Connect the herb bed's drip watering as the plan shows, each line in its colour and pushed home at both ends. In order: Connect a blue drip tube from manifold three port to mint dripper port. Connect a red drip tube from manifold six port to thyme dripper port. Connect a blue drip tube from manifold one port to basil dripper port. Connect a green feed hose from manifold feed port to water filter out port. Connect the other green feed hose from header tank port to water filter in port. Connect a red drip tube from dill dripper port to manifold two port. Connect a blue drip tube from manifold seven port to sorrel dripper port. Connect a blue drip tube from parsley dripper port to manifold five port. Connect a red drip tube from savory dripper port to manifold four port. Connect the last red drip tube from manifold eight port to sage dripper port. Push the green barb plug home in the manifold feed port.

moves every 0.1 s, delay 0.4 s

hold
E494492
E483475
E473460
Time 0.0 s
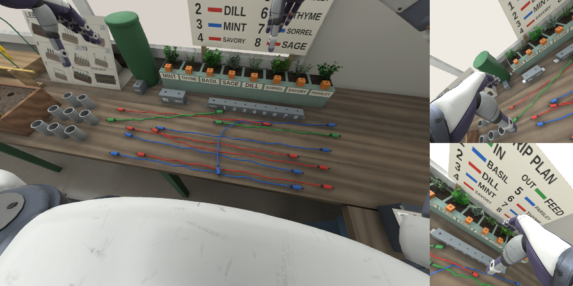C558 R542548375500600500518500598096t515488623i521606624m504606625r487607622l472604602e600524301 L414547357500600500482500402096t515512623i521394624m504394625r487393622l472396602e367550285 E510558

E473461
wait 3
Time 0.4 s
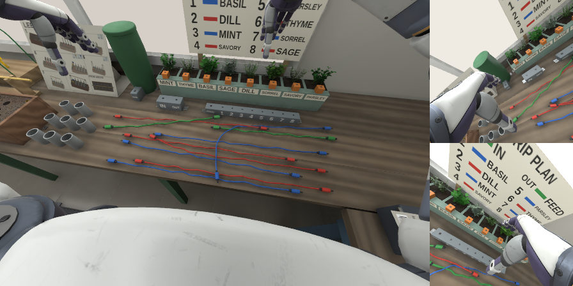C555 R537548375500600500515500599096t515488623i521606624m504606625r487607622l472604602e598524303 L409547353500600500485500401096t515512623i521394624m504394625r487393622l472396602e365551279 E508555

hold
hold
hold
hold
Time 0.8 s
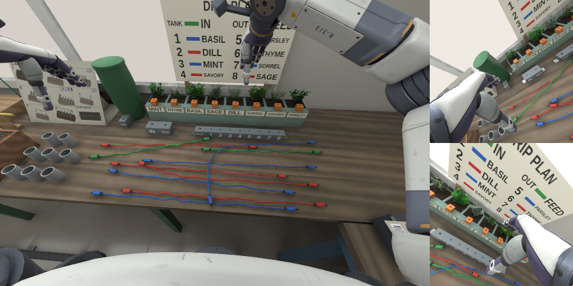C549 R526550376500600500507500600096t515488623i521606624m504606625r487607622l472604602e592526309 L400549343500600500493500400096t515512623i521394624m504394625r487393622l472396602e362552266 E503549

R500499500 L500499500
R500495500e500495500 L500495500e500495500
R500488500e500488500 L500489500e500488500
R500482500e500482500 L500482500e500481499
R500477499e500478500 L500477500e500479502
R500473500e499475500 L500472500e501477504
R500471500e499473500 L500471500e501477505
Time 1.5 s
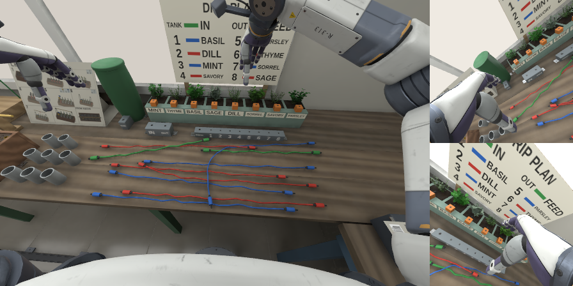C549 R526550376500600500507500600096t515488623i521606624m504606625r487607622l472604602e592527309 L400549343500600500493500400096t515512623i521394624m504394625r487393622l472396602e362553266 E503549

R500474500e500475500 L500474500e500476502
R500475500e500475500 L500476500e500476500
R500476500e500476500 L500476500e500475499
R500477500e500477500 L500476500e500476500
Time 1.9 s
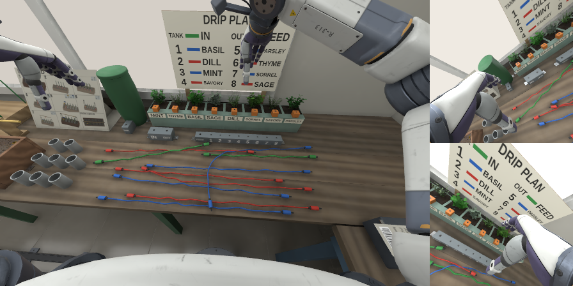C549 R526549376500600500507500600096t515488623i521606624m504606625r487607622l472604602e592527309 L400548343500600500493500400096t515512623i521394624m504394625r487393622l472396602e362554267 E503549

R500477500e500477500 L500476500e500477500
R500477500e500477500 L500477500e500477500
R500476500e500476500 L500477500e500477500
R500477500e500477500 L500478500e500476499
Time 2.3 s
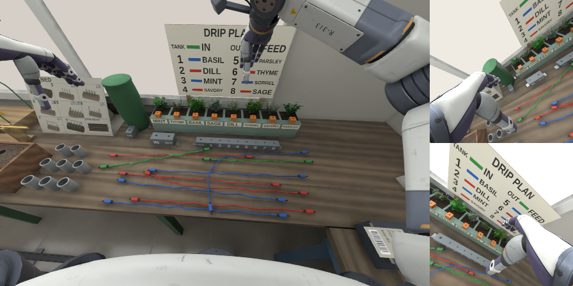C549 R526548376500600500507500600096t515488623i521606624m504606625r487607622l472604602e592526309 L400547343500600500493500400096t515512623i521394624m504394625r487393622l472396602e363554268 E503549

R500478500e500477500 L501478500e500477499
R500478500e500477500 L500477500e500476499
R500478500e500478500 L500478500e500477499
R500478500e500478500 L500478500e500478500
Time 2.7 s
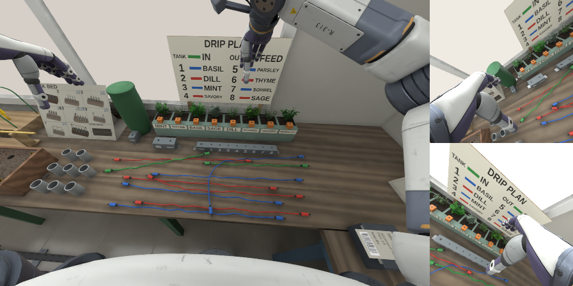C549 R526548376500600500507500600096t515488623i521606624m504606625r487607622l472604602e592526309 L400547343500600500493500400096t515512623i521394624m504394625r487393622l472396602e363554268 E503549

R500478500e500478500 L500478500e500479500
R500480500e501478500 L500479500e500478498
R500484500e502480500 L500484500e498476493
R501490500e502487500 L500490500e498483494
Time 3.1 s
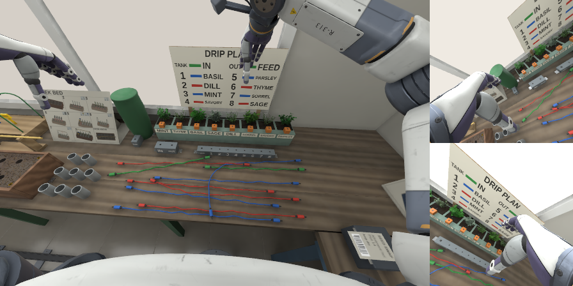C549 R526548376500600500507500600096t515488623i521606624m504606625r487607622l472604602e592526309 L400547343500600500493500400096t515512623i521394624m504394625r487393622l472396602e363553268 E503549

hold
hold
R499500501
hold
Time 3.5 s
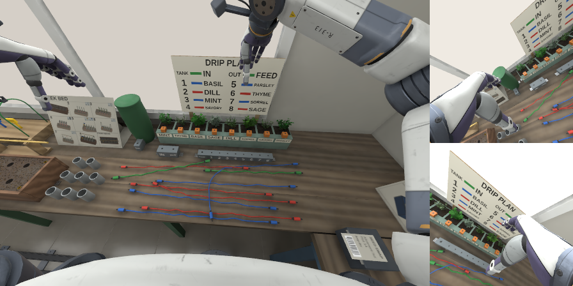C549 R526550376500600500507500600096t515488623i521606624m504606625r487607622l472604602e592527309 L400549343500600500493500400096t515512623i521394624m504394625r487393622l472396602e362553267 E503549

hold
hold
Lm500503500
Li498500500m500520498r500513502l500503502
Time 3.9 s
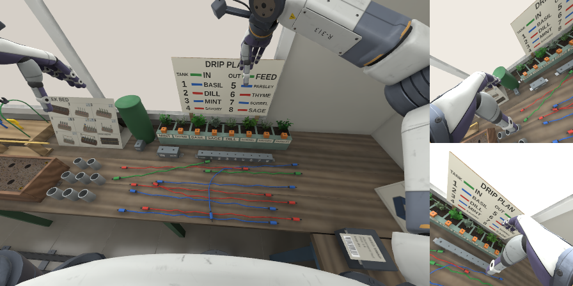C549 R526550376500600500507500600096t515488623i521606624m504606625r487607622l472604602e592526309 L400549343500600500493500400096t515512623i521394624m504394625r487393622l472396602e362552266 E503549

Li496500500m500547483r500540494l502524507
Li495500500m502555459r502561468l506556494
Lm502537455r503549450l507560465
Li498500500m502514469r502523458l504536454
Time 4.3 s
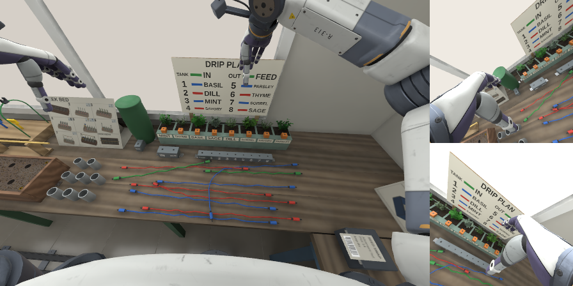C549 R526550376500600500507500600096t515488623i521606624m504606625r487607622l472604602e592526309 L400549343500600500493500400096t515512623i521394624m504396625r487394622l472396602e362552266 E503549

Lr501504480l501507468
Lm500501496l500499487
Lr500500495l501499495
Rm500497500 Lr500499495
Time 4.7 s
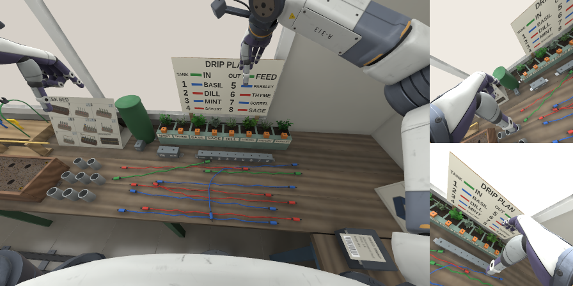C549 R526550376500600500507500600096t515488623i521606624m504606625r487607622l472604602e592526309 L400549343500600500493500400072t515512623i516396624m506455581r490459582l479460583e362552266 E503549

Ri498500500m500480498r500487501l500497502 Lr500500498
Ri496500500m501453483r500460494l502476507 Lr500500499
Ri495500500m502445459r502440468l506444494 Lr500500499
Rm502462455r503451451l507440465
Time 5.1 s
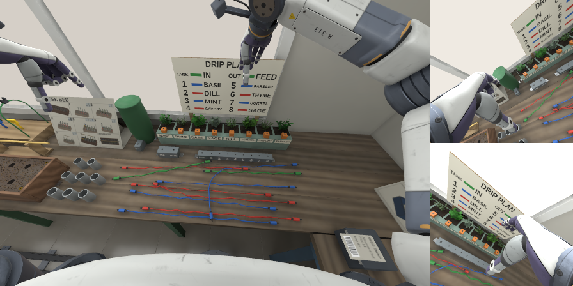C549 R526550376500600500507500600096t515488623i521606624m504606625r487607622l472604602e592526309 L400549343500600500493500400072t515512623i515394624m506457574r490460569l479461561e362552266 E503549

Ri498500500m501486469r503478455l504464454
Rl501493468
Rm500500496r500500492l500501487
Rt500502501i500498501r500500497l501501495
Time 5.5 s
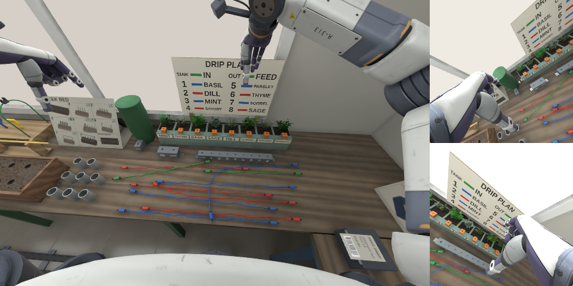C549 R526550376500600500507500600074t515488623i517605624m505550595r488551602l476559604e592526309 L400549343500600500493500400072t515512623i515394624m506457574r490460567l479461560e362552266 E503549

R498500500500500502500t500512501i500489501
R494501499499500505500i500488501
R488504499497500509500t500513501i500488498
R482505498496500514500i500488488
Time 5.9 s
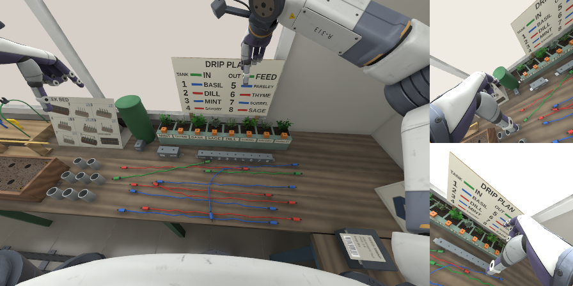C549 R526550376500600500507500600072t515488623i515605624m506544575r490540567l478539562e592526309 L400549343500600500493500400072t515512623i515394624m506457574r490460566l479461560e362552266 E503549

R478507498496500517500t500503497i500486483
R477507498496500519500t500506492i501489486
R476508498495500520500t500511485i501490494
R476507497495500520500t500510485i501490499
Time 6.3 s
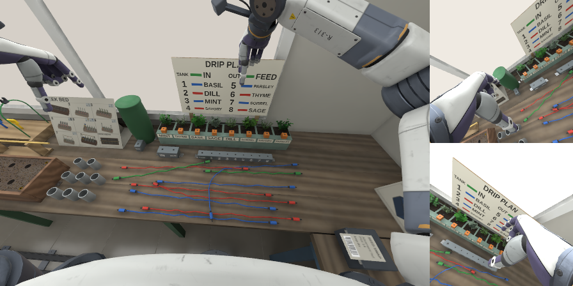C549 R522551376491600498507503600049t515502625i515589624m506544574r490540566l479539560e592527310 L400549343500600500493500400072t515512623i515394624m506457574r490460566l479461560e362552266 E503549

R477506497494501520500t501510489
R479503497494501519500t501510495i501495499
R481500498494502519500t501510498i500496499
R483498498493502519500t501505499i501496498l500500499
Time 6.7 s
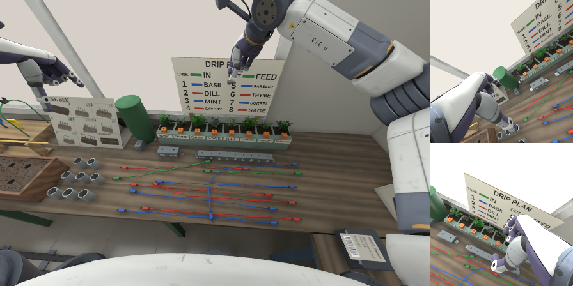C549 R512553375466594492505510599030t516513614i516573608m506544574r490540566l479539560e593534311 L400549343500600500493500400072t515512623i515394624m506457574r490460566l479461560e362552266 E503549

R484497497493502519500t500495500i500499500
R484496497493502519500t500501500i500499500
R484496497493503519500i500500501
R485496498492503519500
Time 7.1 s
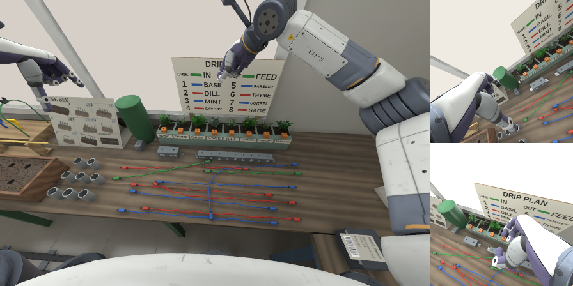C549 R503554374443581486503519598015t517525606i517566607m506544574r490540566l479539560e594541312 L400549343500600500493500400072t515512623i515394624m506457574r490460566l479461560e362552266 E503549

R487495499492503519500t501504500
R490493500491503518500t501506498i501493497m500500499r500500499
R493492501491503518500t500500501i500499500m501500500r499500500
R494491501491503518500t500504499i500496499m500500499r500500499
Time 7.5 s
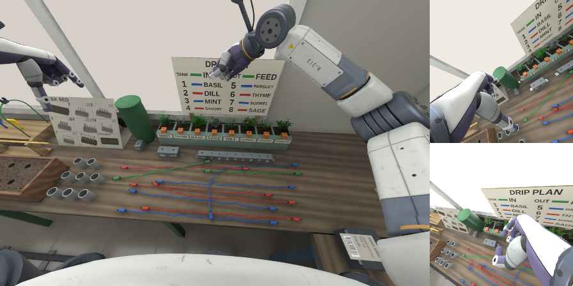C549 R496551372424562481500529596013t517526606i518565608m506544574r490540566l479539559e594548312 L400549343500600500493500400072t515512623i515394624m506457574r490460566l479461560e362552266 E503549

R495491501491504518500t500499501i499503502m500500501r500500501
R495490501491504518500
R496490502491504518500
R497490502491503517500i500501500
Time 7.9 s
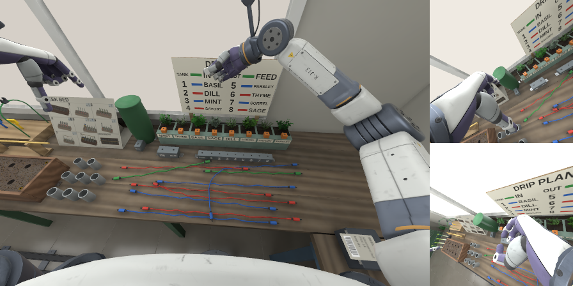C549 R491548372410539479495540592008t517529606i518562607m507543574r490540566l479539559e594555312 L400549343500600500493500400072t515512623i515394624m506457574r490460566l479461560e362552266 E503549

R499490503490503517500
R501491504490504517500
R504491506489504518500
R507490507490504517500
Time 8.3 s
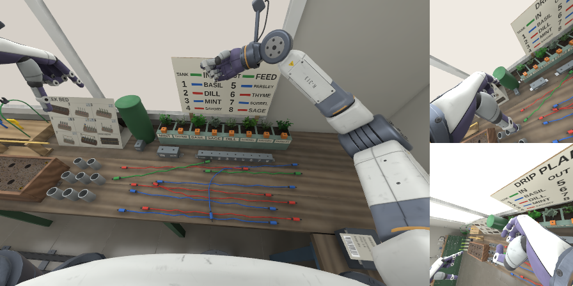C549 R489543373403513481489549587009t518529606i518564608m506543575r490540566l479539559e594562311 L400549343500600500493500400072t515512623i515394624m506457574r490460566l479461560e362552266 E503549

R508490508489504517500
R507491507490504517500
R507491507490504517500
R508491507490504517500
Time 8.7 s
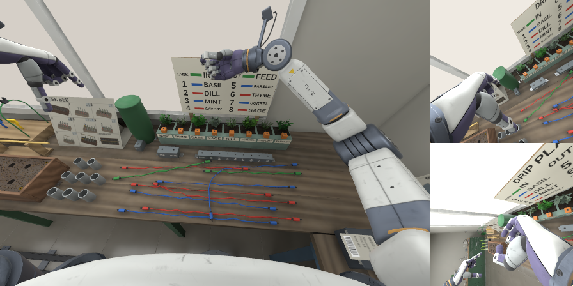C549 R490538375402487485481557580010t518529606i518564608m506543575r490540566l479539559e594568310 L400549343500600500493500400072t515512623i515394624m506457574r490460566l479461560e362552266 E503549

R510492508489504517500
R513494509489504517500
R515496510489504517500
R517497511489504517500
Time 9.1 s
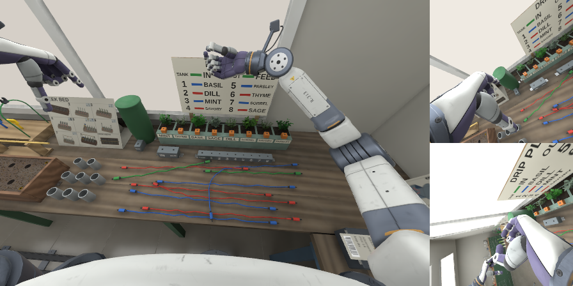C549 R493533378407464494471562573010t518529606i518564608m506543575r490540566l479539559e594574309 L400549343500600500493500400072t515512623i515394624m506457574r490460566l479461560e362552266 E503549

R517497512489504516500
R518497512489504516500
R517497511490504516500
R516498510490504516500
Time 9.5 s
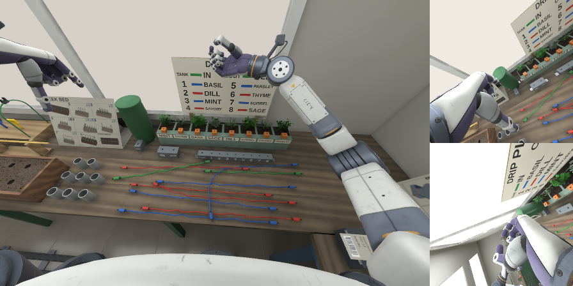C549 R499530382418443506460564566010t518529606i518564608m506543575r490540566l479539559e594580306 L400549343500600500493500400072t515512623i515394624m506457574r490460566l479461560e362552266 E503549

R513497508492503513500
R510498506494502509500
R505498503497502505500
R502499501
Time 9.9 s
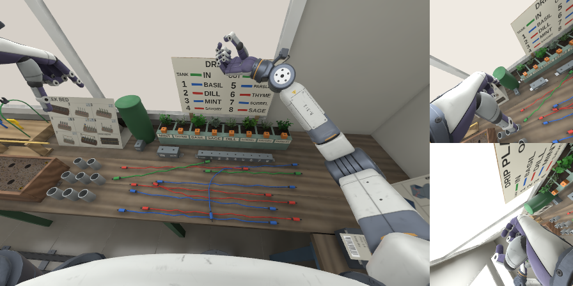C549 R506528387433428519450563559010t518529606i518564608m506543575r490540566l479539559e594584304 L400549343500600500493500400072t515512623i515394624m506457574r490460566l479461560e362552266 E503549

R500500500
hold
hold
R504497501501501502500
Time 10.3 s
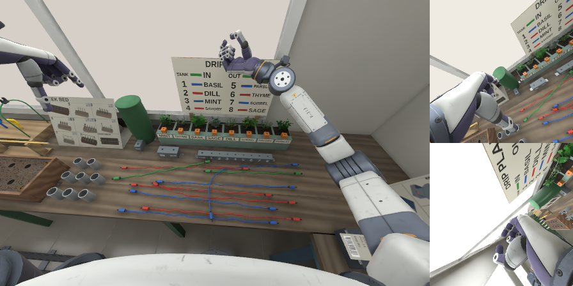C549 R510527390442423527444561556010t518529606i518564608m506543575r490540566l479539559e595586303 L400549343500600500493500400072t515512623i515394624m506457574r490460566l479461560e362552266 E503549

R508492503502503505500
R514486505503507508500
R519482507504510511500
R525479507506512514500
R527478506507512515500
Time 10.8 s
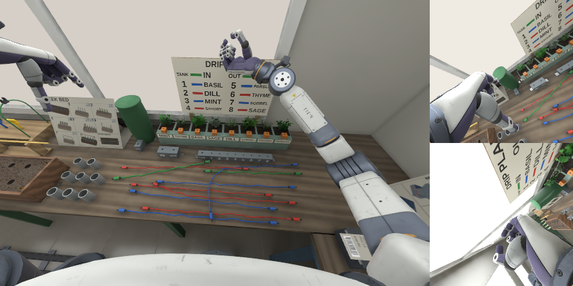C549 R511527390444422527444560557010t518529606i518564608m506543575r490540566l479539559e595586303 L400549343500600500493500400072t515512623i515394624m506457574r490460566l479461560e362552266 E503549

R529479505506513515500
R530480504506513515500e509490500
R533482503506513515500e499502500
R532485501506512516500e489513500
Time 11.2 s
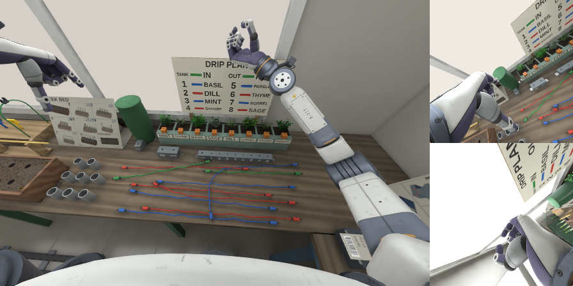C549 R520519392460412527444547568010t518529606i518564608m506543575r490540566l479539559e595586303 L400549343500600500493500400072t515512623i515394624m506457574r490460566l479461560e362552266 E503549

R532486499506512515500
R530488498506511514500
R523491498505509511500
R516493498503506508500
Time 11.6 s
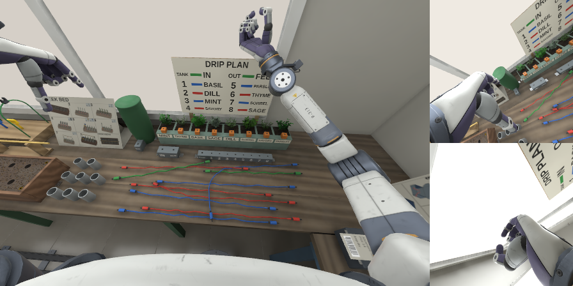C549 R533510394484404524449529581010t518529606i518564608m506543575r490540566l479539559e596585303 L400549343500600500493500400072t515512623i515394624m506457574r490460566l479461560e362552266 E503549

R508497499
hold
hold
R500500500
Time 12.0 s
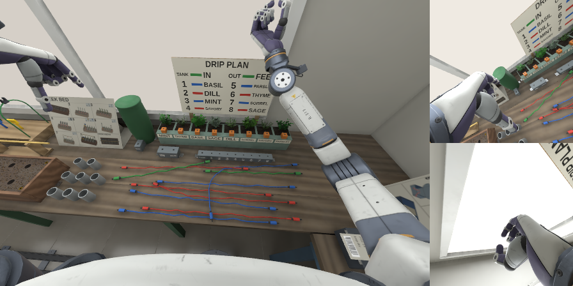C549 R544506393503402518457515589010t518529606i518564608m506543575r490540566l479539559e593588303 L400549343500600500493500400072t515512623i515394624m506457574r490460566l479461560e362552266 E503549

hold
R501503499500501501500 L503503500500499500500t500489502i500511502
R504509498500501504500 L508508500499496501500
R508521496498502509500 L517516500497492503500t500487501i500513500
R513533494497502514500 L527525500495487504500t500491496i500511492
R517542492496503518500 L535533500494484505500t500491492i500511487
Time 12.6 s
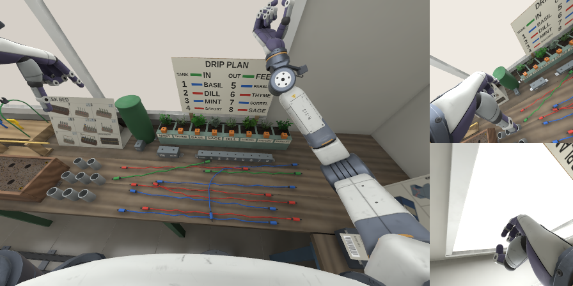C549 R546506392505402517458514590010t518529606i518564608m506543575r490540566l479539559e593589303 L400549343500600500493500400072t515512623i515394624m506457574r490460566l479461560e362552266 E503549

R520546491497503519500 L538536500494482505500t500490486i501511484e515510536
R520548491496503520500e490529481 L539537499494481506500t501490486i501510490e516503536
R520548490496504521500e489527481 L539538498494480506500t501488489i501510495e518497537
R520547490496504521500e487525481 L539538496493481506500t501488495i501509499e519488535
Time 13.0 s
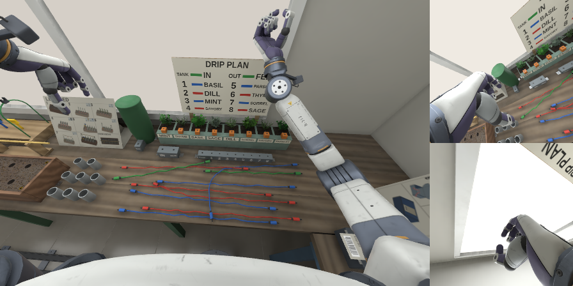C549 R549513391516403519459511590010t518529606i518564608m506543575r490540566l479539559e591595300 L406555343497600496504496400047t515497624i515412624m506457574r490460566l479461560e364554271 E503549

R520546491497504520500 L538537495493482505500t501489498e519478533
R520546491497503520500e491512487 L538537494493482505500t501492500i501505500e522470533
R520546491496504520500e486522481 L537537492494481505500t500501500i500502499e527469535
R521547491496504520500 L537538490494480506500t500495497i502511495m500500498r500500498l500500498e533475537
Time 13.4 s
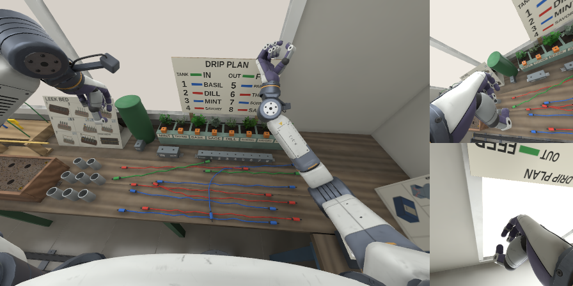C549 R558532387542412523461505592010t518529606i518564608m506543575r490540566l479539559e587606292 L421569342492599487530490405027t516483608i516426608m506457574r490460566l479461560e370556284 E503549

R521548491496503521500 L537539488493480506500t500500499i500502500m500499500r500500499l500500499e538481538
R521546491496503521500 L537539486493480506500t501498500r500500501e544485538
R521547491496504521500 L538539484493481505500t500495499i500504500m500499500r500499500e546488535
R521546491496504521500 L538538482494481505500t500499501i500499501m500500501r500500501l500500501e550486532
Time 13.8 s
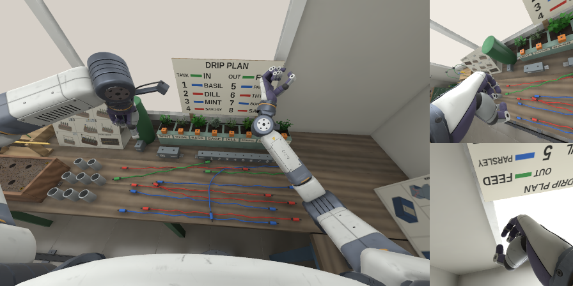C549 R567551383565428524465499594010t518529606i518564608m506543575r490540566l479539559e583615285 L436585339489596476553485417013t517473607i518433608m506457574r490460566l479461560e379547298 E503549

R522546491496504521500 L537538480494481505500e553488529
R522546491496503520500e498509485 L536537478494481506500e555489525
R522546491496503520500e506505487 L536537475493481505500e557492522
R523546491496503520500e505505488 L536537474494480505500e555500518
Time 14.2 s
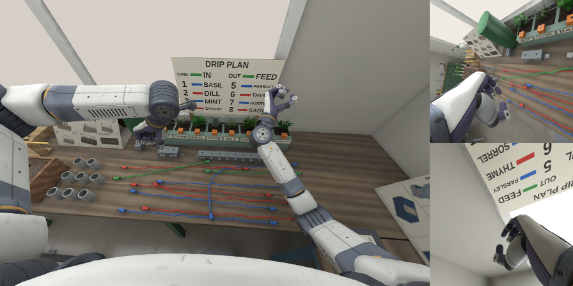C549 R576570380584451524470495595010t518529606i518564608m506543575r490540566l479539559e577622277 L451599333489593464574484435008t518470606i518437607m506456574r490460566l479461559e395540312 E503549

R523545491496504521500e500506486 L536538472494480505500e549516516
R522546491495504521500 L535538472494482505500
R522545492495504521500 L534537471494483504500
R522546492496503521500 L534537469494484504500
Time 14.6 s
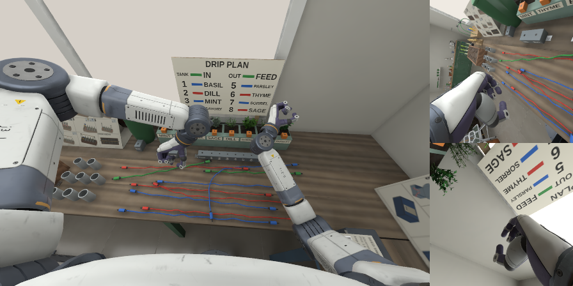C549 R585590376595477522476492597010t518529606i518564608m506543575r490540566l479539559e576626271 L465614324493589454590486458009t517470606i518436608m506456575r490460567l479461560e417535323 E503549

R524546491496503521500 L535537467495485504500
R524545491496503520500 L533536468495486504500
R525546491496504520500 L530537471496486503500
R524545492496504520500 L523538478496488503500e518541494
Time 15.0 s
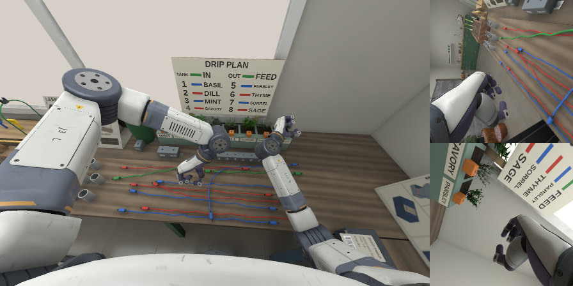C549 R594609372598506517484492598010t518529606i518564608m506543575r490540566l479539559e575628265 L479629312499584446598491484009t517470606i518436608m506456575r490460567l479461560e435545328 E503549

R523546492496503520500 L514540486497490502500
R521545493496503520500 L507538493498493502500
R518545494497503519500 L502533498498495501500
R515544495497503517500 L500525499499496501500
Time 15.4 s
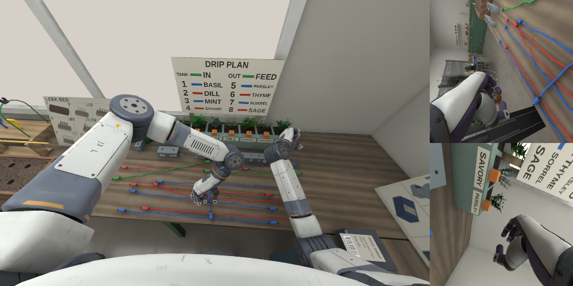C549 R603629369593534511490493599010t518529606i518564608m506543575r490540566l479539559e575630261 L493644299505581441600496504009t517470606i518436608m506456575r490460567l479461560e447560328 E503549

R513542496497502515500 L499515500
R510536497497502513500 L500507500
R507526498498501509500
R504516499499501506500
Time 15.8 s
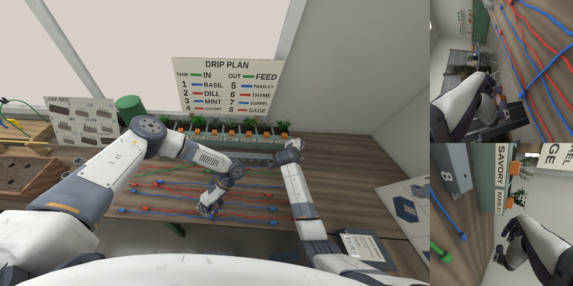C549 R612648365581558505496497600010t518529606i518564608m506543575r490540566l479539559e577630258 L497658295509579439599500515009t517470606i518436608m506456575r490460567l479461560e452574325 E503549

hold
hold
R500500500
hold
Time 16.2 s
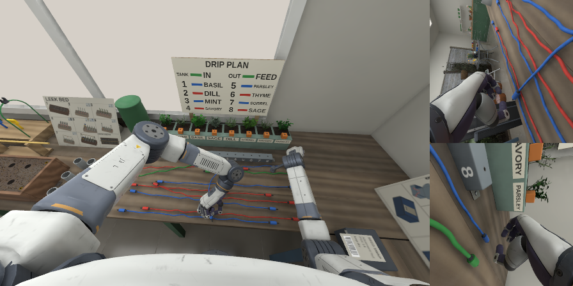C549 R615663364570571500499500600010t518529606i518564608m506543575r490540566l479539559e578630258 L497663295510579439599500517009t517470606i518436608m506456575r490460567l479461560e452577324 E503549

R500501500 L500501501499500500500
R499506500500498500500 L500506502497500499500
R498512501500497500500 L500513504495500499500
R498518500500497500500 L500517505495500499500
R498520501501497500500 L500519505495500499500
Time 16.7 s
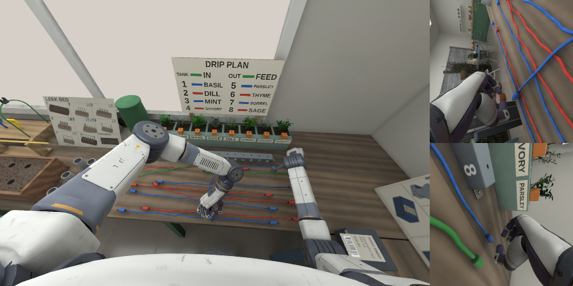C549 R616665364568573500500500600010t518529606i518564608m506543575r490540566l479539559e578630258 L497663295510579439599500517009t517470606i518436608m506456575r490460567l479461560e452577324 E503549

R499517500 L500516503
R500512500500499500500 L500512501
R500508500 L500506500500500500500
R500506500
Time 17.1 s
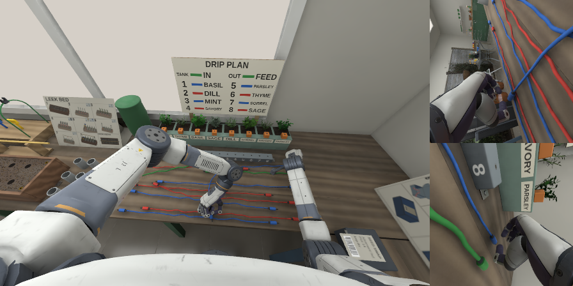C549 R615669364568573502497500600010t518529606i518564608m506543575r490540566l479539559e578630257 L497667296511575435599500517009t517470606i518436608m506456575r490460567l479461560e453581322 E503549

hold
hold
hold
hold
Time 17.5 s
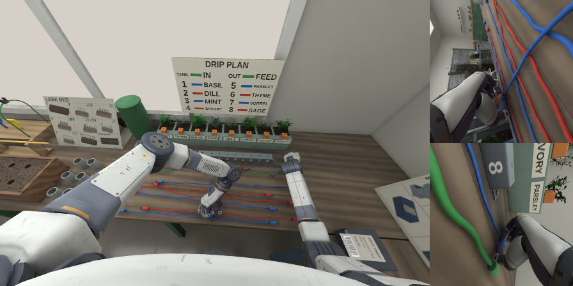C549 R615674364568573503495500600010t517529606i518564608m506543575r490540566l479539559e578630257 L497671297512573433599500517009t517470606i518436608m506456575r490460567l479461560e455585321 E503549

R499504500 L500501501
Rt501500501
L500500502
hold
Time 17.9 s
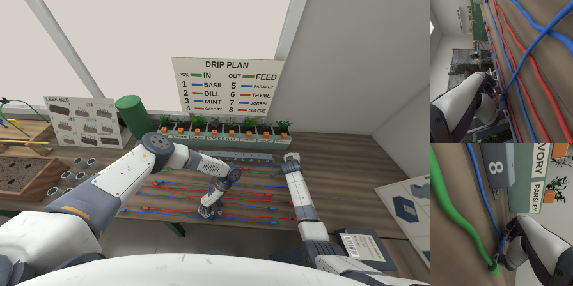C549 R615674364568573504495499600009t517529606i518564608m506543575r490540566l479539559e578630257 L497671297512573433599500517009t517470606i518436608m506456575r490460567l479461560e455585321 E503549

Ri500501501 L501500501
hold
Rt502500500
R500505500t501505500i500495500 L500501501t500495500i500505500
R500506500 L500503500
R500507500i501495500 Li500505500
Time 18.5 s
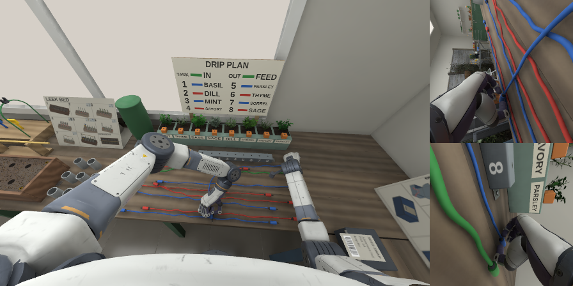C549 R615674364568573504495499600009t517529606i518564608m506543575r490540566l479539559e578630257 L497672298512573433599500517009t517470606i518436608m506456575r490460567l479461560e455585321 E503549

Ri501495500 L501502500t500498500i501505500
Ri501495500 L501501500t501500499i501504498m500500499r500500499
Rt500497500i500499500 Lt501491494i502512493m500500497r500500497l500500498
Rt501506497i501492496m500500498r500500498l500500499 Lt503482488i504518487l501500497
Rt502515491i503485490m500500497r500500497l500500498 Lt503478486i505520485m500500497r500500497
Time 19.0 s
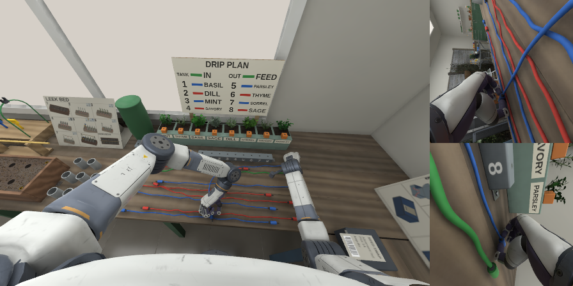C549 R615674365568573504495499600004t517533606i518561608m506543575r490540566l479539559e578630258 L497672297512573433599500517003t517466607i518440608m506456574r490460567l479461560e455585321 E503549

R500506497t504522487i505479486m500500497r500500497l501500497 Lt503477486i505522485m500500497r500500497l501499497
R500504497t503520487m500500497r500500497 L500499501t503476485m500500497r500500497
R499500497t503521487i503478486m500500497r500500497l501501498 L500496501m500500497r500500497l500500498
R500492498m500500497r500500497l500500498 L500493501t503476484i505522484m500500497r500500497l500500498
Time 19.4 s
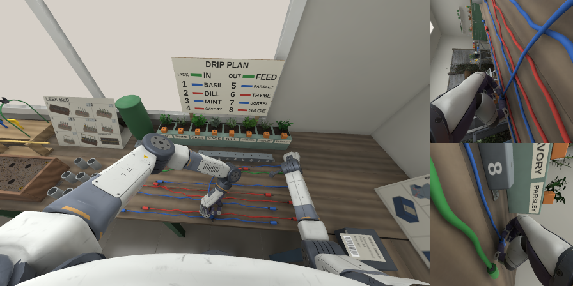C549 R615674365568573504495499600003t517533606i518560607m506543574r490540566l479539559e578630258 L497672297512573433599500517002t518466606i518442608m506456572r490460564l479461558e455585321 E503549

R500489499t503521486i505478485m500500497r500500497l500500498 L500492500
R501491500t502518488i504481487m500500497r500500497l500500498 Lt503476483i505522483m500500497r500499497l500499498
Rt502514491i503485490m500500497l500501498
R500499500t501510494i502489494m500500497r500501497l500501498
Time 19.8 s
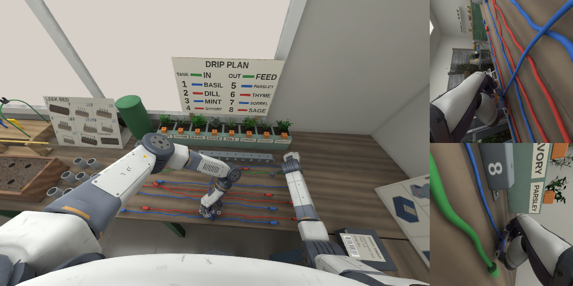C549 R615674364568573504495499600002t517535606i518560608m506544570r490540562l479539556e578630257 L497672297512573433599500517002t518466607i518442609m506456568r490460561l479460555e455585321 E503549

Rt501509494m500500497l500501498 Lm500499498r499499499l500499499
Rm500501498
Ri502490494r499501499l500501499
Lr500498499
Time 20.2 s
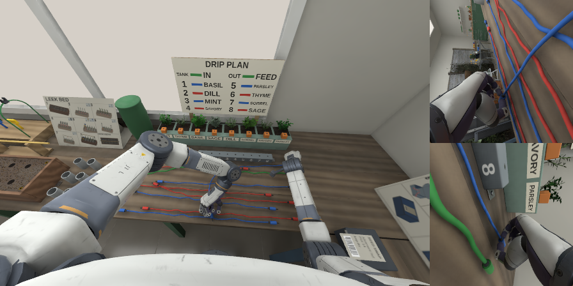C549 R615671364568573503495500600002t518535606i518559608m506544566r490540559l479540553e578630257 L497670297512573433598500517002t518466607i518442609m506456565r491460557l479459552e454584321 E503549

L500500499
Rr500502499
hold
hold
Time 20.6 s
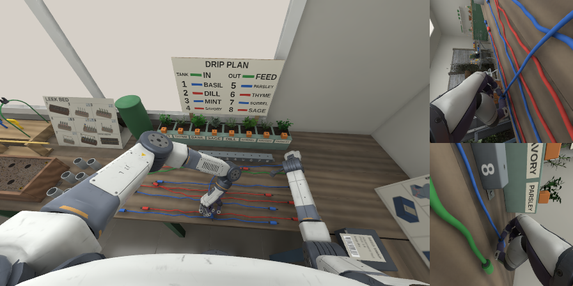C549 R615671364568573503495500600003t518534606i518558608m506544563r490541556l478541551e578630257 L497670297512573433599500517002t518466607i518442609m506455563r490459557l478458552e454584321 E503549

L500503500t501486492i502514492e502499500
L500506500t500499499i500502499e503501499
L500507500t500502500i499498500e503504498
L500506500t501505501i497496500e502503498
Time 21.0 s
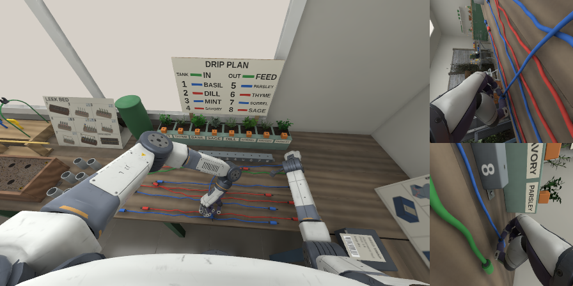C549 R615671364568573503495500600003t518534606i518558608m506544563r490543556l478542551e578630257 L497670297512573433599500517002t518466607i518442609m506455563r490457556l478458551e454584321 E503549

Lt500507500i499492499m500501502r500501502l500501501
Li498494499m500501506r500502504
Lt500501499i499497499m500502507r500501503l501502505
Lm500501507r500501506l500501504
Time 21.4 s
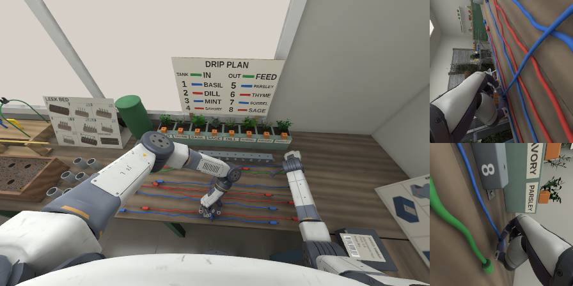C549 R615671364568573503495500600003t518534606i518558608m506544563r490543555l478542551e578630257 L497671297512573433599500517003t518467607i520442609m506455563r490457556l478458551e455584321 E503549

Lt500498500i500501500m500500505l500501503
Lr500501505l500500502
L500501500m500499502r500500502
Lr500500502l501500502
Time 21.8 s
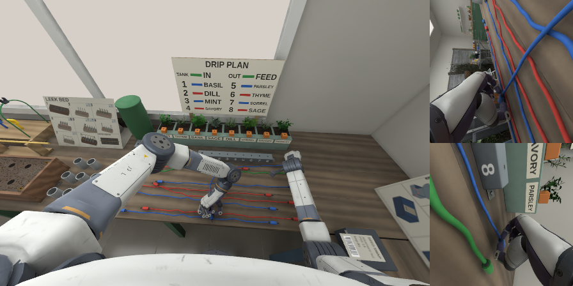C549 R615671364568573503495500600003t518534606i518558608m506544563r490543555l478542551e578630257 L497672297512573433599500517012t518473607i518435608m506457568r490459559l478460553e455585321 E503549

hold
Lt499495500i500505500l501500502
L500501500500499499500
Lt500496500i501505500l500500501
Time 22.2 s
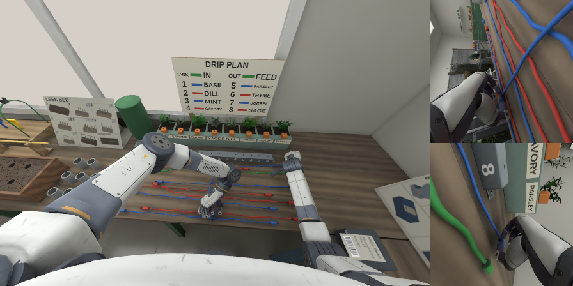C549 R615671364568573503495500600003t518534606i518558608m506544563r490543555l478542551e578630257 L497672297512573433599500517010t518471607i518435608m506457573r490460565l478461557e455585321 E503549

L500501500t500498500i501506500
Lt501499498i501504498
Lt501489493i502513492m500500498r500500498l500500498
Lt503479487i505520485m500500497r500500497
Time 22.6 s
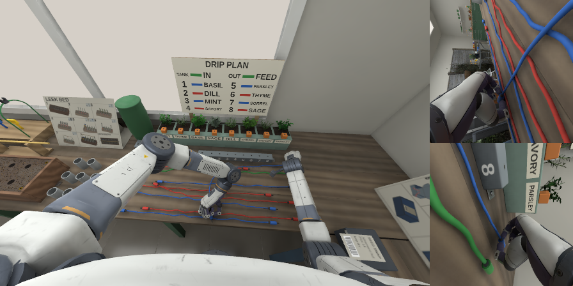C549 R615671364568573503495500600003t518534606i518558608m506544563r490543555l478542551e578630257 L497673297512573433598500518005t517468607i518439608m506456574r490460566l479461559e455585320 E503549

Lt503477486i505522484m500500497r500500497l501500497
L500497500m500500497r500500497
Rt499510494 L500491500m500500497r500500497l501499498
L500490500m500500497r500500497l500500498
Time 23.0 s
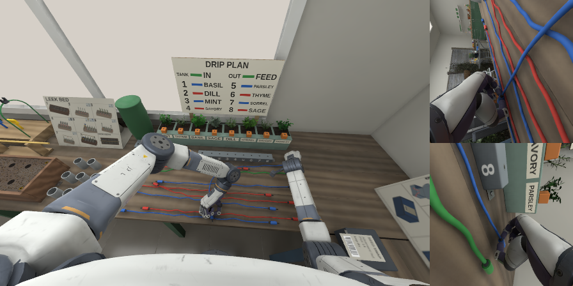C549 R615671364568573503495500600003t518534606i518558608m506545563r490543555l478542551e578630257 L497673297513573433598499518002t518467606i518442608m506456573r490460566l479461559e455585320 E503549

L500494500m500500497r500500497l500500498
hold
Lm500500497r500499497l500499498
hold
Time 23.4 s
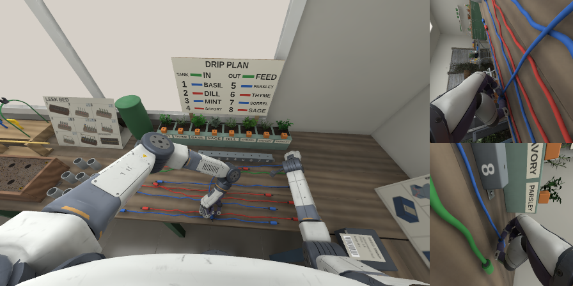C549 R615671364568573503495500600003t518534606i518558608m506545563r490543555l478542551e578630257 L497672297513573433598499518002t518466606i519442608m506456569r490460562l479460556e454584321 E503549

L500499500
R500497500 L500497500500501500500m500499498r499499499l500499498
R501494500500499500500 L499494501500502500500
R502491500500498500500 L497492501500505500500
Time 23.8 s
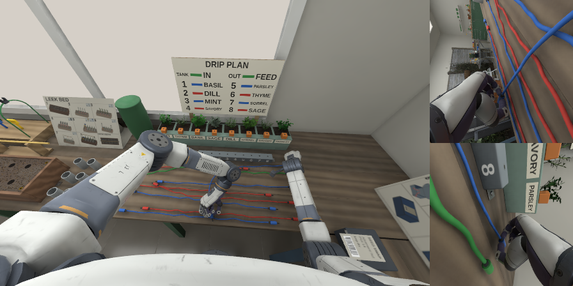C549 R615671364568573503495500600002t517534606i518559608m506544563r490543555l478542551e578630257 L497670297513573433598499518002t518466606i519442608m506456566r490460559l479460553e454583321 E503549

R503490501500497500500 L495490502500509500500r500499499
R505490502500496500500 L493491503500515500500
R507492502500495500500t501509495 L491493503500518501500
R508493502500494500500 L490494504500519501500e504499500
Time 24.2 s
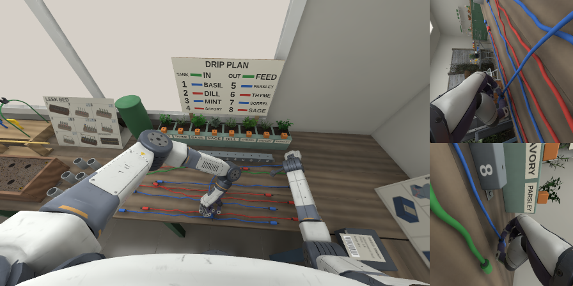C549 R615670364568573504495500600002t516534606i518559608m506545563r490543555l478542551e579630257 L497669297512573433599499517002t518466606i519442608m506455563r490458557l478459551e454583322 E503549

R507494501500494500500 L489494504500519500500e499504499
R507493501500494500500 L488495503500520500500e499503499
R507493502500494500500 L488495503500520500500e500500500
R507494502500494500500 L489495503500520500500e502497501
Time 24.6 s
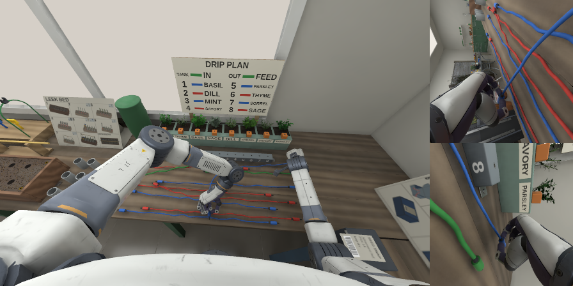C549 R617666365568573507490500599002t517534606i518559608m506545563r490543555l478542551e582629256 L494666298500573432600499499002t518466606i519442608m506455563r490458556l478459551e456579323 E503549

R508494502500495500500 L490494503500519500500e499498501
R507492501500495501500 L489492504501519500500
R506490500500496502500 L488491505501519500500
R506487498500497502500 L488488507501520499500
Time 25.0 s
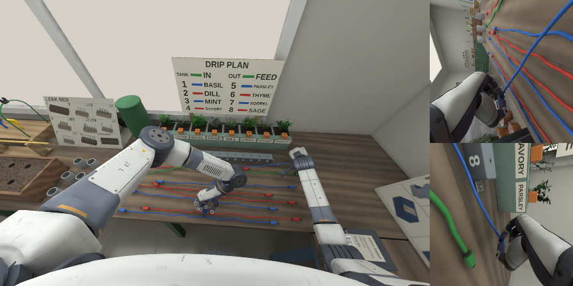C549 R620664366567573513481500598002t517534606i518559608m506545563r490543555l478542551e588627254 L489663299482573434596499473002t518466606i519442608m506455563r490458556l478459551e456580322 E503549

R505486496499498503500 L488486508502519498500
R506485495499499503500 L488485509502519497500
R505485495499499504500 L488485510502519497500
R505484496499499504500 L488484510502519497500
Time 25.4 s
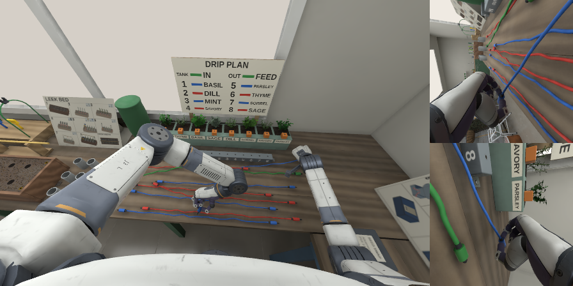C549 R622660366566574517475500597002t517534606i518559608m506545563r490543555l478542551e594625253 L483660301465573442586499449002t518466606i519442608m506455563r490458556l478459551e455577323 E503549

R505484496499499504500 L487484510503519498500
R505484496499499503500 L487484510503519498500
R504484495499499503500 L487484509502519497500e485480504
R505485495499500504500 L487485509502518497500
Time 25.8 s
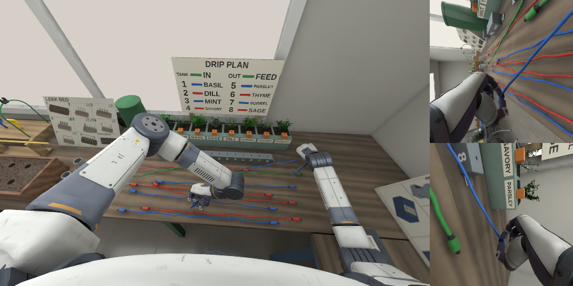C549 R624655364562576518473500596002t517534606i518559608m506545563r490543555l478542551e599623252 L478655305454576454569498428002t518466606i519442608m506455563r490458556l478459551e453570326 E503549

R504486496499500504500 L488486508502517497500
R504489497 L491489507502513498500
R502492498499499501500 L494493505501509499500
R501496499 L497496502
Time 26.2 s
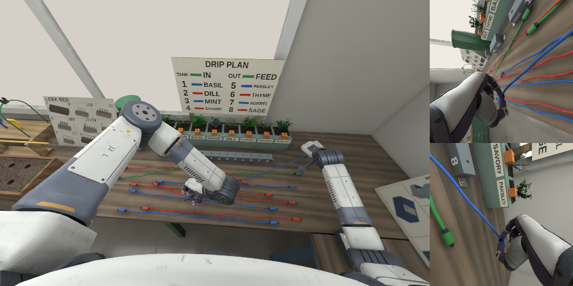C549 R626649363558579518471500596002t517534606i518559608m506545563r490543555l478542551e603620251 L473649310447579470548499412002t518466606i519442608m506455563r490458556l478459551e449561328 E503549

hold
L500500500
hold
hold
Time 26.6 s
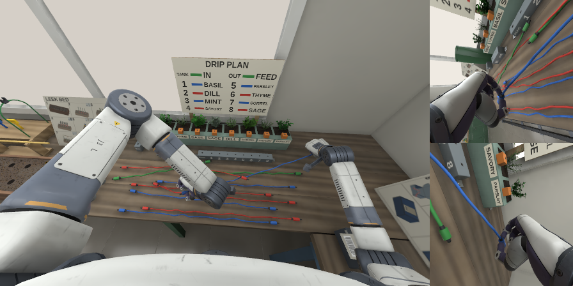C549 R627644361555582517471500596002t517534606i518559608m506545563r490543555l478542551e606618251 L469644313445582482530499405002t518466606i519442608m506455563r490458556l478459551e445555328 E503549

hold
R502499505 L501499506
R503498513 L502498513
R504497524 L504497524
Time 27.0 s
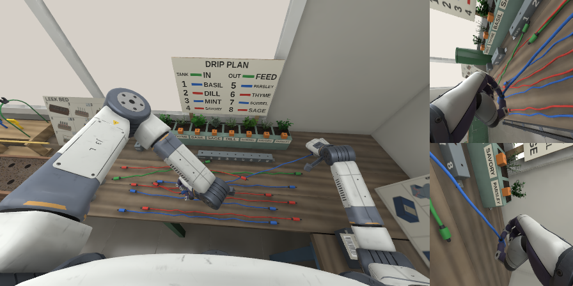C549 R627644361555582517471500596002t517534606i518559608m506545563r490543555l478542551e606618251 L469644314445582483529499404002t518466606i519442608m506455563r490458556l478459551e444555328 E503549

R505496532 L506496532
R507494538 L507494539e499488500
R507493538500500501500t502510495i503489493 L508492539501501499500e499487500
R507487533500500503500t502513494i503487492 L507487533502501497500e494483500
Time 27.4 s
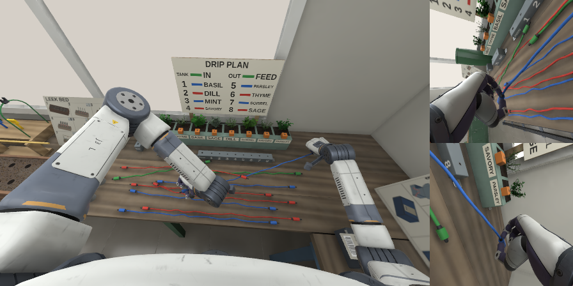C549 R628643364555582517471500596002t517534606i518559608m506545563r490543555l478542551e606617253 L469643316445581483529499404002t518466606i519442608m506455563r490458556l478459551e444554329 E503549

R506481525499500506500t502515492i502485490e500483530 L506482525502500494500
R504474516498500508500t502517491i500483488 L505475516503500491500
R502470508497500510500t503516491i501484488 L504470508503500489500
R502466505497500511500t503512494i501487492m500501499l500501499 L503467505504500488500e478473494
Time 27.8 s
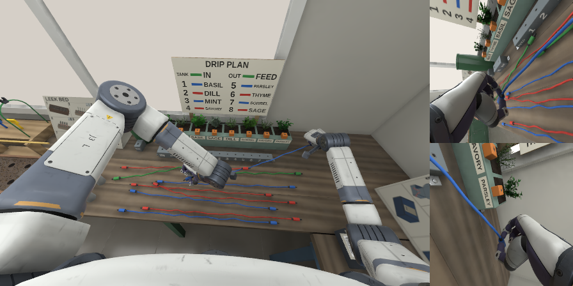C549 R630642377555582516471500596002t517534606i519559608m506545563r490543555l478542551e605614266 L472641329445582483529499404002t518466606i519442608m506455563r490458556l478459551e443550328 E503549

R502469503497500511500t502509496i501490494 L503470503504500489500e478475494
R502476503497500509500t501509495 L502476503503500492500
R502483502498500506500l500500501 L502483502501500495500
R500492501 L501492502500500497500
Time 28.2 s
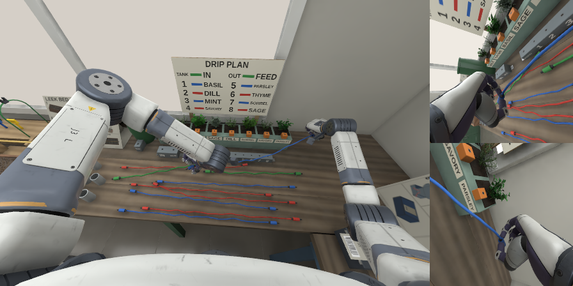C549 R632633384546587514471500596002t517534606i519559608m506545563r490543555l478542551e605607277 L475632337454587486529500404002t518466606i519442608m506455563r490458556l478459551e436542328 E503549

R500497500500500501500
L500500500
hold
R500501500
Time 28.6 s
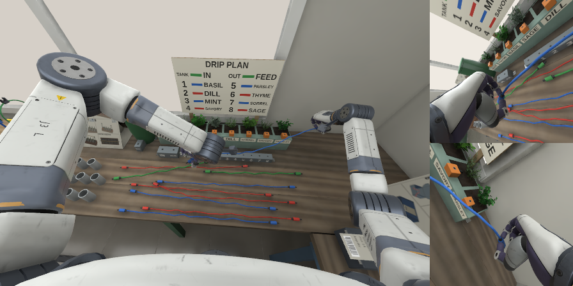C549 R632623386535593511471500596003t518534606i518558608m506545562r490543555l478543550e607601282 L476623339465593489529500404002t518466606i519442608m506455563r490458556l478459551e429535326 E503549

hold
hold
hold
hold
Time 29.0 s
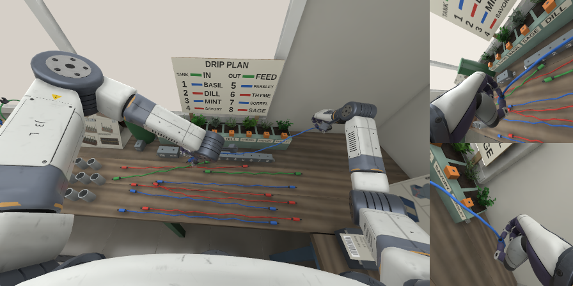C549 R632622385534593511471499596003t518534606i518558608m506545562r490543555l477542551e607600282 L476622339466593489529499404002t518466606i519442608m506455563r490458556l478459551e428534326 E503549

hold
hold
hold
R500497499501501501500 L499497501501500500500
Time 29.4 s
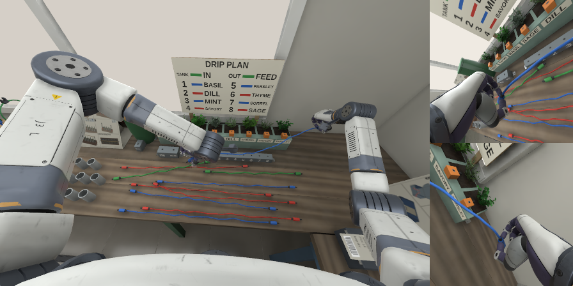C549 R632622386534593511471499596003t518534606i518558608m506545562r490543555l477542551e607601282 L476622339466593489529499404002t518466606i519442608m506455563r490458556l478459551e429534325 E503549

R498494498502503501500 L498494503501499499500
R495492495505507502500 L493493505502498498500
R489493492507511503500 L488494508503497497500
R483497490509514505500 L481497510504497496500
R479500490510516505500 L477499512505497495500
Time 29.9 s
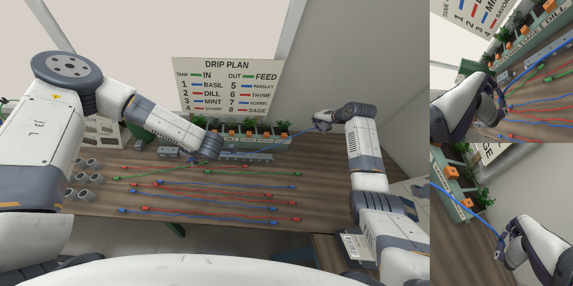C549 R632622385534593511472498596003t518534606i518558608m506545562r490543555l477542551e607601282 L476622339466593490529500404002t518466606i519442608m506455563r490458556l478459551e428534325 E503549

R476502490510516506500t501512494i503488493m500500501 L474502513505497495500e471497490
R473502490510516507500t501515492i503486491 L473502513505496494500
R468501491508517508500t501514492i500487491 L471501515504496493500
R463500492506517509500i498487491 L468499516503496491500
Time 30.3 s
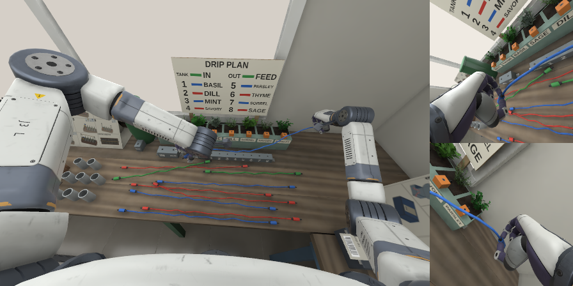C549 R627620383531594516487488598003t518534606i518558608m506545562r490543555l477542551e605606278 L471620342470595492533502405002t518466606i519442608m506455563r490458556l478459551e422533324 E503549

R457498493504517510500t503516491i500485489 L465498517502496490500
R454498493503516511500t504517490i499483487 L464498518501495489500e452513472
R452498494502516512500t505519489i502481486 L464498518500495488500
R452498494502516512500t505520488i503480485e466508506 L464498518500496488500
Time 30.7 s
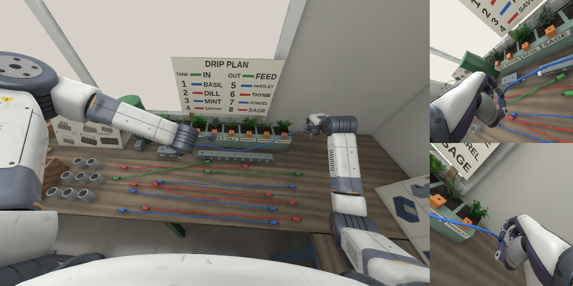C549 R615620379526594521512475596002t516535606i523558608m506545563r490543555l477542551e597616272 L460620348479598497538505407002t518466606i519442608m506455563r490458556l478459551e410533319 E503549

R450498495502516512500e479502507 L466498518501495488500
R449498496502517512500t505521487e492498508 L469498518501495488500
R449499498501516513500e497494512 L471498518501494487500
R447499499501516514500e497492516 L471498519501494486500
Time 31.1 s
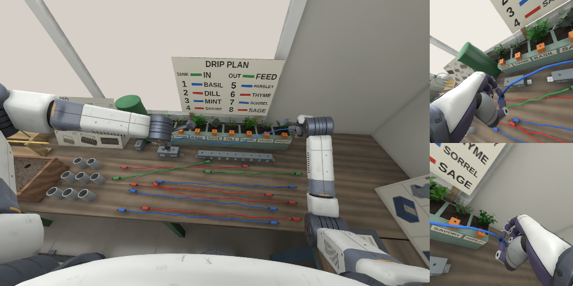C549 R597619376516596521537474589002t516535606i519558608m506546563r490543555l477542551e583622274 L447620355494600496544499410002t518466606i519442608m506455563r490458556l478459551e392536309 E503549

R447499499501516513500e495490518 L471498519501494486500
R446499499501516513500e493489520 L472499519501494487500
R448499499501516513500e484491519 L474499518501494487500
R449499499502516513500e470495516 L476500517501493487500
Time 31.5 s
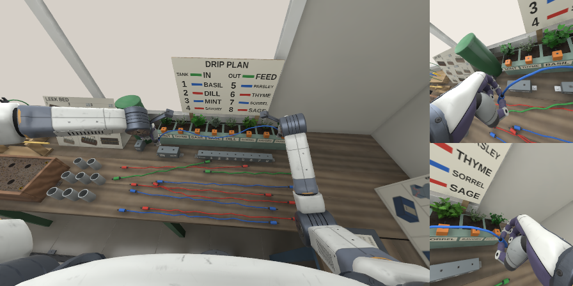C549 R577619375505598522559480578002t517535606i519558608m506546563r490543555l477542551e577622277 L435619363512599497549492413002t518466606i519442608m506455563r490458556l478459551e380539298 E503549

R450499500503517512500t504519488i504481486m500500499 L479499517503492487500
R450499501504517511500t503515491i503485489l501500499 L482499517504492487500
R451499501504517510500t502511494i502489493m500500498r500501499e461495510 L483500516504492488500
R453501500504517510500t501509496i502491495m500500499e476491512 L484501516505493488500
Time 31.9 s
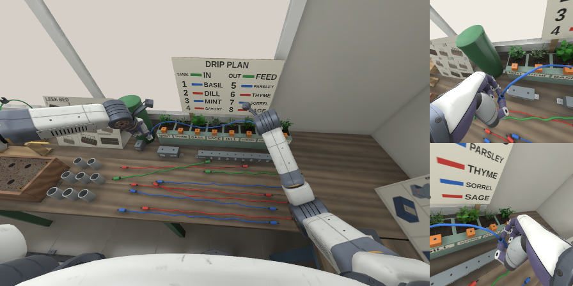C549 R555618375493597524578490562002t517535606i519558608m506546563r490543555l477542551e574619284 L425618370530595499554483418002t518466606i519442608m506455563r490458556l478459551e373542290 E503549

R460509498507515509500e490494507 L487503517507493489500
R469518494510512508500m500500501l500500501e499503497 L489506519510494490500
R480532487514508506500r500499501e507517478 L492511522514496493500
R490543482517505504500e512526463 L493516523517498495500
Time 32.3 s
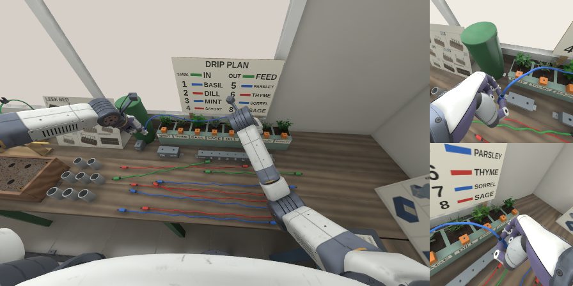C549 R536618376485594532591500542002t519534606i518558607m506546561r490544555l478542550e557618288 L419618377545589507559476423002t518466606i519442608m506455563r490458556l478459551e371544286 E503549

R496551479519504502500e516529453 L495519524519499496500
R499553479520503502500e516526452 L497520524520499496500
R499552482519502501500e514520458 L500520524519499497500
R498548487517502501500e510513468 L502520524517499497500
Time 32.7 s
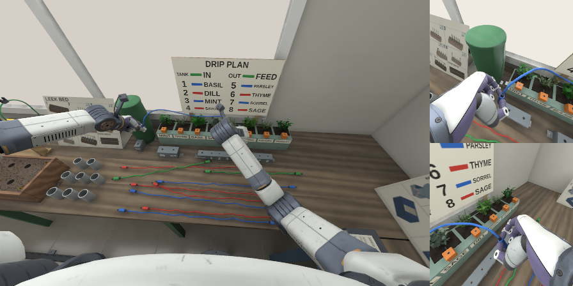C549 R524627373483586549596503528002t519534606i519558608m506545562r490543555l478543551e556619287 L415621386555580523561480424002t518466606i519442608m506455563r490458556l478459551e370548285 E503549

R496539498512501501500 L507519523513499498500
R496529509507501501500 L512518520509499498500
R496517514503500501500t500510495i501490494 L514512516
R497510513t501513493i502488492l501499500 L511509511
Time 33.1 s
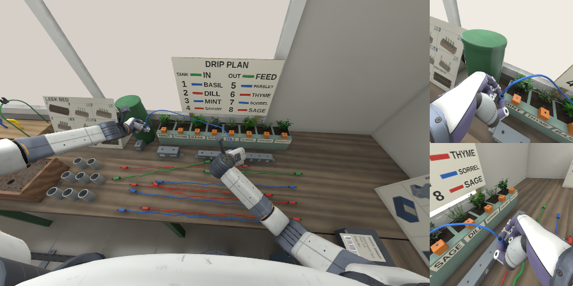C549 R523646367484570570597498524002t519534606i519558608m506546562r490543556l478542551e561629269 L414628396558569543561497421002t518466606i519442608m506455563r490458556l478459551e371558287 E503549

R499503507t501515491i503486491
R500500502500500500500t501511494i502490494 L502501501
Rt501509495i502491495
R500500500t500509495
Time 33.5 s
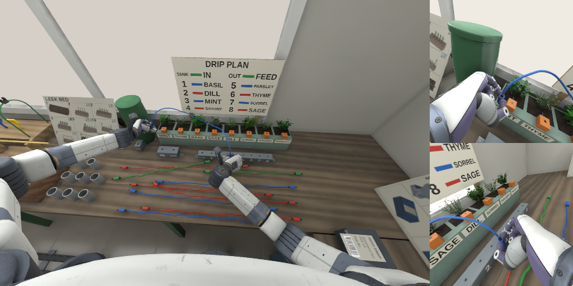C549 R522657370484563576597497523002t519534606i518558607m506546562r490543556l478542551e560630266 L418634404560563550562503421002t518466606i519442608m506455563r490458556l478459551e376572290 E503549

hold
hold
hold
hold
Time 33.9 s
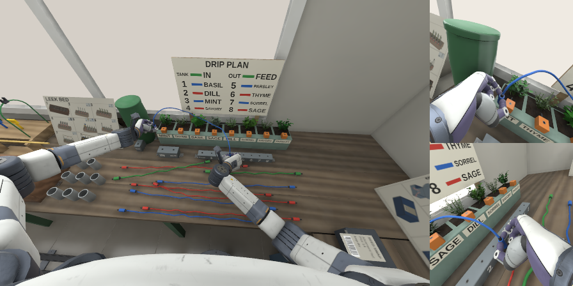C549 R521657371484563576597497523002t519534606i519558607m506546562r490543556l478542551e559630267 L419635405560563550562503422002t518466606i519442608m506455563r490458556l478459551e378573292 E503549

hold
hold
R499500503504500500500 L505500504499500501500
R498499507509500500500 L511500508498500501500
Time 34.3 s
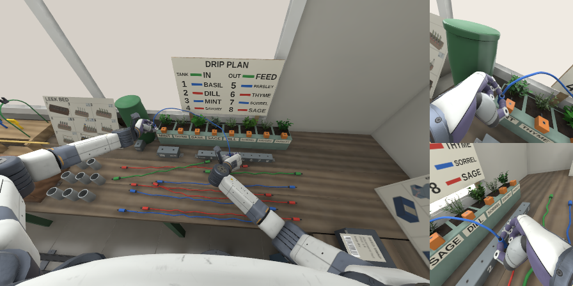C549 R521657371484563576597497523002t518534606i519558608m506546562r490543556l478542551e559630267 L419635404560563550562503422002t518466606i519442608m506455563r490458556l478459551e378573291 E503549

R497499511514499501500 L517500513498500502500
R497499514516499501500 L518501514498500502500
R497501514514499501500 L514504511
R497503513510499501500 L509505506499500501500
R498504511505500501500 L503505502
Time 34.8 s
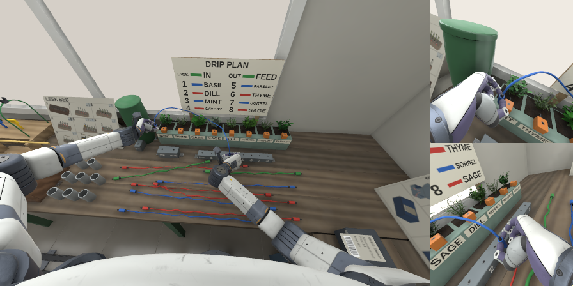C549 R521657372484559579597495523002t518534606i519558608m506546562r490543556l478542551e559630268 L421635406559564549562503422002t518466606i519442608m506455563r490458556l478459551e379572294 E503549

R498503508
R499502505
R500501502
hold
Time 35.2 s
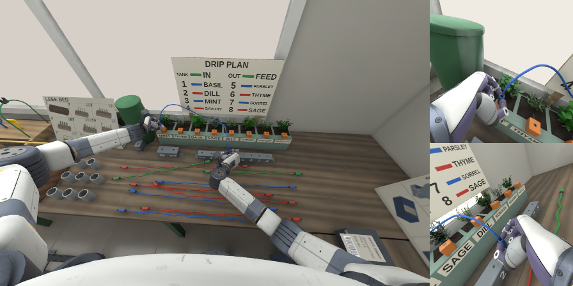C549 R520657378482543588597492523002t518534606i519558608m506546562r490543556l478542551e558629270 L427636410558566548562503422002t518466606i519442608m506455563r490458556l478459551e383573299 E503549

hold
R500501500 L499500500
L499501500
R499502500 L499502500
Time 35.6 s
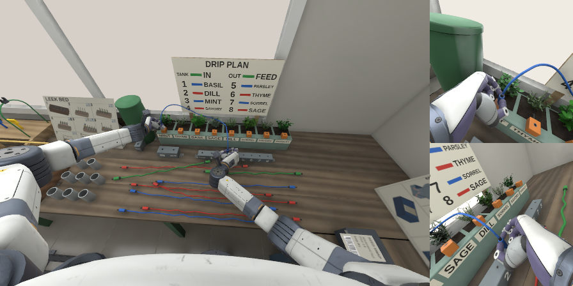C549 R519658380482542589597492523002t518534606i519558608m506546562r490543556l478542551e556628272 L427636410558566548562503422002t518466606i519442608m506455563r490458556l478459551e384573299 E503549

R499502500 L500502500
R500503500 L500503500
R501503500 L500503500
R500504500 L500504500
R500505499 L500504500
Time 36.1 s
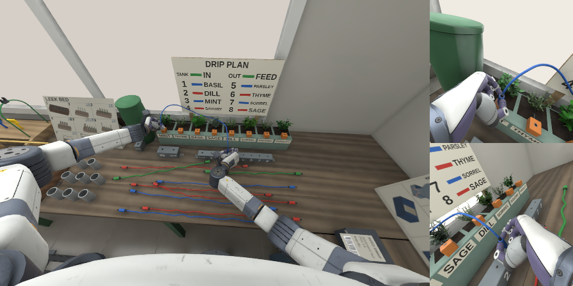C549 R519658380482542589597492523002t518534606i519558608m506546562r490543556l478542551e556628272 L427637410558566548562503422002t518466606i519442608m506455563r490458556l478459551e384573299 E503549

L500505500
Rt500510495i501490494
Rt501513493i502488492
Rt501515492i503486491
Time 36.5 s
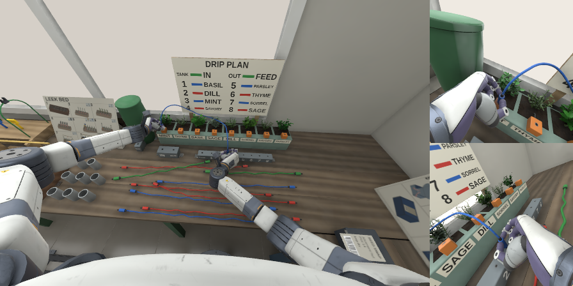C549 R519659381482542589597492523002t518534606i519558608m506546562r490543556l478542551e556628272 L427638410558566548562503422002t519466606i519442608m506455563r490458556l478459551e384574299 E503549

R499503501500500500500t501517490i503484489
Rt502519488i504482487
R500502501t502521487i504480486
hold
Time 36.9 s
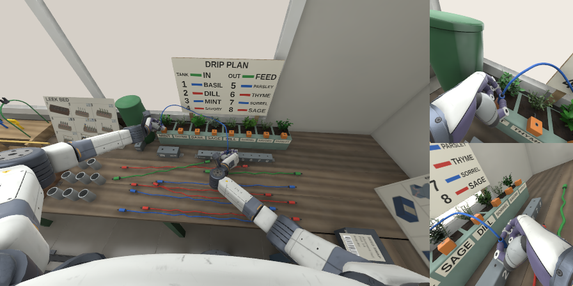C549 R519660381482542589597492523002t518534606i518558607m506546562r490543556l478542551e555628272 L427638411558566548562503422002t519466606i519442608m506455563r490458556l478459551e384574300 E503549

hold
hold
hold
hold
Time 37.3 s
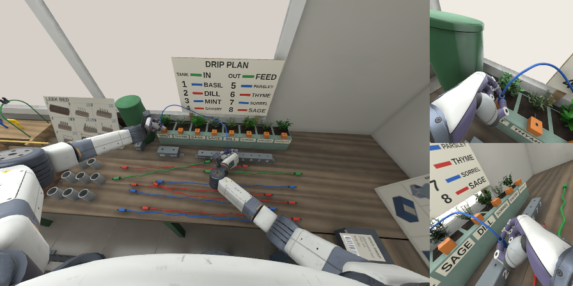C549 R519660381483541589597492523002t518535606i519558607m506546562r490543556l478542551e555628272 L427638411558566548562503422002t519466606i519442608m506455563r490458556l478459551e384574300 E503549

hold
L500502500
L500500500
L500497500
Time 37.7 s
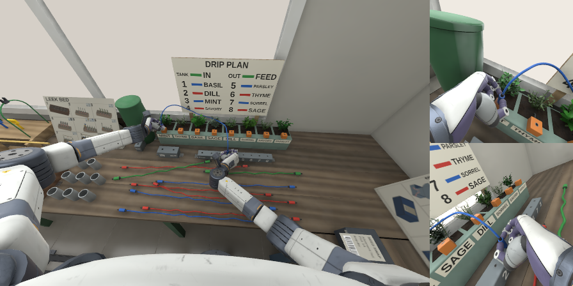C549 R519660381483541589597492523002t519535606i518558608m506546562r490543556l478542551e555628272 L427638411558566548562503422002t519466606i519442608m506455563r490458556l478459551e384574300 E503549

L500495500
hold
L500498500t501478485r500499500
hold
hold
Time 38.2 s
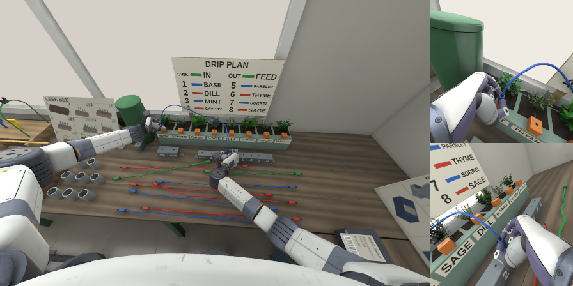C549 R519660381483541589597492523002t519535606i518558607m506546562r490543556l478542551e556628272 L427638410558566548562503421002t519466606i519442608m506455563r490458556l478459551e384574299 E503549

hold
hold
hold
hold
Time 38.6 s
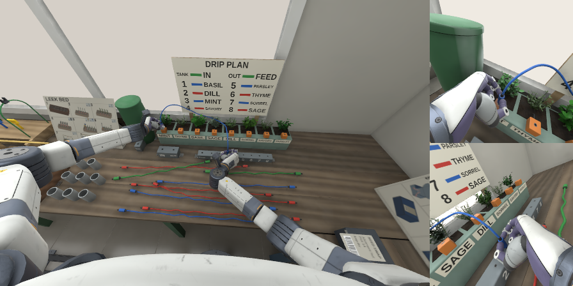C549 R519660381483541589597492523002t519535606i518558607m506546562r490543556l478542551e556628272 L427636410558566548562503422002t519466606i519442608m506455563r490457556l478459551e384573299 E503549

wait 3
L500501501
L500502501
Rt501521486i505480485 L500503501
L500503500
L499503500
L499504500
L500504501e502500502
L500505501e502500502
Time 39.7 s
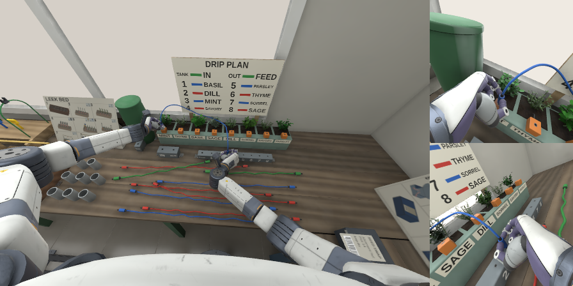C549 R519660381483541589597492523002t519535606i518558607m506546562r490543556l478542551e556628272 L427637410558566548562503422002t519466606i519442608m506455563r490457556l478459551e384573299 E503549

hold
L500505500
hold
hold
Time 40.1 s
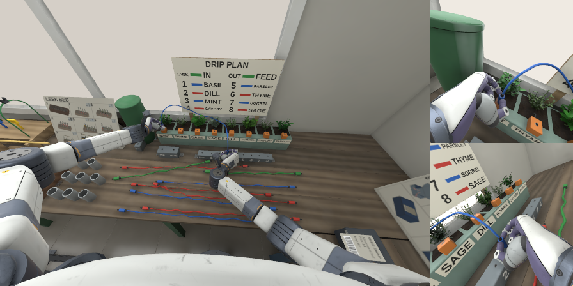C549 R519660381483541589597492523002t518535606i518558607m506546562r490543556l478542551e556628272 L427638410558566548562503422002t519466606i519442608m506455563r490457556l478459551e384574299 E503549

hold
hold
hold
hold
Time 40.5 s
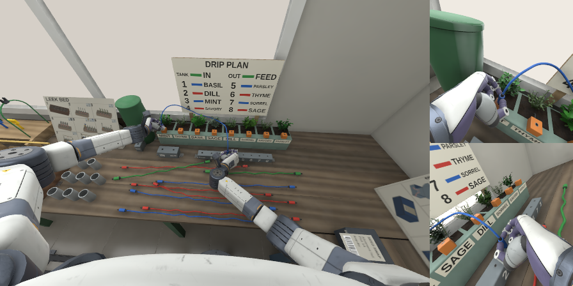C549 R519660381482541589597492523002t518535606i518558608m506546562r490543556l478542551e555628272 L427638411558566548562503422002t519466606i519442608m506455563r490457556l478459551e384574300 E503549

hold
L500504500
L500502500
L500500500
L500497500
L500496501
L500495501
hold
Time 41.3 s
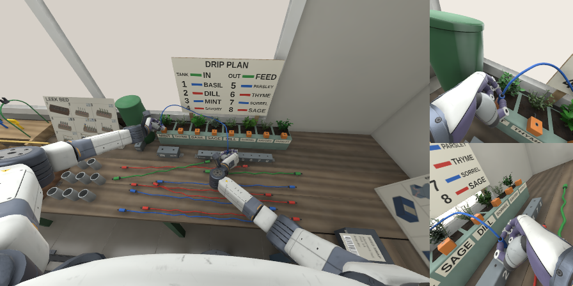C549 R519660381482541589597492523002t518535606i518558607m506546562r490543556l478542551e555628272 L427638410558566548562503422002t519466606i519442608m506455563r490457556l478459551e384573300 E503549

Lt500478485
hold
hold
hold
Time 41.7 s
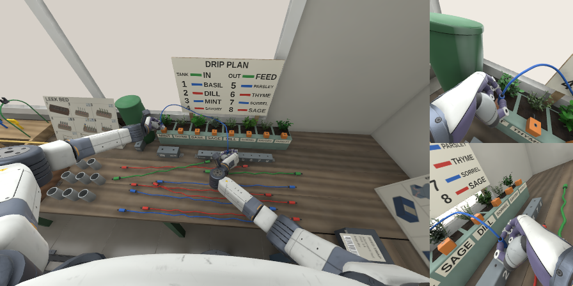C549 R519660381483541589597492523002t518535606i518558608m506546562r490543556l478542551e556628272 L427636410558566548562503422002t519466606i519442608m506455563r490457556l478459551e384572300 E503549

hold
hold
Lt505480487i505523482
hold
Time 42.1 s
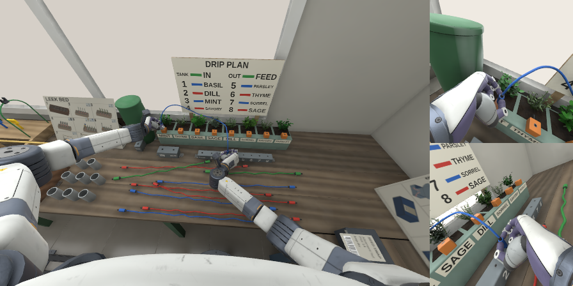C549 R519660381483541589597492523002t518535606i518558607m506546562r490543556l478542551e556628272 L427636410558566548562503422002t516465606i519441609m506455563r490457556l478459551e384572300 E503549

hold
hold
hold
Rt500521486 L500500500499500495500
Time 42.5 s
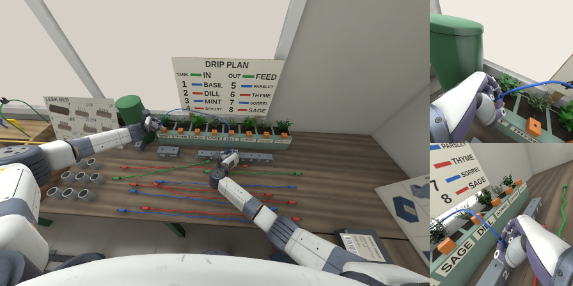C549 R519660381483541589597492523002t518535606i518558607m506546562r490543556l478542551e556628272 L427636410558566548562503422000t513463604i519442609m506455563r490457556l478459551e384572300 E503549

L500500501498499490500t507481489
L500501501496499485500
L501501502496499483500
L502500502496499484500
L501499501497499487500
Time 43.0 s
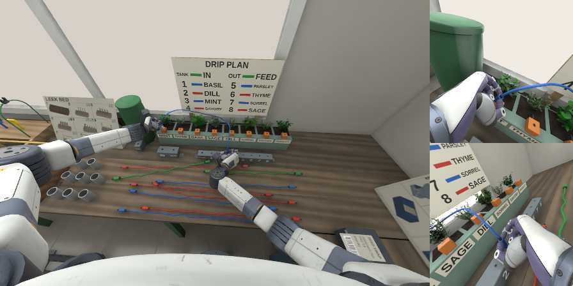C549 R519660381482541589597492523002t518535606i518558608m506546562r490543556l478542551e556628272 L427636410560564547562500422000t513464604i519442609m506455563r490457556l478459551e384572299 E503549

L500499501498500492500
Lt508481489
hold
hold
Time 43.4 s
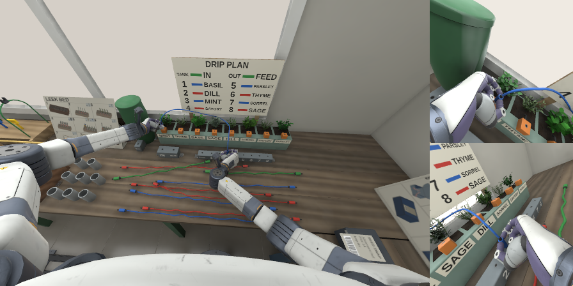C549 R519660381482541589597492523002t518535606i518558608m506546562r490543556l478542551e556628272 L428636411572553545561482423000t513464604i519442609m506455563r490457556l478459551e384572300 E503549

hold
hold
L500501500
hold
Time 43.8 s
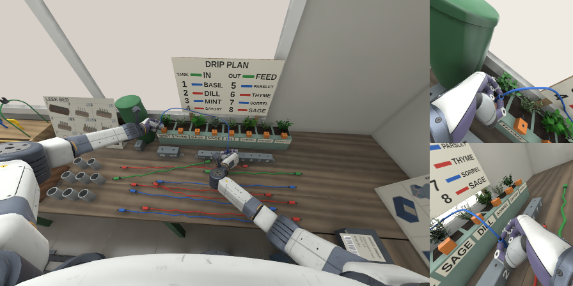C549 R519660381482541589597492523002t518535606i518558608m506546562r490543556l478542551e556628272 L428635411575549545560478423000t514464604i519442609m506455563r490457556l478459551e384570301 E503549

hold
L500501501
Lt507481489
L500502501
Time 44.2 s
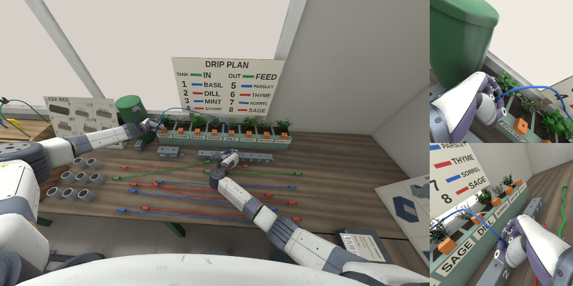C549 R519660381482541589597492523002t518535606i518558608m506546562r490543556l478542551e556628272 L428636411575550545560478423000t515464605i519442608m506455563r490457556l478459551e384570301 E503549

L499503501
L498503502
L499503502
L500503501
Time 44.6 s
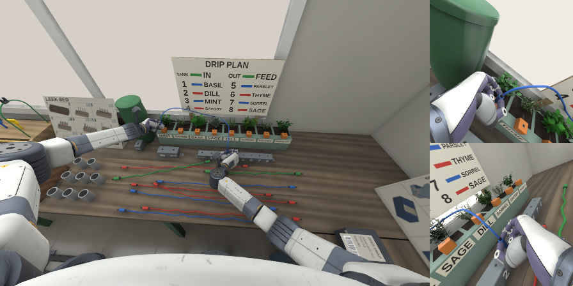C549 R519660381482541589597492523002t518535606i518558608m506546562r490543556l478542551e556628272 L428636411575550545560478423000t516464605i519443608m506455563r490457556l478459551e385571301 E503549

L501505500
L500505500
L500505501
hold
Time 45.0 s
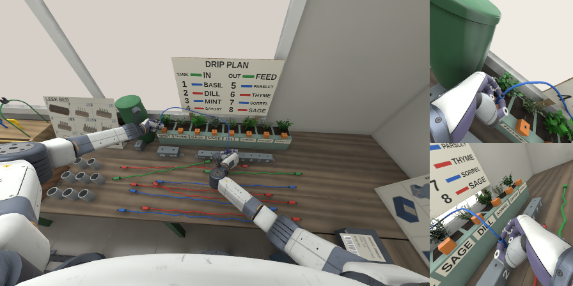C549 R519660381482541589597492523002t518535606i518558608m506546562r490543556l478542551e556628272 L428637411574550545560478423001t518465605i519443608m506455563r490457556l478459551e385571301 E503549

hold
hold
hold
hold
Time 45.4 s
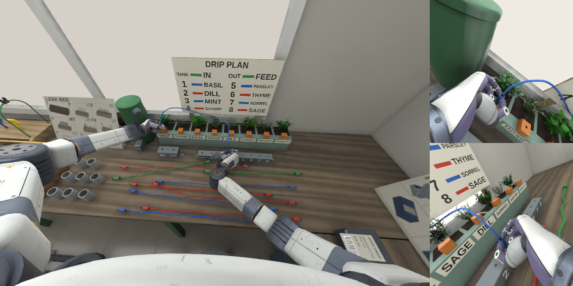C549 R519660381482541589597492523002t518535606i518558608m506546562r490543556l478542551e555628272 L427638412575549545560479423001t519465605i519443608m506455563r490457556l478459551e386572301 E503549

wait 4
L501501499
L501499499
L501497499
L500495500
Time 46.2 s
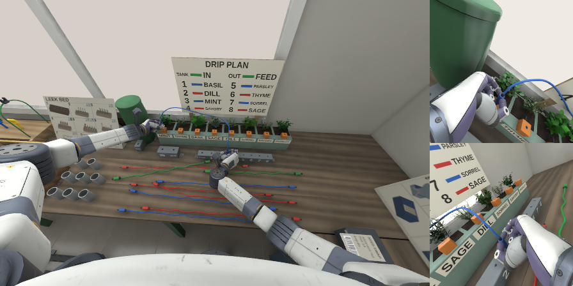C549 R519660381482541589597492523002t518535606i518558608m506546562r490543556l478542551e555628272 L427638412575550545560479423001t519465605i519443608m506455563r490457556l478459551e386572302 E503549

hold
L500498501t501484493i504518487m500499499r500500499
Lt501488495i503514490m500499498r500499498l500499499
L500500501t500492498i502511493
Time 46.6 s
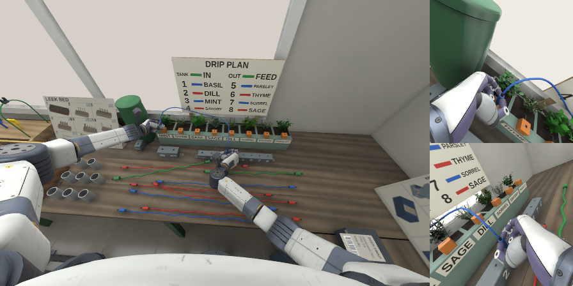C549 R519660381482541589597492523002t518535606i518558608m506546562r490543556l478542551e556628272 L428638411574550544560478423001t520465605i519443608m506455563r490457556l478459551e385572301 E503549

hold
Lm500500501r500500501l500500501
hold
Lt501489494i503511492
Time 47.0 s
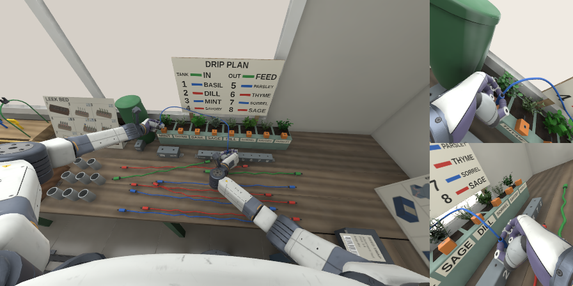C549 R519660381482541589597492523002t518535606i518558608m506546562r490543556l478542551e556628272 L428636411574550545560478423002t519465606i519443608m506454562r490457555l478458550e385571301 E503549

Lt501488494i503512492
hold
hold
Lt500487494i503513491
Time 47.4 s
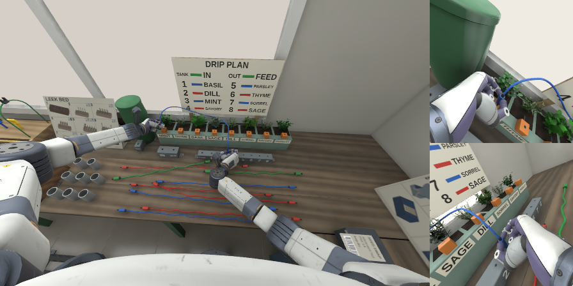C549 R519660381482541589597492523002t518535606i518558608m506546562r490543556l478542551e556628272 L428637411575550545560478423003t519467607i518443608m506454562r490456556l478458550e385571301 E503549

L501501500501500501500
Rt499520486 L501500500504499504500t500486494
L500500500507498506500t500486493i503514490
L499500499509498509500t500485493
L499500499510498510500i503515490
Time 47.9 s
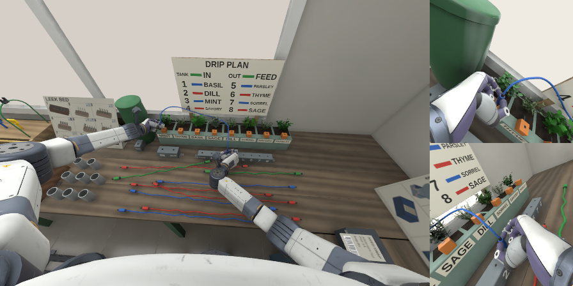C549 R519660381482541589597492523002t518535606i518558608m506546562r490543556l478542551e556628272 L428637411575550545560478423003t520467606i519443607m506454562r490456556l478458551e385571301 E503549

L500499500511497510500t500483491i503517488
L500499500511497509500t501482490i504518487e505527487
L500500500509498508500t501480489i504519486
L500500500507499506500t501479488i504520485
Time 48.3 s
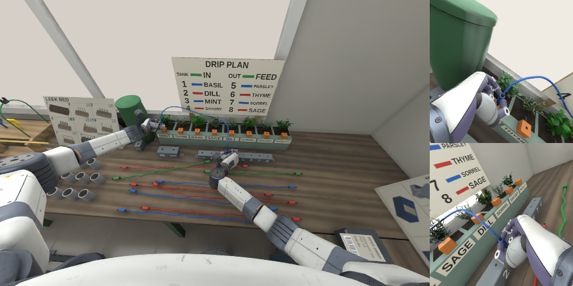C549 R519660381482541589597492523002t517535606i518558608m506546562r490543556l478542551e556628272 L428637411570551550563489423003t520466606i519443607m506454562r490456556l478458551e384579297 E503549

L500500500504499503500t501479487
L501500500i505520484
hold
hold
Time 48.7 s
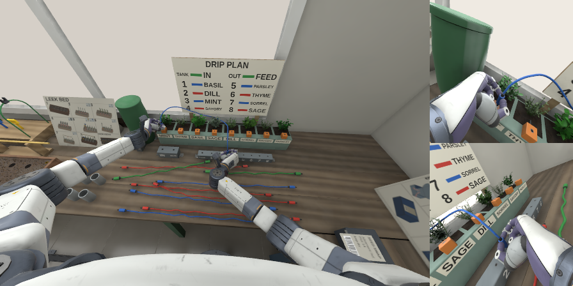C549 R519660381482541589597492523002t517535606i518558608m506546562r490543556l478542551e555628272 L427636411561553559565508425002t520466606i519443607m506454562r490456556l478458551e386589292 E503549

hold
hold
L501501500
L501502500
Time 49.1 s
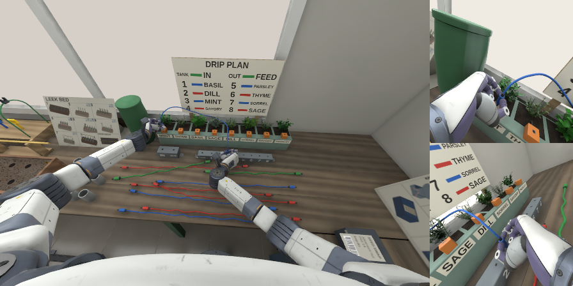C549 R519660381482541589597492523002t517535606i518558608m506546562r490543556l478542551e556628272 L427636411560552561566512426002t520465606i518443607m506454562r490456556l478458551e386592290 E503549

L502503500
L501503501
L501503501
L500503500
L500505500
L500505500
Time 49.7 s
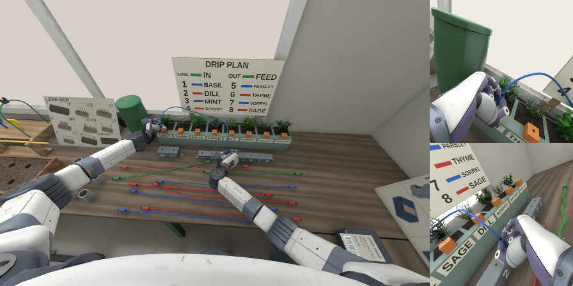C549 R519660381482541589597492523002t517535606i518558608m506546562r490543556l478542551e555628272 L427637411560552561566512426002t520465606i518443607m506454562r490456556l478458551e387592290 E503549

L500505500
hold
hold
hold
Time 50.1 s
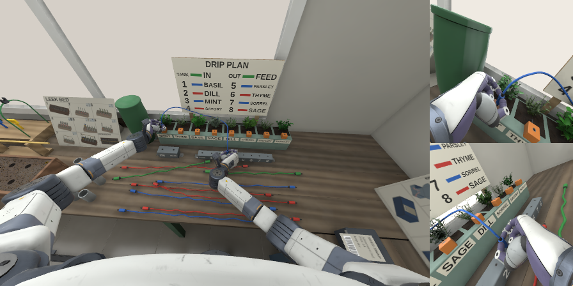C549 R519660381482541589597492523002t517535606i518558608m506546562r490543556l478542551e555628272 L427638411560552561566512426002t520465606i518443607m506454562r490456556l478458551e387593290 E503549

R502503500500500499500t501523484i505477481 L500503499500500501500t501476485i506524480
R502504500500500498500t502524483i506476480 L500503499501500502500t501476484
L501504499502500503500i506525479
R503505499500501498500 L501505499503500503500
R503507499 L500507499t501476484e506515493
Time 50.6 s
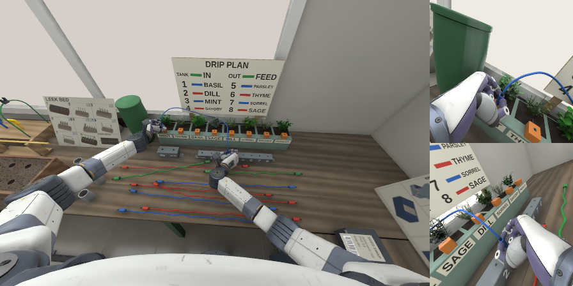C549 R519660381482541589597492523002t517535606i518558608m506546562r490543556l478542551e555628272 L427639412560552561566513426002t520465606i518443608m506454562r490456556l478458551e388594290 E503549

R502509500e502499503 L499509499e507514494
R502510500499500499500e502499503 L499510499
R502511500 L500510500
hold
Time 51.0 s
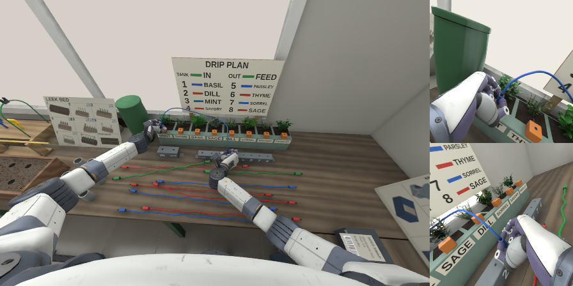C549 R519660381483541590597490522002t517535606i519558608m506546562r490543556l478542551e555628272 L428639412558552563565517426001t520465605i519443607m506454562r490456556l478458551e389596289 E503549

hold
hold
R502506500t500514492i503486491 L499507500t500487493i503515491
R502503500t501500500i500499500 L499505500t500500501i500501500
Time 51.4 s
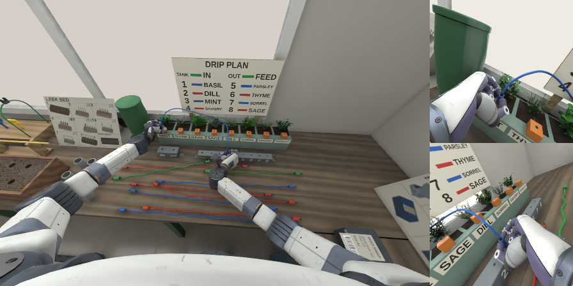C548 R519661381484541590597489522002t518535606i519558607m506546562r490543556l478542551e555627274 L427640412558551563565518426001t520464605i519443607m506454562r490456556l478458551e390599289 E503549

R501502500t500498500i500502500 L499504500t500502500i500498500
R500500500498500500500t500496500i500504500 L500502500498500501500t500504501i500496500
R500497500492500500500t499494501i500506500m500499503r500499502l500499501 L501497501494499503500t499505500i500494499m500501503r500501502l500501502
R501494500486501499500t499496500i499505500m500498507r500497503l501497503 L500492501490499505500t498506501i499495500m500502507r500502505l500501503
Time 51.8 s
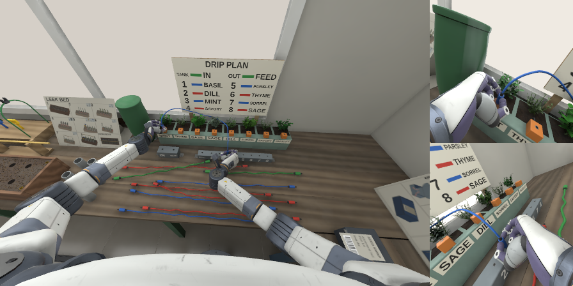C548 R519661381484541590597489523002t518535606i518558608m506546562r490543556l478542551e555627274 L427640412558551563565518426001t520465605i518442608m506454562r490456556l478458551e390599288 E503549

R501493500481501499500i499502500m500498507r500498506l500498505 L499491500486499507500t498502500i499497500m500502507r500501503l501502505
R500493500479501499500t500501500m500499507r500499504 L499492499484499507500m500501507r500502505l502503504
R499493500479501499500t500501500m500500505l500500502 L498493500483498507500t499499500m500500505r500500504l501502504
R499494501479501499500r500500502l501500502e496490517 L498493501484499507500i500501500m500500504l500501504
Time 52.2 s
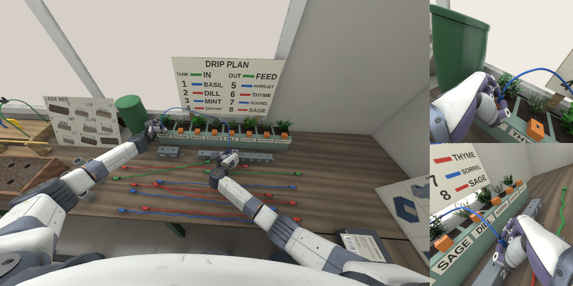C549 R520660380484548586597491523010t518529607i518564608m506545564r490542557l478541551e556627272 L428639411556556561565516426009t520470606i518437607m506455564r490457557l478458552e389596289 E503549

R500494501481501499500m500500502e501487523 L499493501485499507500r500500502l500500502
R501495501484501499500m500500501r500500502e504486524 L500494500487499506500l500500502e504477515
R500498500489500499500r500500502l500500502e502491515 L501496500492500504500r500501501
R500499500495500500500r500500502 Lr500501501
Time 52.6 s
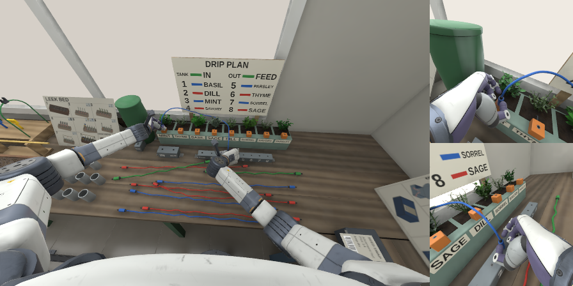C549 R520659379486570570597496523010t518529606i518565608m506543573r490540562l478539556e554626274 L427637411549572549566506425010t518471606i517435608m506457573r490459563l479461557e385581296 E503549

Rr500500502l500500502 L499500499499500500500r500501501
Lr500500501
L500500500
R501500501t500505500i501495500 Lt500495500i501505500
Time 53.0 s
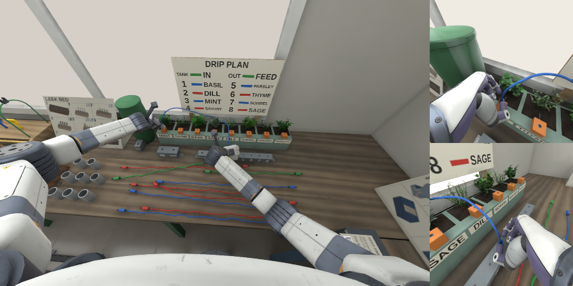C549 R520658379487582556597500523009t518530606i518565608m506543574r490540564l479539558e554622282 L426635410543582538566500425010t518471606i518436608m506457574r490459565l478461560e386572302 E503549

R502500501
R502500501i501495500 Li501505500
Ri500495500 Lt500498500i500505500
Ri500495500 Li500505500
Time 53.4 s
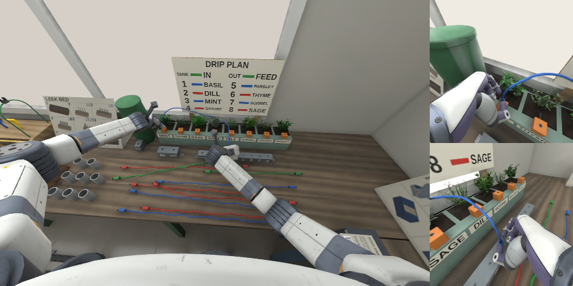C549 R520657379487582556597500523009t518530606i518564608m506543574r490540566l479539560e554622283 L426635410543582538566500425009t518471606i518436608m506457574r490459566l478461560e386572302 E503549

Rt500501500i501495500 Lt500498500i501505500
Rt500503500i501495500 Lt500497500i501505500
Rt500503500i501496500 Lt500497500
Rt500499500i500499500 Lt500495497i500505497l501500499
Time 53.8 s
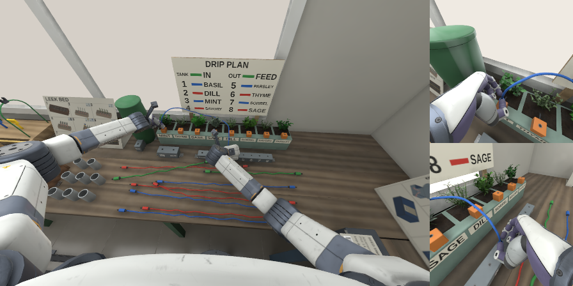C549 R520657379487582556597500523001t518535606i518558608m506543574r490540566l479539560e554622283 L426635410543582538566500425001t518466607i518443608m506457574r490459566l478461560e386572302 E503549

Rt501510494i502490493m500500499r500500499l500500499 Lt502484490i503515489m500500497r500500498l501499498
Rt501515491i502486490m500500497r500500497l501500497 Lt504475481i506523480r500500497l501500497
Rt501514493i503487492 Lt504472479i506525478m500500497l501500497
Rt501514492i503487491m500500497r500500497l501500497 Lm500500497r500500497
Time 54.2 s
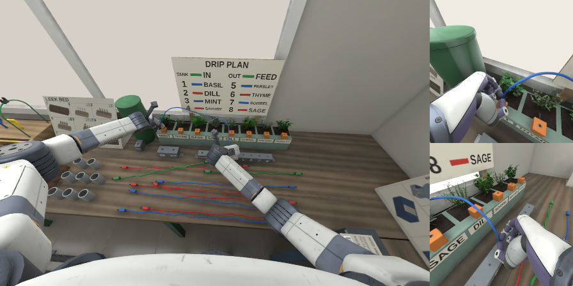C549 R520657379487582556597500523000t518536607i519554609m506543574r490540566l479539560e554622283 L426635410543582538566500425000t518464607i519446609m506457574r490459566l478461560e386572302 E503549

Rm500500498 Lt504472478i506526477m500500497r500500497l500500497
Rt501510494i502492493m500500499l500501500 Lm500500497
Rt500500499i500503498m500500502r500500502l500500502 Lm500500497r500500497l500500498
Rt500494501i499510499m500501503r499501503l500500503 Lt504472478m500500497l500499498
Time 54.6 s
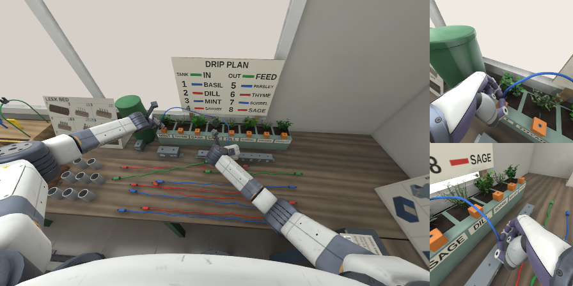C549 R520657379487582556597500523000t518536607i519553609m507543571r490540563l479539557e555622283 L426635410543582538566500425000t518464607i519446609m507457571r490460563l479461557e386572302 E503549

Rt499492502i498511500m500500502r499501503l500500502 Li506527476m500500497r499499497l500499498
Rt500494501m500500502r500500502l500500502 L500501500
Rt500498499 Lm500499498l500499499
Rm500500502 Lr500499499l500499499
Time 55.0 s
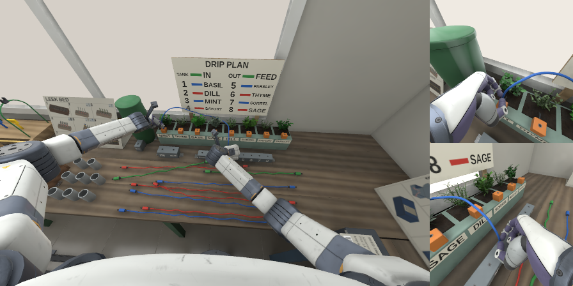C549 R520657379487582556597500523000t518536606i519555607m507543571r490540563l479539557e554622283 L426635410543582538566500425000t518463607i519446609m507457567r491460559l479461554e386572302 E503549

hold
hold
Ri500499500 Li507528475m500499499r500499499l500499499
hold
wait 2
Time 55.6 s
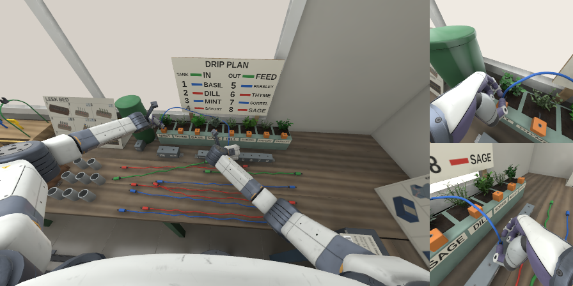C549 R520657379487582556597500523010t518529606i517565608m507543574r490540566l479539560e554622283 L426635410543582538566500425000t518463607i519446609m507455563r490458556l478459551e386572302 E503549

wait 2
R500500502t500505500i501495500
hold
R499500502i501495500
Rt500502500i500495500
Ri500495500
Rt500502500i500495500
Rt500503500i501495500
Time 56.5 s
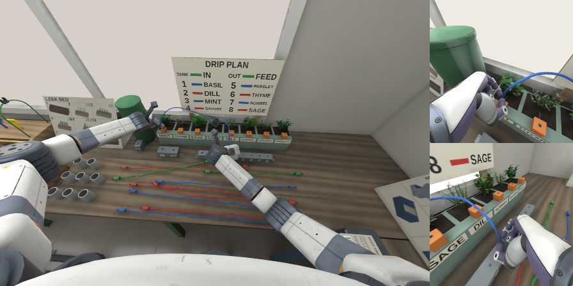C549 R520657380487582556597500523003t518533606i518560608m507543574r490540566l479539560e554622283 L426635410543582538566500425000t518463607i519445609m507455562r490457556l478458551e386572302 E503549

Rt500503500
Rt500504497i501494497m500500499
Rt502516490i503484489m500500497r500500498l500500498
Rt504526481i506476480r500500497
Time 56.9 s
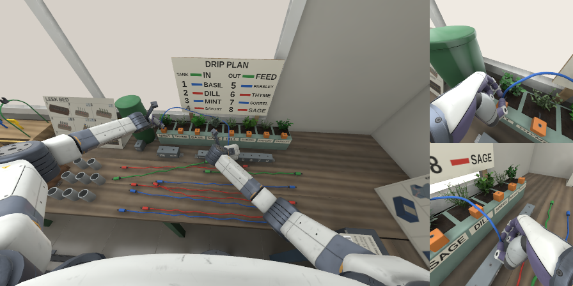C549 R520657380487582556597500523000t518536607i519555608m507543574r490540566l479539560e554621283 L426635410543582538566500425000t518463607i519445609m507455562r490457556l478458551e386572302 E503549

Rt504528479i506475477m500500497l501500497
Rm500500497r500500497
Rt505529478i507474476m500500497r500500497l501501497
R501502499m500500497r500500497 L499501500
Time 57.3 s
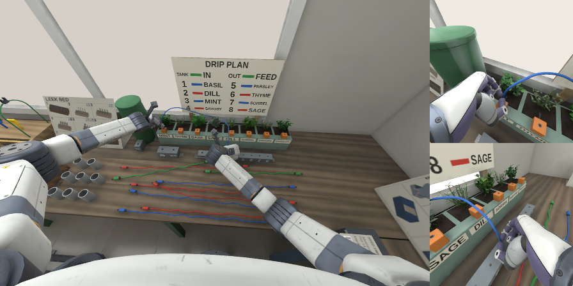C549 R520657380487582556597500523000t518536607i519554609m507544572r490540565l479539559e554621283 L426635410543582538566500425000t518463607i519445609m507455562r490457556l478458551e386572302 E503549

Rm500500497r500500497l500500498 L498503500
R501503498m500500497r500501497l500500498 L498505500
R501504498 L498509500
R501507499m500500497r499501498l500501498 L499512500
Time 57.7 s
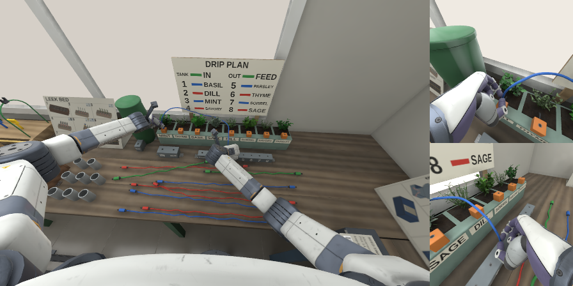C549 R520657380487582556597500523000t518536607i519554609m507544569r490540561l479540555e554621283 L426635410543582538566500425000t518463607i519446609m507455562r490457556l478458551e386572302 E503549

R500511500 L499515500
R500514501 L499518501
R500517501t504529477i507473476m500501499r500501499l500501499 L499521501
R501519502 L500523502
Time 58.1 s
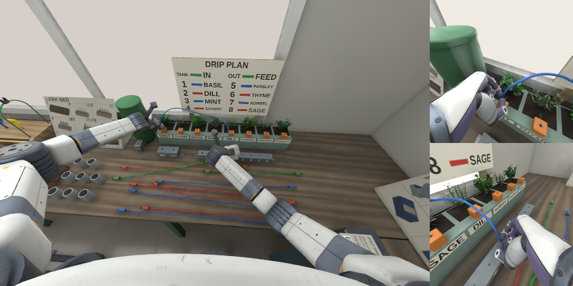C548 R520657380487581556597500523000t518536607i519554609m507544565r490541558l479540553e554622283 L426635411543581538566500425000t518463607i519445609m507455562r490457556l478458551e386573302 E503549

R501521502 L500521502
R501518502
hold
hold
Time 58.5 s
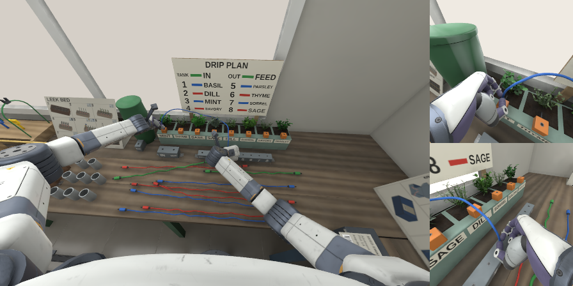C548 R520659380486581557597500523000t520536607i519553608m507544563r490542556l478541551e554622284 L425637411544581539566501425000t518463607i519445609m507455562r490457556l478458551e387574304 E503549

R501516502t501527481i506476481m500500501r500501500 L500518502t502475482i506525480m500501501r500500501l500500501
R501514502t499515490i503489491m500499505r500498502l500499501 L500515502t500486491i503513490m500501505r500500503l501502504
R501510502t497500497i500505498m499501507r500499505l501498506 L500512502t499501499i500497498m500501508r500502508l501502506
R501506502t496494500i499511500m499499509r500498509l501498505 L500508502t498508501i499490499m500499507r500501506l501502506
R501502502t495492501i498512501l500499503 L499504501t497509502i498489501m500500506r500501503l500501504
R501499500t496491503i499508502m500499504l500500502 L498502500t496510504i498490502m500501504r500500502l500501503
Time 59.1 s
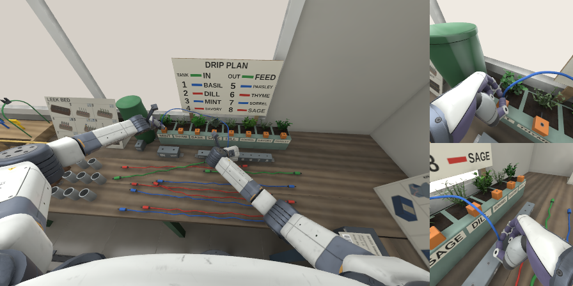C548 R520659381486580558597500523000t521536607i519553608m507545563r490542556l478542551e554622284 L425637412544581539566501425000t519463606i519445608m507455563r490457556l478458551e387575304 E503549

R501499494t496493502i499502500r500500502 L495501495t496508503i500498501r500500502l500500502
R503497487t499497501i500499500 L490498492t498503500i500501500r500500502
R506495477t501501500l500500502e515508486 L482494485t500498499
R508493468t501503499e519510480 L477492478t501497499i500501500r500501501
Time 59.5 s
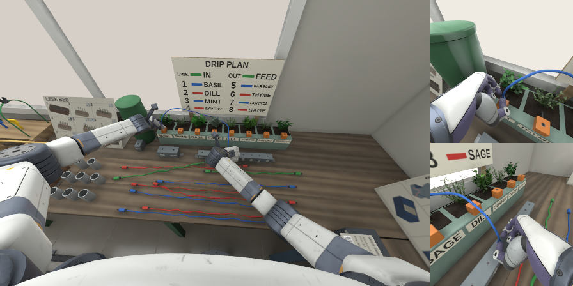C549 R521660379487582556597500523005t519533605i518563607m506543573r490540564l479539556e554622282 L425638410543582538566500425005t520466604i518437607m507455571r490459563l479461558e387574302 E503549

R511488462500499499500t501502499e522511477 L473489470500501501500
R513483460499498498500e523510476 L475487464499501502500
R517477462497497496500e526506481 L483488456498502504500
R521473466495495494500 L492489450498504506500
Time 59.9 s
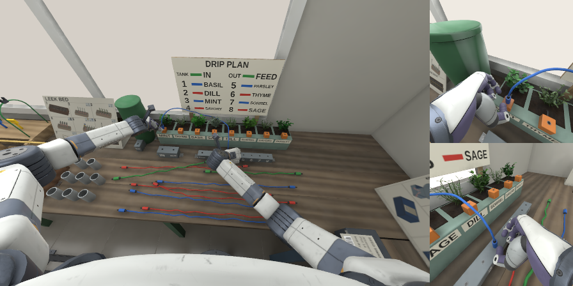C549 R522659374487582556597500523012t516527607i518565608m506543574r490540566l478539558e557624278 L422638407543582538566500425012t516473607i517435608m507457574r490459565l478461560e383573298 E503549

R524470470494494493500 L500492446497505508500
R526469472493493492500 L504493444497505510500e482483467
R526472473493492491500 L507495445496505510500
R527476473492491491500 L507497448496506511500
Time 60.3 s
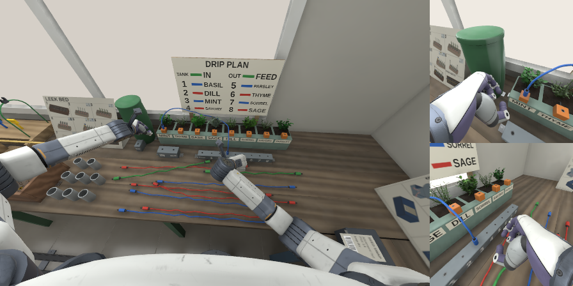C549 R527653359488583554597498525010t517529606i518565608m506543574r490540566l478539559e567628269 L412633393541583537565501424010t517471606i518435608m507457574r490460566l478461560e373568286 E503549

R529484472491490490500e535491493 L507502454495507512500
R531492471490489488500e538489491 L507507461495508514500
R532499471489488487500e539487487 L507510468495508515500
R532503471489488487500e538486484 L507511471495508515500
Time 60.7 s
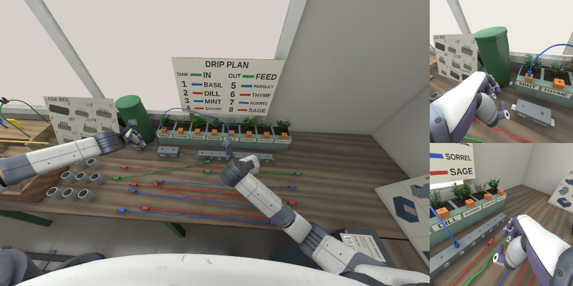C549 R536641347492588546593491535010t517529606i518565608m506543574r490540566l478539559e578627266 L412630371532589531560506420010t517471606i518435608m507457574r490460566l478461560e365561273 E503549

R533504470489488487500e539483482 L507512472494508515500
R532505469489488487500e539481481 L507513471494508515500
R532505470489488487500 L507513471495509515500
R531506471489488487500 L507512472495509516500
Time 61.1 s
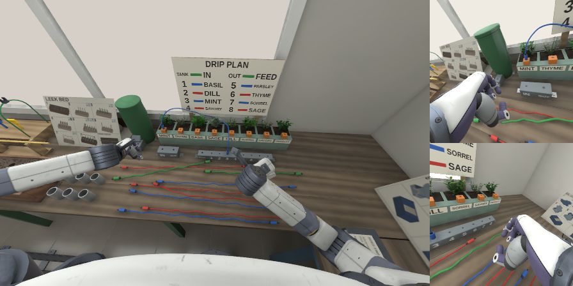C549 R548637335499594534585483550010t517529606i518565608m506543574r490540566l478539559e592623262 L414632355518595524550512414010t517471606i518435608m507457574r490460566l478461560e363559267 E503549

R528507474489488487500 L506512473495508516500
R524508477489488487500 L506513474495508515500
R521510481489488487500 L505513475495508515500
R519512482489488487500 L504513476494508515500
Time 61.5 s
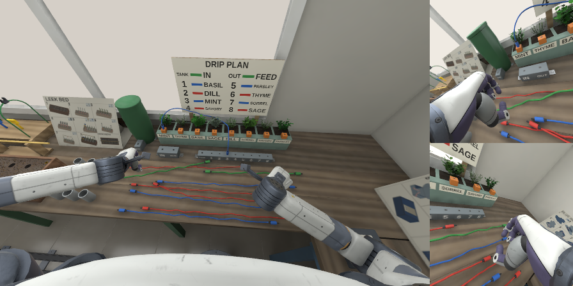C549 R562639322512597520572477566010t517529606i518565608m506543574r490540566l478539559e608616254 L416637343500599516537515408010t517471606i518435608m507457574r490460566l478461560e363561267 E503549

R517513484489488487500 L504513476494508516500
R517513484489487487500 L504514476495508516500
R517513484489487487500 L504513476495508516500
R517513483489488487500 L504513476495508515500e509514514
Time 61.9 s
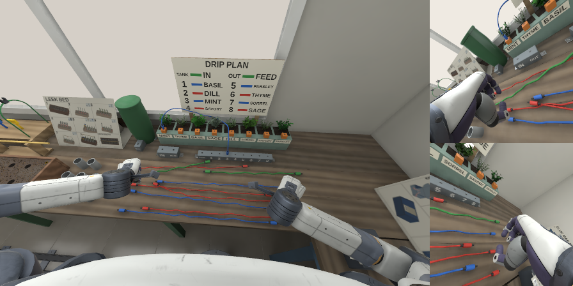C549 R572642312527596509555477580010t517529606i518565608m506543574r490540566l478539559e618608248 L418642332481598511523515404010t517471606i518435608m507457574r490460566l478461560e364564269 E503549

R517513483490488487500 L504514475495508515500
R517514483489488487500e511484496 L504514476495508515500
R516517484490488488500 L504517477495507515500
R514520486490489489500 L503521479495507514500
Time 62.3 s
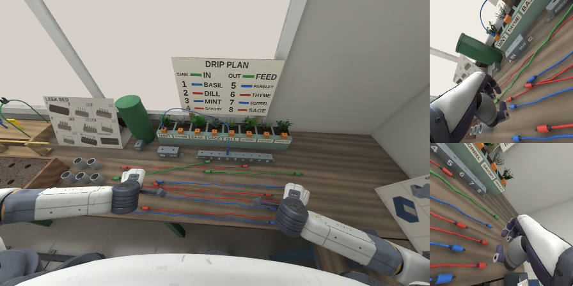C549 R580647305543590501537482591010t517529606i518565608m506543574r490540566l478539559e624601244 L418646322461592507510512401010t517471606i518435608m507457574r490460566l478461560e367569273 E503549

R511527489492491491500 L502528484496506512500
R508531492493493492500 L501531488497505510500
R504529495496495495500 L501528493498503506500
R502521498498497497500 L501521496499502504500
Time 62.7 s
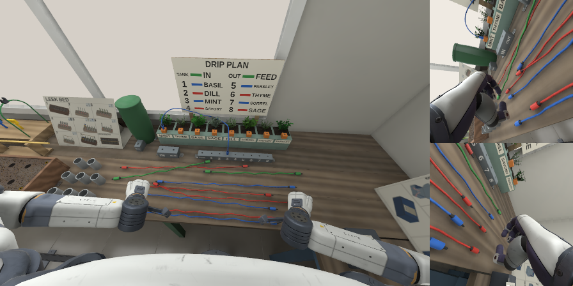C549 R587652298558581497518491598010t517529606i518565608m506543574r490540566l478539559e628595242 L419652313444582507497506400010t517471606i518435608m507457574r490460566l478461560e371576278 E503549

R501511499499499499500 L501511498
L500504499
hold
hold
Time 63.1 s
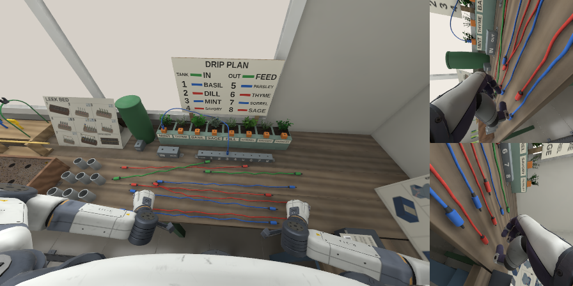C549 R591663295567574496507499600010t517529606i518565608m506543574r490540566l478539559e628597241 L419662308433574508490501401010t517471606i518435608m507457574r490460566l478461560e376585282 E503549

hold
hold
hold
hold
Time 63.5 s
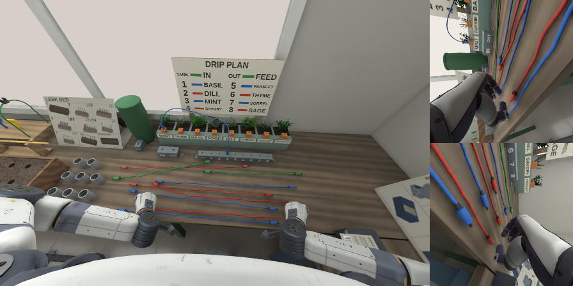C549 R591666294568573496507500600010t517529606i518565608m506543574r490540566l478539559e627598241 L419665307432573508489501401010t517471606i518435608m507457574r490460566l478461560e378587282 E503549

R500507499 L501506500499499500500
R500514499 L501512500499498500500e506506505
R500519499 L501516500e507507506
R500518499 L501514502
R499515499 L501510505500502500500
R499511500 L501506508500504500500
R500507500500501500500 L501504510500506499500
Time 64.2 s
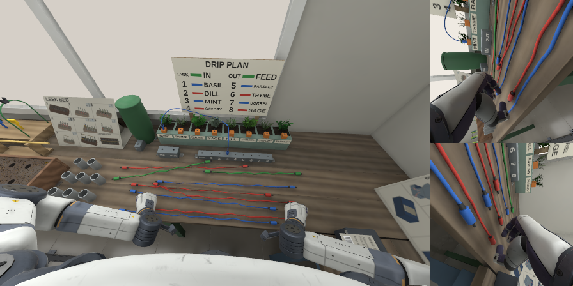C549 R591668294568573496507500600010t517529606i518565608m506543574r490540566l478539559e627599241 L419667307432573507490500401010t517471606i518435608m507457574r490460566l478461560e379588283 E503549

R500504500 L501504510500505499500
L501505507500504500500
Rt501501500i500498500r500500499 L501506504
Rt501505499i501496499m500500498r500500497l501500498 L501505501
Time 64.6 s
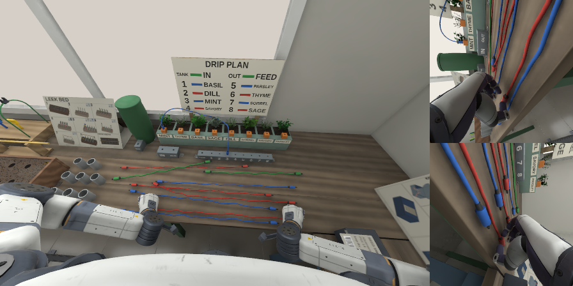C549 R591674294568573496507500600010t517529606i518565607m506543574r490540566l478539559e625601240 L420672309432573508488500401010t517471606i518435608m507457574r490460566l478461560e380589284 E503549

Rt501508498i501493498m500500497 L500505500
Rt501506498m500500497r500500497l501501497 Lt500501500i500501500
Rt501502500i501497500m500500497r500500497 Lt501498499i501504499m500500499r500500499l500500499
Rt500497502i499501502m500500497r500500497l501500498 Lt501494498i501506498m500500497r500500497l501500497
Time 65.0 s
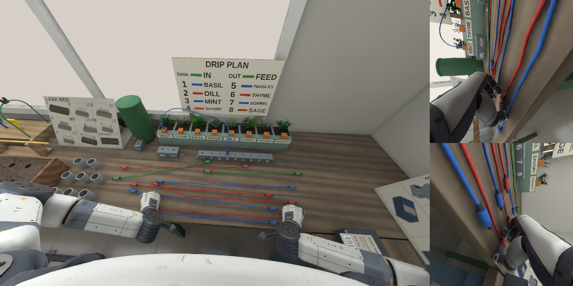C549 R591674294568573495508499600010t517529606i518564607m506543574r490540566l478539559e625602241 L420674312433573512482500402010t517471606i518435608m507457574r490460566l478461560e381589285 E503549

Rt500496502i499502502m500500497r500501498l500500498 Lt501492497i501508497
Rm500501500r500501500l499500500 Lt501495499i501506499m500500497r500500497l501499497
Rt501498501i500501501m500500502r500501502l500500502 L501503499499500500500t501500501i500501501m500500497r500500497
Rt501497501i500503501m500500503r500500503 Lt501503502i500498502m500500497r500500497l500500498
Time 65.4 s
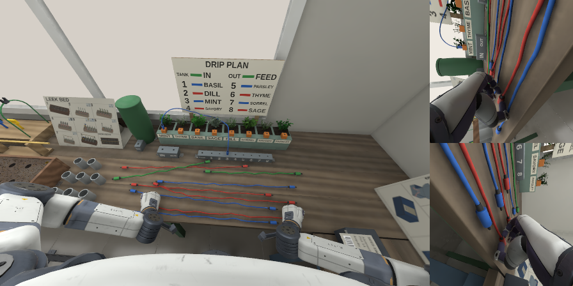C549 R591674295568573495508499600002t517535604i518561606m506543570r490540562l479540556e624602241 L420674312433573512483501402009t517471606i518436607m507457573r490460566l478461559e380589285 E503549

R500504499t501505499i501495499 Lt501497500i500504500r500499499l500500499
Rt502514494i502487494m500501500r500500499 L500505499t502488495i502511495r500499499
Rt503522489i504480489m500500497r500500497l500500498 Lt503480490i504518490m500499499l500499499
R500504499t503520489i504480489 Lt503478487i504520488m500499498r500499498l500499498
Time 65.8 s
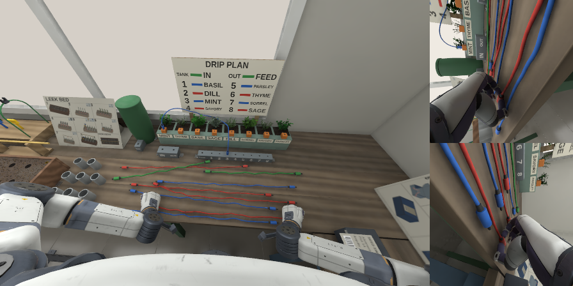C549 R591674294568573495508499600005t517533605i518561606m506544569r490541562l478540556e624602241 L420674312433573512483500402003t517466605i518440606m507457569r490460562l479460556e381589285 E503549

Rt503520488i504480488m500500497r500500497l500500498 Lm500500497r500499497
Rt504521487i505479487m500500497r500500497l501501498 Lm500500497l500499498
Ri504479487m500500497l501501498 Li504521487m500499498r499499498l500499498
R500503499m500500497r499501498l500501498 L500504499
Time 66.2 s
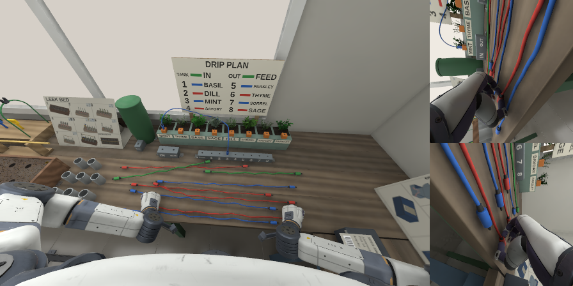C549 R591674295568573496508499600002t517535605i518561606m506544569r490541562l479540556e624602241 L420674312433573512483500402002t517465605i518440606m507456567r490459560l479460555e381589285 E503549

R500499500 L500499499
R500493500 L500492498
R501490499m500501499r500501499l500501499 L499490499
R501492499t503519487i504481487l500501498 L499492499t503482488i503518488m500500499r500499499l500500499
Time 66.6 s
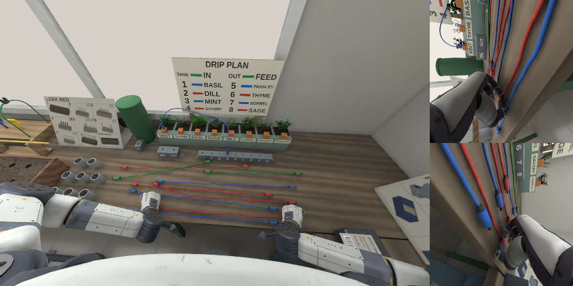C548 R591674295568573496508499600001t517535605i518561606m506543565r491540559l479541553e624602241 L420674313433573512483501402002t517465605i519440606m507456564r490458557l478458552e381589285 E503549

Rt502515490i503484490m500501499r500501498 Lt502486492i502514491m500499498r500499498
Rt501511493i502488493m500501498r500501498l500501498 L500499500t502491495i501510494
R500500501t500509494i502491495l500500499 Lm500500499
Rm500501500r500501500
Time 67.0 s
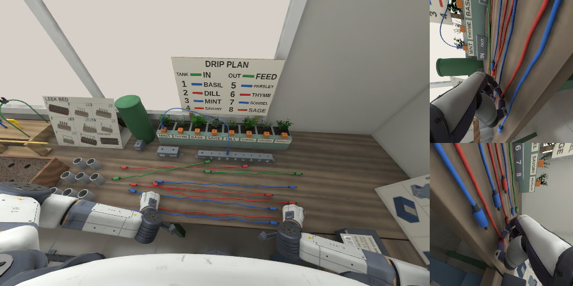C549 R591672294568573495507500600001t518535606i519560607m506544563r490542557l478542552e625601240 L420672311433573512482499402002t517465606i519441608m507455564r490458557l478458551e379588283 E503549

Rm500500501l500499501
hold
R500498500500500501500 L500498500500499499500
R499495500502501502500 L501495500501499498500
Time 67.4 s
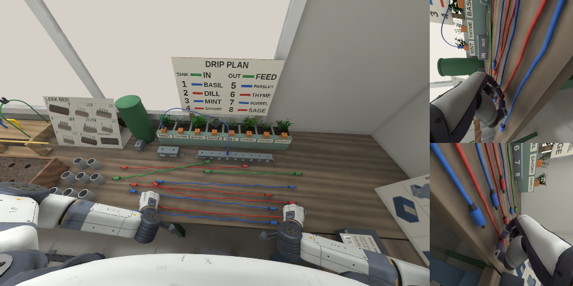C549 R591671294568573495507500600003t519535606i518559607m506545561r490543555l478543550e625600240 L420671311433573512483499402003t517465606i518441608m507454562r490457555l478458550e379588284 E503549

R498489501504503504500e504494501 L501489500502497495500
R497483500507506507500e506491500 L502482499503496491500
R496478501509508510500 L501477499503494487500
R495475501510509512500 L501475498504493485500
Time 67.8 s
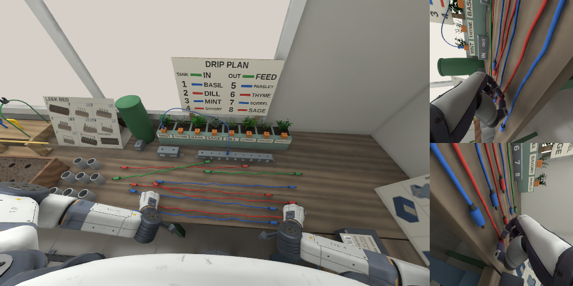C549 R591671294568573495507500600003t519535606i519559607m506545562r490543556l477542551e625600240 L420671311433573511483500401003t518466606i518441607m507455562r490457555l478458550e379588284 E503549

R493474501511510513500 L501474499504492484500e482477485
R493473502511510513500 L501474499504492483500e483476483
R493474507511510513500 L501474505504492483500e485476483
R494475517510510513500t499509495l501500500 L502475512503493484500
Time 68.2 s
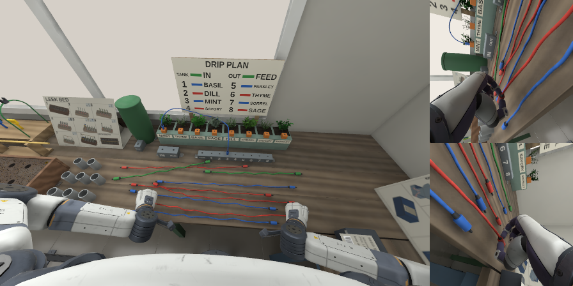C549 R590665294561579497515492599003t518535606i519559607m506545562r490543556l477542551e627597240 L421665311441580511488504401003t518466606i518441607m507455562r490457555l478458550e375583280 E503549

R493476527508510513500 L503476522502493485500
R492475537506510512500 L503475529500492485500
R490474539506511513500 L504474532499492484500
R489471538506512514500 L504471529499492483500
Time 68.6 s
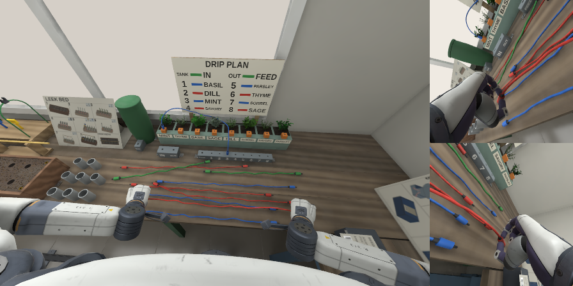C549 R586655296546589503530482594003t518535606i519559607m506545562r490543556l477542551e630593238 L422655311460591510501511401003t518466606i518441607m507455562r490457555l478458550e368574274 E503549

R487471535506512514500e490511522 L504471526499491482500
R486471534506512514500e487512525 L505471526498491482500
R486473534506513514500e483516527 L506474529498490483500
R484476535506514514500e478519529 L507476533498489483500
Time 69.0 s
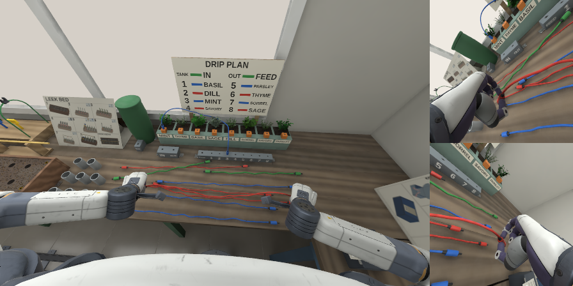C549 R583645309530595507546479586003t517535606i519559607m506545562r490543556l478542551e629595243 L424645321479597507514510401003t518466606i518441607m507455562r490457555l478458550e365566270 E503549

R483478535505514513500 L508479535497489483500
R482479535504514513500 L509479537497489483500
R482480535505515513500 L510480538497489483500t500491495m500500501r500500501
R482482538505515512500 L510481540498488483500
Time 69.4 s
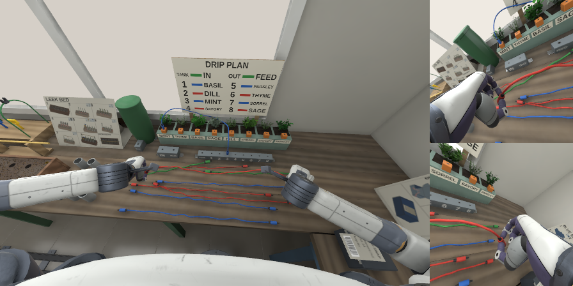C549 R577634323512599511564483575002t517535606i519559607m506545562r490543556l478542551e624600253 L427634332502600503528503404003t518466606i518441607m507455562r490457555l478458550e363560269 E503549

R483485542506515511500t502510495i502490494 L510486542499488485500t500490495i502511494e509499523
R484489547507514510500t502512493i502488492 L511489546500488486500t501487493i503513492
R485492551508515510500t502514492i502486491e467502533 L511492549501488486500t501488494i503512492
R485494553508514509500t503516490i503484489e467498532 L512494550502488486500t500491496i502510494
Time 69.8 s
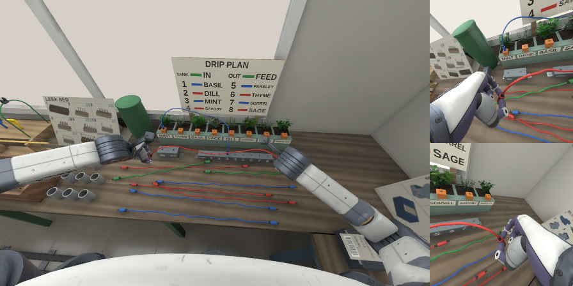C549 R569625337497599517580492560002t517535606i519559607m506545562r490543556l478542551e613607265 L432625346525597501541491410003t518466606i518441607m507455562r490457555l478458550e365560273 E503549

R486499546510513509500t503519488i504482488e471500523 L510497548504489488500t501489495i501512493
R488509533512511507500t503520487i503481486 L508501543507491489500t502487493i500513491
R492523515515508505500 L503506536511494491500t503484491i503516489
R496537497518505503500t503521486 L499512529515496494500t503482489i504518487
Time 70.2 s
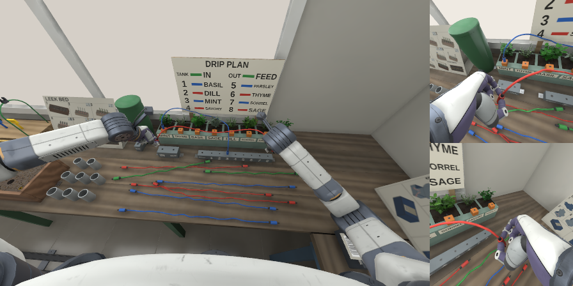C549 R563620355487596527591500542002t517535606i519559607m506545562r490543556l478542551e599610279 L437620364543590506553480417003t517465606i520441607m507455562r490457556l478458550e370560283 E503549

R499547484520503502500e511525453 L496517523518497496500t504480488i504519486
R500552479521502501500e513522448 L496519521520498497500t504479487i504520485
R500552480520502501500e509518452 L496519521519498497500t504478486i504522484
R499550484518502501500t503519488i504482488e503515459 L498520522518499497500
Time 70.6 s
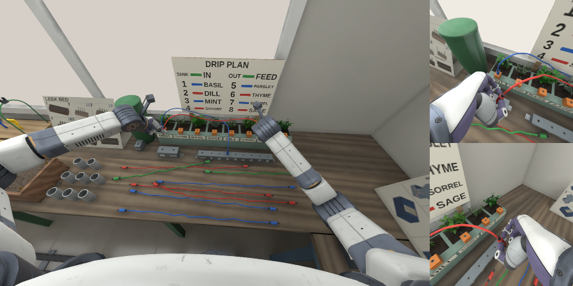C549 R558623370483589543596505528002t517535606i518559607m506545562r490543556l478542551e590613283 L441620382556581518559477423003t516465606i519441608m507455562r490457556l478458550e375564291 E503549

R497542493515501501500t503518488i504483488e497511474 L503520521515499497500
R496532505510500500500t502516490i503485490e492507491 L510519519510499498500
R496522512505500500500t501512492i502489493m500500499r500501499 L513515516
R497514514t500509494i502492495 L513510513502500500500
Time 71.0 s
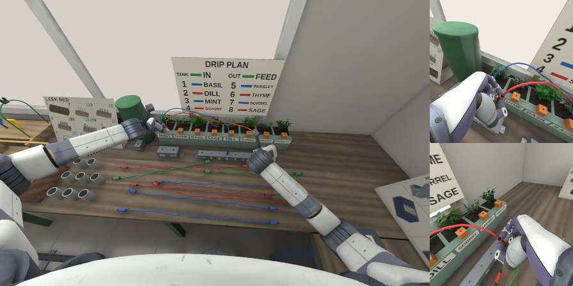C549 R558642365484574565597499525002t517535606i519559607m506545562r490543556l478542551e593621265 L440626393559571539561493421002t516465606i519441608m507455562r490457556l478458550e377572291 E503549

R498507510t500511493i502489494m501500500 L508506507t505482490i503519486r500499499
Rt501509495i502492495m500500501 L504502502t504486493i502515489m500500499
Rt501509495r500499500 Lt504491496i501511493
hold
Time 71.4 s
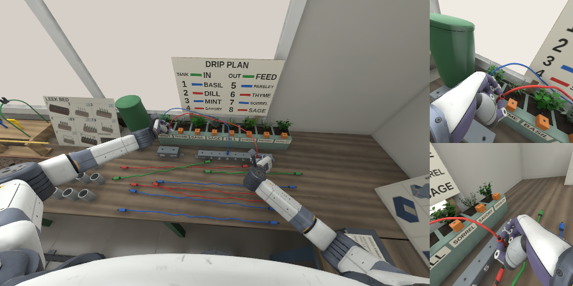C549 R556655365484563576597496523002t518535606i518559607m506545562r490544555l478542551e591625259 L443633401560563549561502421002t515465606i519441608m507455562r490457556l478458550e383582293 E503549

L500500500
hold
hold
hold
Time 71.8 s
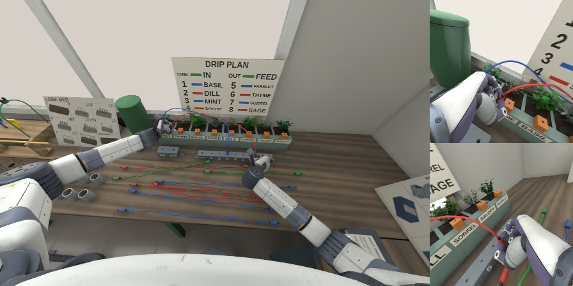C549 R556657368484563576597496523003t518534606i519559607m507545562r490544555l478542550e589625261 L445635403560563549561503421002t515465606i519441608m507455562r490456555l478458550e385584294 E503549

R499500506505500502500 L505500505503500497500
R497500512509500505500 L511501510506500493500
R496502517511500506500 L515504514507499491500
R496503519511500505500 L515505514506499492500
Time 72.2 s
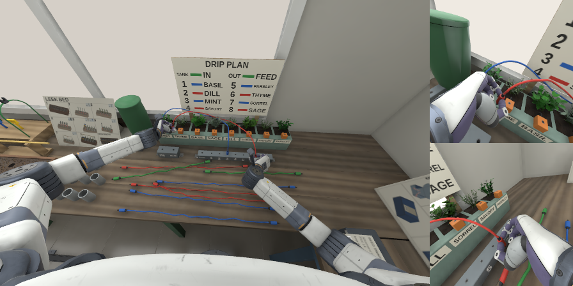C549 R556657368484563576597496523003t518534606i519559607m506545562r490543555l478542550e589625261 L445635403560563549561503421003t517466606i518442608m507455562r490456555l478458550e385584294 E503549

R496504516508500503500 L512505511504500496500t502488494i503512492m500500501r500501500
R497504511 L508504506t501489495i502511493
R498503505 Li501511493
L501501500
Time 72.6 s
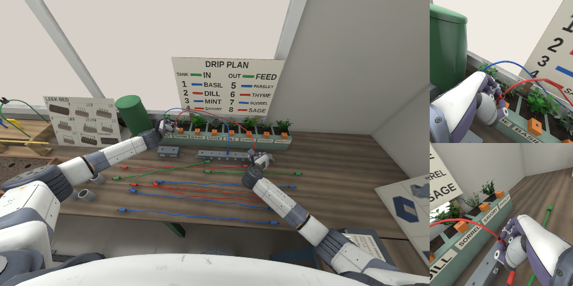C549 R555657372482555582597499523003t518534606i519559607m506545562r490543555l478542550e588626261 L448635406565555553562503421003t517466606i518442608m507455562r490456555l478458550e388589295 E503549

hold
hold
L501500500
R500501500e502498502 L502501500
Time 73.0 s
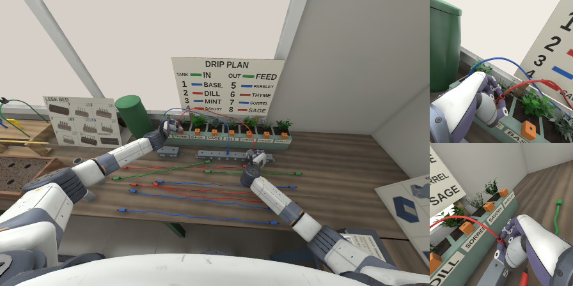C549 R554658377480548585597500523003t518534606i519559607m506545562r490543555l478542550e584626263 L452636409566551555562504421003t517466606i518442608m507455562r490457555l478458550e393594296 E503549

R500502500 L502502500
R500503500 L501503500
R500503500 L500503500
R500503499 L500503500
R500504500 L500504500
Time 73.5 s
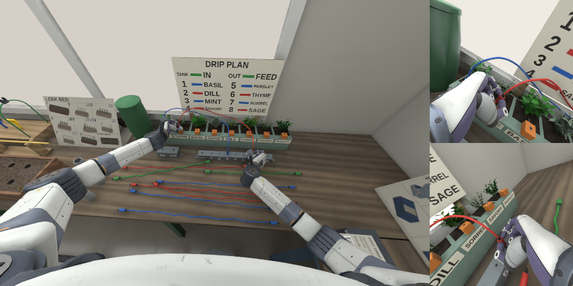C549 R554658377480548585597500523003t518534606i519559607m506545562r490543555l478542550e585626264 L452636409566551555562504421003t517466607i518442608m507455562r490457555l478458550e393594296 E503549

R500505500 L500505500
hold
Rt501510495i501490495 Lt502487494i503513492
Rt501512493i502488493 Lt502485492i503515490
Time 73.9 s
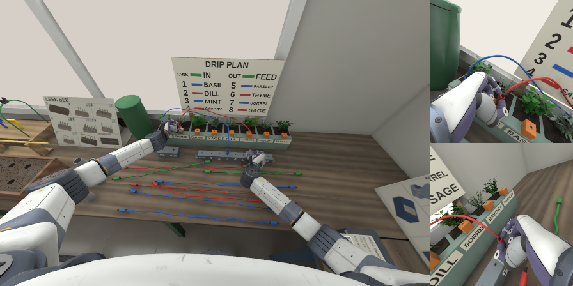C549 R554660377480548585597500523003t518534606i519559607m506545562r490543555l478542550e585626264 L453638409566551555562504421003t517466607i518442608m507455562r490457555l478458550e394595296 E503549

Rt501515492i502486492 Lt502482490i504517488
R500502500t501517490i502485490 Lt502480488i504519486
Rt502519489i500484489 Lt503478487i505520485
Rt503521487i502482487 Lt503477486i505521484
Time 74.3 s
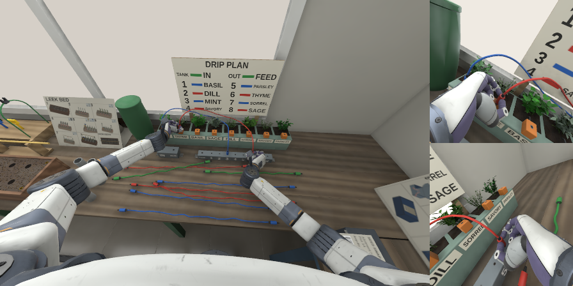C549 R554660377480548585597499523003t518534606i519559607m506545562r490543555l478542550e584626264 L453638409566551555562504422003t517466607i518442608m507455562r490457555l478458550e394595296 E503549

Rt503521486
hold
Ri504482488
Rt503524482i505480486 Lt503475484i506523482
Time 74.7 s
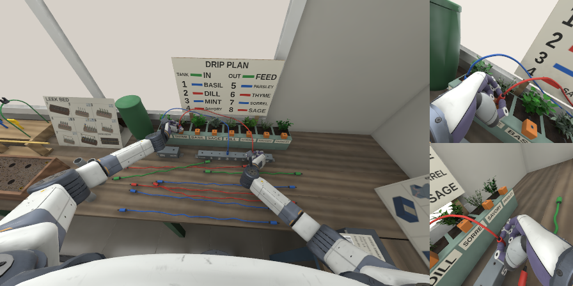C549 R554660377480548585597499523003t517534606i519559607m506545562r490543555l478542550e584626264 L453638409566551555562504422002t518465607i519442608m507455562r490457555l478458550e394595296 E503549

R499502499500500499500t503526481i505479485 L500503499501500500500t503474482i506524480
R499502499500500497500t503526480i505478484 Lt503473481i506525480
R499503499501500495500 L499504498501500501500
R499504499501500495500 L499505498501500502500
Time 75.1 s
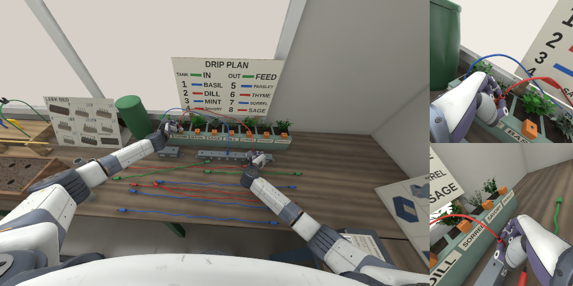C549 R554661377480548585597499523003t518534607i518558606m506545562r490543555l478542550e584626264 L452638409566551555562504422002t518465607i518442608m507455562r490457555l478458550e394595296 E503549

R499506499 L499507499i506525479e501503499
R500507499500500498500 L499509500t503474481e502503499
R500509500 L499511500500500500500e502504499
R500508500 L499510499
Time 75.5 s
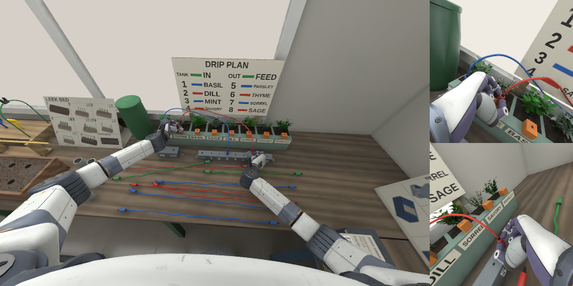C549 R554661377482548586597496523003t518534607i519558606m506545562r490543555l478542550e584626264 L452638409566550556562505422002t518465607i519441608m507455562r490457555l478458550e394596295 E503549

R500508500
L500509499
hold
hold
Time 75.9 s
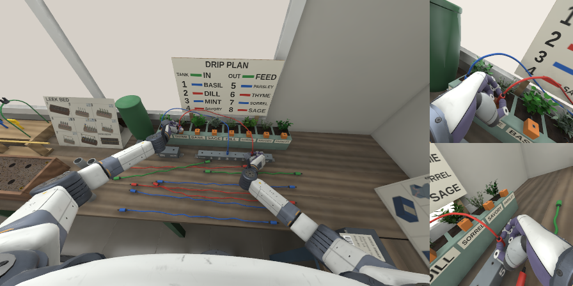C548 R554661377484547587597492523002t519534607i519558606m506545562r490543555l478542550e583626265 L452639410566550556562508422002t519465607i519441608m507455562r490457555l478458550e395597295 E503549

hold
hold
R500505500t501519489i503485491 L500506500t500482489i504518488
R500503500t500505497i501496498 L500504500t500496498i501505498
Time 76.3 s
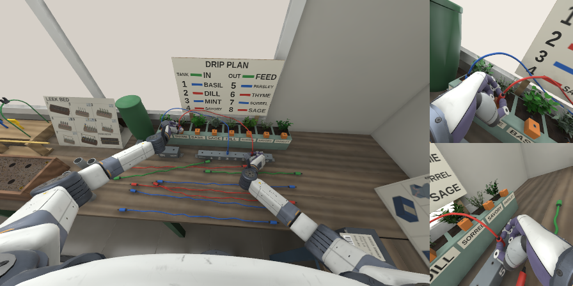C548 R554661378484547587597492523002t519534607i519558606m506545562r490543555l478542550e583626265 L452639410566550557562508422002t520464607i519441607m507455562r490457555l478458550e395597296 E503549

R500502500t500498500i500501500 L500503499t500502500i500499500
R500500500498500500500t500496500i500504500 L501502499499500501500t500504501i500496500
R500497501494501500500t500495500i499505500 L501499500496500503500t500505501i500495500
R500494501489501499500t499495500i499503501m500499503r500499502l500499501 L501494501492499507500t500504500i500496500
R500493501485501499500t499498500i500502501m500499506r500498506l501498505e502494511 L500491501489499510500t499502499i499498500m500501503r500502502l501501502
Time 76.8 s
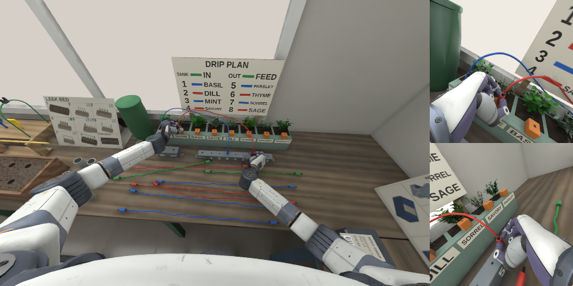C549 R554661377484548586597492523003t520534607i519558606m506545562r490543555l478542550e583626264 L452639409566550556562508422002t520465607i519441608m507455562r490457555l478458550e395597295 E503549

R501492502482500499500i500501501r500499504l500499504 L499492500487499512500m500502507r500501504l501502505
R501492502481500499500t499501500m500500506r500497504l501498504 L499492501486500512500t498500500m500502507r500502507l500501504
R500493502481500499500m500500505r500499505l500499504 L500492501486500512500m500501507l500502505
R499494501482501499500m500499505l501499504 L500493501488500511500m499500505l500501504
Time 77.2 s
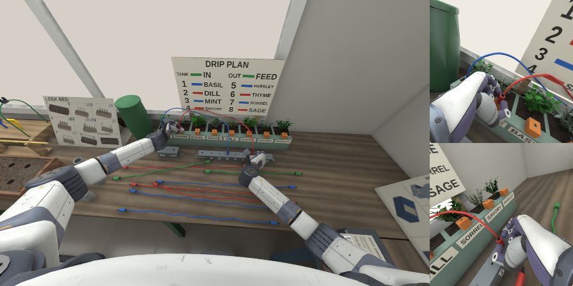C549 R554660377485557581597494522010t519529607i518563607m506545564r490542557l478541551e583626265 L452639409562558553562506422010t520470607i519436607m507455563r490457555l478458550e394593297 E503549

R500495501485501499500r500501503 L500494500490500509500r500500502l501501504
R500497501491500499500r500500502 L500496500493500506500r500500502l501500502
Rl500500501 Lr500500502
R500499500499500500500 Lm500500501r500500502l500500501
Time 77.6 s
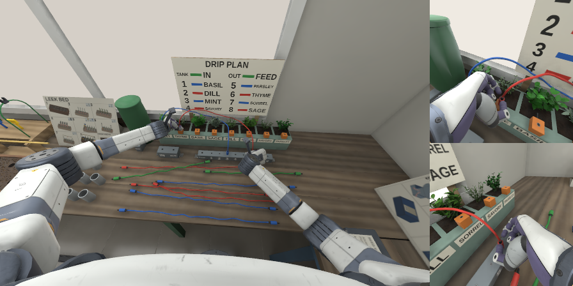C549 R554658377486575565597499523009t518529607i518564607m506544572r490540563l478539557e583624270 L451636409551575542562502421009t518470607i518436607m507457572r490460562l478461556e393581304 E503549

hold
hold
R500501501t500505500i500496501 L500500501t500495499i501505500
hold
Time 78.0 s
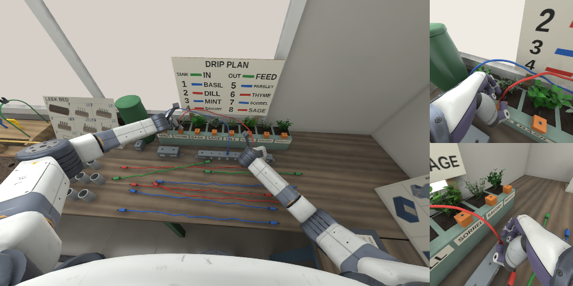C549 R554658377487582556597500523009t518530607i518564607m506543574r490540566l479539559e582622275 L451635408545582535562500421009t518470607i518436607m506457573r490460565l479461559e395577308 E503549

R500500501i500495500 L501500501t500496500
Rt500502500i501494500 Li500505500e501497502
Ri501494500 Lt500499500
Rt500499500i501495500 Lt500498500i500505500
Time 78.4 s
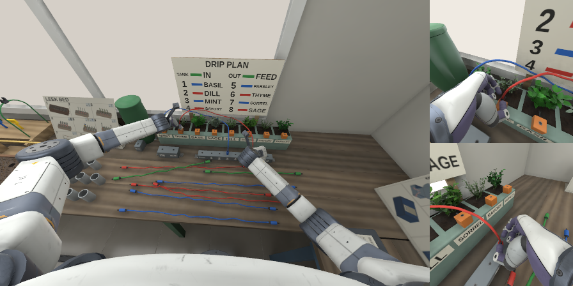C549 R554657377487582556597501523005t518532607i518562608m506543574r490540566l479539560e581622275 L451635408545582536562500421005t518468606i518438608m506457574r490460566l478461560e395577308 E503549

Ri500499499 Lt500497500i501505500
Rt501509494i502490493m500500499r500500499l500501499 Lt500497500i501505500
Rt502521487i504481486m500500497r500500497l501500497 Lt500497498i501504498
Rt504527481i506477481l501500497 Lt500495497i501505497m500499498r500500499l500500498
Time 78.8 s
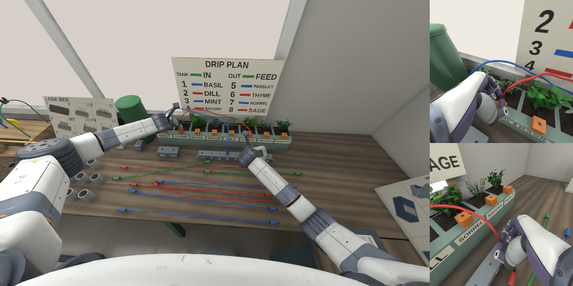C549 R554657377487582556597501523000t518535607i519555608m506543574r490540566l479539560e581622275 L452635409545582536562500421000t518465606i518443608m506457574r490460566l478461560e395576308 E503549

Ri506476480m500500497r500500497l501500497 Lt500494496i501507496r500500498
Rt504528479i506476479m500500497r500500497l500500497 Lm500500497r500500497l501499498
Ri506475478m500500497 Lt501493496i501508496r500499498l501499498
Rt504528478m500500497r500500497l500500498 Lt500492496i501508495m500500498r500499498
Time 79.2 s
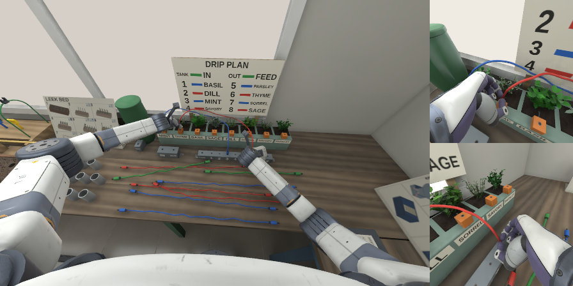C549 R554657377487582556597501523000t518535606i519553607m506543572r491540564l479539558e581622275 L451635409545582536562500421000t518464607i519446609m506457574r490460566l478461560e395576308 E503549

Rm500500497l500501498 Lt501491496
Rt504528478m500500497r499500497 L501502501t501490495i502509495l500500499
hold
Ri506474477m500501498r500501498l500501499 Lt501489494i502510494m500500499r500500499
hold
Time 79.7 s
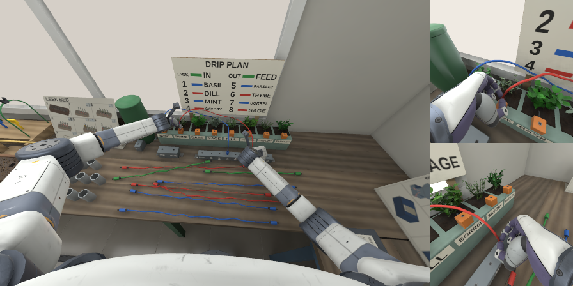C549 R554657377487582556597501523000t518536607i519553608m507543568r491540560l479539554e581622275 L452635409545582536562500421000t518464607i519446608m506456571r490459563l479460557e396576309 E503549

Lt501488494i501511493
Rt504529477m500501499r499501499l500501499
Rt504526480i506476480r499501500l500501500 Lt501487493i502513492m500500499l500500499
Rt502515491i503488490m500499504r500499502l500500502 Lt502486492i503513491r500500499
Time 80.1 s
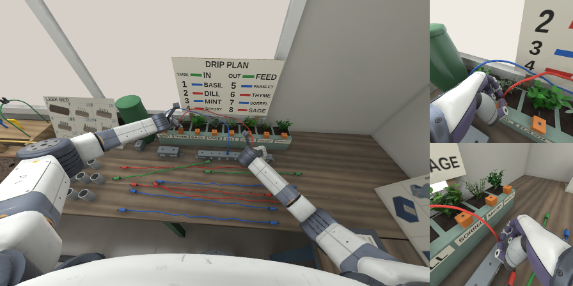C549 R554657377487582556597501523000t518536607i519553608m507544565r490540558l479540552e581622275 L452635409545582536562500421000t518464607i520446609m506456570r490459562l479460556e396576309 E503549

Rt500500498i499505497m500500507r500499505l500499503
Rt500493499i499511499m500499509l501498507 Lt502485491i503514490m500500499
Rt499491500i498512500r500500503
Rt499493501m500499504r500500502 Lt502483490i503515489r499499499
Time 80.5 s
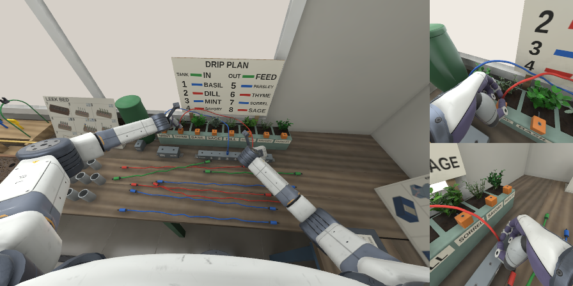C549 R554657377487582556597501523000t518537607i519553609m507545563r490541557l478542551e581622275 L452635409545582536562500421000t517464607i519446609m506456569r490459561l479460555e396576309 E503549

Ri500502500r500500502
Ri500499500r500500502 Lt502482489i503516488m500500499l500499499
Rr500500502
Rr500500502 Lt502481488i503518487r500500499
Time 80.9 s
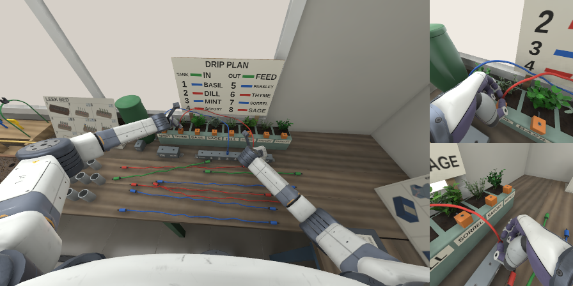C549 R554658377487582556597501523007t518531606i518563607m507544572r490540562l479539558e581622275 L452635409545582536562500421000t518464607i519446609m506456568r490459561l479460555e396576309 E503549

Rt500501500r500500502
hold
Lt503480487i504519486m500500499l501500499
hold
Lt503479486i504520485r500499499
hold
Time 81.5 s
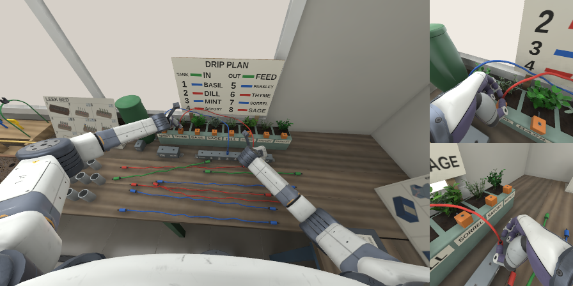C549 R554657377487582556597501523010t517529607i518565607m507543574r490540566l479539559e581622275 L452635409545582536562500421000t518464607i519446609m506456567r490459559l478459554e396576309 E503549

Lt503477485i505521484
hold
Lt503476484i505522483m500499499r500500499
Rt500504500i500496501
R500501502 Lt504475482i506523481l500500499
R500501503t500504500i500495500 L500503500
Ri501494500 Lt504474481i506524480m500500499r500499499
Rt500502500i501494500
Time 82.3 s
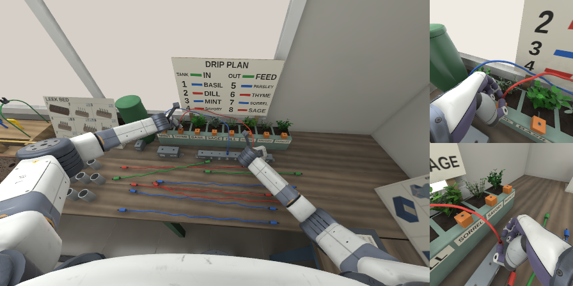C549 R554657377487582556597501523009t517530607i518565607m507543574r490540566l479539559e581622275 L452635409545582536562500421000t517464607i519446609m506456565r490458558l479459553e396576309 E503549

Ri501495500 Lt504473480i506525479
Rt500502499i500494499
Rt500503499i500498499 Lt504472478i506526477m500500499l500499499
Rt501504498i501495497
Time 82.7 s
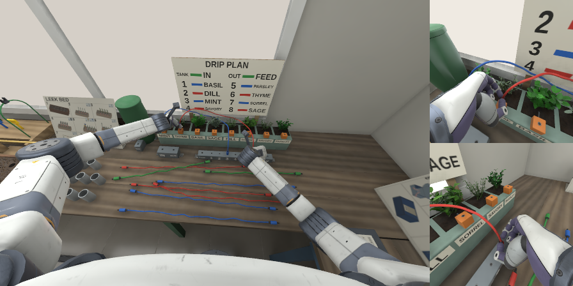C549 R554658378487582556597501523002t517534607i518559608m507543574r490540566l479539559e581622276 L452635409545582536562500421000t517464607i519446609m506455565r490458557l478459552e395576309 E503549

Rt502515491i503485490m500500498r500500498l500500498 Lt505471477i507527476r500500499
Rt504524483i506477481m500500497r500500497
Rt504527479i506474477m500500497r500500497l501500497
Rm500500497r500500497
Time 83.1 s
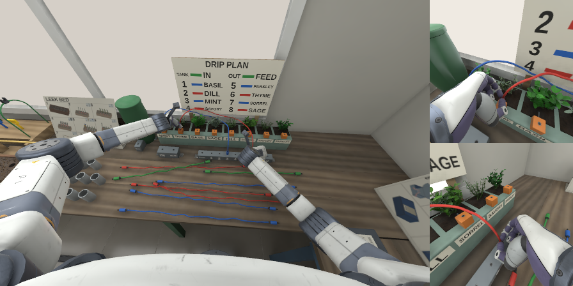C549 R554657378487582556597501523000t517535607i519554609m507543574r490540566l479539559e581622276 L452635409545582536562500421000t517463607i519446609m506455564r490457557l478459552e395576309 E503549

Rt504528479m500500497r500500497l501500498
Rm500500497r500500497l500500498
Rt505528478i507473476m500500497r500500497l500500498
R500501500 L499503500
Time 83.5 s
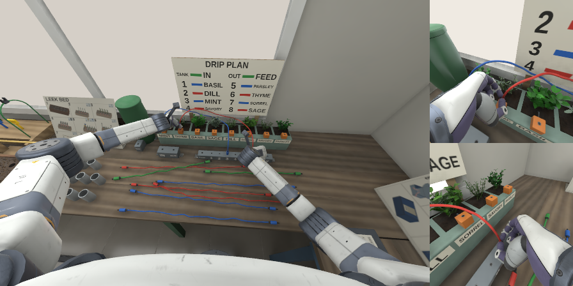C549 R554657378487582556597501523000t517536607i519554609m507543571r490540563l479540557e581622276 L452635409545582536562500421000t517463607i519446609m506455563r490457556l478458551e395576309 E503549

R500502499m500500497r500501497l500501498 L498503499
R500502498 L498504499
R500503497 L497506499
R500506498m500501498r500501499l500501499 L497509499
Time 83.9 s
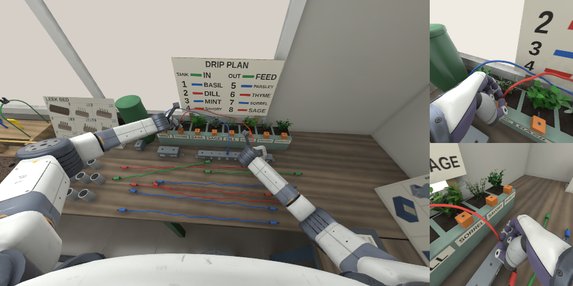C549 R554657378487582556597501523000t517537607i519554609m507543567r490540560l479540554e581622276 L452635409545582536562500421000t517463607i519446609m506455563r490457556l478458551e395576309 E503549

R500509499 L498512500
R500512500 L498516500
R500515501m500501499r499501499 L498519501
R500518502e500501500 L498522501
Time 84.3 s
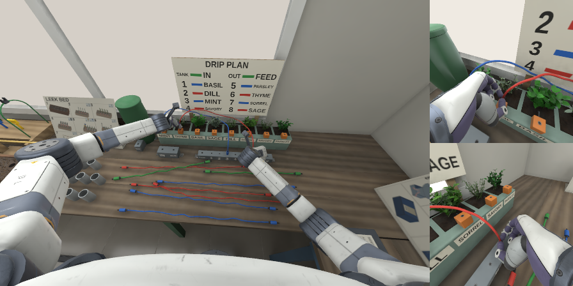C549 R554657377487582556597500523000t518537607i519554609m507543565r490541557l479541552e581622275 L451635409546581536562500421000t517463608i519446609m506455563r490457556l478458551e395576308 E503549

R500520502 L499523502
R500518503 L500520502
L500520502
hold
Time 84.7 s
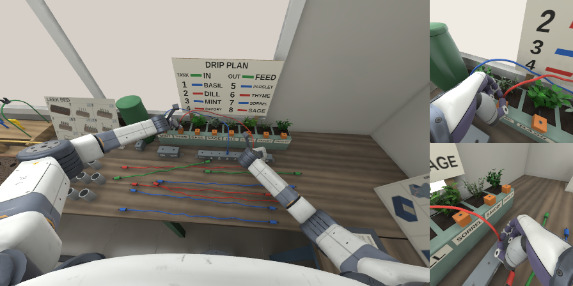C548 R554658378487581557597500523000t519536607i519554609m507544563r490542557l478541551e581623276 L451636409546581537562501421000t519463607i519446609m506455563r490457556l478458551e395577310 E503549

hold
R500514502t501526481i506476480m500500501r500501500 L500518502t502474480i506524480l500500501
R500512502t500515491i503488491m500499505r500500503l500500501 L500515502t500486492i503512491m500501505r500501502
R500509502t498500498i500504498m500499506r500498508l501498505 L500512502t498500499i500496498m500501509r500502507l501501504
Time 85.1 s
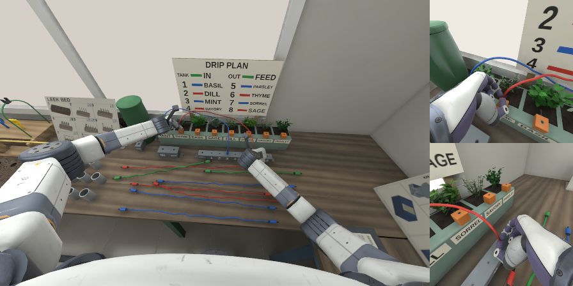C548 R555660378486581557597500523000t520536607i519554608m507545562r490542556l478542551e582622277 L451637410546581537562501421000t520463607i519446608m506455563r490457556l478458551e396578310 E503549

R500506502t497493501i499510500m499499505l501498507 L500508502t498507500i499490500m500500507r500502505l501502505
R500502502t496491502i498511501m499500507r500499503 L500504502t497509501i499489501m500500503r500501503
R501500501t496490504i499509502r500500502l500499503 L499501501t496511503i498491502m500500502r500500502
R501500495t496492502i500503500m500499503r500500502l500500502 L496500497t496509503i500498501m500500503r500500502l500500502
R502498489t498497500i500499500m500500502l500500501 L491498493t498504501i500501500m500500503r500500502
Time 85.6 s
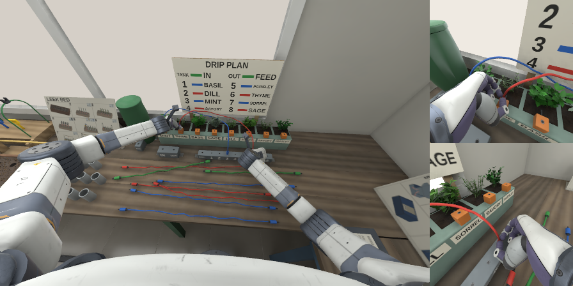C548 R555660377486581556597501523000t521537606i519555607m507544567r490541560l478541553e582622276 L451638409546581536562501421000t520463606i519445607m506457568r490459559l478459553e396578309 E503549

R505495480t501501499 L483495487t500499500r500500502l500500502e483492489
R507493471t501503499r500500501 L477494481t501497499r500500502e477491483
R509490465500500499500 L472490475e472488478
R510485461499499498500 L471488469499500501500l500501501
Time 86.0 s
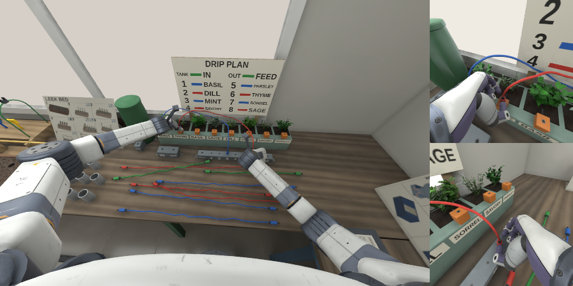C549 R555660375487582555597501523013t517527608i518566608m506544573r490540565l479539559e582622273 L450638408545582535562500421013t517473607i517434608m506456573r490460563l478460557e395578307 E503549

R511480462498497497500e527495478 L476488462499501503500
R512476465496496496500 L484489455498503506500
R513473469495494494500 L491492449497504508500l501500500
R513471472494493493500 L495493446497504509500
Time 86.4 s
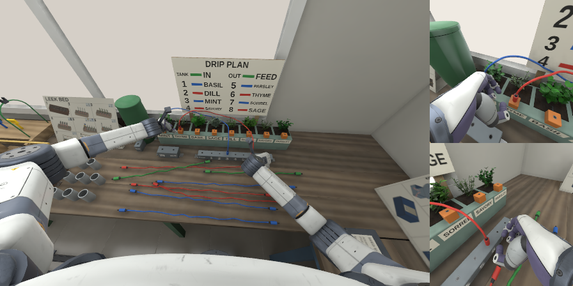C549 R557658365487582556597500523010t517529606i518565608m506543574r490540566l479539560e588624266 L442636401545582536562500421011t517471606i518435608m506456574r490460565l478460559e386575301 E503549

R513471473493493492500 L497495446497504508500
R511473475493493493500e522486497 L498494450497504508500e484487476
R509479481495495494500 L499496461497503506500
R506487488497496496500 L500497474498502505500
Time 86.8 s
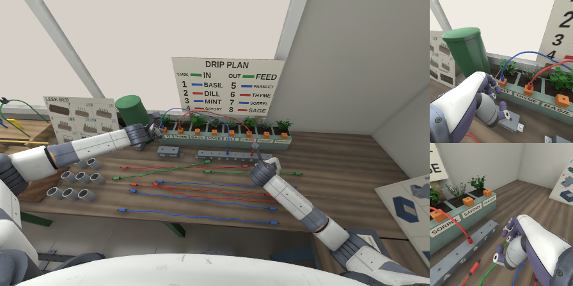C549 R562649351489585552596496528010t517529606i518565608m506543574r490540566l479539560e598622258 L434631384540585533560503420010t517471606i518435608m506456574r490460566l478461560e375570289 E503549

R503494495498498498500 L500500487
R501498499 L500501496499501501500
hold
L500500501
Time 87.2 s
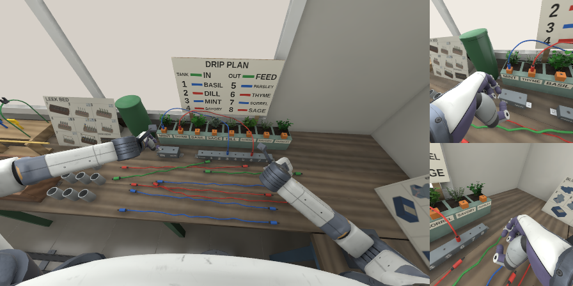C549 R566638341493590544592490537010t517529606i518565608m506543574r490540566l479539560e606617256 L433629364532590529556506417010t517471606i518435608m506456574r490460566l479461559e369565280 E503549

hold
hold
hold
L500499500
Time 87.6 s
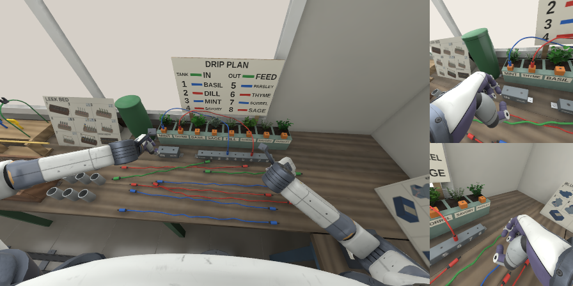C549 R567636339493590542592489539010t517529606i518565608m506543574r490540566l479539560e608616255 L432629361530591527554507416010t517471606i518435608m506456574r490460566l479461559e368565278 E503549

hold
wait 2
B500501500
B500509500
B500524500
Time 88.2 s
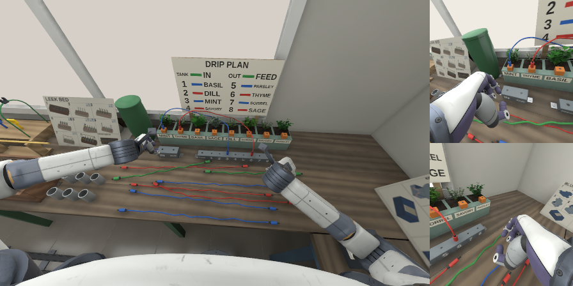C549 R567636339493590542592489539010t517529606i518565608m506543574r490540566l479539560e608616256 L433629361530591527554506416010t517471606i518435608m506456574r490460566l479461559e368564278 E503549

B501540501
B501551501
B500553501
B500548501
B501535501
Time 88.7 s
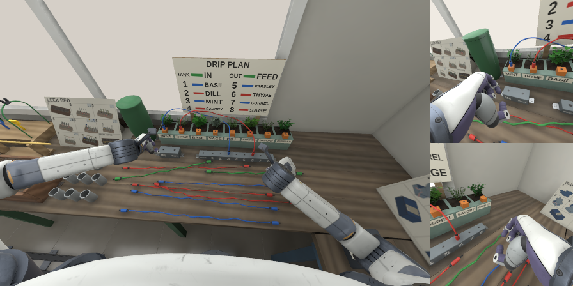C549 R566637339493590542592489539010t517529606i518565608m506543574r490540566l479539560e605616256 L432628361530592527554507416010t517471606i518435608m506456574r490460566l479461559e365564278 E503549

B501518500
hold
hold
hold
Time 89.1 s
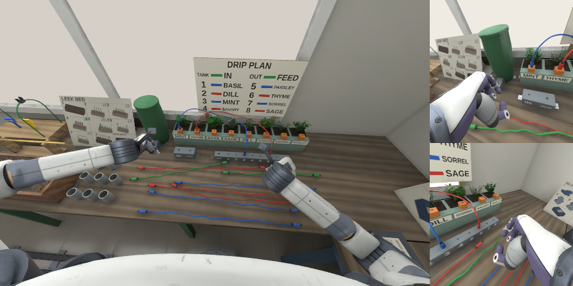C549 R568636339494590542591488539010t517529606i518565608m506543574r490540566l479539560e610616255 L433629361531591527554506416010t517471606i518435608m506456574r490460566l479461559e370564278 E503549

hold
hold
hold
hold
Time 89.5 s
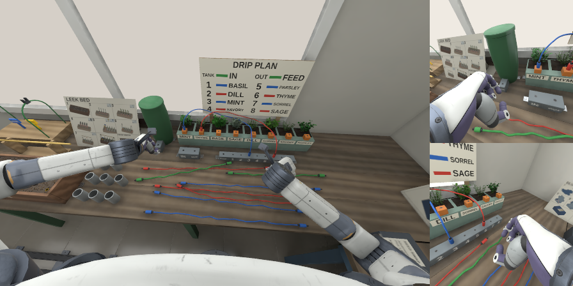C549 R567636339493590542592489539010t517529606i518565608m506543574r490540566l479539560e607616255 L432629361530591527554506416010t517471606i518435608m506456574r490460566l479461559e367564278 E503549

hold
hold
hold
R501500497499498498500 L499502496499501502500
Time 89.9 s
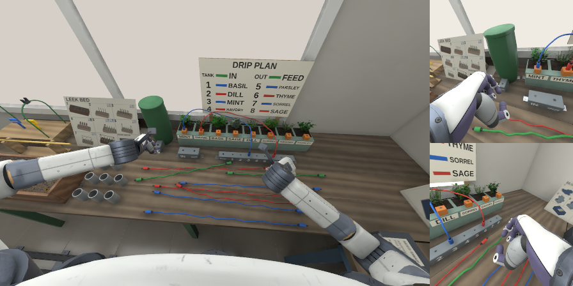C549 R567636339494590542592489539010t517529606i518565608m506543574r490540566l479539560e608616255 L433629361531591527554506416010t517471606i518435608m506456574r490460566l479461559e368564278 E503549

R504501493497496496500 L499504491498502505500
R508502486494493493500 L499506484497504508500
R511503480491491490500 L498508478496505511500
R513503476490489488500 L497510473496506514500
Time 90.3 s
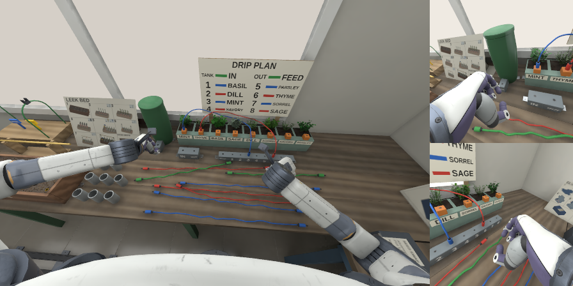C549 R567636339493590542592489539010t517529606i518565608m506543574r490540566l479539560e608616256 L432629361530591527554507416010t517471606i518435608m506456574r490460566l479461559e367564278 E503549

R513503475490488488500 L497511471495507515500
R513503475489488488500 L498512471495507515500
R514504475489488488500 L498512471495507515500
R514504475489488487500e519480492 L498512471495507515500
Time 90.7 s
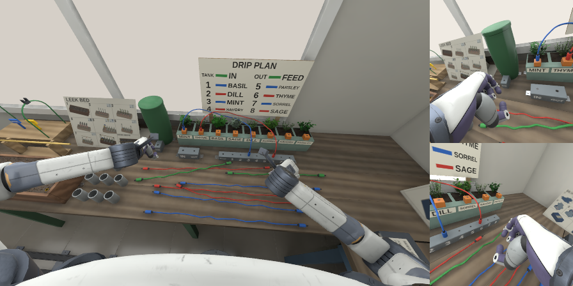C549 R570637334498594535587484547010t517529606i518565608m506543574r490540566l479539560e612613253 L432631355522595522550509414010t517471606i518435608m506456574r490460566l479461559e367564277 E503549

R513504475489488487500e518479493 L497512471494507515500
R513505476489488487500 L498512472494507515500
R512507476489488488500 L498513472495507515500
R512510477489488488500 L498514473495506515500e505508508
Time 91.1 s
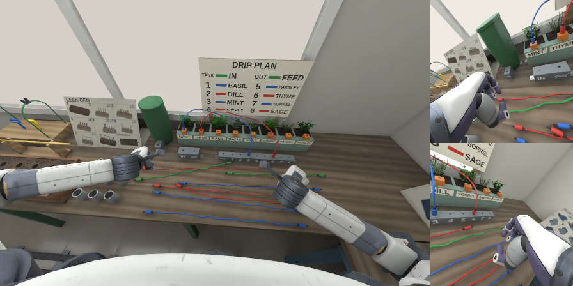C549 R576638324510597522575478563010t517529606i518565608m506543574r490540566l479539560e620606249 L430635343504599515539513409010t517471606i518435608m506456574r490460566l479461559e367565276 E503549

R511512477490488487500 L498514474495506515500e507509510
R512514478490488487500 L498513475495507516500
R511514479489488487500 L498514475494507516500
R511514479489488487500 L498514475495507515500
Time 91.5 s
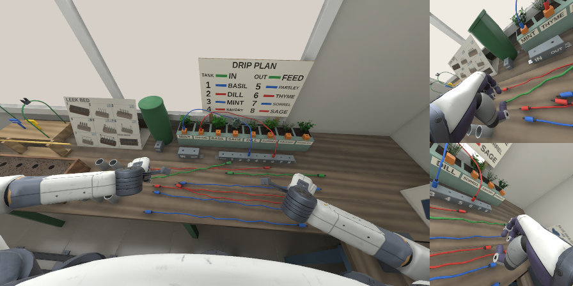C549 R581641313524597510559477578010t517529606i518565608m506543574r490540566l479539560e626598245 L428640332485598509527513405010t517471606i518435608m506456574r490460566l479461559e368568277 E503549

R511514478489488487500 L498514475495507515500
R511514478490489488500 L498514475495507515500
R511515478490489488500 L499515475494506515500
R510517479490489488500 L499518476495506514500e514518512
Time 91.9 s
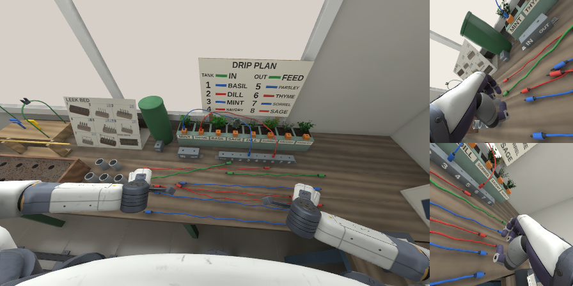C549 R586646304540592502541481589010t517529606i518565608m506543574r490540566l479539560e630593242 L426645321465593505516511402010t517471606i518435608m506456574r490460566l479461559e370572280 E503549

R509521481490489489500 L499522479495506513500
R507527485492491491500 L498528484496505511500
R505531490494493493500 L499531488497504509500
R502528494496496495500 L499528493498502506500
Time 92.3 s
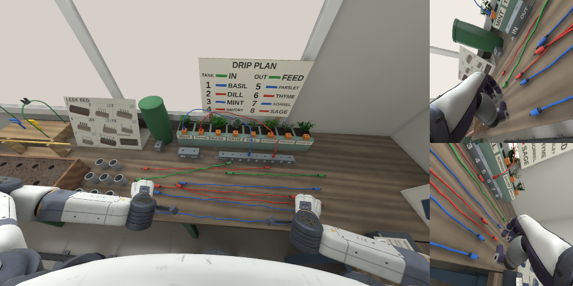C549 R591651295555583497523489597010t517529606i518565608m506543574r490540566l479539560e632590239 L425651311447585503505506400010t517471606i518435608m506456574r490460566l479461559e374579283 E503549

R501521496497497497500 L500520496499501504500
R500511498 L500511499
hold
hold
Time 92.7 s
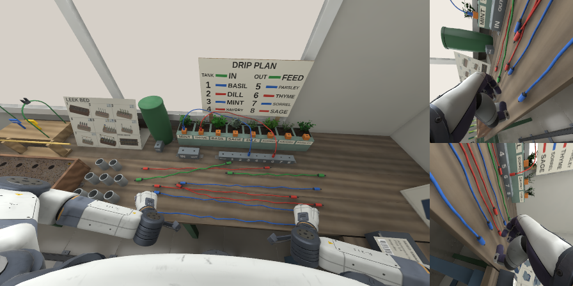C549 R595660289566575495510498600010t517529606i518565608m506543574r490540566l479539560e631591237 L423661304434575503497501400010t517471606i518435608m506456574r490460566l479461559e380587287 E503549

hold
R502506501500501501500 L499506500500501500500
R503513502e498503503 L499513500
R503517501500501500500e497506503 L499518500
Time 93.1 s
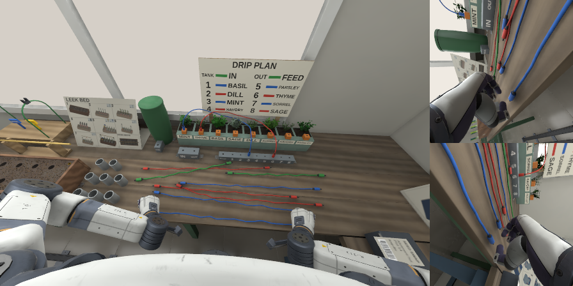C549 R595666288568573495507500600010t517529606i518565608m506543574r490540566l479539560e630594237 L423666303432573503496500400010t517471606i518435608m506456574r490460566l479461559e383591287 E503549

R502517501501501500500e496507502 L500518500500501499500e505505502
R501515500 L500515500
R500512500 L500510500
R500508500 L500507500
R500506500 L500507500
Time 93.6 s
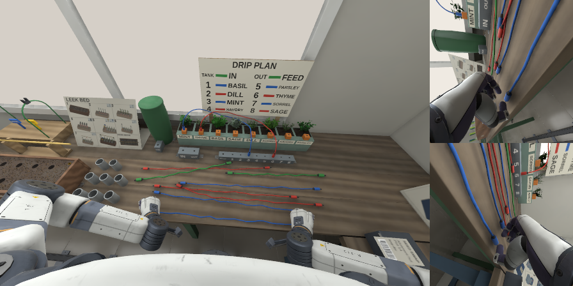C549 R596670288568573494508500600010t517529606i518565608m506543574r490540566l479539560e629595237 L423670303431573503495500400010t517471606i518435608m506456574r490460566l479461559e384592287 E503549

Rt501501500i500498500 Lt501500501
R499506500t501504499i501495499m500500497r500500497l500500498
Rt502508497i502491497l501500497 Lt501498500i500501500
Rm500500497r500500497 Lt502495499i501504499m500500497r500500498l500500498
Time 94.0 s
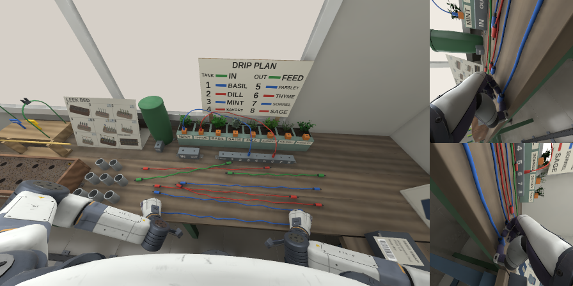C549 R596674289568573495509499600009t517530606i518564607m506543574r490540566l479539560e628597238 L423674304432573504495501400010t517471606i518435607m506456574r490460566l479461559e385593288 E503549

Rt501503499i501495499m500500497r500500497l501501497 Lt502492498i501507498r500500497
Rt500497502i499500502m500500497r500500497 Lm500500497l501500497
Rt500495502i499502502m500500497l500500498 Lm500500497r500500497
Rt501501500i500497500m500500499r500501499 L501504497t502491496i502511496m500500497r500500497l500500498
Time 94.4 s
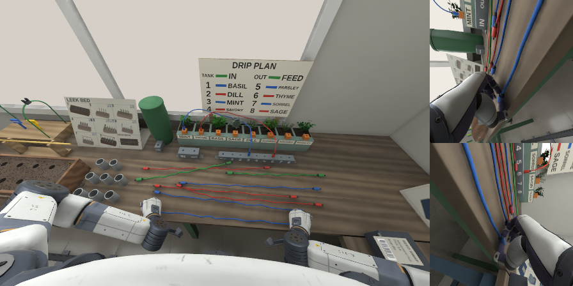C548 R596674290568573495509498600005t517533604i518562606m506543572r490540564l479539558e628597238 L423674304432573505495501400009t516470605i518435606m506456574r490460566l479461559e385594288 E503549

R499505498498500500500t502510496i502489496 L501503497t503483491i504518491m500500497l500500498
Rt503519491i504482491m500501499r500501499l500501499 L501502498t503483490i504519490m500500497r500500497l500500498
Rt503519490i504481489m500500497r500501498l500501498 Lt503482489i504521489m500500497l500499498
Rt503520489i504479489r500501497 L500502498t503481488m500500497r500499497l500499498
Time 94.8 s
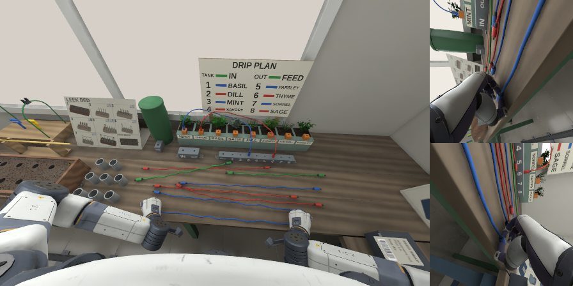C549 R596674289568573495509498600004t517533604i518561606m506543568r490540561l479540555e628597238 L423674305432574505495502400002t517464604i518438605m506456570r490460562l479461556e385593288 E503549

Ri504479488m500500497l500501498 Li504521488m500500497l500499498
R500504498t503520488m500501498r500501498 Lt503480487i504522487m500499498r499499498
Rt503521487l500501499 L500502498
R500500497 L500498498m500499499r499499499l500499499
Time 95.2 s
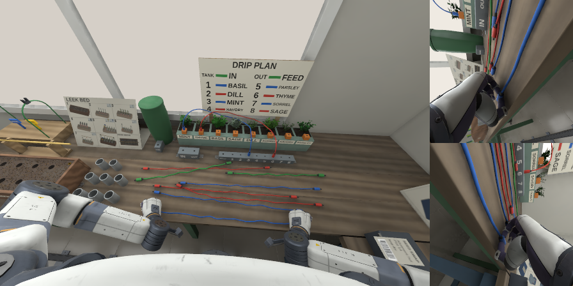C549 R596674289568573495509499600002t517535604i518561606m506544567r490541559l478541553e628597238 L423674304433574504495501400001t517463604i518438606m506456566r491460559l479460554e385593287 E503549

R500493497 L500492498
R500490498i504478486m500501499r499501499 L499490499
Rt503519487i504480486 Lt503483489i503518488r500498499l500499499
R500497500t503515490i503484489m500501498r500501498l500500499 Lt502487492i502515491m500499498r500499498
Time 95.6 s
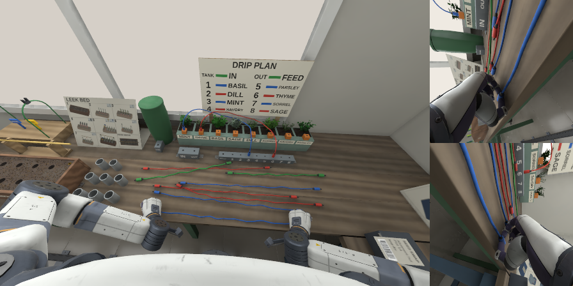C549 R596674289568574495509499600002t517535605i519560607m506545564r490542557l478542551e628597238 L423674304432574505495501400001t517463605i519438607m506456563r490459557l479459552e385593287 E503549

Rt502511493i502488492r500501498l500501498 L500500500t501492495i501511494r500499499l500499499
Rt500509495i502490494r500501499l500500499 Lm500500499
Lt502492496m500501501
Rm500499501r500500501
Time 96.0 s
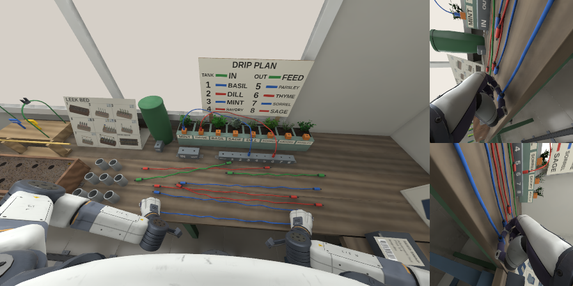C549 R596671288568573494509500600002t517535606i518560608m506545563r490543556l478542551e629595237 L423671303432573504494500400001t517463606i519439608m506455563r490458556l478458551e384592287 E503549

hold
hold
R500497501501501501500 L500497500500500498500
R499492501503502503500 L501492501501499496500
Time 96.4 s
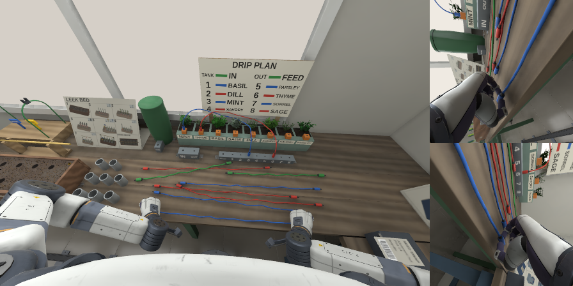C549 R596671288568573494509500600003t518535606i518559607m506546561r490544555l477542550e629595237 L423671303432573504494500400002t517464606i518440607m506455561r490457555l478457550e384592287 E503549

R498484503506504507500 L502484504502498492500
R497478506508507509500 L503478508503497489500t501490495i502509495r500500501l501501501e485481495
R496474510510509512500 L504474512504497486500e482475493
R496473513511509513500 L504474515505496484500e481474490
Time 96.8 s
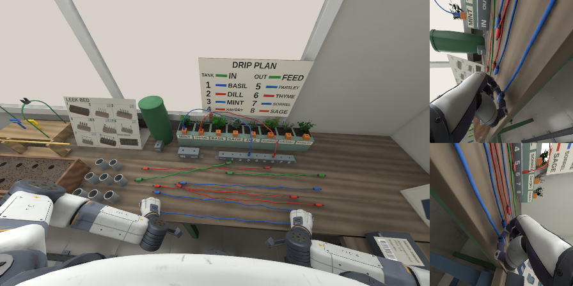C549 R596671288567574494509499600002t518535606i518559607m506545562r490544555l478542550e629595237 L423671303433574504494500400002t518465606i518440607m506455562r490457555l478457550e383592287 E503549

R496473514512510514500 L505473517505496483500
R495473516512510514500 L505472518505496483500
R494472521511511514500 L507472520503495482500
R493471527510511514500 L509471523502495482500
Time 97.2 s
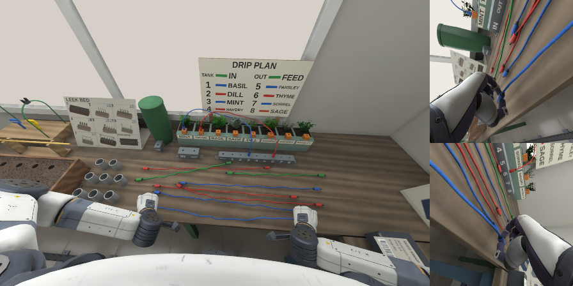C549 R594663291558581497518491598002t518535606i518559607m506545562r490544555l478542550e631591236 L425663306443582505498504400002t518465606i518440607m506455562r490457556l478458551e378585285 E503549

R491470534508512515500 L511470528500494481500
R489470538507512515500e497505518 L512470530499494481500
R488469540507513515500e494509522 L513470531498493481500
R488470540507513515500 L514470530498493481500
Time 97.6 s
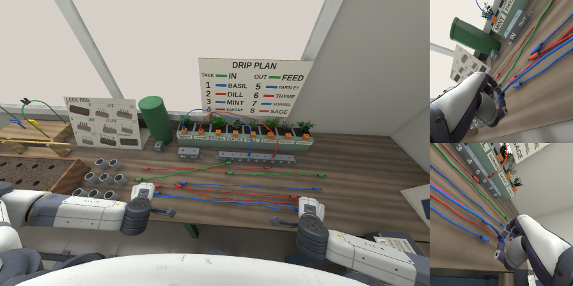C549 R592653298542591504534481592002t518535606i518559607m506545562r490544555l478542550e634586237 L428653313464593507506510401002t518464606i519440607m506455562r490457556l478458551e371575279 E503549

R485472539506513515500 L517471530498492481500
R483474537505514514500 L519473530497491482500t501490494i502510494
R479476534505515514500 L522475531497491482500t500491495i501509495e506493515
R478478533505515513500 L523478531496490482500t500490494i501510494e509494519
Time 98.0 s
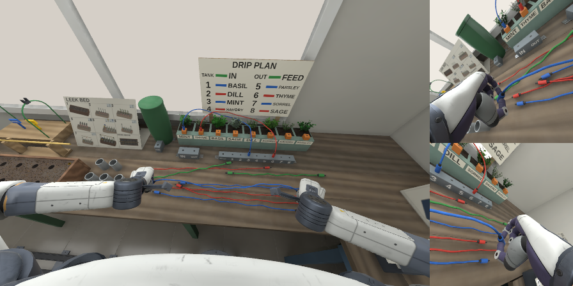C549 R587641312523597508553480582002t518535606i518559607m506545562r490544555l478542550e633587243 L433641324488599504516506401002t518464606i519440607m506455562r490457556l478458551e367567276 E503549

R476479532505515513500 L525480531496490483500t501487493i502512493m500500501
R476480534505515512500 L525481532496489483500t501489494i502510494r500500499
R475484538505514512500t500509495l501500501e465517539 L526484537498490484500t501490495i502509495
R476488543506514510500t500510494i502489494e464512539 L527488541499490485500t501488494i502511494
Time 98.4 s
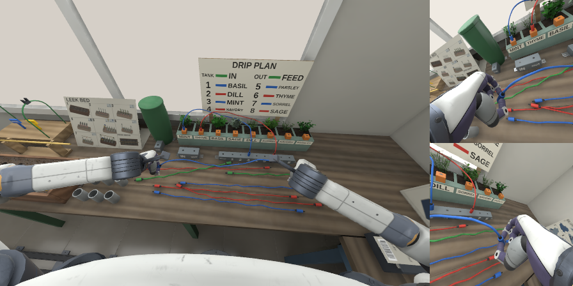C549 R580630327506599513571487569002t518535606i518559607m506545562r490544555l478542550e626596254 L442630336513599500528496404002t518464606i519440607m506455562r490457556l478458551e368563279 E503549

R475491548507514509500t501513493i503487493e462509539 L529491545500490486500t502486492i503513492
R475494551507513509500t501515492i503485491e460507537 L529493547500490487500t501488494i502511494m500500499
R474496551508513509500t502517490i502484489e460504534 L529495548501490488500t502487493i501513492
R474499547509512508500t503518489i499483487 L529497546502490488500t503485492i500515490
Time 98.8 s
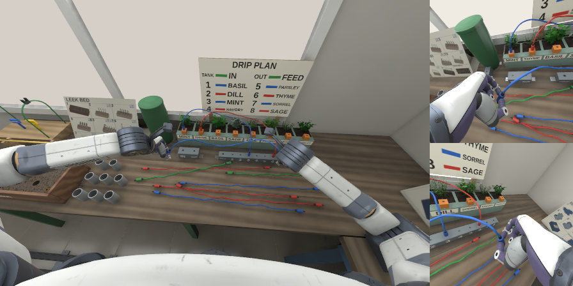C549 R570623341492598520585496552002t518535606i518559607m506545562r490544555l478542550e613605268 L453623349535594498539483409002t518465606i518440607m506455563r490457556l478458551e372563288 E503549

R473509533511510506500t505520488i503480485 L529501540506492490500t504483490i502517488
R472521518513507505500 L528506534510494492500t504481488i503519487m500500501
R470534500516505503500t505520487 L528512527514497494500t503480487i505519487
R468543489519503502500e488526474 L528516523517498495500t503479486i505521486e520523509
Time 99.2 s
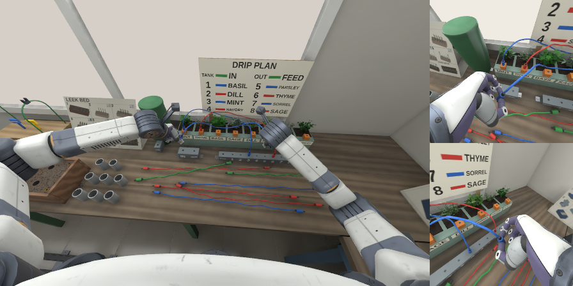C549 R560620361485594531593503536001t515536605i520559608m506545562r490544556l478542551e598608283 L465620367551586503547475415001t517463605i520440608m506455562r490457556l478458551e382566299 E503549

R466549483520502501500e490526469 L527519520518498497500t502479486
R467550483519501501500t504517490i504483488e487524470 L527519520519498497500
R468548486518501500500t503514492i503486490e483521474 L528520520518499497500
R471543491516501500500t502511494i503488492e480517482 L527519519516499497500
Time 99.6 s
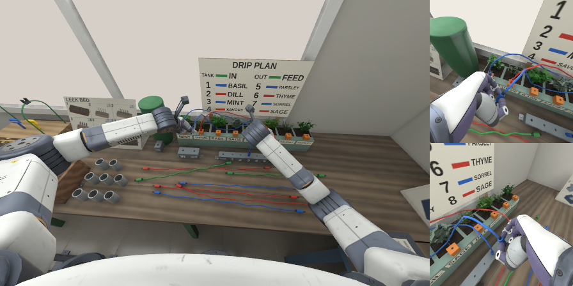C549 R549627370483586548597505526002t516535606i518559608m506545562r490544556l478542551e587613285 L477621382561578517551478417000t519463605i518440607m506455563r490457556l478458551e392572306 E503549

R477536501512501501500t501508495i501490494e480510492 L527518518511499498500
R485527511507501501500i500491494e482505501 L525517516507499499500
R492517515t502510495i500489493e486500507 L519513513t501480487i504519487
R496509513t503513493i503487491 L513509508502500500500
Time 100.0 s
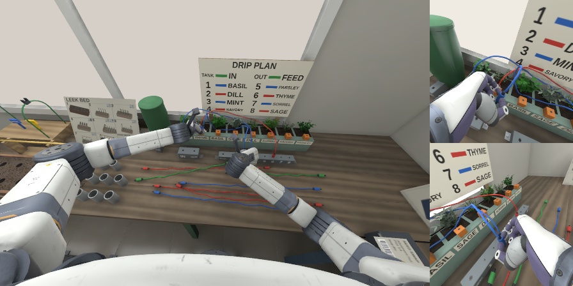C549 R536645365484571568597499524002t517535606i519559608m506545562r490544556l478542551e582622274 L488628391564568535552495415000t519463606i518441607m506455563r490457556l478458551e401583309 E503549

R499503507t502516492i503485490 L506504504m500500499
R499501502t502512494i503488493 Lt501485491i503516490m500499499r500499499l500499499
Rt501509496i502491495 Lt500489494i502512493m500499498
Lt500491495i501510494m500500499
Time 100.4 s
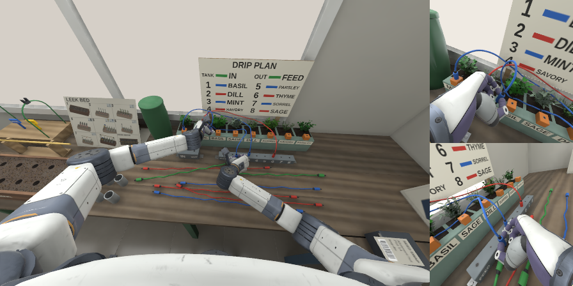C549 R529656368485562577597497522002t517535605i518559607m506545562r490544556l478542551e574625273 L498634398565563543553503415000t519463606i518440607m506455563r490457556l478458551e412591311 E503549

Ri498491494 Li502510494
Lm500500501r500500501l500501501
hold
hold
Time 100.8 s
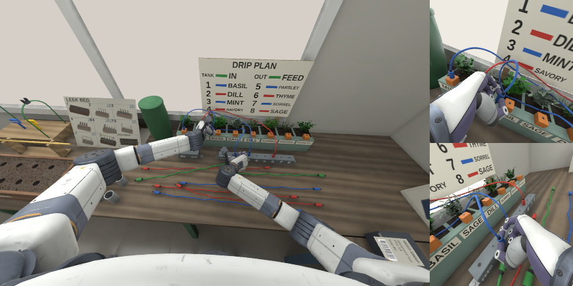C549 R529657370484562577597497522001t517535605i522558607m506545562r490544556l478542551e573625274 L499635399565562543553504415001t518463605i519440607m506454562r490457555l478457550e414592312 E503549

hold
hold
R499501505503502501500 L504500503501500496500
R498501509507504502500 L507501505503500492500
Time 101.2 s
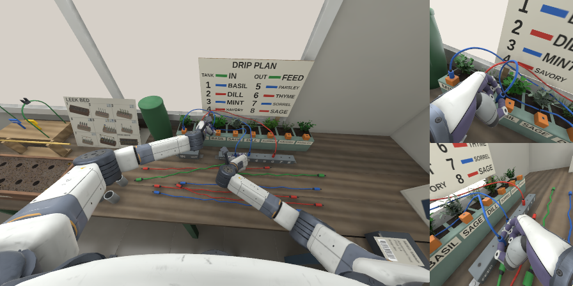C549 R529657370484563576597497522002t517535606i519558607m506545562r490544556l478542551e573625274 L499635399565562543553504415001t517464605i519440607m506454562r490457556l478458551e414592312 E503549

R495502514511506503500 L511502507504500488500
R495503516512507503500 L513503508505500486500
R495504516510505502500 L514503509504500488500e517523490
R497505514506503501500 L513505508503500491500t501489495i501511493l501500500e518522491
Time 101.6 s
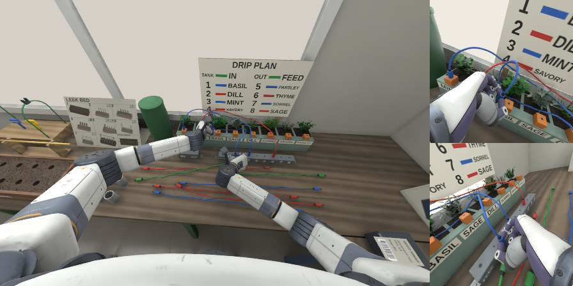C549 R529657371485561578598497521002t517535606i519558607m506545562r490544556l478542551e573625274 L500635400567560544553503415001t517464605i519440607m506454562r490457556l478458551e414592312 E503549

R499505510 L510505506t501490496i501511494e516516493
R499503506 L507505504i502510494
R500501503 L504503502
L501501501
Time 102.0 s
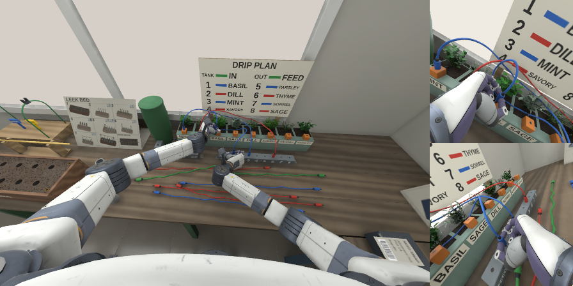C549 R527658378490548587599498513002t517535606i519558607m506545562r490544556l478542551e566625277 L506635403576546547553499415001t517464605i519440607m506454562r490457556l478458551e419599308 E503549

hold
hold
hold
R500501500 L500501500
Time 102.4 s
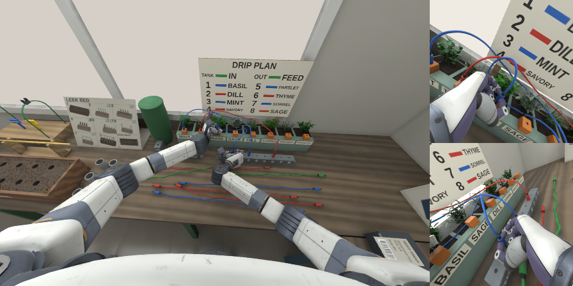C549 R527659380490547588599498512002t517535606i519558607m506545562r490544556l478542551e563624278 L508637404577543547553498415001t517464606i519440607m506454562r490456556l478458551e424604307 E503549

R500502500
R500503500 L501502500
R500503500 L501503500
R500503500 L500504500
R500503500 L500504500
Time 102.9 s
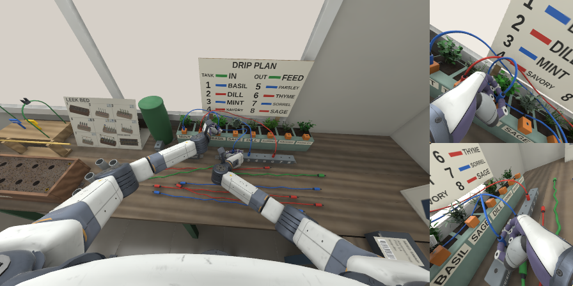C549 R527660380490547587599498512002t517535606i519559607m506545562r490544556l478542551e563624278 L508637405577543547553498415001t517464606i519440607m506454562r490456556l478458551e424604307 E503549

R500504500 L500504500
R500505500 L500505500e504507495
Lt502489494i502511493e503507495
Rt502511495i502489493 Lt502487493i502513492
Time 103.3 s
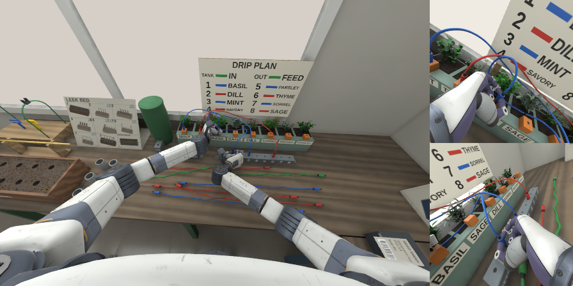C549 R527661380490548587599498512002t517535606i519559607m506545562r490544556l478542551e562624278 L508638405577543547553498415001t517464606i519440607m506454562r490456556l478458551e425604306 E503549

Rt502513493i502487492 Lt502485492i502515491
Rt502515492i502485490 Lt502483490i501517489
Rt502517490i502483488 Lt502481489i502519488
Rt502519489i503482487 L501503499500500500500t503479487i505521486
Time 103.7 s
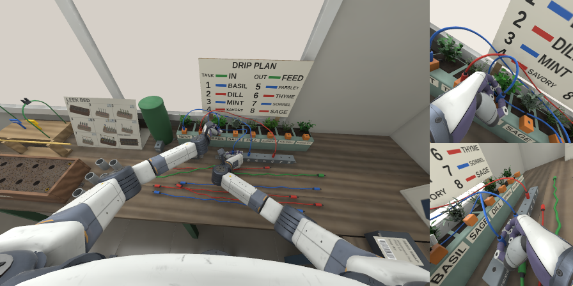C549 R527662380490547588599498512002t518535605i519558607m506545562r490544556l478542551e562624279 L508639405577543547553499415001t518464605i520441607m506454562r490456556l478458551e426606306 E503549

Rt502520488i504481487 L500503499
Li505521485
Rt502522486i505479485 L500503499500500500500t503477484i505522483
R499503500500500497500t503524484i506478483 L501503499502500501500t503475483i506524482
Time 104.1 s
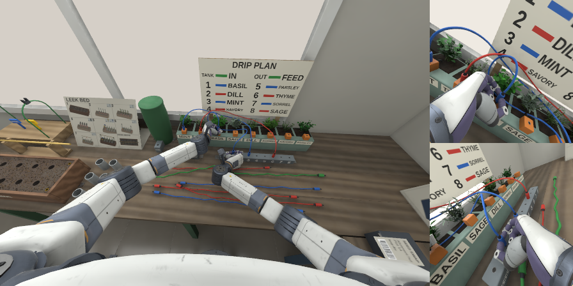C549 R527662380490547588599498512002t519535605i519559607m506545562r490544556l478542551e562624279 L508639405577543547553499415001t518463605i518440607m506454562r490456556l478458551e426606305 E503549

R499503500500500495500i506477482 L501504499504500503500i506524481
R499504499501500492500 L500504500506500504500
R499504499501500492500 L500506500506500504500t503475482
R499507500500500494500 L499507500504500503500e507511491
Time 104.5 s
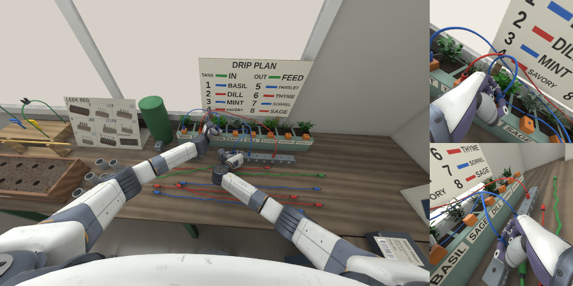C549 R527662380490547588599498512001t519535605i518559607m506545562r490544556l478542551e562624279 L508639405577543548553499415001t518463605i519440607m506454562r490456556l478458551e426606305 E503549

R499508500 L499509500e507511491
R499509499t501523484 L499511500e505508493
R499509499 L499510500
L499510500
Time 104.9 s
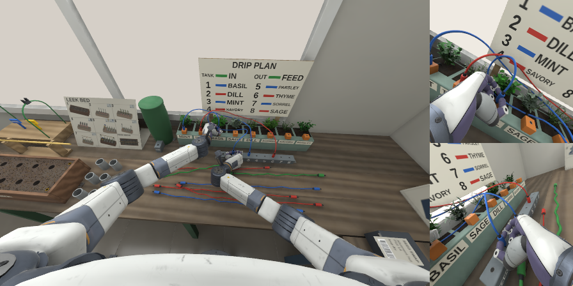C549 R527662381495547588598488512001t520536605i518559607m506545562r490544556l478542551e560624280 L509639405575543551553509416000t519463606i518440607m506454562r490456556l478458551e427608304 E503549

hold
hold
Rt500522486i505478483 Lt501478485i506524482
R499505500t499511494i502488493 L499506500t500488494i503513493
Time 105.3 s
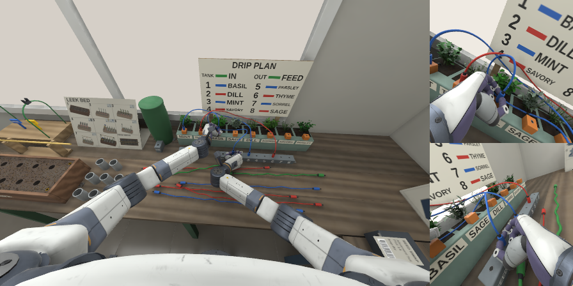C548 R527663381495546588598486512000t521537605i518559607m506545562r490544556l478542551e559624280 L508640406574542551553510416000t520462605i518440607m506454562r490456556l478458551e429611302 E503549

R499502500t500499500i500499500 L499504500t500501500i500501500
R499501500t500497500i500502500 L499502500t499502500i499498500
R500500500498500500500t501496500i500504500 L499500501499500501500t499504500i497496500
R501497500493501501500t501496501 L499497501495500505500
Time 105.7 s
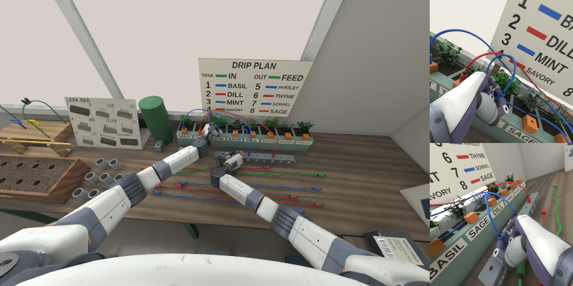C548 R527663381495547588598486512000t521537605i518559607m506545562r490544556l478542551e559624281 L509640406574543551553510416000t520462605i518440607m506454562r490456556l478458551e429611302 E503549

R501493500488501502500t500498500e505496505 L499492501491499510500t500502500i499498500
R501491500484501503500t499498500m500499503r500499502l500499501 L499490500488499514500i499500500
R501490500482501503500t497499500m500499506r500498505l501497503 L499491500486499515500
R501491500481502503500t497498501i499501501m500500507r500499503l500499504 L499491500485499516500t500501500m500501502r500501501l500501501
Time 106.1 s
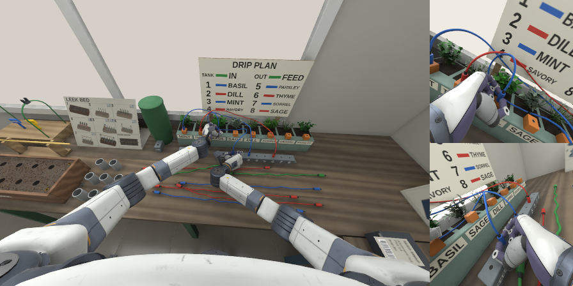C549 R527663380495549587598487513006t521533605i518562607m506545562r490544556l478542551e560624279 L508641405574544551553509416005t520466605i518437607m506454562r490456556l478458551e429611301 E503549

R501491500481502503500m500500506r500498505l500499503 L500491500485499515500m500501503r500502502l500501502
R500492500482501503500m500500505r500500504l501499505 L500491500487500514500m500501503r500501502e509474520
R500493500485500502500t499500500m500500502 L500493501489500512500t499502500i500499500m500501505r500500503
R500495500491500501500m500500502r500500502l501500504 L500495501493500508500t498502501m500501507r500501503l501502503
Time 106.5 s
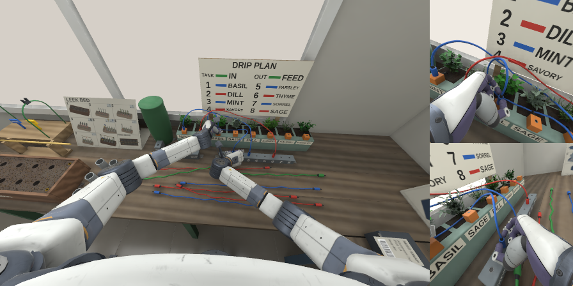C549 R527660379494566575599494513008t520531606i518563607m506544567r490542559l478540553e561623281 L507638405563564543553505415007t520467605i518436607m506454562r490457556l478458551e427602309 E503549

Rm500500502r500500502 L500499500m500500506r500501502l501503504
Rr500499501 Lm500500505r500502504
Rr500499501 Lr500502504l500499503
Rr500499501 Ll500499503
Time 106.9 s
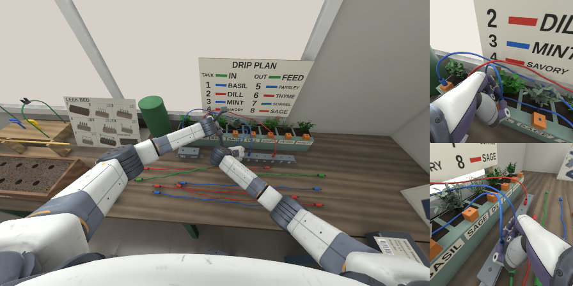C549 R527658379493581558599500513009t518530606i518564608m506544572r490542563l479539558e560620285 L507635404550581532553501415008t519469605i518436607m506456568r490458559l478459553e430592316 E503549

Rt500505500i501495500 Lt499495500i500505500r500500503
R501500500 L501500502t500495500
Ri501495500 L502500503t500496500i501505500
R501501500i501495500 Li500505500
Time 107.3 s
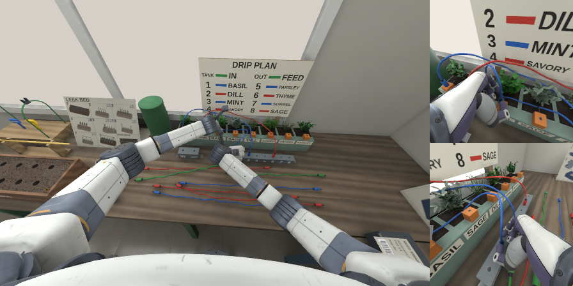C549 R527658379493582557599500512009t518530606i517564608m506544574r490541565l479539560e559620285 L507635404549582531553500415009t518470606i518435607m506456574r490461564l478461558e431591317 E503549

R501501500i500495500 Li501505500
Rt500501500i500495500 Lt500499500i501505500
Rt500503500i500495499 Lt500498500i501505500
Lt500497500i500504500
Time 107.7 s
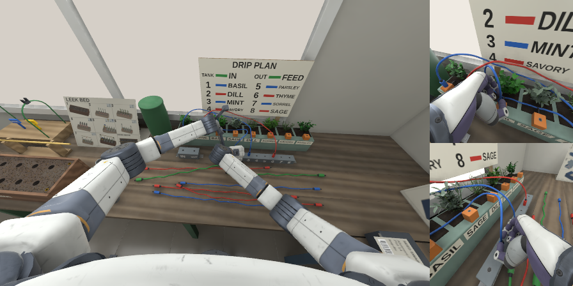C549 R528657379493582557599500512002t518534606i519559608m506544574r490540566l479539560e560620285 L507635405549582531553500415002t518465606i518441608m506457574r490460566l478461559e431591317 E503549

Rt500504498i501494497 Lt500497498i500504498
Rt502515491i504485490m500500498r500500498l500500498 Lt501489493i502510493m500500497r500499498l500500498
Rt504524483i506477481m500500497r500500497 Lt502483489i503516489r500500497l501500497
Rt504527479i507474477m500500497r500500497l501500497 Li503515490m500500497
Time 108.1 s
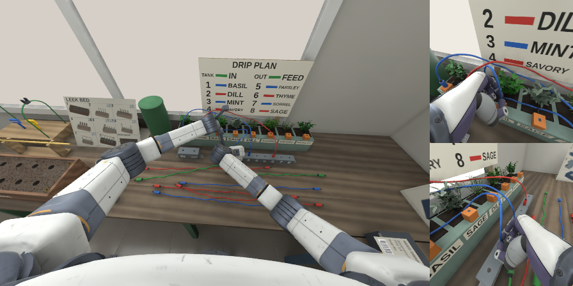C549 R528658379493582557599500512000t518536607i519555609m506544574r490540566l479539560e560620285 L507635405549582531553500415000t518464607i519446608m506456574r490460566l478461559e432591317 E503549

Rm500500497r500500497 Lt502486492i503513492m500500497r500500497l501499497
Rt504528479m500500497r500500497l501500497 Lt502488494i502510494m500500497l500500498
Rm500500497r500500497 Lt501492496i501505496m500500499r500500499l501500500
Rt504528478i507473476m500500497r500500497l500500498 Lt500501501i499495500m500500502r500500502l500500502
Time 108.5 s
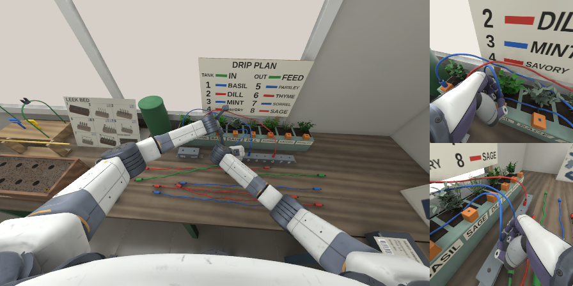C549 R528658379493582557599500512000t518536607i519554609m506544571r490540563l479539558e560620285 L507635405549582531553500415000t518462605i520449606m507456571r491460564l479461557e431591317 E503549

Rm500500497r500501497l500500498 Lt500507502i498488501r499499504l500500503
Lt500509502i498487501m500500502l500500504
Rm500500497l500501498 Lt500508502m500500502r500500502l500500502
Rr499501498 Lt500503499i500497500m500500502l500500501
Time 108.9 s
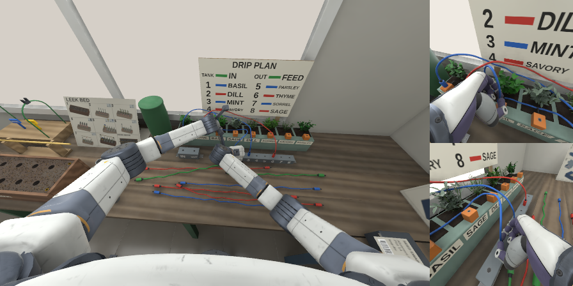C549 R528657379493582557599500512000t518537607i519555609m506544568r490540560l479539555e560620285 L507635405549582531553500415000t518462605i519448607m507456569r491460562l479461555e432591317 E503549

Lt500500499m500500503
Rm500501499r500501499l500501499 Li500501500
hold
hold
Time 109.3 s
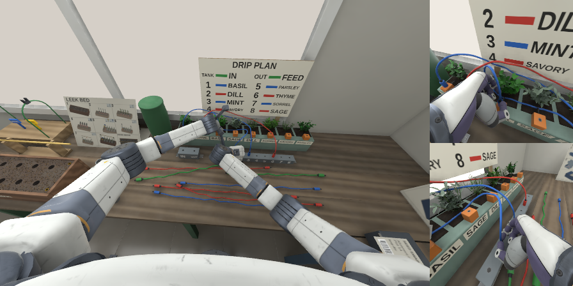C549 R528657379493582557599500512000t518537607i519555609m507544564r490541557l479540552e560620285 L507635405549582531553500415011t518471608i517435608m507456572r490460566l479461559e432591317 E503549

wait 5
L499500499t500496500i501505500
L497500498
Lt500496500i501505500
Li500505500
Lt500498500i500505500
Lt500498500i500505500
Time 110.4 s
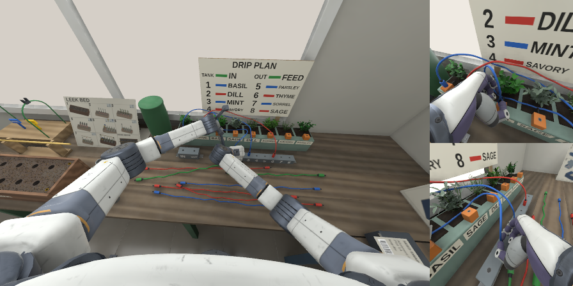C549 R528657379493582557599500512000t518537607i519555609m506545563r490542556l478541551e560620285 L507635405549582531553500415007t518469606i518438608m507457574r490460566l479461559e431591317 E503549

Lt500497500i501505500
Lt500499500i501504500
Lt501491495i502510494m500500499r500500499l500500499
Lt502479486i504519485m500500497r500500497l500500497
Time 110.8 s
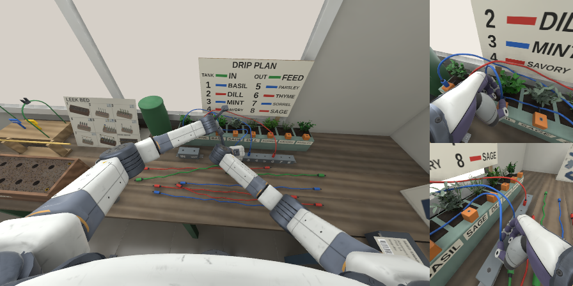C549 R528657379493582557599500512000t518537607i519555609m506545563r490542556l478541551e560620285 L506635404549582531553500415000t518465607i519444608m507457574r490460566l479461559e430591317 E503549

Lt504472478i506525477
Lm500500497r500500497l501499497
Lt504472478m500500497r500500497
Li506526477m500500497l501499498
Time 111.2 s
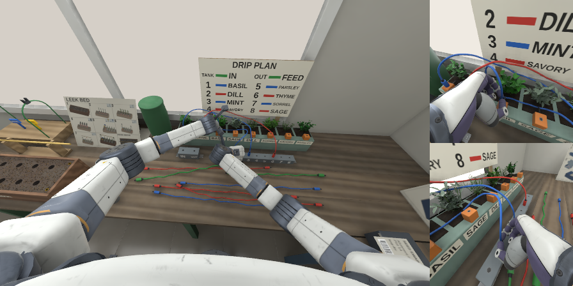C549 R528657379493582557599500512000t518537607i519555609m507545563r490542556l478541551e560620285 L506635404549582531553500415000t518465607i519446609m507456573r490460565l479461559e431591317 E503549

Lt504472478m500500497r500500497l500500498
L500502501i507527476m500500497l500500498
R499501501 Lm500500497r500499497l500500498
L500505500
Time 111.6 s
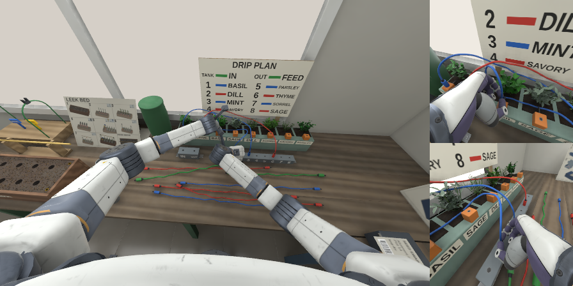C549 R528657379493582557599500512000t518537607i519555609m506545563r490542556l478541551e560620285 L506635404549582531553500415000t518464607i519446609m507456569r490460561l479460555e430591317 E503549

R498502501 L500508500t505471477m500500497l500499498
R499505500 L500511500m500499498r499499499
R499508500 L500514500
R500511501 L500517501
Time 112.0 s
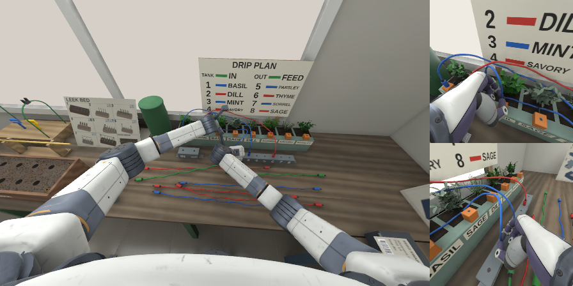C549 R528657379493582557599500512000t518537607i519555609m507545563r490542556l478541551e560620286 L506635405549582531553500415000t518464607i519446609m507456566r491459558l479460552e430591317 E503549

R500515501 L500520501m500499499r500499499
R500518502 L500522502
R500520502 L500520502
R500517502
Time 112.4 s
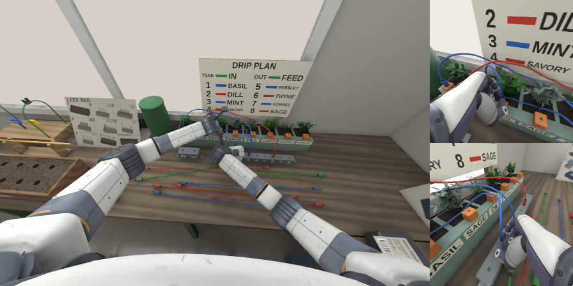C548 R527658379493581558599500512000t518537607i519555609m506545563r490542556l478541551e559620286 L506636405549581532553501415000t518464607i519446609m507455563r490458557l478459551e431592318 E503549

R501517501
hold
R501517501
hold
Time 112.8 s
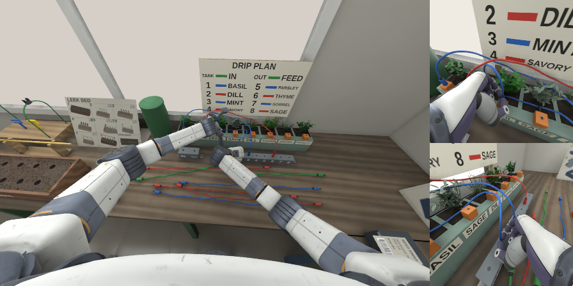C548 R527659380493581559599500512000t519537606i519555608m506545563r490542556l478541551e559620287 L506637406549581532553501415000t521464607i519446608m507455562r490458556l478459551e432593318 E503549

hold
R501515501t503525482i506474480m500500501r499501500 L499517502t501474481i506524482m500501501l500500501
R501512501t501513493i503487491m500499505r499500503l501499502 L499515502t499485491i502512492m500501505r500501502
R501509501t499497499i499504498m500499509r500498508l501498506e502499501 L500512501t497501499i499495499m499501508r500502505l501502505
R500505501t499491501i499511499m500499509r500499506l501498507 L500508501t496508500i498488501m499499508r500502509l501502508
R501501502t497489502i499512501l500499505 L499504502t496510500i498487501m500500506
R500498500t497489503r500500502l500500503 L497502501t495511502i497488502m500501504
R500497494t498494501i500502501m500500501r500500502 L494501496t495509502i499497500r500500502
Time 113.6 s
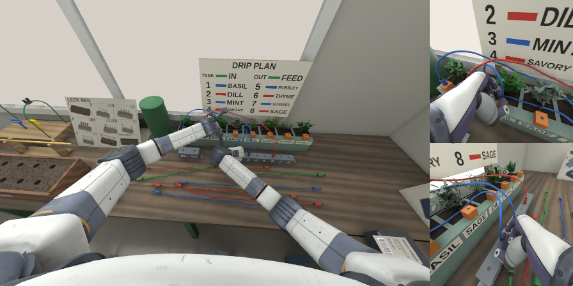C548 R527659380493581558599500513000t519537606i519555608m507544564r490542557l478541552e559620287 L506637406549581532553501415000t521464607i519446607m507456564r490458557l478459551e431593318 E503549

R501496487t500500499r500500502 L489498492t498503501i500501500r500500501
R504496477t500503499 L481495488t500499500e476498495
R505494470r500499501 L475493483t501497500i500502500e468497493
R507489464 L470490477e461496489
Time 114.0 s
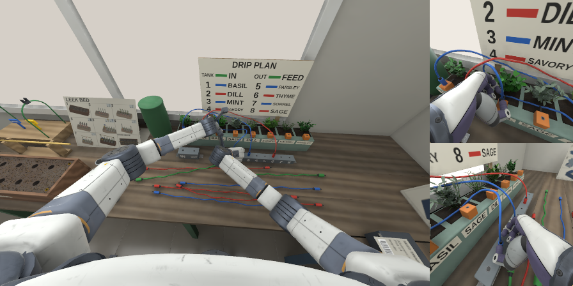C549 R527660378493582557599500512013t517527607i518567608m507543573r490541563l479539559e559620285 L506638404549582531553500415013t518472605i517432608m506456573r490460565l479461559e431593316 E503549

R508484464499499499500 L469489470499501501500t501498500
R513479469497497497500 L475488462498501504500t501499500
R518476477495495495500e526499494 L483489454498502506500
R522474486494494493500e528494501 L492491448497503508500
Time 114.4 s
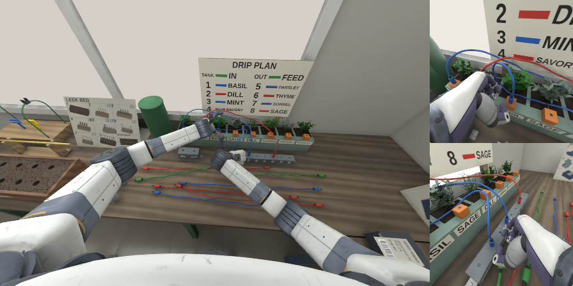C549 R529658370493582557599500512013t517527606i518567608m507543574r490541565l479539560e564623280 L499637400548582531553501415014t516474606i517433608m506457574r490460566l479461559e422592314 E503549

R524473491494493493500 L495494445497503509500
R524473493494492493500 L498495446497503509500e487497493
R523474493494493493500 L498495448497503508500e490497495
R517480494495494494500 L498495459497503506500e493497497
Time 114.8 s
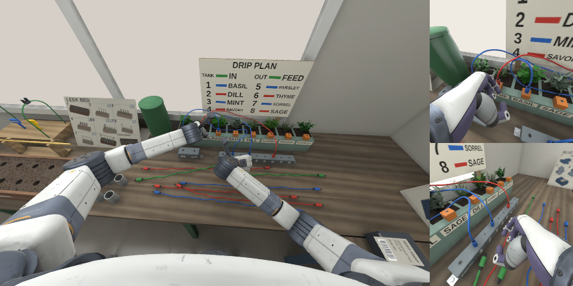C549 R534650358493584554599497516012t517528606i518567608m507543574r490540566l479539560e573625274 L489632386545584529552501415012t517472606i517434608m506457574r490460566l479461559e408591309 E503549

R511487496496496496500 L499497473498502504500
R505494499 L500500487499501503500
R502498501 L500501496
hold
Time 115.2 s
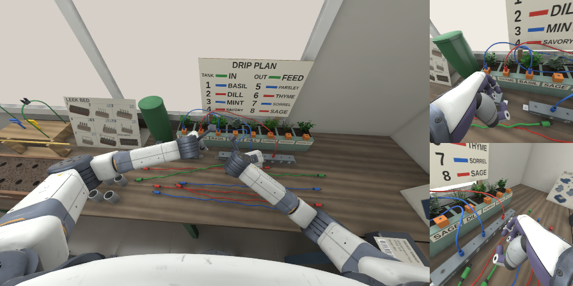C549 R543640354496588547596490527012t517528606i518567608m507543574r490540566l479539560e583621275 L487630364537590525549504413012t517472606i517434608m506457574r490460566l479461559e402591305 E503549

hold
hold
B499496500
B499485500
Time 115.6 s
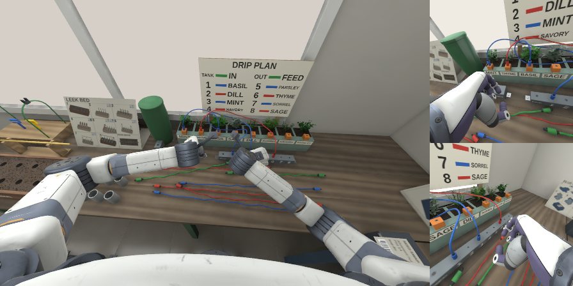C549 R546636353498590544594488530012t517528606i518567608m507543574r490540566l479539560e586620276 L486629357533592523547505412012t517472606i517434608m506457574r490460566l479461559e401591305 E503549

B500470501
B500456501
R506502500 B499446501
B499441501
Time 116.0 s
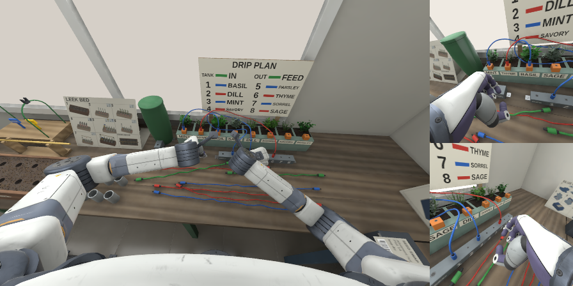C549 R546636353498590544594487530012t517528606i518567608m507543574r490540566l479539560e586620276 L487629357533592523547505412012t517472606i517434608m506457574r490460566l479461559e401591305 E503549

B499441501
B499446501
B499456501
B500470500
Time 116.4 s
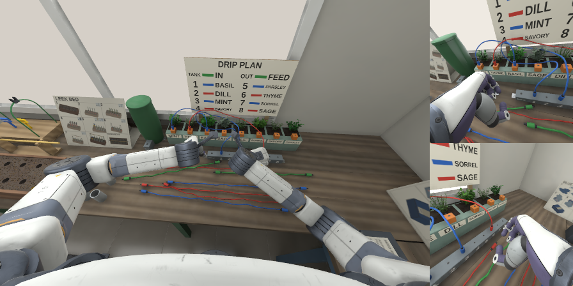C549 R546636353498590543595488530012t517528606i518567608m507543574r490540566l479539560e582620276 L486629357533592523547505412012t517472606i517434608m506457574r490460566l479461559e398590305 E503549

B500487500
hold
hold
hold
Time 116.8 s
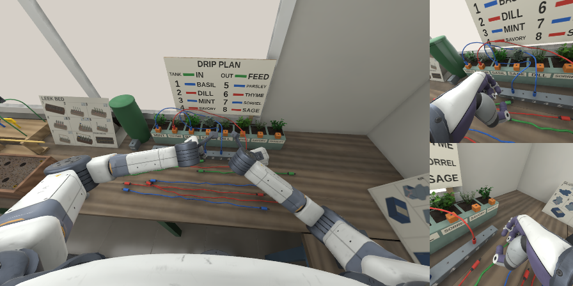C549 R545636353497590544595488530012t517528606i518567608m507543574r490540566l479539560e583620276 L486629357533592523547505412012t517472606i517434608m506457574r490460566l479461559e398591305 E503549

hold
hold
hold
hold
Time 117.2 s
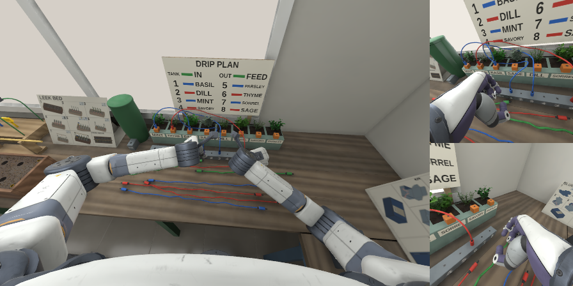C549 R546636353498590544594487530012t517528606i518567608m507543574r490540566l479539560e587620276 L487629357533592523547505412012t517472606i517434608m506457574r490460566l479461559e402591305 E503549

hold
hold
hold
R505501500499498499500 L501501500499501502500
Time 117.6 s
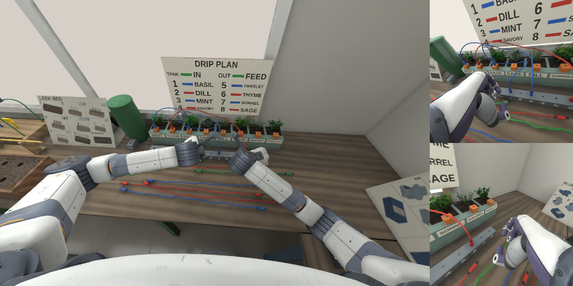C549 R545636353498590544595488530012t517528606i518567608m507543574r490540566l479539560e585620276 L486629357533592523547505412012t517472606i517434608m506457574r490460566l479461559e400591305 E503549

R508501500497496497500 L499503500499501504500
R515501500494493493500 L498505500498503508500
R520502500492491491500 L499507500497504510500
R525503500491489489500 L499509500496504513500
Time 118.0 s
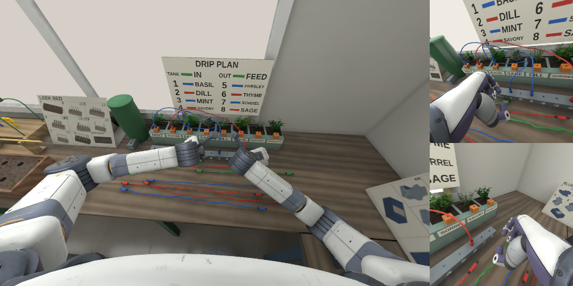C549 R546636353498590544594488530012t517528606i518567608m507543574r490540566l479539560e586620276 L486629357533592523547505412012t517472606i517434608m506457574r490460566l479461559e401591305 E503549

R527503501490488489500 L499510500495504514500
R527503501490487489500 L498510500495505514500
R526503500489487489500e526483499 L498510500496505514500
R526503500490487488500e525482499 L497510500496505514500
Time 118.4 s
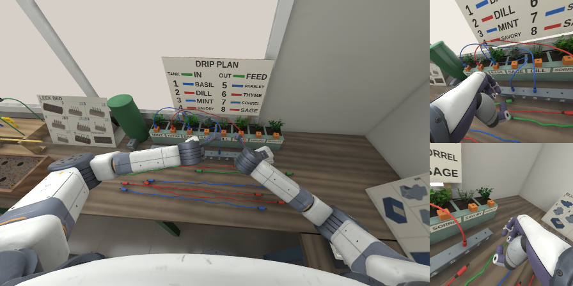C549 R552637352503593536589482541012t517528606i518567608m507543574r490540566l479539560e591618275 L486632357523595519542507410012t517472606i517434608m506457574r490460566l479461559e403590307 E503549

R526503500490488488500e523483498 L498510500496505514500
R526504500490488488500e521484497 L498510500496505514500
R525505500490488489500 L498511499495505514500
R524507500490488489500 L498511500495504513500
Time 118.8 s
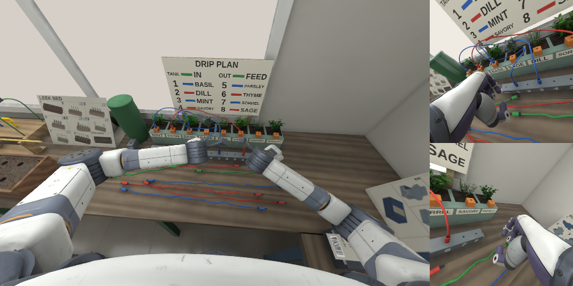C549 R563639352512597523577476559012t517528606i518567608m507543574r490540566l479539560e601612275 L484636357505599512535509407012t517472606i517434608m506457574r490460566l479461559e407589310 E503549

R524509499490488489500 L499511500496504514500e515496509
R522510500490487488500 L499512500496505514500
R522511500490487488500 L499512500496505514500
R522512500489487489500 L499512500496505514500
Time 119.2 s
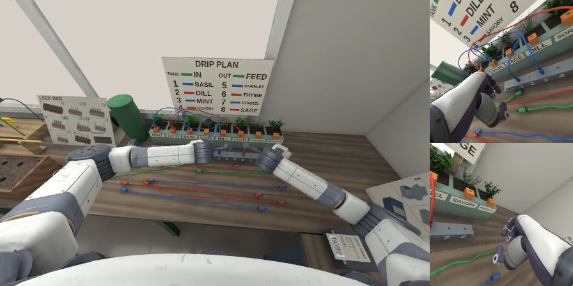C549 R574640352524596513562474574012t517528606i518567608m507543574r490540566l479539560e609606274 L482640356487599506527509404012t517472606i517434608m506457574r490460566l479461559e412588313 E503549

R522512499490488489500 L498512500496505514500
R522512499490488489500 L498512499496505513500
R522512499490488489500 L498513499495504513500
R522512499490488489500 L499513500496504514500
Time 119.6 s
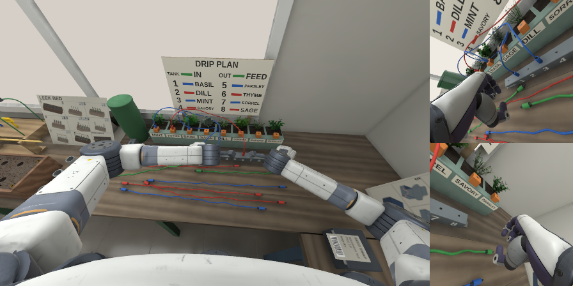C549 R583644351538592505544477587012t517528606i518567608m507543574r490540566l479539560e615601272 L481644356469595502519509402012t517472606i517434608m506457574r490460566l479461559e419587316 E503549

R521512500490488489500e509489498 L499513500496505514500
R520515500491488489500e507490499 L499516500496505513500
R518519500491489490500 L498520499496504512500
R513526499493491492500 L499527499497503510500
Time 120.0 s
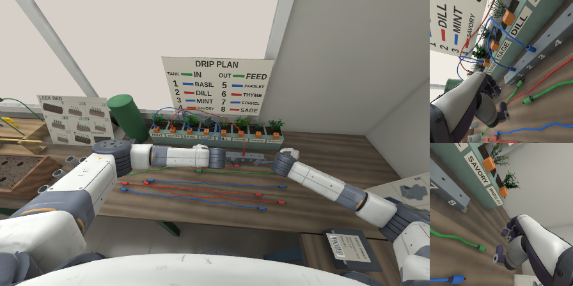C549 R592649350552586499526485595012t517528606i518567608m507543574r490540566l479539560e620597270 L479649356452588499511505401012t517472606i517434608m506457574r490460566l479461559e425587318 E503549

R510531499494493493500 L499531499498503508500e517511497
R505528499496495496500 L500527500498502505500e514509497
R503520500498496497500 L500520500499501503500
R501511500 L500511500
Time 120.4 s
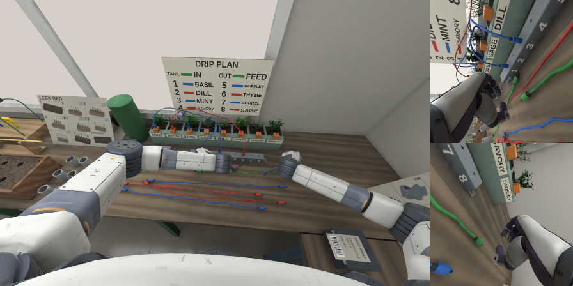C549 R600655350564577498509495599012t517528606i518567608m507543574r490540566l479539560e622593269 L478656356437578498505502400012t517472606i517434608m506457574r490460566l479461559e432589318 E503549

hold
hold
hold
R500506500500502500500 L499506500500502499500
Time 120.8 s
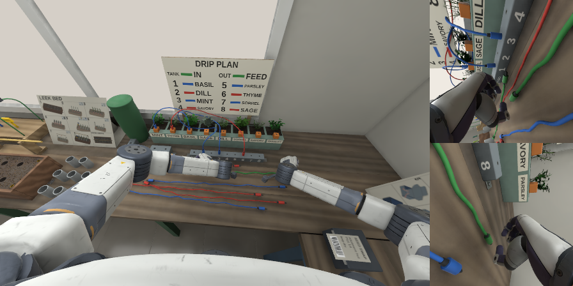C549 R603665350568573498502500600012t517528606i518567608m507543574r490540566l479539560e620596269 L478665355431573498502500400012t517472606i517434608m506457574r490460566l479461559e437593317 E503549

R501512500500504501500 L497512499500504499500
R501518500500504501500 L497517498500505500500
R501518501500503500500 L498516498
R500516501500502500500 L499512497
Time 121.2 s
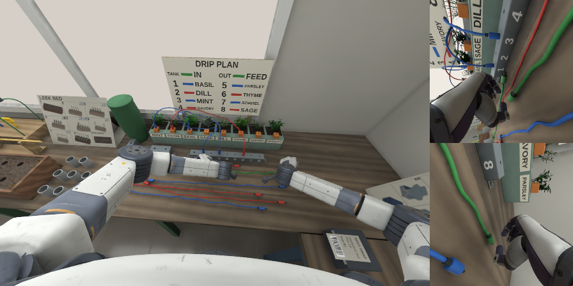C549 R603665350568573499502500600012t517528606i518567608m507543574r490540566l479539560e620596269 L478666356432573499502500400012t517472606i517434608m506457574r490460566l479461559e438593317 E503549

R500511500 L499507496500498499500
R500507500 L500505495
R500504500 L500504497500498500500
R500504499 L500504499
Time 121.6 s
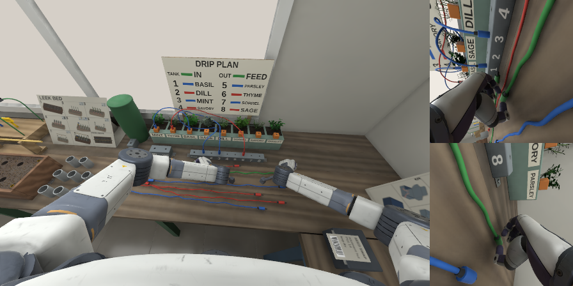C549 R603672350568573495507500600012t517528606i518567608m507543574r490540566l479539560e617599270 L477672355432573502497500400012t517472606i517434608m506457574r490460566l479461559e437596315 E503549

Rt501500500 L500504501
Ri499500500
Rt501501500i500498500 L500503501
Rt501504499i501495499m500500498r500501498l500500498
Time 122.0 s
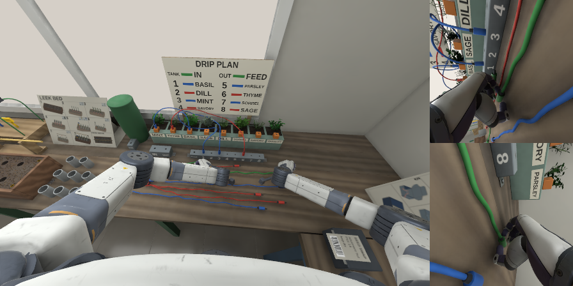C549 R603674351568573495508499600012t517528606i518566607m507543574r490540566l479539560e616601271 L477674354432574500499500400012t517472606i517434608m506457574r490460566l479461559e438597315 E503549

Rt501505498i501493498m500500497r500500497l501500497
Rt501504499i501495499m500500497r500500497
Rt501501500i500499500m500500497r500500497l501501497
Rt500497502i499502502m500500497r500500497 Li500501501
R500502500t501503499i501496499r500501498l500501499 L500502500t501496500i501505500
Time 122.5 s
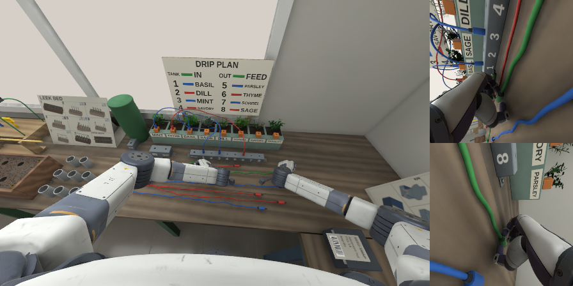C549 R603674351568574495508499600010t517529606i518565607m507543573r490540565l479539559e616601271 L477674354432573501500500400012t517472606i517434607m506457574r490460566l479461559e438598315 E503549

R500500500t502511495i502489495l500500499 L500500500
R500499500t503520490i504482490m500501498r500501498l500501498 L500499500t501496500i501505500
Rt503520490i504481489m500500497r500501497 L500499500t500497500i500505500
Ri504481489m500500497l500501498 Li501505500
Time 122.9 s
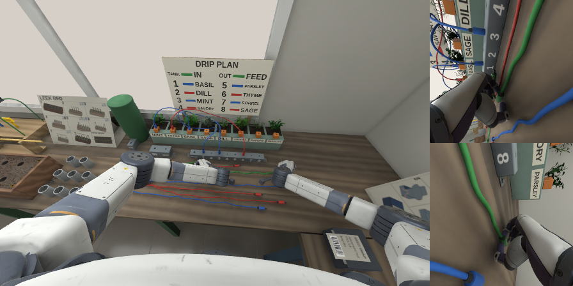C549 R603674351568574495508499600006t517532605i518562606m507543569r490540561l479540555e616601271 L477674354432574501500501400012t517472606i517434607m506457574r490460566l479461559e438598315 E503549

Rt501516492i503484492m500500497r500501497l500500498 Lt500502500i500502499
Rt500511494i502488494m500500497l500501498 Lt501491495i502511494m500500498r500500498l500500499
Rt500509495i501490495m500501498 Lt502481490i504519488m500500497r500500497l500500497
R501497500r499501499l500501499 L500497501t503476486i505522485m500500497r500500497
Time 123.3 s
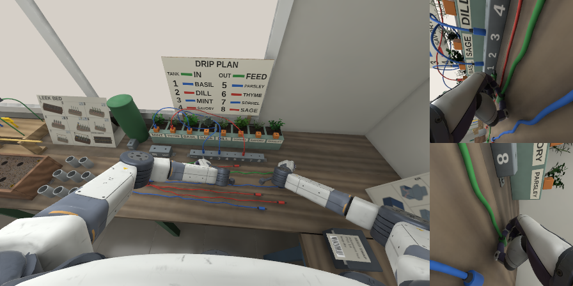C549 R603674350567574495508500600004t518534605i518561607m507544566r490541559l479541553e616601270 L477673354432573500500500400006t518468606i518438608m506457574r490460566l479461559e438597314 E503549

R501490500 L500491501m500500497r500500497l501500497
R500489500 L500490501i505523484m500500497r500500497
R500493500 Lm500500497r500500497l501499498
Lt502477485m500500497r500500497l500500498
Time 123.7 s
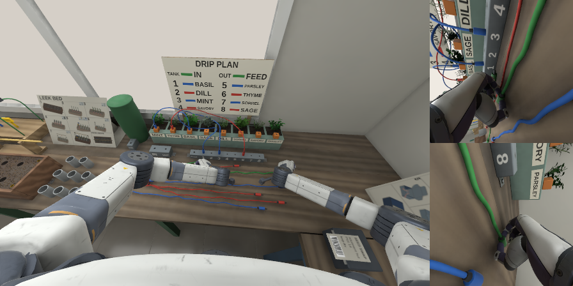C549 R603674350568574495508500600004t518533606i518561607m507544563r490542556l478542551e616601270 L477673354432573500500500400004t518468606i518440608m506457572r490460564l479461558e438597314 E503549

hold
Lm500500497r500499497l500500498
hold
hold
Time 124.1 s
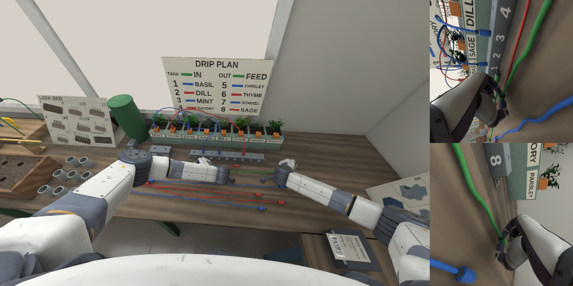C549 R603671350568574495508500600004t518533606i518561607m507545562r490543556l478542551e617600270 L477671354432573500499500400004t518467607i518440609m506457568r490460561l479460555e437596315 E503549

Li505523483m500499498r499499499l500499499
L499501500e500497502
hold
Lm500499500r500498499l500499499
L500499500
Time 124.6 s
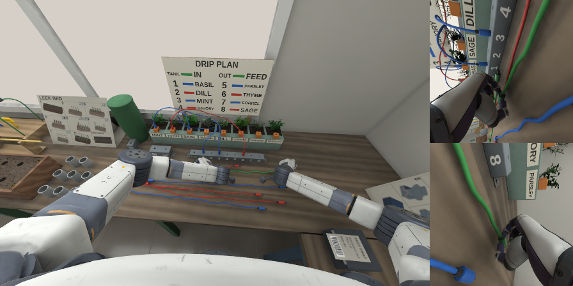C549 R603671350568573495508500600004t518533606i518561607m507545562r490543556l478542551e617600270 L477671354432573500500500400003t519467607i518440609m506457564r490459557l479460552e437596315 E503549

hold
hold
R499497500501501501500 L500497500501499498500
R498493500503502503500 L500493500503498496500
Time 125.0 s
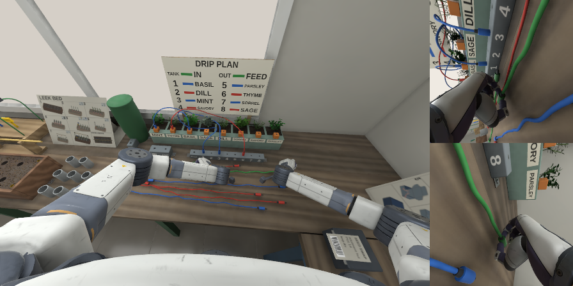C549 R603670350568574495508500600004t518533606i518561607m507545562r490543556l478542551e617600270 L477671354432573500499500400004t519467607i518440609m506455563r490458556l478459551e437595315 E503549

R497488499506505506500e505495497 L500489500505496493500
R495486499509507508500e505495496 L499487500507494491500
R493486499512509510500 L498487500508493488500
R492488499513510511500 L498488501509493487500
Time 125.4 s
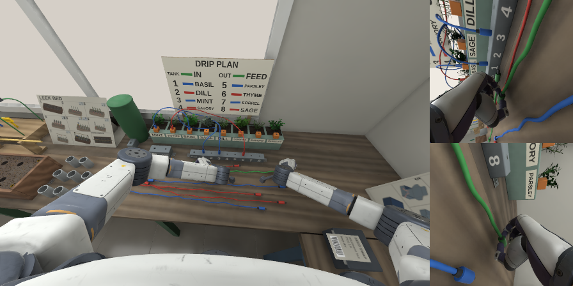C549 R603670350567574495508499600004t518533606i518561607m507545562r490543556l478542551e617600269 L477670354433574500500501400004t519467607i518440609m506455563r490457556l478458551e437595315 E503549

R491488499513511512500 L498489501510492486500
R491488499513511511500 L498489501510491486500
R491489499513510511500 L498489500510491487500
R490489498513510511500 L497488500510492487500
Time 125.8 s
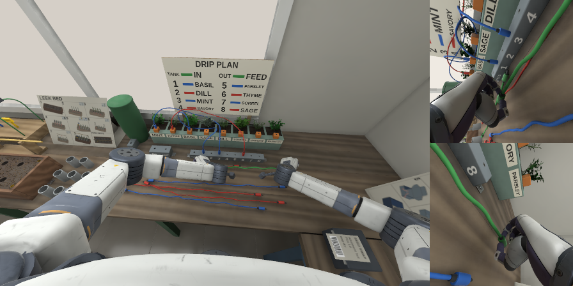C549 R600665350558582499519488597004t518533606i518561607m507545562r490543556l478542551e619598268 L477666354444583503509510401004t519467607i518440609m506455563r490457556l478458551e432594315 E503549

R488488499513510512500 L497487500510492486500
R486488499513511512500 L496487500510492486500
R485487499513511511500 L497487500510491486500e486500495
R485487499513511511500 L496488500509491487500
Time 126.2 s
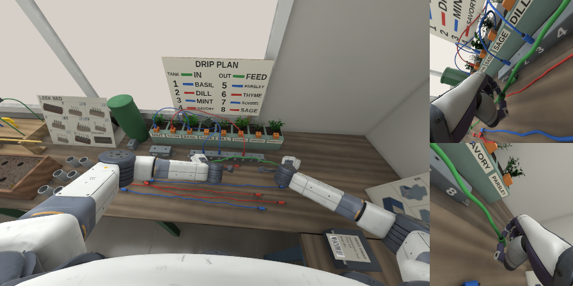C549 R596661350545589507536475590004t518533606i518561607m507545562r490543556l478542551e620600265 L477662355459591509523520405004t519467607i518440609m506455563r490457556l478458551e425595313 E503549

R485487499513511512500e496507498 L497487501510492487500
R485488499512511512500t500509496i502490494e495507499 L497488500510492487500
R484489499512511511500 L498489499510492486500
R483489499513511511500 L498490499509491486500
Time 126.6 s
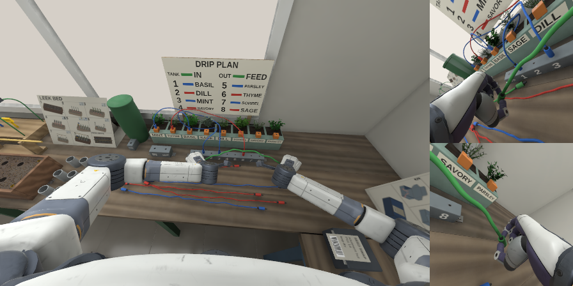C549 R590656350532593518553466578004t518533606i518561607m507545562r490543556l478542551e619602262 L476656355476595518538527412004t519467607i518440609m506455563r490457556l478458551e419596311 E503549

R482491498513511511500 L498491499509491486500
R481491499513511511500 L499491500509491487500
R481492499512511511500 L500492500510492487500
R481493499512511512500 L500492500510492487500e495504494
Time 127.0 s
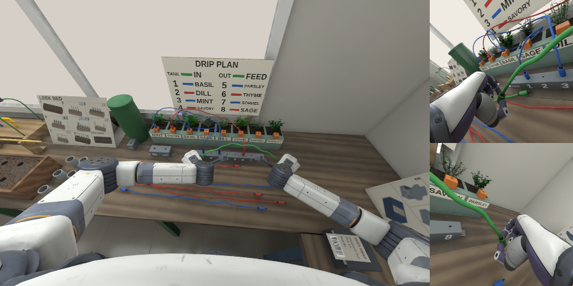C549 R584651350521593531569464563004t517533606i518561607m507545562r490543556l478542551e616605261 L476652355491595529553529421004t519467607i518440609m506455563r490457556l478458551e413596308 E503549

R481493499513511512500 L499492499510491486500
R480493498513511512500 L500492499510491486500
R480494499513511511500e481514501 L501494499509491486500
R480496499512511511500 L503496499509491487500
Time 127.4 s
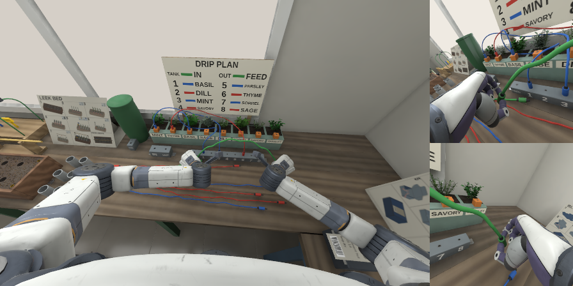C549 R576647350513589544583466545004t517533606i518561607m507545562r490543556l478542551e611611261 L476648356505591541567527431004t519467607i518440609m506455563r490457556l478458551e411599305 E503549

R480497499512511511500 L504497499510491486500
R481498499512511512500 L505498499510492487500e503515487
R481497499513511511500 L504498498509492487500e504519483
R482498499511510510500 L503498499508492488500e505520481
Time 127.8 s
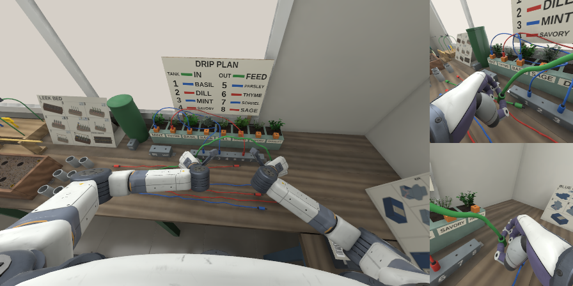C549 R568645350507581558593474526004t517533606i518561607m507545562r490543556l478542551e604617260 L477645356516583553580521444004t519467607i518440609m506455563r490457556l478458551e409601302 E503549

R486498499508507508500 L503498499507494491500e505517484
R491499500506505505500e485508496 L502499500505496494500
Re490506495
R498500500501501501500
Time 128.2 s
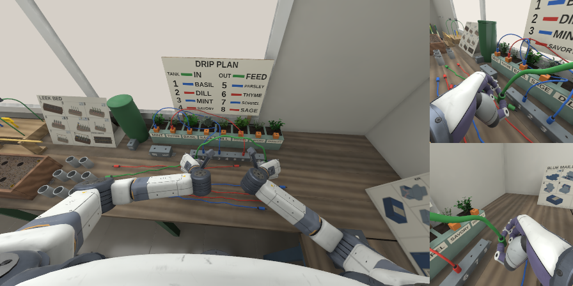C549 R560643350505571570599486508004t517533606i518561607m507545562r490543556l478542551e595623260 L478643356523572565589512456004t519467607i518440609m506455563r490457556l478458551e410607297 E503549

hold
hold
hold
B500504500
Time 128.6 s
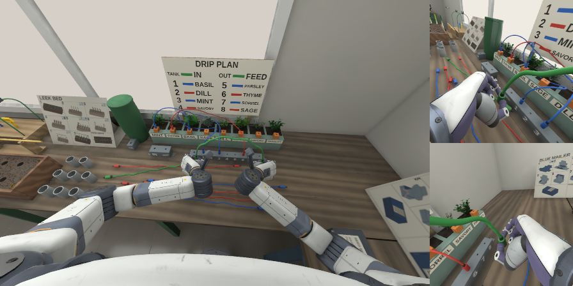C549 R557643350505566575600491501004t517533606i518561607m507545562r490543556l478542551e589626259 L479643356524567570592508461004t519467607i518440609m506455563r490457556l478458551e412612293 E503549

B500514500
R499500500 L499500500500500499500 B501528500
L497500500 B501542500
B501552500
B501560500
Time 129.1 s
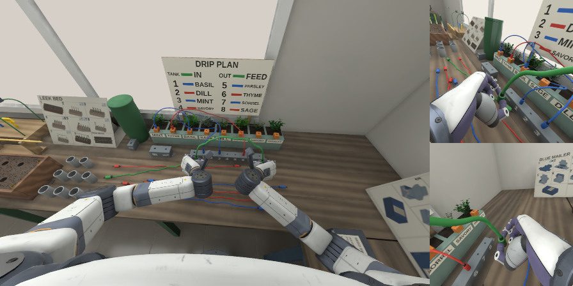C549 R557643350504566575600492501004t517533606i518561607m507545562r490543556l478542551e588626258 L479643356524567570591508461004t519467607i518440609m506455563r490457556l478458551e411612293 E503549

B501563500
B501563500
B501559500
B501552501
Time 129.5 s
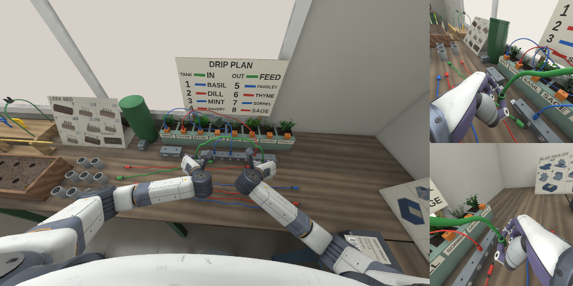C549 R557643350504566575600492501004t517533606i518561607m507545562r490543556l478542551e592626258 L479643356525567570592507461004t519467607i518440609m506455563r490457556l478458551e415612292 E503549

B501542501
B501531500
B500517499
hold
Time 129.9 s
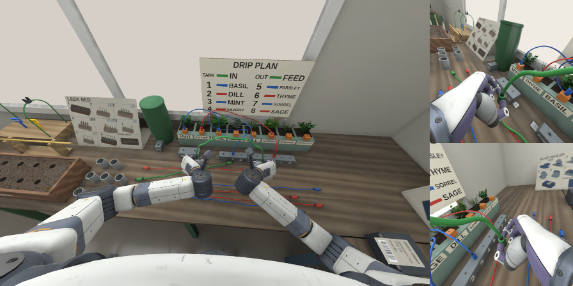C549 R557643350505566575600492501004t517533606i518561607m507545562r490543556l478542551e592626258 L480643356525567570592507460004t519467607i518440609m506455563r490457556l478458551e415612292 E503549

hold
hold
hold
hold
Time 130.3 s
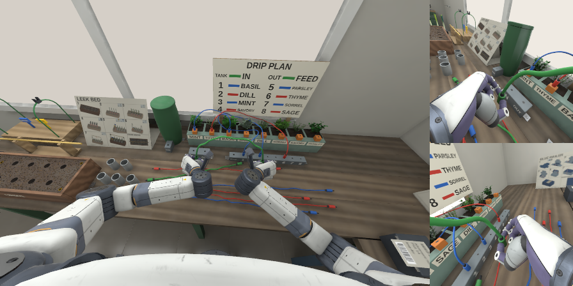C549 R558643350505567575600491501004t517533606i518561607m507545562r490543556l478542551e590626258 L480643356525567570592507460004t519467607i518440609m506455563r490457556l478458551e413612292 E503549

hold
hold
hold
hold
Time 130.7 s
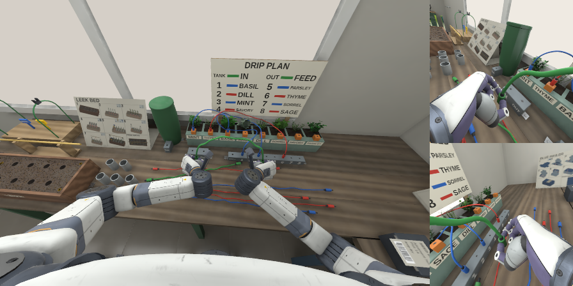C549 R557643350505566575600492501004t517533606i518561607m507545562r490543556l478542551e588626258 L479643356525567570592507461004t519467607i518440609m506455563r490457556l478458551e411612292 E503549

hold
hold
R500502507501501501500t501508497 L500504505501499499500e503505495
R500506516502502502500 L501508512501499498500e507511490
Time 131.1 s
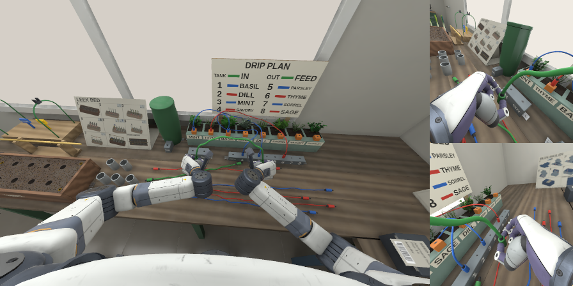C549 R557643350505566575600492501004t517533606i518561607m507545562r490543556l478542551e588626258 L479643356525567570592507460004t519467607i518440609m506455563r490457556l478458551e411612292 E503549

R499510529503503503500 L503515522501498497500e513516487
R499514535503503503500 L504519530502498496500e516513492
R499515532t501510496i502489493 L505521533502498497500
R500515523501502502500t502512494i503487491 L506519531502499498500
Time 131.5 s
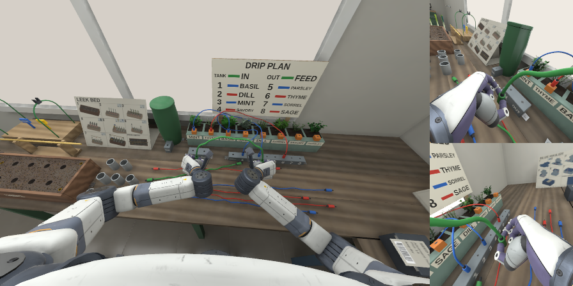C549 R557643352505566575600493500004t517533606i518561607m507545562r490543556l478542551e588626259 L479644357525566571592507461004t519467607i518440609m506455563r490457556l478458551e412613292 E503549

R500511513501501501500t502514493i503485490 L507513523
R501507505t503517491i504483488 L505507515
R500503501t502516492i502484489 L503502507
Rt502511495i501488492m500501499r500501499
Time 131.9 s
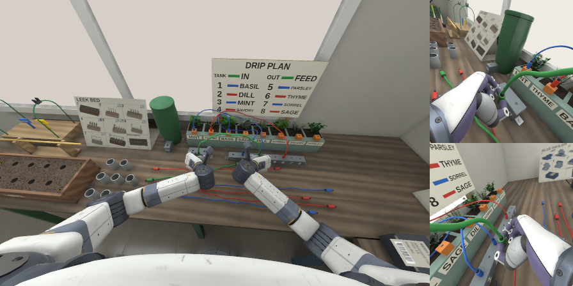C549 R557649364505563577600496497004t517533606i518561607m507545562r490543556l478542551e583626265 L481651368526564573593504464004t519467607i518440609m506455563r490457556l478458551e418617289 E503549

Rt501508496i502490494 L500500500
hold
Rt501508497m500500501
hold
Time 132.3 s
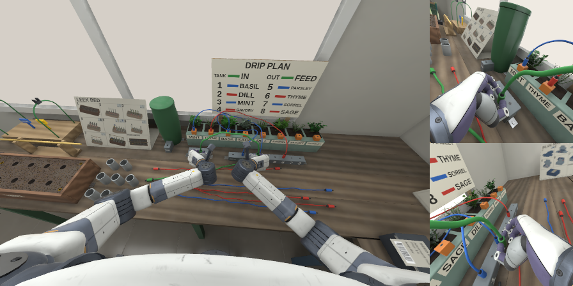C549 R557651367506563578600496496004t517533606i518560607m507545562r490543556l478542551e580626267 L483654374526563573593504464004t519467607i518440609m506455563r490457556l478458551e422618291 E503549

hold
hold
hold
hold
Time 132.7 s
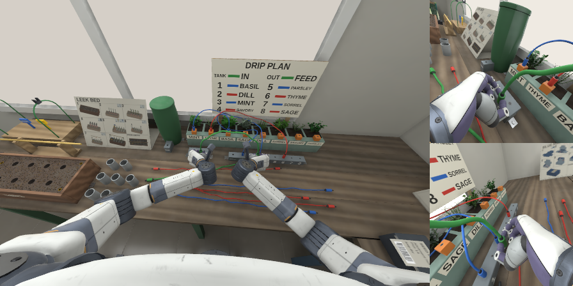C549 R557651367505563578600496496004t517533606i519560607m507545562r490544555l478542550e580626267 L483654374526563573593504464004t519467607i518440609m506455563r490457556l478458551e422618291 E503549

hold
hold
hold
hold
hold
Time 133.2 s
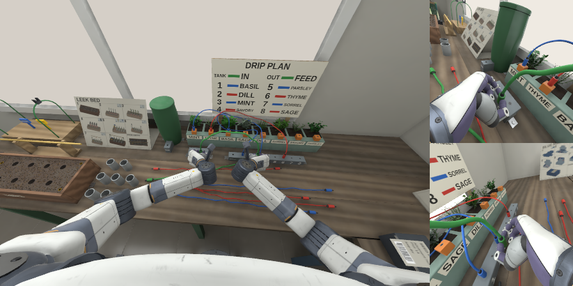C549 R557651367505563578600496496005t517533606i519560607m507545563r490544555l478542550e580626267 L483654374526563573593504464004t519467607i518440609m506455563r490457556l478458551e422618291 E503549

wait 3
L502501506499500501500
L505502513498500502500
L507502520497500503500e515495514
L508503521497500503500e517494515
L506505517e514495511
L503506510
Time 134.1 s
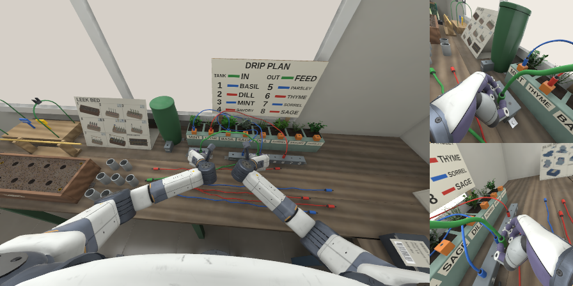C549 R557651367505563578600496496005t517533606i519560607m507545563r490544555l478542550e580626267 L483654375526563573593504464004t519467607i518440609m506455563r490457556l478458551e423617291 E503549

L501504504
hold
hold
hold
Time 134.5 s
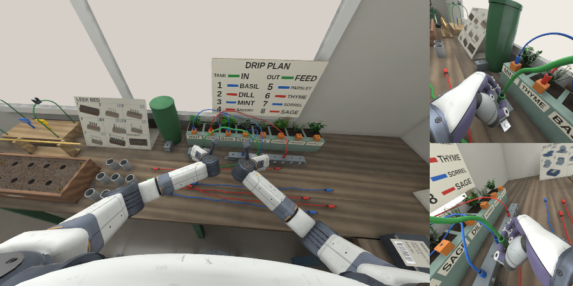C549 R557651367506563578600496496005t517533606i519560607m507545563r490544555l478542550e580626267 L486656382523567571593506464004t519467607i518440609m506455563r490457556l478458551e429615296 E503549

hold
hold
hold
Rt501509496i501491496r500500501
hold
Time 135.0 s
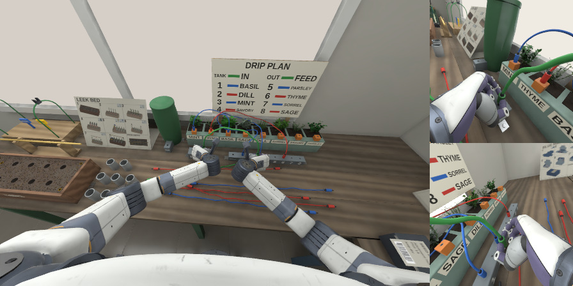C549 R557651367505563578600496496005t517533606i519560607m507545563r490544555l478542550e580626267 L486657383523567571593506463004t519467607i518440609m506455563r490457556l478458551e430615296 E503549

hold
hold
L500501500
L500502500
L500503500
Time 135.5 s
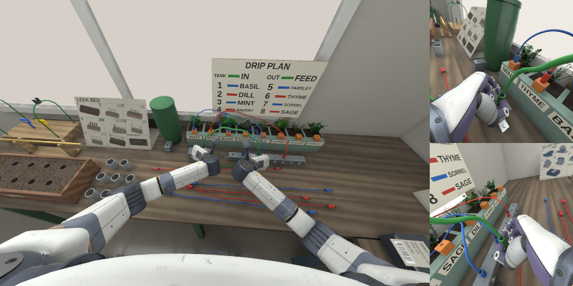C549 R557651367505563578600496496004t517533606i518560607m507545563r490544556l478542551e580626267 L486657383523567571593506464004t519467607i518440609m506455563r490457556l478458551e430615296 E503549

L500503500
L500503500
L500504500t500478485
L500505500
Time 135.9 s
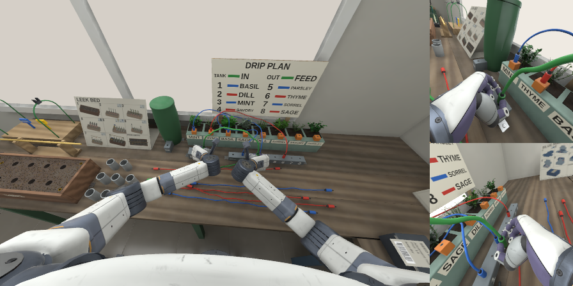C549 R557651367505563578600496496004t517533606i518560607m507545563r490544556l478542551e580626267 L486657383523567571593506464004t519467607i518440609m506455563r490457556l478458551e430616296 E503549

L500505499
hold
hold
hold
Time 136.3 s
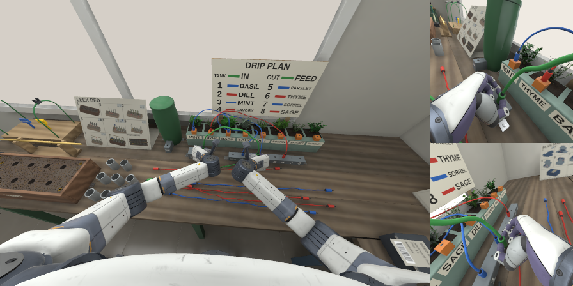C549 R557651367505563578600496496004t517533606i518560607m507545563r490544556l478542551e580626267 L486658383524566571593506463004t519466607i518441608m506455563r490457556l478458551e430616296 E503549

hold
hold
hold
hold
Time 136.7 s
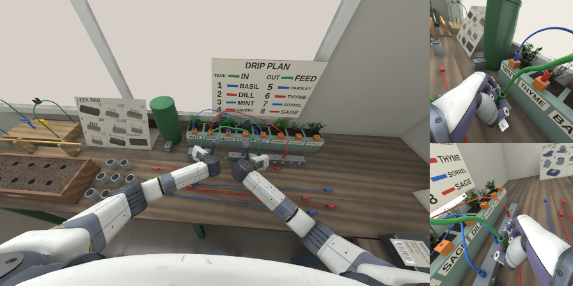C549 R557651367505563578600496496004t517533606i518560607m507545563r490544556l478542551e580626267 L486658384523566571593506464004t519466606i518441608m506455563r490457556l478458551e431616296 E503549

hold
hold
hold
hold
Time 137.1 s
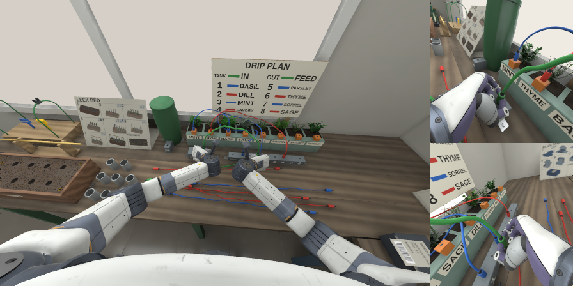C549 R557651367505563578600496496004t517533606i518560607m507545563r490544556l478542551e580626267 L486658384523566571593506464003t519466606i518441608m506455563r490457556l478458551e431616296 E503549

hold
hold
hold
hold
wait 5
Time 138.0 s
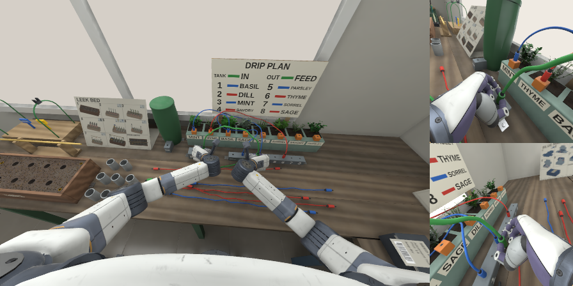C549 R557651367505563578600496496004t517533606i518560607m507545563r490544556l478542551e580626267 L486658384523566571593506464003t518466606i518441608m506455563r490457556l478458551e431616296 E503549

L499502498
L499500498
L499497498
L499496499
L499496499
Lt502482489i505520486m500500499
hold
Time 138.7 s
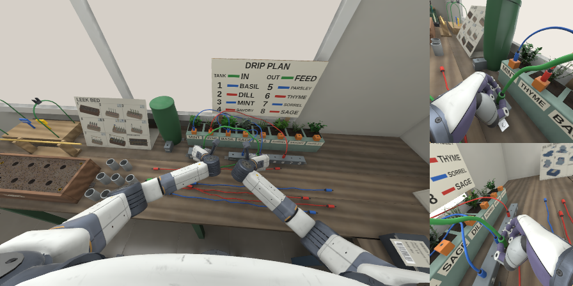C549 R557651367505563578600496496004t517533606i518560607m507545563r490544556l478542551e580626267 L486658383524566571593506463003t518466606i518441608m506455563r490457556l478458551e430616296 E503549

Lt503486493i504517489r500500499
Lt502491496i503513492r500499499l500499499
Lt502492496i503512492
hold
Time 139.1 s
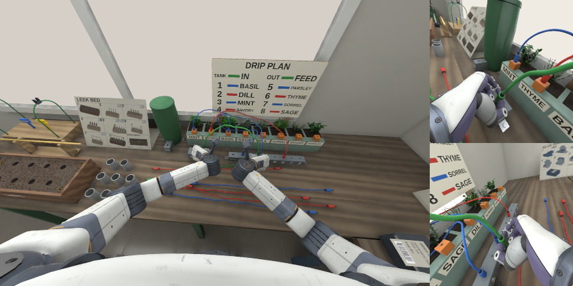C549 R557651367505563578600496496004t517533606i518560607m507545563r490544556l478542551e580626267 L486657383523567571593506464003t515466606i518440609m506455563r490457556l478458551e430616296 E503549

Lt502491496l500501501
hold
Lt502490495i500513492r500501501
Lt503489495l501500500
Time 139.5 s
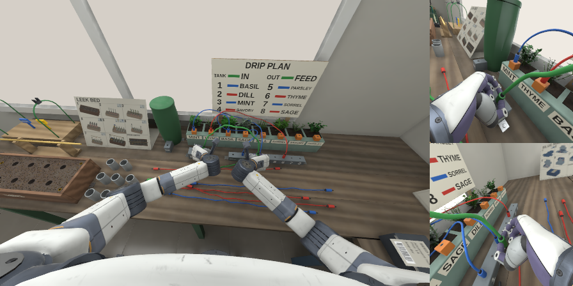C549 R557651367505563578600496496004t517533606i518560607m507545563r490544556l478542551e580626267 L486657383523567571593506464003t516466606i521441609m506455562r490456555l478457550e430616296 E503549

hold
Li500514491
Lt503488494i501514491
Lt503487494
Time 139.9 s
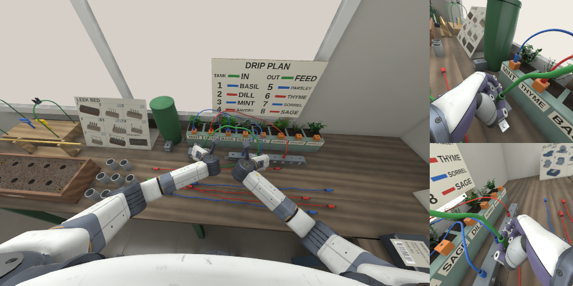C549 R557651367505563578600496496004t517533606i518560607m507545563r490544556l478542551e580626267 L486657383523567571593506464003t516466606i521441608m506455562r490456555l477458551e430616296 E503549

Lt504487494i498514491
hold
L500500500500499500500
L500500500500497498500t502486493
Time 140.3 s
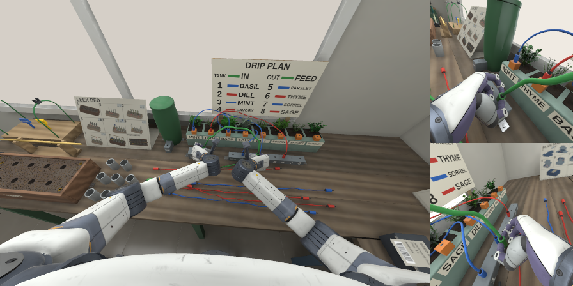C549 R557651367505563578600496496004t517533606i518560607m507545563r490544556l478542551e580626267 L486657383523567571593506464003t516466606i524442608m506455562r490457556l478458551e430616296 E503549

L501500500502495495500
L501499500503493492500t502485492i503516490
L501499500504491490500
L501499501503491491500t502484492i503517489
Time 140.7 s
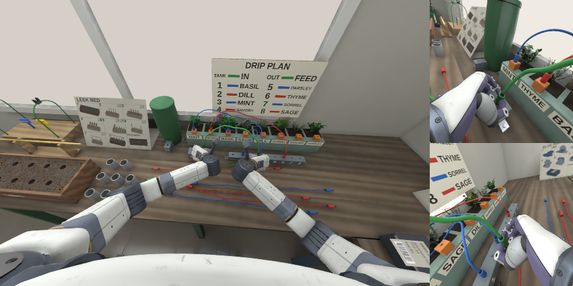C549 R557651367505563578600496496004t517533606i518560607m507545563r490544556l478542551e580626267 L486657383523567571593506464004t518467606i518441608m506455562r490457556l478458551e430616296 E503549

L501500500503493492500
L501499501502495495500t503484491
Lt504483491i502518488
hold
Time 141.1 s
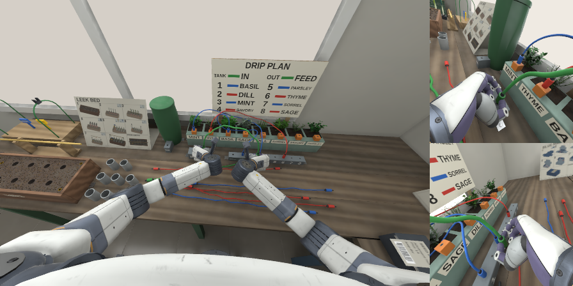C549 R557651367505563578600496496004t517533606i518560607m507545563r490544556l478542551e580626267 L486656383523562575596498472004t517466606i520441608m506455562r490457556l478458551e433617295 E503549

hold
hold
hold
hold
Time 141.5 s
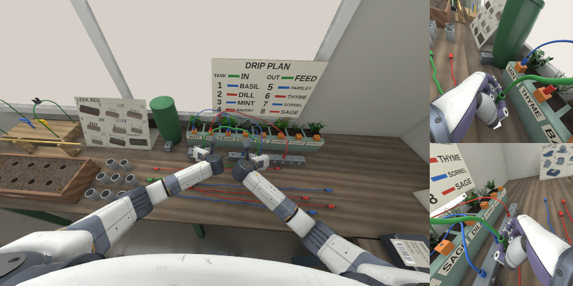C549 R557651367505563578600496496004t517533606i518560607m507545563r490544556l478542551e580626267 L487656384522558578597491479003t517466606i520441608m506455562r490457556l478458551e435618294 E503549

Ri502491494
Lt502482490i504519487
Lt502481490
L499501500
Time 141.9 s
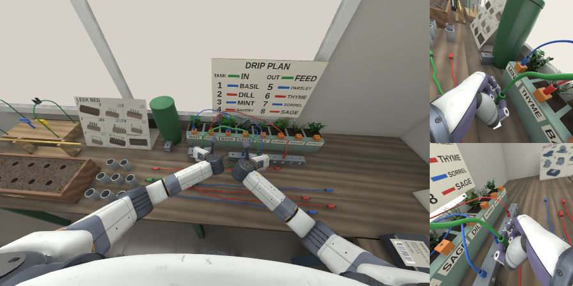C549 R557651367505563578600496496004t517533606i518560607m507545563r490544556l478542551e580626267 L487656384521558578598492480004t518466606i518441608m506455562r490457556l478458551e435618294 E503549

L498501501t502480489i504520486
L497501502t503480489e496498503
L497501502i504521485
Lt503479488
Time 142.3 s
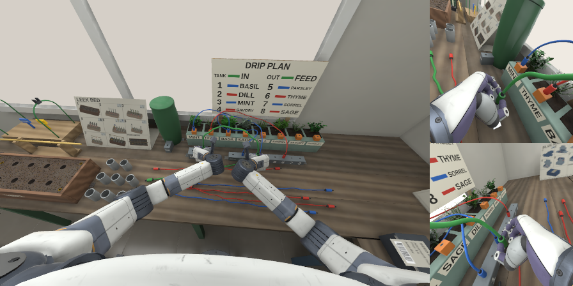C549 R557651367505563578600496496004t517533606i518560607m507545563r490544556l478542551e580626267 L487656384521558578598492480004t518466606i519441608m506455562r490457556l478458551e435618294 E503549

L499500501
hold
hold
hold
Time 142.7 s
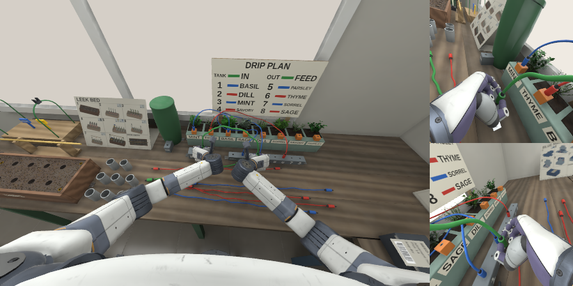C549 R557651367505563578600496496004t517533606i518560607m507545563r490544556l478542551e580626267 L486656384521558578598492480003t518466606i518441608m506455562r490457556l478458551e434617295 E503549

hold
hold
hold
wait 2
L500501499
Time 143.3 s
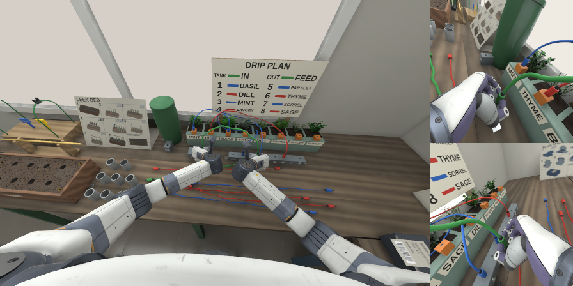C549 R557651367506563578600496496004t517533606i518560607m507545563r490544556l478542551e580626267 L485656385521558578598492480003t518466606i519441608m506455562r490457556l478458551e434617295 E503549

L500502499
hold
L501502500
L501503500
L500504500
L500504500
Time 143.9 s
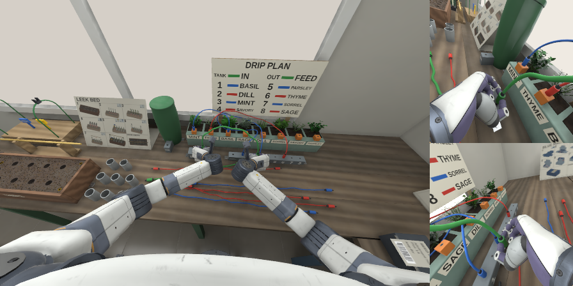C549 R557651367505563578600496496004t517533606i518560607m507545563r490544556l478542551e580626267 L485657384521558578598492480003t518466606i519441608m506455562r490457556l478458551e434617295 E503549

L500504500
L500504500
Li505521484
hold
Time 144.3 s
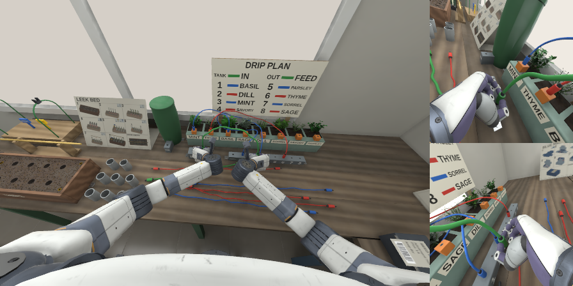C549 R557651367505563578600496496004t517533606i518560607m507545563r490544556l478542551e580626267 L486658384522558578598492479003t519466606i519441608m506455562r490457556l478458551e434618295 E503549

hold
hold
hold
hold
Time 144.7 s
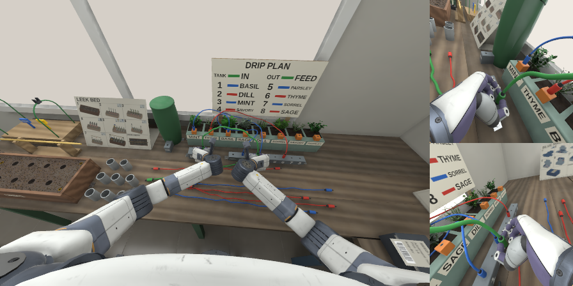C549 R557651367505563578600496496004t517533606i518560607m507545563r490544556l478542551e580626267 L486658385522558578598492479003t519466606i518441608m506455562r490457556l478458551e435618295 E503549

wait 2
L501503499501501505500t503476486i506523482
L501503499502501510500t503475485i506524481
L502503498503502514500t502474484
L503504498503502514500i506525480
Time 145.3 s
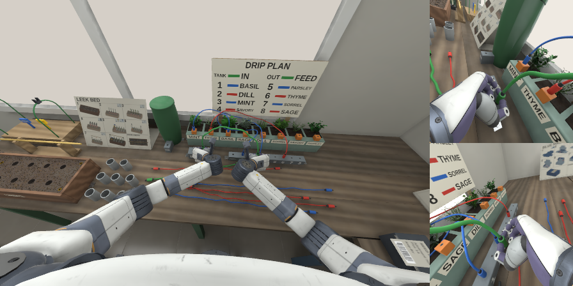C549 R557651367506563578600496496004t517533606i518560607m507545563r490544556l478542551e580626267 L486658385522558578598492479003t519466606i518441608m506455562r490457556l478458551e435618295 E503549

L502506498502501510500
L500509499
L500510499
L499510499t501475484
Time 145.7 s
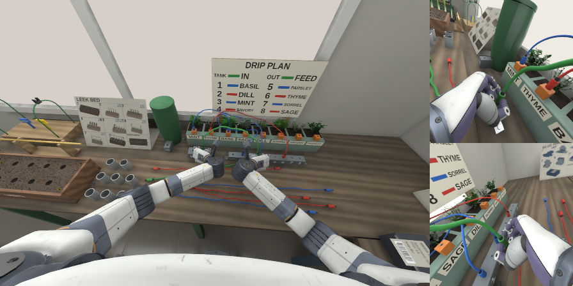C549 R557651367506563578600496496004t517533606i518560607m507545563r490544556l478542551e580626267 L486659384515558580597506477003t520466606i518441608m506455562r490457556l478458551e437618295 E503549

L499510499
hold
hold
L500509499
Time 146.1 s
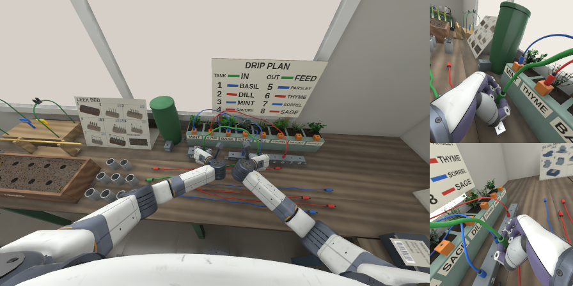C548 R557651367505563578600496496004t517533606i518560607m507545563r490544556l478542551e580626267 L486659385512557581597512477003t521466606i519441608m506455562r490457556l478458551e439618296 E503549

hold
hold
hold
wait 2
L500506499t499487493i503515491
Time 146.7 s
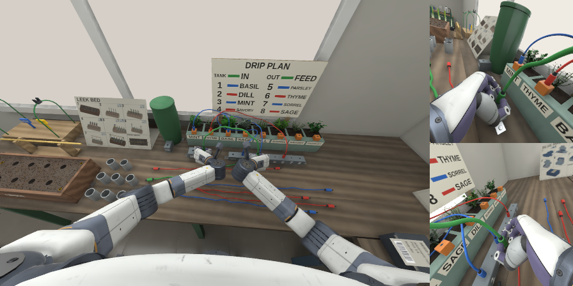C548 R557651367505563578600496496004t517533606i518560607m507545563r490544556l478542551e580626267 L486660385512557581597512477003t521465605i519441607m506455562r490457556l478458551e439618296 E503549

L500503499t500500499i500501500
L500501499t500502500i500498500e498498502
L500499500498500500500t500504500i500496500
L499495500493499500500t499506502i500494500m500501503r500501502l500501501
L499491499487498499500t496507502i499494500m500501506r500500504l501502505
L500488499484498498500t496503501i499497500r500501503l500501504
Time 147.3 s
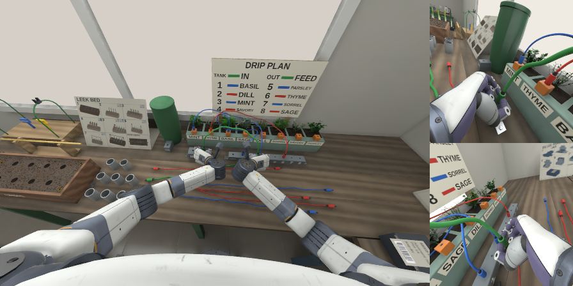C549 R557651367505563578600496496004t517533606i518560607m507545563r490544556l478542551e580626267 L486660384512558581597512477004t522466605i518440608m506455562r490457556l478458551e439618295 E503549

L500487499482498497500t497500500m500500506r500502506l501502504
L500488499482499497500t499498499i500501500m500500506r500502505l500501504
L500490498485499498500r500501505l501501504
L500494499490499499500m500500503r500500502
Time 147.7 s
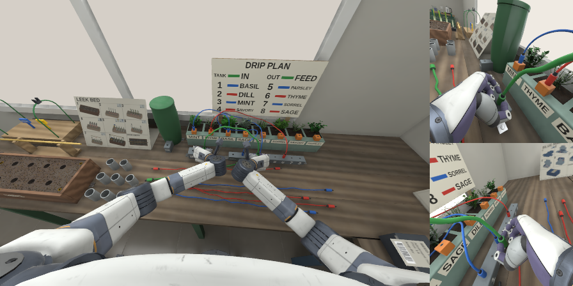C549 R557651367505563578600496496004t517533606i518560607m507545563r490544556l478542551e580626267 L486658383511567573597509477014t519474607i518433608m506456566r490458559l478460554e438617297 E503549

Lr500500502
hold
hold
hold
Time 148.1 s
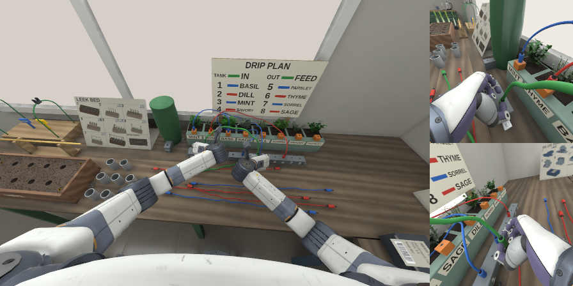C549 R557651367505563578600496496004t517533606i518560607m507545563r490544556l478542551e580626267 L486654382512581557598501478012t518472606i517434608m506456573r490460565l479461559e438614299 E503549

hold
L500500501t500495500i501505500
hold
Li500505500
L500500501i500505500
Lt500499500i500505500
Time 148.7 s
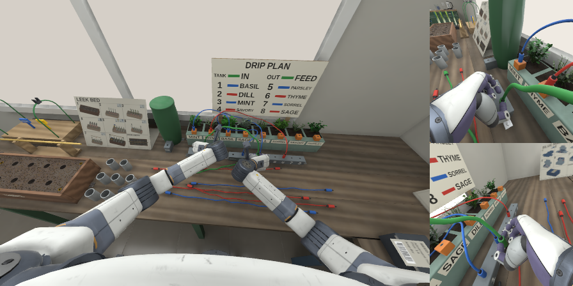C549 R557651367505563578600496496004t517533606i518560607m507545563r490544556l478542551e580626267 L486654382512582556598500479012t517472606i517434608m506456574r490460566l479461559e439614300 E503549

Lt500498500i501505500
Lt500497500i501505500
Lt500502500i501505500
Li500505499
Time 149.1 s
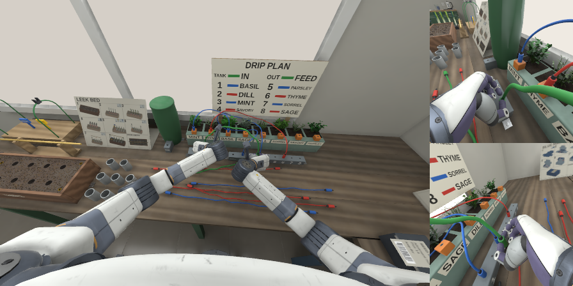C549 R557651367505563578600496496004t517533606i518560607m507545563r490544556l478542551e580626267 L486654383512582556598500479004t517467606i518441608m506456574r490460566l479461559e439614300 E503549

Lt500497498i500504497
Lm500500499r500500498l500499499
Lt501494498i501503498m500500498
Lr500500498l500499498
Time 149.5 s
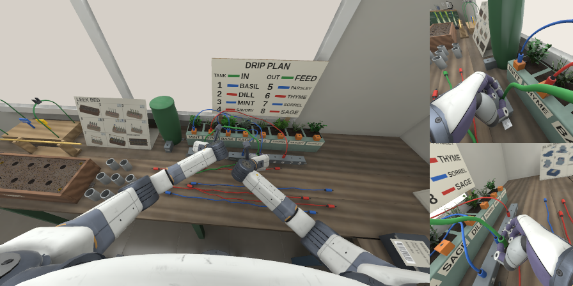C549 R557651367505563578600496496004t517533606i518560607m507545563r490544556l478542551e580626267 L486654383512582556598500479000t517467606i519447608m506456574r490460566l479461559e439614300 E503549

L500501500t500494497i501506497m500500498r500500498
Lt500493497m500500498
Lt500494497
Lt500498499i500500499m500500501r500500501l500500501
Lt500503500i499491500m500500502r500500502
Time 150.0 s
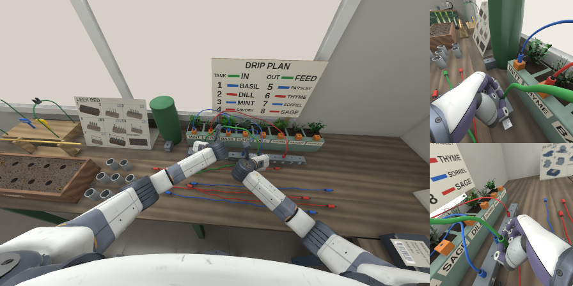C549 R557651367505563578600496496004t518533606i518560607m507545563r490544556l478542551e580626267 L486654383512582556598500479000t518466606i519447608m506456572r490460564l479460557e439614300 E503549

Lt500506500i499488500m500500502l500501503
Lt500507500i499489500m500500502r500500502l500500501
Li499495500l500500501
Lt500501500
Lm500500501
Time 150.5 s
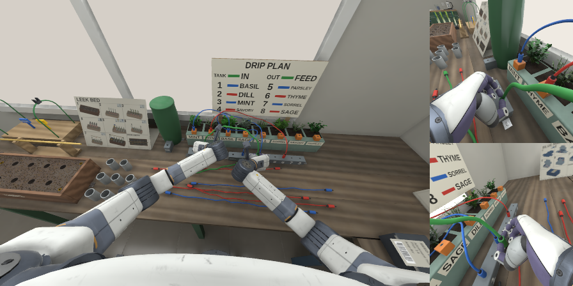C549 R557651367505563578600496496004t518533606i518560607m507545563r490544556l478542551e580626267 L486654382512582556598500479003t518467606i518442607m506456572r490460564l478460558e439614300 E503549

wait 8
Lt500495500i501505500
L500500501
Li501505500
Li500505500
Lt500499500i500505500
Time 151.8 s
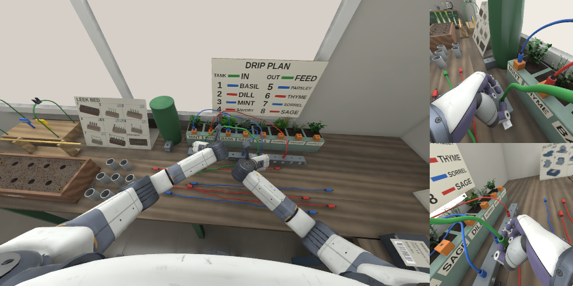C549 R557651367505563578600496496004t518533606i518560607m507545563r490544556l478542551e580626267 L486654383512582556598500479012t518472606i517434608m506456574r490460566l478460559e439614300 E503549

Lt500504500i501505500
Lt500504500i501505500
Li501505500
Li500505500
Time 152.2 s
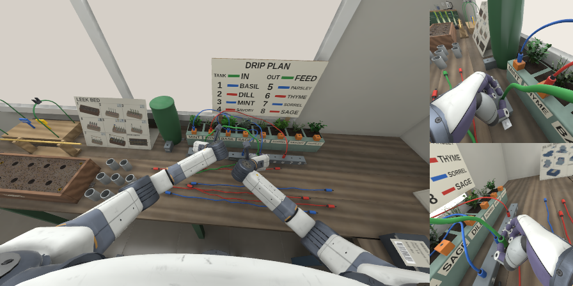C549 R557651367505563578600496496004t518533606i518560607m507545563r490544556l478542551e580626267 L486654383512582556598500479003t518467606i518441608m506456574r490460566l478460559e440614300 E503549

Li500505499
Lt500496499i500503498m500500499
Lt501486494i502511492m500500497r500500498l501500498
Lt501485493i503512491r500500497
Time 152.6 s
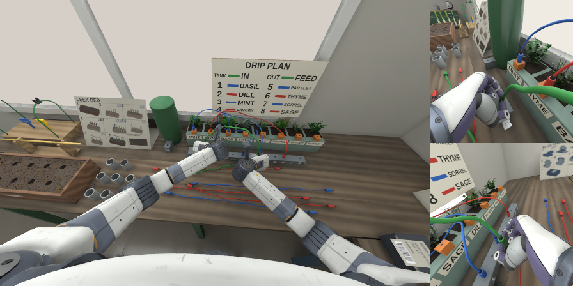C549 R557651367505563578600496496004t518533606i518560607m507545563r490544556l478542551e580626267 L486654383512582556598500479004t518471606i519447608m506456574r490460566l478460559e440614300 E503549

Lt501486493m500500497l501500497
Lt501485492i503515490m500500497r500500497
Lt501484491i504516489m500500497l500500498
Lt501483490i504516488m500500497r500499498
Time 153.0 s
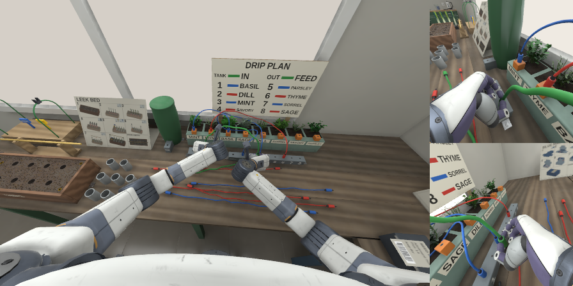C549 R557651367505563578600496496004t518533606i518560607m507545563r490544556l478542551e580626267 L486654383512582556598500479001t518468607i519448608m507456572r490460565l479460558e439614300 E503549

L499501500
L498501499t501482489i504517487r499499498l500499499
L497501498
Rt501509496i502492496 L497501498t501481487i504518486m500500499l500499499e495499501
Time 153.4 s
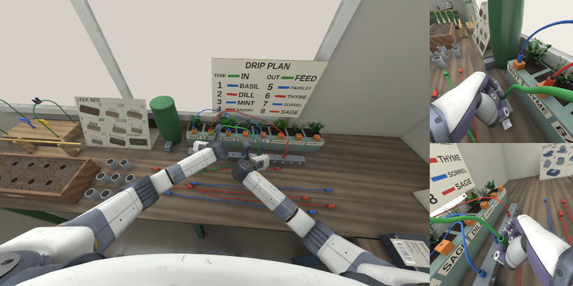C549 R557651367505563578600496496004t518533606i518560607m507545563r490544556l478542551e580626267 L486653383512582556598500478000t518467608i519448609m507456569r491460562l479460556e440613301 E503549

hold
Lt501479486i504519485r500499499l500500499
hold
Lt502478485i505520484m500500499
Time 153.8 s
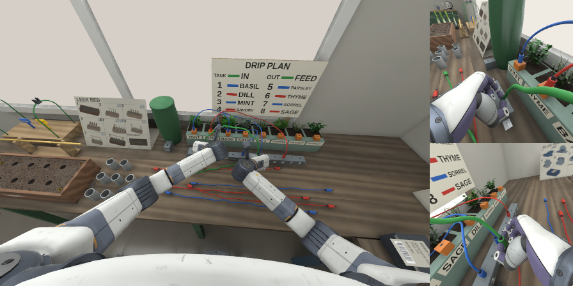C549 R557651367505563578600496496004t518533606i518560607m507545563r490544556l478542551e580626267 L485653382512582556598500478000t519467608i519449608m507456567r490459560l478459554e439614300 E503549

hold
Lt502477484i505521482r500500499
hold
Lt502476483i505522481l501500499
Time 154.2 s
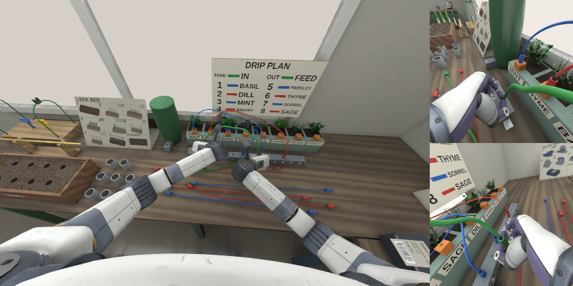C549 R557651367505563578600496496004t517533606i519560607m507545563r490544556l478542551e580626267 L485653382513582556598500478000t519467608i519449609m507456566r490458559l478459553e438613301 E503549

hold
L498502500t502475482i506523480m500499499
Lt502474481i506523479r500499499
L498504500
L498506500t502473480i506524478m500500499l500499499
L498509500t503472479
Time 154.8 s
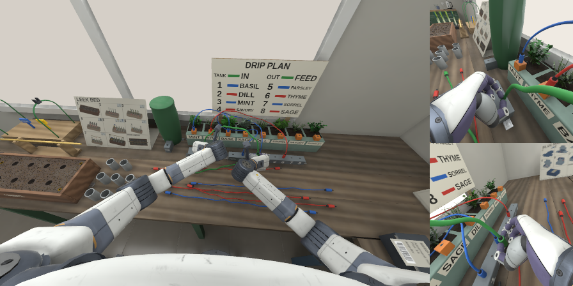C549 R557651367505563578600496496004t517534606i519560607m507545563r490544556l478542551e580626267 L485653382513582556598500478000t519467608i519449609m507456566r490458558l479459553e438613301 E503549

L497511500i507525477
L497514500
L497516500t503471478i507526476r500500499
L498517500
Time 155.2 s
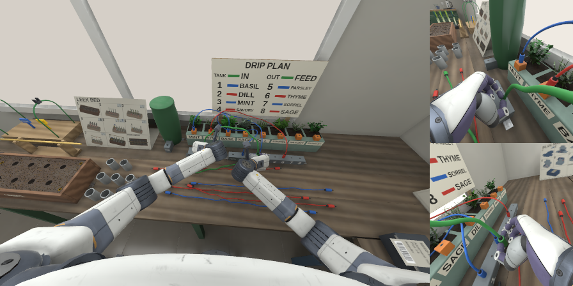C549 R557651367505563578600496496004t517534606i519560607m507545563r490544556l478542551e580626267 L485653382513582556598500478000t519467608i519449609m507455564r490457557l479459552e438613301 E503549

L497518501t502470477i507526476m500500499
L497518501
hold
hold
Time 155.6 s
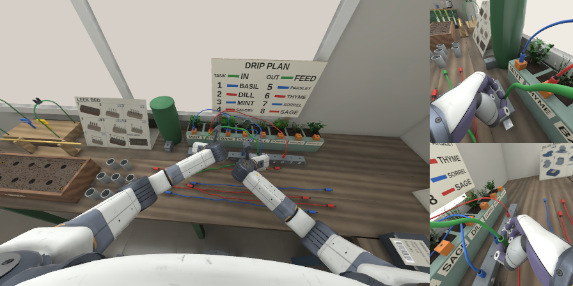C548 R557651367505563578600496496004t517534606i519560607m507545563r490544556l478542551e580626268 L485654383513581557598500478000t521467608i519449608m507455564r490457557l478458552e438614301 E503549

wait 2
L498512502l500500499
L498509502t500475483i505519484m500500502r500500501l500500501
L498506502t498489493i501502495m500502504r500500504l500501502
L498503502t497503498i499487500m499501509r500502509l501503506
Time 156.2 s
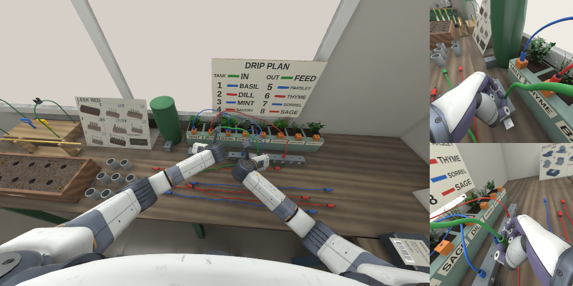C548 R557651367505563578600496496004t517534606i519560607m507545563r490544556l478542551e580626268 L485655383513581557598499478000t521467608i519449608m507455563r490457556l478458551e438614301 E503549

L498501502t496506499i498485500m499501505r500502507l501502506
L498498500t497509501i498486502m500500503
L498497493t498507501i499495501m500500502r500500502l500500503
L497497485t500502500m500500504
R499501500 L495495475t500499500r500500501e484505490
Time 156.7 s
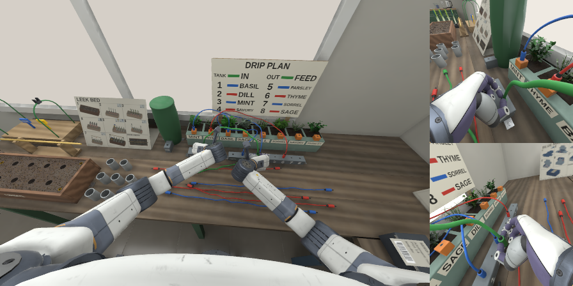C549 R557651367505563578600496496004t517534606i520560607m507545563r490544556l478542551e580626267 L485656382513582556598499478000t520465606i519446606m507457568r490458561l478460554e438614300 E503549

R496501500t502509496 L493493468e480506487
R490502500 L487490464e475506485
R483502500 L480487466e471505484
R473503499 L467488477e464500485
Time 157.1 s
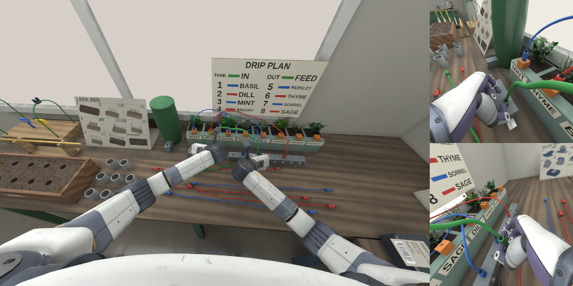C549 R557651367505563578600496496004t517534606i520560607m507545563r490544556l478542551e580626267 L484655379512582556598500479014t517474607i517433608m506457573r490459566l479461559e436615298 E503549

R464504498 L456491489e458495486
R458506498 L447493499e454491487
R457506499 L447494502e456489487
R460507503 L458495503e466489489
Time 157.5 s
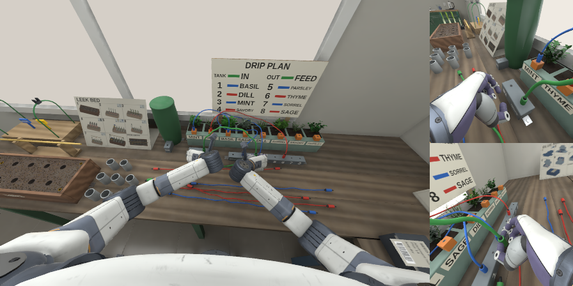C549 R554652367505563578600496496004t518534606i520560607m507545563r490544556l478542551e578627268 L479651366512582556598500478013t517473607i517433608m506457574r490459566l479461560e427617293 E503549

R467509507 L472497502
R476509510 L487499501
R485508508
R493504505
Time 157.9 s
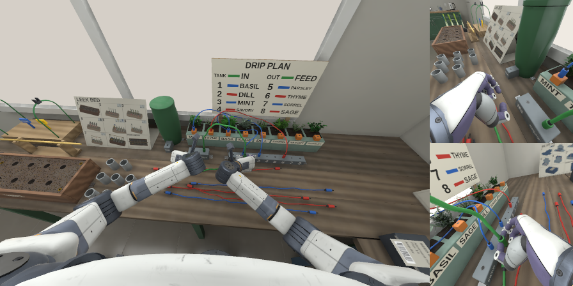C549 R539654366505563578600496496004t518534606i519560607m507545563r490544556l478542551e567628271 L460648364512582556598500478013t517473607i517433608m506457574r490459566l479461560e410615288 E503549

R498502502
hold
hold
hold
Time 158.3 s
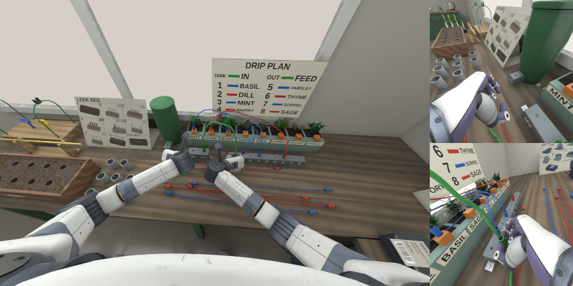C549 R528657369506563578600496496004t518534606i519560607m507545563r490544556l478542551e556626274 L453647364512582556598500478013t517473607i517433608m506457574r490459566l479461560e404612286 E503549

R500501507504499501500
R500502514509499502500
R501504520511500502500
R500505521511500502500
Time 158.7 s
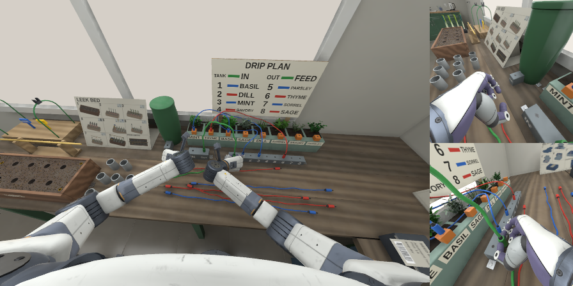C549 R527657370505563578600496496004t518534606i519560607m507545563r490544556l478542551e556626275 L453647364512582556598500479013t517473607i517433608m506457574r490459566l479461560e404613286 E503549

R500505518
R500504512t503511495i501489494e498495509
R501503506i501490494r500500499
Rt502509496i501492495
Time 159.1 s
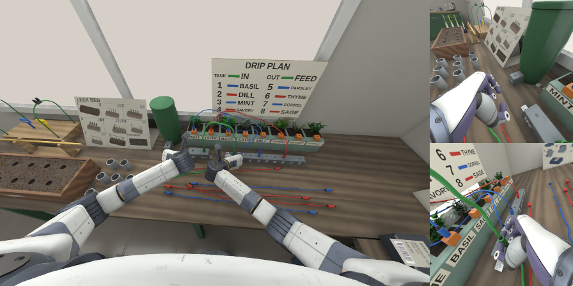C549 R528658376504554584600499496004t518534606i519560607m507545563r490544556l478542551e555626276 L453647364512582556598500479013t517473607i517433608m506457574r490459566l479461560e404613286 E503549

hold
hold
hold
hold
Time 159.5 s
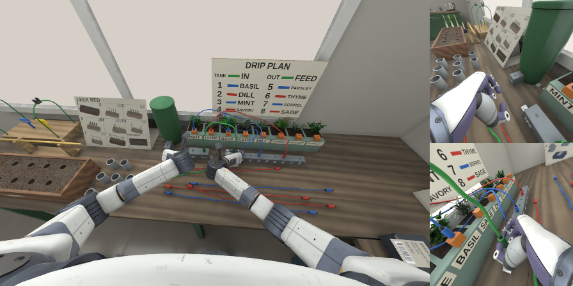C549 R528659380503550586600500496004t520534606i519560607m507545563r490544556l478542551e554624280 L453647364512582556598500479013t517473607i517433608m506457574r490459566l479461560e404613286 E503549

R500501500
R501502499
R501502499
R501502499
R500502500
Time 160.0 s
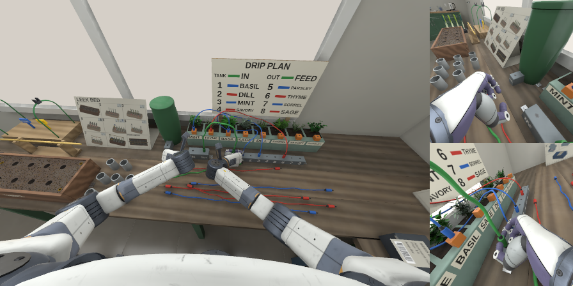C549 R528659380503551586600500496004t520534606i519560607m507545563r490543555l478542550e554623280 L453647364512582556598500479013t517473607i517433608m506457574r490459566l479461560e404612286 E503549

R500504500
R500504500
R500505500
hold
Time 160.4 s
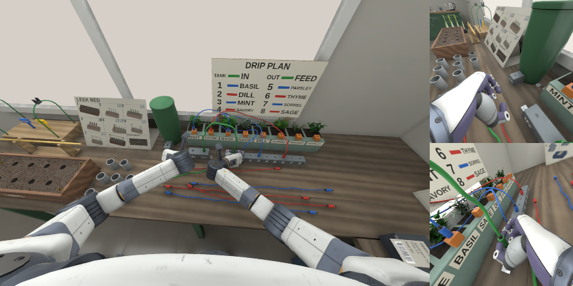C549 R528660380503551586600500496004t520534606i519560607m507545563r490543555l478542550e554624279 L453647364512582556598500479013t517473607i517433608m506457574r490459566l479461560e404612286 E503549

R500503500500500500500t499511495i501489495
Rt500513494i502487493
Rt500515492i502485491
Rt500517491i502483490
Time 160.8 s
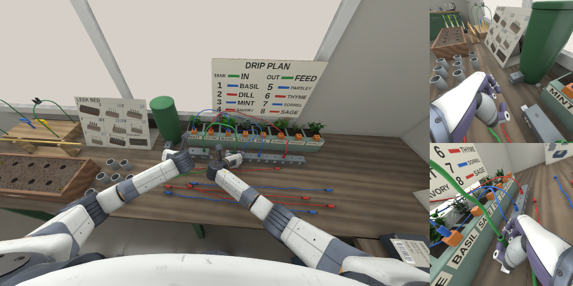C549 R528662380503550586600500496004t520534605i519560606m507545563r490543555l478542550e553624280 L453647364512582556598500479013t517473607i517433608m506457574r490459566l479461560e404613286 E503549

Rt501519489i500482488
Rt501520488i500481487
hold
hold
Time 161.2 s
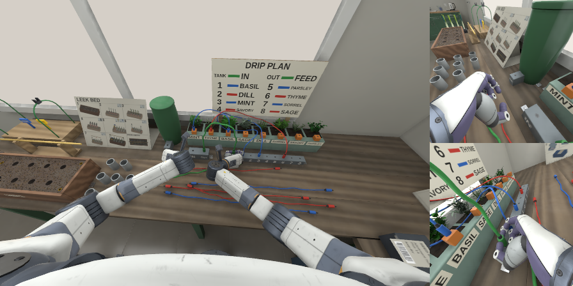C549 R528662380503550586600500497003t520534605i523560607m507545563r490543555l478542550e553624279 L453647364512582556598500479013t517473607i517433608m506457574r490459566l479461560e404613286 E503549

R499503499500500498500
R498503499500500496500t502523485i504478484e499497505
R498504499499500495500t502524485i504477484e499495508
R498505499499500495500i504477483e498495508
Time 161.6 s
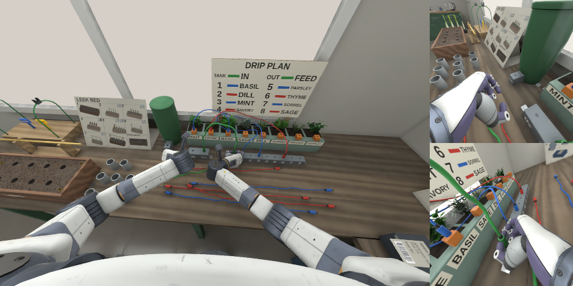C549 R528662380503550587600500496003t519535605i519560607m507545563r490543555l478542550e553624280 L453647364512582556598500479013t517473607i517433608m506457574r490459566l479461560e404613286 E503549

R498507499499500496500i505477483e498496506
R498509498e498497505
R499509498e499497505
R499510498e499498504
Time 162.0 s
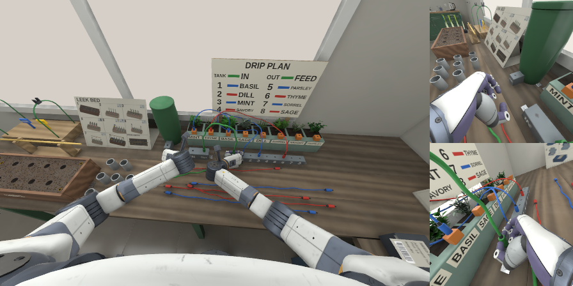C549 R528662381506550587600495497002t519535605i519560607m507545563r490543555l478542550e553623281 L453647364512582556598500479013t517473607i517433608m506457574r490459566l479461560e404613286 E503549

hold
hold
hold
R498505498t500512494i503486493
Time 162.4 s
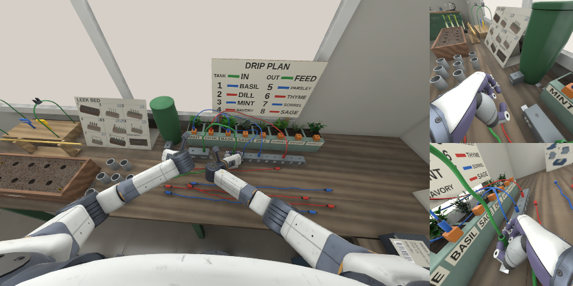C549 R528663381507549587600492496002t520536605i518560607m507545563r490543555l478542550e553621284 L453647365512582556598500479013t517473607i517433608m506457574r490459566l479461560e404613286 E503549

R498502498t500499500i500499500
R500500499t500498500i497502500
R501497500t500496501i494504499
R501496500495500501500t500496500i498503499
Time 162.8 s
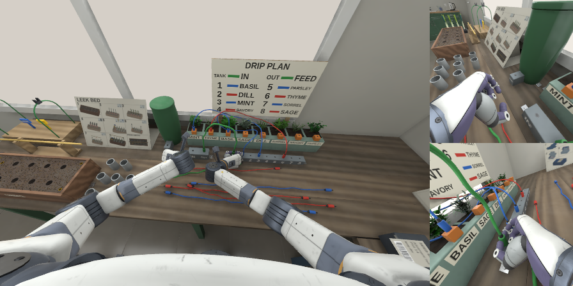C549 R528663381507549587600492496002t521536604i519560607m507545563r490543555l478542550e553621285 L453647365512582556598500479013t517473607i517433608m506457574r490459566l479461560e404613286 E503549

R500493500490501502500
R501492500485501503500i499501500
R501492499483501504500t499499500m500499502r500499501l500499501
R502492500482501504500m500499503r500499502 L500500500
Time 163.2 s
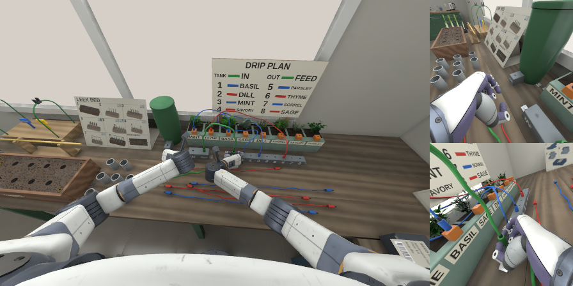C549 R528663380507551586600492497007t521532605i519564607m507545563r490543555l478542550e554621284 L453647364512582556598500479013t517473607i517433608m506457574r490459566l479461560e404612286 E503549

R501491500482501504500t498499501m500499505r500500504l500500503
R500492500484500504500t498499501m500499507r500499504l501499503e500492511
R500493499486500503500t498499501i500501501m500499507r500497504l501498506
R501496500491500502500t499499501m500500505r500498504
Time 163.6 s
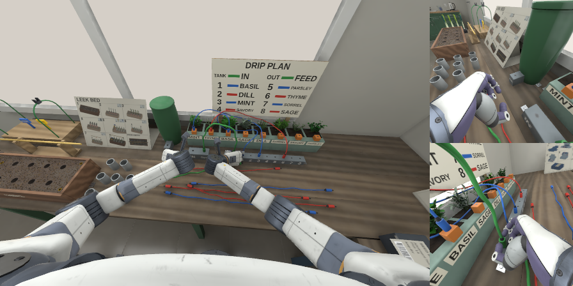C549 R528660379505567574600496497010t520530605i518565607m507545564r490543556l478542551e555620285 L453647364512582556598500479013t517473607i517433608m506457574r490459566l479461560e404612286 E503549

Rr500500502l500500503
Rm500500502r500500502l500500502
Rr500500502
Rr500500502
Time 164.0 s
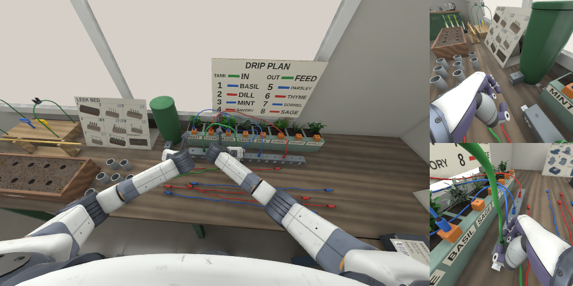C549 R528658379502581558600500497011t518529606i518566607m507543572r490540561l478540556e555617289 L453647364512582556598500479013t517473607i517433608m506457574r490459566l479461560e404612286 E503549

R501500500t499505500i500495500r500500502l501499501
R502500499
Rt500504500i501495500
R502501499i501495500
Ri500495500
Rt500502500i500495500
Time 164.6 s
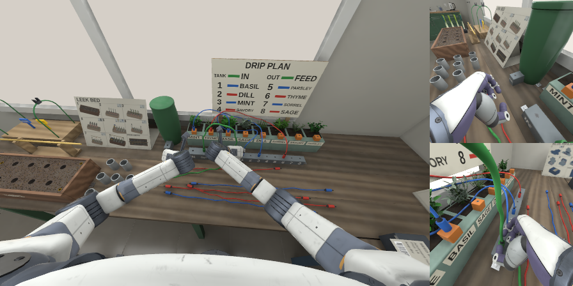C549 R528658379501582557600501497010t518529606i518565608m507543574r490540565l478539559e555617289 L453647364512582556598500479013t517473607i517433608m506457574r490459566l479461560e404613286 E503549

Rt500503500i501495500
Rt500503500i501495500
Rt500503498i501495498
Rt502515491i503485490m500500497r500500498l500501498
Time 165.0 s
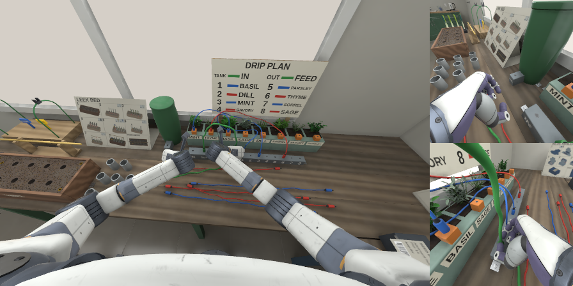C549 R529658378501582557600501497002t518533606i518558608m507543574r490540566l479539560e556617289 L453647364512582556598500479013t517473607i517433608m506457574r490459566l479461560e404613286 E503549

Rt503525482i505477481r500500497l501500497
Rt504528479i506475477m500500497r500500497l501500497
Rt504527481i506475479m500500497r500500497l501500497
Rt503523484i505478483m500500497r500500497
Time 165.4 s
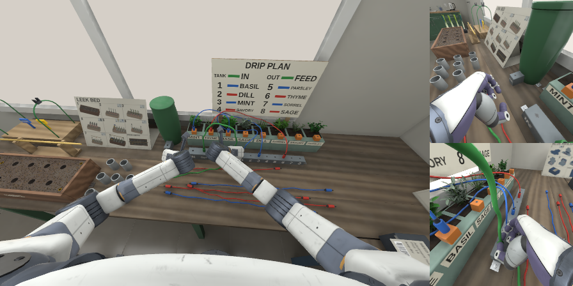C549 R529658378501582557600501497000t518534607i519555609m507543574r490540566l479539560e556617289 L453647364512582556598500479013t517473607i517433608m506457574r490459566l479461560e404613286 E503549

R499501500t502520488i504481487m500500497r500500497l500500498
R499503501m500500497r500500497l500500498
R499505501t503522485i505479484m500500497l500500498
R499509501t504525483i506477481m500500497r500501497l500501498
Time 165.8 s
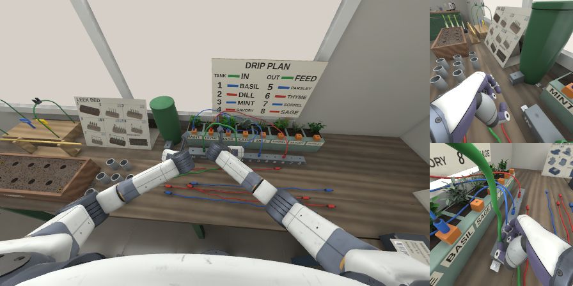C549 R529658378501582557600501497000t518535607i519555609m507543571r490540562l479539556e556617289 L453647364512582556598500479013t517473607i517433608m506457574r490459566l479461560e404613286 E503549

R500512500t504527481i506475479m500500497l500501498
R500515500t505529478i507473477
R501517500t504529478m500501498r499501499l500501499
R501517501r499502499
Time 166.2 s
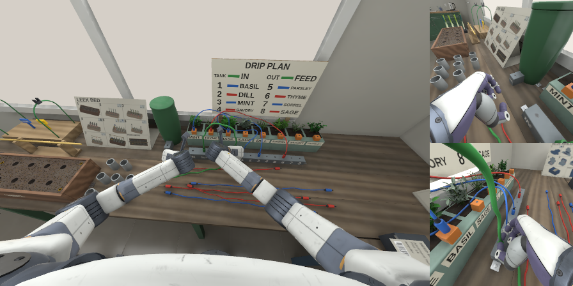C549 R529658379501582557600501496000t517535607i519555609m507544566r490540559l479539553e555617289 L453647364512582556598500479013t517473607i517433608m506457574r490459566l479461560e404613286 E503549

R501515500m500501499l500501499
hold
hold
hold
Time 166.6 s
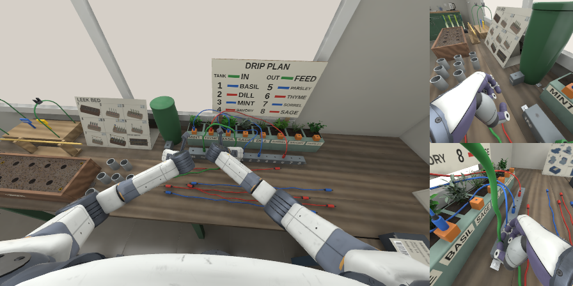C548 R528660379501581558600501497000t519535607i519555608m507544563r490541556l479540551e555617289 L453647365512582556598500479013t517473607i517433608m506457574r490459566l479461560e404613286 E503549

R501513500i506473479
R502511500t502522487i504481486m500500503r500499502l500499501
R501507500t500507495i501497495m500499506r500498506l501499503
R501504500t499495499i499509499m499499510l501498507
R501502500t498492500i498512500m500499508l501499505
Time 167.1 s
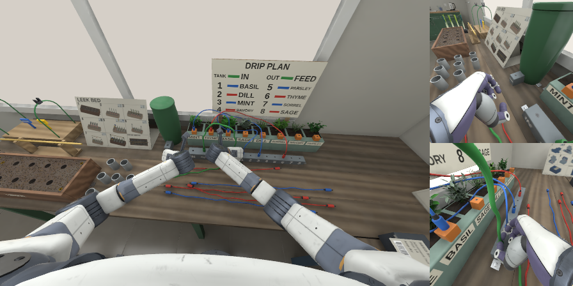C548 R528660379501581558600501497000t519535607i519555608m507545562r490543556l478541551e555618290 L453647365512582556598500479013t517473607i517433608m506457574r490459566l479461560e404613287 E503549

R502498499t498490502i498512502m500500502r500500502
R501497495t498492502i499504501m500500502r500500502l500500502
R500497489t499497500r500500502
R500496480t500501500r500500502l500500502
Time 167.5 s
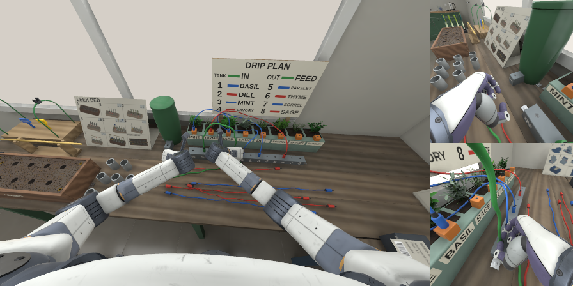C549 R528660378501582557600501497002t519534605i519559606m506543571r490541561l479539556e555618288 L453647364512582556598500479013t517473607i517433608m506457574r490459566l479461560e404612285 E503549

R500495472t500502500i500499500r500500502e513510486
R501491465500500499500t500502500r500500502e517511484
R502486463500499498500 L501498499499501501500
R506480467499495496500 L501494497498502502500
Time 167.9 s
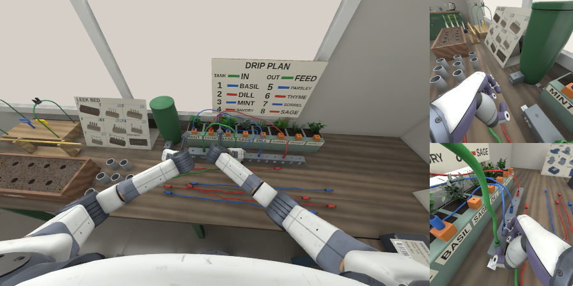C549 R529659375501582557600501497014t517525607i517567608m506543574r490541564l478539558e556619287 L453647364512582556598500479013t517473607i517433608m506457574r490459566l479461560e404612286 E503549

R510476475498492493500 L502489495496504504500
R515473483497488490500 L503486494495506506500
R518472489497486489500 L504484493494507507500
R519473493497486488500e534489505 L504483493493507507500
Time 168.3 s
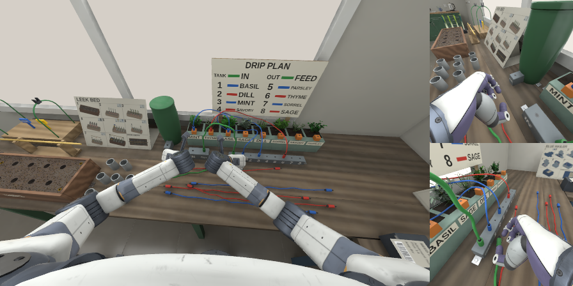C549 R529655362502582557600499498012t517527607i517566608m506543574r490541566l478539559e562623281 L453646364512583555597501478013t517473607i517433608m506457574r490459566l479461560e404612286 E503549

R518475493497487489500e531487506 L504484493493506507500
R514480495497489491500 L503488495495505506500
R509486496498493494500 L502492496497503504500
L501496498498502502500
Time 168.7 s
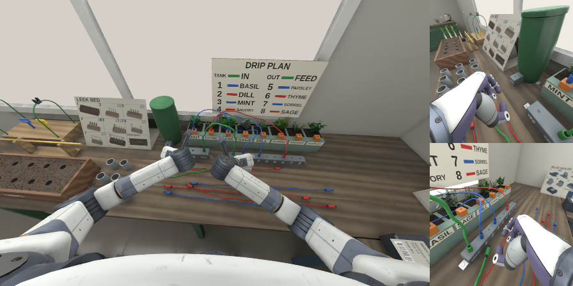C549 R535644355503584554598487515012t517528607i517566608m506543574r490541566l478539559e573623278 L454641361509587548595506470013t517473607i517433608m506457574r490459566l479461560e403610288 E503549

R501497500500499499500
hold
R500500500
hold
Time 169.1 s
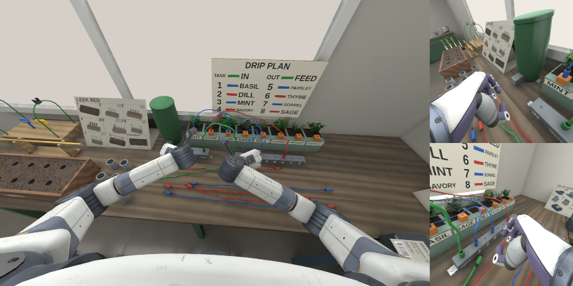C549 R540637353506585552593477528012t517528607i517566608m506543574r490541566l478539559e583619280 L455636359506590542592511464013t517473607i517433608m506457574r490459566l479461560e403608291 E503549

hold
B500501500
B500508500
B501521500
B501537500
B501550500
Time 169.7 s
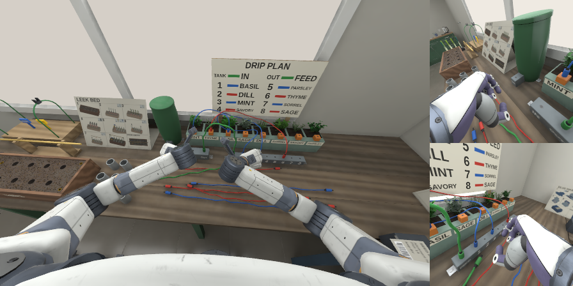C549 R540636353506585552593476528012t517528607i517566608m506543574r490541566l478539559e584618280 L455636359506591542592511463013t517473607i517433608m506457574r490459566l479461560e403608291 E503549

B501557500
B501559500
B501557500
B501549500
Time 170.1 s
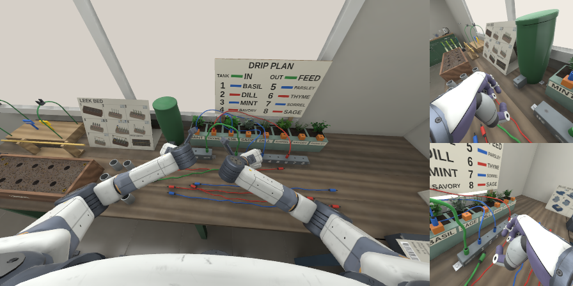C549 R539637353505585552593477528012t517528607i517566608m506543574r490541566l478539559e581618280 L454636359505591542592512463013t517473607i517433608m506457574r490459566l479461560e401608291 E503549

B501537500
B501523500
hold
hold
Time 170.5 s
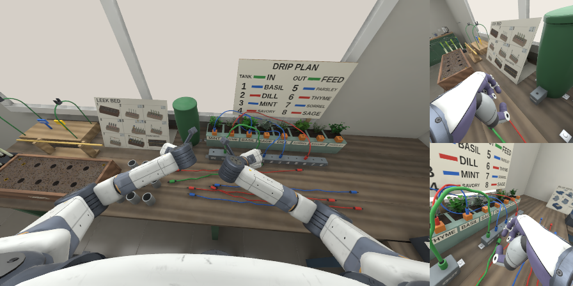C549 R540636353506585552593476528012t517528607i517566608m506543574r490541566l478539559e584618280 L455636359506591542592511463013t517473607i517433608m506457574r490459566l479461560e404608291 E503549

hold
hold
hold
hold
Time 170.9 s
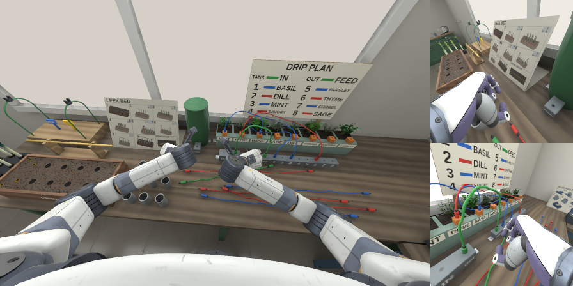C549 R541636353506585552593476528012t517528607i517566608m506543574r490541566l478539559e585618279 L456637359506591542592510463013t517473607i517433608m506457574r490459566l479461560e405608291 E503549

hold
hold
R503500500500498498500 L501500499499501501500
R504501502499495496500 L500501498498502502500
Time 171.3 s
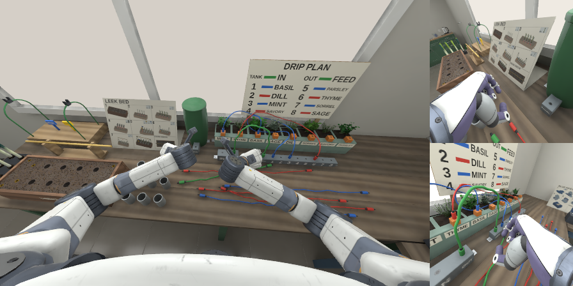C549 R540636353506585552593476528012t517528607i517566608m506543574r490541566l478539559e583618280 L455636359506591542592511463013t517473607i517433608m506457574r490459566l479461560e403608291 E503549

R507501503498491493500 L500501497496504505500
R511502504497487490500 L501501495494506507500
R514502505497485488500 L502502495493508507500
R515503505496484487500 L502502494493508508500
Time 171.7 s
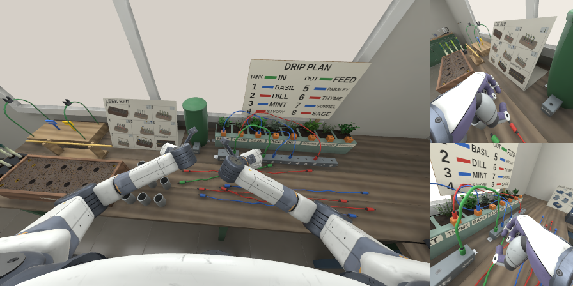C549 R540637353506585552593476529012t517528607i517566608m506543574r490541566l478539559e584618280 L455636359506591541592511463013t517473607i517433608m506457574r490459566l479461560e403608291 E503549

R514502505496484487500 L502502494493508508500
R514503505496484487500e527483499 L502502494492508508500
R515503506497484487500e527481499 L502503494492508508500
R515503506497484487500 L502502494492508508500e499490510
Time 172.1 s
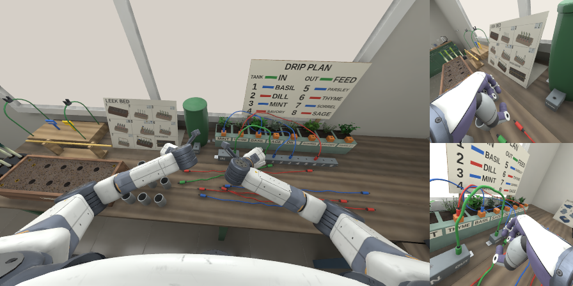C549 R544637354509586550583466544012t517528607i517566608m506543574r490541566l478539559e591615279 L455637357501594535588515455013t517473607i517433608m506457574r490459566l479461560e403607292 E503549

R514502505496483488500 L503502494493508508500e495475521
R514502505496483488500 L502502494493508508500e494467525
R514502505496484487500 L501502494492507508500e497469523
R514503505497484487500 L501503494492507508500e500477517
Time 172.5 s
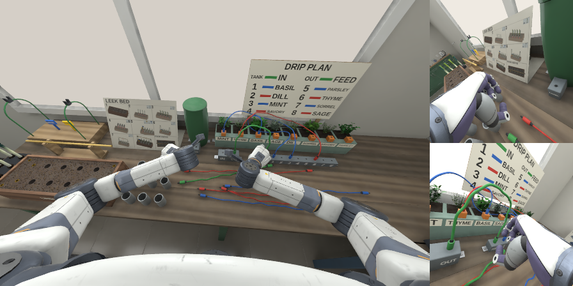C549 R550638356514587548564455562012t517528607i517566608m506543574r490541566l478539559e602609279 L455638354494597525580520444013t517473607i517433608m506457574r490459566l479461560e403605294 E503549

R514503505497484487500 L501503494492507508500e502482514
R514504505497484488500 L502504494492508508500e503485512
R514505504496483487500 L502505494492508508500e504489510
R513506504496483487500 L502506494492508508500e505494507
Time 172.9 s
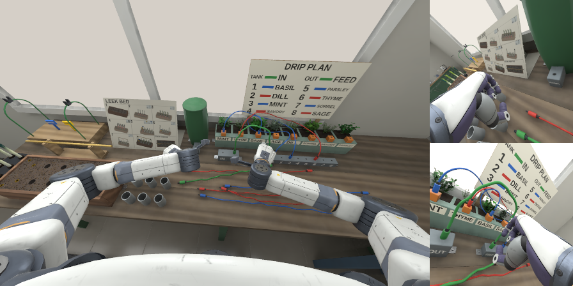C549 R556639358518586547540450577012t517528607i517566608m506543574r490541566l478539559e611601277 L456639351485597517571522434013t517473607i517433608m506457574r490459566l479461560e402595302 E503549

R513508504496483487500 L502507495492508508500e505497505
R512509505496484488500 L502508495492508508500e506498505
R513509504496484487500 L502509495492508508500
R512508504497484487500 L502509495493508508500
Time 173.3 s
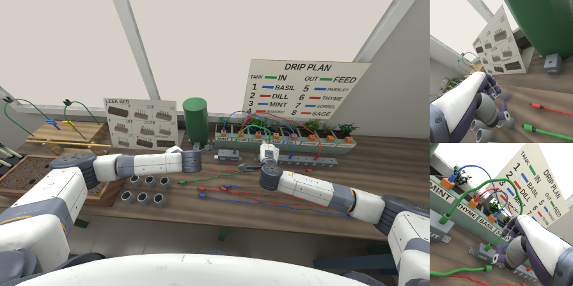C549 R561641360523585547513449585012t517528607i517566608m506543574r490541566l478539559e618594275 L456641349476597509561522424013t517473607i517433608m506457574r490459566l479461560e403589307 E503549

R512509504497484487500 L502509494493508508500
R512509504496484488500 L502509494493508508500
R512509504496483488500 L502508494492508508500
R512508504496483488500 L502509495492507508500
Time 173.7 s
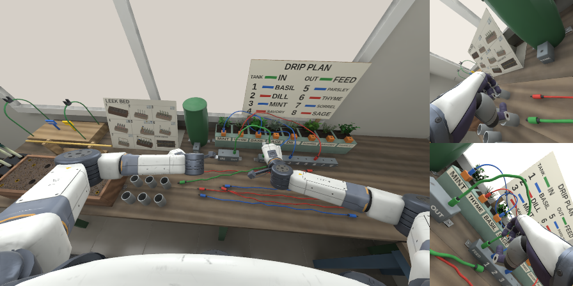C549 R567644362527583548484454588012t517528607i517566608m506543574r490541566l478539559e623588273 L456644346465594502550520416013t517473607i517433608m506457574r490459566l479461560e405588309 E503549

R512508504497484487500 L502509495493507508500
R513508504497484487500 L502509494493508508500
R513509504496484487500 L502508494492508507500
R513509504496484487500 L501509494492508507500
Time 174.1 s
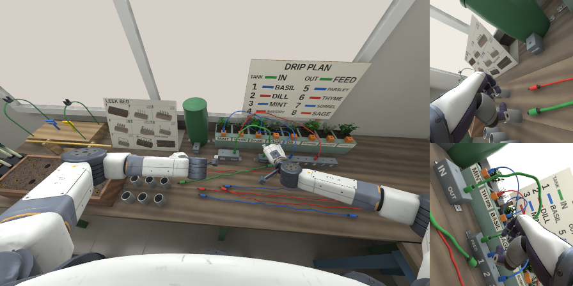C549 R572647364531581551458464583012t517528607i517566608m506543574r490541566l478539559e627583271 L457647344455589497538516409013t517473607i517433608m506457574r490459566l479461560e408588311 E503549

R512512504496484488500 L501512495493508508500
R511516503497485489500 L502517495493507508500
R509524503497486489500 L502524496494506507500e512506502
R506530502497488490500 L501530496495506506500e512508500
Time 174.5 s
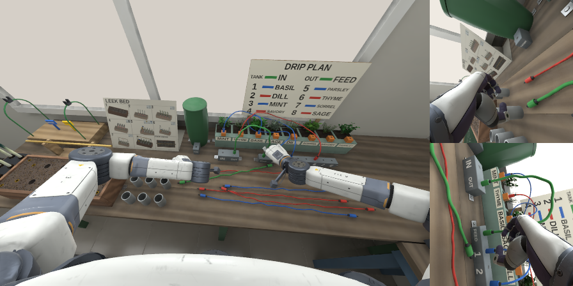C549 R577651365533577554435478572012t517528607i517566608m506543574r490541566l478539559e629578271 L457650341445583494527510404013t517473607i517433608m506457574r490459566l479461560e411589312 E503549

R504528501498492493500 L501528498496504504500
R502521501499495496500 L500522498497503502500
R501511500499497498500 L500511499
hold
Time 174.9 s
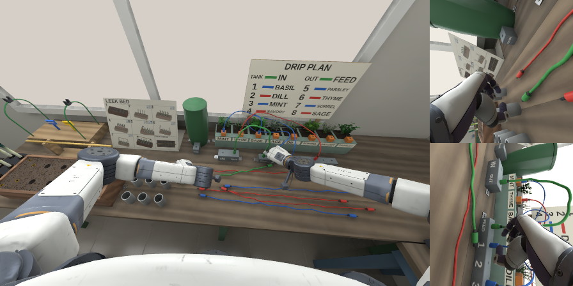C549 R581657367534574558419493558012t517528607i517566608m506543574r490541566l478539559e629576273 L457656339436576492517503401013t517473607i517433608m506457574r490459566l479461560e415590313 E503549

hold
hold
hold
hold
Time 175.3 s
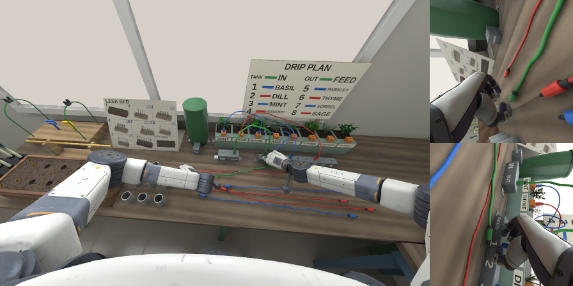C549 R582666367534573559414500550012t517528607i517566607m506543574r490541566l478539559e626579276 L457665339432573492512500401013t517473607i517433608m506457574r490459566l479461560e418593312 E503549

R502503501500496500500 L499508501500499500500
R504507501500490500500 L499515501500498500500
R505511501500485500500i500501501 L499521500500498501500
R506514501500485500500 L499520501
R506519500499490500500 L500517501500499500500
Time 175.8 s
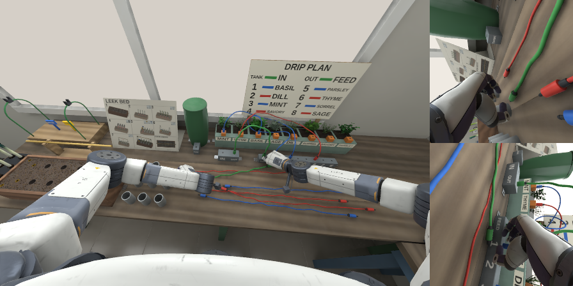C549 R582666367534573559413500550012t517528607i517566608m506543574r490541566l478539559e626579276 L457665339433573492512500401013t517473607i517433608m506457574r490459566l479461560e418593312 E503549

R505521500499498499500 L500512502
R499511502500508500500 L501506502
R499503499500516499500e499496506 Lt501499500
R499502498499520499500 Lt502499500
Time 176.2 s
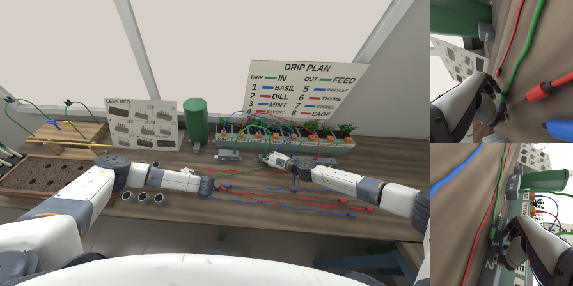C548 R583668368522573565406499533012t517528607i518566607m506543574r490541566l478539559e627582274 L457673339432573490514500401013t517473607i517433608m506457574r490459566l479461560e421597311 E503549

R499501498499521499500
R499502497500522500500m500501501
R500503496500522500500
R500503496499522500500i499500500e492506508 Lt502500500i500501501
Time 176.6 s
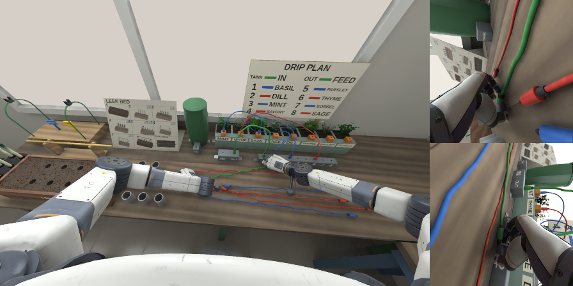C548 R583672367529573562410500543012t517528607i518566608m506543574r490541566l478539559e625586273 L457674340433573490515501401012t516472606i517433607m506457574r490459566l479461560e421598311 E503549

R499503495499522499500e491507509 Lt503500500
R497501495500522499500e490509509 Le501498502
R497500494500522500500 Li500500501
R496499494499521500500
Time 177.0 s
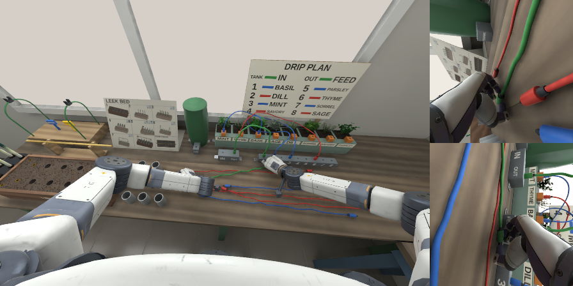C548 R583673364545573551425499566012t517528607i518566608m506544574r490541566l478539559e624586275 L457674339433573490515501401012t516472606i517434607m506457574r490459566l479461560e421598310 E503549

R497498495499521500500
R497499496500521500500 Lt502500501
R498499496500521499500i500500499
R498499497500521499500
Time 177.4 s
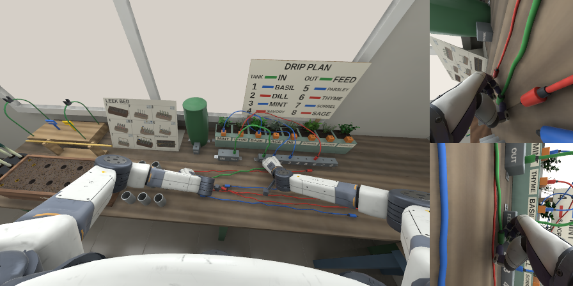C549 R583673360558573536447500585012t517528607i517566608m506544575r490541566l478539559e620589277 L457674339433573490515501401011t517472606i517434608m506457574r490459566l479461560e421597311 E503549

R498499499500521500500
R499499499500521500500e482509512
R500499498500519500500 Lt502501501
R501499496500515499500
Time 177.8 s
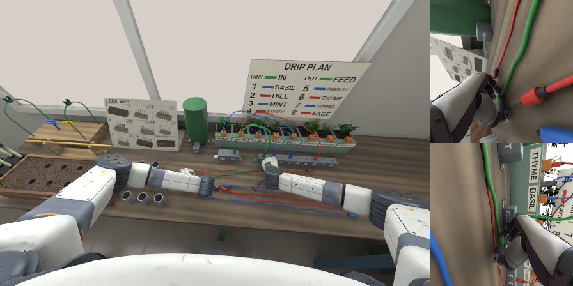C549 R582672357565573519473500596012t517528607i517566608m506544575r490541566l478539559e615594280 L457674339433573490515501401011t517472606i517434608m506457574r490459566l479461560e421597311 E503549

R502500492499512500500i499502501
R502501489499509500500 Lt502501502i500499501
R502500488500507500500i500500501
Ri500499500
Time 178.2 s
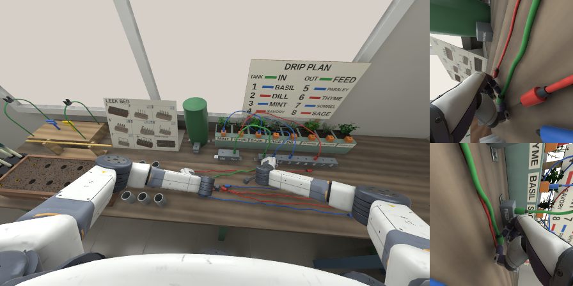C549 R581672355568574502498499600012t517528607i518565607m506544575r490541566l478539559e609598284 L457674339433573490515501401011t517472606i517434608m506457574r490459566l479461560e421597311 E503549

R500501500 Li500499500
R499501507499497500500
R498501512499494500500
R498501513500493500500 Lt503502501
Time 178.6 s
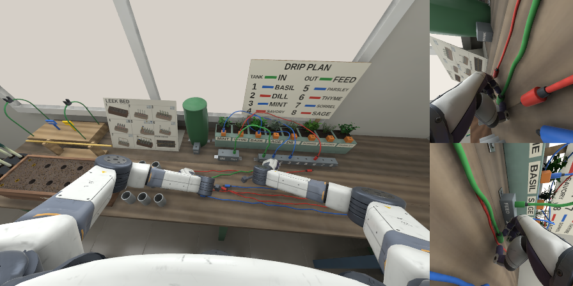C549 R582672350568573493510500599013t517528607i517567608m506544575r490541566l478539559e607600284 L457674339433573490515501401011t517471606i517434608m506457574r490459566l479461560e421597311 E503549

R498503512500494500500
R499505508500496500500 Lt503502502
R499506505 Lt503502502
R500507504i500502500
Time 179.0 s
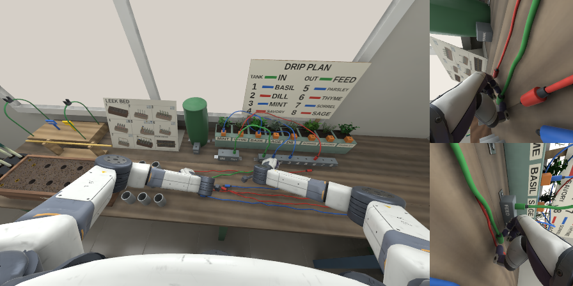C549 R582672353568573496506500600012t517528607i517566608m506544575r490541566l478539559e607600284 L457674339433573490515500401011t517471606i517434608m506457574r490459566l479461560e421597311 E503549

R500507504i500503500 Lt503503502
Rt502500500
hold
Rt504500501i500504500 Lt502504502i500501500
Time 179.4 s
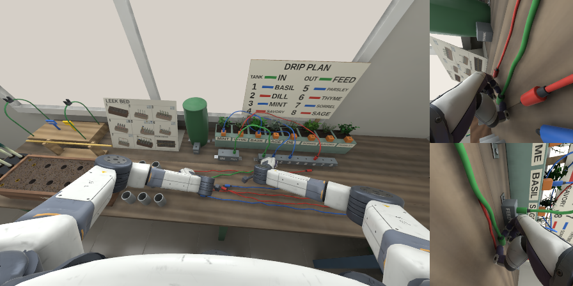C548 R581673356568573500501500600011t516528606i518564608m506544575r490541566l478539559e607600285 L457674340433573490515501401011t517471606i517433608m506457574r490459566l479461560e421597311 E503549

hold
R501505504t505500501
Ri499505501 Lt502504503
Rt506500501
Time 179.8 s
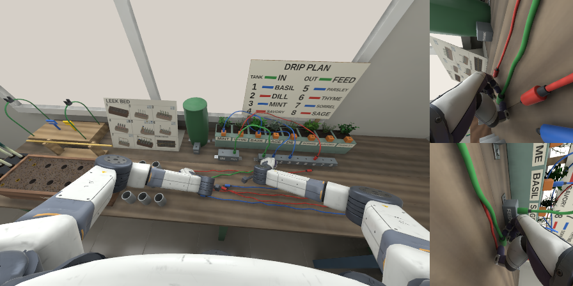C548 R581674356568573500500500600011t515528606i518564607m506544575r490541566l478539559e606600285 L457674340433573490515501401011t518471606i517433608m506457574r490459566l479461560e421597312 E503549

R501504504t503499501i500497501 Lt500497501i500505500
R501502504i501496500 L500502500
R501501504t502499501i500495500 Lt500497500i501505500
R501500503i500495500 L499501501t501497500i501505500
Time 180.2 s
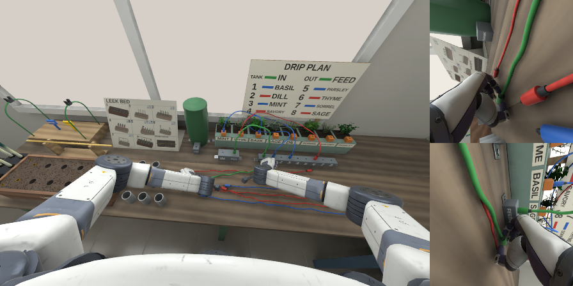C548 R581674356568573500500500600011t515528606i518565607m506544575r490541566l478539559e606600285 L457674340433573490515501401011t518471606i517434608m506457574r490459566l479461560e421597312 E503549

Ri500495500 Li501505500
Ri501495500 Lt501498498i501504498
Ri501495500 Lt501489494i502511493m500500497r500500497l500500498
Rt502505499i501496498m500499499 Lt502480488i504518487l501500497
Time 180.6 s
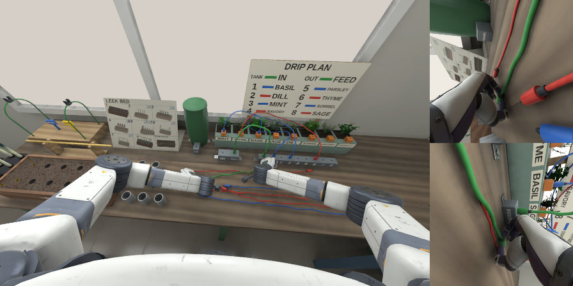C549 R581673356568573499500500600010t515528606i518561608m506544575r490541566l478539559e606600284 L457674339433573490515500401006t517469606i518438608m506457574r490459566l479461560e421597311 E503549

Rt503515494i503488492m500499497r500500498l501500498 L500500500t502480489i504519488m500500497r500500497
R501501500t504523488i504481485r500500497 Lt502480488i504519487m500500497r500500497l501499497
R501498500t504525485i506476482m500500497r500500497l501500497 L500497501t502484491i504516490m500500497r500500497
R501494500t504525484m500500497r500500497e503494502 L500492501t501488494i502512493m500500497r500500497l500500498
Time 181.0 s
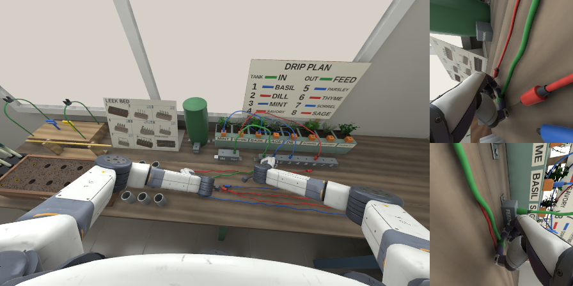C549 R581673356568573499501500600008t516527607i519556609m506544575r490541566l478539559e606600284 L457674339433573490515500401004t518468606i518440607m506457573r490459564l479461558e421597311 E503549

R501492500i506475481m500500497r500500497l500500498 L500490501t500492496i502509495m500500497r500500497l500500498
Rt503525483m500500497r500500497l500500498 Lm500500497l500500498
L499498499m500500497r500499497l500499498
Rm500500497r500501497l500501498
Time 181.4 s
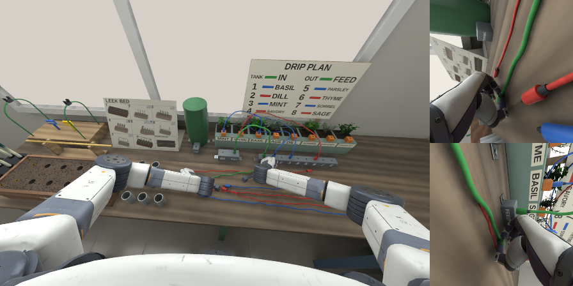C549 R581673356568573499501501600005t517531608i518558609m506543571r490540563l479539557e607600284 L457673339433573490515500401004t518467606i518440607m506457569r490459561l479460555e421597311 E503549

Lm500499498l500499499
Rm500500497r500501497l500501498 Lr499499499l500499499
hold
hold
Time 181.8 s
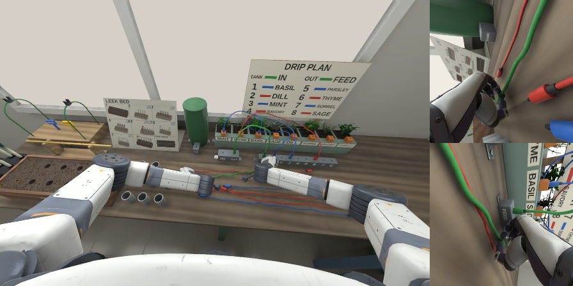C549 R581671355568573499501500600004t518532608i518558610m506543568r490540560l479540554e608598285 L457671339433573490515500401004t518467606i518440608m506457565r490459558l479460552e420596311 E503549

Rt503524483m500501498r500501499l500501499
R500501500t501513493i503485492m500501499
R500503500t499500500i500499500m500500501r500500501l500500501
R500506500t500498500i500502500r500499501l500499501
R500507500t500495500i500504500
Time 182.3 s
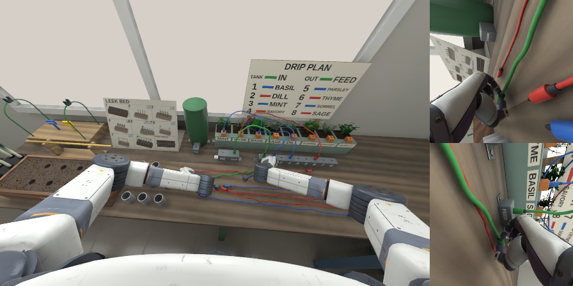C549 R581671355568573499501500600004t518532608i518558610m507543564r490541557l478541552e607598285 L457671339432573490515500401004t518467606i518440608m506456564r490458556l478459551e420596311 E503549

R500505500t499492499i499510499m500499503r500500502l500500501
Rt499493499i499508498m500499506r500500502l500500503
R500497500t500497499m500500506r500499506
R500489502t501500500i499505499m500501505l500500503
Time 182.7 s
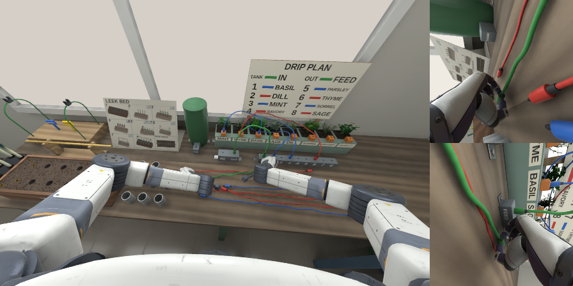C549 R581672355568573499501500600006t518531609i518559610m506544565r490541557l478541552e607599285 L457671339432573490515500401004t518467606i518440608m506456564r490458556l478459551e420596311 E503549

R500482503t501502499m500501504r500500504
R500479504t501503500r500500502l500500502
R500483502t500502500i500502500r500500502
Ri500498500l501498503
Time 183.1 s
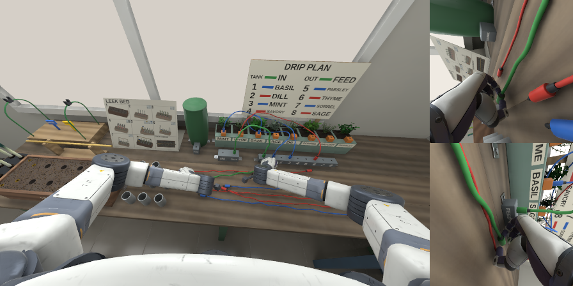C549 R581673355568573499501501600015t516524607i517565608m506543570r490541560l478541555e607599285 L457671339432573490515500401004t518467606i518440608m506456564r490458556l478459551e420596311 E503549

Rt500501500
hold
hold
R500504500500495500500
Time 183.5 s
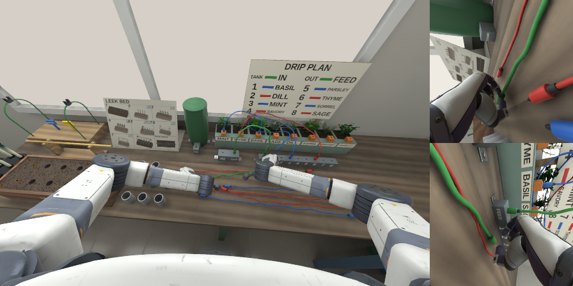C549 R581666355568573499501500600014t518527606i517569608m506544574r490540565l478541557e609597284 L457671339433573490515500401004t518467606i518440608m506456564r490458556l478459551e420596311 E503549

R500508500500490500500
R501512499500487500500
R501513499501487500500
R501512499501494500500
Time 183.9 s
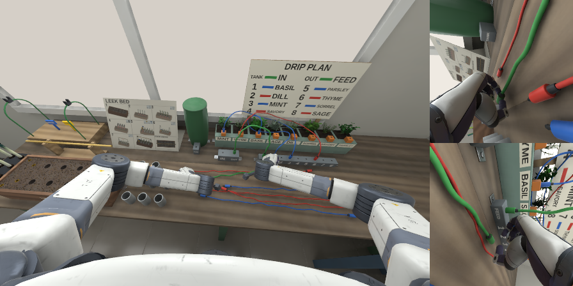C549 R582666355568573499500500600012t517528606i517567608m506544574r490540566l478539559e609597284 L457671339432573490515500401004t518467606i518440608m506456564r490458556l478459551e420596311 E503549

R500509497500503500500
R499504494500510500500e492505505
R499501491500512500500
R500499488500511500500
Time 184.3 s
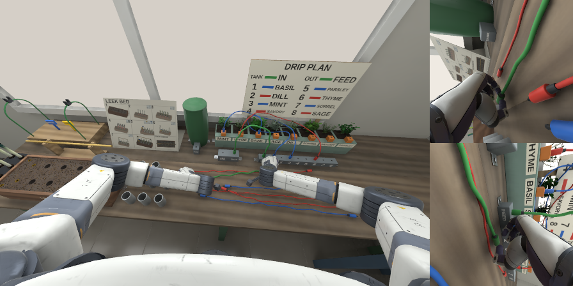C549 R582670356568573511484500599012t517528606i517567608m506544574r490540566l478539559e612596282 L457671339432573490515500401004t518467606i518440608m506456564r490458556l478459551e420596311 E503549

R500500487500509500500
R501500486500508500500
R501500488500506500500
R501500496500502500500
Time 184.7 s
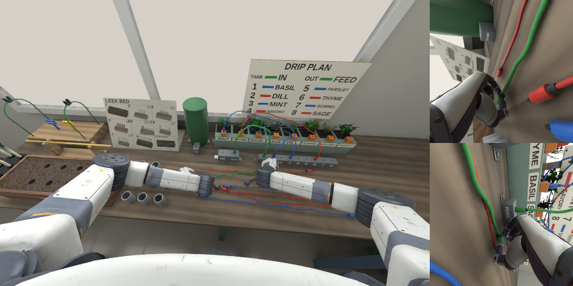C549 R582672353568573503496500600012t517528606i517567608m506544574r490540566l478539559e610598282 L457671339433573490515500401004t518467606i518440608m506456564r490458556l478459551e420596311 E503549

R500500505500498500500
R499500511500495500500
R499501513500493500500
R499502514500493500500
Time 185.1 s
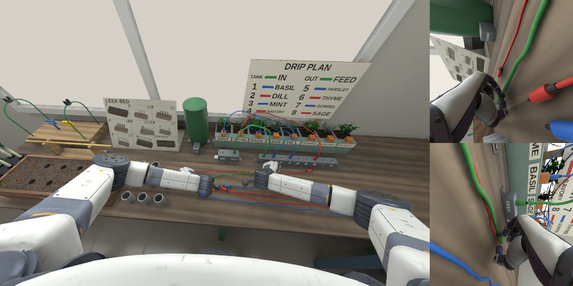C549 R582672347568573496506500600012t517528606i517567608m506544574r490540566l478539559e609600281 L457671339433573490515500401004t518467606i518440608m506456564r490458556l478459551e420596311 E503549

R499503512500493500500
R499504509500495500500
R500506505500497500500
R500506502
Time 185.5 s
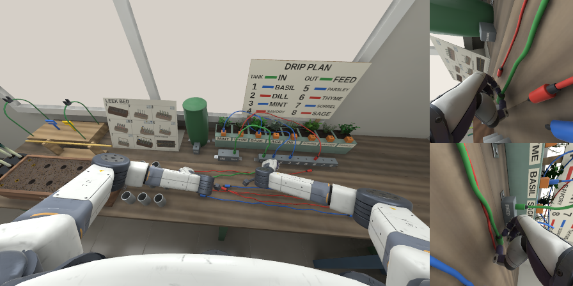C549 R582672352568573501499500600012t517528606i517567608m506544574r490540566l478539559e609599282 L457671339432573490515500401004t518467606i518440608m506456564r490458556l478459551e420596311 E503549

R500506500
hold
hold
R500502500t501504500i501495500
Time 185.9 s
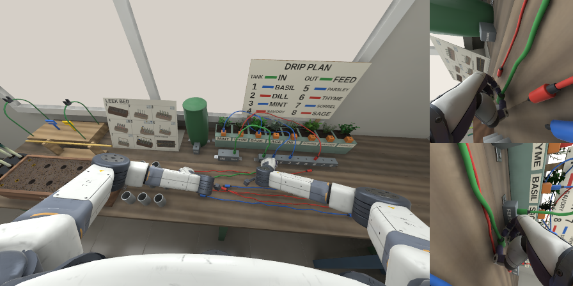C549 R581674355568573505493500600012t517528606i517566607m506544574r490540566l478539559e609599283 L457671339432573490515500401004t518467606i518440608m506456564r490458556l478459551e420596311 E503549

R500500500
hold
R501500500t501503500i500495500
hold
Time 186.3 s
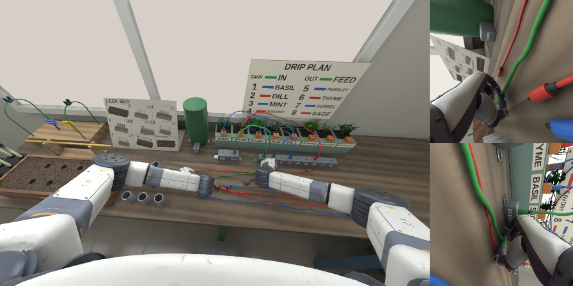C549 R581674355568573505493499600012t517528606i517566607m506544574r490540566l478539559e609599283 L457671339433573490515500401004t518467606i518440608m506456564r490458556l478459551e420596311 E503549

Rt501499500i499500500
Rt502509496i502491496m500500499r500500499l500500499
R500499500t502518491i503483490m500500497r500500497l501500497
R500494499t503524486i505478485
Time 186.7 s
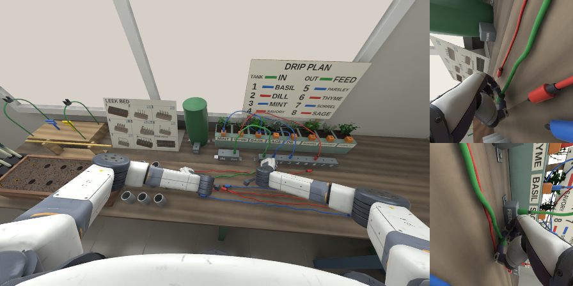C549 R581674355568573505493500600006t517531607i518560608m507544574r490540566l478539559e609599283 L457671339433573490515500401004t518467606i518440608m506456564r490458556l478459551e420596311 E503549

R500490499t503523486i504478484m500500497r500500497l501501497e504493502
R500491500t503519489i503481487m500500497r500500497l501501497
Rt503514493i503485491m500500497
Rt502509496i502489494m500500497r500500497l500500498
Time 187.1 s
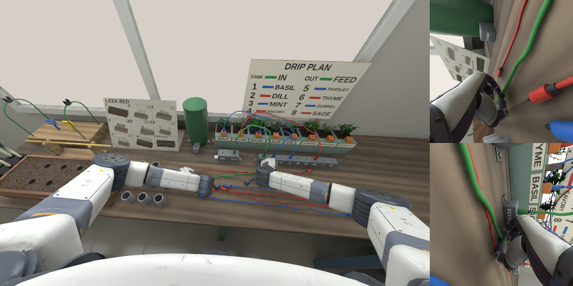C549 R581673355568573505493500600004t517533606i520559608m507544572r490540564l479539557e609599282 L457671339432573490515500401004t518467606i518440608m506456564r490458556l478459551e420596311 E503549

R500500500m500500497l500500498
Rm500500497r499501497l500500498
R500501500t500505498i501494497m500500499r500500499l500500499
R500503500t499500500i500499500m500500502r500500502l500500501
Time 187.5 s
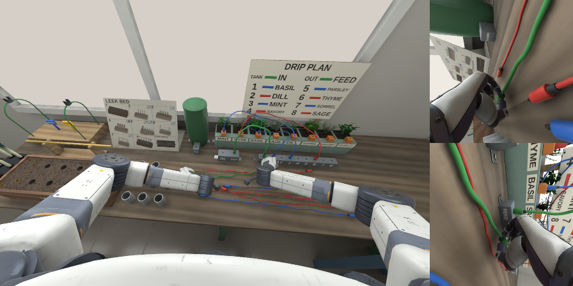C549 R581671355568573505493500600002t517534605i518559608m507544568r491540560l479540554e610597283 L457671339433573490515500401004t518467606i518440608m506456564r490458556l478459551e420596311 E503549

R500506500t500498500i500502500r500500502
R500506500t500496501i500503500
R500505500t500494500i499506499m500500502r500500502l500500502
Rt500494500m500500504r500500503l500499504
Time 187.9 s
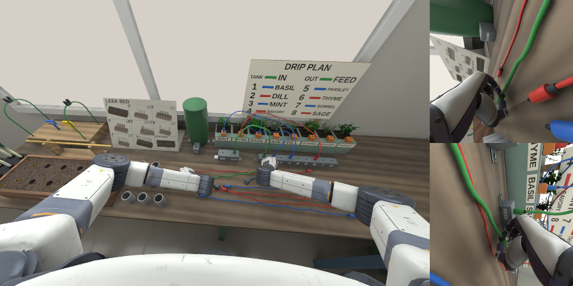C549 R581671355568573505493500600003t518534606i518560608m507544566r490540558l479540552e610597283 L457671339432573490515500401004t518467606i518440608m506456564r490458556l478459551e420596311 E503549

R500497500t500498500m500500505r500500504
R500489500t500501500r500501503l500500503 Lt499492496i502510494m500499499r500499499
R501482500i500499500m500500503r500500502
R500480500i500499500r500500502l500500502
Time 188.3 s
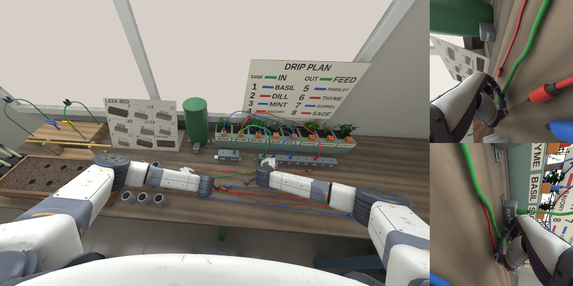C549 R581673355568573505493500600011t517528606i517565608m507544569r490540561l479540555e609598283 L457671339432573490515500401004t518467606i518440608m506456564r490458556l478459551e420596311 E503549

R500485500
R500492500
hold
R500500500
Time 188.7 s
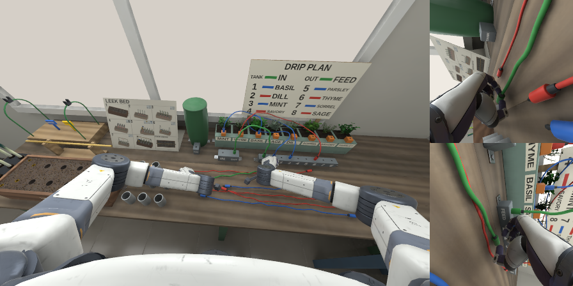C549 R581669355568573505493500600012t517528606i517566608m507544574r490540565l478539558e610597283 L457671339432573490515500401005t517467606i519440608m506455563r490457556l478459551e420596311 E503549

hold
R500501500
R501507500500496500500
R502513501500492500500
R503516500500493500500
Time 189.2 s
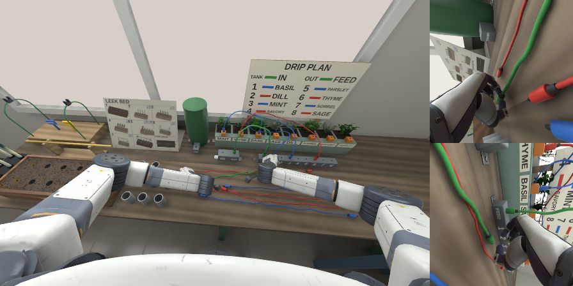C549 R581666355568573505493500600012t517528606i517566608m507544574r490540566l478539560e612596282 L457671339432573490515500401005t517467606i519440608m506455563r490457556l478459551e420596311 E503549

R502515499499497500500
R499510497500505500500
R498504495500511500500e490506506
R498500491500512500500
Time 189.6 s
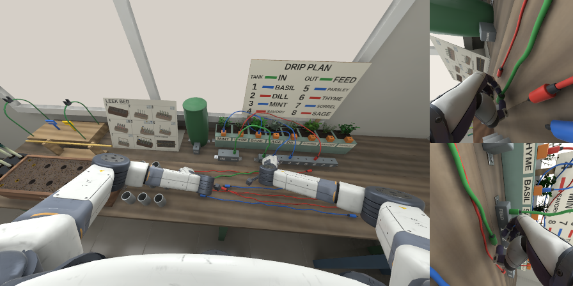C549 R582669355568573509487500599012t517528606i517566608m507544574r490540566l478539560e612596282 L457671339433573490515500401005t517467606i519440608m506455563r490457556l478459551e420596311 E503549

R501499489500510500500
R501500487500508500500
R501500487500507500500
R500500489500506500500
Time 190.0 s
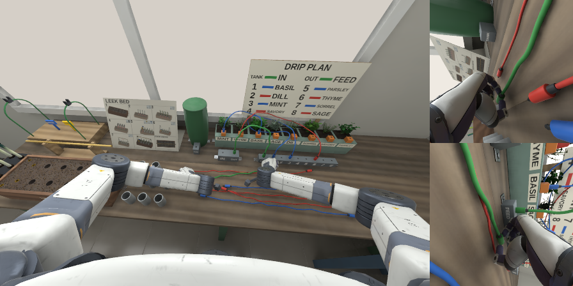C549 R582672353568573504495500600012t517528606i517566608m507544574r490540566l478539560e610598282 L457671339432573490515500401005t517467606i519440608m506455563r490457556l478459551e420596311 E503549

R500500493500504500500
R500500501500500500500
R500500507500496499500
R500500512500494499500
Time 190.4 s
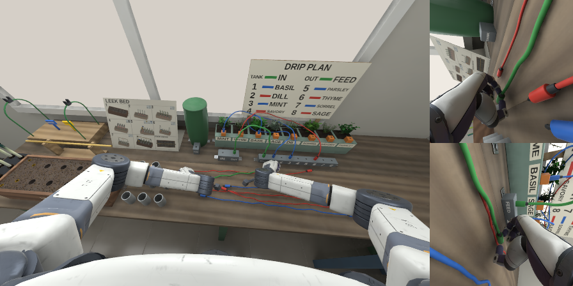C549 R582672348568573496505500600012t517528606i517566608m507544574r490540566l478539560e609599282 L457671339432573490515500401005t517467606i519440608m506455563r490457556l478459551e420596311 E503549

R499501513500493500500
R499502513500493500500
R500503511500494500500
R500505507
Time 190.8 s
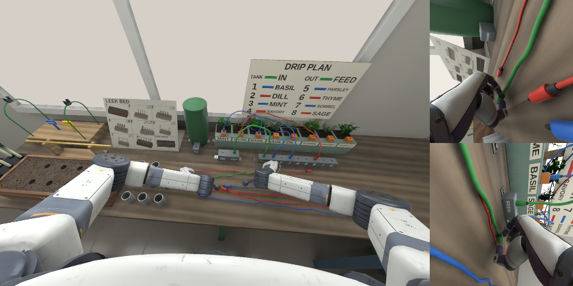C549 R582672349568573497504500600012t517528606i517566608m507544574r490540566l478539560e609600281 L457671339432573490515500401005t517467606i519440608m506455563r490457556l478459551e420596311 E503549

R499506504500498501500
R499506501
R500505500
hold
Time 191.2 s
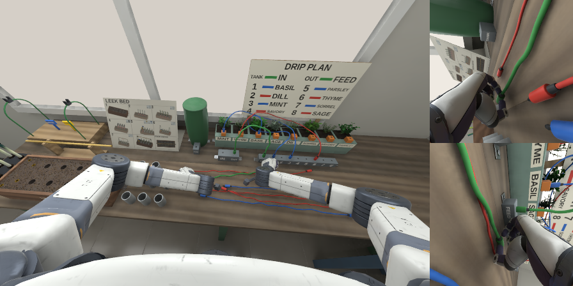C549 R582673354569573503496500600012t517528606i517566608m507544574r490540566l478539560e609599282 L457671339432573490515500401005t517467606i519440608m506455563r490457556l478459551e420596311 E503549

hold
hold
R500502499t501504500i501495500
R500500499
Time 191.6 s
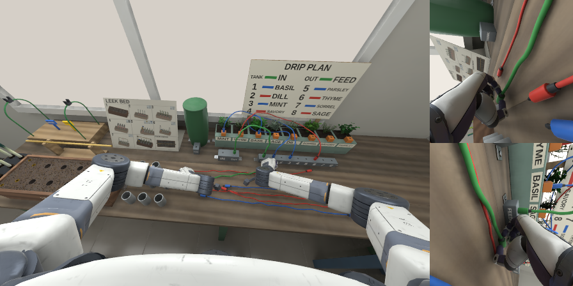C549 R582674355568573504495500600012t517528606i517566608m507544574r490540566l478539560e608599283 L457671339433573490515500401005t517467606i519440608m506455563r490457556l478459551e420596311 E503549

Rt501504500
Rt500503500i500495500
Ri500495500
Rt501499500i500499500
Rt502509495i502491495m500500498r500500499l501500499
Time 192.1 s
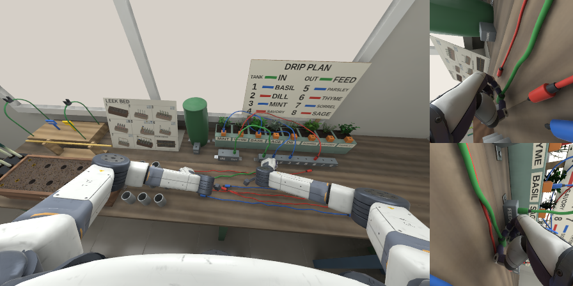C549 R582674355568573504495500600008t517530606i518563608m507544574r490540566l478539560e609599282 L457671339433573490515500401005t517467606i519440608m506455563r490457556l478459551e420596311 E503549

R501499500t503519490i504483489m500500497r500500497l501500497
R500494499t503524486i505478485m500500497
R500490499t503522488i505479487m500500497r500500497l501500497e504493502
R500491499t502518491i504483490m500500497r500500497l501501497
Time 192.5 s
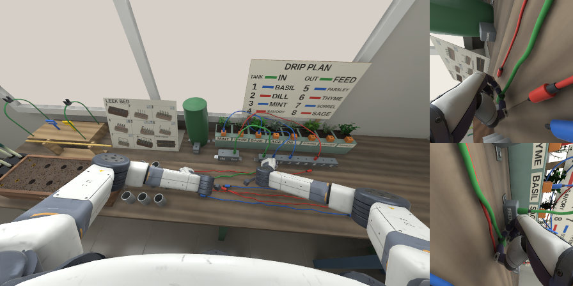C549 R582674355568573504495500600006t517531607i518560608m507544574r490540566l478539560e609599282 L457671339433573490515500401005t517467606i519440608m506455563r490457556l478459551e420596311 E503549

Rt501513493i503487492m500500497
Rt500510494i502489493m500500497r499500497l500500498
Rt501510495m500500497l500500498 Lt501493496
Rt501510496i500491496m500500497r500501497l500500498
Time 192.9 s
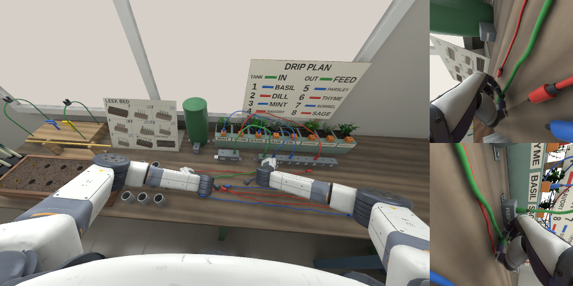C549 R582672354568573504495500600004t518533606i518559608m507544571r491540563l479539556e609598282 L457671339432573490515500401005t517467606i519440608m506455563r490457556l478459551e420596311 E503549

Rt501513494i502490495m500501498l500501498
Rt501515491i502491495m500501499r500501498
Rt500514491i502490494
R499502500t500510493i502493495m500500502r499501500l500500501
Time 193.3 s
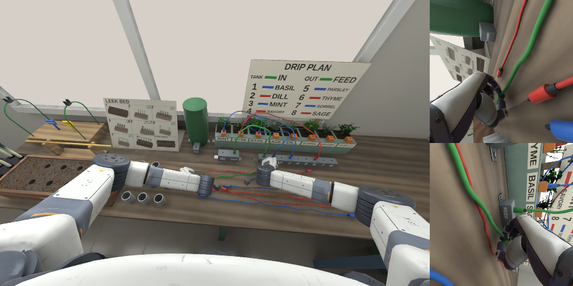C549 R582671354568573504495500600000t518536605i519554606m507544565r490540559l479540553e610597283 L457671339432573490515500401005t517467606i519440608m506455563r490457556l478459551e420596311 E503549

R500504501t499500498i500503499m500498507r500498503
R500506500t498491501i498513502m500496509r500499505l500499504
R500506500t498488502i498516502m500498512l500499507
Rt497490501i498514502m500500510r500500503
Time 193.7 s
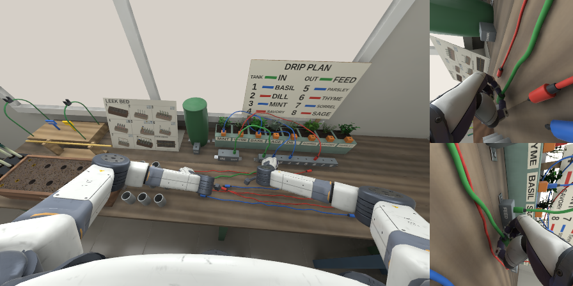C549 R582671354568573504495500600000t520540605i520550605m507546561r490541557l479541551e610597283 L457671339432573490515500401005t518467606i519440608m506455563r490457556l478459551e420596311 E503549

Rt498495500i499505501r500500502
R500495500t500499499m500500501r500500502
R500488500t500501499r500500502
R500482500i500499500r500500502
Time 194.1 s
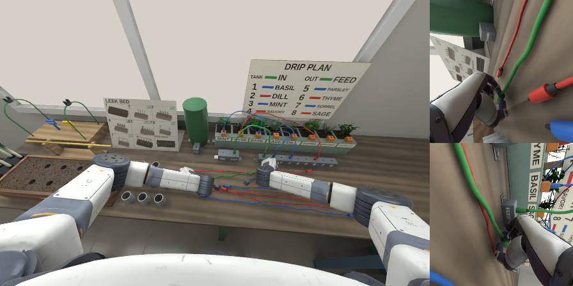C549 R582673354568573504495500600006t518531606i518561607m507543570r490540561l478539556e609598283 L457671339433573490515500401005t518467606i519440608m506455563r490457556l478459551e420596311 E503549

R500481500t500501500r500500502
R500486500
hold
hold
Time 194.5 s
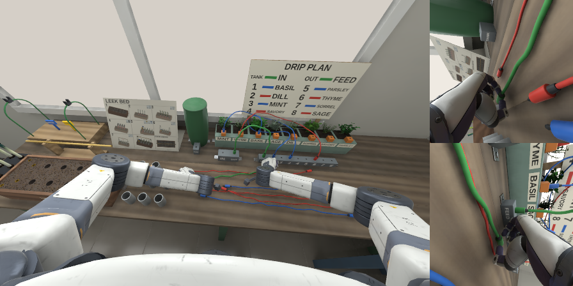C549 R582671354568573504495500600013t517527606i517567608m507543575r490540564l478539559e610598283 L457671339433573490515500401005t518467606i519440608m506455563r490457556l478459551e420596311 E503549

hold
R501507500500499499500
R501513500500498499500
R501517500500498500500
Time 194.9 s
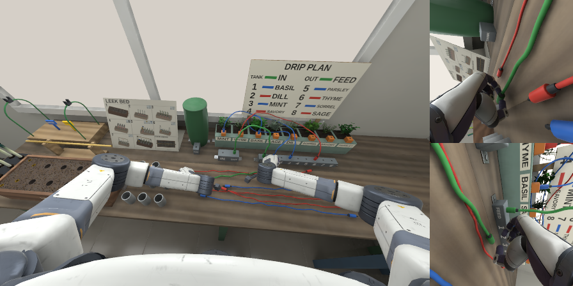C549 R582666354568573504495500600012t517528606i517566608m507543574r490540566l478539559e612596282 L457671339433573490515500401005t518467606i519440608m506455563r490457556l478459551e420596311 E503549

R500515501500498500500
R500513500
R500509500
hold
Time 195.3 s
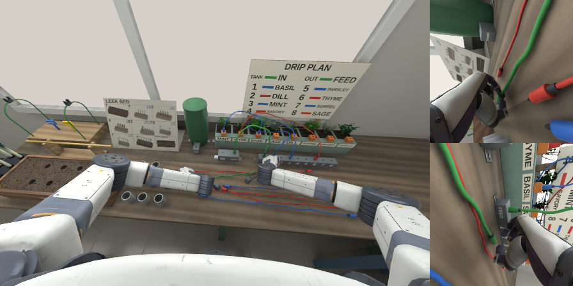C549 R582668354569573504494500600012t517528606i517566608m507543574r490540566l478539559e611597282 L457671339433573490515500401005t518467606i519440608m506455563r490457556l478459551e420596311 E503549

hold
hold
Rt501504500i501495500
hold
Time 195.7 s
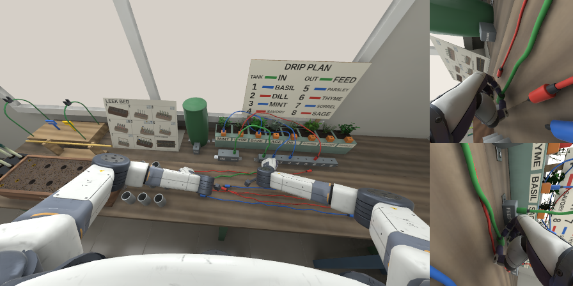C549 R582673354569573505492500600012t517528606i517566608m507543574r490540566l478539559e609599282 L457671339432573490515500401005t518467606i519440608m506455563r490457556l478459551e420596311 E503549

Rt500504500i500495500
Ri500495500
Rt500502500i501495500
Rt501507496i502491495m500500498r500500499l501500499
Rt502517491i504483489m500500497r500500497l501500498
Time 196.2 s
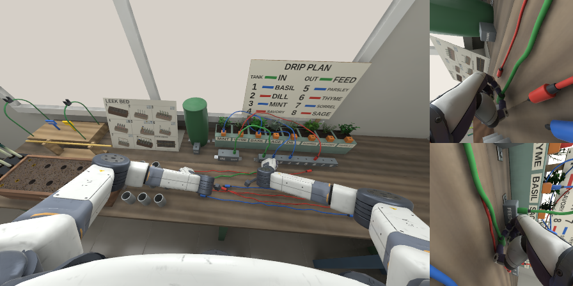C549 R582674354568573506492500600008t518530606i518563608m507543574r490540566l478539559e609599282 L457671339432573490515500401005t518467606i519440608m506455563r490457556l478459551e420596311 E503549

Rt503525485i505477483m500500497l501500497
Rm500500497r500500497
Rm500500497r500500497l500500498
Rm500500497r500500497l500500498
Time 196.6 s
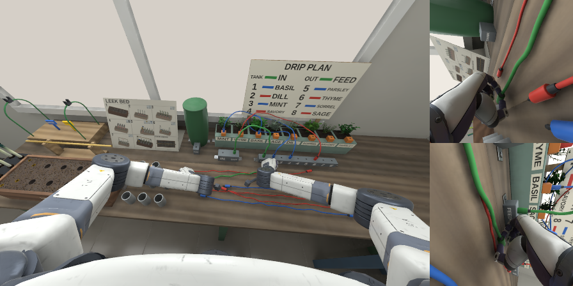C549 R582674354568573506492500600005t517532607i519559609m507543574r490540566l478539559e609599282 L457671339433573490515500401005t518467606i519440608m506455563r490457556l478459551e420596311 E503549

Ri505476482m500500497r500500497l500501498
hold
Rt503525484m500500497r500501497l500501498
R501499501
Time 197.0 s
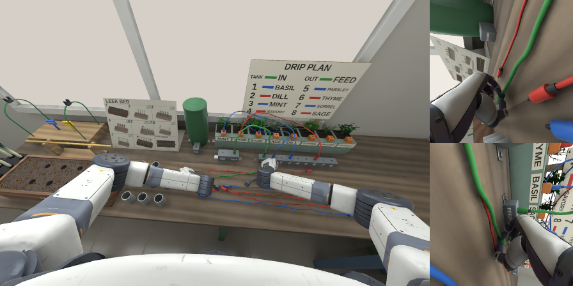C549 R582674354568573506492500600004t518532607i518559609m507543570r490540562l479540556e609599282 L457671339433573490515500401005t518467606i519440608m506455563r490457556l478459551e420596311 E503549

R500495500i505476482m500500497l500501498
R500491500e504494502
R500492500m500501498r499501499l500501499
R500496500
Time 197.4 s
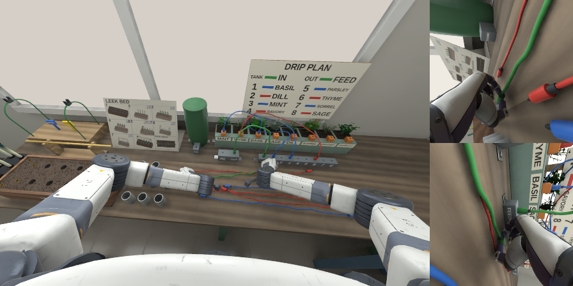C549 R582674354568573506492500600004t518533607i519559609m507543566r490540559l479541554e609599282 L457671339432573490515500401005t518467606i519440608m506455563r490457556l478459551e420596311 E503549

hold
Rm500501500r500502499
hold
R500498500500501501500 L500498501500500499500t501493497
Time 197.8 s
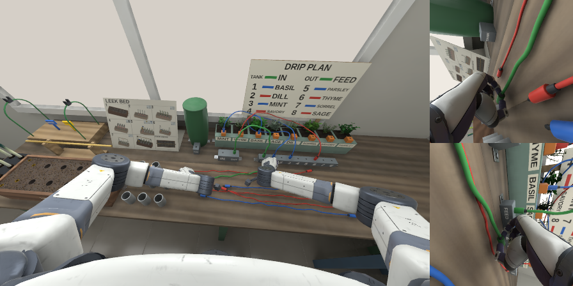C549 R582671355568573506492500600004t518533607i518559609m507544563r490541557l478542552e611597282 L457671339432573490515500401005t518467606i519440608m506455563r490457556l478459551e420596311 E503549

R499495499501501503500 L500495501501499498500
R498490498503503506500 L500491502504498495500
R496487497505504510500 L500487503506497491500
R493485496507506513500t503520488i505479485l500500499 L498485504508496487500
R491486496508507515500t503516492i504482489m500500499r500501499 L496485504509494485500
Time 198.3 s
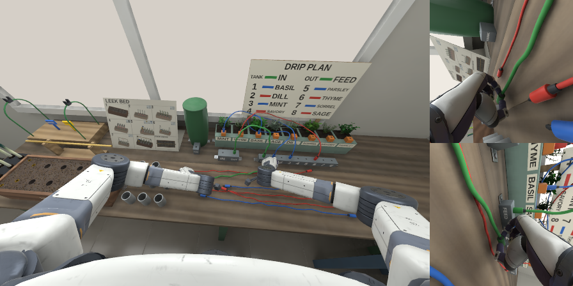C549 R582670354568573505492500600005t518533607i518559609m507545563r490543556l478542551e611597282 L457671339433574490515500401005t518467606i519440607m506455563r490457556l478459551e420596311 E503549

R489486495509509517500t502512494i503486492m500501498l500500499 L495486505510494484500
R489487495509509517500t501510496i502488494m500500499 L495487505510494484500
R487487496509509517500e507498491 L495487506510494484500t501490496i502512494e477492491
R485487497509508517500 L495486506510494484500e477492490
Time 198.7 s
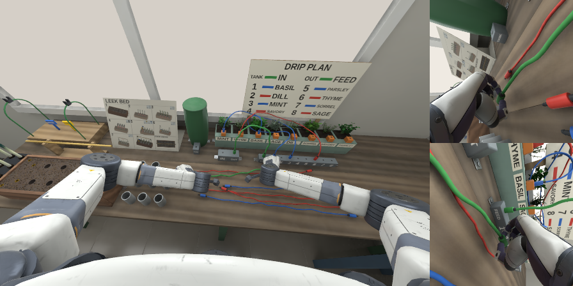C549 R580666353557582507499492600003t517534605i518558608m507545563r490543556l478542551e614596280 L457666340444582494520506402005t518467606i519440607m506455563r490457556l478459551e414594310 E503549

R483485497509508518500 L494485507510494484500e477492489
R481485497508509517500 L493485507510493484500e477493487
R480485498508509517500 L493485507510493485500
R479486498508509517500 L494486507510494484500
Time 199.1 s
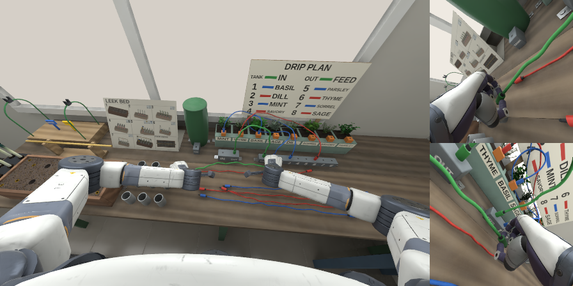C549 R574661352538592512514481597004t517533606i518559609m507545562r490544555l478542550e617596275 L456661343464593502530514406004t518467606i520441607m506455563r490457556l478459551e404592306 E503549

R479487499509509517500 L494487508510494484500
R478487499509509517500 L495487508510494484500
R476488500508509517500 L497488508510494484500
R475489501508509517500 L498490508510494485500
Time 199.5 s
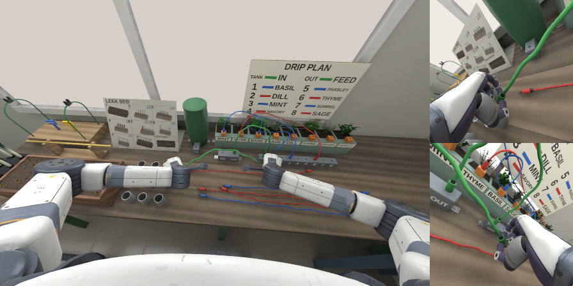C549 R566655351518596520531475592004t517533607i518558609m507545562r490544555l478542550e618597273 L454655346484598512542518411004t518467606i521441608m506455563r490457556l478459551e395589302 E503549

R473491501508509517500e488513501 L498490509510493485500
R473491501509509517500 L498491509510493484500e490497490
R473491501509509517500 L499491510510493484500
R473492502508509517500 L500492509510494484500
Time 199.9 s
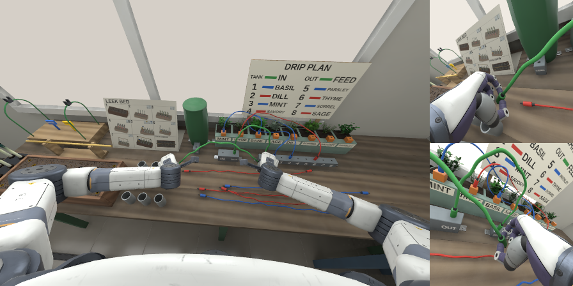C549 R556650351498595531548474584004t517533607i518558609m507545562r490544555l478542550e615601271 L453650350504597525554519418004t518467607i521441608m506455563r490457556l478459551e388587296 E503549

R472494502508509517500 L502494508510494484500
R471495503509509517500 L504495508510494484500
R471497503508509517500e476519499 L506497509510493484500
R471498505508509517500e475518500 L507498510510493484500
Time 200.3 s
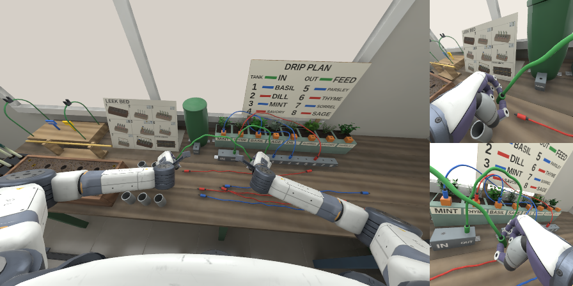C549 R545646352481588543564478574004t517533607i518558609m507545562r490544555l478542550e610607271 L453646354521590539565517426004t518467607i521441608m506455563r490457556l478459551e384586292 E503549

R474502508508509515500e474517501 L509501515509494486500
R476506512507507513500 L512506523508495488500
R480512518505505510500 L515511533506496491500e521521507
R483516525503504507500 L518517541504497493500e528527507
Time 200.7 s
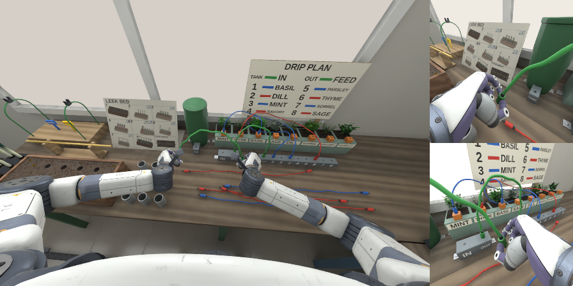C549 R533644354468577555577487563004t517533607i518558609m507545562r490544555l478542550e602614270 L456644358535577553574511434004t518467607i521441608m506455563r490457556l478459551e383589288 E503549

R485519528502503505500 L519519542503498496500t502487494i500513492e532528507
R485517528t502513493i503486491m500500501r500499501l501500501 L518519537502499498500t503485492i501515491
R488515523t502516491i503483489 L515514527t503483491i501517489
R491509516501500500500t502518490i504482487 L511509518t503481489i502518487
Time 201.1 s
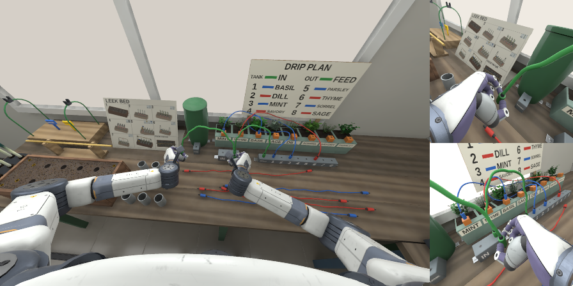C549 R524646360462566565584495555004t517533607i518558609m507545562r490544555l478542550e592620271 L461646369543566562580505440004t518467607i521441608m506455563r490457556l478459551e388595289 E503549

R495505509t503520489i504480486 L507505510500500500500t502478487i505520486
R497502503t503519490i503481487 Lt502479488i505519487
Rt503514494i503485491m500500499r499501499l500500499 Lt501484491i503516490m500500499r500499499l500499499
R500500500t502510496i502488494 Lt500488494i502512493m500499498
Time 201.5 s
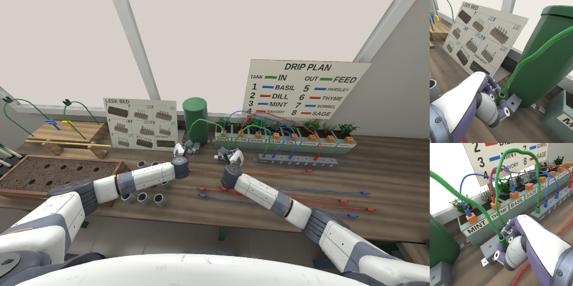C549 R518653371461564567585497553003t517534606i520558608m507545562r490543556l478542551e582621275 L468653382544563564581504441004t520467606i518441607m506455563r490457556l478459551e399603292 E503549

Lt500490496i502510495m500500499
L500500500
Li502510494m500501501
hold
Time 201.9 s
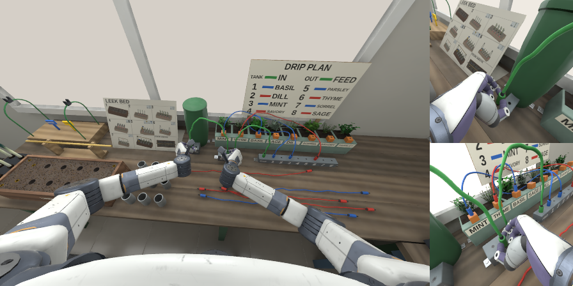C549 R517654372461563567585496553003t518534606i518558608m507545562r490543555l478542551e580622277 L469654384544563564581504441004t520467606i518441607m506455562r490457555l478458550e402605294 E503549

hold
hold
R496501506501502500500 L504501506503500501500e507507499
R492502512502505500500 L508502512507501502500e515514497
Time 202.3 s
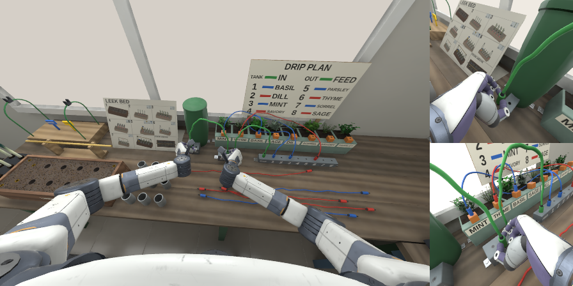C549 R517654372461563567585496553003t518533606i518558609m507545562r489544555l478542550e580622277 L469654384544563564581504441004t520467607i518441608m506455562r490457555l478458550e402604294 E503549

R487504519503507500500 L512504516509501503500e522519496
R487505521503508499500 L511505517508500503500t500489494i503512493r500500501l500501501e524518496
R490506516 L509506514505500502500t500486493i503514492
R494506509501503499500t501513494i503486491m500500501r500500501l500500501 L506505510t500487494i502513492
R498504504t501512494 Lt500490495i500511493l501500500
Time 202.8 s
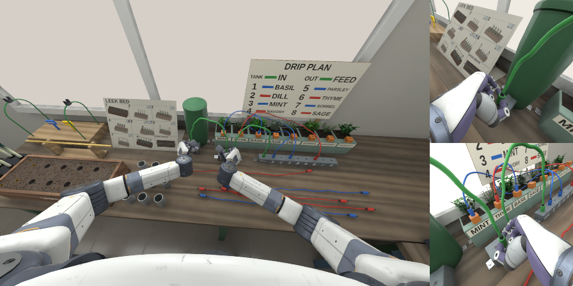C549 R515654376464562570587495549003t518533606i518558609m507545562r489544555l478542550e576622278 L471654387544560567580508441004t520467607i518441608m506455562r490457555l478458550e405607294 E503549

Rt501510495i502488492 Li502511494
Ri502488493 L500500500
hold
hold
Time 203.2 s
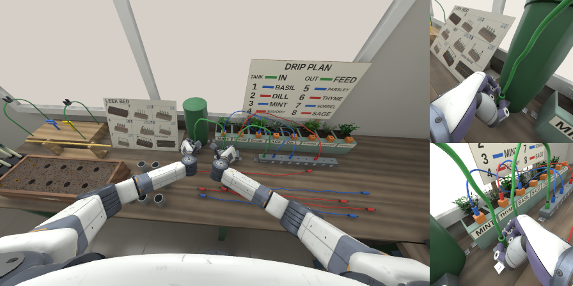C549 R512657381469560573590493543003t518533606i518558609m507545562r489543556l478542551e567621282 L474656392542557571580514441004t519467606i518441608m506455562r490457556l478458551e412612293 E503549

hold
hold
hold
hold
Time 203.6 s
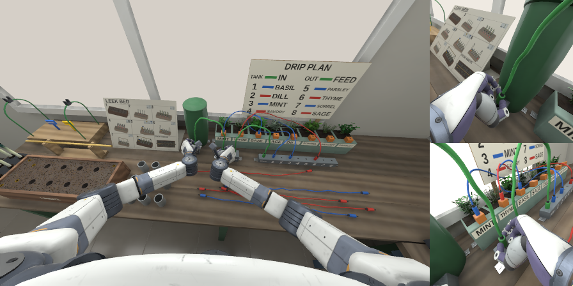C549 R512657382469560574590493543003t518533606i518558608m507545563r489543556l477542551e566621282 L474656392542557571580514441004t519467606i519441608m506455562r490457556l478458551e413612293 E503549

R500501500
L500501500
R500502500 L501502500
R500502500 L501503500
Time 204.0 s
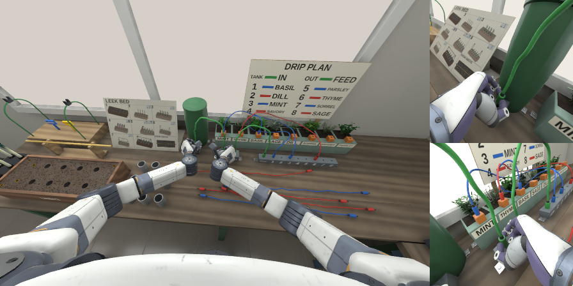C549 R512657382469560573590493543003t518533606i518558608m507545563r489543556l477542551e566621282 L474656392542557571580514441004t519467606i519441608m506455562r490457556l478458551e413612293 E503549

R500503500 L501503500
R499503500 L500503500
R499504500 L500504500
R500505499 L500505499e503505495
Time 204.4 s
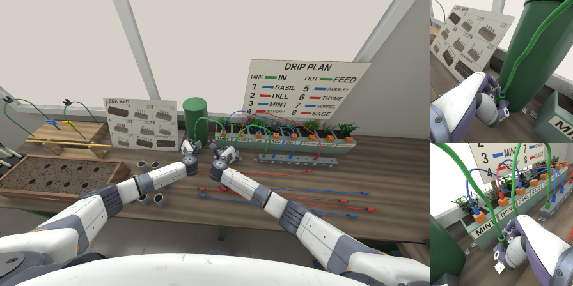C549 R512657382469560573590493543003t518533606i518558608m507545563r489543556l477542551e566621282 L475657392542557571580514441004t519467606i519441608m506455562r490457556l478458551e413612293 E503549

R500504500t500510495i501492496 L499505500t500489495i502512493
Rt500512493i502490494 Lt500486493i502514491
Rt500514492i501489493 Lt501484492i502516490
Rt500515490i501488491 Lt501482490i502517488
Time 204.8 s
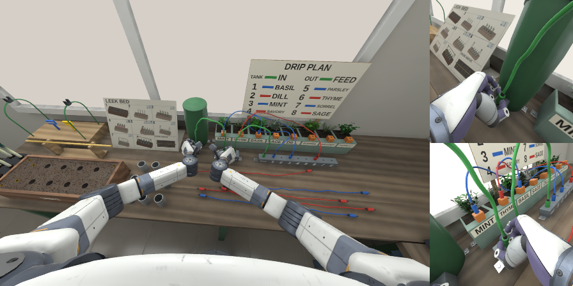C549 R512659382469560574590493543000t519537605i520552605m507546561r489543556l477542551e565622282 L475658392542557571580514441004t519467606i519441608m506455562r490457556l478458551e414612293 E503549

Rt501517488i503487489 Lt501480489i502519487
Rt501518487i503486488 Lt502478487i505521485
Rt502521486i504483487 Lt501478487
hold
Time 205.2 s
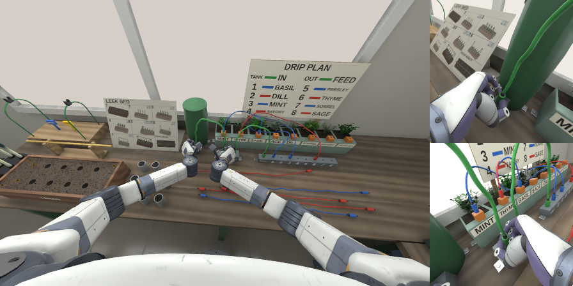C549 R512659382469560574590493543000t520539605i520550605m507546561r489543556l477542551e565622282 L475658392542556571580514441004t519467606i520441607m506455562r490457556l478458551e414614293 E503549

hold
Rt502522485i505481485
L500503500500500501500t502475484i506524482
Rt502523485 L499503500501500502500t502474483i506524481
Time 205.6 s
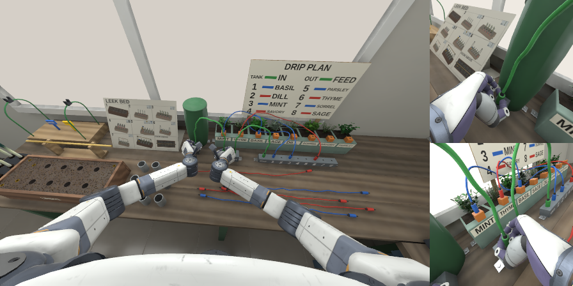C549 R512659382469560574590493543000t520539605i520549606m507546561r489543556l477542551e565622282 L475658392542556571580514441004t519467606i518441607m506455562r490457556l478458551e414614292 E503549

Rt502523484i505481484 L499504500502500503500
R501503500 L499505501502500503500
Rt501519487i503485488m500499502l501499500 L499507501501500503500
Rt501518488i503486489m500499503r500499501 L499509500
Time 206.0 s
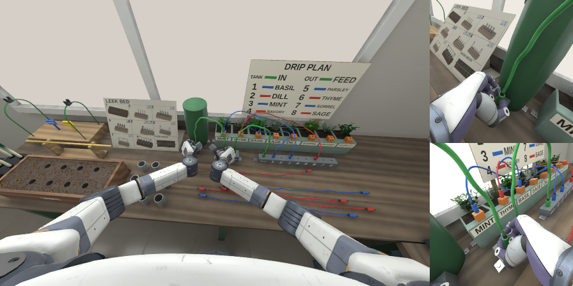C549 R512659382469560574590493543000t519540606i520549607m507546561r489543556l477542551e565622282 L475658392542556571580515441003t519467606i518441607m506455562r490457556l478458551e414614293 E503549

Rt501519487i503485488l501499501 L499510500
Rt502523483i505480483 L499509500
Rm500499501r500500499 L498509500
Rl500501499
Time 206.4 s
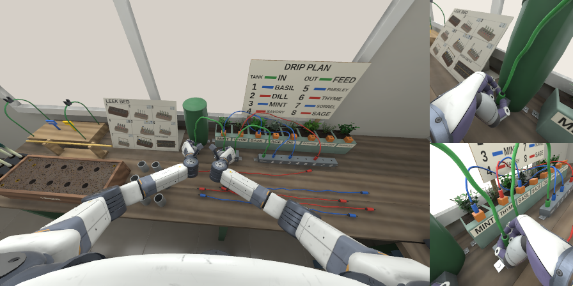C549 R512659382469560574590493543000t519540606i520549607m507546561r490543556l478542551e565622282 L474659393540556572579519442003t521466606i518441607m506455562r490457556l478458551e415614293 E503549

Rm500500501r500501499
hold
Lt498475484i506525481
hold
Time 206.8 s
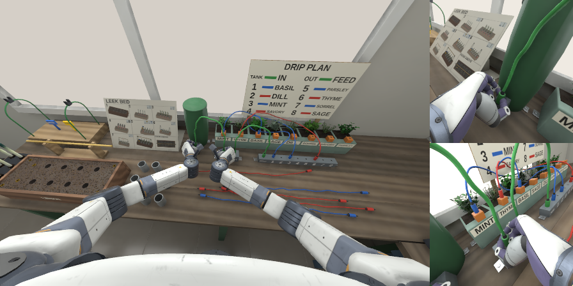C548 R512659382469560574590493543000t519540607i519549607m507545562r490542557l478541552e565622283 L474660393540556573579519442003t522466605i518441607m506455562r490457556l478458551e416614293 E503549

L499506499t498487493i503514492
L499504499t501500500i500501500
L499502500t500502500i500498500
L499501500t500504500i500497500
L499497501495499501500t498506500i500495499m500501503r500501502l500501501
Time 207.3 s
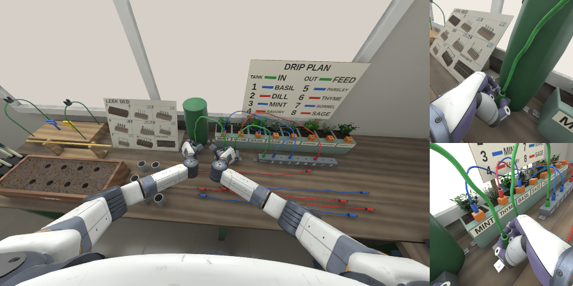C548 R512659382469560574590493543000t519540607i519549607m507546562r490543556l478542551e565622283 L474660393540556573579519442003t522466605i518441607m506455562r490457556l478458551e416614293 E503549

L499493500488498501500t496506501i499495500m500501506r500502506l501503503
Rt501516490i503488491 L500489500483498502500t496502501m500500507r500501504l501502505
Rt502523482i505480482 L500488499480499503500m500500506r500503504l500501503e496485515
L500489499480499503500m500500506r500502504l500500502e498484517
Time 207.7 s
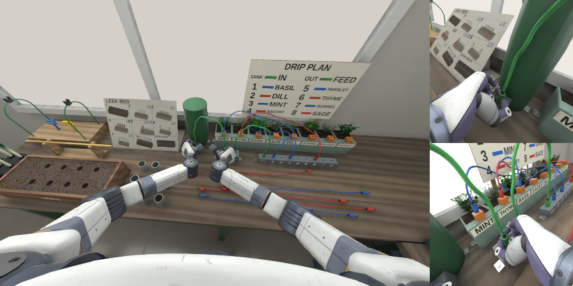C549 R512659382469560574590493543000t519540607i519549607m507546562r490543556l478542551e565622282 L474660392540557572579519442008t522469605i518438607m506455562r490457556l478458551e416614292 E503549

L500490500482499502500r500501504l500500502
L500493500486499502500r500499503
Lm500500501l500500502
Lr500500501
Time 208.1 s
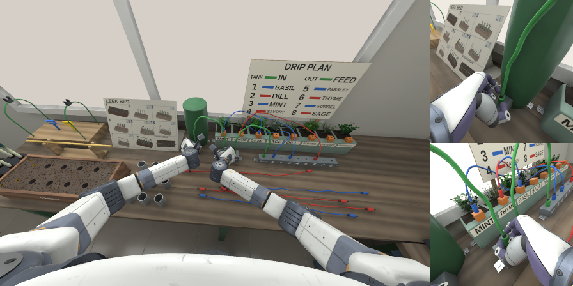C549 R512659382469560574590493543000t519540607i519549607m507546562r490543556l478542551e565622282 L474656391536573558580508440013t518473607i517434607m506456570r490460562l478461555e414611296 E503549

Li500501500l500500502
hold
Ll501500501
hold
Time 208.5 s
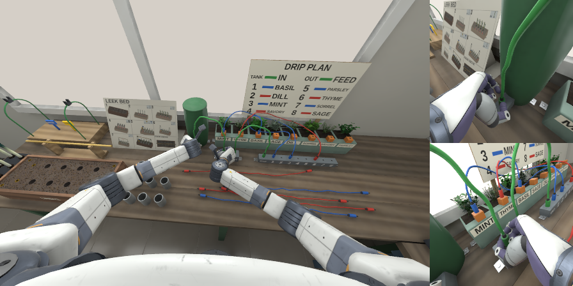C549 R512659382469560574590493543000t519540607i520549607m507546562r490543556l478542551e565622282 L474654391534582546581500441013t518472607i517433607m506456574r490460566l478461558e415607300 E503549

L501500500
L501500501
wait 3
L499500500t500495500i501504501
L498500500
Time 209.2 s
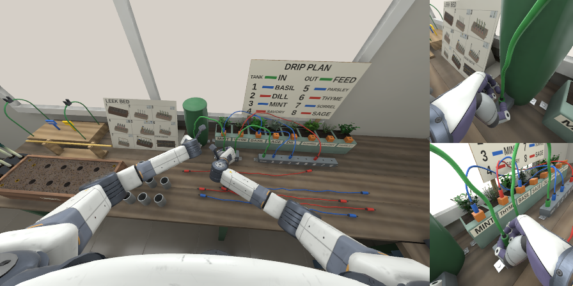C549 R512659382469560574590493543000t519540607i520549607m507546562r490543556l478542551e565622282 L474654391534582546581500441012t518472607i517434607m506456574r490460566l479461559e415607300 E503549

Li501505500
Li500506500
Lt499499500i500505500
Lt499498500i500505500
Lt500497500i501506500
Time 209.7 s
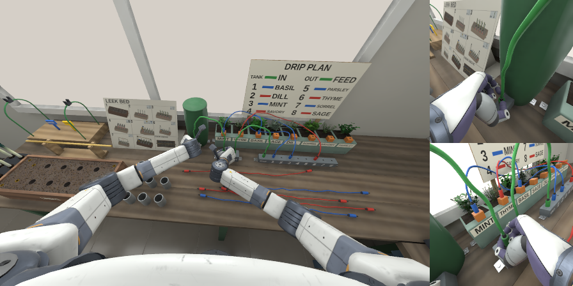C549 R512659382469560574590493543000t519540607i520549607m507546562r490543556l478542551e565622282 L474654391534582546581500441007t518469607i518437608m506456574r490460566l479461559e415607300 E503549

Lt500497500
Lt500497500i500500499
Lt501490494i502511493m500500499r500500499l500500499
Lt503480486i505520485m500500497r500500497l500500498
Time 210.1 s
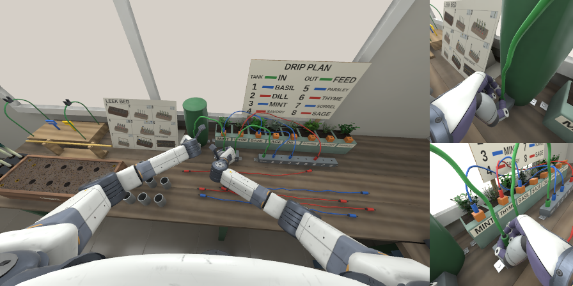C549 R512659382469560574590493543000t519540607i520549607m507546562r490543556l478542551e565622282 L473654391534582546581500441002t517467607i518443608m506456574r490460566l479461559e415607300 E503549

Lt504473479i506526477l500500497
Lm500500497r500500497
Lt504476483i506524482m500500497r500500497l501499497
L501502500t503480486i505521485m500500497r500500497
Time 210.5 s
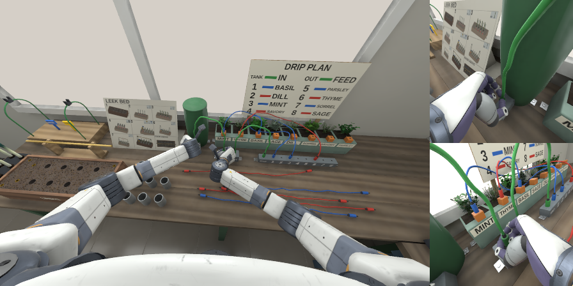C549 R512659382469560574590493543000t519540607i520549607m507546562r490543556l478542551e565622282 L473654391534582546581500441000t517465607i519445609m506456574r490460566l479461559e415607300 E503549

L501503500t502483490i503518489m500500497r500500497l501499498
L501506499t503481487i505520486m500500497r500500497l500500498
L501509499t503478485i505522484m500500497l500500498
L501512500t503476482i505524481m500500497r500499497l500500498
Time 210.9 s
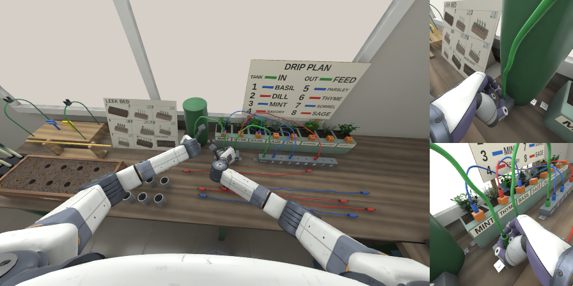C549 R512659382469560574590493543000t519540607i520549607m507546562r490543556l478542551e565622282 L473654391534582546581500441000t517464607i519445609m506456570r490460562l479461556e415607300 E503549

L500514500t504473480i506525479m500500497l500499498
L500517500t505471477i507527476m500499498
L499519499r499498499
L499521500t504471478l500499500
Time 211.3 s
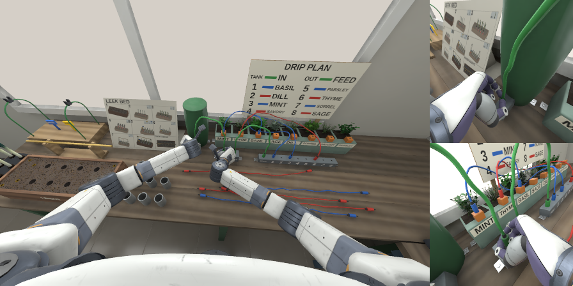C549 R512659382469560574590493543000t519540607i520549607m507546562r490543556l478542551e565622282 L473654391534582547581501441000t517465607i519446609m507456566r491460559l479460553e415607300 E503549

L500518501i506527477
hold
hold
L500517501
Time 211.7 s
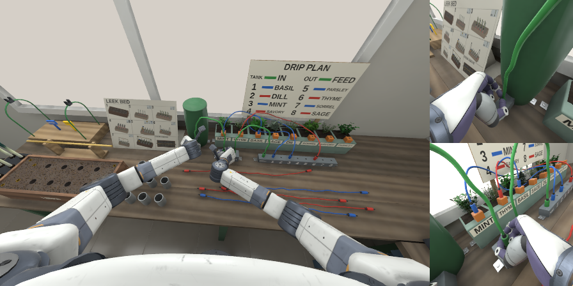C548 R512659382469560574590493543000t519540607i520549607m507546562r490543556l478542551e565622283 L473656392534581547581501441000t519465607i519445608m507455563r490459556l479459551e415608300 E503549

hold
hold
R500501503 L500515501t503472479i506527479r500499500
R500500503 L500512501t502478486i504520485m500500502r500500502l500501501
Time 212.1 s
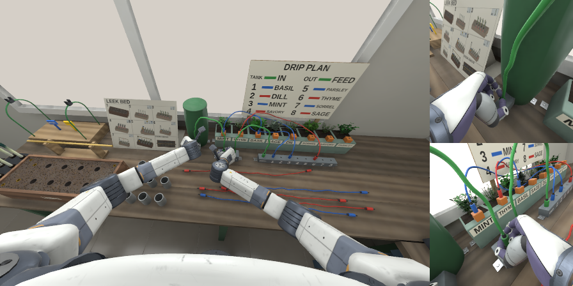C548 R512659382469560574590493543000t519540607i520549608m507546562r490543556l478542551e565622283 L473656392534581548580501441000t519465607i519445608m507455563r490458556l478458551e415608301 E503549

R499498504 L500508501t500493495i501504495m500501506r500501503l501501503
R499497503 L500505501t499504501i499492500m500503509r500502507l501503506
R499497502 L500503501t498506500i498490500m500501509r500501505l501502507
R500498501 L499500500t498508502i498490502
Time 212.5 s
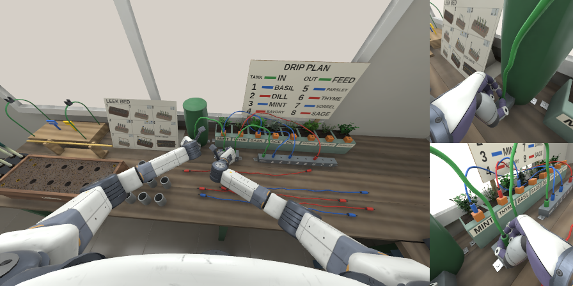C548 R512659382469560574590493543000t519540607i520549608m507546562r490543556l478542551e565622283 L473656392534581547580501441000t519465607i519445608m507455563r490457556l478458551e415608300 E503549

L496499494t498508502i499496501r500500502l500500502e493497499
R500499500 L491498487t499505501r500500502l500500501
Re503498502 L484495479t500499500i500501500r500500502
L480493472
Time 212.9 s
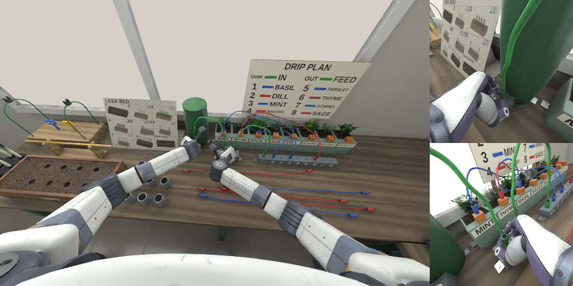C549 R512658381469560573590493543000t519540607i520549608m507546562r490543556l478542551e566622282 L473656391534582546580500441005t518467605i518437607m507457573r490459563l479461558e415608299 E503549

L476486467r500501501
L475481462
L476474460e462486479
L479471461
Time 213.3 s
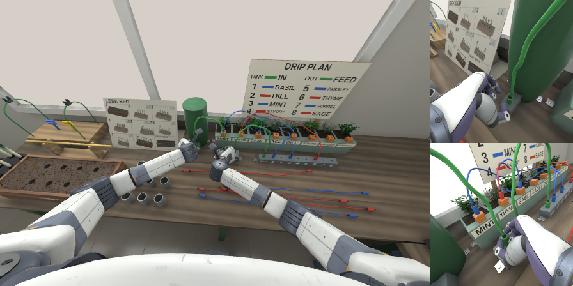C549 R512657381469560573590493543000t519540607i520549608m507546562r490543556l478542551e566621282 L469655385534582546581500441012t517472607i517435608m507457574r490459565l479461559e410607297 E503549

L484474469
L489481478
L495490489
hold
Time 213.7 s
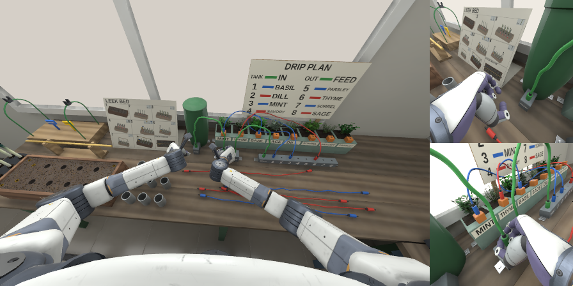C549 R512657382469560573590493543000t519540607i520549608m507546562r490543556l478542551e566621283 L460647370534582547581500441010t517471607i517435608m507457574r490460566l479461559e396605288 E503549

hold
hold
hold
hold
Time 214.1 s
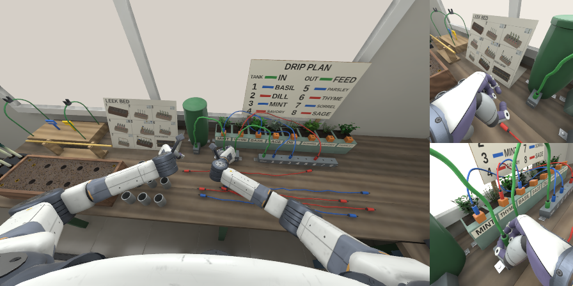C549 R512657382469560573590493543000t519540607i520549608m507546562r490543556l478542551e566621283 L456640362534582546581500441010t517471607i517435608m507457574r490460566l479461559e388600284 E503549

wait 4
R500499500500504499500
R499498501501509498500
R498497502502513497500
R498497503502515495500
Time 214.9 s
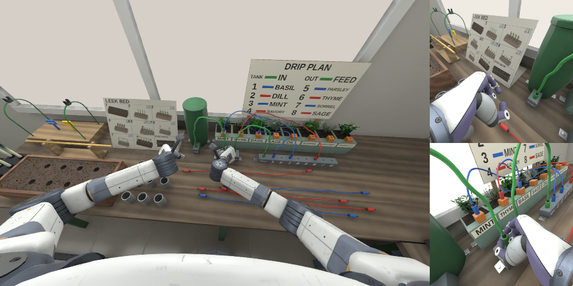C549 R512657381469560573590493543000t519540607i520549608m507546562r490543556l478542551e566621283 L456640362534582546581500441010t517471607i517435608m507457574r490460566l479461559e388600284 E503549

R498498504502517495500e466490513
R498500505502517495500e466484518
R499501506502516495500e467481519
R499502505501514496500e468482517
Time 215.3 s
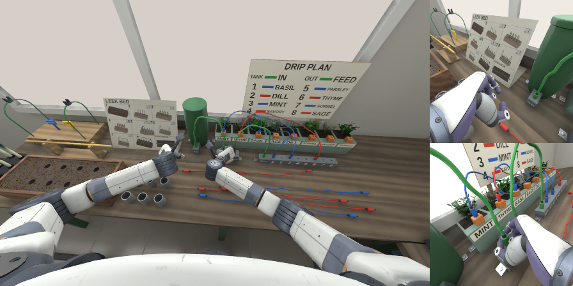C549 R512657382481560578594490531000t519540607i520549608m507546562r490543556l478542551e561621283 L456640362534582546581500441010t517471607i517435608m507457574r490460566l479461559e388600284 E503549

R499503503501509497500e478487511
R500503501
R501503500
hold
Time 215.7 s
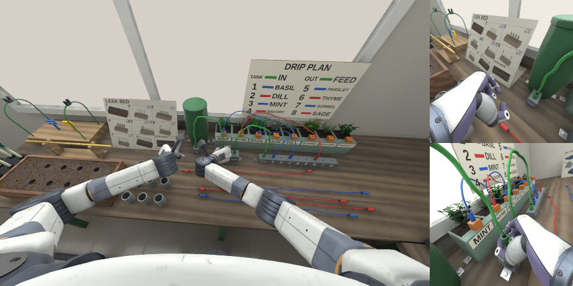C549 R512657384502558581598483510000t519540607i520549608m507546562r490543556l478542551e547616289 L456640362534582546581500441010t517471607i517435608m507457574r490460566l479461559e388600284 E503549

hold
hold
hold
hold
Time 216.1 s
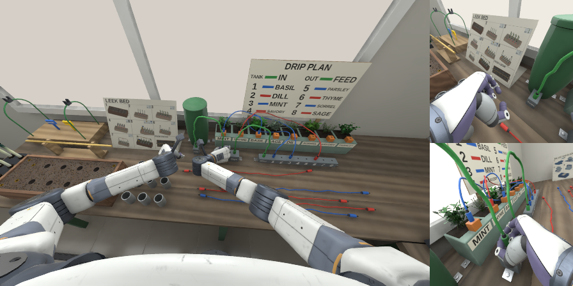C549 R513658385508558581598481504000t519540607i520549608m507546562r490543556l478542551e542613292 L456640362534582546581500441010t517471607i517435608m507457574r490460566l479461559e388600284 E503549

hold
hold
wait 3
R500501500e500496503
Re500495505
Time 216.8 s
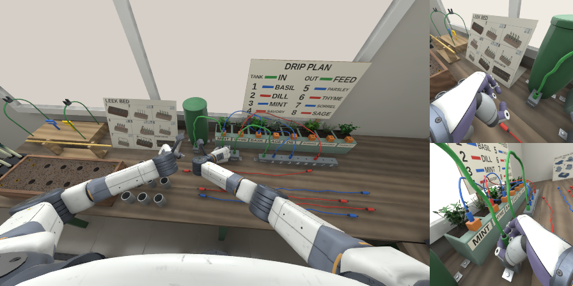C549 R513658385508558581598481504000t519540607i520549608m507546562r490543556l478542551e542613292 L456640362534582546581500441010t517471607i517435608m507457574r490460566l479461559e388600284 E503549

R500502500
Re500497504
R499503500
hold
R500503500e500497504
R500503500e500496505
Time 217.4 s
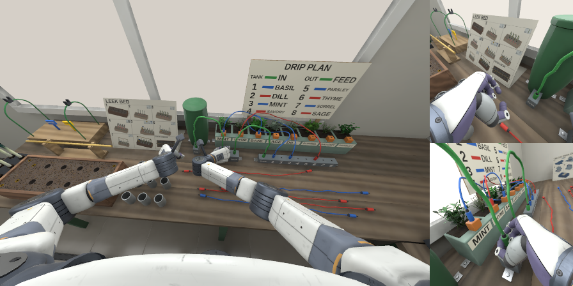C549 R513658385508558581598481504000t519540607i520549608m507546562r490543556l478542551e542612293 L456640362534582546581500441010t517471607i517435608m507457574r490460566l479461559e388600284 E503549

R500504500
R499504500m500499501
hold
hold
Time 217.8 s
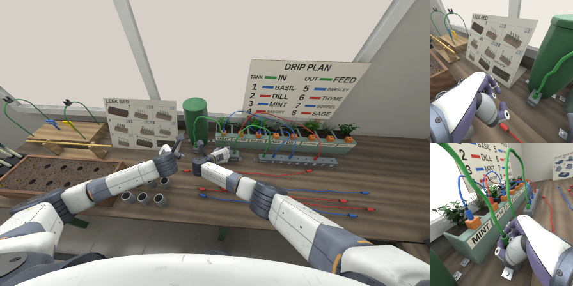C549 R512659385508558581598481504000t519540607i520549608m507546562r490543556l478542551e542611294 L456640362534582546581500441010t517471607i517435608m507457574r490460566l479461559e388600284 E503549

hold
hold
hold
R501502499498501500500
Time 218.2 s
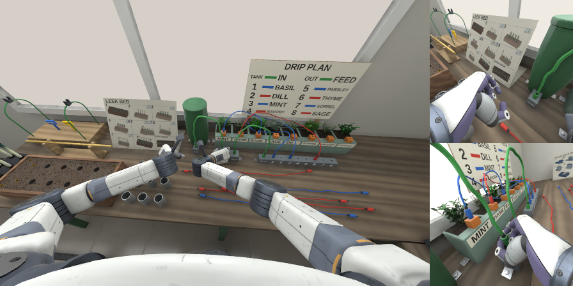C549 R512660385508558581598481504000t519540607i520549608m507546562r490543556l478542551e541610295 L456640362534582546581500441010t517471607i517435608m507457574r490460566l479461559e388600284 E503549

R501502499496501500500
R501502499495502500500
R501502498495502500500
R501502497495502500500
R502502497494502499500e500496504
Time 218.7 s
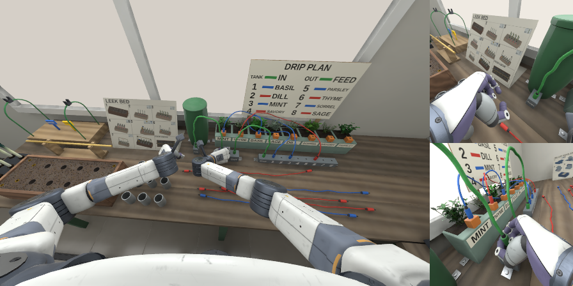C549 R512660385508559580598481504000t519540607i520549608m507546562r490543556l478542551e541610295 L456640362534582546581500441010t517471607i517435608m507457574r490460566l479461559e388600284 E503549

R502503498493502499500
R502503498492502499500
R501503497492502500500e498495504
R501504497492501500500
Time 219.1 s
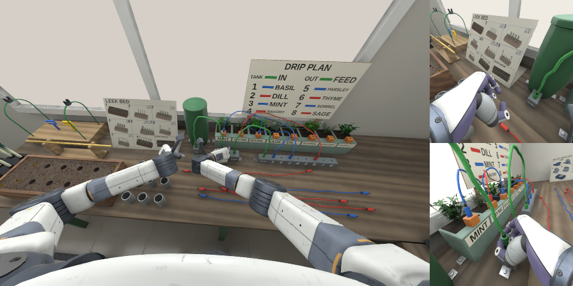C549 R513660384510564576598482503000t519540607i520549608m507545562r490543556l478542551e541609296 L456640362534582546581500441010t517471607i517435608m507457574r490460566l479461559e388600284 E503549

R501505497494501500500
R501506497496501499500
R501507497
R501506498
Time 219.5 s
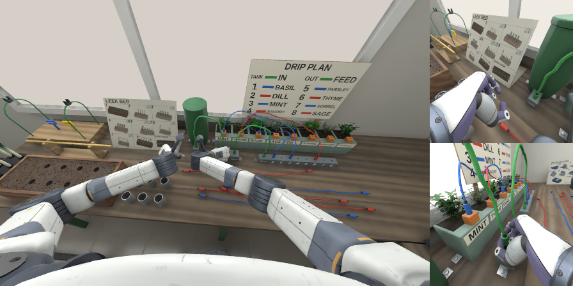C549 R513661384512571569598481503000t519540607i520549608m507545562r490543556l478542551e540607298 L456640362534582546581500441010t517471607i517435608m507457574r490460566l479461559e388600284 E503549

hold
hold
hold
hold
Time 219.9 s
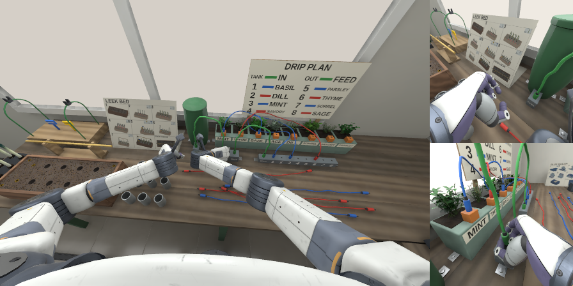C549 R513662384513574566598481503000t519540607i520549608m507546561r490543556l478542551e538606298 L456640362534582546581500441010t517471607i517435608m507457574r490460566l479461559e388600284 E503549

hold
Rt502523483
R500503498t501518487i503485487m500499503r500499501l501499501
R500502499t499506495i501498496m500499504r500498506l501499503
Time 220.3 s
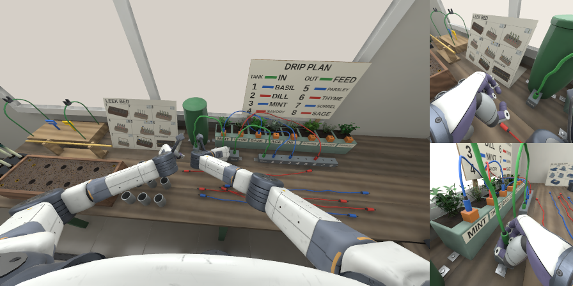C549 R513662384512574566598481503000t519540607i520549608m507545562r490543556l478542551e538606298 L456640362534582546581500441010t517471607i517435608m507457574r490460566l479461559e388600284 E503549

R500501499t498495500i499509500m500497509r500499506l501497506
R500501500t498493500i499510500m500499509r500499504l501498507
R500500500t498493500i499509500m500499509r500500502
R500500501500500501500t498494500i499505498m500500507r500500502l500500502
R500499501t498495501m499500506r500500502l500500501e505497503
R501497500499500504500i499499498m499501507r500500502e510497507
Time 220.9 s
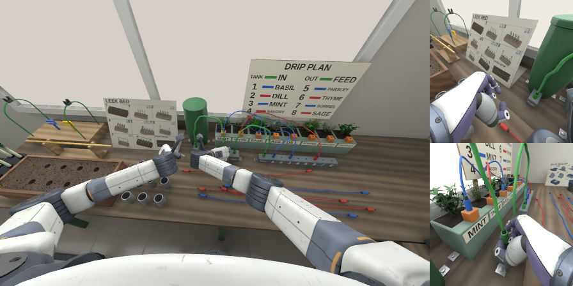C549 R513662384513574566598481503000t519538606i519555608m507543566r490542562l479539556e538605298 L456640362534582546581500441010t517471607i517435608m507457574r490460566l479461559e388600284 E503549

R501495500498500505500m499502506e514497506
R501493500498500507500t500500501i500497500m500501501r500499501e516497506
R501492499499500507500t501507497i501494498m500500497l501500499e516497506
R501492499499500507500t502513494i502489495r500500497l501500497e516496506
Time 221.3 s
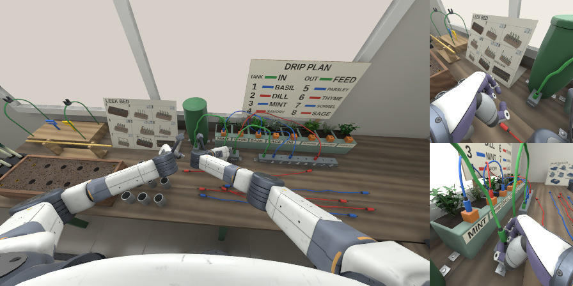C549 R513662384512574566598482503006t517532606i518564608m506543574r490541564l478539559e539605299 L456640362534582546581500441010t517471607i517435608m507457574r490460566l479461559e388600284 E503549

R501493499498500507500t502510495i502492496m500500497e515497505
R501493500498500506500m500500497r500500497l501500497e513498504
R500494500499500506500m500500497r500500497l501501497
R500496500t500504499i500497499m500500497
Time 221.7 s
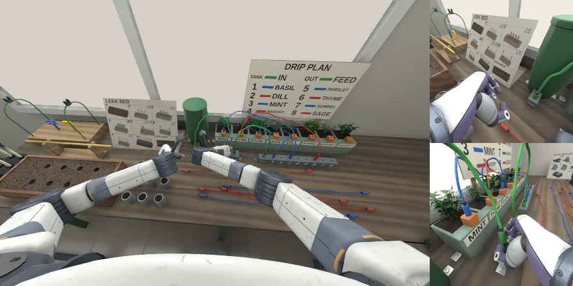C549 R513659383505576564600491503003t517534606i518560607m506544575r490540565l479539559e545604301 L456640362534582546581500441010t517471607i517435608m507457574r490460566l479461559e388600284 E503549

R500498500t499501501i499499501m500500497r500500497l500500498
Ri499500502m500500497r500501497l500500498
Rt499496502i499502502m500500497
Rt499492503i499506503m500500506r500499505l500499504
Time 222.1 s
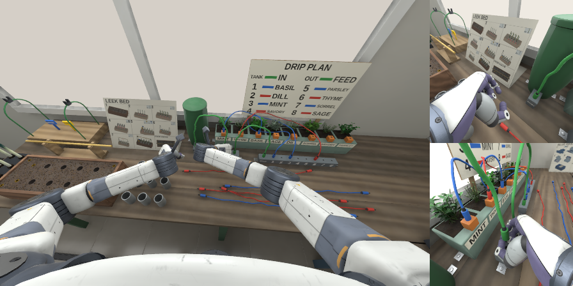C549 R513656383498578563600500503000t519541602i520554604m506544571r490541561l479539555e550603303 L456640362534582546581500441010t517471607i517435608m507457574r490460566l479461559e388600284 E503549

Rr500499506l500499505
Ri499504501m500500506l500500504
Ri500502500r500500502l500500502
Rm500500501r500500502l500500502
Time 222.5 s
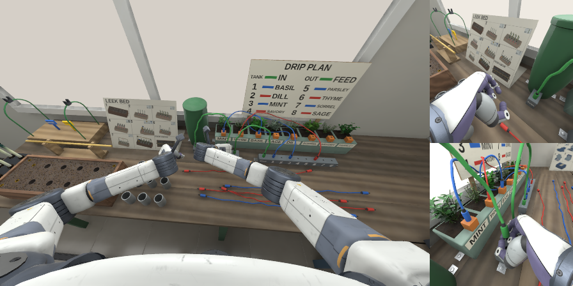C549 R513656383498578563600500503000t518540604i519555606m506544567r490541558l479540553e551603303 L456640362534582546581500441010t517471607i517435608m507457574r490460566l479461559e388600284 E503549

Rm500500501r500500502
Ri500499499
hold
hold
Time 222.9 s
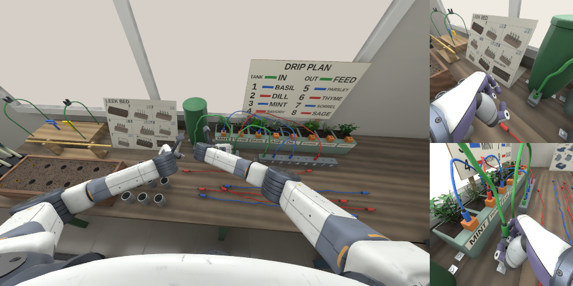C549 R513656383498578563600500503004t517534606i518561608m506543574r490540564l478539558e551603303 L456640362534582546581500441010t517471607i517435608m507457574r490460566l479461559e388600284 E503549

hold
Ri500498500
hold
Ri500498499
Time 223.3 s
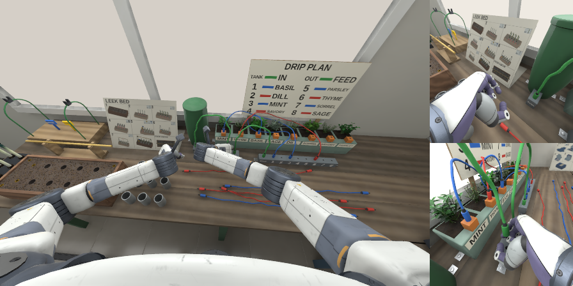C549 R513656383498578563600500503004t517533606i518561608m506543575r490540566l478539559e551603303 L456640362534582546581500441010t517471607i517435608m507457574r490460566l479461559e388600284 E503549

hold
hold
Rm500501500
hold
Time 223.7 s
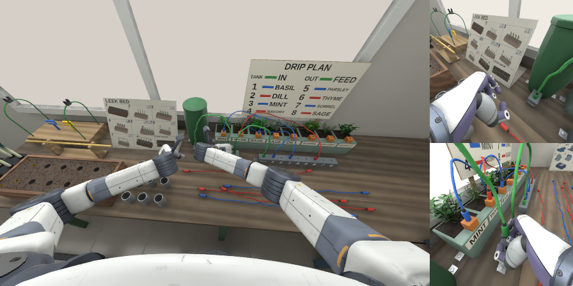C549 R513656383498578563600500503003t517533607i518560608m506543575r490540566l478539559e551603303 L456640362534582546581500441010t517471607i517435608m507457574r490460566l479461559e388600284 E503549

Rt500494500i499507499
R500501500i498508499
R501502500t500495500i498508499
R501502500i499504500
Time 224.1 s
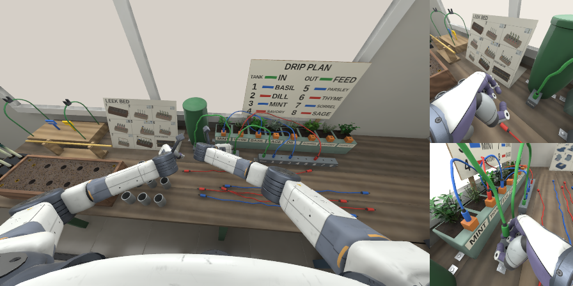C549 R513656383498578563600500503003t517534607i518560608m506544574r490540566l478539559e551603303 L456640362534582546581500441010t517471607i517435608m507457574r490460566l479461559e388600284 E503549

R502503500
R503505500m500499500
R505506499i499499500
R505505497
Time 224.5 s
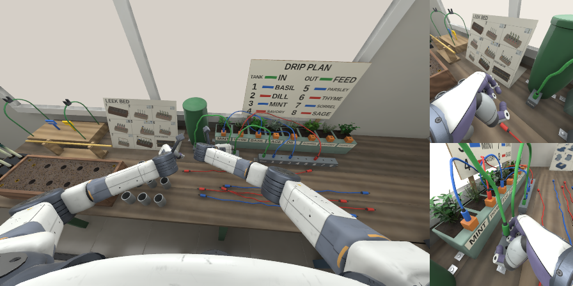C549 R513657383498578563600500503014t517528606i517569607m506544574r490540566l478539559e551603303 L456640362534582546581500441010t517471607i517435608m507457574r490460566l479461559e388600284 E503549

R505503494i500498500
R504501490 L500500500
R503498487i500498500
R502495485
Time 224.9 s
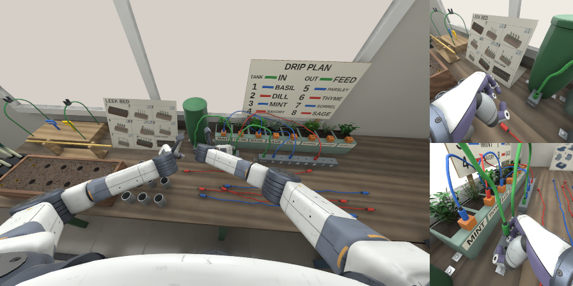C549 R514658383498578563600500503014t517527606i517569607m506543574r490540566l478539559e551604302 L456640362534582546581500441010t517471607i517435608m507457574r490460566l479461559e388600284 E503549

R501493484
R500493486
R501494490
Ri500499500e504498502
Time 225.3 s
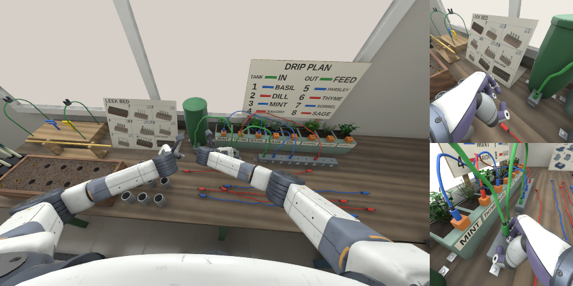C549 R515658379498578563600500503013t517527606i517567608m506543574r490540566l478539559e555606301 L456640362534582546581500441010t517471607i517435608m507457574r490460566l479461559e388600284 E503549

hold
hold
R499500500499500500500
hold
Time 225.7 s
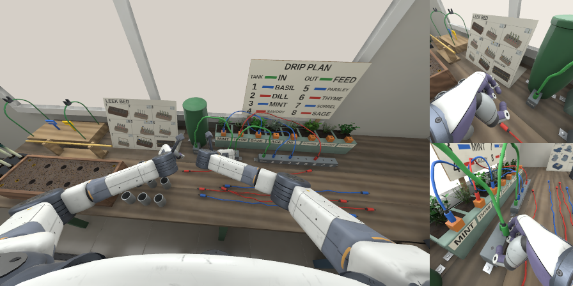C549 R516656374498578563600500503013t517527606i517567608m506543574r490540566l478539559e559607299 L456640362534582546581500441010t517471607i517435608m507457574r490460566l479461559e388600284 E503549

hold
hold
R497501502
R493501505
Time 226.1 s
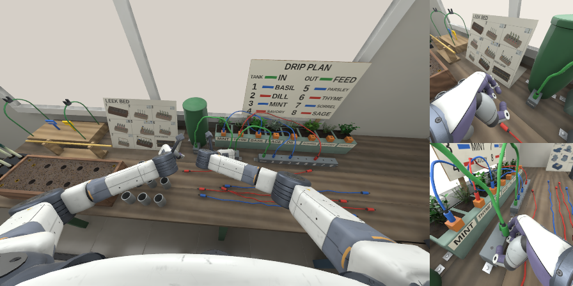C549 R516656374498578563600500503013t517527606i517567608m506543574r490540566l478539559e559607300 L456640362534582546581500441010t517471607i517435608m507457574r490460566l479461559e388600284 E503549

R488501509
R484502511501500500500
R484503511
R486504510
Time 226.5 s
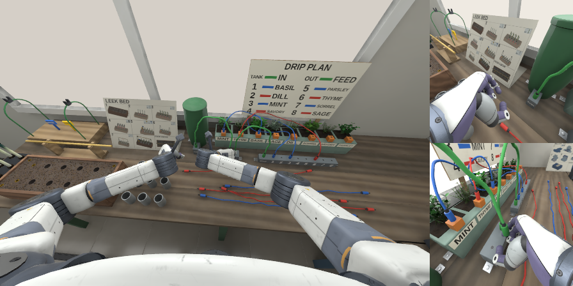C549 R515656374498578562600500503013t517527606i517567608m506543574r490540566l478539559e559607300 L456640362534582546581500441010t517471607i517435608m507457574r490460566l479461559e388600284 E503549

R492505509
R496508507
R499509505
R500508503
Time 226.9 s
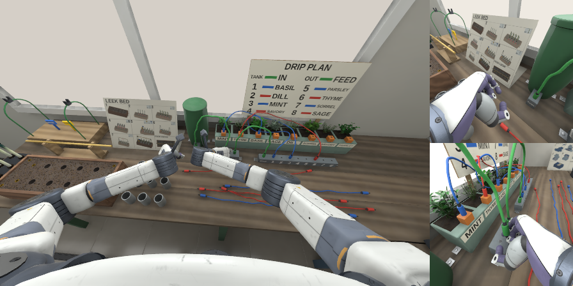C549 R509657378498578563600500503013t517527606i517567608m506543574r490540566l478539559e551605301 L456640362534582546581500441010t517471607i517435608m507457574r490460566l479461559e388600284 E503549

R500506502
R500505501
hold
hold
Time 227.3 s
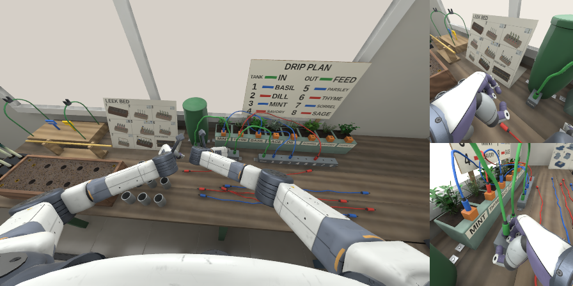C549 R508660381498578563600500503012t517527606i517567608m506543574r490540566l478539559e546604301 L456640362534582546581500441010t517471607i517435608m507457574r490460566l479461559e388600284 E503549

hold
hold
R500500501t499494500i499506500
R500500502t498489501i499511500
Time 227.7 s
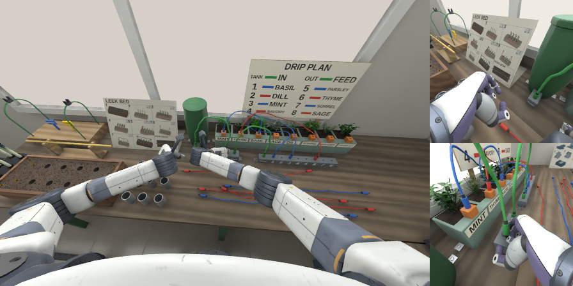C549 R508662381498578563600500503012t517527606i517567608m506543574r490540566l478539559e545605301 L456640362534582546581500441010t517471607i517435608m507457574r490460566l479461559e388600284 E503549

R500500503
R500500503t499495500
hold
R500500501t501499500
Rr500500501
hold
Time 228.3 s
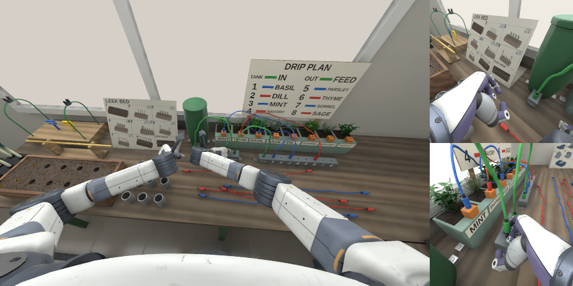C549 R508662382498578563600500503027t516518607i516576608m506543574r490540566l478539559e544604301 L456640362534582546581500441010t517471607i517435608m507457574r490460566l479461559e388600284 E503549

hold
Rr499500500
hold
hold
hold
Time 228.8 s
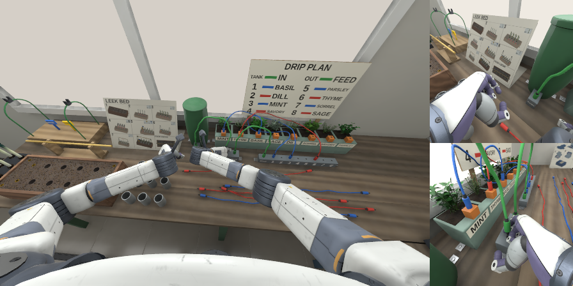C549 R508662383498578563600500503029t516516607i516578608m506543574r490540566l478539559e544604301 L456640362534582546581500441010t517471607i517435608m507457574r490460566l479461559e388600284 E503549

R499500500t499495507i499509512
R499499500t499489515i499512518
R498500500t500487515i499511515
R500506501t502491509i499510507r501500500
R500508503t500495503i498513501
R501508503t499498501i497513500
R500507502t500499500i497511499
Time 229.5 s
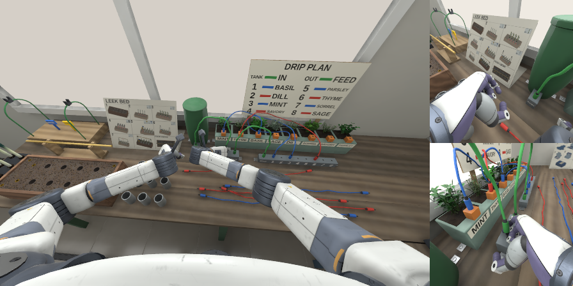C549 R507660383498577564600500503036t516511615i517582619m506543574r489540566l478539559e544604302 L456640363534582546581500441010t517471607i517435608m507457574r490460566l479461559e388600284 E503549

R499506500t499500500
R497503499t499500500i496503498
R498502499i496501499
R497502499i495499499
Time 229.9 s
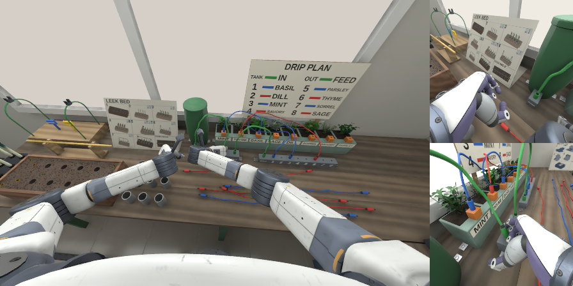C549 R506659383499577564600499503052t516501625i518593627m506543574r490540566l478539559e542603302 L456640362534582546581500441010t517471607i517435608m507457574r490460566l479461559e388600284 E503549

R497501499i495496499
R497501498i494495499
R497501498i494493500
Ri494492500
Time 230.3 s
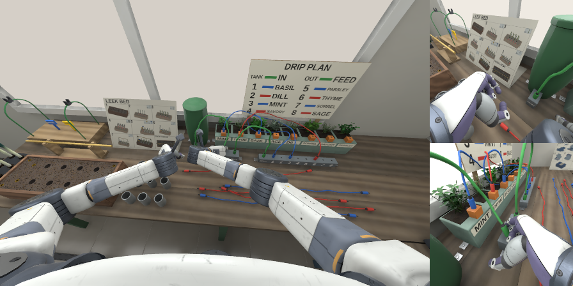C549 R505660383498577564600499504055t515501625i518599625m506543574r490540566l478539559e541603301 L456640362534582546581500441010t517471607i517435608m507457574r490460566l479461559e388600284 E503549

Ri494491501
R497502497i495490501
Ri495489501
Ri495488501
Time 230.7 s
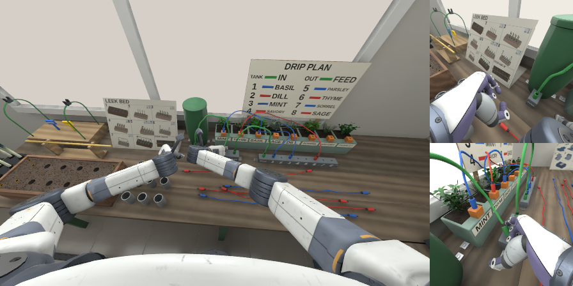C549 R505660383498577563600499504055t515501625i516600624m506543574r490540566l478539559e541603301 L456640362534582546581500441010t517471607i517435608m507457574r490460566l479461559e388600284 E503549

hold
Ri496489500
Ri496489500
R497501496
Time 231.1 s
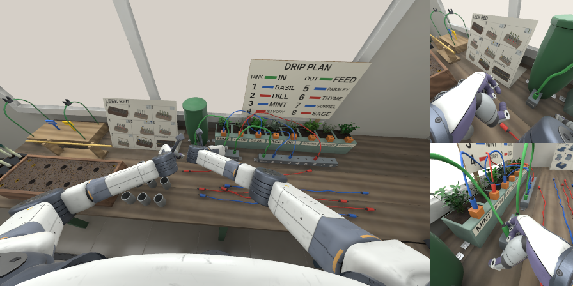C549 R505659383498577564600499504054t515501625i515597625m506543574r490540566l478539559e540603301 L456640362534582546581500441010t517471607i517435608m507457574r490460566l479461559e388600284 E503549

R498499496
R500495495
R502492494i496494500
R504488493i497497500e514499504
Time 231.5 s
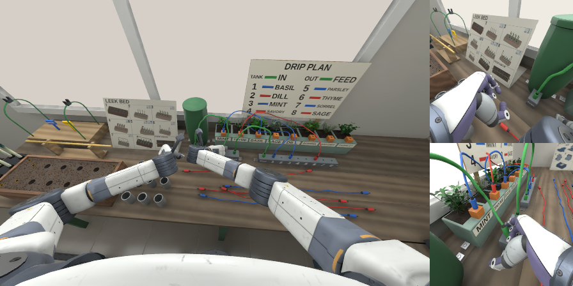C549 R505659384498577564600499504052t515501625i515593625m506543574r490540566l478539559e540603301 L456640362534582546581500441010t517471607i517435608m507457574r490460566l479461559e388600283 E503549

R507486493i501505500e517498504
R511485494i502507500e521497505
R513486493e522497505
R514488495i502503500
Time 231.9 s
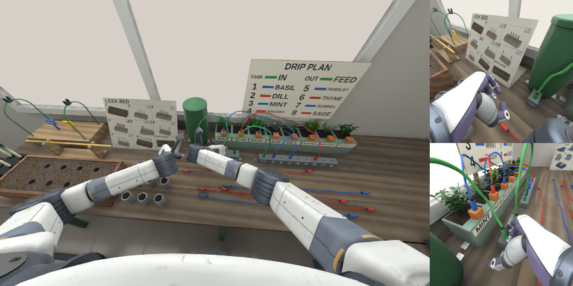C549 R505657382498578563600500504048t515501625i512585625m506543574r490540566l478539559e543603301 L456640362534582546581500441010t517471607i517435608m507457574r490460566l479461559e388600283 E503549

R512490497
R509494499
R504497500
hold
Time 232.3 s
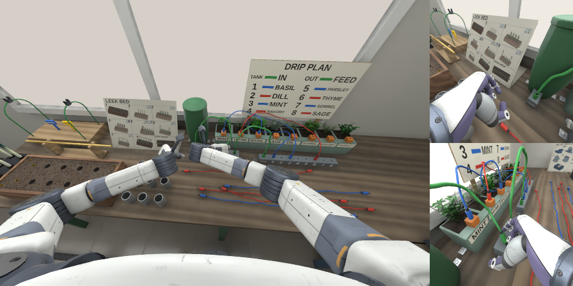C549 R509652380498578563600500503051t515501625i514592625m506543574r490540566l478539559e551602303 L456640362534582546581500441010t517471607i517435608m507457574r490460566l479461559e388600284 E503549

R500500500
hold
hold
hold
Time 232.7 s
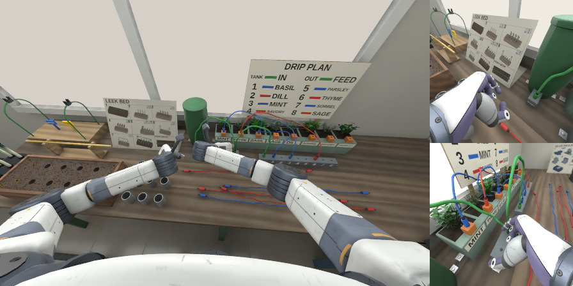C549 R513649379498578563600500503052t515501625i515593625m506543574r490540566l478539559e556602304 L456640362534582546581500441010t517471607i517435608m507457574r490460566l479461559e388600284 E503549

hold
hold
R501499495t500502500i500497499
R501498489t501507495i500489487
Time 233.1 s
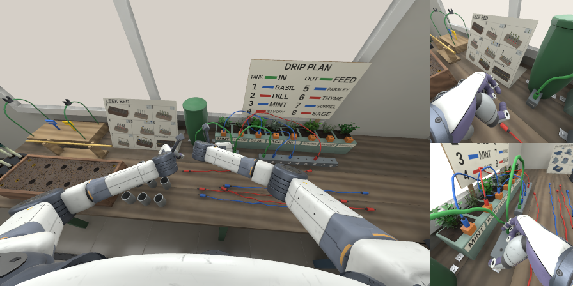C549 R513649379498578563600500503052t515501625i515592625m506543574r490540566l478539559e556602304 L456640362534582546581500441010t517471607i517435608m507457574r490460566l479461559e388600284 E503549

R503497482t500510488i500487483
R503496479t501511483i501490485
R503497479t501509487i502491494
R503497481t501512493i501490499
R504498486t501510498i501495500e507508493
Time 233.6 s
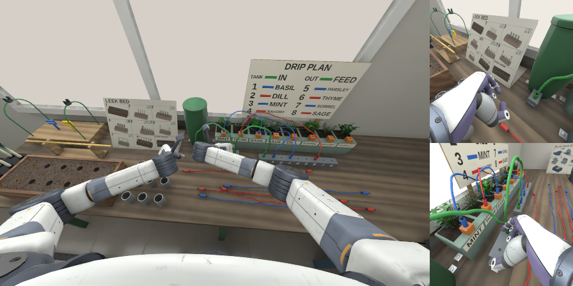C549 R513649377498578563600500503045t515504624i515586622m506543574r490540566l478539559e557603303 L456640362534582546581500441010t517471607i517435608m507457574r490460566l479461559e388600284 E503549

R504498492t500504499i500495500e505508493
R505499495
R505498496t500499500
R505499496t500502500
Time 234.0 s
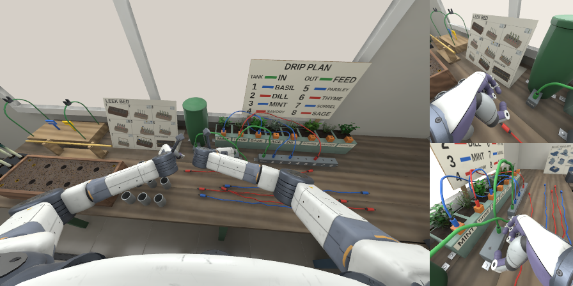C549 R514647369498578563600500503024t516518607i517572608m506543574r490540566l478539559e562605301 L456640362534582546581500441010t517471607i517435608m507457574r490460566l479461559e388600284 E503549

R505499496t500503500
R505498496t500501499i500498499
R505498496t501504498i501494497m500500498r500500498l501501499
R504499496t501502500i500500499m500501500r499500500l501500500
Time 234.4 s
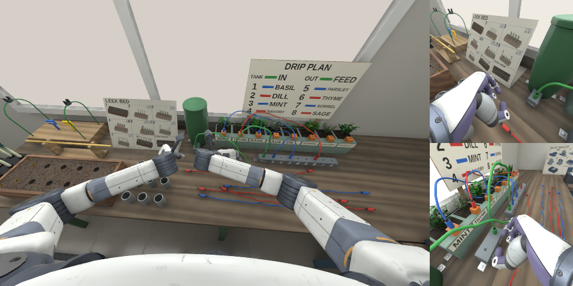C549 R516646366498578563600500503017t517523606i517567608m506543574r490540566l478539559e564607299 L456640362534582546581500441010t517471607i517435608m507457574r490460566l479461559e388600284 E503549

R503500497i500502501m500500501
R502500498m500500501r500500501l500500501
hold
hold
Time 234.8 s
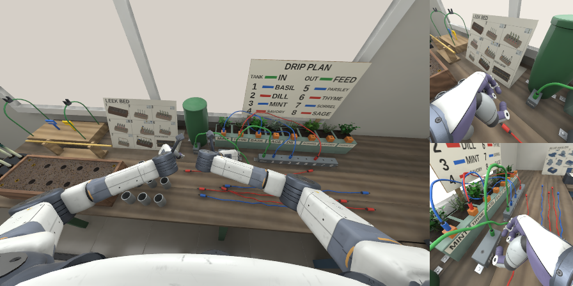C549 R518645364498578563600500503013t517526606i518565607m506543574r490540566l479539559e566608298 L456640362534582546581500441010t517471607i517435608m507457574r490460566l479461559e388600284 E503549

hold
hold
R503500496498498499500
R508499491497496498500
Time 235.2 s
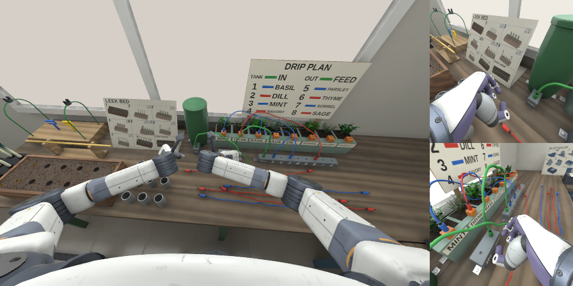C549 R519645363498578563600500503013t518527606i518566608m506543574r490540566l479539560e567608298 L456640362534582546581500441010t517471607i517435608m507457574r490460566l479461559e388600284 E503549

R515500484494492496500
R519500480492489495500e528505487
R523500481490487494500e531503487
R523501486490486494500
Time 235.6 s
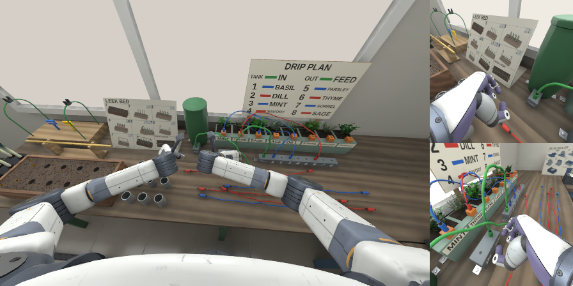C549 R519645363498578562600500504013t518527606i518567608m506543574r490540566l479539560e568608298 L456640362534582546581500441010t517471607i517435608m507457574r490460566l479461559e388600284 E503549

R524502492489485493500
R523502496489485493500
R523502498489486493500
R523503498489486494500
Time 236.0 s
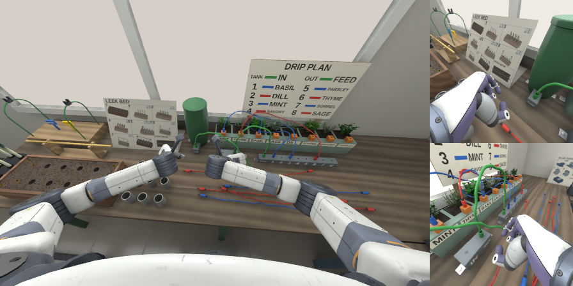C549 R525646356495584554598495518013t518527606i518567608m506543574r490540566l479539560e578609294 L456640362534582546581500441010t517471607i517435608m507457574r490460566l479461559e388600284 E503549

R523503498489486494500e527483498
R523503498489485494500
R522505499489485493500
R521508500489486493500
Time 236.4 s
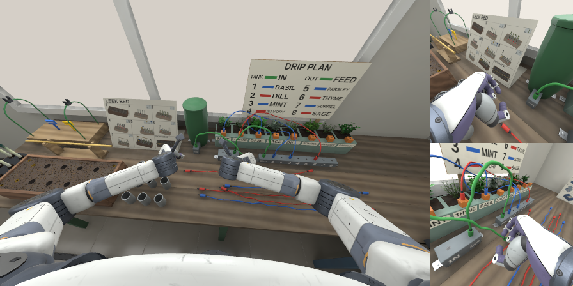C549 R535647353494592539592490538013t518527606i518567608m506543574r490540566l479539560e590605292 L456640362534582546581500441010t517471607i517435608m507457574r490460566l479461559e388600284 E503549

R520511502489486494500
R519512503489486494500
R519513503489485494500
R519513502489485493500
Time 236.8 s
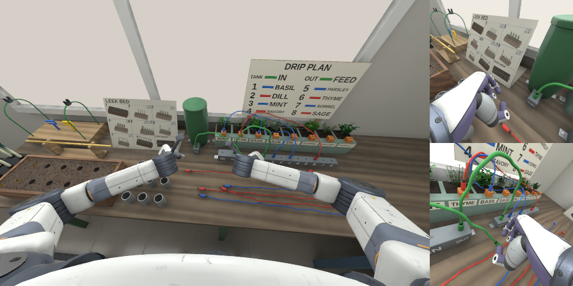C549 R544648351495597524581490557013t518527606i518567608m506543574r490540566l479539560e600599290 L456640362534582546581500441010t517471607i517435608m507457574r490460566l479461559e388600284 E503549

R518513502490486494500
R517512503491487494500e509489500
R513510502493490496500
R509506501495494497500
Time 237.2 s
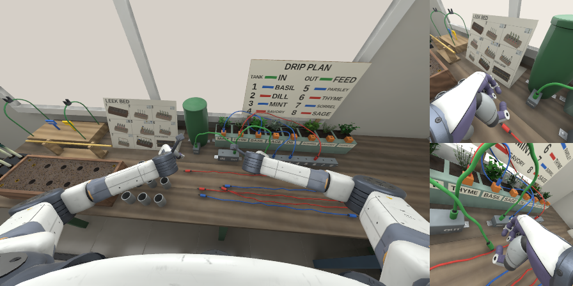C549 R552653351501600508568493573013t518527606i518567608m506543574r490540566l479539560e606595289 L456640362534582546581500441010t517471607i517435608m507457574r490460566l479461559e388600284 E503549

R504503500497497498500
hold
hold
hold
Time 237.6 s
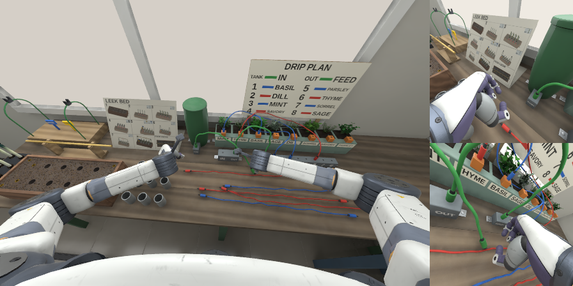C549 R559658352508600496553499584013t518527606i518567608m506543574r490540566l479539560e610591289 L456640362534582546581500441010t517471607i517435608m507457574r490460566l479461559e388600284 E503549

R498504499500504500500
R495509498500509500500
R493514497500514500500
R492516497501517500500
R492516498500516500500
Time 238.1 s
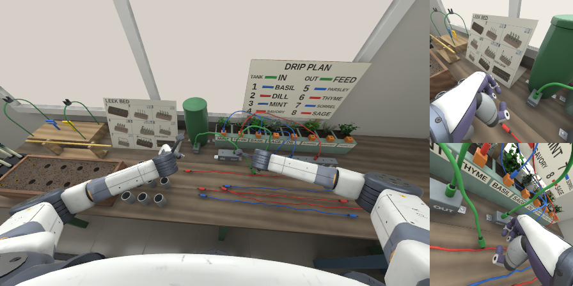C549 R560659352510599494551500586013t518527606i518567608m506543574r490540566l479539560e610590289 L456640362534582546581500441010t517471607i517435608m507457574r490460566l479461559e388600284 E503549

R492515500500512500500
R493513503500507500500
R493512504
R496509505
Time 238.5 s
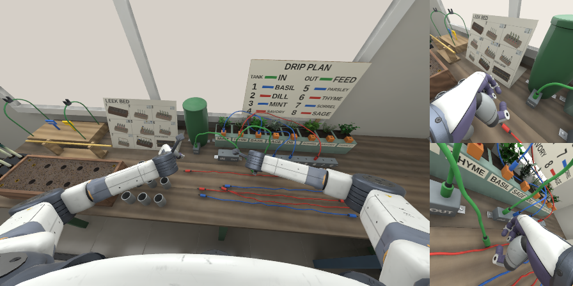C549 R558663351509599493565500576013t518527606i518567608m506543574r490540566l479539560e605595290 L456640362534582546581500441010t517471607i517435608m507457574r490460566l479461559e388600284 E503549

R497506503e496500503
R499503502e498498503
hold
R500500500
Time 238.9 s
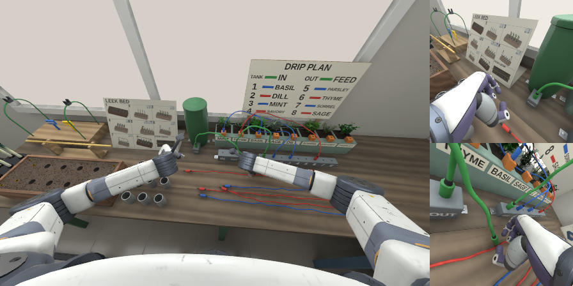C549 R555669351508599492573500568013t518527606i518567608m506543574r490540566l479539560e598599292 L456640362534582546581500441010t517471607i517435608m507457574r490460566l479461559e388600284 E503549

hold
hold
R500501501
R499503501501499500500
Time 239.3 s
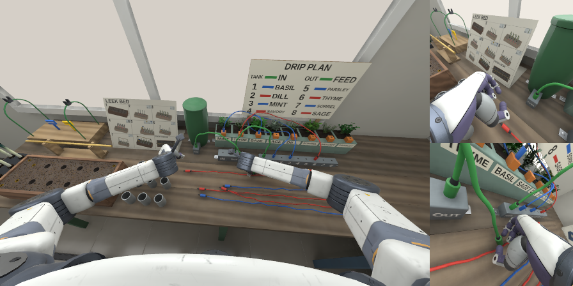C549 R554671352508599492573500568013t518527606i518567608m506543574r490540566l479539560e597599293 L456640362534582546581500441010t517471607i517435608m507457574r490460566l479461559e388600284 E503549

R499504501
R499504501
R499502501501500501500
hold
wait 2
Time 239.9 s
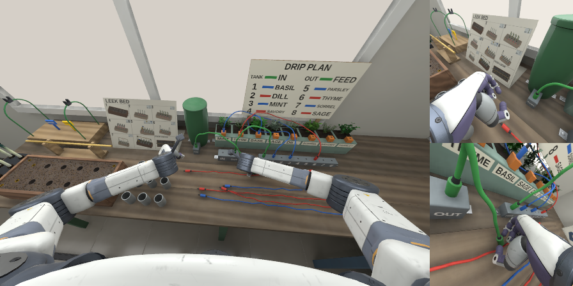C549 R554671353508599493572499569013t518527606i518567608m506543574r490540566l479539560e597600292 L456640362534582546581500441010t517471607i517435608m507457574r490460566l479461559e388600284 E503549

Rt500505500i500495500
hold
Ri501495500
Rt500502500i501495500
Ri500497500
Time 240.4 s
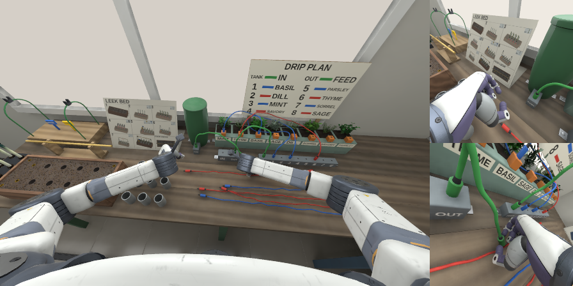C549 R553672353507600493572499569013t518527606i518567608m506543574r490540566l479539560e597600292 L456640362534582546581500441010t517471607i517435608m507457574r490460566l479461559e388600284 E503549

Rt501505497i501492496m500500499r500500499l500500499
Rt502515492i503485490m500500497r500500497l500500497
Rt503521487i505479485m500500497l501500497
Rm500500497r500500497
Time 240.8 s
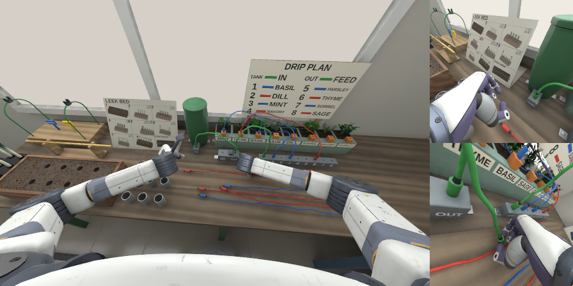C549 R553672353507600493572499569005t518532607i518561608m506543574r490540566l479539560e597600292 L456640362534582546581500441010t517471607i517435608m507457574r490460566l479461559e388600284 E503549

Rt502523486i505477484m500500497r500500497l501501498
R500500500500500499500m500500497r500500497l500500498
Rm500500497r500500497l500500498
R500500501t501523485m500500497r500500497l500500498
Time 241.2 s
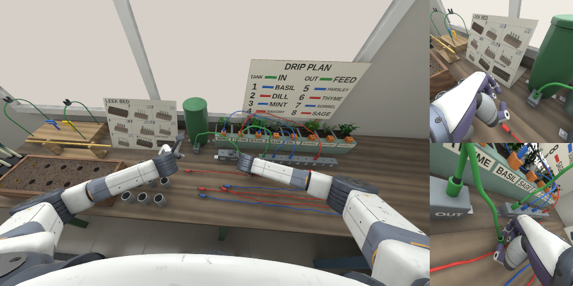C549 R553672353507600493572499569004t519533606i518560608m506543572r490540564l479539557e597600292 L456640362534582546581500441010t517471607i517435608m507457574r490460566l479461559e388600284 E503549

R501499501
R501496500i505477483m500500497r500501498l500501498
R500491500
R500490500
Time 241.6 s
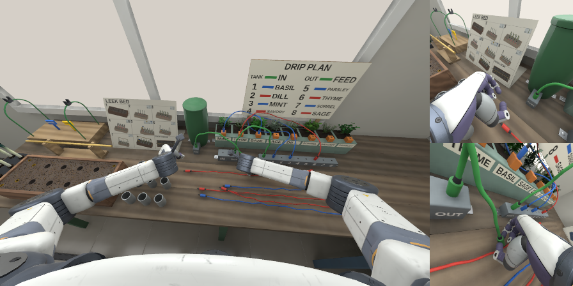C549 R553672353508599493572499569004t519533607i518560609m506543568r490540560l479539555e597600292 L456640362534582546581500441010t517471607i517435608m507457574r490460566l479461559e388600284 E503549

Rm500501499r499501499l500501499
hold
hold
R498495501502501501500m500501499r500501499
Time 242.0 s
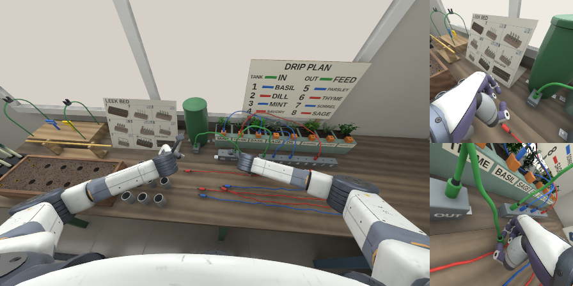C549 R554670353508599493572499569004t519533607i518560609m506543564r491541558l479540552e597600292 L456640362534582546581500441010t517471607i517435608m507457574r490460566l479461559e388600284 E503549

R496489501504502502500
R492481502508505504500
R489477502512507506500
R483478502514509508500e500501499
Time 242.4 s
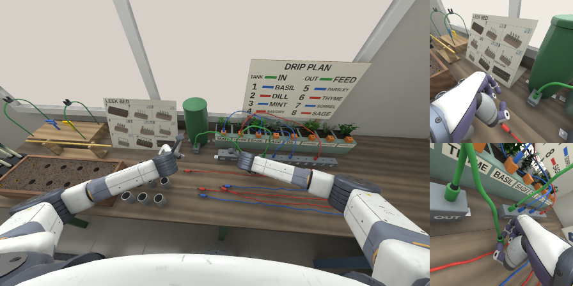C549 R554669353508599494572499569004t519533607i518560609m506544563r490541557l478541552e598599293 L456640362534582546581500441010t517471607i517435608m507457574r490460566l479461559e388600284 E503549

R478481502515509508500
R474485502516509508500
R472488501516510508500
R472490502516510508500
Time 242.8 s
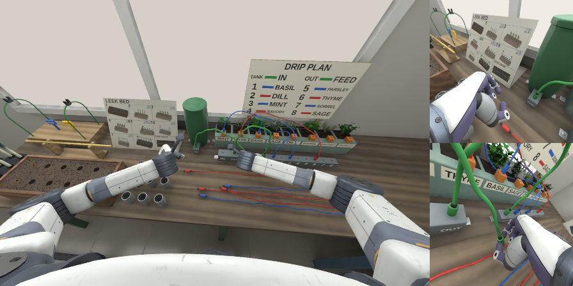C549 R550661354502600506577495563004t519533607i518560609m506545563r490542556l478541551e599599292 L456640362534582546581500441010t517471607i517435608m507457574r490460566l479461559e388600284 E503549

R472490503517510508500
R472493504517510508500e479512502
R471495505516510509500e476511502
R471496507516509509500e473512502
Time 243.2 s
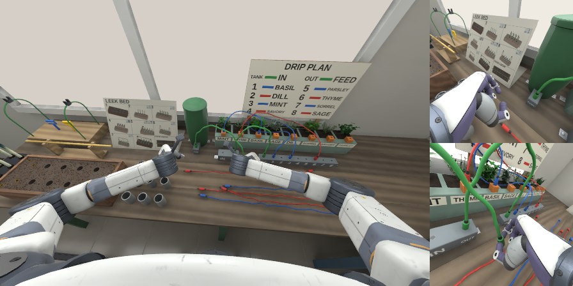C549 R539655356493596527586492551004t519533607i518560609m506545563r490542556l478541551e595602292 L456640362534582546581500441010t517471607i517435608m507457574r490460566l479461559e388600284 E503549

R471496508516509508500
R472498509515509507500e468516496
R474500512514508507500e467516493
R480505516510506505500e472511496
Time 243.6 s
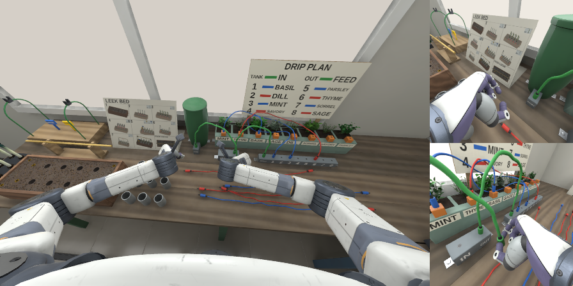C549 R528652359488586549593492537004t519533607i518560609m506545563r490542556l478541551e587607292 L456640362534582546581500441010t517471607i517435608m507457574r490460566l479461559e388601284 E503549

R487508519506504503500
R493508519
R496506514t500523485i506476482r500501499
R498503507
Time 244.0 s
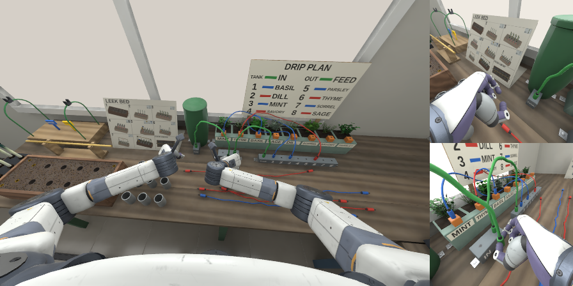C549 R517651364487573567597495524004t519533607i518560609m506545563r490542556l478541551e574613291 L456640362534582546581500441010t517471607i517435608m507457574r490460566l479461559e388600284 E503549

R500501502
hold
hold
hold
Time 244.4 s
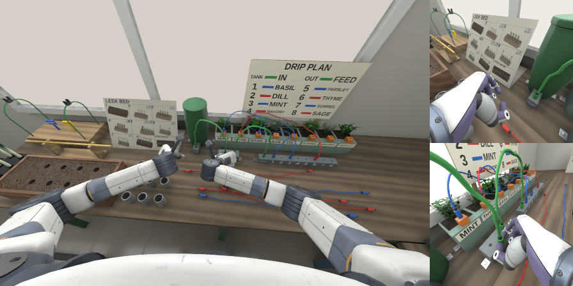C549 R515654370487571570598496522004t519533607i518560609m506545563r490543556l478541551e567614292 L456640362534582546581500441010t517471607i517435608m507457574r490460566l479461559e388600283 E503549

R499501507
R497502514499500501500
R495503520498500502500
R495504521497500502500
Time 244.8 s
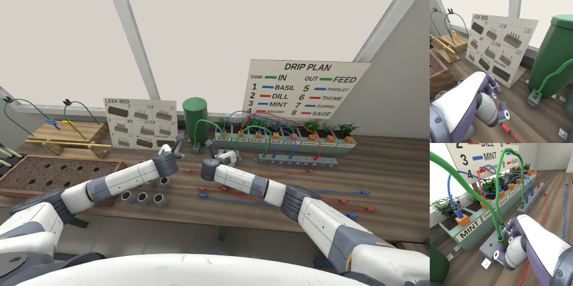C549 R515654371487571570597496522004t518533607i518560609m506545563r490543556l478541551e567614292 L456640362534582546581500441010t517471607i517435608m507457574r490460566l479461559e388600284 E503549

R497505517
R498505510
R499504504
hold
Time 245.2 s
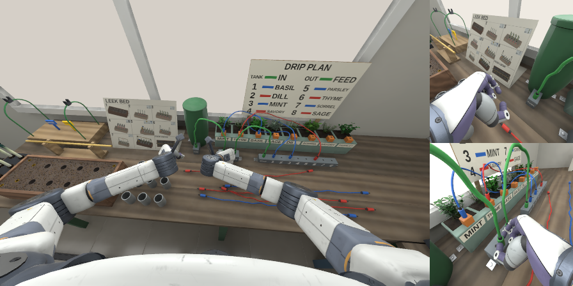C549 R513655376486572568598498522004t518533607i518560609m506545563r490543556l478541551e564613294 L456640362534582546581500441010t517471607i517435608m507457574r490460566l479461559e388600284 E503549

R500500500
hold
hold
hold
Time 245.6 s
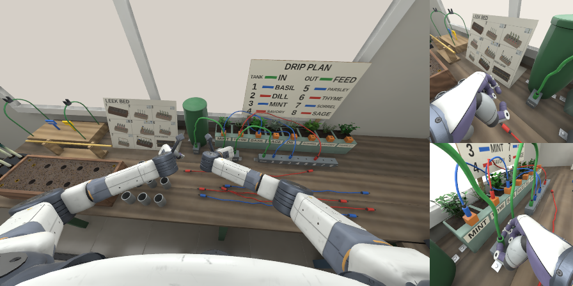C549 R513657380486572567598499522004t518533607i518560609m506545563r490543556l478541551e561612295 L456640362534582546581500441010t517471607i517435608m507457574r490460566l479461559e388600284 E503549

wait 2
R500501500
hold
R500502500
R499502500
R499503500
R500503500
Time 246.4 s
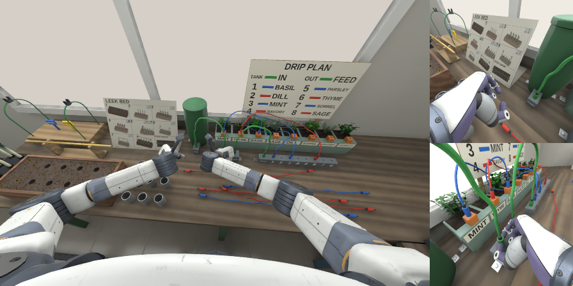C549 R513657380486572567598499522004t518533607i518560609m506545563r490543556l478541551e561612295 L456640362534582546581500441010t517471607i517435608m507457574r490460566l479461559e388600284 E503549

R500505500e500498502
R500506500
hold
hold
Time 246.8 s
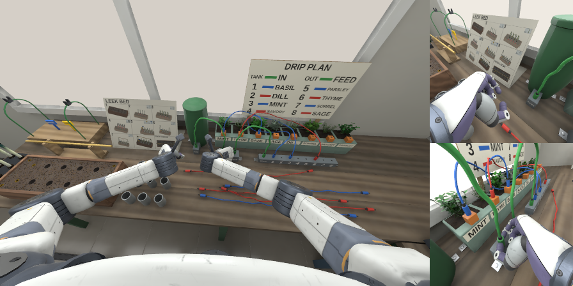C549 R513658380486572568598499522004t518533607i518560609m506545563r490543556l478541551e560612295 L456640362534582546581500441010t517471607i517435608m507457574r490460566l479461559e388600284 E503549

R500504500
hold
hold
R500504500t501525483i506474478
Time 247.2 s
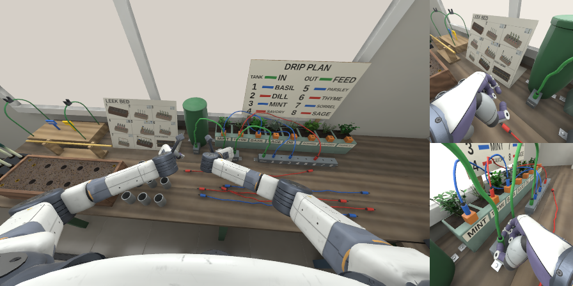C549 R513658380486572568598499522004t518533607i518560609m506545563r490543556l478541551e560611296 L456640362534582546581500441010t517471607i517435608m507457574r490460566l479461559e388600284 E503549

R500503499500500499500t501526482i507473477
R500504499500500498500
Ri506473477
R500506499500500499500
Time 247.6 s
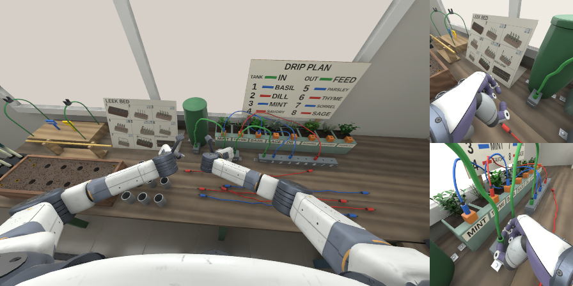C549 R513659380486572568598499522004t518533607i518560609m506545563r490543556l478541551e560611296 L456640362534582546581500441010t517471607i517435608m507457574r490460566l479461559e388600284 E503549

R500508499
R501509499
R501510500
R501510500
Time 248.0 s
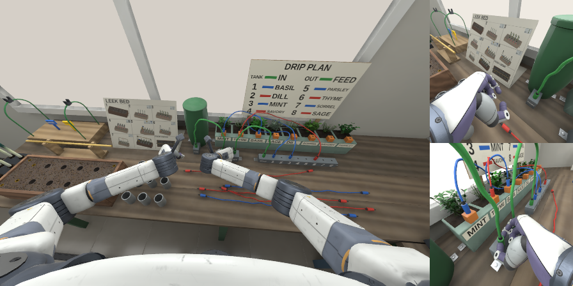C549 R513659380487572568597497522004t518533607i518560609m506545563r490543556l478541551e560611296 L456640362534582546581500441010t517471607i517435608m507457574r490460566l479461559e388600284 E503549

hold
hold
R501510500
R501512500
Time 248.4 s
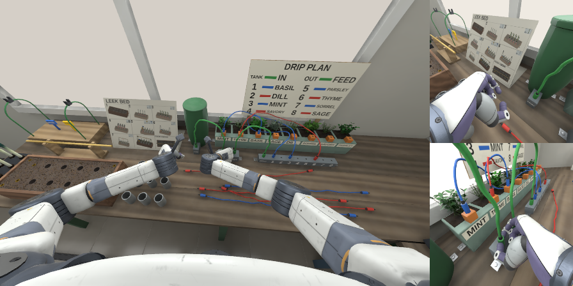C548 R513660380487572569597497522004t518533606i519560608m506545563r490543556l478541551e559612296 L456640363534582546581500441010t517471607i517435608m507457574r490460566l479461559e388600284 E503549

R501513500
R501514500t503526482i505473480
hold
hold
hold
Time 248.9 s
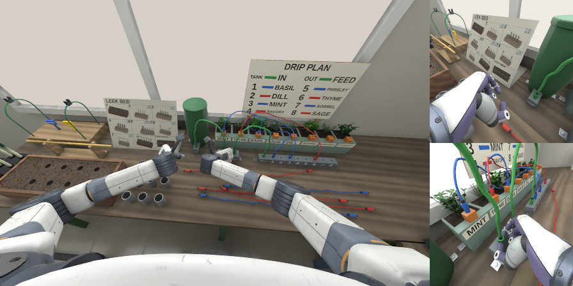C548 R513660381487572569597497522004t518534606i519561608m506545563r490543556l478541551e559612296 L456640363534582546581500441010t517471607i517435608m507457574r490460566l479461559e388600284 E503549

hold
hold
R501508499t502522487i504477485
R500507499t500509496i501490496
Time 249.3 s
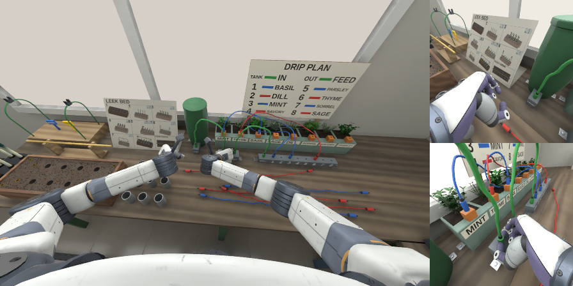C548 R513661381487572568597497522004t519534606i519561608m506545563r490543556l478541551e559612296 L456640363534582546581500441010t517471607i517435608m507457574r490460566l479461559e388600284 E503549

R500505499t500499500i500501500
R500502500t500497500i500503500
R500499500t499496501i500504500
R501497499t500497500
R502497494m500499502r500499501l500499501
R503497488t499499500i499500500m500499505r500499502l500499504
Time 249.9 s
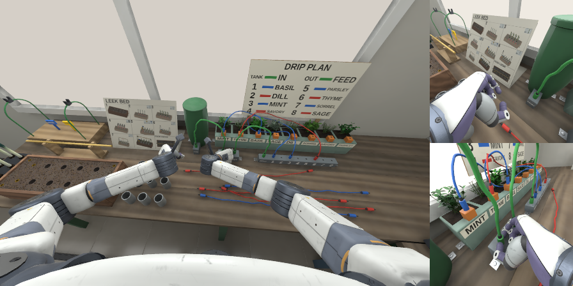C549 R513662380487572568597497522005t519533606i519561608m506545563r490543556l478541551e559612295 L456640362534582546581500441010t517471607i517435608m507457574r490460566l479461559e388600284 E503549

R504496479i499500499m500500506r500498506l500499503
R506494471m500500506r500499504l501499506e520506491
R510490464500499499500m500500506r500497504
R514484463499498498500m500499505r500498503l501499504 L501499499499501501500
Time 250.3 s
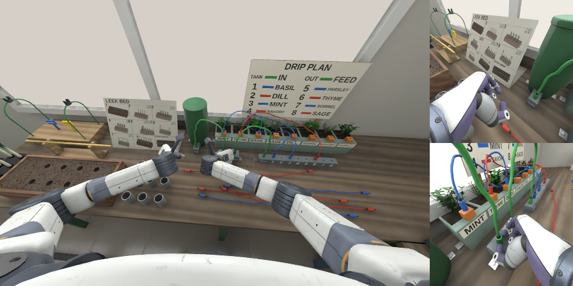C549 R513661378487572568597497522010t519530606i519565609m506545564r490542556l478541552e560612294 L456640362534582546581500441010t517471607i517435608m507457574r490460566l479461559e388600284 E503549

R523478467498496495500r500499503e533508481 L503497497498502504500
R532473474497494493500e537508476 L505495496497504506500
R540469481496491490500e544500480 L508494495496505508500
R544468486496490489500r500501501e549488489 L508494495495505509500
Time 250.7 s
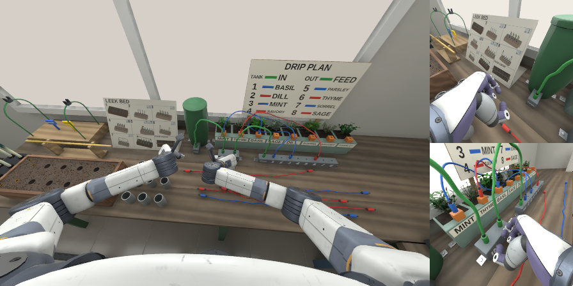C549 R516657366487572568597496523010t518529606i518565608m506544572r490539562l479539558e567615291 L456640362534582546580500441010t517471607i517435608m507457574r490460566l479461559e388600284 E503549

R546469489495489488500r500501501e552479494 L509494495495506509500
R547473490495489487500r500501501e552475492 L508495496495506510500
R546482492495488487500e550473489 L506497497495507510500
R545491494495487487500r500500501e547472486 L504500499494507511500
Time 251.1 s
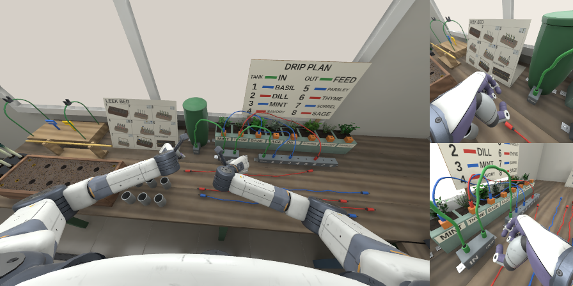C549 R529647356488577563594487533010t518529606i518565608m506543574r490539564l479539559e582617283 L458638360529587541577504436010t517471607i517435608m507457574r490460566l479461559e389600286 E503549

R546497496494487486500e545470483 L503502500494507511500
R547501497494487485500e542469481 L504502501494507511500
R547502499494487486500e539468479 L503503501494507511500
R546504498494487486500e536468477 L503503501494507511500
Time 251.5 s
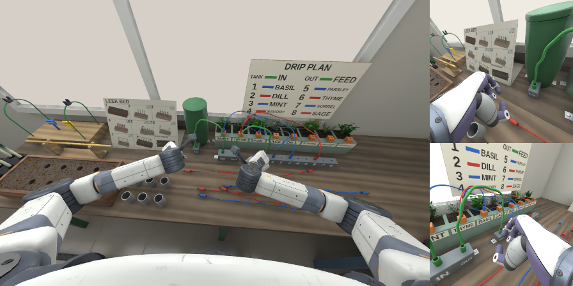C549 R547638352493583556584475548010t518529607i518565608m506543574r490540565l479539559e602608280 L460637358520592532570510429010t517471607i517435608m507457574r490460566l479461559e392599290 E503549

R546503498494487486500e532467477 L503503501495507511500
R546503497494487486500 L503503501495507511500
R546503497494486486500 L503504501494507512500
R545503498494486486500 L503503501494507512500
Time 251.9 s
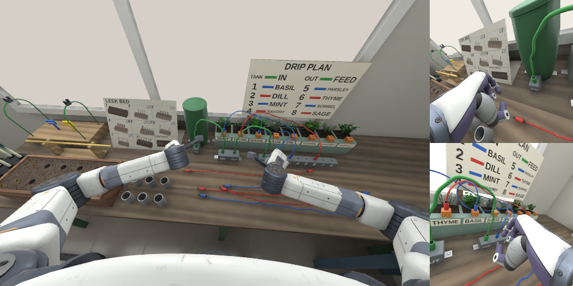C549 R566638350500588548568465565010t518529607i518565608m506543574r490540566l479539559e619596272 L461638358508597523561514422010t517471607i517435608m507457574r490460566l479461559e395597295 E503549

R542504499494487486500 L503504500494507511500
R539505500494487486500 L502505500494507511500
R533507502494487486500 L502508500494507511500
R530508505494487485500 L502509500494507511500e509496510
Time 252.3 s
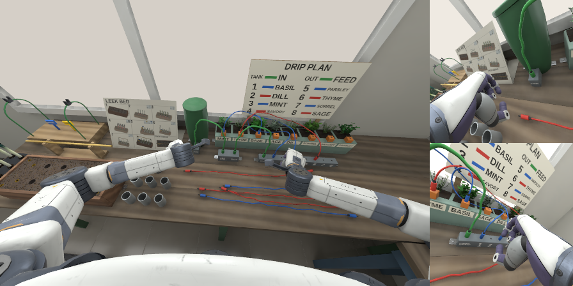C549 R584639349509591541547460579010t518529607i518565608m506543574r490540566l479539559e631583262 L461639358494599516551516415010t517471607i517435608m507457574r490460566l479461559e398596299 E503549

R527510506494486486500 L502510499494507511500
R526510506495486486500 L501510500495507511500
R525510505495487486500 L502510500495507511500
R525509505494487486500 L502510499494507511500
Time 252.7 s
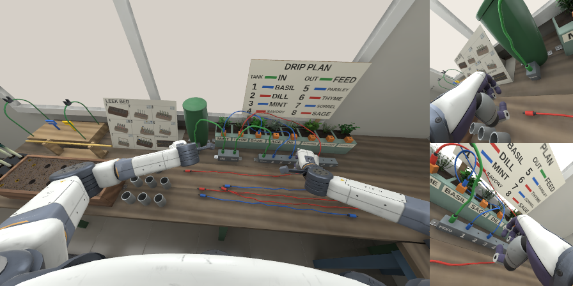C549 R599642349520591536524460588010t518529607i518565608m506543574r490540566l479539559e636574255 L462642358480598509540516410010t517471607i517435608m507457574r490460566l479461559e402595302 E503549

R525509506494487486500e502492500 L502510499494507511500
R525510506494487486500e501493502 L502510499494507511500
R525510506494487486500 L502510499494507512500
R525510505494487486500 L502510499494507511500
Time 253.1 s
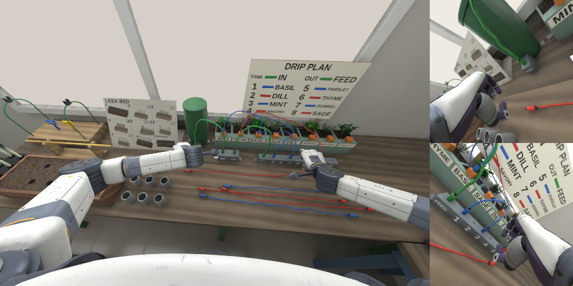C549 R610646351531589534499465594010t518529607i518565608m506543574r490540566l479539559e637571253 L462645358466594505528515405010t517471607i517435608m507457574r490460566l479461559e406594305 E503549

R525510505495487486500 L502511499495507511500
R525511505494486486500 L502511499495507511500
R523514505494487487500 L502514499495507511500
R521518505495488487500 L501518499495506510500
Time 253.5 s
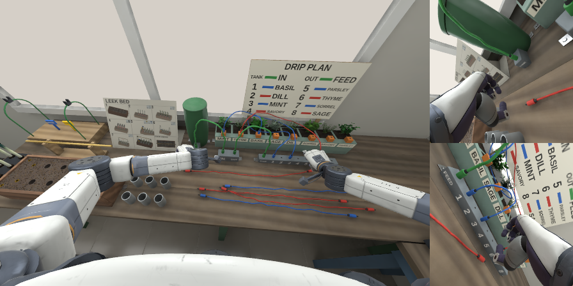C549 R620649353542585533476476594010t518529607i518565608m506543574r490540566l479539559e638569253 L462649357452588501517510402010t517471607i517435608m507457574r490460566l479461559e410594308 E503549

R517526503496490489500 L501526499495506509500
R513530503496491491500 L501530500496505507500e513507501
R508527501497494494500 L501528499497504505500
R505519501498496495500 L500520500498502503500
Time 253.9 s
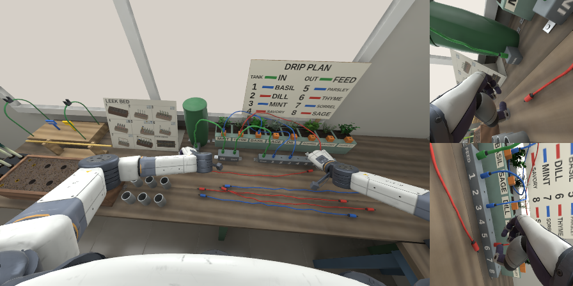C549 R630654355552578534456489589010t518529607i518565608m506543574r490540566l479539559e638568254 L462654357439580500507505400010t517471607i517435608m507457574r490460566l479461559e415595310 E503549

R502510500 L500511499
hold
hold
hold
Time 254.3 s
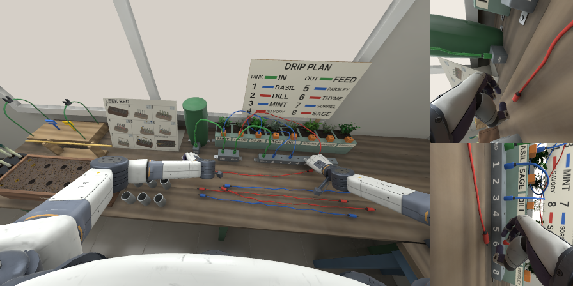C549 R635664356556574537446499584010t518529607i518565608m506543574r490540566l479539559e635573258 L462664357432574500500500400010t517471607i517435608m507457574r490460566l479461559e420597310 E503549

hold
R501507501500498500500 L499507500500501500500
R502514501501496500500 L499514499
R502519500500496500500 L499519498500501500500
R501517500500499501500 L500518499501501500500
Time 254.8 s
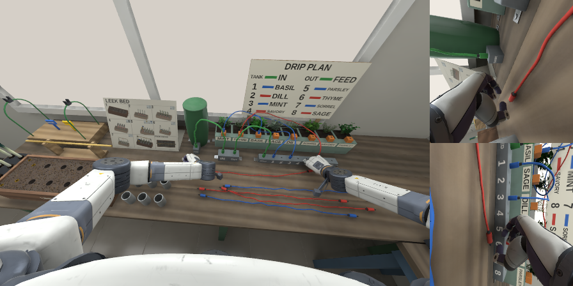C549 R636666356557573537445501584010t518529607i518565608m506543574r490540566l479539559e635575259 L462666357432573500500500400010t517471607i517435608m507457574r490460566l479461559e421599310 E503549

R499511499501505501500e496506506 L499515499
R498506497501512500500e497500508 L499511500
R497502496500517500500
R498501495499520500500 Lt501500500
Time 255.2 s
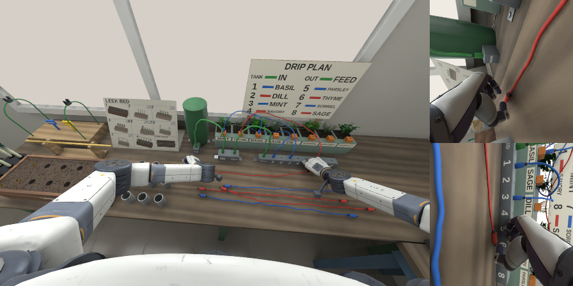C549 R636670356556573539442500582010t518529607i518565608m506543574r490540566l479539559e634579258 L462670356432573501499500400010t517471607i517435608m507457574r490460566l479461559e422600309 E503549

R498500496499520500500 L500505500
R498500497499520499500 Lt502500500
R498500498500519499500i499500500
R499501498500517500500
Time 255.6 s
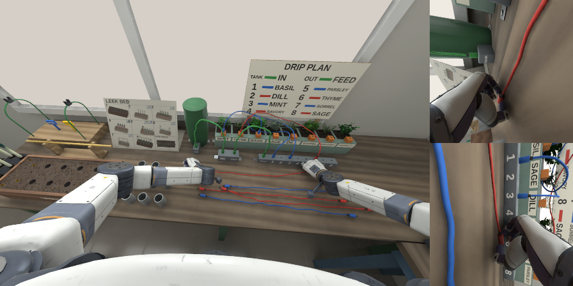C548 R636674356560573532453499588010t518529607i518565608m506543574r490540566l479539559e632581261 L462674357432573502498501400010t516471606i518435608m507457574r490460566l479461559e423602308 E503549

R499503499499511500500
R500505500499506500500 Li500500501
R501506501 Lt503500501
R500506502
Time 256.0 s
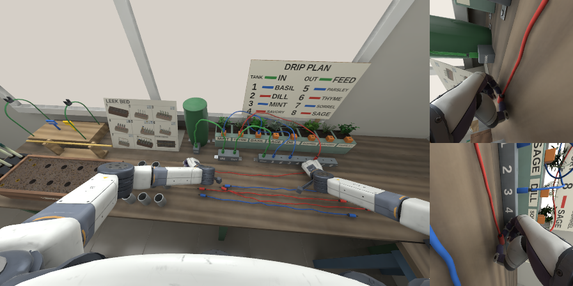C548 R635673353566573516478499598009t518529607i518564607m506543574r490540566l479539559e631582265 L462674357432573502498501400009t516470606i518436607m507457574r490460566l479461559e423602308 E503549

R500507502
Li500500501
Ri499501501
hold
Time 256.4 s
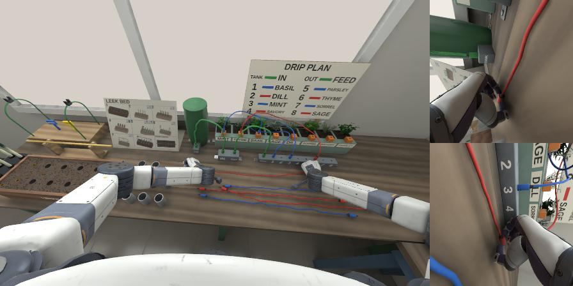C548 R635674352568573509488499599009t517530606i518564607m506543574r490540566l479539559e629584266 L462674357432573502498501400009t517470606i518436607m507457574r490460566l479461559e423602308 E503549

Lt504501501
Rt501504501i500496501 Lt502496501i501505501
L500506500t501495500
Rt501504500i501495500
R501507500t501503500i501495500 Li501506500
Ri501495500
Rt501499500i500499500 Lt500503501
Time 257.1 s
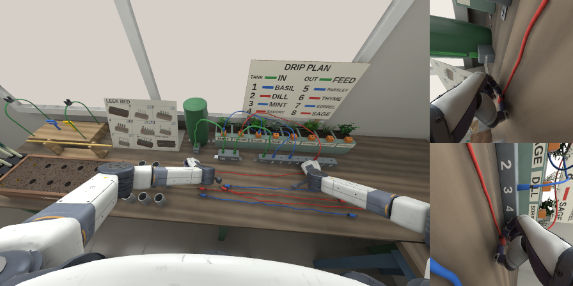C548 R635674352568573509488499599008t517530606i518563608m506543574r490540566l479539559e629584267 L462674357432573502498501400009t517470606i518436608m507457574r490460566l479461559e423602309 E503549

Rt501506496i501492496m500500499r500501498l500500499 L500506497t501495497i502508496m500500499r500500499l500500499
R501505499t502515491i503484490m500500497r500500497l500500497 L500505497t502485491i503516490m500500497r500500497l501500497
R500500499t504521487i505479486 L500500497t503478486i504521486
R500493500t503521487m500500497r500500497l501501497 L500493498t503480487m500500497r500500497l501499497
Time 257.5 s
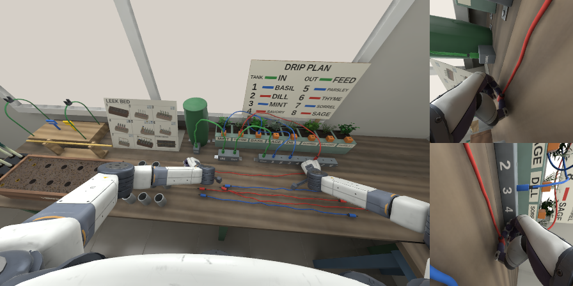C548 R635674353568573509488498599003t517534606i518560608m506543574r490540566l479539559e629584266 L462674358432573503498502400003t517466606i518439608m507457574r490460566l479461559e423602308 E503549

R500491500t503522486i504478486m500500497r500500497 L500491499t503479487i503522486m500500497r500500497l501500497
R500492501t502519488i504482488m500500497r500500497l501501498 L500492500t503480488i503521486m500500497l500500498
Rt502515491i503485491m500500497r500500497l500500498 L500497499t503484490i503517489m500500497r500500497l500500498
R500499500t501511494i502489494m500500497l500500498 Lt502488493i502513492m500500497l500500498
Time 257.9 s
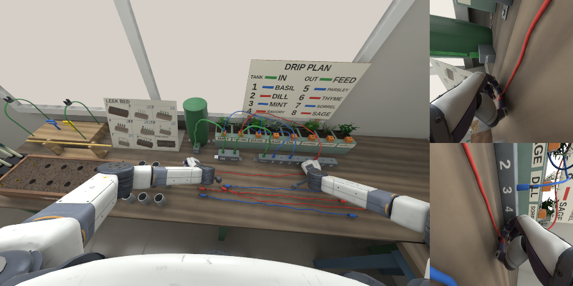C549 R635674352568573508488499599002t517535606i519559607m506543571r491540563l479539557e629584266 L462674357432573502498501400001t518465605i520440607m507457572r490460563l479461557e423602308 E503549

Ri502490494m500500497r499501497l500500498 Lt502491494i502511493m500500497r500499497l500499498
Rm500500497l500501498 Li502511494m500500497l500499498
Lm500500497
Lm500499498r500499499l500499499
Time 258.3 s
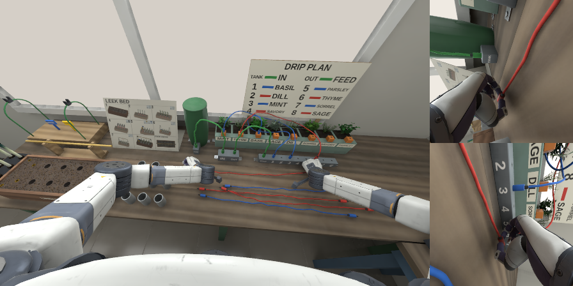C549 R635671352568573508488500599002t518534607i518559608m507543568r491540560l479540554e630582265 L462671356432573502498501400001t517465606i518441608m507457568r490460560l479461554e422601308 E503549

R500498500500500501500m500501499r500501499l500501499 L500498500500500499500
R499495500501501502500 L500495500502499498500
R496489500502503506500 L499488501504496495500i502510495m500499500r499499499l500499499e492495501
R491482499504506510500t501510494r500502499 L497482501507494492500e487493501
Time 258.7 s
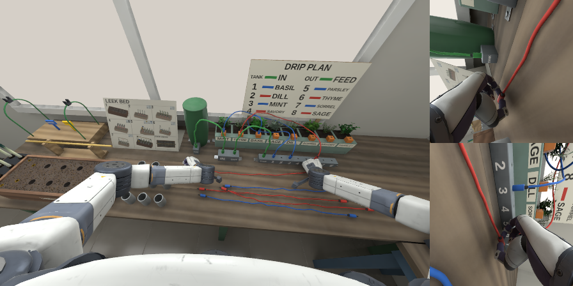C549 R635671352568573508488500599002t518534607i519559608m507544564r490541557l479541552e630582265 L462671356432573502498500400002t518466606i518441608m507457564r490459557l479460552e421601308 E503549

R487477499505508513500e508486494 L494476502509492489500
R483474499505509514500 L491475501510491487500
R481473500505510516500 L488473502511489486500
R479473500506510517500 L488474502511489487500
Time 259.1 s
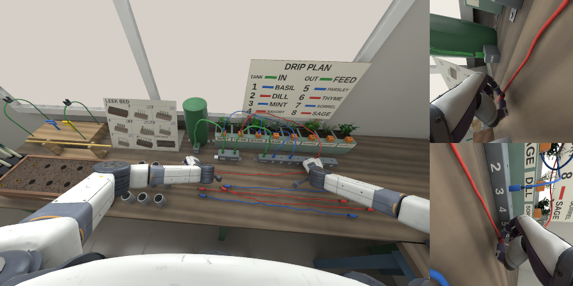C549 R634669352565575508490498599002t518534607i519559608m507544563r490542556l478542551e631581264 L462669356434575502500503400002t518466606i518441608m507455563r490458556l478459551e420600308 E503549

R477473499505510517500 L488473502511489487500
R472472499504510517500 L486473501510489486500
R467471499502510517500 L484472501509488486500
R461470499501510518500 L482471501507487486500e477489491
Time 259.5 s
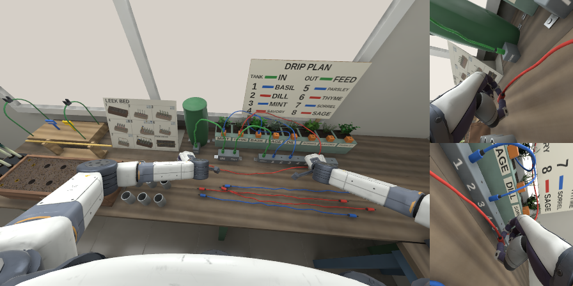C549 R627660352551586507503490599002t518534606i519558608m507545563r490543556l478542551e634575261 L459659357447585506514515402003t518466606i518441608m507455563r490458556l478458550e412597307 E503549

R458470500500510518500t501512494i502489494 L481470501506487486500
R457470500500511518500 L481470501506487486500
R455472499500510518500t500511494 L482472501506487486500
R453473498500510518500e496498513 L483473500505486486500
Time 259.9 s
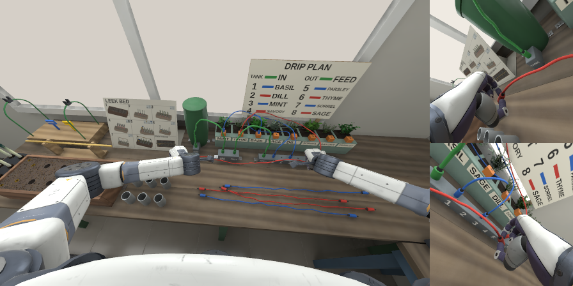C549 R616649351530595507520487597002t518534606i519558608m507545563r490543556l478542551e636572259 L454649358463592511532524408003t518466606i518441608m507455563r490458556l478458550e402595303 E503549

R450476499499510518500m500501499 L485476500505485487500
R448479499498511517500t501510494i500490494 L487478499504485488500
R446481499498511516500t502510495 L488480499504485489500
R446481499499511516500 L489481499504486489500e492494495
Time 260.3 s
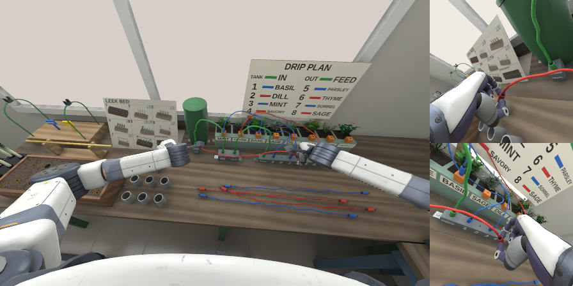C549 R598638351507600505536493593002t518534606i520558608m507545563r490543556l478542551e635571261 L448637358480597514553523418003t518466606i518441608m507455563r490458556l478458550e394592299 E503549

R445482498499510516500 L490483498505485489500
R445484498500511515500 L492483498505485489500
R444487497501511515500 L496487497506485489500
R444490498502512515500e474517528 L500490498507484490500
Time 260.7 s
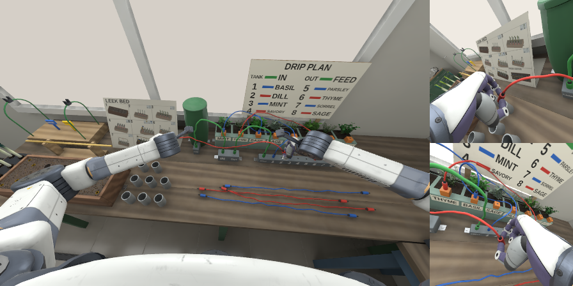C549 R577629351484599505550504587003t517534606i518559608m506545562r490543556l478542551e632573268 L443628358494598517571516432003t518466606i518441608m507455563r490458556l478458550e390590296 E503549

R444492498502512514500e472518528 L504493497507484491500
R446493499502512513500e468519528 L505494497508485491500e503499505
R454495498502510511500e471518522 L504494497507487492500e498487508
R466497499502508508500 L502495497505490495500e496483508
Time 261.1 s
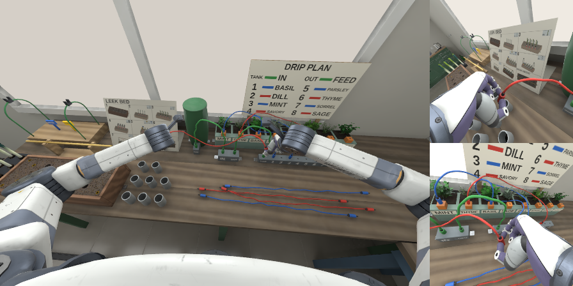C549 R554622350465593509560515578003t517534606i518558608m506545562r490543556l478542551e625579278 L440622358504597524586509449003t518466606i518441608m507455563r490458556l478458550e388590294 E503549

R480498499501504505500 L502497498502494497500e498489506
hold
R499500499500500501500
hold
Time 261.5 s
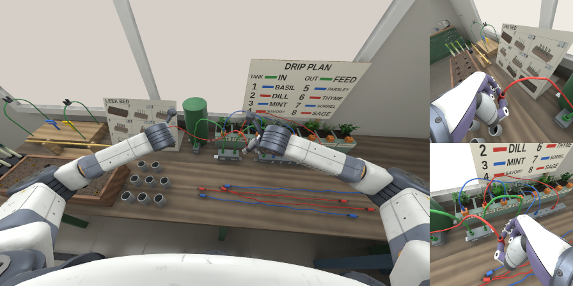C549 R533619350451585519569524569003t517534606i518558608m506545562r490543556l478542551e613586289 L442619357510593535595502468003t518466606i518441608m507455563r490458556l478458550e389589295 E503549

L500500500
Lt500490495i502510494r500499500
hold
B500499500
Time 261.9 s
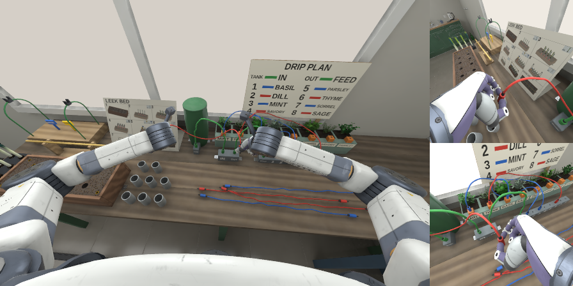C549 R527618350448583521570527566003t518534606i518558608m506545562r490543556l478542551e610588291 L442618357511592538596500474003t518466606i518441608m507455563r490458556l478458550e388586297 E503549

B499494500
B499486500
R501500500 L501499499501500500500 B500477500
L503499500 B500468500
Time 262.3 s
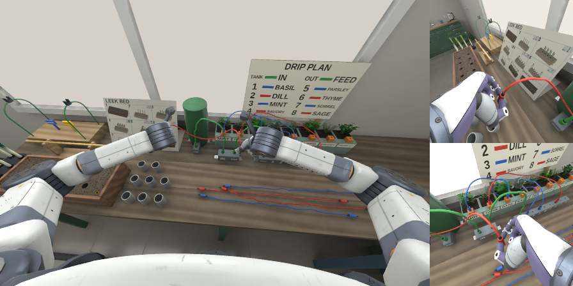C549 R528618350448583521570527566003t518534606i518558608m507545562r490543556l478542551e610588291 L442618357511592538596500473003t518466606i518441608m507455563r490457556l478458550e389586297 E503549

B499459499
B499451499
B499445500
B499439500
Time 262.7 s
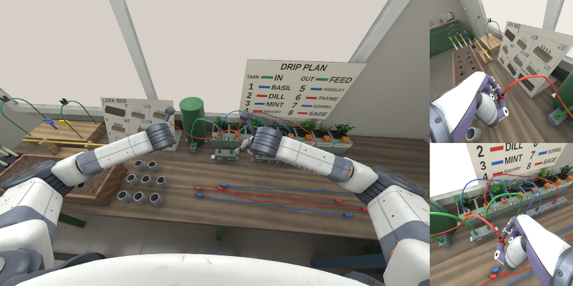C549 R528618350448583521570526566003t518534606i518558608m506545562r490543556l478542551e609588291 L443618357511592538596499473003t518466606i518441608m507455563r490457556l478458550e388586297 E503549

B499435499
B499432499
B499430500
B498428500
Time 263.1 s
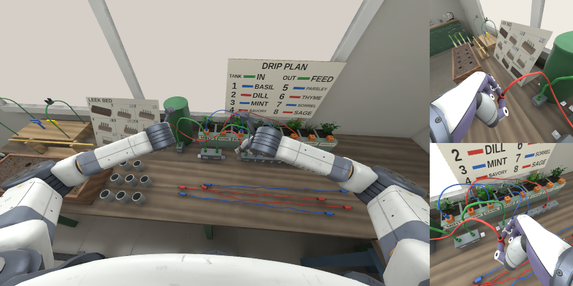C549 R528618350448583521570527566003t518534606i518558608m506545562r490543556l478542551e607588291 L442618357511592538596499473003t518466606i518441608m507455563r490457556l478458550e386586297 E503549

B498429499
B499431499
B500434499
B499439500
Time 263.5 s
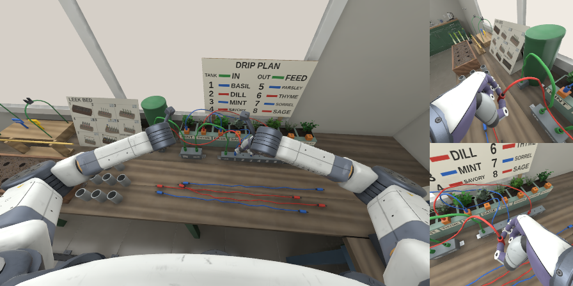C549 R527618350448583521570527566003t518534606i518558608m507545562r490543556l478542551e606588291 L442618357511592538596500473003t518466606i518441608m507455563r490457556l478458550e384586297 E503549

B499444500
L499500499 B500451500
B499458499
B499466499
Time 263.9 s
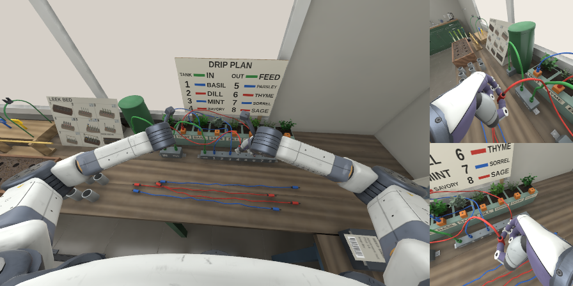C549 R527618350448583521570527566003t518534606i518558608m506545562r490543556l478542551e606588292 L442618357511592538596500473003t517466606i518441608m507455563r490457556l478458550e384586297 E503549

B500475500
B500485500
B500494500
hold
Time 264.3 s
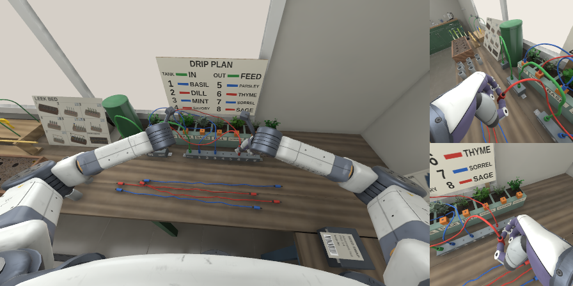C549 R527618350448583521570527566003t518534606i518558608m506545562r490543556l478542551e607588291 L442618357511592538596500473003t517466606i518441608m507455563r490457556l478458550e386587297 E503549

hold
hold
hold
hold
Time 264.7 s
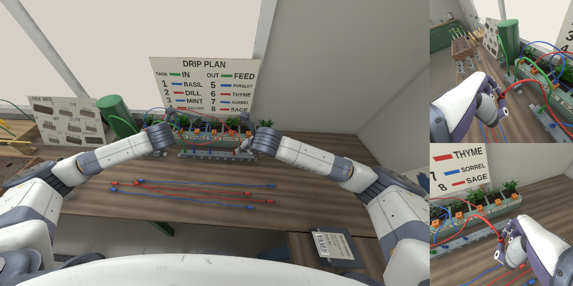C549 R527618350448583521570527566003t518534606i518558608m506545562r490543556l478542551e609588291 L442618357511592538596500473003t517466606i518441608m507455563r490457556l478458550e388587297 E503549

hold
hold
hold
hold
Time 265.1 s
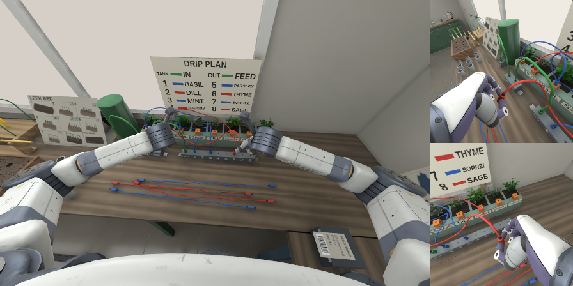C549 R527618350448583521570527566003t518534606i518558608m506545562r490543556l478542551e609588291 L442618357511592538596500473003t517466606i518441608m507455563r490457556l478458550e388587297 E503549

hold
R500500508 L502500508
R498500518501501501500 L503500517501499499500
R496500533501502502500 L506500532502497499500
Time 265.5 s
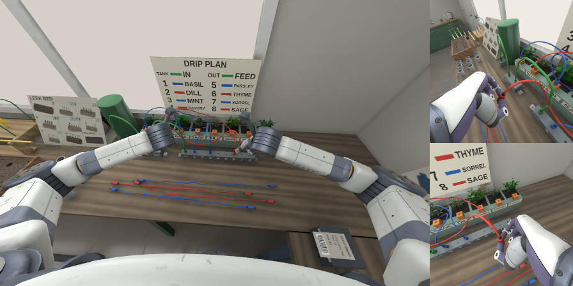C549 R527618350448583521570527566003t518534606i518558608m506545562r490543556l478542551e610588291 L442618357511592538596500473003t517466606i518441608m507455563r490457556l478458550e389587297 E503549

R495500544502502502500 L508501542503496498500
R493502551503502502500e482498516 L512504544504497498500e522501519
R491504550506502502500t501513493i503488493e480499515 L515508539507497498500t501488494i502512493e521503516
R487509542511502502500t501515491i503486491m500500501e480506511 L520516521511498498500t502486492i503514491
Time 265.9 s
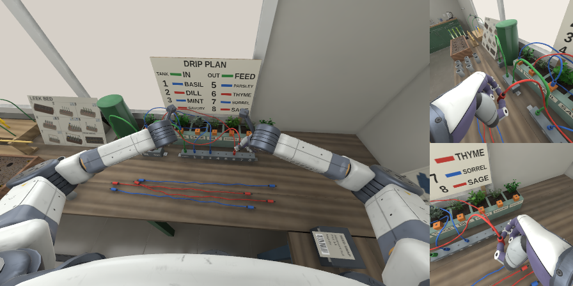C549 R527618355448582522570527566003t518534606i518558608m507545562r490543556l478542551e609588292 L443618361511591539597499474003t517465606i518441608m507455563r490457556l478458550e390587298 E503549

R483514534516501501500t501517490i502484489e481513505 L524523504515499498500t502483490i504516489
R481519528519501499500t503518489i501482487 L528530490519500499500t502481489i504518488
R479521526520501499500t504520488i503480485 L529533485520500499500t501485492i503515491m500500499r500499499
R478522525520500499500t505521487i504479484 L529534484519500498500t501489494i502511493e517535483
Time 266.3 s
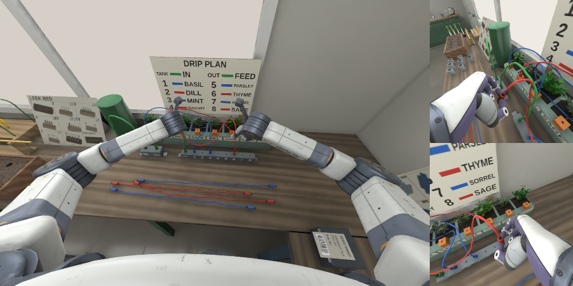C549 R524619374446580528571525566002t517535606i522558608m506545562r490543556l478542551e602587298 L448620377512588546598498479003t517465606i518441608m507455563r490457556l478458550e398588304 E503549

R478522524518500499500t505522486 L526532487517500498500t501491495i502510494e520538479
R479520523513500499500 L519527493513500499500e519534479
R480517520508500500500 L511521498508500500500t501488493i503512492e515525483
R484512516 L505514502t501490495i501510494e510516488
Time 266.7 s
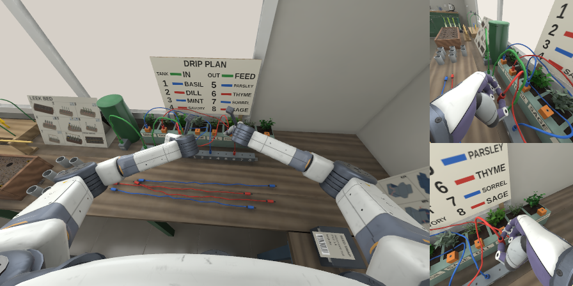C549 R517626387447571546572509569003t516534606i518559608m506546563r490543556l478542551e593593300 L459631375513574566598501479002t517465606i519441608m507455563r490457555l478458550e404597303 E503549

R488509510 L502509502e506510492
R494504505t504520487i504480485m500500499 Lt501491496e503505496
R498501502t504516491i503484489l500500499
Rt503512494i502488492m500500498r500501499l500501499
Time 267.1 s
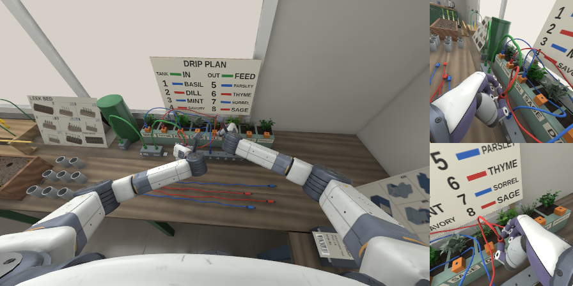C549 R509634396447564557572497570002t516535606i519559608m506546563r490543556l478542551e583599301 L466641373514563576598503480002t518465605i522442608m507455562r490456555l478458550e411609295 E503549

Rt502510495i502490494m500500499 L500500500
hold
Rm500500501l500499501
hold
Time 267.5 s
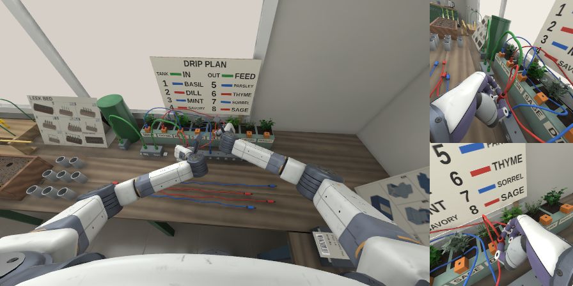C549 R507635398447563557572497570003t517534607i518558608m506546562r490543556l478542550e579600302 L466642373514563576598503480002t517465606i518441608m507455562r490456555l478458550e413612293 E503549

Rr500499501
hold
hold
R495501505
R491501510500500499500
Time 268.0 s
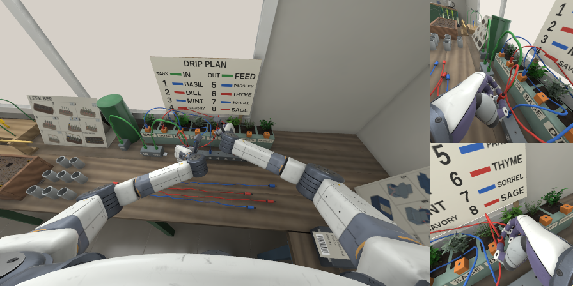C549 R507635398447563557572497570003t518534607i519558608m506546562r490543556l478542551e579600302 L466642373514563576598503480002t517466606i518441608m507455562r490456555l478458550e413612293 E503549

R486501515500500498500 L499500500
R485502516
R488504512
R493506507
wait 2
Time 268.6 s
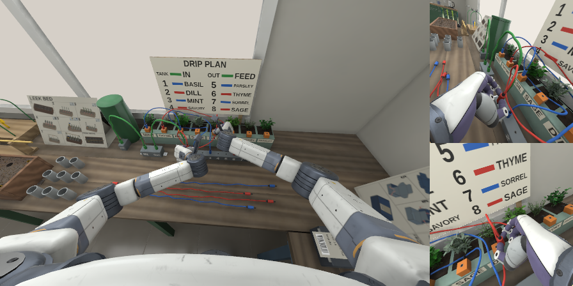C549 R504635401448564557572496570003t518534607i519558608m506546562r490543556l478542551e574599304 L466642373514563576598503480002t517466606i518441608m507455562r490456555l478458550e413612293 E503549

hold
R500501500
hold
R500500500501500501500
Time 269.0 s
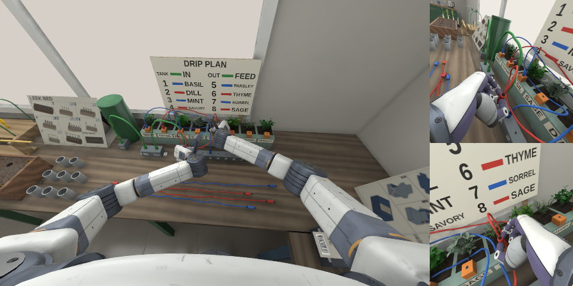C549 R501637405449564557572496570003t518534607i519558608m506546562r490543556l478542551e568599305 L466642373514563576598503480002t517466606i518441608m507455562r490456555l478458550e413612293 E503549

R500500500504500504500
R500500501508500507500
R499500501511499510500e503510492
R499500501512499510500
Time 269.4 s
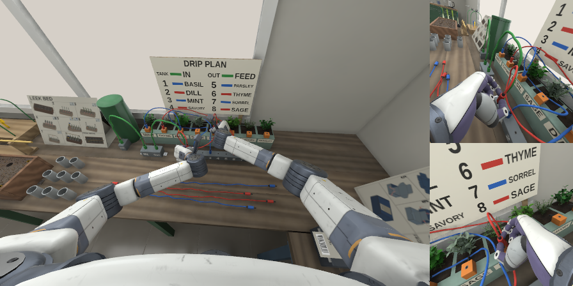C549 R501637405449564557572496570003t518534607i519558608m506546562r490543556l478542551e568599305 L466642373514563576598503480002t517466606i518441608m507455562r490456555l478458550e413612293 E503549

R499500500510499509500
R499500500507499506500
R499500500504500503500
hold
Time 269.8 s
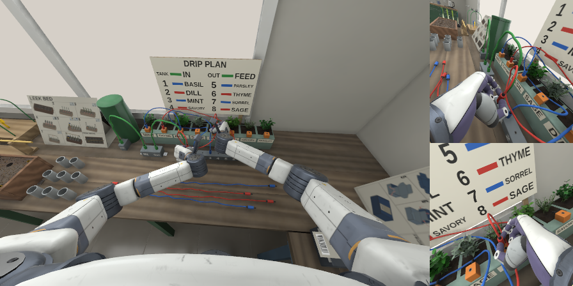C549 R500637405442552563572495569003t518534607i519558608m506546562r490543556l478542551e569602303 L466642373514563576598503480002t517466606i518441608m507455562r490456555l478458550e413612293 E503549

R500500500
hold
hold
hold
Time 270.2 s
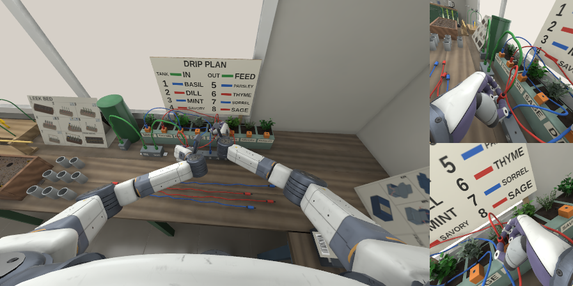C549 R500637406439542567572494569003t518534607i519558608m506546562r490543556l478542551e569605300 L466642373514563576598503480002t517466606i518441608m507455562r490456555l478458550e413612293 E503549

R500500500497500498500
R500499500495501494500
R501498500492501491500
R500499499490501489500
R501499499491501490500e499486511
R500500499492500492500
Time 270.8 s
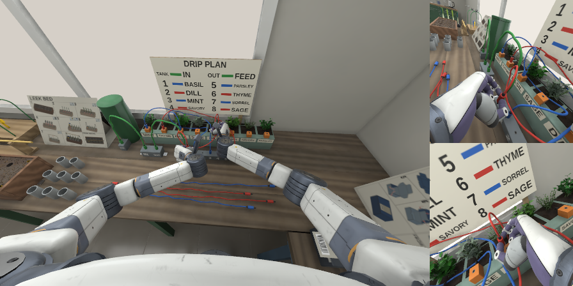C549 R500637406440545566572494569003t518534607i519558608m506546562r490543556l478542551e569605300 L466642373514563576598503480002t517466606i518441608m507455562r490456555l478458550e413612293 E503549

R501500500495500495500l501500500
R500500500
hold
hold
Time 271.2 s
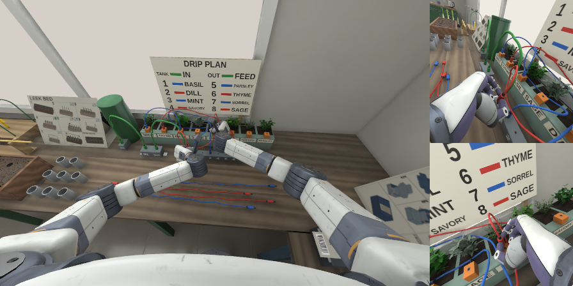C549 R500637405448559561572493569003t518534607i519558608m506546562r490543556l478542551e569601304 L466642373514563576598503480002t517466606i518441608m507455562r490456555l478458550e413612293 E503549

R500501500
hold
R500502499
R500503499
R500504500
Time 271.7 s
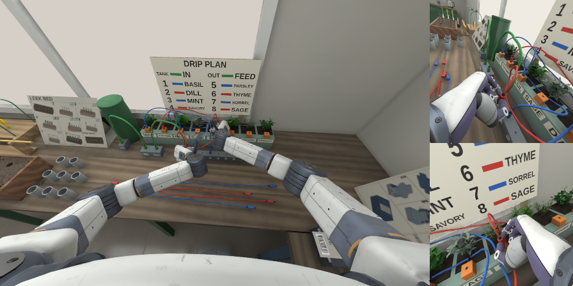C549 R501637405449563559572493569003t518534607i519558608m506546562r490543556l478542551e568599305 L466642373514563576598503480002t517466606i518441608m507455562r490456555l478458550e413612293 E503549

R500504500
R500504500t501512494i502489494
R500505500
hold
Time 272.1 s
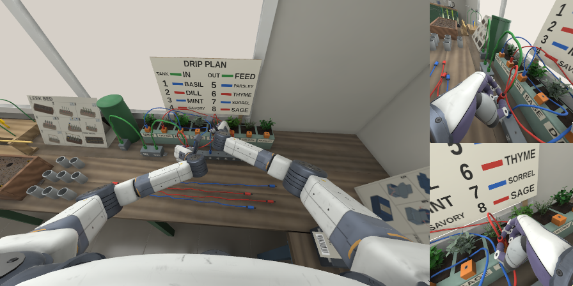C549 R501638405450563559572493569003t518534607i519558608m506546562r490543556l478542551e568599305 L466642373514563576598503480002t517466606i518441608m507455562r490456555l478458550e413612293 E503549

Rt501513493i501487493
Rt501515492i501485491
Rt502517490i502483489 Lt502490494i502509495
Rt502520489i502481488
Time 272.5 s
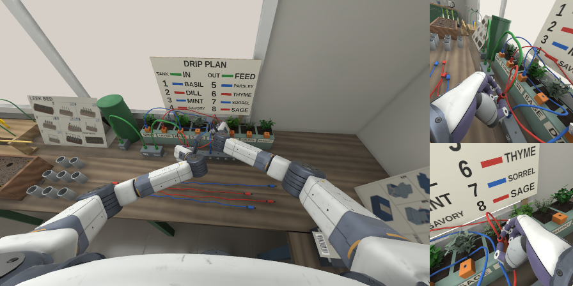C549 R500639405449563559572493569003t518534606i520558608m506546562r490543556l478542551e568600305 L466642373514563576598503480002t517466606i518441608m507455562r490456555l478458550e413612293 E503549

Rt503526482i504476482
R500503500t504528480i506474480
Ri506474479
R501504500499500501500t504528479
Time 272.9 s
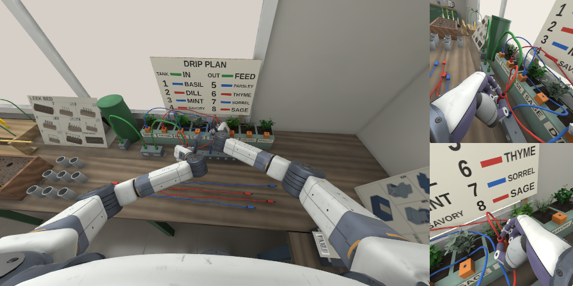C549 R501639405449563559572493569003t518534607i519558608m506546562r490543556l478542551e568600305 L466642373514563576598503480002t518466606i519441608m507455562r490456555l478458550e413612293 E503549

R501505500
R500507500
R500509499
R499510499
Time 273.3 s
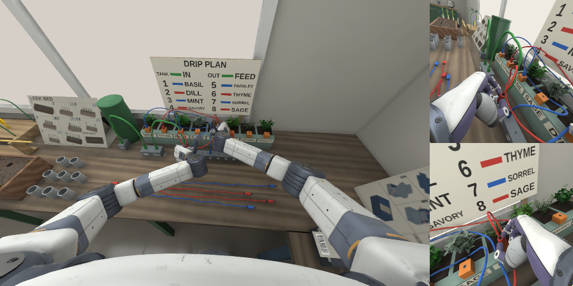C549 R501639405449563559572493569003t518534607i518558608m506546562r490543556l478542551e568600305 L466642373514563576598503480002t518466606i519441608m507455562r490456555l478458550e413612293 E503549

hold
hold
hold
R499505500t501526481i506476482m500499501
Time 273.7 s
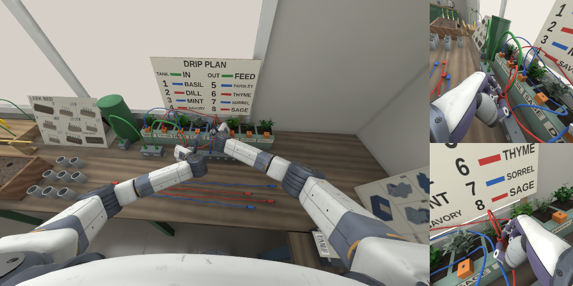C549 R501640405449563559572494569002t520535607i518558608m506546562r490543556l478542551e567600305 L466642373514563576598503480002t518466606i519441608m507455562r490456555l478458550e412612293 E503549

R499503500t499515490i503487491m500499505r500498503l501498502
R498502500t497501497i500501498m500500508r500499505l500499505
R498500500499500500500t497495500i499506500m500499510r500498506l500498505
R499497500496500498500t497494501i499507501
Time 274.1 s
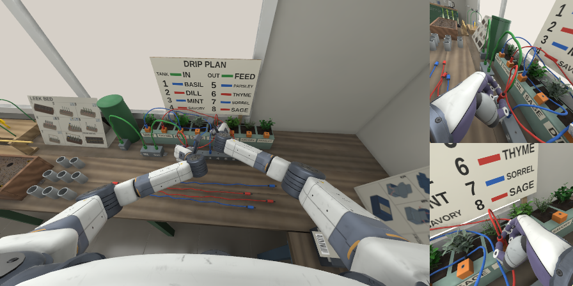C549 R501641405449563559572493569002t521535607i518558608m506545562r490543556l478542551e567600305 L466642373514563576598503480002t518466606i519441608m507455562r490456555l478458550e412612293 E503549

R500492500493500496500t498494501i499506501r500500502l500500502
R500489501490500493500t499498500i499502501r500500502l501500502
R500488501487500491500
R499488502487500491500i500499500r500500502l500500502
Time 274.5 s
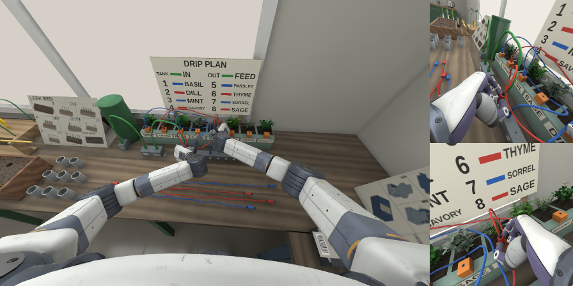C549 R501641405449564558572494569006t518532606i518562607m507544572r490541562l478539556e567600304 L466642373514563576598503480002t518466606i519441608m507455562r490456555l478458550e413612293 E503549

R499490501488500493500r500500502l500500502e491481512
R500494500
R500497500497500498500
Rt501501500
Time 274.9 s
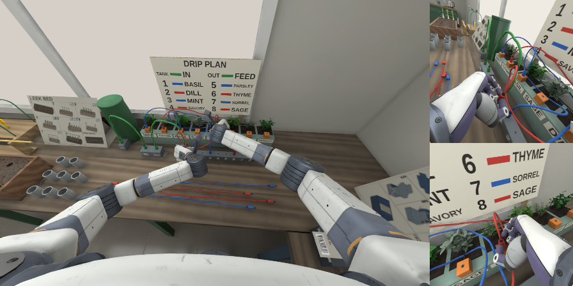C549 R501637405456576548571498570011t517529607i517565608m507544574r490541564l479539558e566596308 L466642373514563576598503480002t518466606i519441608m507455562r490456555l478458550e412612293 E503549

hold
hold
R500500500
Rt500504500i501495500
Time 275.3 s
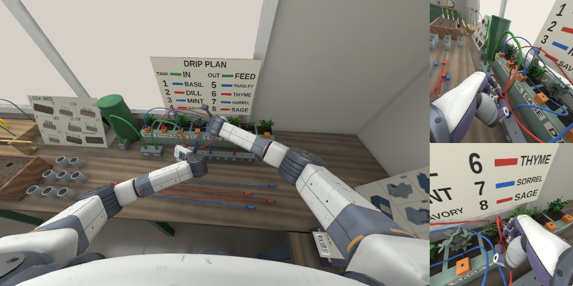C549 R501635404460582541572500570011t517529607i517565608m507544574r490541566l479539560e564591311 L466642373514563576598503480002t518466606i519441608m507455562r490456555l478458550e413612293 E503549

R501500500
R502500501t500504500i501495500
Ri501495500
Ri500495500
Rt500502500i500495500
Rt500503500i500495500
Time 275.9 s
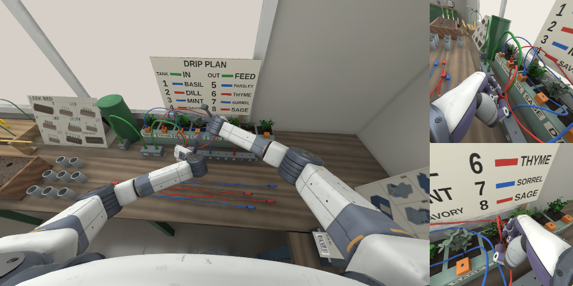C549 R501635404460582541572500570005t518532607i518561608m507544574r490541566l479539560e564591311 L466642373514563576598503480002t518466606i519441608m507455562r490456555l478458550e413612293 E503549

Ri501495500
Rt500499499i500499499
Rt501511493i502489492m500500499r500500499l500500499
Rt502520487i504481486m500500497r500500497l501500497
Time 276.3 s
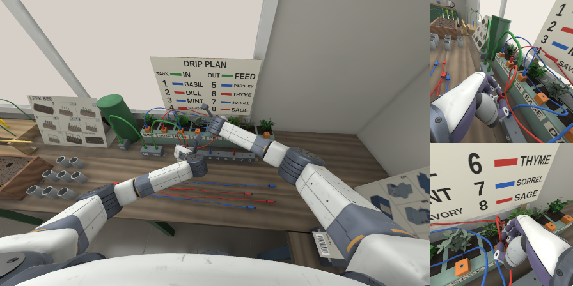C549 R502635405460582541572500570000t518535607i519556608m507543574r490541566l479539560e564591311 L466642373514563576598503480002t518466606i519441608m507455562r490456555l478458550e413612293 E503549

Ri503482487
Rm500500497r500500497l501500497
Rt502519488m500500497r500500497l500500498
Rt502515491i503486490m500500497l500500498
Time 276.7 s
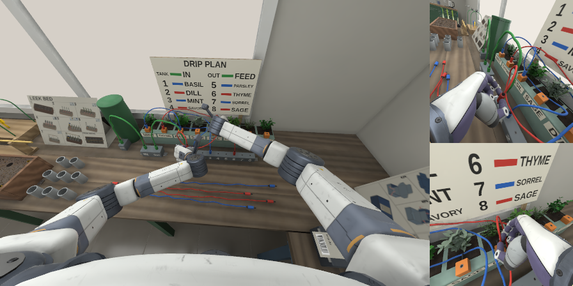C549 R502635405460582541572500570000t518535607i519554608m507544574r490541565l479539560e564591311 L466642373514563576598503480002t518466606i519441608m507455562r490456555l478458550e413612293 E503549

Rm500500497r499500497l500501498
Rt502516490i503485489m500500497l501501498
R500502501t502516491i503485490m500500497r500501497l500501498
R501504501t502518489i504484488m500500497l500501498
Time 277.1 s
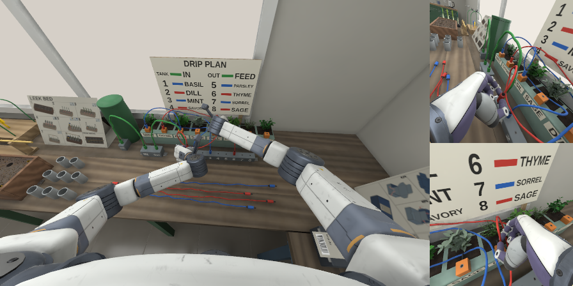C549 R502635405460582541572500570000t518536607i519553609m507544570r491541562l479539556e564590311 L466642373514563576598503480002t518466606i519441608m507455562r490456555l478458550e413612293 E503549

R501506501t502520487i504481486r500501498
R501509501t503523485i505479484m500501498l500501498
R501512501t504525482i506477481r499501499
R501514500
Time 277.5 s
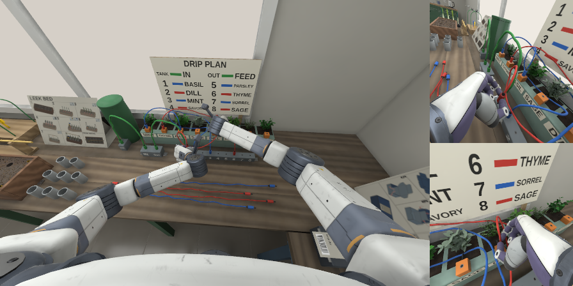C549 R502635405460582541572500570000t518535607i519553609m507544566r490541558l479540553e564590311 L466642373514563576598503480002t518466606i519441608m507455562r490456555l478458550e413612293 E503549

R501517500t503526481i506476480
R501518501r500501500
R501518502t502527480i506476479
R501515502
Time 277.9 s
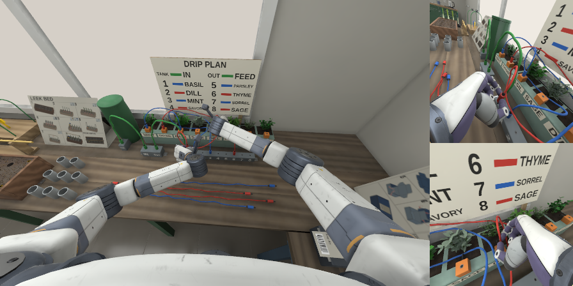C548 R502636406460581542571500570000t518535607i519553609m507545563r490542556l478542551e563591311 L466642374514563576598503480002t518466606i519441608m507455562r490456555l478458550e413612294 E503549

hold
Rt502528479i506475478
R501515502
hold
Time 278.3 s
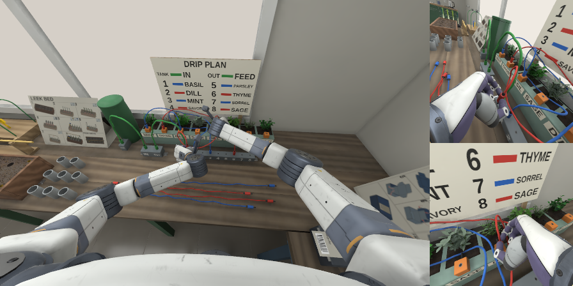C548 R502637406459581542571500570000t520535607i519553608m507545563r490543556l478542551e563592311 L466642374514563577598503480002t518466606i519441608m507455562r490456555l478458550e413612294 E503549

R501514502t502526481i506477481m500500501l500500501
R501512502t500515491i503489491m500499505r500498503l501499503
R501509502t498500498i499505498m500501507r500498507l501498507 L500502503500500500500
R501505502t498494501i499511500m500499509r500498508l500498504
R502502502t497492502i498512501
R502498501t498491504i499507502r500499503l500500502
R503499497t498494502m499500502r500500502
R506499493t498496501i500499500r500500501
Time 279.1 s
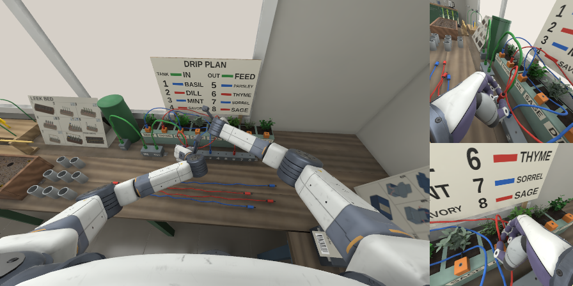C548 R501637405459581541571500570000t520536605i519555606m507544567r490541560l479540554e563592311 L466642374514563577598503480002t518466606i519441608m507455562r490456555l478458550e413612294 E503549

R513497487t500501499l501500502
R520494480t501502499e532502494 L501501500e502504497
R527491473t501503499e540501491 L504502500e505507495
R531488468e544501487 L507504499e509509494
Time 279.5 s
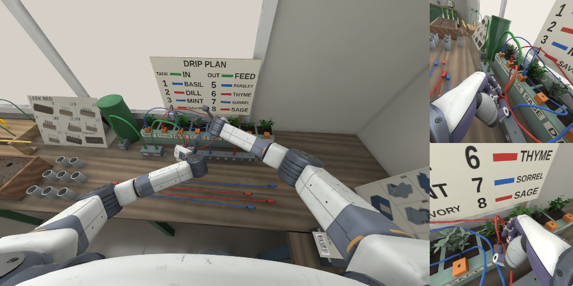C549 R502637405460582541571500570012t517527608i517565608m506543574r490540566l478539558e564592310 L466642373514563577598503480002t518466606i519441608m507455562r490456555l478458550e412612293 E503549

R532488462e546502483 L509506498e512510493
R532490458e546502479 L512508497e515514490
R531492453e545502476 L515509496e518516488
R531494452e543501474 L516509495e520516487
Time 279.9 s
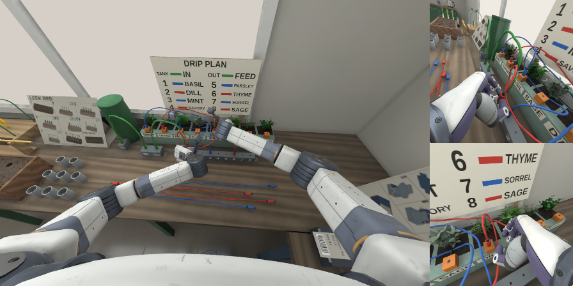C549 R509635397460582541572500570010t517528607i518565608m506543574r490540566l479539560e575593307 L467643373514563576598503480002t518466606i519441608m507455562r490456555l478458550e414613292 E503549

R529495452e540500473 L516510494e519513489
R527496455e536498473 L517510496501500500500e519511491
R522497464 L516514500e521511491
R514498477 L515520505e522509492
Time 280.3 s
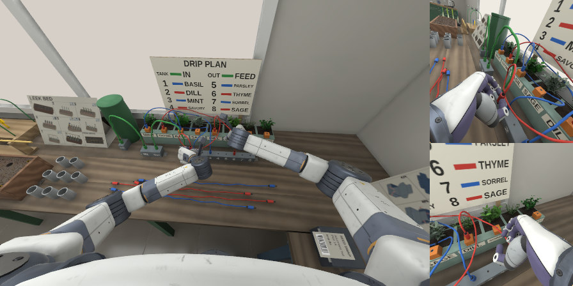C549 R522631381460582542572500570009t518530606i518565608m506543574r490540566l479539560e593594299 L471645372514563576598503479002t518466606i519441608m507455562r490456555l478458550e419618288 E503549

R507499489 L512522507
L509518508
L505512505t501487493i502511494
L502506502t500490494i501509495
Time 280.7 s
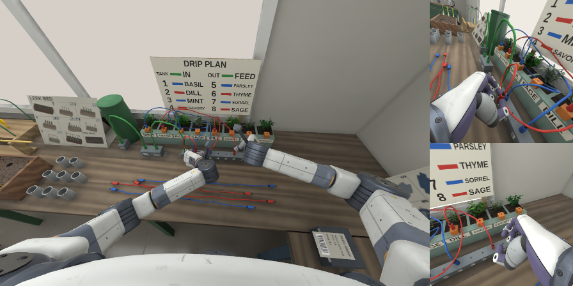C549 R532629364460582542572500570009t518530606i518565608m506543574r490540566l479539560e607593289 L477649371514562577598503479002t518466606i519441608m507455562r490456555l478458550e427623285 E503549

hold
Lt501490495
hold
hold
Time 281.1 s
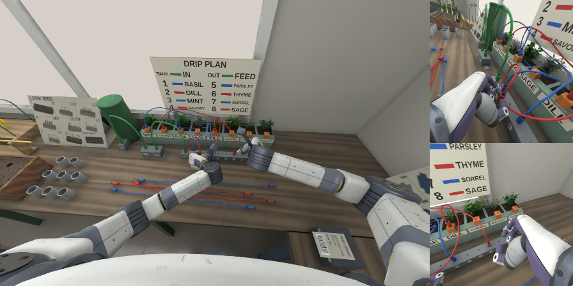C549 R534629360460582541572500570009t518530606i518565608m506543574r490540566l479539560e610593287 L481657373514562577598504480002t518465606i519441608m507455562r490456555l478458550e433625284 E503549

hold
hold
hold
hold
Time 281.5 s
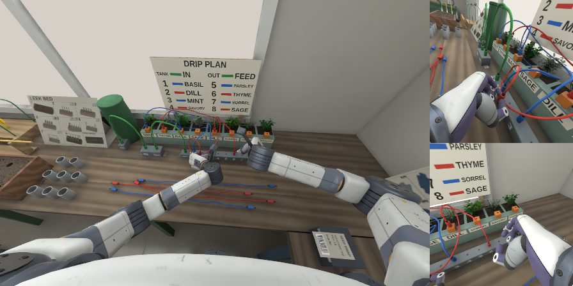C549 R534629361460582541572500570009t518530606i518565608m506543574r490540566l479539560e610593287 L482657373514562577598503479002t518465606i518441608m507455562r490456555l478458550e433625284 E503549

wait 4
L501501507504500499500
L503502514508501497500
L504504519509501497500
L504506520509500497500
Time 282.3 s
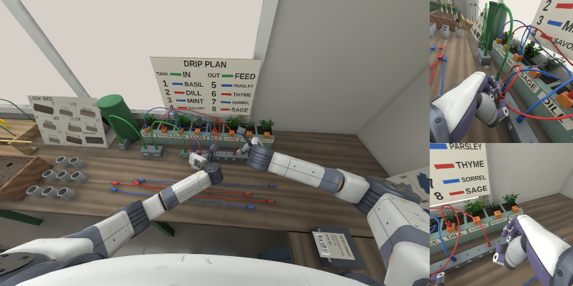C549 R534629361460582541572500570009t518530606i518565608m506543574r490540566l479539560e610593287 L481657373514562577598503479002t518465606i518442608m507455562r490456555l478458550e433625284 E503549

L503506517506500498500
L502506511t501489494i502510495
L501503506i502511494
Lt501489495
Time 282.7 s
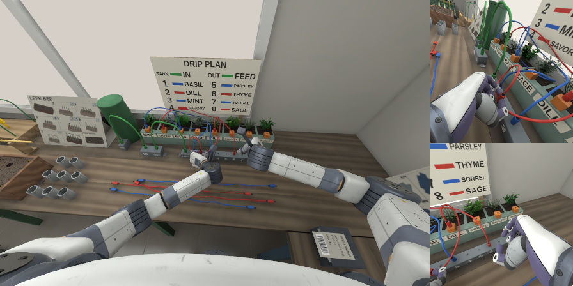C549 R534629361460582541572500570009t518530606i518565608m506543574r490540566l479539560e610593287 L482658378516555582598502479002t518465606i518442607m507455562r490456555l478458550e435624285 E503549

hold
L500500500
hold
R500500500
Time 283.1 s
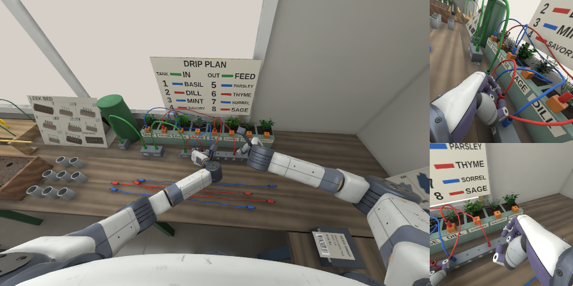C549 R534629361460582541572500570009t518530606i518565608m506543574r490540566l479539560e610593287 L483660383517551584598502479002t518465606i518442608m507455562r490456555l478458550e438624287 E503549

L500501500
L500502500
L500503500
L500503501
L500504501
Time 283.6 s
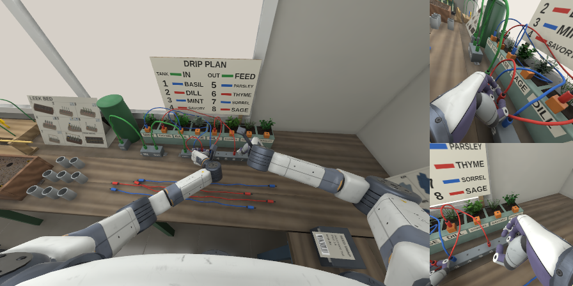C549 R534629361460582541572500570009t518530606i518565608m506543574r490540566l479539560e610593287 L483660383517551584598502479002t518465606i518441608m507455562r490456555l478458550e438624287 E503549

L500504501
L500505500
L500506500t501487493i503513493
Lt501484491i503515491
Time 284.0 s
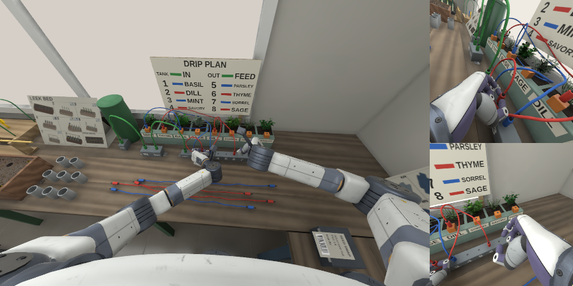C549 R534629361460582541572500570009t518530606i518565608m506543574r490540566l479539560e610593287 L483661383517551584598502479002t518465606i518441608m507455562r490456555l478458550e438624287 E503549

Lt501482490i502517489
Lt501480488i500518488
Lt502478486i503521485
Lt502477485i504522484
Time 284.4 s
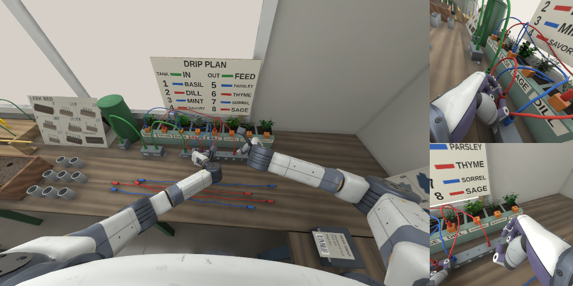C549 R534629361460582541572500570009t518530606i518565608m506543574r490540566l479539560e610593287 L484662384517551585598502479002t519465606i522442608m507455562r490456555l478458550e439624287 E503549

hold
hold
L500504499500500501500
L500505499500500503500t503474482i505525481
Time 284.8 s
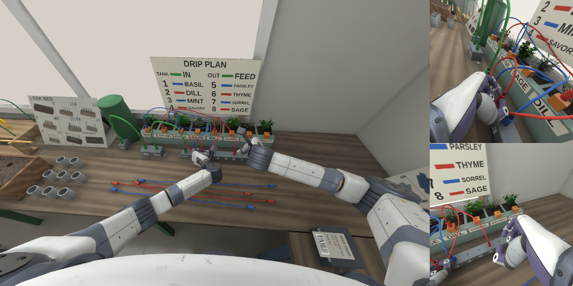C549 R534629361460582541572500570009t518530606i518565608m506543574r490540566l479539560e610593287 L483661384517550585598502479001t519465606i519442608m507455562r490456555l478458550e439624287 E503549

L500505499500500504500t503473481i506525480
L500505499500500505500
L500507499i506526480e501499503
L500508499500500502500
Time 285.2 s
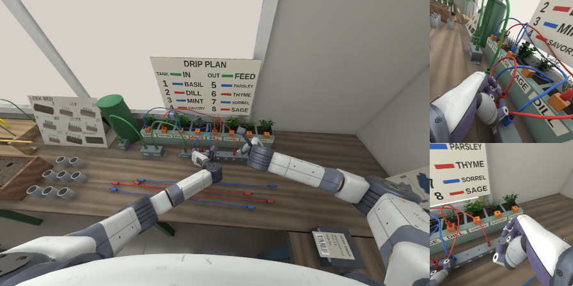C549 R534629361460582541572500570009t518530606i518565608m506543574r490540566l479539560e610593287 L484661384516550585598503479001t519464606i519442608m507455562r490456555l478458550e439624287 E503549

L499509499t502474480
L499510499
hold
hold
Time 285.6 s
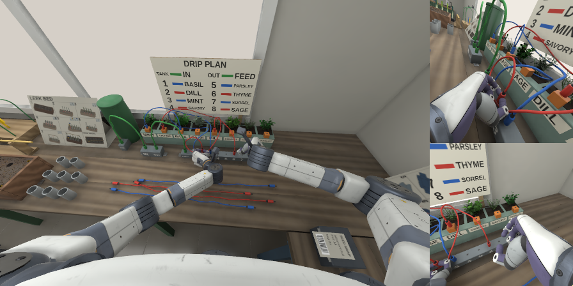C549 R534629361460582541572500570009t518530606i518565608m506543574r490540566l479539560e610593287 L484662384514550585597509479000t519464606i518442608m507455562r490456555l478458550e440623288 E503549

hold
L499506499t502476482i506524482m500500501r500501501l500500501
L499503499t500487492i503514491m500501505r500500503l501502503
L499502499t498501499i500500498m500502510r500503507l501503505
L499501499t498507501i499494499m500500508r500503509l501502507
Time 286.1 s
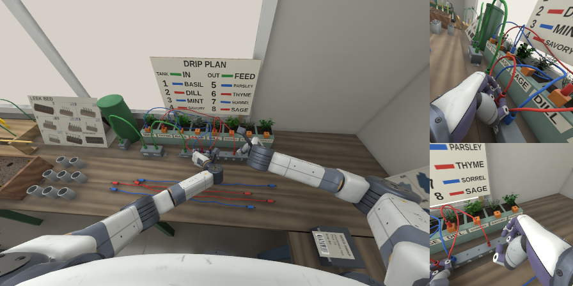C548 R534629361460582541572500570009t518530606i518565608m506543574r490540566l479539560e610593288 L483662384513550586597510479000t520464606i519442608m507455562r490456555l478458550e441623288 E503549

L499498499495500500500t498507502i499493500m500500503r500502507l500501506
L499496500489499500500t498507502i499493501m500500502
L498493501485499500500t499505500i499494501m499500502
L498492502483499499500i499495501
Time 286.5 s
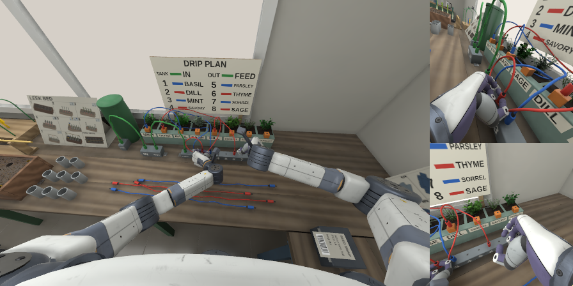C549 R534629361460582541572500570009t518530606i518565608m506543574r490540566l479539560e610593287 L484662383513550585597509479002t519465606i518441607m507457570r490459561l479461554e440623287 E503549

L498491501482499499500t500501499m500500502
L499490501481499500500e502491512
L499491501483500500500t501499499
L500492501485500500500t501498500i500500501
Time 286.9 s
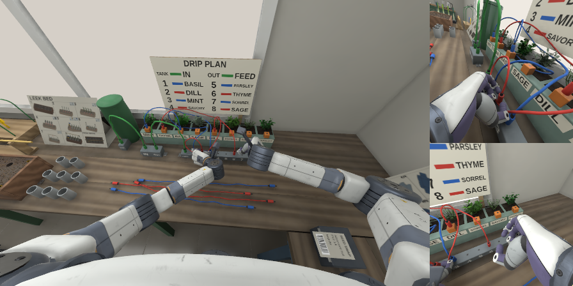C549 R534629361460582541572500570009t518530606i518565608m506543574r490540566l479539560e610593287 L483661383512562577598507479012t517473607i518435607m506456573r490460566l478461559e440623288 E503549

L500496500491500500500i500501500
L500498501496500500500t500498500i500502500
L500500500
Li500502500
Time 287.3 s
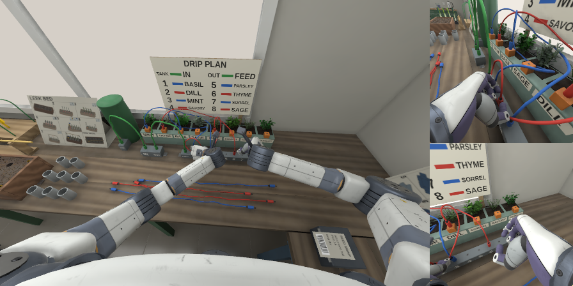C549 R534629361460582541572500570009t518530606i518565608m506543574r490540566l479539560e610593287 L483658382512579561598501479013t517473606i517432608m506457574r490460566l478461559e441620292 E503549

hold
hold
L498501499t500497500i501506499
L497500498
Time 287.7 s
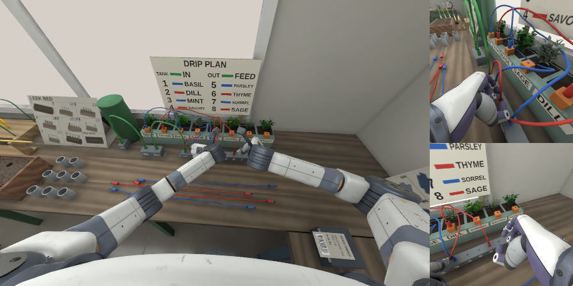C549 R534629361460582541572500570009t518530606i518565608m506543574r490540566l479539560e610593287 L483658382512582556598500479010t517471606i517434608m506457574r490460566l478461559e442619294 E503549

L497500498t500497500i501505500
Lt500497500i500505500
Li500505500
Lt500498500i500505500
Lt500497500i500505500
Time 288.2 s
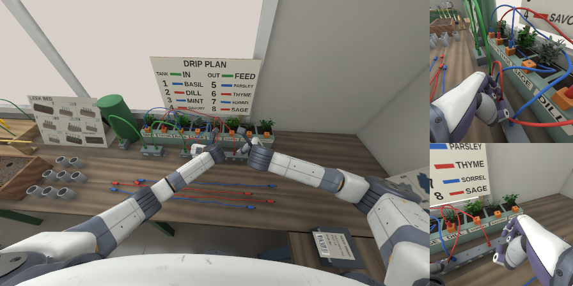C549 R534629361460582541572500570009t518530606i518565608m506543574r490540566l479539560e610593287 L482658382512582556598500479005t517468606i518440607m506457574r490460566l478461559e441619293 E503549

Lt500497500i500504500
Lt501497498i501505497
Lt502485491i503515490m500500497r500500498l501500498
Lt504475482i506523481r500500497
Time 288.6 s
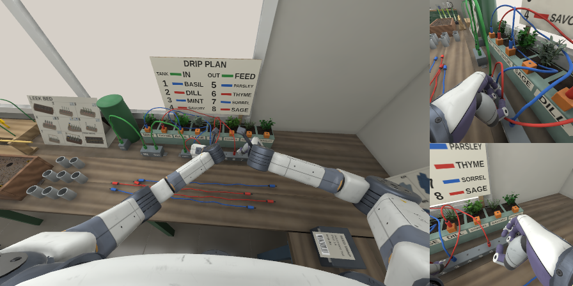C549 R534629361460582541572500570009t518530606i518565608m506543574r490540566l479539560e610593287 L482658381512582556598500479000t517465606i519445608m507457574r490460566l478461559e441619293 E503549

Lt504472479i506525478m500500497r500500497l501499497
Li506525477m500500497r500500497
Lt504474481i506523480
Lt502486492i503511490m500500501r500500501l500500501
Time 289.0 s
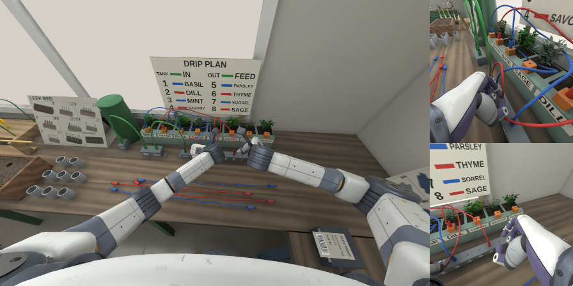C549 R534629361460582541572500570009t518530606i518565608m506543574r490540566l479539560e610593287 L482658381512582556598500479000t518465607i519447608m507457573r490460565l479461558e441619293 E503549

Lt501500498i500495497r500500502l500501503
Lt500507499i499489499m500499503l500501504
Lt499508500i498488500m500500502r500500502l500500502
Li499492501m500500502r500500502l500500501
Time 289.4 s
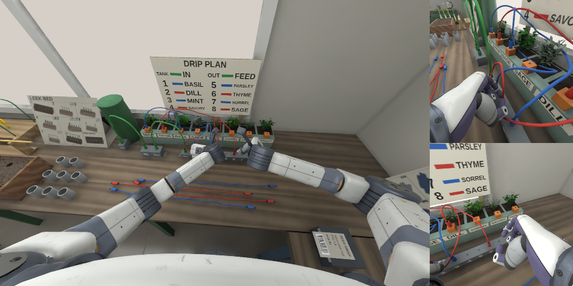C549 R534629361460582541572500570009t518530606i518565608m506543574r490540566l479539560e610593287 L482657382512582556598500479000t518464607i519447609m507456569r490460562l479460556e441619293 E503549

Lt500502500i500498500r500500502
Lm500500502
hold
hold
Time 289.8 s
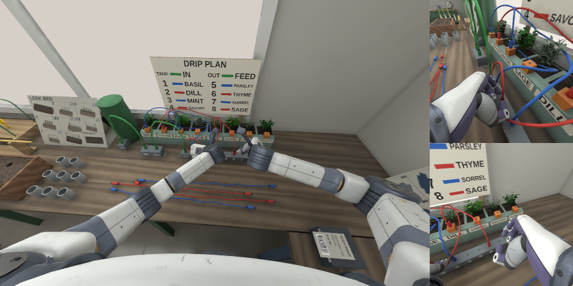C549 R534629361460582541572500570009t518530606i518565608m506543574r490540566l479539560e610593287 L482658381512582556598500479009t517470606i518436607m507456573r490460565l479461559e441619293 E503549

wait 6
L500500501t500495500i500504500
hold
Li500504500
L500500501i501504500
Lt500499500i501504500
Lt500503500i501504500
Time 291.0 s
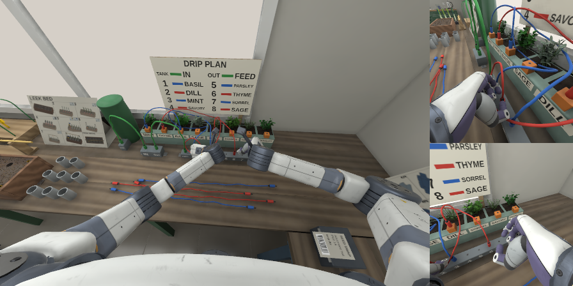C549 R534629361460582541572500570009t518530606i518565608m506543574r490540566l479539560e610593287 L482658382512582556598500479007t518469606i518437607m507456575r490460566l478461559e441619293 E503549

Lt500504500i500504500
Li500504500
Li500504500
Li500501500
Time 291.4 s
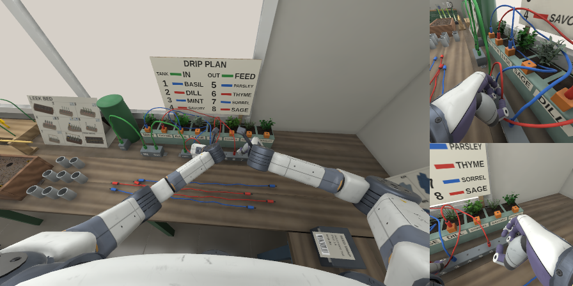C549 R534629361460582541572500570009t518530606i518565608m506543574r490540566l479539560e610593287 L482658382512582556598500479002t518466606i519442607m507456575r490460566l478461559e441619293 E503549

Lt501492497i501505496m500500498r500500499l500500499
Lt502482492i503514491m500500497r500500497l501500498
Lt503475485i505520484m500500497l501500497
Lt504474482i506523481m500500497r500500497
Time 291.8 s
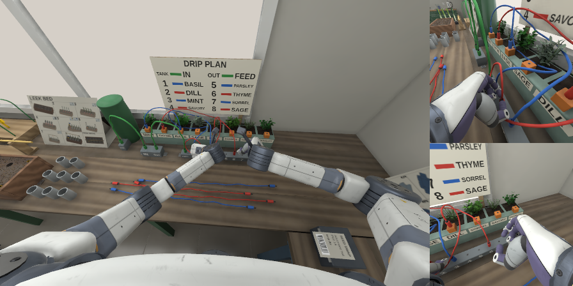C549 R534629361460582541572500570009t518530606i518565608m506543574r490540566l479539560e610593287 L482658382512582556598500479003t518469606i519446608m507456575r490460566l478461559e441619293 E503549

L500501500t503476485i505520484
Lt501487492i502509492m499500501r500500501l500500501
Lt500500499i500494499r500500502l500500502
Lt499506501i498489500m500501503r500499503
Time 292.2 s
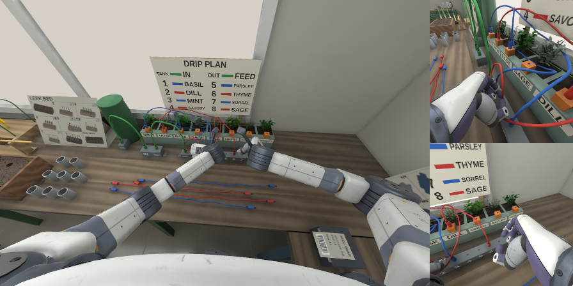C549 R534629361460582541572500570009t518530606i518565608m506543574r490540566l479539560e610593287 L482657382512582556598500479000t518465606i519447607m507456572r490460563l479461557e441619294 E503549

Lt499508502i498488501m500500503r500500502l500500502
Lt499506501i498493501r500500502
hold
Lt500500499
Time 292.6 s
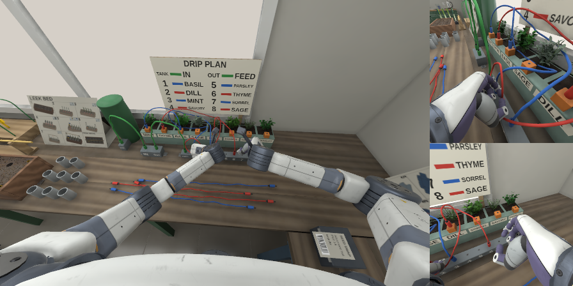C549 R534629361460582541572500570009t518530606i518565608m506543574r490540566l479539560e610593287 L482658382512582556598500479000t518464605i520444606m506456572r490460564l479461558e441619293 E503549

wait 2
L500499500
hold
L500499500
L500499500
hold
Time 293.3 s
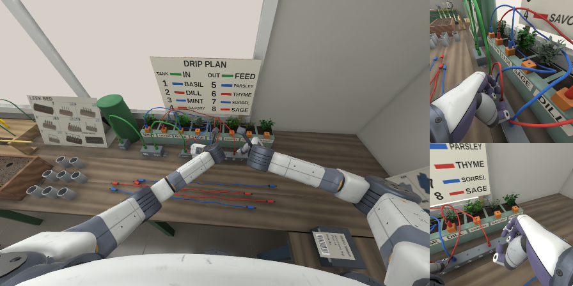C549 R534629361460582541572500570009t518530606i518565608m506543574r490540566l479539560e610593287 L482658382512582556598500479010t517471606i517435608m506456574r490460566l479461560e441619293 E503549

Li500501500
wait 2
Lt500495500i501505500
L500500501
Li500505500
Lt500498500i500505500
Li500505500
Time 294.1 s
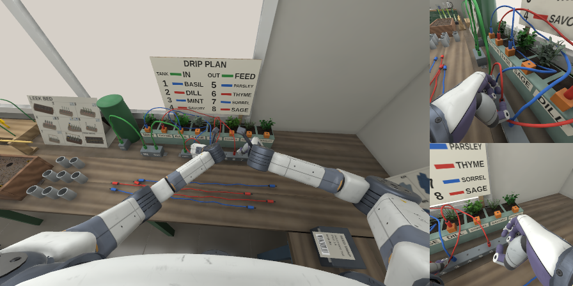C549 R534629361460582541572500570009t518530606i518565608m506543574r490540566l479539560e610593287 L482657382512582556598500479010t517471606i518436608m506456574r490460566l479461560e441619293 E503549

Lt500498500i501505500
Lt500497500i501505500
Lt500497500i501505499
Lt500501499i500501499
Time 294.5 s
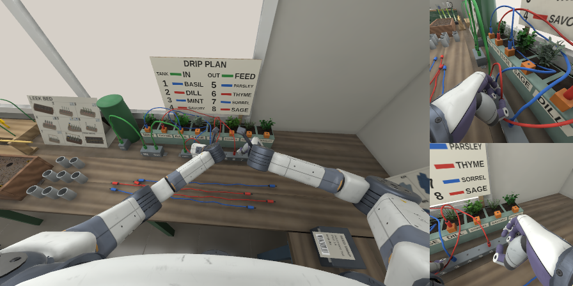C549 R534629361460582541572500570009t518530606i518565608m506543574r490540566l479539560e610593287 L482657382512582556598500479001t517466607i518442608m506456574r490460566l479461560e441619294 E503549

Lt501489493i502511492m500500498r500500498l500500499
Lt503479486i504520485m500500497r500500497l501500497
Lt504472479i506525478m500500497
Lm500500497r500500497l501499497
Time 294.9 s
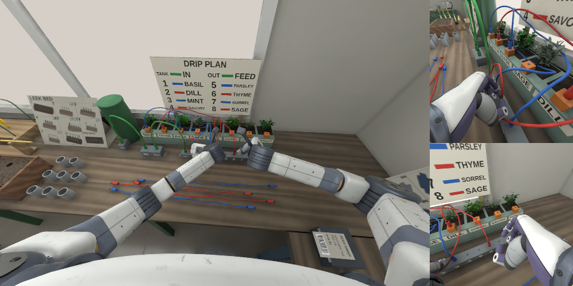C549 R534629361460582541572500570009t518530606i518565608m506543574r490540566l479539560e610593287 L482657382512582556598500479000t517464607i519446609m506456574r490460566l479461560e441619294 E503549

Li506526477m500500497r500500497
Lt504472479m500500497r500500497l500500498
Lt505472478m500500497r500500497l500500498
hold
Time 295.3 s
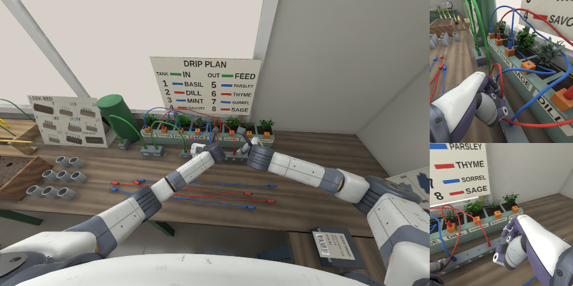C549 R534629361460582541572500570009t518530606i518565608m506543574r490540566l479539560e610593287 L482657382512582556598500479000t517464607i519446609m506456571r490460563l479461557e441619294 E503549

Lt505471478i507527476m500500497r500499497l500499498
hold
Lm500500497l500499498
Lt505471477i507528475m500499498r499499499
hold
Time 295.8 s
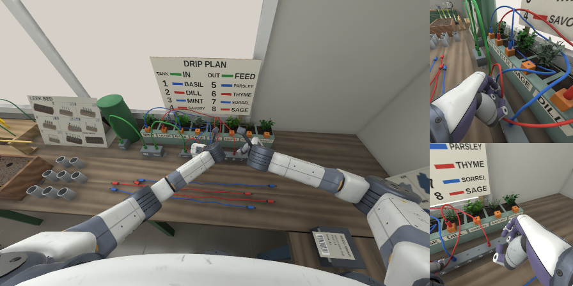C549 R534629361460582541572500570009t518530606i518565608m506543574r490540566l479539560e610593287 L482657382512582556598500479000t517464607i519446609m506456567r491460559l479460554e441619294 E503549

hold
Lm500499499r500499499l500499499
L501502500
L501503500
L501506500
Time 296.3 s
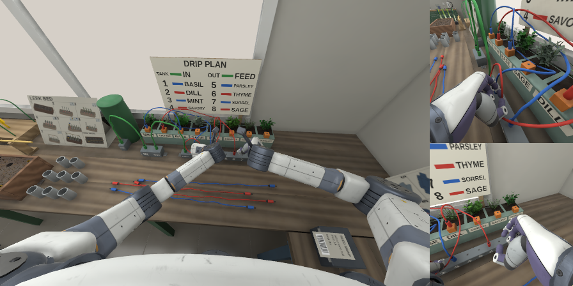C549 R534629361460582541572500570009t518530606i518565608m506543574r490540566l479539560e610593287 L482657382512582556598500479000t517463607i519446609m506455563r490459557l478459551e441619294 E503549

L500509500
L500512500
L500514500
L500517500
L500518500
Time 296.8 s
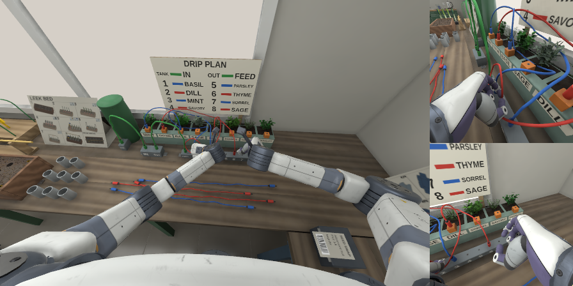C549 R534629361460582541572500570009t518530606i518565608m506543574r490540566l479539560e610593287 L483657382512582556598500479000t517463607i519446609m506454563r490458556l478458551e442619294 E503549

L499516500
L499516500
hold
hold
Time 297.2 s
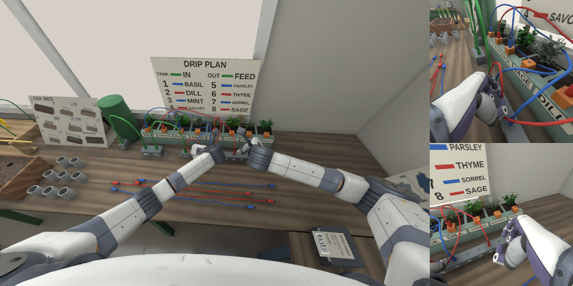C548 R534629361460582541572500570009t518530606i518565608m506543574r490540566l479539560e610593288 L483659383512581557598500479000t518463607i519445609m506454563r490458556l478458551e442620294 E503549

L499513500t504472479i506527478r500499500
L498511500t503479486i505521484m500501503r500500502l500501501
L498507500t501494495i501505495m500501506r500502506l501502506
L499503500t500506499i499492499m500501509r500502505l500501506
L499501500t499508500i498489499m500501508r500501507l501502506
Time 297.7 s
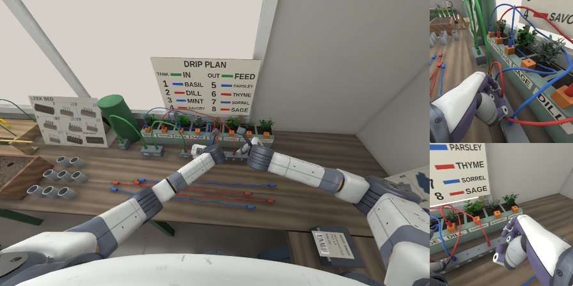C548 R534629361460582541572500570009t518530606i518565608m506543574r490540566l479539560e610593288 L483659383512581557598500479000t518463607i519445609m506454563r490458556l478458551e442620294 E503549

L499498500t498509502i498489501l500501504
L499493497t499504501i499495501m500500502r500500504
L498489493t500500501m500500501l500500501e493499500
L497486485t500499500e488502496
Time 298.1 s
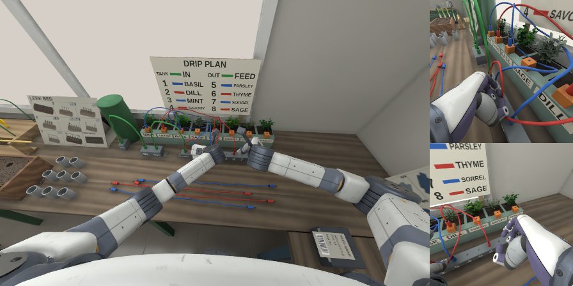C549 R534629361460582541572500570009t518530606i518565608m506543574r490540566l479539560e610593287 L483660382512582556598500479002t518466605i519442607m506456570r490459561l478460556e442620293 E503549

L496484477i500501500e485505491
L494485467e482509485
L492487462e481509482
L493492466e484508483
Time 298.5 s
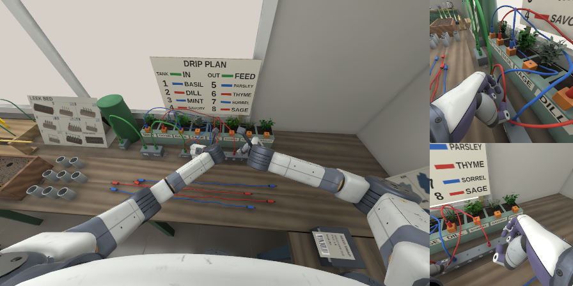C549 R534629361460582541572500570009t518530606i518565608m506543574r490540566l479539560e610593287 L482657380512582556598500479011t517471607i517434608m506456574r490460566l478461559e441620293 E503549

L495496475e489505487
L497499487
hold
L500500500
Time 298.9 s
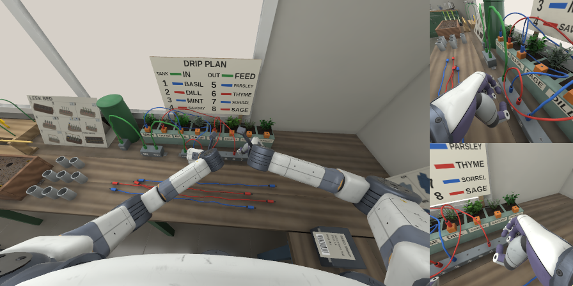C549 R534629361460582541571500570009t518530606i518565608m506543574r490540566l479539560e610593287 L479651367512582556598500479010t517471607i517435608m506457574r490460566l478461559e434623288 E503549

hold
hold
R500499496499500498500 L493496498499501501500
R499498492498499496500 L485491495498503503500
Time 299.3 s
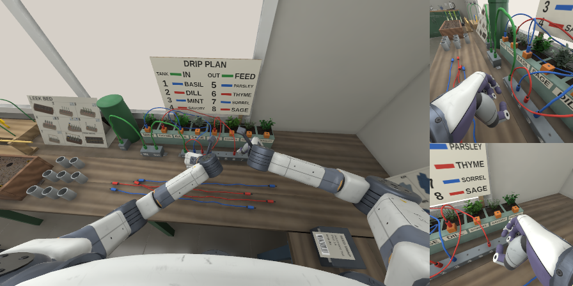C549 R534629361460582541572500570009t518530606i518565608m506543574r490540566l479539560e610593287 L478650362512582556598500479010t517471607i517435608m506457574r490460566l478461559e430624284 E503549

R498495485497497494500 L472483490496506506500
R498493480496496492500 L462477487494509509500
R499493476495495489500 L454474484493511511500e450484496
R499495475494495488500 L452476484493512512500e447480495
R500500475494495488500 L451483484492513512500e447477491
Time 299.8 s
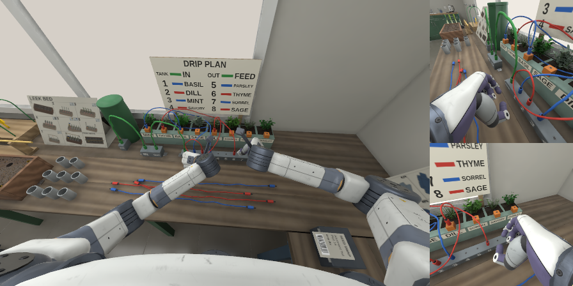C549 R534629358462584539571499570009t518530606i518565608m506543574r490540566l479539560e609593287 L475648361511583554597502476010t517471607i517435608m506457574r490460566l478461559e428624284 E503549

R501505476494495488500 L451490485491513512500e448476486
R503511476493494487500 L452497486491513513500e450473482
R504514476493494487500 L452501486491514513500e452469480
R504515476493494487500 L452503487491514513500e453466478
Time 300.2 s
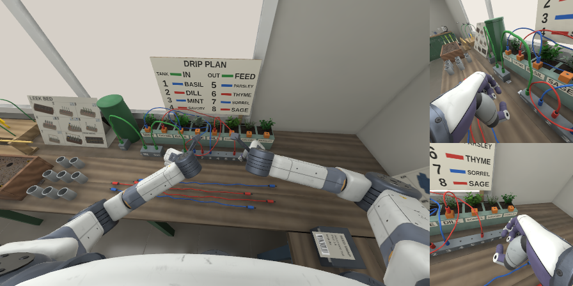C549 R534626349472591531566494575009t518530606i518565608m506543574r490540566l479539560e610591289 L457638355506589545591514461010t517471607i517435608m506457574r490460566l478461559e410618282 E503549

R504516476493494486500 L451504486491514513500e455462477
R504515476493494486500 L452504486492514513500e459458477
R504515477493494487500 L453504486492514513500
R504515477493494487500 L454505487491514514500
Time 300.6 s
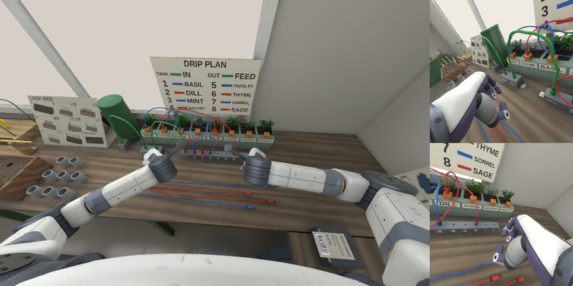C549 R536631339487597521558490581009t518530606i518565608m506543574r490540566l479539560e609591290 L437638349497594533579523443010t517471607i517435608m506457574r490460566l478461559e390608276 E503549

R503515479493494486500e491503506 L457506488491514514500
R503515481493494486500e489502508 L462508489491514513500
R502513485494494487500e488499510 L467510491491514513500
R501513486493494487500e485484522 L471511492491514513500
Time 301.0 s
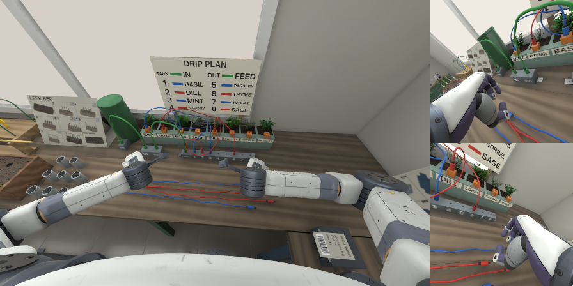C549 R538637329503599512549488586009t518530606i518565608m506543574r490540566l479539560e607592291 L418639343485596525561529426010t517471607i517435608m506457574r490460566l478461559e373592267 E503549

R501512487493494487500e480470532 L473511493492514513500
R502512488493495486500e476467534 L474512493492514513500
R502512488493495486500e473475528 L474512492491514513500
R502512487493495486500e471480524 L474512492491514513500
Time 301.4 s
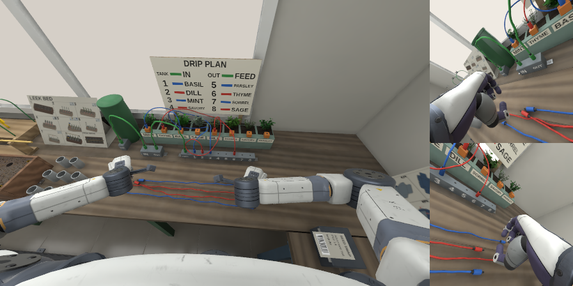C549 R539642321521598504539488591009t518530606i518565608m506543574r490540566l479539560e603593294 L402642339471594517540528413010t517471607i517435608m506457574r490460566l478461559e365577260 E503549

R502512487493494487500e471484520 L474512492491513513500
R502512487493494487500e470487517 L474512492491514514500
R502513487493494487500e470492514 L474513492492514513500
R502515488493495487500e472498510 L475515492492513512500
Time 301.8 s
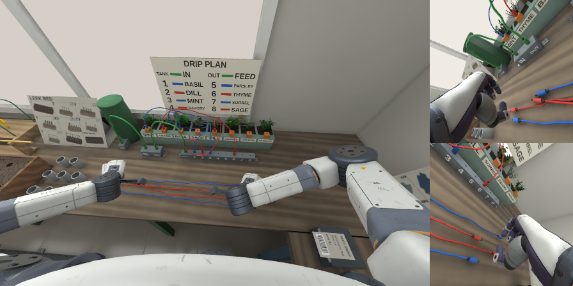C549 R541647316539592497530490595009t518530606i518565608m506543574r490540566l479539560e594582306 L391647336457589513518522404010t517471607i517435608m506457574r490460566l478461559e362569257 E503549

R502519489494495488500e474506505 L478520493492512511500
R501525491495496490500e478513501 L483526494493511510500
R501531493496496492500e481519497 L487531495495509509500
R500528496497497494500e486517496 L493528497497506506500
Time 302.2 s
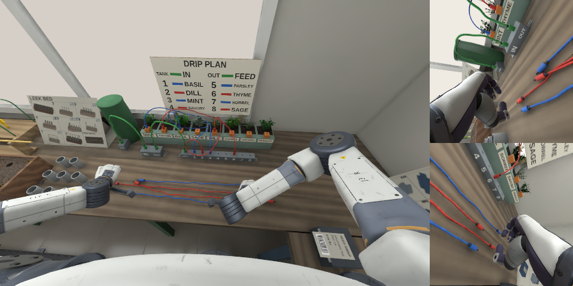C549 R542652311555583493521494598009t518530606i518565608m506543574r490540566l479539560e582577313 L380652333444582513496512401010t517471607i517435608m506457574r490460566l478461559e361564255 E503549

R500521497498498497500 L496520499498504503500
R500511498 L499511500499502501500
hold
R500500500500500500500
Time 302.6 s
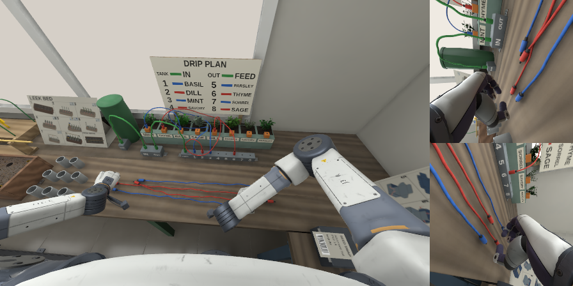C549 R543662307566575491515499599009t518530606i518565608m506543574r490540566l479539560e573581314 L373662331435574514481502402010t517471607i517435608m506457574r490460566l478461559e361566254 E503549

L500500500
hold
R500504500 L499504500
R501511501 L499510500500499501500
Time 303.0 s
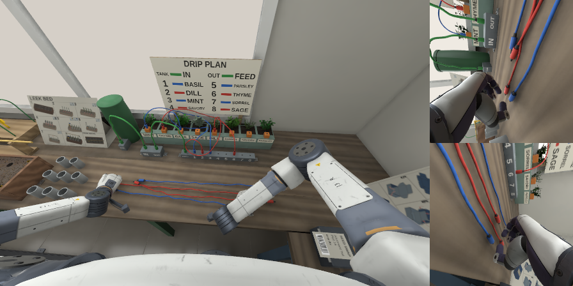C549 R543666307567573491514500599009t518530606i518565608m506543574r490540566l479539560e571585313 L373666331434573515478500402010t517471607i517435608m506457574r490460566l478461559e362570255 E503549

R501517501 L499515500
R501519501 L498516499500498500500
R501517500 L498513497500498500500
R501513500 L498509494500496500500
R500508500e503508496 L499507493
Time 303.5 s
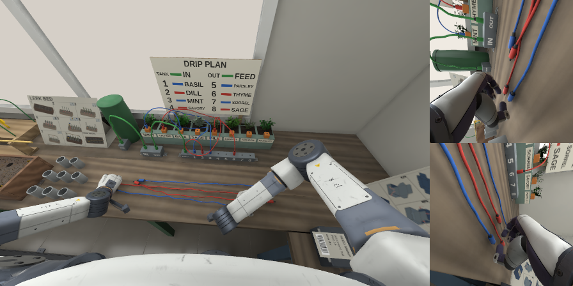C549 R543668307568573491514500599009t518530606i518565608m506543574r490540566l479539560e571586312 L372668331433573515479500402010t517471607i517435608m506457574r490460566l478461559e362572255 E503549

R499506500e505509495 L498508495499497500500
R500506500499500500500i500498500e506508495 L498508498i500501500
Rt501504499i501494499m500500497r500500497l500500498 L498509500
Rt502507497i502491497 L497509501
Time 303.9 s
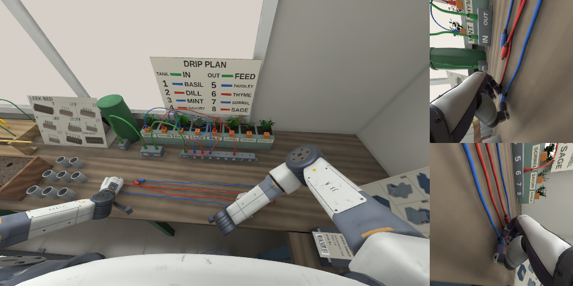C549 R544674307568573491514499599009t517530606i518565608m506543574r490540566l479539560e570589311 L372672330433573513482501402010t517471607i517435608m506457574r490460566l478461559e363576255 E503549

Rt502508497i502491497m500500497r500500497l501500497
Rt501504499i501494498m500500497r500500497
Rt500497502i500499501m501500497r500500497l501501498 Lt502500501i499498502
Rt500494503i500501502m501500497r500500497l500500498 Li499497503
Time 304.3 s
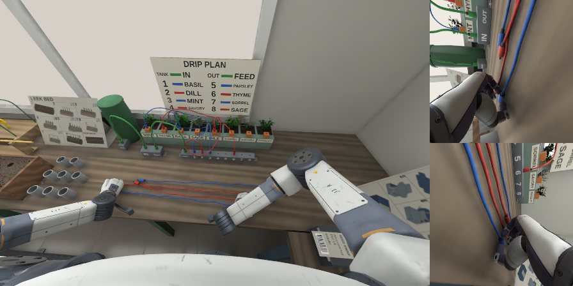C548 R543674308568573492514498599008t517531605i518564607m506543574r490540566l479539559e571591310 L372674329433573512484501401009t517471606i518436607m506457574r490460566l478461559e364577256 E503549

Rt500497502i500499501m500501499r500501499l500501499 Lt502496501i500503502
R499504498t501505499i501492498
Rt502514494i503484493r500501499 L498506500t501495500i500504501
Rt503520489i504479488m500500498r500501498l500500498 Li500504501
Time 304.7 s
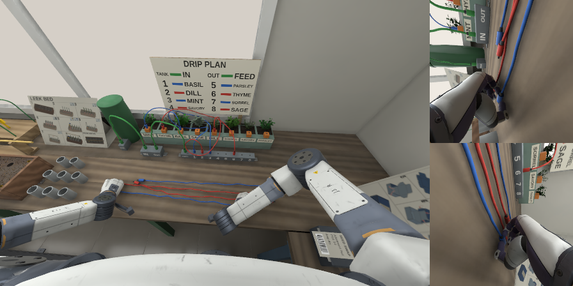C548 R544674308568573492514498599002t518536604i518562606m506543569r490540562l479540556e571591310 L371674329433573511484500401009t516470606i518437606m506457574r490460566l478461559e364577256 E503549

Rt503519489i504479488m500500497r500501497 Li500504501
Rl500500498 Lt502498498i501503499r500500499
R499504498t503519488m500500497r500501498l500501498 Lt502489494i502511494m500500498r500500497l501500498
R500503498t503520488i504478487m500501498 L499505498t504481489i504518489m500500497
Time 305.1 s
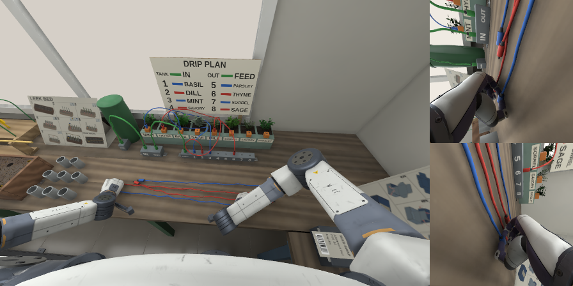C549 R543674308567573492514498599002t517536604i518561606m506544568r490541560l479541555e571591310 L371674329433573511484501401004t516467606i518439607m506457574r490460566l478461559e364577256 E503549

R500501498m500501498r499501498 L500502498t504479488i504519489m500500497r500500497l501500497
R500496498 L500496499t504478487i505521488m500500497r500500497
R500491498t503520486i504477485 L499490499i505521487m500500497r500500497l501500497
R500491499 L499490500t504478485m500500497r500500497
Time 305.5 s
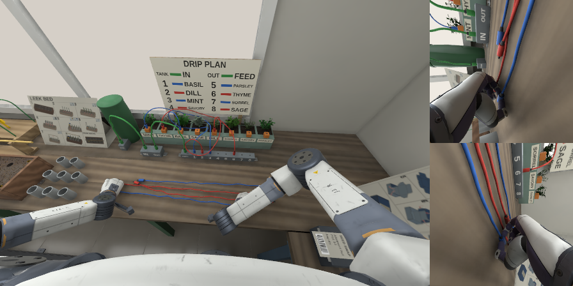C549 R543674308568573492514498599001t517536605i518561607m506544565r490542557l478541552e571591310 L371674329432573511484501401003t517466605i518440606m506457573r490460565l479461559e364577256 E503549

Rt502518489i503480488m500500499r500501499l500500499 Lt503481488i504518489m500500497r500500497l500500498
Rt501514492i502484491m500501498l500501498 Lt502485491i503514492m500500497l500500498
Rt501510495i501488494r500501499l500501499 Lt500489494i502509495m500500497r500499497l500500498
Lm500500497l500499498
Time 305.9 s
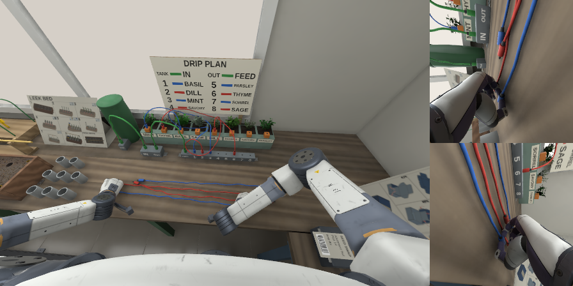C549 R544672307568573491514500599002t518536606i519561608m506545563r490543556l478542551e572590309 L372673328433573510484500401002t517466607i518441607m506456569r490460561l479461556e364575255 E503549

R500498500500500501500m500499501 L500498500500500499500
R500494500501501502500 L501494499501499497500m500499498r499499499l500499499
R502488501504503505500 L504488499501498494500
R504482501507505508500 L509482498502497490500
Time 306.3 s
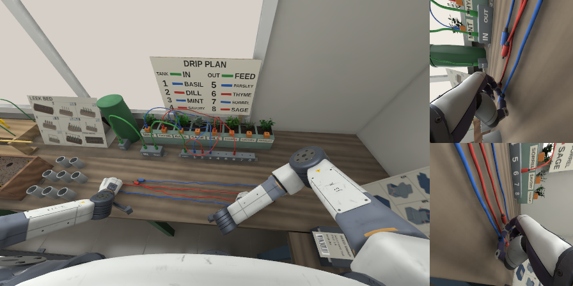C549 R544671307568573491514500599002t518536606i519560608m506546561r490543555l478542550e572590310 L372671328433573511484500401002t518466607i518442607m507456565r491460558l479461553e363575255 E503549

R507477500509506511500 L514476497502496487500t501490494r500498499l500499500
R510474500511507513500e526484500 L519473496503495484500
R513473501511508514500e527479500 L522472497503494483500
R514472502511509514500e528479498 L523472498503494482500
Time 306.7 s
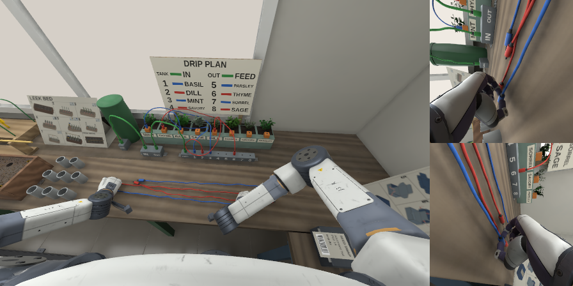C549 R544669307565575491515498599002t518536606i518560608m506545562r490544555l478543550e574589310 L372669328435576510486501401003t517466607i519441607m507456563r490459556l479460551e363572255 E503549

R515472504510509514500e531479495 L526473500502494482500
R517472508509509514500e535478491 L531473504500494482500
R519472513508510514500e539474488 L537471509499494482500
R521472517506510514500 L541471513497494482500
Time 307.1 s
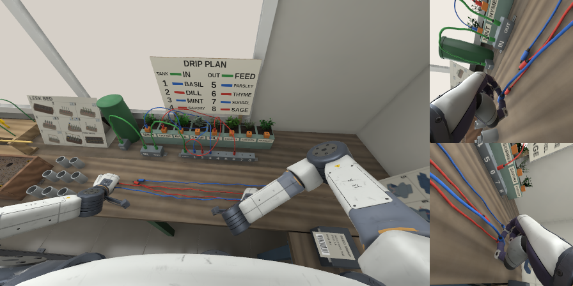C549 R547659308551586497526488596002t518536607i518560608m506545562r490544555l478543550e584582310 L380659327451587510493507401003t517466606i519442607m507455562r490457556l478459551e360561253 E503549

R522471520506510515500 L544471515497494482500
R522471521506510515500 L546471516496493482500
R520473522505510514500 L546473516496493483500
R519476524504510513500 L546476519496493484500
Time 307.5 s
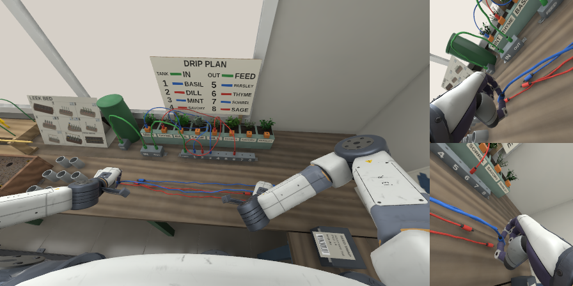C549 R553649311534594503541482590002t518535607i518560608m506545562r490544555l478543550e598573307 L392649328473596507503508400003t517466606i519442607m507455562r490457556l478459551e360554252 E503549

R517479526504510512500e525480476 L546480522497494485500t501489494i501510494
R515482529504510511500e518483481 L546482525496493486500t501490495i501509495
R513484531503510510500 L546484526496493486500e517540532
R513484533502510510500 L547485527496493487500e522538537
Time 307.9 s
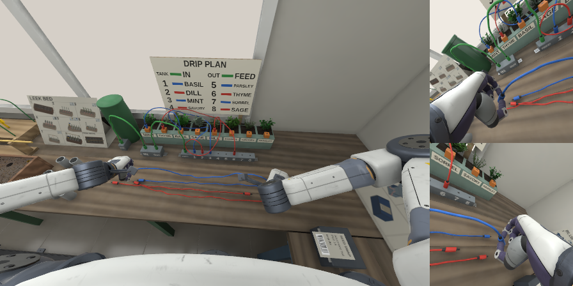C549 R560637319515599508556485582002t518535607i518560608m506545562r490544555l478543550e615563296 L411637333496600501514501401003t517466606i519442607m507455562r490457556l478459551e360558255 E503549

R512485532502510510500t500510494i502489494r500500501l501499501 L546486527496493488500t501488494i502510494e525534538
R512485531503510510500 L548485527496493487500t501490495i502509495
R511487531503510510500 L548486527497493487500t501487493i502511493
R509488532504510510500 L547488528498493488500t501488494i502510494
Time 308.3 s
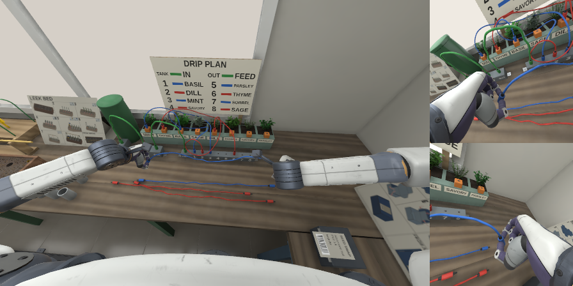C549 R566630330501599511568491572002t518535607i518560608m506545562r490544555l478543550e624556288 L431630342517599496522492403003t517466607i518442607m507455562r490457556l478459551e365573265 E503549

R505490534505510509500 L546491529498492488500t502486492i503512492
R502492534505511508500 L546493530499492488500t501489494i502510494
R500494535505511508500e490500513 L546495530499492489500t502487492i501512492
R499495535505511508500e490501513 L546495530500491489500t502491496i498509495m500499500l500499499
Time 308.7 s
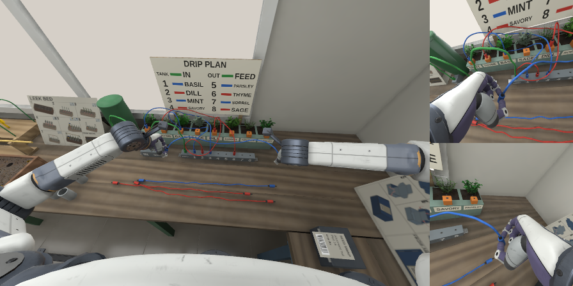C549 R570624343489598515578499562002t517535606i518560608m506545562r490544556l478542551e627553284 L450624353534594493529483406003t517466607i518442607m507455562r490457556l478459551e376586280 E503549

R498496534506510508500e489503513 L547496530500491489500t503488494i500512493
R496499530507510508500e490505512 L546497530501492489500t503486493i500514492
R491508522509508506500t501512492i503487492 L542500528504494491500t503483490i503516490e535509518
R484519511512506504500t500510494i502489494 L538506525508495493500t503481488i504517488l500500501e529511511
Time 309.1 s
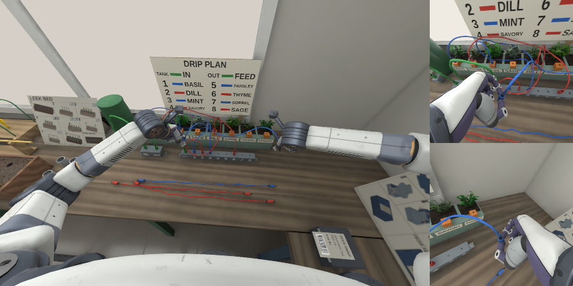C549 R571621357481595523586505550002t517535606i518560608m506545562r490544556l478542551e625553287 L469621364549587495536475410002t516465606i520441607m507455562r490457556l478459551e391595293 E503549

R477531499515504503500t501511494i502488493 L532510523513496494500t504479487i502519486
R472541489517503502500e487540506 L529515521515498495500t505478486i503520485
R468546484518502501500e484556501 L527518520517498496500
R467547483518501501500e480567495 L527519521518498497500t503477485
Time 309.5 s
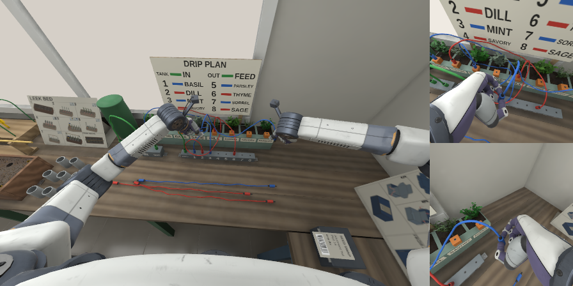C549 R570621369475590535592510539002t517536606i519560608m506545562r490544556l478542551e620555292 L488619376561579502541470414002t517466606i521442608m507454562r490457555l478458550e407600302 E503549

R468546486518502501500t503513493i503486492e478570488 L527519520517499497500
R470544490517502501500t503515491i503484490e474568483 L527519520516499497500
R474537497513501501500t503517490i502482488e473557483 L526517518513499498500
R480530506509501500500t504519489i500481487e475542488 L526518516509499499500
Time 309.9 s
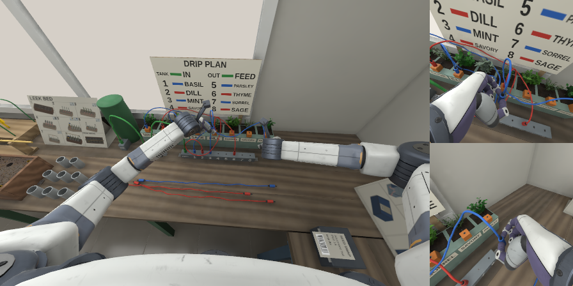C549 R559635368475580555593505536002t516536606i518560608m506545562r490544556l478542551e615570295 L500624386566573518543483411003t519466607i518442607m507454562r490457556l477458551e417605303 E503549

R487519513505500500500t505521487i503479484e480526494 L522514513
R492512514502500500500e486516497 L516510509502500500500
R497506510e492508498 L509505505
R499502505t505517489i504481487r500500499 Lt500481487i503516489l501500499
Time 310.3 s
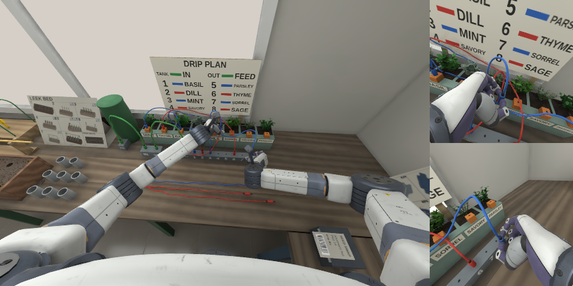C549 R547652364475566571594498535001t515536605i520559609m506545562r490544556l478542551e605596289 L511631394569565533544500410003t519466607i518442607m507454562r490457556l477458551e427611301 E503549

Rt504513492i503485490m500501499r500500498l500501499 Lt500485490i503513492m500500499r500499499
Rt504509495i502489493 Lt499490494i502509495
Rr500500499
Rm500500501r500500501 L500500501i502509495r500501500
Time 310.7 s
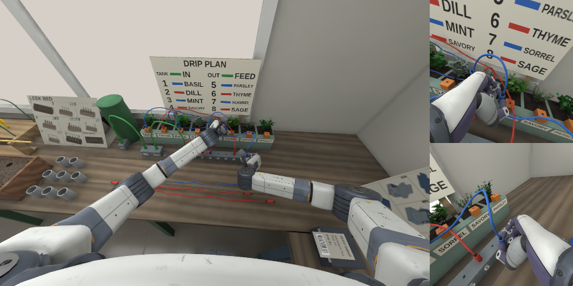C549 R543657369475563574594497534001t515536606i518560609m506545562r490544556l478542551e599603287 L518635398569563536544503410003t519466607i518442607m507454562r490457556l477458551e435611302 E503549

hold
hold
L501500500
L506500504498499501500
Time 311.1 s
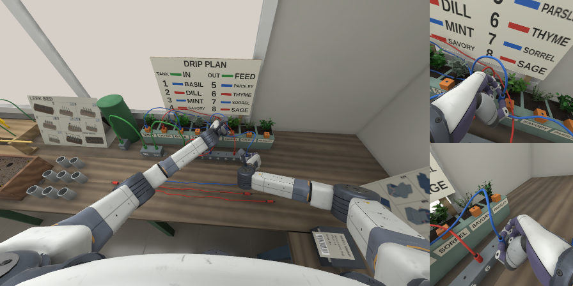C549 R544657370475563574594497534002t516535606i518559608m506546561r490543555l478543550e599603288 L519635398569563536544504410003t518466607i520442607m507454562r490456555l478458550e436612302 E503549

L512501508496499501500
L516502511495500502500
L515505510495500502500
L510507507497500502500
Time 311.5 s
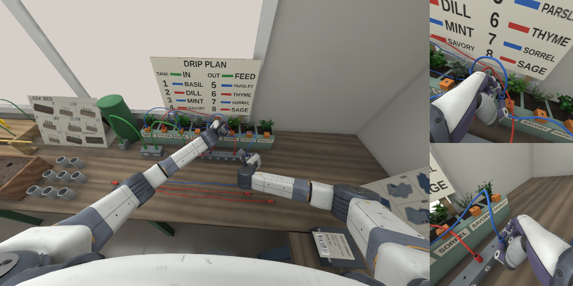C549 R544657370475563574594497534003t517535606i518559608m506546562r490543556l478543550e599603288 L519635398569563536544504410003t517466606i519442608m507454562r490457555l478458550e436612302 E503549

L505508503
L505506501
L508503502
L512500503
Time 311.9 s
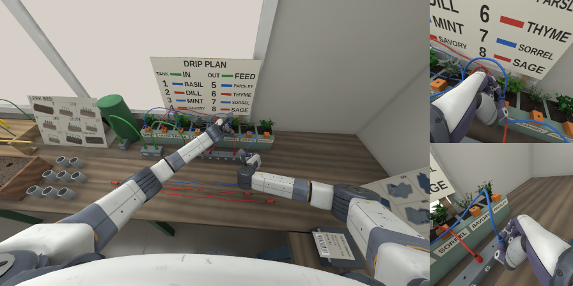C549 R543657370475563574594497534003t517535606i518559608m506546562r490543556l478543550e599603288 L524636402567567532544499410003t517466606i519442608m507454562r490457555l478458550e443608306 E503549

L513499504
L510497503
L504494501
L495493498
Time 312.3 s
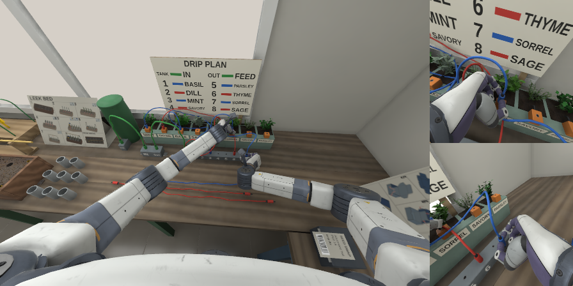C549 R544657370475563574594497534003t517535606i518559608m506546562r490543556l478543550e599603288 L527639403567568532544499410003t517466606i519442607m507454562r490457555l478458550e447608307 E503549

L486493495
L479496491e475505496
L475498489e471506494
L477499490e474506494
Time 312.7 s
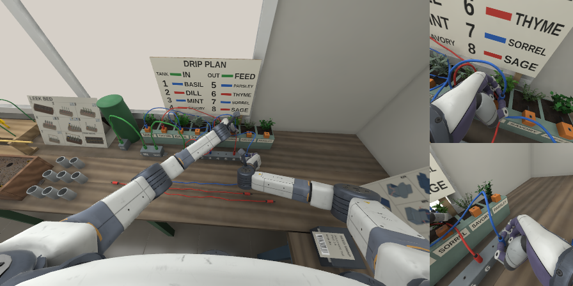C549 R543657370475563574594497534003t517535606i518559608m506546562r490543556l478543550e598603288 L530637404567568532544499410003t517466606i519442607m507454562r490457555l478458550e450606307 E503549

L481500492e480505494
L490500496
R500500500
L500500500
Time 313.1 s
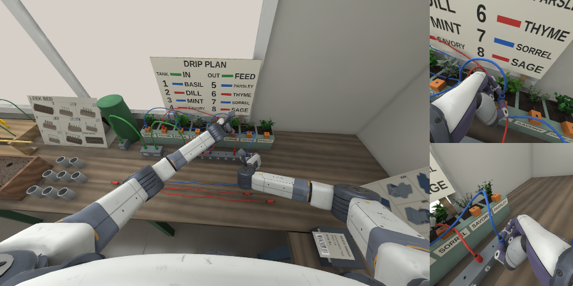C549 R544657370475563574594497534003t517535606i518559608m506546562r490543556l478543550e599603288 L523635401566568532544499410003t517466606i519442608m507454562r490457555l478458550e442608306 E503549

hold
hold
L507500503
L515500506
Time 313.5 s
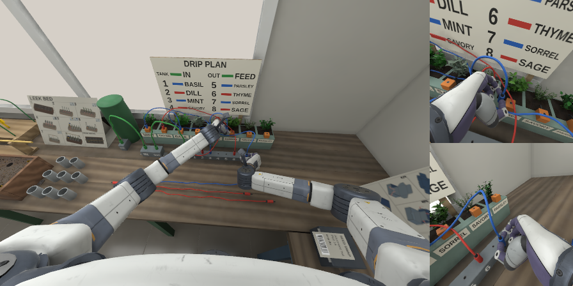C549 R544657370475563574594497534003t517535606i518559608m506546562r490543556l478543550e599603288 L518635399567568532544499410003t517466606i519442608m507454562r490457555l478458550e437609304 E503549

L523499510501500500500
L526500511
L523503510
L517506507501500500500
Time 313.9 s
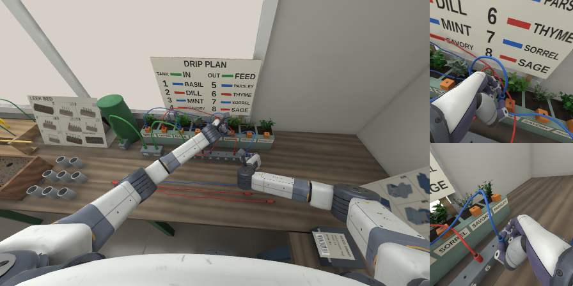C549 R544657370475563574594497534003t517535606i518559608m506546562r490543556l478543550e599604288 L520635400567567532544499410003t517466606i519442608m507454562r490457555l478458550e438609305 E503549

L507507503
L500506500
L493504497
L488502496
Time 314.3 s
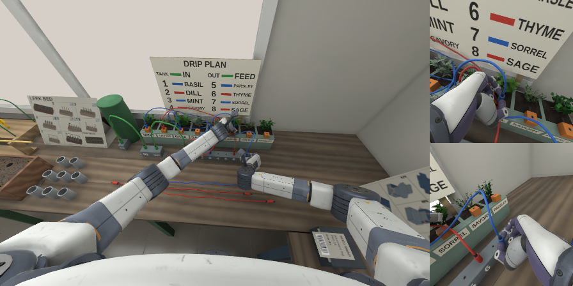C549 R543658369475563574594497534003t517535606i518559608m506546562r490543556l478543550e598604288 L529636403567567532544499410003t517466606i519442608m507454562r490457555l478458550e447607307 E503549

L485501494e483504497
L484501494e481504497
L485500494e483504497
L487499494e486504496
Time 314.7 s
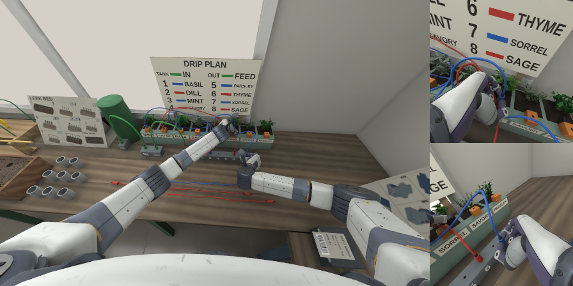C549 R543657369475563574594497534003t517535606i518559608m506546562r490543556l478543550e599604288 L529638403567567533544500410003t517466606i519442608m507454562r490457555l478458550e449607307 E503549

L491495496e489501498
L495492497
L494492496
L491494494
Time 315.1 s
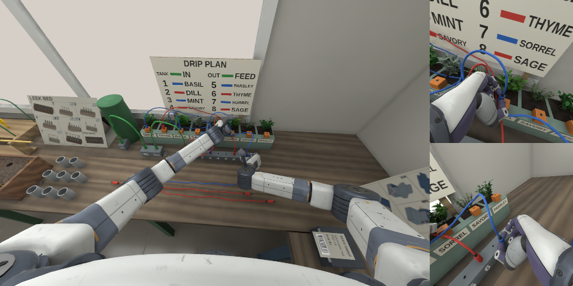C549 R543657369475563574594497534003t517535606i518559608m506546562r490543556l478543550e599603288 L523638401567567533544500410003t517466606i519442608m507454562r490457555l478458550e442609305 E503549

L492497494
L496499497
hold
hold
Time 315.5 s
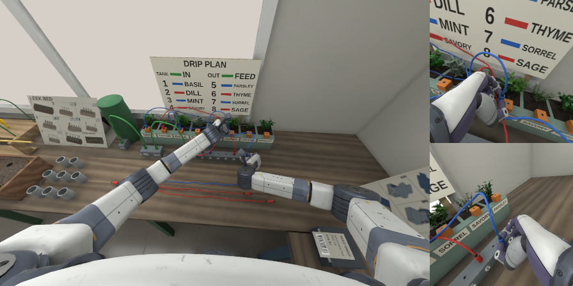C549 R543657369475563574594497534003t517535606i518559608m506546562r490543556l478543550e599603288 L520635399567567533544500410003t517466606i519442608m507454562r490457555l478458550e438609305 E503549

hold
hold
hold
hold
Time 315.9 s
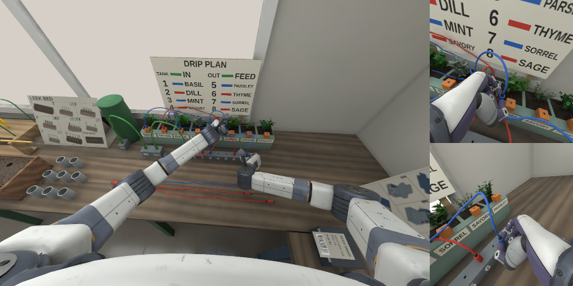C549 R543657369475563574594497534003t517535606i518559608m506546562r490543556l478543550e599603288 L518635398567567533544500410003t517466606i519442608m507454562r490457555l478458550e436610304 E503549

hold
hold
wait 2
L500500500
R500500501 L501500501500499500500
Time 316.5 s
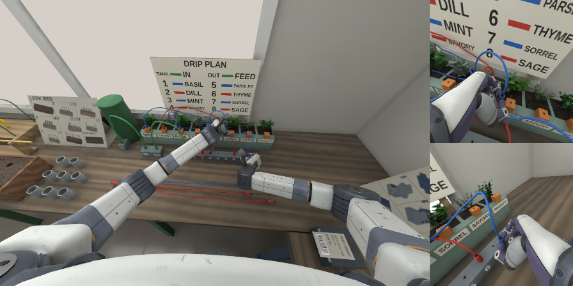C549 R543657369475563574594497534003t517535606i518559608m506546562r490543556l478543550e599603288 L518635398567567533544500410003t517466606i519442608m507454562r490457555l478458550e436610304 E503549

R498500506502500500500e496506498 L506501503500497500500
R495500512503500500500e490511496 L512501506499495500500
R493501518505500500500e485515495 L518503509499494500500t502490496i501510494m500500501r499500501l500500501
R492501520505500501500e483514496 L520503510499493500500
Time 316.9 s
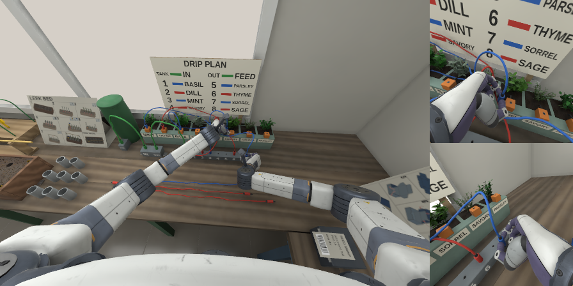C549 R543657369475563574594497534003t517535606i518559608m506546562r490543556l478543550e599603288 L518635398567567533544500410003t517466606i519442608m507454562r490457555l478458550e436610304 E503549

R493504515504500501500t500512494i502489493m500499500l501499501e486512497 L517506507499494500500
R496505509502500500500t501514492i503487491e490509497 L510505505t501490495
R499504504t501510495i502490494e495505497 L504505502
hold
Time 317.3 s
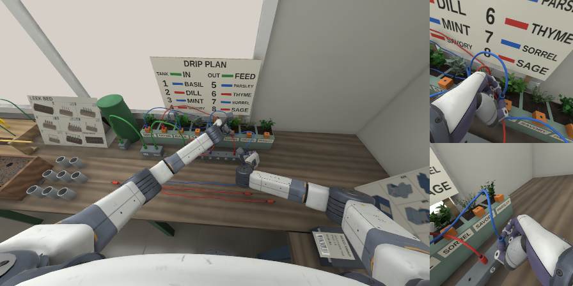C549 R542657374475560576594495534003t517535606i518559608m506546562r490543556l478543550e595607287 L522635401565567536549499413003t517466606i519442608m507454562r490457555l478458550e443609305 E503549

hold
hold
hold
R500501500
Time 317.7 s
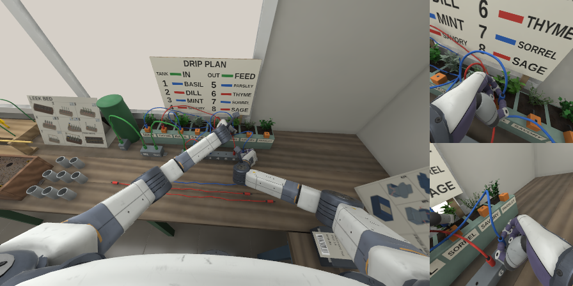C549 R540659378475558578594494534002t517535606i518559608m506545562r490543556l478542551e591611285 L527638403563567539553499415003t518467607i518442607m507454562r489457556l478458551e450608305 E503549

R500502500e498505495 L499501501
Re497507493 L499502501
R500502500
R500502500e497506494 L500502500
R500504500e497508493 L500504500
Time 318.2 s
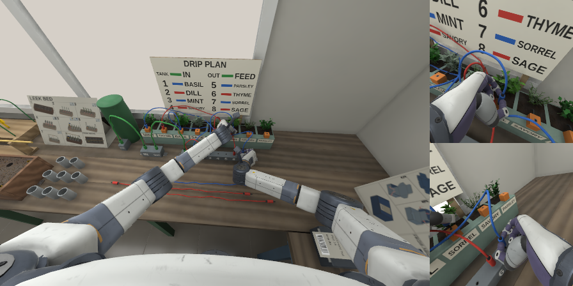C549 R540659378475558578594494534002t517535606i518559608m506545562r490543556l478542551e591611285 L527638403563567539553499415003t518467607i518442607m507454562r489457556l478458551e450608305 E503549

R500505500e496508492 L500505500
R500504500e496506494 L500505499
R500504500e497504496 Lt500487493i503511492
R500503500t501513493i502488492 L500504500500500500500t500485491i503513491
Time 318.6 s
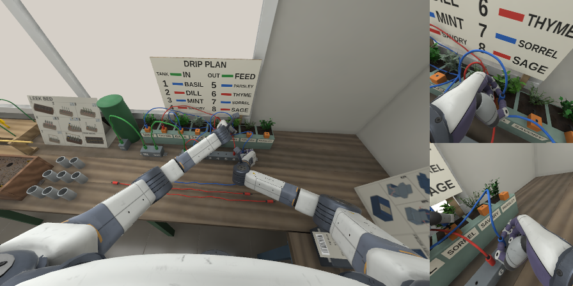C549 R540660378475558578594494534002t517535606i518559608m506545562r490543556l478542551e589613283 L527639403563567539553499415003t518467607i518442607m507454562r489457556l478458551e450608305 E503549

Rt502515491i503486491 Lt500483490i501515490
Rt502517490i504484490 L500502502t502481489i500516489
Rt502519488i504482488 Lt503479487i503519487
Rt503521486i505480486 Lt503478486i503520486
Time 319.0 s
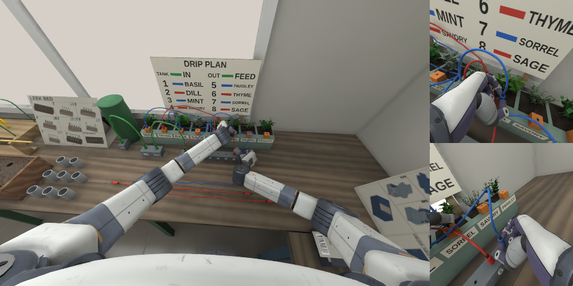C549 R540661379475557578594494534002t517535606i518559608m506545562r490543556l478542551e588616281 L527640403563567539553499415003t518466606i523443607m507454562r489457556l478458551e450609305 E503549

Rt503522485i505479485
hold
hold
hold
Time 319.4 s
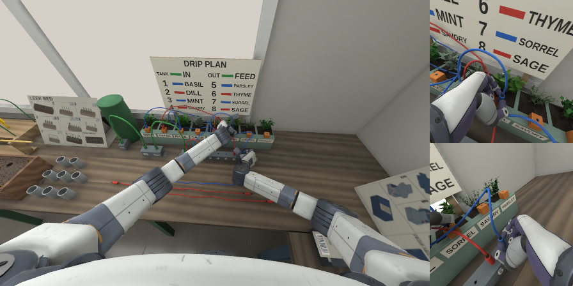C549 R540661379475557578594494534002t517535606i518559608m506545562r490543556l478542551e588616281 L527639403563567539553499415003t517466607i518442607m507454562r489457556l478458551e451609305 E503549

R500502500500500499500t503524483i505477483 L500503500502500501500t503475483i504521484
R500503500t504526482i506476481e497505495 L500503500503500502500t503474481i504523483
R501504500501500498500t504526481e495507493 L500503499505500503500t503473481
R501505500501500497500e494507493 L500504500505500504500
R501506500i506475481e494506494 L500506500504500503500i505523482
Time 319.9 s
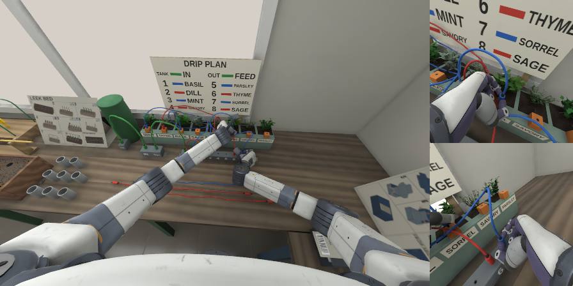C549 R540661379475557578594494534002t517535606i518559608m506545562r490543556l478542551e588616281 L527640403563567539553499415003t518466607i519442607m507454562r489457556l478458551e451609305 E503549

R501508500e494506493 L499509501t503473480
R501510500e494507493 L499510501
R501509501e495506494 L499511501
R500509500e496505496 Lt503472479i505524483
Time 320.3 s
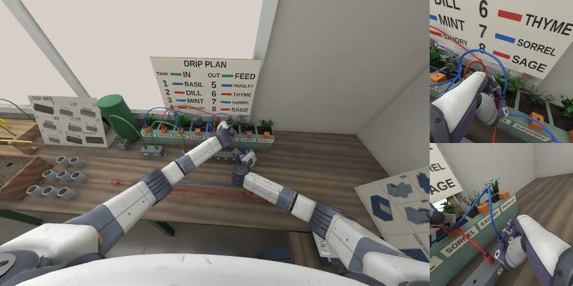C549 R540661379476557579594491534002t518535606i518559608m506545562r490543556l478542551e587618279 L527640403561567543553506415003t518466607i519442607m507454562r489457556l478458551e451610305 E503549

hold
hold
hold
hold
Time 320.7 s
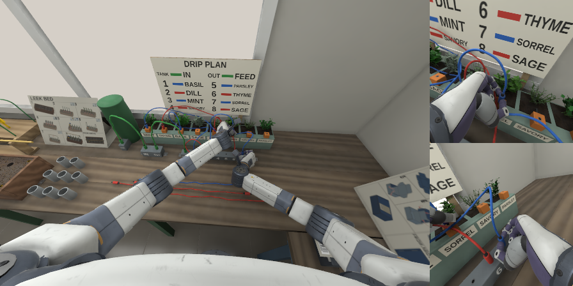C548 R540662379477557579593490534002t519535606i518559608m506545562r490543556l478542551e585620277 L527641404560566544553508416003t519466607i519442606m507454562r489457556l478458551e451610305 E503549

hold
hold
hold
hold
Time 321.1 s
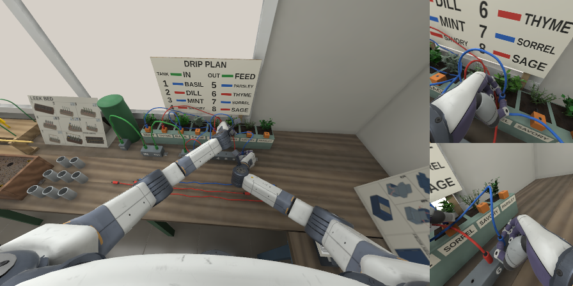C548 R540663379477557579593490534001t519536606i518559608m506545562r490543556l478542551e584620277 L527641404560566544553508416003t519466607i519442607m507454562r489457556l478458551e451610305 E503549

hold
hold
hold
R501504500t500521486i504479486 L500506501t502472479
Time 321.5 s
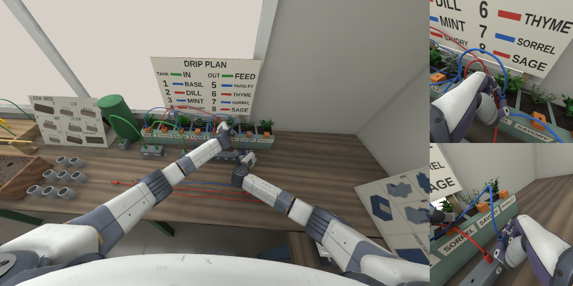C548 R540663379477557579593490534001t519536606i518559608m506545562r490543556l478542551e584620277 L527641404560566544553508416003t519466607i519442607m507454562r489457556l478458551e451610305 E503549

R501502500t500509496i502491496 L500504501t501477484i504519488m500501502r500501501l501501501
R500500501t500499500i500501500 Lt500490494i501507496m500502507r500502504l501503503
R501499501498500500500t500497500i499503500 L500502501499500501500t498502499i499495501m500500508r500501506l501502505
R501496501493500499500t501495501i499505500 L500498500496500503500t498505499i499493501m500501509r500501505l501502507
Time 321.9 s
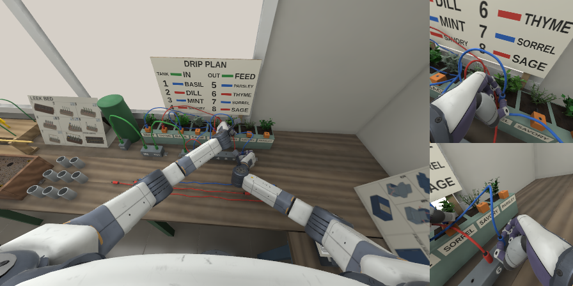C548 R540663379477557579593490534001t519536606i518559608m506545562r490543556l478542551e584620277 L527641404560566544553508416003t519466607i519442607m507454562r489457556l478458551e451610305 E503549

R501492501487501498500t500496500 L500494500493499505500t498506500i499493501r500500502
R501489501483501498500m500499502r500499501l500499501 L500489501491499507500t499504500i499496501r500500502
R501490501481501498500t499498500m500499506r500500503 L500488501490500508500t500501500i500499500r500500502
R501491501482501499500t499499500m500498507r500499504l500499504e499489516 L500488500491500508500i500501500
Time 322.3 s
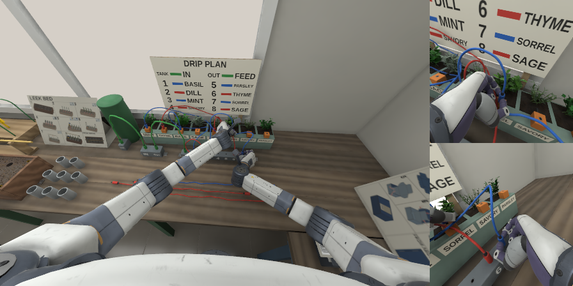C549 R540662378477559578593491534004t519534606i518561608m506545562r490543556l478542551e584620276 L527641403560568543553508415004t519467606i518440607m507456570r490459561l478460555e451610304 E503549

R500491501484500499500t499499500m500499507r500497505 L501490500492500506500t500499500r500500502
R500495500490500499500t499500500m500500506r500498506l501499506 L500494500495500504500
Rr500500504 Lr500501501
Rt499500500r500500503l501499504 Lr500501501
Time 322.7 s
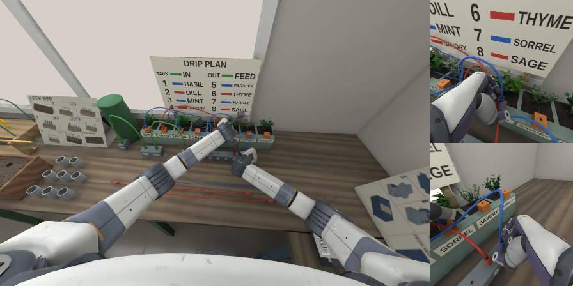C549 R541659378480575563594497534009t519530606i518564608m506544566r490543558l478541552e585618280 L526637403552578535553502415011t518471606i518435608m507457574r490459564l479461559e453606307 E503549

Rr500500502 L500500500
Rm500500501
R500500500t500505500i500495500r500500501 Lt500495500i501505500
L500500501
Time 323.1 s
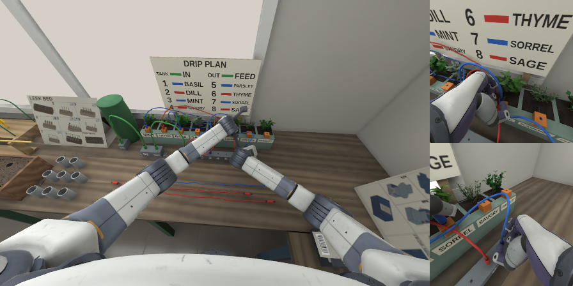C549 R541658378480582553594500534009t518530606i518564608m506543573r490541565l479539558e584615284 L526635403549582530553500415009t518470606i518435608m507457574r490460566l479461559e455603310 E503549

R501500499i500495500 Li500505500
Ri501495500 L500500501i500505500
Rt500501500i501495500 Lt500499500i500505500
Rt500501500i501495500 Lt500499500i501505500
Rt500502500i501495499 Lt500498500i501505500
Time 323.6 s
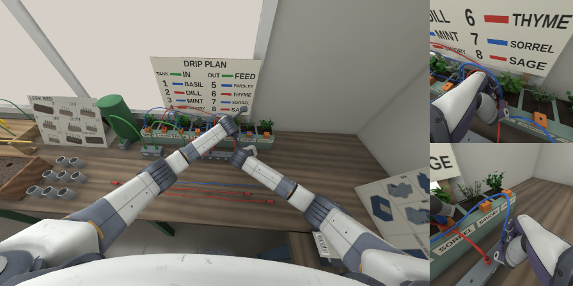C549 R541658378480582553594500534003t518534606i518560608m506543574r490541566l479539560e584615284 L526635403549582531553500415003t518466606i518440608m507457574r490460566l479461559e455602310 E503549

Rt500503500 Lt500497500i501505500
Rt501505498i501494497m500500499r500500499 Lt500496498i500505498
Rt502516490i503484489m500500497r500500497l500500498 Lt502484491i503515490m500500498r500499498l500499498
Rt503525482i505476480 Lt504474482i506523481m500500497r500500497l501500497
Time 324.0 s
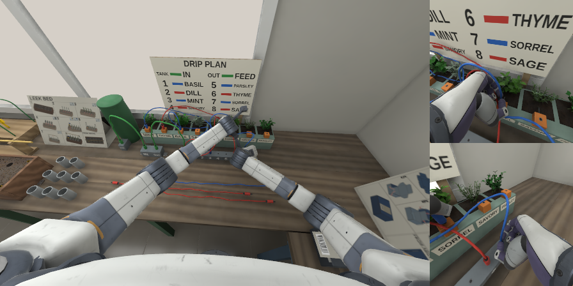C549 R541658377480582554594500534000t518535606i519555608m506543574r490541566l479539560e584615284 L526635403549582531553500415000t518465606i519445608m507457574r490460566l479461559e455602310 E503549

Rt504527479i506474477m500500497r500500497l501500497 Lt505471478i507525477m500500497r500500497l501500497
Rm500500497r500500497 Lm500500497r500500497l501500497
Rt504526480i506475478m500500497r500500497l501501497 Li507526476m500500497r500500497
R500501501t503522484i505477482m500500497r500500497 Lm500500497r500500497l500500498
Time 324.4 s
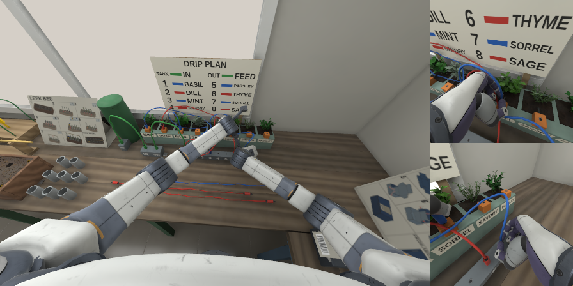C549 R541658377480582554594500534000t518536607i519554609m506543572r490541564l479539558e584615284 L526635403549582531553500415000t517465607i519446609m507457573r490459565l479461558e455602310 E503549

Rt502519488i504481486m500500497r500500497l500500498 L499502500m500500497r500499497l500500498
R500502501t503520487i505479485m500500497l500500498 L499505500
R500503501t503523484i505477482m500500497r500501497l500500498 L499508501t505471477i507527476m500500497r500499497l500499498
R500506501t504525482i506475480m500500497l500501498 L499512501
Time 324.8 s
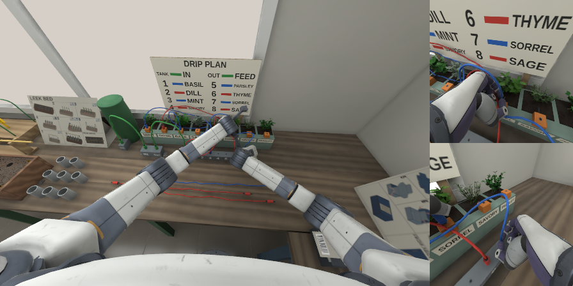C549 R541658377480582554594500534000t517537607i519555609m506543569r490540561l479540555e585615284 L526635403549582531553500415000t518464607i519446609m507457569r490460561l479461555e455602310 E503549

R500510501t505528479i507474477m500501498 L499515501
R500513501t505529477i507473475r499501499l500501499 L500519501t504471477m500499498r500499499l500499499e500502499
R500517501m500501499l500501499 L500522501e500502499
R501519502r499501499 L500524502e500501499
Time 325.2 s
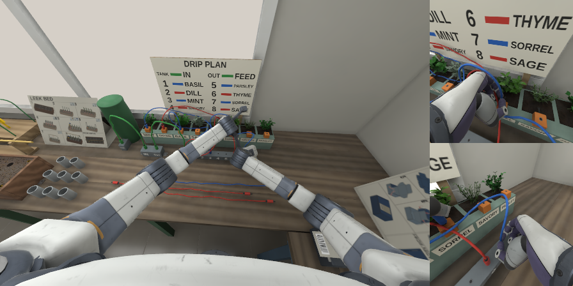C548 R541658378480582554594500534000t517536607i519554610m506543565r490541558l479540552e585615284 L526635403549581531553501415000t518464607i519446609m507457566r490459558l479460552e455603311 E503549

R501521502 L499523502i506526478m500499499r499499499e500501500
L499523502e499500501
Le499500501
hold
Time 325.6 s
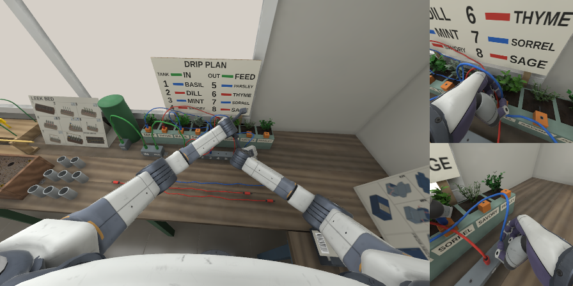C548 R541659379480581555594500534000t518537607i519555609m506545563r490542556l478541551e584616285 L526637404549581532553501415000t520464607i519446608m507456563r490458557l478459551e455603312 E503549

hold
Lt500473479i506526481l500499500
hold
hold
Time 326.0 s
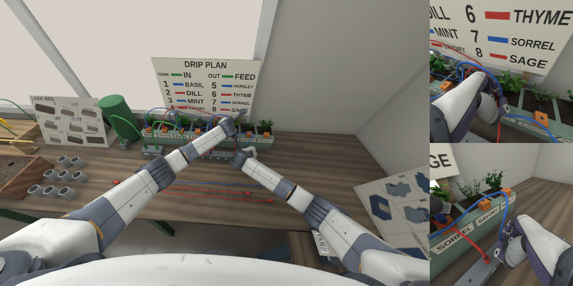C548 R541660379480581555594500535000t520537606i519555609m506545563r490542556l478541551e584616285 L527638405550581532553502415000t523462606i519446606m507455563r489457556l478459551e454601313 E503549

R501514501t502525482i506474480m500500501r500501501l500500501 L499519501t499476483i505523484m500500501r500500501l500501501
R501512501t500514491i503487490m500499505r500499504l500500503 L499517501t498488494i502511494m500501505r501502503l501502503
R501508501t499499498i500503497m500498508r500498508l501498507 L499513501t495502500i499495500m499499507r501502505l501502506
R501505501t498492501i499509499m500499506r500499505l500498504 L499509501t494509501i498489502m499501509r500502508l501502506
R501502502t497491502i499510500m500500504r500500502l500499502 L498506501t494510502i498488503m500502505
R502499500t497490504i499508502m500500502r500500502l500500502 L497502501t494510502i498489503m500501504r500500504l501501503
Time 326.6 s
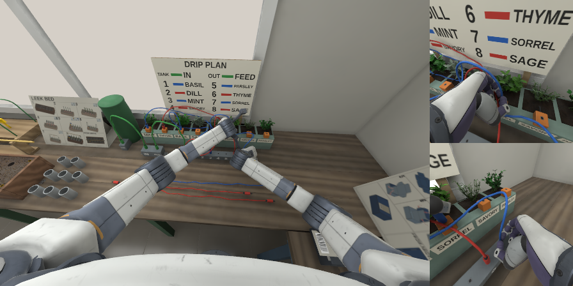C548 R541660379480581555594500535000t520537606i519555609m506545563r490543557l478541551e584616285 L526638405549581532553502415000t523462605i519446606m507455563r489458557l478459552e454601313 E503549

R502498494t497493502i499502501m500501504 L495500498t494508503i500497501
R504497487t499498500 L492499494t494506503i500501500r500500501l500500501
R507496479t500502499i500499500r500500502l501500501 L489494488t500499500m500500501
R511495473t501503499e521501484 L486492480t502497499i500502499
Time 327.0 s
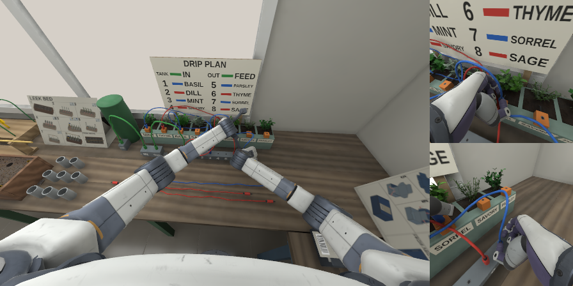C549 R541660378480582553594500534007t518531606i518564607m507543571r490541562l478539556e584616283 L526638403549582531553500415007t520468605i518435608m506457572r490460565l478461558e453601311 E503549

R512492470l501500501e523499483 L486490469e471512491
R512489470 L486489461t501498500e470513488
R510485473499499498500 L484490455499501502500t501499500e469513486
R509480477497497497500 L479490452499502504500e467512485
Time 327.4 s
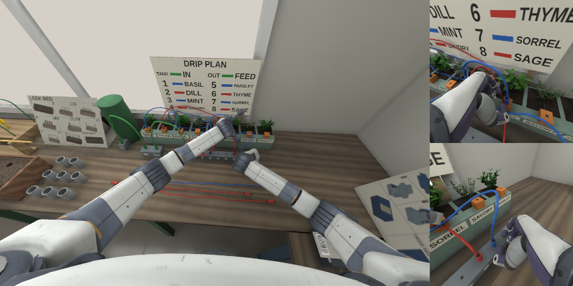C549 R543659371480582553594500534012t517528607i517565608m507544574r490541565l478539559e587617280 L522637400548582531553500415013t515473607i517434608m506456574r490460566l478461560e450603310 E503549

R508475483496495494500 L473491452498503507500e464508486
R507472487494494493500 L467492454497503508500e463504487
R506470489494493492500 L464494456497504510500e463501487
R506471489493493491500 L462495458497504511500e463498487
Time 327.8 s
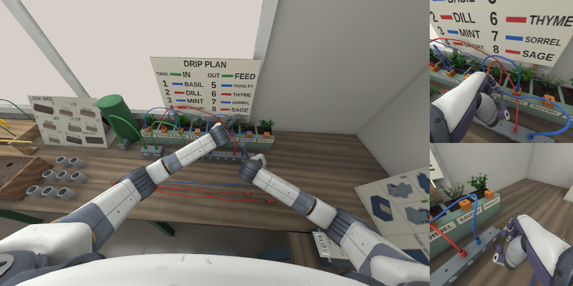C549 R548654360481583553594499535010t517529606i517565608m507544574r490541566l479539559e596616273 L516633384547583530553501415010t517471606i518435608m506457574r490460566l478461560e438608306 E503549

R508477489492491489500 L460499464496505512500e463495489
R510484489492491489500 L458502474496505513500e464491490
R513493489491490488500 L455508485495506515500e464488491
R514500489490489487500 L453512492495507516500e465485491
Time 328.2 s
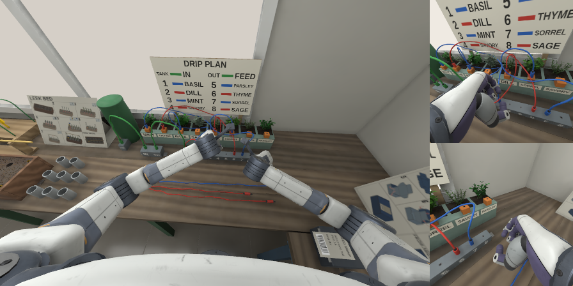C549 R551642354485588545590493543010t517529606i518565608m507544574r490541566l479539559e602612274 L503630366539588526549505413010t518471606i518435608m506457574r490460566l478461560e423610301 E503549

R514504489489488486500 L452514497495507516500e466484491
R514504489490488486500 L452513498495506516500e468483491
R514504488490488486500 L452513498495506517500e470482491
R514505488490488486500 L452514497496506517500
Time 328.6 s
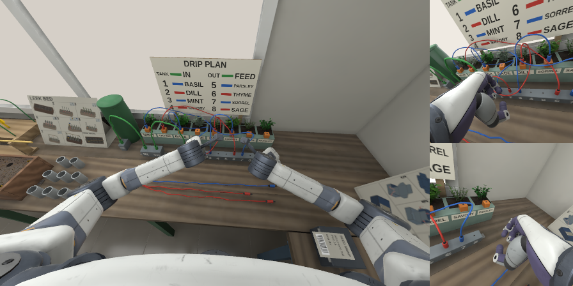C549 R555637349494594533582485556010t517529606i518565608m507544574r490541566l479539559e607606276 L485631357524595520541509409010t518471606i518435608m506457574r490460566l478461560e409607296 E503549

R513507489489489486500 L456514496496507516500
R512508491489489486500 L460514494496506516500
R509510492490489486500 L466514492496506516500
R508512493490488486500 L470514490495506517500
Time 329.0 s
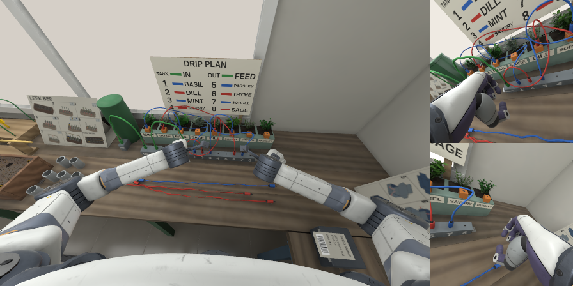C549 R561639344509598519568480571010t517529606i518565608m507544574r490541566l479539559e612602275 L465637355503599512531511405010t518471606i518435608m506457574r490460566l478461560e396600293 E503549

R508513494490488486500 L473514489495507517500
R508514494490488486500 L473514489496507517500
R508514493490489486500 L473514488496506516500e491492495
R508514493489489486500 L473514488496506516500
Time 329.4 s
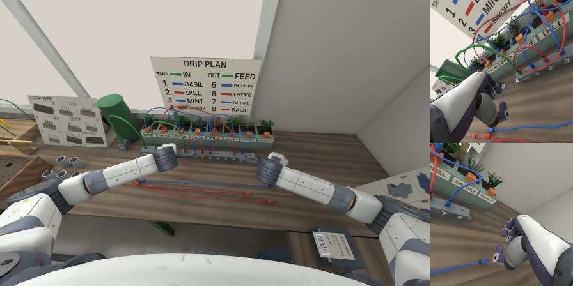C549 R566642340525596508552480583010t517529606i518565608m507544574r490541566l479539559e615598275 L449642353482598508520511403010t518471606i518435608m506457574r490460566l478461560e388595288 E503549

R507514494489488486500 L474514488496506516500
R507515494490488486500 L474515488496506517500
R507517494491489487500e499498504 L476517489496506516500
R506521494491490488500e498499504 L477521489496506515500
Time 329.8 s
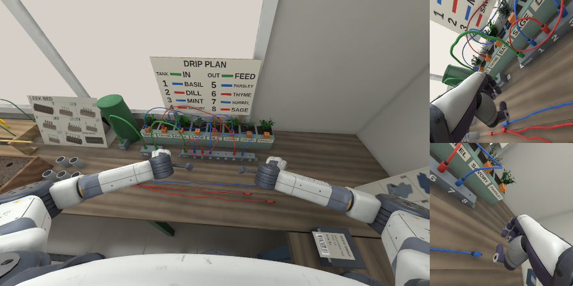C549 R570647337543590500534484593010t517529606i518565608m507544574r490541566l479539559e615597276 L437647348461592505509509401010t518471606i518435608m506457574r490460566l478461560e384593286 E503549

R505527496492491490500e495504503 L482528491496505512500
R503532497494493492500e493508501 L488532494497504509500
R502529497496495495500 L493529497498502506500
R501521499498497497500 L496521498499501504500
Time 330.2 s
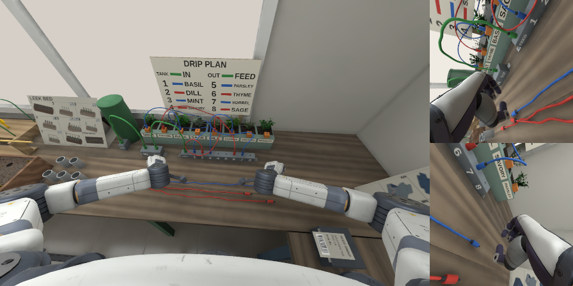C549 R574653334559581496517493598010t517529606i518565608m507544574r490541566l479539559e615596278 L426653344442581504498504400010t518471606i518435608m506457574r490460566l478461560e381592284 E503549

R500511499 L499511499
hold
R499500500500500500500 L500500500
R500500500
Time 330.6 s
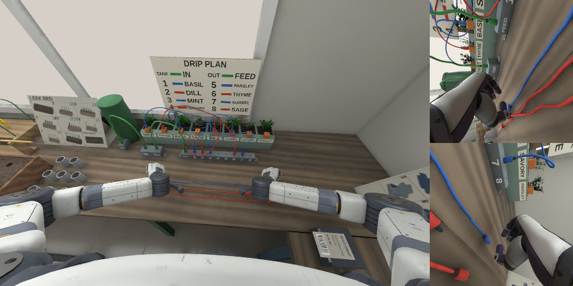C549 R575664333567574496507499600010t517529606i518565608m507544574r490541566l479539559e612599278 L421664341433574504494500400010t518471606i518435608m506457574r490460566l478461560e382594282 E503549

hold
R501503500
R501509500500499500500
R501514500
R502517500500499500500
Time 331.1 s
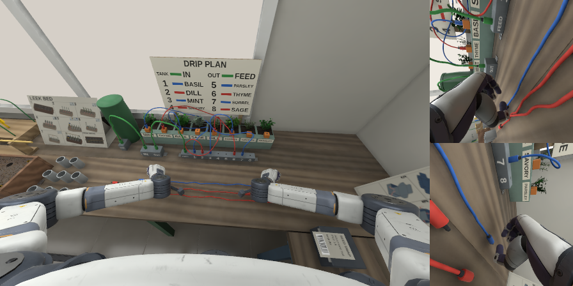C549 R575666333568573496507500600010t517529606i518565608m507544574r490541566l479539559e612600278 L421666341432573504493500400010t518471606i518435608m506457574r490460566l478461560e383596282 E503549

R501517500
R501514500
R500509500
R500506501
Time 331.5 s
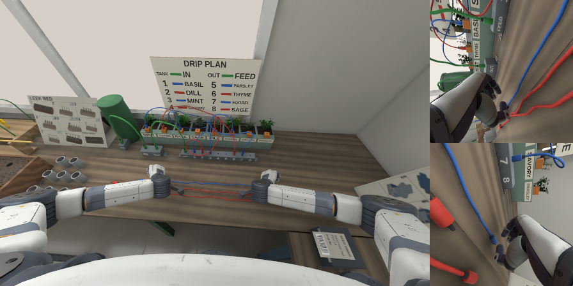C549 R575669333568573496506500600010t517529606i518565608m507544574r490541566l479539559e611601278 L421666341432573504493500400010t518471606i518435608m506457574r490460566l478461560e383596282 E503549

R500505500
hold
hold
Rt501504501i500496501
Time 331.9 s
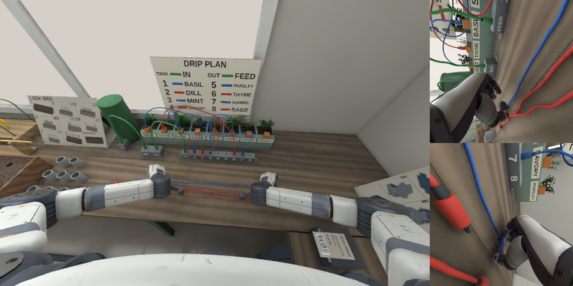C549 R576674333568573496506500600010t517529606i518564608m507544574r490541566l479539559e610603277 L421666341432573504493500400010t518471606i518435608m506457574r490460566l478461560e383596282 E503549

R499505500
Ri500496501
Rt501503500i501495500
R500506498i501495500
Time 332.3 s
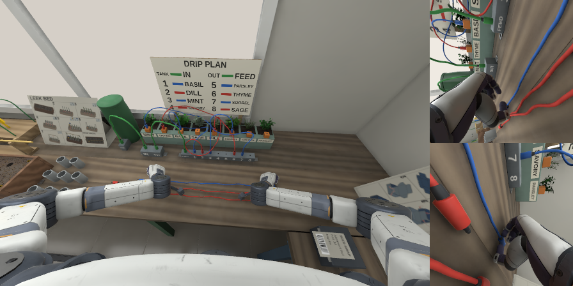C549 R576674334568573497506499600010t517529606i518564607m507544574r490541566l479539559e610603278 L421666342432573505493500400010t518471606i518435608m506457574r490460566l478461560e383596283 E503549

Rt501503500i501495500
R499506497498499500500t501497500i501495500
Rt502506496i502492496m500500499r500500499l500500499
Rt502515491i503484490m500500497r500500497l500500497
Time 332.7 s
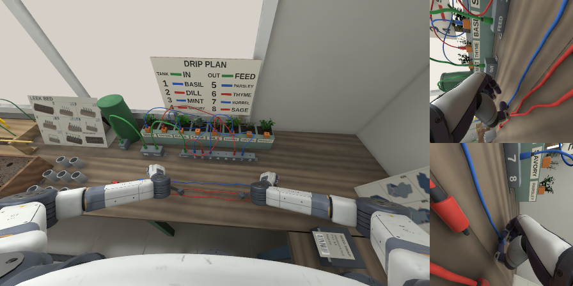C549 R576674334568573497506499600005t517533607i518562608m507544574r490541566l479539559e610603278 L421666342432573504493500400010t518471606i518435608m506457574r490460566l478461560e383596283 E503549

Rt503522486i505479485
R499506497t503521487i504480486m500500497r500500497l501500497
Rt503522487i503479486m500500497r500500497
Rm500500497l501501498
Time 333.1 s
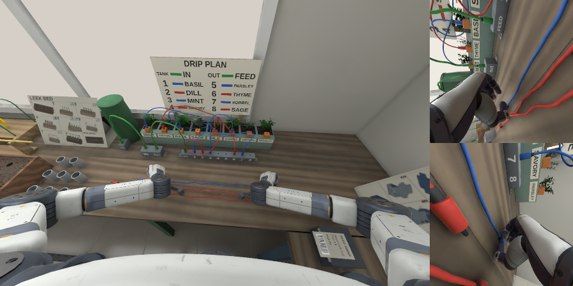C549 R576674334568573497505499600003t517534606i518560608m507544574r490541566l479539559e610603278 L421666341432573504493500400010t518471606i518435608m506457574r490460566l478461560e383596282 E503549

Rm500500497r500500497l500500498
hold
R500505498m500500497r500501497l500500498
R500502498
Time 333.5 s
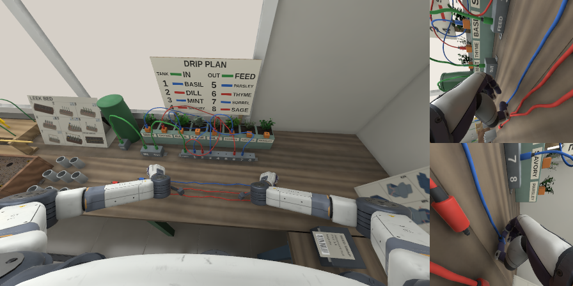C549 R576674334568573497505499600002t517535606i518560607m507544570r490541562l479539556e610603278 L421666341432573504493500400010t518471606i518435608m506457574r490460566l478461560e383596282 E503549

R500496498i505478485m500500497r500501498l500501498
R501491498e504494502
R501490500t503520487i505479486m500501498r500501498l500501499
Rt502516490i504483489m500501498l500501499
Rt501512492i503487492m500501498r500501498l500501498
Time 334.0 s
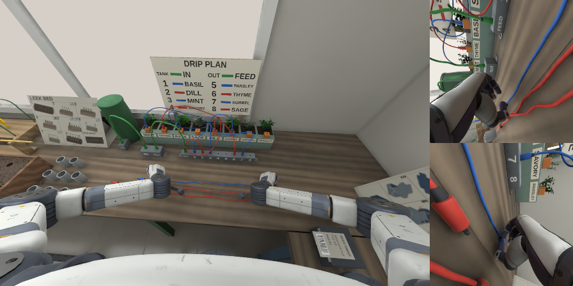C549 R576674334568573497505499600002t517535606i518560608m507544566r490541558l479540553e610603278 L421666341432573504493500400010t518471606i518435608m506457574r490460566l478461560e383596282 E503549

R500500500t500510494i502489494r500501499l500501499
hold
Rt500509495
hold
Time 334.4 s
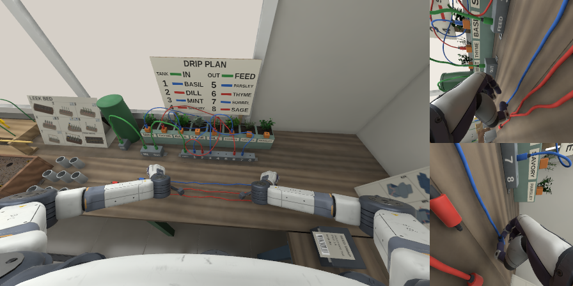C549 R576671333568573496505500600002t518535606i518559608m507545563r490542556l478541551e611601278 L421666341432573504493500400010t518471606i518435608m506457574r490460566l478461560e383596282 E503549

R502500499
R506500499
R513500499
R519500499
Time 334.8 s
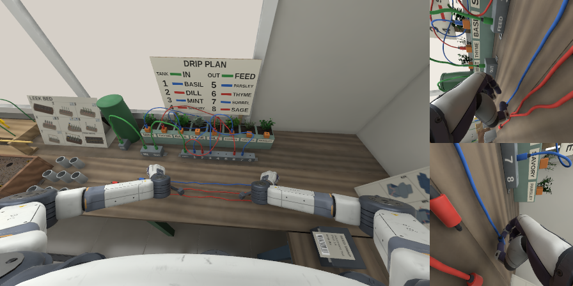C549 R576671333568573496505500600003t517535606i518559608m507545562r490543555l478542550e611601278 L421666341432573504493500400010t518471606i518435608m506457574r490460566l478461560e383596282 E503549

R524500499
R526500499
R526501498
R526501498
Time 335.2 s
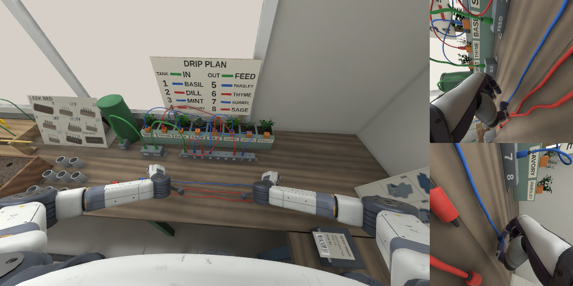C549 R578671333568573496505500600003t517535606i518559608m507545562r490543555l478542550e612600277 L421666341432573504493500400010t518471606i518435608m506457574r490460566l478461560e383596282 E503549

R522500499e512488493
R517499499
R510500500
R505501500
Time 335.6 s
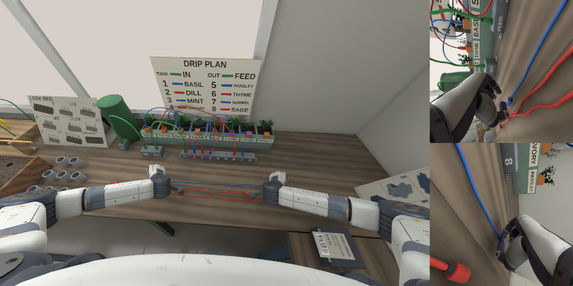C549 R588671332568573496505500600003t517535606i518559608m507545562r490543555l478542550e618596273 L421666341432573504493500400010t518471606i518435608m506457574r490460566l478461560e383596282 E503549

hold
hold
hold
L501506501
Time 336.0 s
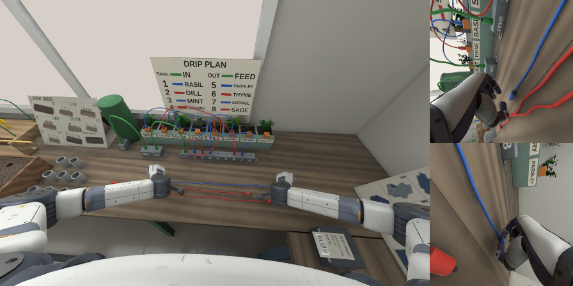C549 R595671332568573496505500600003t517534606i518559608m507545562r490543555l478542550e622593270 L421666341432573504493500400010t518471606i518435608m506457574r490460566l478461560e383596282 E503549

L502512501
L502517501
L502518500
L501515500
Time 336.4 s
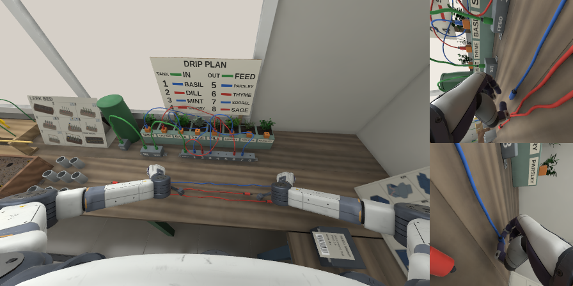C549 R595672332568573496505500600003t517534606i518559608m507545562r490543555l478542550e622593270 L421666341432573504493500400010t518471606i518435608m506457574r490460566l478461560e383596282 E503549

L501511500
L500507500
L500506500
R500500500
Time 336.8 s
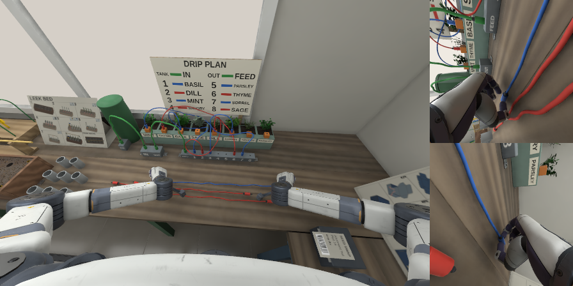C549 R595672332568573496505500600003t517534606i518559608m507545562r490543555l478542550e622593270 L422673342432573504493500400010t518471606i518435608m506457574r490460566l478461560e386598282 E503549

Li500500501
hold
Lt501497499i500503499m500500499r500500499l501500499
Lt502494498i501506498m500500497r500500497l501500497
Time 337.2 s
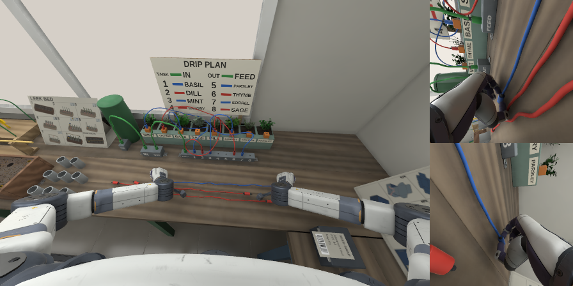C548 R595672332568573496505500600003t517534606i518559608m507545562r490543555l478542550e622593271 L422674342432573505494501400010t517471606i518435607m506457574r490460566l478461560e386600283 E503549

Lt502488495i502511495
Lt503481491i503517491m500500497r500500497l501500497
Lt504480490i504517491m500500497r500500497l501500497
Lt503480490i502518491m500500497
Rt499509495i502489493m500500501l501500501 Lt504480489m500500497r500500497l500500498
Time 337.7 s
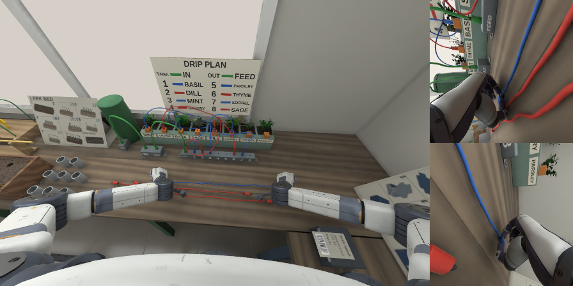C549 R595671332568573496505500600003t517534606i518559608m507545562r490543555l478542550e622593270 L422675342432573505494501400006t517468605i518438606m506457572r490460564l479461558e387600283 E503549

Lt504479487i504520489m500500497l500499498
R499500501 L498504499i504520488m500500497r500499497
L498503499
L498499499t504478485i504521487m500499497l500499499e498497503
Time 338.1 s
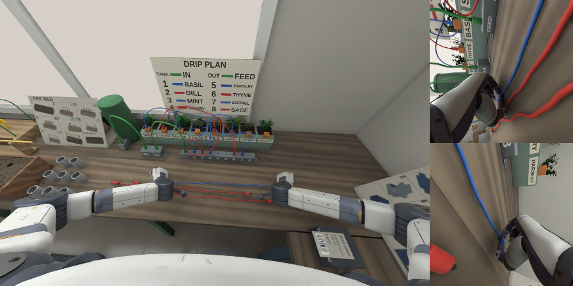C549 R595671332568573496505500600003t517534606i518559608m507545562r490543555l478542550e622593270 L422674342432574505494501400002t516465605i519440606m506457568r490460561l479461554e387600283 E503549

L498492499
L498490500r499499499l500499499
L499492500t504482488i503518489m500499499l500499499
Lt503486492i502514492m500499498r500499498l500499498
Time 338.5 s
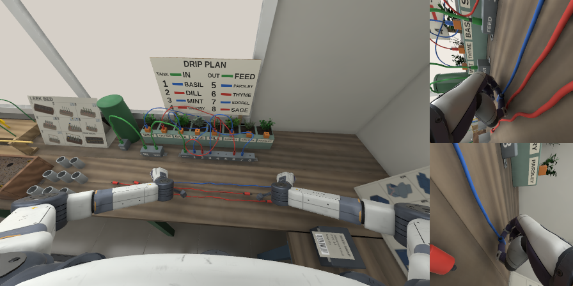C549 R595671332568573496505500600003t515534605i518559608m507545562r490543555l478542551e622593270 L422674342432574505493501400001t516464606i519440607m506456565r490460558l479460553e387600282 E503549

Lt502491494i501510494r500499498
Li502510495
Lm500500501r500498500
R500499500 L500500500
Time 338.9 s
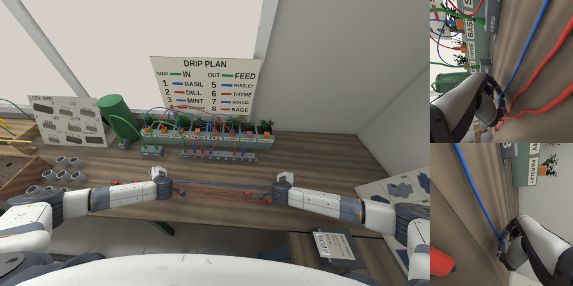C549 R595671332568573496505500600003t515534605i518559608m507545563r490543555l478542551e622593270 L422671342432573504493500400002t517464606i519440607m506455563r490459557l478459551e385598283 E503549

R500496499501501502500 L501496500501499499500
R500492499502502504500 L502492500503498497500
R500485499504503507500 L504485500505495493500
R501479499505504511500 L507479499507493490500
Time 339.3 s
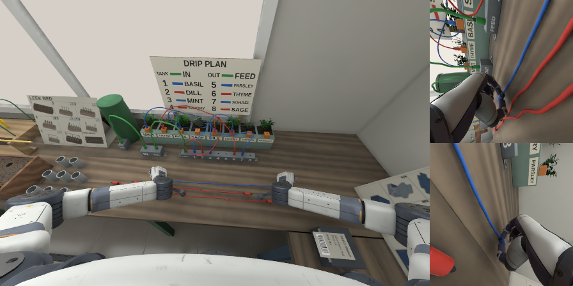C549 R595671332568573496505500600003t515534605i518559608m507545563r490543555l478542551e622593270 L422671342432573504493500400002t518465606i519440607m506455562r490457555l478458550e385598283 E503549

R503474499506505514500 L511474499509491487500
R504473499507505516500 L513473499510491485500
R505472500508506516500 L514472499510490485500
R506472500507506516500e517474483 L515472500510490485500e497496499
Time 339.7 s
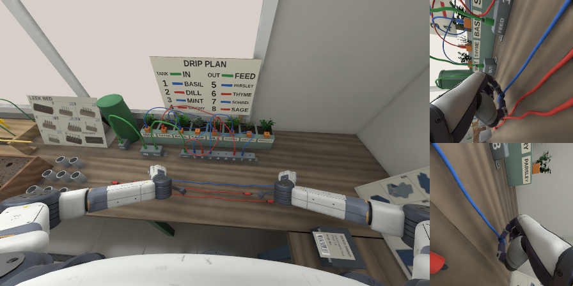C549 R595667331563578497508497600003t515534605i518559608m507545563r490543555l478542551e624591268 L423667342437577505498505400002t518465606i519440607m506455562r490457556l478458550e384597282 E503549

R506471503506507517500t502509497 L519472502509489485500e501498503
R507471506504507517500 L522471506507488484500
R508470509503508518500 L527470509506488484500
R509469512502508518500 L530469511505488484500
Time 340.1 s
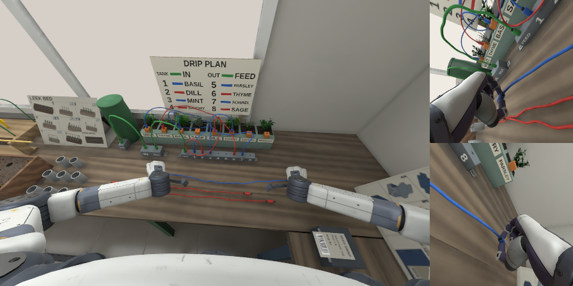C549 R596657331545589501517490598003t515535605i518559608m507545563r490543555l478542551e631583261 L429657342452587509513517402002t518465606i519440607m506455562r490457556l478458550e382595280 E503549

R508469513502508519500 L532469513505487484500
R508470514501508519500 L532470514504487484500
R507472517500509519500 L534472516504486485500
R506473521500510518500 L537474518503486486500e536512527
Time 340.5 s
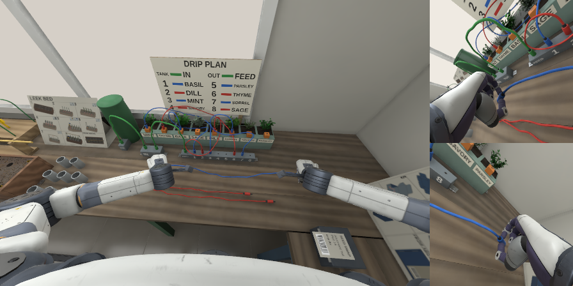C549 R598646334523597503529490595003t516534606i518559608m507545563r490543555l478542551e636573255 L439646344471595512532521408002t517465606i519440607m506455562r490457556l478458550e384596282 E503549

R504476525500511518500 L541477522503485486500e542511529
R503478527500511517500 L543478525503485486500e547509529
R502480527499511517500 L544479526503485486500e544498532
R501481527499512517500 L545480526504484486500t501488494i501511494l500500501e537479540
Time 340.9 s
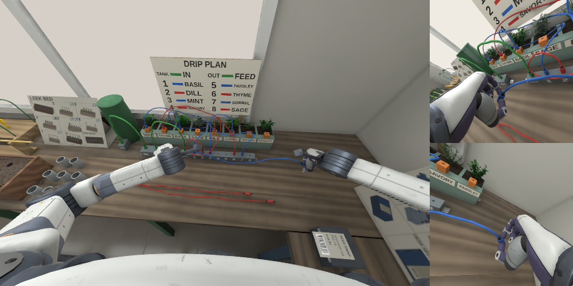C549 R600634340498600503542498591003t516534606i518559608m507545563r490543555l478542551e639566251 L453634350489599514553517417002t517465606i519440607m506455562r490457556l478458550e393601289 E503549

R499483529501512516500 L544484526505484487500t501486492i501514492e534473539
R495487530502512516500 L544487527505484488500t502484490i502516490e540481530
R493490531503513515500 L545490528506484488500t503482490i500517489e547493520
R492493530504513514500 L545493527507484488500t505482489i497516488e549498513
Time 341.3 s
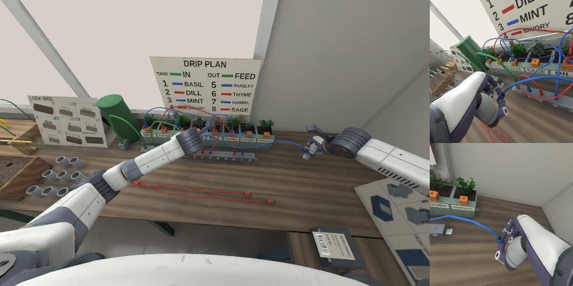C549 R600625350475597505555510583003t516534606i518559608m507545563r490543555l478542551e638565254 L470625359506598517571508430002t517465606i519440607m506455562r490457556l478458550e410604300 E503549

R490497529506511513500 L542502520509486489500t506481489i501519486
R490502527509509511500 L537512511512489491500
R489509525513506507500 L529528498516492493500
R488514523517504504500t501511494i502489492 L523541488518495495500
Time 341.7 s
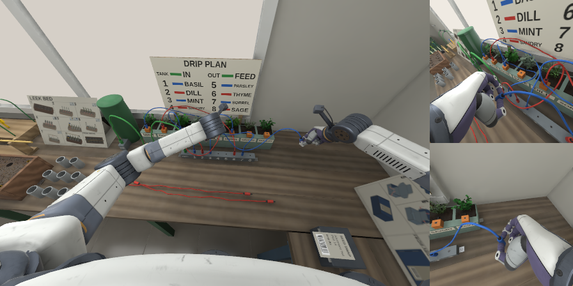C549 R598620362457589513565520573003t516534606i518559608m507545563r490543555l478542551e636567260 L489620370517595527586499449000t514463604i520441608m506455562r490456556l478458551e426596313 E503549

R487518522519503502500t502513493i503487491 L519550480520497496500e504530476
R487520521520502502500t502515491i503485489 L517552478521498496500t506485491i503517488e504528476
R487521521519501501500t503518490i504483488 L517552480520499497500t505489495i502513492m500500499r499500499l500499499e508527474
R486521521518501501500t503520488i504481486 L517549486517499497500t504493497i501509494e516529470
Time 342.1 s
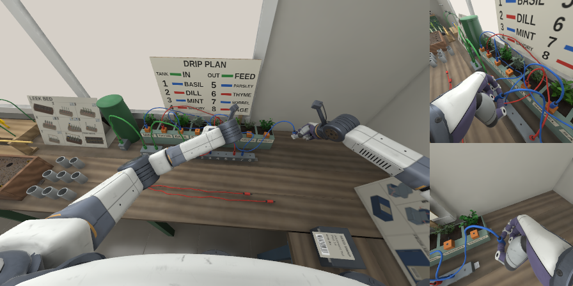C549 R593621374448580530570520569003t516534606i518559608m507545563r490543555l478542551e633572265 L503627374523586545592496461000t514463605i519441608m506455562r490456556l478458551e440600312 E503549

R484519521513501501500t504521487i504480485 L515540498512499498500e519521476
R483518520508501501500 L512530508508499498500t503489495i502511493l501501501e519510488
R485512517504501500500t504520488i504481486 L508517513t503487493i503513491m500500501
R489509512t503516491i503484489m500500499l500500499 L505510512t502484491i503515490r500500501
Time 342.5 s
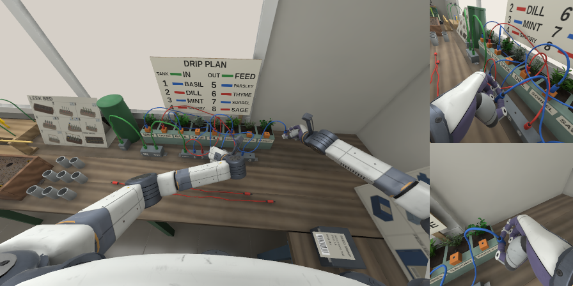C549 R588628384447569550571503570002t515535606i519559607m507545563r490543555l478542551e630582266 L510646367525570567593502463001t516464605i518441608m506455562r490457555l478458550e443612303 E503549

Rt502511494i502488492r499501499 L502504507t503482490i504517489
R498501501t502509496i501490494 Lt502486493i503513492
Rt502509495 Lt501491496i501510495m500500499r500500499l500499499
Rm500500501r500500501l500500501 Lt501492496i502509495
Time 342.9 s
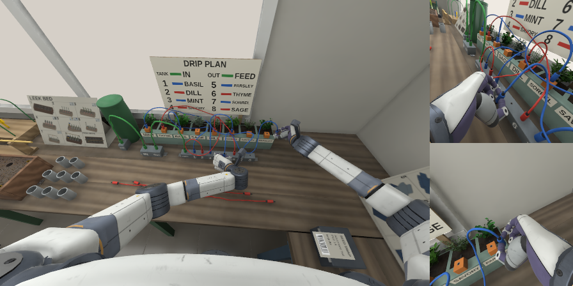C549 R582634391447563557572497570002t515535606i519559608m507545562r490543555l478542551e622592270 L514657370525562574594504465002t518464606i518441607m506455562r489457555l478458550e450617296 E503549

Lt500492496
Lm500500501l501500501
hold
hold
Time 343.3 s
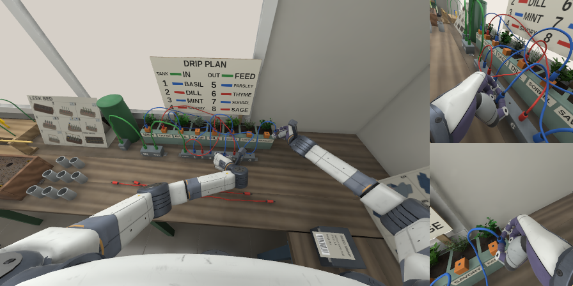C549 R581635392447563557572497569003t516534606i518559608m507545562r490544555l478542550e621594272 L515657371525563574593503465002t518464606i518441607m506455562r490457556l478458550e452616297 E503549

hold
hold
hold
hold
R496501506501500504500 L503501507505499499500
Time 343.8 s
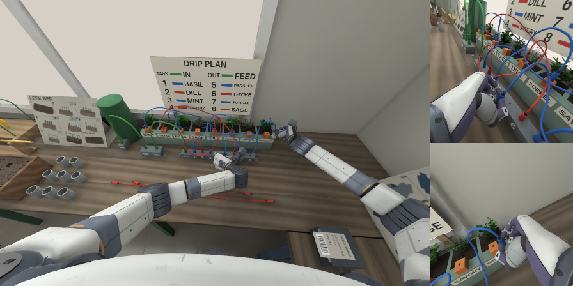C549 R581635392447563557572497569003t516534606i518559608m507545563r490543556l478542551e621594272 L515657371525563574593503465002t517465606i519441607m506455563r490457555l478458551e452616297 E503549

R491502512502500508500 L506502514509498497500
R487504516503500509500 L508504520512497496500
R487505516503500507500e487507511 L508505522511497496500e525500493
R489506511502500504500e489505510 L507505518508498497500t501490496i502510494e523502491
R493504507501500502500e493503507 L504505511t501488494i502512492l500501500e517502492
Re496502503 L501503505t501486492i502514490
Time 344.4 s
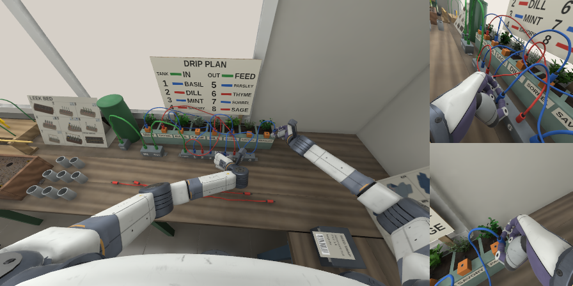C549 R580635394444559558572499569003t516534606i518559608m507545563r490543556l478542551e619595273 L516657374526558577594504466002t517465606i519441607m506455563r490457555l478458551e454616297 E503549

Lt500490495i502511493
R499500500 Lt500492496i501509494
Li501509495
hold
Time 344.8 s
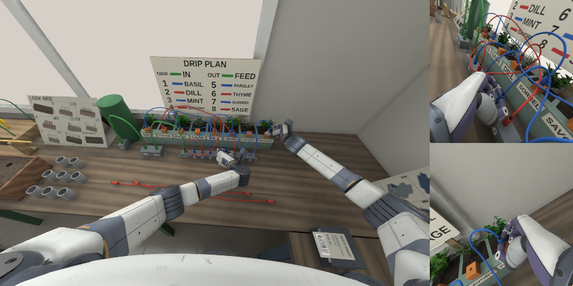C549 R575637399440554560572502570003t516534606i518559608m507545563r490543556l478542551e615597277 L518659381525548584595504469002t517465606i518441607m506455563r490457555l478458551e463616294 E503549

hold
hold
hold
hold
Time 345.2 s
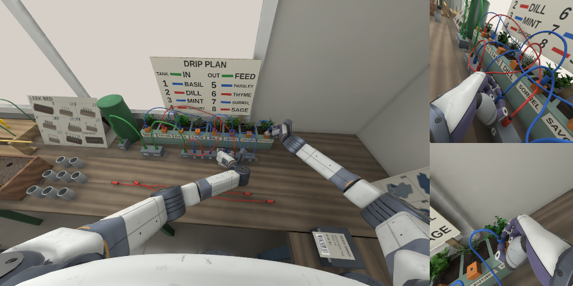C549 R575637399440554560572502570003t516534606i518559608m507545563r490543556l478542551e614598277 L518660382525548584595503469002t516465605i518441607m506455563r490457555l478458551e463616294 E503549

hold
L501501499
R500501500
R500502500 L502502499
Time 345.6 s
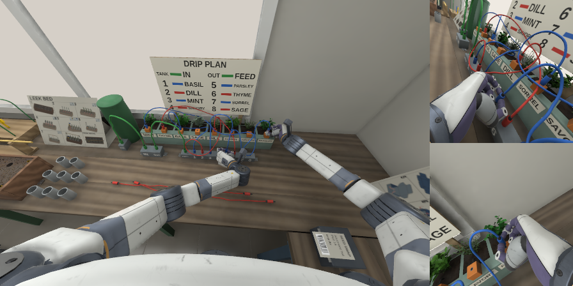C549 R575637399440554560572502570003t516534606i518559608m507545563r490543556l478542551e614598277 L518660382525548584595503469002t516465605i520441607m506455563r490457555l478458551e463616294 E503549

R500503500 L501503500
R500503500 L501503500e504503495
R500503500 L500504500e503504494
R500504500 L500504499e504503494
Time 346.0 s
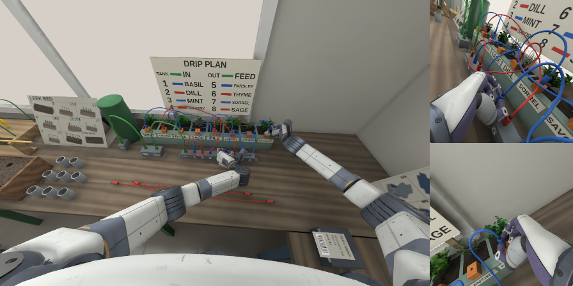C549 R575637399440554560572502569003t516534606i518559608m507545563r490543556l478542551e614598277 L519660381525548584595503469002t516465605i520441607m506455563r490457555l478458551e464616294 E503549

R500505500 L500505499e503502496
Lt502489495i501511493e503502497
Rt502511494i502489493 Lt502487494i501513492
Rt503514493i503487492 Lt503485492i502515490
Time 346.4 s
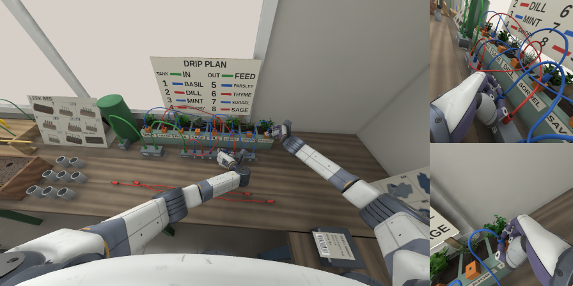C549 R575638399440554560572502570003t516534606i518559608m507545563r490543556l478542551e614598277 L519661381525548584595503469002t516465605i520441607m506455563r490457555l478458551e465617293 E503549

Rt503516491i503485490 Lt502483491i501516489
Rt503518490i504483489 L499502501t503481489i501518487
Rt503520487i504482487 Lt504480488i503519486
Rt503522486i504480486
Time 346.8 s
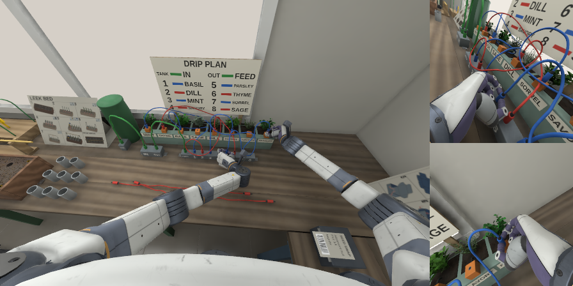C549 R575639399440553560572502570003t516534606i518559607m507545563r490543556l478542551e613599277 L519662381525548584595503469001t517464605i522442607m506455563r490457555l478458551e466617292 E503549

hold
L500503499
Rt504525483i505477483 Lt504477486i505522483
R500503500500500499500t505526482i506477482 L499503499499500501500t504476485i505523482
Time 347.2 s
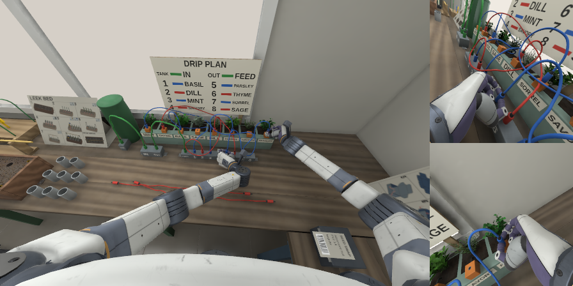C549 R575639399440554560572502570003t516534606i519559607m507545563r490543556l478542551e613599277 L519661382525548584595504469001t517464605i519441607m506455563r490457555l478458551e466617292 E503549

R501503500501500498500t505528481i506475481
R501504499502500497500t505528480 L498504499500500501500
R500505499502500497500 L498505499
R500507499502500498500i506475480 L498507499500500501500
R500509500 L498509499e504502495
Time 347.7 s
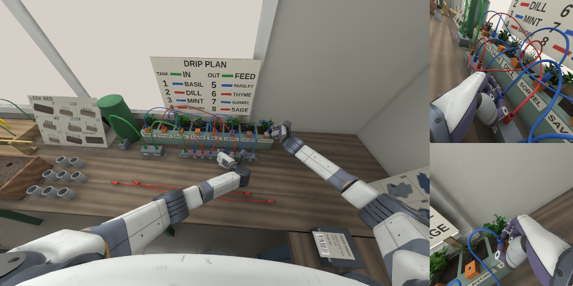C549 R575639399441554560572502570003t516534606i519559608m507545563r490543556l478542551e613599277 L519661382525548584595504469001t517464605i519441607m506455563r490457555l478458551e466617292 E503549

R500510500 L499509499e505503493
R500509500 L499509499e504503493
hold
hold
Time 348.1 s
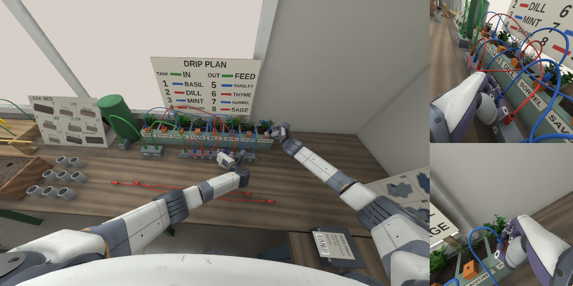C549 R575639399442554562572497570002t518535607i518559608m507545563r490543556l478542551e612601276 L519662382525547584595505469001t518464605i519441607m506455563r490457555l478458551e466617292 E503549

R499508501
hold
hold
R499505500t502525482i505476483 L499505500t502479487i505521484r500500501
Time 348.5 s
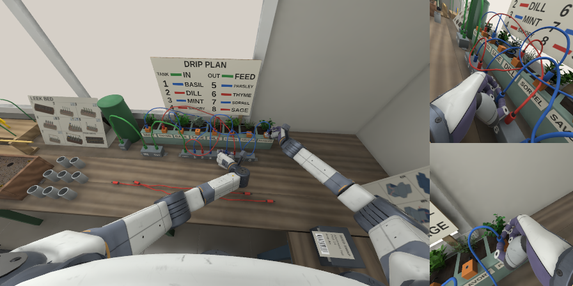C548 R576640400442553562572496570002t518535607i519559608m507545563r490543556l478542551e612602276 L519663382525547584595506469000t518463605i519441607m506455563r490457555l478458551e467618290 E503549

R499503500t500513493i502488494 L499503500t500490495i502511494r500500501
R499502500t500499500i500500501 L499502500t500501500i500501500r500500499e496499504
R499500500499500500500t500497500i499503500 L499500500499500500500t500503500i500498500r500500499e495497507
R500498501496500497500t500495502i499505500 L499498500494500501500t500504501i499496500e493495510
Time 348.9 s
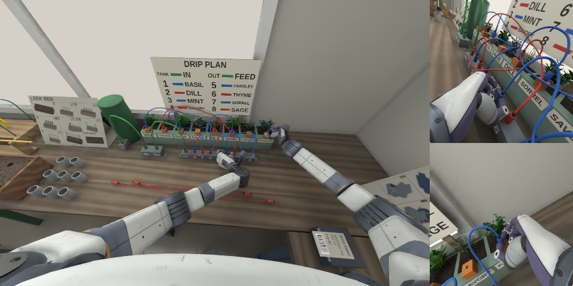C548 R576641400442553562572496570002t518535607i519559607m507545563r490543556l478542551e612602276 L519663382525547584595506469000t519463605i519441607m506455563r490457555l478458551e467618290 E503549

R500495502492500494500t500494500i499505499m500499504r500499502l500499501 L499495500489500502500e492493512
R500492501490500491500t500497499m500499506r500498506l501498505 L500492500485500503500t500502500e493490515
R500492500488500490500i500501500m500500506r500499504l501497505 L499491499482499504500i500499500m500501504r500502502l500501501e495488517
R501492500488500489500m500500506r500498506l501499504 L499491499481499504500t499502500i500499500m500501506r500502506l501502505e497486519
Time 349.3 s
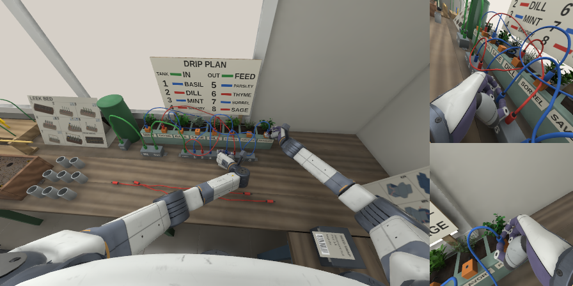C549 R575640399443554562572497570004t518533607i519560608m507545563r490543556l478542551e612602276 L518663381525548584595505469003t519466606i519440607m506455563r490457555l478459551e466618291 E503549

R500492501487500490500m500499505r500499505l500500503 L500491499481500504500m500500506r500501505l501501504e499484519
R500493501488500490500m500499504r500498503 L500492500483500503500m500500506r500501507l501501506e501483518
R500493501490500492500r500500502l500500502 L500493499485500503500m500501505e502483515
R500496500494500495500 L500495499491500502500m500501504r500500504l501501504e502489510
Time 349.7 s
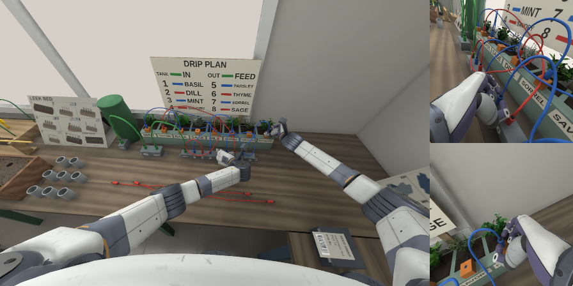C549 R576639399449567554572498570011t518529607i518565607m507544568r490542560l478540555e615594280 L518661381522564574595503469008t519469606i518437607m506455564r490458555l478459551e463614296 E503549

L500498499496500501500m500500502r500500502
L500500500m500500501
Lm500500501r500500501
Rl501499501
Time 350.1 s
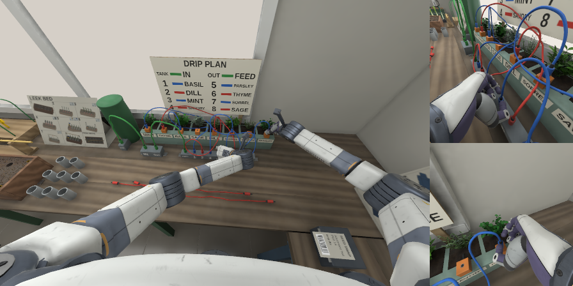C549 R576636399459580543572500570010t518529607i518564608m507543574r490540565l478540558e614587286 L517658379518580557595500469009t518470606i518436607m506456572r490460564l478461557e463608303 E503549

hold
Rt499505500i500495500 Lt500495500i500504500
R499500501 L499501500
R498500502i501495500 L498501501i500504500e497497504
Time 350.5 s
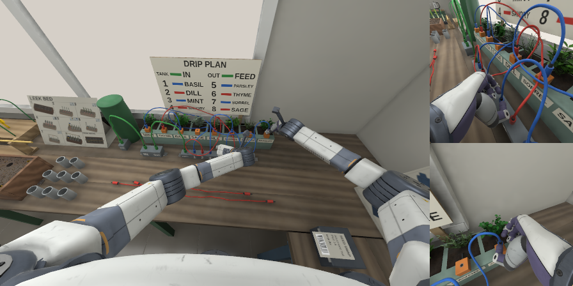C549 R576636399460582541572500570010t518529607i518564608m507543574r490540566l478540559e614587287 L517658379517582554595500469009t518470606i518436607m506457574r490460566l479461559e463607304 E503549

R498500502t500502500i501495500 Li501504500
Ri500495500 Lt500499500i501504500
Rt500502500i500495500 Lt500498500i500504500
Rt500503500i500495500 Lt500498500i500504500
Rt500503500i500499500 Lt500497500i500504500
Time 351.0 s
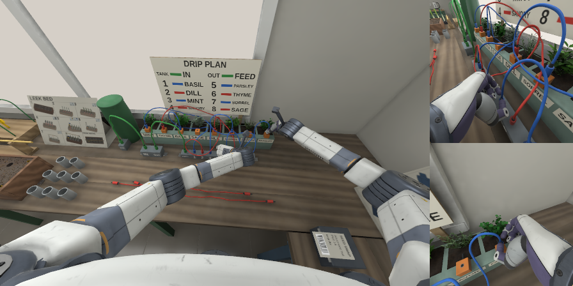C549 R576636399460582541572500570003t517533607i518560608m507543574r490540566l479539560e614587288 L517658379517582554595500469003t518466606i518440607m506457574r490460566l479461560e463607305 E503549

Rt501510494i502490494m500500499r500500499l500500499 Lt500502500i501504500
Rt503520486i505481485m500500497r500500497l500500497 Lt500496497i501505497m500500499
Rt505527478i507474477l501500497 Lt502484490i503514490m500500497r500500497l500499498
Rm500500497r500500497l501501497 Lt504474482i505521482l501500497
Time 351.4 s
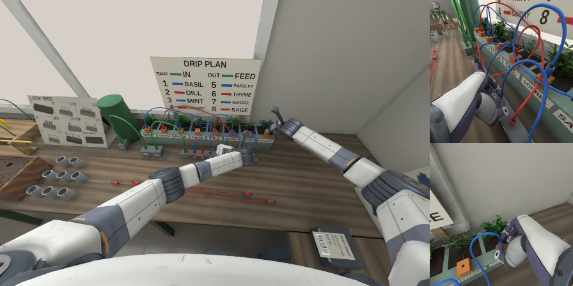C549 R575636399460582541572500570000t517535607i519555609m507543574r490540566l479539560e614587288 L517658380518582554595500469000t518464606i519444608m506456574r490460566l479461560e463606305 E503549

Rm500500497r500500497l501501498 Lt504472480i506524480m500500497r500500497l501500497
Ri507473477m500500497l500500498 Li506524479m500500497r500500497l501500497
Rt505527478m500500497r500500497l500500498 Lt504472479i506525479m500500497r500500497
R501501500 L500502500t504472478i506526478m500500497r500500497l500500498
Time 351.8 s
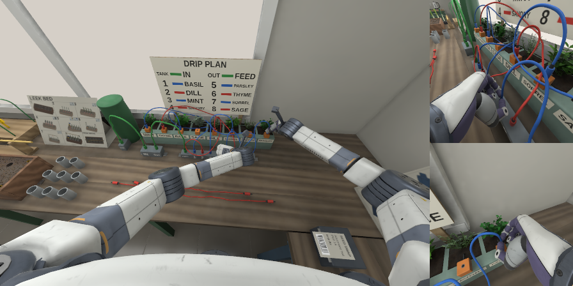C549 R576635399460582541572500570000t517536607i519555609m507544571r490540563l479539557e614587288 L517658380518582554595500469000t518465606i519446608m506456573r490460565l479461559e463606305 E503549

R501501499t505528478i507472476m500500497r500501497l500501498 L500504500m500500497r500499497l500500498e500496503
R502502499 L500506500e501495504
R502503499m500500497r500501498l500501498 L500509500m500500497r500499498l500499498e501496504
R502506500 L500512500e502498502
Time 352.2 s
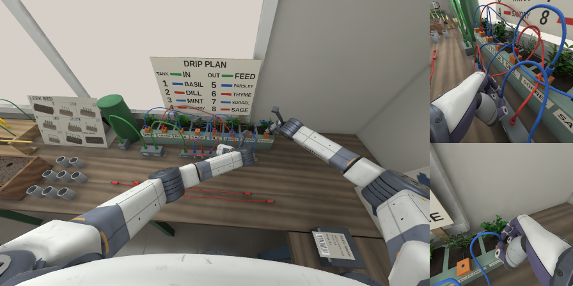C549 R576635399460582541572500570000t517537607i519555609m507544568r490540560l479540554e614587288 L517657380518582554595500469000t518464607i519445609m506456569r490460561l479461555e463606305 E503549

R501509500 L499515501e502498501
R501512501m500501499r499501499l500501499 L499517501t504472478m500499498r499499499l500499499e503499500
R501515501 L499518502e504500499
R501519501 L499518501e504502498
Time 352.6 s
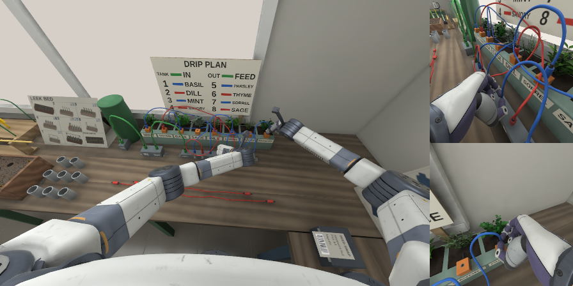C548 R576636399460582541572500570000t517537607i519555609m507544564r490541557l478541552e614587288 L517658380518582555595500469000t518463607i519445609m506456566r490459558l479461553e463605307 E503549

R501521502 L499519501r500499499l500499499
R501522502 L499519502
R501523502
hold
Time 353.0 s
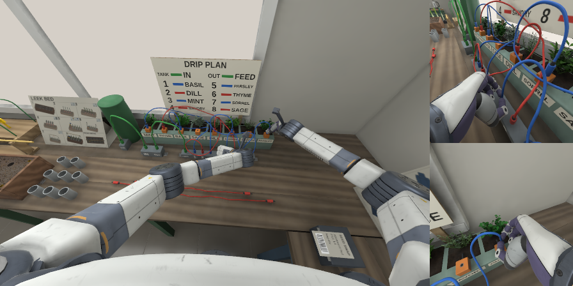C548 R576636400460581542572499570000t518537607i519555609m507545563r490542556l478542551e614587289 L518659381518581556595500469000t519463607i519445608m506455563r490458557l478459552e463603309 E503549

hold
hold
hold
hold
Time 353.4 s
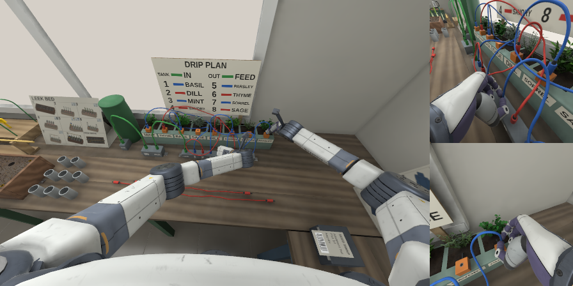C548 R577636401460581543572499570000t518537606i519556608m507545563r490542556l478542551e614588289 L518660381518581556595500469000t520463606i519445608m506455563r490457556l478458551e464603310 E503549

Ri507472479r500501500
R499518501
R499515501
R499512501
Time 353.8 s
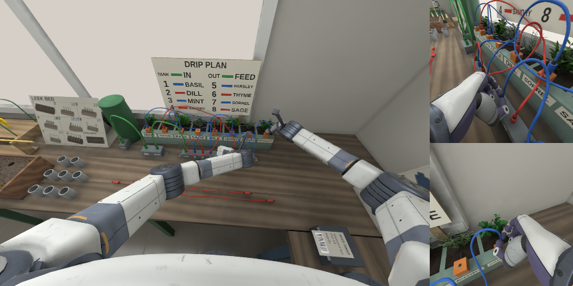C548 R577637401460581543572498570000t523538606i519555607m507545563r490542556l478542551e614588289 L518660381518581556595500469000t520463606i519445608m506455563r490457556l478458551e464603309 E503549

R499509501
R498507501
R498507501
R499507502
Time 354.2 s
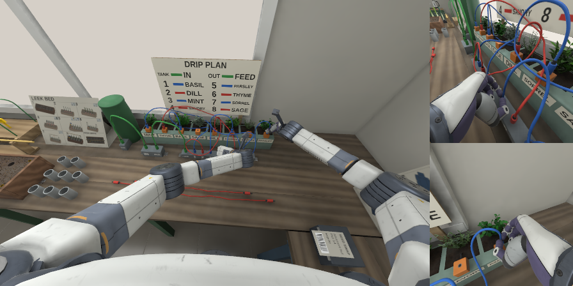C548 R577637401460581543572498570000t523538606i519555607m507545563r490543556l478542551e614588289 L518660381518581556595500469000t520463606i519445608m506455563r490457556l478458551e464603309 E503549

hold
hold
R499507502
R498506502
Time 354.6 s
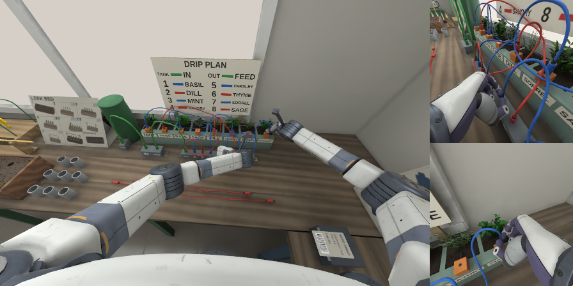C548 R577637400460582542572499570000t523539606i519556608m507545563r490543556l478542551e614588289 L518660381518581556595500469000t520463606i519445607m506455563r490457556l478458551e463603309 E503549

R498505502
R498504502
R498503502
R498504502
R499507502
R499510502
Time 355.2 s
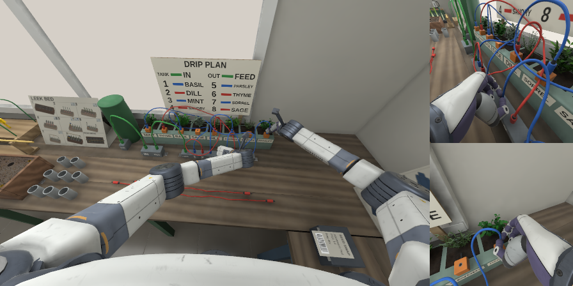C548 R577637400460582542572499569000t523540606i519556608m507545563r490543556l478542551e614588289 L518660380518581556595500469000t520463606i519445607m506455563r490457556l478458551e463603309 E503549

R499513502
R499516502
R499519502
R499520502
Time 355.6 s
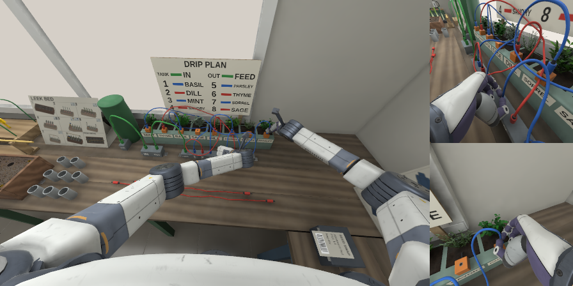C548 R576636399460582542572499570000t523540606i518556609m507545563r490543556l478542551e614588288 L518660380518581556595500469000t520463606i519445607m506455563r490457556l478458551e463603309 E503549

hold
R498520501
hold
hold
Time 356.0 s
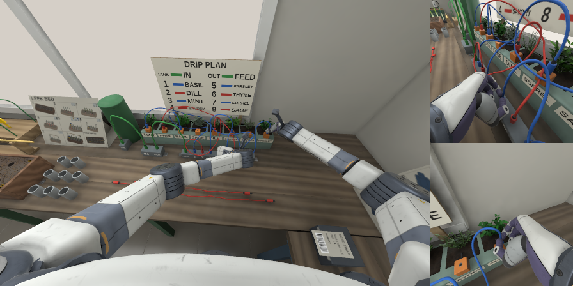C548 R577637400460581543572498570000t523540606i519556608m507545563r490543556l478542551e614588289 L518660381518581556595500469000t520463606i519445607m506455563r490457556l478458551e464603309 E503549

R498517501
R498513501t499523481
R498510501
R497508501
hold
R498508502
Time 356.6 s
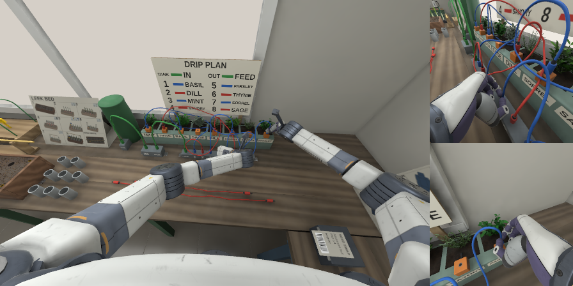C548 R577637400460581543572498570000t523541605i519556608m507545563r490543556l478542551e614589289 L518660381518581556595500469000t520463606i519445607m506455563r490457556l478458551e464603309 E503549

hold
hold
R498507502
R498506502
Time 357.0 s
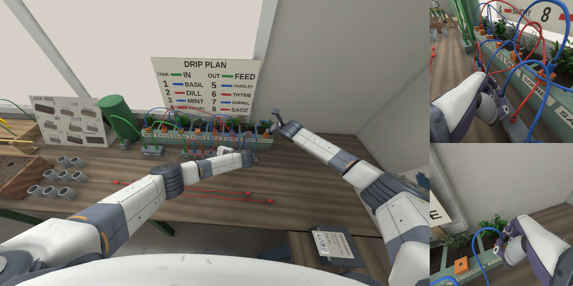C548 R576637399460582542572499570000t523541606i519556608m507545563r490543556l478542551e614588288 L518660381518581556595500469000t520463606i519445607m506455563r490457556l478458551e463603309 E503549

R498505502
R498504502
R498503502
hold
R498506502
R498509502
R498512501
R498515501
R498518502
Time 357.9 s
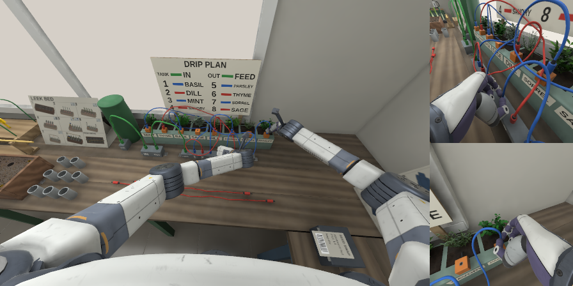C548 R576636399460582542572499570000t523541606i518556608m507545563r490543556l478542551e614588288 L518660380518581556595500469000t520463606i519444607m506455563r490457556l478458551e463603309 E503549

R498519502
R498519501
hold
hold
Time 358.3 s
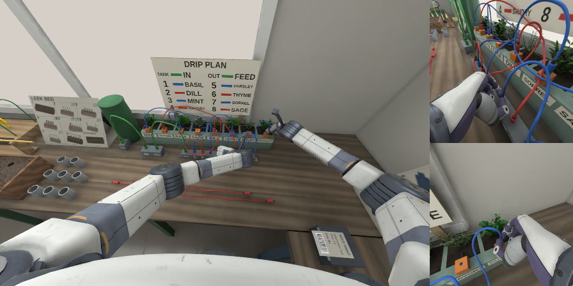C548 R576637400460581543572499570000t523541606i518556608m507545563r490543556l478542551e614589288 L518660381518581556595500469000t520463606i519445607m506455563r490457556l478458551e463603309 E503549

R498515501t498521484i506474481m500500501l500500501
R498511501t497509494i503486491m500499505r500499502l501498504e501498501
R499506501t495495501i500502499m500498508r500498506l501498506
R499502501t494489501i499508500m499500506l501498506
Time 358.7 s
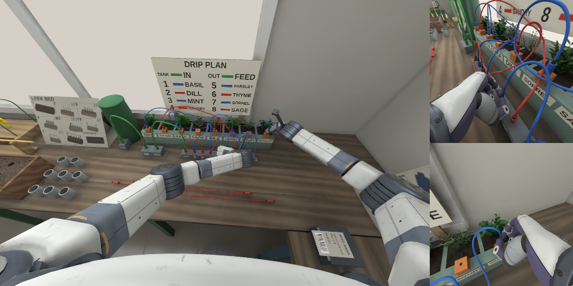C548 R576637400460581543572498570000t524541605i519556608m507545563r490543556l478542551e614589289 L518660381518581556595500469000t520463606i519445607m506455563r490457556l478458551e464603309 E503549

R500501502t494488501i499509500m499500506
R501500503t497492501i498509501m500500505r500500502l501499503
R505501500t499498500i499503500m500500502r500500502l500500502
R508502496500500500500t500501500i500499500m500500501r500500502
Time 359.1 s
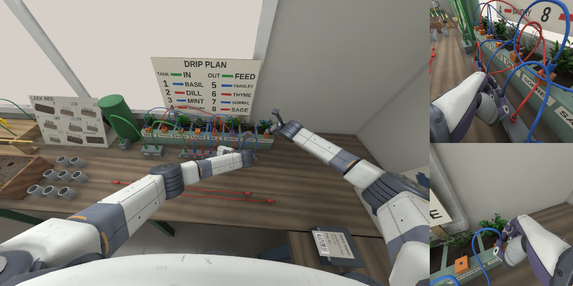C548 R576637399460582542572499570000t521538606i519558607m507543569r490541560l478540555e614588288 L518660380518581556595500469000t520463606i519444607m506455563r490457556l478458551e463603309 E503549

R512506493504500502500r500500502
R512509492508500505500
R511512493510500507500r500500501
R508512496510499507500
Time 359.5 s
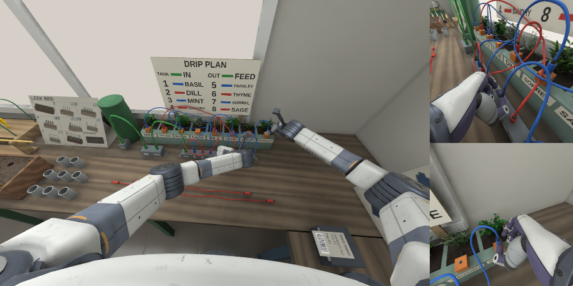C548 R577636398460582541572500570011t517529606i517566608m506543574r490541564l479539559e615587288 L518660380518581556595500469000t520463606i519444607m506455563r490457556l478458551e463603309 E503549

R504509499507499505500
R502506502
hold
hold
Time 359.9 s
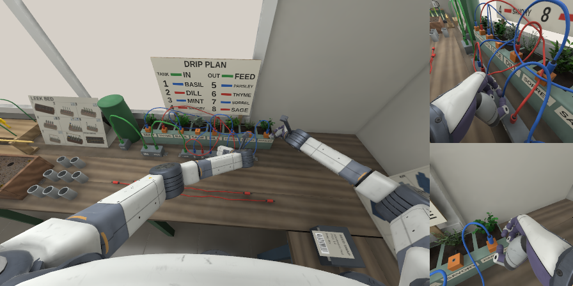C548 R581638394455574550572497569009t517530606i518565608m506543574r490541565l478539559e619589280 L518660381518581556595500469000t520463606i519444607m506455563r490457556l478458551e463603309 E503549

hold
hold
R500505505
R500506506
R501506506
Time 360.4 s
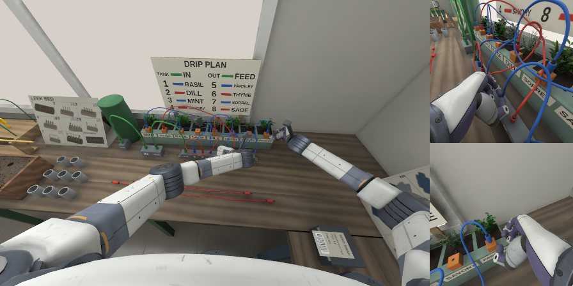C548 R582639393453570553571496570009t517530606i518565608m506543574r490541565l478539559e620592277 L518660380518581556595500469000t520463606i519444607m506455563r490457556l478458551e463603309 E503549

hold
hold
R500503504
hold
R500503504499500500500
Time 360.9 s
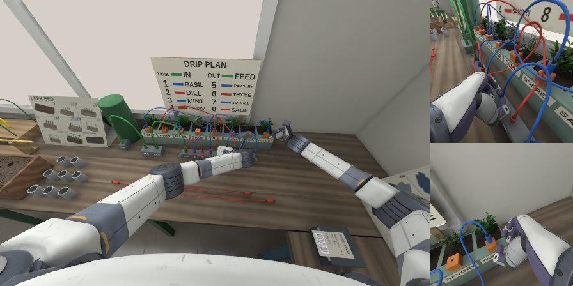C548 R582640394453570553571496570009t517530606i518565608m506543574r490541565l478539559e619592277 L518660380518581556595500469000t520463606i519444607m506455563r490457556l478458551e463603309 E503549

R498499507495501498500
R496494510492501495500
R493490513489500494500
R492491514488500493500
R491495514491500495500
R491501513
R492504512
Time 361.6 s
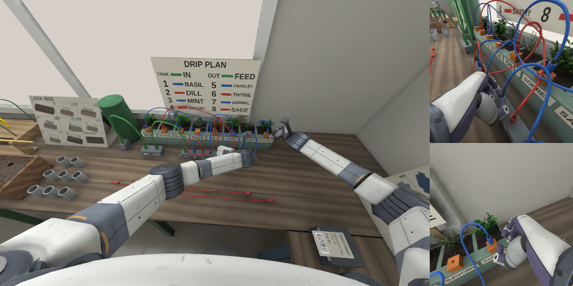C548 R581638395455574550572497569009t517530606i518565608m506543574r490541565l478539559e618590280 L518660381518581556595500469000t520463606i519444607m506455563r490457556l478458551e463603309 E503549

R495504510e494499507
R497504507e497498505
hold
hold
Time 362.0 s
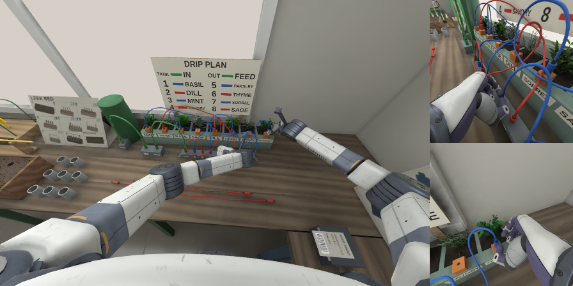C548 R578635399460582541572500570009t517530606i518565608m506543574r490541565l478539559e615587288 L518660380518581556595500469000t520463606i519444607m506455563r490457556l478458551e463603309 E503549

hold
R500503505t500504500i500495500
R500503506
Ri501495500
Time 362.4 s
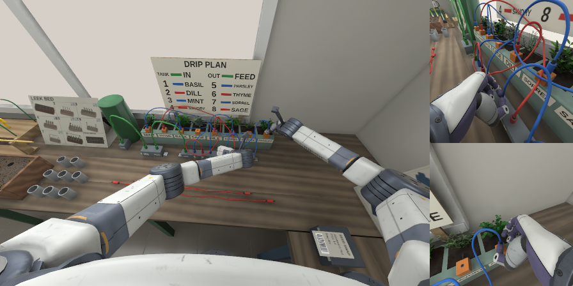C548 R576636400460582541572500570009t517530606i518565608m506543574r490541565l478539559e613587290 L518660380518581556595500469000t520463606i519444607m506455563r490457556l478458551e463603309 E503549

Rt501502500i501495500
Ri501495500
Rt500502500i500495500
Rt500503500i500495500
Rt500503500i501495500
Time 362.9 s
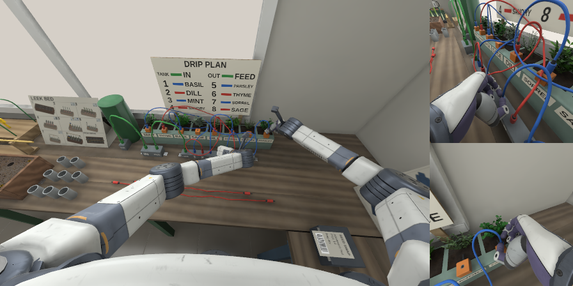C548 R576635401460582541572500570004t517533607i518560608m506543574r490541565l478539559e613587290 L518660380518581556595500469000t520463606i519444607m506455563r490457556l478458551e463603309 E503549

Rt500499500i500499500
Rt501510494i502489493m500500499r500500499l501500499
Rt502521486i504481485m500500497r500500497l501500497
Rt504528479i506475478
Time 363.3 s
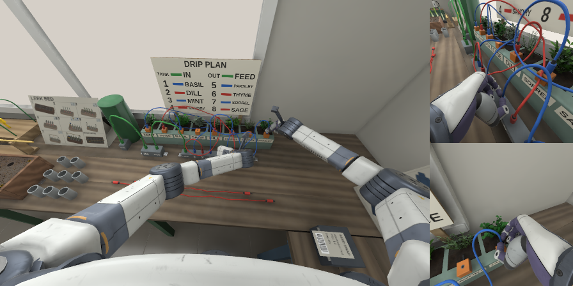C548 R576635401460582541572500570000t518535607i519555608m506543574r490541565l478539559e613587290 L518660380518581556595500469000t520463606i519444607m506455563r490457556l478458551e463603309 E503549

Ri506475477m500500497r500500497l501500497
Rm500500497r500500497l501500498
R502504503t504528478i506474476m500500497l500500498
R503505502m500500497r500501497l500500498
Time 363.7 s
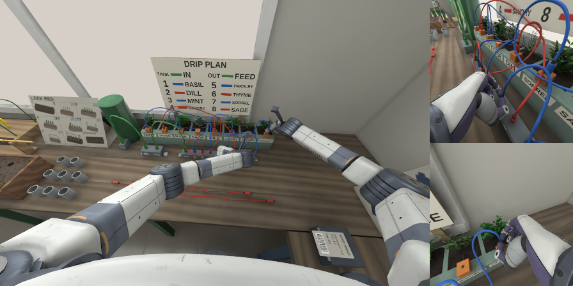C548 R576635401460582541572500570000t518535607i520553609m506543573r490541564l479539558e613587290 L518660381518581556595500469000t520463606i519444607m506455563r490457556l478458551e463603309 E503549

R504505502
R503507502t504528478m500500497r500501497l500501498
R503510503
R502514503
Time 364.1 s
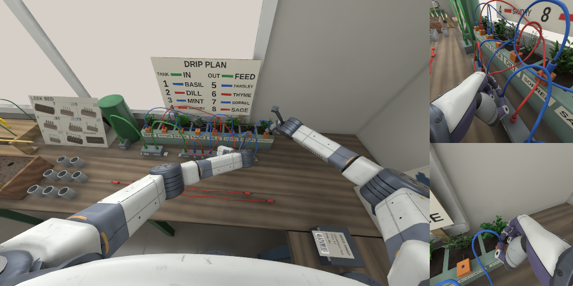C548 R576635401460582541572500570000t518536607i519554609m506543569r490540561l479539555e613586290 L518660381518581556595500469000t520463606i519444607m506455563r490457556l478458551e463603309 E503549

R502518503i506473476m500501498r500501499l500501499
R502521503
R502524503
R502527503
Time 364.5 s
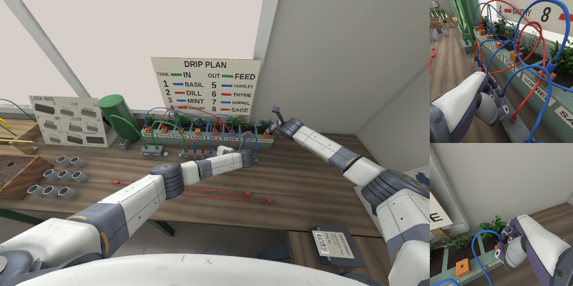C548 R577635401460582541572500570000t518536607i519554609m506543565r490542557l478540553e614587290 L518660381518581556595500469000t520463606i519445607m506455563r490457556l478458551e463603309 E503549

R503526503
R503527502
hold
hold
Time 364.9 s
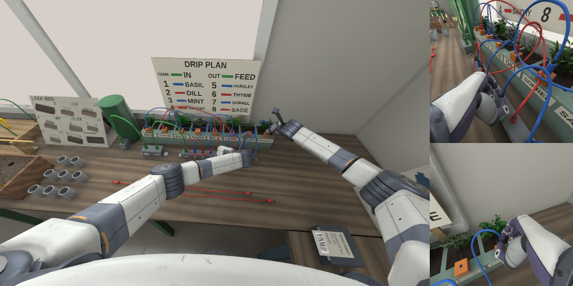C548 R577637401460581542572499570000t518536607i519554609m506544563r490542557l478541552e613588290 L518660381518581556595500469000t520463606i519445607m506455563r490457556l478458551e464603310 E503549

hold
R503521501t502525483i506474481m500501499r500501499l500501499
Ri505475482 Lt502473480i506526480
R503519501t500518490i504482488m500500502r500500502l501499501 L498515502t500479487i504519487m500500502r500500502l500501501
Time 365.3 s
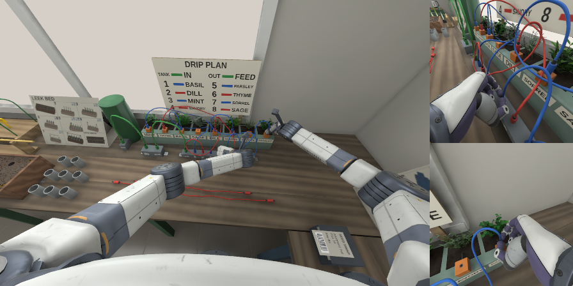C548 R577638402459581543572499570000t520536606i519555608m506544563r490542557l478541552e613588290 L518660381518581556595500469000t520463606i519445607m506455563r490457556l478458551e464603310 E503549

R503517501t498503500i500498498m500499506r500497504l501498505 L499512502t499494496i501504496m500501506r500501503l501502505
R503513501t497493503i498510501m500498509r500499506l501498507 L499508503t497506501i499492500m500503509r500502508l500501506
R503509501t497490504i498512502m500498506r500499504l500499504 L499504503t497508502i499490500m500501508r500501505l501501507
R505507500t496488505i498513503m500499504 L499500502t496510504i498489502m500499506
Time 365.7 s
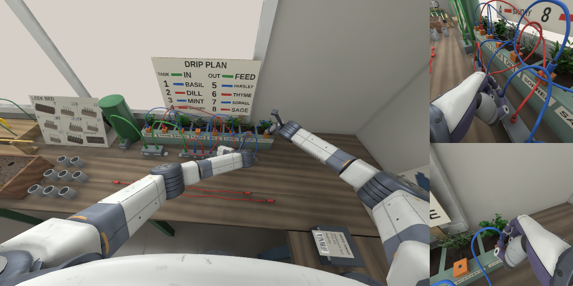C548 R577638402460581543572498570000t521539604i519553606m506545563r490543556l478542551e613589290 L518660381518581556595500469000t520463606i519445608m506455563r490457556l478458551e464603310 E503549

R505505500t496491503i498513504m500500502r500500502l500500502 L500499500t496508502i499496501r500500502
R505499497i500503501m500500502 L499500495t496507501r500501503
R508496491i500498500m500501502r500500502 L496498488t499501499i500501500r500500502
R515495483t501502499r500500502 L493496478t501498500r500500501
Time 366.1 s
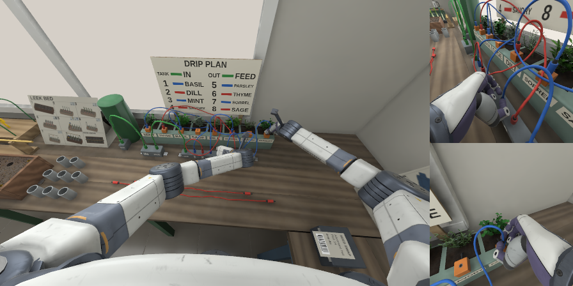C549 R577639400461582541572500570005t519531606i518561606m506543571r490541562l479540557e613588289 L517660380518582554595500469005t519467605i518437607m507457572r490459563l478460558e463603308 E503549

R521493478t501503499e522489480 L491493471t502497500e477508498
R525491472t501503499r500499501 L487490466e472507498
R523489466499499499500r500499501 L483485465499501502500
R514489459498498497500l500499501 L475480469498504504500
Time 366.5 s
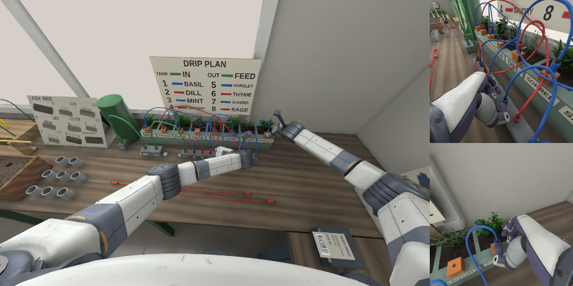C549 R579639397460582541572500569013t516526608i517566608m506543574r490541564l478540559e614588286 L516659376517582554595500469013t516473607i518435608m507456574r490460565l479461559e460604307 E503549

R503489453497497494500 L468475476497506506500
R493491449496496492500 L461472483497508508500
R487493447496496491500 L458471488496509510500e455484508
R485495448496495491500 L457472490495510511500e454479508
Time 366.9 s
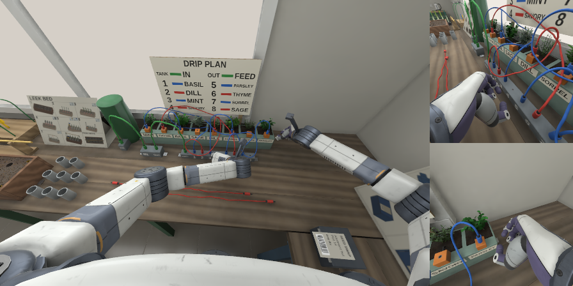C549 R588635385461583540572500570010t517529606i517565608m506543574r490540566l478540559e624583276 L510654363517583553595501468011t518471607i518435608m507456574r490460566l479461559e450607306 E503549

R485497452495495491500 L457475491495511511500e454478505
R487500460494495490500 L455482491495512512500e453479500
R488504470494494489500 L454490492495512512500e454479496
R489507480494494488500 L454497493494513513500e455479493
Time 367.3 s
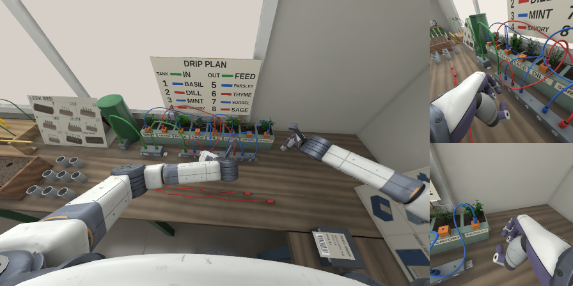C549 R586631365468588535568496573010t517530606i517565608m506543574r490540566l478539560e632578265 L495643356513587548590510457011t518471607i518435608m507456574r490460566l479461559e433605308 E503549

R490510485494494488500 L453502493494514514500e455479489
R490511487494494488500 L453504492494514514500e455478486
R491511487494494487500 L453503492494514514500e457477483
R490510487494493487500 L453503492494514514500e459475481
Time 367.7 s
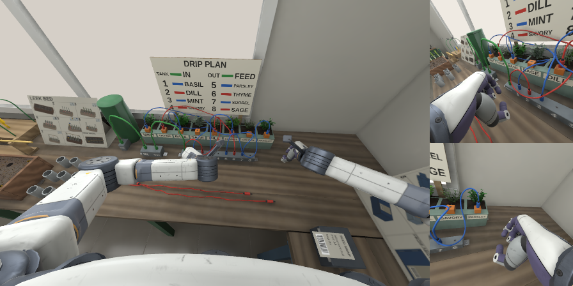C549 R581632350479594526562492578010t517530606i517565608m506543574r490540566l478539560e634575260 L477637353507591541579520442011t518471607i518435608m507456574r490460566l479461559e415596309 E503549

R491510487494493487500 L453504492494514514500e460475478
R491510487494494488500 L454505492494513513500e462475476
R492511487494495488500 L456505492494513513500
R492511486494494488500 L460506493494514514500
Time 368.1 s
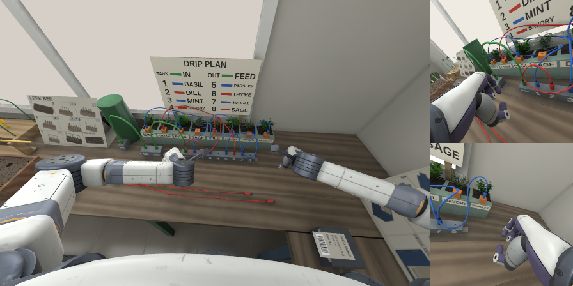C549 R578636344494598517553489584010t517530606i517565608m506543574r490540566l478539560e633578263 L458638349496594533561528426011t518471607i518435608m507456574r490460566l479461559e397587304 E503549

R493511485494494487500e492506512 L465507494494514514500
R493511484494494487500 L469509495494514513500
R494511485495494487500 L473510495494514513500
R494512484494494488500 L474511496494514514500
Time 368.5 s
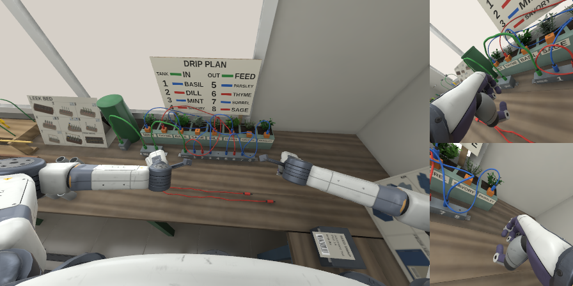C549 R575640339509599509544488589010t517530606i517565608m506543574r490540566l478539560e630581267 L440640346483595527541532414011t518471607i518435608m507456574r490460566l479461559e382578295 E503549

R494511484494494488500 L475511496494513514500
R494511483494494488500 L475511496494514513500
R494512483494494487500 L475511496494514513500
R494512484494494487500 L474512495494514513500e492490487
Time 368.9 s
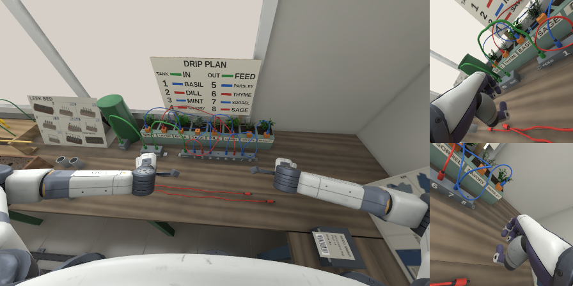C549 R573644332526597503534487593010t517530606i517565608m506543574r490540566l478539560e626584271 L427644344471593524517530406011t518471607i518435608m507456574r490460566l479461559e374572286 E503549

R494512484494494488500 L474512495495514514500
R494512484494494488500 L474511495495514514500
R495512483494494488500 L475512495494514513500
R494515485495494488500e486510510 L477515495494513512500
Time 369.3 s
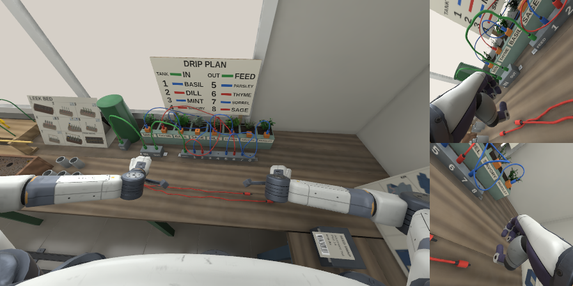C549 R571648326542591498524491597010t517530606i517565608m506543574r490540566l478539560e622588274 L417648343458588523494523403011t518471607i518435608m507456574r490460566l479461559e369568280 E503549

R495519486495495488500 L479519495495512512500
R496526490496496490500 L483526496495510510500
R497531492496496492500 L487531498496509508500
R498528495497497495500 L493527499497506506500
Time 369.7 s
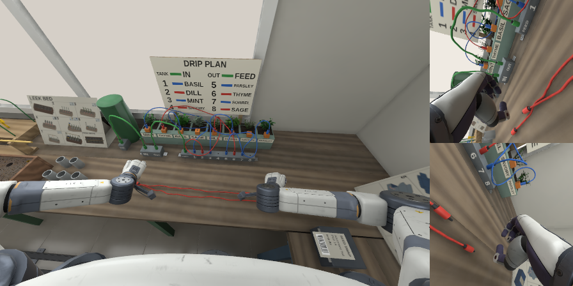C549 R569653319556583495515495599010t517530606i517565608m506543574r490540566l478539560e618592278 L406652341447581526472512405011t518471607i518435608m507456574r490460566l479461559e366565275 E503549

R499521497499498497500 L496520499499504504500
R500511498 L499510499
hold
R500500500500500500500 L500500500500500500500
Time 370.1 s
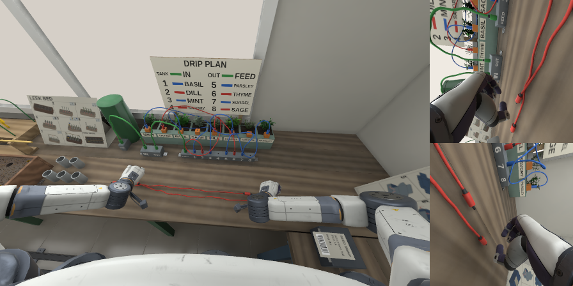C549 R568663315567574495509499600010t517530606i517565608m506543574r490540566l478539560e612598280 L399662340440575529458502409011t518471607i518435608m507456574r490460566l479461559e366566274 E503549

hold
hold
hold
hold
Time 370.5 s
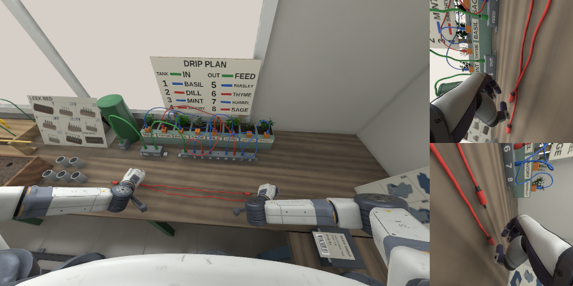C549 R568667314568573495508500600010t517530606i517565608m506543574r490540566l478539560e610600280 L399666339439573530456501410011t518471607i518435608m507456574r490460566l479461559e368569276 E503549

R500498499
R499497497
R499497497
hold
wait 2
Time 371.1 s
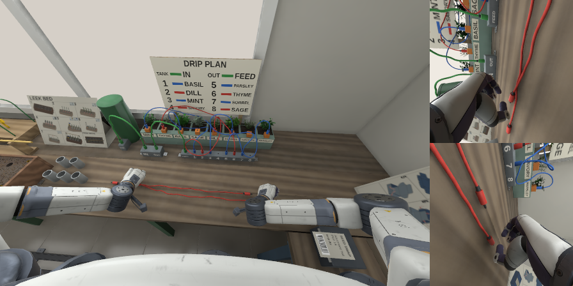C549 R568666314568573495508500600010t517530606i517565608m506543574r490540566l478539560e610600280 L399666339439573530456500410011t518471607i518435608m507456574r490460566l479461559e368569276 E503549

R501508500500499500500 L498507501500496500500e504503508
R501515500499497500500 L496513502500493500500e508507514
R501520500499497500500 L497515504e508508513
R500520500500498501500 L499513504e506508508
R500516499 L502509506499502501500
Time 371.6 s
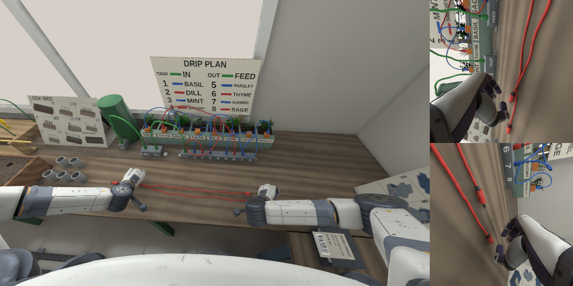C549 R568666314568573495508500600010t517530606i517565608m506543574r490540566l478539560e610600279 L399666339439573530456500410011t518471607i518435608m507456574r490460566l479461559e368569276 E503549

R500510499 L504505509500505501500
R500506500 L504503512500506500500
R500506500499499500500 L504504512500506500500
L503505509500505500500
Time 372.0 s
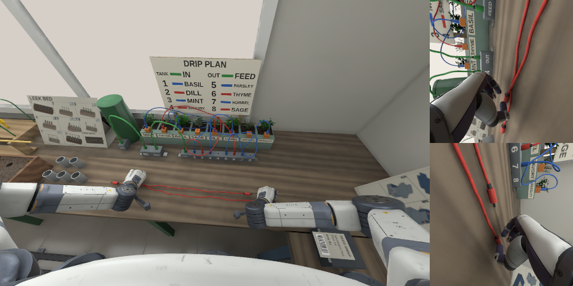C549 R568672313568573496505501600010t517530606i517565608m506543574r490540566l478539560e609602278 L397671340437573526462500408011t518471607i518435608m507456574r490460566l479461559e370571280 E503549

Rt501500501i500499501 L502506505
Rt502500501 L501506502
L500506501
Ri500500501 Lt501498499i501503499m500500499
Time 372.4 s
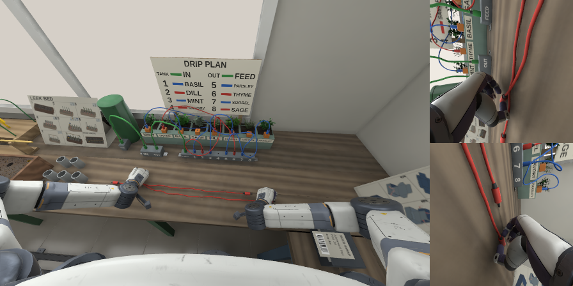C548 R568674314568573498505499600010t517530606i518565607m506543574r490540566l478539560e609603279 L399673345439573530455500410011t518471607i518435608m507456574r490460566l479461559e372573283 E503549

Lt501494498i501506498m500500497r500500498l500500498
Rt503499501 Lt502491496i502509496r500500497
L500505499m500500497r500500497l501500497
Ri500500502 Lt501497499i500504500m500500497r500500497
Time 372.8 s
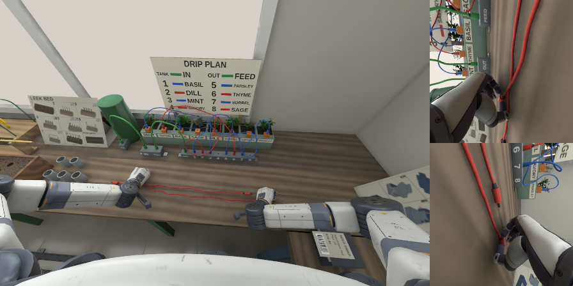C548 R568674315568573498504499600009t516530606i518565607m506543574r490540566l478539560e609603279 L400674347439573532453500412011t517471606i518435607m507456574r490460566l479461559e372573284 E503549

Lt501502502i500499502m500500497r500500497l501499498
Lt500503503i499498503m500500497r500500497l500500498
R500505499t502504501i500495501 L500505499t501499501i500501501m500500499r500499499l500500499
R500504499 L500506499t502491497i502508498
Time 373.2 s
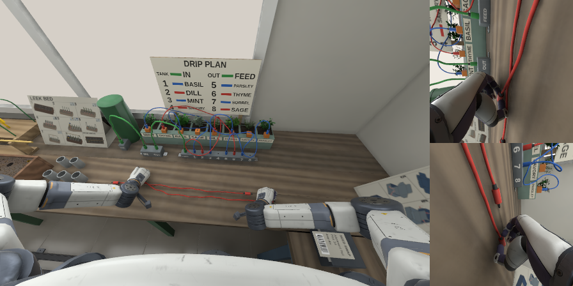C548 R568674314568573498504499600009t516530606i518564607m506543574r490540566l478539560e609603279 L399674347439573533453501412003t517466604i519440605m507456571r490460563l479460557e372574283 E503549

R500503499t501505500 Lt503482491i503516492m500500499l500499499
Ri501494500 L499507499t504478487i504520488m500500497r500499498l500499498
Ri501494500
Lt504477487i504520488m500500497r500499497l500499498
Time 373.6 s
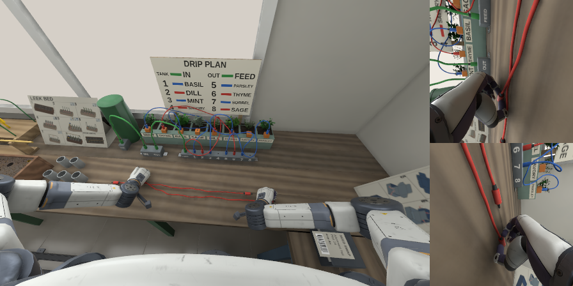C548 R568674315568573498504499600009t517530606i518564608m506543574r490540566l478539560e609603279 L400674347440573533453501412004t517467605i518440606m507456568r490460560l479460555e372574284 E503549

Rt501503498i501494497m500500499r500500499l501501499 Lm500499498l500499498
R500503499t502512492i503486491m500500497r500500497l501500497e499498502 L499505499m500499498
R500500499t503520487i505480486l501500497e500497503 L499502499
R500494500t503521487i505479486m500500497r500500497l501500497 L498495499
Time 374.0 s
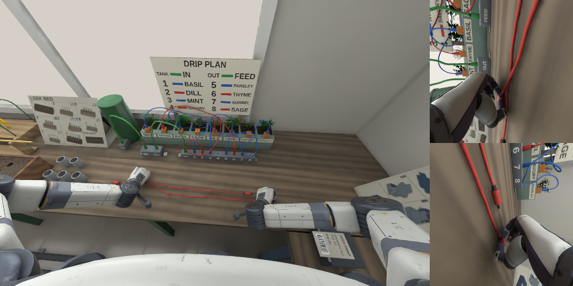C548 R568674315568573498504499600003t517534606i518561608m506543574r490540566l478539560e609603279 L400674347440573533453501412003t517466605i519441606m507456565r490458558l478459553e372574283 E503549

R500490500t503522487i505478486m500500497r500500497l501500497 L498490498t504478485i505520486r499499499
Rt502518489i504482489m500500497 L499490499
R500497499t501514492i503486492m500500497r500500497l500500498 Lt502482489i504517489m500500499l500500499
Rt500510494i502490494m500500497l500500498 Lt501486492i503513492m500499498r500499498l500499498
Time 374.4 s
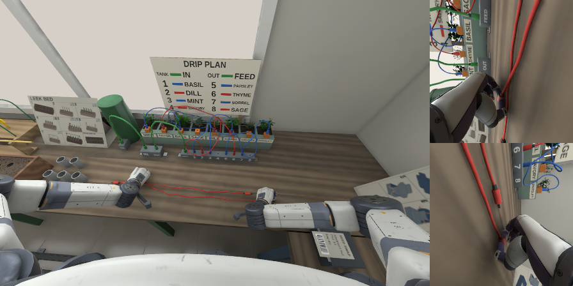C549 R568674314568573498504500600002t518535605i518559607m506543572r490540564l479539557e608602279 L400674346440573532453500412003t517466606i518441607m507455563r490458557l478458551e372573283 E503549

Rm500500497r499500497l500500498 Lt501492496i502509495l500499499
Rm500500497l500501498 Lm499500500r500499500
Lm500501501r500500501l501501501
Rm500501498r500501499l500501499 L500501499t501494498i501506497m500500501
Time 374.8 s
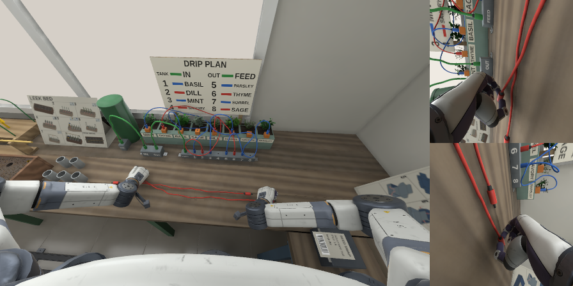C549 R568671314568573497504500600002t519534607i518559608m507543568r491540560l479539555e610601279 L400671346440573532453500412000t518464605i518442607m507455563r490457556l478458551e371571281 E503549

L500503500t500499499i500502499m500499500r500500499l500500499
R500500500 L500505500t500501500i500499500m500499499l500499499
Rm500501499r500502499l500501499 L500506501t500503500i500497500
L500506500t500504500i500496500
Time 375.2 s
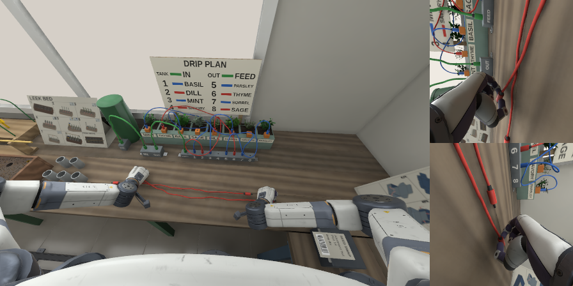C549 R568671314568573497504500600002t518534606i518559608m507543564r490540558l479540552e610601279 L400671346439573532453500412001t518465605i519442607m506455562r490456555l478457550e371572281 E503549

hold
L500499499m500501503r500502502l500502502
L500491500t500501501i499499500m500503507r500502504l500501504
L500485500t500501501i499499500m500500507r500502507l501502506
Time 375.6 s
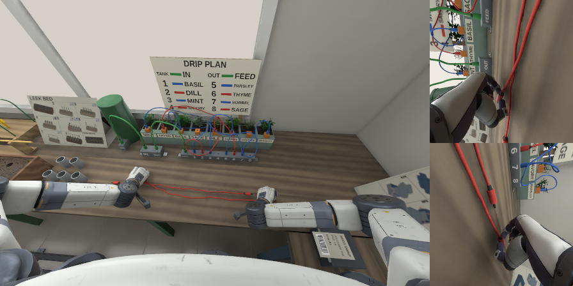C549 R568671314568573497504500600002t518534606i518559608m507545563r490541557l478541551e610601279 L399673346439573532453500412005t517466605i519440607m506454561r490456554l478457549e371572282 E503549

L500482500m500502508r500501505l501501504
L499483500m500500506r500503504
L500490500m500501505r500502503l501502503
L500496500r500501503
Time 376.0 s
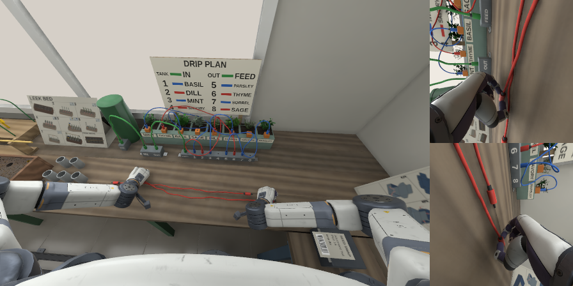C549 R568671314568573497504500600003t518534606i518559608m507545562r490542556l478541551e610601279 L399672345439573532453500412008t517469605i519436608m506456564r490458557l478459551e371572281 E503549

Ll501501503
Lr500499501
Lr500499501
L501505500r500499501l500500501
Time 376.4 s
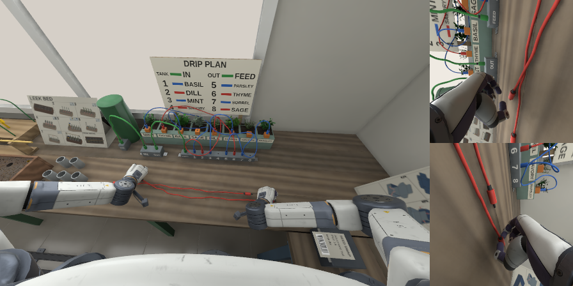C549 R568671314568573497504500600003t518534606i518559608m507545562r490542556l478541551e610601279 L399666346439573532453500412009t517470606i518436608m506457573r490461563l479460556e369569279 E503549

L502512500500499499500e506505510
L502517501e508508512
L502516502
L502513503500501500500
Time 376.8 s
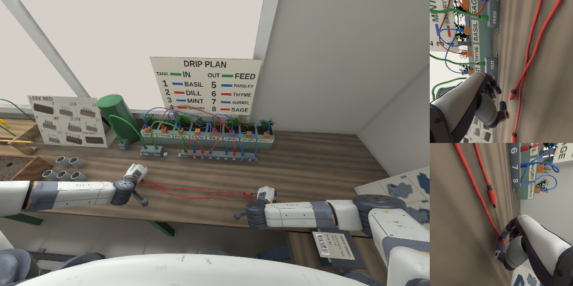C549 R568671314568573497504500600003t518534606i518559608m507545562r490542556l478541551e610601279 L399666346439573532453500412009t517470606i518436608m506457574r490460565l479461559e369569279 E503549

L503508506500503500500
L503505506
L502505504500502500500
L501506501
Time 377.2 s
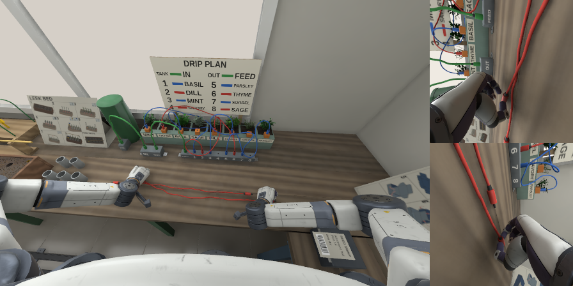C549 R568671313568573497504500600003t518534606i518559608m507545562r490542556l478541551e610601279 L400672346440573531454500411009t517470606i518436608m506457574r490460566l479461560e371571282 E503549

L500506500
L500506499
Lt501501501
Li500499501
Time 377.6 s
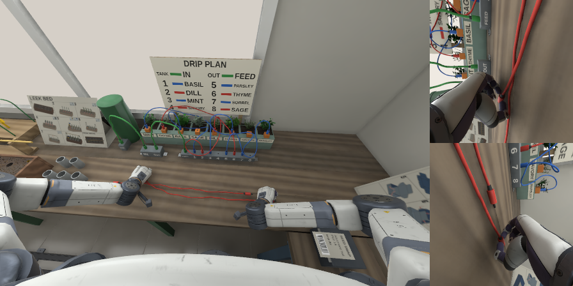C549 R568671314568573497504500600003t518534606i518559608m507545562r490542556l478541551e610601279 L401674348441573534451500413009t517470606i518436607m506457574r490460566l479461560e373573284 E503549

Lt502501501i500499502
hold
Lt501496501i500504501
Rt499511494r499501499
L500505499i500504501
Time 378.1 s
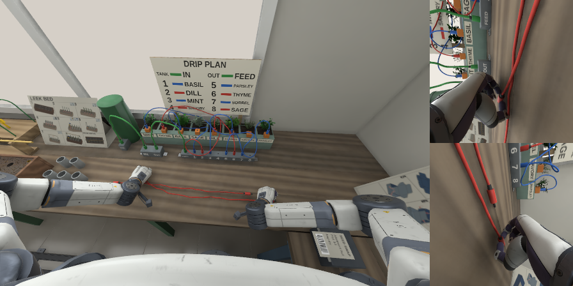C549 R568671314568573497504500600003t518534606i518559608m507545562r490542556l478541551e609601280 L401674349441573534451501413009t517470606i518436607m506457574r490460566l479461560e373574284 E503549

Lt501497500i500505500
hold
Lt501498500i501505500
Lt501497497i501506497m500500499l500500499
L498504497t503488492i503514492m500500497r500500497l500500498
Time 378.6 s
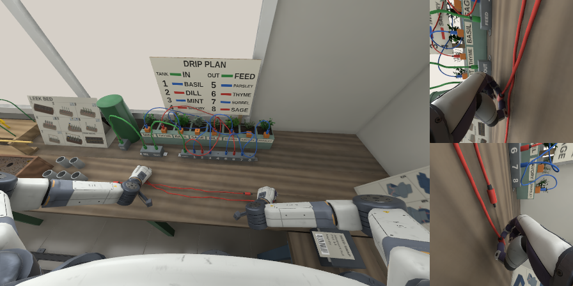C549 R568671314568573497504500600003t517534606i518559608m507545562r490543556l478541551e609601279 L401674349441573534451501413004t516467606i518438608m506457574r490460566l479461560e373574284 E503549

L498502497t503480487i504520486l501500497
L499495497t503480488i505521487m500500497r500500497
L499491497t503479487i504522486m500500497r500500497l501499497
L499491499t502481489i504520488m500500497r500500497
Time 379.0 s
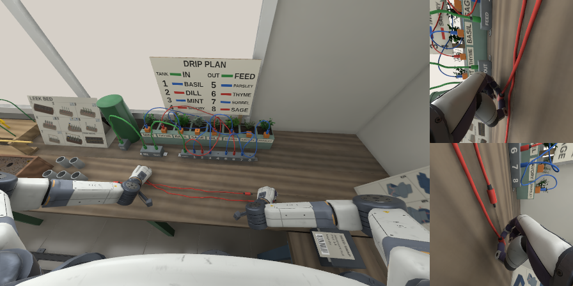C549 R568671314568573497504500600003t517534606i518559608m507545562r489543556l478541551e609601279 L401674349441573534451501413002t517465605i518440607m506457573r490460566l479461559e373574284 E503549

Lt501485491i503516490m500500497r500500497l500500498
L501499500t500489494i503512493m500500497r500500497l500500498
Lt500491495i502510494m500500497l500500498
Lm500500497r500499497l500499498
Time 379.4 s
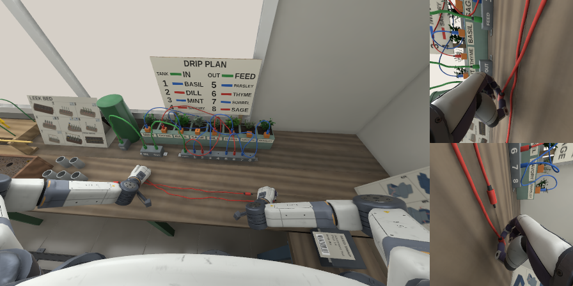C549 R568671314568573497504500600003t517535606i518559608m507545562r489543556l478541551e610601279 L401672348441573533451500413001t519465606i518441608m507457569r490460561l479461555e372572283 E503549

hold
Lm500499498l500499499
R500499500 L500499500r499499499l500499499
R500496501501501502500 L501496500501498498500
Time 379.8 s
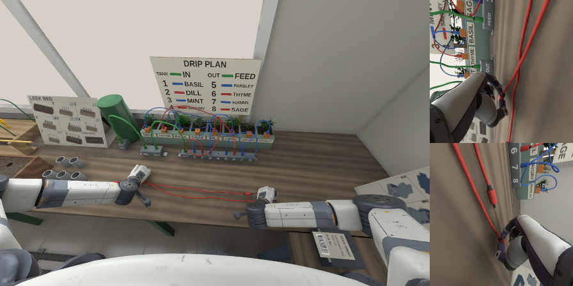C549 R568671314568573497504500600003t517535606i518559608m507545562r489543556l478541551e610601279 L401671348441573533451500413001t517465606i520441608m507457565r491460558l479460553e371572282 E503549

R500491501502503504500 L502492499502495496500
R501486502503504507500 L504486497503490493500m500499500r500498499l500499500
R503482502504505509500t502510495 L506482496504487490500
R504480503505506511500 L508480496505486489500
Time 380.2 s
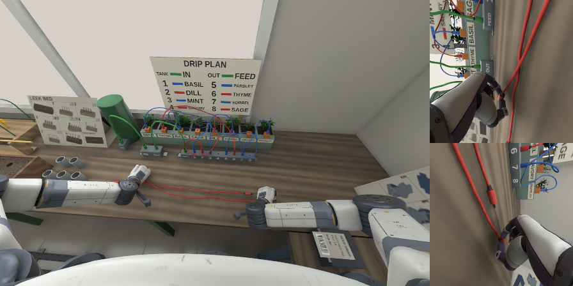C549 R568671314568573497504500600003t517535606i518559608m507545562r489543556l478541551e610601279 L401671348441573533451500413002t517465606i519441608m507456563r490459556l478459551e371572282 E503549

R505480502505507511500 L510480496506485488500
R505481503505507511500 L510481496506485488500
R505481503505507512500e516485491 L510481496506485488500e499497499
R506480503505507512500 L510480497506485488500e499496500
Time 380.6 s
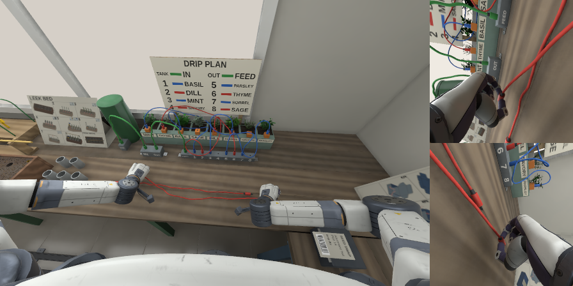C549 R568665314560580497510496599003t517534606i518559608m507545562r489543556l478541551e613599277 L403665347445578529464509407002t517465606i519441608m507455563r490457556l478458551e370570280 E503549

R506479504505507512500 L512480497506485487500
R507480506505507512500 L514480498505485487500
R507479509504507512500 L518479501505485488500
R509477512502507513500 L522477504504484488500
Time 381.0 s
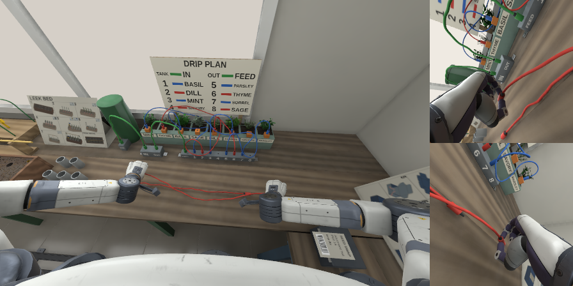C549 R570658315546589498520492598003t517534606i518559608m507545562r489543556l478541551e619594273 L408658345453585525486521403002t517465606i519441608m507455563r490457556l478458551e369570278 E503549

R509476515501506514500 L525476506503484487500i501511493
R510476516502506514500 L526476507502485487500i501510493
R510476516502507514500 L527476507502485487500e510502518
R509476516501507514500 L527476507503485487500i502510494e512502520
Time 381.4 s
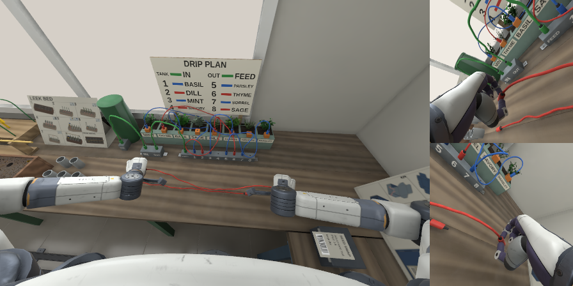C549 R572650318531595500531490595003t517534606i518559608m507545562r489543556l478541551e626588269 L414650344463590523511529405002t517465606i519441608m507455563r490457556l478458551e369569279 E503549

R509476518501507514500 L528476509503485487500t501491496e514502522
R508477523501508515500 L532478512503485487500e519505526
R507479526501508515500 L535479516503484487500
R506480531501508515500 L540480520503484488500
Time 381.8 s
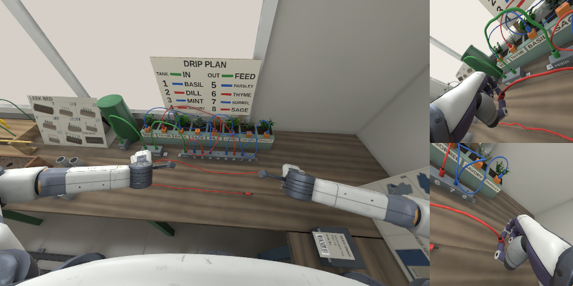C549 R575641324512599500541495591003t517534606i518559608m507545562r489543556l478541551e631580264 L425640347476595519536527411003t518466606i518441608m507455563r490457556l478458551e372570285 E503549

R506481533501508515500e501490504 L542480522502484488500
R506481534500509515500 L543481523502484488500
R505481534501509515500i502489493 L543482523503483488500t501489495i502511493
R502483534501509515500i502490494 L543484524504484489500t501487493i503513491e542508529
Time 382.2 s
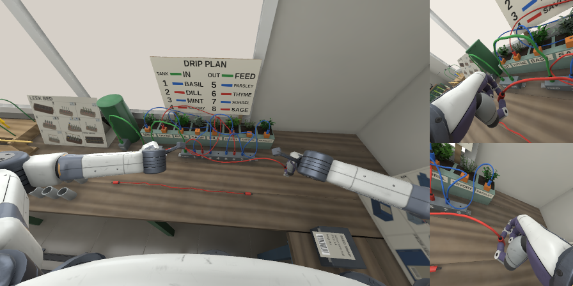C549 R577632334492600501550503586003t517534606i518559608m507545562r489543556l478541551e635573261 L438631352489597520558522422003t518466606i518441608m507455563r490457556l478458551e380572295 E503549

R499487534502509514500i502489493 L544487524505484489500t502484492i504515490e545507527
R497490536503510513500i502490494 L544489526506484490500t502482490i504517488e548507525
R495493536504510513500i502489493 L544493526507483490500t502480488i504519486e550510521
R493494536505510513500i502490494 L544494527507484491500t503479487i505520485e551509518
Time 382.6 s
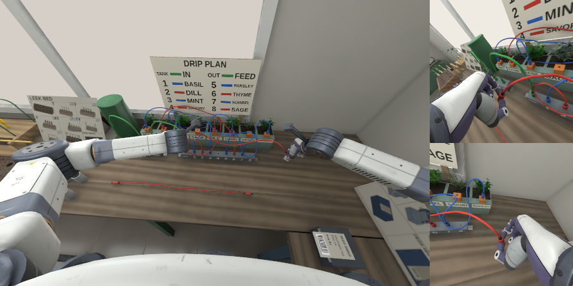C549 R579624347473596504559514580003t517534606i518559608m507545562r489543556l478541551e635570263 L456624360501597522577514438003t518466606i518441608m507455563r490457556l478458551e394576307 E503549

R492496535506510512500 L543499523508485491500e549510513
R490501532509508510500i502489494 L540509513511488492500t502479487e541513507
R488506529512506507500 L535522502514490493500e532519499
R485512524515504504500t502513493i503487492 L529536490516494495500e523527492
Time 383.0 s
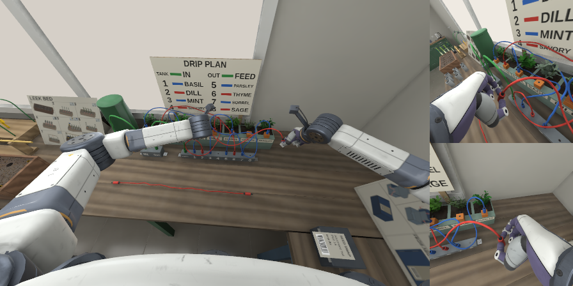C549 R577620361456589512566522572003t517534606i518559608m507545562r489543556l478541551e632572269 L473620371508595531591506458002t518465606i519441608m507455563r490457556l478458551e413580317 E503549

R483516522518502502500t502515491i503485490 L526545482518496496500t501483490i504517488m500500499l500500499e519532487
R482519520519501501500t502517490i503483489 L524550477520498496500t500488494i503513492e518538481
R482520520519501501500t503519489i502481486 L524550478520498497500t499491496i502510494e521545473
R482520521518502501500t504521487i503479484 L523548482518498497500i502510493e524550465
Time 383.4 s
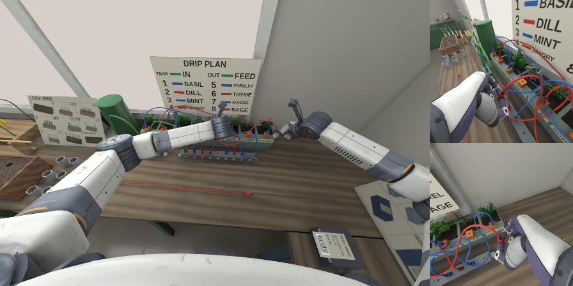C549 R572621375448581528570522568003t517534606i518559608m507545562r489543556l478541551e627577274 L489625376512588546596501474002t519465606i518441608m507455563r490457556l478458551e429585320 E503549

R482520521516502501500 L520543489515499498500e525546463
R481517521511501501500 L515535501511499498500t501488494i503513492e523532471
R482515519507500500500 L509525511506500499500t501486492i503515490l501500501e519518481
R486511515 L505515514t502483491i504517489e514509490
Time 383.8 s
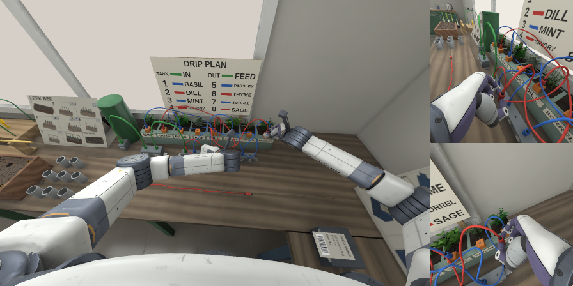C549 R566627384447570547571506571002t516535606i518559609m507545562r489543556l478541551e623586276 L499644368513573568597503478003t518465606i518441608m507455562r490457555l478458550e438599313 E503549

R490508509t504517490i504482488l500501500 L502508511501500500500t502481489i504518487e509504495
R495503504t503514492i503485491m500500499r500501499l500501499 L501503506t502480488i504519486e504501499
Rt502511494i503488493 L500500503t501484491i503516489l500500499e501500500
Lt501489494i503512492m500500499r500499499
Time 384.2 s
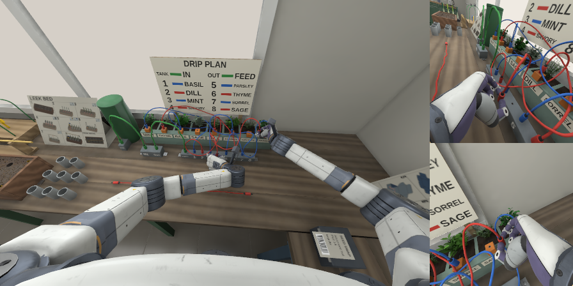C549 R559634392447563557571497570002t517535606i518559609m507545562r489543556l478541551e614596279 L504656369514563577598503479002t518465606i519441608m507455562r490457555l478458551e447613301 E503549

R500500500i501488493l501500501 Lt500491496i502510494
Lt500492496
Lm500500501l500500501
hold
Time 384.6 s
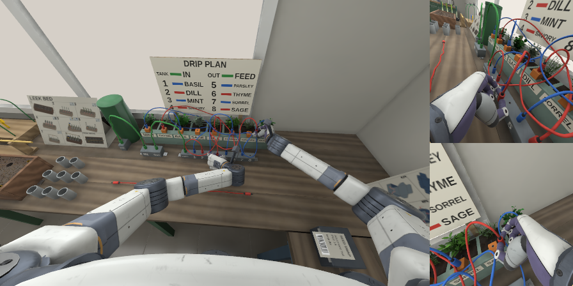C549 R557635394447563557571496570002t518535606i521558609m507545562r490544555l478542550e611598281 L505657372514562577598504479002t518465606i520441608m507455562r490457555l478458550e449614300 E503549

Lt502492497r500501501
hold
R497500503501500501500 L500501505499500499500e502502498
R492500508503501503500 L502502512499500496500e504504496
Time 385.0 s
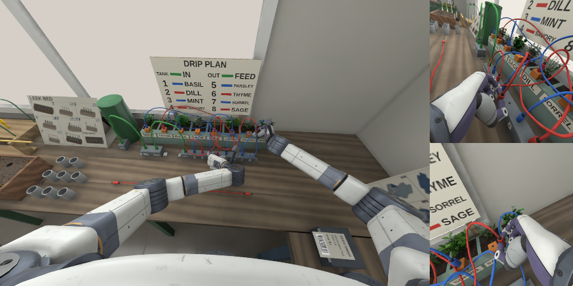C549 R557635394447563557571496570002t517534606i518558609m507545561r490544555l478542551e611598281 L505657372514562577598503479002t516465606i520442608m507455562r490456555l478458550e449614300 E503549

R487501513505501505500 L503504518499500494500e507502497
R485502516506500505500 L504504522499500493500
R487504515505500504500 L503506519499500495500t502491496l501500500
R491506510503500502500 L502506513
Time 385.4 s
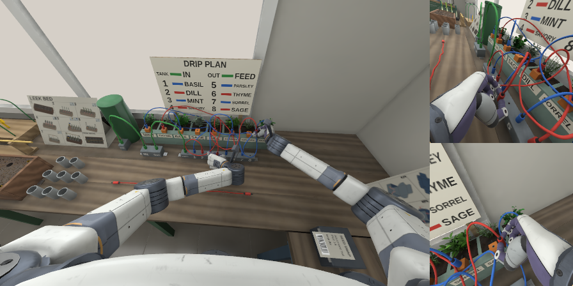C549 R556635395447562558571496570002t517534606i518558609m507545561r490544555l478542551e610598281 L505658373514563577598502480002t517465606i520442607m507455562r490457556l478458551e449614300 E503549

R496504504 L501505506t502487494i501512494
Lt502489495i501510495
Lt502488494i501512494
Lt502485492i501514491
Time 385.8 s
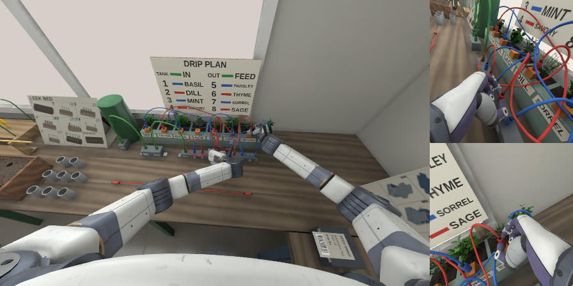C549 R551636401443555562572496569002t517534606i518558609m507545561r490544555l478542551e604603283 L506660380519562576598495480002t517465606i520442607m507455562r490457556l478458551e452614299 E503549

Lt502487494i500512493
hold
Lt503485492i501515491
Lt503484491
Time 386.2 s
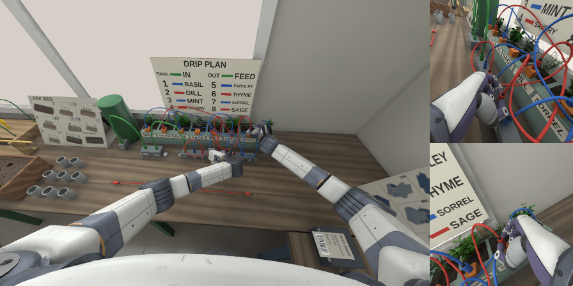C549 R550637401443554562572496569002t517534606i518558609m507545561r490544555l478542551e602604284 L506660381519562576598495480002t517465606i522442608m507455562r490457556l478458551e454614300 E503549

Lt504482489i499517488
L500501500500500499500t505479487i505521485
Lt503482489i504518488
Lt502486493i503514492m500500499r499499499l500500499
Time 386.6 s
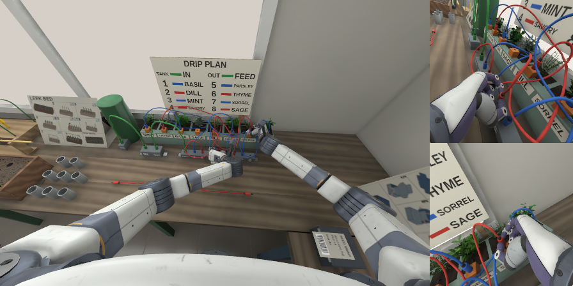C549 R550637401443554562572496569002t517534606i518558609m507545561r490544555l478542551e602604284 L506660382519562576598495480001t516464606i520442609m507455562r490457556l478458551e454614300 E503549

Lt502489494i502512493
hold
Lm500500501
hold
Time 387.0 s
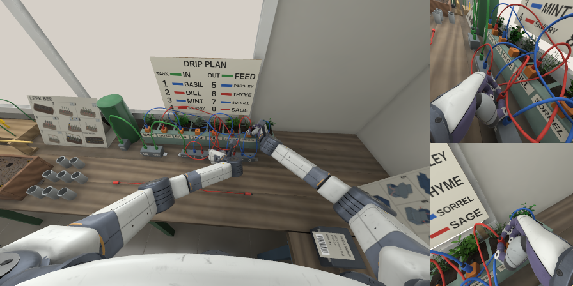C549 R550637401443554562572496569002t517534606i518558609m507545561r490544555l478542551e602604284 L507660381520562576598494480001t517465606i518442609m507455562r490457556l478458551e454614300 E503549

R499501500 L500501500
L500502500
R500502500 L500503500
R500503501 L500503500
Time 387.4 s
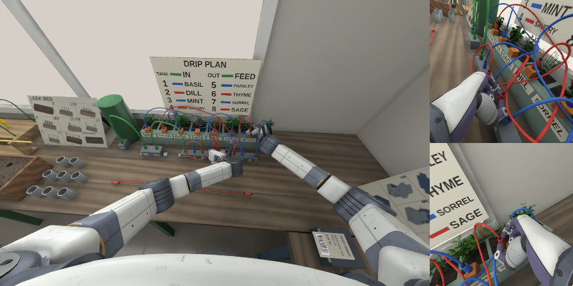C549 R550637401443554562572496569002t517534606i518558609m507545561r490544555l478542551e602604284 L507660381520562576598494480002t517465606i518442608m507455562r489456555l478458550e453614300 E503549

R500504501 L500503500
R499504500 L500504500t502487494r500501501l501500501
R499504500 L499505500t502485492i503514491
R499505500 L499506501t503482490i504517489
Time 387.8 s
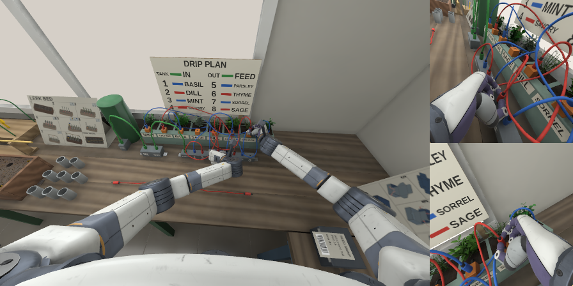C549 R550637401443554562572496569002t517534606i518558609m507545561r490544555l478542551e602604284 L507661381520562576598494480002t517465606i518442608m507455563r489456555l478458550e454614299 E503549

Rt501512494i502487493m500500501r500500501 L499507501t503480489i504518488
Rt501515492i503485491 Lt503478487i505520486
Rt502517490i504483489 Lt503476485i505522484
Rt502519489i504481487
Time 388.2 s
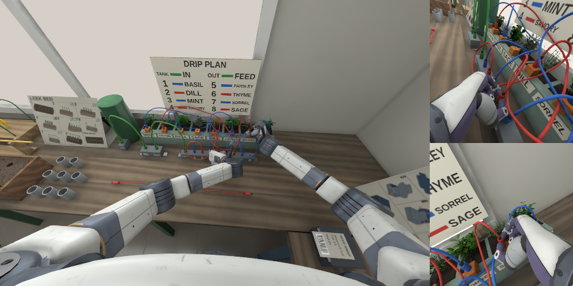C549 R550638401443554562572496569002t518534606i518558609m507545561r490544555l478542551e601605284 L507662382520562576598494480002t517465606i519442608m507455563r490457556l478458551e454614300 E503549

Rt503521487i505479485 Lt503477485
Rt503523485i505477483
hold
hold
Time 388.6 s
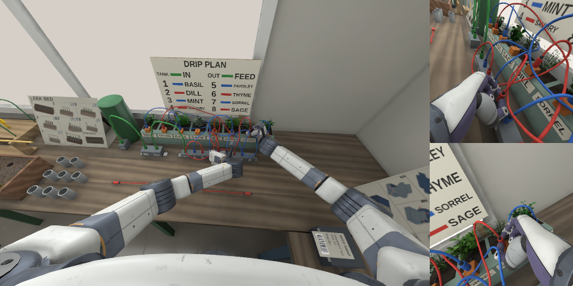C548 R550639402443554562572495569002t518534606i518558609m507545562r490544556l478542551e601605284 L507662382519562576598494480001t518464606i518442608m507455563r490457556l478458551e455614300 E503549

hold
hold
hold
hold
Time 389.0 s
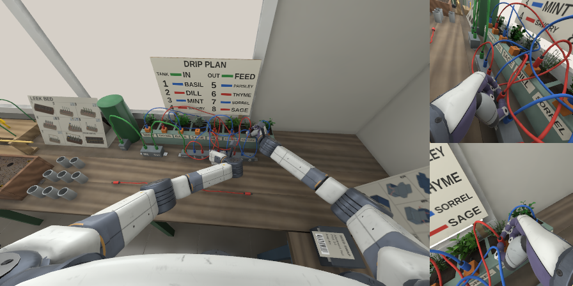C548 R550639402443554562572496569002t518534606i519558609m507545562r490544556l478542551e601605284 L507662382519562576598494480001t518464606i519442608m507455563r490457556l478458551e455614300 E503549

L498503501
L498501501
L498498501
L499496501
L499496501
Lt503481488i504519487r500499499
Lt502485492i503515491m500500499r500499498l500500499
Lt501489495i502511494
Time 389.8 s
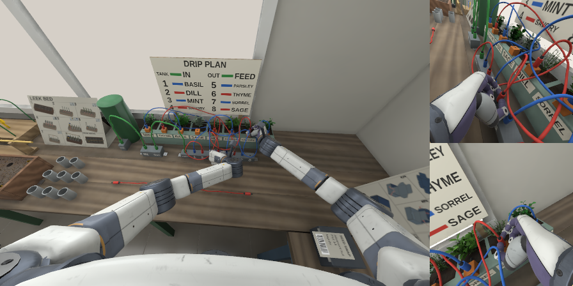C549 R550639401443554562572496569002t518534606i519558609m507545562r490544556l478542551e601605284 L507662381520562576598494480001t517464606i519442608m507455563r490457556l478458551e454614299 E503549

hold
Lr500500501
hold
hold
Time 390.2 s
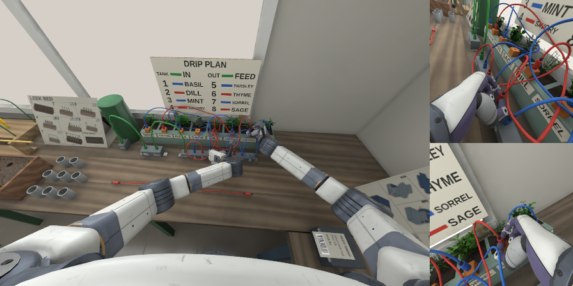C549 R550639401443554562572496569002t518534606i519558609m507545562r490544556l478542551e601605284 L507661382520562576598494480001t517464606i518442608m507455562r490456555l478458551e454614299 E503549

hold
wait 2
L500500501504500502500
L500500501509500504500
L501500501512500504500e507506492
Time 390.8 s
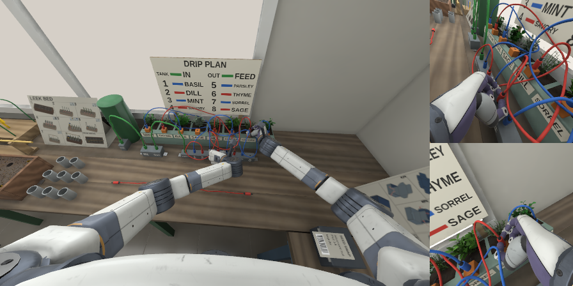C549 R550639401443554562572496569002t518534606i519558609m507545562r490544556l478542551e601605284 L507661382520562576598494480001t517465606i518442609m507455562r490456556l478458550e454614299 E503549

L501500501512500504500e510510486
hold
L499501500503500501500
hold
hold
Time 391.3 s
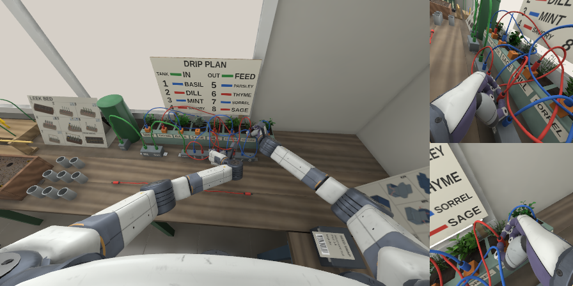C549 R550639401443554562572496569002t518534606i519558609m507545562r490544556l478542551e601605284 L506660382518555582598500479001t517465606i518442609m507455562r490456556l478458550e455615298 E503549

hold
hold
L500501501
L500502501e503502496
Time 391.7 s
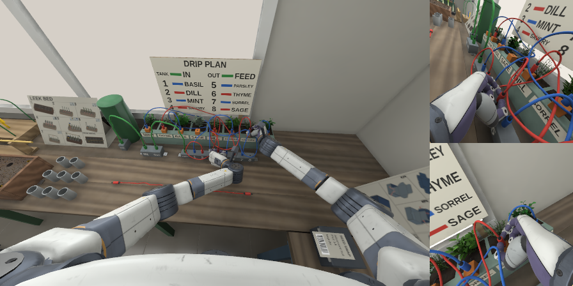C549 R550639401443554562572496569002t518534606i519558609m507545562r490544556l478542551e601605284 L506660382517550585598503479001t517465606i518442609m507455562r490456556l478458550e457617295 E503549

L501503501e504503495
L501504500
L500504500
L500504500
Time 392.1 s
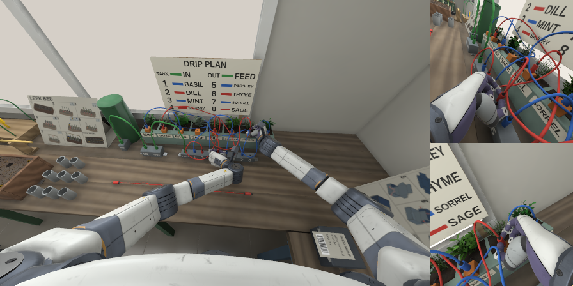C549 R550639401443554562572496569002t518534606i519558609m507545562r490544556l478542551e601605284 L506660382517550585598503479001t517465606i518442609m507455562r490456556l478458550e457617295 E503549

L500505500e504503495
L500506500e504504494
hold
L499504501t503486493i503514492m500500501l500500501
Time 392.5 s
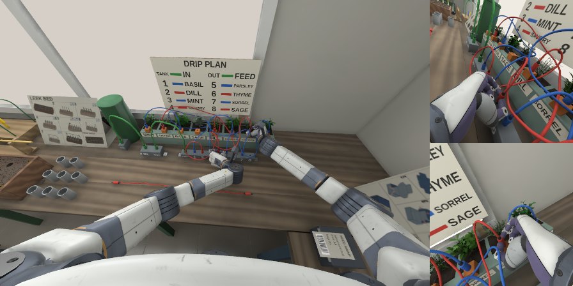C549 R550639401443554562572496569002t518534606i519558609m507545562r490544556l478542551e601605284 L507661382517550585598503479001t517465606i518442609m507455562r490456556l478458550e458618294 E503549

Lt503484491i503516490
Lt503482489i504518488
Lt503480487i504519486l501500500
Rt504527481i506474479 L499503501500500500500t504474482i506525480
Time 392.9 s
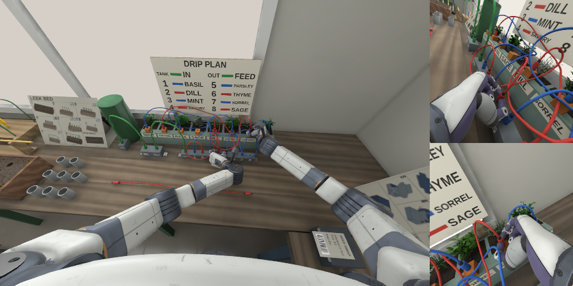C549 R550639401443554562572496569002t518534606i519558609m507545562r490544556l478542551e601605284 L507662382516550585598503479001t517465606i518442609m507455562r490456556l478458550e459619293 E503549

R500503501501500499500 L499504501t504473481i506525479
Rt504528480 L499504502500500501500
R500504500502500499500
R500505501i506473478 L498506501500500501500
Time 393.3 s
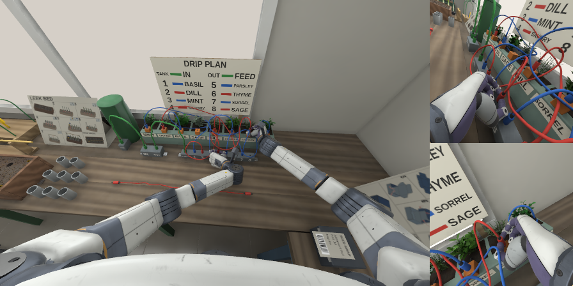C549 R550639401443554562572496569002t518534606i519558609m507545562r490544556l478542551e601605284 L507662382516550585598503479001t517464606i519442608m507455563r490456556l478458551e459618293 E503549

R500507501501501499500 L498508501
R500508501 L498510501499501501500e504503494
R500510501 L498510501e504504493
R499509501 L498510501e503504494
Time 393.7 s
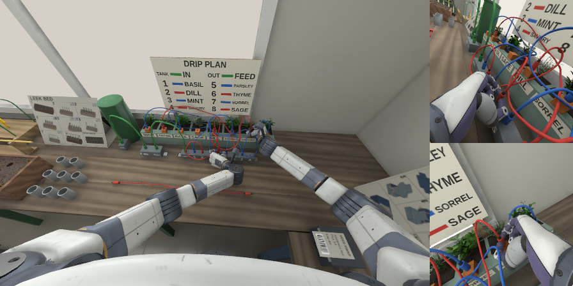C548 R550639402444553563572494569002t519535607i518559609m507545562r490544556l478542551e601606284 L507662383515549586598504480000t517464606i518442608m507455563r490456556l478458551e460618293 E503549

hold
hold
hold
hold
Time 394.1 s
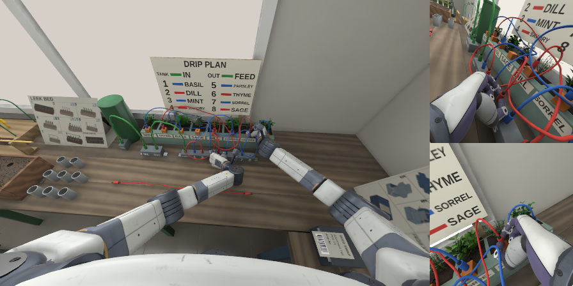C548 R550640402445553564572492569002t520535607i519559609m507545562r490544556l478542551e600607283 L507663383515549586598506479000t517464606i518442608m507455563r490456556l478458551e461619292 E503549

R499505501t501525481i505475481m500500501r500499500l501499501 L497505501t504476484i506524482m500500501r500501501l500500501
R499503501t500514492i503486490m500499505r500498503l500500502 L497502501t502487493i503513491m500501505r500502504l501501503e494499503
R499502501t498501498i500500497m500498510r500498507l501497505 L497501501t501501499i500499497m500499507r500503507l501502507e494498505
R499501501499500499500t498494501i500506499m500500508r500498508l500498504 L498500501t500507502i499494499m500501509r500502508l501503506e495497506
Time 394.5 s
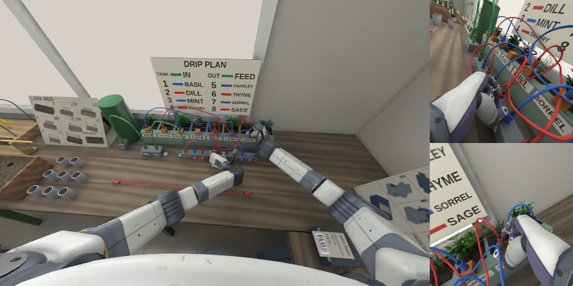C548 R550640402445553565572492569002t520535607i519559609m507545562r490544556l478542551e600607284 L507664383515549586598506479000t517464605i519442608m507455563r490456556l478458551e462619291 E503549

R500500501498500498500t497493501i499506500m500500502l500499503 L498499501498500500500t500508503i499493500r500501505l500501505e495497506
R500497501496500497500t498493502i499506501m500500502r500499503l500500502 L498497501495500500500t500507502i499493501l500501502e494496508
R500494501491500495500t499498499i499502500m500499503r500500502 L498493502489500500500t500505500i499493501m500500502r500500502l500500502e491492514
R500492501487500492500l500500502 L498490502483500501500r500500501e490486520
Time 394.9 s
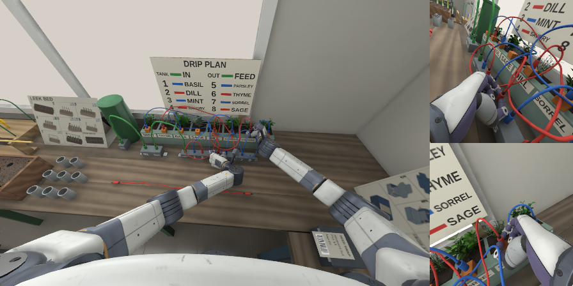C549 R550640401445553564572492569001t520535607i518559608m507544568r490541559l478541553e600607283 L507663382515550585598506479001t518465605i518441608m507455567r490459560l479459554e461619292 E503549

R500491502484501490500i500499500 L498488502479499502500i499495501e491481525
R500491501483501489500e501473523 L498488502478499502500t501501500e494478526
R499492501485500490500t501501500i500499500l501500501e498476521 L499490501480500501500t502500500i500498501e496479523
R500492500487500492500 L499491500483500501500t501499500i500499501e498480519
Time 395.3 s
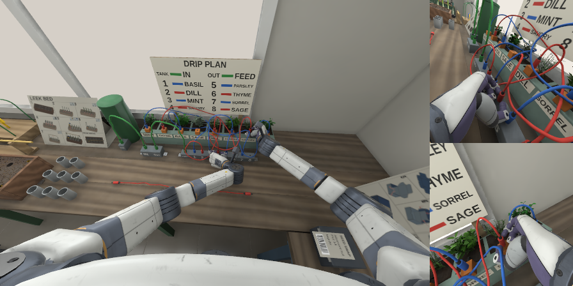C549 R550639401447559561572493569012t517528608i517566608m507543573r490540565l478540557e601604285 L507663381515556582598505479010t517472607i518437607m507456573r490460565l478461559e458617295 E503549

R500496500492500495500 L500494500489500501500t500498500i500500501
Rl500499501 Li500501501
Li500502500
R500499500 L500500500t500499500i500502499
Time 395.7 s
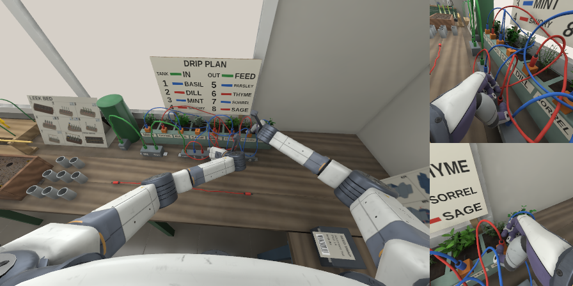C549 R551636401457577547572498569010t517529606i517565608m507543574r490540566l478540559e602594293 L506659381513576564598501479014t517473607i517432608m507456574r490460566l478461560e456610303 E503549

Li500502499
Rt500504500i501495500 L499500499t500497500i501506500
R501500501 L498500498t500497500i501505500
Rt500504500i501495500 L498500498t500497500i501505500
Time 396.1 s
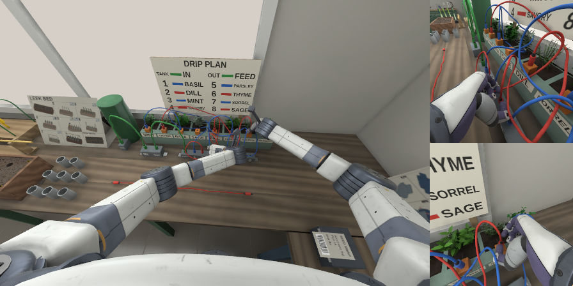C549 R551636401460582541572500569009t518530606i518565608m507543574r490540566l479539560e601591296 L506658380512582556598500479012t518471607i517433609m507456574r490460566l478461560e456607306 E503549

Ri500495500 Lt500497500i501506500
Rt500502500i500495500
Rt500498500i500495500 Lt500498500i500506500
Rt500496500i501495500 Lt500497500i500506500
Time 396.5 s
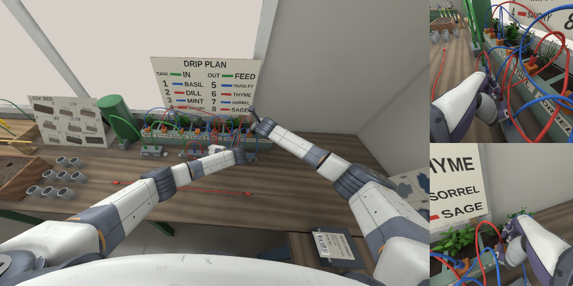C549 R551636401460582541572500569004t518533606i518560608m507543574r490540566l478539560e601591296 L506658380512582556598500479006t518468607i518439608m507456574r490460566l478461560e456607306 E503549

Ri501495500 Li500505499
Ri501495499 Lt500497498i501505497
Ri500495499 Lt502485491i504516489m500500497r500500498l501500498
Rt501506498i501495497r500500499l501500499 Lt504476482i506523480r500500497
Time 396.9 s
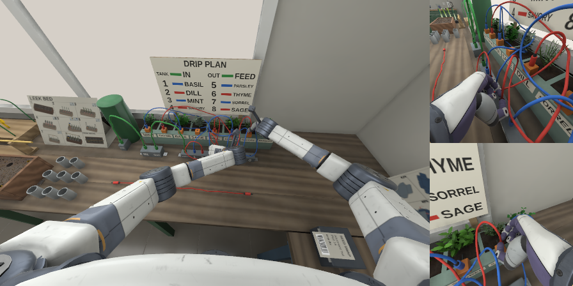C549 R551636401460582541572500569000t517534607i519555608m507543574r490540566l478539560e601591296 L505658380512582556598500479000t518465607i519445609m507456574r490460566l478461560e455607306 E503549

Rt502518491i503486489m500500497r500500497l501501498 Lt504472479i507526477m500500497r500500497l501500497
Rt504527483i506479480l501500497 Lt503475482i506523480m500500497r500500497l501500497
Rt504529480i506475476m500500497r500500497l501500497 Lt503479486i505521484m500500497r500500497
Rm500500497r500500497 Lt502483489i504518487m500500497r500500497l500500498
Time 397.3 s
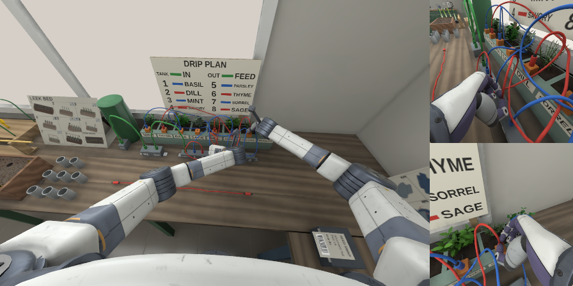C549 R551635401460582542572500569001t517531607i519550608m507543574r490540566l478539560e601591296 L505658380512582556598500479000t518465607i519447609m507456572r490460565l479461559e455607306 E503549

R500502501t504529478i507474474m500500497r500500497l500500498 Lt501485491i503516489m500500497r500500497l500500498
Rm500500497r500500497l500500498 L500502501m500500497l500500498
Rm500500497r500500497l500500498 Lm500500497r500499497l500499498
Lt501483490i503517488m500500497l500499498
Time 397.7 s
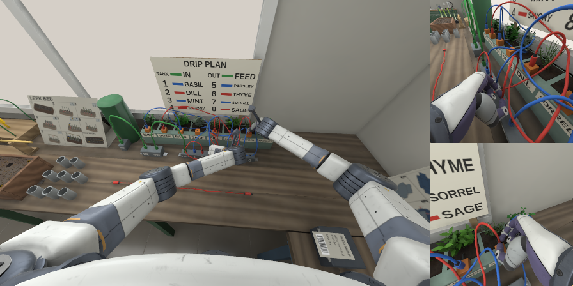C549 R551635401460582542572500569000t518534607i519552609m507543571r490540563l479539556e601591296 L505658380512582556598500479000t518465607i519447609m507456569r490460561l479461555e455607306 E503549

Rt504529477i507473473m500500497r500501497l500501498 Lt502481488i504519486
Lt502478485i504521483m500499498r500499499l500499499
Lt504474482i506524479
R501502500m500501498r500501499l500501499 Lt504472479i507526476r499499499l500499499
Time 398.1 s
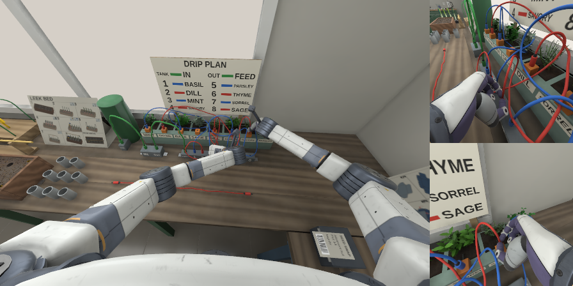C549 R551635401460582542572500569000t518535608i519552609m507543567r490540559l479539554e601591296 L505658380512582556598500479000t518465607i519447609m507456565r490459558l479460553e455607306 E503549

L500503501t504471478i507527475r499499499
R502502500 L500506501
R502503501m500501499r499501499l500501499 L500509501r500499500e501497503
R502506501 L500513501e501496503
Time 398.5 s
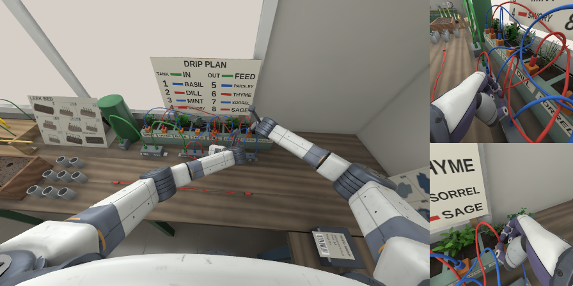C549 R551635401460582542572500569000t518535608i519552609m507543564r490541557l479540552e601591296 L505658380512582557598500479000t518465607i519447609m507455563r490458557l478459551e455607306 E503549

R501509502 L499515501e502497503
R501513502 L499517501e503499501
R501516502 L499516502e503499501
R501518502
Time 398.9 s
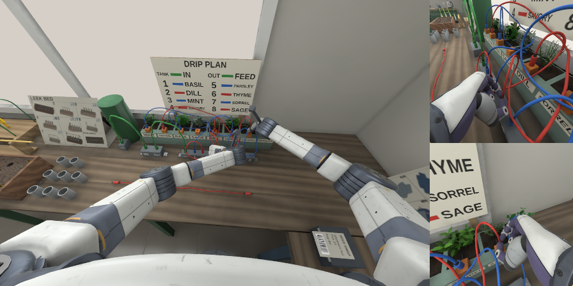C548 R552635401460582542572500569000t518535608i519552609m507545562r490542556l478542551e601591297 L506658381512581557598500479000t518464607i519447609m507455563r490457556l478459551e456607307 E503549

R501520502
L499515502
hold
hold
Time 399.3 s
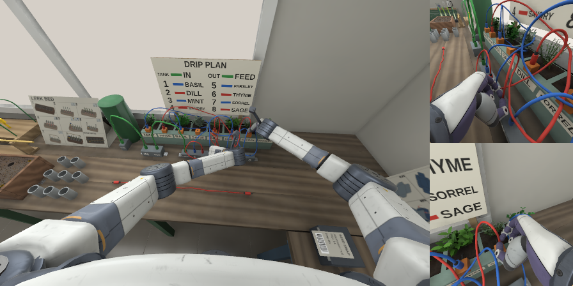C548 R552636402460581543572499569000t519535607i519552609m507545562r490542556l478542551e601592297 L506660382512581558598500479000t519464607i519447609m507455563r490457556l478459551e456605310 E503549

R501514502t502526481i506475478m500500501r500501501l500500501 L499513502t502474481i506524479m500500501l500500501
R501512502t500516491i503488490m500499505r500499504l501498504 L499511502t501485492i503512490m500501505r500500503l501501503
R501510502t498501499i499505498m500497508r500498508l501498506 L499507502t499500499i500495498m499499507r500503505l501502507
R501507502t498495499i499512499m500499507r500499505l501498506 L499504502t498506500i498489500m499501509r500502505l500501505
R501504502t497493500i498513501r500500502 L499500502t497508501i498488501l500501503
R502501501t497492502i499508501m500499503r500500502l500499503 L498498500t497509502i499492501m500501504r500500502l500500502
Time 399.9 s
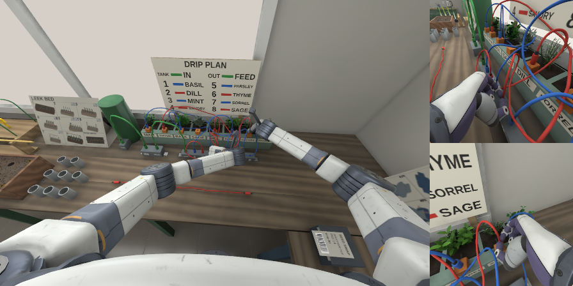C548 R552637402460581543572499569000t520535607i519553608m507545562r490542556l478542551e601593297 L506659382512581558598500479000t519464607i519447608m507455563r490457556l478459551e456605310 E503549

R503499497t497494502m499500504l500500502 L498497494i500498500r500500502
R505497493t497495502i500499500r500500502 L497497489t500500499m500500501r500500502l501500502
R508494488t499499500r500500502 L496497480r500500502
R510492481t501502500 L495496473r500500502
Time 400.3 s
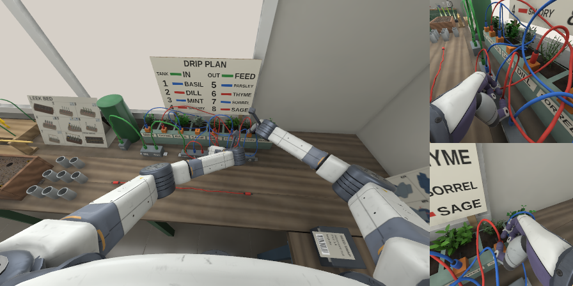C549 R552638401460582541572500569006t519532605i518563607m507543571r490541563l479539558e601592295 L505660380512582556598500479006t519468606i518437608m506456572r490459562l478460557e455605308 E503549

R510491470 L494493469e481506496
R507489461t501502500 L493490470r500500501
R503490455499499499500e526494478 L488487472499501501500
R499490454498498497500e523493480 L481484476497502503500
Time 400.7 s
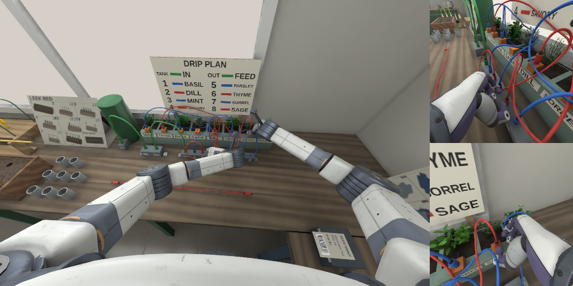C549 R554637398460582541572500569013t516526607i518565608m506543574r490541565l478539560e603592293 L504659376512582556598500479011t517472606i518435608m506456574r490459564l479461559e452606307 E503549

R494492454497497495500e517493485 L469478482496505505500
R490493456496497493500e511495489 L460474487495507507500
R487493458496496492500e507496494 L454472490494508508500e451475510
R486493459495496491500e504497496 L451472490494508509500e449458518
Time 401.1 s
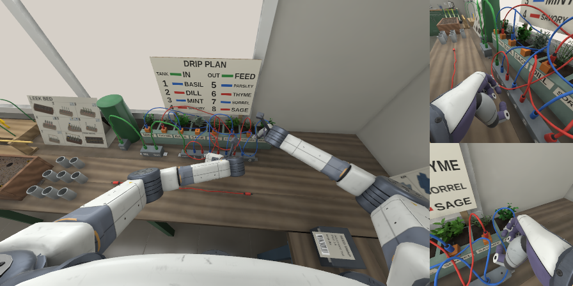C549 R556633384461582541572500569010t517529607i518565608m506543574r490541566l478539560e613591285 L501655364512582556598500479010t517471606i518435608m506456574r490460566l479461559e443609306 E503549

R488497462495495490500e501498500 L449475491493509509500e448456514
R489499468494495490500 L448480491492509510500e449464502
R491504475494494489500 L447489492491510511500e450473491
R492507482494494488500 L445495492491511512500e451475485
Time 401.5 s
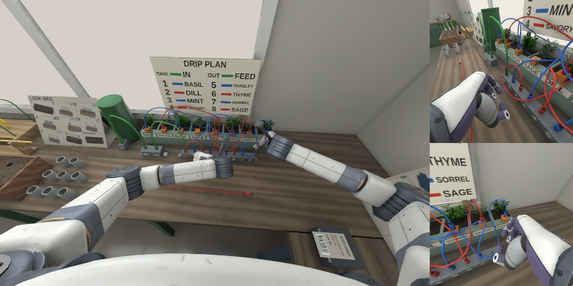C549 R554630367466587537569497572010t517529607i518565608m506543574r490541566l478539560e619589280 L487645357510586550595507470010t517471606i518435608m506456574r490460566l479461559e427604307 E503549

R493511486494494487500 L444501492491512512500e451476480
R493511489494494487500 L444503492491512512500e453475477
R494511489494494488500 L444504492491512512500e456474474
R494512489493494488500 L444503492491512512500e458474471
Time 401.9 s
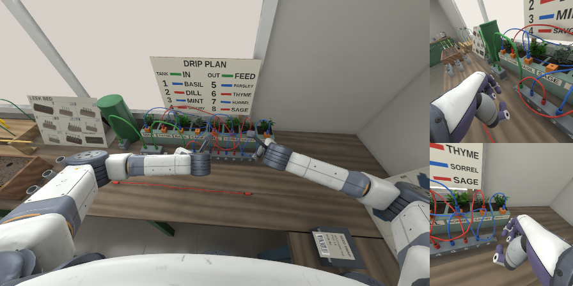C549 R550629353476593528563493577010t517529607i518565608m506543574r490541566l478539560e618588280 L466637353504591541589516457010t517471606i518435608m506456574r490460566l479461559e407589309 E503549

R495513489493495487500 L444504491491512512500e460475467
R494512489494494487500 L445504492491512512500e464477465
R494512489494494487500 L446505492491512512500e469477465
R494512488494494487500 L450506493491512512500e475480468
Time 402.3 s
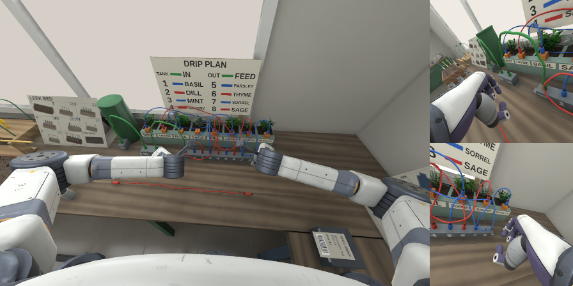C549 R548634347491598519555489583010t517529607i518565608m506543574r490541566l478539560e615589284 L444638350494595529577523441010t517471606i518435608m506456574r490460566l479461559e388580301 E503549

R495512487494494487500 L456507493491513512500e481484472
R496513487494494487500 L462510494491513512500e485488476
R496512487493494487500 L466511495491513513500e489491481
R496512487493494486500 L467512496491513513500e491492483
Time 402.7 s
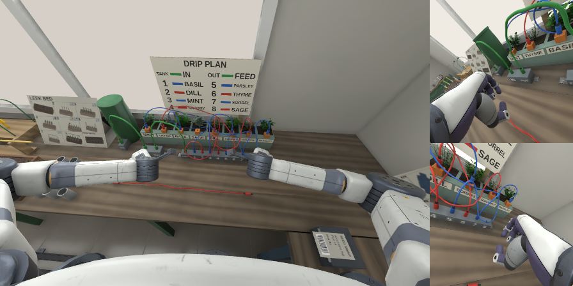C549 R546638343507599510546488588010t517529607i518565608m506543574r490541566l478539560e610590289 L421640346482596519562526426010t517471606i518435608m506456574r490460566l479461559e374570288 E503549

R496512486493494486500 L467512496491513513500e492493484
R496512486494493486500 L468512495491513512500
R496512486494493487500 L468512495491513512500
R496513486493494487500 L468512495491513512500
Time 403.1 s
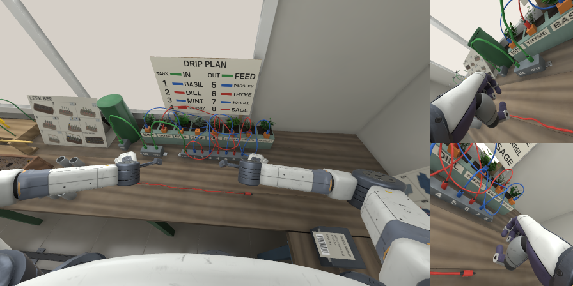C549 R545643337524597503537488592010t517529607i518565608m506543574r490541566l478539560e605592293 L405643344469594512543525413010t517471606i518435608m506456574r490460566l479461559e368565278 E503549

R495513486493494487500e481498513 L468512495491513513500
R495513486493494487500e477483524 L469513495491513513500
R496516488494494487500e475480526 L470516495491512512500
R497520489494495488500e475488520 L473520495492511511500
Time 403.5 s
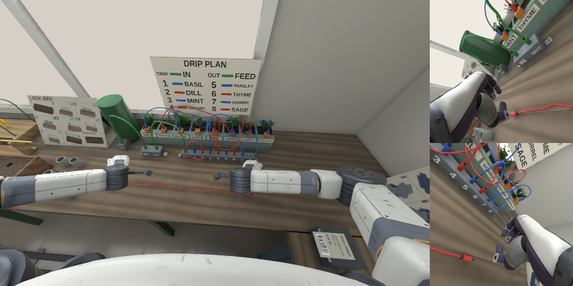C549 R544647332542591498526490596010t517529607i518565608m506543574r490541566l478539560e599594296 L391648342454589507522519405010t517471606i518435608m506456574r490460566l479461559e365562272 E503549

R498526491495496490500e478502509 L479526496493509509500
R499530494496496492500e482511501 L485530497495508507500
R500528495497497494500e486513498 L491528499496506505500
R499520497 L495520499498503503500
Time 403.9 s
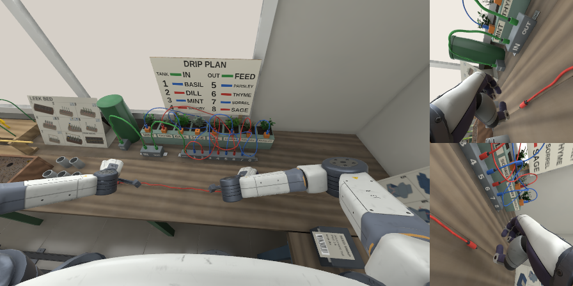C549 R543653326557582494517495598010t517529607i518565608m506543574r490541566l478539560e590590303 L378653340441580506503509400010t517471606i518435608m506456574r490460566l479461559e363561268 E503549

R499510499 L499510500499501502500
R500504500500500500500
hold
hold
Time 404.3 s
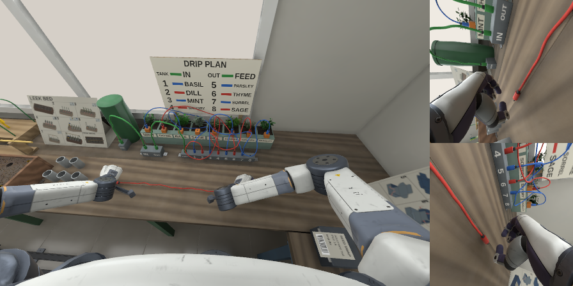C549 R543663323567574493511500599010t517529607i518565608m506543574r490541566l478539560e583592305 L371664339433574507491501400010t517471606i518435608m506456574r490460566l479461559e365564271 E503549

hold
R500506500500499500500 L500506501500497499500
R501512499 L499512502500494499500
R502517499500499500500 L500517502500494499500
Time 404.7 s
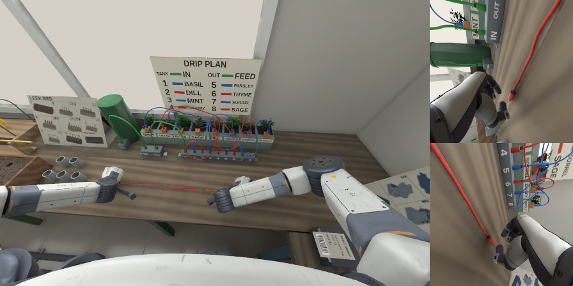C549 R542666323568573493511500599010t517529607i518565608m506543574r490541566l478539560e582594305 L371666339432573507490500400010t517471606i518435608m506456574r490460566l479461559e365566272 E503549

R502518500500499500500 L500517502500494500500
R501515500 L500515501
R500511500 L500511501e505505508
R500507500 L499507500e503502505
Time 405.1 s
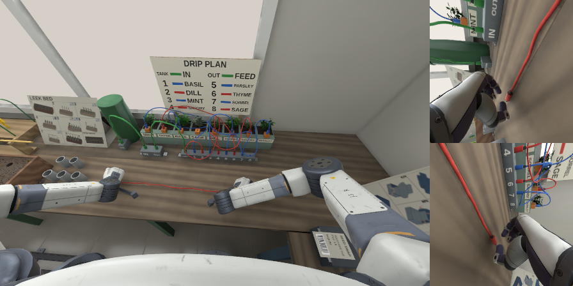C549 R543669323568573493510500600010t517529607i518565608m506543574r490541566l478539560e581595305 L371669339432573503495500400010t517471606i518435608m506456574r490460566l479461559e366567274 E503549

R500504500 L501506499e502502503
Lt501499501e502503503
Rt501501500i500498500 Li500500501
Rt501504498i501495498m500500497r500500498l501500498 Lt501498500i500502500
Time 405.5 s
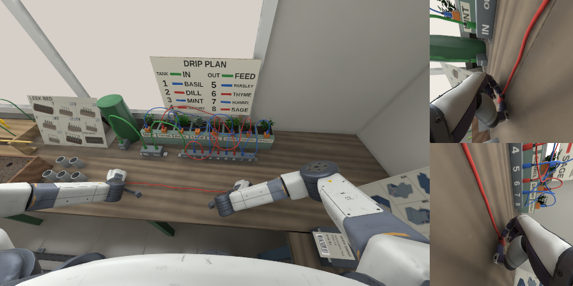C549 R543674323568573494509500600010t517529606i518565608m506543574r490541566l478539560e580597303 L370674340432573501499500400010t517471606i518436607m506456574r490460566l479461559e369571278 E503549

Rt501508497i501492497r500500497 Lt501496499i501505499m500500498r500500498l500500498
Ri501492497m500500497r500500497l501500497 Lt501493498i501507498m500500497r500500497
Rt502510496i502489496m500500497r500500497 Lt502489496i502511495m500500497r500500497l501500497
R499503499t503517492i504483492m500500497r500500497l500500498 Lt502483492i503517491m500500497r500500497
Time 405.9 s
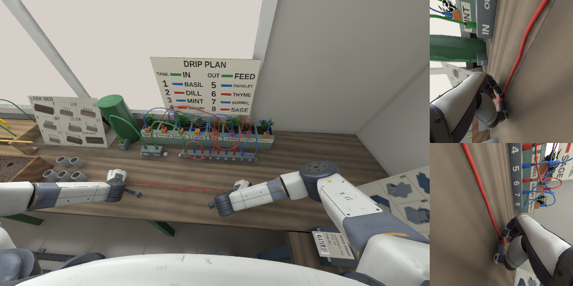C548 R543674323568573494509499600009t517530606i518565607m506543574r490541566l478539560e580598304 L370674340432573501499501400010t517470606i518435607m506456574r490460566l479461559e369571279 E503549

R499504499t503519490i504482490m500500497r500500497l500500498 L501504498t503481490i504519490m500500497r500500497l501500498
Rt503520488i504480488m500500497r500500497l501501498 Lt503481489i503520489m500500497r500500497l500500498
Ri504479487m500500497r500501497l501501498 Lt503481488m500500497r500500497l500500498
Ri505478487m500500497l500501498 Li504522487m500500497l500500498
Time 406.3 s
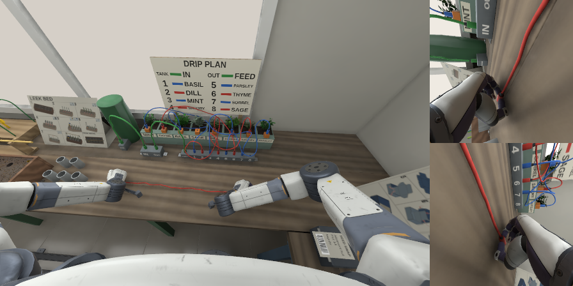C549 R543674323568573494509499600002t517535604i518561606m506543570r490540562l479539556e580598303 L370674340432573501499501400002t517465604i518439605m506457571r490460563l479461557e369571279 E503549

Rt503520487r500501498l500500498 L499504499i504521487m500500497r500499498l500499498
R500503499m500501498r500501498l500501498 L499503499
R500499499 L499500499m500499498r500499498l500499498
R501492499 L499493499
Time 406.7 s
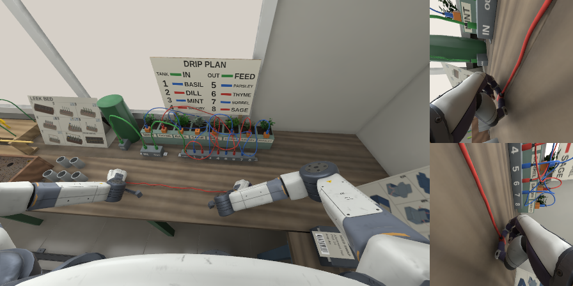C548 R543674324568573494509499600001t517536605i519561606m506543566r490541559l479540554e580598303 L371674340432573501499501400001t517463605i518438607m506456567r490460559l479461554e369571279 E503549

R501489500m500501499r499501499l500501499 L499490499
Rt502517489i504482488 Lt502482487i504520487m500499499r499499499l500499499
Rt501513492i503486491m500501498r500501498l500501499 Lt501486490i503516490m500499498
Rt501509495i502490494 Lt500490493i502512493r500499498l500499499
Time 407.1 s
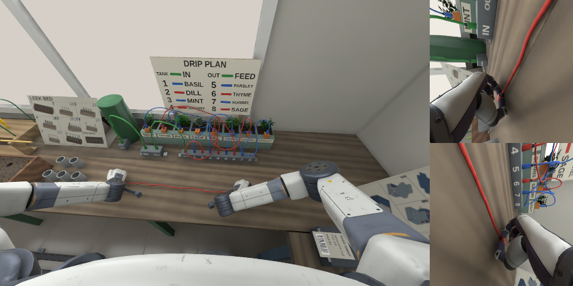C549 R543674323568573494509500600002t517536606i518560608m506544563r490542557l479541551e580597303 L371674340432573501499500400001t518464606i519439607m506456564r490459557l478459552e369571278 E503549

Rt501508495 Lt500492495i502509495r500499499
Rm500500501r500501500 Lr500498500
Lm500500501r500499500
hold
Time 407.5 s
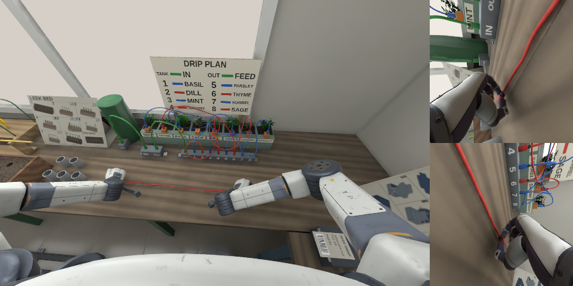C549 R543671323568573494509500600002t518536606i519560608m506545562r490543555l478543550e581596304 L371671340432573501499500400002t519464606i518440607m506455562r490458556l478458551e368569277 E503549

L500499499
hold
hold
hold
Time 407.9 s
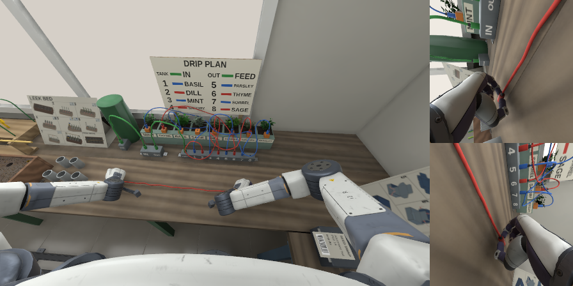C549 R543671323568573494509500600003t518535606i518560607m506545562r490544555l478543550e581596303 L371671339432573501499500400003t519465605i519440607m506454562r490457555l478458550e368569277 E503549

R500496500501501502500e501496502 L501497500501500498500
R500492500503502503500 L502492499502499496500
R501485500505504506500 L505485499503498493500
R503480500508506509500 L509480498504498489500
R506475501510508511500 L512475498505498486500
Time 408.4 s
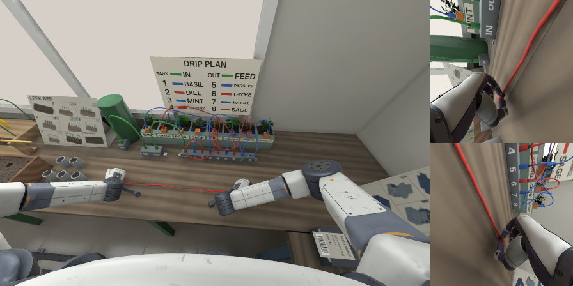C549 R543671323568573494509500600003t518535606i518560607m506545562r490544555l478543550e581596303 L371671339432573501499500400003t519465605i519440607m506454562r490457555l478458550e368569277 E503549

R508474500511509512500 L515473497505497485500
R508474500511510513500e523491494 L516474498505497484500
R509474501511510513500e523491493 L517474499505497484500
R510473504511510514500e524490492 L520473501505496483500t499491495i501510495l500500501
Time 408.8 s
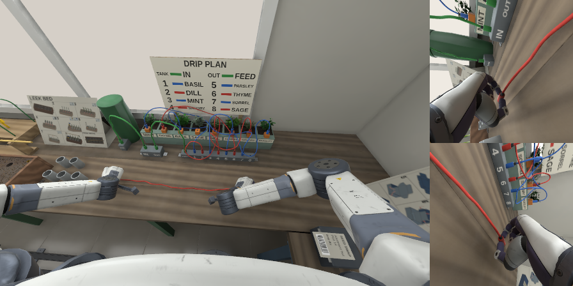C549 R544665323560580496516493598003t518535606i518560607m506545562r490544555l478543550e585594303 L373665339441581503501505400003t519465605i519440607m506454562r490457555l478458550e366566272 E503549

R512472507510511514500e526490490 L525472504504495483500t499492495i501509495
R514471510508512514500e526487490 L530472508502494483500
R515471513507512514500 L533471511500494482500
R516471516506512514500 L535470513499493482500t500490495i502510495l501500500
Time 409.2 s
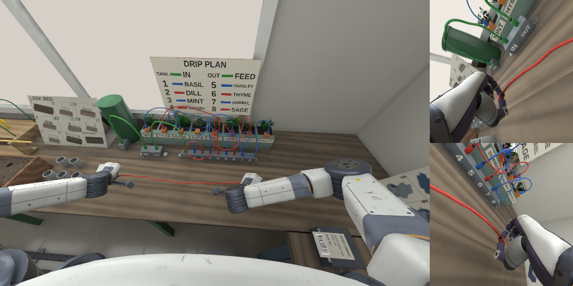C549 R546655324545589502531482593003t518535606i518560607m506545562r490544555l478543550e594591301 L381655338459591507507511401003t519465606i519440607m506454562r490457555l478458550e362559263 E503549

R516471517506512514500 L536471513499493482500
R515472519506512514500 L538472516499493483500
R514474521506513514500t499508496r500500501l500499501 L539474519499492483500
R513477526505513513500e514487493 L542477522498491483500
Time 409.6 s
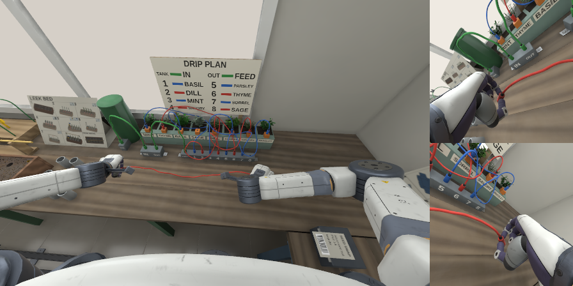C549 R551644328528596507549480585003t518535606i518560607m506545562r490544555l478543550e605586296 L393644341482598506518510402003t517465605i518440607m506454562r490457555l478458551e361556259 E503549

R512479529505513512500e510488496 L544479525497490484500
R512480531504514512500e507490498 L544481527497490485500
R512481531504514512500e505493498 L544482528497490485500e513500539
R510482531505514512500e502494501 L544483528498489485500t502488495i502513493
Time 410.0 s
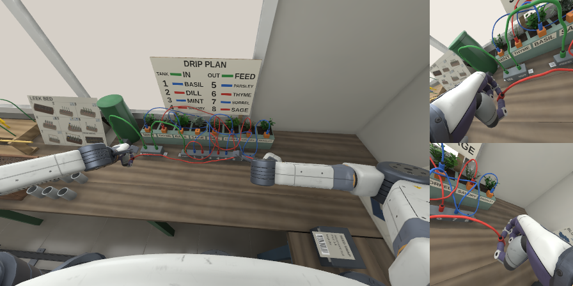C549 R556633336511599512566484573003t518535606i518560607m506545562r490544556l478542551e613581291 L409633348504600504530503405003t516465605i518440608m506454562r490457555l478458551e361556263 E503549

R508485531506514511500 L544484528498489485500t502489495i502512493
R505488533507514511500 L544488529499489485500
R503491535507514510500 L544491531501489486500t502487493i503514491
R501494535508514510500 L544494532502488486500t503485492i504516490
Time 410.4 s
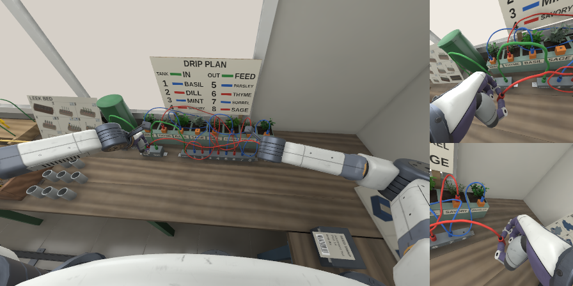C549 R560625348497599517581493559003t517535606i518560607m506545562r490544556l478542551e617577290 L428625358525597502542491410003t516465605i518440608m506454562r490457555l478458551e366557276 E503549

R500497532509514509500t501510495i502489494 L542494532503488486500t503482490i504518488e525506532
R499506523511512508500t501508496i502491495 L535499529505490488500t503480488i504519487
R497517512513510506500e495512498 L528504527509493490500t503481488
R494532497516507504500t501510495i502489494 L518511524513495493500t503479487i504520487
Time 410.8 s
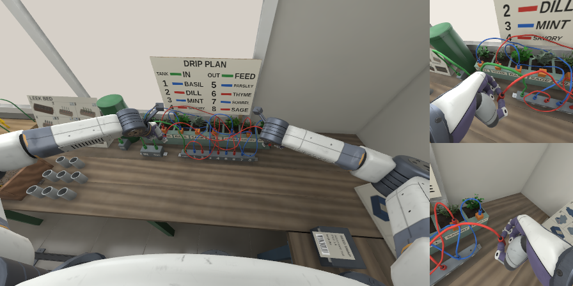C549 R562620362487595527591501542003t517535606i518560607m506545562r490544556l478542551e615577292 L446620370543590507553481417002t517465606i519440608m506454562r490457555l478458551e374558291 E503549

R492543487519504502500t501508496i502491494 L510515522517497495500t504477485i505521485
R491550480520502501500t501511495i502488494 L504519520519498496500
R490551480520502501500 L504520520519498496500i504522485
R490550483519502501500t501512494i502487493e489542475 L505520521518499497500
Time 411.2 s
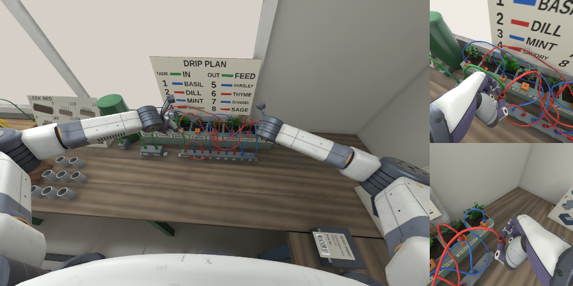C549 R561624370483588544596505527003t517535606i519560607m506545562r490544556l478542551e611581294 L460620382555581520559479423002t517465606i518440608m506454562r490457555l478458551e383562301 E503549

R490546489517501501500e484544473 L508520521516499497500
R492536500512501500500t501512494i502488493e481538478 L512519519512499498500
R493526510507501500500t502514493i503486491e480527488 L515517517508499499500
R496516514t502516491i504484489e484517495 L513512514
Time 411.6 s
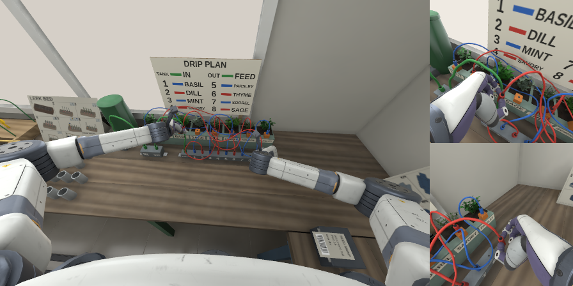C549 R558643365484574566597499524003t517535606i518559608m506545562r490544556l478542551e610593286 L463627391559571540561494421002t518464606i519440608m506454562r490457555l478458551e386571302 E503549

R497510512501500500500t502518489i504482488e489510498 L510509510t502480488i503519488
R499503508t503520488i504481486e494504500 L505503505t502485491i503515491m500500499l500500499
Rt502517491i503484489r499500499l501500499 Lt501489494i501511494
Rt502512494i503488492m500500499l500501499
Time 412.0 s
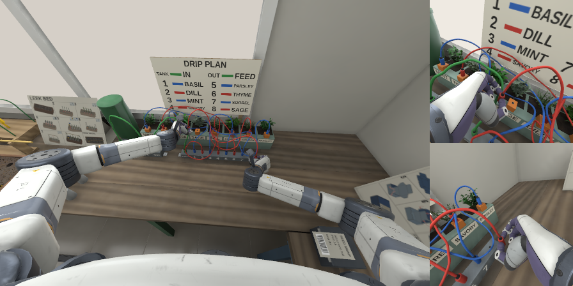C549 R554656366485563576597496523003t517535606i519559608m506545562r490544556l478542551e603608278 L468634399560563550562504421002t518464606i519440608m506454562r490457555l478458551e393581304 E503549

Rt501510495i501489493
L500500501
Rm500500501l501499500
hold
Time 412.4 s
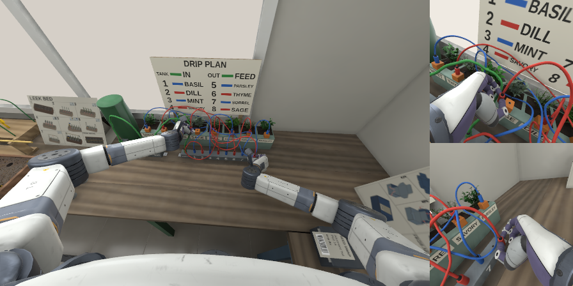C549 R554657368485563576597496523002t517535606i520559608m506545562r490543556l478542551e600611278 L470635401560562550562504421002t518465606i518440608m506454562r490457555l478458550e396584306 E503549

hold
hold
hold
hold
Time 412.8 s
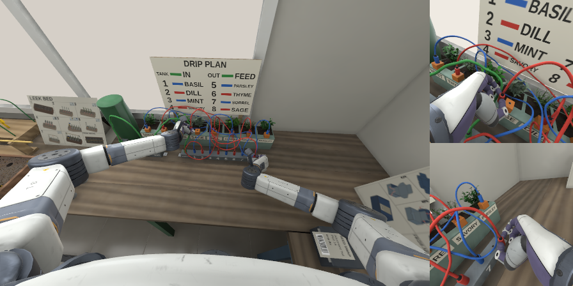C549 R554657368485563576597496523002t517535606i518559607m506545562r489543555l478542550e600610278 L470635401560563550562504422002t518465606i518440608m506454562r490457555l478458550e396584306 E503549

hold
hold
hold
hold
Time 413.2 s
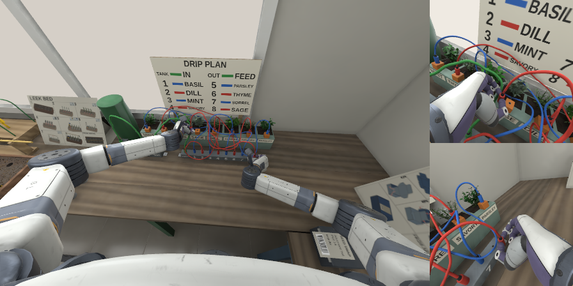C549 R554657368485563576597496523002t517535606i518559607m506545563r489543555l478542550e600610278 L470635401560563550562504422002t518465606i518440608m506454562r490457555l478458550e396584306 E503549

hold
hold
hold
hold
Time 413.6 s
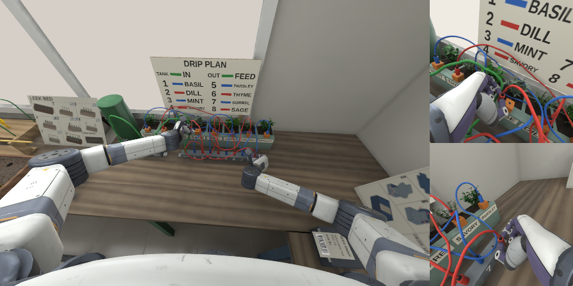C549 R554657368485563576597496523003t517535606i518559607m506545563r489543555l478542550e600610278 L470635401560563550562504422002t517465606i518440608m506454562r490457555l478458550e396584306 E503549

hold
hold
hold
hold
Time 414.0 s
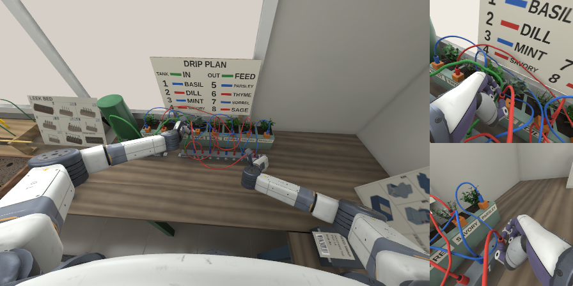C549 R554657368485563576597496523003t517535606i518559607m506545563r489543555l478542550e600610278 L470635401560563550562504422002t517465606i518440608m506454562r490457555l478458550e396584306 E503549

hold
hold
hold
hold
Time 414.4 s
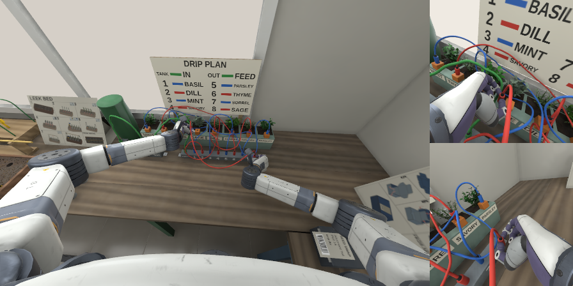C549 R554657368485563576597496523003t517535606i518559607m506545563r489543555l478542550e600610278 L470635401560563550562504422002t517465606i518440608m506454562r490457555l478458550e396584306 E503549

hold
hold
hold
hold
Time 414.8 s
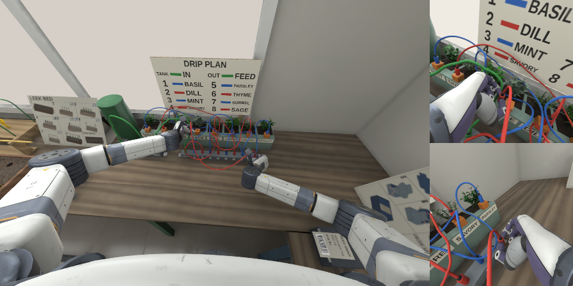C549 R554657368485563576597496523003t517535606i518559607m506545563r489543555l478542550e600610278 L470635401560563550562504422002t517465606i518440608m506454562r490457555l478458550e396584306 E503549

hold
hold
R500495504498498501500e502501497 L506501505499500500500
R500490508497496502500e504501495 L512501510498500501500
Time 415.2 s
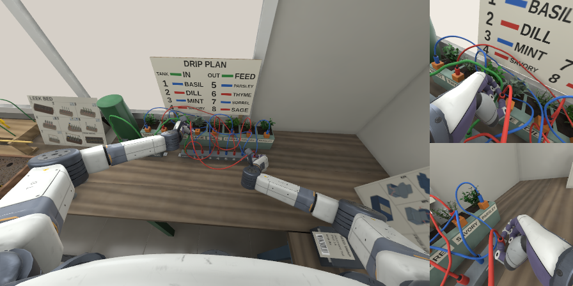C549 R554657368485563576597496523003t517535606i518559607m506545563r489543555l478542550e600610278 L470635401560563550562504422002t517465606i518440608m506454562r490457555l478458550e396584306 E503549

R499488514496494503500e504498500 L518502515498500502500
R498491518496494503500e502494506 L518503515498500502500t502487493i503513493m500500501r500500501l501500501
R495496520497495502500e498494510 L514505512t502485491i503515491
R494503518498496501500 L508503507t502483490i503517490
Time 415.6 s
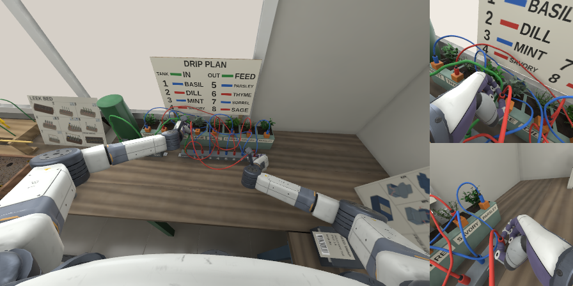C549 R554656369483564575597497524003t517535606i518559607m506545563r489543555l478542550e600611278 L471635402560563550562504422002t517465606i518440608m506454562r490457555l478458550e397584306 E503549

R495510511 L505500504t502480488i502518488
R499513505499499500500 L504498503t503478487i503520486
R502514500 Lt504476484i504522483
R502511499
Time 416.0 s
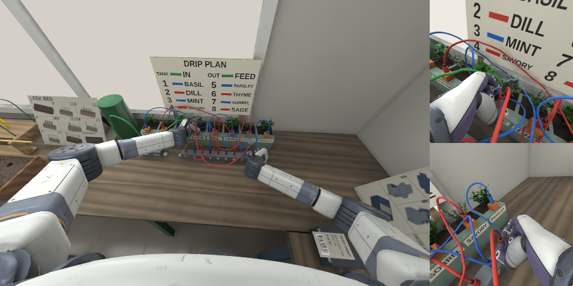C549 R552653376476566571595502531003t517535606i518559607m506545563r489543555l478542550e601609279 L476637406558565549562503422002t517465606i520441608m506454562r490457556l478458551e404584311 E503549

R501506499
hold
R500501500
hold
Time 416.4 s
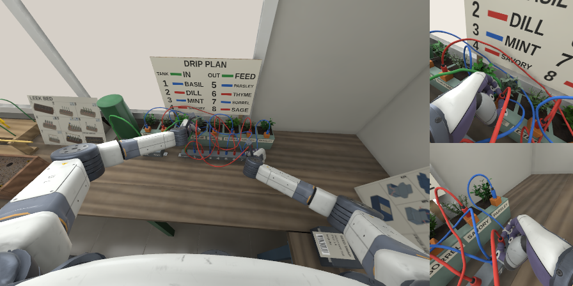C549 R552658378474567569594502533003t517535606i518559607m506545563r489543555l478542550e598610281 L477638407558565549562503422002t516465607i518441609m506454562r490457556l478458551e405584311 E503549

hold
hold
hold
R501501501t502511494i502490494l500500501
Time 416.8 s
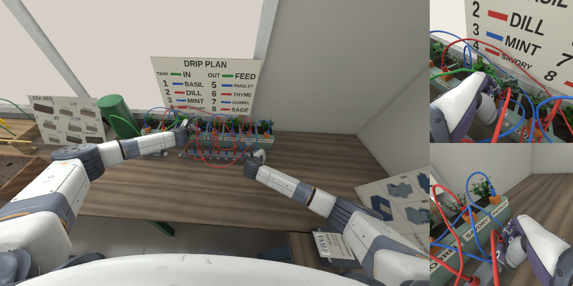C549 R552659377474567569594502533003t517535606i518559607m506545563r489543555l478542550e598610280 L477638407558565549562503422002t516465607i518441609m506454562r490457556l478458551e406584311 E503549

hold
hold
hold
hold
hold
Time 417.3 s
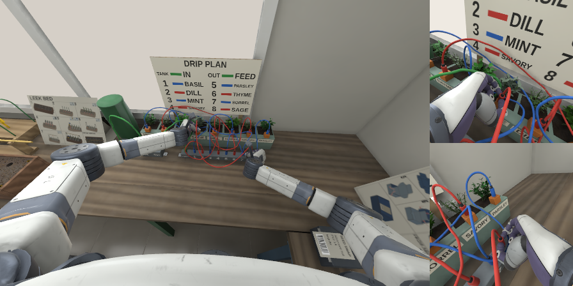C549 R552659377474567569594502533003t517535606i518559607m506545563r489543555l478542550e598610280 L477638407558565549562503422002t516465607i518441609m506454562r490457556l478458551e406584311 E503549

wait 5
R501501500
R501502500 L502499502
R501503501 L502500502
R501503501 L503501501
R501504501 L503501501
R501504500 L502502501
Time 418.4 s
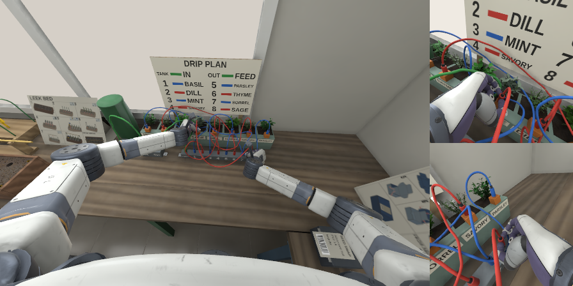C549 R552659377474567569594502533003t517535606i518559607m506545563r489543555l477542551e598610280 L477638407558565549562503422002t516465607i518441609m506454562r490457556l478458551e406584311 E503549

R501505500 L502504502
R501505500 L502505502
R500505501 L502506501
Rt501514493i502488494
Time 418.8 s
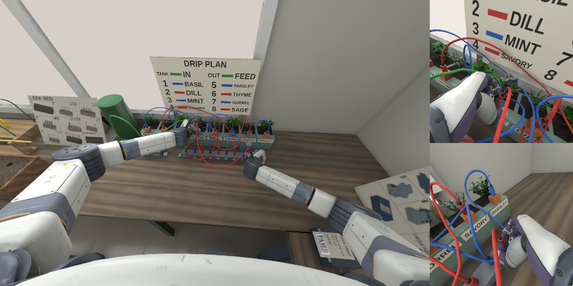C549 R552660378474567569594502533003t517535606i518559607m506545563r489543555l477542551e598611280 L477638407558565549562503422002t516465607i518441609m506454562r490457556l478458551e406585311 E503549

Rt502516491i503486492
Rt502518489i504484490
Rt502520488i504482489
R500503501t503522486i505480487
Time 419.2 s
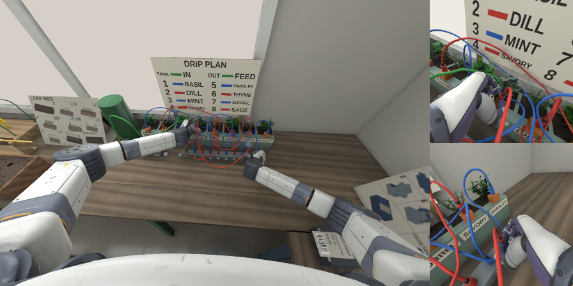C548 R552661378474567570594502533003t518535606i518559607m506545563r489543555l477542551e597611280 L477638407558565549562503422002t517465606i519441609m506454562r490457556l478458551e406585312 E503549

Rt503523485i505479486
hold
hold
hold
hold
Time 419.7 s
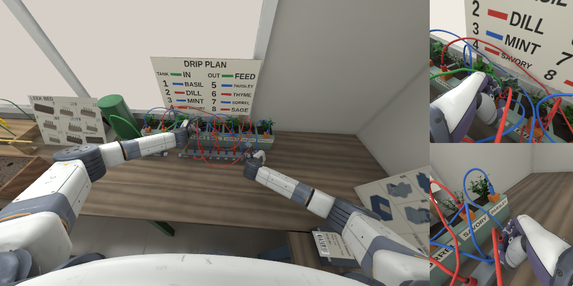C548 R552661378474567570594502533003t518535606i518559607m506545563r489543555l477542551e597611280 L477638407558565549562504422002t517465606i519441609m506454562r490457556l478458551e406585312 E503549

hold
L502504502
L502502502
L502500502
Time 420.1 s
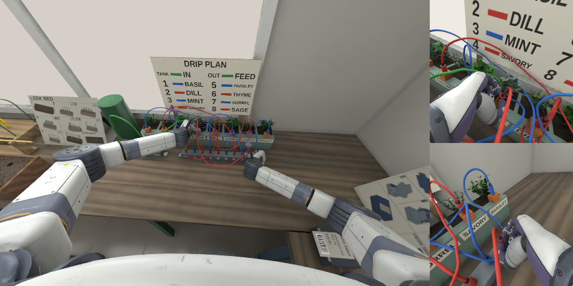C548 R552661378474567570594502533002t518535607i518559607m506545563r489543555l477542551e597611280 L477638407558565549562504422002t517465606i519441609m506454562r490457556l478458551e406585312 E503549

L502498502
L502496502
L502495502
hold
hold
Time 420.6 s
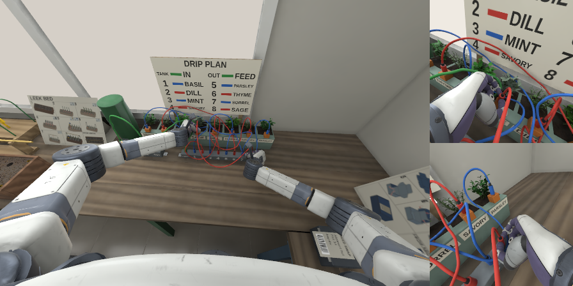C549 R552661378475567570594502533003t518535607i518559607m506545563r489543555l477542551e598611280 L477638407558565549562503422002t516465606i519441609m506454562r490457556l478458551e406585312 E503549

hold
hold
L502498502
hold
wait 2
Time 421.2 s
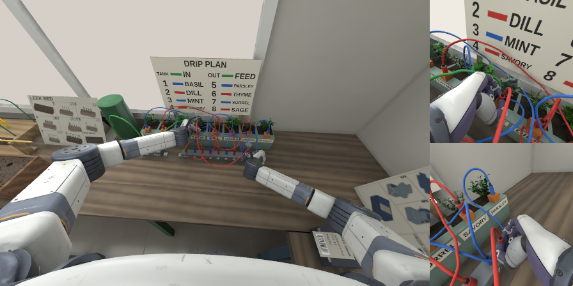C549 R552661378475567570594502533003t518535607i518559607m506545563r489543555l477542551e598611280 L477637407558565549562503422002t516465607i518441609m506454562r490457556l478458551e406585311 E503549

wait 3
L502499503
hold
L502500504
L502501503
L502501503e502497503
L502502502
L502503503
L502504502
hold
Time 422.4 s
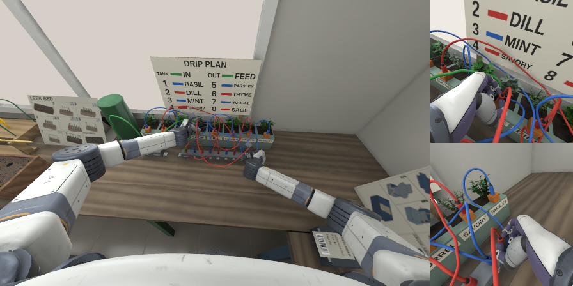C549 R552661378475567570594502533003t518535607i518559607m506545563r489543555l477542551e598611280 L477638407558565549562503422002t516465607i518441609m506454562r490457556l478458551e406585311 E503549

hold
hold
L502504502
hold
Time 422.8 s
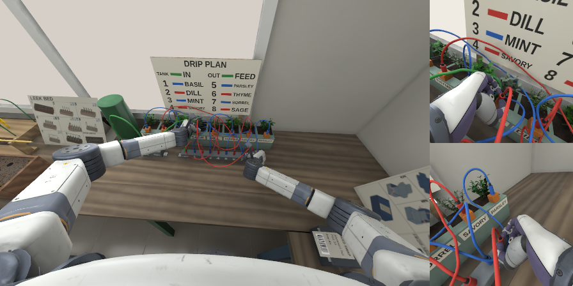C548 R552661378475567570594502533002t518535607i518559607m506545563r489543555l477542551e597611280 L477638407558565549562503422002t517465607i519441609m506454562r490457556l478458551e406585312 E503549

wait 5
L502502502
L502499502
L502497502
L502495503
hold
hold
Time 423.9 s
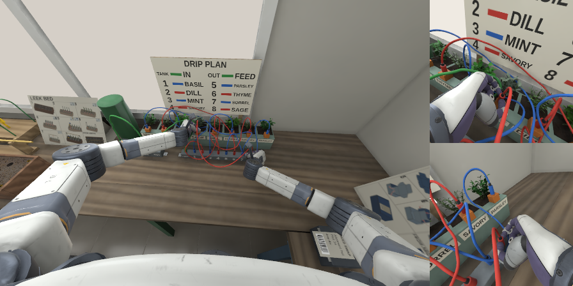C548 R552661378475567570594502533002t518535607i518559607m506545563r489543555l477542551e597611280 L477638407558565549562503422002t517465607i519441609m506454562r490457556l478458551e406585312 E503549

L502497502
hold
hold
hold
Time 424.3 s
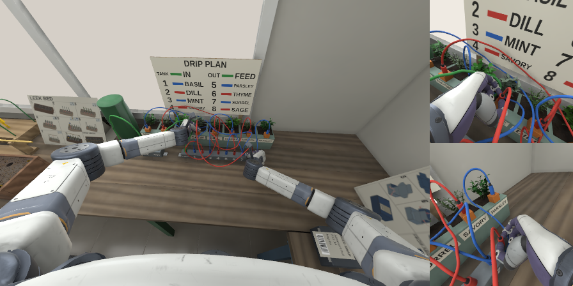C549 R552661378475567570594502533002t518535607i518559607m506545563r489543555l477542551e598611280 L477637407558565549562503422002t517465607i518441609m506454562r490457556l478458551e406584312 E503549

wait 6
L502499502
L502500502
L503501502
L503502502
L503502502
L502503502
L502504502
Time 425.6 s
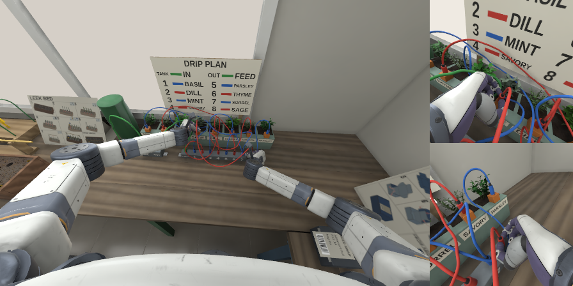C549 R552661378475567570594502533002t518535607i518559607m506545563r489543555l477542551e598611280 L477637407558565549562503422002t517465607i518441609m506454562r490457556l478458551e406584312 E503549

L501505501
hold
hold
hold
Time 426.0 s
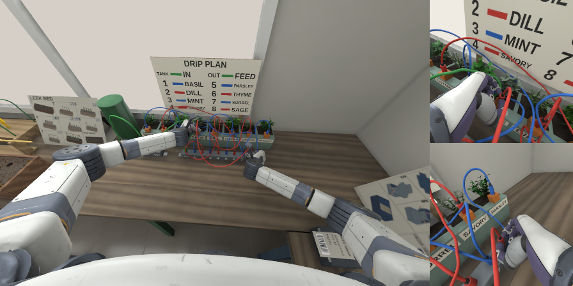C549 R552661378475567570594502533002t518535607i518559607m506545563r489543555l477542551e598611280 L477638407558565549562503422002t517465607i518441609m506454562r490457556l478458551e406585312 E503549

hold
hold
hold
hold
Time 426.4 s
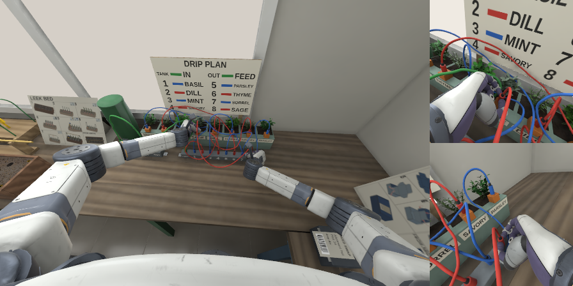C548 R552661378475567570594502533002t518535607i518559607m506545563r489543555l477542551e597611280 L477638407558565549562503422002t517465607i519441609m506454562r490457556l478458551e406585312 E503549

hold
L501504502
L501502502
L501500502
L502497502
L502496502
L502495502
L501496502
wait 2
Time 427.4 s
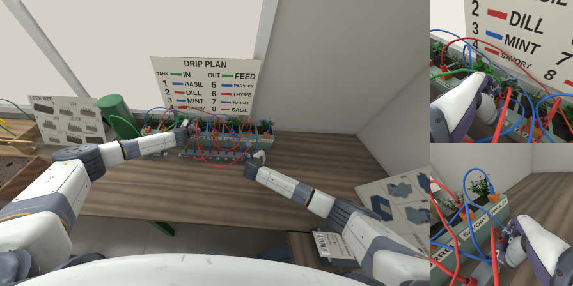C549 R552661378475567570594502533002t518535607i518559607m506545563r489543555l477542551e598611280 L477638407558565549562503422002t517465607i518441609m506454562r490457556l478458551e406585311 E503549

hold
hold
hold
hold
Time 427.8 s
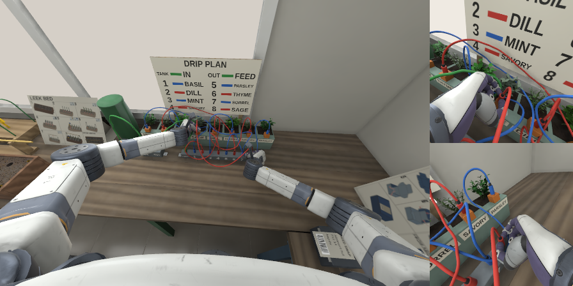C549 R552661378475567570594502533002t518535607i518559607m506545563r489543555l477542551e598611280 L477637407558565549562503422002t517465607i518441609m506454562r490457556l478458551e406585311 E503549

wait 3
L503499502
L503500502
L502501502
L502501502
L502502502
L502503502
L502504502e502498502
L502505502
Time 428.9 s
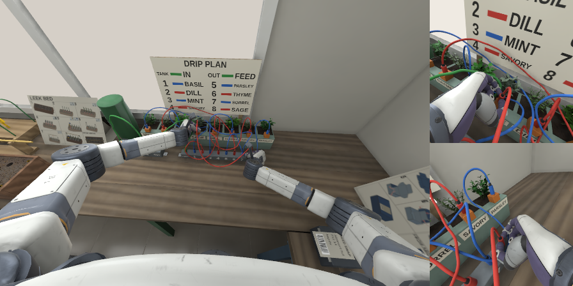C549 R552661378475567570594502533002t518535607i518559607m506545563r489543555l477542551e598611280 L477638407558565549562503422002t517465607i518441609m506454562r490457556l478458551e406585311 E503549

hold
hold
hold
hold
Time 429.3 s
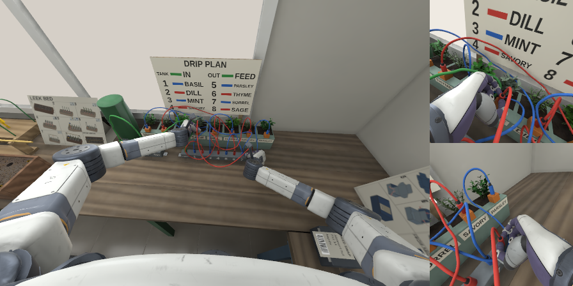C549 R552661378475567570594502533002t518535607i518559607m506545563r489543555l477542551e598611280 L477638407558565549562503422002t517465607i519441609m506454562r490457556l478458551e406585312 E503549

hold
R499503501501500498500t503527481i506476483 L501503501500501501500t504473480i505525480
R499504500502500495500t503527480i506475482 L500504501501501502500i506525480
R498505500502500492500 L500505501502501502500t505472479
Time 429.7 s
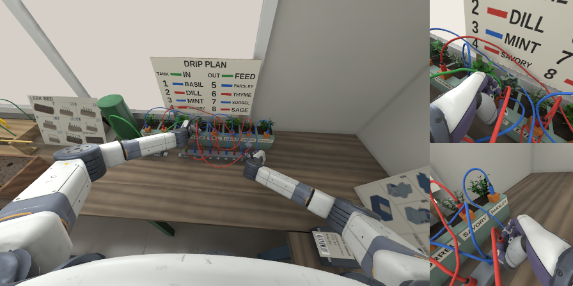C549 R552661378475567570594502533002t518535607i518559607m506545563r489543555l477542551e597611280 L477639407558565549562503422002t517465607i519441609m506454562r490457556l478458551e406585312 E503549

R498506500502501492500t503528479i506475481e492502504 L500506502502500502500
R499507501502501494500 L500508501
R500509501 L500510501i506526480
R500509501 L501511501
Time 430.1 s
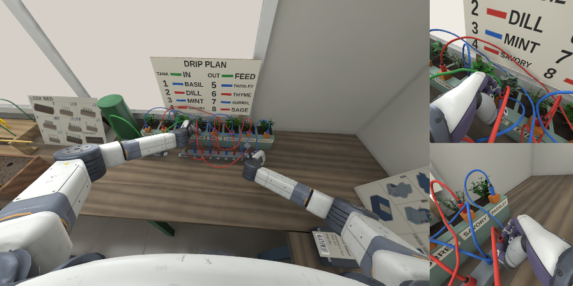C548 R552661378477567571594497533002t519535607i518559608m506545563r489543555l477542551e597612280 L477639407558565549562505422002t517465607i518441609m506454562r490457556l478458551e406585312 E503549

R501510501 L502511501
hold
L502510501
R500509502
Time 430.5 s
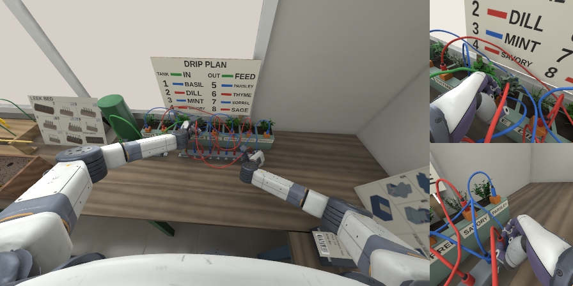C548 R552662378483566573594490532002t519535607i518559608m506545563r489543555l477542551e595612282 L477640407557565551562507422002t520465607i518441608m506454562r490457556l478458551e407586312 E503549

hold
hold
R500506501t502525482i505477484m500499501r500499501 L502507501t501474481i505524483m500501501
R500503501t500514491i503487492m500499505r500500503l501500501 L502505501t499486490i503514491m500501505r499500503l500501501
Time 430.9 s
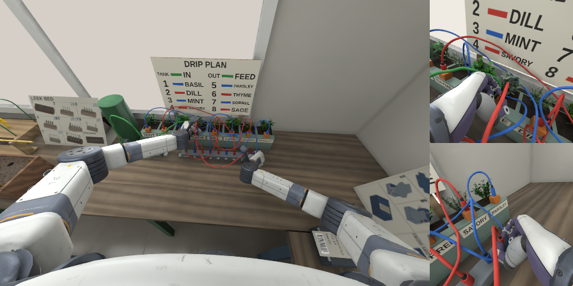C548 R552663378483566573594490532002t519535607i518559608m506545563r489543555l477542551e594613282 L477641408557565551562508422002t521464607i518441608m506454562r490457556l478458551e407587312 E503549

R500501502498500500500t499500499i500500499m500498508r501498505l501499504 L502503501t497500499i500500498m500501507r500504506l500501504
R501498502497500500500t498494500i497505500m500500506r500498506l501498505 L502501501497500501500t497506500i499495500m500502508r500502505l501502505
R503493502492500501500t498493501i493507501m500500506r500499504 L501495502493500505500t497507500i499494501m500500504l500501504
R503489501486500501500t498493501i496506501m500500505r500500502 L500487502488500509500t498507500i499494501m500500502r500500502
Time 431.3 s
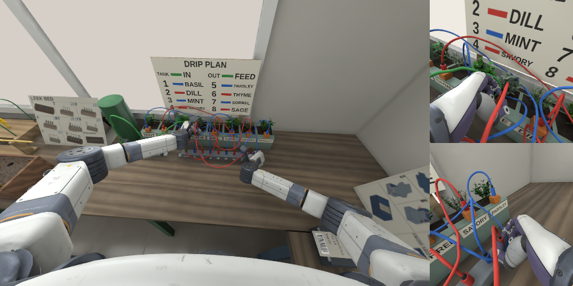C548 R552663378483566573594490532002t520535607i519559608m506545563r489543556l477542551e594612282 L477640408556565551562507422002t521465607i518441608m506455563r490457556l478458551e407587312 E503549

R502486502483500501500t499498500i498502500r500500502l500500502 L500483502485500511500t499502500m500500502r500500502l500500502
R501488501484500501500i500499500m500500501r500500502e503487513 L501484502486500510500t500499500i499496501m500500502r500500502e508470516
R501493501490500501500t500501500r500500502 L502489503491501506500m500500502r500500502l500500502
Rr500500502l501500502 Lr500500502
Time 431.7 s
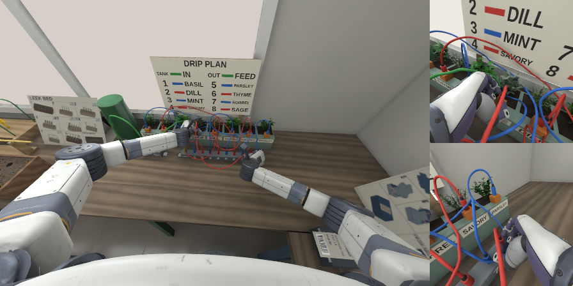C549 R552661377482571568594493532009t518530607i518564608m506544572r490541562l478540556e595612281 L477640407554570547562505422009t518471607i518437607m506456571r490459562l478460556e407585312 E503549

Lm500500501
Rr500499501 Ll501501501
hold
Rl500499500 Li500499501
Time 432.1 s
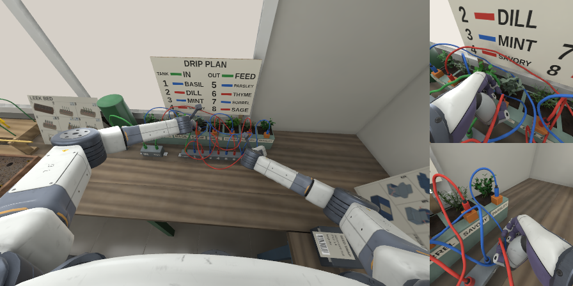C549 R553658377481582554594500533010t517529607i517565608m506543574r490541564l478540558e597607285 L476636406546582536563499422010t517471607i517435608m506457573r490459565l478460558e409575317 E503549

Li500499500
hold
hold
hold
hold
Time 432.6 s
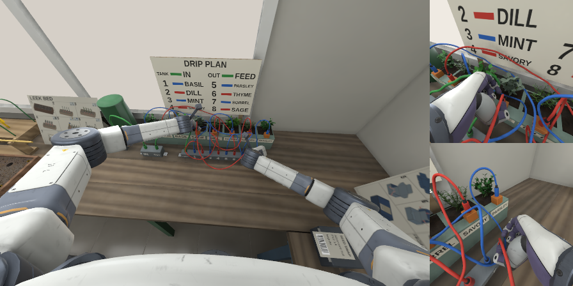C549 R553658377481582554594500533010t517529607i517565608m506543574r490540566l479539559e597607286 L476636406545582535563499422010t517471607i517435608m506457574r490459566l479461559e410575317 E503549

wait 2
R499501500t501505500i501494500 L503497502t500495500i500504501
R498501500 L504497502
Ri501494499 Li500505500
Ri501494499 Li501505500
Rt500501500i501495500 Lt500499500i500505500
R500500500t499502499i500495500 Lt500498499i500505500
Rt500503500i500495500 Lt500497500i500505500
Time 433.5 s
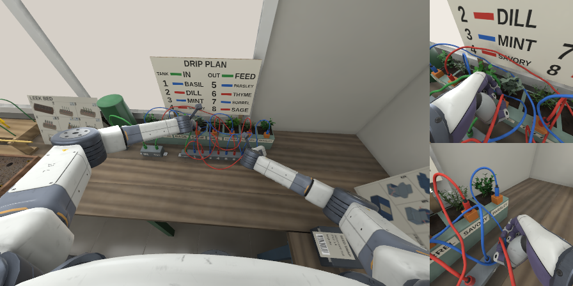C549 R552658377481582554594500533005t518532607i518560608m506543574r490540566l479539559e596607286 L476636406545582535563499422004t517467607i518439608m506457574r490459566l479461559e410575317 E503549

Rt500504497i500495497 Lt500501500i500501500
Rt502515491i503485490m500500498r500500498l500501498 Lt501490494i502510494m500500499r500500499l500500499
Rt504525483i506477481m500500497r500500497l501500497 Lt503479486i504519485m500500497r500500497l500500497
Rt504527480i506475478m500500497r500500497l501501497 Lt504472479i506525478l501500497
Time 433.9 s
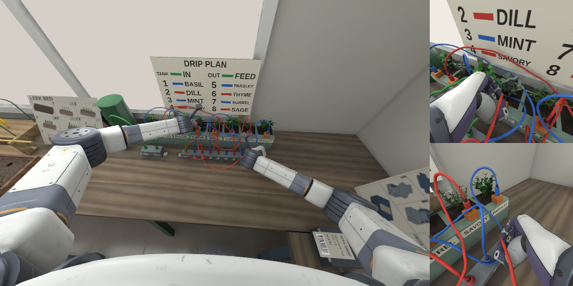C549 R552658377481582554594500533000t518534607i519555608m506543574r490540566l479539559e596607286 L476636406545582535562499422000t517465607i519445608m506457574r490459566l479461559e410575317 E503549

Rt504528479i506474477m500500497r500500497l501501497 Lt504472479m500500497r500500497
Rm500500497r500500497 Lm500500497r500500497l501499498
Rm500500497r500500497l500500498 Lt505472478i507526477m500500497l500500498
Rm500500497r500501497l500500498 L500501501500500500500m500500497r500500497l500500498
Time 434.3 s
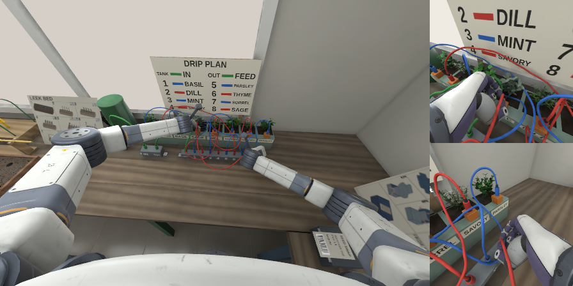C549 R552658377481582554594500533000t518535607i519554609m506543572r490540564l479539558e596607286 L476636406545582535562499422000t517465607i520447608m506457573r490459564l479461558e410575317 E503549

Lt505471478m500500497l500500498
Rt505528478i507473476m500500497r500501498l500501498 L501501501m500500497r500499497l500499498
hold
Rm500501497r500501498 Lm500500498l500500499
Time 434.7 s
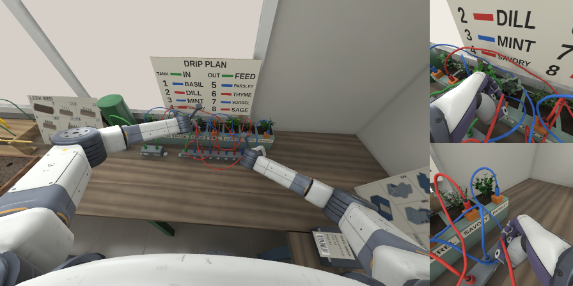C549 R552657377481582554594500533000t518536607i519554609m506544568r490540560l479540554e596607286 L476635407545582535562499422000t517464607i519446609m506457569r490460561l479460555e410575318 E503549

Lt504475483i506523481m500499500r499500500
Rl500501499 Lt502488492i502509492m500501503r500501502l501501503
Rr499501499 Lt501502498i500493498m500500508r500501507l500501503
Lt500507500i498489499m500500506r500501505l500501506
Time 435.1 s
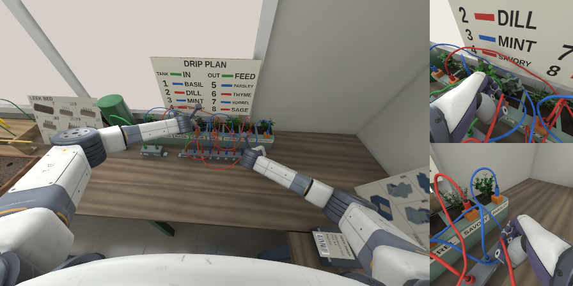C549 R552657377481582554594500533000t517536607i519555609m506544565r490541557l478541552e596607286 L476635406546582536563499422000t517464607i519446609m506457565r490459558l479460552e409575318 E503549

Lt500509502i497488500m500499506r500500503
Lt499506501i497490501r500500502l500499503
Lt500502500r500500502l501500502
Li499496500r500500502
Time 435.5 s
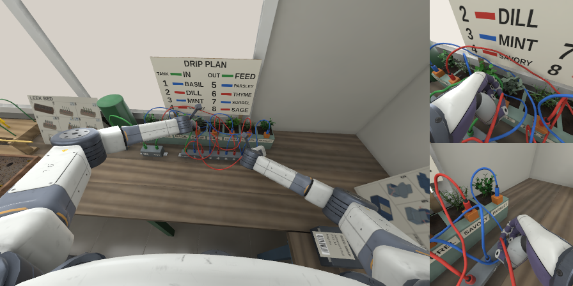C549 R552657377481582554594500533000t517536607i519555609m506545563r490542556l478542551e596607286 L476636406545582536563499422000t518464605i520444607m507457570r490460562l479461555e409575317 E503549

hold
hold
Lt500499500i499499501
hold
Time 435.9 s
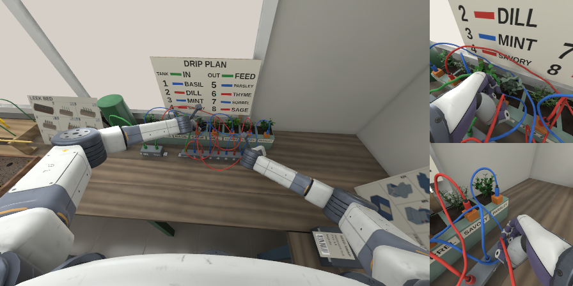C549 R552657377481582554594500533000t517536607i519555609m506545563r490542556l478542551e596607286 L476636406545582535563499422011t518471607i517433607m507456574r490460565l479461560e410575317 E503549

Li499500501
hold
Li499500500
hold
Li499500500
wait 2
L503497503t500496499i500505500
L505496504501502501500i501505500
Lt500496500i501505500
Li501505500
Li501504500
Lt500498500i501504501
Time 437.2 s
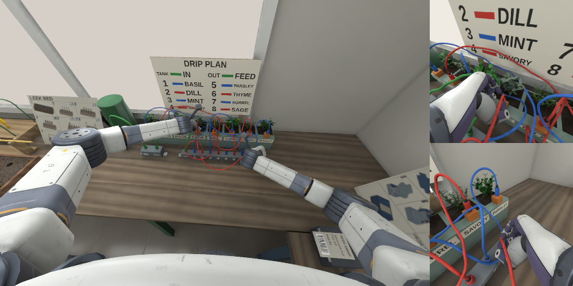C549 R552657377481582554594500533000t517536607i519555609m506545563r490542556l478542551e596607286 L476636406545582536563499422008t518469607i518437608m507456574r490460566l479461560e410575317 E503549

Lt500503500i501504501
Lt500501499i500500501
Lt501488494i502509494m500500499r500499499l500499498
Lt503477487i504517486m500500497r500500497l500500497
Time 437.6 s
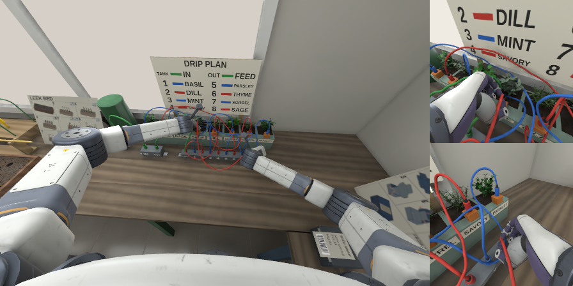C549 R552657377481582554594500533000t517536607i519555609m506545563r490542556l478542551e596607286 L477636407545582536563499422000t518465607i519444607m507456574r490460566l479461560e410575318 E503549

Lt504472480i506523479
Lt504472480i506524479m500500497r500500497l501500497
Lt504472479m500500497r500500497
R501502501 Lt504471478i506525478m500500497r500500497l501499497
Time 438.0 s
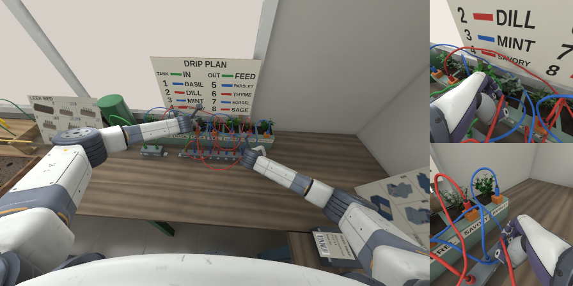C549 R552657377481582554594500533000t517536607i519555609m506545563r490542556l478542551e596607286 L477636407545582536563500422000t518466606i519447608m507456574r490460565l479461560e410575318 E503549

L502500503m500500497r500500497
R502502502 L501501503
R503503502 L500501502t504471477i507526477m500500497r500499498l500500498
R503505502 L499503502
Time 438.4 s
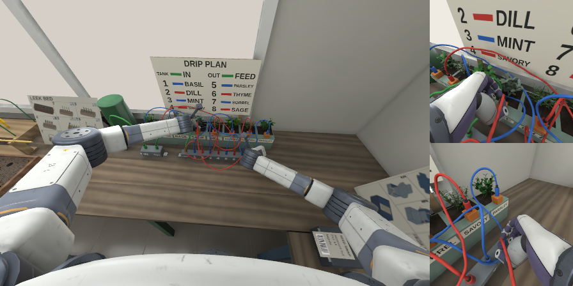C549 R552657377481582554594500533000t517536607i519555609m506545563r490542556l478542551e596607286 L477635407545582536562500422000t518465607i519447608m507456570r490460561l479461556e410575318 E503549

R502508502 L500506503m500500497r499499498l500499498
R502512501 L500510503
R501515501 L501513503
R501518501 L501517503m500499499r500499499l500499499
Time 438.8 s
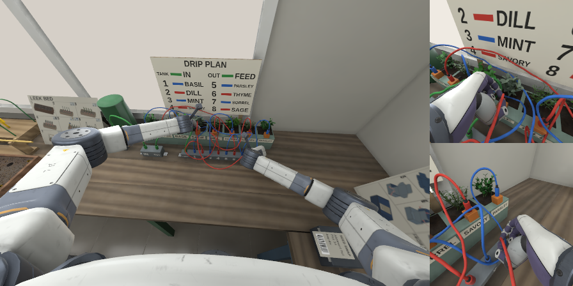C548 R552657377481582554594500533000t517536607i519555609m506545563r490542556l478542551e596607286 L476635407545582536562500422000t518464607i519446609m507456567r491460559l479460553e410575318 E503549

R501520502 L501520503
R501517503 L500523503
L500522503
L500524503
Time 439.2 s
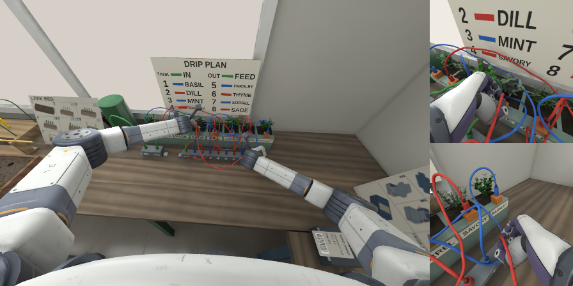C548 R553658378481581555594500533000t519536607i519555609m506545563r490542556l478542551e596608287 L476636408546581536562500422000t518464607i519446609m507456564r490459557l479459551e410576319 E503549

hold
hold
hold
hold
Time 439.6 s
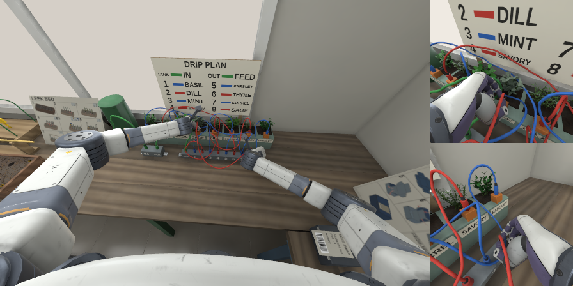C548 R553660379481581556594500533000t521536607i519554608m506545563r490542556l478542551e595609287 L476637409546581537562501421000t519464607i519446608m507455563r490458556l478458551e410577319 E503549

hold
Ri507474478r500501500 Lt503471479i507526479r500499500
R500514502t501525482i506477482m500500501r500500501l500499501 L500520504t502475483i506523482m500500501r500499501l500500501
R500513502t498512492i502490492m500499505r501498503l501498503 L500518504t499488493i502510493m500501505r500502503
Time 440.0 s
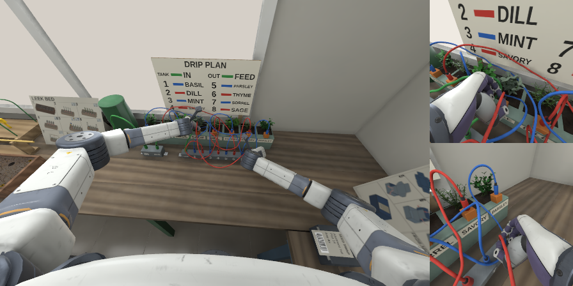C548 R553660379481581556594500533000t521536607i519554608m506545563r490542556l478542551e595609287 L476638409546581537562501421000t520464606i519446608m507455563r490458556l478458551e410578319 E503549

R500510502t497497499i499507499m500499510r500498505l500499505 L500514503t498502499i499493499r500502505l501502504
R500507502t496491501i498512500r500499508l501498506 L500509503t497508502i498488500m499500507r500501508l501502507e501497502
R501503502t496489502i497513501m500500506r500499507 L500505504t496510504i496486502m499500506r500500507
R502501500t496489504i498510502l501499503 L499502503t495511505i497488502m500500502
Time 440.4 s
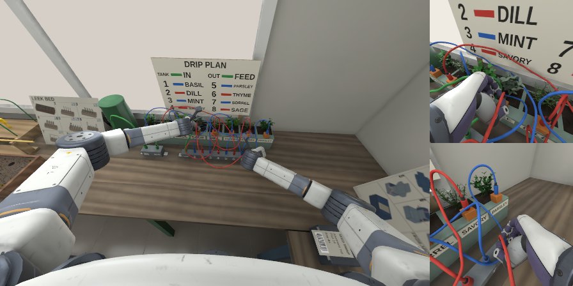C548 R553660379481581556594500533000t521536607i519554608m506545563r490543556l478542551e595609287 L476638409546581537562501421000t520464606i519446608m507455563r490458556l478458551e410578319 E503549

R502500497t496492502i499502501 L498502499t495509503i498492501m500500502l500500502
R504497495t499500499i500499500l500500501 L496501496t495508502m500500502
R507494489t501503499 L490495492t499501500
R510492483e517495490 L485491487t501497499i499499500
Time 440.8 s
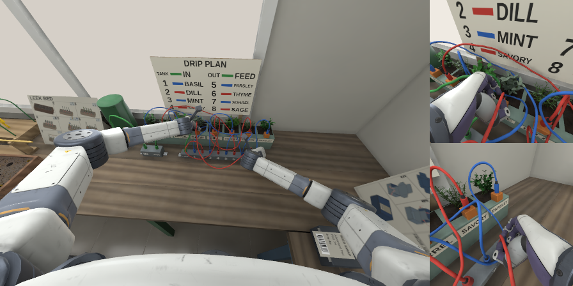C549 R553660377481582554594500533008t519531605i518565607m506543573r490540564l479539558e595608285 L476638407545581536562500422007t520468605i518436607m506456571r490460564l479461558e410576318 E503549

R515492479e522493487 L480487482t502496499
R519492478 L479485479i500501500
R523493478 L478484477i500502500
R526492477 L479484475i500503500
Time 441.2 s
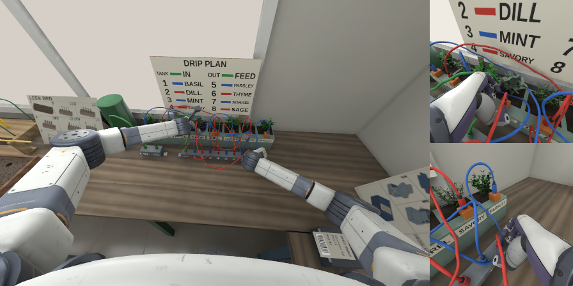C549 R554659374481582554594500533014t516526607i517567608m506543574r490540566l479539559e598608283 L474637405545582536562500421019t515476607i517430608m506456574r490459566l479461559e407575316 E503549

R527489474 L480486471i500503500e472488481
R527486470 L482487467
R526484467 L484489465i500502500
R524485468e529480476 L486491466i500501500
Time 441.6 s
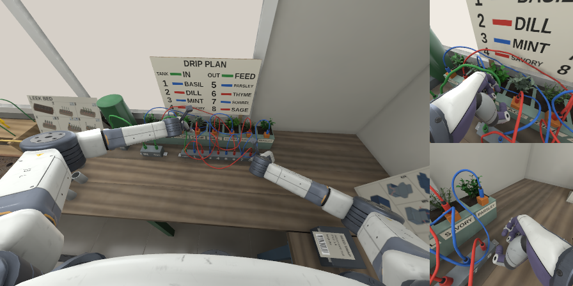C549 R561656366481582554594500533012t517528607i517567608m506543574r490540566l478539559e607606277 L466631398545582536562500421015t517473606i517430608m506456574r490459566l479461559e397572311 E503549

R519487475 L489493473
R513492483 L493496482
R506496492 L496498492
R502499498
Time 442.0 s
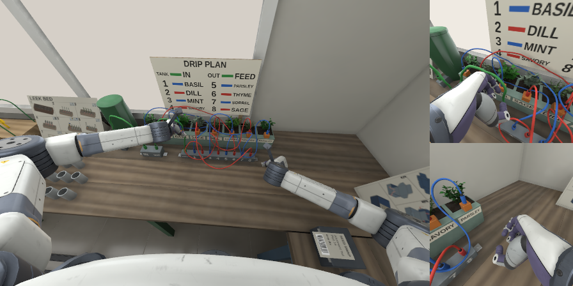C549 R571651354481582554594500533012t517528607i517567608m506543574r490540566l479539559e618600267 L458626385545582536562500421013t517472606i517433608m506456574r490459566l479461559e386568302 E503549

hold
hold
hold
L500501494
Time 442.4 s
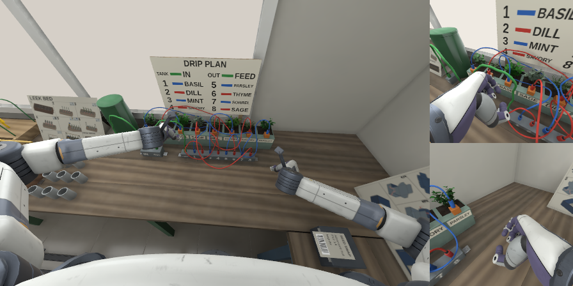C549 R577647347481582554594500533012t517528607i517567608m506543574r490540566l479539559e625594261 L455624377545582536562500421013t517472606i517434608m506456574r490459566l479461559e380567297 E503549

L500502487
L498504475e492498490
L497506467
L498510462
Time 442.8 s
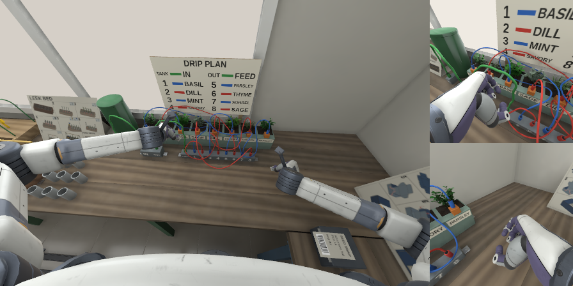C549 R577647346481582554594500533012t517528607i517567608m506543574r490540566l479539559e625594261 L455624377545582536562500421013t517472606i517434608m506456574r490459566l479461559e380567297 E503549

L499514463
L501520468
L501524473
L502522480
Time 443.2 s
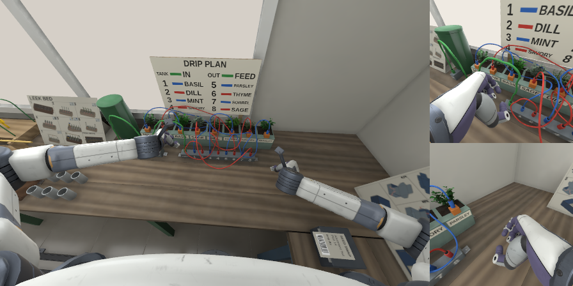C549 R577647346481582554594500533012t517528607i517567608m506543574r490540566l479539559e625594261 L454625367545582536562500421013t517472606i517434608m506456574r490459566l479461559e377567293 E503549

L501516487
L501509494e501501501
hold
hold
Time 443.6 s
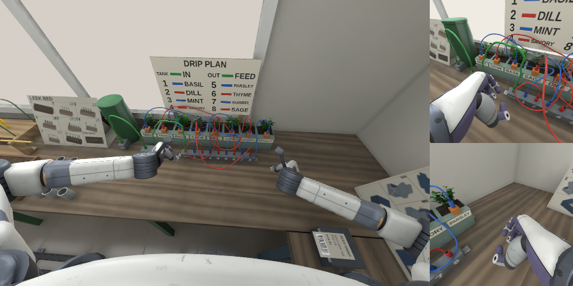C549 R577647346481582554594500533012t517528607i517567608m506543574r490540566l479539559e625594261 L454633354545582536562500421013t517472606i517434608m506456574r490459566l479461559e375571288 E503549

hold
hold
L499502502501497500500
L499506504502494499500
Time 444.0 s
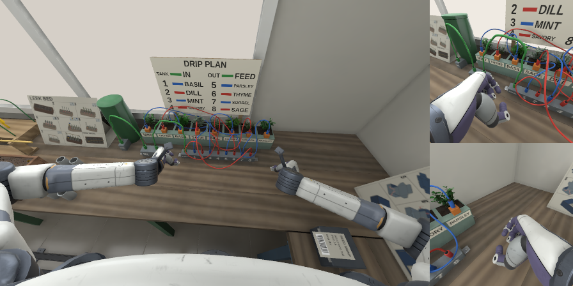C549 R577647346481582554594500533012t517528607i517567608m506543574r490540566l479539559e625594261 L455637352545582536562500421013t517472606i517434608m506456574r490459566l479461559e375572288 E503549

L498513507503490499500
L497518510504486498500
L498521513505483498500
L498522513505482498500
L498522513505482498500e522532506
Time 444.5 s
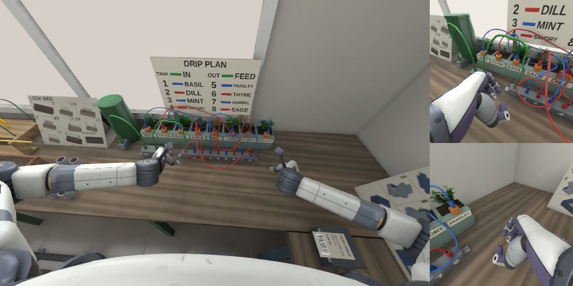C549 R577647346481582554594500533012t517528607i517567608m506543574r490540566l479539559e625595261 L454637353544581538565501424013t517472606i517434608m506456574r490459566l479461559e376573289 E503549

L497522514506481497500e522536501
L498522514505483498500e524537498
L500521515505485498500e524533498
L503519518503489499500e523528499
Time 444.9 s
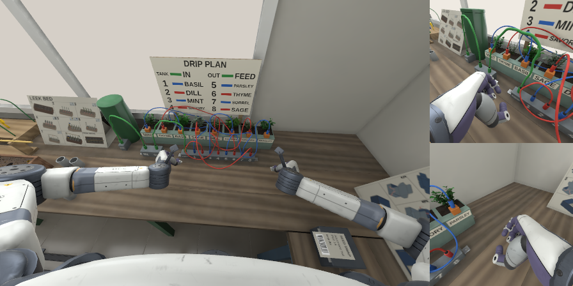C549 R577647346481582554594500533012t517528607i517567608m506543574r490540566l479539559e625595261 L453645358537577551579503439013t517472606i517434608m506456574r490459566l479461559e382582292 E503549

L505517521502494499500e522524499
L506514523e520520499
L507512522e518518499
L506509518e515514500
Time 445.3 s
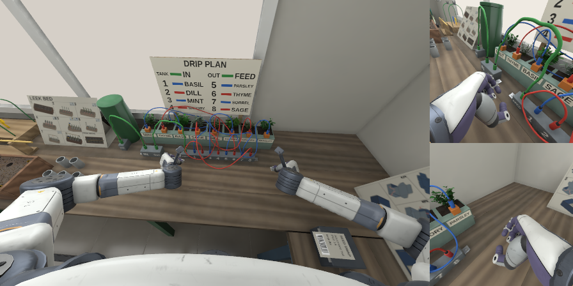C549 R577647346481582554594500533012t517528607i517567608m506543574r490540566l479539559e625595261 L452653364526572564591503459013t517472606i517434608m506456574r490459566l479461559e391596292 E503549

L504506512e511510499
hold
L501501501
L500500500500499500500
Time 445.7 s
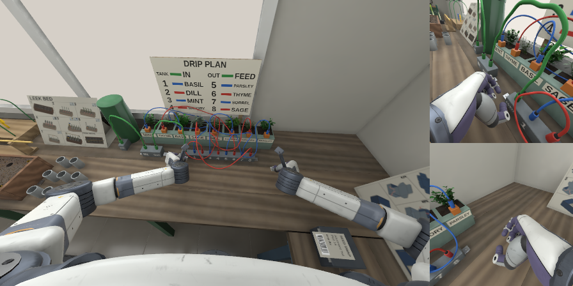C549 R577647346481582554594500533012t517528607i517567608m506543574r490540566l479539559e625595261 L454659373523571566593503464013t517472606i517434608m506456574r490459566l479461559e399604292 E503549

hold
hold
L498498503498504501500
L497496505495508502500
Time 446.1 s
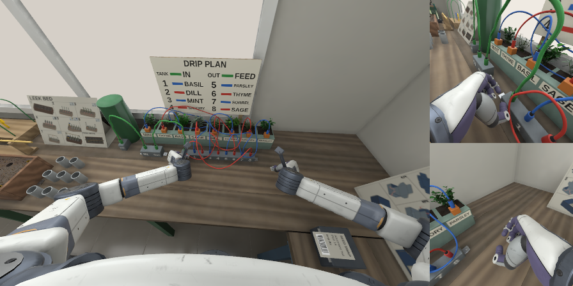C549 R577647346481582554594500533012t517528607i517567608m506543574r490540566l479539559e625594261 L455661376523571566593503464013t517472606i517434608m506456574r490459566l479461559e402607292 E503549

L494494508492512502500
L495494509491514502500
L495493510491514503500
L498494510492512503500
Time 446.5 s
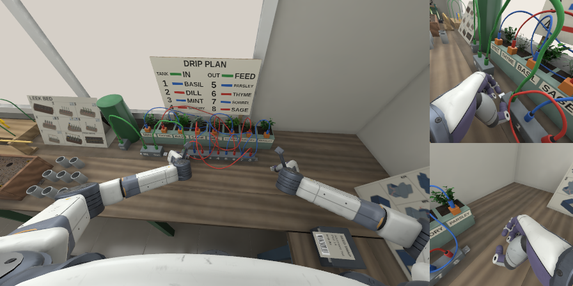C549 R577647346481582554594500533012t517528607i517567608m506543574r490540566l479539559e625594261 L455661376524572566593503463013t517472606i517434608m506456574r490459566l479461559e402606292 E503549

L503497509495508501500
L506499508
L508501506
L508501507
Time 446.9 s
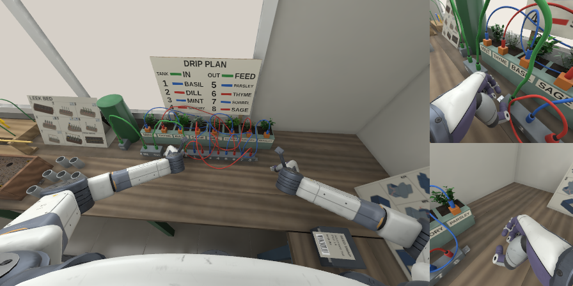C549 R577647346481582554594500533012t517528607i517567608m506543574r490540566l479539559e625594261 L454659379531579552585501447013t517472606i517434608m506456574r490459566l479461559e396600293 E503549

L508501506e508500507
L507501505
hold
hold
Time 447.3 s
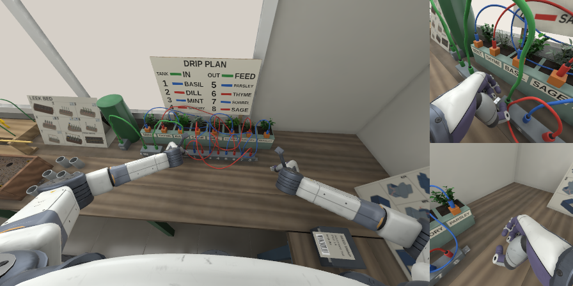C549 R577647346481582554594500533012t517528607i517567608m506543574r490540566l479539559e625594261 L455658382534582546581500441013t517472606i517434608m506456574r490459566l479461559e397599295 E503549

hold
hold
L500500501t501495500i501505500
hold
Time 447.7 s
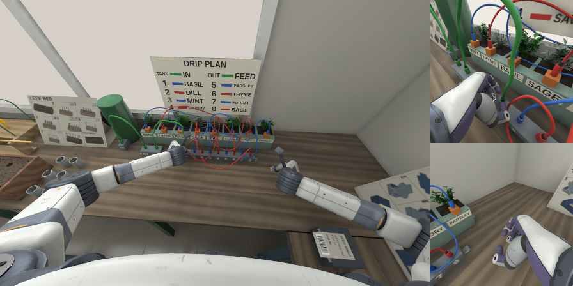C549 R577647346481582554594500533012t517528607i517567608m506543574r490540566l479539559e625594261 L458658384534582547581500441013t517472606i517434608m506456574r490459566l479461559e399599297 E503549

Lt500496500i500505500
Li500505500
Lt500499500i501505500
Lt500498500i501505500
Lt500497500i501505500
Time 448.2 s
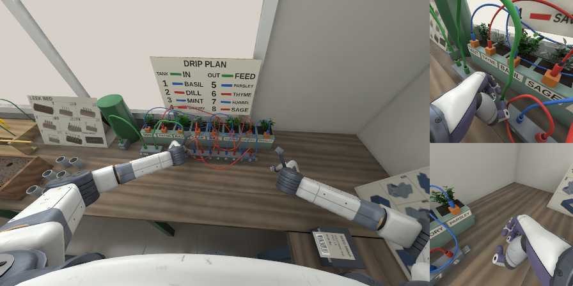C549 R577647346481582554594500533012t517528607i517567608m506543574r490540566l479539559e625594261 L458658384534582547581500441006t518468606i518438608m506456574r490459566l479461559e400599297 E503549

Lt500497500i500505500
Lt500502500i500505499
Lt501496498i501506497
Lt502484490i503515489m500500498r500500498l500500498
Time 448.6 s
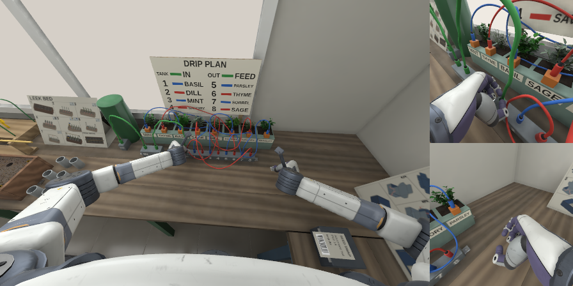C549 R577647346481582554594500533012t517528607i517567608m506543574r490540566l479539559e625594261 L458658384534582547581500441001t518466606i519443608m506456574r490459566l479461559e400599297 E503549

Lt504474483i506522481m500500497r500500497
Lt504471479i506525477m500500497l501500497
Lm500500497r500500497
L500501501m500500497r500500497l501499498
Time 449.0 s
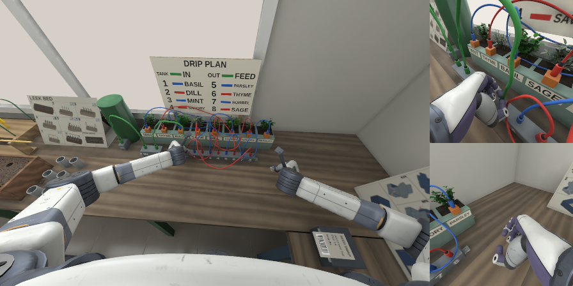C549 R577647346481582554594500533012t517528607i517567608m506543574r490540566l479539559e625594261 L458658384534582547581500441000t518466607i519446609m506456574r490459566l479461559e400599297 E503549

Li506526476m500500497r500500497l500500498
Lt505471478i507527476m500500497r500500497l500500498
L499503500
L499505500m500500497r500499497l500499498
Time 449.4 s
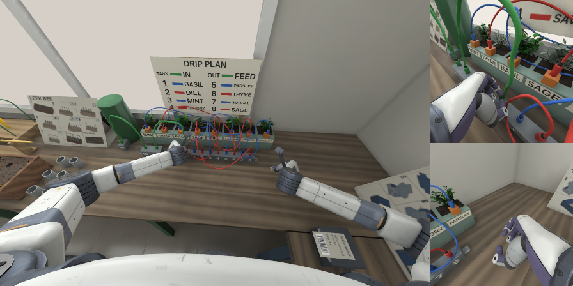C549 R577647347481582554594500533012t517528607i517567608m506543574r490540566l479539559e625594261 L458658384534582547581500441000t517465607i519446609m506456570r490460562l479461556e399599298 E503549

L499508500
L499512500m500500497l500499498
L499515500m500499498r499499498
L499516500
L500519500
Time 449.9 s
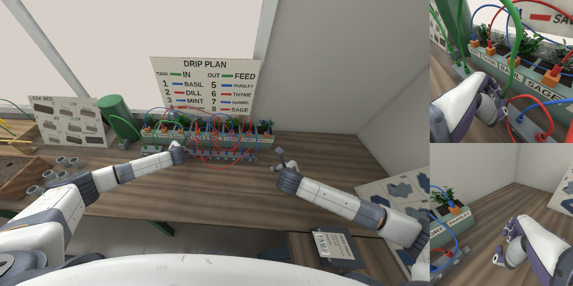C549 R577647347481582554594500533012t517528607i517567608m506543574r490540566l479539559e625594261 L458658385534582547581500441000t518465607i519446609m506456566r491459559l479460553e399599298 E503549

L500519501
L500519501
hold
hold
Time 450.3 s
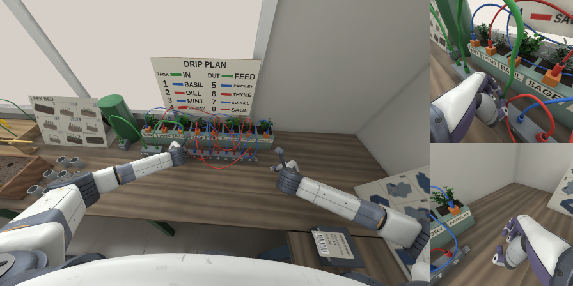C548 R577647347481582555594500533012t517528607i517567608m506543574r490540566l479539559e625595262 L458659386534581548581500441000t519465607i519445609m506455563r490458556l479459551e400600298 E503549

L499518500
hold
L499518500
L499518500
hold
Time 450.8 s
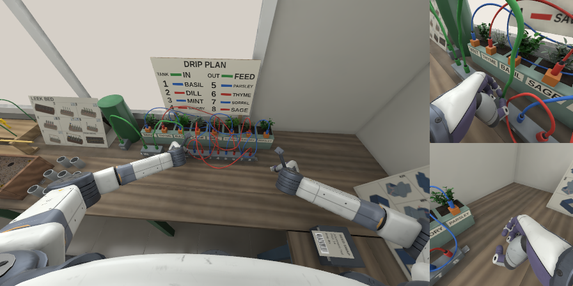C548 R577647347481582555594500533012t517528607i517567608m506543574r490540566l479539559e625595262 L458659386534581548581501441000t519464606i519445608m506455563r490458556l478459551e400600298 E503549

hold
L500514500t502474483i506525481m500500501r500499500
L500510501t500486492i503512491m500501505r500500503l500500503
L501504501t498501499i500496498m500502508r500502508l501502507
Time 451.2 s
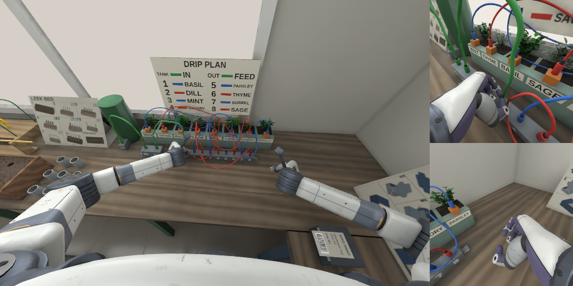C548 R577647347481582555594500533012t517528607i517567608m506543574r490540566l479539559e625595262 L457660385534581548581501441000t520464606i519445608m506455563r490458556l478459551e400600298 E503549

L501499502t498508502i499489500m500501505r500501506e500496503
L501497502t497510503i498488501l500501502
L500495501t498510503i499492501m500500502r500500502l500500502
L498498497t499502499i499498500m500500505r500500502
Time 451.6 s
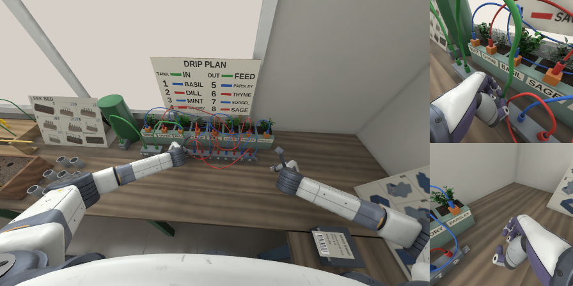C548 R577647347481582554594500533012t517528607i517567608m506543574r490540566l479539559e625595262 L458660385534581547581500441000t520465606i519444607m506456566r490458558l478459553e400600297 E503549

L495498496t500499499i500501500r500500502
L491500492r500500502
L487499488501500500500
L480499484504500498500
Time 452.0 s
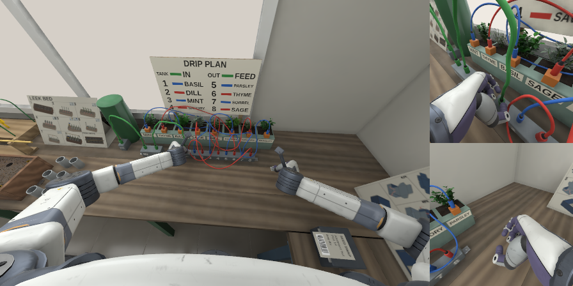C549 R577647346481582554594500533012t517528607i517567608m506543574r490540566l479539559e625594261 L458659384534582547581500441014t517474608i517433607m506457571r490459564l479461558e400599297 E503549

L477498481507500495500
L472500477510500493500
L472499476512500491500
L475500479511500492500
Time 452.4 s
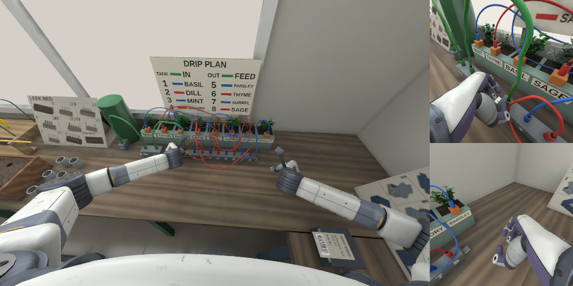C549 R577647346481582554594500533012t517528607i517567608m506543574r490540566l479539559e625594260 L454658380534581547581500442012t517472607i517434607m506457574r490459566l479461559e396598295 E503549

L480499483509500493500e482499471
L489500491506501496500
L495501496
hold
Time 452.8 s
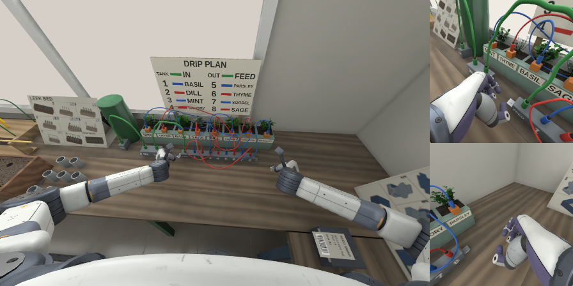C549 R577647346481582554594500533012t517528607i517567608m506543574r490540566l479539559e625594261 L444657372541570558581500442012t517472607i517434607m506457574r490459566l479461559e385597283 E503549

hold
hold
L498495496e497500494
L496488490500499500500e493499487
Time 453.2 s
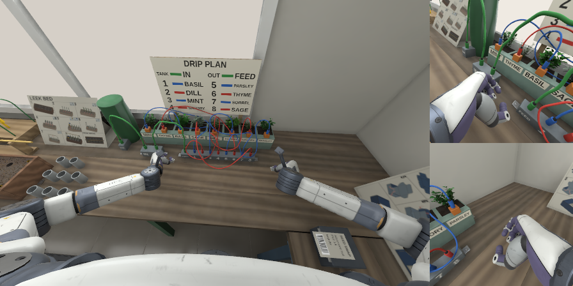C549 R577647346481582554594500533012t517528607i517567608m506543574r490540566l479539559e625594261 L440657369545564562581500441012t517472607i517434607m506457574r490459566l479461559e380597276 E503549

L492478481
L489470475
L487466472
L488467472
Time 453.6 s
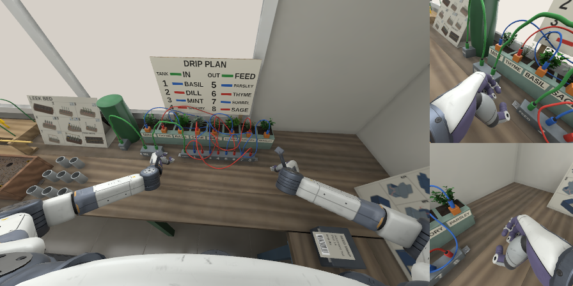C549 R577647346481582554594500533012t517528607i517567608m506543574r490540566l479539559e625594261 L439656368545564562581500441012t517472607i517434607m506457574r490459566l479461559e380596275 E503549

L490474478
L494482484
L497491492
L499497498
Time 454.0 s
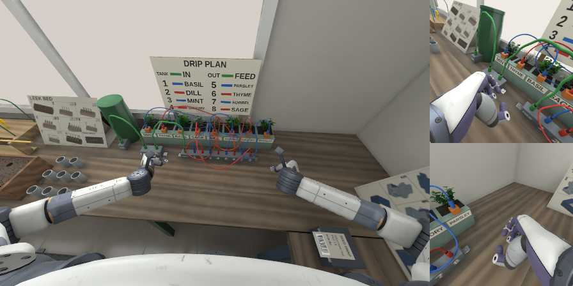C549 R577647346481582554594500533012t517528607i517567608m506543574r490540566l478539559e625594261 L435644359544564562581501442012t517472607i517434607m506457574r490459566l479461559e373590268 E503549

hold
hold
hold
hold
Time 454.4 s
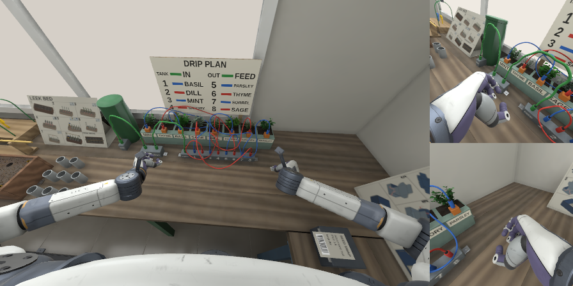C549 R577647346481582554594500533012t517528607i517567608m506543574r490540566l479539559e625594261 L432638353544564562581501442012t517472607i517434607m506457574r490459566l479461559e368582264 E503549

hold
hold
hold
hold
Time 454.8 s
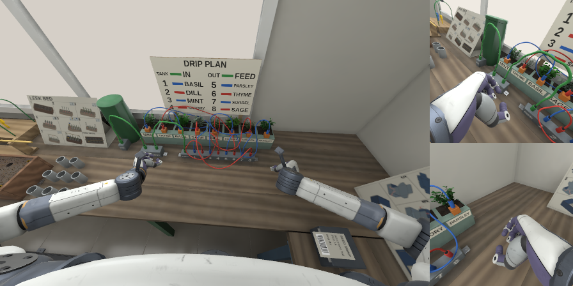C549 R577647346481582554594500533012t517528607i517567608m506543574r490540566l479539559e625594261 L432638353544564562581500442012t517472607i517434607m506457574r490459566l479461559e368582264 E503549

hold
hold
hold
hold
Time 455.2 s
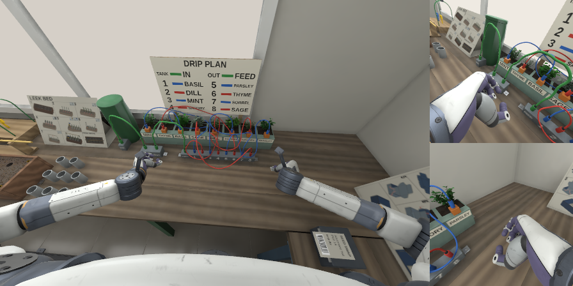C549 R577647346481582554594500533012t517528607i517567608m506543574r490540566l479539559e625594261 L432638353544564562581500442012t517472607i517434607m506457574r490459566l479461559e368582264 E503549

done
